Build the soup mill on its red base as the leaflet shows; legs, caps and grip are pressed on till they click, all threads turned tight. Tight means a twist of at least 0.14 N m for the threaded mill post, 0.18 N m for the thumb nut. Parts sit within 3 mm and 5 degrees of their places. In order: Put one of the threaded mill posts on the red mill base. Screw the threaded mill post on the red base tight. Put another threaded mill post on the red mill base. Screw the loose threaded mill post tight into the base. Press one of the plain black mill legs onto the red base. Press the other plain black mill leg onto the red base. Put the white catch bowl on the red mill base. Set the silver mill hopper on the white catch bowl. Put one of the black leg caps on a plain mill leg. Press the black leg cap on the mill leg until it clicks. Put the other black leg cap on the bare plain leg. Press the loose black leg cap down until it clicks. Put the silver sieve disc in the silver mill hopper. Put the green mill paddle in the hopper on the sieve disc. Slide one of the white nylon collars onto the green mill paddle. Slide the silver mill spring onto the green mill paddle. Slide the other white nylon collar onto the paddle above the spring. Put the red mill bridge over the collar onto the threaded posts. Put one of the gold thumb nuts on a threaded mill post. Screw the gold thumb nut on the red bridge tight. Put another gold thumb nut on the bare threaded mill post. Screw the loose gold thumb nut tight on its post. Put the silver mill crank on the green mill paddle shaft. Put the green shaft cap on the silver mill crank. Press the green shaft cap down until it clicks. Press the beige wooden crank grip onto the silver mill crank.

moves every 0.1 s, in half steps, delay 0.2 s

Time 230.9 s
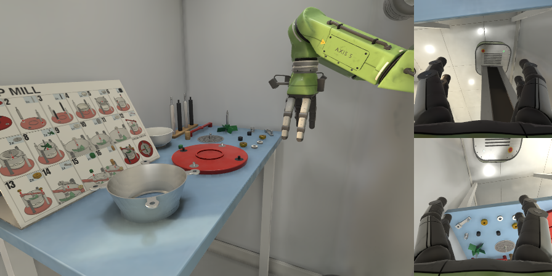C516 R583541465500600500443500418126t518426647i518574647m482574647r482426647e649506437 L559541399500600500557500582126t518574647i518426647m482426647r482574647e603506342

hold
R502494499 L502494499
R502482499e500482500 L502482499e500482500
R500466500e500466500 L502466499e500466500
R500452500e498454501 L500452500e500454500
R502448499e500450500 L500448500e500454500
R502450499e500452500 L500450500e500454500
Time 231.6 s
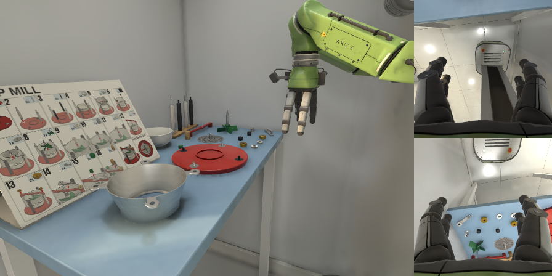C516 R582534466500600500443500418126t518426647i518574647m482574647r482426647e649499437 L559534399500600500557500582126t518574647i518426647m482426647r482574647e603500342

R502452499e500454500 L502452499e500456500
R500454500e500454500 L502454499e500456500
R500458500e500456500 L502458499e500456500
R501468497e500466500 L500468500e501464497
R502484499e501482497 L500484500e501482497
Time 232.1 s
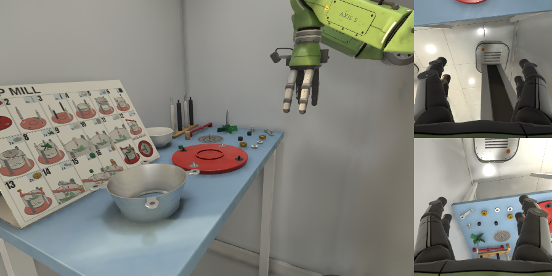C516 R583522466500600500443500418126t518426647i518574647m482574647r482426647e649487437 L559522399500600500557500582126t518574647i518426647m482426647r482574647e603487343

Re500494500 Le500496500
hold
hold
hold
R478484514500494500500t500505500i500495500m500495500r500505500 L467502510500494500500
R449474531500486500500t500510500i500490500m500490500r500510500 L429504521500488500500
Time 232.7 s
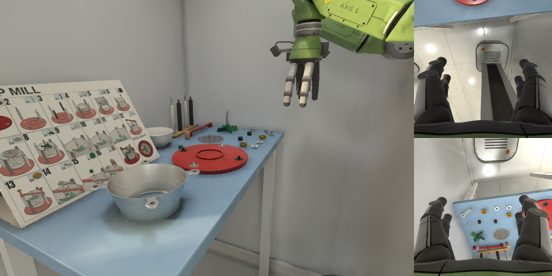C516 R583520466500600500443500418126t518426647i518574647m482574647r482426647e649484437 L558520399500600500557500582126t518574647i518426647m482426647r482574647e603485343

R425476546500478500500t500511500i500489500m500489500r500511500 L404506528500484500500
R413486555500474500500t500510500i500489500m500489500r500511500 L392506530500480500500
R408492557501470502500t500507500i500489500m500489500r500511500 L387506530501476502500
R408494557501466502500t500506500i500489500m500489500r500511500 L388506525501472502500
R410496556501464502500t500505500i500489500m500489500r500511500 L390506518501470502500e427494552
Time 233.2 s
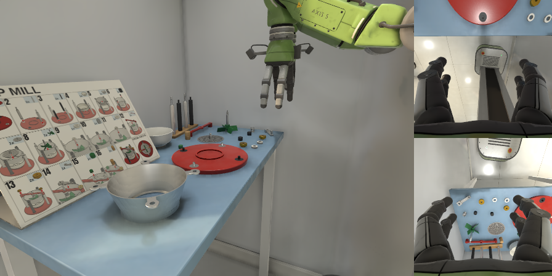C516 R566515475501600499457500409104t518440647i518560647m482560647r482440647e629479446 L538521405501600500546500589126t518574647i518426647m482426647r482574647e589486359

R413496555501464504500t500506500i500489500m500489500r500511500e416476545 L391506511501468502500e425488544
R413498555501464504500t500507500i500489500m500489500r500511500e420474544 L392508501501468504500e426484537
R413500553501466504500t500508500i500489500m500489500r500511500e454486525 L392508490501468504500e427490528
R416502551501470504500t500509500i500489500m500489500r500511500 L397510469501466502500
R424504549501476502500t500509500i500488500m500488500r500512500 L406510447501464502500
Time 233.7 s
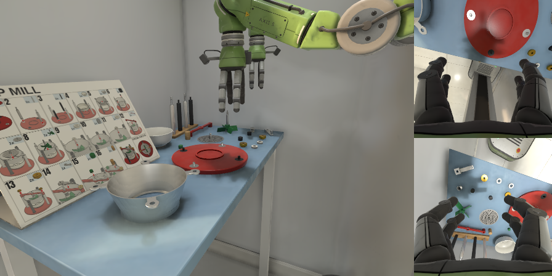C516 R542515490501600499489499401077t518450647i518543647m482543647r482457647e607472458 L508524408501600500520500598126t518574647i518426647m482426647r482574647e569483370

R440506539501484502500t500509500i500488500m500488500r500512500 L425510423501464504500
R459512523501490504500t500509500i500494500m500494500r500506500 L449512406501466502500
R483508511t500512499i500494499m500494499r500506499 L472510393499466503500
Rt500512499 L487506388499466503500
Rt500505499i500490498m500490498r500510498 L498508388499468503500
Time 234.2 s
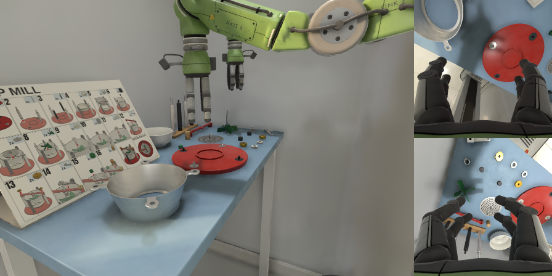C516 R526518500501600499505499400049t518464647i518529647m482529647r482471647e594467465 L488528390501600501488500599126t518574647i518426647m482426647r482574647e560484366

R504498499t500515495i500473490m500473490r500527490 L502510389498470501500
Rt500503501i500500501m500500501r500500501 L508512391498472501500
Rt500511498i500491497m500491497r500509497 L510514392498474501500
Rt500495503i500514505m500514505r500486505 L513516395499478498500
Rt500496501 L514516404499482498500
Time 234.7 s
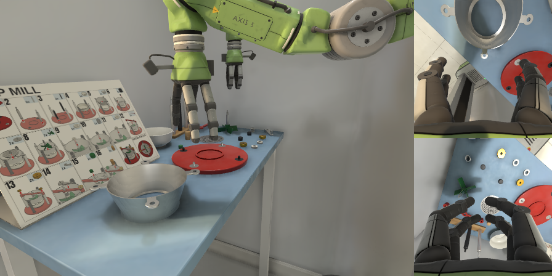C516 R526518500500600500505500400019t518478645i518514644m482514644r482486644e594467465 L488530361500600501461499592126t518574647i518426647m482426647r482574647e563487356

Ri500511503m500511503 L513520425498486501500
L511522447498490501500
Rr500498500 L508514474
L504504492
L503498501
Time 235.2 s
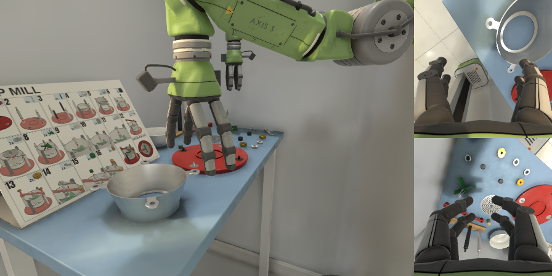C516 R526518500500600500505500400033t518475646i518525647m482525647r482476647e594467465 L490536340500600501448499586126t518574647i518426647m482426647r482574647e565489351

hold
hold
hold
R506498500 L504496501
R506498500
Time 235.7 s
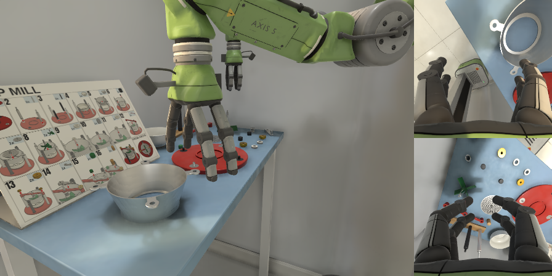C516 R525518500500600500505500400034t518475646i518525647m482525647r482475647e594467465 L490536340500600500449500586126t518574647i518426647m482426647r482574647e565489352

L504496501
R504498501 L504498501
hold
hold
B502501500
B507502502
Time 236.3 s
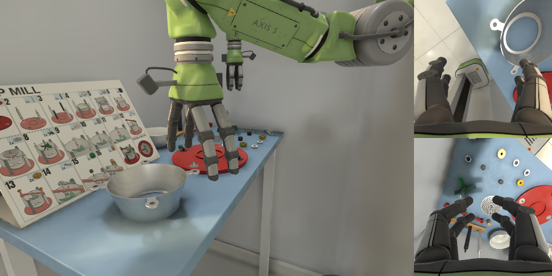C516 R526518500500600500505500400034t518475646i518525647m482525647r482475647e594467465 L491536340500600500449500586126t518574647i518426647m482426647r482574647e566489352

B516505505
B526508508
B535511510
B541513511
B546515513
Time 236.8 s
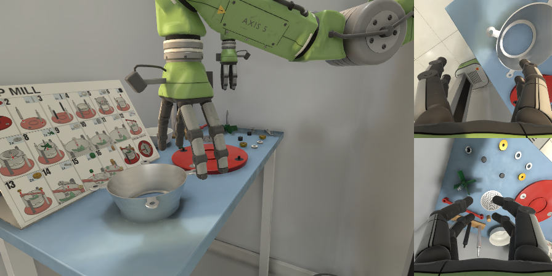C516 R515517501499600500507500400034t518475646i518525647m482525647r482475647e582467468 L483535340500600500447499585126t518574647i518426647m482426647r482574647e556489353

B550517514
B551517515
B551517515
B549516514
B546515513
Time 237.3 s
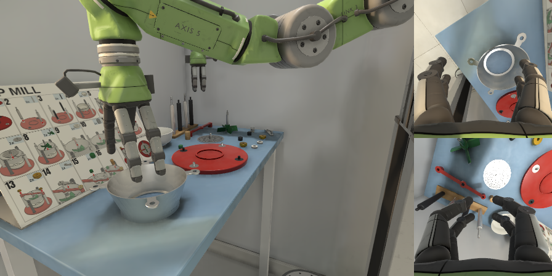C516 R481518502500600500512500401034t518475646i518525647m482525647r482475647e552467472 L458536340500600500443500582126t518574647i518426647m482426647r482574647e532489357

B540513512
B534511510
B526508507
B517505505
B508503503
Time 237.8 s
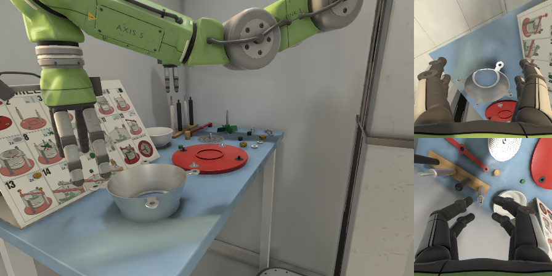C516 R456518502500600500516500401034t518475646i518525647m482525647r482475647e529468474 L439536339501600500439500580126t518574647i518426647m482426647r482574647e513489358

hold
hold
hold
hold
hold
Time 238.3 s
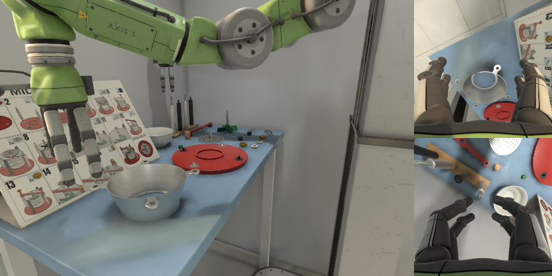C516 R455517501499600500517500401034t518475646i518525647m482525647r482475647e526468474 L438535338500600500439500579126t518574647i518426647m482426647r482574647e511489358

hold
hold
hold
hold
R503516503
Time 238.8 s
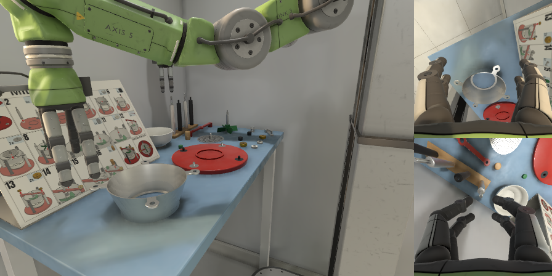C516 R453518501500600500517500401034t518475646i518525647m482525647r482475647e526467474 L437536338500600500439500579126t518574647i518426647m482426647r482574647e510489358

R498538507
R496550506
R499550503
R503550501
R504548501
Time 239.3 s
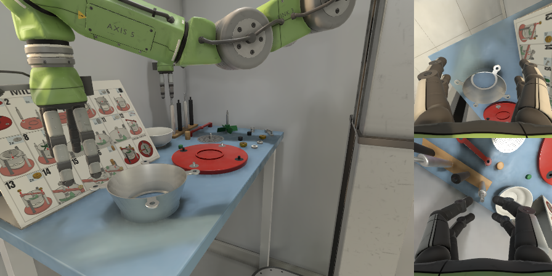C516 R453527502500600499517499401034t518475646i518525647m482525647r482475647e525472475 L437536338500600500439500579126t518574647i518426647m482426647r482574647e510489358

R506540498
R504530499
R503516501
hold
hold
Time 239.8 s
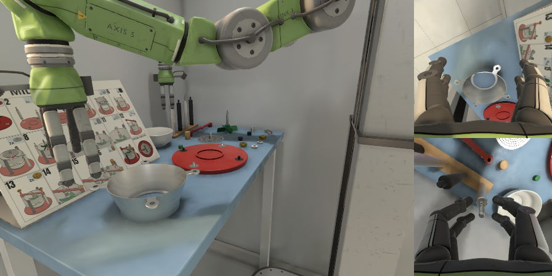C516 R453537502500600500517500401034t518475646i518525647m482525647r482475647e526476475 L438536338500600500439500579126t518574647i518426647m482426647r482574647e511489358

hold
R504500499t500502500i500497500m500497500r500503500
R502500499t500508500i500491500m500491500r500509500
R502500499t500511500i500488500m500488500r500512500
Rt500512500i500488500m500488500r500512500
Rt500503499i500494498m500494498r500506498
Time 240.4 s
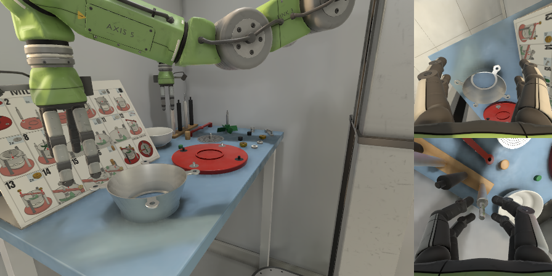C516 R453537502500600500517500401024t518480646i518520647m482520647r482480647e525476475 L438536338500600500439500579126t518574647i518426647m482426647r482574647e511489358

Rt500511494i500482491m500484492r500515492
Rt500519490i500469483m500475485r500525485
Rt500524488i500467481m500474484r500526484
R503498501t500525488i500466481m500477486r500523486
Rr500523487
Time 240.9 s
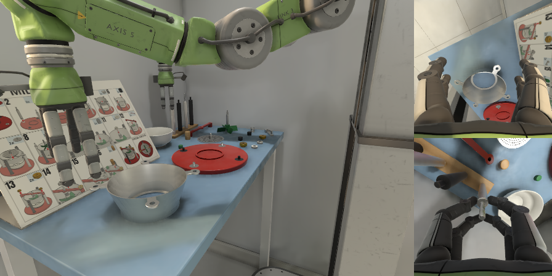C516 R453537502500600500517500401015t518484646i518515646m482505642r482495642e525476475 L437536338500600500439500579126t518574647i518426647m482426647r482574647e510489358

Rt500524488
hold
R504496501
R504492501
R502476499
R504462494500496500500
R516458469502478499500
R530464436500458500500
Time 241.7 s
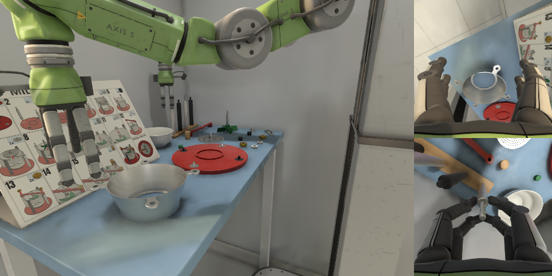C516 R453534502499600500517500401014t518485646i518515646m482505642r482495642e526475474 L438536338500600500439500579126t518574647i518426647m482426647r482574647e510489358

R540474416500442500500
R543484406500430500500
R543494408499424498500
R539498414499422498500
R535500421499420498500e537494466 Le498502501
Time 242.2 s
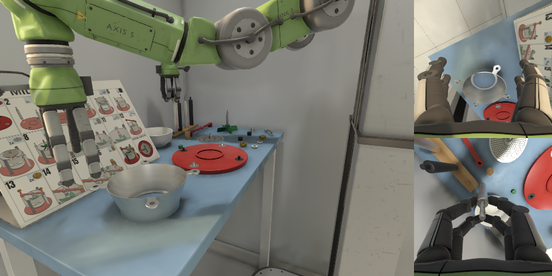C516 R461528483499600500560501420014t518485646i518515646m482505642r482495642e537478464 L438536338500600500439500579126t518574647i518426647m482426647r482574647e510489358

R534500424499420498500
R533500426499422498500
R534500428499422498500
R534498428500422500500
R534498430500422500500e528508477
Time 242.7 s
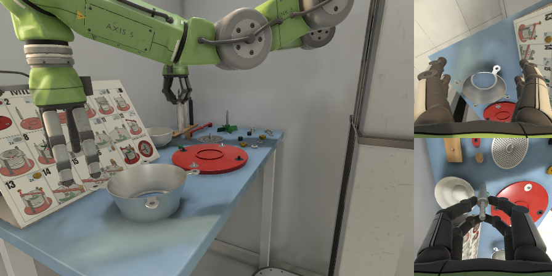C516 R469528463500600500598500479014t518485646i518515646m482505642r482495642e547477455 L437536338500600500439500579126t518574647i518426647m482426647r482574647e510489358

R533498431499422498500e522514479
R531498432499422498500e519514481
R532498429499422498500e521510482
R535500426497422499500e521514482 Le498498501
R535498426498422501500e521508482
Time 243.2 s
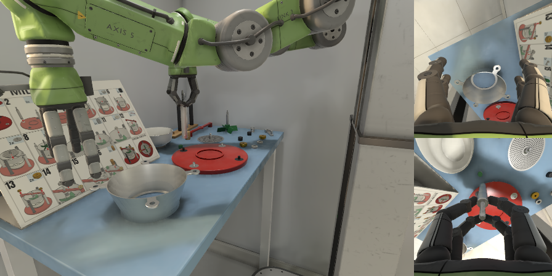C516 R478528444500600501587500549014t518485646i518515646m482505642r482495642e554480450 L438536338500600500439500579126t518574647i518426647m482426647r482574647e510490358

R536498423500424500500e517510481 Le500496500
R540500416499424498500
R540502411499424498500
R539502414498432501500
R537506421497444499500
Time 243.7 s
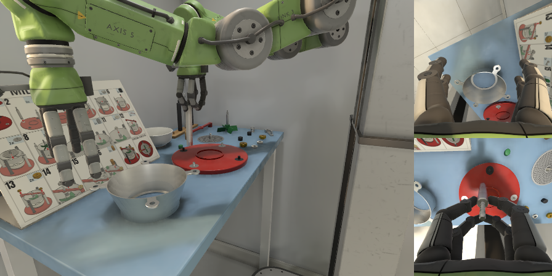C516 R487528422500600501534499594014t518485646i518515646m482505642r482495642e559481444 L438536338500600500439500579126t518574647i518426647m482426647r482574647e510489358

R529512439497460499500
R519514459498476501500
R510510481500490500500
hold
R503500503498500501500
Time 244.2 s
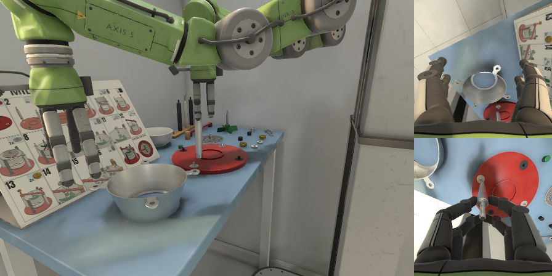C516 R494531406500600501495499600014t518485646i518515646m482505642r482495642e561482441 L438536338500600500439500579126t518574647i518426647m482426647r482574647e510489358

hold
hold
R502496499
hold
hold
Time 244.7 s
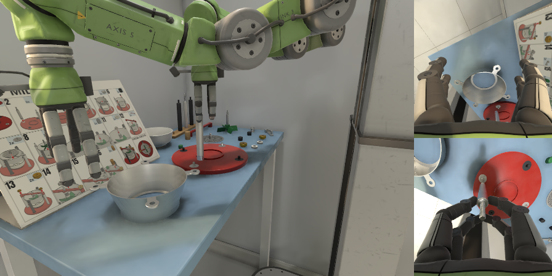C516 R494531406500600500494500600014t518485646i518515646m482505642r482495642e561482441 L438536338500600500439500579126t518574647i518426647m482426647r482574647e510489358

hold
hold
R503498503
hold
L503498501
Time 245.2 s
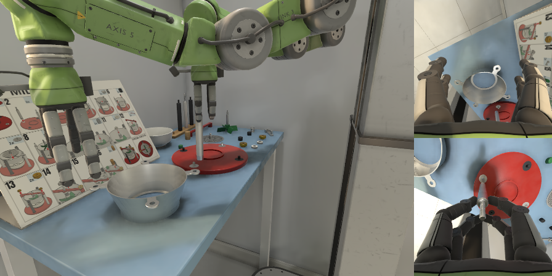C516 R494531405500600500494500600014t518485646i518515646m482505642r482495642e561482441 L438536338500600500439500579126t518574647i518426647m482426647r482574647e510489358

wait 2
R498500501
R494500500
R492500501
R494500500
R494500500
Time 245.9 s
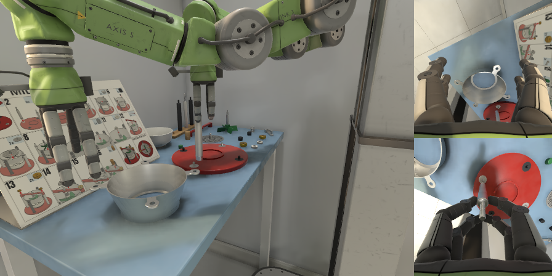C516 R493532406500600500494500600014t518485646i518515646m482505642r482495642e560482441 L437536338500600500439500579126t518574647i518426647m482426647r482574647e510489358

R494500502
R494500502
R496500499
R496500499
R496502501
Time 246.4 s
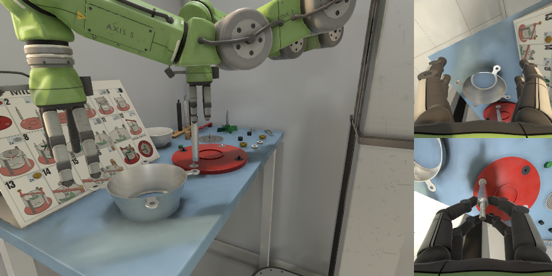C516 R490532406500600500494500600014t518485646i518515646m482505642r482495642e558482440 L437536338500600500439500579126t518574647i518426647m482426647r482574647e510489358

R496502501
hold
R503500501
R503502501
R503506501
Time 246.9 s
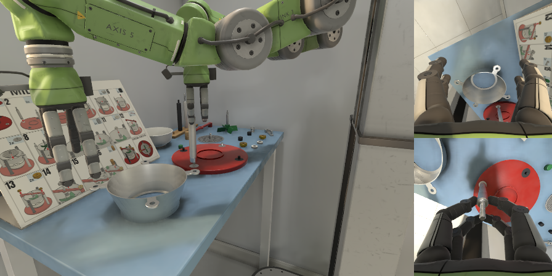C516 R489533406500600500494500600014t518485646i518515646m482505642r482495642e557482440 L437536338500600500439500579126t518574647i518426647m482426647r482574647e510489358

R503508501
R503508501
R504506501
R504504501
hold
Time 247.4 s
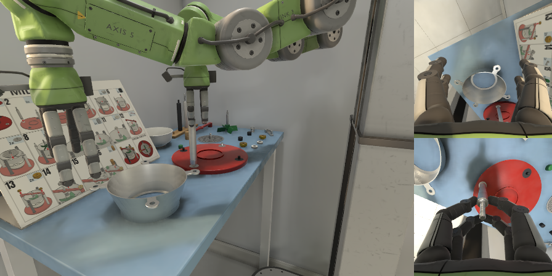C516 R489535406500600500494500600014t518485646i518515646m482505642r482495642e558483440 L437536338500600500439500579126t518574647i518426647m482426647r482574647e510489358

hold
R502500499500514500500
R501500497500530500500
R502500493500546500500
R499500492500562500500
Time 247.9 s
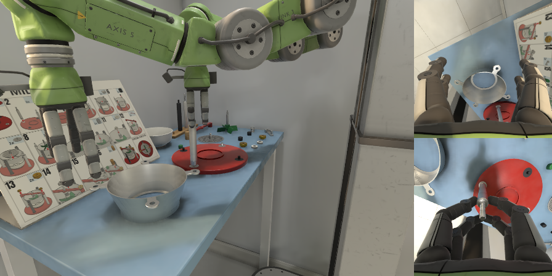C516 R489535405500600500501500600014t518485646i518515646m482505642r482495642e557484440 L438536338500600500439500579126t518574647i518426647m482426647r482574647e510489358

R498500488500578500500
R495500487500590500500
R491500488500594500500
R490500491500594500500
R488500491500594500500
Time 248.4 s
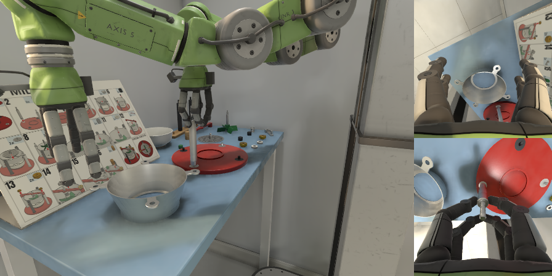C516 R488535403500600500563500578014t518485646i518515646m482505642r482495642e555487438 L438536338500600500439500579126t518574647i518426647m482426647r482574647e510489358

R487500494501596502500
R486500497501596502500
R485500499500596500500
R485500501498596501500
R487500505499594503500
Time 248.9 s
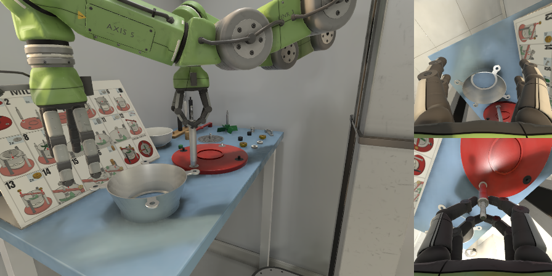C516 R485535401500600501600500502014t518485646i518516646m482505642r482495642e550491436 L438536338500600500439500579126t518574647i518426647m482426647r482574647e510489358

R488500507501594502500
R488500509500594500500
R489500510500596500500
R490500514501596502500
R493500515501596502500
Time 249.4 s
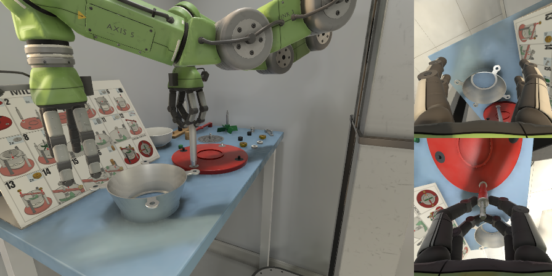C516 R481535402501600500566500425014t519485646i518515646m482505642r482495642e547494435 L438536338500600500439500579126t518574647i518426647m482426647r482574647e510489358

R495500517499594503500
R497500516499594503500
R502500516501596502500e502506506
R504500516500596500500e506498506
R505502515500596500500e507498508
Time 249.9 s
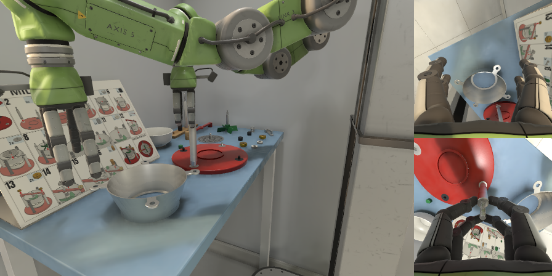C516 R480535406500600500485500401014t519485646i518515646m482505642r482495642e547497436 L438536338500600500439500579126t518574647i518426647m482426647r482574647e510489358

R507500514501596502500e511498507 Le500502500
R511500513501596502500
R512500510501596502500
R513502508500596500500
R515502505500596500500i500467482m500477487
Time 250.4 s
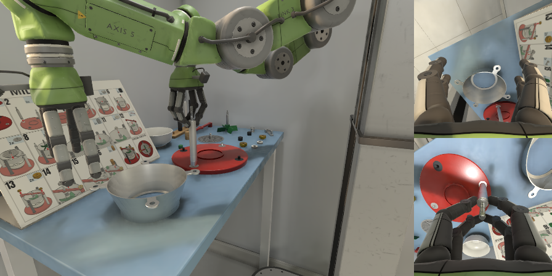C516 R482535409500600500414500448014t519485646i518515646m482505642r482495642e550498438 L438536338500600500439500579126t518574647i518426647m482426647r482574647e510489358

R514500503500594500500
R513500502500584500500
R511500500502568499500
R507500502502542499500
hold
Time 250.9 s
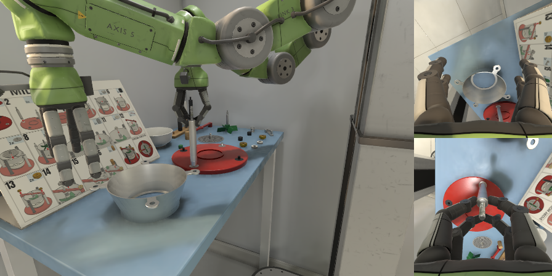C516 R486535410500600500404500527014t518485646i518515646m482505643r482495642e552501439 L438536338500600500439500579126t518574647i518426647m482426647r482574647e510489358

hold
hold
R503498501500500500500
hold
hold
hold
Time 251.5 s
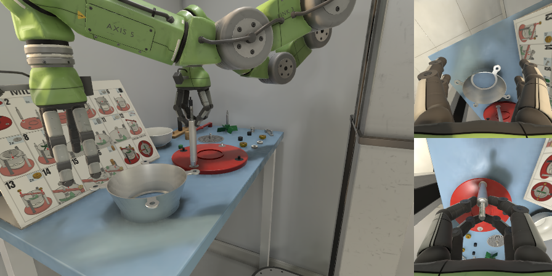C516 R486535409500600500408500539014t518485646i518515646m482505643r482495642e552501439 L438536338500600500439500579126t518574647i518426647m482426647r482574647e510489358

R503498501
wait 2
Rm500478487r500522487
Rt500518492i500476489m500485491r500515491
R501500502500496500500t500505498i500492498m500497498r500503498
R499502503501490502500t500499500i500501500m500503500r500497500
R499502504501482502500t500499500i500501500m500504500r500496500
R499502504500474500500t500499500i500502500m500504500r500496500
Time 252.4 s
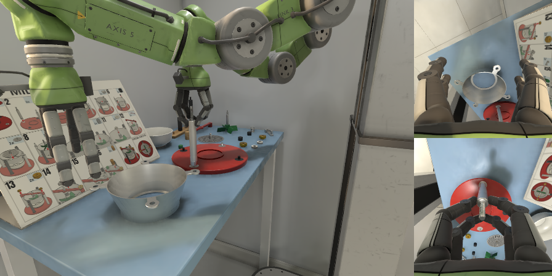C516 R486535409500600500407500536016t518483646i518515647m482506643r482494643e552501439 L438536338500600500439500579126t518574647i518426647m482426647r482574647e510489358

R495502504500460500500t500499499i500502499m500504500r500496500
R492500503500444500500t500495500i500506500m500509502r500491502
R490498502500426500500t500494500m500511503r500489503
R489498500500412500500t500495500m500510503r500489503
R490498495500406500500t500499500m500507502r500493502
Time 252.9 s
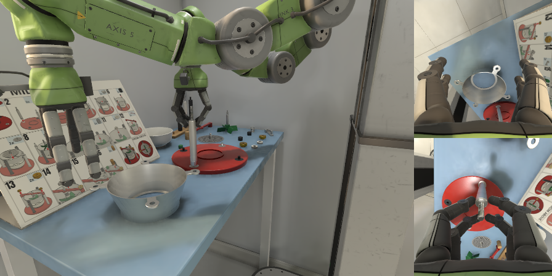C516 R484536410500600500400500500025t518479646i518520646m482514644r482486643e551499439 L437536338500600500439500579126t518574647i518426647m482426647r482574647e510489358

R489498493500404500500t500501500r500496501
R491498493500404500500r500498501
R492498490500406500500
R494498489498406501500
R497498486498404501500
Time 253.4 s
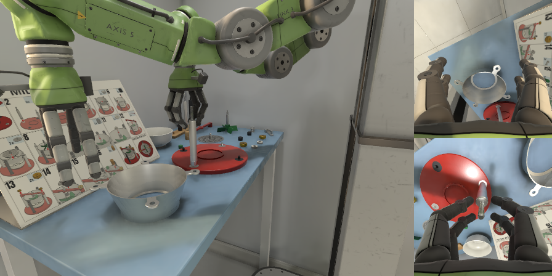C516 R481536408500600501435501424030t518477646i518522646m482523646r482477646e549495437 L437536338500600500439500579126t518574647i518426647m482426647r482574647e510489358

R502500487500404500500
R502498487500406500500
R503498486500406500500
R507498485500404500500
R510500488500404500500
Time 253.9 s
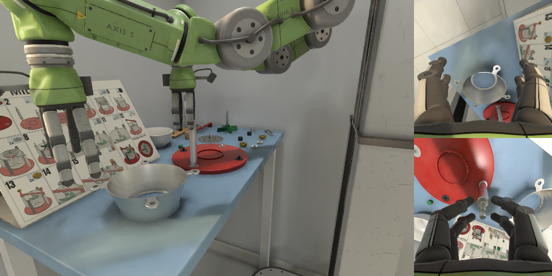C516 R480536405500600500516500401030t518477646i518522646m482523646r482477647e548492436 L437536338500600500439500579126t518574647i518426647m482426647r482574647e510489358

R511500490500406500500
R514498491498406501500
R516498492498404501500
R518500496500404500500
R516498498500406500500
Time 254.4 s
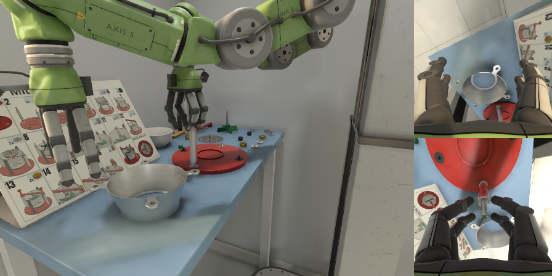C516 R482536401500600500586500449030t518477646i518523647m482523646r482477647e550489436 L437536338500600500439500579126t518574647i518426647m482426647r482574647e510489358

R517498500500406500500
R520498501500404500500
R518498504500404500500
R515500507500404500500
R514500510500404500500
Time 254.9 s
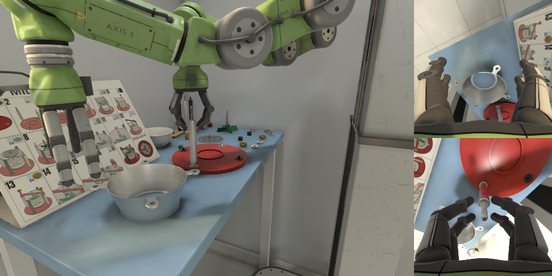C516 R486536401500600500594500534030t518477646i518523647m482523646r482477647e554486437 L437536338500600500439500579126t518574647i518426647m482426647r482574647e510489358

R513500512500406500500
R512498515500406500500
R510498516500404500500
R507498514500404500500
R503500514500410500500e504478505 Le500502500
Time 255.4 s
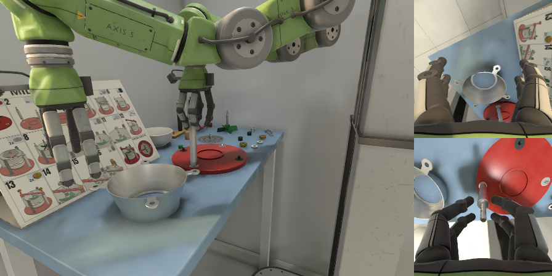C516 R489536404500600500535500594030t518477646i518523647m482523646r482477647e557483439 L437536338500600500439500579126t518574647i518426647m482426647r482574647e510489358

R502500512500428500500e501492504
R502498510500450500500
R502498506500476500500
R501496502500492500500
hold
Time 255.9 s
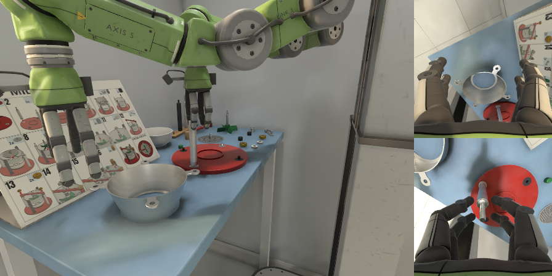C516 R489536407500600500471500596030t518477646i518523647m482523646r482477647e558481440 L437536338500600500439500579126t518574647i518426647m482426647r482574647e510490358

hold
R504498501500504500500t500502500i500497500m500498500r500503500
R506498498500508500500t500508500i500491500m500492500r500509500
R506496498500512500500t500511500i500488500m500489500r500512500
R506496498500514500500i500496500m500492500r500508500
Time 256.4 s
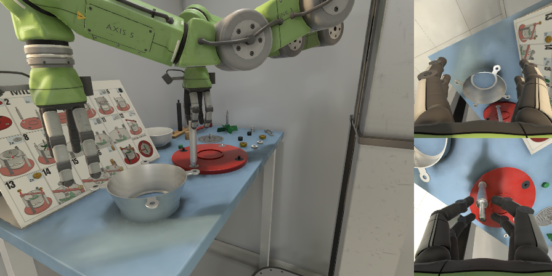C516 R489536407500600500471500596027t518478646i518521647m482522646r482478647e558481440 L437536338500600500439500579126t518574647i518426647m482426647r482574647e510490358

R503496497500518500500t500506497i500488495m500490496r500511495
R503498497500526500500t500517491i500472485m500478488r500523487
R502498495501540502500t500526485i500460474m500467478r500533477
R504496492501556502500t500526485m500473482r500527482
R502496489499574503500t500528484i500459474m500472482r500528482
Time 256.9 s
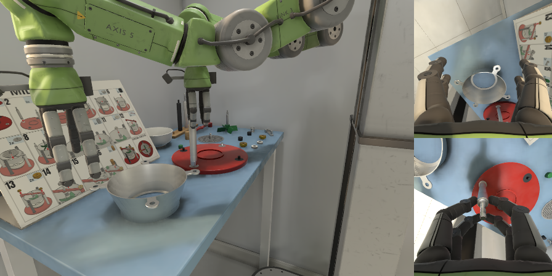C516 R489536406501600501490500599015t518484646i518515646m482506642r482495642e558482440 L437536338500600500439500579126t518574647i518426647m482426647r482574647e510490358

R499496485498588501500
R497496486500594500500t500528485
R493496488500594500500
R492496490501594502500
R490496491501596502500
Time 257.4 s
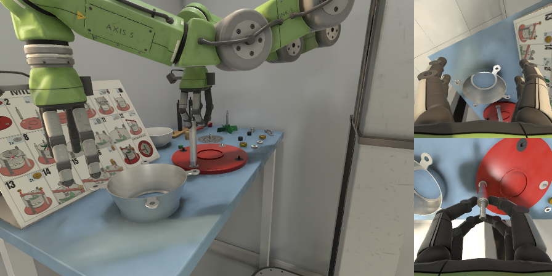C516 R488536403501600500559499581014t518485645i518515646m482506642r482496642e555485438 L437536338500600500439500579126t518574647i518426647m482426647r482574647e510490358

R489496493501596502500
R488496496500596500500
R487496498500596500500
R487496500501594502500
R489496504501594502500
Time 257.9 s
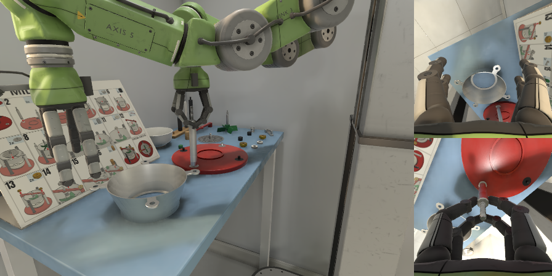C516 R485536401501600500600499506014t518485645i518515646m482506642r482496642e551489436 L437536338500600500439500579126t518574647i518426647m482426647r482574647e510490358

R489496506501594502500
R490496508500596500500
R491496510500596500500
R492496513500596500500
R495496515501596502500
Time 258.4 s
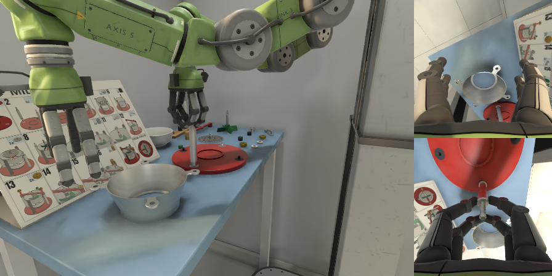C516 R481536402500600499569499428014t518485646i518515646m482506642r482496642e548492436 L437536338500600500439500579126t518574647i518426647m482426647r482574647e510490358

R497496514501596502500
R499496515500596500500
R502496516500594500500
R505496515500594500500
R507496514500596500500
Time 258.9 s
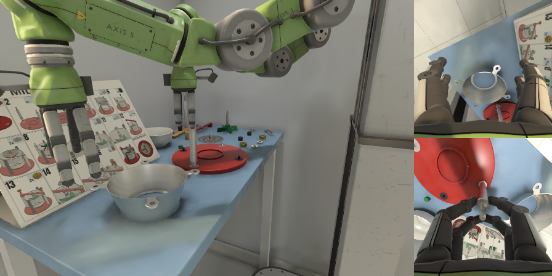C516 R480536406499600499488499401014t518485646i518515646m482506642r482496642e548496437 L438536338500600500439500579126t518574647i518426647m482426647r482574647e510490358

R509496514500596500500
R513496512500596500500
R514496510500596500500
R515496507500596500500
R517496505500594500500
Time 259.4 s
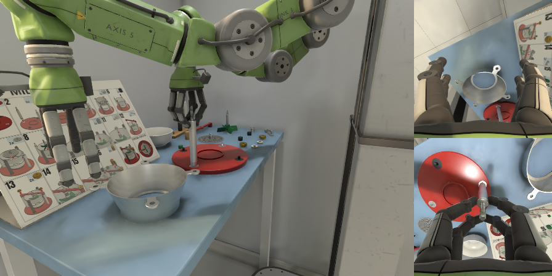C516 R482536409499600500416499445014t518485646i518515646m482506642r482496642e550500438 L437536338500600500439500579126t518574647i518426647m482426647r482574647e510490358

R516496503500584500500
R513496502500570500500
R509496501499544498500
Re508472505
R503498501498502501500
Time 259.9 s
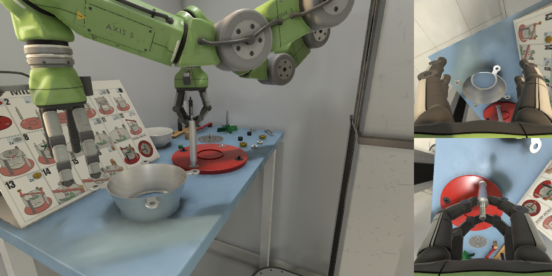C516 R486536410499600501401499516014t518485646i518515646m482506642r482496642e552501439 L437536338500600500439500579126t518574647i518426647m482426647r482574647e510490358

hold
hold
R501496502500496500500t500522489i499468482m500478487r500521487
R501496502500490500500t500508497i500488495m500492496r500508496
R501496502500484500500t500499500i500501500m500501500r500499500e500488500 Le497502499
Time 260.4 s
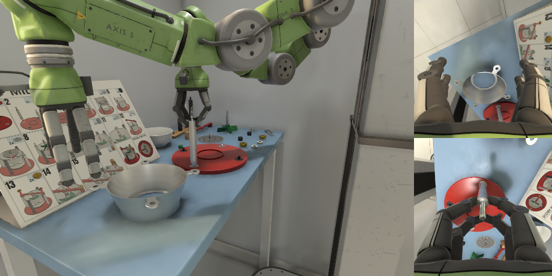C516 R486536410500600500402500519014t518485646i518515646m482506642r482496642e552501439 L437536338500600500439500579126t518574647i518426647m482426647r482574647e510490358

R499498503500476500500t500499500i500501500
R496498501500462500500t500499500i500501500m500501500r500499500
R494500502500446500500t500499500i500502500m500501500r500499500
R491498499498426501500t500495500i500506500m500507501r500492501
R490500497498412501500t500494500m500510503r500488503
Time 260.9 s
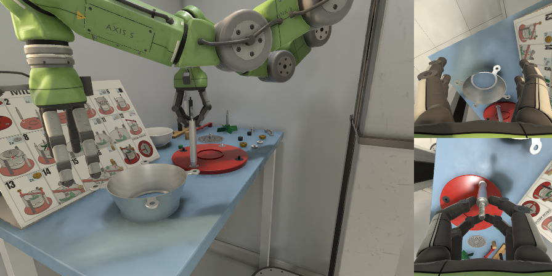C516 R484536410500600501400500495019t518482646i518517647m482508643r482494642e551499439 L438536338500600500439500579126t518574647i518426647m482426647r482574647e510490358

R489500493500406500500t500496500m500511503r500487503
R491498493500406500500t500499500m500509503r500491503
R494498489500406500500t500501500r500494502
R496498489501404502500
R497498486499404503500m500502500
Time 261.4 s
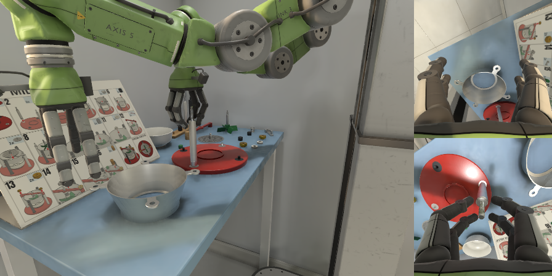C516 R481536408500600500435500424030t518476647i518523647m482520646r482480646e549495438 L437536338500600500439500579126t518574647i518426647m482426647r482574647e510490358

R499498485498406501500r500499500
R502498487500406500500r500499500
R503498486500404500500
R508498487500404500500
R510498488500404500500
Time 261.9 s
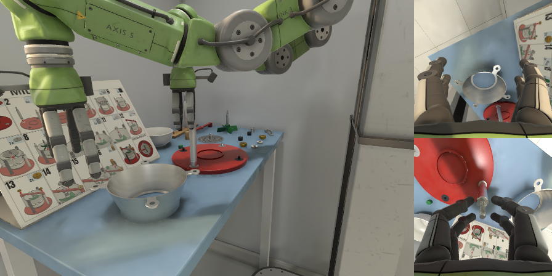C516 R480536404500600500517500401030t518477647i518523647m482523646r482477647e548492436 L437536338500600500439500579126t518574647i518426647m482426647r482574647e510490358

R513500489500406500500
R514498491500406500500
R516498492500404500500
R517498494500404500500
R518498496500406500500
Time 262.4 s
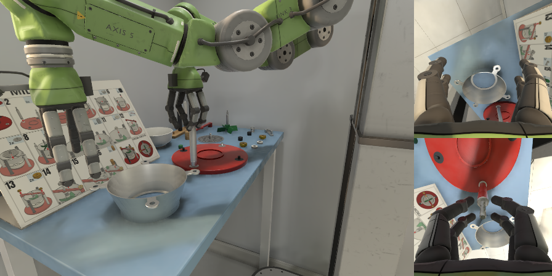C516 R482536401500600500586500450030t518477647i518523647m482523646r482477647e550489436 L437536338500600500439500579126t518574647i518426647m482426647r482574647e510490358

R517498500498406501500
R518500504498404501500
R517498507500404500500
R516498509500404500500
R514498510500406500500
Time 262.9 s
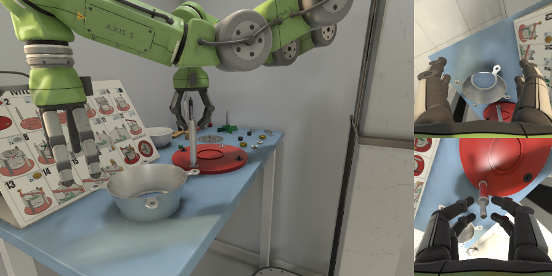C516 R486536401500600500594500535030t518477647i518523647m482523646r482477647e554486437 L437536338500600500439500579126t518574647i518426647m482426647r482574647e510490358

R513500512500406500500
R511500513500404500500
R509498514500404500500
R507500514500406500500
R504500516500406500500
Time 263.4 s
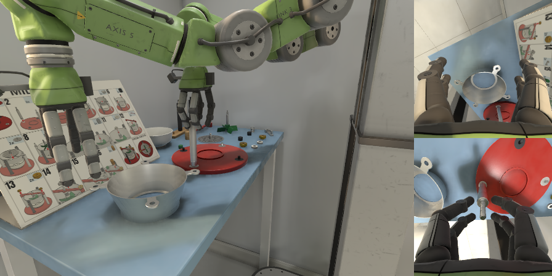C516 R489536404501600500534500594030t518477647i518523647m482523646r482477647e557483439 L437536338500600500439500579126t518574647i518426647m482426647r482574647e510490358

R502498516500408500500
R500498513500426500500
R499498509500448500500
R499498504500472500500e498504501
R503500503500490500500
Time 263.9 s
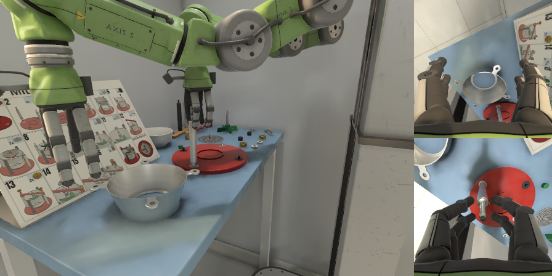C516 R489536407500600501459500591030t518477647i518523647m482523646r482477647e558480441 L437536338500600500439500579126t518574647i518426647m482426647r482574647e510490358

hold
hold
R504498499500504500500t500503500i500497500m500498500r500503500
R504498499500508500500t500508500i500492500m500492500r500508500
R504498499500510500500t500512500i500488500m500488500r500512500
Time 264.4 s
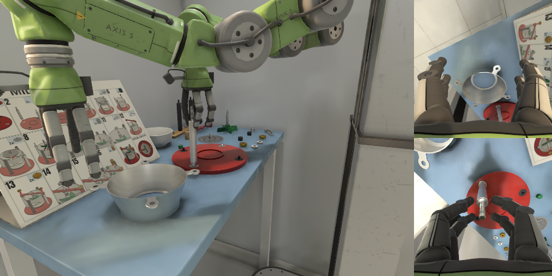C516 R489536408500600501452500588029t518477647i518523647m482523646r482477647e558481441 L437536338500600500439500579126t518574647i518426647m482426647r482574647e510490358

R503498497500514500500t500503500i500498500m500497500r500502500
R503498497499520503500t500508496i500487495m500489495r500512495
R503500497499526503500t500518490i500471485m500476487r500525486
R504500494500540500500t500528484i500459474m500464477r500536476
R504498492500554500500i500461475m500473482r500527482
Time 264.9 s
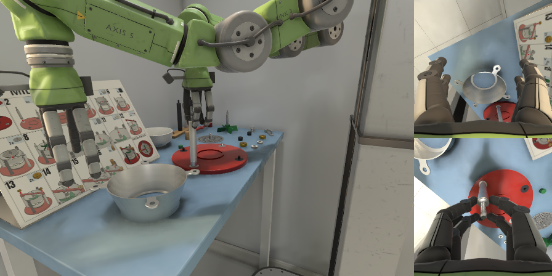C516 R489536407500600500464500593016t518484646i518517647m482511644r482490644e558482440 L437536338500600500439500579126t518574647i518426647m482426647r482574647e510490358

R502496489500572500500t501528484i500459474m500472482r500528482
R502496487500588500500t501528485
R499496485500594500500
R497496486500596500500
R493498488499596503500
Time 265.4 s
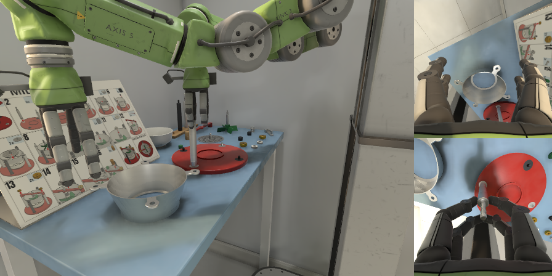C516 R489536404501600500526500597014t519486646i518516646m482505642r482496642e556485439 L437536338500600500439500579126t518574647i518426647m482426647r482574647e510490358

R492498490499594503500
R491496493500594500500
R489498493500596500500
R488498496500596500500
R489496498500596500500
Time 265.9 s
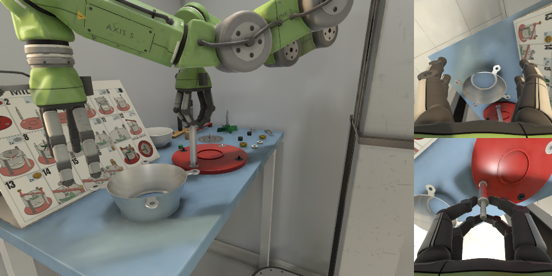C516 R487536401501600499590500543014t519486646i518516646m482505642r482496642e553489437 L438536338500600500439500579126t518574647i518426647m482426647r482574647e510490358

R487498500500596500500
R488498502501594502500
R489496506501594502500
R490498508500596500500
R491498510500596500500
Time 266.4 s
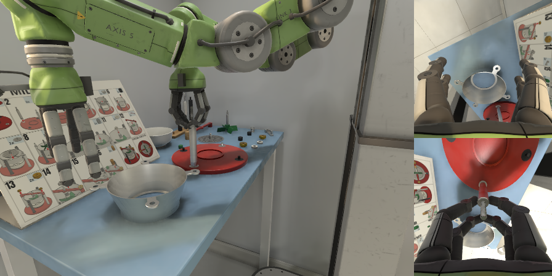C516 R483536401500600499591500458014t519486646i518516646m482505642r482496642e550492436 L437536338500600500439500579126t518574647i518426647m482426647r482574647e510490358

R493498511500596500500
R496496512500596500500
R498498513500594500500
R498498513500596500500
R503498514500596500500
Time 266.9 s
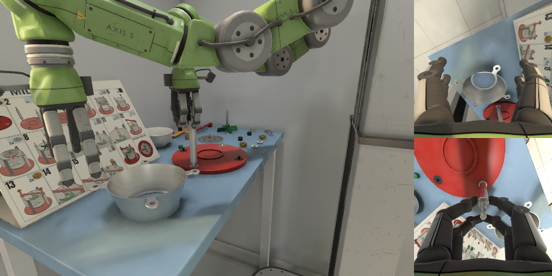C516 R480536404499600499526500403014t519486646i518515646m482505642r482496642e548495436 L438536338500600500439500579126t518574647i518426647m482426647r482574647e510490358

R505498515500596500500
R507498512500596500500e503508508
R509498512500596500500e506500506
R512498510500596500500e511496507 Le500500500
R513498508500596500500t499529484i501460475
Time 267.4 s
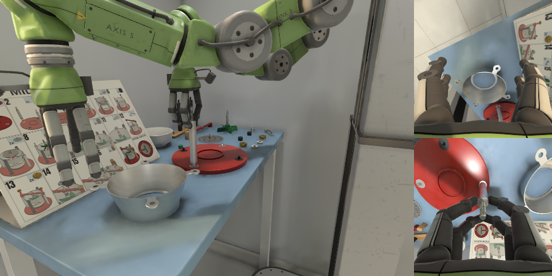C516 R481536408499600500443500418014t519485646i518515646m482505642r482496642e549498438 L438536338500600500439500579126t518574647i518426647m482426647r482574647e510490358

R515498507500594500500i501460475
R514498503500586500500i501460475
R511498502500572500500i501460474
R509498501501544502500i501460475
Ri501460474
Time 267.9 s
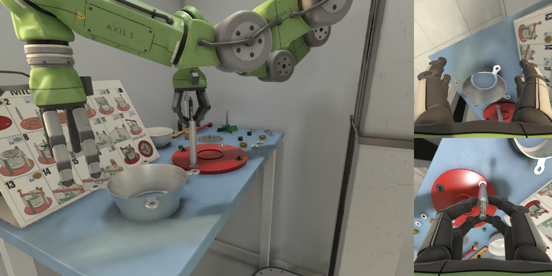C516 R484536410500600500401500487014t518485646i518515646m482505642r482496642e551500439 L438536338500600500439500579126t518574647i518426647m482426647r482574647e510490358

Ri501460474
hold
Rt501522489i501468482m500479487r500521487
R500498500500494500500t500508497i500488496m500492497r500508497
R500498500500490500500t500499500i500501500m500500501r500499500
R498498501498482501500t500499500m500501500
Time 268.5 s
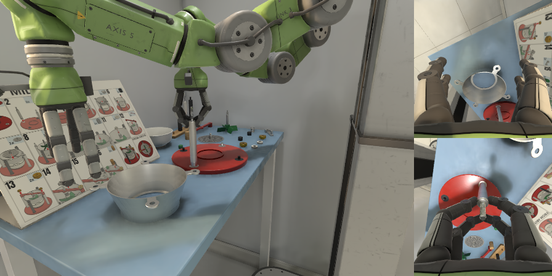C516 R485536410499600501400499499015t518484646i518515646m482506642r482495642e551500439 L438536338500600500439500579126t518574647i518426647m482426647r482574647e510490358

R498500501500474500500t500499499i500502499m500501499r500499499e501486502
R496500501500460500500t500499499i500502500m500502499r500499499
R496498499500446500500t500496500i500506500m500507501r500493501
R493500498500428500500t500495500m500511503r500489503
R492498495500412500500m500511503r500488503
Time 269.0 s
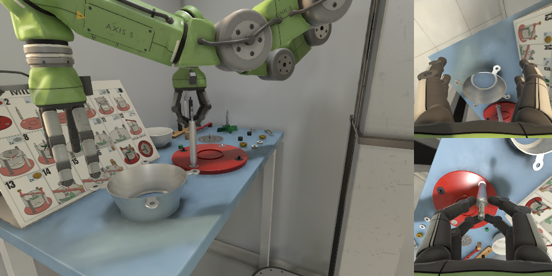C516 R483536409499600500405500469022t518480646i518519646m482509642r482492642e551498439 L437536338500600500439500579126t518574647i518426647m482426647r482574647e510490358

R491498493500406500500t500499501m500509503r500490503
R492498490501404502500e494480496
R495498487499404503500t500501500m500503501e496480495
R499498485498406501500r500498501
R500498487500406500500m500501500
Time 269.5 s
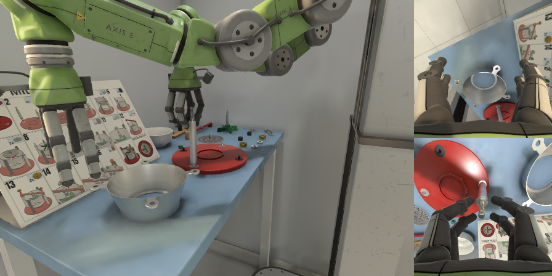C516 R480536407499600500460499408029t518477647i518522646m482521646r482478646e549493438 L437536338500600500439500579126t518574647i518426647m482426647r482574647e510490358

R502500487500404500500m500501500
R503500486500406500500
R508498487500406500500
R510498488501404502500
R513498489499404503500
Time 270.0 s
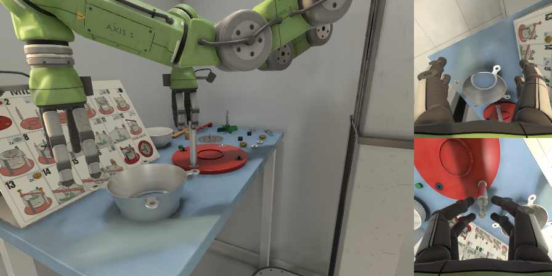C516 R480536403500600499544500410029t518477646i518522646m482523646r482477647e549490436 L437536338500600500439500579126t518574647i518426647m482426647r482574647e510490358

R516498490500406500500
R517498494500406500500
R518500496500404500500
R516500498500404500500e511482502
R517498500500404500500
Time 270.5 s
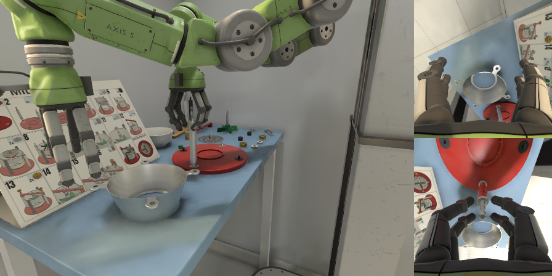C516 R484536401500600499597500477029t518477646i518522646m482523646r482477647e551487436 L438536338500600500439500579126t518574647i518426647m482426647r482574647e510490358

R518498502500404500500
R517498505500406500500
R516500509500406500500
R515498512500406500500
R513498512500404500500
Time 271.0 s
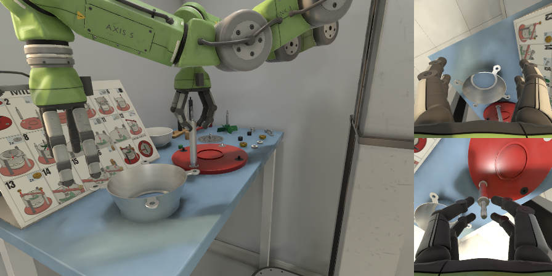C516 R487536401501600500580500559029t518477646i518522646m482523646r482477647e555483438 L437536338500600500439500579126t518574647i518426647m482426647r482574647e510490358

R511498513500404500500
R509500514500404500500
R505500515500404500500
R504498516500406500500
R500498517500406500500e504500505
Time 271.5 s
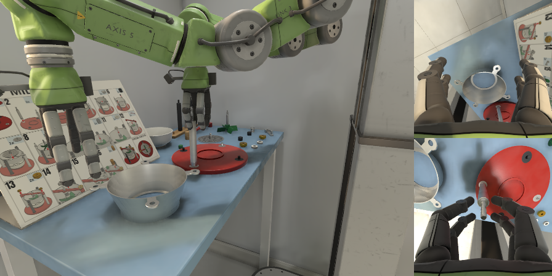C516 R489536405501600500505500600029t518477646i518522646m482523646r482477647e558480440 L437536338500600500439500579126t518574647i518426647m482426647r482574647e510490358

R499498515500408500500
R498500511500426500500
R498498507500448500500
R499500504500472500500
hold
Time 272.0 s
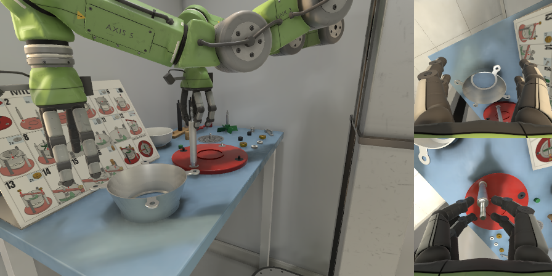C516 R488536408500600501439500579029t518477646i518522646m482523646r482477647e558478441 L437536338500600500439500579126t518574647i518426647m482426647r482574647e510490358

hold
R504498501
Rt500502500i500498500m500498500r500503500
R504498501498502501500t500508500i500493500m500492500r500509500
R504498501498506501500t500511500i500489500m500488500r500512499
R504498501500510500500t500505500i500495500m500495500r500502499
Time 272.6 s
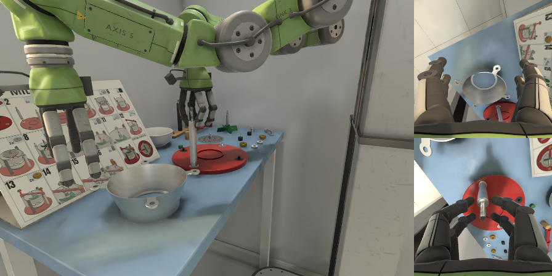C516 R488536408500600500436500577025t518480646i518521646m482521646r482480647e558478441 L437536338500600500439500579126t518574647i518426647m482426647r482574647e510490358

R504498499500514500500t500507497i500488496m500489496r500512495
R504500499500520500500t501518491i500473486m500476487r500525487
R506498498500526500500t501528483i500460474m500465476r500537476
R507498495501540502500i500461476m500472481r500529481
R505498492501556502500t500529484i500460475m500471481r500529481
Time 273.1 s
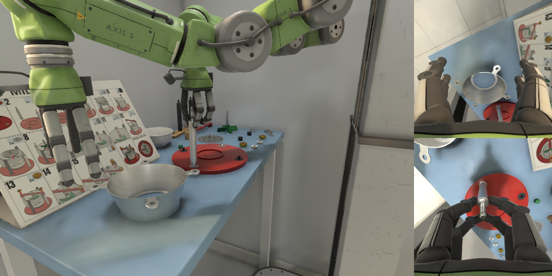C516 R489536408500600500448500586014t519485646i518516646m482506642r482496642e558479441 L437536338500600500439500579126t518574647i518426647m482426647r482574647e510490358

R505496490500574500500
R504496488500586500500
R502496487500594500500
R500496487498596501500
R497496486498596501500
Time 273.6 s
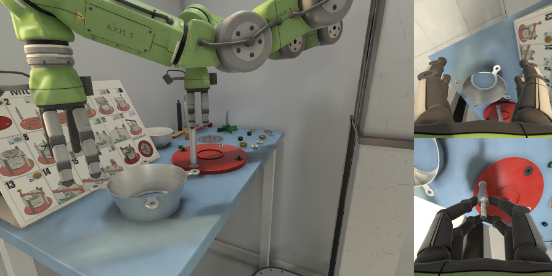C516 R489536404501600500514499599014t519486645i518516646m482506642r482496642e557483439 L437536338500600500439500579126t518574647i518426647m482426647r482574647e510490358

R495496487500596500500
R494496489500596500500
R492496490501596502500
R491498493501594502500
R490496495500596500500
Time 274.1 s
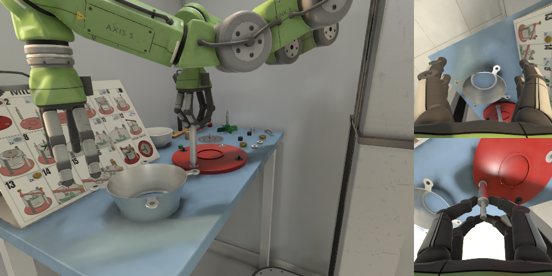C516 R487536401501600499585500552014t519486646i518516646m482506642r482496642e554487437 L437536338500600500439500579126t518574647i518426647m482426647r482574647e510490358

R489496498500596500500
R487498500500596500500
R488496502500596500500
R489496506500594500500
R490498508500594500500
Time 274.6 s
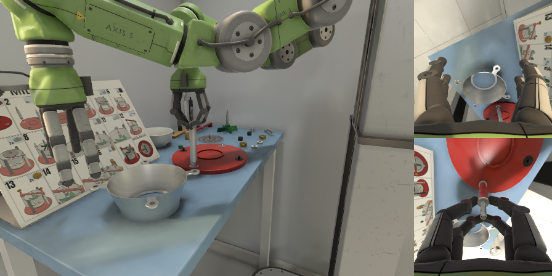C516 R483536401500600499595499468014t519486646i518516646m482506642r482496642e550490436 L437536338500600500439500579126t518574647i518426647m482426647r482574647e510490358

R493498509500596500500
R493496511500596500500
R496496512500596500500
R498496513500596500500
R501498515500596500500
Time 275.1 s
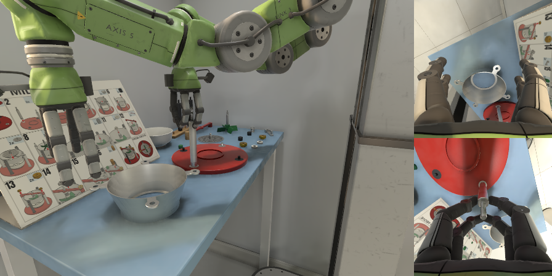C516 R480536404499600499537499407014t519486646i518516646m482506642r482496642e548493436 L437536338500600500439500579126t518574647i518426647m482426647r482574647e510490358

R503498514500596500500
R505496513500596500500i501460475
R507498514500596500500i501460475
R509498514500596500500i501460475
R512498510500596500500i502460475
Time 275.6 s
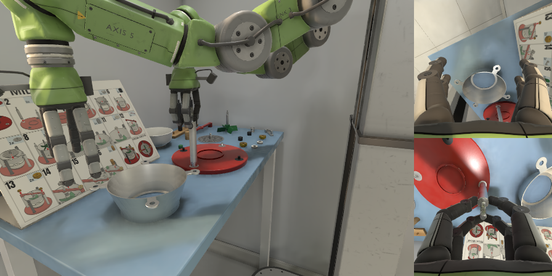C516 R481536408499600500452499412014t519486646i518515646m482506642r482496642e549497438 L438536338500600500439500579126t518574647i518426647m482426647r482574647e510490358

R513498508500594500500i502460475e508500505
R513498506500586500500i502460475e510492505
R512498504500572500500i502460475e506496506
R510498503498542501500i502461475e505498502
R504498501498516501500i502460475
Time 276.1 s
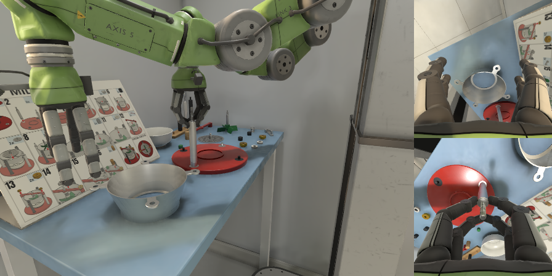C516 R484536410499600501404499473014t519485646i518515646m482506642r482496642e551498439 L438536338500600500439500579126t518574647i518426647m482426647r482574647e510490358

Ri502460475
R502498499500500500500i502460475
Ri502460475
Rt500522489i502468483m500477486r500522486
R500498500500494500500t500508497i501488496m500492496r500508496
R500498500500490500500t500499500i500501500m500500501r500500501
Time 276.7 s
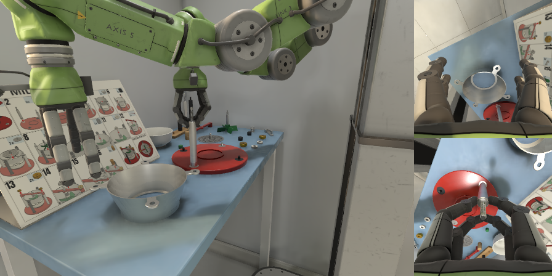C516 R484536410499600500402499480014t518485646i518515646m482506642r482496642e552498439 L438536338500600500439500579126t518574647i518426647m482426647r482574647e510490358

R500498500500484500500t500499500m500501500r500499500
R500498500500476500500t500499500i500502500m500501500r500499500
R497498499500460500500t500499499i500502499m500501499r500498499
R495500498501444502500t500495500i500506500m500507501r500492501
R492500496501426502500t500494500m500510502r500488502
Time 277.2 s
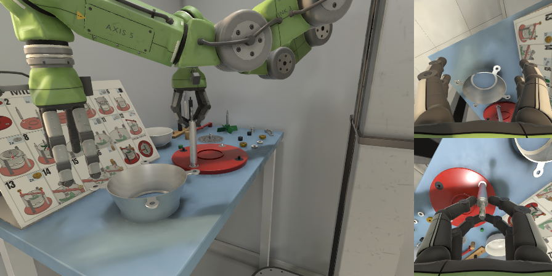C516 R483536409499600500408500461020t519482646i518518646m482509643r482494643e551497439 L437536338500600500439500579126t518574647i518426647m482426647r482574647e510490358

R493498492500414500500i500504501m500511503r500487503
R494498489500406500500t500499500m500508502
R495498487500404500500m500506501r500494502
R497500486500406500500
R500498487500406500500m500502501r500498501
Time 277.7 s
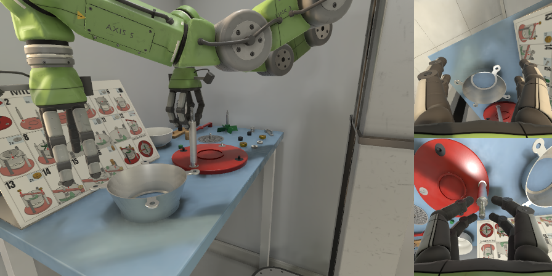C516 R480536407499600500462499407030t519477646i518523647m482521646r482480646e549494438 L437536338500600500439500579126t518574647i518426647m482426647r482574647e510490358

R503498486498404501500
R506498487498404501500r500499500
R508500487501404502500
R510498488501406502500
R513498489500406500500e508482497
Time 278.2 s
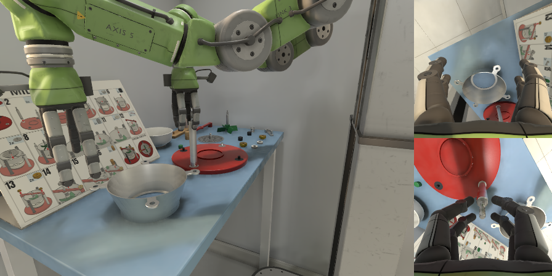C516 R481536403499600499547499412030t519477646i518523647m482523647r482477646e549490436 L437536338500600500439500579126t518574647i518426647m482426647r482574647e510490358

R514498493500404500500e508480499
R517498494500404500500
R518500496500406500500
R518500498500406500500
R517500500501404502500
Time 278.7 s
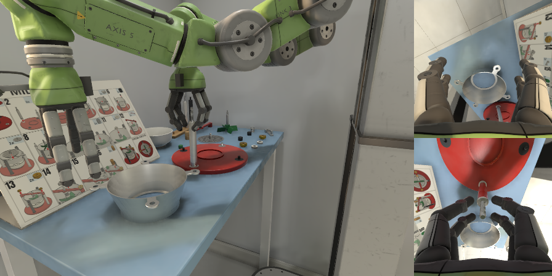C516 R484536401500600499598500479030t519477646i518523647m482523647r482477646e552486436 L437536338500600500439500579126t518574647i518426647m482426647r482574647e510490358

R518498502501404502500
R517498507500406500500
R516498509500406500500
R515500512500404500500
R513498512500404500500
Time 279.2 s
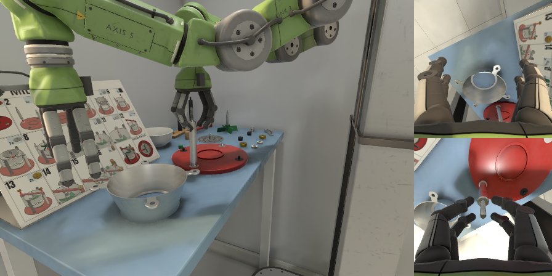C516 R488536401500600500579500561030t519477646i518523647m482523647r482477646e555484438 L437536338500600500439500579126t518574647i518426647m482426647r482574647e510490358

R509498514500404500500
R507500514500404500500
R505500515500406500500
R504498516500406500500
R500498517500404500500
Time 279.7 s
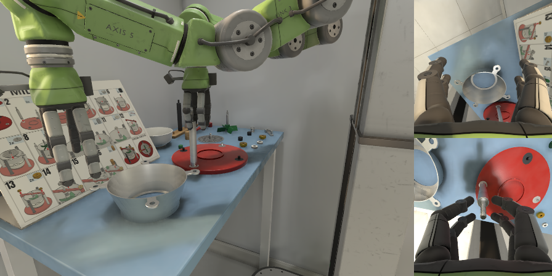C516 R489536405500600500503500600030t519477646i518523647m482523647r482477646e558480440 L437536338500600500439500579126t518574647i518426647m482426647r482574647e510490358

R497498516500404500500e499502504
R497500514501408502500e499506503
R497500510501426502500
R496498506500448500500
R499498504500472500500
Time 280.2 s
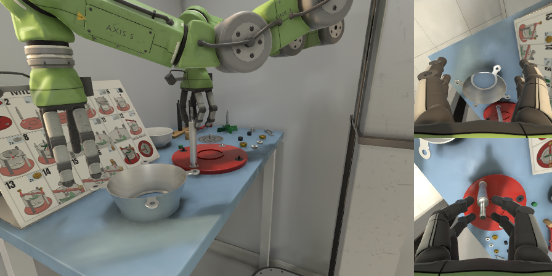C516 R488536408499600500430499571030t519477646i518523647m482523647r482477646e558479441 L437536338500600500439500579126t518574647i518426647m482426647r482574647e510490358

hold
hold
hold
R502500499500504500500t500505500i500494500m500494500r500505500
R504500499500508500500t500510500i500489500m500488500r500511500
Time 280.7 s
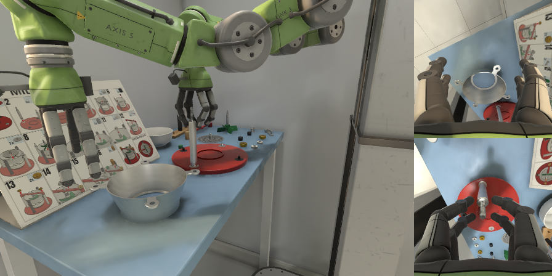C516 R488536409499600500421499562030t519477646i518523647m482523647r482477646e558479441 L437536338500600500439500579126t518574647i518426647m482426647r482574647e510490358

R504500501500510500500t500511500i500488500m500488500r500511500
R504500501500512500500t500503499i500494498m500494498r500505498
R506500498500520500500t500513494i500479490m500482490r500517491
R506500498500528500500t500524487i500466480m500470481r500529482
R507498495500540500500t500528484i500460474m500468478r500532479
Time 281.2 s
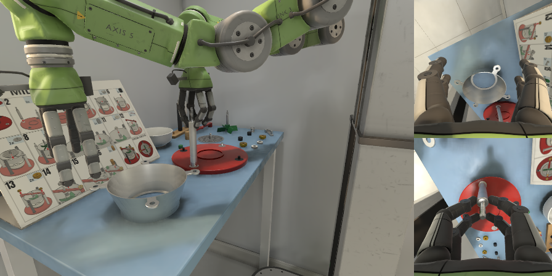C516 R488536408500600501429499570016t518484646i518516647m482508644r482490644e558479441 L438536338500600500439500579126t518574647i518426647m482426647r482574647e510490358

R508498493500554500500i500461475m500473481r500527482
R509498490500572500500t500528484i500460474m500472481r500528482
R508498487501588502500t500528485i500460475
R505498485501594502500
R503498486500596500500
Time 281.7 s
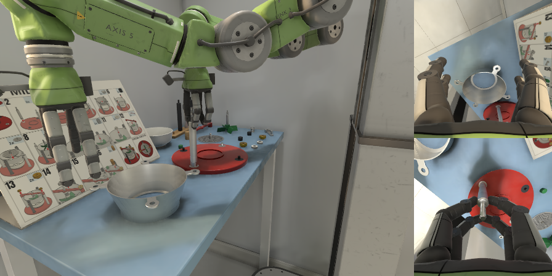C516 R489536406500600501477499597014t518485645i518515646m482504642r482494642e558482440 L437536338500600500439500579126t518574647i518426647m482426647r482574647e510490358

R501498485500596500500
R497498486500596500500
R495498487501596502500
R493498488501594502500
R492498490498594501500
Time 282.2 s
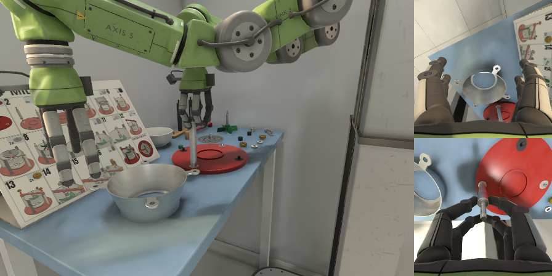C516 R488536402501600501560499580014t518485645i518515646m482504642r482494642e555486438 L437536338500600500439500579126t518574647i518426647m482426647r482574647e510490358

R489496493498596501500
R487498494500596500500
R488498496501596502500
R487498500501594502500
R488498502500596500500
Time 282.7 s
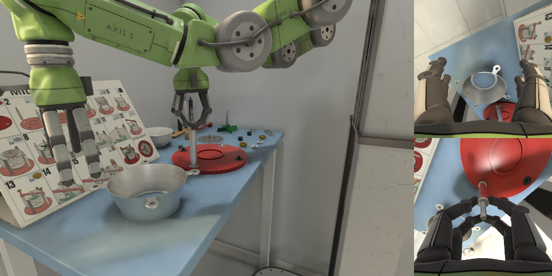C516 R485536401501600500600499505014t519486645i518515646m482504642r482494642e552489436 L437536338500600500439500579126t518574647i518426647m482426647r482574647e510490358

R487498505500596500500
R488498507500596500500
R490498508501594502500
R493498511501594502500
R494498513500596500500
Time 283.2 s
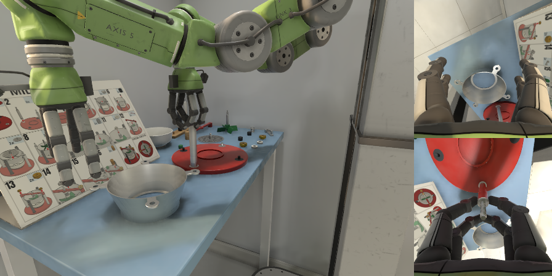C516 R481536402501600499568499427014t519485645i518515646m482504642r482494642e548493436 L438536338500600500439500579126t518574647i518426647m482426647r482574647e510490358

R497498514500594500500
R498498513500584500500
R500498511500572500500
R501496508501556502500
R502496506501542502500
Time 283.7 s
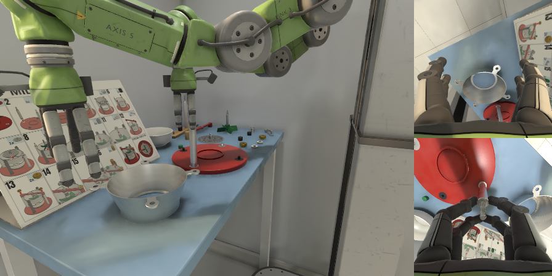C516 R480537405500600499496499400014t519485646i518515646m482504642r482494642e548496437 L438536338500600500439500579126t518574647i518426647m482426647r482574647e510490358

R502498506500536500500
R502498506500536500500
R502498506500536500500
R502498506500536500500
R504498505500536500500
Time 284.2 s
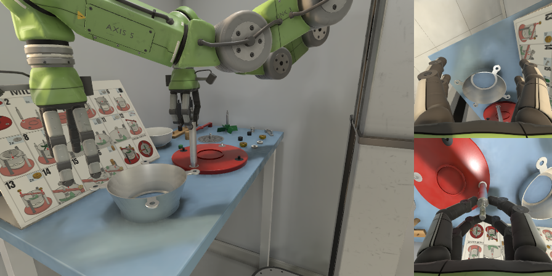C516 R481537407500600499461499408014t518485646i518515646m482504642r482494642e548497437 L438536338500600500439500579126t518574647i518426647m482426647r482574647e510490358

R504496505501534502500
R504498505501536502500
R504498505500536500500
R504498505500536500500
R504498505500536500500e503496503
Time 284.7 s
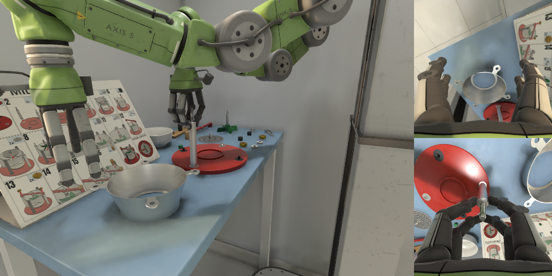C516 R482536408500600500434500425014t517485646i518515646m482504642r482494642e549499438 L438536338500600500439500579126t518574647i518426647m482426647r482574647e510490358

R504498505500536500500
R504498505501536502500
R504496505501528502500
R503498503500520500500
R503498503500516500500
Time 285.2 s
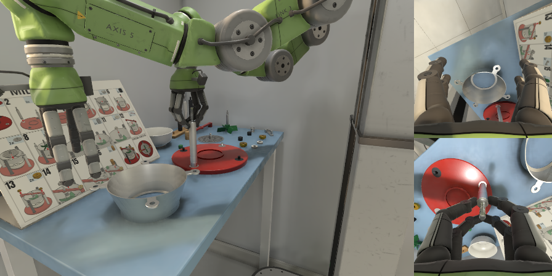C516 R482536409499600500415499447014t517485646i518515646m482504642r482494642e550499438 L437536338500600500439500579126t518574647i518426647m482426647r482574647e510490358

R503498503500516500500
R503498503500516500500e503494501
R505498502500516500500i499461475r500528482
Ri498461475
R504498499i498461475
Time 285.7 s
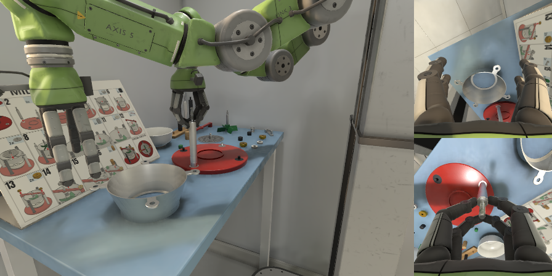C516 R483536410500600500409500459013t517485646i518515646m482504642r482494642e550498439 L437536338500600500439500579126t518574647i518426647m482426647r482574647e510490358

Ri498461475
Ri498461475
Rt502522489i498469483m500478487r500522487
R504496499t501508497i499488496m500492496r500508496
Rt500499500i500501500m500501500r500499500
Rt500499500
Rt500499500i500502500m500501500r500499500
Rt500499500i500502500m500501500r500499500
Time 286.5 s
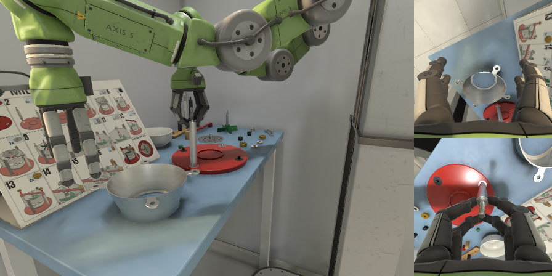C516 R483536410500600500408500460017t516483646i518516647m482506643r482493642e550498439 L437536338500600500439500579126t518574647i518426647m482426647r482574647e510490358

Rt501495500i500506500m500508501r500493501
Rt501491500i500507500m500514503r500488503
R503494501t501493500i500506500m500515503r500487503
R503474501t501498500m500511503r500490503e500478500
R503450501i500502500m500506501r500493501e497456499
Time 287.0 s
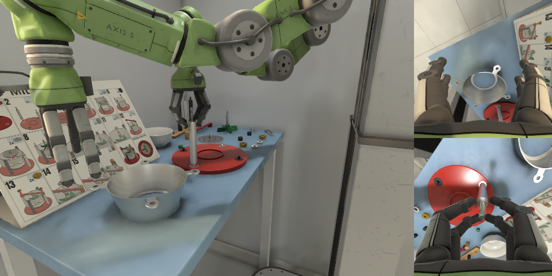C516 R483536409500600500408500460031t517475647i518522647m482515644r482484644e550498438 L438536338500600500439500579126t518574647i518426647m482426647r482574647e510490358

R503438501m500504501r500496501e497446499
R502436506e498444501
R501440525500492500500e502442510
R497446552500480500500e507440521
R492464579500468500500e513448529
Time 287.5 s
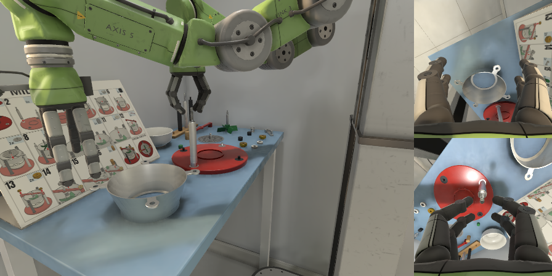C516 R483523410500600500409499460034t518475647i518525647m482525647r482476646e550485439 L438536338500600500439500579126t518574647i518426647m482426647r482574647e510490358

R491480599500460500500e512462534
R489490606500452500500
R489494606503446501500
R491498605503440501500
R491500605502436499500e494496530
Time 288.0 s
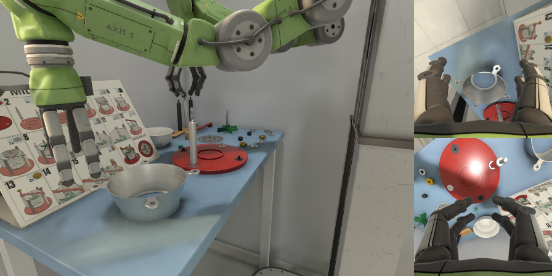C516 R480516433500600499428499431034t518475647i518525647m482525647r482475646e553476448 L437536338500600500439500579126t518574647i518426647m482426647r482574647e510490358

R489498606502434499500e486500531
R489498606503432501500e484498531
R491500605501430502500e484492533
R491500605500428500500
R491498605502428499500
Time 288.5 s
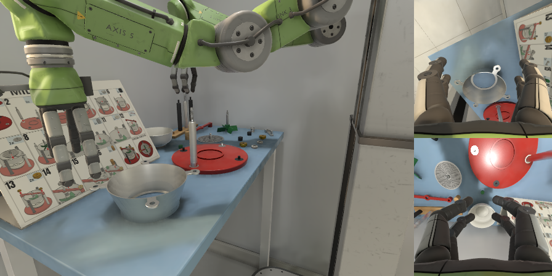C516 R476516461500600499479499402034t518475647i518525647m482525647r482475646e550474456 L437536338500600500439500579126t518574647i518426647m482426647r482574647e510490358

R491498605503428501500
R489498606503430501500
R489498606501432502500
R491498605501436502500
R491498605501438502500
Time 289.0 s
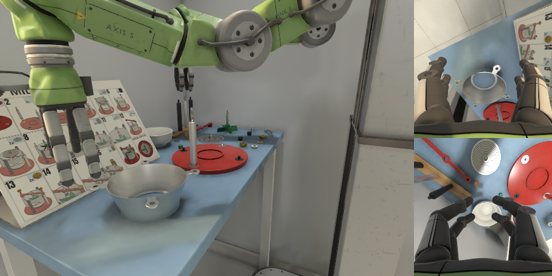C516 R473516489500600499543499410034t518475647i518525647m482525647r482475646e544468467 L437536338500600500439500579126t518574647i518426647m482426647r482574647e510490358

R489500606503442501500
R490502603503448501500e465484555
R490506597501456502500e467498555 Le498500501
R493508586501466502500e471500551 Le498496501
R495514561503476501500
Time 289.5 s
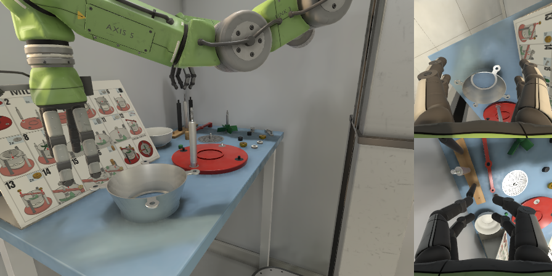C516 R469517517501600499582499443034t518475647i518525647m482525647r482475646e535463481 L438536338500600500439500579126t518574647i518426647m482426647r482574647e510490358

R496520537503484501500
R499514515
hold
hold
hold
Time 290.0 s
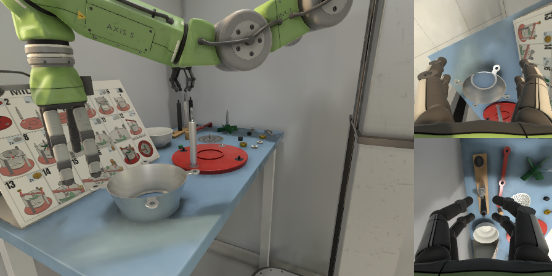C516 R468520529500600500590499457034t518475647i518525647m482525647r482475646e532463487 L437536338500600500439500579126t518574647i518426647m482426647r482574647e510490358

hold
hold
hold
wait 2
R501522497
R501546497
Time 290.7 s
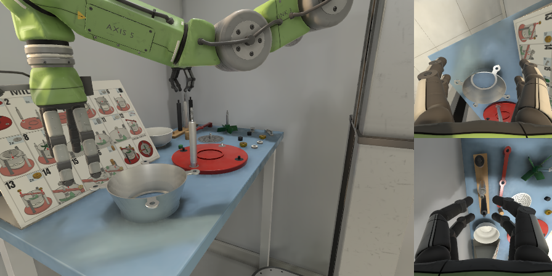C516 R468520529500600500590500457034t518475647i518525647m482525647r482475646e532463486 L437536338500600500439500579126t518574647i518426647m482426647r482574647e510490358

R502560499
R501558502
R503550501
R504536499
R504518499
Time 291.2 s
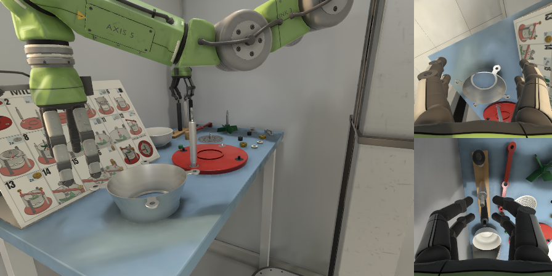C516 R467533529501600500590499457034t518475647i518525647m482525647r482475646e532469486 L437536338500600500439500579126t518574647i518426647m482426647r482574647e510490358

hold
hold
hold
R503502501t500505500i500494500m500494500r500505500
R503504501t500511500i500489500m500489500r500511500
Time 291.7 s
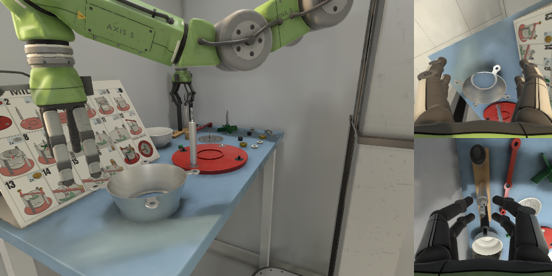C516 R467537529500600500590500457034t518475647i518525647m482525647r482475646e532471486 L438536338500600500439500579126t518574647i518426647m482426647r482574647e510490358

Rt500512500i500488500m500488500r500512500
Rt500503500i500497500m500497500r500503500
Rt500506497i500489495m500490496r500509496
Rt500515492i500475488m500479489r500521489
Rt500524487i500466480m500469481r500531482
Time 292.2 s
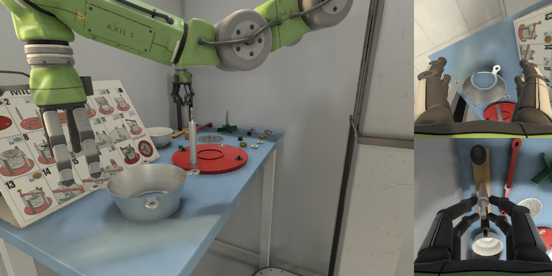C516 R467537529500600500590500457018t518483647i518518647m482515647r482485647e532471486 L437536338500600500439500579126t518574647i518426647m482426647r482574647e510490358

Ri500467482m500477486r500523486
Rt500524488i500466481m500478487r500522487
Ri500466482r500522488
hold
hold
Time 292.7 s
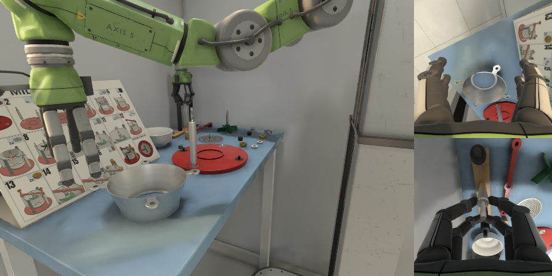C516 R467537529500600500590500457014t518485645i518516646m482505642r482495642e532471486 L437536338500600500439500579126t518574647i518426647m482426647r482574647e510490358

R502496499
R504492499
R504476499501498502500
R509462495501496502500
R534458475500482500500
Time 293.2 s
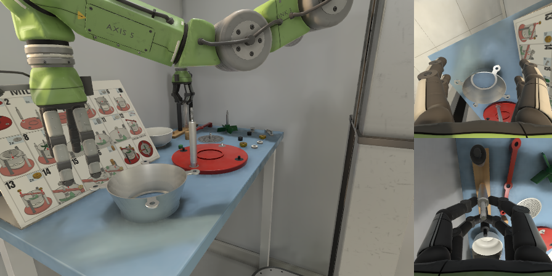C516 R467535529500600500591500458014t518485645i518516646m482505642r482495642e532471486 L437536338500600500439500579126t518574647i518426647m482426647r482574647e510490358

R561462452499466498500
R581474435499450498500
R587486428500440500500
R587494422499430498500
R583498419499424498500
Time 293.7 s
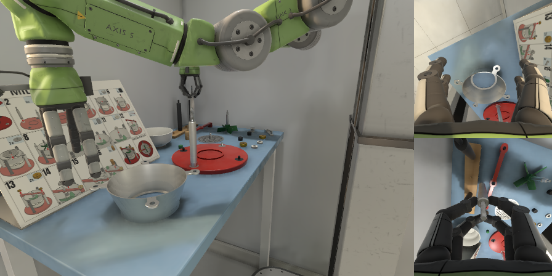C516 R482528517499600501599501490014t518485645i518516646m482505642r482495642e548473475 L438536338500600500439500579126t518574647i518426647m482426647r482574647e510490358

R576500417499420498500
R571502415499418496500
R564502411497418497500
R558502407497418499500
R554502402499418498500
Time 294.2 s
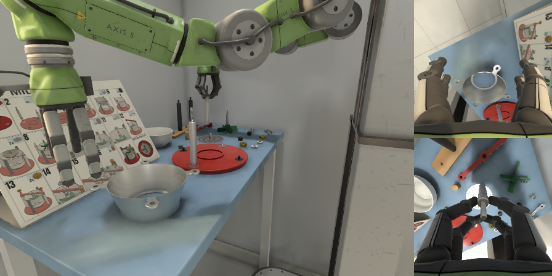C516 R502527495499600501581500558014t518485645i518516646m482505642r482495642e570478460 L438536338500600500439500579126t518574647i518426647m482426647r482574647e510490358

R552502396499420498500
R545502395499424498500
R541502394499430498500
R534506399497440499500
R528510407497452499500
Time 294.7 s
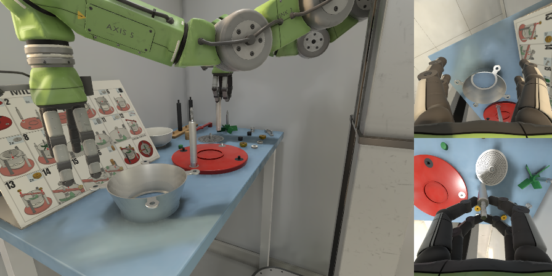C516 R514528468499600501525499597014t518485645i518516646m482505642r482495642e588481452 L438536338500600500439500579126t518574647i518426647m482426647r482574647e510490358

R521514429497466499500
R517518452497478499500
R510514475
hold
hold
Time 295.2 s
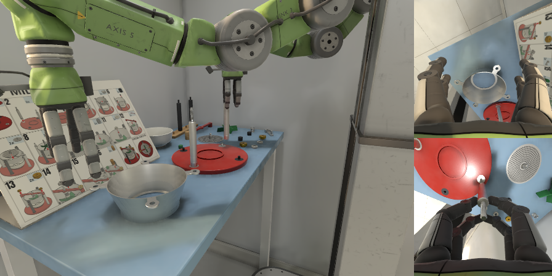C516 R518531452500600500497500600014t518485645i518516646m482505642r482495642e595482453 L437536338500600500439500579126t518574647i518426647m482426647r482574647e510490358

hold
hold
R500498500
R496500499
R492500501
R491500499503498501500e487512500 Le500498500
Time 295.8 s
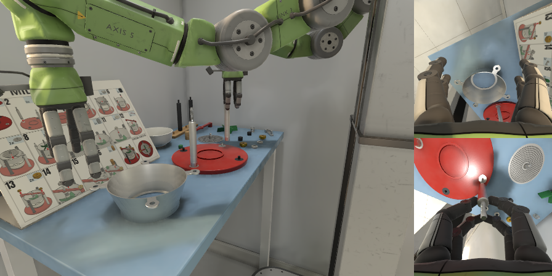C516 R518531452500600500498500600014t518485645i518516646m482505642r482495642e594482453 L438536338500600500439500579126t518574647i518426647m482426647r482574647e510490358

R491500499e487514500
R494500500e489514500 Le500498500
R494500502e489510500 Le500496500
R496502499
R496502499
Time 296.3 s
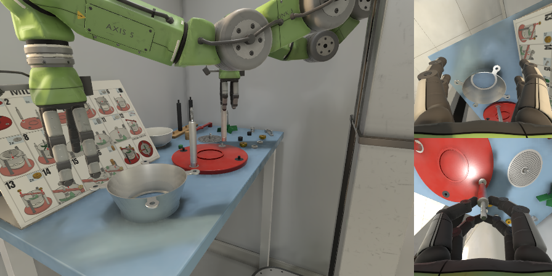C516 R515532452499600501497499600014t518485645i518516646m482505642r482495642e591485453 L437536338500600500439500579126t518574647i518426647m482426647r482574647e510489358

R496502499502500499500
R496500499
R498500501t501523489i499466481
R503502501501500502500
R504504501
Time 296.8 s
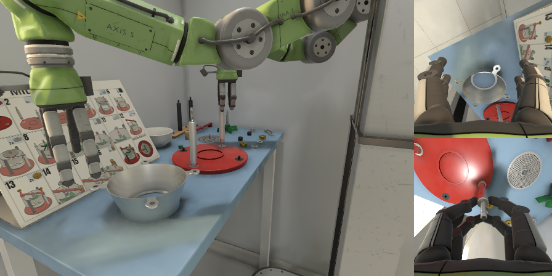C516 R513532451500600502497498600014t518485646i518516646m482505642r482495642e589485453 L437536338500600500439500579126t518574647i518426647m482426647r482574647e510489358

R504504499
R502506499
R502508499
R503508501
R503498501
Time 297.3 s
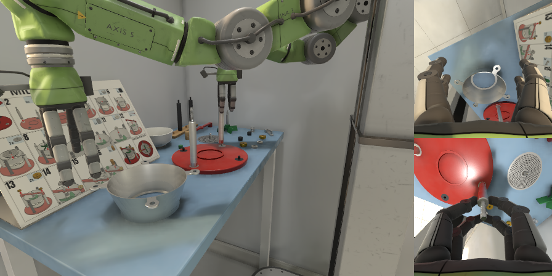C516 R513534451499600502497498600014t519485646i518516646m482505642r482495642e589486453 L438536338500600500439500579126t518574647i518426647m482426647r482574647e510489358

R504498501
hold
hold
hold
hold
hold
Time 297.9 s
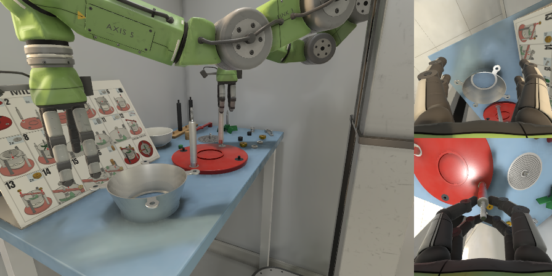C516 R513534451499600502497498600014t519485646i518515646m482505642r482495642e589486453 L438536338500600500439500579126t518574647i518426647m482426647r482574647e510489358

R504496501
R504494501
R504494501e498504501
R506496500e500512500 Le500500500
R506498500e500512500 Le500496500
R504500501
R503504501
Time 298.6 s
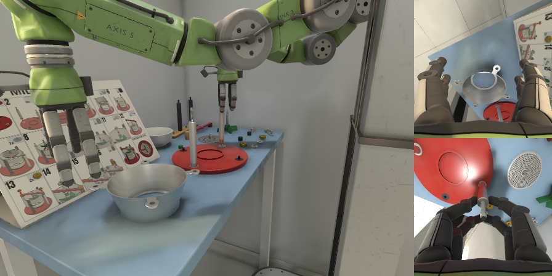C516 R514533451499600502497498600014t519485646i518515646m482505642r482495642e590488453 L437536338500600500439500579126t518574647i518426647m482426647r482574647e510489358

R502506499
R502506499
R504510501
R503498501
R504498501
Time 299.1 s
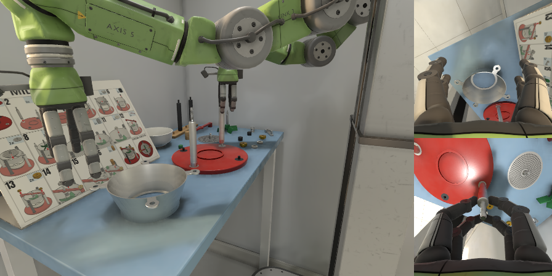C516 R514534451499600502497498600014t519485646i518516646m482505642r482495642e590488453 L438536338500600500439500579126t518574647i518426647m482426647r482574647e510489358

hold
hold
hold
hold
hold
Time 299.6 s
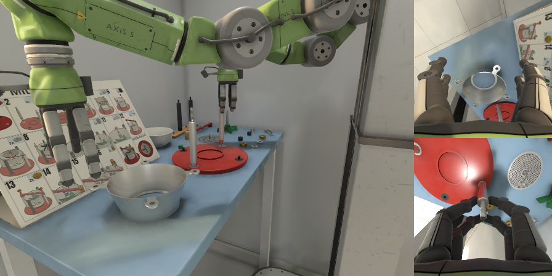C516 R514534451499600502497498600014t519485646i518515646m482505642r482495642e589488453 L438536338500600500439500579126t518574647i518426647m482426647r482574647e510489358

R504498501
R504494501
R501494502e494504500
R499494503497500499500e489506500
R499498503e491506499 Le500500500
hold
R502504499
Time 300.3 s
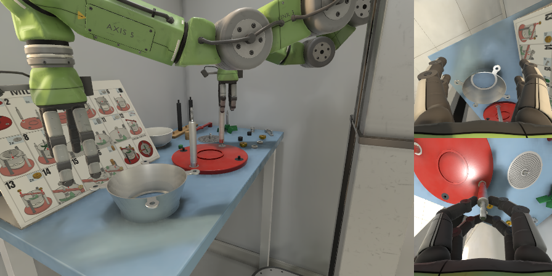C516 R514533451500600501497499600014t519485646i518515646m482505642r482495642e588489453 L437536338500600500439500579126t518574647i518426647m482426647r482574647e510489358

R504504499
R504506501i501466481
R504510501i501466481
R503498501i501466481
Ri502466481
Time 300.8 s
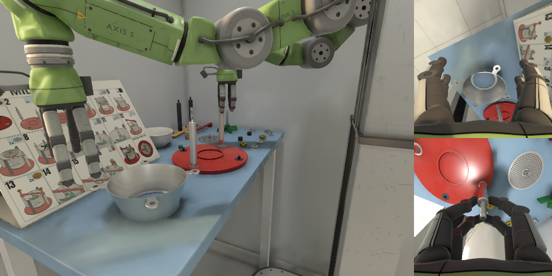C516 R513534451500600501497499600014t519485646i518515646m482505642r482495642e588490453 L438536338500600500439500579126t518574647i518426647m482426647r482574647e510489358

Rt499523488i502466481
Ri502466481
Ri502466481
Ri502466481
Ri502466481
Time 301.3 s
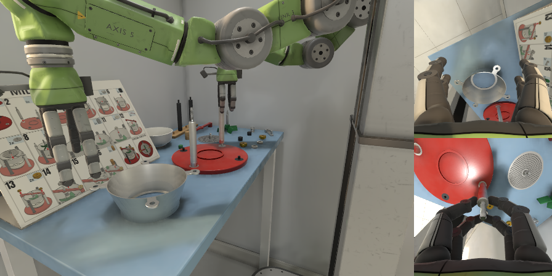C516 R513534451500600501497499600014t518485646i518515646m482505642r482495642e588489453 L437536338500600500439500579126t518574647i518426647m482426647r482574647e510489358

R504498501i502466481
R504494501i502466481
R504492499i502466481
R506494498i502466481
R506500500i501466481
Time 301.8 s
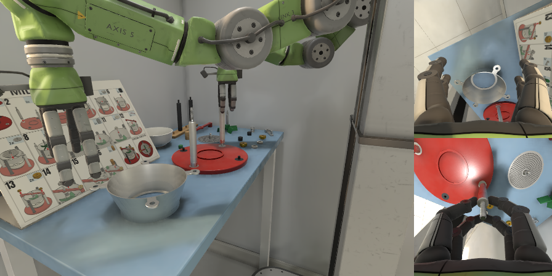C516 R514533451500600501497499600014t518485646i518515646m482505642r482495642e588489453 L437536338500600500439500579126t518574647i518426647m482426647r482574647e510489358

R504502501i501466481
R503504501i501466481
R502504499i501466481
R502506499i501466481
R504508501i501466481
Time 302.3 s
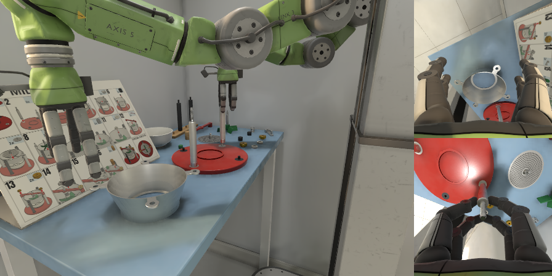C516 R514534451500600501497499600014t518485646i518515646m482505642r482495642e589489453 L438536338500600500439500579126t518574647i518426647m482426647r482574647e510489358

R504510501
R503498501
hold
hold
hold
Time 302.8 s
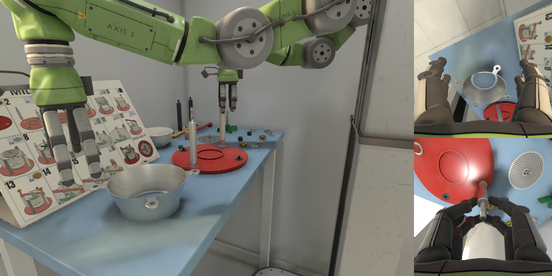C516 R514534451500600501497499600014t518485645i518515646m482505642r482495642e589490453 L438536338500600500439500579126t518574647i518426647m482426647r482574647e510489358

hold
hold
R504498501
R504496501
R503494501
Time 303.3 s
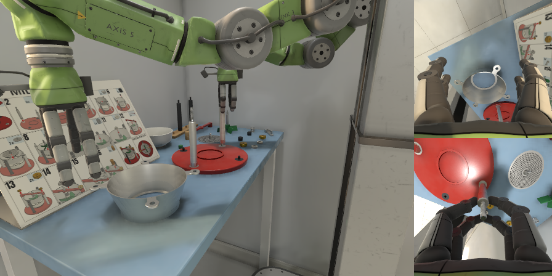C516 R514534451500600501497499600014t518485645i518515646m482505642r482495642e589489453 L438536338500600500439500579126t518574647i518426647m482426647r482574647e510489358

R501494502
R499498503
R501500502
R503502501
R503504501
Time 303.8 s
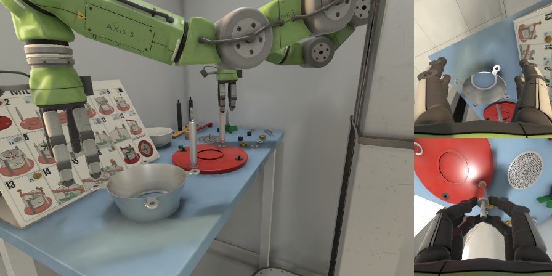C516 R513533452500600501497499600014t518485645i518515646m482505642r482495642e588489453 L437536338500600500439500579126t518574647i518426647m482426647r482574647e510489358

R503506501
R504508501
R503508501
hold
hold
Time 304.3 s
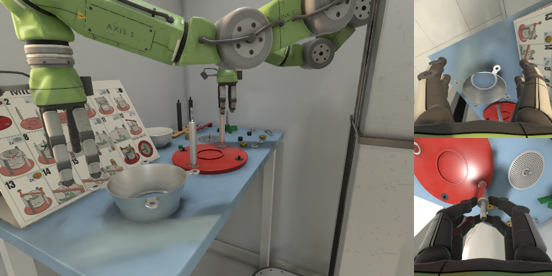C516 R514535452500600501497499600014t518485645i518515646m482505642r482495642e589490453 L438536338500600500439500579126t518574647i518426647m482426647r482574647e510489358

R503498501
hold
R503498501500506500500
R502498499500520500500
R501498496500536500500
R500498494500552500500
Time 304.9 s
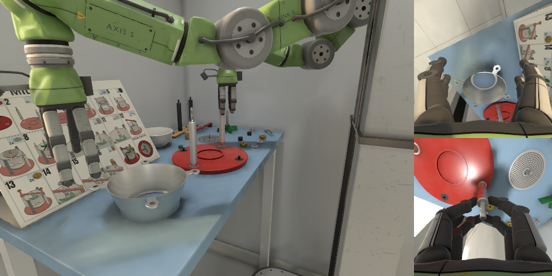C516 R514535451501600501500499600014t517485646i518515646m482505642r482495642e588491453 L438536338500600500439500579126t518574647i518426647m482426647r482574647e510489358

R499498492500568500500
R497498491501584502500
R494498489501592502500
R490498491500596500500e485510499
R489498493500598500500e485500499
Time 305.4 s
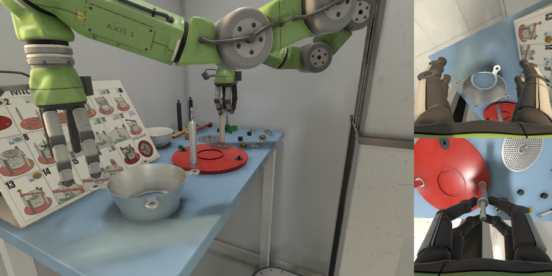C516 R513535449501600501556499583014t517485646i518515646m482505642r482495642e586495453 L438536338500600500439500579126t518574647i518426647m482426647r482574647e510489358

R488498496500596500500e487496498
R487498498500596500500e487496498
R487498500500596500500e487496498
R486498503500596500500e487500498
R488498507500596500500e487500500
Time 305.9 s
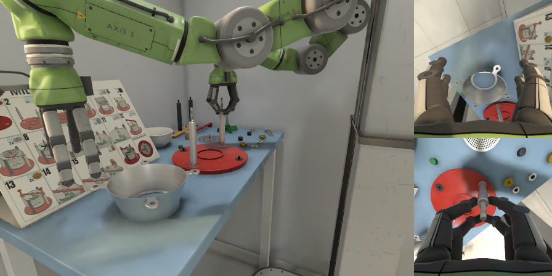C516 R509535447501600499599499510014t517485646i518515646m482505642r482495642e582494453 L438536338500600500439500579126t518574647i518426647m482426647r482574647e510489358

R488498509502596499500e487502500
R489498510502596499500e489500500
R492498513501596502500e494500500
R493498515501596502500e494500500
R495498517500594500500e494502500
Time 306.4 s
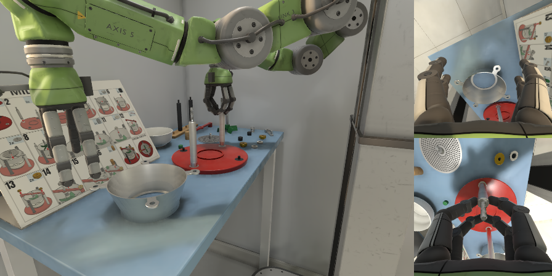C516 R506536448501600499571498430014t517485645i518516646m482505642r482495642e579494453 L437536338500600500439500579126t518574647i518426647m482426647r482574647e510489358

R498498518500594500500e496502501
R502498518502596499500e500500500
R504498518502596499500t501523489i499466481e503500501
R506498517500594500500i499466481e504500501
R510498516500594500500i499466481e506502500
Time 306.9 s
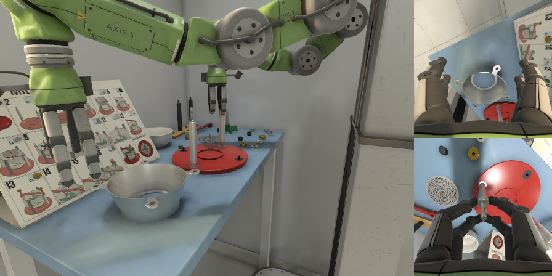C516 R505536452500600499492499400014t517485645i518516646m482505642r482495642e579495453 L437536338500600500439500579126t518574647i518426647m482426647r482574647e510489358

R512498515500596500500i499466481e508502499
R513500512500596500500i499466481e511500500
R514498510502596499500i499466481e511500500
R518498508502596499500i499466481e513500500
R517500507500594500500i499466481e513500500
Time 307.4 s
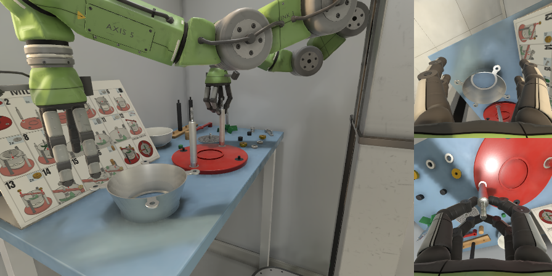C516 R507536455499600499418499442014t518485646i518516646m482505642r482495642e581496453 L438536338500600500439500579126t518574647i518426647m482426647r482574647e510489358

R518500502500594500500i499466481e515498499
R517498500500596500500i499466481e513498500
R518500498500596500500i499466481
R518500496500596500500i499466481
R514500493500596500500i499466481
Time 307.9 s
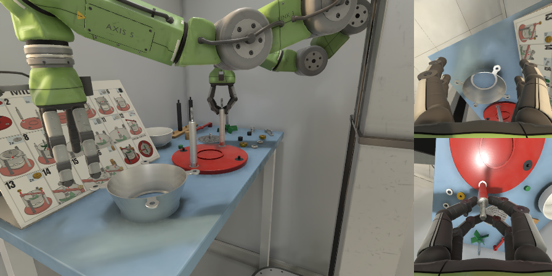C516 R510536456499600500403499526014t518485646i518515646m482505642r482495642e585496453 L438536338500600500439500579126t518574647i518426647m482426647r482574647e510489358

R512500491500584500500i499466481
R509500495500558500500i499466481
R506500498500532500500i499466481
R502498499500514500500i499466481
Ri499466481
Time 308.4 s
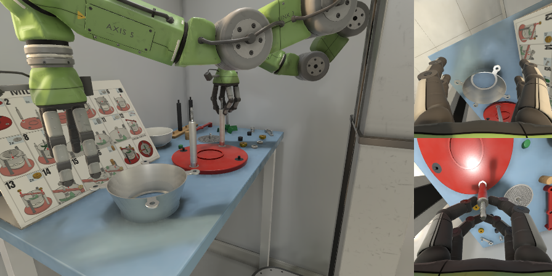C516 R513536454499600501442499582014t518485646i518515646m482505642r482495642e586500453 L438536338500600500439500579126t518574647i518426647m482426647r482574647e510489358

R503500501i499466481
Ri499466481
Ri499466481
R503500501500498500500t500514495i499480492m500487494r500512494
R501500502500494500500t500501500i500498500m500499500r500501500
R501500504500488500500t500499500i500501500m500501500r500499500
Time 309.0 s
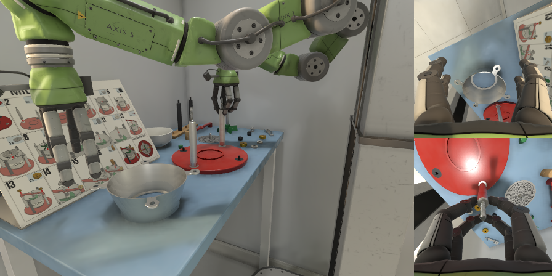C516 R513536454500600501445499583014t518485646i518515646m482505642r482495642e585500453 L438536338500600500439500579126t518574647i518426647m482426647r482574647e510489358

R501500504500482500500t500499500i500501500r500499500
R499500504500470500500t500499499i500502499m500501499r500499499
R498500505500456500500t500498500i500502500m500502500r500498500
R496500506500438500500t500494500i500506500m500509502r500490502e500486500
R495500508500420500500t500494500i500505500m500512503r500488503
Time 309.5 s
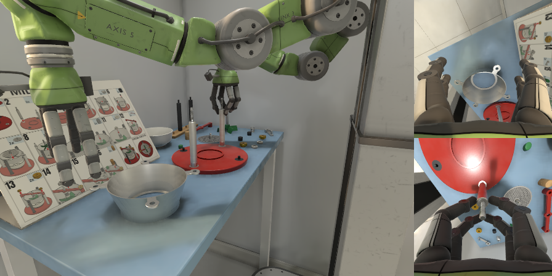C516 R512536455500600501427499569021t518481646i518518646m482508642r482492643e585499453 L437536338500600500439500579126t518574647i518426647m482426647r482574647e510489358

R490498508498410501500t500497500m500511503r500488503
R489500506498406501500i500501500m500508502r500492502
R488498502501404502500
R487498500501404502500m500503501
R489498498500404500500
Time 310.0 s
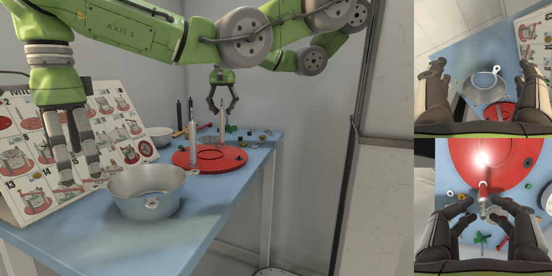C516 R509536456499600500400499495030t518477646i518523646m482521646r482479646e584495453 L437536338500600500439500579126t518574647i518426647m482426647r482574647e510489358

R490498495498406501500r500499500
R491500493498406501500
R492500490501404502500
R493498488501404502500
R495498487500404500500
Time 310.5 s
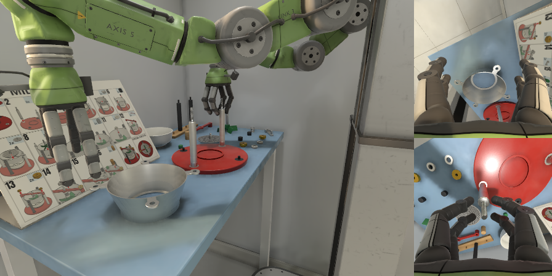C516 R506536454500600499440499420030t518477646i518523646m482523647r482478646e581491453 L437536338500600500439500579126t518574647i518426647m482426647r482574647e510489358

R500498487500404500500e494496500
R502500487498406501500e496504499
R503500486498406501500e498502501
R505498485500406500500e500498500
R509498488500404500500e502500499
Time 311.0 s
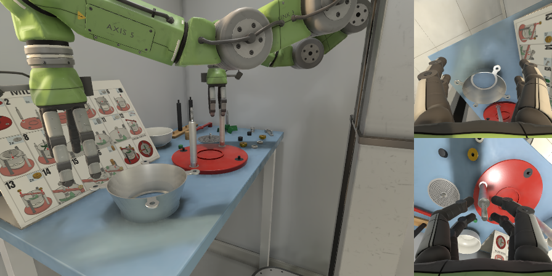C516 R505536451500600499523499403030t518477646i518523646m482523647r482477646e580489453 L437536338500600500439500579126t518574647i518426647m482426647r482574647e510489358

R511500490498404501500e506500500
R513500489498404501500e508502499
R514498491500404500500e509502501
R515498495500406500500e511500500
R516498496498406501500e513500500
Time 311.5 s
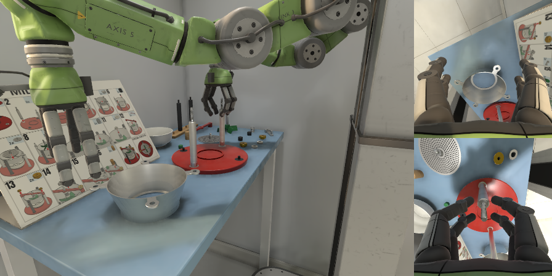C516 R507536448501600499589498455030t518477646i518523646m482523647r482477646e582490453 L438536338500600500439500579126t518574647i518426647m482426647r482574647e510489358

R516500498498404501500e513502502
R518500502500404500500e515502501
R517500505501404502500e515500501
R517498505500404500500e515500501
R515498507500404500500e513500500
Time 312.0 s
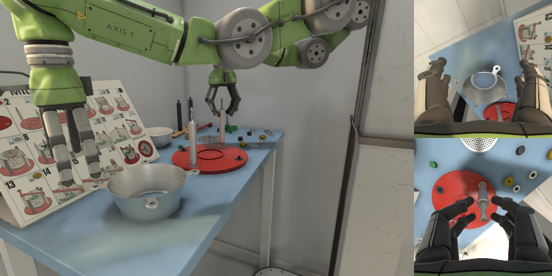C516 R511536448501600500592499540030t518477646i518523646m482523647r482477646e585490453 L437536338500600500439500579126t518574647i518426647m482426647r482574647e510489358

R514498510498402501500e513502500
R510500511498420501500e511500500
R506500506500456500500e504500501
hold
hold
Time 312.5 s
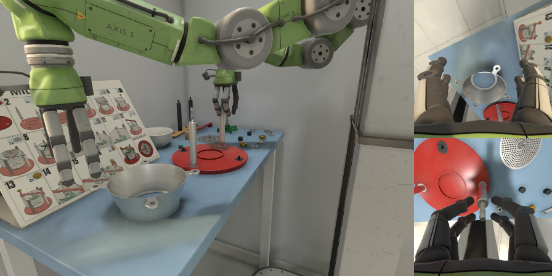C516 R513536450501600500543499590030t518477646i518523646m482523647r482477646e588490453 L438536338500600500439500579126t518574647i518426647m482426647r482574647e510489358

hold
R502498499500504500500t500505500i500496500m500495500r500504500
R502496499500508500500t500510500i500490500m500489500r500510500
R502496499500512500500t500512500i500489500m500488500r500511500
R502496499500514500500t500503499i500495499m500495498r500505499
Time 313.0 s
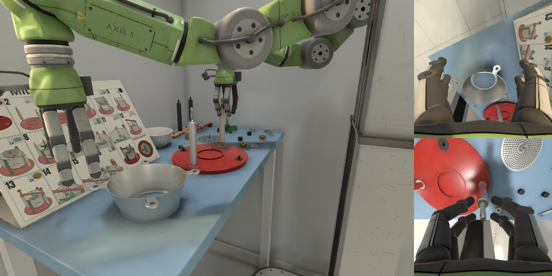C516 R513536449501600501545499590022t518482647i518519646m482519647r482481646e588490453 L437536338500600500439500579126t518574647i518426647m482426647r482574647e510489358

R501498497500518500500t500511494i500483492m500485492r500515493
R501498497500526500500t500522488i500469482m500473483r500527484
R501498496501540502500t500528484i500462476m500468479r500532479
R497498492501556502500t500522489i500470483m500481489r500520488
R495496491500574500500t500517492i500476489m500487494r500513494
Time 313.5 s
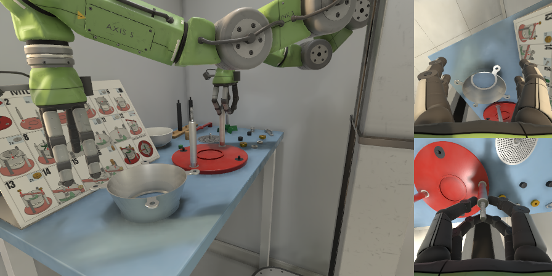C516 R512536449501600500563499577014t518485646i518515646m482504641r482494642e587491453 L437536338500600500439500579126t518574647i518426647m482426647r482574647e510489358

R491496493500588500500t500513495i500481492m500492497r500508497
R489496493500594500500t501516494i500477490m500488495r500512495e483510500
R488496496501594502500t501519491i500473486m500484491r500517491e487500498
R487498498501594502500t500523489i500469483m500480488r500521488e487496498
R487498500500596500500t500525487i500465480m500477486r500524485e487500498
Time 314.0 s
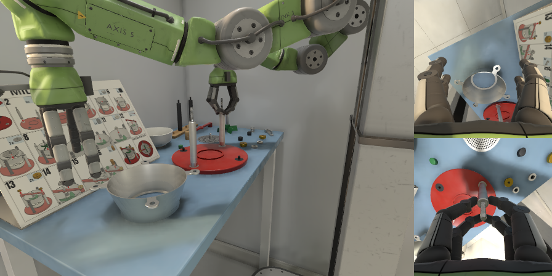C516 R509535447501600499599499511015t519485646i518516646m482505642r482494643e583494453 L438536338500600500439500579126t518574647i518426647m482426647r482574647e510489358

R489496504500596500500t500527486i500462477m500474483r500527483e485500499
R488498507500596500500t500528484i500460475m500472481r500528481e487502498
R488498509500596500500e489500500
R491496510500596500500e489502500
R493496511501594502500e492502501
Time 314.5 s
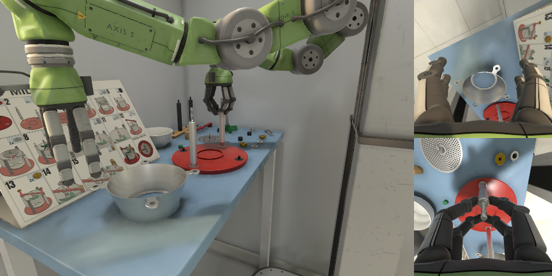C516 R506536448501600498572499431014t519486646i518516646m482504642r482494642e580494453 L438536338500600500439500579126t518574647i518426647m482426647r482574647e510489358

R494496513503596501500e494506500 Le500498500
R497498514500596500500e496502499
R499498515500596500500e498498501
R501496515500594500500e500502500 Le500498500
R504498516500596500500e503500501
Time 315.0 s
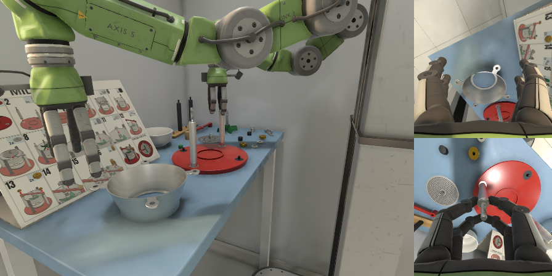C516 R505536452499600499493499400014t519486646i518516646m482504642r482494642e579495453 L438536338500600500439500579126t518574647i518426647m482426647r482574647e510489358

R505498515500596500500e504498501
R507496514502596499500e506498500
R510496511502596499500e508500499
R512498510501596502500e511500500
R513498508501596502500e513498500
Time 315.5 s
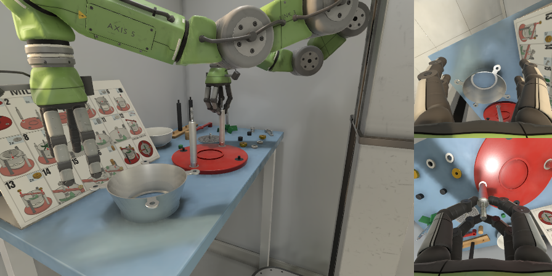C516 R507536455499600500419499441014t519486646i518515646m482504642r482494642e581495453 L438536338500600500439500579126t518574647i518426647m482426647r482574647e510489358

R515498507500596500500e511498500
R515498505500596500500e510502498 Le500498500
R516498503500596500500e511498500
R515498499500596500500
R514498497500592500500
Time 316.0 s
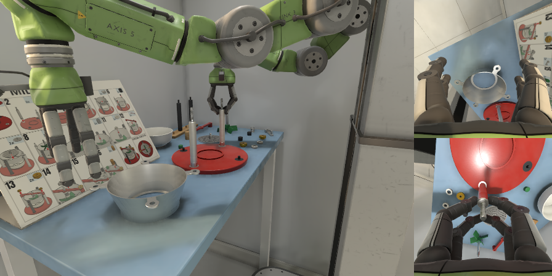C516 R510536455499600500403499524014t519485646i518515646m482504642r482494642e584496453 L438536338500600500439500579126t518574647i518426647m482426647r482574647e510488358

R512498498500570500500
R508498499500544500500
R504498501500522500500
hold
hold
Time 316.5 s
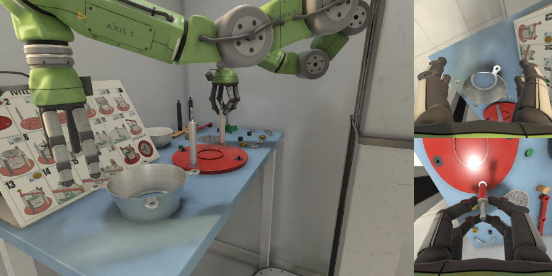C516 R512536454500600501429499571014t518485646i518515646m482504642r482494642e585498453 L437536338500600500439500579126t518574647i518426647m482426647r482574647e510488358

R503498503500496500500t500522489i501469483m500479487r500522487
R502498506500490500500t500508497i500488496m500492496r500508496
R500498506500482500500t500499500i500500501m500501500r500499500
R500498506501476502500t500499500i500501500
R500498506501460502500t500499500i500502500m500501500r500499500
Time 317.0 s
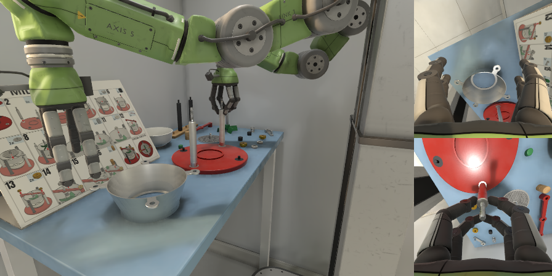C516 R512536455500600501425500567016t519483647i518515646m482505642r482493643e585498453 L437536338500600500439500579126t518574647i518426647m482426647r482574647e510488358

R496500506500444500500t500499499i500502499m500502500r500499500
R492500507500426500500t500496500i500506500m500508501r500493501
R489500506500414500500t500494500i500506500m500512503r500489502e496478499 Le500502500
R488500502500406500500i500504500m500512503r500489502
R489498498500406500500t500499500i500502500m500509503r500492502
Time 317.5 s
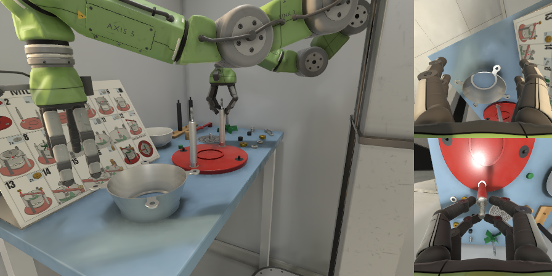C516 R510536456499600501401499517027t519478646i518521646m482512643r482487644e584495453 L438536338500600500439500579126t518574647i518426647m482426647r482574647e510489358

R489498498501404502500m500506502r500495502
R490498495501404502500r500497501
R491500493500404500500
R492500490500406500500m500501500r500499500
R492498490500406500500m500501500r500499500e492496501
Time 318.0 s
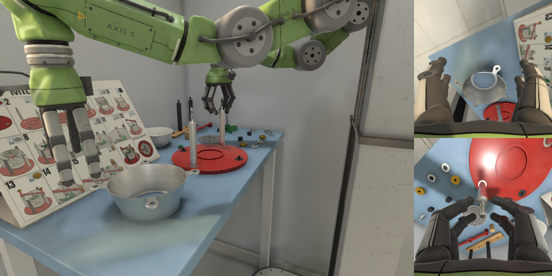C516 R506536455499600500424499435030t519477647i518523646m482522647r482478646e582490453 L438536338500600500439500579126t518574647i518426647m482426647r482574647e510489358

R495498487498406501500e492502501
R499498485498404501500e496502499
R501498485500404500500e497500499
R503500484500404500500e497502499
R505500485500406500500
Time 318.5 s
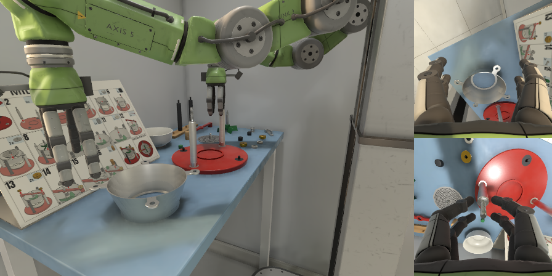C516 R504535451500600499501499400030t519477647i518523646m482523647r482477646e580490453 L437536338500600500439500579126t518574647i518426647m482426647r482574647e510489358

R508500487500406500500e504496501
R510498488501404502500e506498500
R514500491500404500500e509502501
R514498493500406500500e509502501
R517498494498406501500e511500500
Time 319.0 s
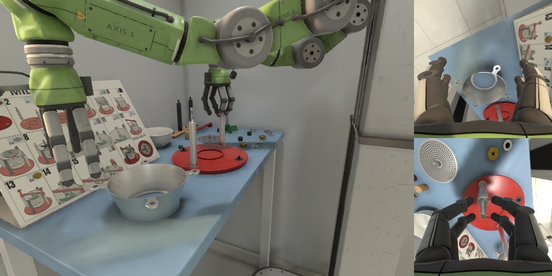C516 R506536448500600499577499437030t519477647i518523646m482523647r482477646e581489453 L437536338500600500439500579126t518574647i518426647m482426647r482574647e510489358

R518500496500404500500e513500500
R518500498500404500500e511502500
R517500500500404500500e511500500
R517498505500404500500e513500502
R517498507500404500500e513502500
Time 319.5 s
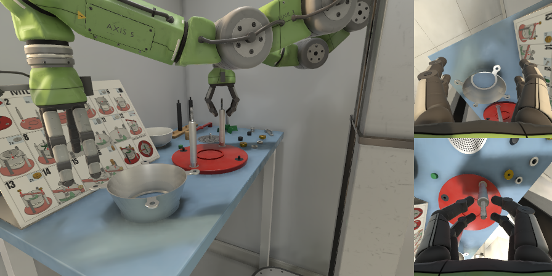C516 R510536447501600500598499519030t519477647i518523646m482523647r482477646e584490453 L438536338500600500439500579126t518574647i518426647m482426647r482574647e510489358

R516500509500406500500e513502500
R514500510500404500500e511498500
R513498512500402500500e509500501
R509498514500408500500e508502499
R506500511500442500500e504502499
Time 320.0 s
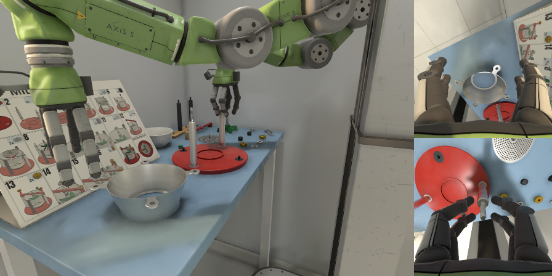C516 R513535449501600501548499588030t519477647i518523646m482523647r482477646e588490453 L437536338500600500439500579126t518574647i518426647m482426647r482574647e510489358

R503500503500478500500e500500500
hold
hold
R502498499500504500500t500503500i500498500m500497500r500502500
R502498499500506500500t500508500i500492500m500491500r500508500
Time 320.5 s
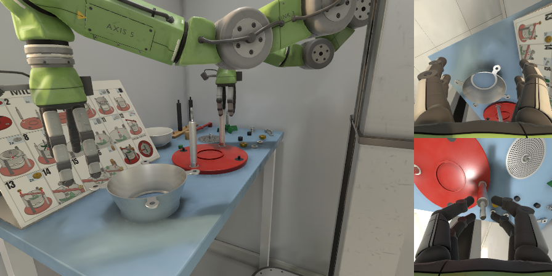C516 R513536450501600501524499597030t519477647i518523646m482523647r482477646e588490453 L437536338500600500439500579126t518574647i518426647m482426647r482574647e510489358

R502498499500510500500t500512500i500489500m500488500r500511500
R502498499500514500500t500505500i500495500m500495500r500505500
R501498497500520500500t500508496i500488495m500488495r500511495
R501500497500526500500t500519490i500473486m500476486r500524487
R501500496500540500500t500528483i500461475m500465476r500535477
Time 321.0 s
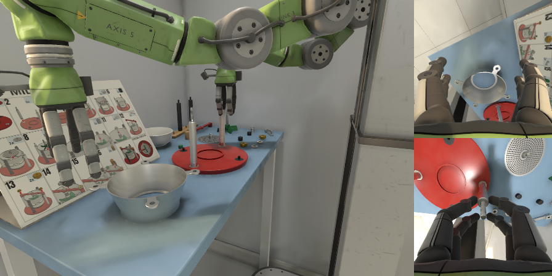C516 R513535450501600501534499594017t519484647i518517647m482512646r482487646e588490453 L438536338500600500439500579126t518574647i518426647m482426647r482574647e510489358

R498498494501556502500m500473481r500528482
R495498491501574502500t500529484i500461476m500472482r500528482
R493496492500586500500
R491496493500594500500e485508499
R489498493501596502500e487500498
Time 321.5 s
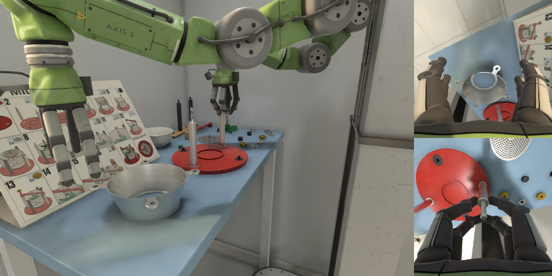C516 R512536448501600500579499561014t518486646i518516646m482504642r482495642e585494453 L437536338500600500439500579126t518574647i518426647m482426647r482574647e510489358

R488498496501596502500e489494500
R489496498500594500500e487496498
R487496500500594500500e485500499
R487498505500596500500e487500500
R489496506501596502500e487502500
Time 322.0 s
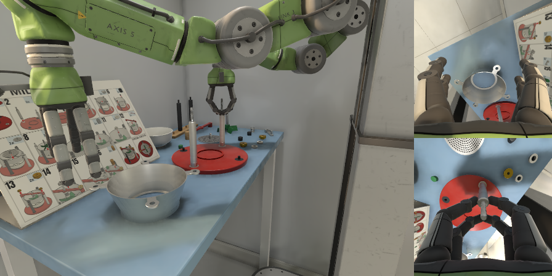C516 R508536447501600499598499479014t518486646i518516646m482504642r482495642e581494453 L438536338500600500439500579126t518574647i518426647m482426647r482574647e510489358

R490496508501596502500e489504500
R491498510500596500500e489504500 Le500500500
R491498512500596500500e490502502 Le500496500
R494498513500596500500e494498500
R497498514500594500500
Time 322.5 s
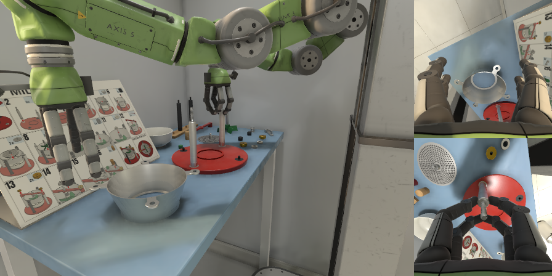C516 R505536449500600498546499411014t519486645i518516646m482504642r482495642e579495453 L438536338500600500439500579126t518574647i518426647m482426647r482574647e510489358

R499498515500594500500e498502501
R501496515502596499500e503500501
R505498513502596499500e504500501
R507498514500596500500e504504501
R509498514500596500500e506502500
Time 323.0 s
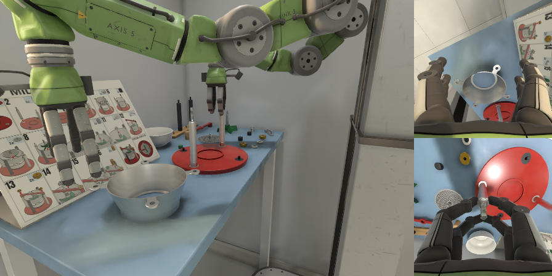C516 R505536453499600499462499408014t519486646i518516646m482504642r482495642e579495453 L438536338500600500439500579126t518574647i518426647m482426647r482574647e510489358

R510498511500596500500e508500499
R512498509502596499500e511498500
R513498508500596500500e513498500
R515498505500596500500e515498499
R516498503500596500500e513500500
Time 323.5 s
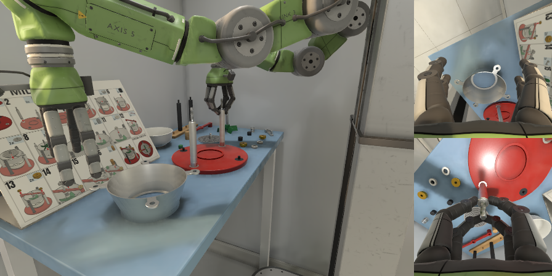C516 R508536456499600500405499470014t519485646i518515646m482504642r482495642e582496453 L438536338500600500439500579126t518574647i518426647m482426647r482574647e510489358

R515498501500596500500e513500500
R515498499500592500500
R512498498502570499500
R508498499500544500500
R504498501500522500500
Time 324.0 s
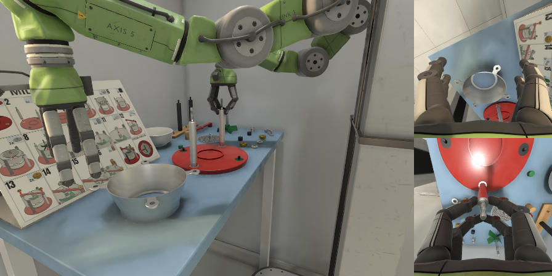C516 R511536455499600501412499547014t519486646i518515646m482504642r482495642e585497453 L438536338500600500439500579126t518574647i518426647m482426647r482574647e510489358

hold
hold
R501498504500496500500t500522489i500469483m500478487r500522487
R499498504500490500500t500508497i500488496m500492496r500508496
R499498504501482502500t500499500i500501500m500501500r500499500
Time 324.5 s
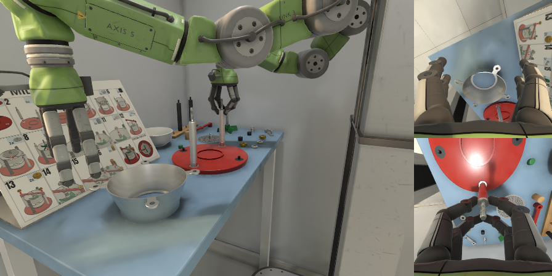C516 R512536455500600501417499555014t519485646i518515646m482504642r482495642e585497453 L438536338500600500439500579126t518574647i518426647m482426647r482574647e510489358

R499498504501474502500t500499500
R498500505500460500500t500499500i500502500m500501500r500499500
R495500504500446500500t500499500i500502500m500501500r500499500
R491498505500428500500t500495499i500506500m500508501r500493501
R488500502500412500500t500494499i500505500m500512502r500489502
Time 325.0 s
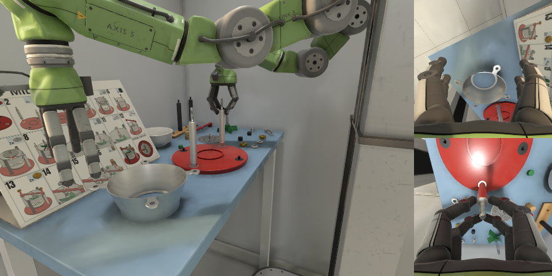C516 R510536456499600501404499528020t519481647i518518646m482507643r482492643e584496453 L437536338500600500439500579126t518574647i518426647m482426647r482574647e510489358

R487500500500406500500t500496500m500512503r500489503e492476501 Le500502500
R488500496500404500500t500499501m500509503r500491503
R489498493500404500500m500506502
R491498493498406501500r500497501
R492498490498406501500
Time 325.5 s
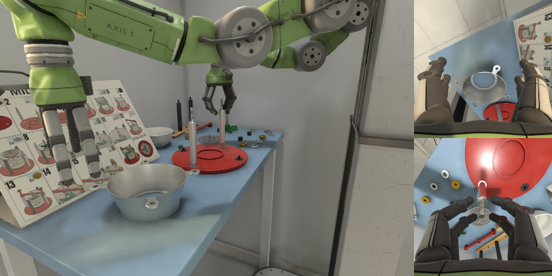C516 R506536455499600500415500447030t519477647i518523646m482521646r482479646e582491453 L437536338500600500439500579126t518574647i518426647m482426647r482574647e510489358

R494500489501404502500r500499500
R497500486501404502500e494500500
R499498485500404500500e494504500
R501498485500406500500e494504500
R503498486500406500500e498498501
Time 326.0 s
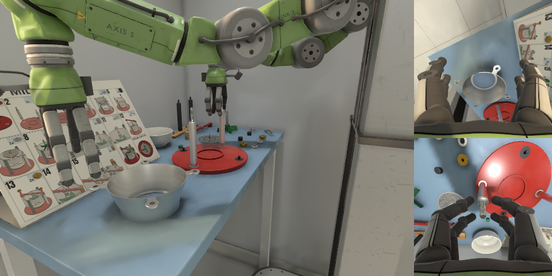C516 R504536452499600499486499401030t519477647i518523646m482522646r482478646e580490453 L438536338500600500439500579126t518574647i518426647m482426647r482574647e510489358

R506500487500404500500e502500499
R508500487498404501500e502500499
R512500487498406501500e506502500
R513498489500406500500e506500500
R514498493500404500500e508500499
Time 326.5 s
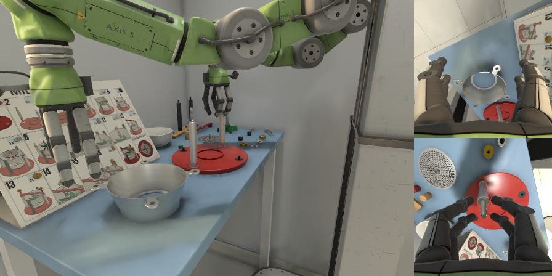C516 R505536448500600499567499426030t519477647i518523646m482522646r482478646e581490453 L437536338500600500439500579126t518574647i518426647m482426647r482574647e510489358

R515498495500404500500e511500500
R518500496500404500500e513502500
R519500500500404500500e515500501
R518500502500404500500e515500501
R517498505500406500500e513502502
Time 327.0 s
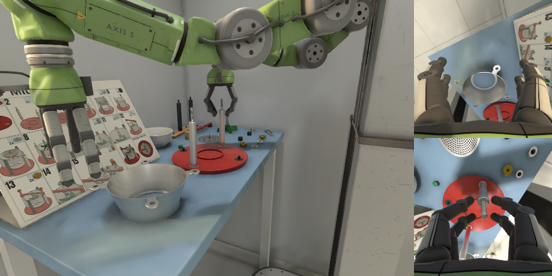C516 R509536447501600500600499504030t519477647i518523646m482522646r482478646e584490453 L437536338500600500439500579126t518574647i518426647m482426647r482574647e510489358

R517498507500406500500e513502502
R516500509500404500500e513502502
R514500510500404500500e511502500
R511500513500404500500e509502501
R509498514500402500500e508500499
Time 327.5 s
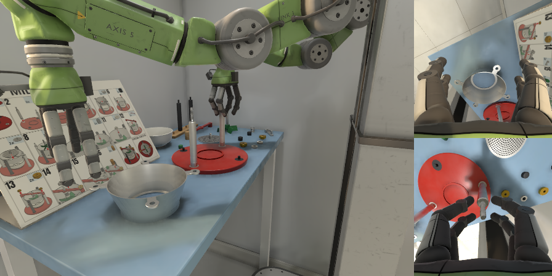C516 R513536449501600501561499579030t519477647i518523646m482522646r482478646e587490453 L437536338500600500439500579126t518574647i518426647m482426647r482574647e510489358

R507500514500408500500e506500500
R505500509500442500500e502500499
R503498503500478500500e500500500
hold
hold
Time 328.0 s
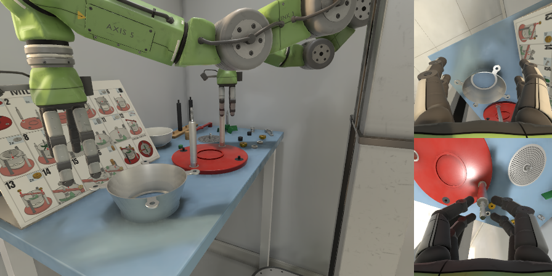C516 R514536451501600501504499600030t519477647i518523646m482522646r482478646e589490453 L438536338500600500439500579126t518574647i518426647m482426647r482574647e510490358

R502500499500504500500t500503500i500498500m500498500r500502500
R502500499500506500500t500509500i500493500m500492500r500508500
R502500499500510500500t500512500i500489500m500488500r500511500
R502498499500514500500t500503500i500495500m500495500r500505500
R502498499500520500500t500508496i500489496m500490495r500510496
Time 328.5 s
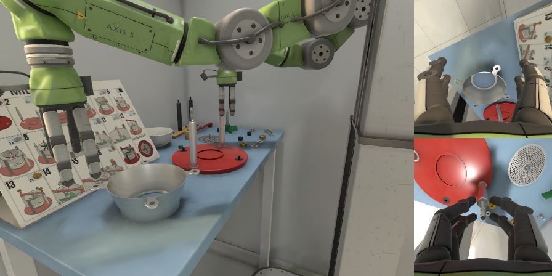C516 R514536451501600501508499600018t519484647i518518646m482516647r482483646e588490453 L437536338500600500439500579126t518574647i518426647m482426647r482574647e510490358

R501500497500526500500t500519489i500474486m500477486r500523487
R500500494500540500500t500529483i500462476m500466477r500534477
R499498492501554502500m500473483r500527482
R497498491501574502500t500527486i500464479m500476486r500524485
R494496489498588501500t500521491i500472486m500484492r500517492
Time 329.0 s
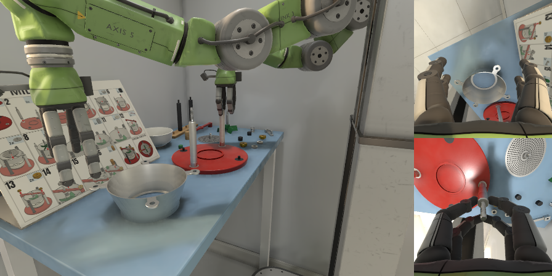C516 R513536450501600501538499592014t519485646i518516645m482504641r482495641e587492453 L437536338500600500439500579126t518574647i518426647m482426647r482574647e510490358

R492496490498594501500t500517492i500475488m500487494r500513494e485508499
R490498491500594500500t500521491i500471486m500483492r500518491e487498498
R487498494500596500500t500524488i500468482m500480488r500521487e487494498
R488498496500596500500t500526486i500464479m500476485r500525484e487496498
R487498498500596500500t500528484i500460475m500473482r500528481e485500499
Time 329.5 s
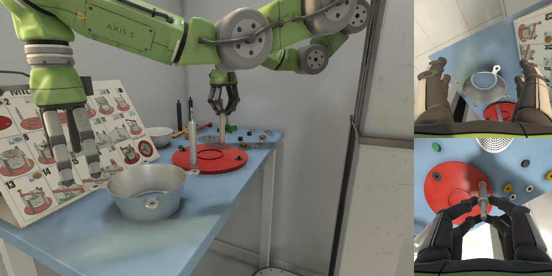C516 R510536447501600499594499533014t518486646i518516646m482504642r482494642e584494453 L438536338500600500439500579126t518574647i518426647m482426647r482574647e510489358

R487498500500594500500e487502498
R486498503500596500500e487502498
R487498505500596500500e487502500
R488498509502596499500e489506500 Le500498500
R491498510502594499500e489504500
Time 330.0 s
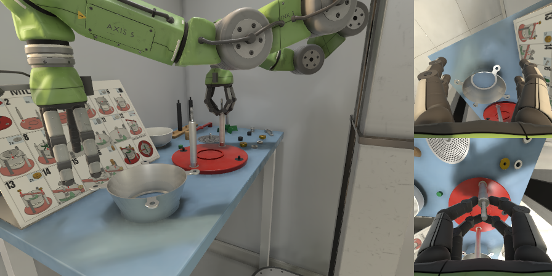C516 R507536448501600498586498448014t518486646i518516646m482504642r482494642e580494453 L438536338500600500439500579126t518574647i518426647m482426647r482574647e510489358

R491498512501594502500e494502500
R494498513501596502500
R497498514500596500500e496502501
R497498514500596500500e498500501
R499498515500596500500e500500500
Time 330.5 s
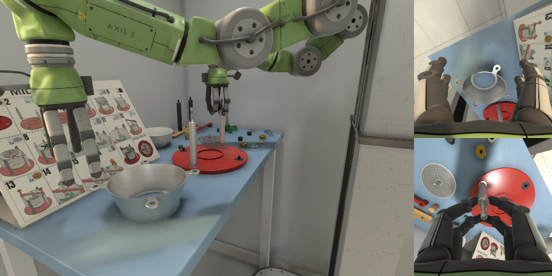C516 R505536451500600498516498401014t519486646i518516646m482504642r482494642e579496453 L438536338500600500439500579126t518574647i518426647m482426647r482574647e510489358

R503498514500596500500e503506501 Le500500500
R505498513500596500500e504502501
R507498512500596500500e506500500
R509498512500596500500e508500499
R510498511502596499500e511500500
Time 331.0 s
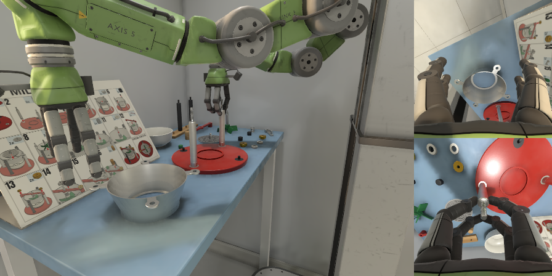C516 R506536454499600499434498425014t519486646i518515646m482504642r482494642e580496453 L438536338500600500439500579126t518574647i518426647m482426647r482574647e510489358

R512498509502596499500e511500500
R513498506500596500500e513504500 Le500498500
R514498503500596500500e513500500
R513498502500592500500e515496499
R511498500500570500500e511496500
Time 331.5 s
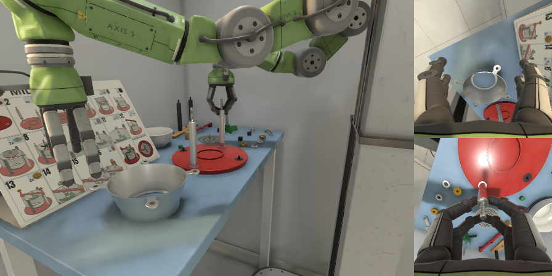C516 R509536456499600500400499502014t518485646i518515646m482504642r482494642e583497453 L438536338500600500439500579126t518574647i518426647m482426647r482574647e510489358

R507498502501544502500e506498500
R503498501501522502500
R501498502500508500500
hold
hold
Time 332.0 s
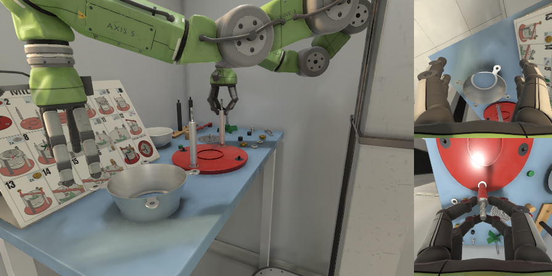C516 R511536455499600501408499538014t518485646i518515646m482504642r482494642e585496453 L438536338500600500439500579126t518574647i518426647m482426647r482574647e510488358

R501500502
hold
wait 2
R501498502500496500500t500525487i499466480m500477485r500524485
R499498504500490500500t500511496i500484494m500490495r500511495
R498498505500482500500t500499500i500500501m500501500r500499500
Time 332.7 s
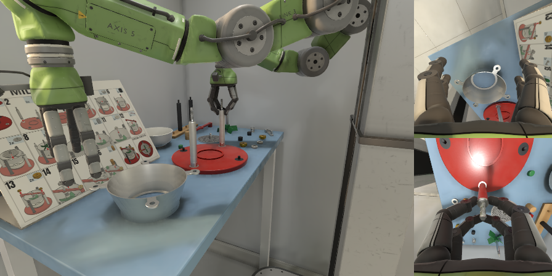C516 R511536455499600500407499538014t518485646i518515646m482504642r482494642e585496453 L438536338500600500439500579126t518574647i518426647m482426647r482574647e510488358

R497498503501474502500t500499500i500501500m500502500r500498500
R495500504501460502500t500500499i500502500m500503500r500497500
R495500504500446500500t500500499i500502499r500498500
R491500503500426500500t500498499i500505499m500505500r500495500
R487500500500412500500t500495499i500505500m500511502r500490502
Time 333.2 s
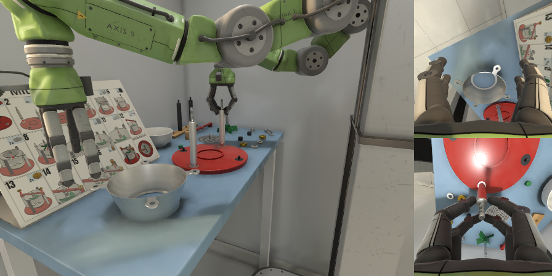C516 R509536456499600500400499509020t519481646i518517646m482507642r482491643e584495453 L438536338500600500439500579126t518574647i518426647m482426647r482574647e510488358

R489500498500406500500t500494500i500505501m500513504r500489503
R489498493501406502500t500497501m500511504r500491503e494478500 Le500502500
R490498491501404502500t500500501e494482500 Le500504500
R494498489500404500500r500497501e492494501
R496500489500404500500
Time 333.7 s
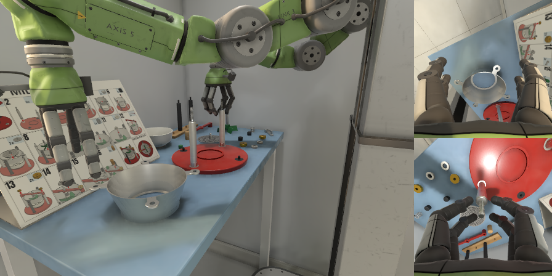C516 R505536455499600500427499431030t519476647i518522646m482521646r482479646e582490453 L437536338500600500439500579126t518574647i518426647m482426647r482574647e510489358

R495498487498406501500m500501500
R497498486498406501500e496498499
R502498487501404502500e497504499
R505500485501404502500e500506500
R507498485500404500500e500504500 Le500492500
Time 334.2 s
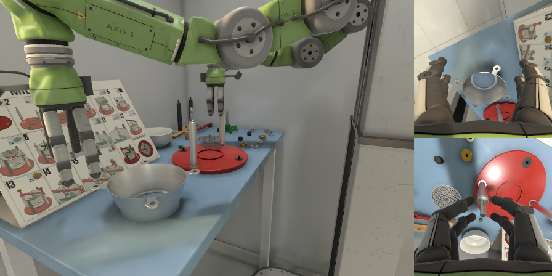C516 R504536451499600499506499400030t519477647i518523646m482523646r482478646e580490453 L437536338500600500439500579126t518574647i518426647m482426647r482574647e510489358

R510500486500406500500e502504499
R511498490500406500500e504502501
R514500491500404500500e508500499
R514500493500404500500e509500501
R517500494500404500500e511500500
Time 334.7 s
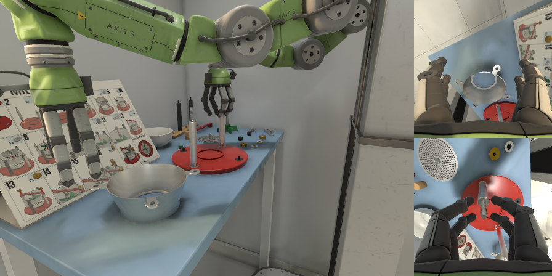C516 R506536448500600499581499441030t519477647i518523646m482523646r482478646e581490453 L438536338500600500439500579126t518574647i518426647m482426647r482574647e510488358

R518500496500406500500e513500502
R516498498498406501500e513500502
R518500502500404500500e513502502
R517500505500404500500e513502502
R517500507500404500500e513500502
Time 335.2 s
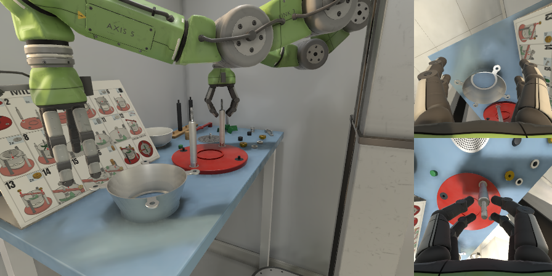C516 R510536447501600500597499523030t519477647i518523646m482523646r482478646e584490453 L438536338500600500439500579126t518574647i518426647m482426647r482574647e510488358

R516498509500404500500e513500502
R513498512500404500500e513500500
R511500513500406500500e511500500
R509500514500404500500e508502499
R507500514500402500500e506500500
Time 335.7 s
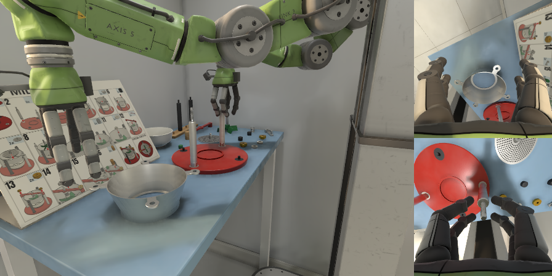C516 R513536449501600501544499590030t519477647i518523646m482523646r482478646e587490453 L437536338500600500439500579126t518574647i518426647m482426647r482574647e510488358

R504498516500408500500e506498498
R502498510500442500500
R503500503500478500500
hold
hold
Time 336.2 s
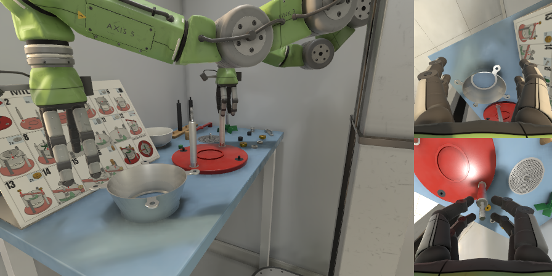C516 R513536452500600501484499599030t519477647i518523646m482523646r482478646e588490453 L437536338500600500439500579126t518574647i518426647m482426647r482574647e510488358

R503498501500504500500t500503500i500498500m500498500r500502500
R502498499500508500500t500509500i500492500m500492500r500508500
R504498499500510500500t500512500i500488500m500489500r500511500
R506498498500512500500t500503499i500496499m500496499r500503499
R504498499500520500500t500511494i500484493m500485493r500515493
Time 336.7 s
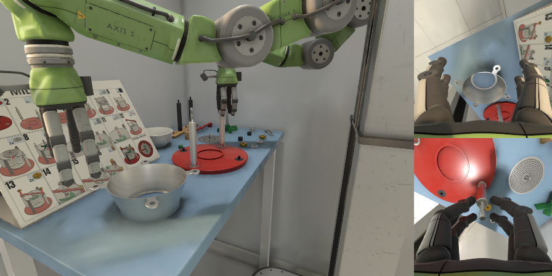C516 R513536452501600501488499599018t519483647i518517647m482517647r482484646e588490453 L437536338500600500439500579126t518574647i518426647m482426647r482574647e510488358

R503500497500528500500t500522487i500470482m500473484r500527484
R502498495501540502500t500528484i500462476m500466479r500534479
R501498491499554503500m500475484r500525484
R500496489498572501500t500528485i500462477m500474484r500526484
R498496488500588500500
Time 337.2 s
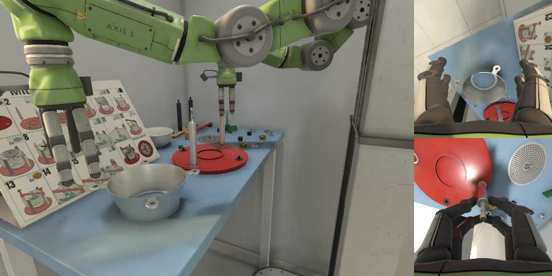C516 R513536450501600501519499598014t519485645i518515645m482505641r482495641e588492453 L437536338500600500439500579126t518574647i518426647m482426647r482574647e510488358

R495496487500594500500
R493496488500596500500e487508500
R490496491500596500500e487500500
R489496493501596502500e489496500
R490496495501596502500e489496500
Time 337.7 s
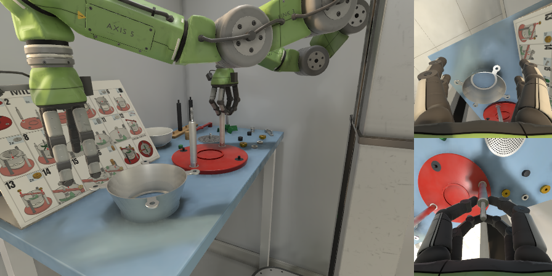C516 R511536447502600500586499551014t519485645i518515645m482505641r482495641e584495453 L437536338500600500439500579126t518574647i518426647m482426647r482574647e510488358

R488496496500594500500e487500498
R487496500500596500500e485500499
R486496503500596500500e487500500
R487496505500596500500e487502500
R489496506501594502500i500461476m500474483r500526483e489502500
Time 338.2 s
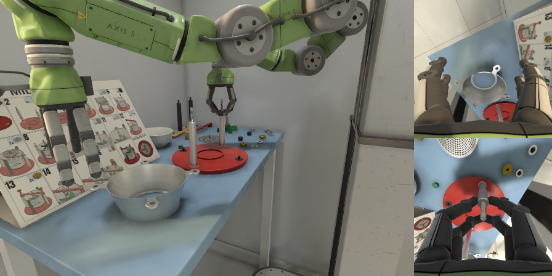C516 R507536447501600498594499467014t519486645i518516645m482505641r482495641e581495453 L437536338500600500439500579126t518574647i518426647m482426647r482574647e510488358

R491496510501596502500e492502501
R491496512500596500500e492500501
R494496513500596500500e492502501
R497496514500596500500e494500500
R499496515500596500500e496500501
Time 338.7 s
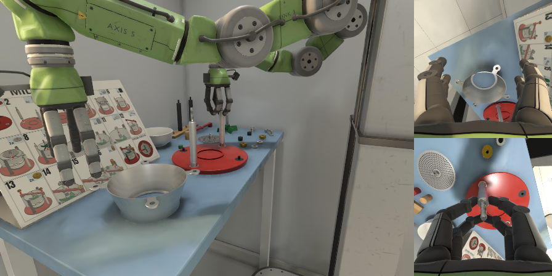C516 R505536450499600498535498406014t519485645i518516646m482505641r482495641e579496453 L438536338500600500439500579126t518574647i518426647m482426647r482574647e510489358

R501498515500596500500e498500501
R503498514500596500500e500504500 Le500498500
R505496513500592500500e503502501
R506496511500574500500e504500501
R505498509502554499500e504494501
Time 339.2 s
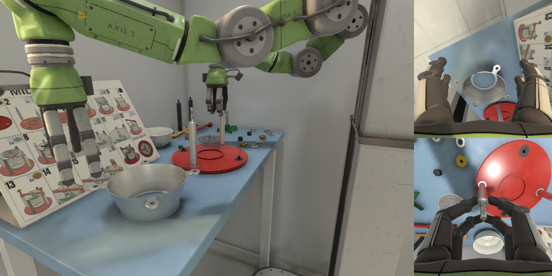C516 R505536454498600499451498413014t519485645i518515646m482505641r482495641e580497453 L438536338500600500439500579126t518574647i518426647m482426647r482574647e510488358

R505496507502542499500
R504496505500538500500
R504498505500536500500
R504496505500536500500
R504496505500536500500e504498501
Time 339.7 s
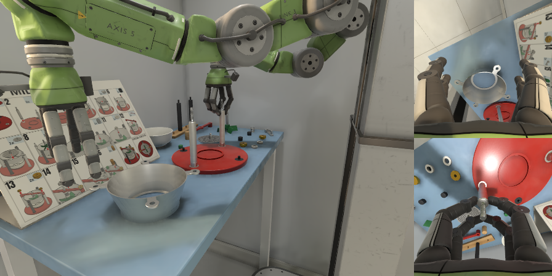C516 R506536455498600500420499440014t519485645i518515645m482505641r482495641e581497453 L438536338500600500439500579126t518574647i518426647m482426647r482574647e510488358

R506498504500536500500
R506496504500536500500
R506496504500536500500e506496500 Le500502500
R506498504500534500500
R506496504500534500500
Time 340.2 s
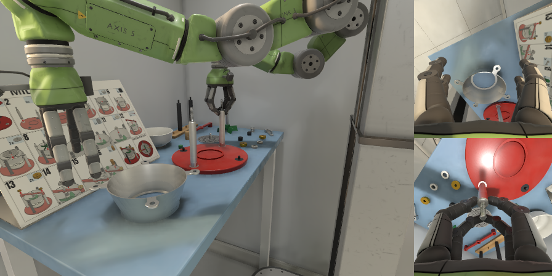C516 R508536456499600500405499468014t518485646i518515645m482505641r482495641e582497453 L438536338500600500439500579126t518574647i518426647m482426647r482574647e510488358

R508496504501536502500e506500500 Le500502500
R508496504501538502500
R508496504500538500500
R508498504498536501500
R505498502500532500500
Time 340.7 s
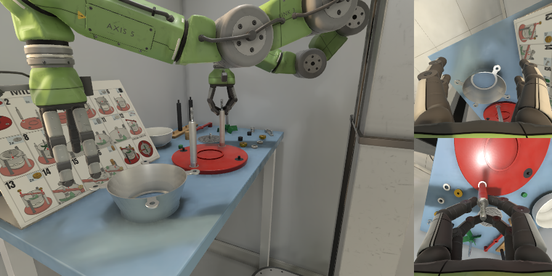C516 R509536456499600501400499500014t517485646i518515645m482505641r482495641e583498453 L438536338500600500439500579126t518574647i518426647m482426647r482574647e510488358

R505496502500528500500
R505496502500518500500
hold
hold
Rt502521490i499469483m500479488r500520488
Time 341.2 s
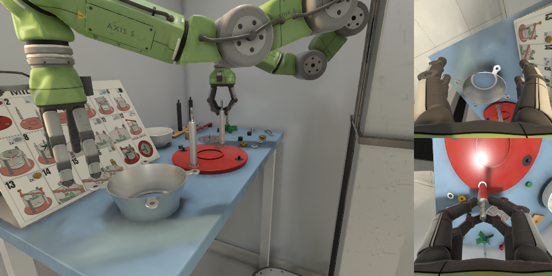C516 R510536455499600501402499518014t517485646i518515645m482505641r482495641e584499453 L437536338500600500439500579126t518574647i518426647m482426647r482574647e510488358

R502496506t500507497i500489496m500493497r500507497
Rt500499500i500501500m500501500r500499500
hold
Rt500499500i500502500m500501500r500499500
Rt500499500i500502500m500501500r500499500
Rt500495499i500506500m500508501r500492501
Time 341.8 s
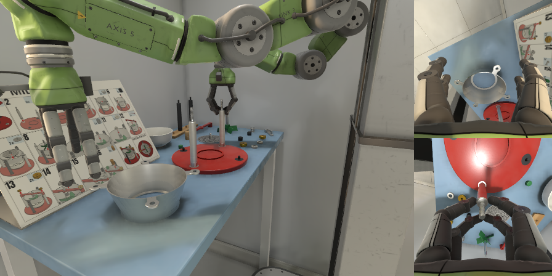C516 R510536456499600501402499519019t517482646i518517646m482507642r482493642e583499453 L437536338500600500439500579126t518574647i518426647m482426647r482574647e510488358

R504494499t501492500i500507501m500513503r500487503
R504474499t501494500m500513503r500486503
R503452501t501498501m500510503r500489503
R503440501i500502500m500506502
R501440504m500504501r500496501
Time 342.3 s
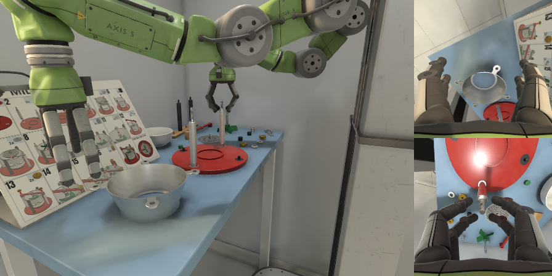C516 R510531456499600501402499519033t518475646i518524647m482521645r482479645e583495453 L437536338500600500439500579126t518574647i518426647m482426647r482574647e510488358

R490442520
R476450540
R460466561501500502500
R449482578
R446490585500500500500
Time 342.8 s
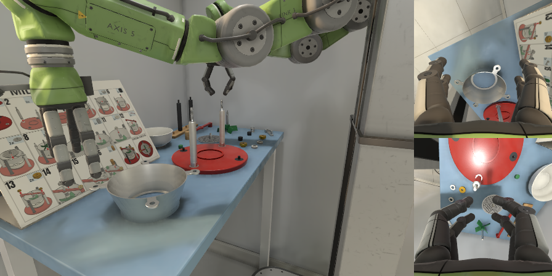C516 R505517464499600501402499519034t518475647i518525647m482525646r482475646e576484454 L438536338500600500439500579126t518574647i518426647m482426647r482574647e510488358

R445494588
R445496588
R445498588
R445498588501498502500
R444498586
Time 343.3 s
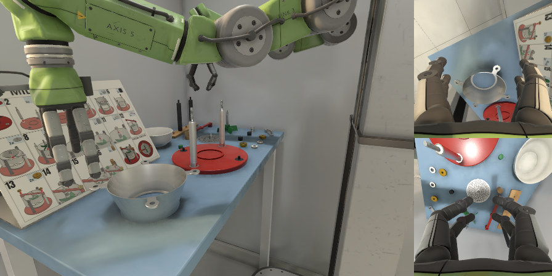C516 R489516486500600500402500519034t518475647i518525647m482525646r482475646e558481462 L437536338500600500439500579126t518574647i518426647m482426647r482574647e510488358

R444500586
R444502586501500502500
R444508586
R445514584
R451522575
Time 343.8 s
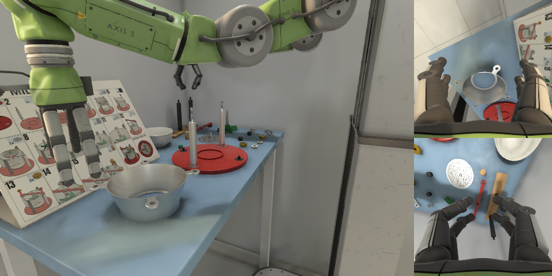C516 R474517509500600499402500518034t518475647i518525647m482525646r482475646e539478476 L437536338500600500439500579126t518574647i518426647m482426647r482574647e511488358

R461530563
R476538540
R488538519
R498526505
Re501472497
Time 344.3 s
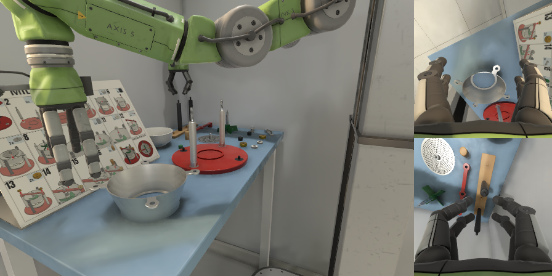C516 R464525523500600499402500518034t518475647i518525647m482525646r482475646e530478485 L437536338500600500439500579126t518574647i518426647m482426647r482574647e511488358

Re501468497
R502498499500500500500
hold
hold
R501524497e501500497
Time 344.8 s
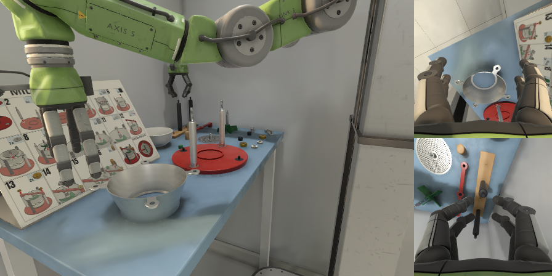C516 R464526523500600499402500518034t518475647i518525647m482525646r482475646e530478485 L438536338500600500439500579126t518574647i518426647m482426647r482574647e511488358

R501546496502500499500
R501550497
R502538499
R502520499
hold
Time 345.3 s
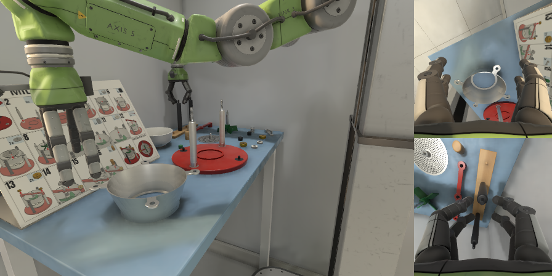C516 R464536523500600500402500518034t518475647i518525647m482525646r482475646e530481484 L438536338500600500439500579126t518574647i518426647m482426647r482574647e511488358

hold
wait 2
R504500501t500503500i500497500m500498500r500502500
R504502501t500509500i500491500m500492500r500507500
Rt500512500i500488500m500488500r500511500
Rt500511500i500488500m500488500r500511500
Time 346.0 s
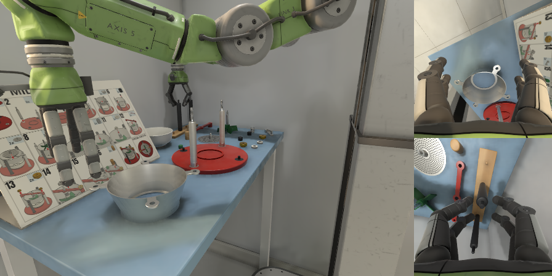C516 R464537523500600500402500518031t518477647i518524647m482524646r482476646e531482484 L438536338500600500439500579126t518574647i518426647m482426647r482574647e511488358

Rt500503500i500498500m500495500r500506500
Rt500500499i500500499m500495500r500504500
Rt500508497i500489496m500494498r500505498
Rt500518493i500475490m500481491r500518492
Rt500526488i500464482m500472483r500528484
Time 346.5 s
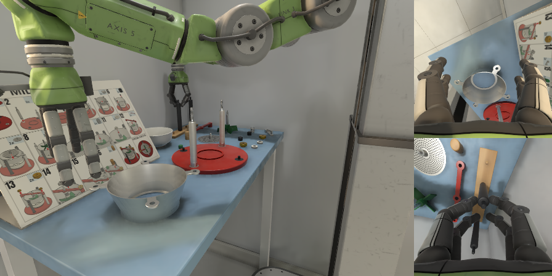C516 R464537523500600500402500518018t518484647i518518647m482512647r482487646e531482484 L438536338500600500439500579126t518574647i518426647m482426647r482574647e511488358

Rt500527486i500462479m500474483r500527484
Ri500462478
Ri500462479m500476485r500524485
Rt501525487i500463480r500523486
R502492499
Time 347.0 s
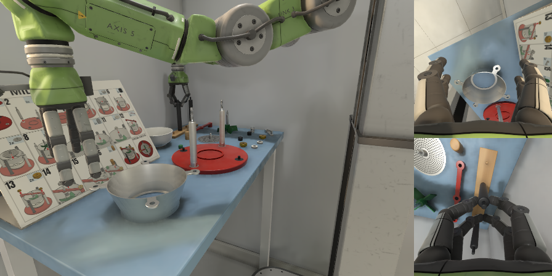C516 R464537523500600500402500518014t518487647i518517647m482504643r482495643e531482484 L437536338500600500439500579126t518574647i518426647m482426647r482574647e511488358

R502478499
R502464495500496500500t500525487m500477486
R504460464500478500500
R505464432500460500500
R505476409500442500500
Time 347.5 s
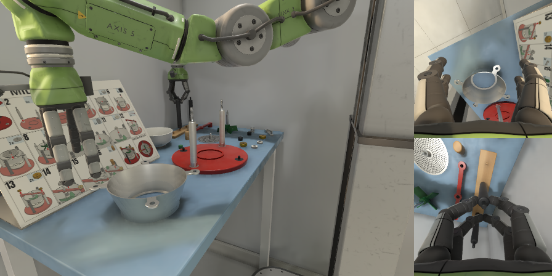C516 R464531520500600501401500512014t519487647i518517647m482504643r482495643e531480482 L437536338500600500439500579126t518574647i518426647m482426647r482574647e511488358

R505484401499430498500
R505492401499424498500
R503496408497424499500
R503500414497424499500
R504500418498424501500
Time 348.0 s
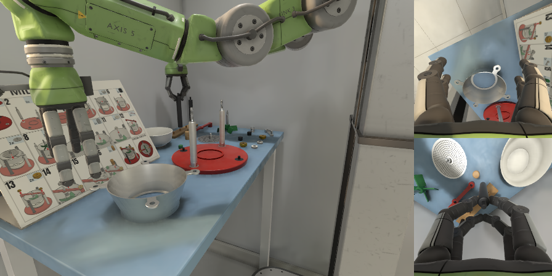C516 R465527495500600501412500452014t519487647i518517647m482505643r482495643e536482470 L438536338500600500439500579126t518574647i518426647m482426647r482574647e511488358

R505498420498422501500
R506498421500422500500
R506498421499424498500
R505500420499424498500
R504498418498422501500
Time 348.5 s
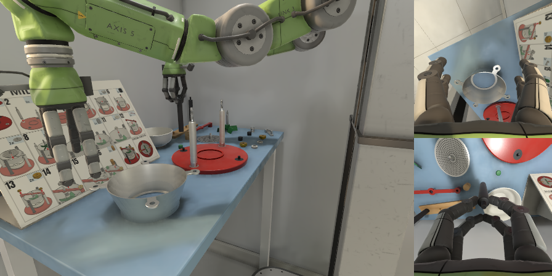C516 R465528473500600501464500407014t519487647i518517647m482505643r482495643e540482460 L438536338500600500439500579126t518574647i518426647m482426647r482574647e511488358

R504500416498422501500i501464480r500522486
R504500409498424501500
R506500404500426500500
R505502407500434500500
R505506413500446500500
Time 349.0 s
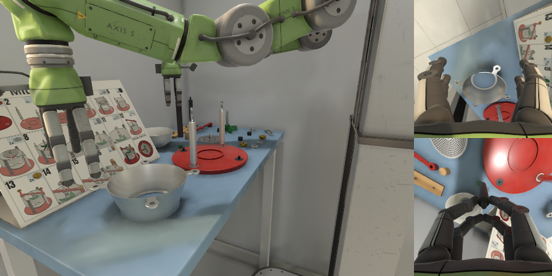C516 R466528450500600500534500406014t519487647i518517647m482505643r482495643e542481452 L437536338500600500439500579126t518574647i518426647m482426647r482574647e511488358

R504512435498462501500
R504514458498476501500i501463480r500523486
R503508480i501463480
Ri501464480
R503498501498500501500i501464480
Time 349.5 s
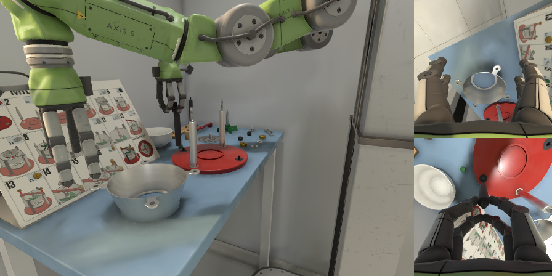C516 R466531434500600500561500421014t519487647i518517647m482505643r482495643e542481446 L437536338500600500439500579126t518574647i518426647m482426647r482574647e511488358

Ri501464480
Ri501464480
Ri502464480
Ri502464480
Ri502464480
Rt499525487i502464480
Ri502464480
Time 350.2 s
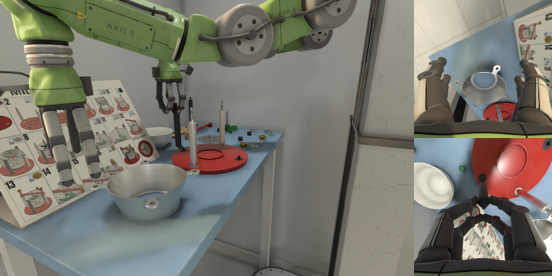C516 R466531434500600500561500421014t519487647i518517647m482505643r482495643e542481446 L437536338500600500439500579126t518574647i518426647m482426647r482574647e511488358

R503498503i502464480
Ri502464480
Ri502464480
Ri502464480
Ri502464480
Rt501525487i502464480
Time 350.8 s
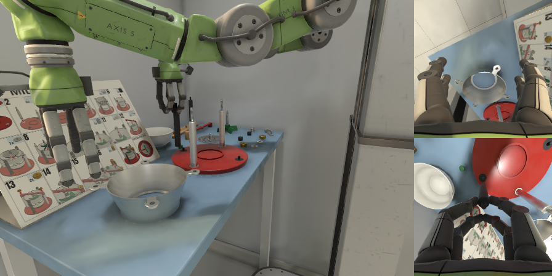C516 R466531434500600500561500421014t518487647i518517647m482505643r482495643e542481446 L437536338500600500439500579126t518574647i518426647m482426647r482574647e511488358

R505498502i502464480e500492500
R508500505i502464480
R512502509i501464480
R514502510501500497500i502464480
R512500509i502464480
R509502507i502464480
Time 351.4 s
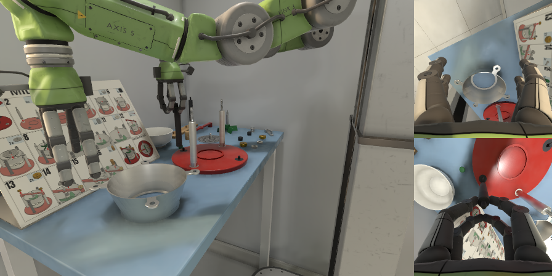C516 R467531436500600500561500421014t518487647i518517647m482505643r482495643e543481447 L437536338500600500439500579126t518574647i518426647m482426647r482574647e511487358

R508502505i502464480
R508502505i502464480
R510502505i502464480
R510502505i502464480
R508500505499500498500i502464480
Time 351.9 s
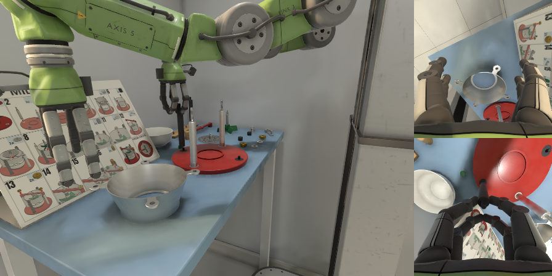C516 R469532437501600500561500421014t518487647i518517647m482505643r482495643e545481448 L437536338500600500439500579126t518574647i518426647m482426647r482574647e511487358

R506502506i502464480
R503502503i502464480
R503504501i502464480
R504504501i502464480
R504506501i502464480
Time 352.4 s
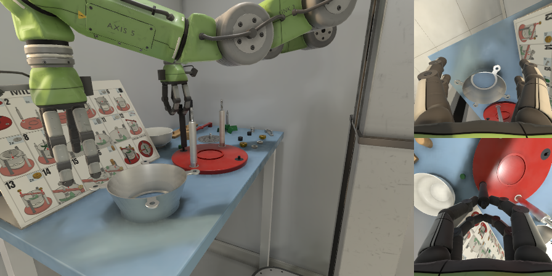C516 R470533438502600500561499421014t518487647i518517647m482505643r482495643e545482448 L437536338500600500439500579126t518574647i518426647m482426647r482574647e511487358

R504510501i502464480
R504498501i502463480
Ri502463480
Ri502463480
Ri502463480
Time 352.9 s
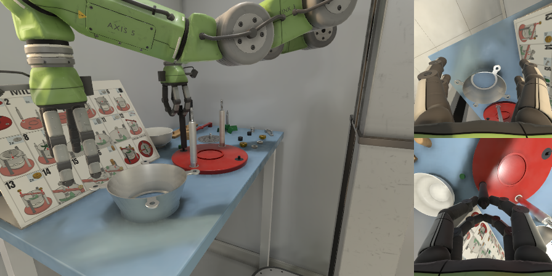C516 R470533438502600500561499421014t518487647i518517647m482505643r482495643e545482448 L438536338500600500439500579126t518574647i518426647m482426647r482574647e511487358

R503498501i502463480
Ri502463480
Ri502463479m500476485
R503496501i502462479
R503494501i502462479
R502494499499500503500i502462479r500524485
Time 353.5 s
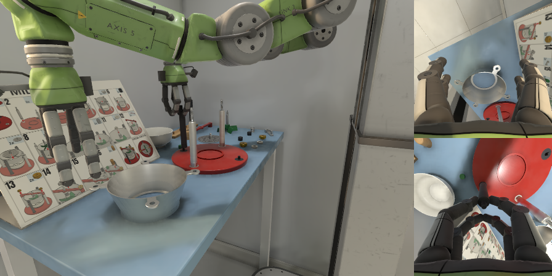C516 R470533438502600500561499421014t518487647i518517647m482504643r482495643e545482448 L438536338500600500439500579126t518574647i518426647m482426647r482574647e511487358

R502496499i502462479
R503498501499500503500i502462479
R503500501i502462479
R503504501i502462479
R503504501i502462479
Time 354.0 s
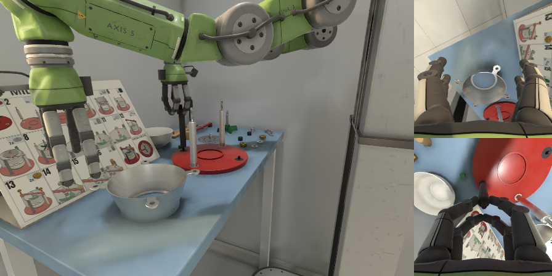C516 R470533438500600499561499421014t518487647i518517647m482505643r482495643e546482448 L437536338500600500439500579126t518574647i518426647m482426647r482574647e511487358

R503506501i502462479
R503508501i502462479
R502510499i502462479
R502510499i502462479
R504510501i503462479
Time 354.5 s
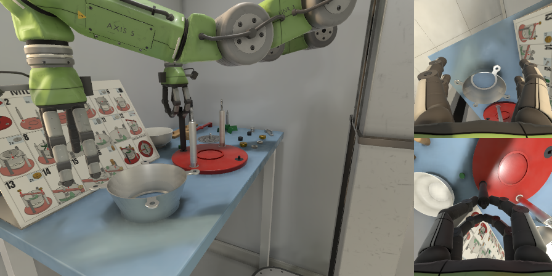C516 R470535438500600499561499421014t518487647i518517647m482505643r482495643e546483448 L437536338500600500439500579126t518574647i518426647m482426647r482574647e511487358

R503508501i503462479
Ri503462479
R503498501i503462479
Ri503462479
Rt500526486i503462478
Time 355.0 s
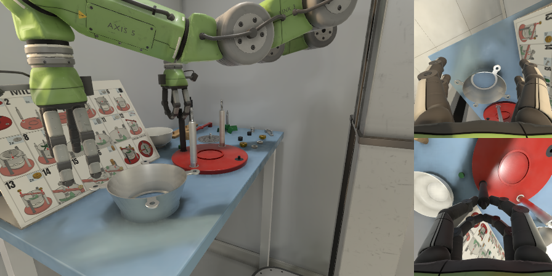C516 R470536438500600499561499421014t518487647i518517647m482505643r482495643e546484448 L438536338500600500439500579126t518574647i518426647m482426647r482574647e511487358

Ri503462478
Ri503462478
Ri503462478
R504500501t500528485i503459476m500473482r500527483
Rt500538474i502447458m500461466r500539467
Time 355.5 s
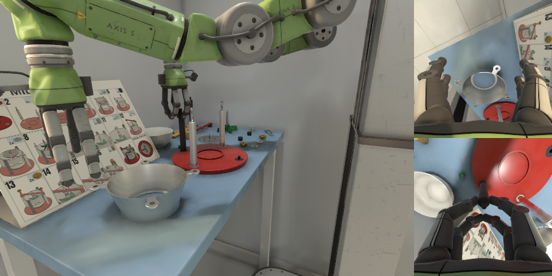C516 R470536438500600499561499421014t518487647i518517647m482505643r482495643e546484448 L438536338500600500439500579126t518574647i518426647m482426647r482574647e511487358

R503504501t500540472i502446455m500459463r500541464
Rt500540471i502445454m500459463
R505504502i502445454r500541464
R505506502t500539472i502445455
R503508501i502445455
R503512501i502445455
R503516501i502445455
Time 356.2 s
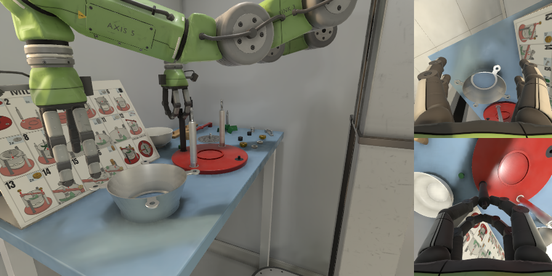C516 R470536438500600499561499421013t518488646i518517647m482504642r482495643e546484448 L438536338500600500439500579126t518574647i518426647m482426647r482574647e511487358

R505520502t500538473i502445455
R505524502i502445455
R505528502t500539472
R505530502
R504532501
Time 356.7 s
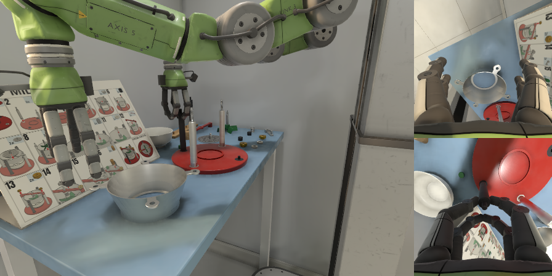C516 R470537438500600499561500421013t519488646i518517646m482504642r482495643e545484448 L438536338500600500439500579126t518574647i518426647m482426647r482574647e511487358

R504534501
R504534501
hold
R504526501
R506518498
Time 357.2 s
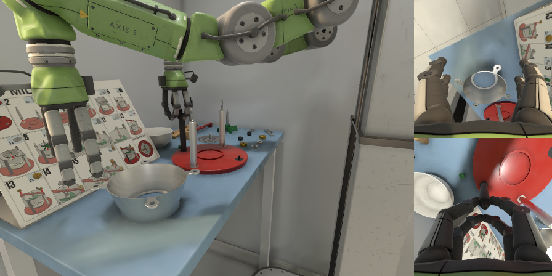C516 R470537438500600500561500421013t518489645i518518645m482504642r482495643e545484448 L438536338500600500439500579126t518574647i518426647m482426647r482574647e511487358

R504508499
R504500499
R504498499
hold
hold
hold
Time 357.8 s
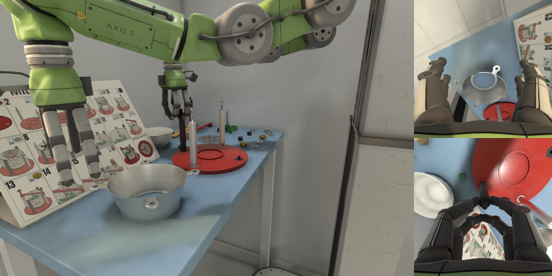C516 R470537438501600499561499421013t518488645i518517646m482504642r482495643e546484448 L437536338500600500439500579126t518574647i518426647m482426647r482574647e511487358

R504498499t500534478i500450465m500463470r500537471
Rt500516493i500475490m500482490r500518490
Rt500499500i500500501m500499500r500501500
Ri500501500m500501500r500499500
Rt500499499i500501499m500501499r500499499
R503500501t500500499i500502499m500501499r500499499
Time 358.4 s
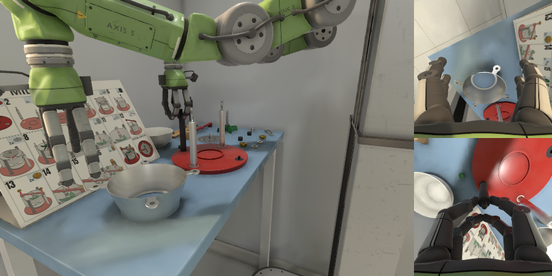C516 R470536438500600499561499421017t518486646i518518647m482505644r482493644e546484448 L437536338500600500439500579126t518574647i518426647m482426647r482574647e511487358

Rt500497499i500504500m500504500r500496500
R503494501t500490500i500510500m500514502r500487502
R503474501t500489501i500507501m500515503r500486503
R503450503t500494501i500503500m500513503r500488503
R504440518500498500500i500499500m500508502r500493502
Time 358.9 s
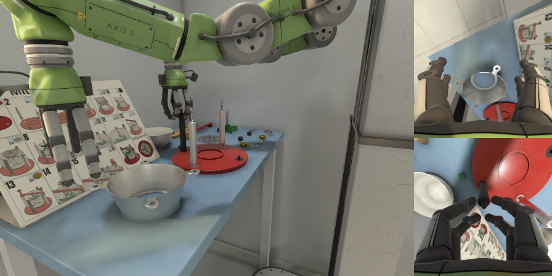C516 R470535438500600499562499421034t518476646i518526647m482517645r482483645e546483448 L437536338500600500439500579126t518574647i518426647m482426647r482574647e511487358

R505444538
R505460568500496500500r500498500
R506478593500492500500
R506490604500490500500r500499500
R506494606500490500500
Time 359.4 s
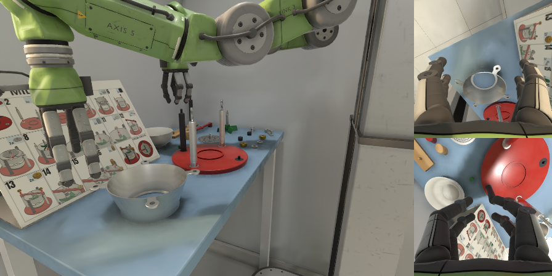C516 R470523451500600499564499423035t518475647i518526647m482524647r482476647e546477453 L438536338500600500439500579126t518574647i518426647m482426647r482574647e511487358

R506498606502490499500
R506498606502490499500
R506498606502490499500
R506498606503488501500
R508500605503488501500e489484540
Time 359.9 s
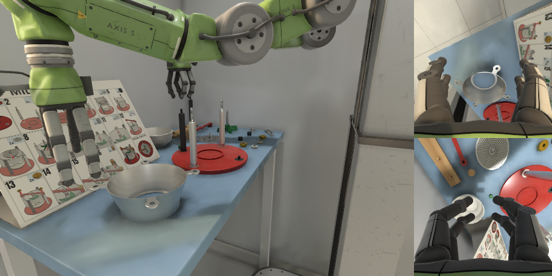C516 R471522479500600499571499430035t518475647i518526647m482524647r482475647e545474462 L437536338500600500439500579126t518574647i518426647m482426647r482574647e511487358

R508500604501488502500e485482541
R506498606501488502500
R506500606503488501500
R506498606503488501500
R508500604503488501500
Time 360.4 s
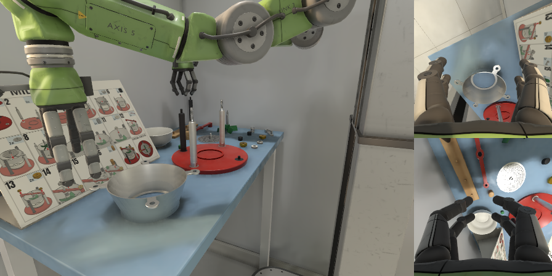C516 R472522508500600499579499438035t518475647i518526647m482524647r482475647e541470474 L438536338500600500439500579126t518574647i518426647m482426647r482574647e511487358

R508500605503490501500
R508502604503492501500
R505504598503492501500
R505508585501494502500e479490554
R505514560501496502500e484500540 Le496504499
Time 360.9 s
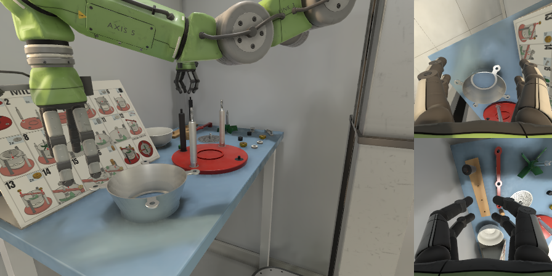C516 R473523535500600500584500446035t518475647i518526647m482524647r482475647e535465489 L438536338500600500439500579126t518574647i518426647m482426647r482574647e511487358

R503520537
R502512516
hold
hold
R503498497502500499500
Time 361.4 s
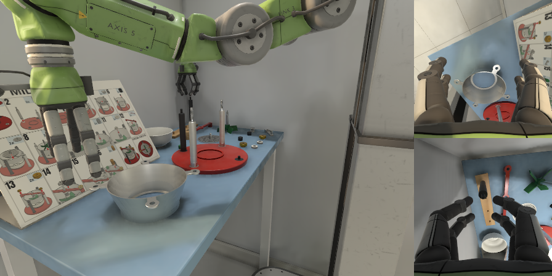C516 R473527545499600499585500448035t518475647i518526647m482524647r482475647e533465495 L438536338500600500439500579126t518574647i518426647m482426647r482574647e511487358

hold
R502514499
R501536497
R501548497
R502544499
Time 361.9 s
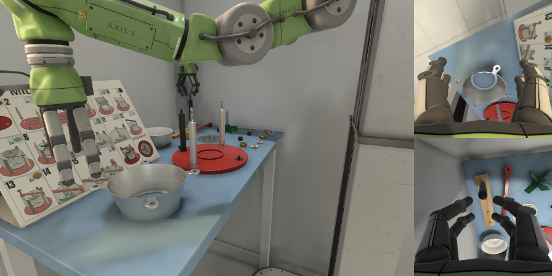C516 R473530544500600500585500448035t518475647i518526647m482524647r482475647e533467495 L438536338500600500439500579126t518574647i518426647m482426647r482574647e511487358

R504530499
hold
hold
hold
hold
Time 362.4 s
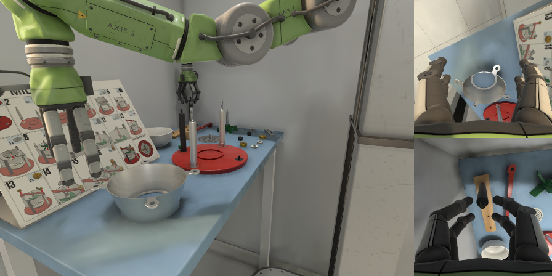C516 R473537544500600500585500448035t518475647i518526647m482524647r482475647e533470495 L438536338500600500439500579126t518574647i518426647m482426647r482574647e511487358

hold
R501500497
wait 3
Rt500505500i500494500m500494500r500506500
R504500501t500511500i500489500m500489500r500511500
Rt500512500i500488500m500488500r500512500
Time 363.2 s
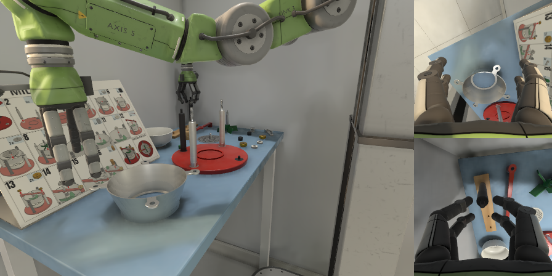C516 R473537544500600500585500448033t518476647i518525647m482524647r482476647e533470495 L438536338500600500439500579126t518574647i518426647m482426647r482574647e511487358

Rt500506500i500494500m500495500r500505500
Rt500506497i500489496m500490496r500510496
Rt500515492i500476488m500479489r500521489
Rt500523487i500465480m500469481r500531481
Ri500467481m500477485r500523485
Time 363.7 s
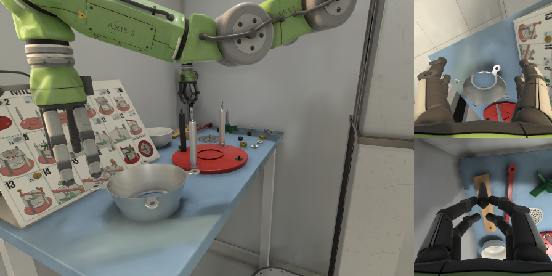C516 R473537544500600500585500448016t518484646i518516646m482507643r482493643e533470495 L438536338500600500439500579126t518574647i518426647m482426647r482574647e511488358

Rt500524488i500466481m500477486r500523486
Rm500477487r500523487
Rt500523489
hold
R502496499
R502492499
R504478499
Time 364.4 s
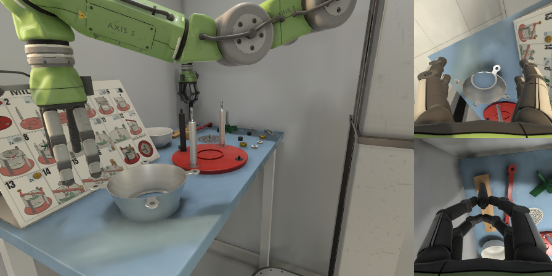C516 R473537544500600500585500448014t518486646i518516646m482505643r482495642e533470495 L438536338500600500439500579126t518574647i518426647m482426647r482574647e511487358

R504464492
R505456466
R507458436
R511470411499498498500
R512480398
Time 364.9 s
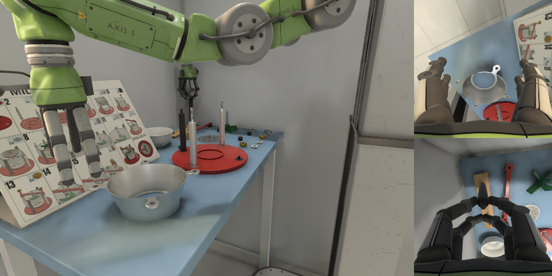C516 R473530540499600500585501447014t518486646i518516646m482505643r482495642e535469490 L437536338500600500439500579126t518574647i518426647m482426647r482574647e511487358

R513490393
R513496393
R515500393499498498500
R517500394
R520500395
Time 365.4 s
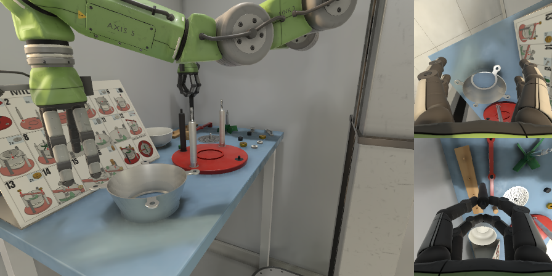C516 R476526513500600501586501448014t518486646i518516646m482505643r482495642e544475474 L438536338500600500439500579126t518574647i518426647m482426647r482574647e511487358

R522500394497498499500
R525500393
R528500394
R529502396
R531502397498498501500
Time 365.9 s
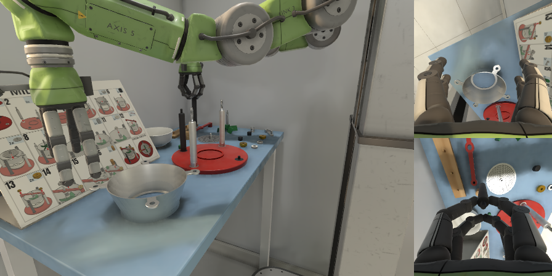C516 R482526485500600501586500450014t518486646i518516646m482505643r482495642e555479461 L438536338500600500439500579126t518574647i518426647m482426647r482574647e511487358

R536500398
R538500399499498498500
R541500400
R541500402
R546502403497498499500
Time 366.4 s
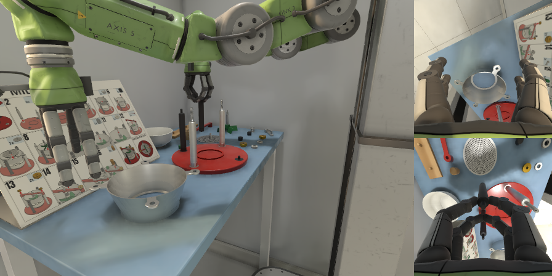C516 R490526458500600501587500451014t518486646i518516646m482505643r482495642e566482453 L438536338500600500439500579126t518574647i518426647m482426647r482574647e511487358

R546502405
R548500404
R551500405
R553502406498498501500
R554504408
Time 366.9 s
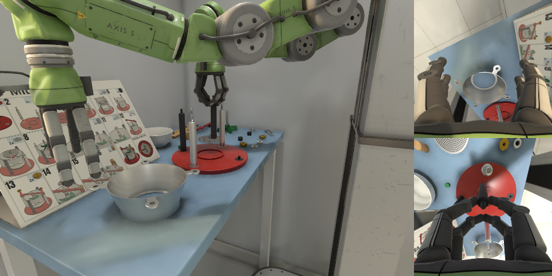C516 R502526433500600501588500452014t518486646i518516646m482505643r482495642e574484450 L438536338500600500439500579126t518574647i518426647m482426647r482574647e511487358

R550508414
R545512424
R533518444
R523522464
R513514483
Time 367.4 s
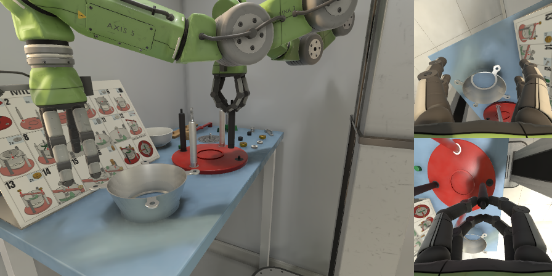C516 R514528411500600501588501452014t518486646i518516646m482505643r482495642e577488449 L437536338500600500439500579126t518574647i518426647m482426647r482574647e510487358

hold
hold
hold
hold
hold
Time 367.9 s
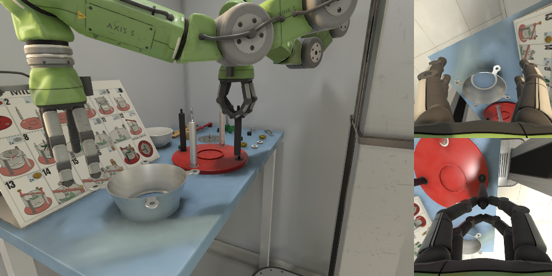C516 R516531407500600500588500452014t518486646i518516646m482505643r482495642e577489449 L437536338500600500439500579126t518574647i518426647m482426647r482574647e511487358

hold
R503500503
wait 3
R503500503
R505500507
R508500510
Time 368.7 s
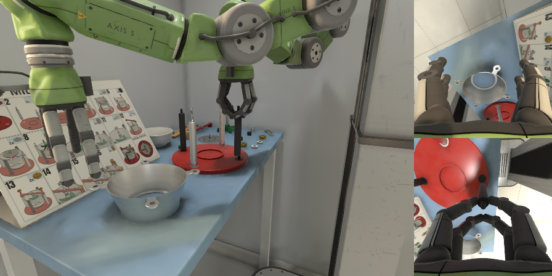C516 R516531408500600500588500452014t518486646i518516646m482505643r482495642e578490449 L437536338500600500439500579126t518574647i518426647m482426647r482574647e510487358

R509500512
R508502510
R507502508
R507502508
R505502509
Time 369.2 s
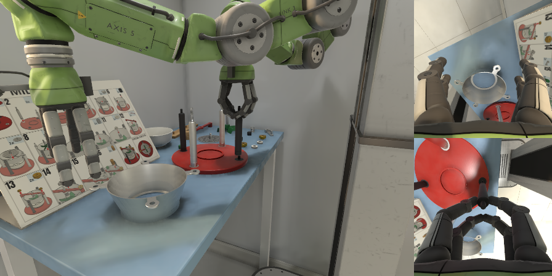C516 R517532410500600500588500452014t518486646i518516646m482505643r482495642e579490450 L437536338500600500439500579126t518574647i518426647m482426647r482574647e510487358

R505502507
R506500506
R506500506
R506502504
R503504503
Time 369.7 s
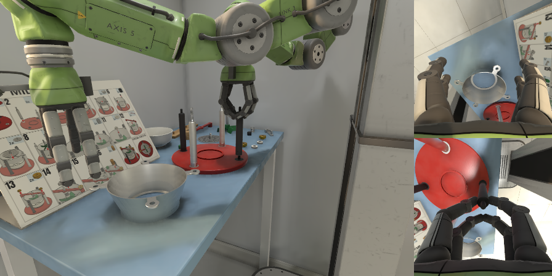C516 R518532412500600500588500452014t518486646i518516646m482505643r482495642e581490451 L437536338500600500439500579126t518574647i518426647m482426647r482574647e510487358

R503504501
R503506501
R503508501
R503508501
R503508501
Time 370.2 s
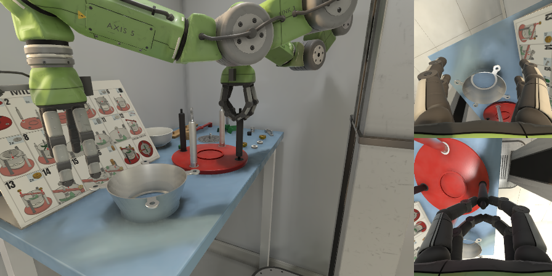C516 R518534412500600500588500452014t518486646i518516646m482505643r482495642e581491452 L437536338500600500439500579126t518574647i518426647m482426647r482574647e510487358

R504510501
R504510501
R503508501
R503506501
hold
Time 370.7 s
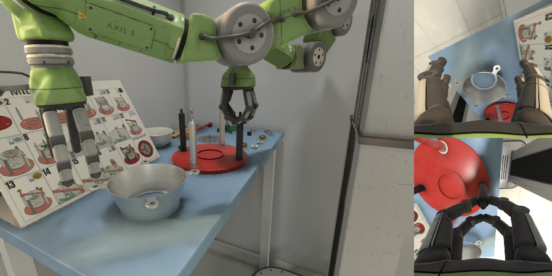C516 R518536412500600500588500452014t518486646i518516646m482505643r482495642e581493452 L437536338500600500439500579126t518574647i518426647m482426647r482574647e510487358

hold
Rt500527485i500460475m500472481r500528481
Rt500536476i500450461m500461467r500539467
Rt500537475i500449459m500460465r500540466
Rt500537475i500449458m500460465r500540465
R504506501
R504508501
R503512503
R503516503
R505520502
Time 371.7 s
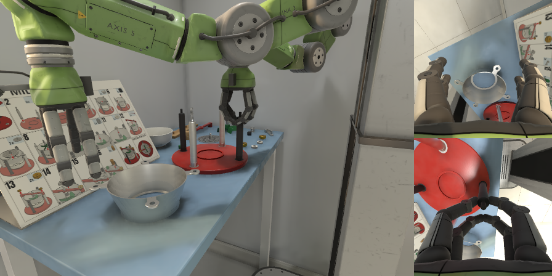C516 R518537412500600500588500452013t518487645i518516645m482504642r482496642e581493452 L438536338500600500439500579126t518574647i518426647m482426647r482574647e510487358

R506524504
R506528504
R506530504
R506532504t500537475i500449460
R506534504
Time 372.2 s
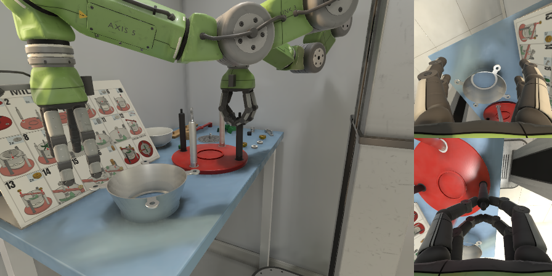C516 R517537412499600500588501452013t518487644i518516644m482504642r482496642e581493451 L438536338500600500439500579126t518574647i518426647m482426647r482574647e511487358

hold
R508532504
R508524504
R508514504
R506506504
R505498502
R507498502
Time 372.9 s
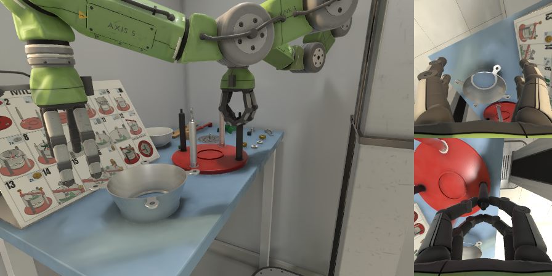C516 R517537412500600501588500452013t518487644i518516644m482504642r482496642e581493451 L437536338500600500439500579126t518574647i518426647m482426647r482574647e510488358

hold
hold
hold
Lt500505498i500495498m500495498r500505498
R504500501 Lt500514492i500486493m500486493r500514493
Lt500523485i500477486m500477486r500523486
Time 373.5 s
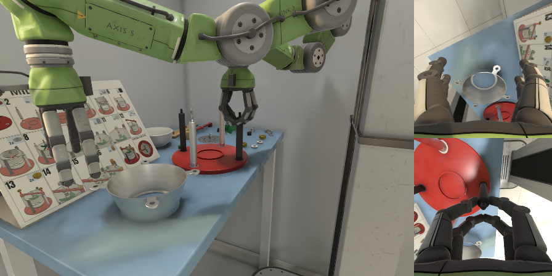C516 R518537412500600500588500453013t518486645i518516645m482504642r482496642e581493452 L437536338500600500439500579126t518574647i518426647m482426647r482574647e511487358

Lt500522483i500477484m500477484r500523484
Li500484488m500484488r500516488
Rm500461465r500539465
Rm500462465r500538465 Lt500501498
hold
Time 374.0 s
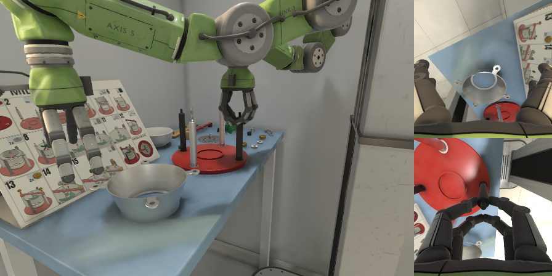C516 R518537412500600500588500452013t518487645i518516645m482504642r482496642e581493452 L437536338500600500439500579126t518601628i518400630m482400630r482600630e511487358

Rt500529483i500458473m500470476r500530476 Lt500497502i500503502m500503502r500497502
R504498501t500511496i500483494m500491494r500509494 Lt500495504i500505503m500505503r500495503
Rt500499500i500500501m500504500r500496500 Lt500495504i500505503m500505503r500495503
Rt500499500i500501500m500505501r500495501 Lt500495504i500505503m500505503r500495503
R504500501t500499500i500501500m500506501r500494501 Lt500499500i500501500m500501500r500499500
Rt500499499i500502499 Lt500492505i500514508m500514508r500486508
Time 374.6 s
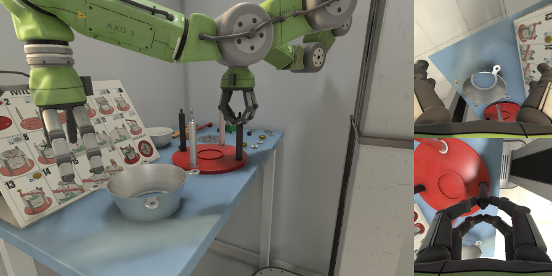C516 R518537412500600500588500452018t518483646i518517646m482508642r482492642e581493452 L438536338500600500439500579126t518595631i518404632m482404632r482596632e511487358

Rt500495500i500506500m500508502r500492502 L502496506t500499501i500502501m500502501r500498501
Rt500491501i500508501m500513503r500487503 L497486533500496500500t500496503i500510506m500510506r500490506
R503494501i500506501m500513503r500487503 L492476567500490500500t500501500i500497498m500497498r500503498
R503472501t500497501i500503501 L489476593500486500500
R504450505m500505501r500495501 L492482607500486500500t500501500
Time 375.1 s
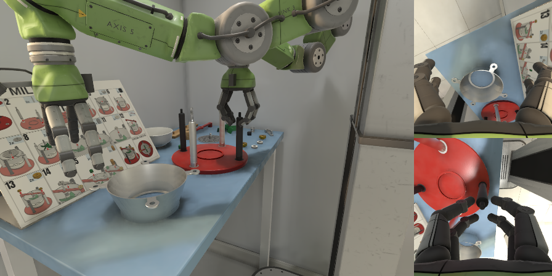C516 R518536412500600500588500452033t518475646i518524646m482521645r482479645e581493452 L436533345500600500436500577126t518591635i518412638m482412638r482588638e510487360

R505436515m500502501r500498501 L499484611500488500500
R510434533 L508484610500490500500
R516446562e524470515 L522480607503492501500
R521466588e540486517 L535478602503494501500
R522482603m500499500e545496513 L545474601500494500500
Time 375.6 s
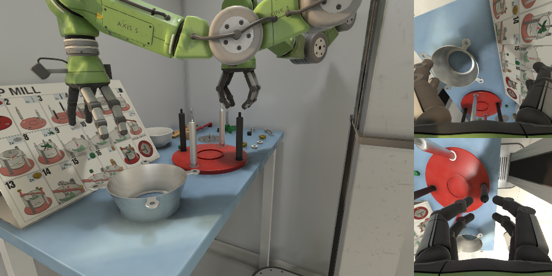C516 R519522419500600500588500452034t518475647i518525647m482526647r482474646e584484453 L436529373500600500429500570126t518592634i518409635m482409635r482591635e511487368

R520492608e542498504 L548472598500492500500e525484521
R510498609e532500495 L544474599502484499500e516486522
R501500608e516498486 L537480602502478499500e504490524
R490502608e496500482 L529488604502472499500e496494529
R481502607e477502485 L527494605502470499500e493492532
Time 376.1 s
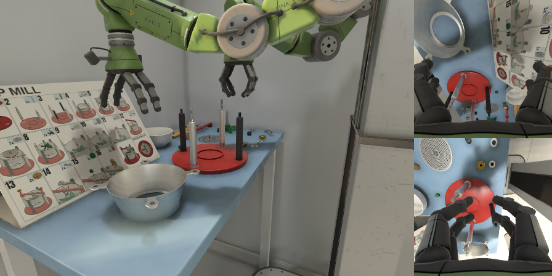C516 R522519447500600499588500452034t518475647i518525647m482525647r482474646e594484454 L447523400499600499421500561126t518592634i518408635m482408635r482592635e515484374

R471504604 L535500604502472499500e497492533
R464506602 L543500601502476499500
R459516600 L550502599502482499500e503500533
R457528594 L552504596502486499500e502496535
R460544578e465518515 L540512598502486499500e494496543
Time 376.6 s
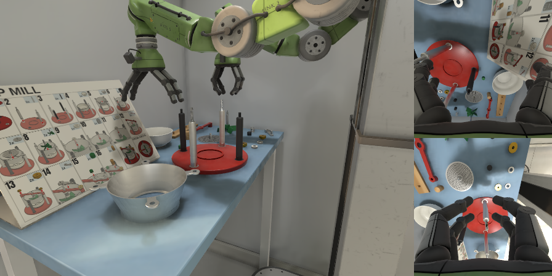C516 R514521474500600499588499452034t518475647i518525647m482525647r482474646e583484453 L456523428500600500409500541126t518592634i518408635m482408635r482592635e515483383

R465556563 L523522600502484499500
R474560541 L500534600502482499500
R486554520 L480548592503480501500
R494534506 L463558581503478501500
L452566568503476501500
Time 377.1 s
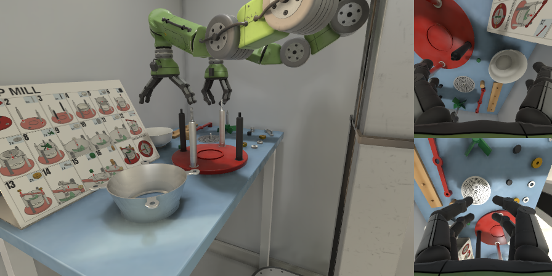C516 R506534488501600500588499452034t518475647i518525647m482525647r482474646e574490457 L460530454500600499404500526126t518592634i518408635m482408635r482592635e509484398

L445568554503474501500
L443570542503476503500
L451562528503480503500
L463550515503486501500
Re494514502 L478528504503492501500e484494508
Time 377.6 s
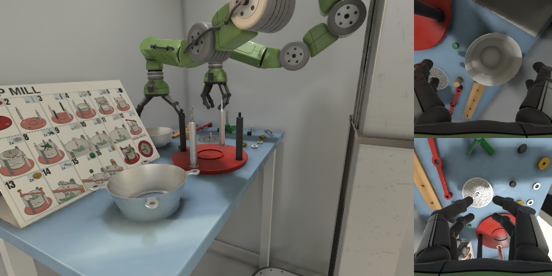C516 R506536489500600500588500452034t518475647i518525647m482525647r482474646e574491457 L447548469500600499400501506126t518592635i518408635m482408635r482592635e497483411

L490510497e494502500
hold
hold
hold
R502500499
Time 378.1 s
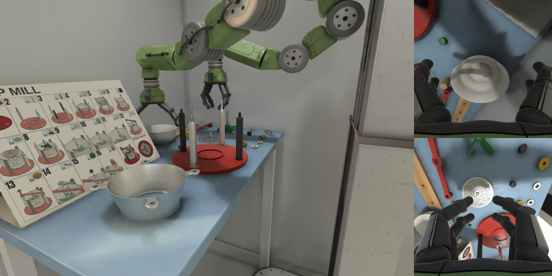C516 R506536489500600500588500452034t518475647i518525647m482525647r482474646e574493457 L444552470500600500400500502126t518592635i518408635m482408635r482592635e495483412

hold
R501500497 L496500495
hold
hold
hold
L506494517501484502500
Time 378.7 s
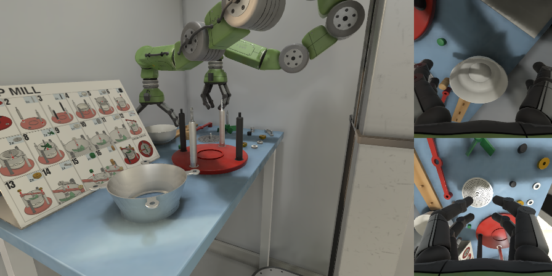C516 R506536489500600500588500452034t518475647i518525647m482525647r482474646e574493457 L443552470500600500400500502126t518592635i518408635m482408635r482592635e495483412

L510492539501470502500
L512494547500462500500
L512496545500462500500
L508502535502470499500
L507504525502482499500
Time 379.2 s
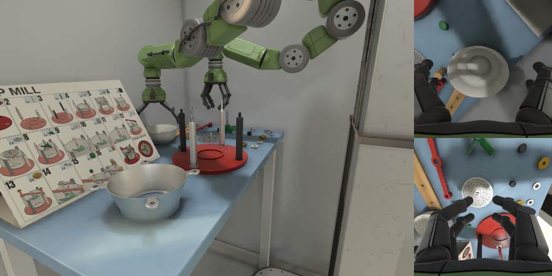C516 R506536489500600500588500452034t518475647i518525647m482525647r482474646e574493457 L445551477500600500402500481126t518592635i518408635m482408635r482592635e494478419

L506504511
L504500501501498502500
hold
hold
hold
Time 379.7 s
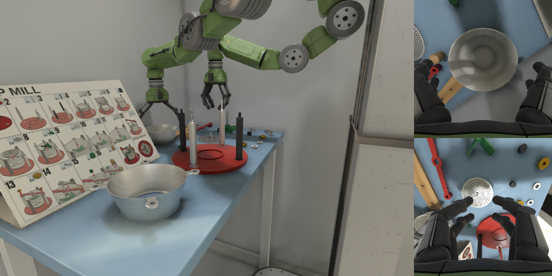C516 R506536489500600500588500452034t518475647i518525647m482525647r482474646e574493457 L446553482499600500405499469126t518592635i518408635m482408635r482592635e493475422

hold
hold
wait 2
L502516495499500498500
L502532495
L501534497e488474513
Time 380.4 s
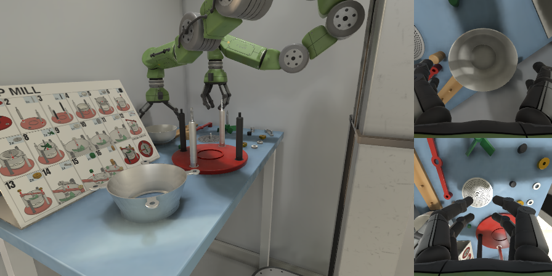C516 R506536489500600500588500452034t518475647i518525647m482525647r482474646e574493457 L446554482500600500405500469126t518592635i518408635m482408635r482592635e493474422

L501526497e490472512
L501512497
L502502495
hold
L502498495502500499500
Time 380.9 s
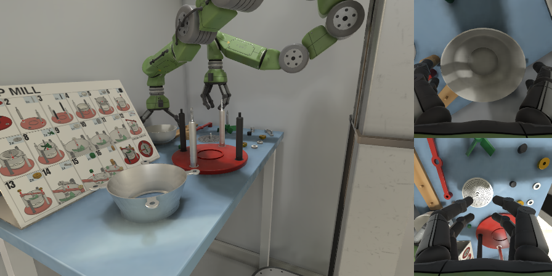C516 R506536489500600500588500452034t518475647i518525647m482525647r482474646e574493457 L446560482500600499405500469126t518592635i518408635m482408635r482592635e491470425

hold
L503498497
L503498497t500497502i500503502m500503502r500497502
L503500497t500491506i500508506m500508506r500492506
L503500497t500488508i500512508m500512508r500488508
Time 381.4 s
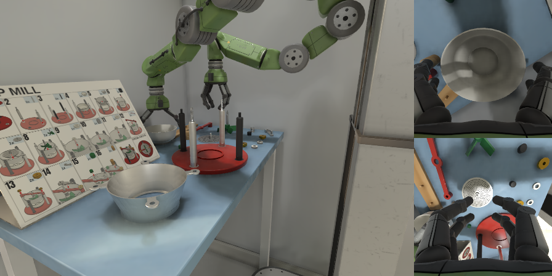C516 R506536489500600500588500452034t518475647i518525647m482525647r482474646e574493457 L446560482501600500405501469126t518591635i518409635m482409635r482591635e491470425

Lt500490507i500512508m500512508r500488508
Lt500491506i500512507m500512507r500488507
L501498496t500493504i500511504m500511504r500489504
Lt500492503i500501501m500505503r500501500
Lt500500499i500503502m500503502r500496502
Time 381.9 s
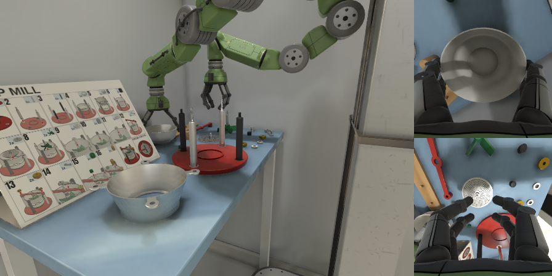C516 R506536489500600500588500452034t518475647i518525647m482525647r482474646e574493457 L446560482501600500405501469126t518577645i518423645m482423645r482578644e490470425

Lt500496501i500516506m500515506r500484506
Lt500489503i500530508m500529507r500470508
Lt500484505i500532507m500532507r500468508
Lm500529506r500468507
Li500528506m500527506
Li500527506
hold
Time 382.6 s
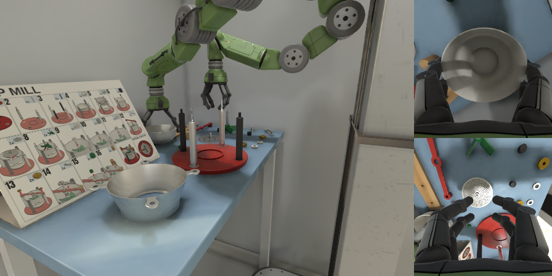C516 R506536489500600500588500452034t518475647i518525647m482525647r482474646e574493457 L446560482501600500405501469126t519575645i518426646m482427646r482576645e490470425

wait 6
L503498497
L503490497
L503458497
L503420497
L509396490501502502500
L514388484
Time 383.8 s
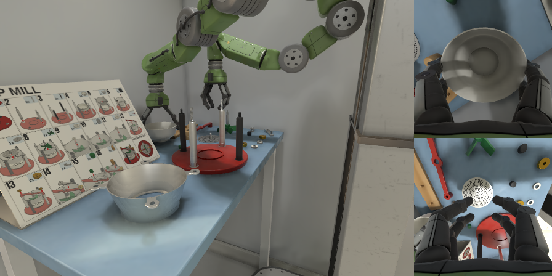C516 R506536489500600500588500452034t518475647i518525647m482525647r482474646e574493457 L446553482500600500405501469126t519575645i518426646m482427646r482576645e493472422

L518388479500502500500
L523392475499504498500
L534402464
L543410455497504499500
L556426442t499484504i500527506m500526506r500468507
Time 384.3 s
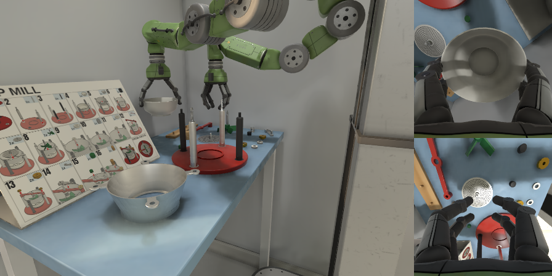C516 R506536489500600500588500452034t518475647i518525647m482525647r482474646e574493457 L451525476500600501404500472126t519575645i518426646m482427646r482576645e499471415

L565444432497504499500
L572466423497504499500
L577482419497504499500
L577494419
L577498419497504499500
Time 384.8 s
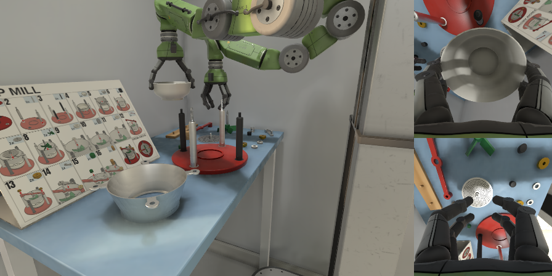C516 R506536489500600500588500452034t518475647i518525647m482525647r482474646e574493457 L468513459499600501403499475126t518574645i518426646m482426646r482575645e513472398

L577502419i500526506m500526506r500470507
L577508419497504499500
L573518420
L570532424t500486504i500525506m500525506r500471507
L559554439497502497500
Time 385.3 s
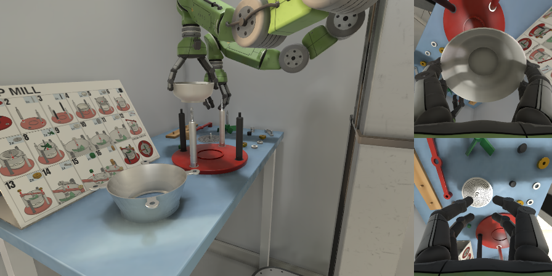C516 R506536489500600500588500452034t518475647i518525647m482525647r482474646e574493457 L488514438499600501403499477126t518574645i518426645m482426646r482575645e529480378

L543576455t499487504m500524506r500472507
L523588475499502498500i500524506m500523506r500473507
L507592491e515538476
L502590499
L503588501
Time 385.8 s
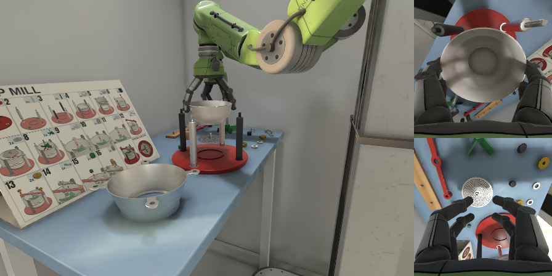C516 R506536489500600500588500452034t518475647i518525647m482525647r482474646e574493457 L497533428500600500402500479126t518574645i518426645m482426646r482575645e537493366

L502580499
L501568497
L501538497
L502512499
hold
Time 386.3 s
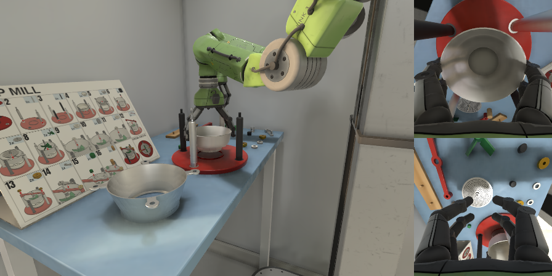C516 R506536489500600500588500452034t518475647i518525647m482525647r482474646e574492457 L497552428500600500402500478126t518574645i518426645m482426646r482575645e538501364

hold
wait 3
L501502497
L501504497
L501506497
L501506497
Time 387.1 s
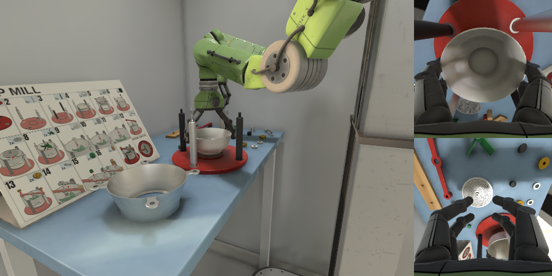C516 R506536489500600500588500452034t518475647i518525647m482525647r482474646e574492457 L497553428500600500402500478126t518574645i518426645m482426646r482575645e538501364

L501504497t500486504
L502504499
L502504499
L502506499
L500506500
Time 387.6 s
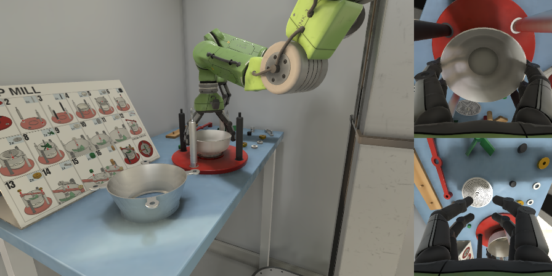C516 R506536489500600500588500452034t518475647i518525647m482525647r482474646e574492457 L497555428500600500402500479126t519574645i518426645m482426646r482575645e538501363

L502508499
L501506497
hold
hold
hold
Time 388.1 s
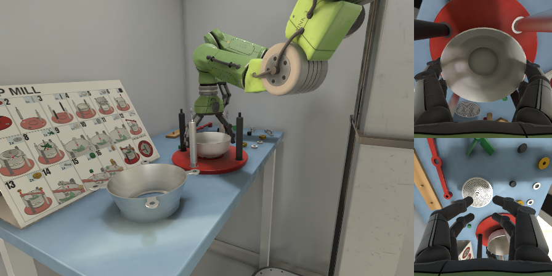C516 R506536489500600500588500452034t518475647i518525647m482525647r482474646e574492457 L497556428500600500402500478126t519574645i518426645m482426645r482575645e538502363

Lt500493503i500512504m500511504r500487505
Lt500499500i500500501m500500501r500500501
Lt500501500i500499500m500499500r500501500
L502498499t500501500i500499500m500500501
Lt500502500m500500501r500501500
Lt500502500i500499500m500499500r500501500
Lt500507496i500494496m500495496r500505496
L502496499t500512492i500488492m500489491r500510492
L502480499t500514490i500486490m500486489r500514489
L502462499t500509494i500490493m500490493r500510493
L502450499i500496497r500505497
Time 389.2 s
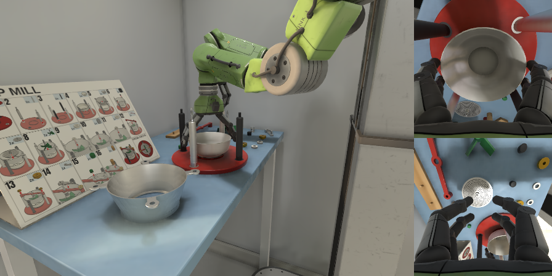C516 R506536489500600500588500452034t518475647i518525647m482525647r482474646e574492457 L497555428500600500402500479126t519589637i518412638m482413638r482587638e538501363

L501448497i500499499
L501454497t500499500
L502464499
L502480499
hold
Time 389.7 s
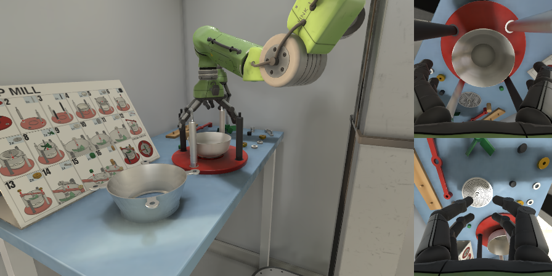C516 R506536489500600500588500452034t518475647i518525647m482525647r482474646e574492457 L497543428500600501402500479126t519592634i518408635m482408635r482593634e537497364

hold
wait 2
L502498499
B496500499
B484499495
B469498490
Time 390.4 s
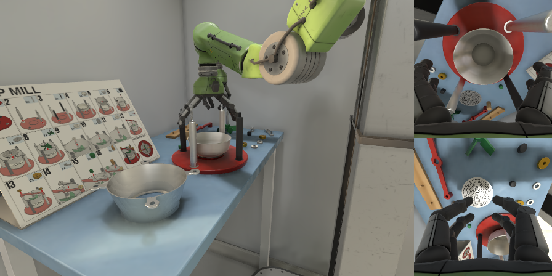C516 R506536489500600500588500452034t518475647i518525647m482525647r482474646e574492457 L497542428500600500402500479126t519592634i518408635m482408635r482592634e538497364

B455497487
B448496485
B447496485
B455497486
B468498490
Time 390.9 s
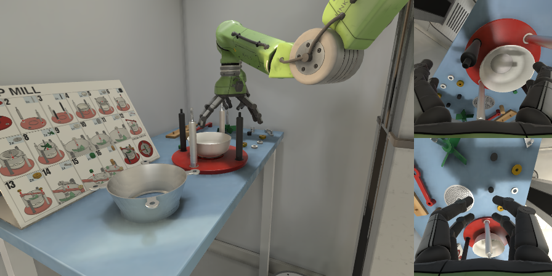C516 R532536482500600500586501448034t518475647i518525647m482525647r482474646e598492447 L521542422500600500401500483126t519592634i518408635m482408635r482592634e557497356

B485499495
hold
hold
hold
hold
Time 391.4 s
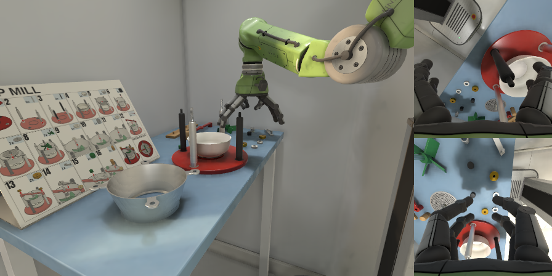C516 R539536480500600500585500447034t518475647i518525647m482525647r482474646e605492444 L527542420500600500401500485126t519592634i518408635m482408635r482592634e563497354

hold
hold
hold
hold
hold
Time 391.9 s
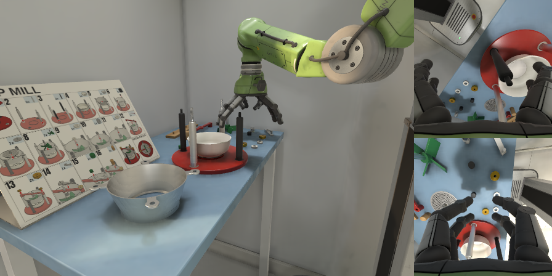C516 R541536479500600500585501447034t518475647i518525647m482525647r482474646e606492444 L528542420500600500401500485126t519592634i518408635m482408635r482592635e564497354

hold
L491464499500504500500t500505496i500494497m500494497r500505497
L479428495500508500500t500509493i500490494m500490494r500510494
L456420490500510500500t500508493
L432434488500512500500
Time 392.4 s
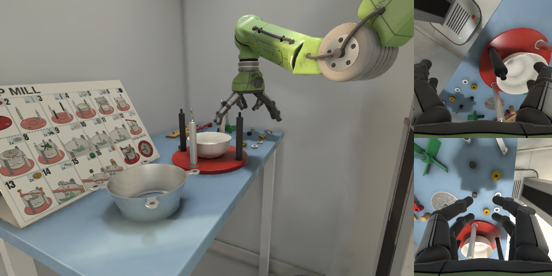C516 R540536480500600500585500447034t518475647i518525647m482525647r482474646e606492444 L525535420500600500401500488126t519596631i518403632m482402632r482597632e563493355

L412450487500512500500
L403464484500514500500
L401478478499516503500
L401488472499518503500
L403494461501518502500
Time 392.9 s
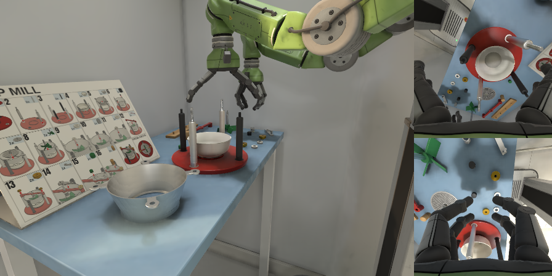C516 R540536480500600500585500447034t518475647i518525647m482525647r482474646e606492444 L503523416501600500400501500126t519600627i518398629m482398629r482603628e554483364

L408496452501518502500
L416500439499518503500e461498503
Re498500501 L422500430499520503500e463508498
L434500422501520502500
L442502415501518502500
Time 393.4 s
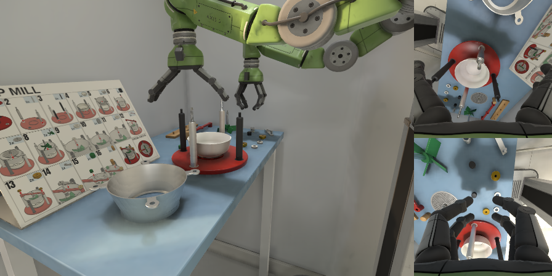C516 R540536480500600500585500447034t518475647i518525647m482525647r482474646e606492444 L479522402501600500402501517126t519600627i518398629m482398629r482603628e543481366

L453506406499518503500
L461512404499518503500
L470524405499518503500
L474538410499516503500
L479558418498514501500
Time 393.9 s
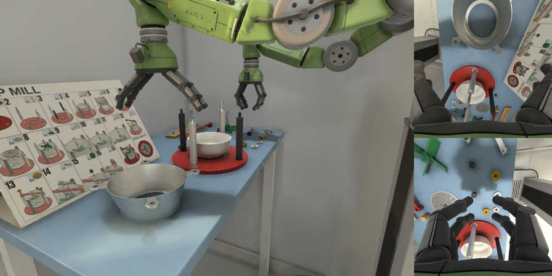C516 R540536480500600500585500447034t518475647i518525647m482525647r482474646e606492444 L466525378501600501406500534126t519600627i518398629m482398629r482603628e539481360

L484570431498514501500
L491582450498512501500
L497584467501510502500
L500574483501508502500
L502556493
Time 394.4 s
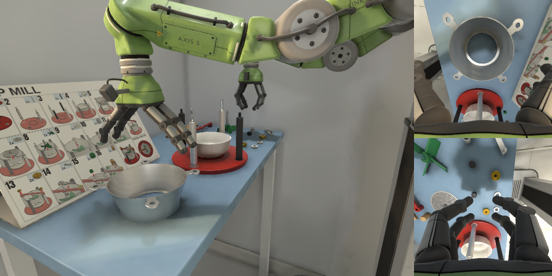C516 R540536480500600500585500447034t518475647i518525647m482525647r482474646e606492444 L462544361501600500411501545126t519600627i518398629m482398629r482603628e538489356

L502532499499502503500
hold
hold
hold
hold
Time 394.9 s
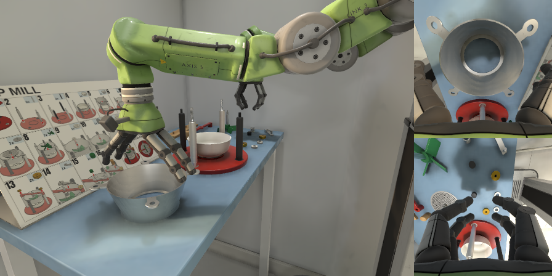C516 R540536480500600500585500447034t518475647i518525647m482525647r482474646e606492444 L462552361500600500412500547126t519600627i518398629m482398629r482603628e539492356

hold
L504498501
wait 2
L503498501
hold
L502502499
L503514497
L503526497
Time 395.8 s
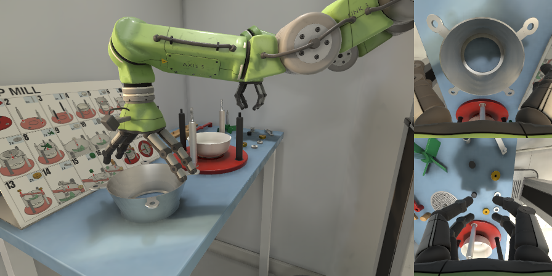C516 R540536480500600500585500447034t518475647i518525647m482525647r482474646e606492444 L462552361500600500412500547126t519600627i518398629m482398629r482603628e539492356

L503526497
L502520499
L502510499
hold
hold
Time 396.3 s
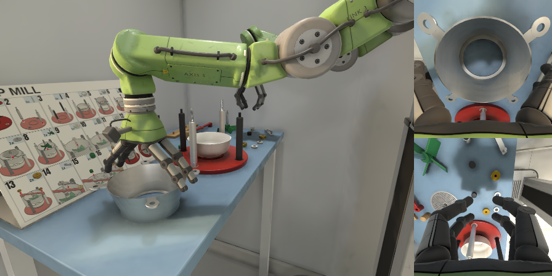C516 R540536480500600500585500447034t518475647i518525647m482525647r482474646e606492444 L462558360500600500412500547126t519600627i518398629m482398629r482603628e539494356

L502500499t500496503i500503502m500503502r500497502
L502502499t500491508i500510506m500509505r500490506
Lt500487511i500513508m500513508r500487508
Lt500489509i500513508m500512508r500487508
Lt500490508i500511508m500512508r500488508
Lt500501499i500501500m500501500r500494504
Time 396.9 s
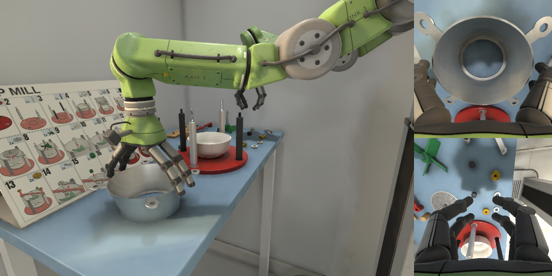C516 R540536480500600500585500447034t518475647i518525647m482525647r482474646e606492444 L462559360500600500412500547126t519590636i518409635m482408635r482592635e539494356

Lt500490504i500518508m500518508r500484507
Lt500476508i500538512m500538512r500464511
Lt500464511i500555512m500556512r500446511
Li500555512
L504502499t499466510m500555512
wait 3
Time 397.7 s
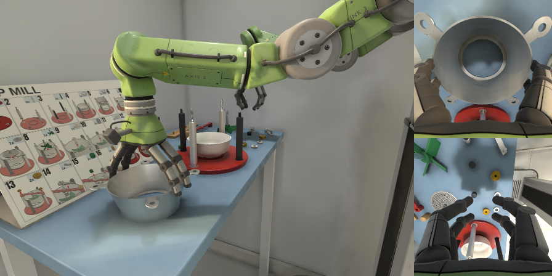C516 R540536480500600500585500447034t518475647i518525647m482525647r482474646e606492444 L462558360500600500412500547126t520585639i518412637m482412637r482586638e539494356

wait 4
L504500499
L504492499500498500500
L502462499500496500500
L499424503500494500500
L497398510500490500500i501555511m501556511r501449510
L497390516500488500500
L491388522500488500500
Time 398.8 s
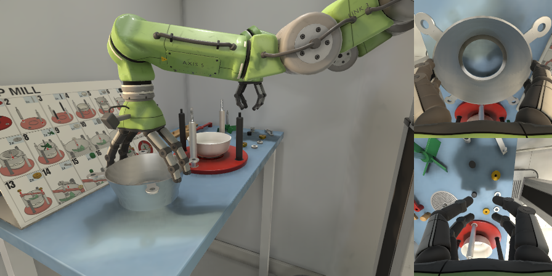C516 R540536479500600500585500447034t518475647i518525647m482525647r482474646e606492444 L462546361500600500410500543126t520585639i518412637m482412637r482586638e539490356

L487392530500486500500
L481398541500484500500t498466509i501555511m501556511r501450510
L477404549500482500500
L473412561500482500500
L472422570500482500500
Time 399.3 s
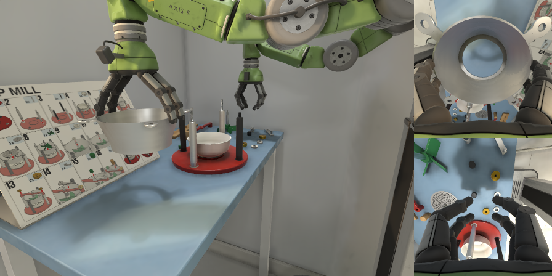C516 R540536480500600500585500447034t518475647i518525647m482525647r482474646e606492444 L458520370500600500405500530126t519586639i518412637m482412637r482586638e532478359

L472436580500482500500
L472448589500482500500
L479460595501480502500t498466510i501555511m501556511r501450511e459462545
L487472598501480502500e471460544
L504484600501480502500
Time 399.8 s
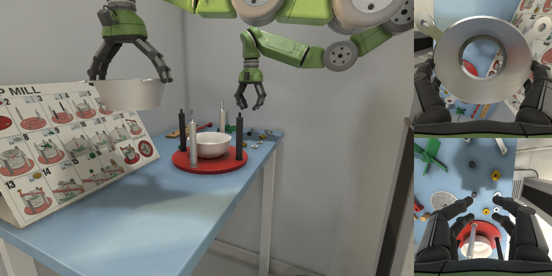C516 R540536480500600500585500447034t518475647i518525647m482525647r482474646e606492444 L450505391501600499401501512126t519586639i518412637m482412637r482586638e519466369

L523492600501482502500i501555511m501556511r501450511
L549496589501482502500i501555511m501556511r501450511
L571498574503482501500i501555511m501556511r501451511
L587502558503482501500i501555511m501556511r501451511
L597504546502482499500i501555511m501556511r501451511
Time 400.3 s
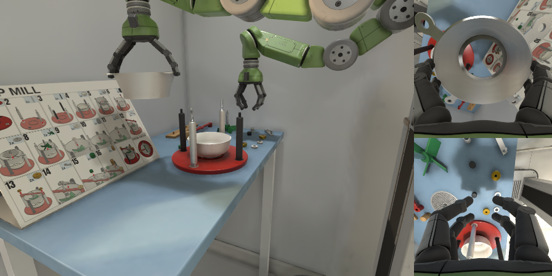C516 R540536480500600500585500447034t518475647i518525647m482525647r482474646e606492443 L457503416500600499400500494126t519586639i518413637m482412637r482586638e521465379

L600510534500482500500i501556511m501556511r501451511
L601518527500484500500i501556511m501556511r501451511
Re496502501 L599528522499486498500i501556511m501556511r501451511e560526485
L595538517501486497500i501556511m501556511r501451511e556530480
L581552513501488497500i501556511m501556511r501451511
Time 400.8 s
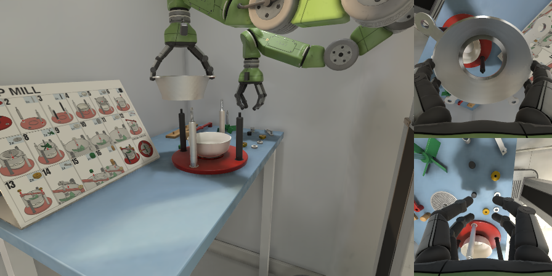C516 R540536480500600500585500447034t518475647i518525647m482525647r482474646e606492444 L483508426499600500402499479126t519586639i518413638m482412637r482586638e537472378

L563562509499492498500i501556511m501556511r501451511
L537560504499494498500i501556511m501556511r502451511
L519552500i502556511m502556511r502451511e512530491
L506528500502498499500i502556511m502556511r502451511e506512494
Li502556511m502556511r502452511
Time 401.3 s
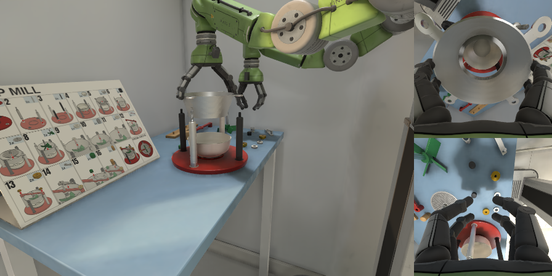C516 R540536480500600500585500447034t518475647i518525647m482525647r482474646e606492444 L497523429500600499404499471126t519586639i518413638m482412637r482586638e546483374

L501496497i502556511m502556511r502452511
L503496497500500500500i502556511m502556511r502452511
Li502556511m502556511r502452511
Li502556511m502556511r502452511
Li502556511m502557511r502452511
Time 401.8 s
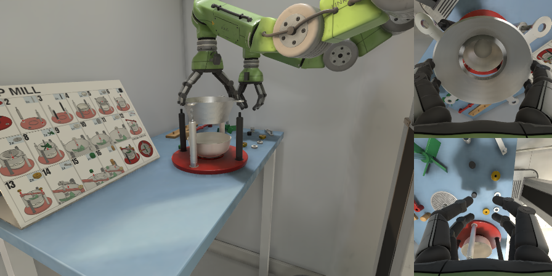C516 R540536480500600500585500447034t518475647i518525647m482525647r482474646e606492444 L497524429500600500404500470126t519586639i518413638m482412637r482586638e546484373

Li502556511m502557511r502452511
Li502556511m502557511r502452511
L501498497i502556511m502557511r502452511
L501500496i502556511m502557511r502452511
L501502496i502556511m502557511r502452511
Lt497465510i502556511m502557511r502452511
L501500497i502556511m502557511r502452511
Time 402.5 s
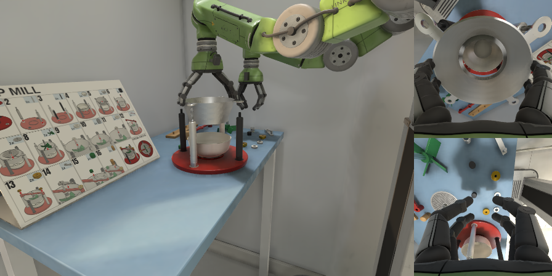C516 R540536480500600500585500447034t518475647i518525647m482525647r482474646e606492444 L497525428500600500404500470126t519586639i518413638m482412637r482586638e546484373

L502502499i502556511m502557511r502453511
L502502499i502556511m502557511r502453511
L504502499i502556511m502557511r502453511
L504504499i502556511m502557511r502453511
L503508497i502556511m502557511r502453511
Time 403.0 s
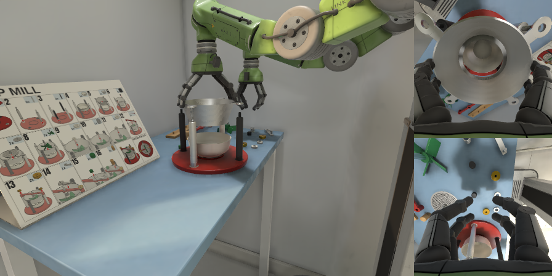C516 R540536480500600500585500447034t518475647i518525647m482525647r482474646e606492444 L496526428500600500404500470126t519586639i518413638m482412637r482586638e546485373

L501508497i502556511m502557511r502453511
L501508497i502556511m502557511r502453511
L502508499i502556511m502557511r502453511
L502508499i502556511m502557511r502453511
L502508499i502556511m502557511r502453511
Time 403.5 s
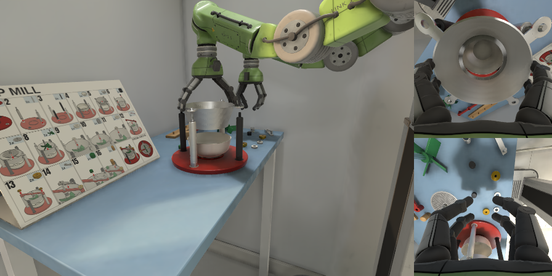C516 R540536480500600500585500447034t518475647i518525647m482525647r482474646e606492444 L497529428500600500404500470126t519586639i518413638m482412637r482586638e547487373

L501508497i502556511m502557511r502453511
L501508497i502556511m502557511r502453511
L501508497i502556511m502557511r502453511
L502506499i502556511m502557511r502454511
L502508499i502556511m502557511r502454511
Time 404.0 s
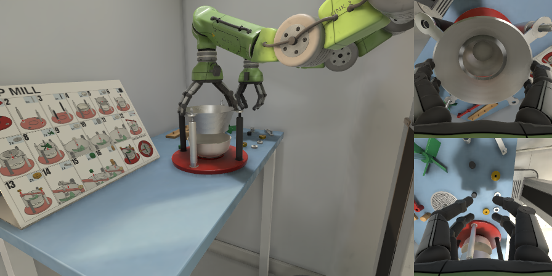C516 R540536480500600500585500447034t518475647i518525647m482525647r482474646e606492444 L497532428500600500404500471126t519586639i518413638m482412637r482586638e547489373

L501510497i502556511m502557511r502454511
L501508497i502556511m502557511r502454511
L502506499i502556511m502557511r502454511
L502504499i502556511m502557511r502454511
L501500497i502556511m502557511r502454511
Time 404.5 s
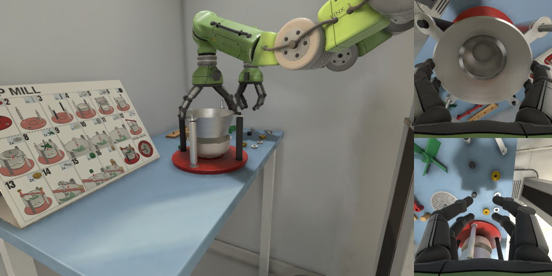C516 R540536480500600500585500447034t518475647i518525647m482525647r482474646e606492444 L497535428500600500404500471126t519586639i518413638m482412637r482586638e547491372

Li502556511m502557511r502454511
Li502556511m502557511r502454511
Li502556511m502557511r502454511
Li502556511m502557511r502454511
Li502556511m502557511r502454511
Li502556511m502557511r502454511
L501498497i502556511m502557511r502454511
Li502556511m502557511r502455511
Li502556511m502558511r502455511
Li502556511m502558511r502455511
Li502556511m502558511r502455511
R493512498500510500500r500501500 L501500497t499482507i501528510m501528510r501478508
R476538498500528500500 L501498497t500499500i500500501m500500501r500500501
R461558497500548500500 Lt500501499i500499499m500499499r500501499
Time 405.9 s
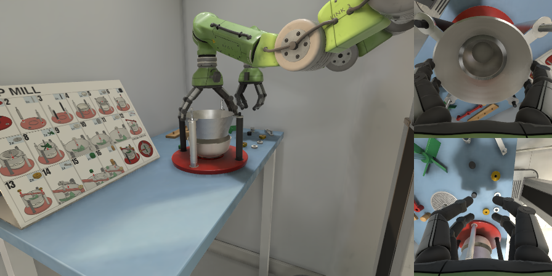C516 R540536480500600500584500446034t518475647i518525647m482525647r482474646e605493444 L497536428500600500404500471126t519586639i518413637m482412637r482587638e547491372

R454568497500564500500 Lt500501499i500499499m500499499r500501499
R458570496501568502500 Lt500502499i500499499m500499499r500501499
R464568496501564502500 Lt500502498i500498499m500498499r500502498
R474560499501552502500 Lt500510492i500490494m500490494r500510494
R485550499501534502500 Lt500513489i500488492m500488492r500512493
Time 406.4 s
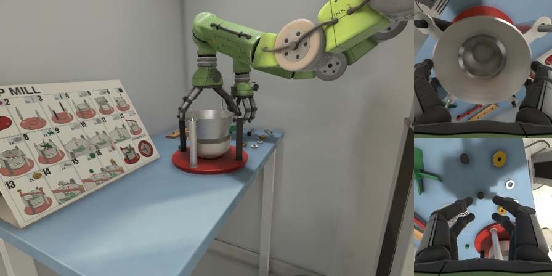C516 R530553479501600500549499413034t518475647i518525647m482525647r482475646e598502447 L496536428500600500404500471126t519589637i518409635m482409635r482589636e547491372

R495534498501518502500 L501486496t500510492i500491494m500491494r500510494
L498462494
R502502499 L483452476
R502498499 L461464446r500502499
L445480424
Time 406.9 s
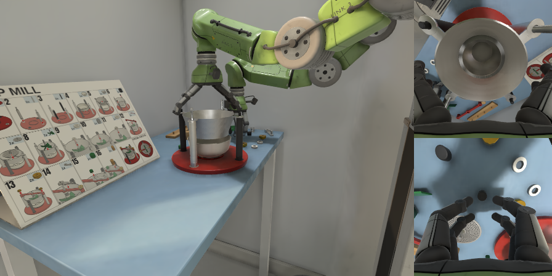C516 R526562479500600500528500404034t518475647i518525647m482525647r482475646e597504447 L496531427499600500404500471126t519600628i518398629m482398629r482601630e547488372

L438488416
L438494412
L442498410
L447498411
L452498409
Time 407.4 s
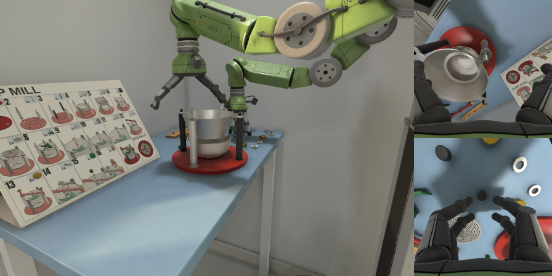C516 R526563479500600500528500404034t518475647i518525647m482525647r482475646e597504447 L481527407500600501404500471126t519600627i518398629m482398629r482603629e543485366

L457498405
L460498402
L464498400498500501500
L470498400
L476500398e492490477
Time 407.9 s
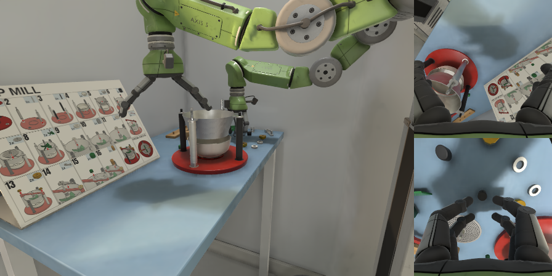C516 R527562479500600500528500404034t518475647i518525647m482525647r482475646e597504447 L468526381500600501404500471126t519600627i518398629m482398629r482603629e540483361

Re498498501 L482500396e494488477
L486502397
L491508397
L492514401
L495524410
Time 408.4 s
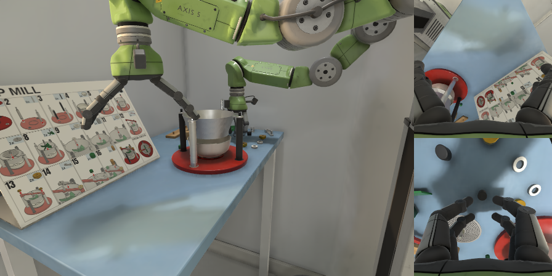C516 R526562479500600500528500404034t518475647i518525647m482525647r482475646e597504447 L463527354500600501404500471126t519600627i518398629m482398629r482603629e538481354

L496532429
L499538456
L501532478
L504516492
hold
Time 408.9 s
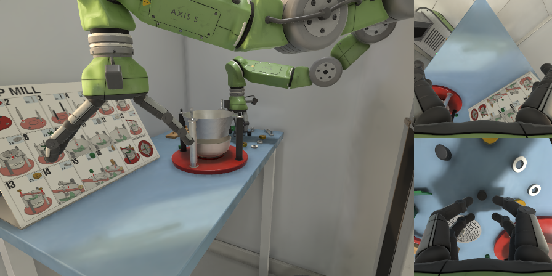C516 R526562479500600500528500404034t518475647i518525647m482525647r482475646e597504447 L461535336501600500404501471126t519600627i518398629m482398629r482603629e536484350

hold
hold
hold
hold
L503498503
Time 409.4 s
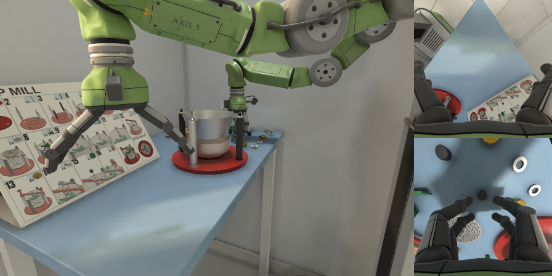C516 R526562479500600500528500404034t518475647i518525647m482525647r482475646e597504447 L461536335500600500404500471126t519600627i518398629m482398629r482603629e536485350

hold
hold
hold
R503514501
R503528501
R503530501
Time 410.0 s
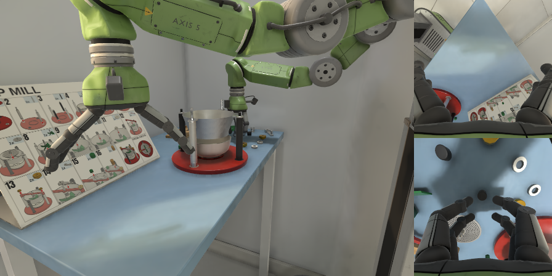C516 R526564479500600500528500404034t518475647i518525647m482525647r482475646e597504447 L461536335500600500404500471126t519600627i518398629m482398629r482603629e537485350

R503522501
R503512501
hold
hold
R502498499
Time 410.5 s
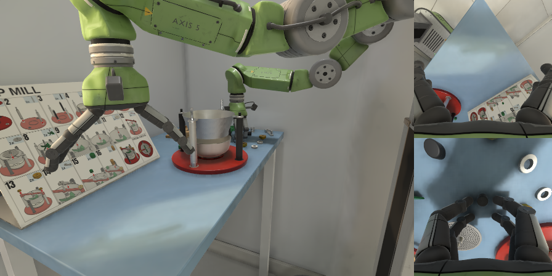C516 R526569479500600500528500404034t518475647i518525647m482525647r482475646e597506447 L461536335500600500404500471126t519600627i518398629m482398629r482603629e537485350

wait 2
Rt500506500i500494500m500495500r500505500
R501500502t500511500i500489500m500489500r500511500
Rt500512500i500488500m500488500r500512500
R502500499t500503500i500497500m500497500r500503500
Rt500505498i500492497m500493497r500507497
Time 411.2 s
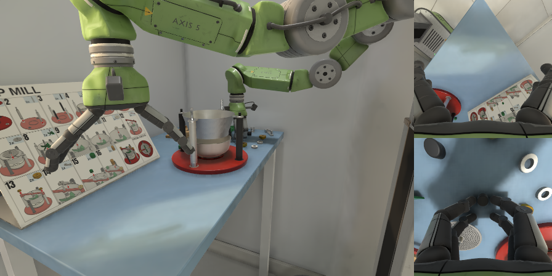C516 R526569479500600500528500404017t518484647i518517647m482517647r482484647e596506447 L461536335500600500404500471126t519600627i518398629m482398629r482603629e537485350

Rt500510495i500483493m500487494r500513494
Rt500516492i500477489m500480490r500520490
Rt500515493m500485493r500515493
Rt500516494i500477490m500488495r500512495
hold
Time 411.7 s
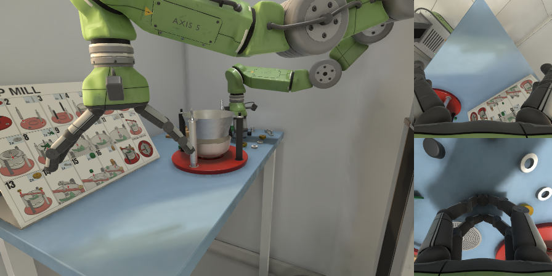C516 R526569479500600500528500404013t518486646i518515646m482506642r482494642e597506447 L461536335500600500404500471126t519600627i518398629m482398629r482603629e537485350

hold
Rt500516493m500488494
R503498501
R503490501
R502456499
R499422498500504500500
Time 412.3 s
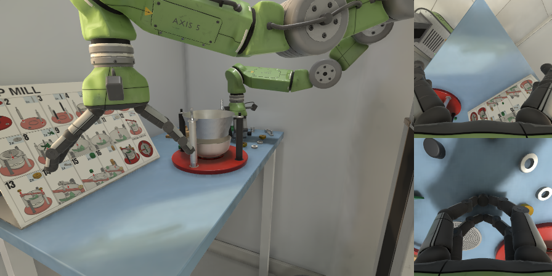C516 R526568479500600500528500404013t518486646i518515646m482506643r482495643e597505447 L461536335500600500404500471126t519600627i518398629m482398629r482603629e537485350

R496400495500506500500
R490392491500506500500
R483390487500508500500
R472394482499508498500
R461402474499508498500
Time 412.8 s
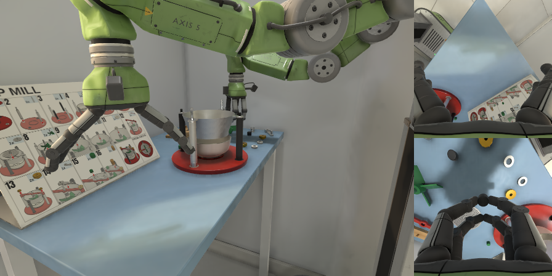C516 R524543478499600500524501403013t518486646i518515646m482506643r482495643e594499448 L462536335500600500404500471126t519600627i518398629m482398629r482603629e537485350

R447410466500510500500
R436428457500510500500
R424446449500510500500 L502498499
R416466443500510500500
R413484442498510501500
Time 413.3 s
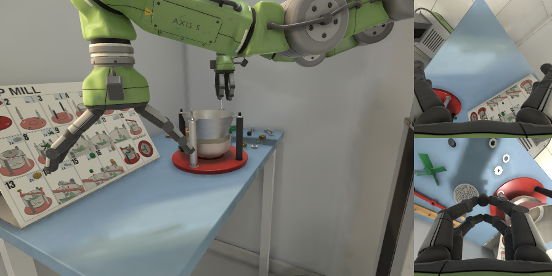C516 R509523468500600501515501401013t518486646i518515646m482506643r482495643e579486448 L461536335500600500404500471126t519600627i518398629m482398629r482603629e537485350

R411494441498510501500
R411498441499510503500
R411500441501508502500
R411504443501508502500
R416506445499508504500
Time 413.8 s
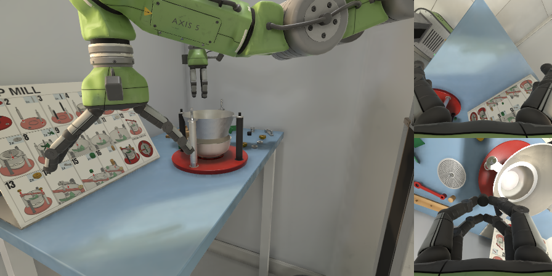C516 R484521452501600501506501400013t518486646i518515646m482506643r482495643e557481444 L461536335500600500404500471126t519600627i518398629m482398629r482603629e537485350

R425510452499506504500
R447518464
R467522478499502504500
R487516492
hold
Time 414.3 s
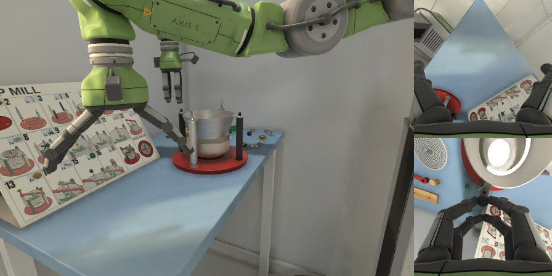C516 R467524440501600501502501400013t518486646i518515646m482506643r482495643e543472439 L461536335500600500404500471126t519600627i518398629m482398629r482603629e537485350

R504500501499500503500
hold
hold
R503498501
hold
hold
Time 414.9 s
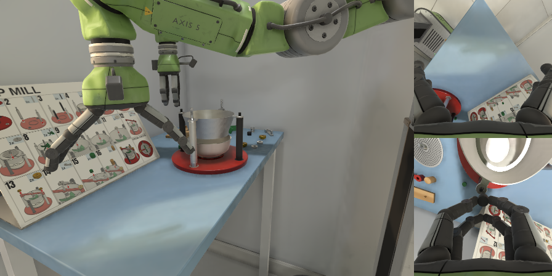C516 R466525440500600500502500400013t518486646i518515646m482506643r482495643e543472439 L461536335500600500404500471126t519600627i518398629m482398629r482603629e537485350

hold
hold
R507498502
R507496502
hold
hold
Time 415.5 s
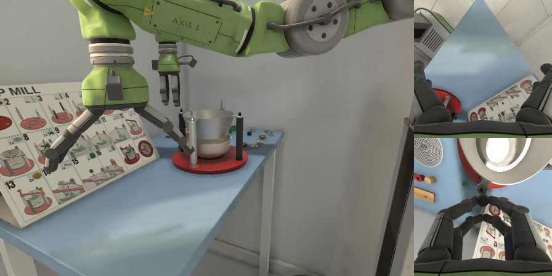C516 R466525440500600500501500400013t518486646i518515646m482506643r482495643e543473439 L461536335500600500404500471126t519600627i518398629m482398629r482603629e537485350

hold
R507500502
R510502503
R514502503
R514502503
R514504503
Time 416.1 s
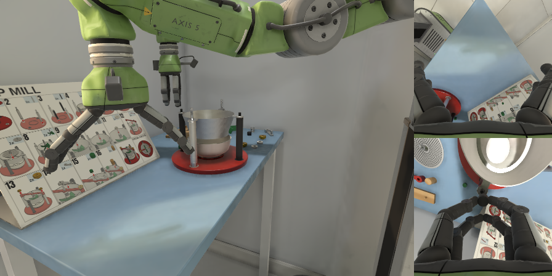C516 R467525440500600500502500400013t518486646i518515646m482506643r482495643e545474439 L461536335500600500404500471126t519600627i518398629m482398629r482603629e537485350

R511504502
R510504503
R507504502
R504502501
R504502501
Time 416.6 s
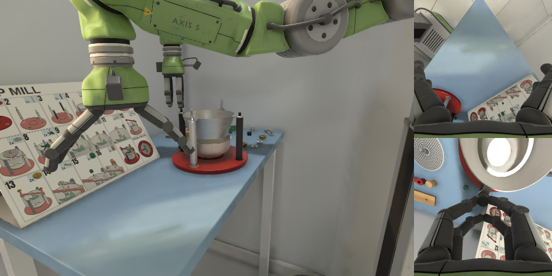C516 R469527441500600500502500400013t518486646i518515646m482506643r482495643e546476440 L461536335500600500404500471126t519600627i518398629m482398629r482603629e537485350

R504502501
R504502501
R503502501
R503502501
R504502501
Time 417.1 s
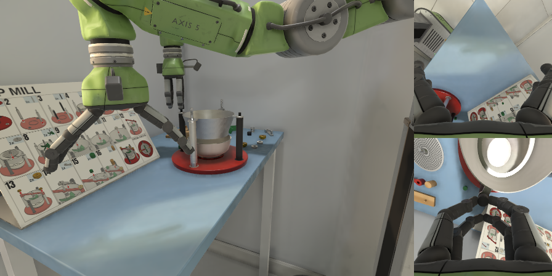C516 R469528441500600500502500400013t518486646i518515646m482506643r482495643e546477440 L461536335500600500404500471126t519600627i518398629m482398629r482603629e537485350

R504502501
R504502501
R503504501
R504508501
R504508501
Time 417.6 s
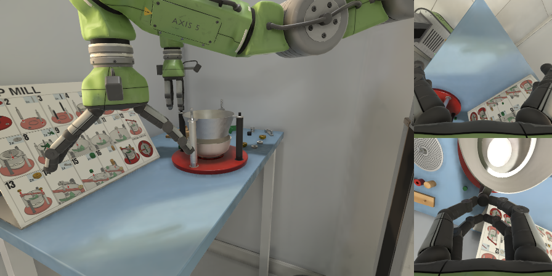C516 R469529441500600500501500400013t518486646i518515646m482506643r482495643e546477440 L461536335500600500404500471126t519600627i518398629m482398629r482603629e537485350

R504508501
R504506501
R504498501
hold
hold
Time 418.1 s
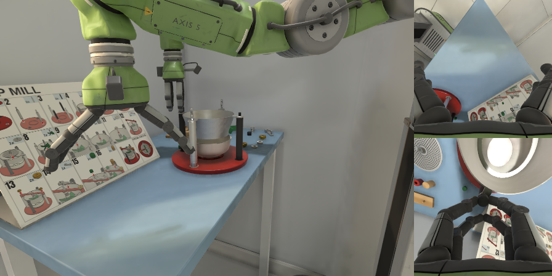C516 R470530441500600500502500400013t518487646i518515646m482506643r482495643e546477440 L461536335500600500404500471126t519600627i518398629m482398629r482603629e537485350

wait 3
R504498501t500511495i500484494m500491496r500508496
Rt500503499i500495499m500497499r500503499
Rt500499500i500501500m500501500r500499500
Rt500499500i500501500m500501500r500499500
R504498501t500498500i500502500m500502500r500498500
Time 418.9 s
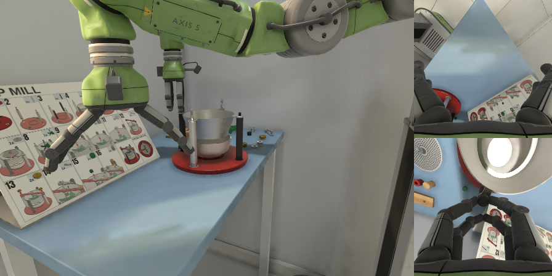C516 R469530441500600500502500400016t518485647i518517647m482507643r482493643e547477440 L461536335500600500404500471126t519600627i518398629m482398629r482603629e537485350

R504496501t500498500i500502500m500502500r500498500
R503484501t500494500i500506500m500508501r500492501
R503474501i500504500m500510502r500490502
R504474501i500502500m500510503r500490503
R504482499m500507502r500493502
R504490499m500505501r500495501
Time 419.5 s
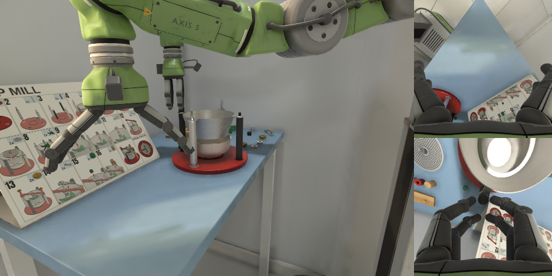C516 R469527441500600500502500400027t518479647i518522647m482515645r482485645e546476440 L461536335500600500404500471126t519600627i518398629m482398629r482603629e537485350

hold
hold
hold
Rt500505500i500494500m500496501r500504501
R503500501
Rt500505500i500494500m500495500r500504500
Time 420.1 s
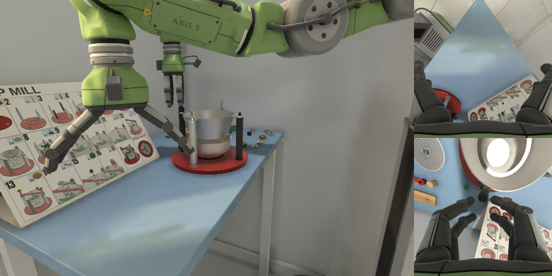C516 R470525440500600500502500400027t518478647i518521647m482521646r482479646e546476439 L461536335500600500404500471126t519600627i518398629m482398629r482603629e537485350

Rt500505500i500494500m500494500r500506500
Rt500505500i500494500m500494500r500506500
Rt500505500i500494500m500494500r500505500
Rt500505500i500494500m500494500r500506500
Rt500505500i500494500m500494500r500506500
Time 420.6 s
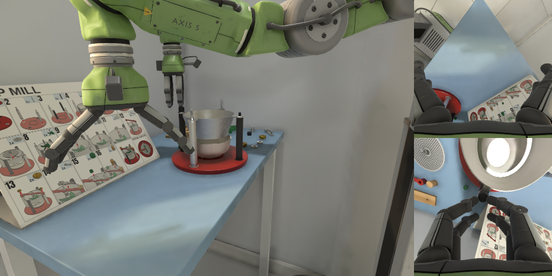C516 R469526440500600500502500400009t518487647i518512647m482514647r482486647e546476439 L461536335500600500404500471126t519600627i518398629m482398629r482603629e537485350

Rt500505500i500494500m500494500r500506500
Rt500505500m500495500r500506500
R504502501t500510495i500484492m500484492r500515492
R504506501t500517491i500476486m500476487r500524487
R504510501t500509495i500486493m500486493r500513493
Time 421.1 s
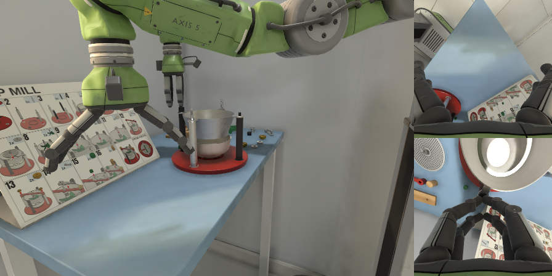C516 R469526440500600500502500400000t518493647i518506648m482507648r482493647e546476439 L461536335500600500404500471126t519600627i518398629m482398629r482603629e537485350

R504514501t500503499i500495498m500495498r500505498
R504522501t500518490i500475485m500475485r500525485
R505530502t500531479i500458466m500457466r500543466
R505536502t500538470i500450452m500450451r500550452
R505540502
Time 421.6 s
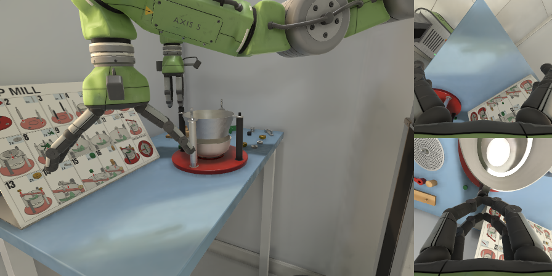C516 R469526440499600501502501400000t518494646i518504646m482505646r482495646e546476439 L462536335500600500404500471126t519600627i518398629m482398629r482603629e537484350

R507542502i500451453m500451452
R507544502
Rt500536472i500451454
R507542502
R507530502
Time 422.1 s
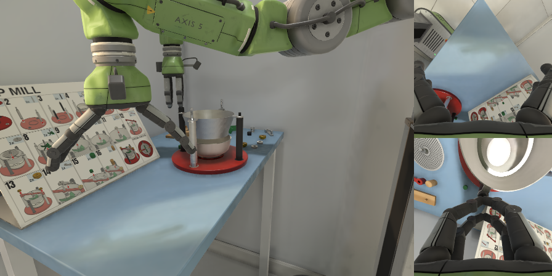C516 R469527440499600501501501400000t518496645i518504645m482504646r482496646e545475439 L462536335500600500404500471126t519600627i518398629m482398629r482603629e536485350

R507516502
R505500502
R507486502
R507484502
Rt500536472i500451453
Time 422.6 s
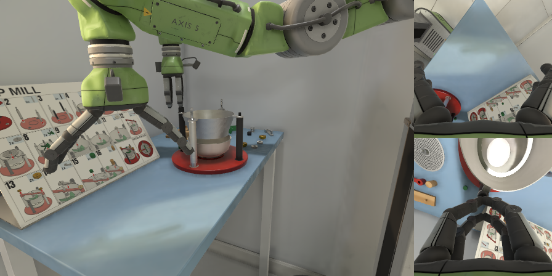C516 R469526441501600501502501400000t518496645i518504646m482504646r482496646e546475439 L461537335500600500404500471126t519600627i518398629m482398629r482603629e536485350

hold
hold
R520482514i500451454m500452453r500548454
R537470531t500525483i500462470m500463470r500537470
R560472549t500500497i500493493m500493493r500507493
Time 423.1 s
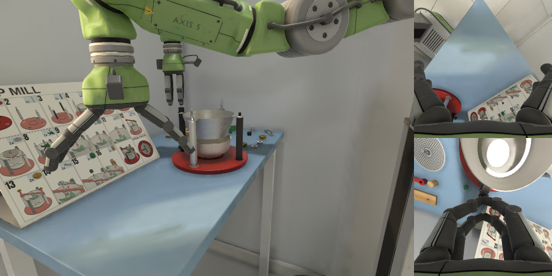C516 R471523441500600501502501400000t518496645i518504646m482504646r482496646e547476440 L461536335500600500404500471126t519600627i518398629m482398629r482603629e537485350

R577484561t500480501i500518500m500519500r500481500
R586492569t500479501i500523502m500522501r500478501
R586496569t500483502i500521503
R584498568i500511502m500510501
R582498568r500497501
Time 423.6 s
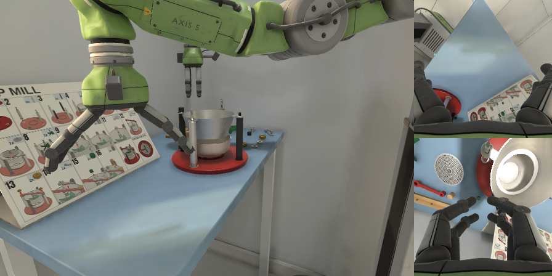C516 R489519457499600500501500400031t518475646i518523646m482523646r482477646e562483446 L461536335500600500404500471126t519600627i518398629m482398629r482603629e537484350

R582500568i500501500
R585500569t500501500
R585500569i500499500m500499500
R585500569r500501500
R584504568499498498500
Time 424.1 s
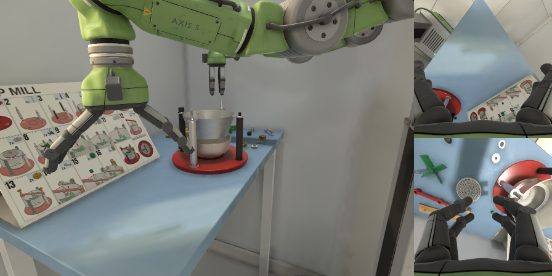C516 R510519475499600500501500400035t518474646i518526647m482526646r482474647e579485451 L461536335500600500404500471126t519600627i518398629m482398629r482603629e537484350

R581512566
R578528563
R572546559
R563566550
R551580541501500497500
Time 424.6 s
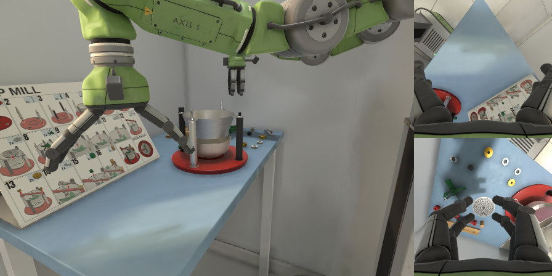C516 R530525492499600500502500400034t518475646i518525647m482525646r482475647e592489454 L461536335500600500404500471126t519600627i518398629m482398629r482603629e536485350

R541590530
R529596521
R520596514
R513592508
R508580504
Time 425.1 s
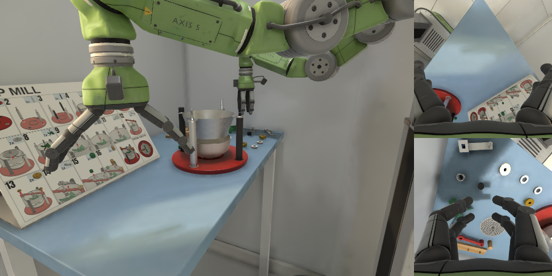C516 R539549500501600500502500400034t518475646i518525647m482525646r482475647e598502453 L461536335500600500404500471126t519600627i518398629m482398629r482603629e537485350

R504562501
R503534501
hold
R502500499
hold
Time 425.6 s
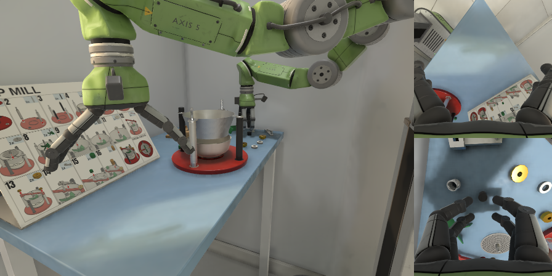C516 R540562501501600500502500400034t518475646i518525647m482525646r482475647e599506452 L461536335500600500404500471126t519600627i518398629m482398629r482603629e537485350

R502500499
R499514498
R497528497499500503500
R499528498
R502520499
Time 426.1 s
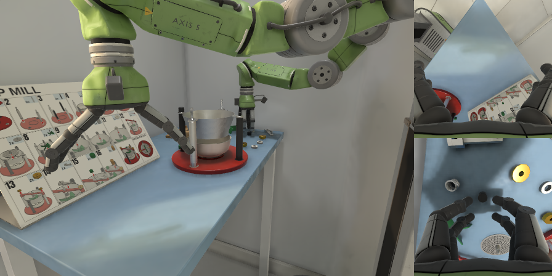C516 R540566500500600500502500400034t518475646i518525647m482525646r482475647e600507451 L461536335500600500404500471126t519600627i518398629m482398629r482603629e537485350

R502512499
R502504499
hold
hold
hold
hold
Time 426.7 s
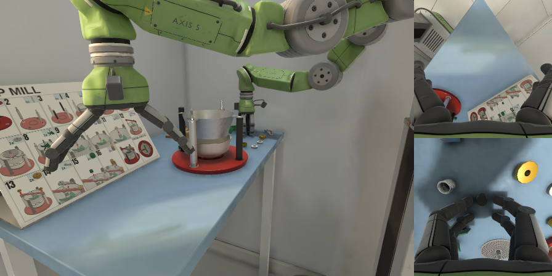C516 R540568500499600500502500400034t518475646i518525647m482525646r482475647e600507451 L461536335500600500404500471126t519600627i518398629m482398629r482603629e537485350

R500500500
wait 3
R502500499t500504501i500494500m500495501r500506500
R504502501t500510501i500488500m500489501r500512500
Rt500511500i500487500m500488500r500512500
Rt500507499i500495499m500494499r500505499
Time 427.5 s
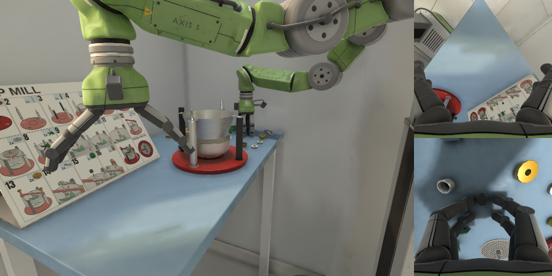C516 R539569500499600500502500400026t518479647i518520647m482521647r482480647e600508451 L461536335500600500404500471126t519600627i518398629m482398629r482603629e537485350

Rt500506498i500492497m500491497r500508497
Rt500511495i500484492m500485493r500514493
Rt500515493i500476489m500479490r500521490
Rm500484492r500516492
Rt500515494
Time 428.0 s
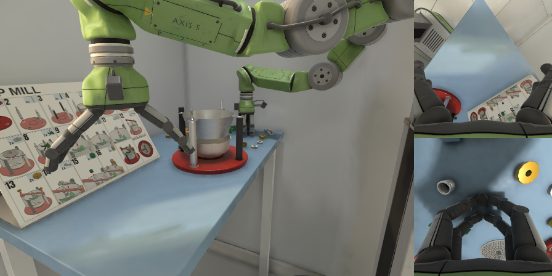C516 R540569500499600500502500400013t518485646i518514646m482506643r482494643e600508451 L461536335500600500404500471126t519600627i518398629m482398629r482603629e537485350

Rr500513494
hold
hold
R502498499
R502490499
R502458499
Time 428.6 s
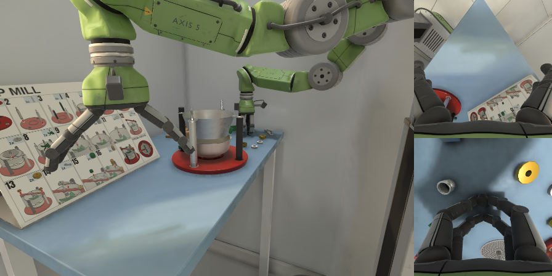C516 R540569500499600500502500400013t518485646i518514646m482506643r482495643e600508451 L461536335500600500404500471126t519600627i518398629m482398629r482603629e537485350

R499426498
R498404494
R498398488
R495396481499500498500
R492398471
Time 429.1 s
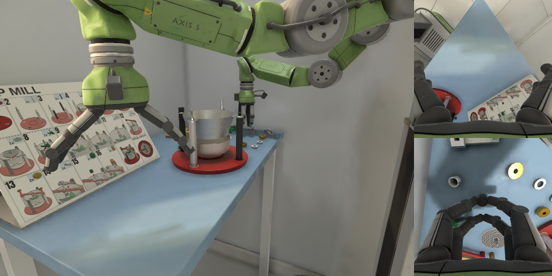C516 R539553499499600500502500400013t518485646i518514646m482506643r482495643e599503452 L461536335500600500404500471126t519600627i518398629m482398629r482603629e537485350

R488402460
R484410449
R478424433
R475440420
R474460410
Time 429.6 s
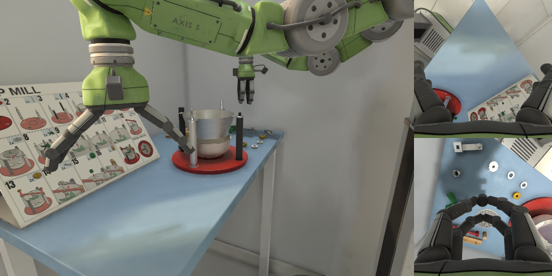C516 R536528489500600500502500400013t518485646i518514646m482506643r482495643e597492450 L461536335500600500404500471126t519600627i518398629m482398629r482603629e537485350

R472478404
R469490403t500516493
R469496401e494482479 Le500502500
R469500401
R469500401500502500500
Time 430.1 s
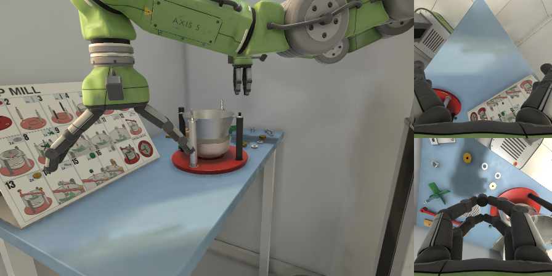C516 R528521464500600500502500400013t518485646i518514646m482506643r482495643e597485443 L461536335500600500404500471126t519600627i518398629m482398629r482603629e536485350

R470500400
R470500400
R471502402
R469502403
R471506408
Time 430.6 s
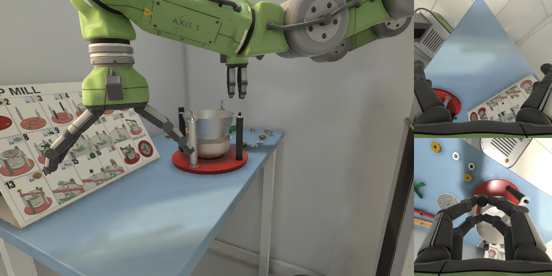C516 R519521438501600501501501400013t518485646i518514646m482506643r482495643e590485438 L461536335500600500404500471126t519600627i518398629m482398629r482603629e536485350

R475510420
R483516442
R490520465
R497514486
hold
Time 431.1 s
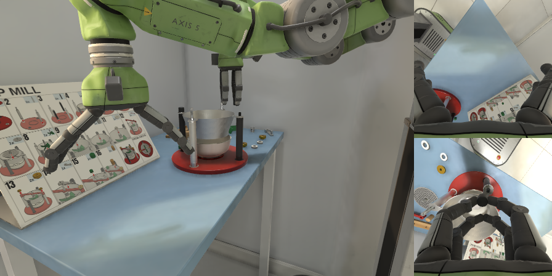C516 R513524417501600501501501400013t518485646i518514646m482506643r482495643e583489432 L461536335500600500404500471126t519600627i518398629m482398629r482603629e537485350

hold
hold
hold
hold
R506498500 L502496499
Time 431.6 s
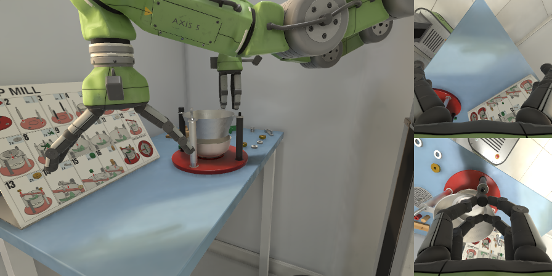C516 R512525416501600500501500400013t518485646i518514646m482506643r482495643e583489432 L461536335500600500404500471126t519600627i518398629m482398629r482603629e537485350

R511498500
R513500500499500503500
R513502502
R513504502e511500502
R513504500e511496502
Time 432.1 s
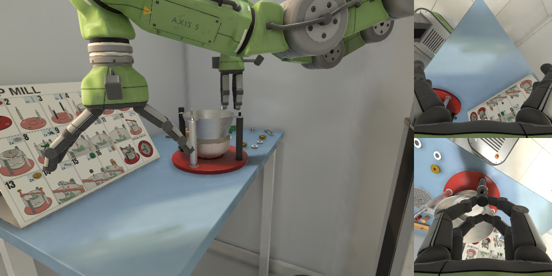C516 R514526416499600500501500400013t518485646i518514646m482506643r482495643e585490432 L461536335500600500404500471126t519600627i518398629m482398629r482603629e536485350

R511504500e511498502 L503498501
R509504501499500503500e507502502
Re505498502
R503502501500500500500i500479491
R503502501
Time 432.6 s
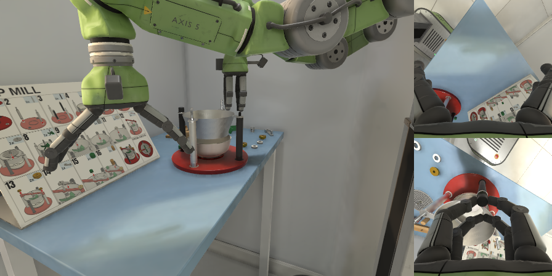C516 R516527416499600499501499400013t518485646i518514646m482506643r482495643e588490433 L461536335500600500404500471126t519600627i518398629m482398629r482603629e536484350

R503504501
Re503494501
R503502501
R504502501
R504504501
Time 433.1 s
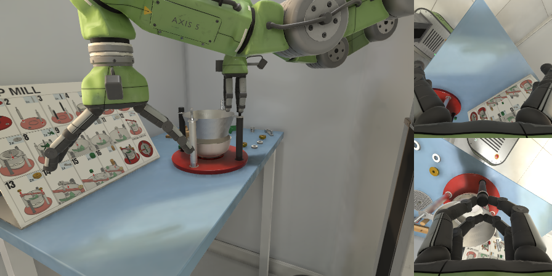C516 R515528416499600499501500400013t518486646i518514646m482506643r482495643e588489433 L461536335500600500404500471126t519600627i518398629m482398629r482603629e536484350

R502504499
R502506499
R502508499
R503510501
R504510501
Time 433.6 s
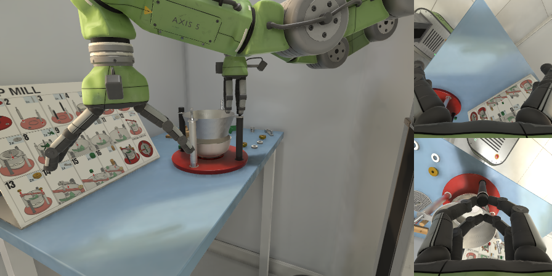C516 R515529416499600500501500400013t518485646i518514646m482506643r482495643e588490433 L461536335500600500404500471126t519600627i518398629m482398629r482603629e536484350

hold
hold
R503496501
hold
hold
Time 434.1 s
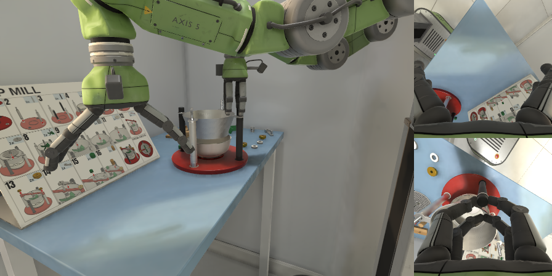C516 R515530416499600499501500400013t518486646i518514646m482506643r482495643e588491433 L461536335500600500404500471126t519600627i518398629m482398629r482603629e536484350

hold
hold
hold
R504496499t500508497i500489496m500493497r500507497
R504494499t500499500i500499500m500499500r500501500
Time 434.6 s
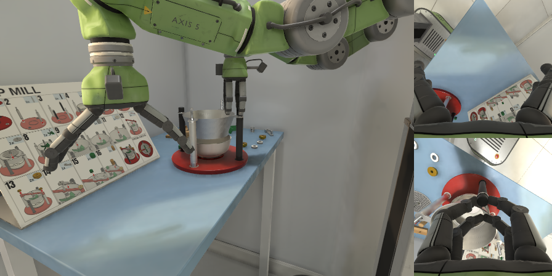C516 R515530416499600499501500400013t518486646i518514646m482506643r482495643e588491433 L461536335500600500404500471126t519600627i518398629m482398629r482603629e537484350

Ri500501500m500501500r500499500
Rt500499500i500502500m500501500r500498500
Rt500499500i500502500m500502500r500498500
R503498501t500498500i500503500m500502500r500498500
R503488501t500495500i500505500m500509502r500491502
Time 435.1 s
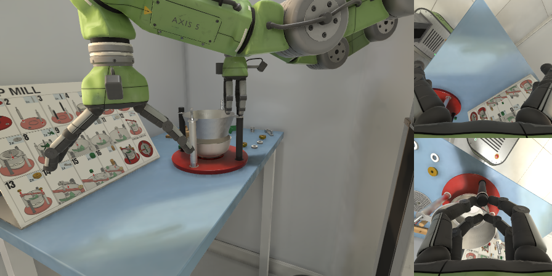C516 R516529416499600500501500400018t518483647i518517647m482508644r482492643e588490433 L461536335500600500404500471126t519600627i518398629m482398629r482603629e536484350

R503476501t500495500m500511502r500489502e500478500
R503476501t500498500m500510502r500490502e500474500
R503482501m500507502r500493502e500480500
R503490501m500504501
hold
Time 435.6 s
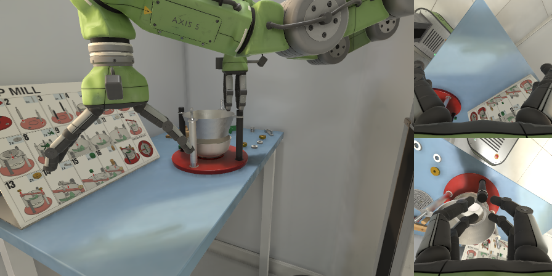C516 R515525416499600499501499400027t518478647i518521647m482519646r482481646e588486433 L461536335500600500404500471126t519600627i518398629m482398629r482603629e536484350

R503498501
Rr500499500
hold
hold
R504500501
R504504501
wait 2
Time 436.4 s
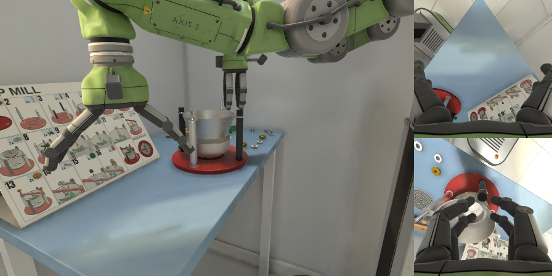C516 R516525416499600499501499400027t518479647i518521647m482521646r482478647e588486433 L461536335500600500404500471126t519600627i518398629m482398629r482603629e536484350

hold
Rt500505500i500496500m500496500r500504500
Ri500495500r500505500
Rt500505500i500495500m500495500r500505500
Rt500505500i500495500m500495500r500505500
Rt500505500i500495500m500495500r500505500
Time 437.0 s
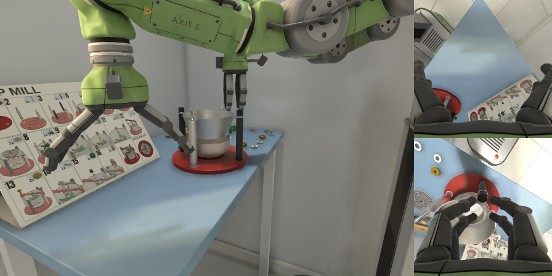C516 R516525416499600499501499400019t518483647i518518647m482518646r482482647e588486433 L461536335500600500404500471126t519600627i518398629m482398629r482603629e536484350

Rt500505500i500495500m500495500r500505500
Rt500505500i500495500m500495500r500505500
Rt500505500i500495500m500495500r500505500
Rt500505500i500495500m500495500r500505500
Rt500505500i500495500m500495500r500505500
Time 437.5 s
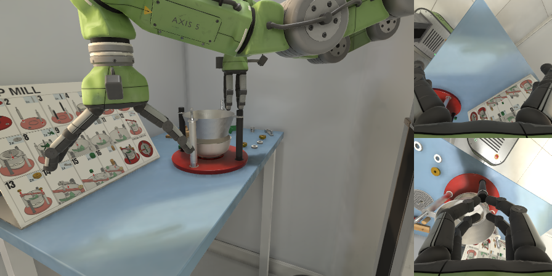C516 R516525416499600499501499400005t518490647i518511647m482511647r482489647e588486433 L461536335500600500404500471126t519600627i518398629m482398629r482603629e536484350

Ri500495500m500495500r500505500
Rt500508496i500488495m500489495r500511495
Rt500518490i500474485m500476486r500525486
Rt500511495i500484492m500486493r500515493
Rt500504498i500494497m500495498r500505498
Rt500503499i500495498m500496499r500504498
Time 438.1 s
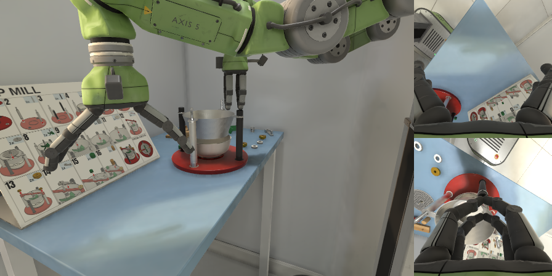C516 R516525416499600499501499400000t518495647i518507647m482506646r482494647e588486433 L461536335500600500404500471126t519600627i518398629m482398629r482603629e536484350

Rt500503498m500496498
Ri500495498m500496498
R503500501t500503498
R503502501r500504498
R503506501m500496498
R503510501
R503516503t500507497i500490496m500491496r500509496
R505524502t500522487i500469480m500470481r500531480
R505530502t500534474i500454460m500455461r500545460
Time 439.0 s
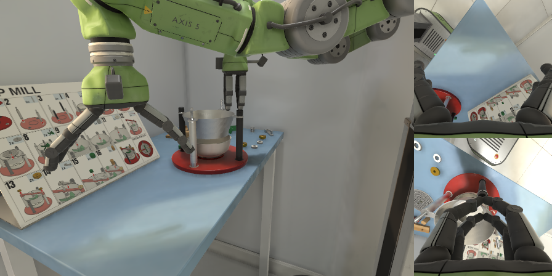C516 R515526416499600499501499400000t518494646i518507646m482506646r482494646e588487433 L461536335500600500404500471126t519600627i518398629m482398629r482603629e536484350

R504534501t500537470i500451453m500452453r500548453
R505538502i500452454m500453454
R505540502t500536472i500452455
R505542502t500536473i500451456m500453455r500548454
hold
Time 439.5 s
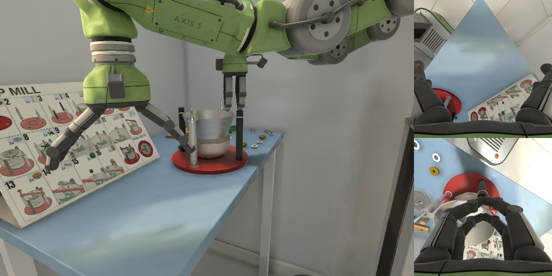C516 R515527416499600499501499400000t518497644i518506644m482504645r482496645e587487433 L462536335500600500404500471126t519600627i518398629m482398629r482603629e536484350

R505536502
R505524502
R505510502
R505494502
R505484502
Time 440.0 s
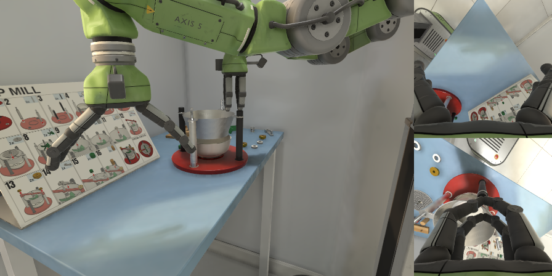C516 R515527416500600499501499400000t518497644i518506644m482504645r482496645e587487433 L462536335500600500404500471126t519600627i518398629m482398629r482603629e536485350

R504484501t500536472i500451454
hold
hold
R504498501
hold
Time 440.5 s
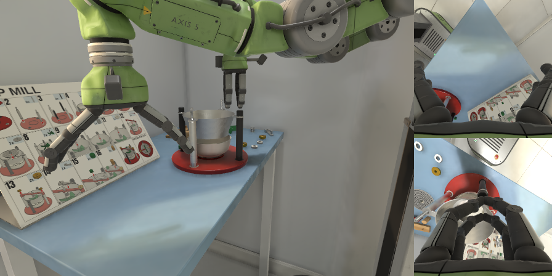C516 R516525416499600499501499400000t518498645i518506645m482504645r482496645e588486433 L461536335500600500404500471126t519600627i518398629m482398629r482603629e537484350

hold
Rt500532476i500454461m500456462r500544461
R501504504t500528480i500458467m500461468r500540467
R491492516t500519485i500467476m500470477r500531476
R476474534500498500500t500498496i500492493m500494493r500506493
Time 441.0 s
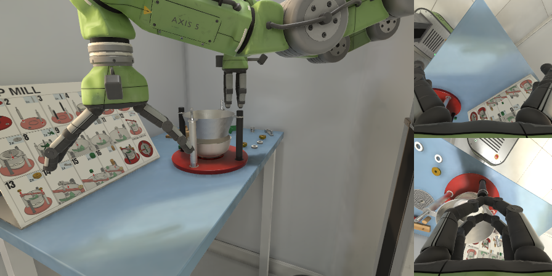C516 R515525416499600499501499400000t518498645i518506645m482504645r482496645e588486433 L461536335500600500404500471126t519600627i518398629m482398629r482603629e536484350

R459472557t500479501i500517501m500519501r500481501
R445482577500498500500t500476502i500524503m500524502r500476502
R443492591500496500500t500481503i500522504e452476526
R447494596t500492501i500511501m500511501r500489501
R454498597501496502500t500499501i500503500m500503501
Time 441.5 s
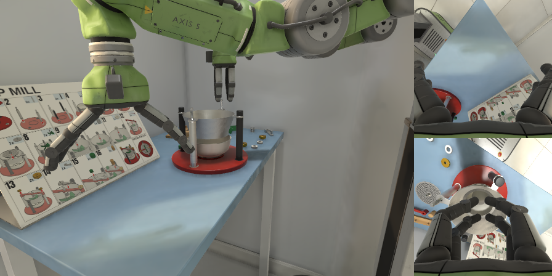C516 R505520429500600499503499400029t518476646i518521646m482521646r482479646e578480437 L461536335500600500404500471126t519600627i518398629m482398629r482603629e536484350

R462498601501496502500t500501500r500500501
R476500604501496502500i500499500m500499500r500501500
R485502605501496502500t500501500m500498500
R493516605503494501500t500501500r500501500
R501530602503494501500i500499500r500501500
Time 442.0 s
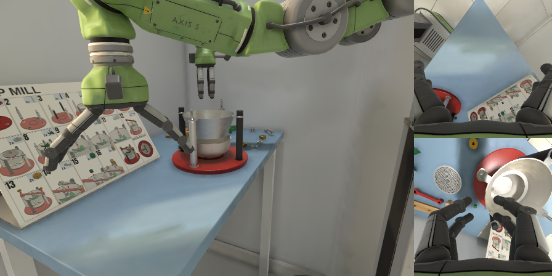C516 R494520456500600499507499400037t518473646i518527647m482527647r482473647e568476447 L461536335500600500404500471126t519600627i518398629m482398629r482603629e537484350

R506550593501496502500t500501500m500499500
R510566581501496502500r500501500
R510582562503496501500t500501500i500499500m500499500r500501500
R509592548503496501500r500501500
R507600531
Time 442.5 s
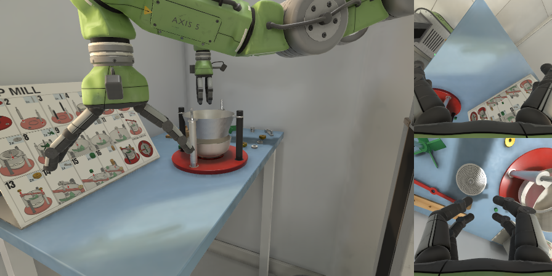C516 R494533480500600499511499401035t518475646i518526647m482526647r482474646e567480456 L461536335500600500404500471126t519600627i518398629m482398629r482603629e537484350

R507600519501498502500
R505588507501498502500
R503572503
R503542501
R504516499
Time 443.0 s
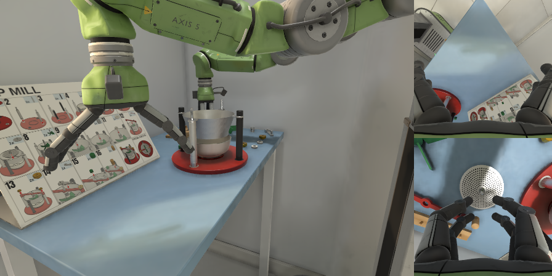C516 R495557487500600499514499401034t518475646i518525647m482525647r482475646e566487459 L461536335500600500404500471126t519600627i518398629m482398629r482603629e537484350

hold
hold
hold
hold
R502498499
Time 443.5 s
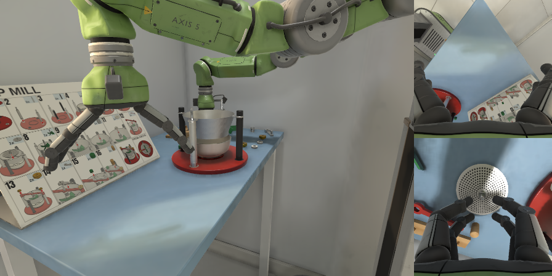C516 R495561487500600500514500401034t518475646i518525647m482525647r482475646e566488458 L461536335500600500404500471126t519600627i518398629m482398629r482603629e537484350

R502494499
hold
R503496501500498500500
hold
hold
R503516501500502500500t500502500i500498500m500498500r500502500e496512501
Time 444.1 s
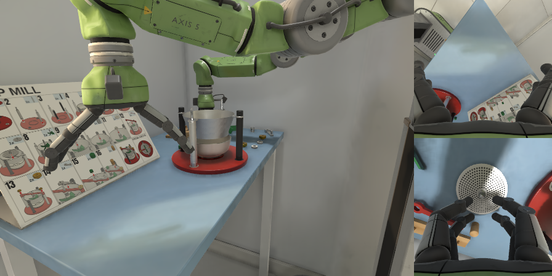C516 R495560487500600500515500401034t518475646i518525647m482525647r482475646e566488458 L461536335500600500404500471126t519600627i518398629m482398629r482603629e537484350

R503530501t500505499i500491498m500491498r500508498
R504534501t500501500i500498500m500498500r500502500
R503522501t500506498i500490497m500491497r500509497
R504514501t500499501i500503501m500503501r500498501
hold
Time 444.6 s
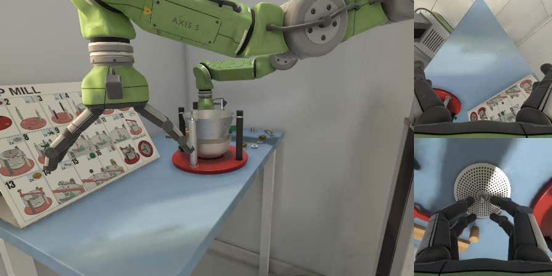C516 R495566487500600500514500401026t518478646i518520646m482520646r482479646e566490459 L461536335500600500404500471126t519600627i518398629m482398629r482603629e536485350

hold
hold
R503500501t500503500i500497500m500498500r500502500
R503502501t500505500i500495500m500495500r500504500
Rt500505500i500495500r500505500
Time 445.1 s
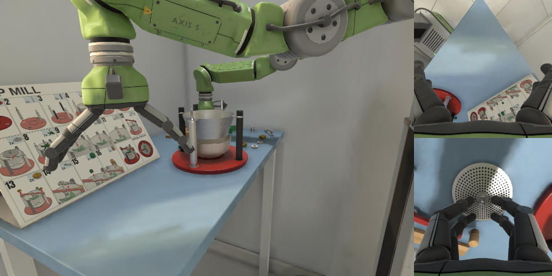C516 R495567487500600500514500401028t518478647i518522647m482522647r482478646e566490459 L461536335500600500404500471126t519600627i518398629m482398629r482603629e536485350

Rt500505500i500495500m500495500r500504500
Rt500505500i500495500m500495500r500504500
Rt500505500i500495500m500495500r500504500
Rt500505500i500495500m500495500r500504500
Rt500500499i500499499m500495500r500505500
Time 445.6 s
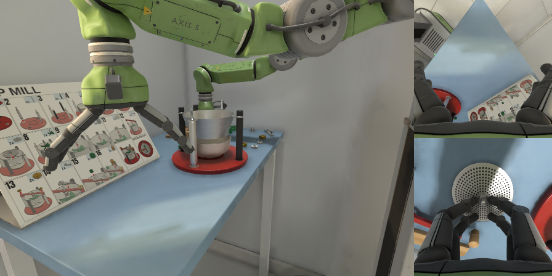C516 R495568487500600500514500401014t518486647i518515647m482515647r482484646e565490459 L461536335500600500404500471126t519600627i518398629m482398629r482603629e536485350

Ri500500499m500495500r500505500
Rm500495500r500505500
Rm500495500r500505500
Rm500495500r500505500
Rt500499500r500505500
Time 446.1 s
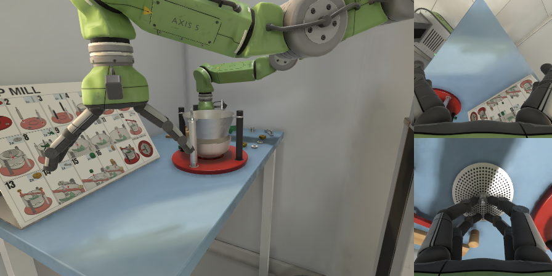C516 R495568487500600500514500401015t518485646i518516647m482508647r482491647e565490459 L461536335500600500404500471126t519600627i518398629m482398629r482603629e536485350

Rt500506498i500491497m500492496r500508496
Rt500513495i500481492m500482490r500517490
Rt500519492i500473487m500474484r500525485
Rt500517492r500524486
Rt500517492
R502496499m500476486
R502488499
R502456499500498500500
R501424497502494499500
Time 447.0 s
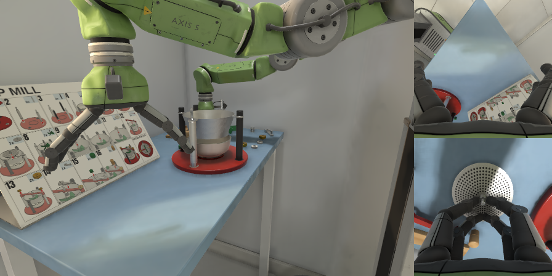C516 R495567487500600500514500401010t518487646i518513646m482505646r482494646e566490459 L461536335500600500404500471126t519600627i518398629m482398629r482603629e536485350

R500402494502490499500
R498394488500488500500
R491392480500486500500
R486396473499484498500
R481402460499482498500
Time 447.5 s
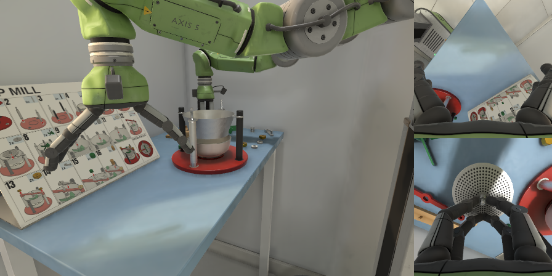C516 R494546485499600501521501402010t518487646i518513646m482505646r482494646e567485457 L461536335500600500404500471126t519600627i518398629m482398629r482603629e536485350

R475410447499482498500
R471424432499482498500
R472440421500482500500
R476460409500480500500
R484478402500480500500
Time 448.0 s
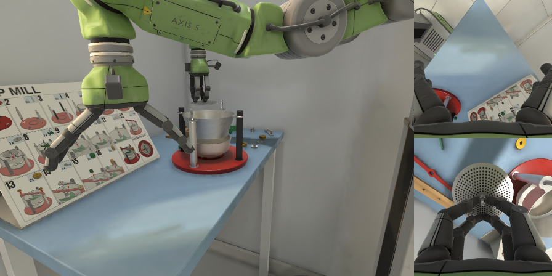C516 R487524472500600500536500407010t518487646i518513646m482505646r482494646e561475452 L461536335500600500404500471126t519600627i518398629m482398629r482603629e536485350

R497492397500482500500
R511498396498484501500
R525504398497484499500
R533510403499486498500e526508461 Le498502501
R538520410500488500500
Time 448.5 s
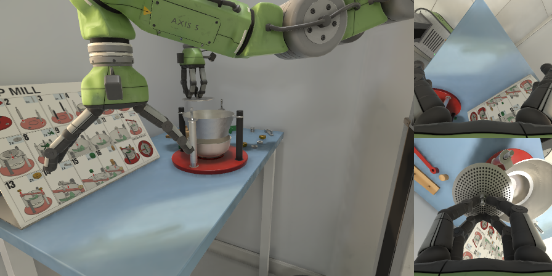C516 R486520445500600501551501414010t518487646i518513646m482505646r482494646e562475440 L461536335500600500404500471126t519600627i518398629m482398629r482603629e537485350

R539532420498490501500
R528550447498492501500
R513562478
R503562497
R501554504
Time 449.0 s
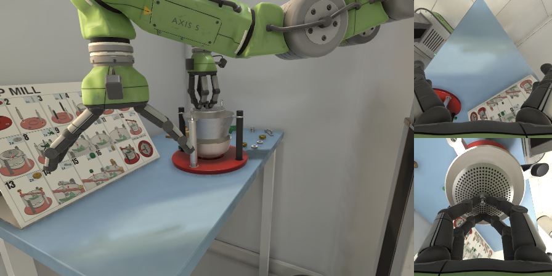C516 R493529425500600501559501420010t518487646i518513646m482505646r482494646e569483434 L461536335500600500404500471126t519600627i518398629m482398629r482603629e536485350

R503530503
R504508501500500500500
hold
hold
hold
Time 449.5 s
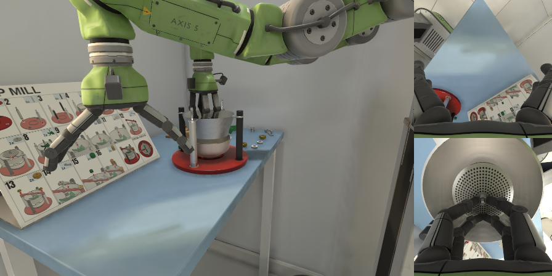C516 R493539425500600500559500420010t518487646i518513646m482505646r482494646e570486434 L461536335500600500404500471126t519600627i518398629m482398629r482603629e536485350

hold
hold
R503500501
R503502503
R503504503
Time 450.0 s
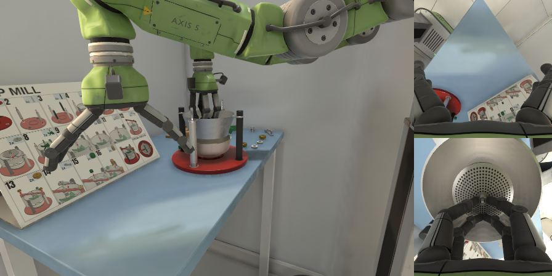C516 R493539425500600500559500420010t518487646i518513646m482505646r482494646e570486434 L461536335500600500404500471126t519600627i518398629m482398629r482603629e536485350

R503504501
R503504501
R503504501
R503504501
R503504501
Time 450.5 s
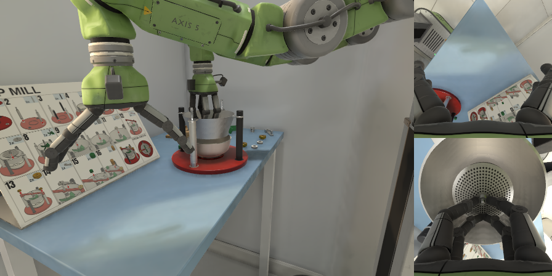C516 R493540426500600500559500419010t518487646i518513646m482505646r482494646e570487434 L461536335500600500404500471126t519600627i518398629m482398629r482603629e536485350

R503506501
R503508501
R504508499
R504508501
R503508501
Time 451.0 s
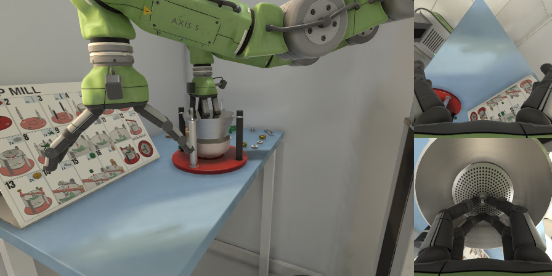C516 R493543426500600500559500420010t518487646i518513646m482505646r482494646e570488434 L461536335500600500404500471126t519600627i518398629m482398629r482603629e536485350

R503508501
hold
R504500501
hold
hold
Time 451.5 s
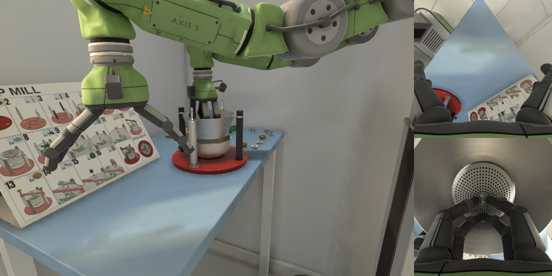C516 R493545426500600500559500419010t518487646i518513646m482505646r482494646e570488434 L461536335500600500404500471126t519600627i518398629m482398629r482603629e536485350

Rt500513494i500481492m500481490r500518490
R503498501t500505498i500493498m500493497r500506497
Rt500499500i500501500m500501500r500499500
Rt500499500i500501500m500501500r500499500
Rt500498500i500501500m500502500r500499500
R502494499t500498500i500502500m500502500r500498500
R502472499t500494500i500505500m500507500r500493500
R503446503t500491500i500509500m500515500r500487500
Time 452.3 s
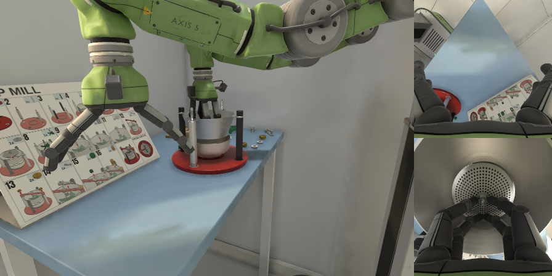C516 R493544426500600500559500419015t518484646i518515647m482507646r482492646e570488434 L461536335500600500404500471126t519600627i518398629m482398629r482603629e536485350

R507422512500494500500t500494500i500507500r500488500
R511410524500490500500t500498500i500503500r500491500
R517414547500486500500
R526430572499482498500
R533450590499480498500
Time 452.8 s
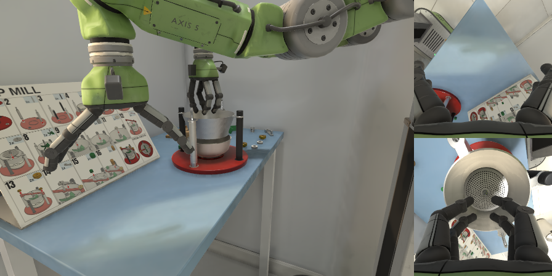C516 R495526431499600500564501423030t518477646i518523647m482522646r482478646e570480436 L461536335500600500404500471126t519600627i518398629m482398629r482603629e536485350

R534468600501480497500
R535484604502478499500
R535492604500476500500
R537498603500474500500
R535500604502474499500
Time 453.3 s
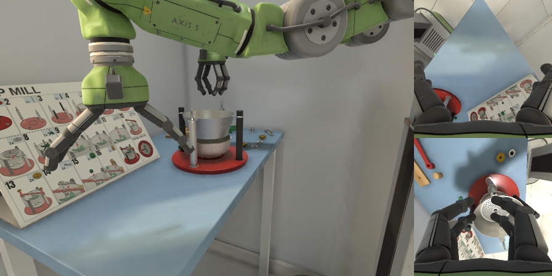C516 R503518456499600500578500438029t518477646i518523647m482522646r482478646e577475445 L461536335500600500404500471126t519600627i518398629m482398629r482603629e536485350

R535500602502474499500
R535500602502474499500
R537500603502474499500
R535500604500476500500
R535506602500476500500
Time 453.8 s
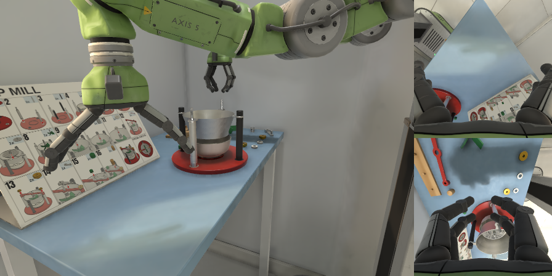C516 R511518484500600500591500458029t518477646i518523647m482522646r482477646e580473454 L461536335500600500404500471126t519600627i518398629m482398629r482603629e536485350

R534516600502478499500
R534534594502478499500
R530550585502480499500e502504535 Le498502501
R524566566501484502500
R516574545501488502500
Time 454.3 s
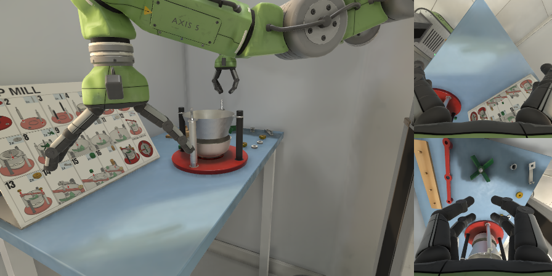C516 R519525510501600499597499478029t518477646i518523647m482522646r482477646e580472464 L461536335500600500404500471126t519600627i518398629m482398629r482603629e536486350

R510570522503490501500
R505556507503494501500
R502532499
hold
hold
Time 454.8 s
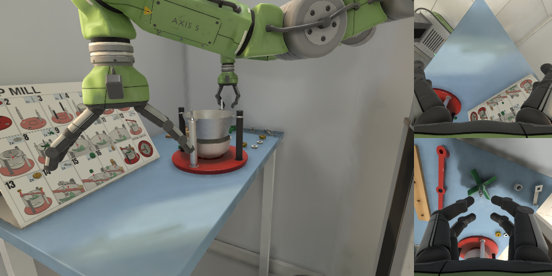C516 R521541516500600499599500485029t518477646i518523647m482522646r482477646e581478467 L461536335500600500404500471126t519600627i518398629m482398629r482603629e536486350

hold
R498518501500498500500t500502500i500498500m500498500r500502500
R496538501502498499500t500504499i500494498m500494498r500505499
R496548501t500501500i500499500m500499500r500501500
R500546500t500504499i500493498m500493498r500506498
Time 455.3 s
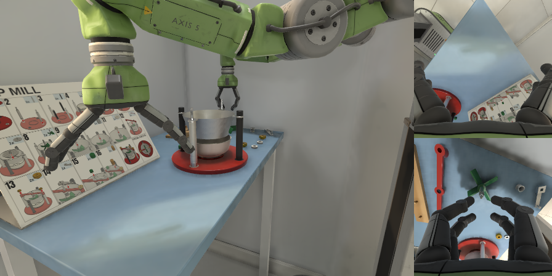C516 R520545516500600500599500486026t518479646i518521646m482520646r482479646e580480467 L461536335500600500404500471126t519600627i518398629m482398629r482603629e536486350

R502538499t500510497i500486496m500487496r500513496
R502528499t500499501i500502501m500502501r500499501
R502514499
R504504499t500493502i500510503r500492503
Rt500498501i500504501
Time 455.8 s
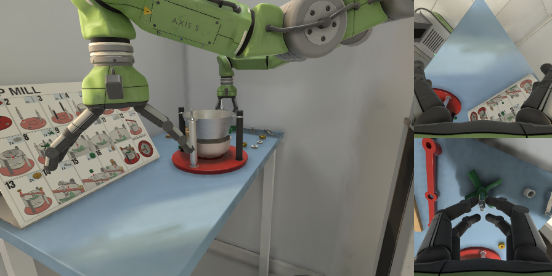C516 R520554517501600500599500486019t518481646i518517646m482517646r482483646e580483468 L461536335500600500404500471126t519600627i518398629m482398629r482603629e536486350

hold
Rt500503500i500497500m500497500r500503500
R502500499t500506500i500495500m500495500r500505500
R502502499t500506500i500495500r500505500
Rt500506500i500494500m500495500r500505500
Rt500506500i500494500m500495500r500505500
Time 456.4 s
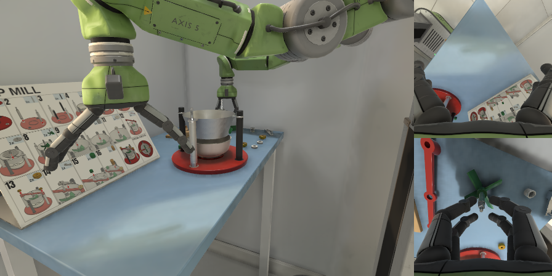C516 R520554516500600501599500486017t518484647i518517647m482516647r482484647e580483468 L461536335500600500404500471126t519600627i518398629m482398629r482603629e536486350

Rt500506500i500494500m500495500r500505500
Rt500501500i500494500m500495500r500505500
Ri500499499m500495500r500505500
Rt500500499m500495500r500505500
Rm500495500r500505500
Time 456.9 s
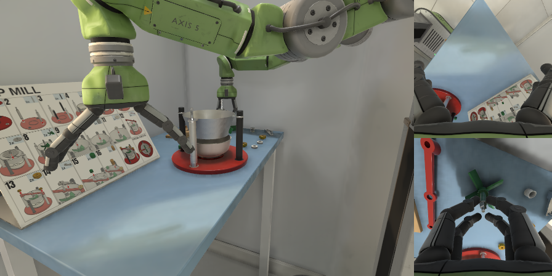C516 R520554516500600501599500486009t518487648i518513648m482510647r482491647e580483468 L461536335500600500404500471126t519600627i518398629m482398629r482603629e536486350

Rt500506498i500492498m500496498r500505498
Rt500512495i500482493m500487493r500514493
Rt500518491i500474487m500478487r500522486
Rt500519490i500472485m500477486r500523485
hold
Rr500522487
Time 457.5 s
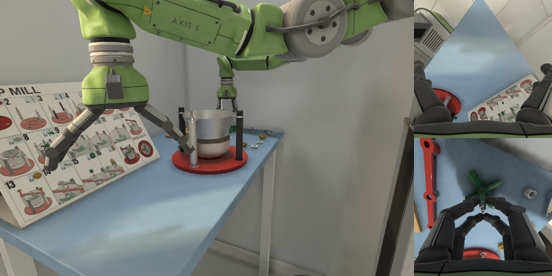C516 R520554516500600501599500486006t518489646i518511647m482506645r482495645e580483468 L461536335500600500404500471126t519600627i518398629m482398629r482603629e536486350

hold
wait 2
R503496501
R502488499
R502458499500504500500
R499424498500506500500
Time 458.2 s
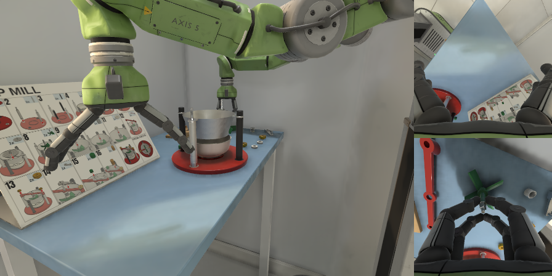C516 R520554517500600501599500486006t518489646i518511647m482505645r482495645e580483468 L461536335500600500404500471126t519600627i518398629m482398629r482603629e536486350

R496400495500510500500
R491392488500512500500
R484390485500516500500
R477394478498516501500
R466400470498518501500
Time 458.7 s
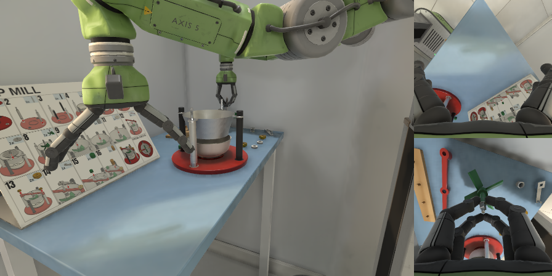C516 R518532515500600501597500478006t518489646i518511647m482505645r482495645e579474467 L461536335500600500404500471126t519600627i518398629m482398629r482603629e536486350

R456408461499518498500
R446422451499520498500
R439438441500520500500
R434456430500522500500
R434472422498522501500
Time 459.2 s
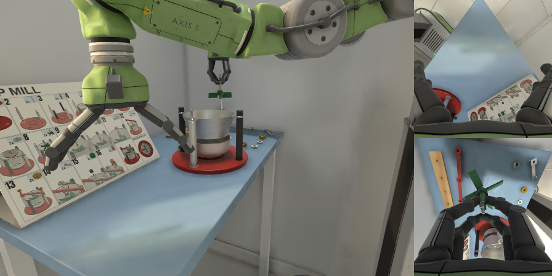C516 R507509505500600500592500461006t518489646i518511647m482505645r482495645e570463465 L461536335500600500404500471126t519600627i518398629m482398629r482603629e536486350

R440486415498522501500
R445492411501522502500
R455496404501522502500
R466498400498520501500
R482498396498520501500
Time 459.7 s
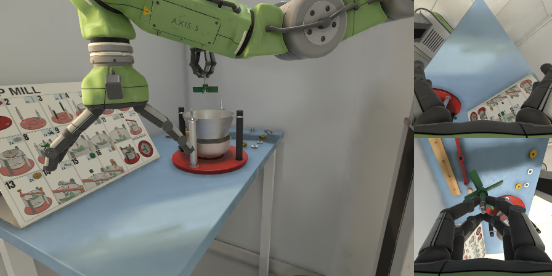C516 R490504483500600501582500443006t518489646i518511647m482505645r482495645e560461457 L461536335500600500404500471126t519600627i518398629m482398629r482603629e536486350

R494498394498520501500
R504500392498520501500
R513502393500520500500
R520506395500518500500
R525512398498516501500
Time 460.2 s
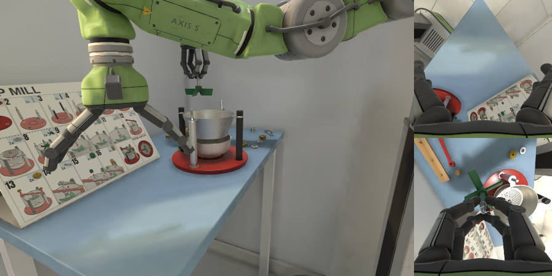C516 R486504455500600500570500429005t518489646i518511647m482505645r482495645e560465444 L461536335500600500404500471126t519600627i518398629m482398629r482603629e536486350

R529524403498514501500
R529538409500512500500
R522556437500510500500
R513564466498506501500
R508564487
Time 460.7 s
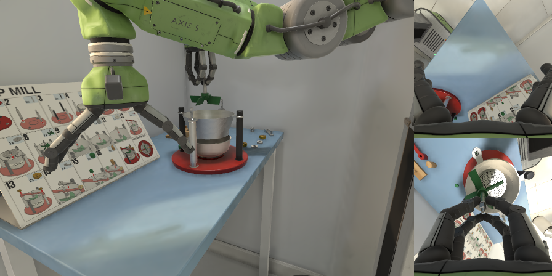C516 R492511429499600501560501420005t518489646i518511647m482505645r482495645e566475434 L461536335500600500404500471126t519600627i518398629m482398629r482603629e536486350

R503550497
R503528501
hold
R504498501500502500500
hold
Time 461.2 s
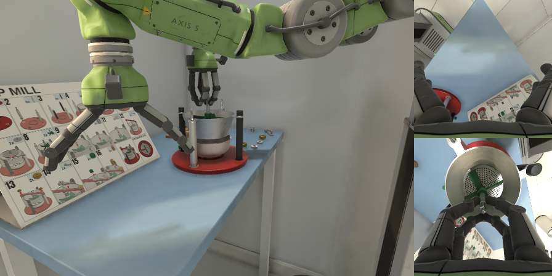C516 R493524426499600500559500419005t518489646i518511647m482505645r482495645e568483434 L461536335500600500404500471126t519600627i518398629m482398629r482603629e536486350

R503498501500500500500
hold
hold
hold
hold
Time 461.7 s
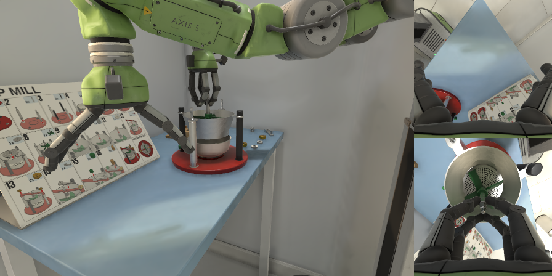C516 R493524426500600500558500419005t518489646i518511647m482505645r482495645e568482434 L461536335500600500404500471126t519600627i518398629m482398629r482603629e536486350

R504502501500498500500
R504504501499496498500
R504506501
R503506501497498499500
R503506501
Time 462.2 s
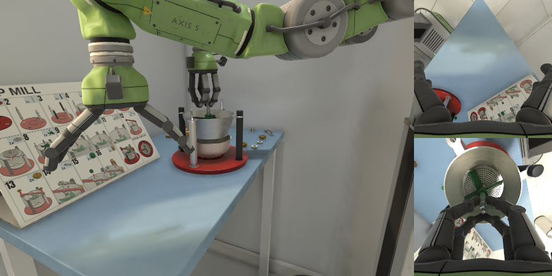C516 R493525426501600499560499420005t518489646i518511647m482505645r482495645e567483434 L461536335500600500404500471126t519600627i518398629m482398629r482603629e536486350

R503502501
R504504501
R504506501
R504508501
R503508501
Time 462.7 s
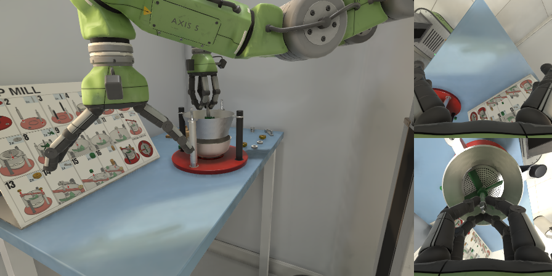C516 R493527426501600498560498420005t518489646i518511647m482505645r482495645e567484434 L461536335500600500404500471126t519600627i518398629m482398629r482603629e536486350

R503508501
R503508501
R504508501
R504506501t500518492i500472485
R504504501
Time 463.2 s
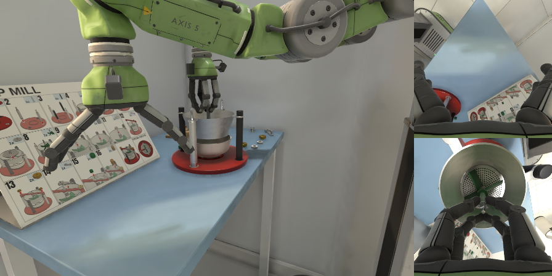C516 R493530426501600498560498420005t518489646i518511647m482505645r482495645e568485434 L461536335500600500404500471126t519600627i518398629m482398629r482603629e536486350

hold
hold
R503500501t500509496i500485493m500488494r500512494
R503498501t500500499i500499500m500499500r500501500
Rt500499500i500501500m500501500r500499500
Rt500499500i500501500m500501500r500499500
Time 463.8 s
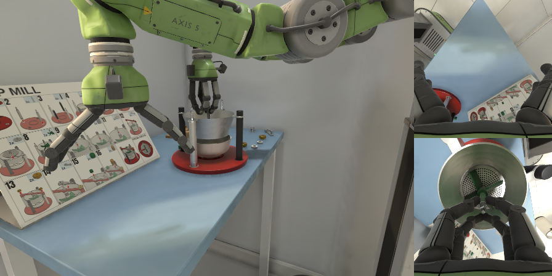C516 R493530426501600499560498420007t518488647i518511647m482506645r482494646e568485434 L461536335500600500404500471126t519600627i518398629m482398629r482603629e536486350

Rt500499500i500502500m500502500r500499500
R503496501t500498500i500502500m500502500r500498500
R503480501t500491499i500508499m500510500r500489500
R502464499m500511500r500488500
R502454499t500495500i500505500m500510501r500489501
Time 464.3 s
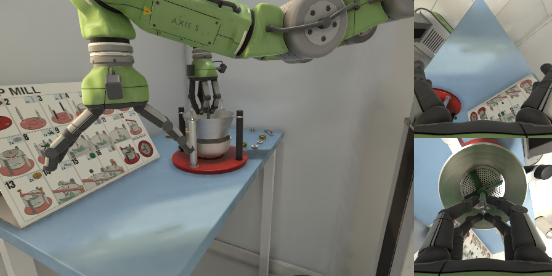C516 R493529426501600498560498420015t518484647i518516647m482510646r482490646e568485434 L461536335500600500404500471126t519600627i518398629m482398629r482603629e536486350

R504454501
R504458501
R503468501e498468501
R503480501m500501500
hold
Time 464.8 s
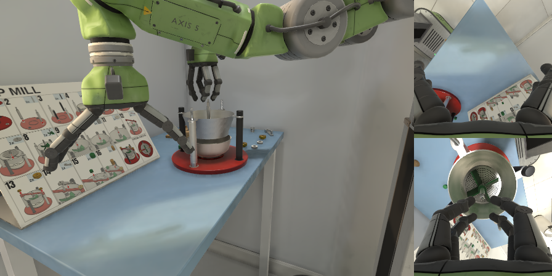C516 R493518426501600498560498420025t518479647i518521647m482520647r482480647e567478434 L461536335500600500404500471126t519600627i518398629m482398629r482603629e536486350

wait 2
Rr500499500
Rt500492502i500508502m500508502r500492502
Rt500475505i500525505m500525505r500475505
Rt500461503i500542502m500542502r500458502
Rt500457498i500544498m500544498r500456498
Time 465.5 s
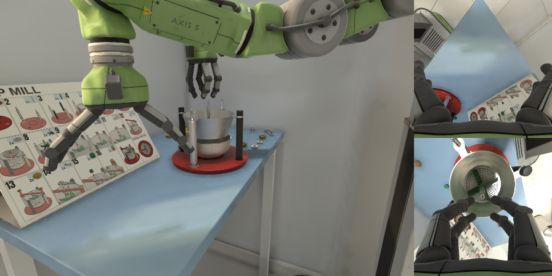C516 R493517426501600499560498420043t518470649i518529649m482529649r482471649e567476434 L461536335500600500404500471126t519600627i518398629m482398629r482603629e536485350

Rt500471495i500531495m500531495r500469495
Rt500485496
hold
hold
hold
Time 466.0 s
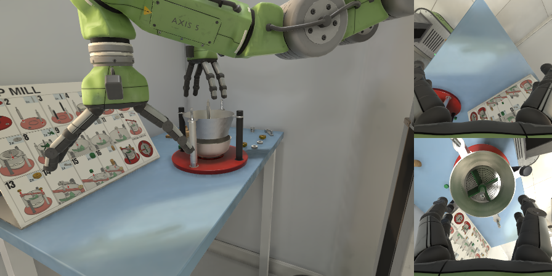C516 R493517426501600499560498420126t518426647i518573647m482573647r482427647e567476434 L461536335500600500404500471126t519600627i518398629m482398629r482603629e536485350

R530486513500490500500t500506500i500498500m500498500r500502500e524488506
R558476526500478500500t500512500i500492500m500492500r500508500e553478513
R582480539500468500500t500512500i500489500m500488500r500511500e576482517
R595488545500460500500t500509499i500489499m500489499r500511499e585496518
R600494547500454500500t500506499i500490499m500489499r500510499e588508515
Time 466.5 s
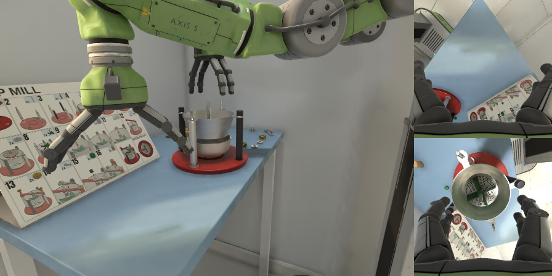C516 R503514431501600499571499429113t518437647i518566647m482566647r482434647e577474436 L461536335500600500404500471126t519600627i518398629m482398629r482603629e536485350

R598498548500448500500t500505500i500489500m500489500r500511500e586514514
R595510546502444499500t500505500i500488500m500488500r500512500e586520509
R591524546502440499500t500505500i500488500m500487499r500512500e583528506 Le498500501
R583546540501438497500t500507500i500488496m500488495r500512496
R572566536501438497500t500508500i500488490m500487489r500512490
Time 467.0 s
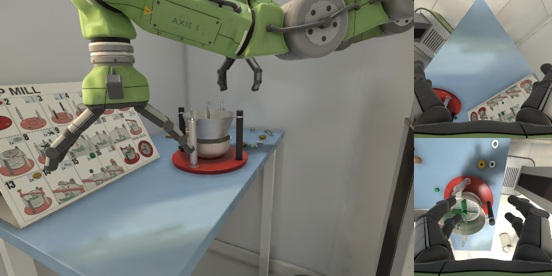C516 R528516443499600499595500470087t518446647i518549647m482548646r482451647e601479440 L461536335500600500404500471126t519600627i518398629m482398629r482603629e536486350

R559584528502440499500t500508500i500487485m500487486r500513485
R545594520502442499500t500509496i500489488m500489489r500511488
R533598514500444500500t500509492i500491493m500496494r500509493
R523600511500450500500t500509489i500497498m500498498r500503498
R517600507501456502500t500512488i500497500m500497500r500503500
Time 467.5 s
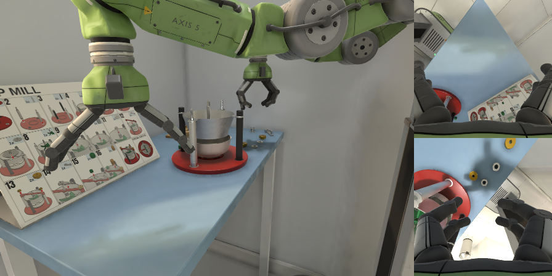C516 R541538449500600499597500524054t518460643i518530631m482529631r482470631e616489439 L461536335500600500404500471126t519600627i518398629m482398629r482603629e536486350

R512596504501462502500t500510492i500498500m500497500
R507584502501472502500t500505500i500496499m500497499r500504499
R504566501501480502500t500500504i500491497m500492497r500509497
R504536501t500496500i500501500m500499500r500500499
R503512501t500500496i500503501m500502501r500497501
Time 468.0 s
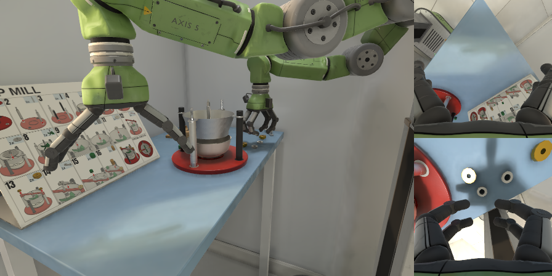C516 R543561450500600500585500553037t518471635i518524630m482525630r482476630e619497438 L461536335500600500404500471126t519600627i518398629m482398629r482603629e536486350

Rt500502495
Rt500503498
R502502499t500503500
R501522502
R501544502t500501500
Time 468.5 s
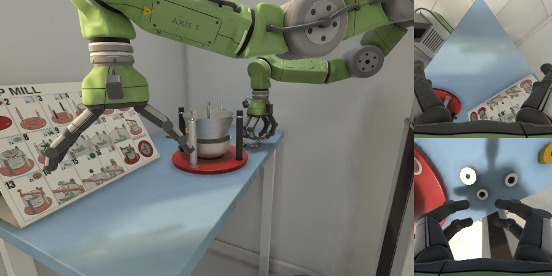C516 R543563450500600500585500553039t518472631i518527631m482527631r482473631e619498438 L461536335500600500404500471126t519600627i518398629m482398629r482603629e536486350

R501546502
R503536501
R502520499
hold
hold
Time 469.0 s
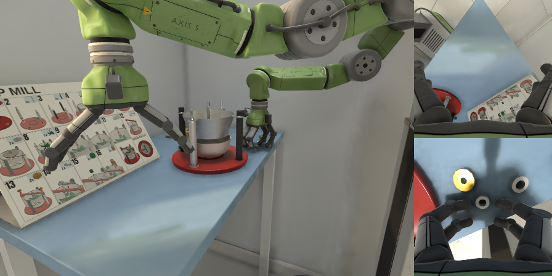C516 R543573451500600500585500553038t518473631i518527631m482527631r482473631e618500438 L461536335500600500404500471126t519600627i518398629m482398629r482603629e536486350

hold
R503500501t500505500i500494500m500494500r500506500
R503504501t500511500i500489500m500489500r500511500
Rt500511500i500488500m500488500r500512500
Rt500508500i500488500m500488500r500512500
Rt500497500i500500499m500495500r500505500
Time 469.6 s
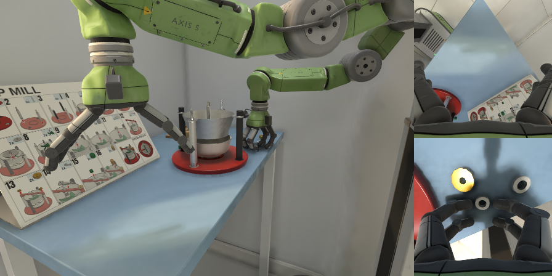C516 R543573451500600500585500553023t518481631i518520631m482520631r482480631e618501438 L461536335500600500404500471126t519600627i518398629m482398629r482603629e536486350

R503500501t500495499i500498499
Rt500499498i500495497m500498498r500502498
Rt500503498i500490496m500494496r500506496
Rt500508496i500487494m500489494r500511494
Rt500508497m500491496
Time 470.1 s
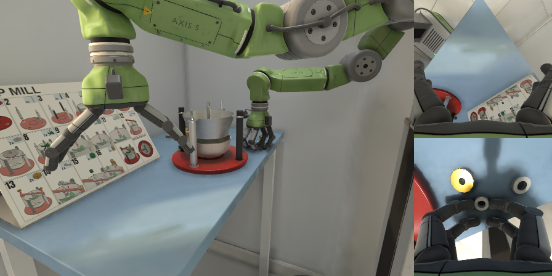C516 R543573451500600500585500553020t518479630i518515630m482512630r482488630e618501438 L461536335500600500404500471126t519600627i518398629m482398629r482603629e536486350

Rt500509497i500489496m500493498r500507498
hold
R502498499i500488495m500495498
R502490499i500487494
R502460499502504499500
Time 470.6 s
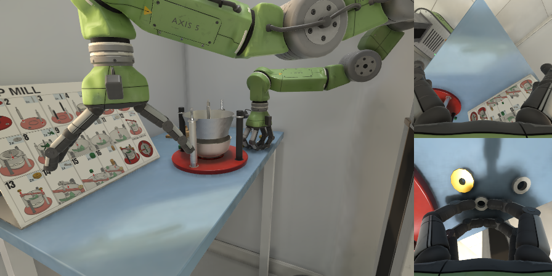C516 R543573451500600500585500553017t518481631i518514631m482506628r482494628e618501438 L461536335500600500404500471126t519600627i518398629m482398629r482603629e536486350

R502426499502508499500
R499404496500514500500
R496398495500518500500
R494396494500520500500
R490396491500522500500
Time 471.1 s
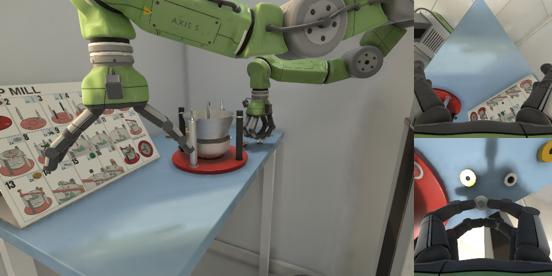C516 R542557450500600501588500547017t518481631i518514631m482506628r482494628e619496438 L461536335500600500404500471126t519600627i518398629m482398629r482603629e536486350

R483396487499524498500
R477398483499524498500
R468402477500526500500
R458412471500526500500
R443428461499526498500e428468500 Le500498500
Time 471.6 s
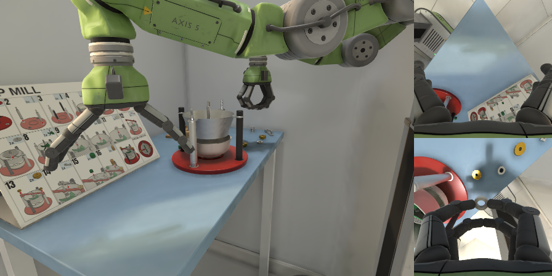C516 R538530447499600501596500528017t518481631i518514631m482506628r482494628e611486439 L461536335500600500404500471126t519600627i518398629m482398629r482603629e536486350

R432444454498526501500
R422468447498526501500
R416486445500524500500
R414498444501522502500e417486481
R416502445499520503500e424480478
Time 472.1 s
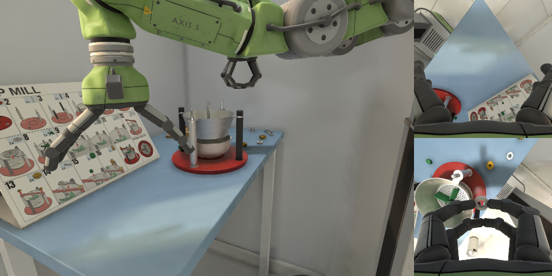C516 R520516435501600501600499504017t518481631i518514631m482506628r482494628e590479437 L461536335500600500404500471126t519600627i518398629m482398629r482603629e536485350

R423506447499518503500e427486480 Le500496500
R432512454499514503500
R452518468499508504500
R470522483499506504500
R489518493
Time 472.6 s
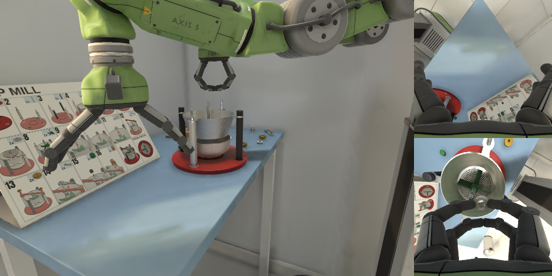C516 R499517422501600501599499488017t518481631i518514631m482506628r482494628e571476432 L461536335500600500404500471126t519600627i518398629m482398629r482603629e537485350

R499506498
hold
hold
hold
hold
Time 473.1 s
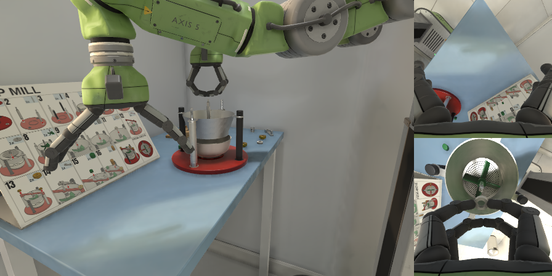C516 R496520420500600501599501486017t518481631i518514631m482506628r482494628e570478431 L461536335500600500404500471126t519600627i518398629m482398629r482603629e537485350

R503500508
R505502513498500501500
R505504513
R504502511
R504502511498500501500
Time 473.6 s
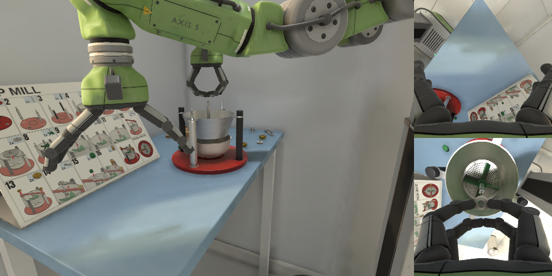C516 R496521422499600500599501486017t518481631i518514631m482506628r482494628e571479432 L461536335500600500404500471126t519600627i518398629m482398629r482603629e537485350

R503502509
R503504508
R505502507
R504502505498500501500
R503502503
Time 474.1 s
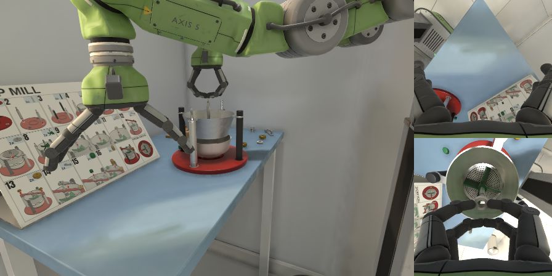C516 R497522424499600499599501486017t518481631i518514631m482506628r482494628e571479433 L461536335500600500404500471126t519600627i518398629m482398629r482603629e537485350

R504504501
R504506501
R504510501
R503514501
R503516501
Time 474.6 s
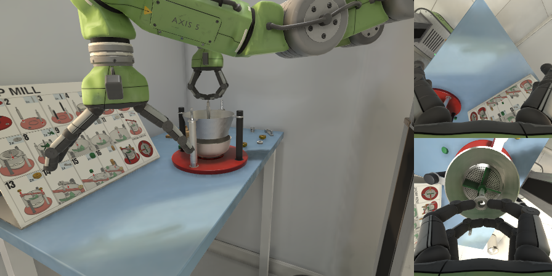C516 R497524424499600498599501486017t518481631i518514631m482506628r482494628e572481434 L461536335500600500404500471126t519600627i518398629m482398629r482603629e537485350

R503514501i500487493
R504514501
R503516501
R503520501
R504522499
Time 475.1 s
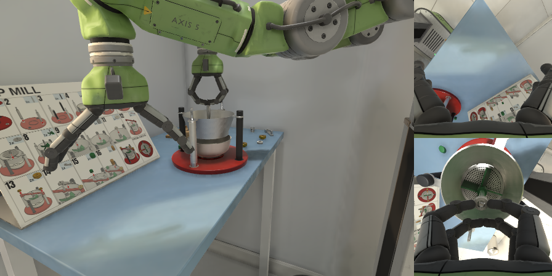C516 R497528424499600498599501486017t518481631i518514631m482506628r482494628e572483434 L461536335500600500404500471126t519600627i518398629m482398629r482603629e537485350

R504528499
R503534501
R503536501
R503534501
R503526501
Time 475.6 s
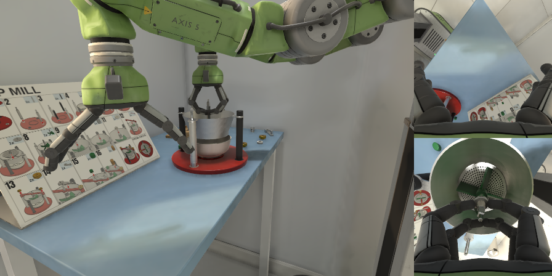C516 R497536424499600498599500486017t518481631i518514631m482506628r482494628e573487434 L461536335500600500404500471126t519600627i518398629m482398629r482603629e537485350

R503516501
R504508501
hold
hold
hold
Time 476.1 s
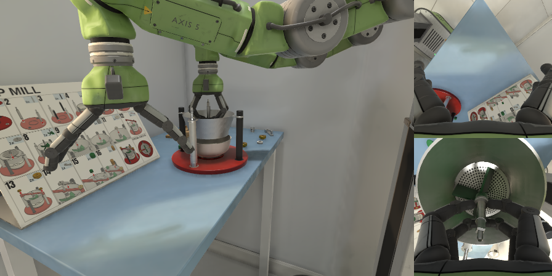C516 R497540424499600498599501486017t518481631i518514631m482506628r482494628e573489434 L461536335500600500404500471126t519600627i518398629m482398629r482603629e537485350

R503500501t500504498i500493496m500497498r500503498
Rt500500501i500499500m500499500r500501500
Rt500499500i500501500m500501500r500499500
Rt500498500i500502500m500502500r500498500
Rt500498499i500502500m500502500r500497500
R503494501t500497500i500503500m500503500r500497500
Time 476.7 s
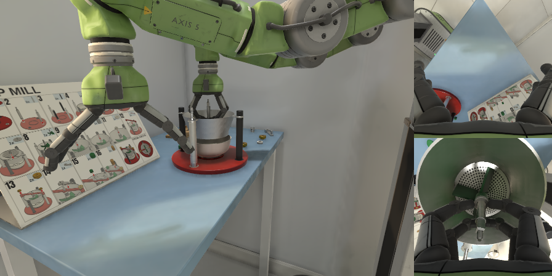C516 R497540424499600499599501486020t518479631i518516631m482507629r482493629e573489434 L461536335500600500404500471126t519600627i518398629m482398629r482603629e536485350

R503472501t500494500i500508500m500513501r500487501
R503448501t500492500i500510500m500517502r500483502
R504436499t500496499
R504436501t500500499m500509501
R506432506t500502500r500496500
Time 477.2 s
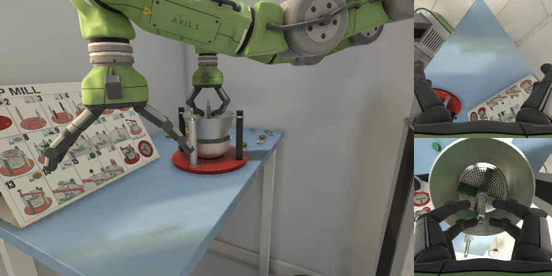C516 R497532424499600498599501486038t518471631i518525631m482523630r482477630e573486434 L461536335500600500404500471126t519600627i518398629m482398629r482603629e537485350

R511432519500502500500
R528450547500510500500
R545472577500516500500
R555488593499520498500e548484532
R556494597501524497500 Le497506499
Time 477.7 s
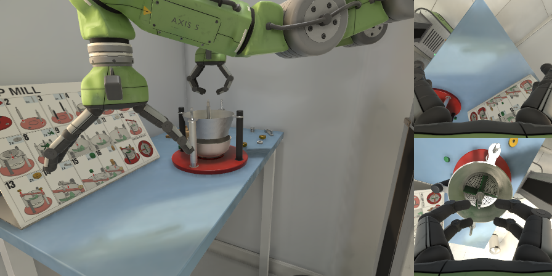C516 R502518433498600498598502480037t518473631i518527631m482526630r482473630e577479437 L461536335500600500404500471126t519600627i518398629m482398629r482603629e537485350

R555498595501526497500
R555500593501528497500
R553498594501530497500
R554502596501532497500
R555502595502532499500
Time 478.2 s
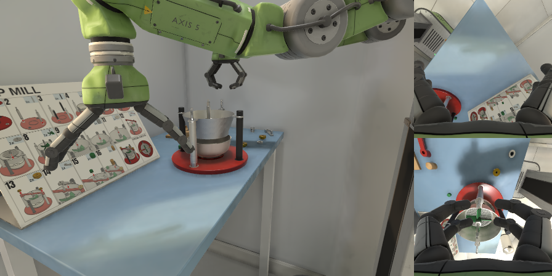C516 R515517458499600499590500457037t518473631i518527631m482527630r482473630e588478444 L461536335500600500404500471126t519600627i518398629m482398629r482603629e536485350

R555500595502532499500
R555500595501534497500
R555502593501534497500
R554512591501534497500
R551524590502534499500
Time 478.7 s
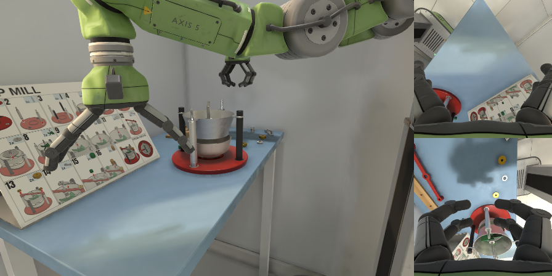C516 R529517483499600499573500432037t518473631i518527631m482527630r482473630e594479450 L461536335500600500404500471126t519600627i518398629m482398629r482603629e536485350

R546544581502532499500
R540564571502530499500
R533582556502530499500e507540512
R526592542502528499500
R518600527502526499500
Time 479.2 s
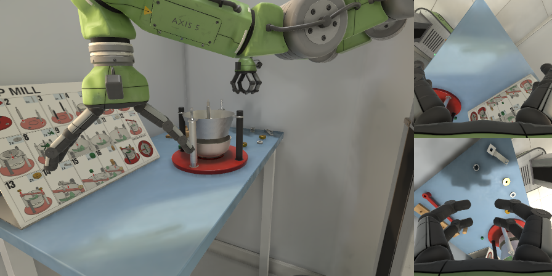C516 R540531504500600499550499413037t518473631i518527631m482527630r482473630e597487455 L461536335500600500404500471126t519600627i518398629m482398629r482603629e536486350

R513600519502524499500
R512600517503520501500
R513594519503516501500
R516582522503512501500
R519564523501508502500
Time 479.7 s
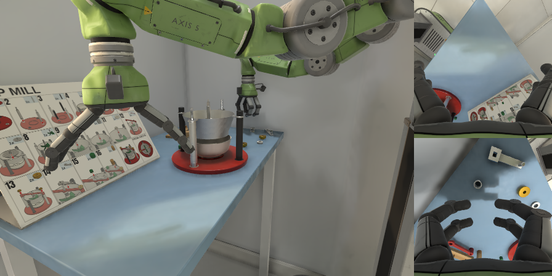C516 R544557510501600499531499405037t518473631i518527631m482527630r482473630e598498456 L461536335500600500404500471126t519600627i518398629m482398629r482603629e536486350

R514534514501504502500
R506510504
hold
hold
hold
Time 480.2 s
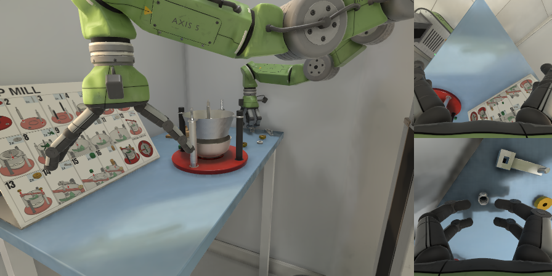C516 R546566514500600499528499404037t518473631i518527631m482527630r482473630e598500457 L461536335500600500404500471126t519600627i518398629m482398629r482603629e536486350

hold
R502514499t500503500i500497499m500498500r500502500
R502526499502502499500t500505499i500494498m500495499r500505499
R502528499t500502500i500498499m500499500r500501500
R502520499t500499500
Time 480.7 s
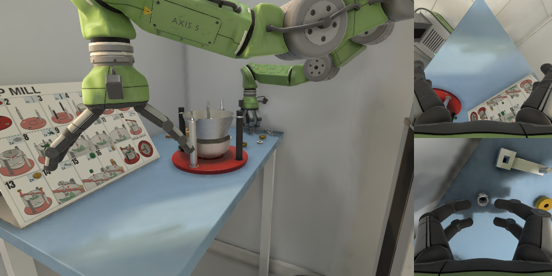C516 R546569513500600500527500404032t518476631i518524630m482525630r482475630e598501457 L461536335500600500404500471126t519600627i518398629m482398629r482603629e536486350

R502510499i500502501r500499501
Rt500499500
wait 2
R502500499t500506500i500494500m500495500r500506500
R502502499t500512500i500489500m500489500r500511500
Rt500512500i500488500m500488500r500512500
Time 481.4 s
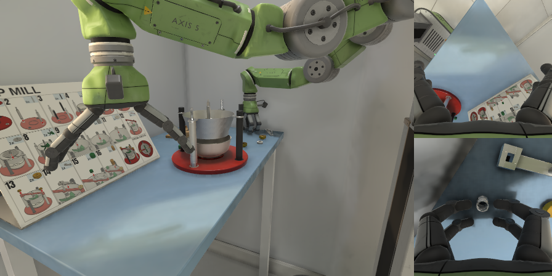C516 R546572513500600500527500404033t518475631i518524631m482525630r482475631e598502457 L461536335500600500404500471126t519600627i518398629m482398629r482603629e536486350

Rt500508500i500495500m500489500r500506500
Rt500494500i500500499m500495500r500506499
Rt500496499i500496498m500499500r500502499
Rt500499497i500491496m500497497r500506497
Rt500507497i500487495m500492495r500510495
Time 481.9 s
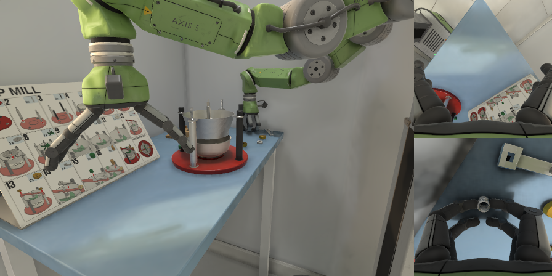C516 R546572513500600500527500404018t518483631i518517631m482512631r482487631e598502457 L461536335500600500404500471126t519600627i518398629m482398629r482603629e536486350

Rt500508497i500488495m500491495r500510495
Rt500508497i500489495m500493497
Rt500508497i500488495r500505498
Ri500488494m500495498
R502498499
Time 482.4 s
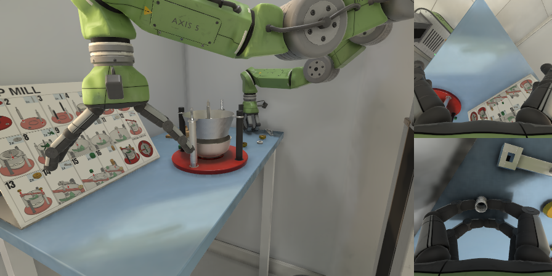C516 R546572513500600500527500404014t518483631i518513631m482507628r482494628e598502457 L461536335500600500404500471126t519600627i518398629m482398629r482603629e536486350

R502490499
R502458499
R501424497
R498402494
R497394492
R496392489
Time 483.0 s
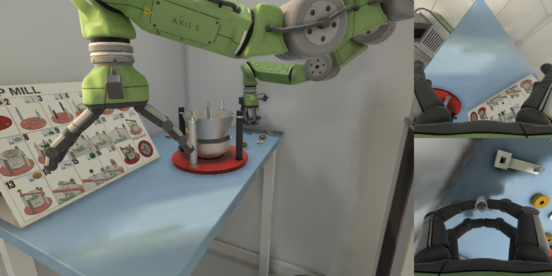C516 R546558513500600501527501404014t518483631i518513631m482507628r482494628e599499456 L461536335500600500404500471126t519600627i518398629m482398629r482603629e536486350

R491394482
R487396475
R484398467
R478406457497498499500
R471414444497496499500
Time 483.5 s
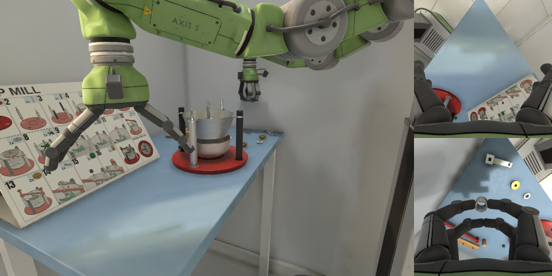C516 R543531507500600501527501404014t518483631i518513631m482507628r482494628e597488456 L461536335500600500404500471126t519600627i518398629m482398629r482603629e536486350

R462430431498488501500
R456448420500480500500
R454470413499474498500
R450486408497470499500
R447496406498468501500
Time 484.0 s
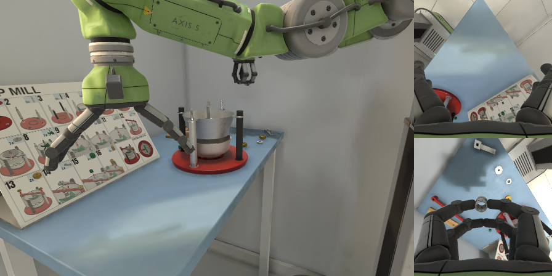C516 R533515489500600501539501408014t518483631i518513631m482507628r482494628e595478451 L461536335500600500404500471126t519600627i518398629m482398629r482603629e536486350

R450498408498466501500
R452500407498464501500
R450498408499462503500
R450498408499462503500
R450498408498462501500
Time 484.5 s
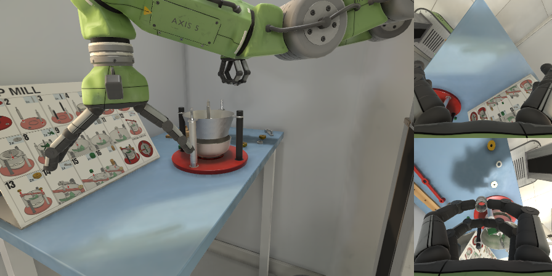C516 R519514464501600501566500425014t518483631i518513631m482507628r482494628e589477445 L461536335500600500404500471126t519600627i518398629m482398629r482603629e536486350

R450500408498464501500e460488478
R450500408499464503500e460488476
R450500408499466503500e458486473
R450502409499470503500e456486471
R455504416499474503500
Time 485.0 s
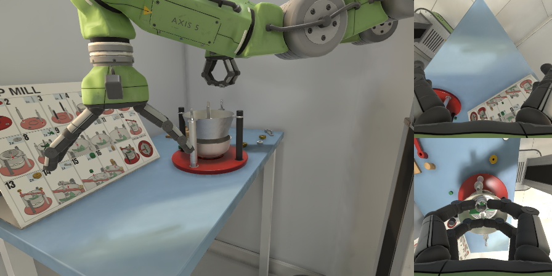C516 R505515439501600501587500451014t518483631i518513631m482507628r482494628e578474439 L461536335500600500404500471126t519600627i518398629m482398629r482603629e536485350

R460508425498480501500
R470514445496486501500
R481520466497492503500
R493514486
hold
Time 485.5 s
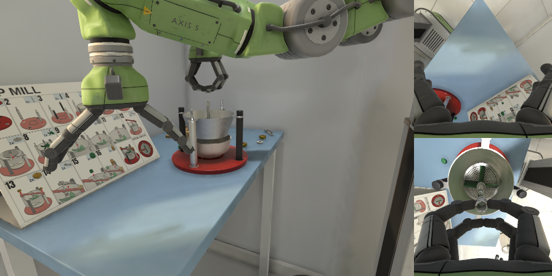C516 R495518421501600500594500467014t518483631i518513631m482507628r482494628e569474432 L461536335500600500404500471126t519600627i518398629m482398629r482603629e536485350

hold
R505500502
hold
hold
hold
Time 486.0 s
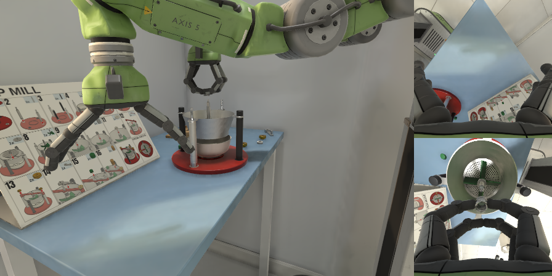C516 R495519421500600500594500467014t518483631i518513631m482507628r482494628e569474432 L461536335500600500404500471126t519600627i518398629m482398629r482603629e536485350

R505500507
R507502512502500499500
R507504512
R505504509
R505502507
R505502507
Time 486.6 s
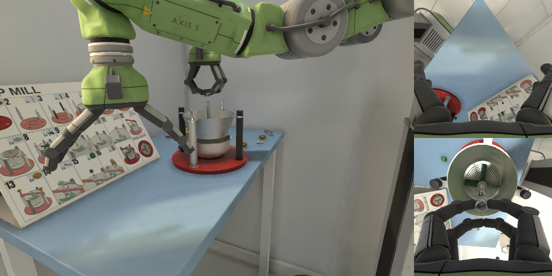C516 R495520422500600500594500467014t518483631i518513631m482507628r482494628e570475433 L461536335500600500404500471126t519600627i518398629m482398629r482603629e536485350

R505504507
R506504506501500497500
R506502504
R503502503500500500500
R503504501
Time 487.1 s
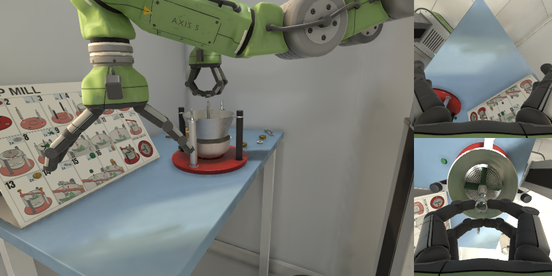C516 R496521424501600501594499467014t518483631i518513631m482507628r482494628e570475433 L461536335500600500404500471126t519600627i518398629m482398629r482603629e536485350

R504506501
R504510501
R504514501
R502514499
R503514501
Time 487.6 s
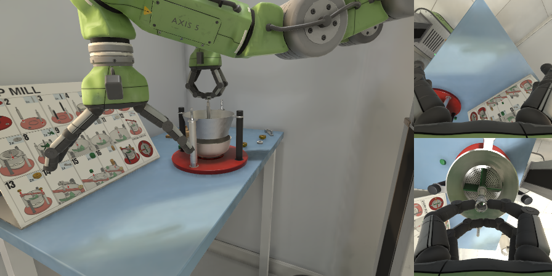C516 R496523424501600501594499467014t518483631i518513631m482507628r482494628e570477433 L461536335500600500404500471126t519600627i518398629m482398629r482603629e536485350

R503516501
R504516501
R504518501
R504522501
R503528501
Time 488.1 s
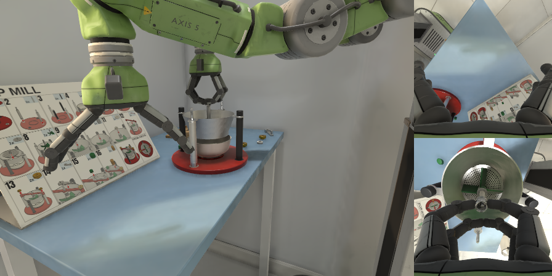C516 R496527424501600501594499467014t518483631i518513631m482507628r482494628e571479433 L461536335500600500404500471126t519600627i518398629m482398629r482603629e536485350

R503532501
R503532501
R503528501
R503518501
R504508501
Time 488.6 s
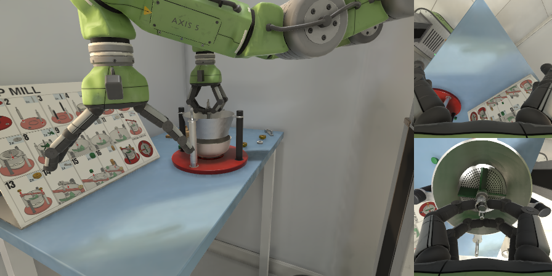C516 R496536424501600501594499467014t518483631i518513631m482507628r482494628e571483433 L461536335500600500404500471126t519600627i518398629m482398629r482603629e536485350

hold
hold
R502500499
hold
hold
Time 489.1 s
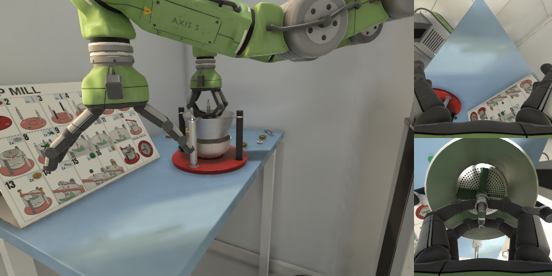C516 R496537424501600501594499467014t518483631i518513631m482507628r482494628e571484433 L461536335500600500404500471126t519600627i518398629m482398629r482603629e536485350

hold
Rt500505498i500490495m500496498r500504498
R503498501t500502499i500496498m500499499r500501499
Rt500499500i500501500m500501500r500499500
Rt500499500
Rt500498500i500502500m500502500r500498500
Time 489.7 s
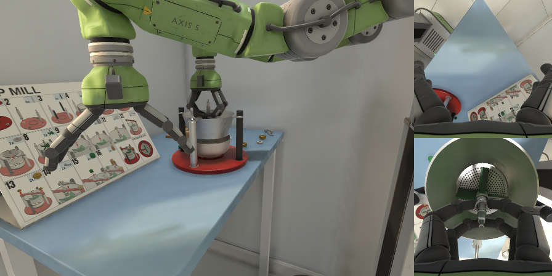C516 R496537424501600501594499467016t518482631i518514631m482507628r482494628e571484433 L461536335500600500404500471126t519600627i518398629m482398629r482603629e536485350

R504494501t500498500i500502500m500503500r500497500
R504472501t500495500i500506500m500508501r500492501
R503446501t500491500i500510500m500515502r500484502
R503432501t500492501i500510500m500515502r500484502
R508432504t500497500i500507499r500488501
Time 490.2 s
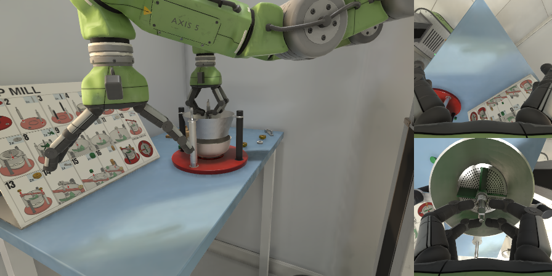C516 R496532424501600501594500467028t518476631i518520631m482515629r482486629e571482433 L461536335500600500404500471126t519600627i518398629m482398629r482603629e536485350

R529440521500504500500
R554452544500508500500m500503500
R577470561500510500500
R588484568499512498500
R592494573501516497500
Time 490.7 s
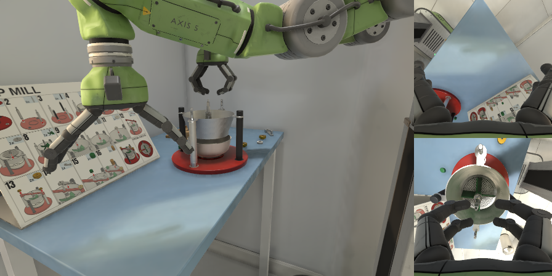C516 R505518432500600500593500462038t518473631i518527630m482526630r482474630e580477437 L461536335500600500404500471126t519600627i518398629m482398629r482603629e536485350

R590500574501518497500e574518518 Le498498501
R590508572501520497500e574522512
R587516571501520497500e571524508 Le500498500
R584536568501520497500
R577558560499520498500
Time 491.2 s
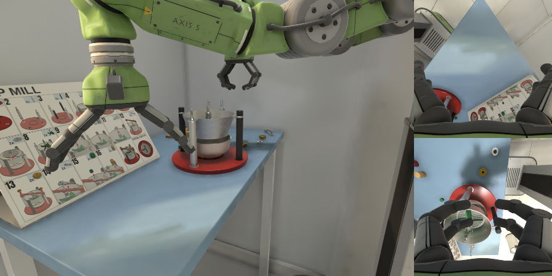C516 R528518451500600500585500448038t518473631i518527630m482527630r482474630e600481441 L461536335500600500404500471126t519600627i518398629m482398629r482603629e536485350

R564578549499520498500
R550594539502520499500
R536604530502520499500
R526606520502518499500
R519608512500516500500
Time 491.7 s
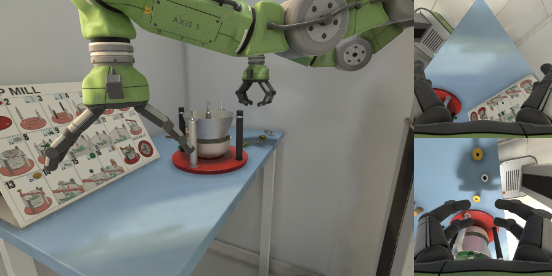C516 R542540463500600500574500433038t518473631i518527630m482527630r482474630e613495439 L461536335500600500404500471126t519600627i518398629m482398629r482603629e536485350

R513606508501514502500
R508590505501510502500
R505570502501506502500
R504540501
hold
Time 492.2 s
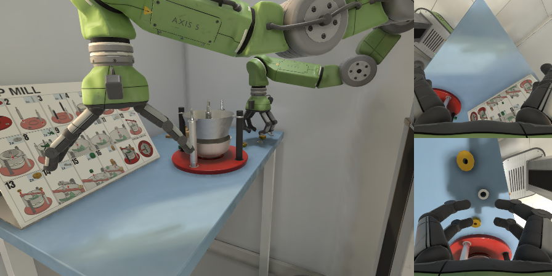C516 R545565465500600500567500425038t518473631i518527630m482527630r482474630e617505438 L461536335500600500404500471126t519600627i518398629m482398629r482603629e536485350

hold
hold
R502514499
R501530497502502499500
R501530497
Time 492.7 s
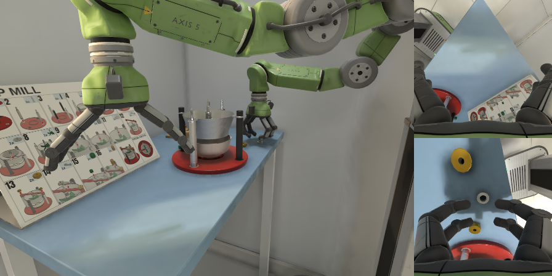C516 R545568465500600500567500425038t518473631i518527630m482527630r482474630e618506438 L461536335500600500404500471126t519600627i518398629m482398629r482603629e536485350

R502522499500500500500
R503512501
hold
hold
hold
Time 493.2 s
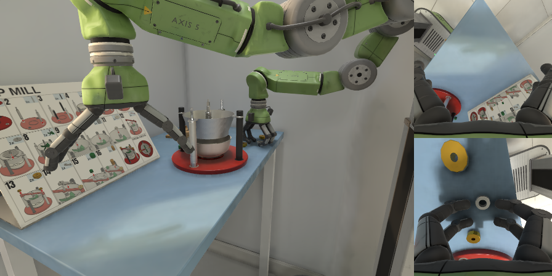C516 R545573465500600500566500425038t518473631i518527630m482527630r482474630e617507438 L461536335500600500404500471126t519600627i518398629m482398629r482603629e536485350

R503500501t500507499i500495500m500495500r500505500
Rt500513499i500489500m500489500r500511500
Rt500512500i500488500m500489500r500512500
R502500499t500508500i500488500m500488500r500512500
Rt500494500i500498499m500500499r500500499
Rt500497498i500495496m500499498r500501498
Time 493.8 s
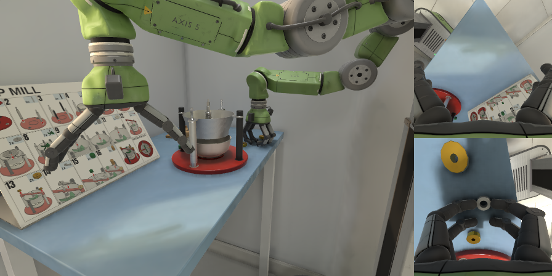C516 R545573465500600501566500425019t518484631i518519632m482516630r482485630e617507438 L461536335500600500404500471126t519600627i518398629m482398629r482603629e536485350

Rt500501496i500492494m500496496r500503496
Rt500505496m500494496r500506496
Rt500508497i500491497m500491497r500508497
Rt500508498r500506499
Ri500490497m500496500
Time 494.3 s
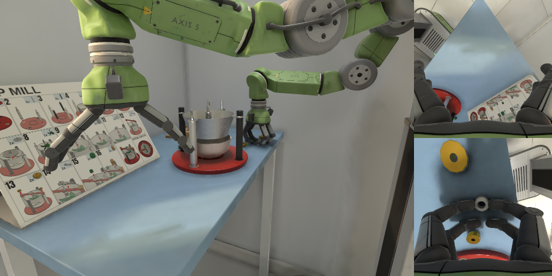C516 R545573465500600500566500425019t518481629i518516629m482510626r482491626e617507438 L461536335500600500404500471126t519600627i518398629m482398629r482603629e536485350

Rt500507498i500488496m500498500r500503500
R503498501
R503490501t500505498i500491497m500501501r500499501
R502460499i500493497m500502501r500498501
R501428497t500504498i500495498m500503502r500497502
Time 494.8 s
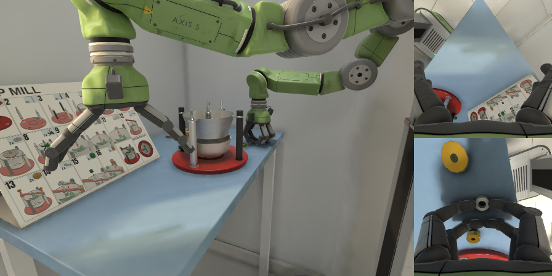C516 R545572465500600501566500425018t518482630i518516631m482507627r482494627e617507438 L461536335500600500404500471126t519600627i518398629m482398629r482603629e536485350

R499406496500502500500i500494497m500502501r500498501
R496398495t500505497i500493496m500500501r500500501
R491394493500502500500t500506497i500492496m500498499r500502499
R488396490i500491496m500497499
R479398484497504499500t500507496i500490495m500497498r500503498
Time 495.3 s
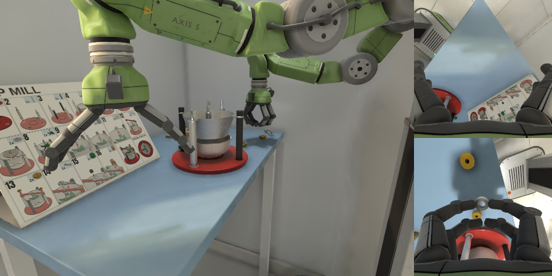C516 R544549464499600501565501424018t518482631i518516631m482509628r482492628e616501438 L461536335500600500404500471126t519600627i518398629m482398629r482603629e536485350

R474400480t500508496i500489495m500497498r500503498e467434510
R465406472499504498500e465426508 Le500508500
R456414465e456434507
R443430455500502500500e445452507
R432444448
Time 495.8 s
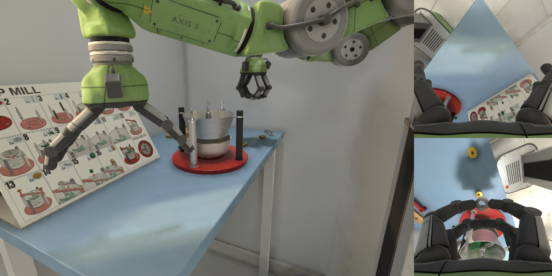C516 R536524458500600501563500422018t518482631i518516631m482507627r482494627e607485441 L461536335500600500404500471126t519600627i518398629m482398629r482603629e536486350

R427468444498504501500
R421484439
R418494438499504503500
R418498438e424486485
R420500437499502503500e426478482
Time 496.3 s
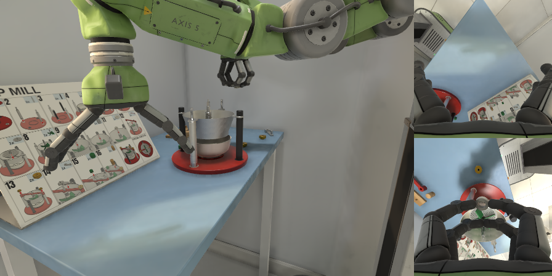C516 R515515442501600500561500421018t518482631i518516631m482507627r482494627e587479440 L461536335500600500404500471126t519600627i518398629m482398629r482603629e536486350

R421502439499502503500e429474479
R424506442e431482478
R433512450499502503500
R453518464
R471522479
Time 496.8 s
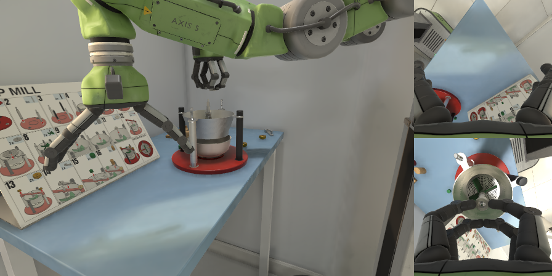C516 R495517426501600500559500420018t518482631i518516631m482507627r482494627e568473434 L461536335500600500404500471126t519600627i518398629m482398629r482603629e536486350

R488516491
hold
hold
hold
R503500501
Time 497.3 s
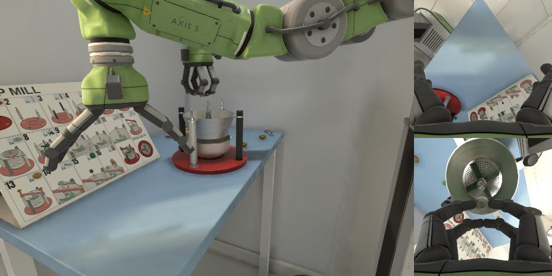C516 R490520423500600500559500419018t518482631i518516631m482507627r482494627e565475432 L461536335500600500404500471126t519600627i518398629m482398629r482603629e536486350

hold
hold
R503498501
hold
R508500505501500502500
R513502508
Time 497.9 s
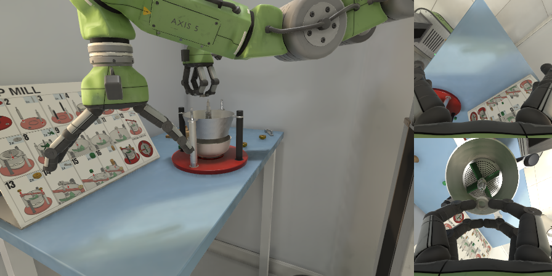C516 R490520423500600500559500419018t518482631i518516631m482507627r482494627e565475433 L461536335500600500404500471126t519600627i518398629m482398629r482603629e536486350

R513502508
R513504508
R511502507501500502500
R508502505
R508502505
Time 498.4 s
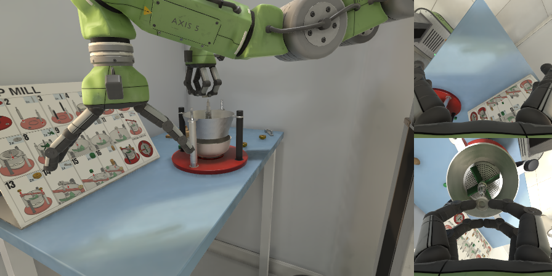C516 R492521425499600500559501419018t518482631i518516631m482507627r482494627e568477433 L461536335500600500404500471126t519600627i518398629m482398629r482603629e536486350

R510504505
R508504504
R504502501
R503504501
R503506501
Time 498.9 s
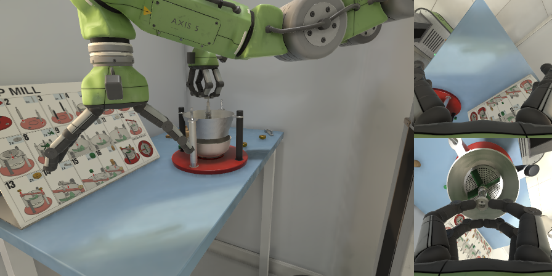C516 R494522426499600501559501419018t518482631i518516631m482507627r482494627e569478434 L461536335500600500404500471126t519600627i518398629m482398629r482603629e536486350

R503510501
R503512501
R503514501
R504516501
R504516499
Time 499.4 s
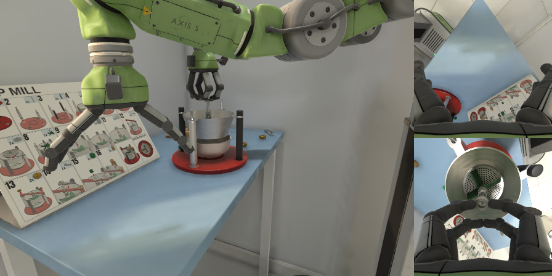C516 R493525426499600501559501419018t518482631i518516631m482507627r482494627e569479434 L461536335500600500404500471126t519600627i518398629m482398629r482603629e536486350

R502514499499500503500
R503518501
R503522503
R503522501
R503518501
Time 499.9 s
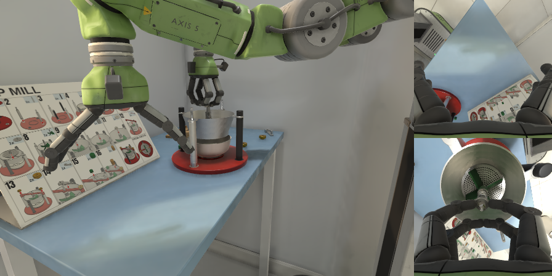C516 R493530426498600500559501419018t518482631i518516631m482507627r482494627e570482434 L461536335500600500404500471126t519600627i518398629m482398629r482603629e536486350

R504510499
hold
hold
hold
R504502501t500503498i500494497m500499499r500501499
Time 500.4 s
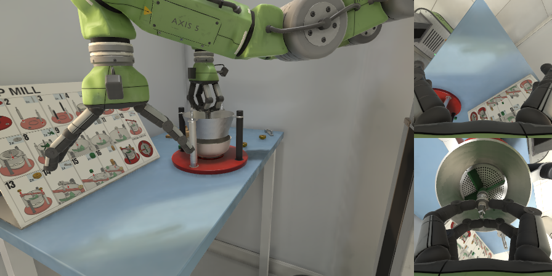C516 R493532426498600500559502419018t518483630i518516631m482507627r482494627e571483434 L461536335500600500404500471126t519600627i518398629m482398629r482603629e536486350

R504498501t500500501i500499500m500499500r500501500
Rt500499500i500501500m500501500r500499500
Rt500498500i500502500m500502500r500498500
Rt500498500i500503500m500503500r500497500
R503496501t500497500i500503500m500503500r500497500
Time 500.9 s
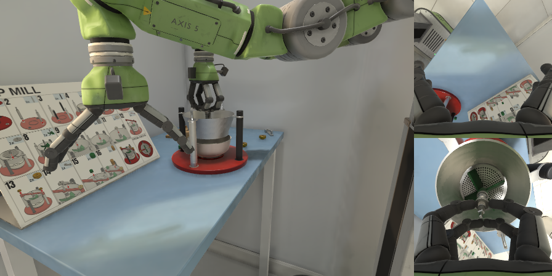C516 R493532426498600500559501419020t518481630i518517632m482508627r482493627e571483434 L461536335500600500404500471126t519600627i518398629m482398629r482603629e536486350

R503480501t500493500i500508500m500512502r500487502
R503462501t500492500i500508499m500515503r500484503
R503450501t500495501m500514503r500486503
R504450501t500498500r500491502
R504456501
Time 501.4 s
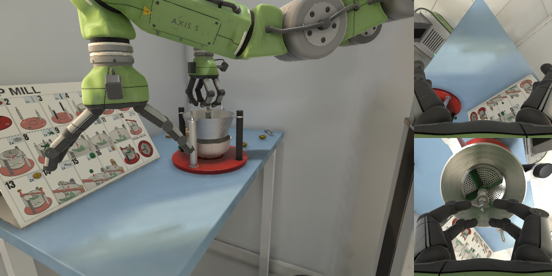C516 R493526426498600500559501419037t518473630i518526631m482522629r482478630e570480434 L461536335500600500404500471126t519600627i518398629m482398629r482603629e536486350

R504466501m500502501
R502478499t500501500
hold
R503498501
hold
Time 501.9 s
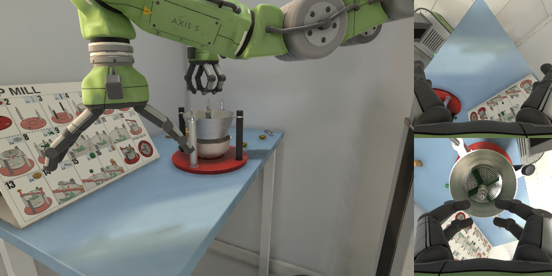C516 R494518426498600500559501419038t518473630i518527631m482526631r482474630e569476434 L461536335500600500404500471126t519600627i518398629m482398629r482603629e536486350

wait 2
B503500500
B513502500
B527503500
B537504499
B541504499
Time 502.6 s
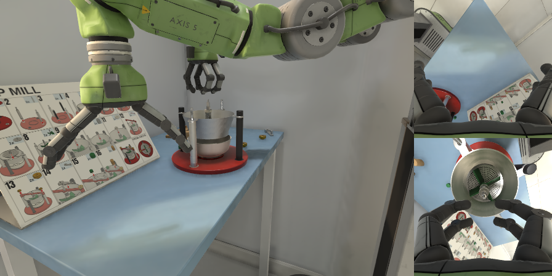C516 R491517427497600500559502419037t518474630i518527631m482526631r482474630e564476436 L458535337499600500404499471126t519600627i518398629m482398629r482603629e531486352

B538505499
B529504500
B515502500
hold
hold
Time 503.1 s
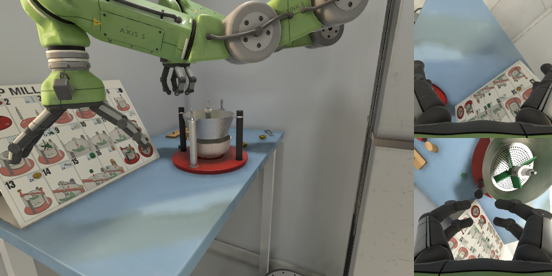C516 R471520437499600500559500419037t518474630i518527631m482526631r482474630e549476443 L439537346501600499404501471126t519600627i518398629m482398629r482603629e516486359

hold
hold
hold
hold
hold
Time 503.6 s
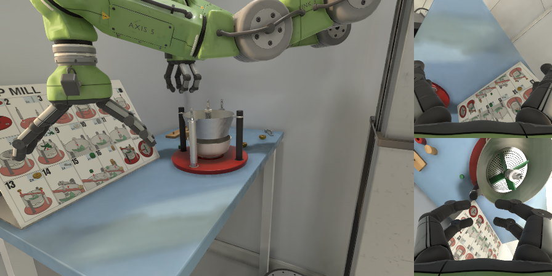C516 R475518435498600500559502419037t518474630i518527631m482526631r482474630e550476443 L442536344500600500404500471126t519600627i518398629m482398629r482603629e516486359

hold
hold
hold
R509512531500498500500t500504500i500496500m500496500r500504500
R510528564500494500500t500505500i500495500r500505500
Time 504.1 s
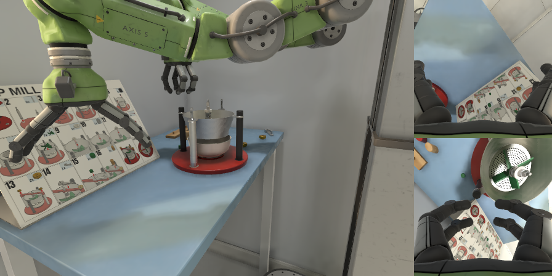C516 R474518435498600500559501419037t518474630i518527631m482526631r482474630e550476443 L442536345500600500404500471126t519600627i518398629m482398629r482603629e517486359

R514540586500492500500t500500501i500499500m500499500r500501500
R517540594500490500500t500501500i500497499m500496499r500503499
R522540596500488500500t500499500i500498500m500498500r500501500
R524540596500486500500t500500499i500497499m500497499r500502499
R523540594502484499500t500503499i500493498m500494498r500506498
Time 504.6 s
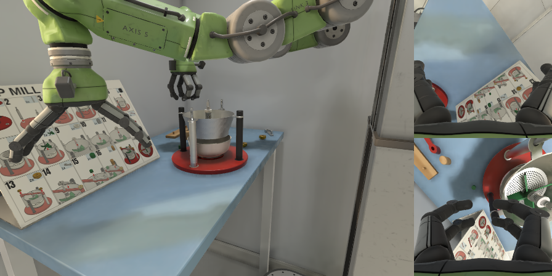C516 R477528457498600499565501424030t518477631i518523630m482522630r482478630e554481451 L441536345500600500404500471126t519600627i518398629m482398629r482603629e516486359

R521540594502484499500t500501500i500499500m500499500r500501500
R517542596502484499500t500504499i500496499m500496499r500504499
R517542596502484499500t500500501i500503502m500503502r500497502
R517542596502482499500i500503501m500503501
R519542595500482500500 L503498501
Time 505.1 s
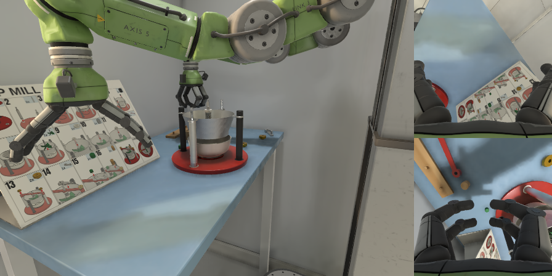C516 R482539482499600500576500435023t518479630i518519629m482518630r482481629e556485460 L441536345500600500404500471126t519600627i518398629m482398629r482603629e516486359

R522540596501484502500r500499500
R521540594503486501500
R521544593502486499500
R518546591502488499500
R518546585501490502500
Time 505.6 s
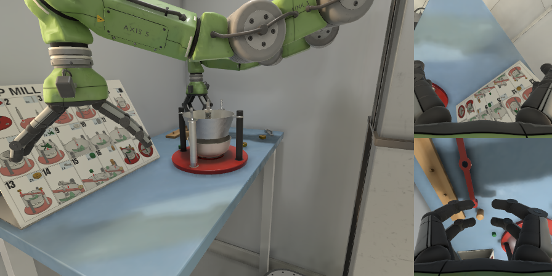C516 R486551507500600499585500447027t518478631i518522631m482521631r482479630e554486471 L441536345500600500404500471126t519600627i518398629m482398629r482603629e516486359

R515546571501492502500
R511544549503494501500
R508536527503496501500
R504520511
hold
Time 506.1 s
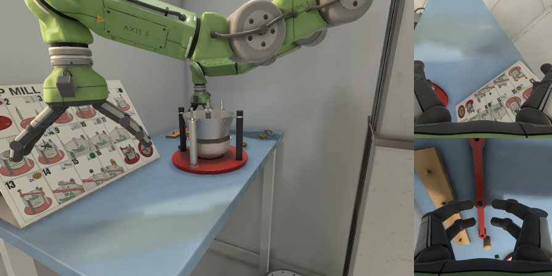C516 R489563524500600500588500453028t518478631i518522631m482521631r482479630e551486480 L441536345500600500404500471126t519600627i518398629m482398629r482603629e516486359

hold
hold
hold
hold
R499514498
R497530499
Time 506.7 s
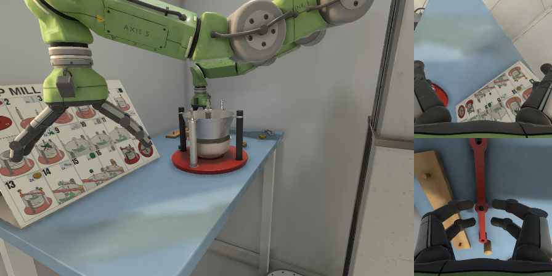C516 R489564524500600500588500453028t518478631i518522631m482521631r482479630e551486480 L441536345500600500404500471126t519600627i518398629m482398629r482603629e516486359

R497530499
R500522500500500500500
R502512499
hold
hold
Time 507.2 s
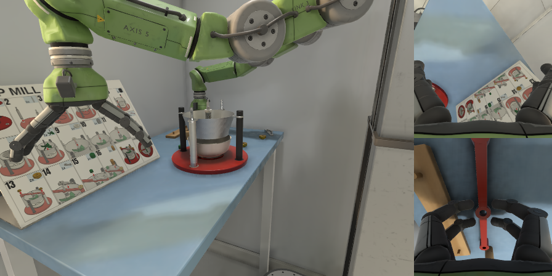C516 R488570524500600500588500453028t518478631i518522631m482521631r482479630e549486481 L441536345500600500404500471126t519600627i518398629m482398629r482603629e516486359

hold
R504500499t500507500i500495500m500494500r500505500
Rt500511500i500489500m500489500r500511500
R503500501t500502499i500497499m500497499r500503499
Rt500505496i500491495m500492495r500509495
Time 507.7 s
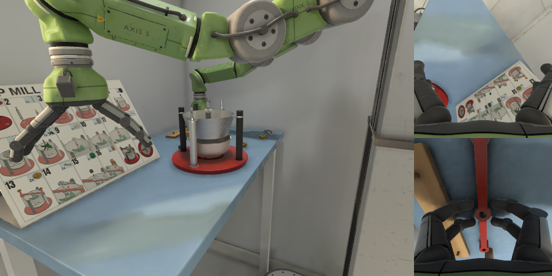C516 R488570524500600500588500453022t518482631i518520631m482519631r482481630e549486481 L441536345500600500404500471126t519600627i518398629m482398629r482603629e516486359

Rt500509494i500486491m500486491r500514491
Rt500512493i500482489m500482489r500518489
R504498499t500510495i500485492m500484491r500515491
Rm500485492r500515492
hold
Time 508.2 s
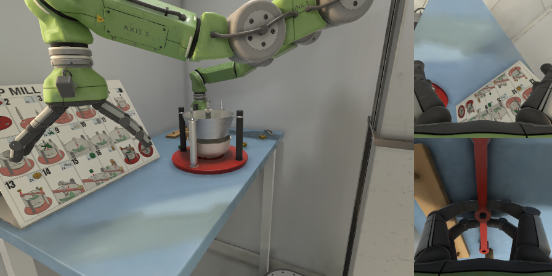C516 R488571524500600500588500453008t518488628i518512627m482512628r482488628e549486481 L441536345500600500404500471126t519600627i518398629m482398629r482603629e516486359

R502498499
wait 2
R502496499
R502488499
R504458499
R504424499e506480494
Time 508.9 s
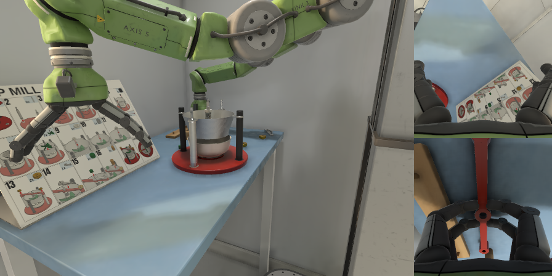C516 R488570524500600500588500453008t518488629i518512628m482512628r482488628e549486481 L441536345500600500404500471126t519600627i518398629m482398629r482603629e516486359

R504404494
R502394489
R504394482
R503392478
R504398469
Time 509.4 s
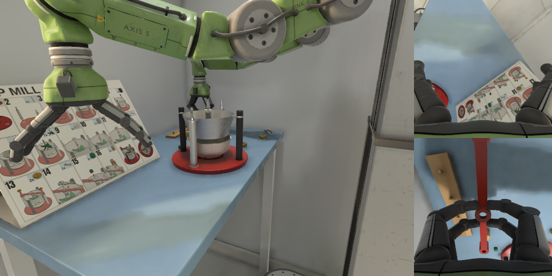C516 R488546522499600501588501453008t518488629i518512628m482512628r482488628e553481477 L441536345500600500404500471126t519600627i518398629m482398629r482603629e517486359

R505400460
R506410445
R507420432e510464469
R510438416
R510456405
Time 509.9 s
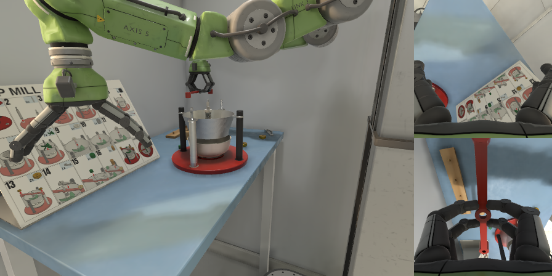C516 R489522510499600501588501453008t518488629i518512628m482512628r482488628e556473471 L441536345500600500404500471126t519600627i518398629m482398629r482603629e516486359

R511478396
R511490394
R511498394
R510500392
R512500392e517516464
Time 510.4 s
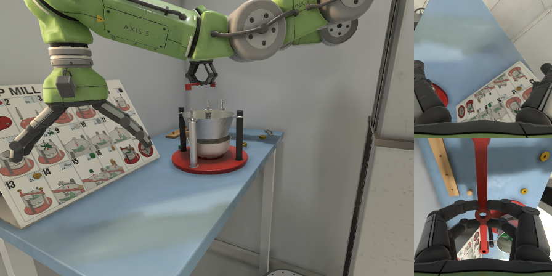C516 R492516483499600501588501453008t518488629i518512628m482512628r482488628e563473459 L441536345500600500404500471126t519600627i518398629m482398629r482603629e516486359

R513498393
R513500393
R511498394
R511502396
R512504398
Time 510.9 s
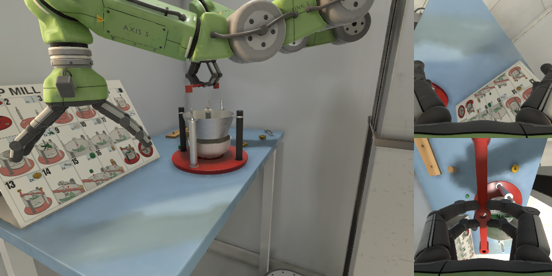C516 R494516455500600501588501453008t518488629i518512628m482512628r482488628e568477450 L441536345500600500404500471126t519600627i518398629m482398629r482603629e516486359

R512508402
R510510416
R507516438
R507520461
R505514483
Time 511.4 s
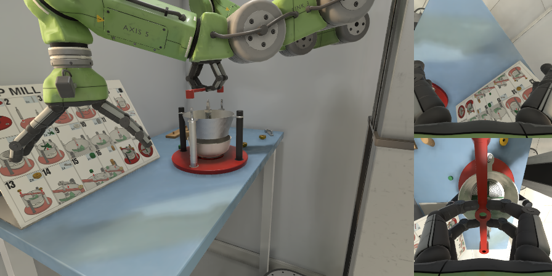C516 R496519431500600501588500453008t518488629i518512628m482512628r482488628e569480443 L441536345500600500404500471126t519600627i518398629m482398629r482603629e516486359

hold
hold
hold
Rt500510493
hold
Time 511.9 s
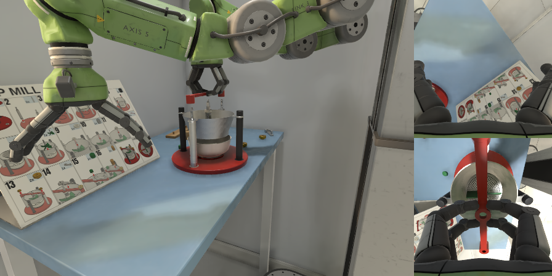C516 R497521429500600500588500453008t518488629i518512628m482512628r482488628e569482443 L441536345500600500404500471126t519600627i518398629m482398629r482603629e516486359

hold
R504500499
R504502499502500499500
R504504501
R504506501503498501500
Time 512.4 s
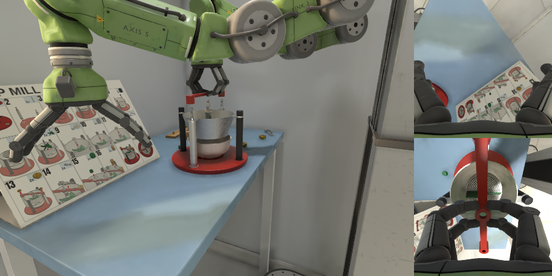C516 R497521429500600500588500453008t518488628i518512628m482512628r482488628e569482443 L441536345500600500404500471126t519600627i518398629m482398629r482603629e516486359

R504506501
R504504501
R504504501
R503504501
R503506501
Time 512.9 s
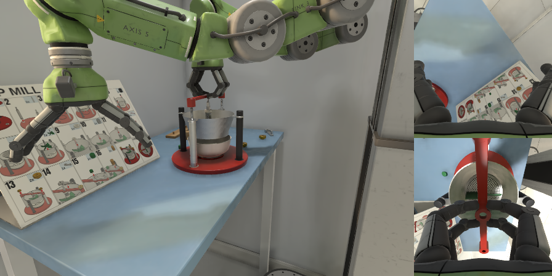C516 R497523429500600502589501454008t518488628i518512628m482512628r482488628e569483443 L441536345500600500404500471126t519600627i518398629m482398629r482603629e516486359

R503508501
R503508501
R503508501
R504510501
R504510501
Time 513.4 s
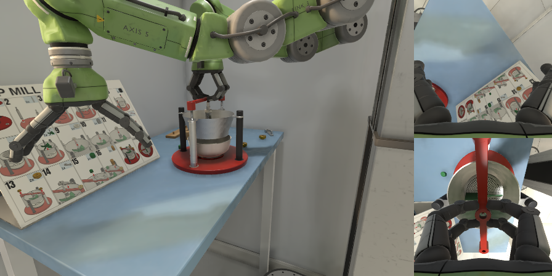C516 R497525429500600502589501454008t518488628i518512628m482512628r482488628e570485443 L441536345500600500404500471126t519600627i518398629m482398629r482603629e516486359

R503510501
R503510501
R502510499
R502510499500500500500
R502510499
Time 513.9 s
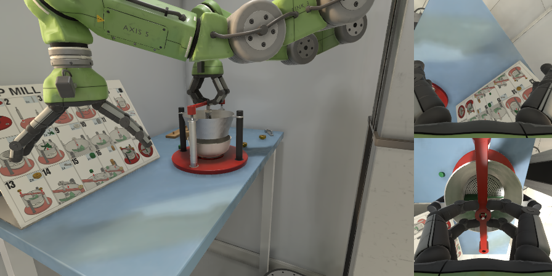C516 R497528429500600502589501454008t518488628i518512628m482512628r482488628e570486443 L441536345500600500404500471126t519600627i518398629m482398629r482603629e516486359

R502508499
R502510499e502500499
R503510501
R503508501
hold
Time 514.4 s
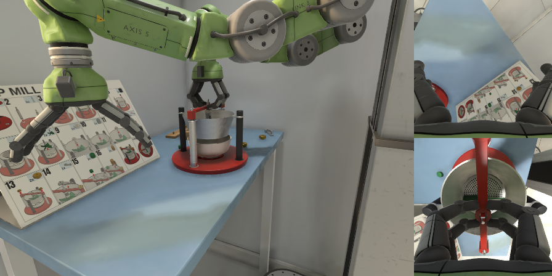C516 R497531428500600502589501454008t518488628i518512628m482512628r482488628e570487443 L441536345500600500404500471126t519600627i518398629m482398629r482603629e516486359

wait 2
Rt500505497i500492496m500492496r500508496
Rt500501500i500499500m500499500r500501500
Rt500499500i500501500m500501500r500499500
R504498501t500498500i500501500m500501500r500499500
Rt500498499i500501499m500501499r500498499
R502496499t500498499i500502499m500502499
R502480499t500493501i500507501m500507501r500493501
R503464501
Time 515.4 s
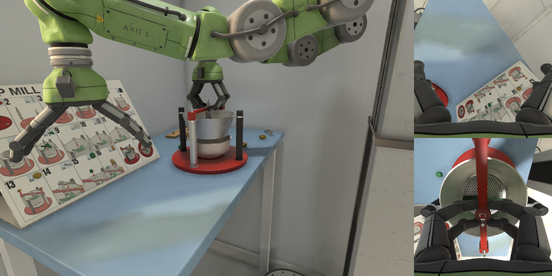C516 R497532428500600502589501454013t518485629i518515628m482515628r482485628e570487443 L441536345500600500404500471126t519600627i518398629m482398629r482603629e516486359

R503454501t500495502i500505502m500505502r500494502
R503454501
R504460501
R504468501
R503480501
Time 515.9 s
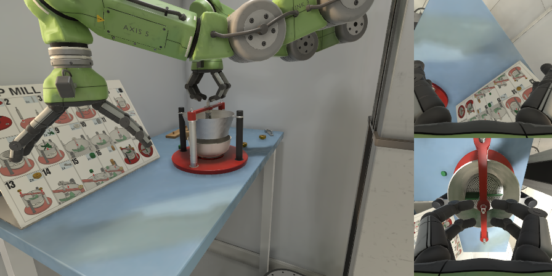C516 R497522428500600502589501454027t518478630i518521630m482521630r482479630e569481443 L441536345500600500404500471126t519600627i518398629m482398629r482603629e516486359

hold
hold
hold
B497502495
B485506481
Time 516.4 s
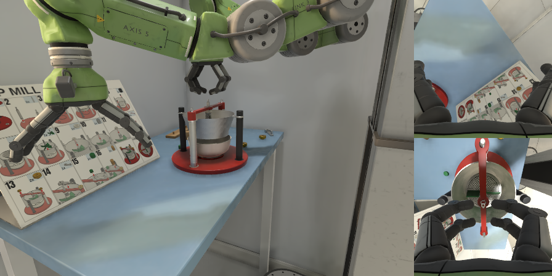C516 R497519428500600502589501454027t518478630i518521630m482521630r482478630e569480443 L441536345500600500404500471126t519600627i518398629m482398629r482603629e516486359

B470513463
B459519450
B455521445
B458519449
B469513462
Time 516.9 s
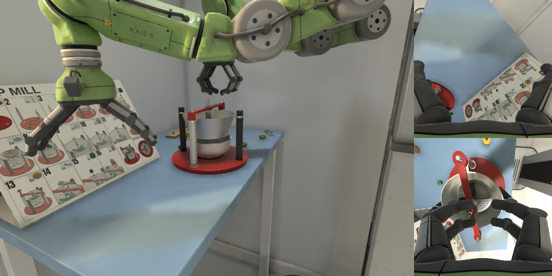C516 R511519426500600501582501442027t518478630i518521630m482521630r482478630e585480430 L445536351500600500401500484126t519600627i518398629m482398629r482603629e522486354

B485507481
hold
hold
hold
hold
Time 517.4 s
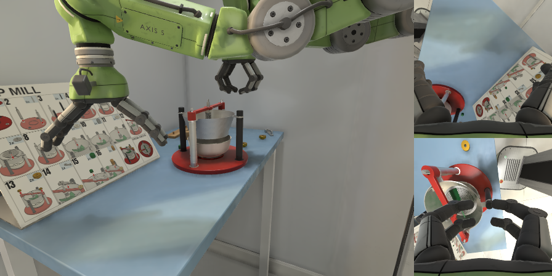C516 R518519424500600502577501437027t518478630i518521630m482521630r482478630e591480423 L447536353500600500400500491126t519600627i518398629m482398629r482603629e523486352

hold
hold
hold
hold
hold
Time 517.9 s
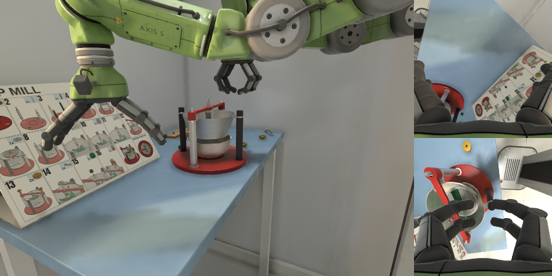C516 R519519422500600502577501437027t518478630i518521630m482521630r482478630e592480423 L448536352500600500400500491126t519600627i518398629m482398629r482603629e523486352

hold
R528510518t500496500i500504500m500504500r500496500
R555522533500502500500t500492500i500508500m500508500r500492500
R569534550500506500500
R563542562500506500500
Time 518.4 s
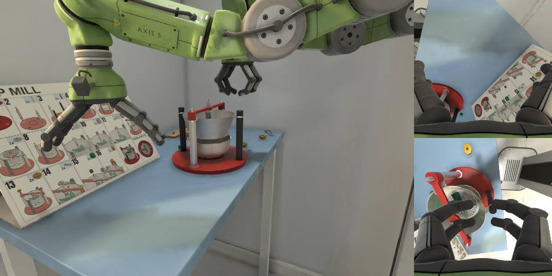C516 R523521427500600501577501436034t518475630i518524630m482524630r482475630e597482424 L447536353500600500400500491126t519600627i518398629m482398629r482603629e523486352

R542550576500506500500
R519556582500508500500
R497562580500508500500
R485572569500508500500
R480582556500508500500
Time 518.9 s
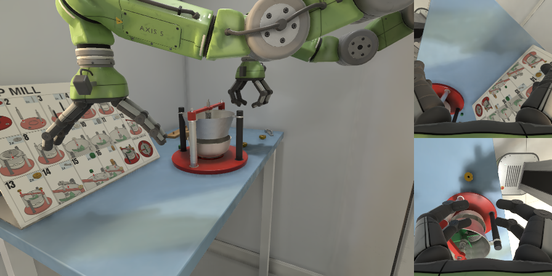C516 R531535447500600500573500431043t518470630i518529630m482529630r482471630e604490427 L447536353500600500400500491126t519600627i518398629m482398629r482603629e523486352

R483588542501508502500
R489590527501506502500
R493588515501504502500
R498574507501504502500
R501558502
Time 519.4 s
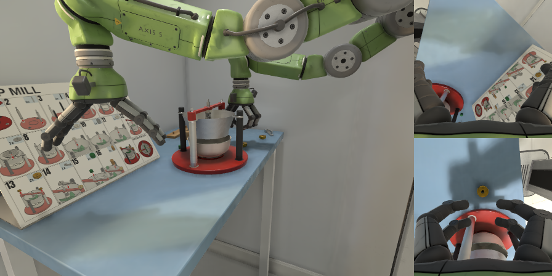C516 R527558457501600499568499427043t518470630i518529630m482529630r482470630e599498430 L447536353500600500400500491126t519600627i518398629m482398629r482603629e523486352

R502532499
hold
hold
R502498499
R502502499
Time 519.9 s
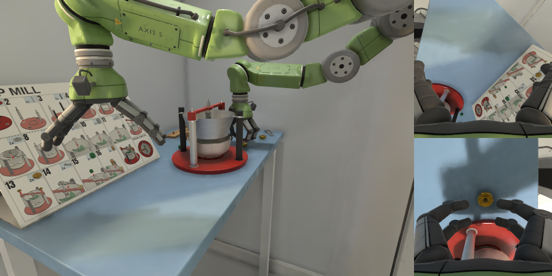C516 R527566457500600500567500426043t518470630i518529630m482529630r482470630e599500430 L447536353500600500400500491126t519600627i518398629m482398629r482603629e523486352

R502512495
R505524492501500502500
R505526492
R505522496
R502510499
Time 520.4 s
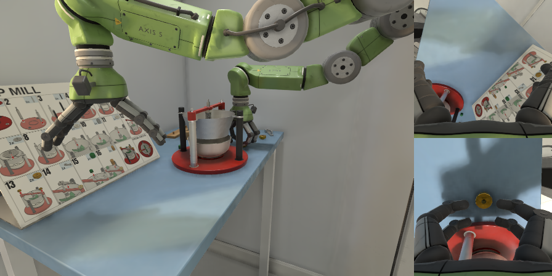C516 R527570456500600500568500426043t518470630i518529630m482529630r482470630e600502430 L447536353500600500400500491126t519600627i518398629m482398629r482603629e523486352

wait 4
R503500501
R504502501
hold
hold
R502498499
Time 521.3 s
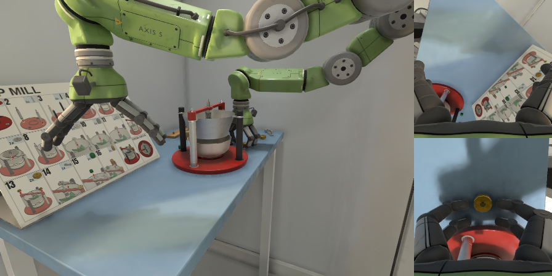C516 R527572456500600500567500426043t518470630i518529630m482529630r482470630e600502430 L447536353500600500400500491126t519600627i518398629m482398629r482603629e523486352

hold
Rt500504500i500498500m500497500r500502500
Rt500510500i500492500m500492500r500508500
R503500501t500513500i500488500m500488500r500512500
Ri500488500m500488500r500512500
Rt500498500i500489500m500490500r500511500
Rt500496498i500496497m500498498r500502498
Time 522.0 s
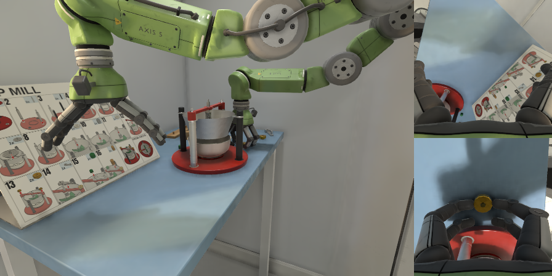C516 R527572456500600500567500426024t518481631i518521631m482519630r482481630e600502430 L447536353500600500400500491126t519600627i518398629m482398629r482603629e523486352

Rt500501496i500492494m500496495r500504495
Rt500508495i500490493m500493494r500507494
Ri500492496
Rt500512497i500487496m500491498r500509498
Rm500493499
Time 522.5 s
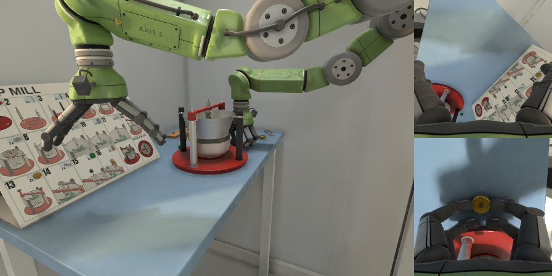C516 R527572456500600500567500426023t518479629i518517629m482509625r482490625e600502430 L447536353500600500400500491126t519600627i518398629m482398629r482603629e523486352

Rt500512496i500484494r500505500
Ri500483492m500495499
hold
R502490499
R502458499
R501422497
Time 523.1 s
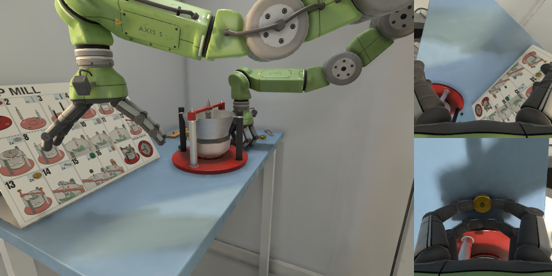C516 R527572456500600500567500426022t518481630i518518631m482506627r482493626e600502430 L447536353500600500400500491126t519600627i518398629m482398629r482603629e523486352

R501400496
R501392491
R501388485e491456499
R499390479499498498500
R498392471499484498500
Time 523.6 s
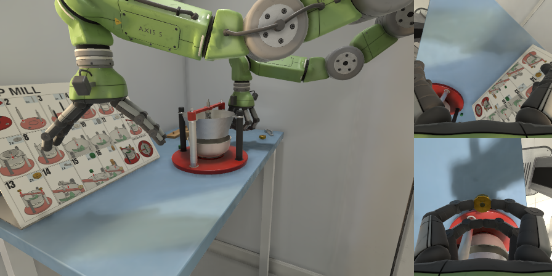C516 R527550455499600500567501426022t518481631i518518631m482506627r482493626e600495429 L447536353500600500400500491126t519600627i518398629m482398629r482603629e523486352

R497398463499466498500
R495410457499446498500
R493424451499430498500
R492440448500422500500e488462490
R489454446500420500500e486476490
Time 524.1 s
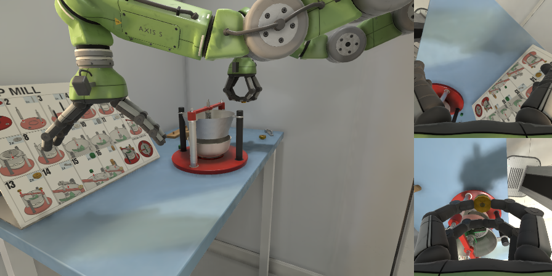C516 R525524445499600500586501449022t518481631i518518631m482506627r482493626e598481427 L447536353500600500400500491126t519600627i518398629m482398629r482603629e523486352

R485466446500420500500e480486490
R482476445500420500500e479486488
R478486444500420500500e476488487
R475494447500420500500
R470498451500422500500
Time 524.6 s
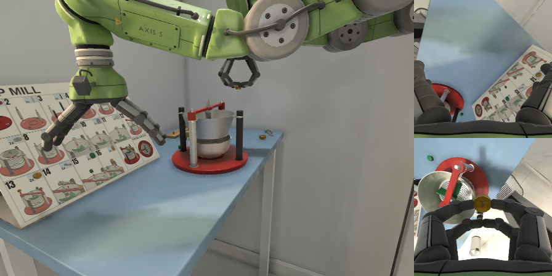C516 R521515431500600501598500520022t518481631i518518631m482506627r482493626e593477424 L447536353500600500400500491126t519600627i518398629m482398629r482603629e523486352

R464498453498422501500
R458500455498420501500
R455502459498420501500
R450504461500422500500
R443506461501422502500
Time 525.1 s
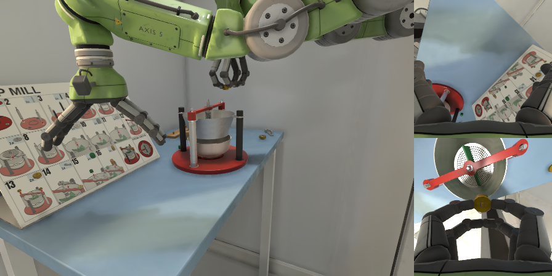C516 R511515418501600500560499580022t518481631i518518631m482506627r482493626e584472421 L447536353500600500400500491126t519600627i518398629m482398629r482603629e523486352

R440512462499426503500
R441520466499434503500
R458528477499450503500
R476532485499466503500
R492522496499484503500
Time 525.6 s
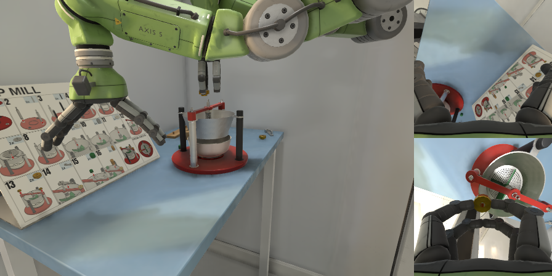C516 R495519408501600501498499600022t518481631i518518631m482506627r482493626e570468417 L447536353500600500400500491126t519600627i518398629m482398629r482603629e523486352

R500508500
R503498501499500503500
hold
R503498501
hold
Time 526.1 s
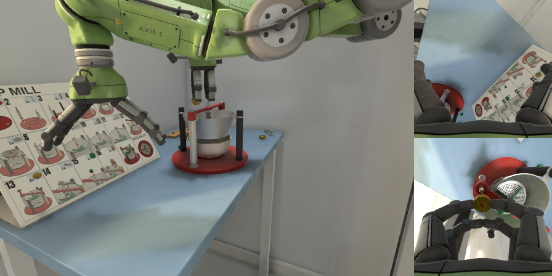C516 R493522407500600500487500599022t518481631i518518631m482506627r482493626e569470416 L447536353500600500400500491126t519600627i518398629m482398629r482603629e523486352

hold
hold
hold
R500500500t500510495i500482491m500496497r500505497
R495500498
R493502498
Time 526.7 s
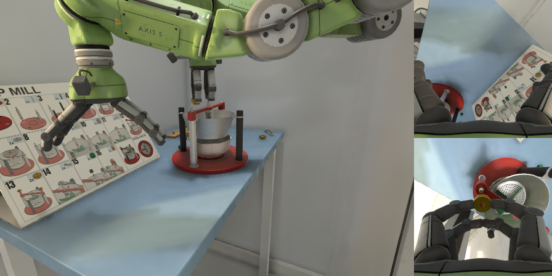C516 R493523407500600500487500599022t518481631i518518631m482506627r482493626e569470416 L447536353500600500400500491126t519600627i518398629m482398629r482603629e523486352

R493502498499500498500
R496502499
R497500499
R497500499
R497500499
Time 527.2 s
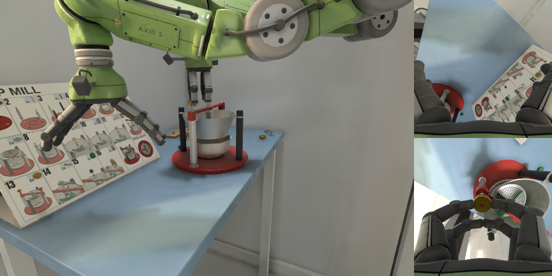C516 R490524406501600500487500599022t518480631i518518631m482506626r482493626e566469416 L447536353500600500400500491126t519600627i518398629m482398629r482603629e523486352

R499502498
R502502499
R504502499
R504502501
R504502501
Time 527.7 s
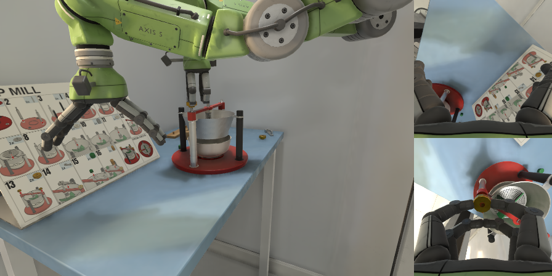C516 R490524406501600500487500599022t518480631i518518631m482506626r482493626e566469416 L447536353500600500400500491126t519600627i518398629m482398629r482603629e523486352

R503502501
hold
R504502501
R504502501500500500500
R504504499
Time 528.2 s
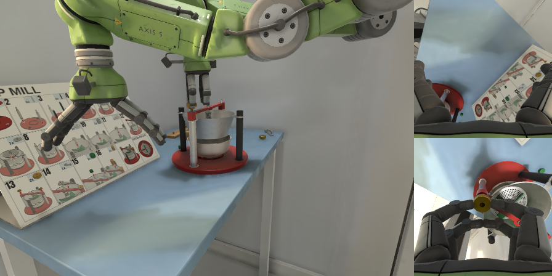C516 R490525406501600500487500599022t518480631i518518631m482506626r482493626e566470416 L447536353500600500400500491126t519600627i518398629m482398629r482603629e523486352

R502504499
R503504501
R504502501
hold
hold
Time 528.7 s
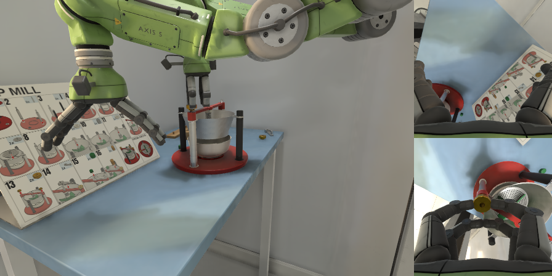C516 R489526406501600500487500599022t518481631i518518631m482506626r482493626e566470416 L447536353500600500400500491126t519600627i518398629m482398629r482603629e523486352

R504502499500514500500
R505500496500530500500
R504500492500546500500
R503502490500562500500
R502500487500578500500
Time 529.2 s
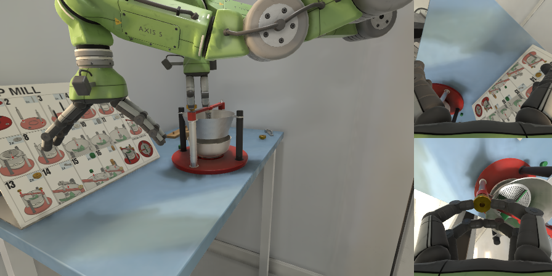C516 R490526405501600499506500600022t518481630i518518631m482506626r482493626e566471416 L447536353500600500400500491126t519600627i518398629m482398629r482603629e523486352

R499500485500590500500
R495502485500596500500
R493502488500596500500
R492500490500596500500
R488502491500596500500
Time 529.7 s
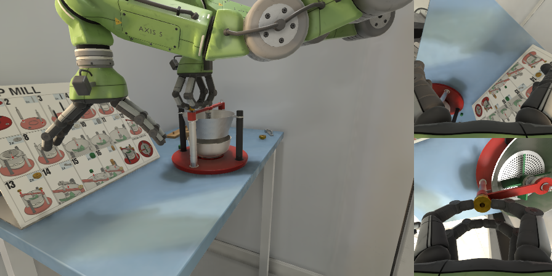C516 R488527402500600499576501565022t518481630i518518631m482506626r482493626e564475414 L447536353500600500400500491126t519600627i518398629m482398629r482603629e523486352

R487500494498594501500
R486500497498594501500
R485502501500596500500
R486500503500596500500
R487500505500596500500t500509496i500482490
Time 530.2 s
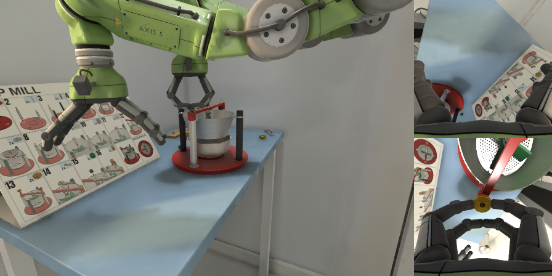C516 R484527401499600499599501483022t518481630i518518631m482506626r482493626e560477413 L447536353500600500400500491126t519600627i518398629m482398629r482603629e523486352

R488500509500596500500
R490500512500596500500
R492500513499594503500
R493500515501594502500
R495500517500596500500
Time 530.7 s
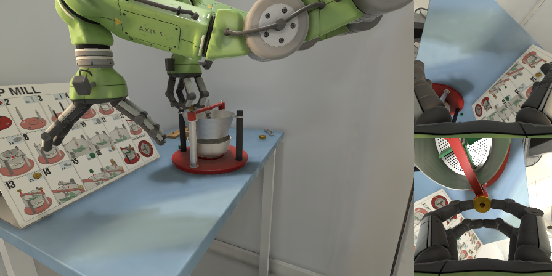C516 R481527403498600500550501414022t518480630i518518631m482506626r482493626e557478414 L447536353500600500400500491126t519600627i518398629m482398629r482603629e523486352

R498500518500596500500
R502500518500596500500
R504500518501596502500
R506500517501596502500
R510500516500596500500
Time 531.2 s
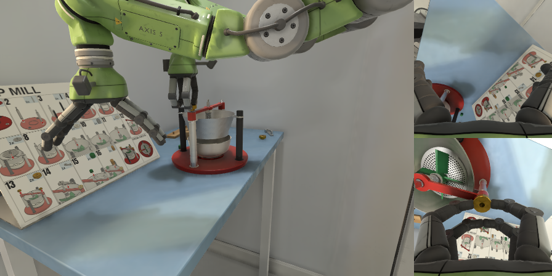C516 R480527407499600501466501406022t518480630i518518630m482506626r482493626e556480415 L447536353500600500400500491126t519600627i518398629m482398629r482603629e523486352

R514500514500594500500
R516500514501594502500
R517500511501596502500
R518500508500596500500
R519500506500596500500
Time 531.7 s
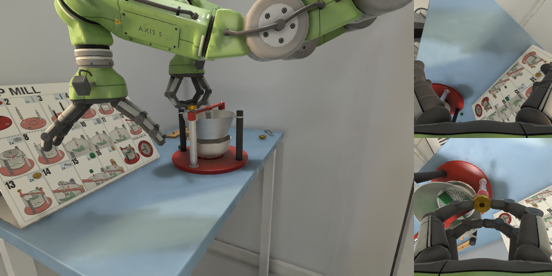C516 R483527410500600502406500466022t518480630i518518630m482506626r482493626e558484416 L447536353500600500400500491126t519600627i518398629m482398629r482603629e523486352

R520500501500596500500
R519502500500594500500
R518502498500586500500
R516500496500574500500
R511500496500546500500
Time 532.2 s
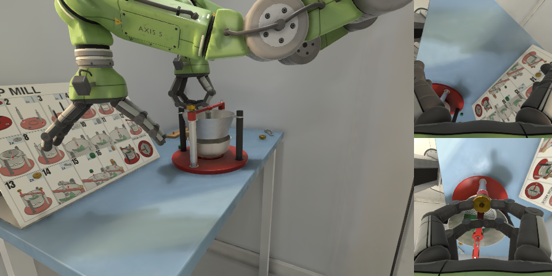C516 R487527410501600501412500548022t518480630i518518630m482506626r482493626e560487417 L447536353500600500400500491126t519600627i518398629m482398629r482603629e523486352

hold
hold
hold
R503502501500494500500t500505499i500491496m500498499r500502499
R503502503500490500500t500499500i500499500m500499500r500501500
R503500503502482499500i500501500m500501500r500499500
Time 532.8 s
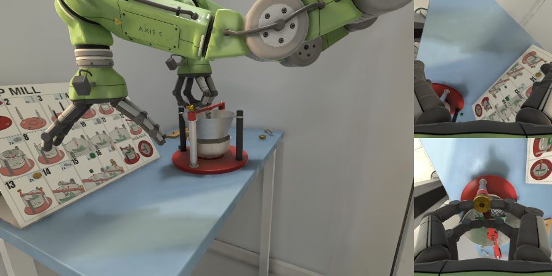C516 R488527409501600500424501565022t518480630i518518630m482506626r482493626e560488417 L447536353500600500400500491126t519600627i518398629m482398629r482603629e523486352

R501500504502474499500t500499500i500501500m500502500r500498500
R497500503500460500500t500498500i500502500m500503500r500497500
R495500504501444502500t500497500i500502500m500503500r500497500
R491498505501426502500t500493500i500508500m500514502r500487502
R488498502500412500500t500491501i500509500m500516503r500485503
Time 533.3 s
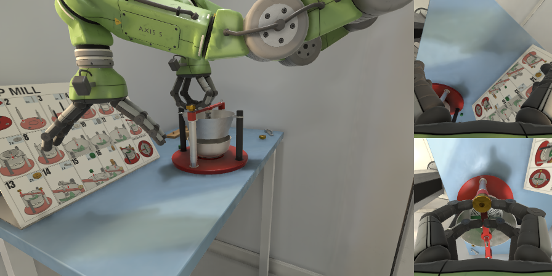C516 R487527410502600501410501544027t518477631i518520631m482508627r482491627e560487417 L447536353500600500400500491126t519600627i518398629m482398629r482603629e523486352

R487496500500406500500t500497500i500506500m500514503r500487503
R489496498500406500500t500502500i500501500m500508502r500492502
R488498496500406500500t500504499
R488498491498404501500
R490498489498404501500i500499500
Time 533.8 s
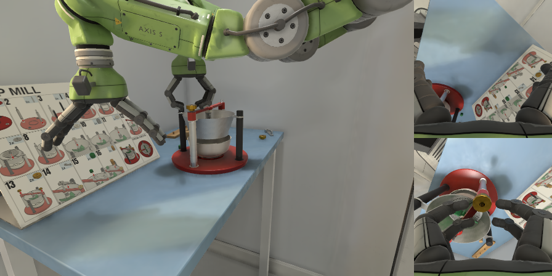C516 R483527410500600502406501465040t518472631i518528631m482525630r482475630e557484416 L447536353500600500400500491126t519600627i518398629m482398629r482603629e523486352

R493498488500404500500m500501500
R497498486500406500500e496480495
R499498485501406502500
R501498485501404502500
R503498484500404500500
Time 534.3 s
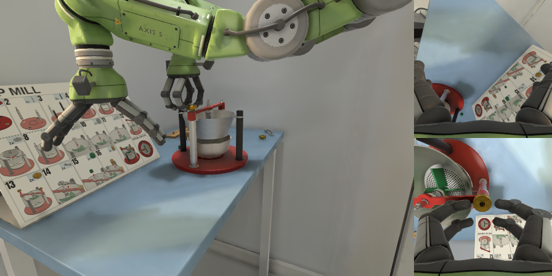C516 R480527407499600501467501406037t518473630i518527631m482526630r482474630e556480415 L447536353500600500400500491126t519600627i518398629m482398629r482603629e524486352

R505498485500406500500
R508498487500406500500
R512498485500404500500
R514500486500404500500
R515498488500404500500
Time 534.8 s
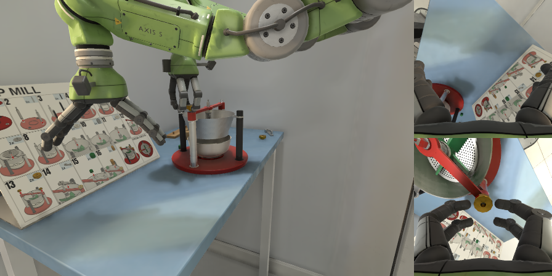C516 R480527403498600500551501414037t518473630i518527631m482526630r482474630e557478414 L447536353500600500400500491126t519600627i518398629m482398629r482603629e523486352

R518498491500406500500
R518498496500406500500
R521500499500404500500
R519498500500404500500
R520498501500404500500
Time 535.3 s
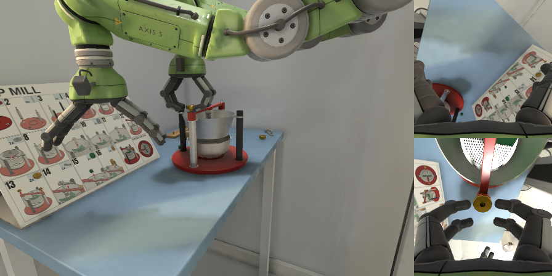C516 R484527401499600499599501484037t518473630i518527631m482526630r482474630e561477413 L447536353500600500400500491126t519600627i518398629m482398629r482603629e523486352

R517498505500406500500
R518500508500406500500
R517498511500404500500e508480505
R516498514500404500500
R512498515500404500500
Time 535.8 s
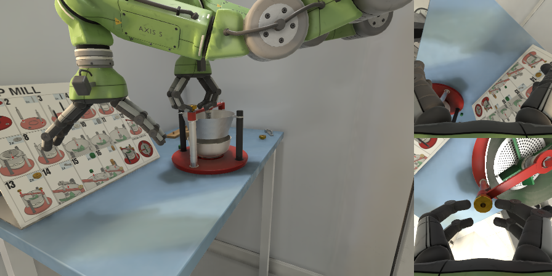C516 R488527402500600499575501566037t518473630i518527631m482526630r482474630e564474414 L447536353500600500400500491126t519600627i518398629m482398629r482603629e523486352

R509500514500404500500
R505498515500406500500
R503498514500416500500
R502498510500448500500
R503498503500480500500
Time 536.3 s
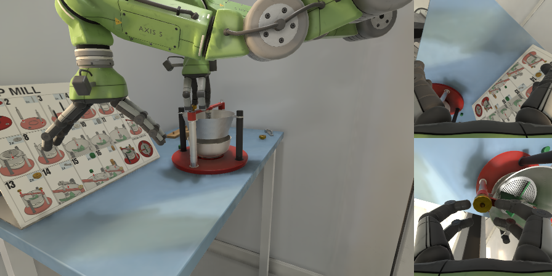C516 R490527406501600499499501600037t518473630i518527631m482526630r482474630e566470416 L447536353500600500400500491126t519600627i518398629m482398629r482603629e523486352

hold
hold
R504498499500504500500t500503500i500497500m500497500r500502500
R504498499500508500500t500509500i500491500m500492500r500508500
R501498497500512500500t500512500i500488500m500488500r500512500
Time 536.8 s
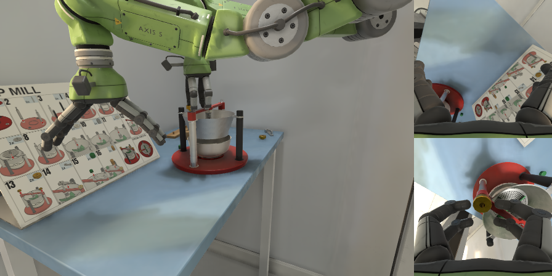C516 R490527406501600500483501599037t518474630i518527631m482526630r482474630e566470416 L447536353500600500400500491126t519600627i518398629m482398629r482603629e523486352

R501496497500514500500i500488500m500488500r500512500
R503496497500518500500t500498499i500496498m500497499r500503499
R503498497500526500500t500504495i500486491m500491494r500509494
R502500495500540500500t500512491i500477484m500484488r500516488
R501498491501556502500t500515491i500476483m500482487r500518487
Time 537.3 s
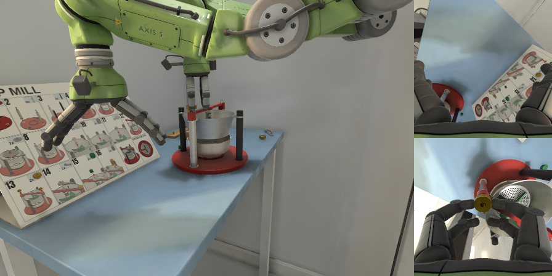C516 R490527405502600499496501600024t518479631i518520632m482515630r482486630e565470416 L447536353500600500400500491126t519600627i518398629m482398629r482603629e523486352

R500496487501574502500t500516491i500475484m500486492r500513492
R497496486501588502500t500519490i500473484m500486493r500513494
R495496487500594500500
R491496488500594500500i500472483r500514493
R490498491500596500500
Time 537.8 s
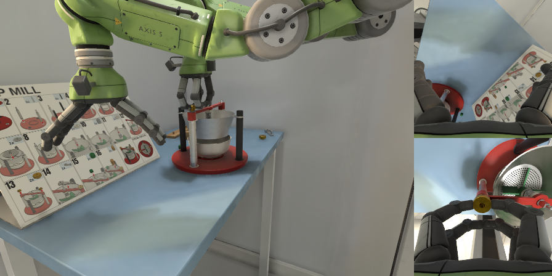C516 R489527403501600499556501583021t518481630i518518630m482506625r482494625e564474415 L447536353500600500400500491126t519600627i518398629m482398629r482603629e523486352

R489498493501596502500
R488498496501596502500
R489498498500596500500
R487498500500594500500
R489498504500594500500
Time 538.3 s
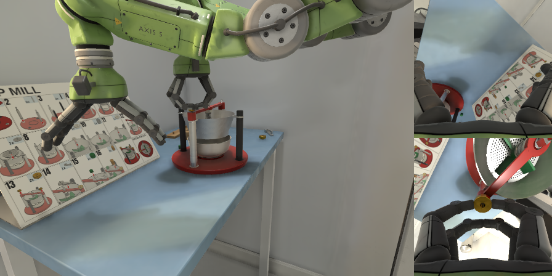C516 R485527401499600499599501510021t518482630i518518631m482506626r482495626e561477413 L447536353500600500400500491126t519600627i518398629m482398629r482603629e523486352

R489498506501596502500
R491498510501596502500
R491498512500596500500
R494498513500596500500
R497498514500594500500
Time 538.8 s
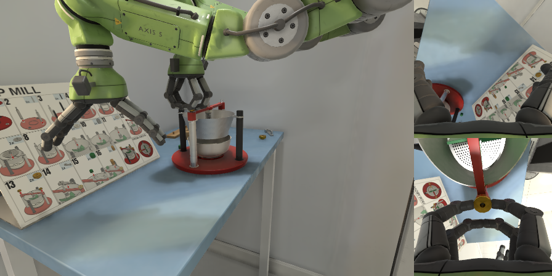C516 R482527402498600500572501430021t518482630i518518631m482506626r482495626e558478414 L447536353500600500400500491126t519600627i518398629m482398629r482603629e523486352

R499498515500594500500
R502498516500596500500
R504498516500596500500
R505498515501596502500
R509498514501596502500
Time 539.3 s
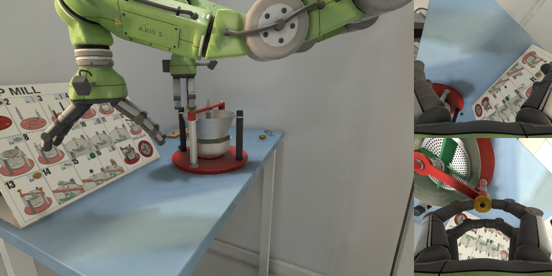C516 R480527406499600501492501400021t518482630i518518631m482506626r482495626e556480415 L447536353500600500400500491126t519600627i518398629m482398629r482603629e524486352

R511498513500594500500
R513498512500594500500
R516498509500596500500
R517498507500596500500
R518498504500596500500
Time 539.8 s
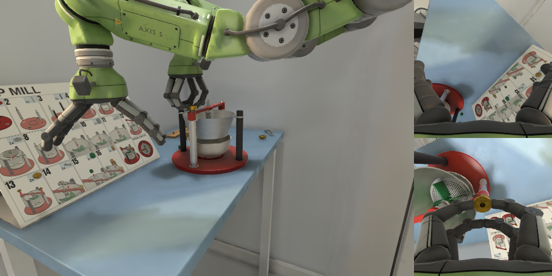C516 R482527409499600502419501442021t518481630i518518631m482506626r482495626e558483416 L447536353500600500400500491126t519600627i518398629m482398629r482603629e523486352

R518498502500594500500
R519498500500594500500
R518498498500590500500
R514498497500566500500
R508498497500536500500
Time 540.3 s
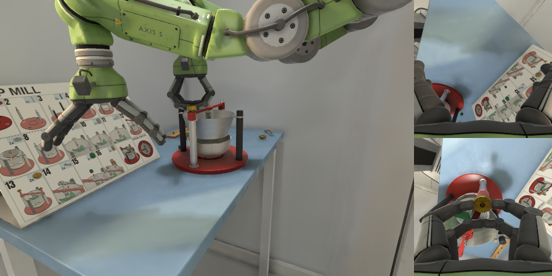C516 R486527410501600502403500525021t518481630i518518631m482506626r482495626e560487417 L447536353500600500400500491126t519600627i518398629m482398629r482603629e523486352

R506498498500516500500
hold
hold
R503498501500494500500t500514492i500477487m500489492r500511493
R503498501500490500500t500505498i500491497m500496498r500504498
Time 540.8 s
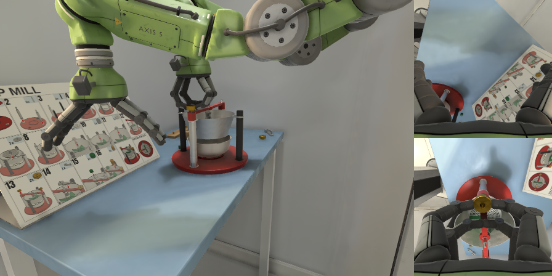C516 R487527409501600501412501548021t518481630i518518631m482506626r482495626e560487416 L447536353500600500400500491126t519600627i518398629m482398629r482603629e523486352

R501498502500484500500t500499500i500500501m500501500r500500501
R501498502500476500500t500499500i500501500r500499500
R497500503500460500500t500499499i500501499m500502500r500498500
R494500502500444500500t500498499i500501499m500502499r500497499
R492498501500428500500t500495500i500504500m500507501r500492501
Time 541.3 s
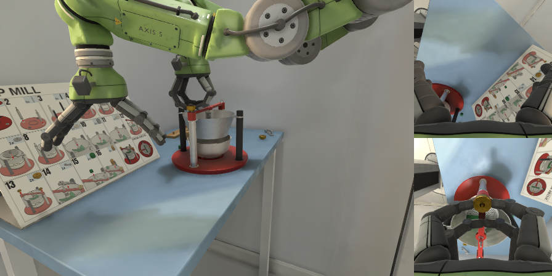C516 R486527410501600501406501534025t518479631i518520632m482508627r482494627e559486417 L447536353500600500400500491126t519600627i518398629m482398629r482603629e523486352

R489498500500414500500t500490501i500510499m500516503r500484503
R489498498500406500500t501493500i500511499r500484504
R490498495500404500500t501499500i500505499m500511503r500488503
R491496493500404500500i500498500m500506502
R492498490498404501500t500503500m500503501r500497501
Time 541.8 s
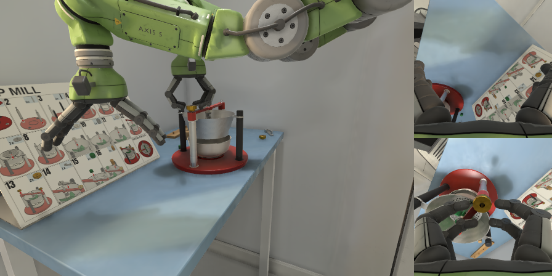C516 R483527410501600502407501462044t518470631i518530631m482522629r482478629e557483416 L447536353500600500400500491126t519600627i518398629m482398629r482603629e523486352

R494498489498406501500
R495498487500406500500m500501500
R497498486500404500500
R499498485500404500500
R503498486500404500500
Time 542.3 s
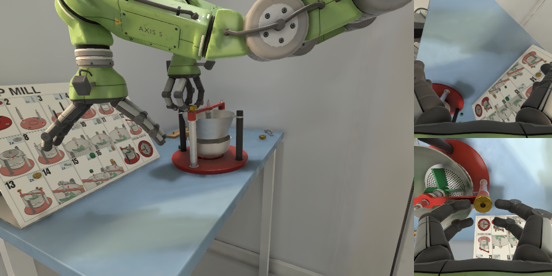C516 R480527407499600501469501405037t519473631i518527631m482526631r482474631e556480415 L447536353500600500400500491126t519600627i518398629m482398629r482603629e524486352

R507498485500406500500e504486494
R510498486500406500500
R512498487498404501500
R513498489498404501500
R516498490500406500500
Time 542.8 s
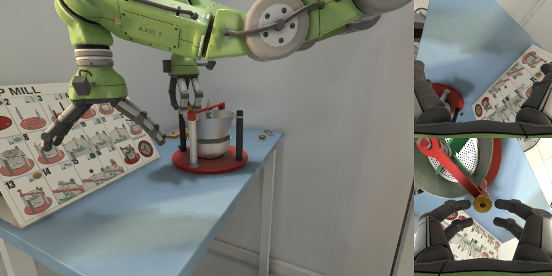C516 R481527403499600500554501416037t519473631i518527631m482526631r482474631e558478414 L447536353500600500400500491126t519600627i518398629m482398629r482603629e524486352

R516498492500406500500
R517498494500404500500
R518500498500404500500
R520500501500404500500
R518498504500406500500
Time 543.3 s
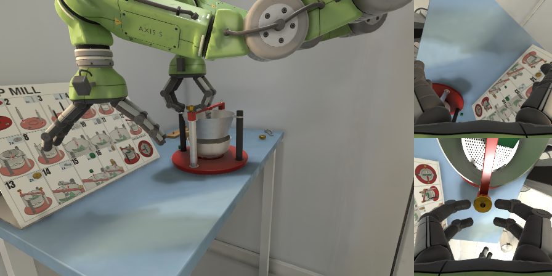C516 R484527401499600499599501487037t519473631i518527631m482526631r482474631e561477413 L447536353500600500400500491126t519600627i518398629m482398629r482603629e523486352

R517498505500406500500
R515498507500404500500
R516498509500404500500
R513498512500404500500
R511500513500406500500
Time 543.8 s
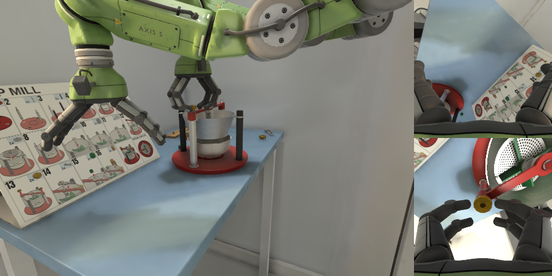C516 R488527402500600499573501568037t519473631i518527631m482526631r482474631e564475414 L447536353500600500400500491126t519600627i518398629m482398629r482603629e523486352

R507498514500406500500
R507498514500404500500e499474504
R504498516500406500500
R501498515500416500500
R501498508500446500500
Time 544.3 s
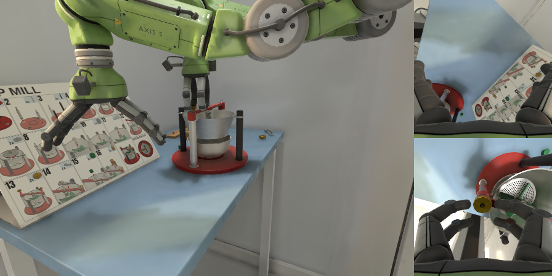C516 R489527406501600500495501600037t519473631i518527631m482526631r482474631e566470416 L447536353500600500400500491126t519600627i518398629m482398629r482603629e523486352

hold
hold
hold
R504498499500504500500t500506500i500494500m500494500r500506500
R504498499500508500500t500511500i500489500m500489500r500511500
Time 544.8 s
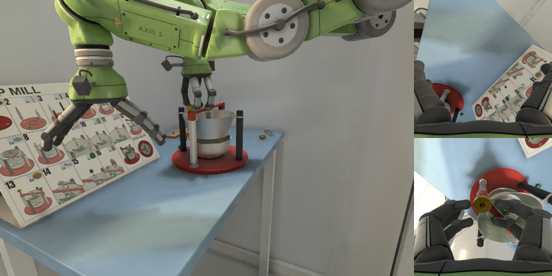C516 R489527407501600500464501593037t519473631i518527631m482526631r482474631e565469416 L447536353500600500400500491126t519600627i518398629m482398629r482603629e523486352

R504498499500510500500t500511500i500488500m500488500r500512500
R504498499500514500500t500506500i500488500m500489500r500511500
R504498499500520500500t500501496i500491494m500494495r500506495
R505500496500526500500t500508492i500481487m500487490r500513490
R504500492500540500500t500515489i500475481m500483486r500517486
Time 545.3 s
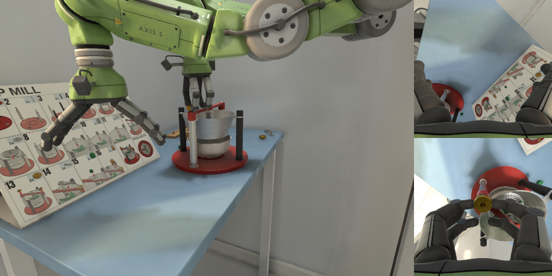C516 R489527407501600500473501596023t519480632i518519633m482513631r482487631e565469416 L447536353500600500400500491126t519600627i518398629m482398629r482603629e523486352

R504496488500554500500t500515491i500478485m500487491r500513491
R503496486501572502500t499519491i500474484m500486493r500514493
R501496485501588502500
R496496484501594502500i500473484
R495496487500596500500r500515490
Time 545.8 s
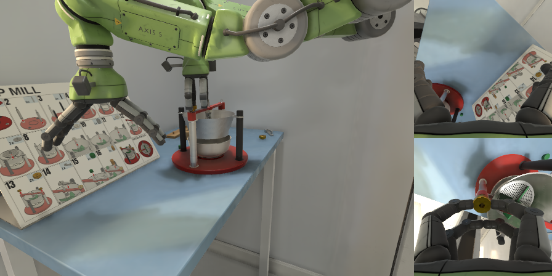C516 R489527404501600499522500598021t518481630i518518630m482507625r482494625e565472415 L447536353500600500400500491126t519600627i518398629m482398629r482603629e523486352

R493496488500596500500t501517490i500472482m500485490
R492498490500596500500
R491498493501594502500
R489498493501594502500
R488498496500596500500
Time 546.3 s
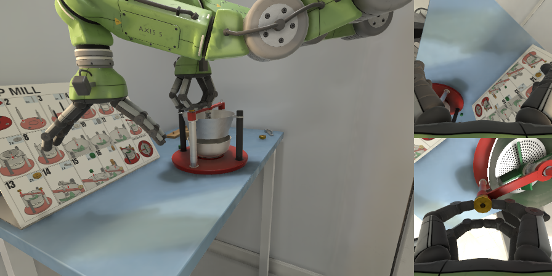C516 R487527401500600498589500546021t518482630i518519631m482506626r482494626e562476414 L447536353500600500400500491126t519600627i518398629m482398629r482603629e523486352

R487498500500596500500
R488498502500596500500
R489498504501596502500
R490498508501596502500
R491498510500596500500
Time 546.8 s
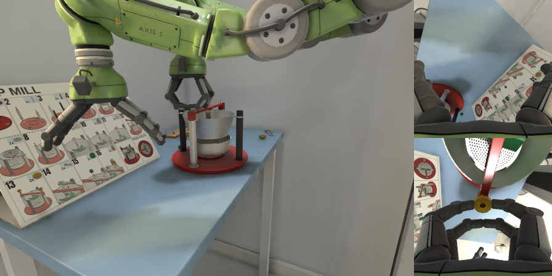C516 R483527401499600499592500461021t518482630i518519631m482506626r482494626e559478413 L447536353500600500400500491126t519600627i518398629m482398629r482603629e523486352

R493498511500594500500
R494498513500594500500
R497498514500596500500
R499498515500596500500
R504498516500596500500
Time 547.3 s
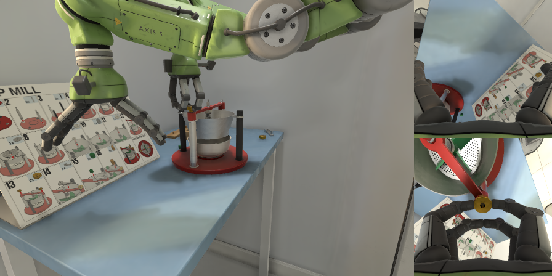C516 R480527404498600500530501405021t518482630i518518631m482506626r482494626e557479414 L447536353500600500400500491126t519600627i518398629m482398629r482603629e523486352

R505498515500596500500
R507498514500596500500
R511498513502596499500
R513498512502594499500
R514498510500594500500
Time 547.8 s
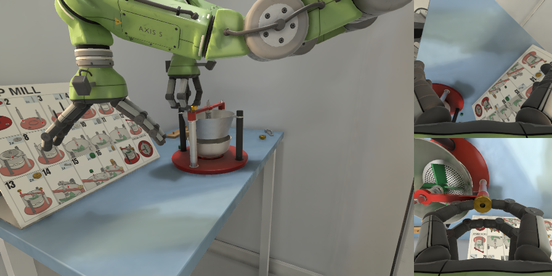C516 R481527408499600501445500416021t518482631i518518631m482506626r482494626e557482416 L447536353500600500400500491126t519600627i518398629m482398629r482603629e523486352

R516498509500596500500
R517498507500596500500
R518498504501596502500i499472482
R517498500501590502500i499472482
R513498500500566500500i499472482
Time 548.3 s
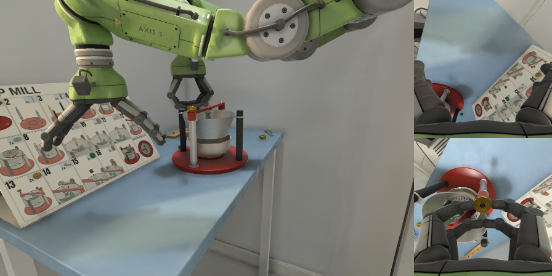C516 R484527410501600502401501488021t518481631i518518631m482506626r482494626e559485416 L447536353500600500400500491126t519600627i518398629m482398629r482603629e523486352

R508498499500538500500i499472482
R506498500500516500500i498472482
Ri498472482
Ri498472482
Ri498472482
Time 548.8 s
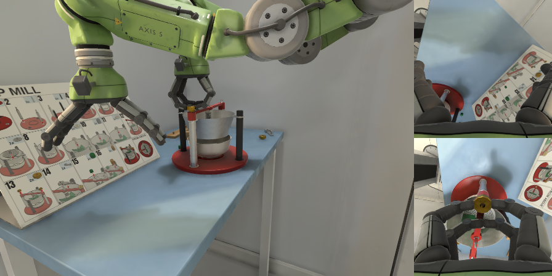C516 R486527410501600502405500530021t518482631i518518631m482506626r482494626e560487416 L447536353500600500400500491126t519600627i518398629m482398629r482603629e523486352

Rt501513493i499478488m500489493r500511493
R503498501500496500500t500505498i499491497m500496498r500504498
R501498502500490500500t500499500i500499500m500501500r500499500
R501498502500482500500t500499500i500501500
R500500500500476500500t500499499i500501499m500502500r500498500
R498500501500462500500t500499499i500502499m500503500r500497500
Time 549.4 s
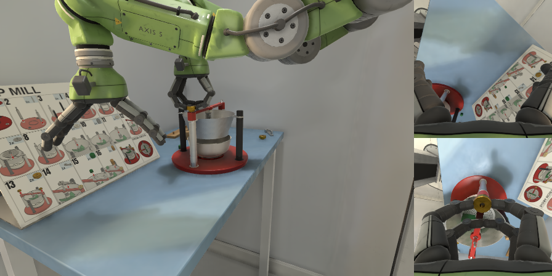C516 R486527410501600502403501525024t518479631i518519632m482507626r482493627e559486417 L447536353500600500400500491126t519600627i518398629m482398629r482603629e523486352

R494498500500446500500t500495500i500505499m500508501r500492501
R491498499500426500500t500491500i500510499m500516502r500484502
R490498497500412500500t500491501i500508500m500515503r500485503
R490498495498406501500t500498500i500503500m500511503r500489503
R491498493498406501500t500502500i500498500
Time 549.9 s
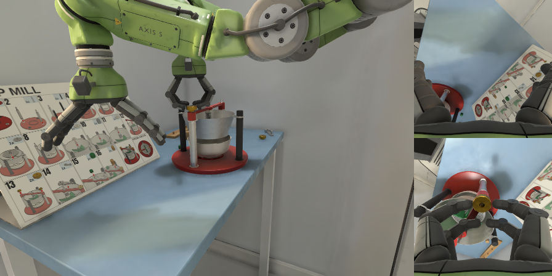C516 R484527410501600502403501476038t518472631i518527630m482518628r482482628e558484416 L447536353500600500400500491126t519600627i518398629m482398629r482603629e523486352

R492498490500406500500t500504499r500497501
R493498488500404500500
R495498487500404500500m500501500
R499498485500406500500
R501498485500406500500
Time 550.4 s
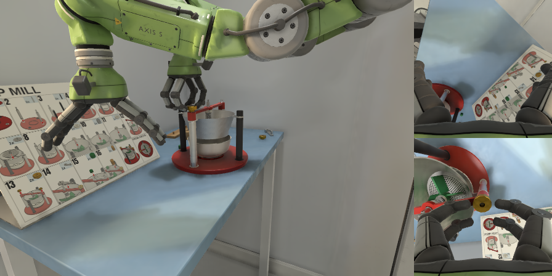C516 R480528407500600501456501410037t518473630i518526631m482526630r482474630e556481415 L447536353500600500400500491126t519600627i518398629m482398629r482603629e524486352

R505498485498404501500
R506498487498404501500
R510498486500406500500
R512498487500406500500e507486495
R513498489500404500500
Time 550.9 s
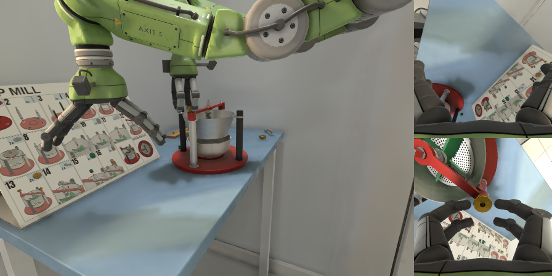C516 R480528404499600500541500409037t518474630i518526631m482526630r482474630e557479414 L447536353500600500400500491126t519600627i518398629m482398629r482603629e524486352

R516498490500404500500
R516498492500406500500
R518500496500406500500
R518498498498404501500
R519498500498404501500
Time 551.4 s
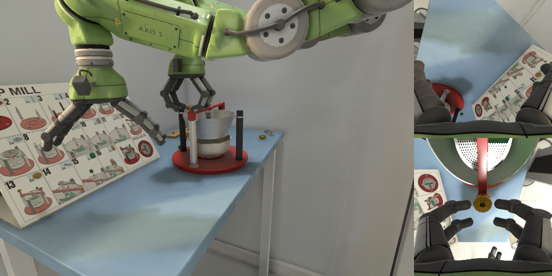C516 R483527401499600499596500472037t518474630i518526631m482526630r482474630e560477413 L447536353500600500400500491126t519600627i518398629m482398629r482603629e523486352

R518498504500404500500
R517498507500404500500
R516498509500406500500
R514498510500406500500
R513498512500404500500
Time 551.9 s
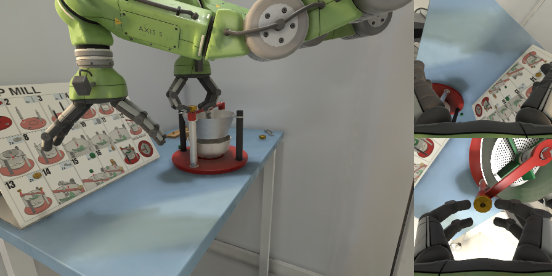C516 R487527401500600498583501556037t518474630i518526631m482526630r482474630e564475414 L447536353500600500400500491126t519600627i518398629m482398629r482603629e523486352

R511500513500404500500
R509500514500404500500
R505500515500404500500
R502498516500406500500
R501496515500408500500
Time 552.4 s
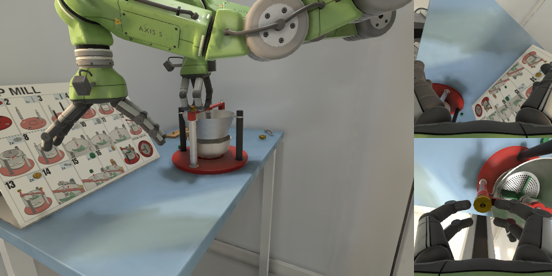C516 R490528405501600499510501600037t518474630i518526631m482526630r482474630e565472416 L447536353500600500400500491126t519600627i518398629m482398629r482603629e523486352

R498496513500414500500
R500498506500446500500
R501498502
hold
hold
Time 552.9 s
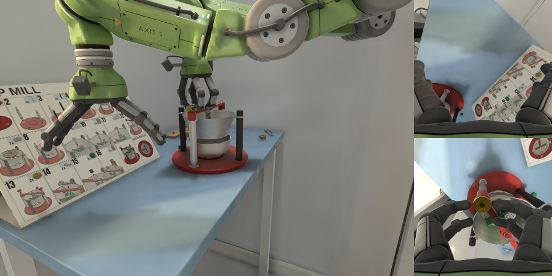C516 R489527408502600500446501584037t518474630i518526631m482526630r482474630e565469416 L447536353500600500400500491126t519600627i518398629m482398629r482603629e523486352

R504498501500504500500t500503500i500497500m500497500r500503500
R504498501500506500500t500508500i500492500m500492500r500508500
R504500499500510500500t500511500i500488500m500488500r500512500
R506500498500514500500t500510500i500488500m500488500r500512500
R506498498500520500500t500498499i500497498m500497498r500503498
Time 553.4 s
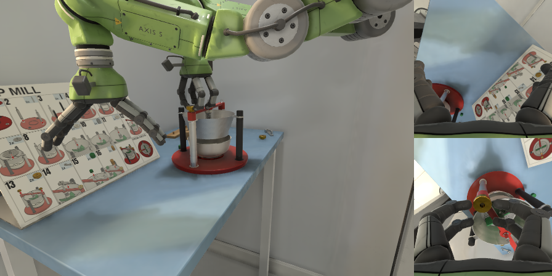C516 R489527408502600500449501586027t518479630i518522631m482522630r482478630e565469416 L447536353500600500400500491126t519600627i518398629m482398629r482603629e523486352

R505500496500526500500t500504495i500486491m500491493r500509493
R504500494500540500500t500511491i500478484m500484488r500516488
R505498492501554502500t500515491i500476484m500482488r500518488
R506496487501572502500t500516492i500475485m500487493r500514493
R505496483500588500500t501518492i500474486m500486494r500514494
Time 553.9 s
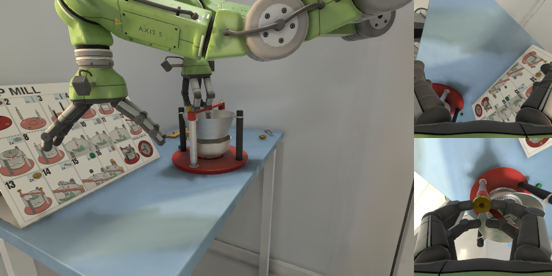C516 R489528407502600500474501596022t518480629i518518629m482507623r482493624e565471416 L447536353500600500400500491126t519600627i518398629m482398629r482603629e523486352

R500496483500596500500t501518491i500474485r500514493
R499496485501596502500i500473484m500486492
R495498487501594502500
R493498488500594500500
R490498491500596500500e486504497
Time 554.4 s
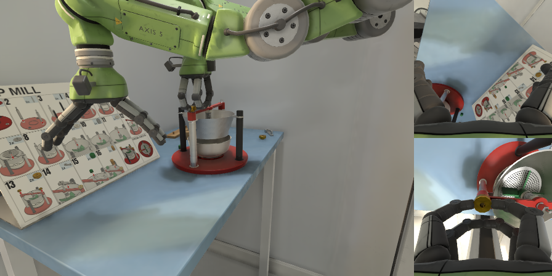C516 R489527403501600499552501586021t519481630i518518631m482506626r482494626e564475415 L447536353500600500400500491126t519600627i518398629m482398629r482603629e523486352

R489498493500596500500e490500495
R490498495500596500500
R489498498501596502500
R487498500501596502500
R488498502500596500500
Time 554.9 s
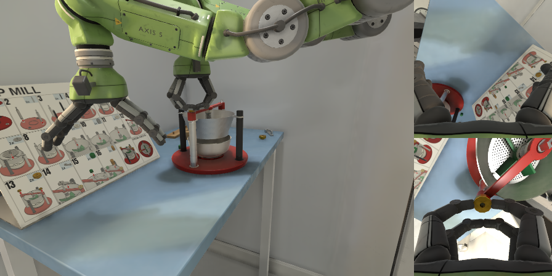C516 R486527401500600498599500515021t519481630i518518631m482506626r482494626e561476414 L447536353500600500400500491126t519600627i518398629m482398629r482603629e523486352

R488498507500596500500
R490498508500594500500
R491498510501594502500
R492498513501596502500
R495498515500596500500
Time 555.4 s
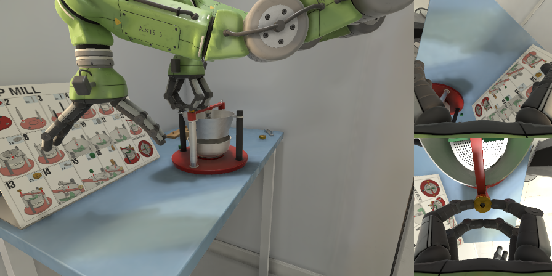C516 R482527402499600499575501434021t519481630i518518631m482506626r482494626e558478414 L447536353500600500400500491126t519600627i518398629m482398629r482603629e523486352

R497500516500596500500i501472482m500486490r500514490
R499500515500594500500
R504498516500596500500
R506498517500596500500
R507498514500594500500
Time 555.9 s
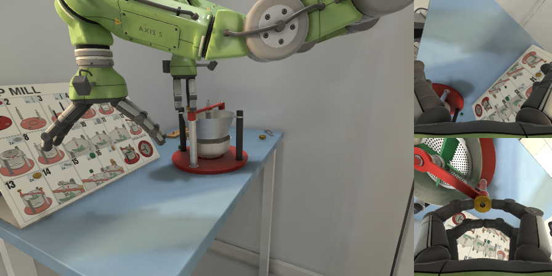C516 R480528405498600501498501400021t519481630i518518631m482506626r482494626e557480415 L447536353500600500400500491126t519600627i518398629m482398629r482603629e523486352

R511498513500594500500
R513498512501596502500
R515500512500596500500
R518500508500596500500
R517498507500596500500
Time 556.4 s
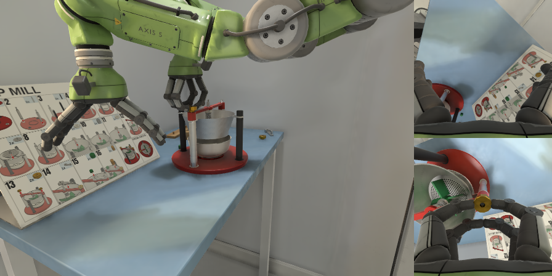C516 R482528409499600502422500438021t519481630i518518631m482506626r482494626e558483416 L447536353500600500400500491126t519600627i518398629m482398629r482603629e523486352

R518500502500590500500
R513498502500564500500
R509498501500536500500
R506500500500516500500
hold
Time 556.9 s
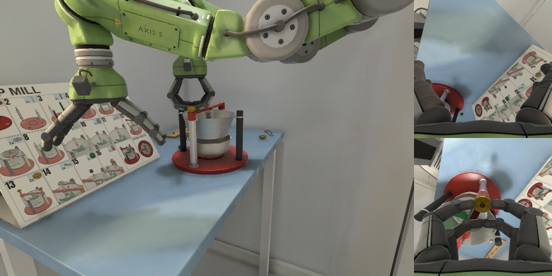C516 R485528410500600502400500506021t519481630i518518631m482506626r482494626e559486417 L447536353500600500400500491126t519600627i518398629m482398629r482603629e523486352

hold
R503498501500494500500t499513493i501478488m500489493r500511493
R502498499500490500500t500505498i500491497m500496498r500504498
R500498500500484500500t500499500i500499500m500501500r500499500
R500500500500476500500t501499500i500501500
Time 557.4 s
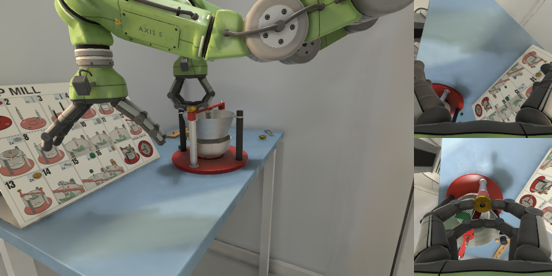C516 R485528410501600502400501508021t518481630i518518631m482506626r482494626e559486417 L447536353500600500400500491126t519600627i518398629m482398629r482603629e523486352

R498500501500460500500t500499500i500501500m500502500r500498500
R496500499500444500500t500498499i500502499m500503500r500497500
R492498496500426500500t500495500i500505499m500508501r500492501
R489498493501414502500t500490500i500509499m500516503r500484503
R490498491500408500500t500494500i500510499m500515503r500485503
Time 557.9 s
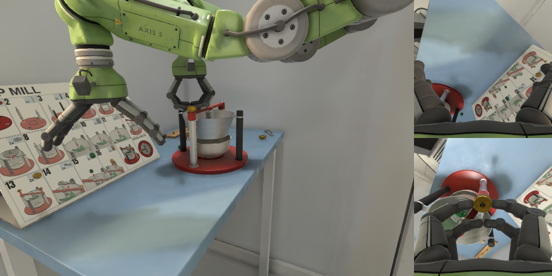C516 R484528410501600502404501472028t519478630i518522631m482509626r482491627e558484416 L447536353500600500400500491126t519600627i518398629m482398629r482603629e523486352

R492498490500404500500t500499500i500504500
R494496489498404501500i500498500m500506501r500494501
R497498486498406501500m500503501r500497501
R499500485500404500500t499501500
R501498485501404502500
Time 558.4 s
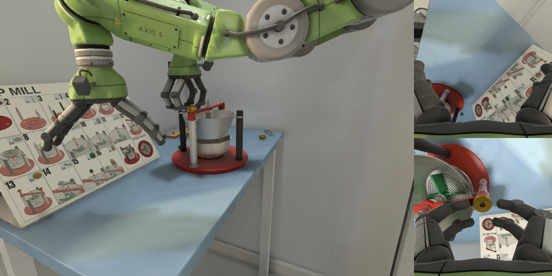C516 R480528407499600501458500409040t519472631i518528630m482525630r482475630e556481415 L447536353500600500400500491126t519600627i518398629m482398629r482603629e523486352

R505498485501406502500t500501500
R507498485500406500500
R510498486500404500500e503484497
R510498488500404500500
R513498489500404500500
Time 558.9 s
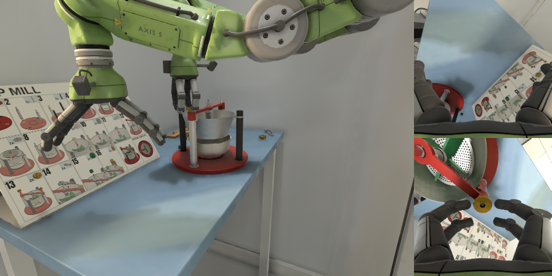C516 R480528403498600500542501409037t519474631i518526630m482526630r482474630e557479414 L447536353500600500400500491126t519600627i518398629m482398629r482603629e523486352

R516498492500406500500
R517498494500406500500
R518498496500404500500
R518498498500404500500
R519498500500404500500
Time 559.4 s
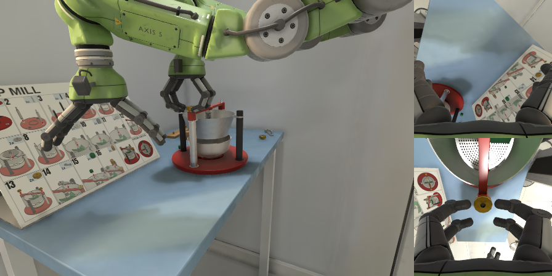C516 R483528401499600499597501475037t519474631i518526630m482526630r482474630e560477413 L447536353500600500400500491126t519600627i518398629m482398629r482603629e523486352

R518498504500406500500
R517498507500406500500
R516500509500404500500
R514500510500404500500
R513498512500404500500
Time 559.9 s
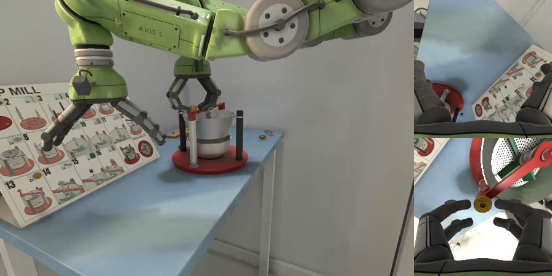C516 R487528402500600499582501558037t519474631i518526630m482526630r482474630e564475414 L447536353500600500400500491126t519600627i518398629m482398629r482603629e523486352

R511498513500404500500
R507498514500406500500
R505498515500406500500
R502498516500404500500
R499498515500406500500
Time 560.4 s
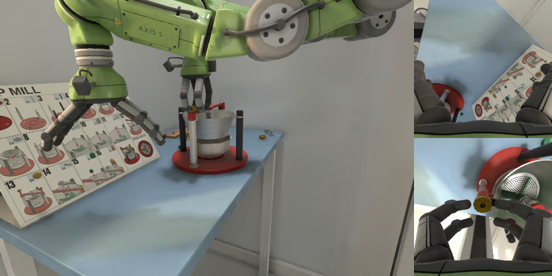C516 R489528405501600499508501600037t519474631i518526630m482526630r482474630e565472416 L447536353500600500400500491126t519600627i518398629m482398629r482603629e523486352

R498498513500418500500
R499498509500434500500
R499498504500460500500
hold
hold
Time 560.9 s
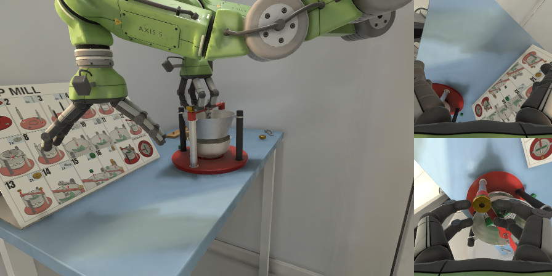C516 R489528408502600500440501580037t519474631i518526630m482526630r482474630e564468417 L447536353500600500400500491126t519600627i518398629m482398629r482603629e523486352

hold
R506498500500504500500t500505500i500495500m500495500r500505500
R506498498500508500500t500511500i500489500m500489500r500511500
R506500498500510500500t500511500i500488500m500488500r500512500
R506500498500512500500t500506500i500488500m500488500r500512500
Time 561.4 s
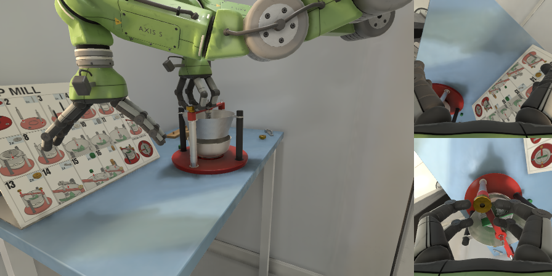C516 R489528408502600500439501579032t519476631i518524630m482524630r482476630e565468417 L447536353500600500400500491126t519600627i518398629m482398629r482603629e523486352

R506500498500518500500t500501497i500491495m500494496r500506496
R505500496500528500500t500508493i500482488m500488491r500512491
R506502494500542500500t500514489i500475481m500483486r500517486
R507498491500556500500i500477485m500487491r500513491
R508496487501572502500t499519491i500473485m500486493r500514493
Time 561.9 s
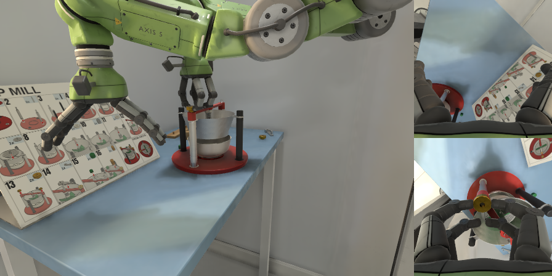C516 R489528408502600500454501589022t519480630i518518630m482507625r482493625e565470416 L447536353500600500400500491126t519600627i518398629m482398629r482603629e523486352

R505496485501586502500e498510494
R503496484500594500500e496504495
R501498485500596500500i500472483r500514491e494510494 Le498500501
R497500486500596500500
R495500487500596500500
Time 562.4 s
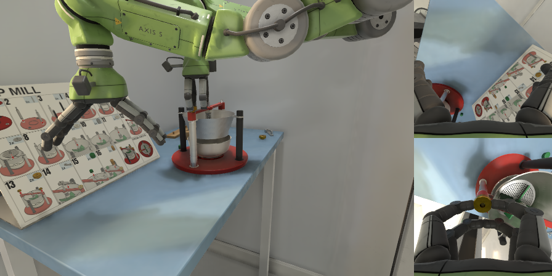C516 R489528404501600499526501597021t517481631i518519631m482506625r482494626e565473415 L447536353500600500400500491126t519600627i518398629m482398629r482603629e524486352

R493500488500596500500
R492500490501596502500
R491500493501596502500
R490500495500596500500
R489500498500596500500
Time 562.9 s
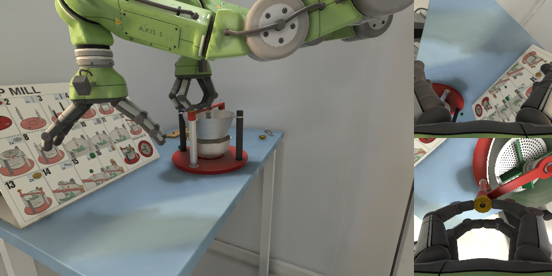C516 R487528401500600499591501542021t517481631i518519631m482506625r482494626e563476414 L447536353500600500400500491126t519600627i518398629m482398629r482603629e523486352

R487500500500594500500
R489498504500594500500
R489498506498596501500
R490500508501596502500
R493500509501596502500
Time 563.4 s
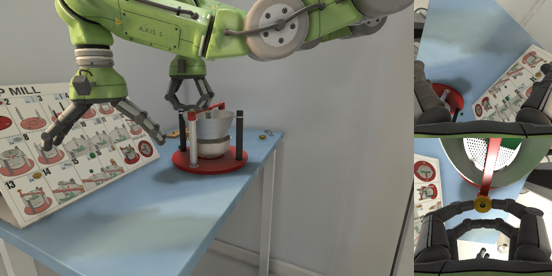C516 R483528401499600499591501458021t517481631i518519631m482506625r482494626e559478413 L447536353500600500400500491126t519600627i518398629m482398629r482603629e523486352

R494500513500596500500
R497500514498596501500
R499500515500596500500t501517489i499472482
R501500515500596500500
R504498516501596502500i499472482
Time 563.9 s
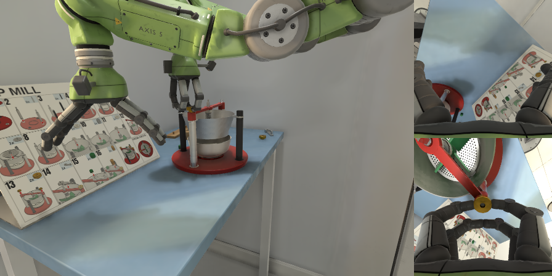C516 R480528404498600500525501403021t517481631i518519631m482506625r482494626e557480414 L447536353500600500400500491126t519600627i518398629m482398629r482603629e523486352

R507498514501590502500i499472482
R508500510500570500500i499472482
R506500506500546500500i499472482
R506498504500524500500i499472482
Ri499472482
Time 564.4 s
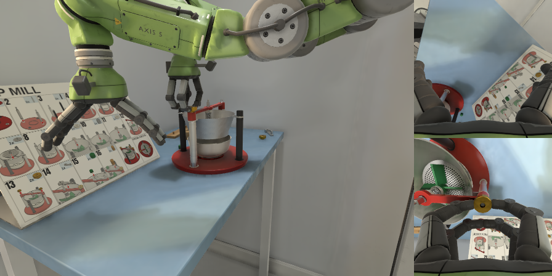C516 R481528408499600501452501412021t518481630i518518631m482506625r482494626e557482415 L447536353500600500400500491126t519600627i518398629m482398629r482603629e524486352

Ri498472482
Ri498472482
Ri498472482
R504498501501506502500i498472482
R505498502501514502500i498472482
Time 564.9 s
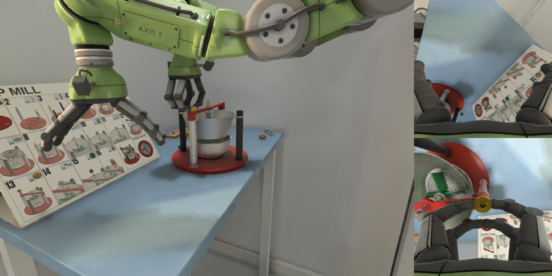C516 R481528408499600502446501416021t518481630i518519631m482506625r482494626e557482416 L447536353500600500400500491126t519600627i518398629m482398629r482603629e523486352

R505500502500520500500i498472482
R505500502500524500500i498472482
R506498504500526500500i498472482
R508498504500530500500i498472482
R508500504500532500500i498472482
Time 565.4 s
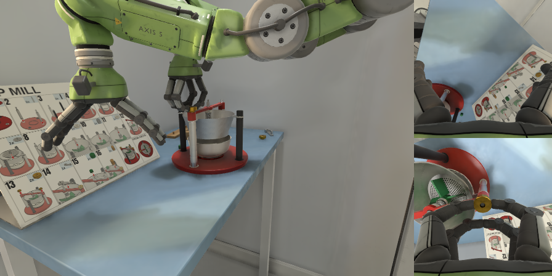C516 R481528409499600502432501427021t518481630i518519631m482506625r482494626e557483416 L447536353500600500400500491126t519600627i518398629m482398629r482603629e523486352

R508500504500532500500i498472482
R508498504500530500500i498472482
R508498504500530500500i498472482
R508498504501532502500i498472482
R510498503501532502500i498472482
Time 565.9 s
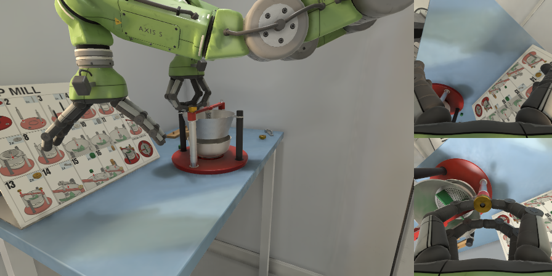C516 R482528409500600502414501449021t518481630i518519631m482506625r482494626e557484416 L447536353500600500400500491126t519600627i518398629m482398629r482603629e523486352

R509498501500532500500i498472482
R509500501500532500500i498472481
R509498501500532500500t500517490i498472481
R509498501500532500500i498472481
R509498501500532500500i498472481
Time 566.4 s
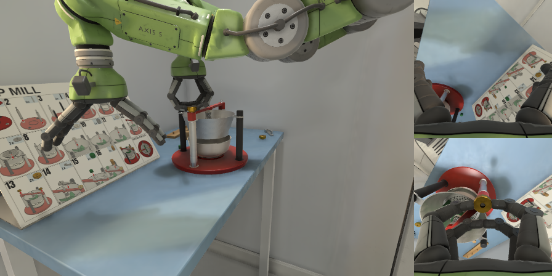C516 R484528410500600502403501475021t518481630i518519631m482506625r482494626e558485416 L447536353500600500400500491126t519600627i518398629m482398629r482603629e524486352

R509498501500532500500i498472482
R509500501500532500500i498472481
R509498501501530502500i498472481
R509498501501528502500i497472481
R508500499500524500500i497472481
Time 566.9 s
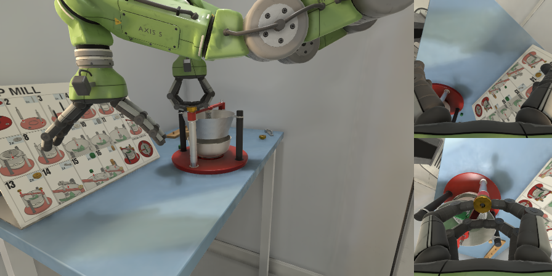C516 R485528410501600502400501503021t517481631i518519631m482506625r482494626e559486416 L447536353500600500400500491126t519600627i518398629m482398629r482603629e524486352

R506498500500514500500i497472482
Ri497472482
Ri497472481
Ri497472481
Rt501514492i498477487m500490493r500511493
Rt500505498i499491497m500496498r500504498
Rt500499500i500499500m500500501r500499500
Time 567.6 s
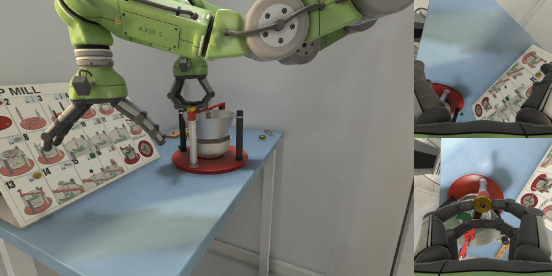C516 R485528410501600502401501513023t517480631i518519631m482506626r482494626e559487416 L447536353500600500400500491126t519600627i518398629m482398629r482603629e524486352

R504498501t500499500i500501500m500501500
R504498501t500498500m500502500r500498500
Rt500498499i500501499m500503499r500498499
Rt500495500i500504500m500508501r500493501
Rt500491500i500510499m500517503r500483503
R505494502t501492501i500513499m500518504r500482504
R508474505500498500500t501496501i500507499m500514503r500485503
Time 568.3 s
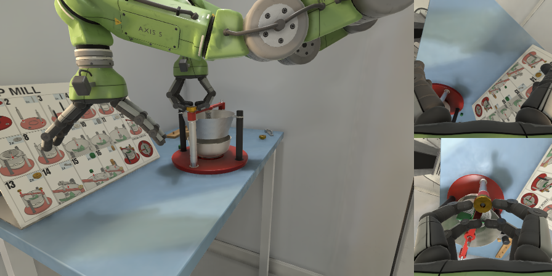C516 R486528410501600502401501514035t517474631i518525631m482514627r482486627e559487416 L447536353500600500400500491126t519600627i518398629m482398629r482603629e523486352

R516456514500494500500t501499500i500501500m500508502e506474506
R539460537498482501500t500501499i500497500m500504501e530474519
R563474562500468500500t500501499e557480528
R576488575499456498500e569484533
R576492577499450498500e570478530
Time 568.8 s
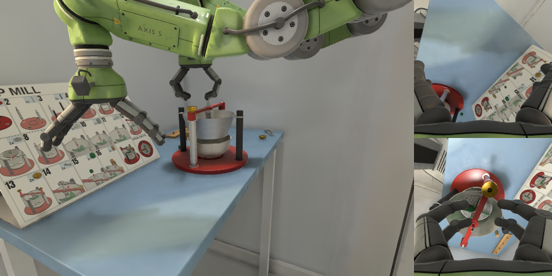C516 R492520417500600502400500501044t518470631i518530631m482529630r482471630e566483420 L447536353500600500400500491126t519600627i518398629m482398629r482603629e524485352

R576498577499446498500e572480527
R576500575501442497500e568484524
R574502575501438497500
R574500575499434498500
R575500577499430498500
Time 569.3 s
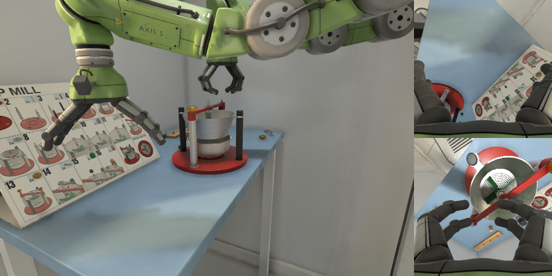C516 R512519438500600501412500453043t518470631i518530631m482529630r482471630e585479427 L447536353500600500400500491126t519600627i518398629m482398629r482603629e523485352

R576500577501430497500e552500513
R577502579501428497500e546510511
R576504577501428497500e543510508
R574510575501428497500e539510507
R571522574499428498500e534516505 Le498500501
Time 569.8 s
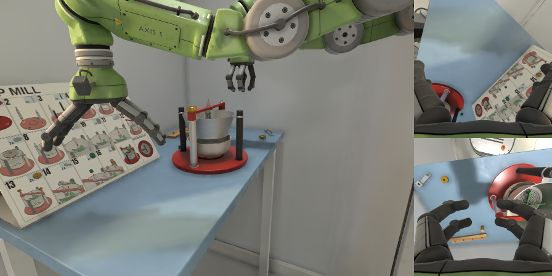C516 R531519458500600501458500409043t518470631i518530631m482529630r482471630e600480430 L447536353500600500400500491126t519600627i518398629m482398629r482603629e523486352

R567540569499428498500
R563556562502430499500
R552574551502434499500
R540586541502438499500
R530596530500442500500
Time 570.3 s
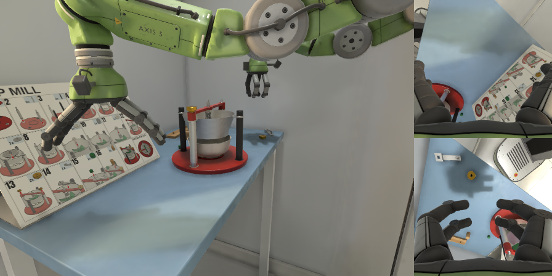C516 R547531475500600500520500402043t518470631i518530631m482529630r482471630e608485431 L447536353500600500400500491126t519600627i518398629m482398629r482603629e523486352

R522600520500448500500
R516600514503454501500
R512598509503460501500
R506584504501468502500
R504566501501480502500
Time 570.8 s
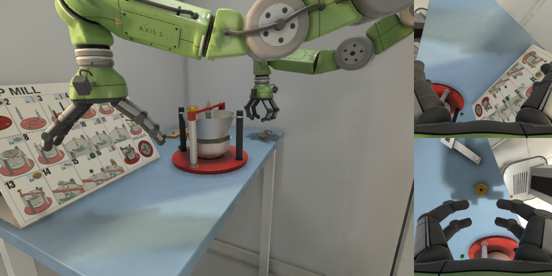C516 R552557481500600500562500421043t518470631i518530631m482529630r482471630e610493430 L447536353500600500400500491126t519600627i518398629m482398629r482603629e523486352

R502538499503490501500
hold
hold
hold
hold
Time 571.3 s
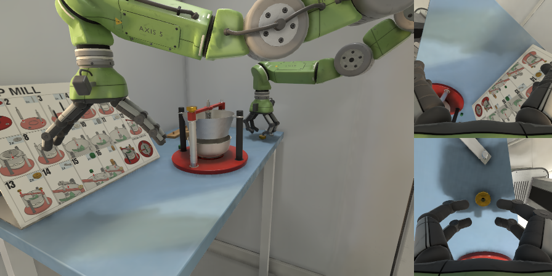C516 R552566481500600500569500428043t518470631i518530631m482529630r482471630e610496430 L447536353500600500400500491126t519600627i518398629m482398629r482603629e523486352

R502514499498500501500
R501528497
R501528497
R502520499
hold
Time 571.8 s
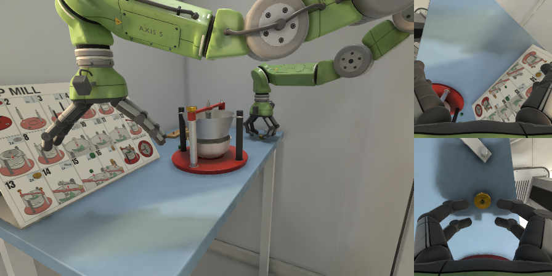C516 R552571481500600500569500428043t518470631i518530631m482529630r482471630e610497431 L447536353500600500400500491126t519600627i518398629m482398629r482603629e523486352

R504504499
hold
hold
Rt500503500i500497500m500497500r500502500
R503502501t500509500i500492500m500492500r500508500
Rt500512500i500488500m500488500r500512500
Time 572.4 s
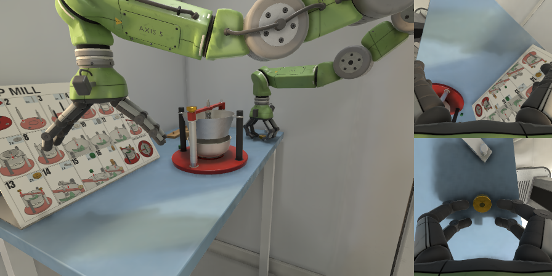C516 R552572481500600500569500428042t518471631i518529631m482529630r482471630e610498431 L447536353500600500400500491126t519600627i518398629m482398629r482603629e523486352

Rt500510500i500488500m500488500r500512500
R502498499t500499500i500494500m500495500r500505500
Rt500497498i500495497m500498498r500501498
Rt500502496i500490494m500495496r500505496
Rt500507495i500488493m500491494r500509494
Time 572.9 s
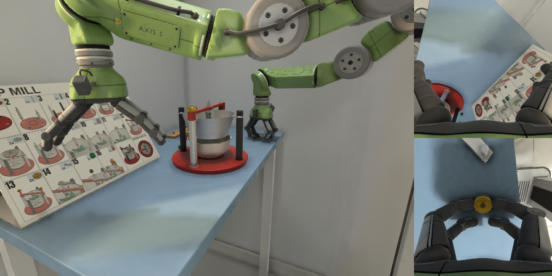C516 R552572481500600500569500428027t518477631i518520631m482517630r482483630e610498431 L447536353500600500400500491126t519600627i518398629m482398629r482603629e523486352

Ri500491494
Rt500512496i500486495m500491497r500509497
hold
Rt500512496i500485495m500495500r500505500
R502496499i500484493
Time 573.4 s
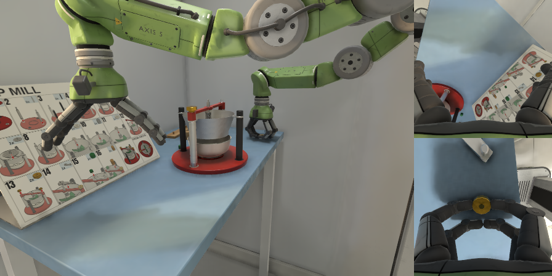C516 R552572481500600500569500428023t518479630i518519630m482506625r482493625e610498431 L447536353500600500400500491126t519600627i518398629m482398629r482603629e523486352

R502490499500496500500
R501462497500482500500
R499432496500466500500
R493412492500448500500
R487406488500432500500e496456499
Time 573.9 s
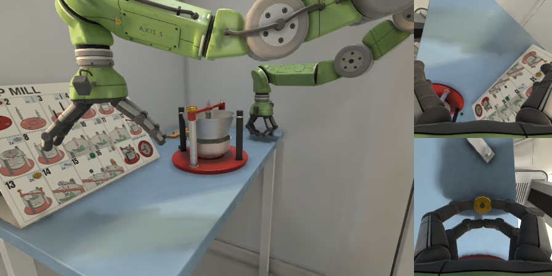C516 R552565481500600500578500437023t518480631i518519631m482506626r482493626e610495430 L447536353500600500400500491126t519600627i518398629m482398629r482603629e523486352

R481412481500424500500
R477422477500422500500
R473434472499422498500
R466438470500424500500e482484504
R462448465498424501500e479492506
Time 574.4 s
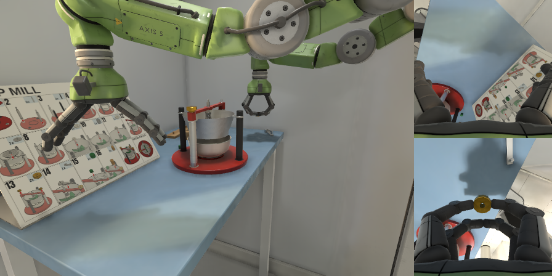C516 R546543475500600501600500499023t518480631i518519631m482506626r482493626e609485430 L447536353500600500400500491126t519600627i518398629m482398629r482603629e523485352

R458454460498424501500e474494505
R455458457500422500500e472488504
R451466454500422500500e467490503
R448464449498424501500e463486503
R445464448498426501500e460484502
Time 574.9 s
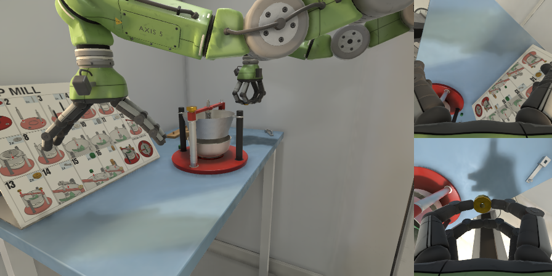C516 R534531465500600501576500564023t518480631i518519631m482506626r482493626e602483431 L447536353500600500400500491126t519600627i518398629m482398629r482603629e523485352

R442462446500430500500i500483492m500496498e458484500
R446466449500440500500e457480498
R458474460498458501500
R473484473499476503500
R489494487501488502500
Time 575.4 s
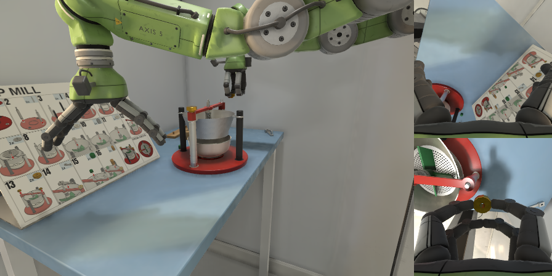C516 R519523451501600500529500596023t518480631i518519631m482506626r482493626e592478430 L447536353500600500400500491126t519600627i518398629m482398629r482603629e523485352

R499496496
R504498499498500501500
R504498501
hold
hold
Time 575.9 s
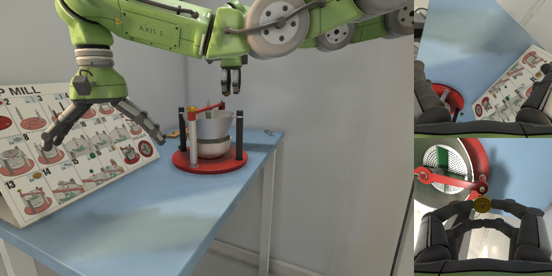C516 R518522449500600500524500597023t518480631i518519631m482506626r482493626e590477430 L447536353500600500400500491126t519600627i518398629m482398629r482603629e523485352

hold
R502500499
R498500501
R492500503
R491502503
R492504503
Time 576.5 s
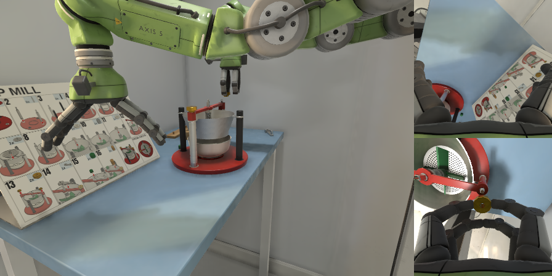C516 R516523450500600500524500597023t518480631i518519631m482506626r482493626e589477430 L447536353500600500400500491126t519600627i518398629m482398629r482603629e523485352

R494504502
R494502502
R496502501
R496502501
hold
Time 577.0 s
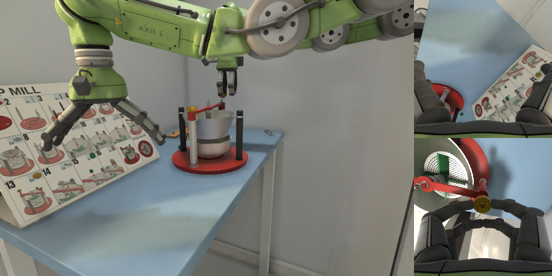C516 R514524450500600500525500597023t518480631i518519631m482506626r482493626e587478431 L447536353500600500400500491126t519600627i518398629m482398629r482603629e523485352

R503502501
R504504501
hold
R504502499
R502502499
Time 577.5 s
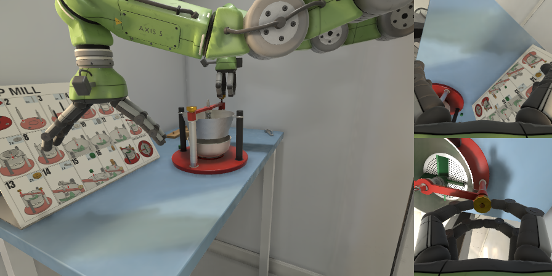C516 R513525450500600500524500597023t518480631i518519631m482506626r482493626e587478431 L447536353500600500400500491126t519600627i518398629m482398629r482603629e523485352

R502504499
R503502501
R504502501
R504502501
R504504501i499483491
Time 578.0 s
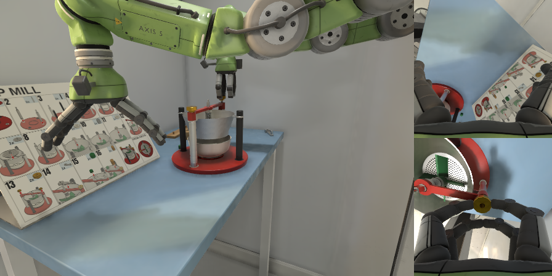C516 R513526450500600500525500597023t518480631i518519631m482506626r482493626e587479431 L447536353500600500400500491126t519600627i518398629m482398629r482603629e523485352

R502504499
hold
hold
R504500499500514500500
R501500496500530500500
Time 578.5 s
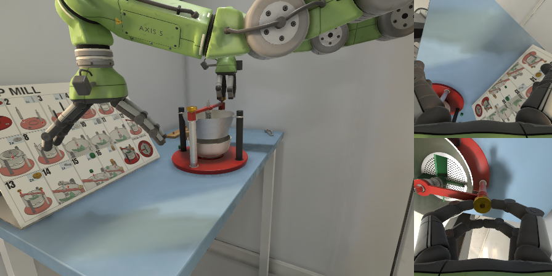C516 R513527450500600500525500597023t518480631i518519631m482506626r482493626e587479431 L447536353500600500400500491126t519600627i518398629m482398629r482603629e523485352

R500500494500546500500
R499500492500562500500
R496500489500578500500
R492500490500588500500
R490500491500594500500
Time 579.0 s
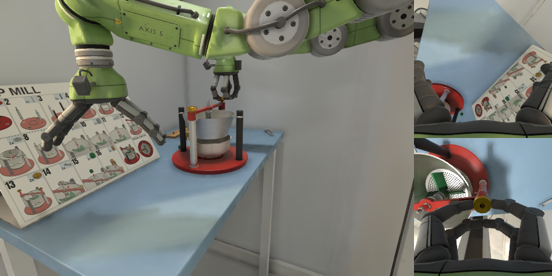C516 R512527448500600500566500575023t518480630i518519631m482506626r482493626e586482431 L447536353500600500400500491126t519600627i518398629m482398629r482603629e523485352

R489500493500596500500
R488500496500596500500
R487500498500596500500
R487500500500596500500
R488500502501594502500
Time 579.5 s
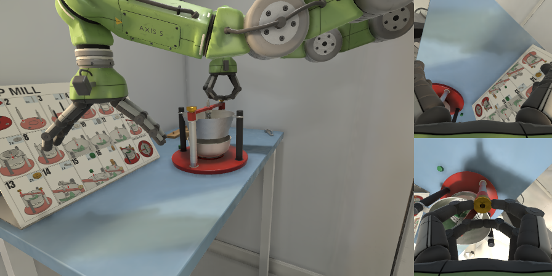C516 R509527447500600500600500498023t518480630i518519631m482506626r482493626e582486431 L447536353500600500400500491126t519600627i518398629m482398629r482603629e523485352

R488500507501594502500
R488500509500596500500e483502506
R491500510498596501500e486500507
R492500513500594500500e488498507
R495500515500594500500e492500507
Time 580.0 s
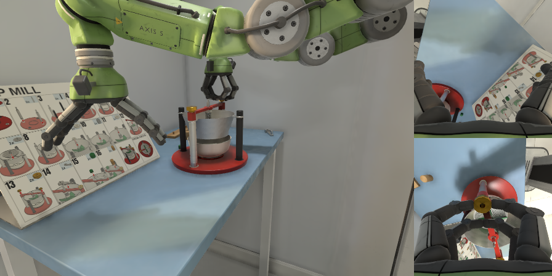C516 R506527448499600500562501422023t518480630i518519631m482506626r482493626e578488432 L447536353500600500400500491126t519600627i518398629m482398629r482603629e523485352

R497500516500596500500e494500506
R499500515500596500500e494502506 Le498500501
R502500516500596500500t500509496i499483491e498498507
R505500515501594502500
R507500514501594502500e502504506
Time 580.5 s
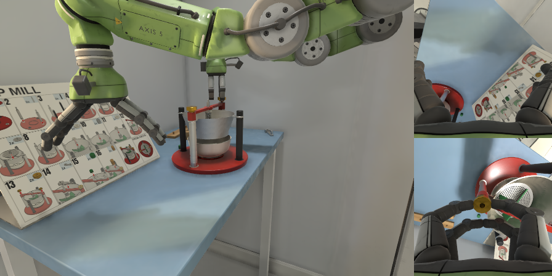C516 R505527452500600500480500402023t518480630i518519631m482506626r482493626e576487434 L447536353500600500400500491126t519600627i518398629m482398629r482603629e523485352

R509500514500596500500e502500506
R513500512500596500500e504500505
R515500512500596500500e510498503
R516500509500596500500e511496502 Le498508501
R517500507501596502500e511498500
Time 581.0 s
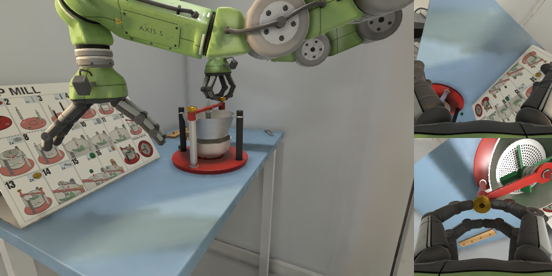C516 R507527455500600501412500452023t518479631i518518630m482506626r482493626e578488435 L447536353500600500400500491126t519600627i518398629m482398629r482603629e523485352

R518500504501596502500e511504500
R517500500500596500500e512500498
R518500498500594500500e514498497
R518500496500594500500e513504495
R514500493501596502500e511512496
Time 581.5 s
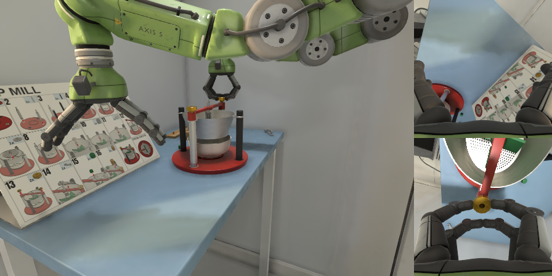C516 R511527456500600501407500537023t518479631i518518630m482506626r482493626e581488434 L447536353500600500400500491126t519600627i518398629m482398629r482603629e523486352

R515500488501602502500t501510496i499483491
R512500487500602500500i499484492
R507500491498566501500i499483491
R505500496500524500500i499483491
R504500499500504500500i499483491
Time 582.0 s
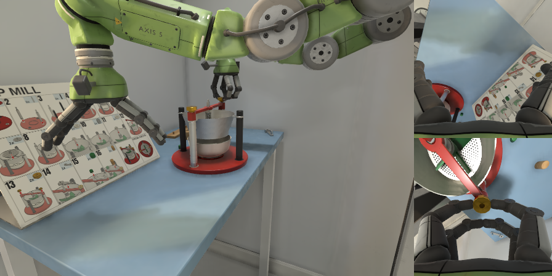C516 R513527453500600500464500593023t519479631i518518630m482506626r482493626e583491433 L447536353500600500400500491126t519600627i518398629m482398629r482603629e523486352

Ri499483491
R503500501t500508497i499487494m500497498r500503498
R503500501500494500500t500503499i500495498m500499499r500501499
R503500501502490499500t500499500i500500501m500501500r500499500
R501500502502484499500t500499500i500501500
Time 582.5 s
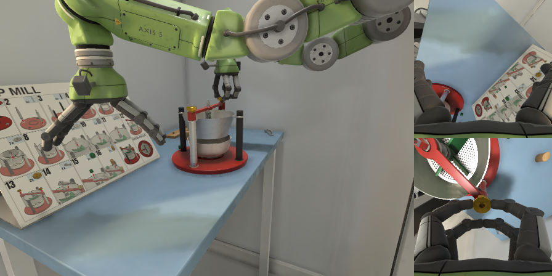C516 R513527453500600500464500593023t519479631i518519631m482506626r482493626e583491433 L447536353500600500400500491126t519600627i518398629m482398629r482603629e523486352

R501500504500476500500t500498500i500501500m500502500r500498500
R500500506500462500500t500498499i500502499m500503500r500497500
R498500507500446500500t500495500i500505499m500508501r500492501
R495498508500426500500t500494500i500509500m500516503r500485503
R493498509500412500500t499497500i500506500m500515503r500486503
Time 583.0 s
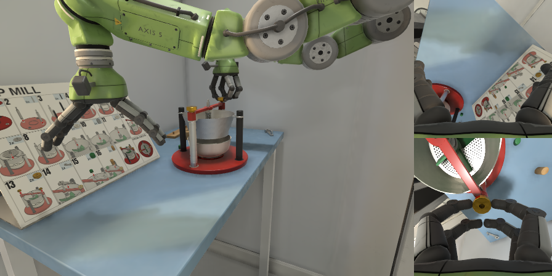C516 R512527454500600500439500579030t519476630i518522630m482510627r482489626e582490433 L447536353500600500400500491126t519600627i518398629m482398629r482603629e523486352

R490498508500406500500t499500500i500502500m500511503r500489503
R489498506500406500500
R488498502501404502500m500503501
R487498500501404502500
R489498498500404500500e492476501
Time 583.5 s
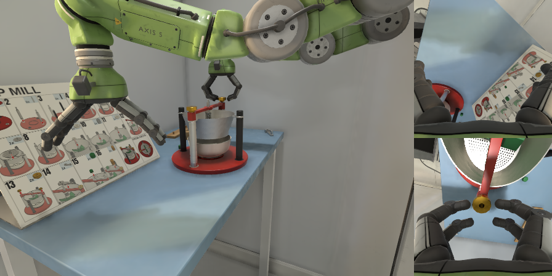C516 R509527456500600501400500507038t518473631i518527631m482525630r482474630e580486434 L447536353500600500400500491126t519600627i518398629m482398629r482603629e523486352

R490498495500406500500
R491498493500406500500
R492498490500406500500
R494498489500404500500
R495500487500404500500
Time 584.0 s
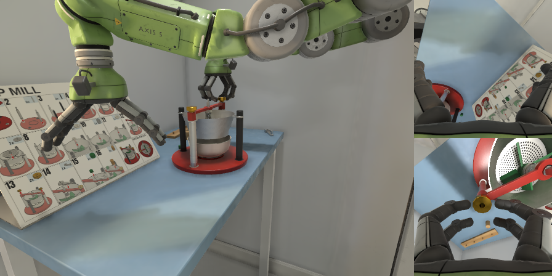C516 R506527455500600501431501428038t518473631i518527631m482526630r482474630e579481434 L447536353500600500400500491126t519600627i518398629m482398629r482603629e523486352

R497500486500406500500
R501498485500406500500
R503498484500404500500e504480494
R505498485500404500500e506480494
R510498486500406500500e509484495
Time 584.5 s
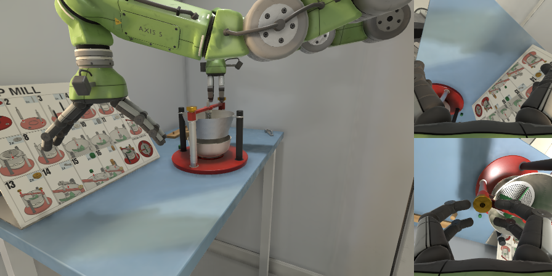C516 R504527451500600501511501401038t518473631i518527631m482526630r482474630e579477432 L447536353500600500400500491126t519600627i518398629m482398629r482603629e523486352

R510498488500406500500e511486494
R513500489500404500500
R514498491500404500500
R516500492500406500500
R517500494500406500500e512502498
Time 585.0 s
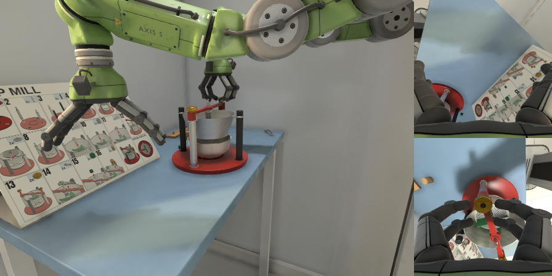C516 R506527448499600501584501445038t518473631i518527631m482526630r482474630e582473431 L447536353500600500400500491126t519600627i518398629m482398629r482603629e523486352

R518498498500404500500e510510498
R517498500500404500500e508514499 Le498500501
R518498502500406500500e509508501
R517500507500406500500e509504501
R516498509500404500500e507508502 Le498498501
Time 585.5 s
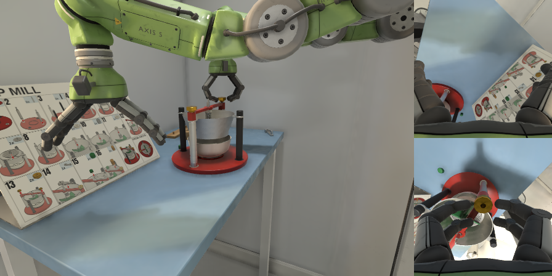C516 R510527447499600500596501528037t518473631i518527631m482526630r482474630e586475430 L447536353500600500400500491126t519600627i518398629m482398629r482603629e523486352

R516498509499404498500e505506502
R512500510500410500500e503506503
R510500509500422500500e503498503
R506500506500452500500e501496502
R505498502500482500500e498496501
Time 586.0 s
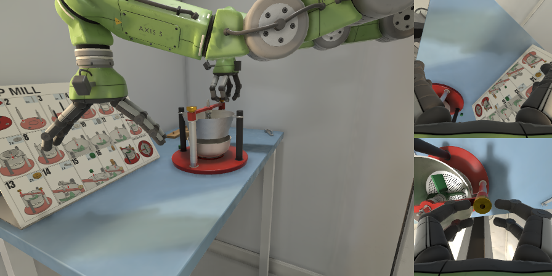C516 R513527450500600500545500590037t518473631i518527631m482526630r482474630e588476431 L447536353500600500400500491126t519600627i518398629m482398629r482603629e523486352

hold
R502498499
R502498499t500504500i500497500m500497500r500502500
R504498499500504500500t500509500i500492500m500492500r500508500
R504496499500508500500t500512500i500488500m500488500r500512500
R503496497500510500500t500510500i500488500m500488500r500512500
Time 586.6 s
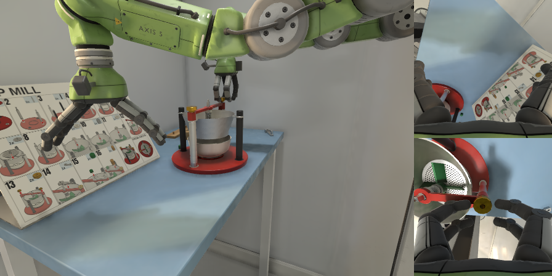C516 R513527450500600500538500593034t518475631i518525631m482525630r482475630e588475431 L447536353500600500400500491126t519600627i518398629m482398629r482603629e523485352

R502496499500512500500t500499498i500496498m500497498r500503498
R502498499500518500500t500505494i500486491m500491493r500509493
R501498497500528500500t500512490i500477484m500484488r500516488
R500496494501542502500t500511493i500481488m500488492r500512492
R497494491501556502500t500511496i500484493m500495500r500504500
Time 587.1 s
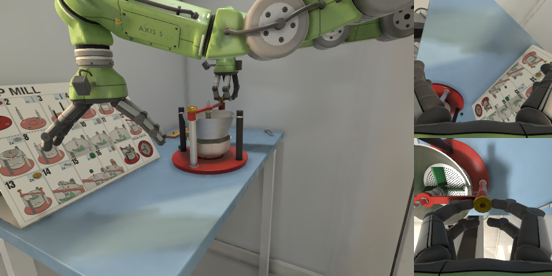C516 R513527449500600500549500587023t518479630i518519630m482511626r482489626e587476431 L447536353500600500400500491126t519600627i518398629m482398629r482603629e523485352

R494496489501572502500t501509497i500487495m500499502r500500503
R490496491500586500500t501510496i500485494m500498501r500502502
R489496493500594500500t500511493i500481490m500495497r500505498
R488498496500596500500t500513492i500479488m500492495r500508495
R487498498501594502500t500515491i500476486m500490494r500510494
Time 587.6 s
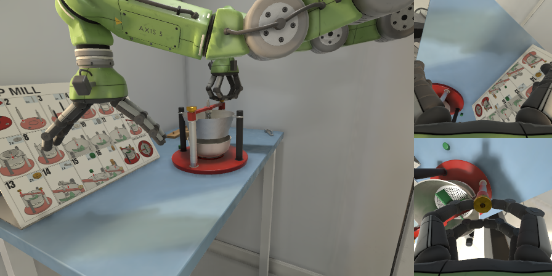C516 R511527447500600500591500542023t519480631i518519631m482507626r482493626e585480430 L447536353500600500400500491126t519600627i518398629m482398629r482603629e523485352

R487496500501596502500t500516490i500474483m500488492r500512492
R488496502500596500500t500517490i500472482m500486491r500514491
R488496507500596500500
R488496509502594499500
R491498510502594499500
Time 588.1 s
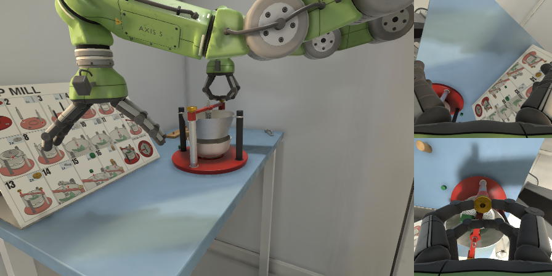C516 R507527447500600500590500457021t519481630i518519631m482506625r482494626e580483431 L447536353500600500400500491126t519600627i518398629m482398629r482603629e523485352

R494496513501596502500
R495496515501596502500
R497498516500596500500
R501496515500594500500
R504496516500594500500e494502506
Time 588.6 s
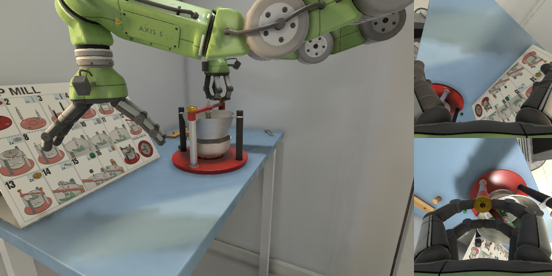C516 R505527450500600500524500403021t519481631i518519631m482506626r482494626e577487433 L447536353500600500400500491126t519600627i518398629m482398629r482603629e523485352

R505498515500596500500e496498506
R507498514502596499500e500496506
R511496513500594500500e502498506
R513496512500594500500e504498505
R514498510500596500500e508496504
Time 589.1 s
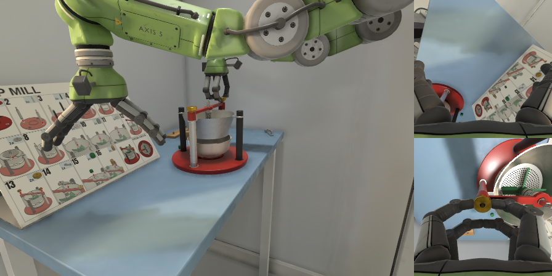C516 R505527454500600501442500419021t519481631i518518631m482506626r482494626e577488434 L447536353500600500400500491126t519600627i518398629m482398629r482603629e523485352

R515498507500596500500e509494501
R518498504500596500500e511494500
R518498502500596500500e511496500
R517498500498596501500e508502499
R518498496498596501500e512500498
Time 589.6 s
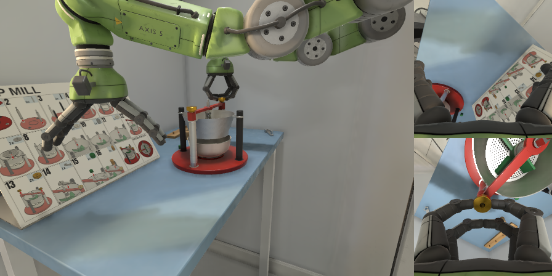C516 R509527456500600501400500493021t519481631i518518631m482506626r482494626e580487434 L447536353500600500400500491126t519600627i518398629m482398629r482603629e523485352

R517498494500596500500i501473482e511502496
R516498492500600500500i501473482
R515498488500598500500i501473482
R510498492500564500500i501473482
R505498496500524500500i502473481
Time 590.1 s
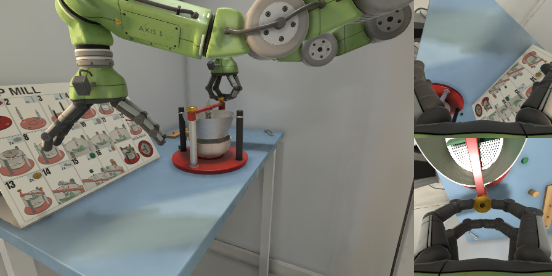C516 R512527455500600500432500573021t519481631i518518631m482506626r482494626e583490433 L447536353500600500400500491126t519600627i518398629m482398629r482603629e523485352

Rt499516490i502475483m500489492r500511492
Rt499512493i502480488m500494496r500506496
Rt499507496i502487493m500497498r500503498
R503498501500496500500t500503499i501495499m500499500r500501500
R503498501500490500500t501500500i500499500m500501500r500501500
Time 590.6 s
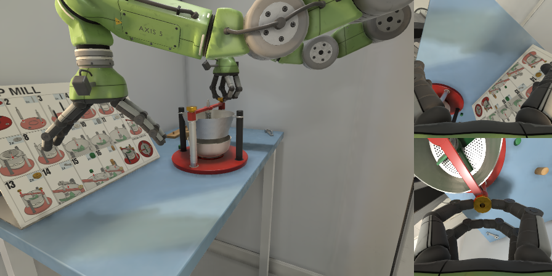C516 R513527454500600500447500585022t519481631i518518631m482506626r482494626e583490433 L447536353500600500400500491126t519600627i518398629m482398629r482603629e523485352

R503498501500484500500t501500500i500501500r500499500
R501498504500476500500t500499499i500501499m500501499r500498499
R499500504500462500500t500498499i500501499m500502500r500497500
R496500508500446500500t500495500i500504499m500507501r500492501
R494498506498426501500t500492499i500510499m500516503r500484503
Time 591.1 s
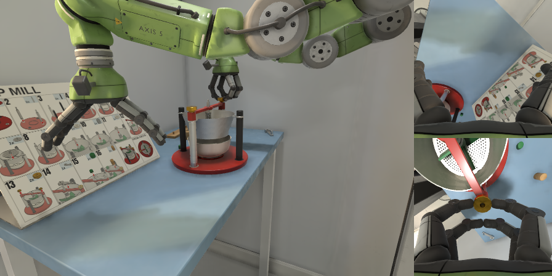C516 R513527454500600500435500576026t519478631i518521632m482507626r482492626e582489433 L447536353500600500400500491126t519600627i518398629m482398629r482603629e523485352

R490498508498412501500t499495500i500508499m500516503r500485503
R489498506500406500500t499499500i500503500m500512503r500489503
R488498502501406502500i500499500r500494502
R487498500501406502500e492478501
R489498498500404500500t500501500e491476499
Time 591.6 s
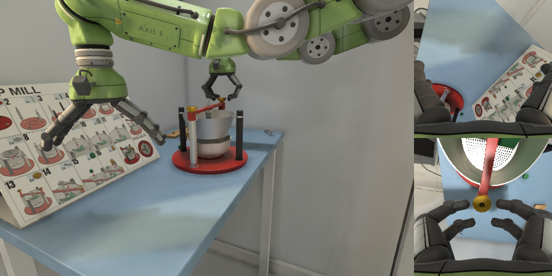C516 R510527456501600500401501513040t518472631i518528631m482524630r482476630e580485434 L447536353500600500400500491126t519600627i518398629m482398629r482603629e523485352

R489498493500404500500m500501501e491478499
R490498491500406500500
R492498490500406500500
R494500489500404500500
R495500487500404500500
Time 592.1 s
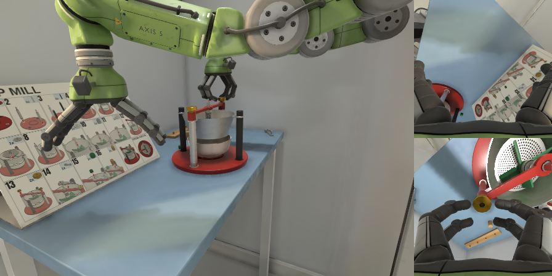C516 R506527455500600501426501432038t518473631i518527631m482526631r482474631e578480434 L447536353500600500400500491126t519600627i518398629m482398629r482603629e523485352

R497498486500406500500
R501498485500406500500
R505498483498404501500
R505498485498404501500e509482495
R508500487500406500500e509480495
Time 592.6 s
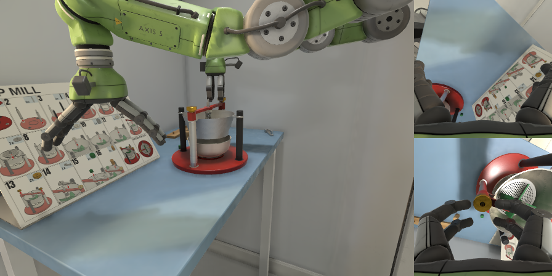C516 R504527451500600501505501400038t518473631i518527631m482526631r482474631e579476432 L447536353500600500400500491126t519600627i518398629m482398629r482603629e523485352

R510498488500406500500
R513498489500406500500
R514498491501404502500
R518500491500404500500e513500495
R518498496500406500500e512508498
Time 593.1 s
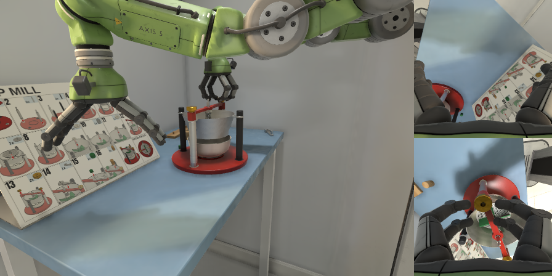C516 R506527448500600501580501440037t518473631i518527631m482526631r482474631e582472431 L447536353500600500400500491126t519600627i518398629m482398629r482603629e523485352

R518498498500406500500e510512498
R519500500500404500500e510508498
R518500502500404500500e511510500 Le498498501
R517500507500404500500e509506501
R518498508499404498500e507504502
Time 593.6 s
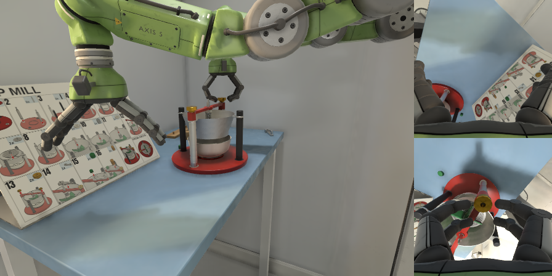C516 R510527447499600500597501523037t518473631i518527631m482526631r482474631e586475430 L447536353500600500400500491126t519600627i518398629m482398629r482603629e523485352

R514498510500404500500e505506502 Le498498501
R512498510500406500500e503504503
R510500511500412500500e501504504 Le498506501
R509500512500422500500e501498504
R505500509500452500500e499498503 Le498500501
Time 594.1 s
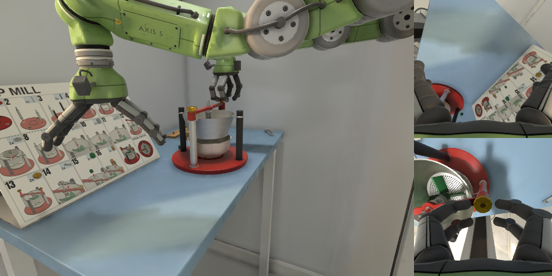C516 R513527449500600500546500589037t518473631i518527631m482526631r482474631e588476431 L447536353500600500400500491126t519600627i518398629m482398629r482603629e523485352

R503496503500482500500
hold
hold
R504500499500504500500t500503500i500497500m500497500r500503500
R504500499500508500500t500509500i500492500m500491500r500508500
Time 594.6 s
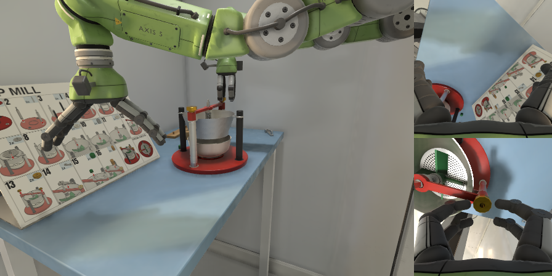C516 R514527451500600500518500598037t518473631i518527631m482526631r482474631e588476431 L447536353500600500400500491126t519600627i518398629m482398629r482603629e523485352

R501498497500510500500t500512500i500488500m500488500r500512500
R501498497500512500500t500510500i500488500m500488500r500512500
R503500497500518500500t500496499i500499499m500499499r500502500
R503500497500528500500t500502495i500489493m500493494r500506495
R501502496500542500500t500509492i500480487m500486489r500514490
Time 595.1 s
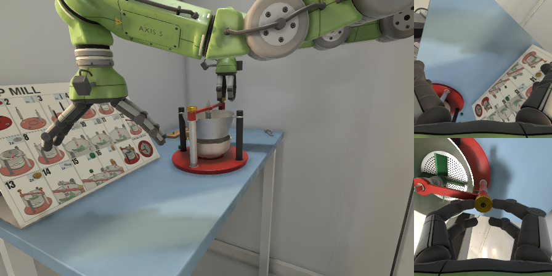C516 R513527450500600500526500596023t518481633i518521632m482514631r482486631e588476431 L447536353500600500400500491126t519600627i518398629m482398629r482603629e523485352

R497500492501554502500t500515491i500475484m500480486r500520486
R496496489501572502500i500477486m500486491r500514491
R493496488500588500500t500518491i500474485m500485493r500514493
R490496489500594500500
R488496491500594500500
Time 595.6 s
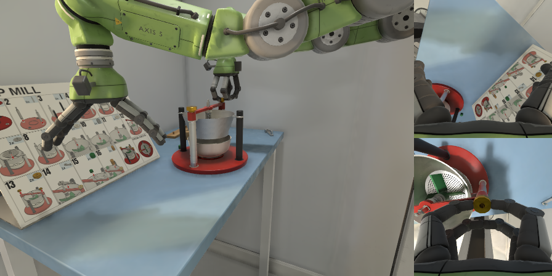C516 R513527448500600500570500572021t518480629i518518629m482506624r482494624e586480430 L447536353500600500400500491126t519600627i518398629m482398629r482603629e523485352

R487498494500596500500i500473483r500515490
R489498498500596500500
R487498500501596502500
R488498502503594501500
R489498504500594500500
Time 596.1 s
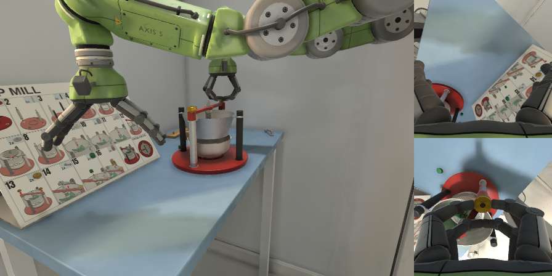C516 R509527447500600500600500493021t518481630i518519630m482505626r482494626e582484431 L447536353500600500400500491126t519600627i518398629m482398629r482603629e523485352

R488498509500596500500
R491498510500596500500
R493498511500596500500
R496498512500594500500
R497498514500594500500
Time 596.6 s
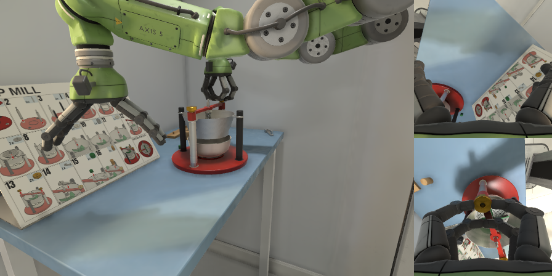C516 R505527449500600500558500419021t518481630i518519630m482505626r482494626e577487432 L447536353500600500400500491126t519600627i518398629m482398629r482603629e523485352

R501498515500596500500e492500507
R504498516500596500500e498494507
R505498515500596500500e500496506
R507498514500596500500e500500506
R511498513500596500500e504502505
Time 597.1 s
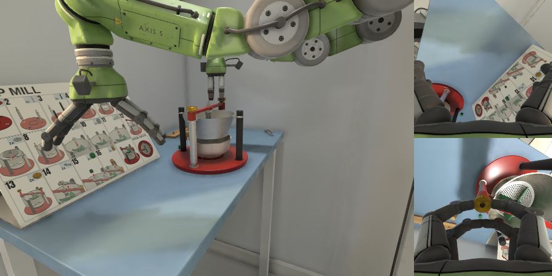C516 R505527452500600500475500403021t518481630i518519630m482505626r482494626e576488434 L447536353500600500400500491126t519600627i518398629m482398629r482603629e523485352

R512498510500594500500e506500504
R514498510500594500500e507500502 Le498504501
R515498507500596500500e509500501
R517498505500596500500e509502501
R518498502500596500500e513498500
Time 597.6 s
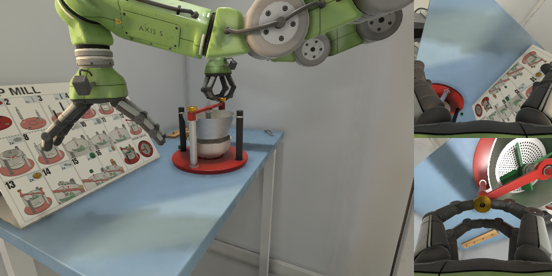C516 R507527456500600500410500456021t518481630i518518630m482505626r482494626e578488435 L447536353500600500400500491126t519600627i518398629m482398629r482603629e523486352

R519498500500596500500e514494497
R518500496500598500500e516496496
R517500494500600500500e511504496
R516498492500598500500e509508497
R511498494500564500500
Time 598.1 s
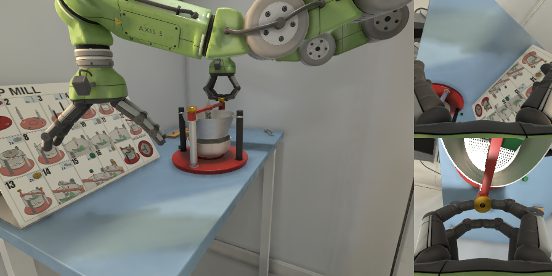C516 R511527456500600500409500542021t518481630i518518630m482505626r482494626e582488434 L447536353500600500400500491126t519600627i518398629m482398629r482603629e523485352

R505498496500524500500
hold
hold
R503498501500496500500t500509495i500485493m500492495r500508495
R503498501500490500500t500499500i500499500m500499500r500501500
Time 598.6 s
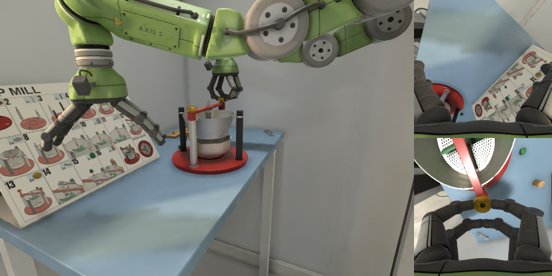C516 R512527455500600500431500573021t518481630i518518630m482505626r482494626e583489433 L447536353500600500400500491126t519600627i518398629m482398629r482603629e523486352

R501498502501484502500i500501500m500501500r500499500
R501500502501476502500t500499500m500502500r500498500
R499500504500462500500t500499500i500501500m500502500r500498500
R496500506500446500500t500498500i500502500m500502500r500498500
R491498505500426500500t500492501i500508500m500514502r500487502
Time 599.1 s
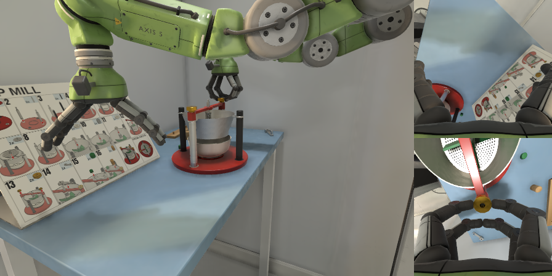C516 R512528455500600500421500562026t518479631i518521631m482507626r482492627e583488434 L447536353500600500400500491126t519600627i518398629m482398629r482603629e523486352

R489498504500412500500t500490500i500511499m500517503r500484502
R488498502500406500500t500494499i500507499m500515503r500486502
R489500500500404500500t500501499i500501500m500509502r500492502
R488498496500404500500i500497500
R489498493500406500500r500498501
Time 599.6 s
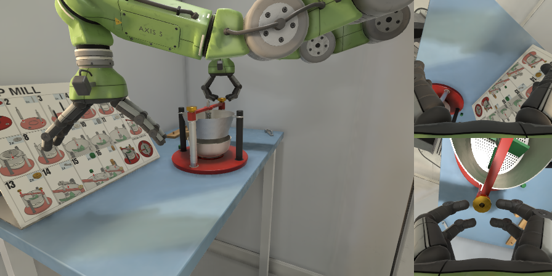C516 R509528456500600500400500493044t518470630i518530630m482523629r482476629e580484434 L447536353500600500400500491126t519600627i518398629m482398629r482603629e523486352

R491498493500406500500
R493500492500406500500e497478497
R493498488499404503500
R496498484498404501500
R499498485500406500500
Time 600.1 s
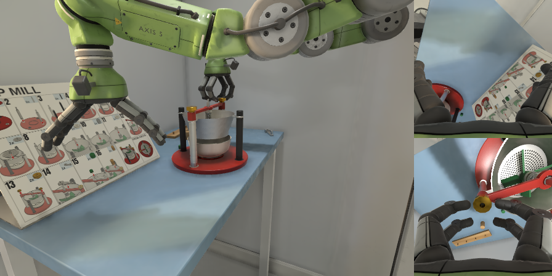C516 R505528454500600500441501419038t518473630i518527630m482526630r482474630e579479434 L447536353500600500400500491126t519600627i518398629m482398629r482603629e523485352

R500498487500406500500
R503500486500404500500
R507500485500404500500
R510498486501406502500
R510498486500406500500e511482494
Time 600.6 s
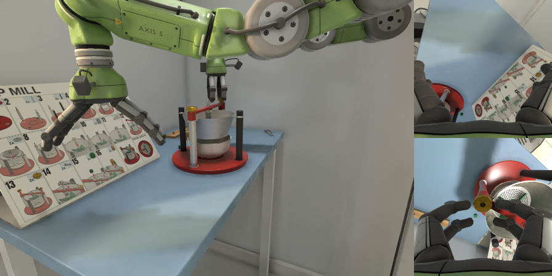C516 R505528450500600500525500403038t518473630i518527630m482526630r482474630e579476432 L447536353500600500400500491126t519600627i518398629m482398629r482603629e523485352

R513500489500404500500e511480494
R516498490500404500500e513486495
R516498492500406500500e513500495
R518498496500406500500e512508498
R519498500500404500500e510510498
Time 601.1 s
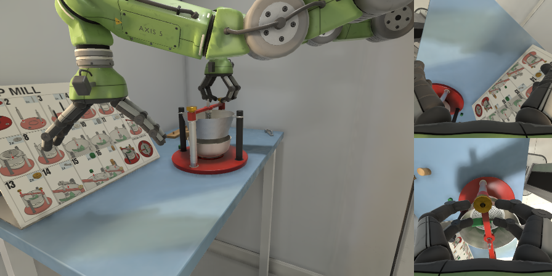C516 R507527447500600501590501457038t518473630i518527630m482526630r482474630e583473430 L447536353500600500400500491126t519600627i518398629m482398629r482603629e523485352

R517498500500404500500e511510500
R518500502500404500500e509512501 Le498500501
R517500507500406500500e509510501 Le498496501
R518498508499406498500e507504502
R514498510499404498500e505506502 Le498496501
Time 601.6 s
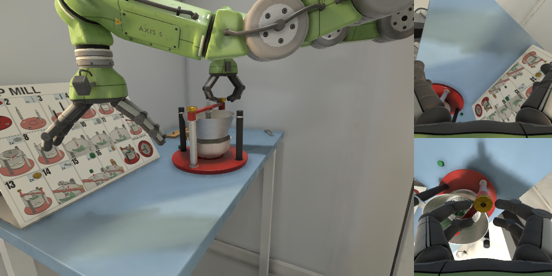C516 R511527447499600500591500542038t518473630i518527630m482526630r482474630e587476430 L447536353500600500400500491126t519600627i518398629m482398629r482603629e523485352

R512500510500404500500e503500503
R511500513500406500500e503502503 Le498506501
R507498514500410500500e501496504
R507500512500422500500e499492504
R503496508500452500500e499490503
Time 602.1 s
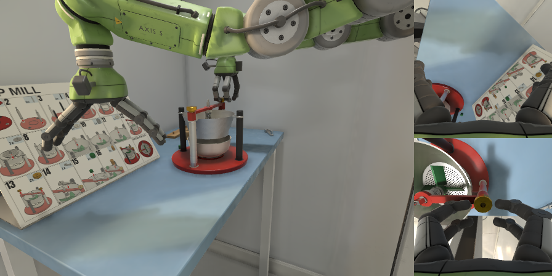C516 R514528450500600500527500596038t518473630i518527630m482526630r482474630e588476431 L447536353500600500400500491126t519600627i518398629m482398629r482603629e523486352

R503500503500482500500
hold
hold
R504498499500504500500t500503500i500497500m500498500r500503500
R504498499500506500500t500508500i500492500m500492500r500508500
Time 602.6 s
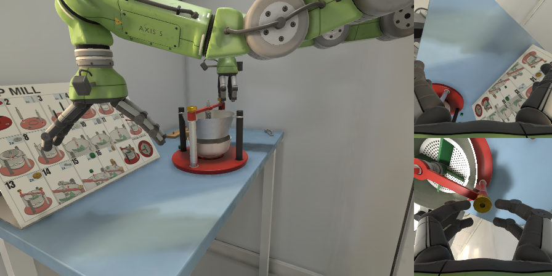C516 R514527452500600500498500600038t518473630i518527630m482526630r482474630e588475431 L447536353500600500400500491126t519600627i518398629m482398629r482603629e523485352

R503498497500510500500t500512500i500488500m500489500r500512500
R503498497500514500500i500488500m500488500r500512500
R503498497500520500500t500496500i500499500m500498500r500502500
R503500497500526500500t500502496i500490493m500494495r500506495
R502502493500540500500t501509493i500481487m500487490r500513490
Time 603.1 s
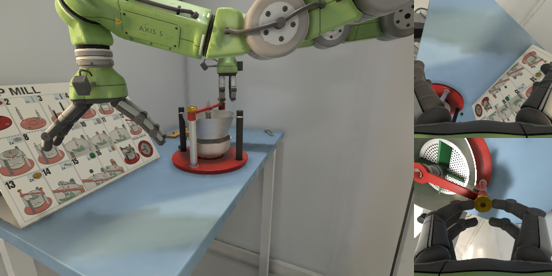C516 R514527451500600500507500600024t518481632i518520632m482515630r482486631e588475431 L447536353500600500400500491126t519600627i518398629m482398629r482603629e523485352

R498500490500556500500t501515490i500476483m500481486r500520485
R498496488501572502500t500514492i500477486m500486491r500514491
R495496487501586502500t499518492i500474486m500487495r500513494
R491496488501594502500
R490496489500596500500m500487494r500514493
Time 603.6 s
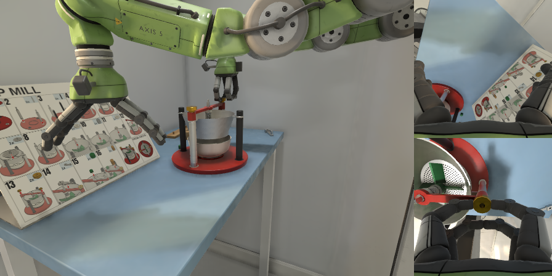C516 R513528449500600500554500584022t519480629i518518629m482506623r482494624e587479430 L447536353500600500400500491126t519600627i518398629m482398629r482603629e523485352

R488498491500596500500t501517490i500473483m500487491
R488498496500596500500
R489498498500594500500
R487498500500594500500
R488498502500596500500
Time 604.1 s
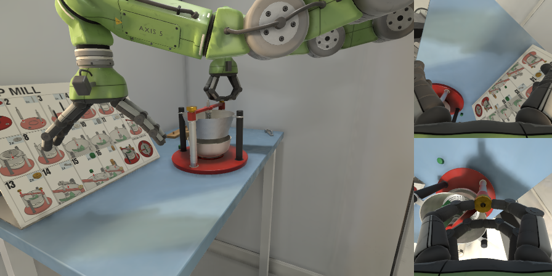C516 R510527447500600500599500513021t519482630i518519631m482506626r482494626e583483431 L447536353500600500400500491126t519600627i518398629m482398629r482603629e523485352

R489500506500596500500
R490500508500596500500
R491498510500596500500
R493498511500596500500
R497498514500594500500
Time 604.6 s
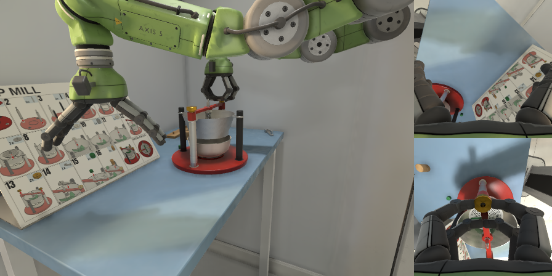C516 R506528448500600500573500432021t519482630i518519631m482506626r482494626e578486432 L447536353500600500400500491126t519600627i518398629m482398629r482603629e523485352

R498500513500594500500
R501500515500596500500e492506507
R504498516500596500500e496500506
R505498515500594500500e498500505
R509500514500596500500e499502504
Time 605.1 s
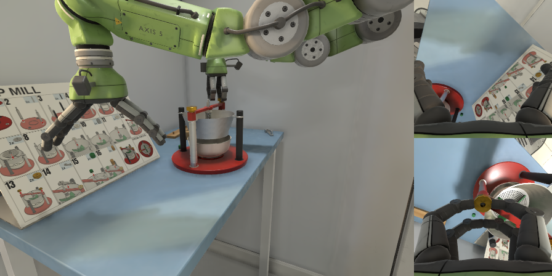C516 R504528452500600500495499400021t519482630i518519631m482506626r482494626e576488434 L447536353500600500400500491126t519600627i518398629m482398629r482603629e524485352

R510500511500596500500e504500505
R512498510500596500500e505500502
R514500510500594500500i501472483r500514490e505502502
R517500507500596500500i501472483e509498501
R518498504500596500500i501472483e513496500 Le498506501
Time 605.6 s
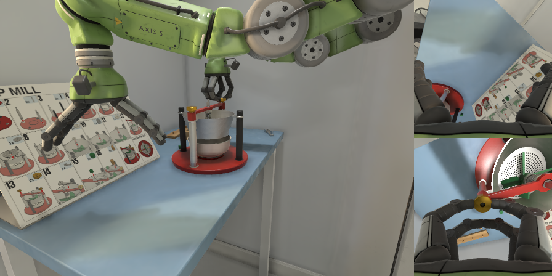C516 R506528455500600500420500440021t519482630i518519630m482506626r482494626e578489435 L447536353500600500400500491126t519600627i518398629m482398629r482603629e523485352

R518500502500596500500i501472483e512502498
R516500498500596500500i502472482e510504498
R518500496500600500500i502473483e513498495
R517498494500598500500i502473483e513496495
R512500493500564500500i502473483e506500498
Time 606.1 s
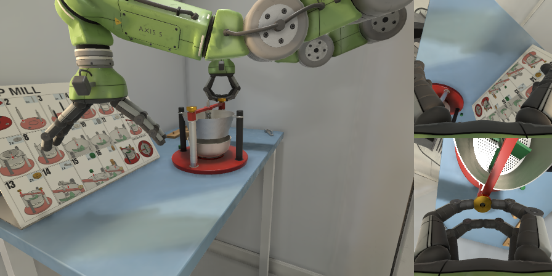C516 R510528456500600500403500523021t519481630i518518630m482506626r482494626e581488434 L447536353500600500400500491126t519600627i518398629m482398629r482603629e523486352

R506500498500524500500i502473483e500502500
Ri502473483
Ri502473483
Rt499513493i502478488m500489493r500511493
R502498499500496500500t500505498i501492497m500496498r500504498
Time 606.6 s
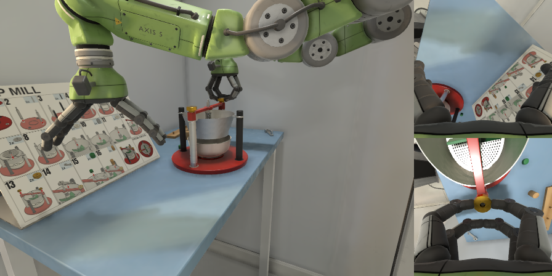C516 R512528455500600500418500557021t519481630i518519630m482506626r482494626e582488434 L447536353500600500400500491126t519600627i518398629m482398629r482603629e523486352

R500500500500490500500t500499500i500499500m500501500r500499500
R500500500500484500500i500501500
R501500502500476500500t500499499i500501500m500502500r500498500
R499500503500462500500t500498500i500502500m500502500r500498500
R495500504501446502500t500495500i500505500m500508501r500493501
R491498503501426502500t500491500i500510499m500516503r500484503
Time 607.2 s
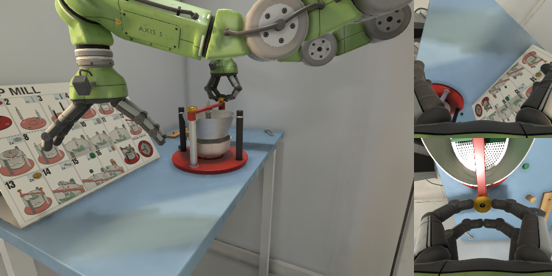C516 R511528455500600500411500545026t519479630i518521631m482508626r482492627e582487434 L447536353500600500400500491126t519600627i518398629m482398629r482603629e523486352

R490498502500412500500t500494500i500507499m500515503r500484503
R489498500500406500500t499499500i500502499m500511503
R488498496500406500500m500506502r500494501e491476499
R487498494501406502500i500498500r500497501e491476499
R489498493501406502500t500501500
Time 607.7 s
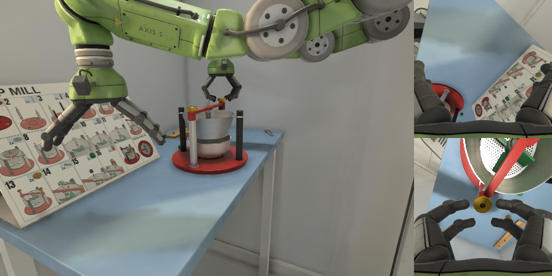C516 R508528456500600500404500473040t519472631i518528630m482524630r482476630e580483434 L447536353500600500400500491126t519600627i518398629m482398629r482603629e523486352

R492498490500404500500
R495498487500404500500m500501500
R497498486500406500500
R499498485501406502500
R501498485501404502500
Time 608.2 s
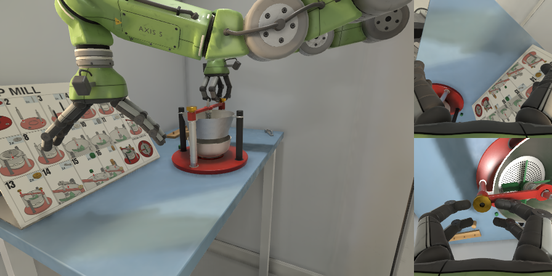C516 R505528453500600500459500409037t518473631i518527630m482526630r482474630e578479433 L447536353500600500400500491126t519600627i518398629m482398629r482603629e523486352

R505500485500404500500
R507500485500406500500e504480494
R508498487500406500500
R510498488500404500500
R513498489500404500500
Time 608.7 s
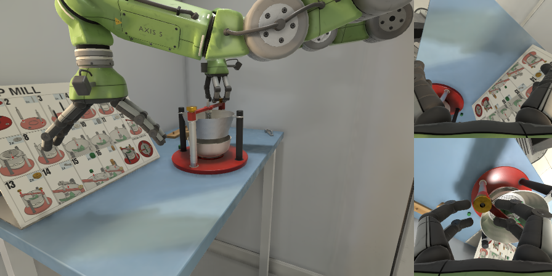C516 R505528449500600500543500410037t518473631i518527630m482526630r482474630e580474432 L447536353500600500400500491126t519600627i518398629m482398629r482603629e523486352

R516498490500406500500
R517500494500406500500e512498498
R518500496500404500500e512508498
R519500500500404500500e510512498
R519498500500406500500e511508500
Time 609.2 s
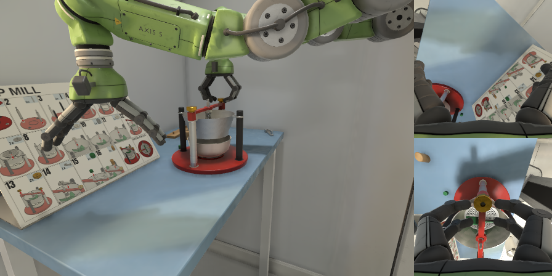C516 R508528447500600500597500476037t518473631i518527630m482526630r482474630e584473430 L447536353500600500400500491126t519600627i518398629m482398629r482603629e523486352

R518498504500406500500e511508500
R517498507500404500500e509508501 Le498500501
R516500509500404500500e507504502
R514498510500404500500e505506502 Le498496501
R512500510500404500500e503502503
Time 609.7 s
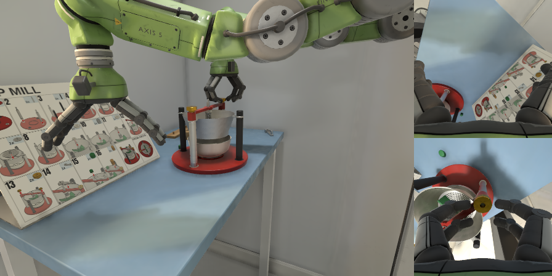C516 R512528448500600500581500559037t518473631i518527630m482526630r482474630e587475430 L447536353500600500400500491126t519600627i518398629m482398629r482603629e523486352

R509500514500404500500e501504504
R507498514500406500500e499496504
R505498515500412500500e498492505
R502498512500422500500
R503500508500450500500
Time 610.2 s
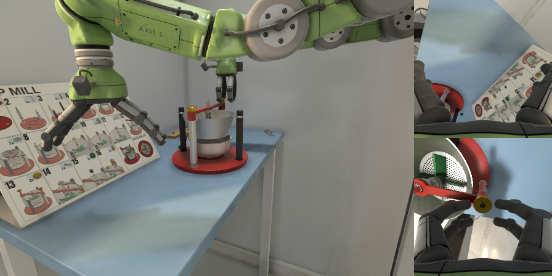C516 R514528451500600500508500600037t518473631i518527630m482526630r482474630e588475431 L447536353500600500400500491126t519600627i518398629m482398629r482603629e523485352

hold
hold
hold
R504498499500504500500t500506500i500495500m500495500r500505500
R504498499500508500500t500511500i500489500m500489500r500511500
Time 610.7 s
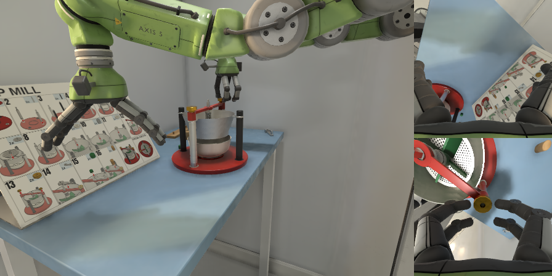C516 R514528452500600500478500598037t518473631i518527630m482526630r482474630e588474431 L447536353500600500400500491126t519600627i518398629m482398629r482603629e523485352

R502498499500510500500t500511500i500488500m500488500r500512500
R502498499500514500500t500508500i500488500m500488500r500512500
R503498497500520500500t500499498i500495497m500497498r500502498
R503500497500526500500t500506493i500485490m500491492r500509492
R502502495500540500500t500513490i500477483m500484487r500516487
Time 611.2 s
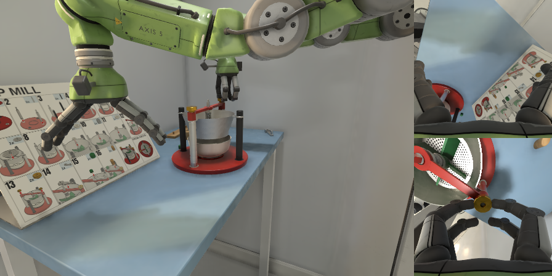C516 R514527452500600500487500599023t518481632i518520633m482514631r482487631e588475431 L447536353500600500400500491126t519600627i518398629m482398629r482603629e523485352

R501498491500554500500t500515490i500476484m500484488r500517488
R500496487501572502500t500519490i500473484m500486493r500514493
R497496486501588502500
R495496487500594500500t500518491r500514493
R493498488500596500500m500485491r500515491
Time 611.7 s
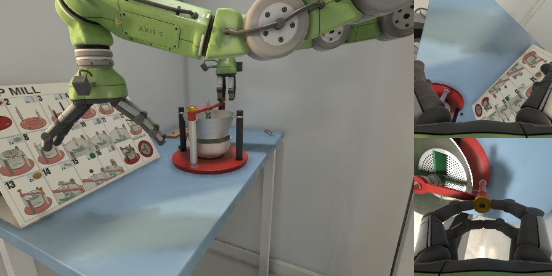C516 R513528450500600500536500593021t518481630i518518630m482507625r482494625e587478431 L447536353500600500400500491126t519600627i518398629m482398629r482603629e523485352

R490498489500596500500
R488498491500596500500
R489498493500594500500
R488498496500594500500
R487498500500596500500
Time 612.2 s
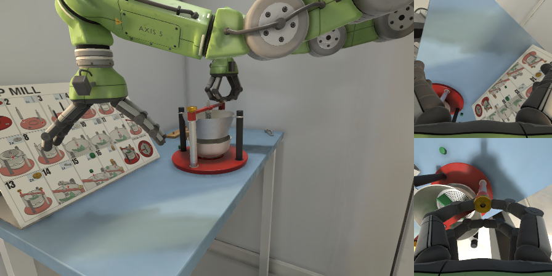C516 R511528447500600500595500532021t518482630i518519631m482506626r482494627e584482430 L447536353500600500400500491126t519600627i518398629m482398629r482603629e523485352

R488498502501596502500
R487498505501596502500
R489498506500594500500
R491498510500594500500
R491498512500596500500
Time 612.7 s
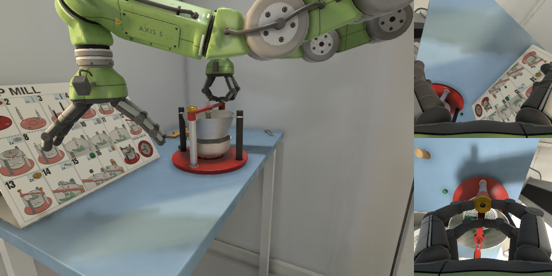C516 R507528447500600500585500448021t518482630i518519631m482506626r482494627e579486431 L447536353500600500400500491126t519600627i518398629m482398629r482603629e523485352

R494498513500596500500
R497498514500596500500
R499498515500594500500
R501498515500594500500e494500506
R504498516500596500500e496496508
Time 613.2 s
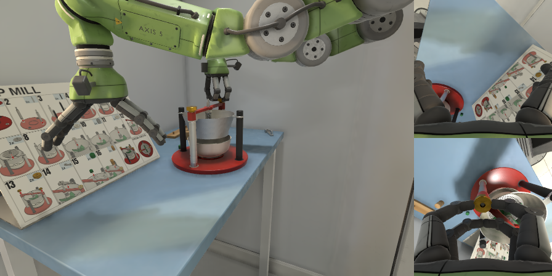C516 R504528451500600500515500401021t518482630i518519631m482506626r482494627e576489433 L447536353500600500400500491126t519600627i518398629m482398629r482603629e523485352

R507500514500596500500i499472481r500515489e498498507
R509498514500596500500e502496506
R510498511500590500500e504498505
R510500509500566500500e501500504
R508498505500540500500e503496501
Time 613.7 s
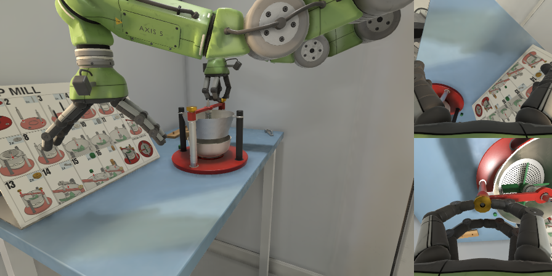C516 R506528454500600500434500425021t518481630i518518631m482506626r482494627e577489435 L447536353500600500400500491126t519600627i518398629m482398629r482603629e523485352

R505498502500520500500
hold
hold
R503498501500506500500
R503498501500512500500
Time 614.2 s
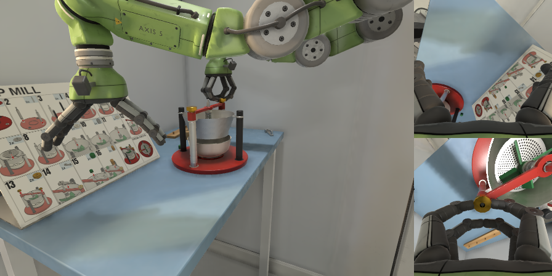C516 R507528455500600500416500445021t518481630i518518631m482506626r482494627e578488435 L447536353500600500400500491126t519600627i518398629m482398629r482603629e523485352

R505498502500518500500
R505498502500524500500i499472482
R505500502500528500500
R507498502500530500500e504494501
R508498504500532500500
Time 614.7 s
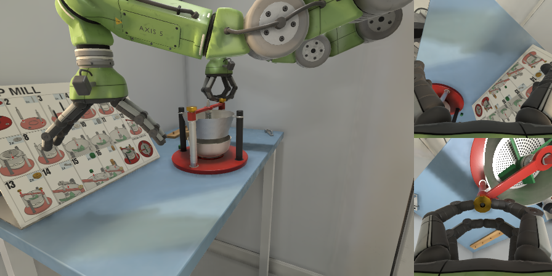C516 R507528456500600500409500458021t518481631i518518631m482506626r482494627e578489435 L447536353500600500400500491126t519600627i518398629m482398629r482603629e523485352

R507498502500532500500
R507498502500532500500
R509500501500532500500e504496501
R509500501500532500500e503496501
R509498501500532500500i499472482e504496501
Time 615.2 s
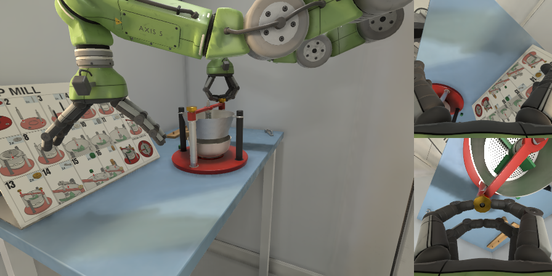C516 R508528456500600500401500485021t518481631i518518631m482506626r482494627e579489435 L447536353500600500400500491126t519600627i518398629m482398629r482603629e523485352

R507498502500532500500i499472482e504496501
R509500501500532500500i499472482
R508498499500532500500i499472482
R508498499500534500500i499472482e504500501
R508500499499534503500i498472482e506496500
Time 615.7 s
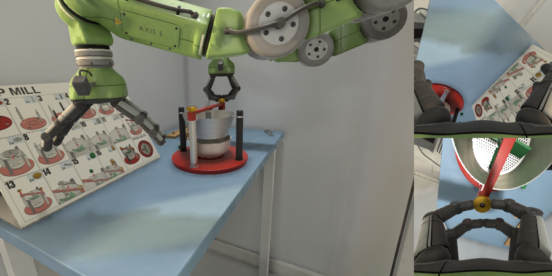C516 R510528456500600500401500513021t518481631i518518631m482506626r482494627e580488434 L447536353500600500400500491126t519600627i518398629m482398629r482603629e523485352

R508500499499532503500i498472482
R506498500500524500500i498472482
R504498501500516500500i498472481
R504500501500514500500i498472481
R504500501500514500500t501518489i498472482
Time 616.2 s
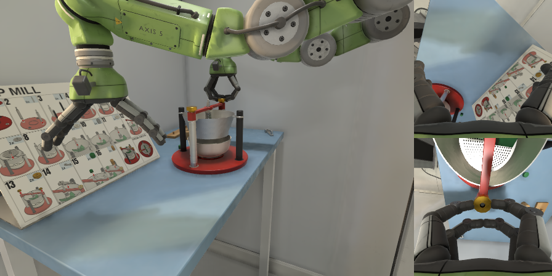C516 R511528456500600500407500537021t518481631i518518631m482506626r482494627e581488434 L447536353500600500400500491126t519600627i518398629m482398629r482603629e523485352

R504498501500514500500i498472482
R504498499500512500500i498472482
R504500499501512502500i498472482
R504498499501512502500i498472482e504496499
R504498499500512500500i498472482
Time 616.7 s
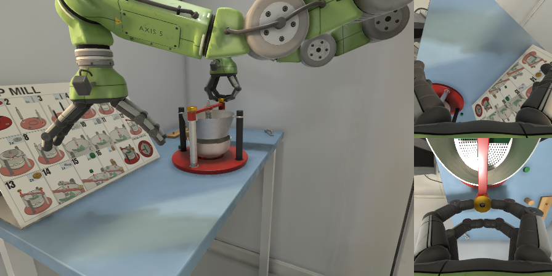C516 R511528456500600500411500545022t519481631i518518631m482506626r482494627e582489434 L447536353500600500400500491126t519600627i518398629m482398629r482603629e523485352

R502500499500498500500i498472481e498502501
Ri498472482e498506501
Ri498472482
Ri498472482
Ri498472482
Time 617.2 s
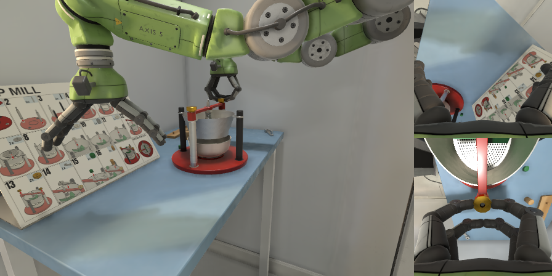C516 R511528456500600500411500545021t519481631i518518631m482506626r482494627e582489434 L447536353500600500400500491126t519600627i518398629m482398629r482603629e523486352

R504498499t500511494i499482490m500491494r500509494
R504494499t500502499i500496499m500498499r500502499
R502492499t500499500i500500501m500501500r500499500
Rt500499500i500501500
Rt500499499i500501499m500502500r500498500
Rt500498499i500501499m500503500r500497500
Rt500494499i500506499m500512502r500488502
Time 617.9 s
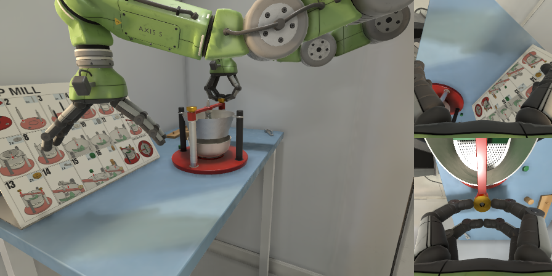C516 R511527455500600500411500546026t519478631i518521632m482508627r482493627e582488434 L447536353500600500400500491126t519600627i518398629m482398629r482603629e523486352

Rt500488501i500513499m500519503r500481503
R508490504t499492501i500510499m500517503r500482503
R513468508500498500500t499498501i500504500m500512502e507470502
R531454521500496500500t499502500i500499500e520454503
R560462542500492500500t500502499e543454506
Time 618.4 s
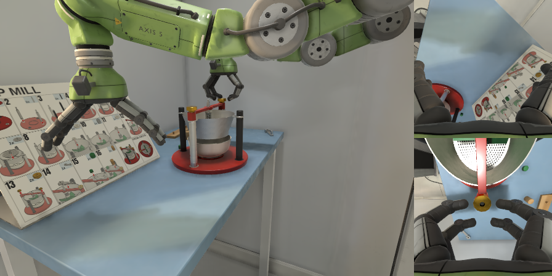C516 R512526456500600500411500546047t519468632i518531631m482525630r482475630e583486434 L447536353500600500400500491126t519600627i518398629m482398629r482603629e523485352

R583480559500490500500t500501499e558472507
R591490569500488500500r500499500e557484505
R592496571500486500500
R591498569499484498500
R591500569501482497500e541500502
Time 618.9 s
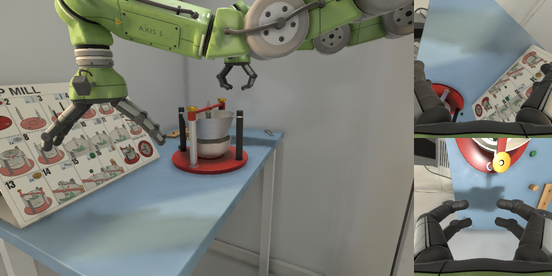C516 R529519469499600500408499538044t518470631i518530631m482529630r482471630e596479435 L447536353500600500400500491126t519600627i518398629m482398629r482603629e523485352

R591504569501480497500e534512505 Le500500500
R590514567501480497500
R587532564502480499500
R579550559502480499500
R567572550501482497500
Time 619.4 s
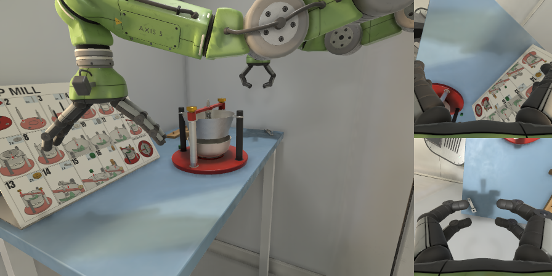C516 R552520488499600500402499522044t518470631i518530631m482529630r482471630e606481436 L447536353500600500400500491126t519600627i518398629m482398629r482603629e523485352

R553586540501482497500
R541598530502484499500
R528604520500486500500
R519608512502486499500e507534495
R513602506503488501500
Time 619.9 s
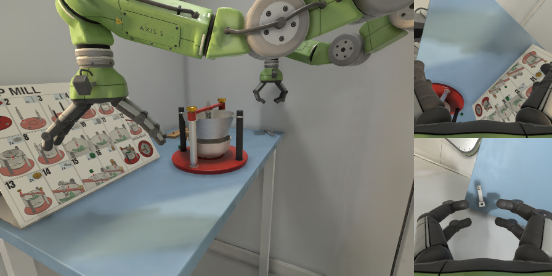C516 R566542499500600499400500506044t518470631i518530631m482529630r482471630e610492436 L447536353500600500400500491126t519600627i518398629m482398629r482603629e523485352

R507586502503492501500
R503562501503496501500
R500532500
hold
hold
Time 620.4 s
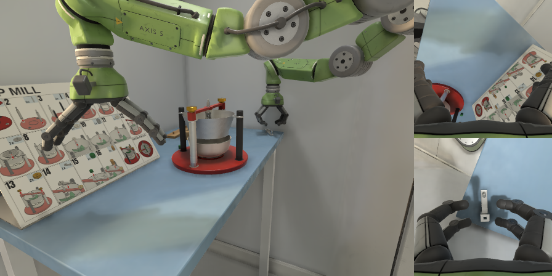C516 R568564501500600500400500498044t518470631i518530631m482529630r482471630e610497436 L447536353500600500400500491126t519600627i518398629m482398629r482603629e523485352

R503498497500500500500
hold
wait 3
R500502500
R500504500
hold
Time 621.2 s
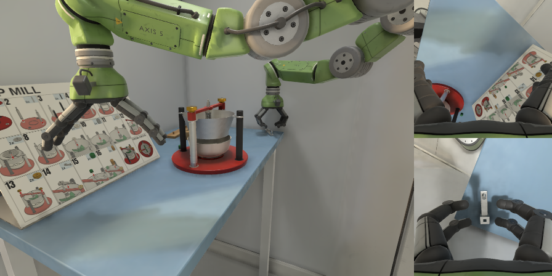C516 R568564500500600500400500498044t518470631i518530631m482529630r482471630e610498436 L447536353500600500400500491126t519600627i518398629m482398629r482603629e523485352

hold
Rt500502500i500499500m500499500r500501500
Rt500506500i500495500m500495500r500505500
hold
Ri500495500m500495500r500505500
Rt500502500i500495500m500495500r500504500
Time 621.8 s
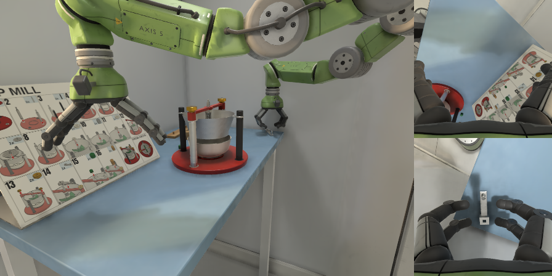C516 R568565500500600500400500498037t518474631i518527631m482527630r482473630e610498436 L447536353500600500400500491126t519600627i518398629m482398629r482603629e523485352

Rt500502500
Rt500502500
Rt500500499i500496498m500496499r500503499
Rt500499500i500499500m500500501r500500501
Rt500501499i500497499m500497499r500503499
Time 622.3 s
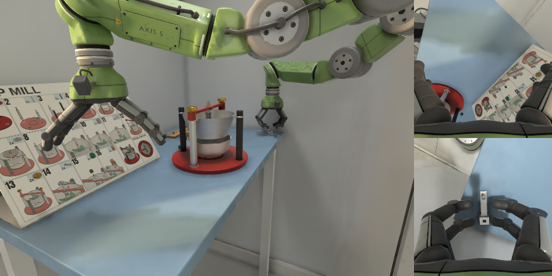C516 R568565500500600500400500498027t518477630i518520630m482520630r482479630e610498436 L447536353500600500400500491126t519600627i518398629m482398629r482603629e523485352

Rt500501501i500502501m500502501r500499501
Rt500502500r500500501
Ri500502501r500499501
Rm500501500
R501512502500498500500
R499532504500496500500
R499538504
R501532502
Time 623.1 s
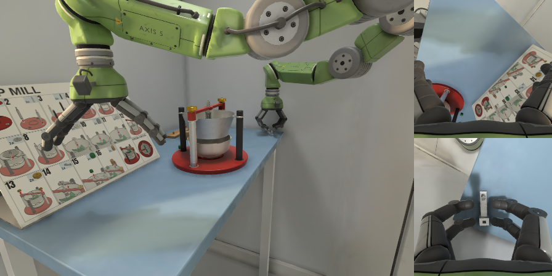C516 R568568501500600500400500497027t518479630i518521631m482521631r482479631e610498436 L447536353500600500400500491126t519600627i518398629m482398629r482603629e523485352

R500520500
hold
hold
hold
R502500499t500501500i500499500m500499500r500501500
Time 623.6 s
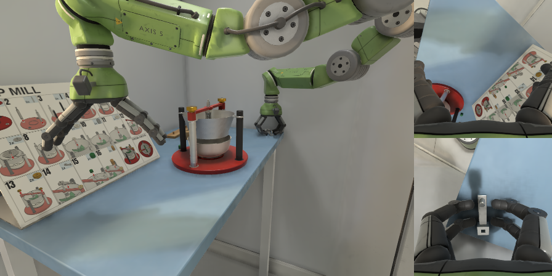C516 R568573501500600500400500496027t518479630i518521631m482521631r482479631e609500437 L447536353500600500400500491126t519600627i518398629m482398629r482603629e523485352

R502502499t500507500i500493500m500493500r500507500
Rt500508500i500491500m500491500r500508500
Rt500503498i500494497m500495497r500506497
Rt500506496i500489493m500489493r500512493
Rt500511493i500483489m500483489r500517489
Ri500484491m500483491r500517491
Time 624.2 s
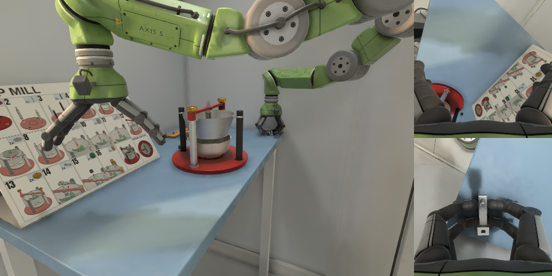C516 R568573501500600500400500496013t518485629i518514629m482514629r482486630e609500437 L447536353500600500400500491126t519600627i518398629m482398629r482603629e523485352

hold
Rr500516491
hold
Ri500484490
hold
R502496499
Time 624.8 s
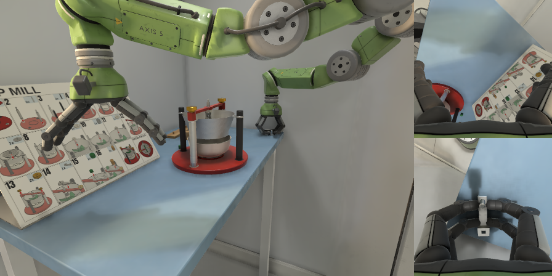C516 R568573501500600500400500496009t518487629i518512629m482513629r482487629e609500437 L447536353500600500400500491126t519600627i518398629m482398629r482603629e523485352

R502488499500498500500
R501458497500488500500
R501424497500478500500
R499400496500466500500
R495394493498456501500
R491392488498450501500
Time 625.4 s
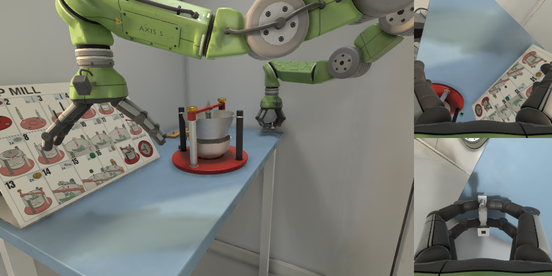C516 R567559501500600500402500482009t518487629i518512629m482513629r482487629e610496436 L447536353500600500400500491126t519600627i518398629m482398629r482603629e523485352

R486392486500444500500
R480392480499440498500
R475396473497436499500
R466404463497432499500e488454502
R456414454500428500500e484466502
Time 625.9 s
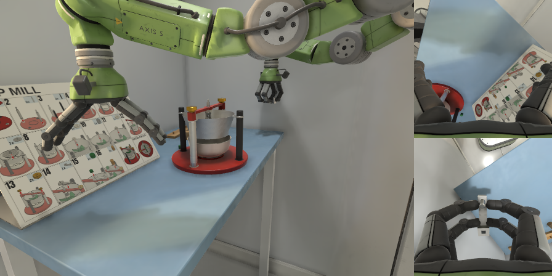C516 R563531496500600500423500436009t518487629i518512629m482513629r482487629e609484436 L447536353500600500400500491126t519600627i518398629m482398629r482603629e523485352

R443432442500428500500e480476499
R434450435498426501500e476482498
R427472428498426501500e475492496
R424488425498426501500e473498495
R424496423500426500500e470498494
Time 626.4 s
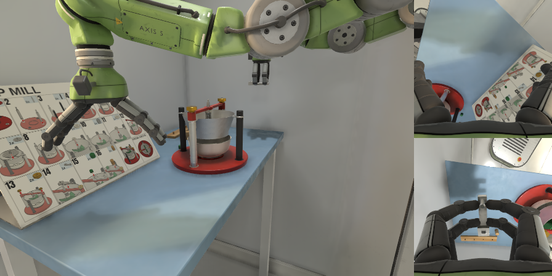C516 R547516481500600500479500402009t518487629i518512629m482513629r482487629e604478435 L447536353500600500400500491126t519600627i518398629m482398629r482603629e523485352

R425498423500428500500e468494493
R425500423498430501500
R426498425499432503500
R424498425499436503500
R424500425499440503500
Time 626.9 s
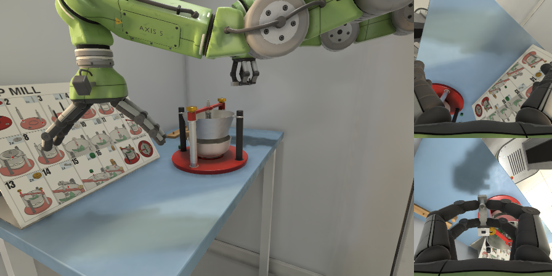C516 R526515460501600500544500410009t518487629i518512629m482513629r482487629e594476433 L447536353500600500400500491126t519600627i518398629m482398629r482603629e523485352

R424500423499444503500
R426502425499448503500
R430504430499456503500
R437508438499464503500
R456516454499474503500m500483489
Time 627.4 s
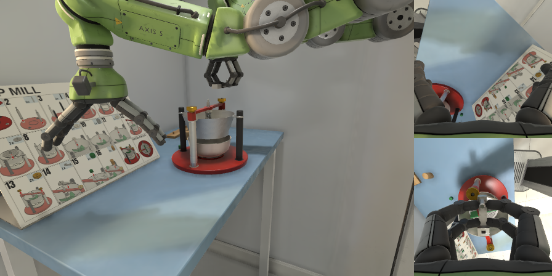C516 R506516440501600500581499442009t518487629i518512629m482513629r482487629e580474429 L447536353500600500400500491126t519600627i518398629m482398629r482603629e524485352

R473520472499484503500e480502492
R490516489
hold
hold
hold
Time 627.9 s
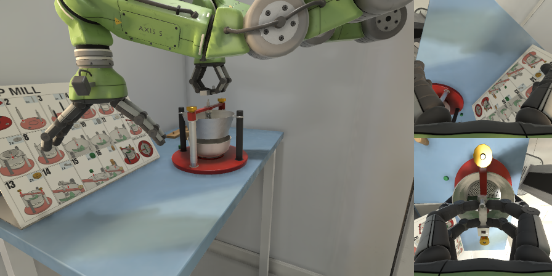C516 R499520433500600500588500453009t518487629i518512629m482513629r482487629e574474427 L447536353500600500400500491126t519600627i518398629m482398629r482603629e524485352

hold
R502498499
hold
hold
hold
hold
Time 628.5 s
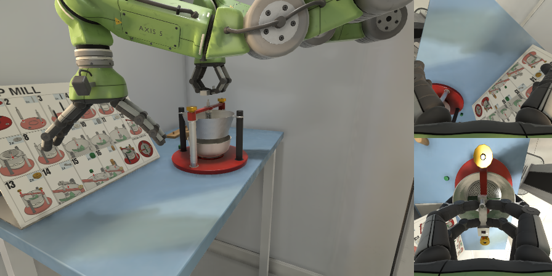C516 R499520433500600500588500453009t518487629i518512629m482513629r482487629e574474427 L447536353500600500400500491126t519600627i518398629m482398629r482603629e524485352

R504498501
R504498501
R504498501
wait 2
R505500502
R506500506
R510502509
R510502509
R507502508
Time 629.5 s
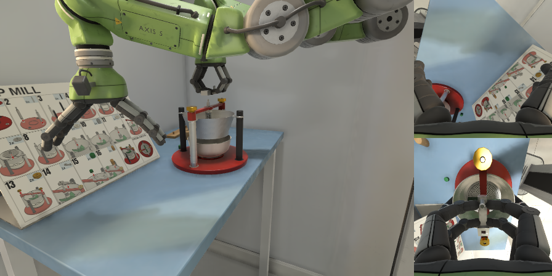C516 R500520434500600500588500453009t518487629i518512629m482513629r482487629e575474427 L447536353500600500400500491126t519600627i518398629m482398629r482603629e524485352

R506502506
R506504506
R506504506
R506502506
R508502505
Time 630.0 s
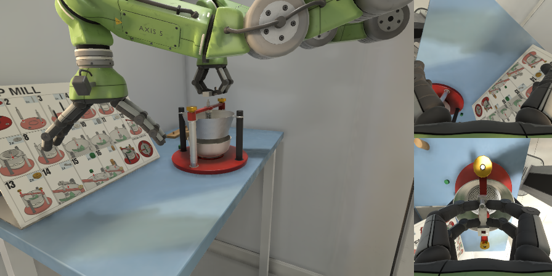C516 R501521436500600500588500453009t518487629i518512629m482513629r482487629e576475428 L447536353500600500400500491126t519600627i518398629m482398629r482603629e524485352

R508502504
R505504502
hold
R503504501
R502506499
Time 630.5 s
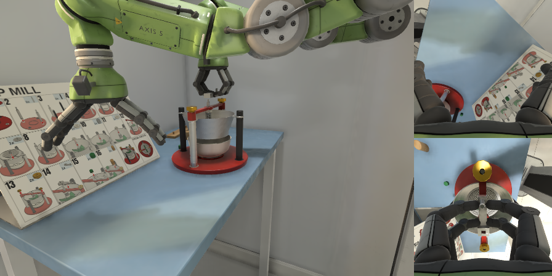C516 R501522437500600500588500453009t518487629i518512629m482513629r482487629e577476428 L447536353500600500400500491126t519600627i518398629m482398629r482603629e524485352

R504508499
R504508501
R504510501
R503510501
R502510499
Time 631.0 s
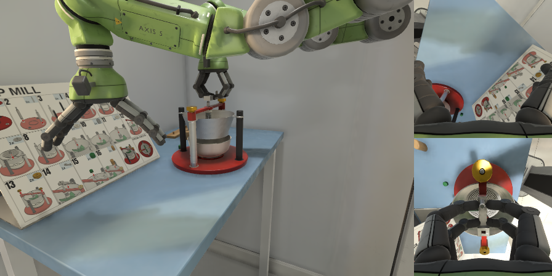C516 R501525437500600500588500453009t518487629i518512629m482513629r482487629e577477428 L447536353500600500400500491126t519600627i518398629m482398629r482603629e524485352

R503510501
R503498501
R503488501
hold
hold
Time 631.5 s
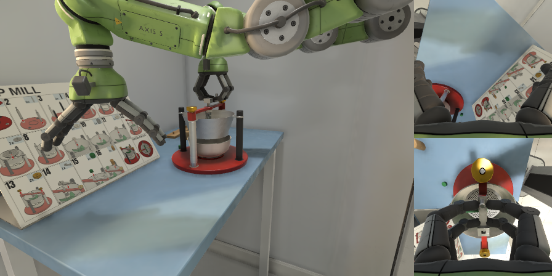C516 R501525437500600500588500453009t518487629i518512629m482513629r482487629e577477428 L447536353500600500400500491126t519600627i518398629m482398629r482603629e524485352

hold
hold
R504496499
R504494501
R504492501
hold
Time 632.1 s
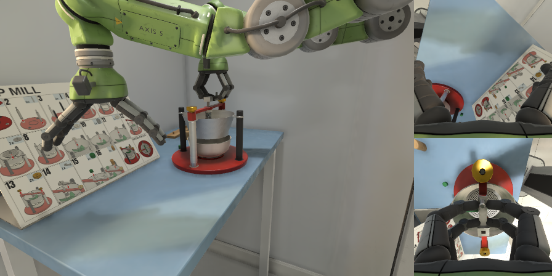C516 R501525437500600500588500453009t518487629i518512629m482513629r482487629e577477428 L447536353500600500400500491126t519600627i518398629m482398629r482603629e524485352

R502496499
R502500499500502500500
hold
R504504499
R504504499
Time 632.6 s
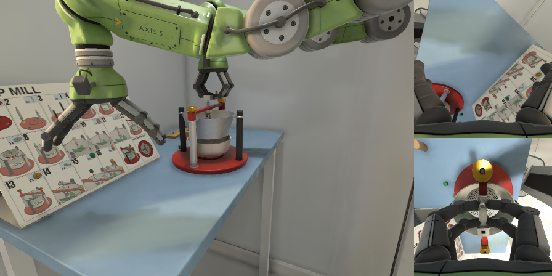C516 R501524437500600500588500452009t518487629i518512629m482513629r482487629e577477428 L447536353500600500400500491126t519600627i518398629m482398629r482603629e524485352

R504508499
R503508501
R503510501
R503510501
R504508501
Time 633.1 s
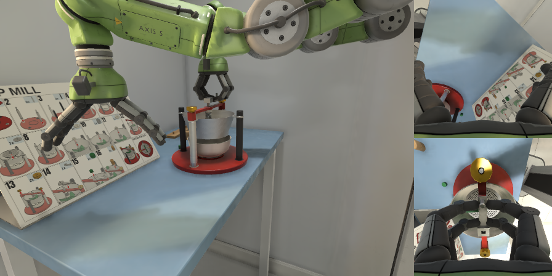C516 R501526437500600500588500452009t518487629i518512629m482513629r482487629e577478428 L447536353500600500400500491126t519600627i518398629m482398629r482603629e524485352

R504504501
hold
hold
hold
Rt500505497i500491495m500490494r500509495
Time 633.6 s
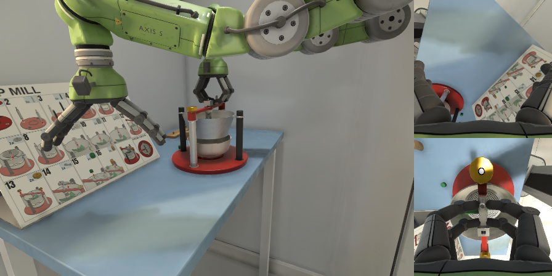C516 R501528437500600500588500452009t518487629i518512629m482513629r482487629e577479428 L447536353500600500400500491126t519600627i518398629m482398629r482603629e524485352

R503496501t500501500i500499500m500499500r500501500
Rt500499500i500501500m500501500r500499500
Rt500498500i500502500m500502500r500498500
R504498499t500498500i500502500m500502500r500498500
R504494499t500497500i500502500m500502500r500497500
R504476499t500494500i500505500m500505500r500495500
R503460501t500495501i500505501m500505501r500495501
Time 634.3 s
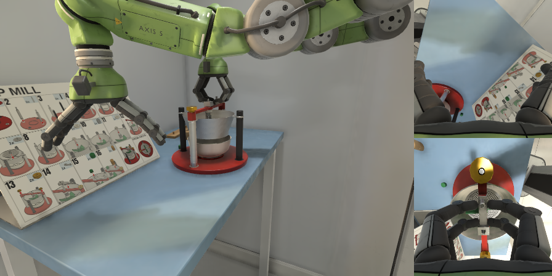C516 R501527437500600500588500452015t518484629i518515629m482515629r482485629e577479428 L447536353500600500400500491126t519600627i518398629m482398629r482603629e524485352

R502456499i500505501r500496501
R502460499m500503501
R504476499t500499501
hold
hold
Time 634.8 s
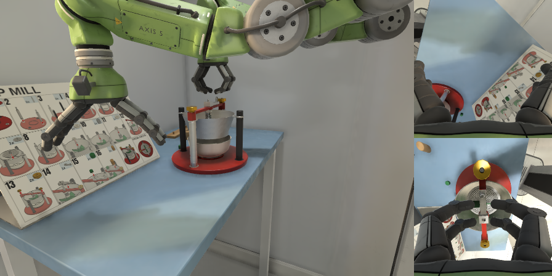C516 R501518437500600500588500452026t518479630i518521630m482521630r482480630e576474428 L447536353500600500400500491126t519600627i518398629m482398629r482603629e524485352

hold
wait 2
B504501503
B513504513
B526508526
B536511535
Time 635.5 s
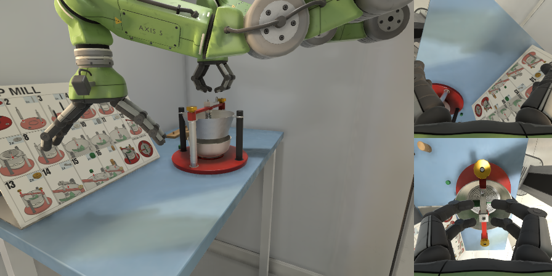C516 R500518436499600500588500453026t518479631i518521630m482521630r482480630e573474429 L446535352500600500401500490126t519600627i518398629m482398629r482603629e522485352

B540511537
B536510533
R499500503 B525507524
B511504511
hold
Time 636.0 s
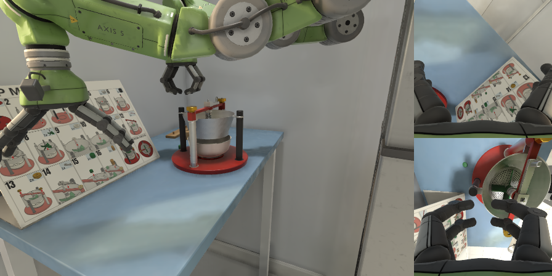C516 R472520433501600499593499464026t518479631i518521630m482521630r482480630e550474433 L430537343501600499402501478126t519600627i518398629m482398629r482603629e508485351

hold
hold
hold
hold
hold
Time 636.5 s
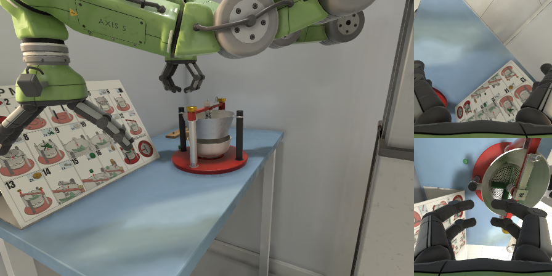C516 R477518431499600500593501465026t518479631i518521630m482521630r482480630e550474433 L434535341499600500403499478126t519600627i518398629m482398629r482603629e508485350

hold
hold
hold
hold
R496480525500522500500t500498499i500503500m500503500r500497500
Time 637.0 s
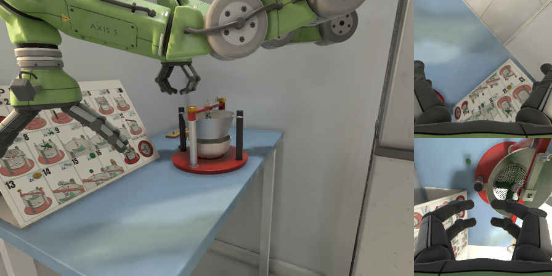C516 R474518432500600500593500464026t518479631i518521630m482521630r482480630e550474433 L432536341500600500403500478126t519600627i518398629m482398629r482603629e508485351

R485470552500546500500
R479478567500564500500t500498500m500502500
R482492568500572500500
R486500567500576500500
R489508559500576500500
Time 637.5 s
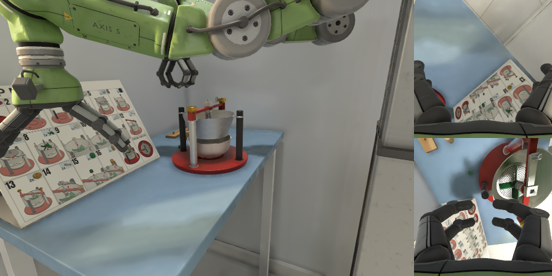C516 R471514444500600500571500429031t518476630i518524630m482524630r482477630e545472438 L432536342500600500403500478126t519600627i518398629m482398629r482603629e508485351

R492524548501576502500
R495540538503576501500
R496552531502576499500
R494560525500576500500
R497570520501578502500
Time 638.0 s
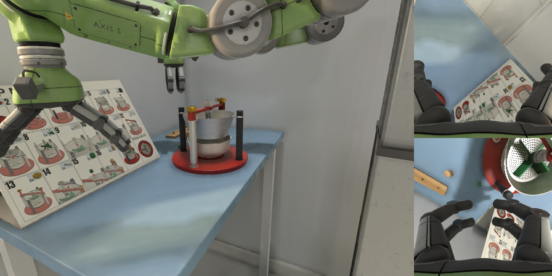C516 R468522456500600500508500400032t518476631i518524630m482524630r482477630e541479443 L432536341500600500403500478126t519600627i518398629m482398629r482603629e508485351

R499580515501574502500
R500592513501552502500
R502600510501526502500
R501602508501510502500
R502598506
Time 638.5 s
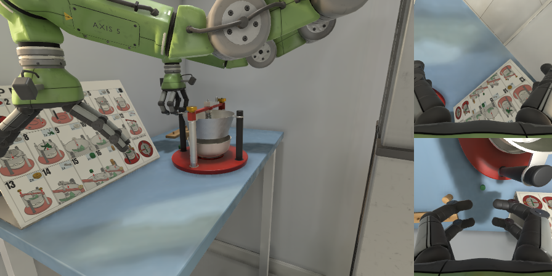C516 R466545460500600500457500410032t518476631i518524630m482524630r482477630e541490445 L432536341500600500403500478126t519600627i518398629m482398629r482603629e508485351

R503586503
R503568501
R502536499 L503498501
R504512499
hold
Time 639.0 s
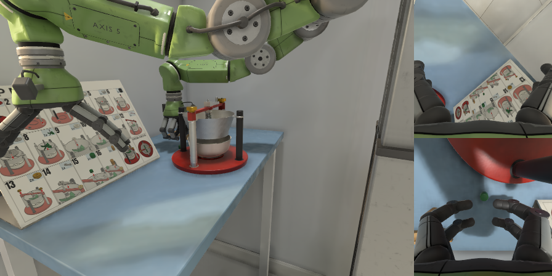C516 R466565461500600500455500410032t518476631i518524630m482524630r482477630e541493445 L432536341500600500403500478126t519600627i518398629m482398629r482603629e508485351

hold
hold
R503498501
R501498502
hold
hold
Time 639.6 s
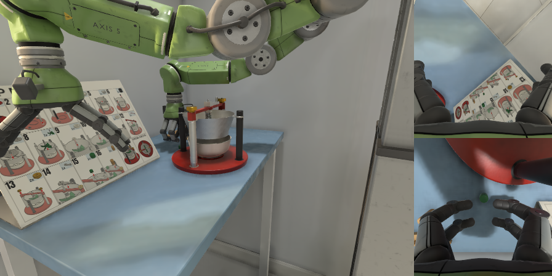C516 R466565461500600500456500410032t518476631i518524630m482524630r482477630e541493445 L432536342500600500403500478126t519600627i518398629m482398629r482603629e508485351

hold
R501520497e494510500
R499536496e490510502
R501536497
R502522499
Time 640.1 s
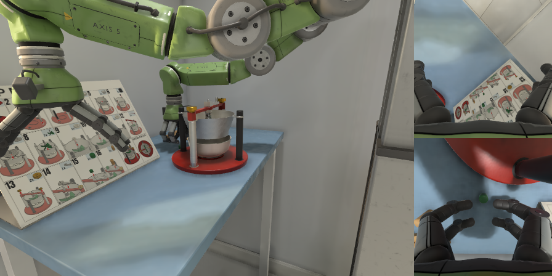C516 R465569461500600500456500410032t518476631i518524630m482524630r482477630e540495445 L432536341500600500403500478126t519600627i518398629m482398629r482603629e508486351

R503512501
hold
hold
hold
hold
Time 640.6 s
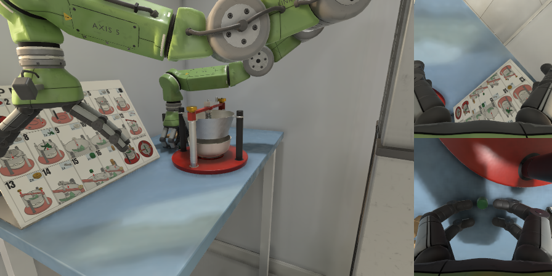C516 R465573461500600500456500410032t518476631i518524630m482524630r482477630e540495445 L432536342500600500403500478126t519600627i518398629m482398629r482603629e508486351

hold
R504496499
R504494499
hold
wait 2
R503502501t500506500i500496500m500496500r500504500
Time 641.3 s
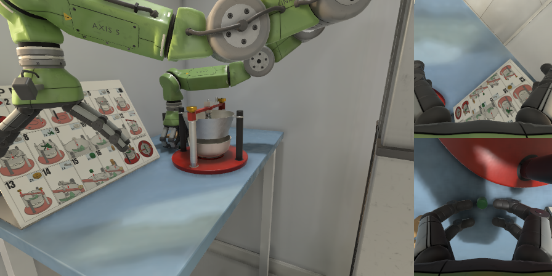C516 R465572461500600500456500410032t518476631i518524630m482524630r482477630e540495445 L432536342500600500403500478126t519600627i518398629m482398629r482603629e508486351

Ri500495500m500495500
R503502501t500505500m500495500r500504500
Rt500503500i500495500m500495500r500504500
Ri500495500m500495500r500504500
Rt500502500i500495500m500495500r500504500
Rt500503500i500495500m500495500r500504500
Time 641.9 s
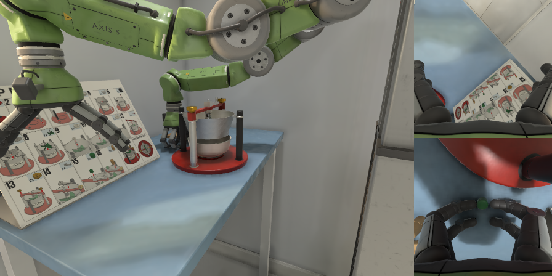C516 R465573461500600500456500410019t518483631i518518630m482518630r482482630e540495445 L432536342500600500403500478126t519600627i518398629m482398629r482603629e508486351

Rt500499500i500500501m500495500r500504501
Ri500501500m500495500r500504501
Rm500495500r500505500
Rm500495500r500505499
Rm500495500r500505500
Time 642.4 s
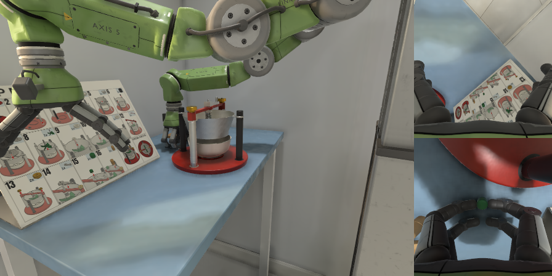C516 R465573461500600500456500410017t518483631i518516631m482510631r482487631e540495445 L432536342500600500403500478126t519600627i518398629m482398629r482603629e508486351

Rm500496500r500505500
Rr500505500
Rt500506498i500494497m500495497r500505497
Rt500504500i500497500m500498499r500503499
Rt500502500i500499500r500501499
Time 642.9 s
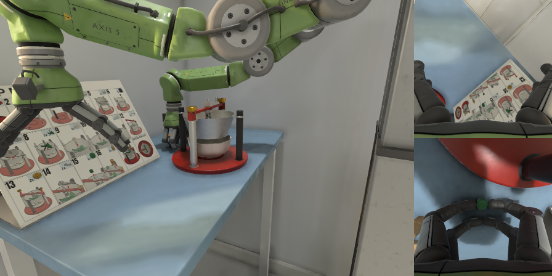C516 R465573461500600500456500410017t518483631i518516631m482506631r482493631e540495445 L432536342500600500403500478126t519600627i518398629m482398629r482603629e508486351

Rt500504498i500494497m500493496r500507496
R504496501t500508495i500488493m500488492r500512492
R504488501t500510494i500485491m500485490r500515490
R502456499500494500500
R501424497500486500500m500485490r500515490
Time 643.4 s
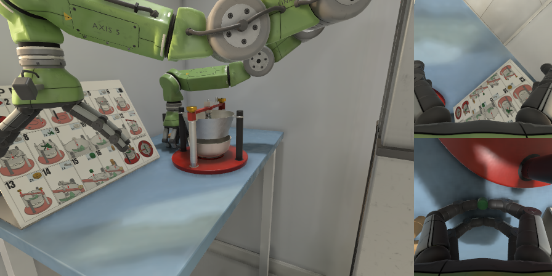C516 R465572461500600500456500410013t518486630i518514630m482505630r482494630e540495445 L432536342500600500403500478126t519600627i518398629m482398629r482603629e508486351

R501402496500480500500
R499394492499474498500
R495390487499470498500
R493392479499468498500
R491394469499464498500
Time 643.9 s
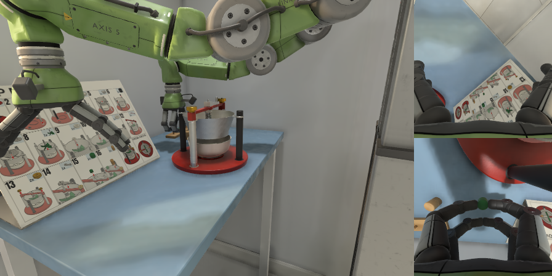C516 R465551459499600500471500404012t518486630i518515630m482505630r482494630e541491444 L432536342500600500403500478126t519600627i518398629m482398629r482603629e508486351

R488398462499462498500
R486404450499460498500
R483412436500460500500
R489428421500460500500
R498448411499462498500
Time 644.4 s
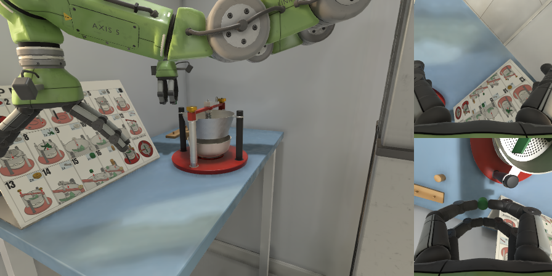C516 R461524449500600500504500400012t518486630i518515630m482505630r482494630e535479440 L432536342500600500403500478126t519600627i518398629m482398629r482603629e508486351

R526470412497462499500
R554486419498464501500
R583498442500466500500
R600502466500470500500
R602508482497474499500
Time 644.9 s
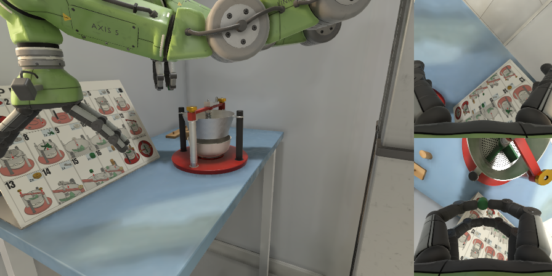C516 R467515427499600500538500408012t518486630i518515630m482505630r482494630e543477431 L432536341500600500403500478126t519600627i518398629m482398629r482603629e508486351

R593512492499478498500
R570518498499486498500
R544522499499492498500
R522516501
hold
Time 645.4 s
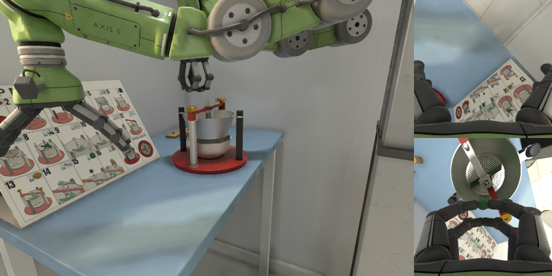C516 R489518424499600499555500417012t518486630i518515630m482505630r482494630e562482431 L432536342500600500403500478126t519600627i518398629m482398629r482603629e508486351

R504500501499500498500
R504500501
hold
hold
hold
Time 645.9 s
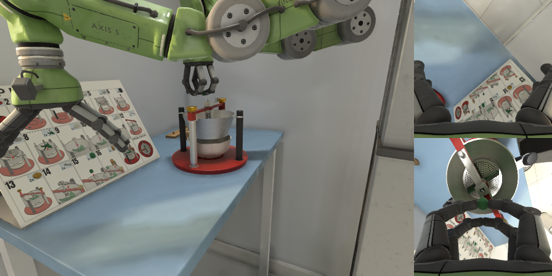C516 R490519424500600499556499417012t518486630i518515630m482505630r482494630e563482431 L432536341500600500403500478126t519600627i518398629m482398629r482603629e508486351

hold
R505500502
R508502505
R511502507
R511502507503500501500e509498501
R510502505e511494500 Le500500500
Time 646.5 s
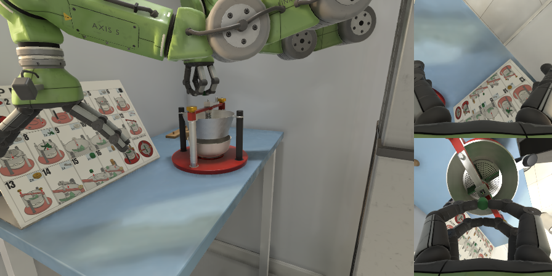C516 R491520424500600499556499417012t518486630i518515630m482505630r482494630e564483431 L432536341500600500403500478126t519600627i518398629m482398629r482603629e508486351

R510504505e507498502
R508504504e509498501 Le498504501
R506504504501500502500e509496501 Le498504501
R506504504
hold
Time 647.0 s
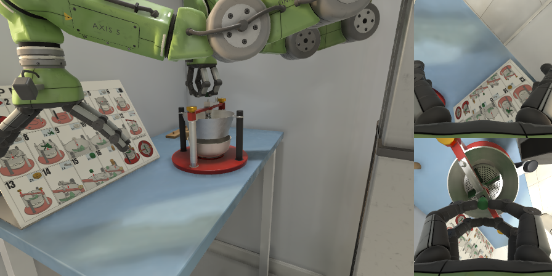C516 R493521426500600500556501417012t518486630i518515630m482505630r482494630e567482432 L432536342500600500403500478126t519600627i518398629m482398629r482603629e508486351

R504502501
R504504501
hold
R503502501
R503504501
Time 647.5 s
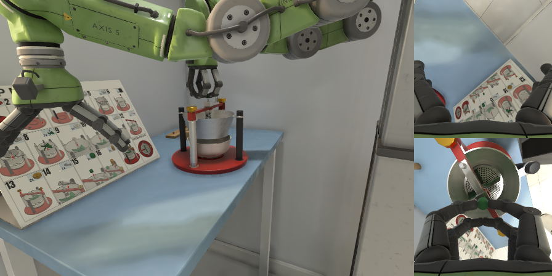C516 R493522426499600501556501417012t518486630i518515630m482505630r482494630e567482432 L432536342500600500403500478126t519600627i518398629m482398629r482603629e508486351

hold
R503502501
R503502501
R504504501
R504506501
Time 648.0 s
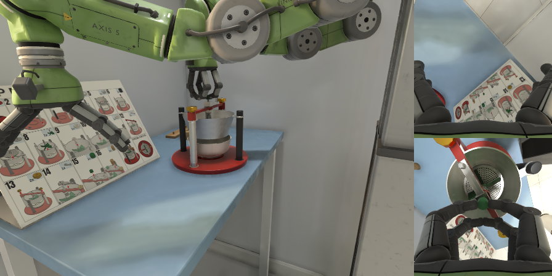C516 R493523426499600501556501417012t518486630i518515630m482505630r482494630e567483432 L432536342500600500403500478126t519600627i518398629m482398629r482603629e508486351

R502508499
R502506499
hold
hold
hold
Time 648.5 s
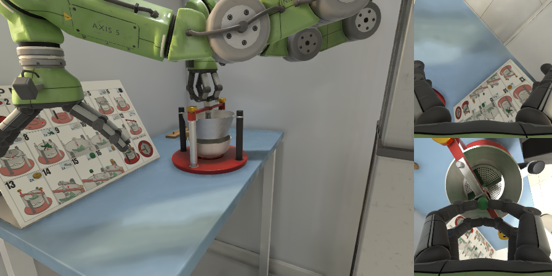C516 R493524426499600501556501417012t518486630i518515630m482505630r482494630e567484432 L432536341500600500403500478126t519600627i518398629m482398629r482603629e508486351

Rt500506498i500491496m500490495r500510495
R503498501t500501499i500498499m500498499r500502499
Rt500499500i500501500m500501500r500499500
Rt500498500i500501500m500502500r500498500
Rt500498500i500502500m500502500r500498500
R504498501t500497500i500502500m500502500r500498500
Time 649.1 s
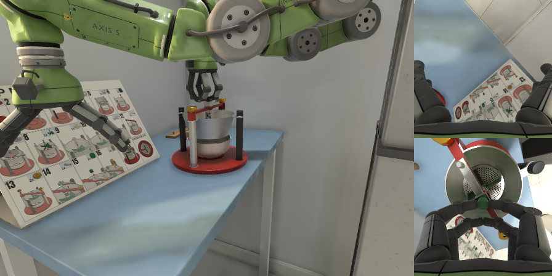C516 R493524426499600501556501417015t518485630i518516630m482506631r482493631e567484432 L432536342500600500403500478126t519600627i518398629m482398629r482603629e508486351

R504488501t500493500i500508500m500510500r500490500
R504478501t500495500m500513499r500488499
R502478499t500498500i500505500
R502482499i500500501m500506500
R502490499i500497500r500498500
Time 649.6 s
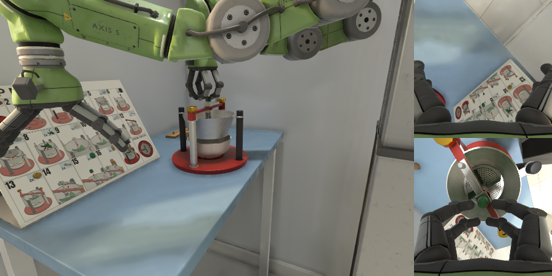C516 R493521426499600501556501417029t518478630i518523630m482517630r482483630e567482432 L432536342500600500403500478126t519600627i518398629m482398629r482603629e508486351

Ri500497500
Ri500498500
hold
Rt500503500i500498500m500497500r500502500
R504500501t500505500i500495500m500495500r500504500
R506502500m500495500
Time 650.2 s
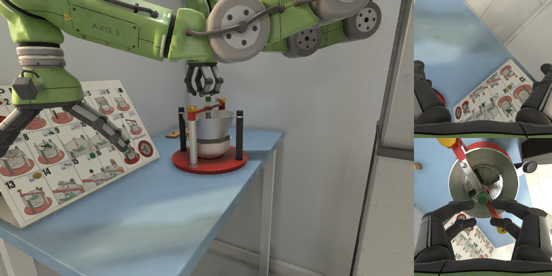C516 R493520426499600501556501417026t518479630i518521630m482520631r482480630e567481432 L432536342500600500403500478126t519600627i518398629m482398629r482603629e508486351

Rt500503500i500495500m500495500r500504500
Rt500503500i500495500m500495500r500504500
Ri500495500m500495500r500504500
Rt500503500i500495500m500495500r500504500
Rt500503500i500495500m500495500r500504500
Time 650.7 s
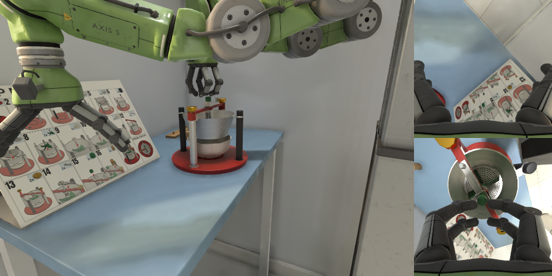C516 R493520426499600501556501417013t518485630i518514630m482513631r482485630e567481432 L432536342500600500403500478126t519600627i518398629m482398629r482603629e508486351

Rt500504500i500495500m500495500r500504500
Rt500504500i500495500m500495500r500504500
R503500501t500504500i500495500m500496500r500504500
R503502501t500504500r500504500
R503506501t500504500r500505500
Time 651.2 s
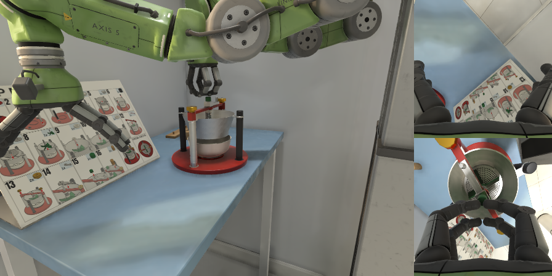C516 R493520426499600501556501417000t518490630i518507631m482506631r482491630e567481432 L432536342500600500403500478126t519600627i518398629m482398629r482603629e508486351

R503510501t500502500i500499500r500502500
R503514501t500502499i500495498m500495497r500504498
R504522501t500510493i500483489m500482488r500516489
R504528501t500518486i500472477m500472474r500527476
R504532501t500521483i500468471m500468466r500532468
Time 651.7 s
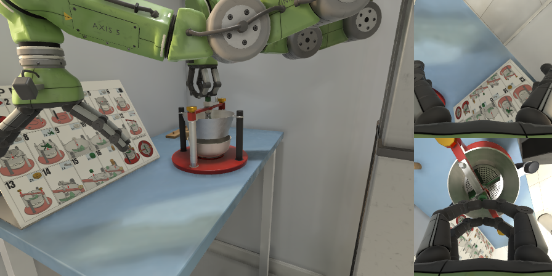C516 R493521426499600501556501417000t518493629i518505629m482505631r482493631e567483432 L432536341500600500403500478126t519600627i518398629m482398629r482603629e508486351

R504536501m500469467r500531469
R505540502i500468473m500469468r500531470
R505542502t501521486
Rt501521486i500468474
R505538502
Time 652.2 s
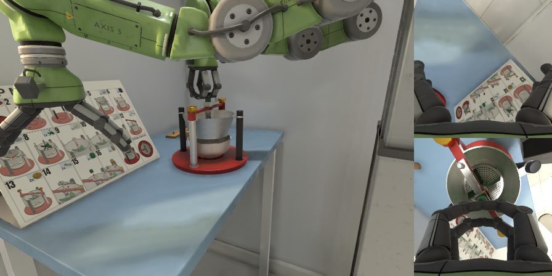C516 R493522426498600501556502417000t518494627i518505627m482504630r482494630e566483431 L433536341500600500403500478126t519600627i518398629m482398629r482603629e507486351

R503526503
R503512503
R503496503
R505482502
R505480502t500521482i500469470
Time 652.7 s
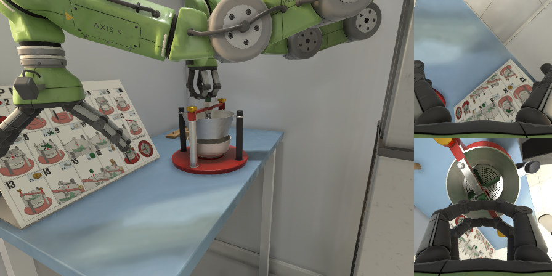C516 R493522426500600501556501417000t519494628i518504628m482504630r482494630e566482431 L432536341500600500403500478126t519600627i518398629m482398629r482603629e507487351

Ri500469469
Rr500532470
R504498499
R501496504t499521482i500470470m500469469r500531471
R494484524500504500500t499514488i500479481m500479480r500522481
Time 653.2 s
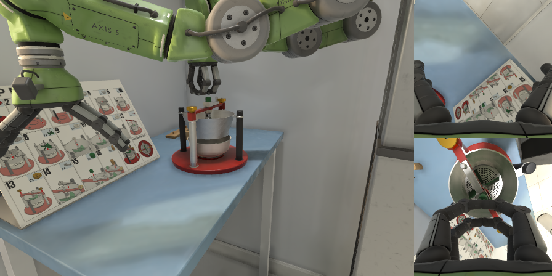C516 R493519426499600501556501417000t520494629i518503630m482504630r482494630e567481432 L432536341500600500403500478126t519600627i518398629m482398629r482603629e508486351

R485472546500508500500t499495499i500503496m500503496r500499496
R477474572500514500500t500480501i500523501m500522500r500480501
R472484593500520500500t500478502i500525502m500524502r500477502
R468490601500524500500t500484502r500481503
R469494603500528500500i500509501m500509501
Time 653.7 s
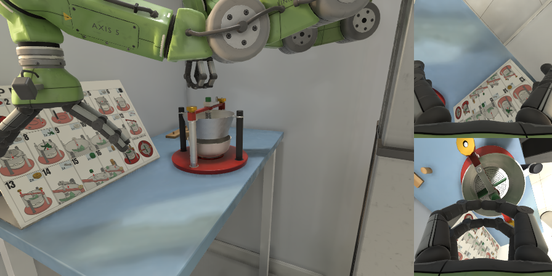C516 R489515437500600500550501413015t519483630i518513629m482514629r482486629e562477436 L432536341500600500403500478126t519600627i518398629m482398629r482603629e508486351

R469498603501530502500
R468500601501530502500
R468506599501532502500t500501500r500501500
R469518598503534501500i500499500m500499500
R471536591503534501500
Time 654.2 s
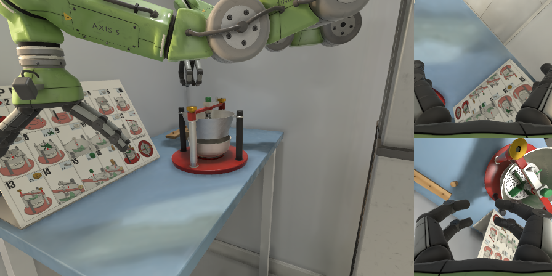C516 R480514464500600499526499403040t519472631i518527631m482528631r482472631e550475446 L432536342500600500403500478126t519600627i518398629m482398629r482603629e508486351

R475554583501532502500
R480574569501532502500
R485588552503532501500e485522524 Le498502501
R490598538503530501500
R492602526501528504500
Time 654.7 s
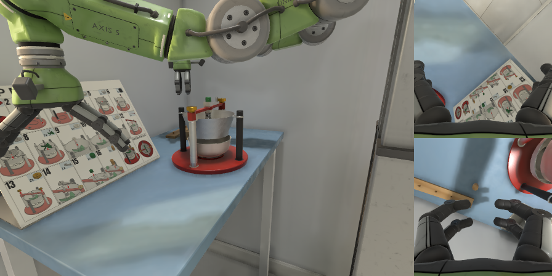C516 R472528486501600499496499400038t519473631i518527631m482527631r482473630e541480456 L432536342500600500403500478126t519600627i518398629m482398629r482603629e508487351

R496604518501524504500
R500600511501520502500
R501588504501516502500
R502570499503512503500
R501540497
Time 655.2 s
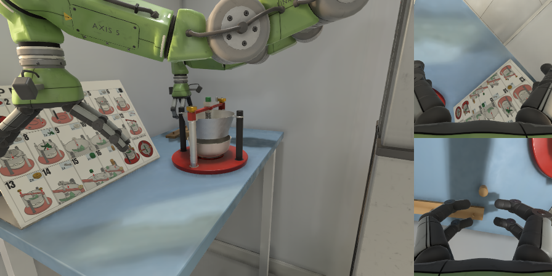C516 R470554492501600499474500403038t519473631i518527631m482527631r482473630e539485459 L432536342500600500403500478126t519600627i518398629m482398629r482603629e508487350

hold
hold
hold
hold
hold
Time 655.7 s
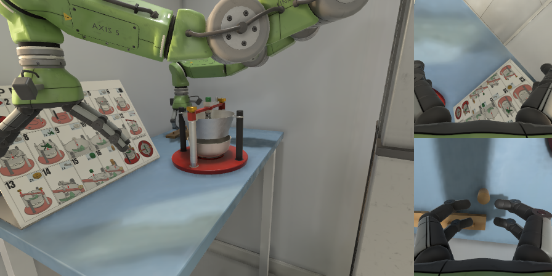C516 R470561492500600501470501405038t519473631i518527631m482527631r482473630e539487459 L432536341500600500403500478126t519600627i518398629m482398629r482603629e508487350

R502514499497500499500
R503530497
R504530499
R504522499
R504510499
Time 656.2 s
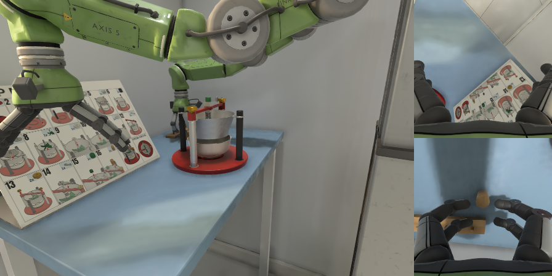C516 R470566492501600500470500405038t519473631i518527631m482527631r482473630e538486460 L432536342500600500403500478126t519600627i518398629m482398629r482603629e508487350

hold
hold
R503498501
hold
hold
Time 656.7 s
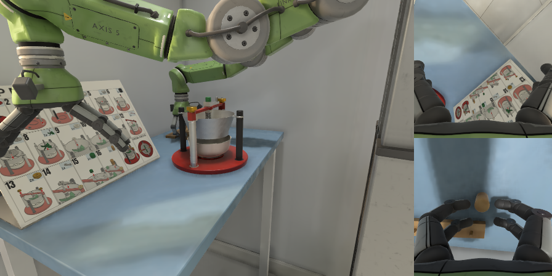C516 R470568491500600500470500405038t519473631i518527631m482527631r482473630e538487460 L432536341500600500403500478126t519600627i518398629m482398629r482603629e508487350

R504502501t500503500i500497500m500497500r500503500
Rt500508500i500492500m500492500r500508500
Rt500511500i500488500m500488500r500512500
Rt500510500i500488500m500488500r500512500
Rt500507500i500493500m500493500r500507500
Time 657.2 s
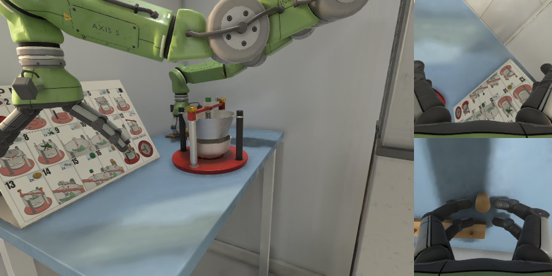C516 R470568492500600500470500405024t519480631i518520631m482520631r482480631e538486460 L432536342500600500403500478126t519600627i518398629m482398629r482603629e508487350

Rt500494499i500501499m500495500r500505500
Rt499497498i500495497m500497499r500502499
Rt499503496i500488494m500492495r500508495
Rt500511495i500481491m500485491r500515491
Rt500512494i500483491m500486491r500514491
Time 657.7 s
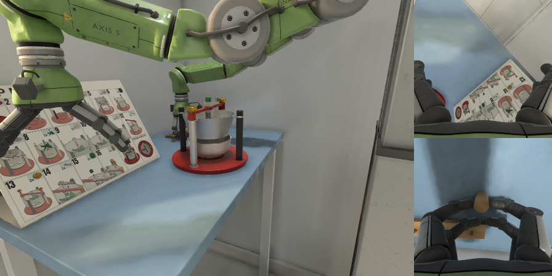C516 R470568492501600500470500405019t518479630i518515630m482510629r482489629e538486460 L432536342500600500403500478126t519600627i518398629m482398629r482603629e508487350

Rt500513495i500482491m500489495r500511495
Rt500513494
Ri500481490
R502490499i500481489m500490494
R504460499500504500500
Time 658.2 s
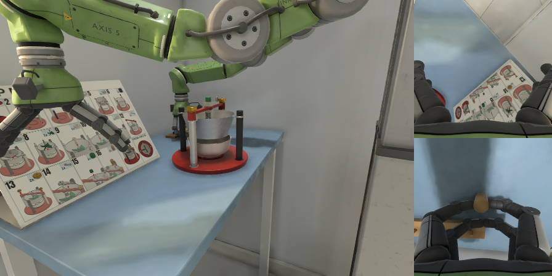C516 R470568492500600500470500405017t518481631i518515631m482506628r482494627e538486460 L432536342500600500403500478126t519600627i518398629m482398629r482603629e508487350

R507426495500510500500
R511404490500516500500
R517394481500522500500
R525394468500526500500
R533402456498528501500
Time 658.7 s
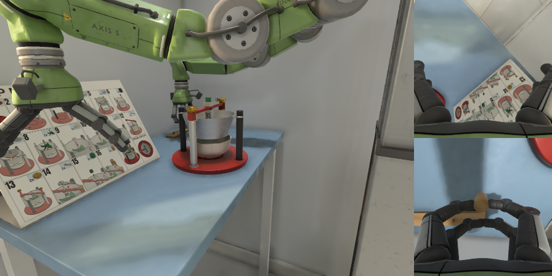C516 R471550489500600500460500408017t518481631i518514631m482506628r482495627e542487457 L432536342500600500403500478126t519600627i518398629m482398629r482603629e508487350

R540414445497530499500
R547422434499532498500
R552436426499532498500
R556446420499532498500
R559452417497530497500
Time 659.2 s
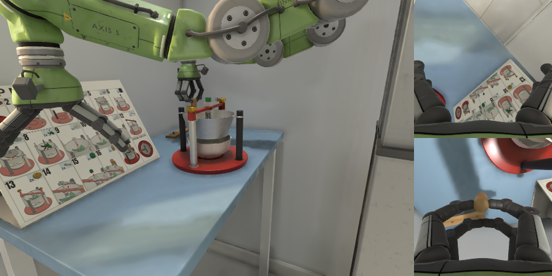C516 R482528474499600500437499422017t518481631i518514631m482506628r482495627e552487448 L432536342500600500403500478126t519600627i518398629m482398629r482603629e508487350

R559454417497528497500
R556458420499524498500
R551464429499518498500
R540474445499512498500
R529484462499508498500
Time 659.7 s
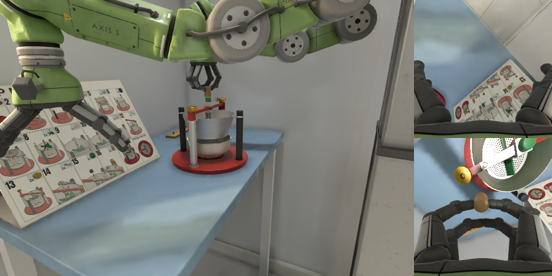C516 R496516453499600500421499439017t518481631i518514631m482506628r482495627e567483439 L432536341500600500403500478126t519600627i518398629m482398629r482603629e508487351

R517494481t500512494i500480488
R506498494497502499500
hold
R503500501
hold
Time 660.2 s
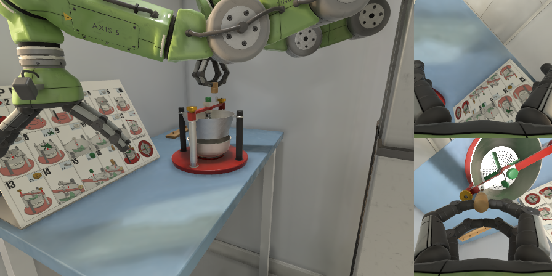C516 R499514448499600500419499442017t518481631i518514631m482506628r482495627e571480437 L432536342500600500403500478126t519600627i518398629m482398629r482603629e507487351

hold
hold
hold
hold
R505500496
R508502493
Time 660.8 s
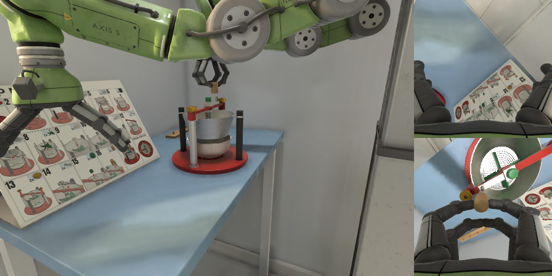C516 R499515448499600500419499442017t518481631i518514631m482506628r482495627e571480437 L432536342500600500403500478126t519600627i518398629m482398629r482603629e508487351

R507504491497500499500
R508504493
R506502494
R506502494498500501500
R505504496
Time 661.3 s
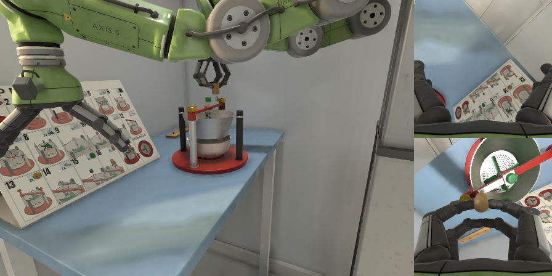C516 R501516446500600499419499442017t518481631i518514631m482506628r482495627e572481437 L432536342500600500403500478126t519600627i518398629m482398629r482603629e508487351

R505504496497500499500
R505504496
R504502499
R503504501
R503502501t500511494i499480487
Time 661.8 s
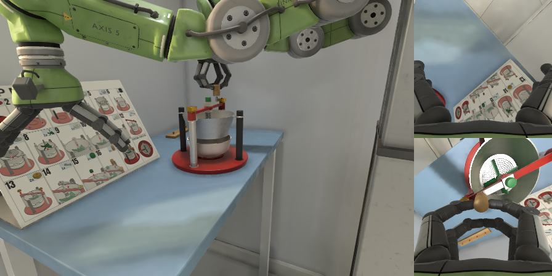C516 R501517445501600497419499442017t518481631i518514631m482506628r482495627e572481437 L432536342500600500403500478126t519600627i518398629m482398629r482603629e508487351

R504502501
R504502501
R503504501
R503504501
hold
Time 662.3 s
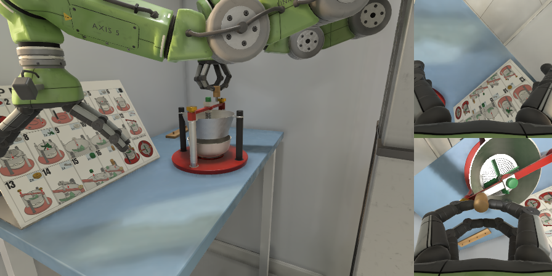C516 R501518445501600497419499442017t518481631i518514631m482506628r482495627e572482437 L432536342500600500403500478126t519600627i518398629m482398629r482603629e508487351

R503502501
R502506499
R504508499
R504510501
R504510501i499480487
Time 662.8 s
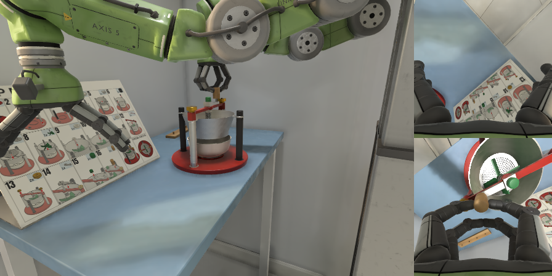C516 R501520445501600497419499442017t518481631i518514631m482506628r482495627e572484437 L432536342500600500403500478126t519600627i518398629m482398629r482603629e508487351

R503510501i499480487
R503510501i499480487
R503508501i499480487
R504508499t500511495i499480487
R503498501i498481488
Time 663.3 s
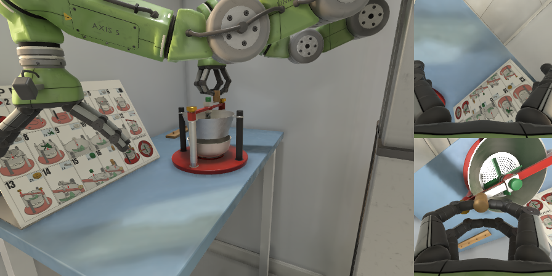C516 R501522445501600497419499442017t518481630i518514631m482506628r482495627e572486437 L432536342500600500403500478126t519600627i518398629m482398629r482603629e508487351

R503498501i498481488
Ri498481488
Rt501512495i498481488
Ri498481488
Ri498481488
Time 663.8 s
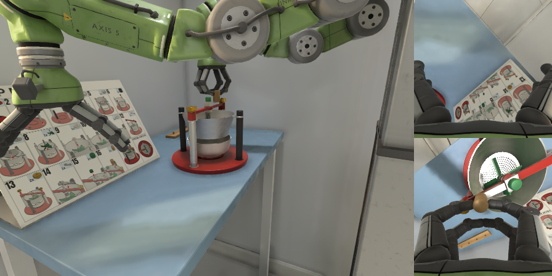C516 R501522445501600497419499442017t518480631i518514631m482506628r482495627e572485437 L432536342500600500403500478126t519600627i518398629m482398629r482603629e507487351

Ri498481488
Rt500518490i498473480m500482486r500518487
R502502499t499525484i499466469m500474476r500526477
R502504499t499525483i499465467m500473475r500526476
R504504501t499527483i499463467m500471475r500528476
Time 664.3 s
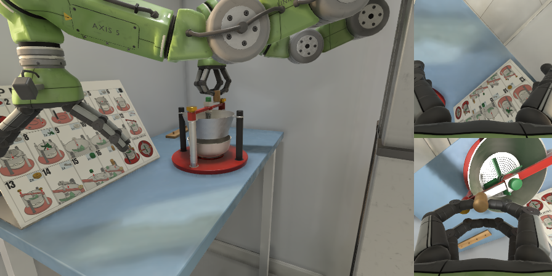C516 R501522445501600497419499442017t520481631i518514631m482506628r482495627e572486437 L432536342500600500403500478126t519600627i518398629m482398629r482603629e508487351

R504506501i499462466e502498499
R502508499i499462465r500528475e504498499
R502512499e504502499
R503516501e504506499
R503520501e504508499
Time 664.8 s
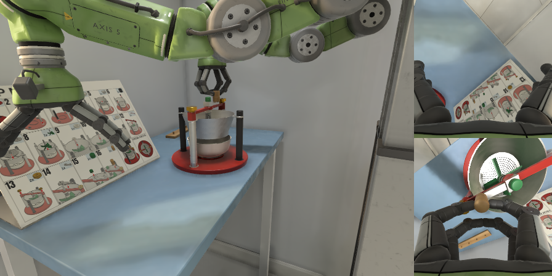C516 R501522445500600497419498442017t517482631i518515631m482505628r482495628e572485437 L432536341500600500403500478126t519600627i518398629m482398629r482603629e507486351

R504524501t502525482i499462466e506510498
R504528501t502526480i500462468m500472473e506512498
R504532499e509510497
R504534501
R504536501
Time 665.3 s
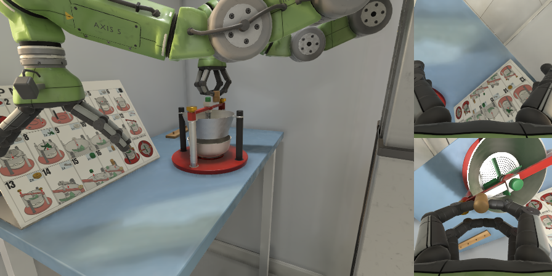C516 R501522445500600496419497442017t517481629i518515630m482505628r482495628e573484437 L432536341500600500403500478126t519600627i518398629m482398629r482603629e508486351

R504536501t501527483i500463471
hold
R504530501
R504522501
R504512501
R504504501
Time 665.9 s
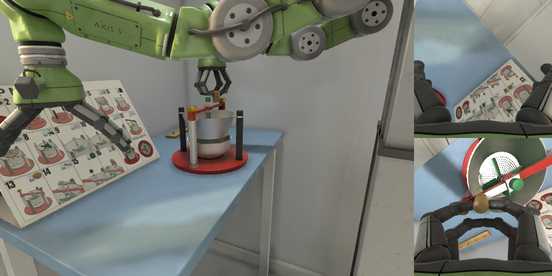C516 R501522445500600496419498442018t518481629i518515629m482505628r482495628e573483437 L432536341500600500403500478126t519600627i518398629m482398629r482603629e508486351

R504500501
Rt501527481i500463469
hold
R506502498
hold
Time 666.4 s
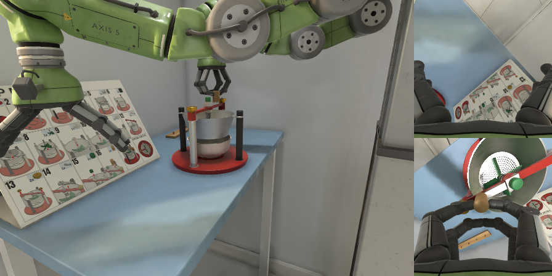C516 R501522446500600496419498442017t518482631i518515631m482505628r482495628e573483437 L432536342500600500403500478126t519600627i518398629m482398629r482603629e507486351

hold
R504502499i500462467
Rt501523484i500465473m500475479r500525479
R504502499t501520487i500469478m500479483r500521484
Rt501517490i500474483m500483488r500517488
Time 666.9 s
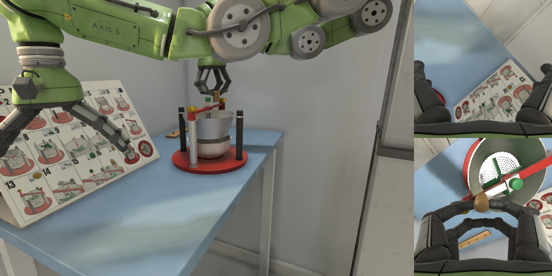C516 R501522445500600497419498442017t518482631i518515631m482505628r482495628e573483437 L432536342500600500403500478126t519600627i518398629m482398629r482603629e508486351

Rt502512493i500478488m500489493r500512493
Rt501509495i500483491m500493496r500507496
Rt500508495i500485492m500495496r500505497
R502502499t500509496i500487494m500496498r500504498
Rt500508497i500489495m500496498r500503499
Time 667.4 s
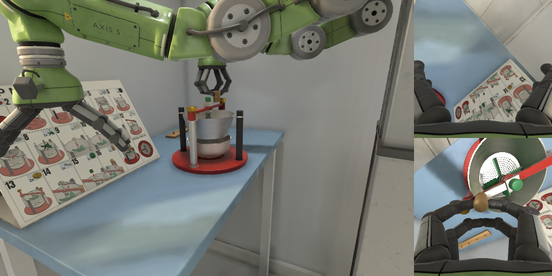C516 R501522445500600497419499442017t518480631i518514631m482506629r482494629e573483437 L432536342500600500403500478126t519600627i518398629m482398629r482603629e508486351

Rt500505498i500494497m500498499r500502499
R502500499t500501500i500499500m500499500r500501500
Rt500499500i500501500m500501500r500500499
Rt500499500i500501500r500499500
R504500499t500498499i500502500m500502499r500498499
Rt500498499i500503499m500502499r500497499
Rt500494498i500508499m500512500r500488500
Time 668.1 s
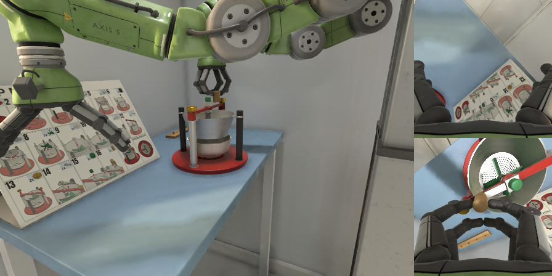C516 R501522445501600497419499442022t519478632i518515632m482508630r482493629e573483437 L432536342500600500403500478126t519600627i518398629m482398629r482603629e508486351

Rt500491500i500511499m500518501r500482501
Rt500495501r500484502
Rt500501500i500505500m500510501
hold
hold
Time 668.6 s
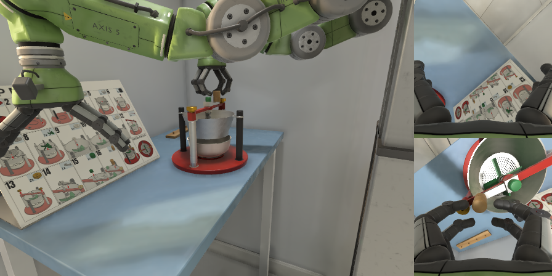C516 R501522445501600497419499442040t519471631i518526631m482525630r482475630e573483436 L432536342500600500403500478126t519600627i518398629m482398629r482603629e508486351

hold
R502472506
R498448513
R488450536e472472512
R479468559
R471478574
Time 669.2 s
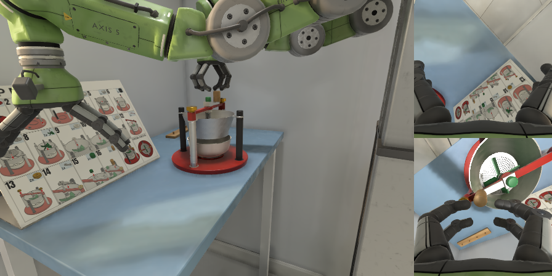C516 R500515447501600497419499442037t519473630i518526631m482527630r482474630e571478438 L432536341500600500403500478126t519600627i518398629m482398629r482603629e508486351

R471482579
R474488575
R478488568
R483488553
R488492538
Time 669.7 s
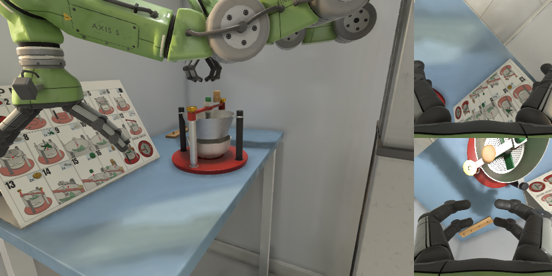C516 R492510466501600497419499442037t519473630i518526631m482527630r482474630e560473445 L432536342500600500403500478126t519600627i518398629m482398629r482603629e508486351

R497496520
hold
hold
hold
hold
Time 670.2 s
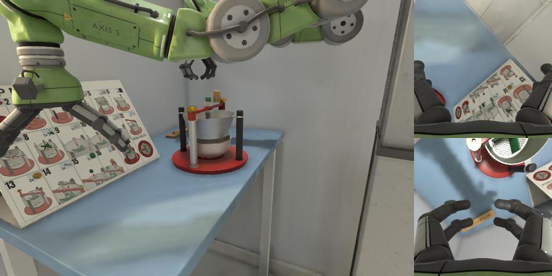C516 R490509473501600497419499442037t519473630i518526631m482527630r482474630e557472448 L432536342500600500403500478126t519600627i518398629m482398629r482603629e508486350

hold
hold
R504500499
hold
hold
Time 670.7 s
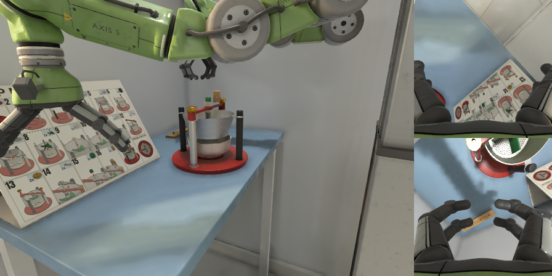C516 R490509473501600497419499442037t519473630i518526631m482527630r482474630e557472448 L432536342500600500403500478126t519600627i518398629m482398629r482603629e508486351

hold
R503498501
hold
hold
hold
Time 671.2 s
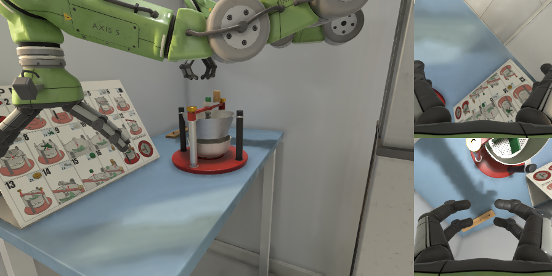C516 R490509473501600497419499442037t519473630i518526631m482527630r482474630e557472448 L432536342500600500403500478126t519600627i518398629m482398629r482603629e508486351

done
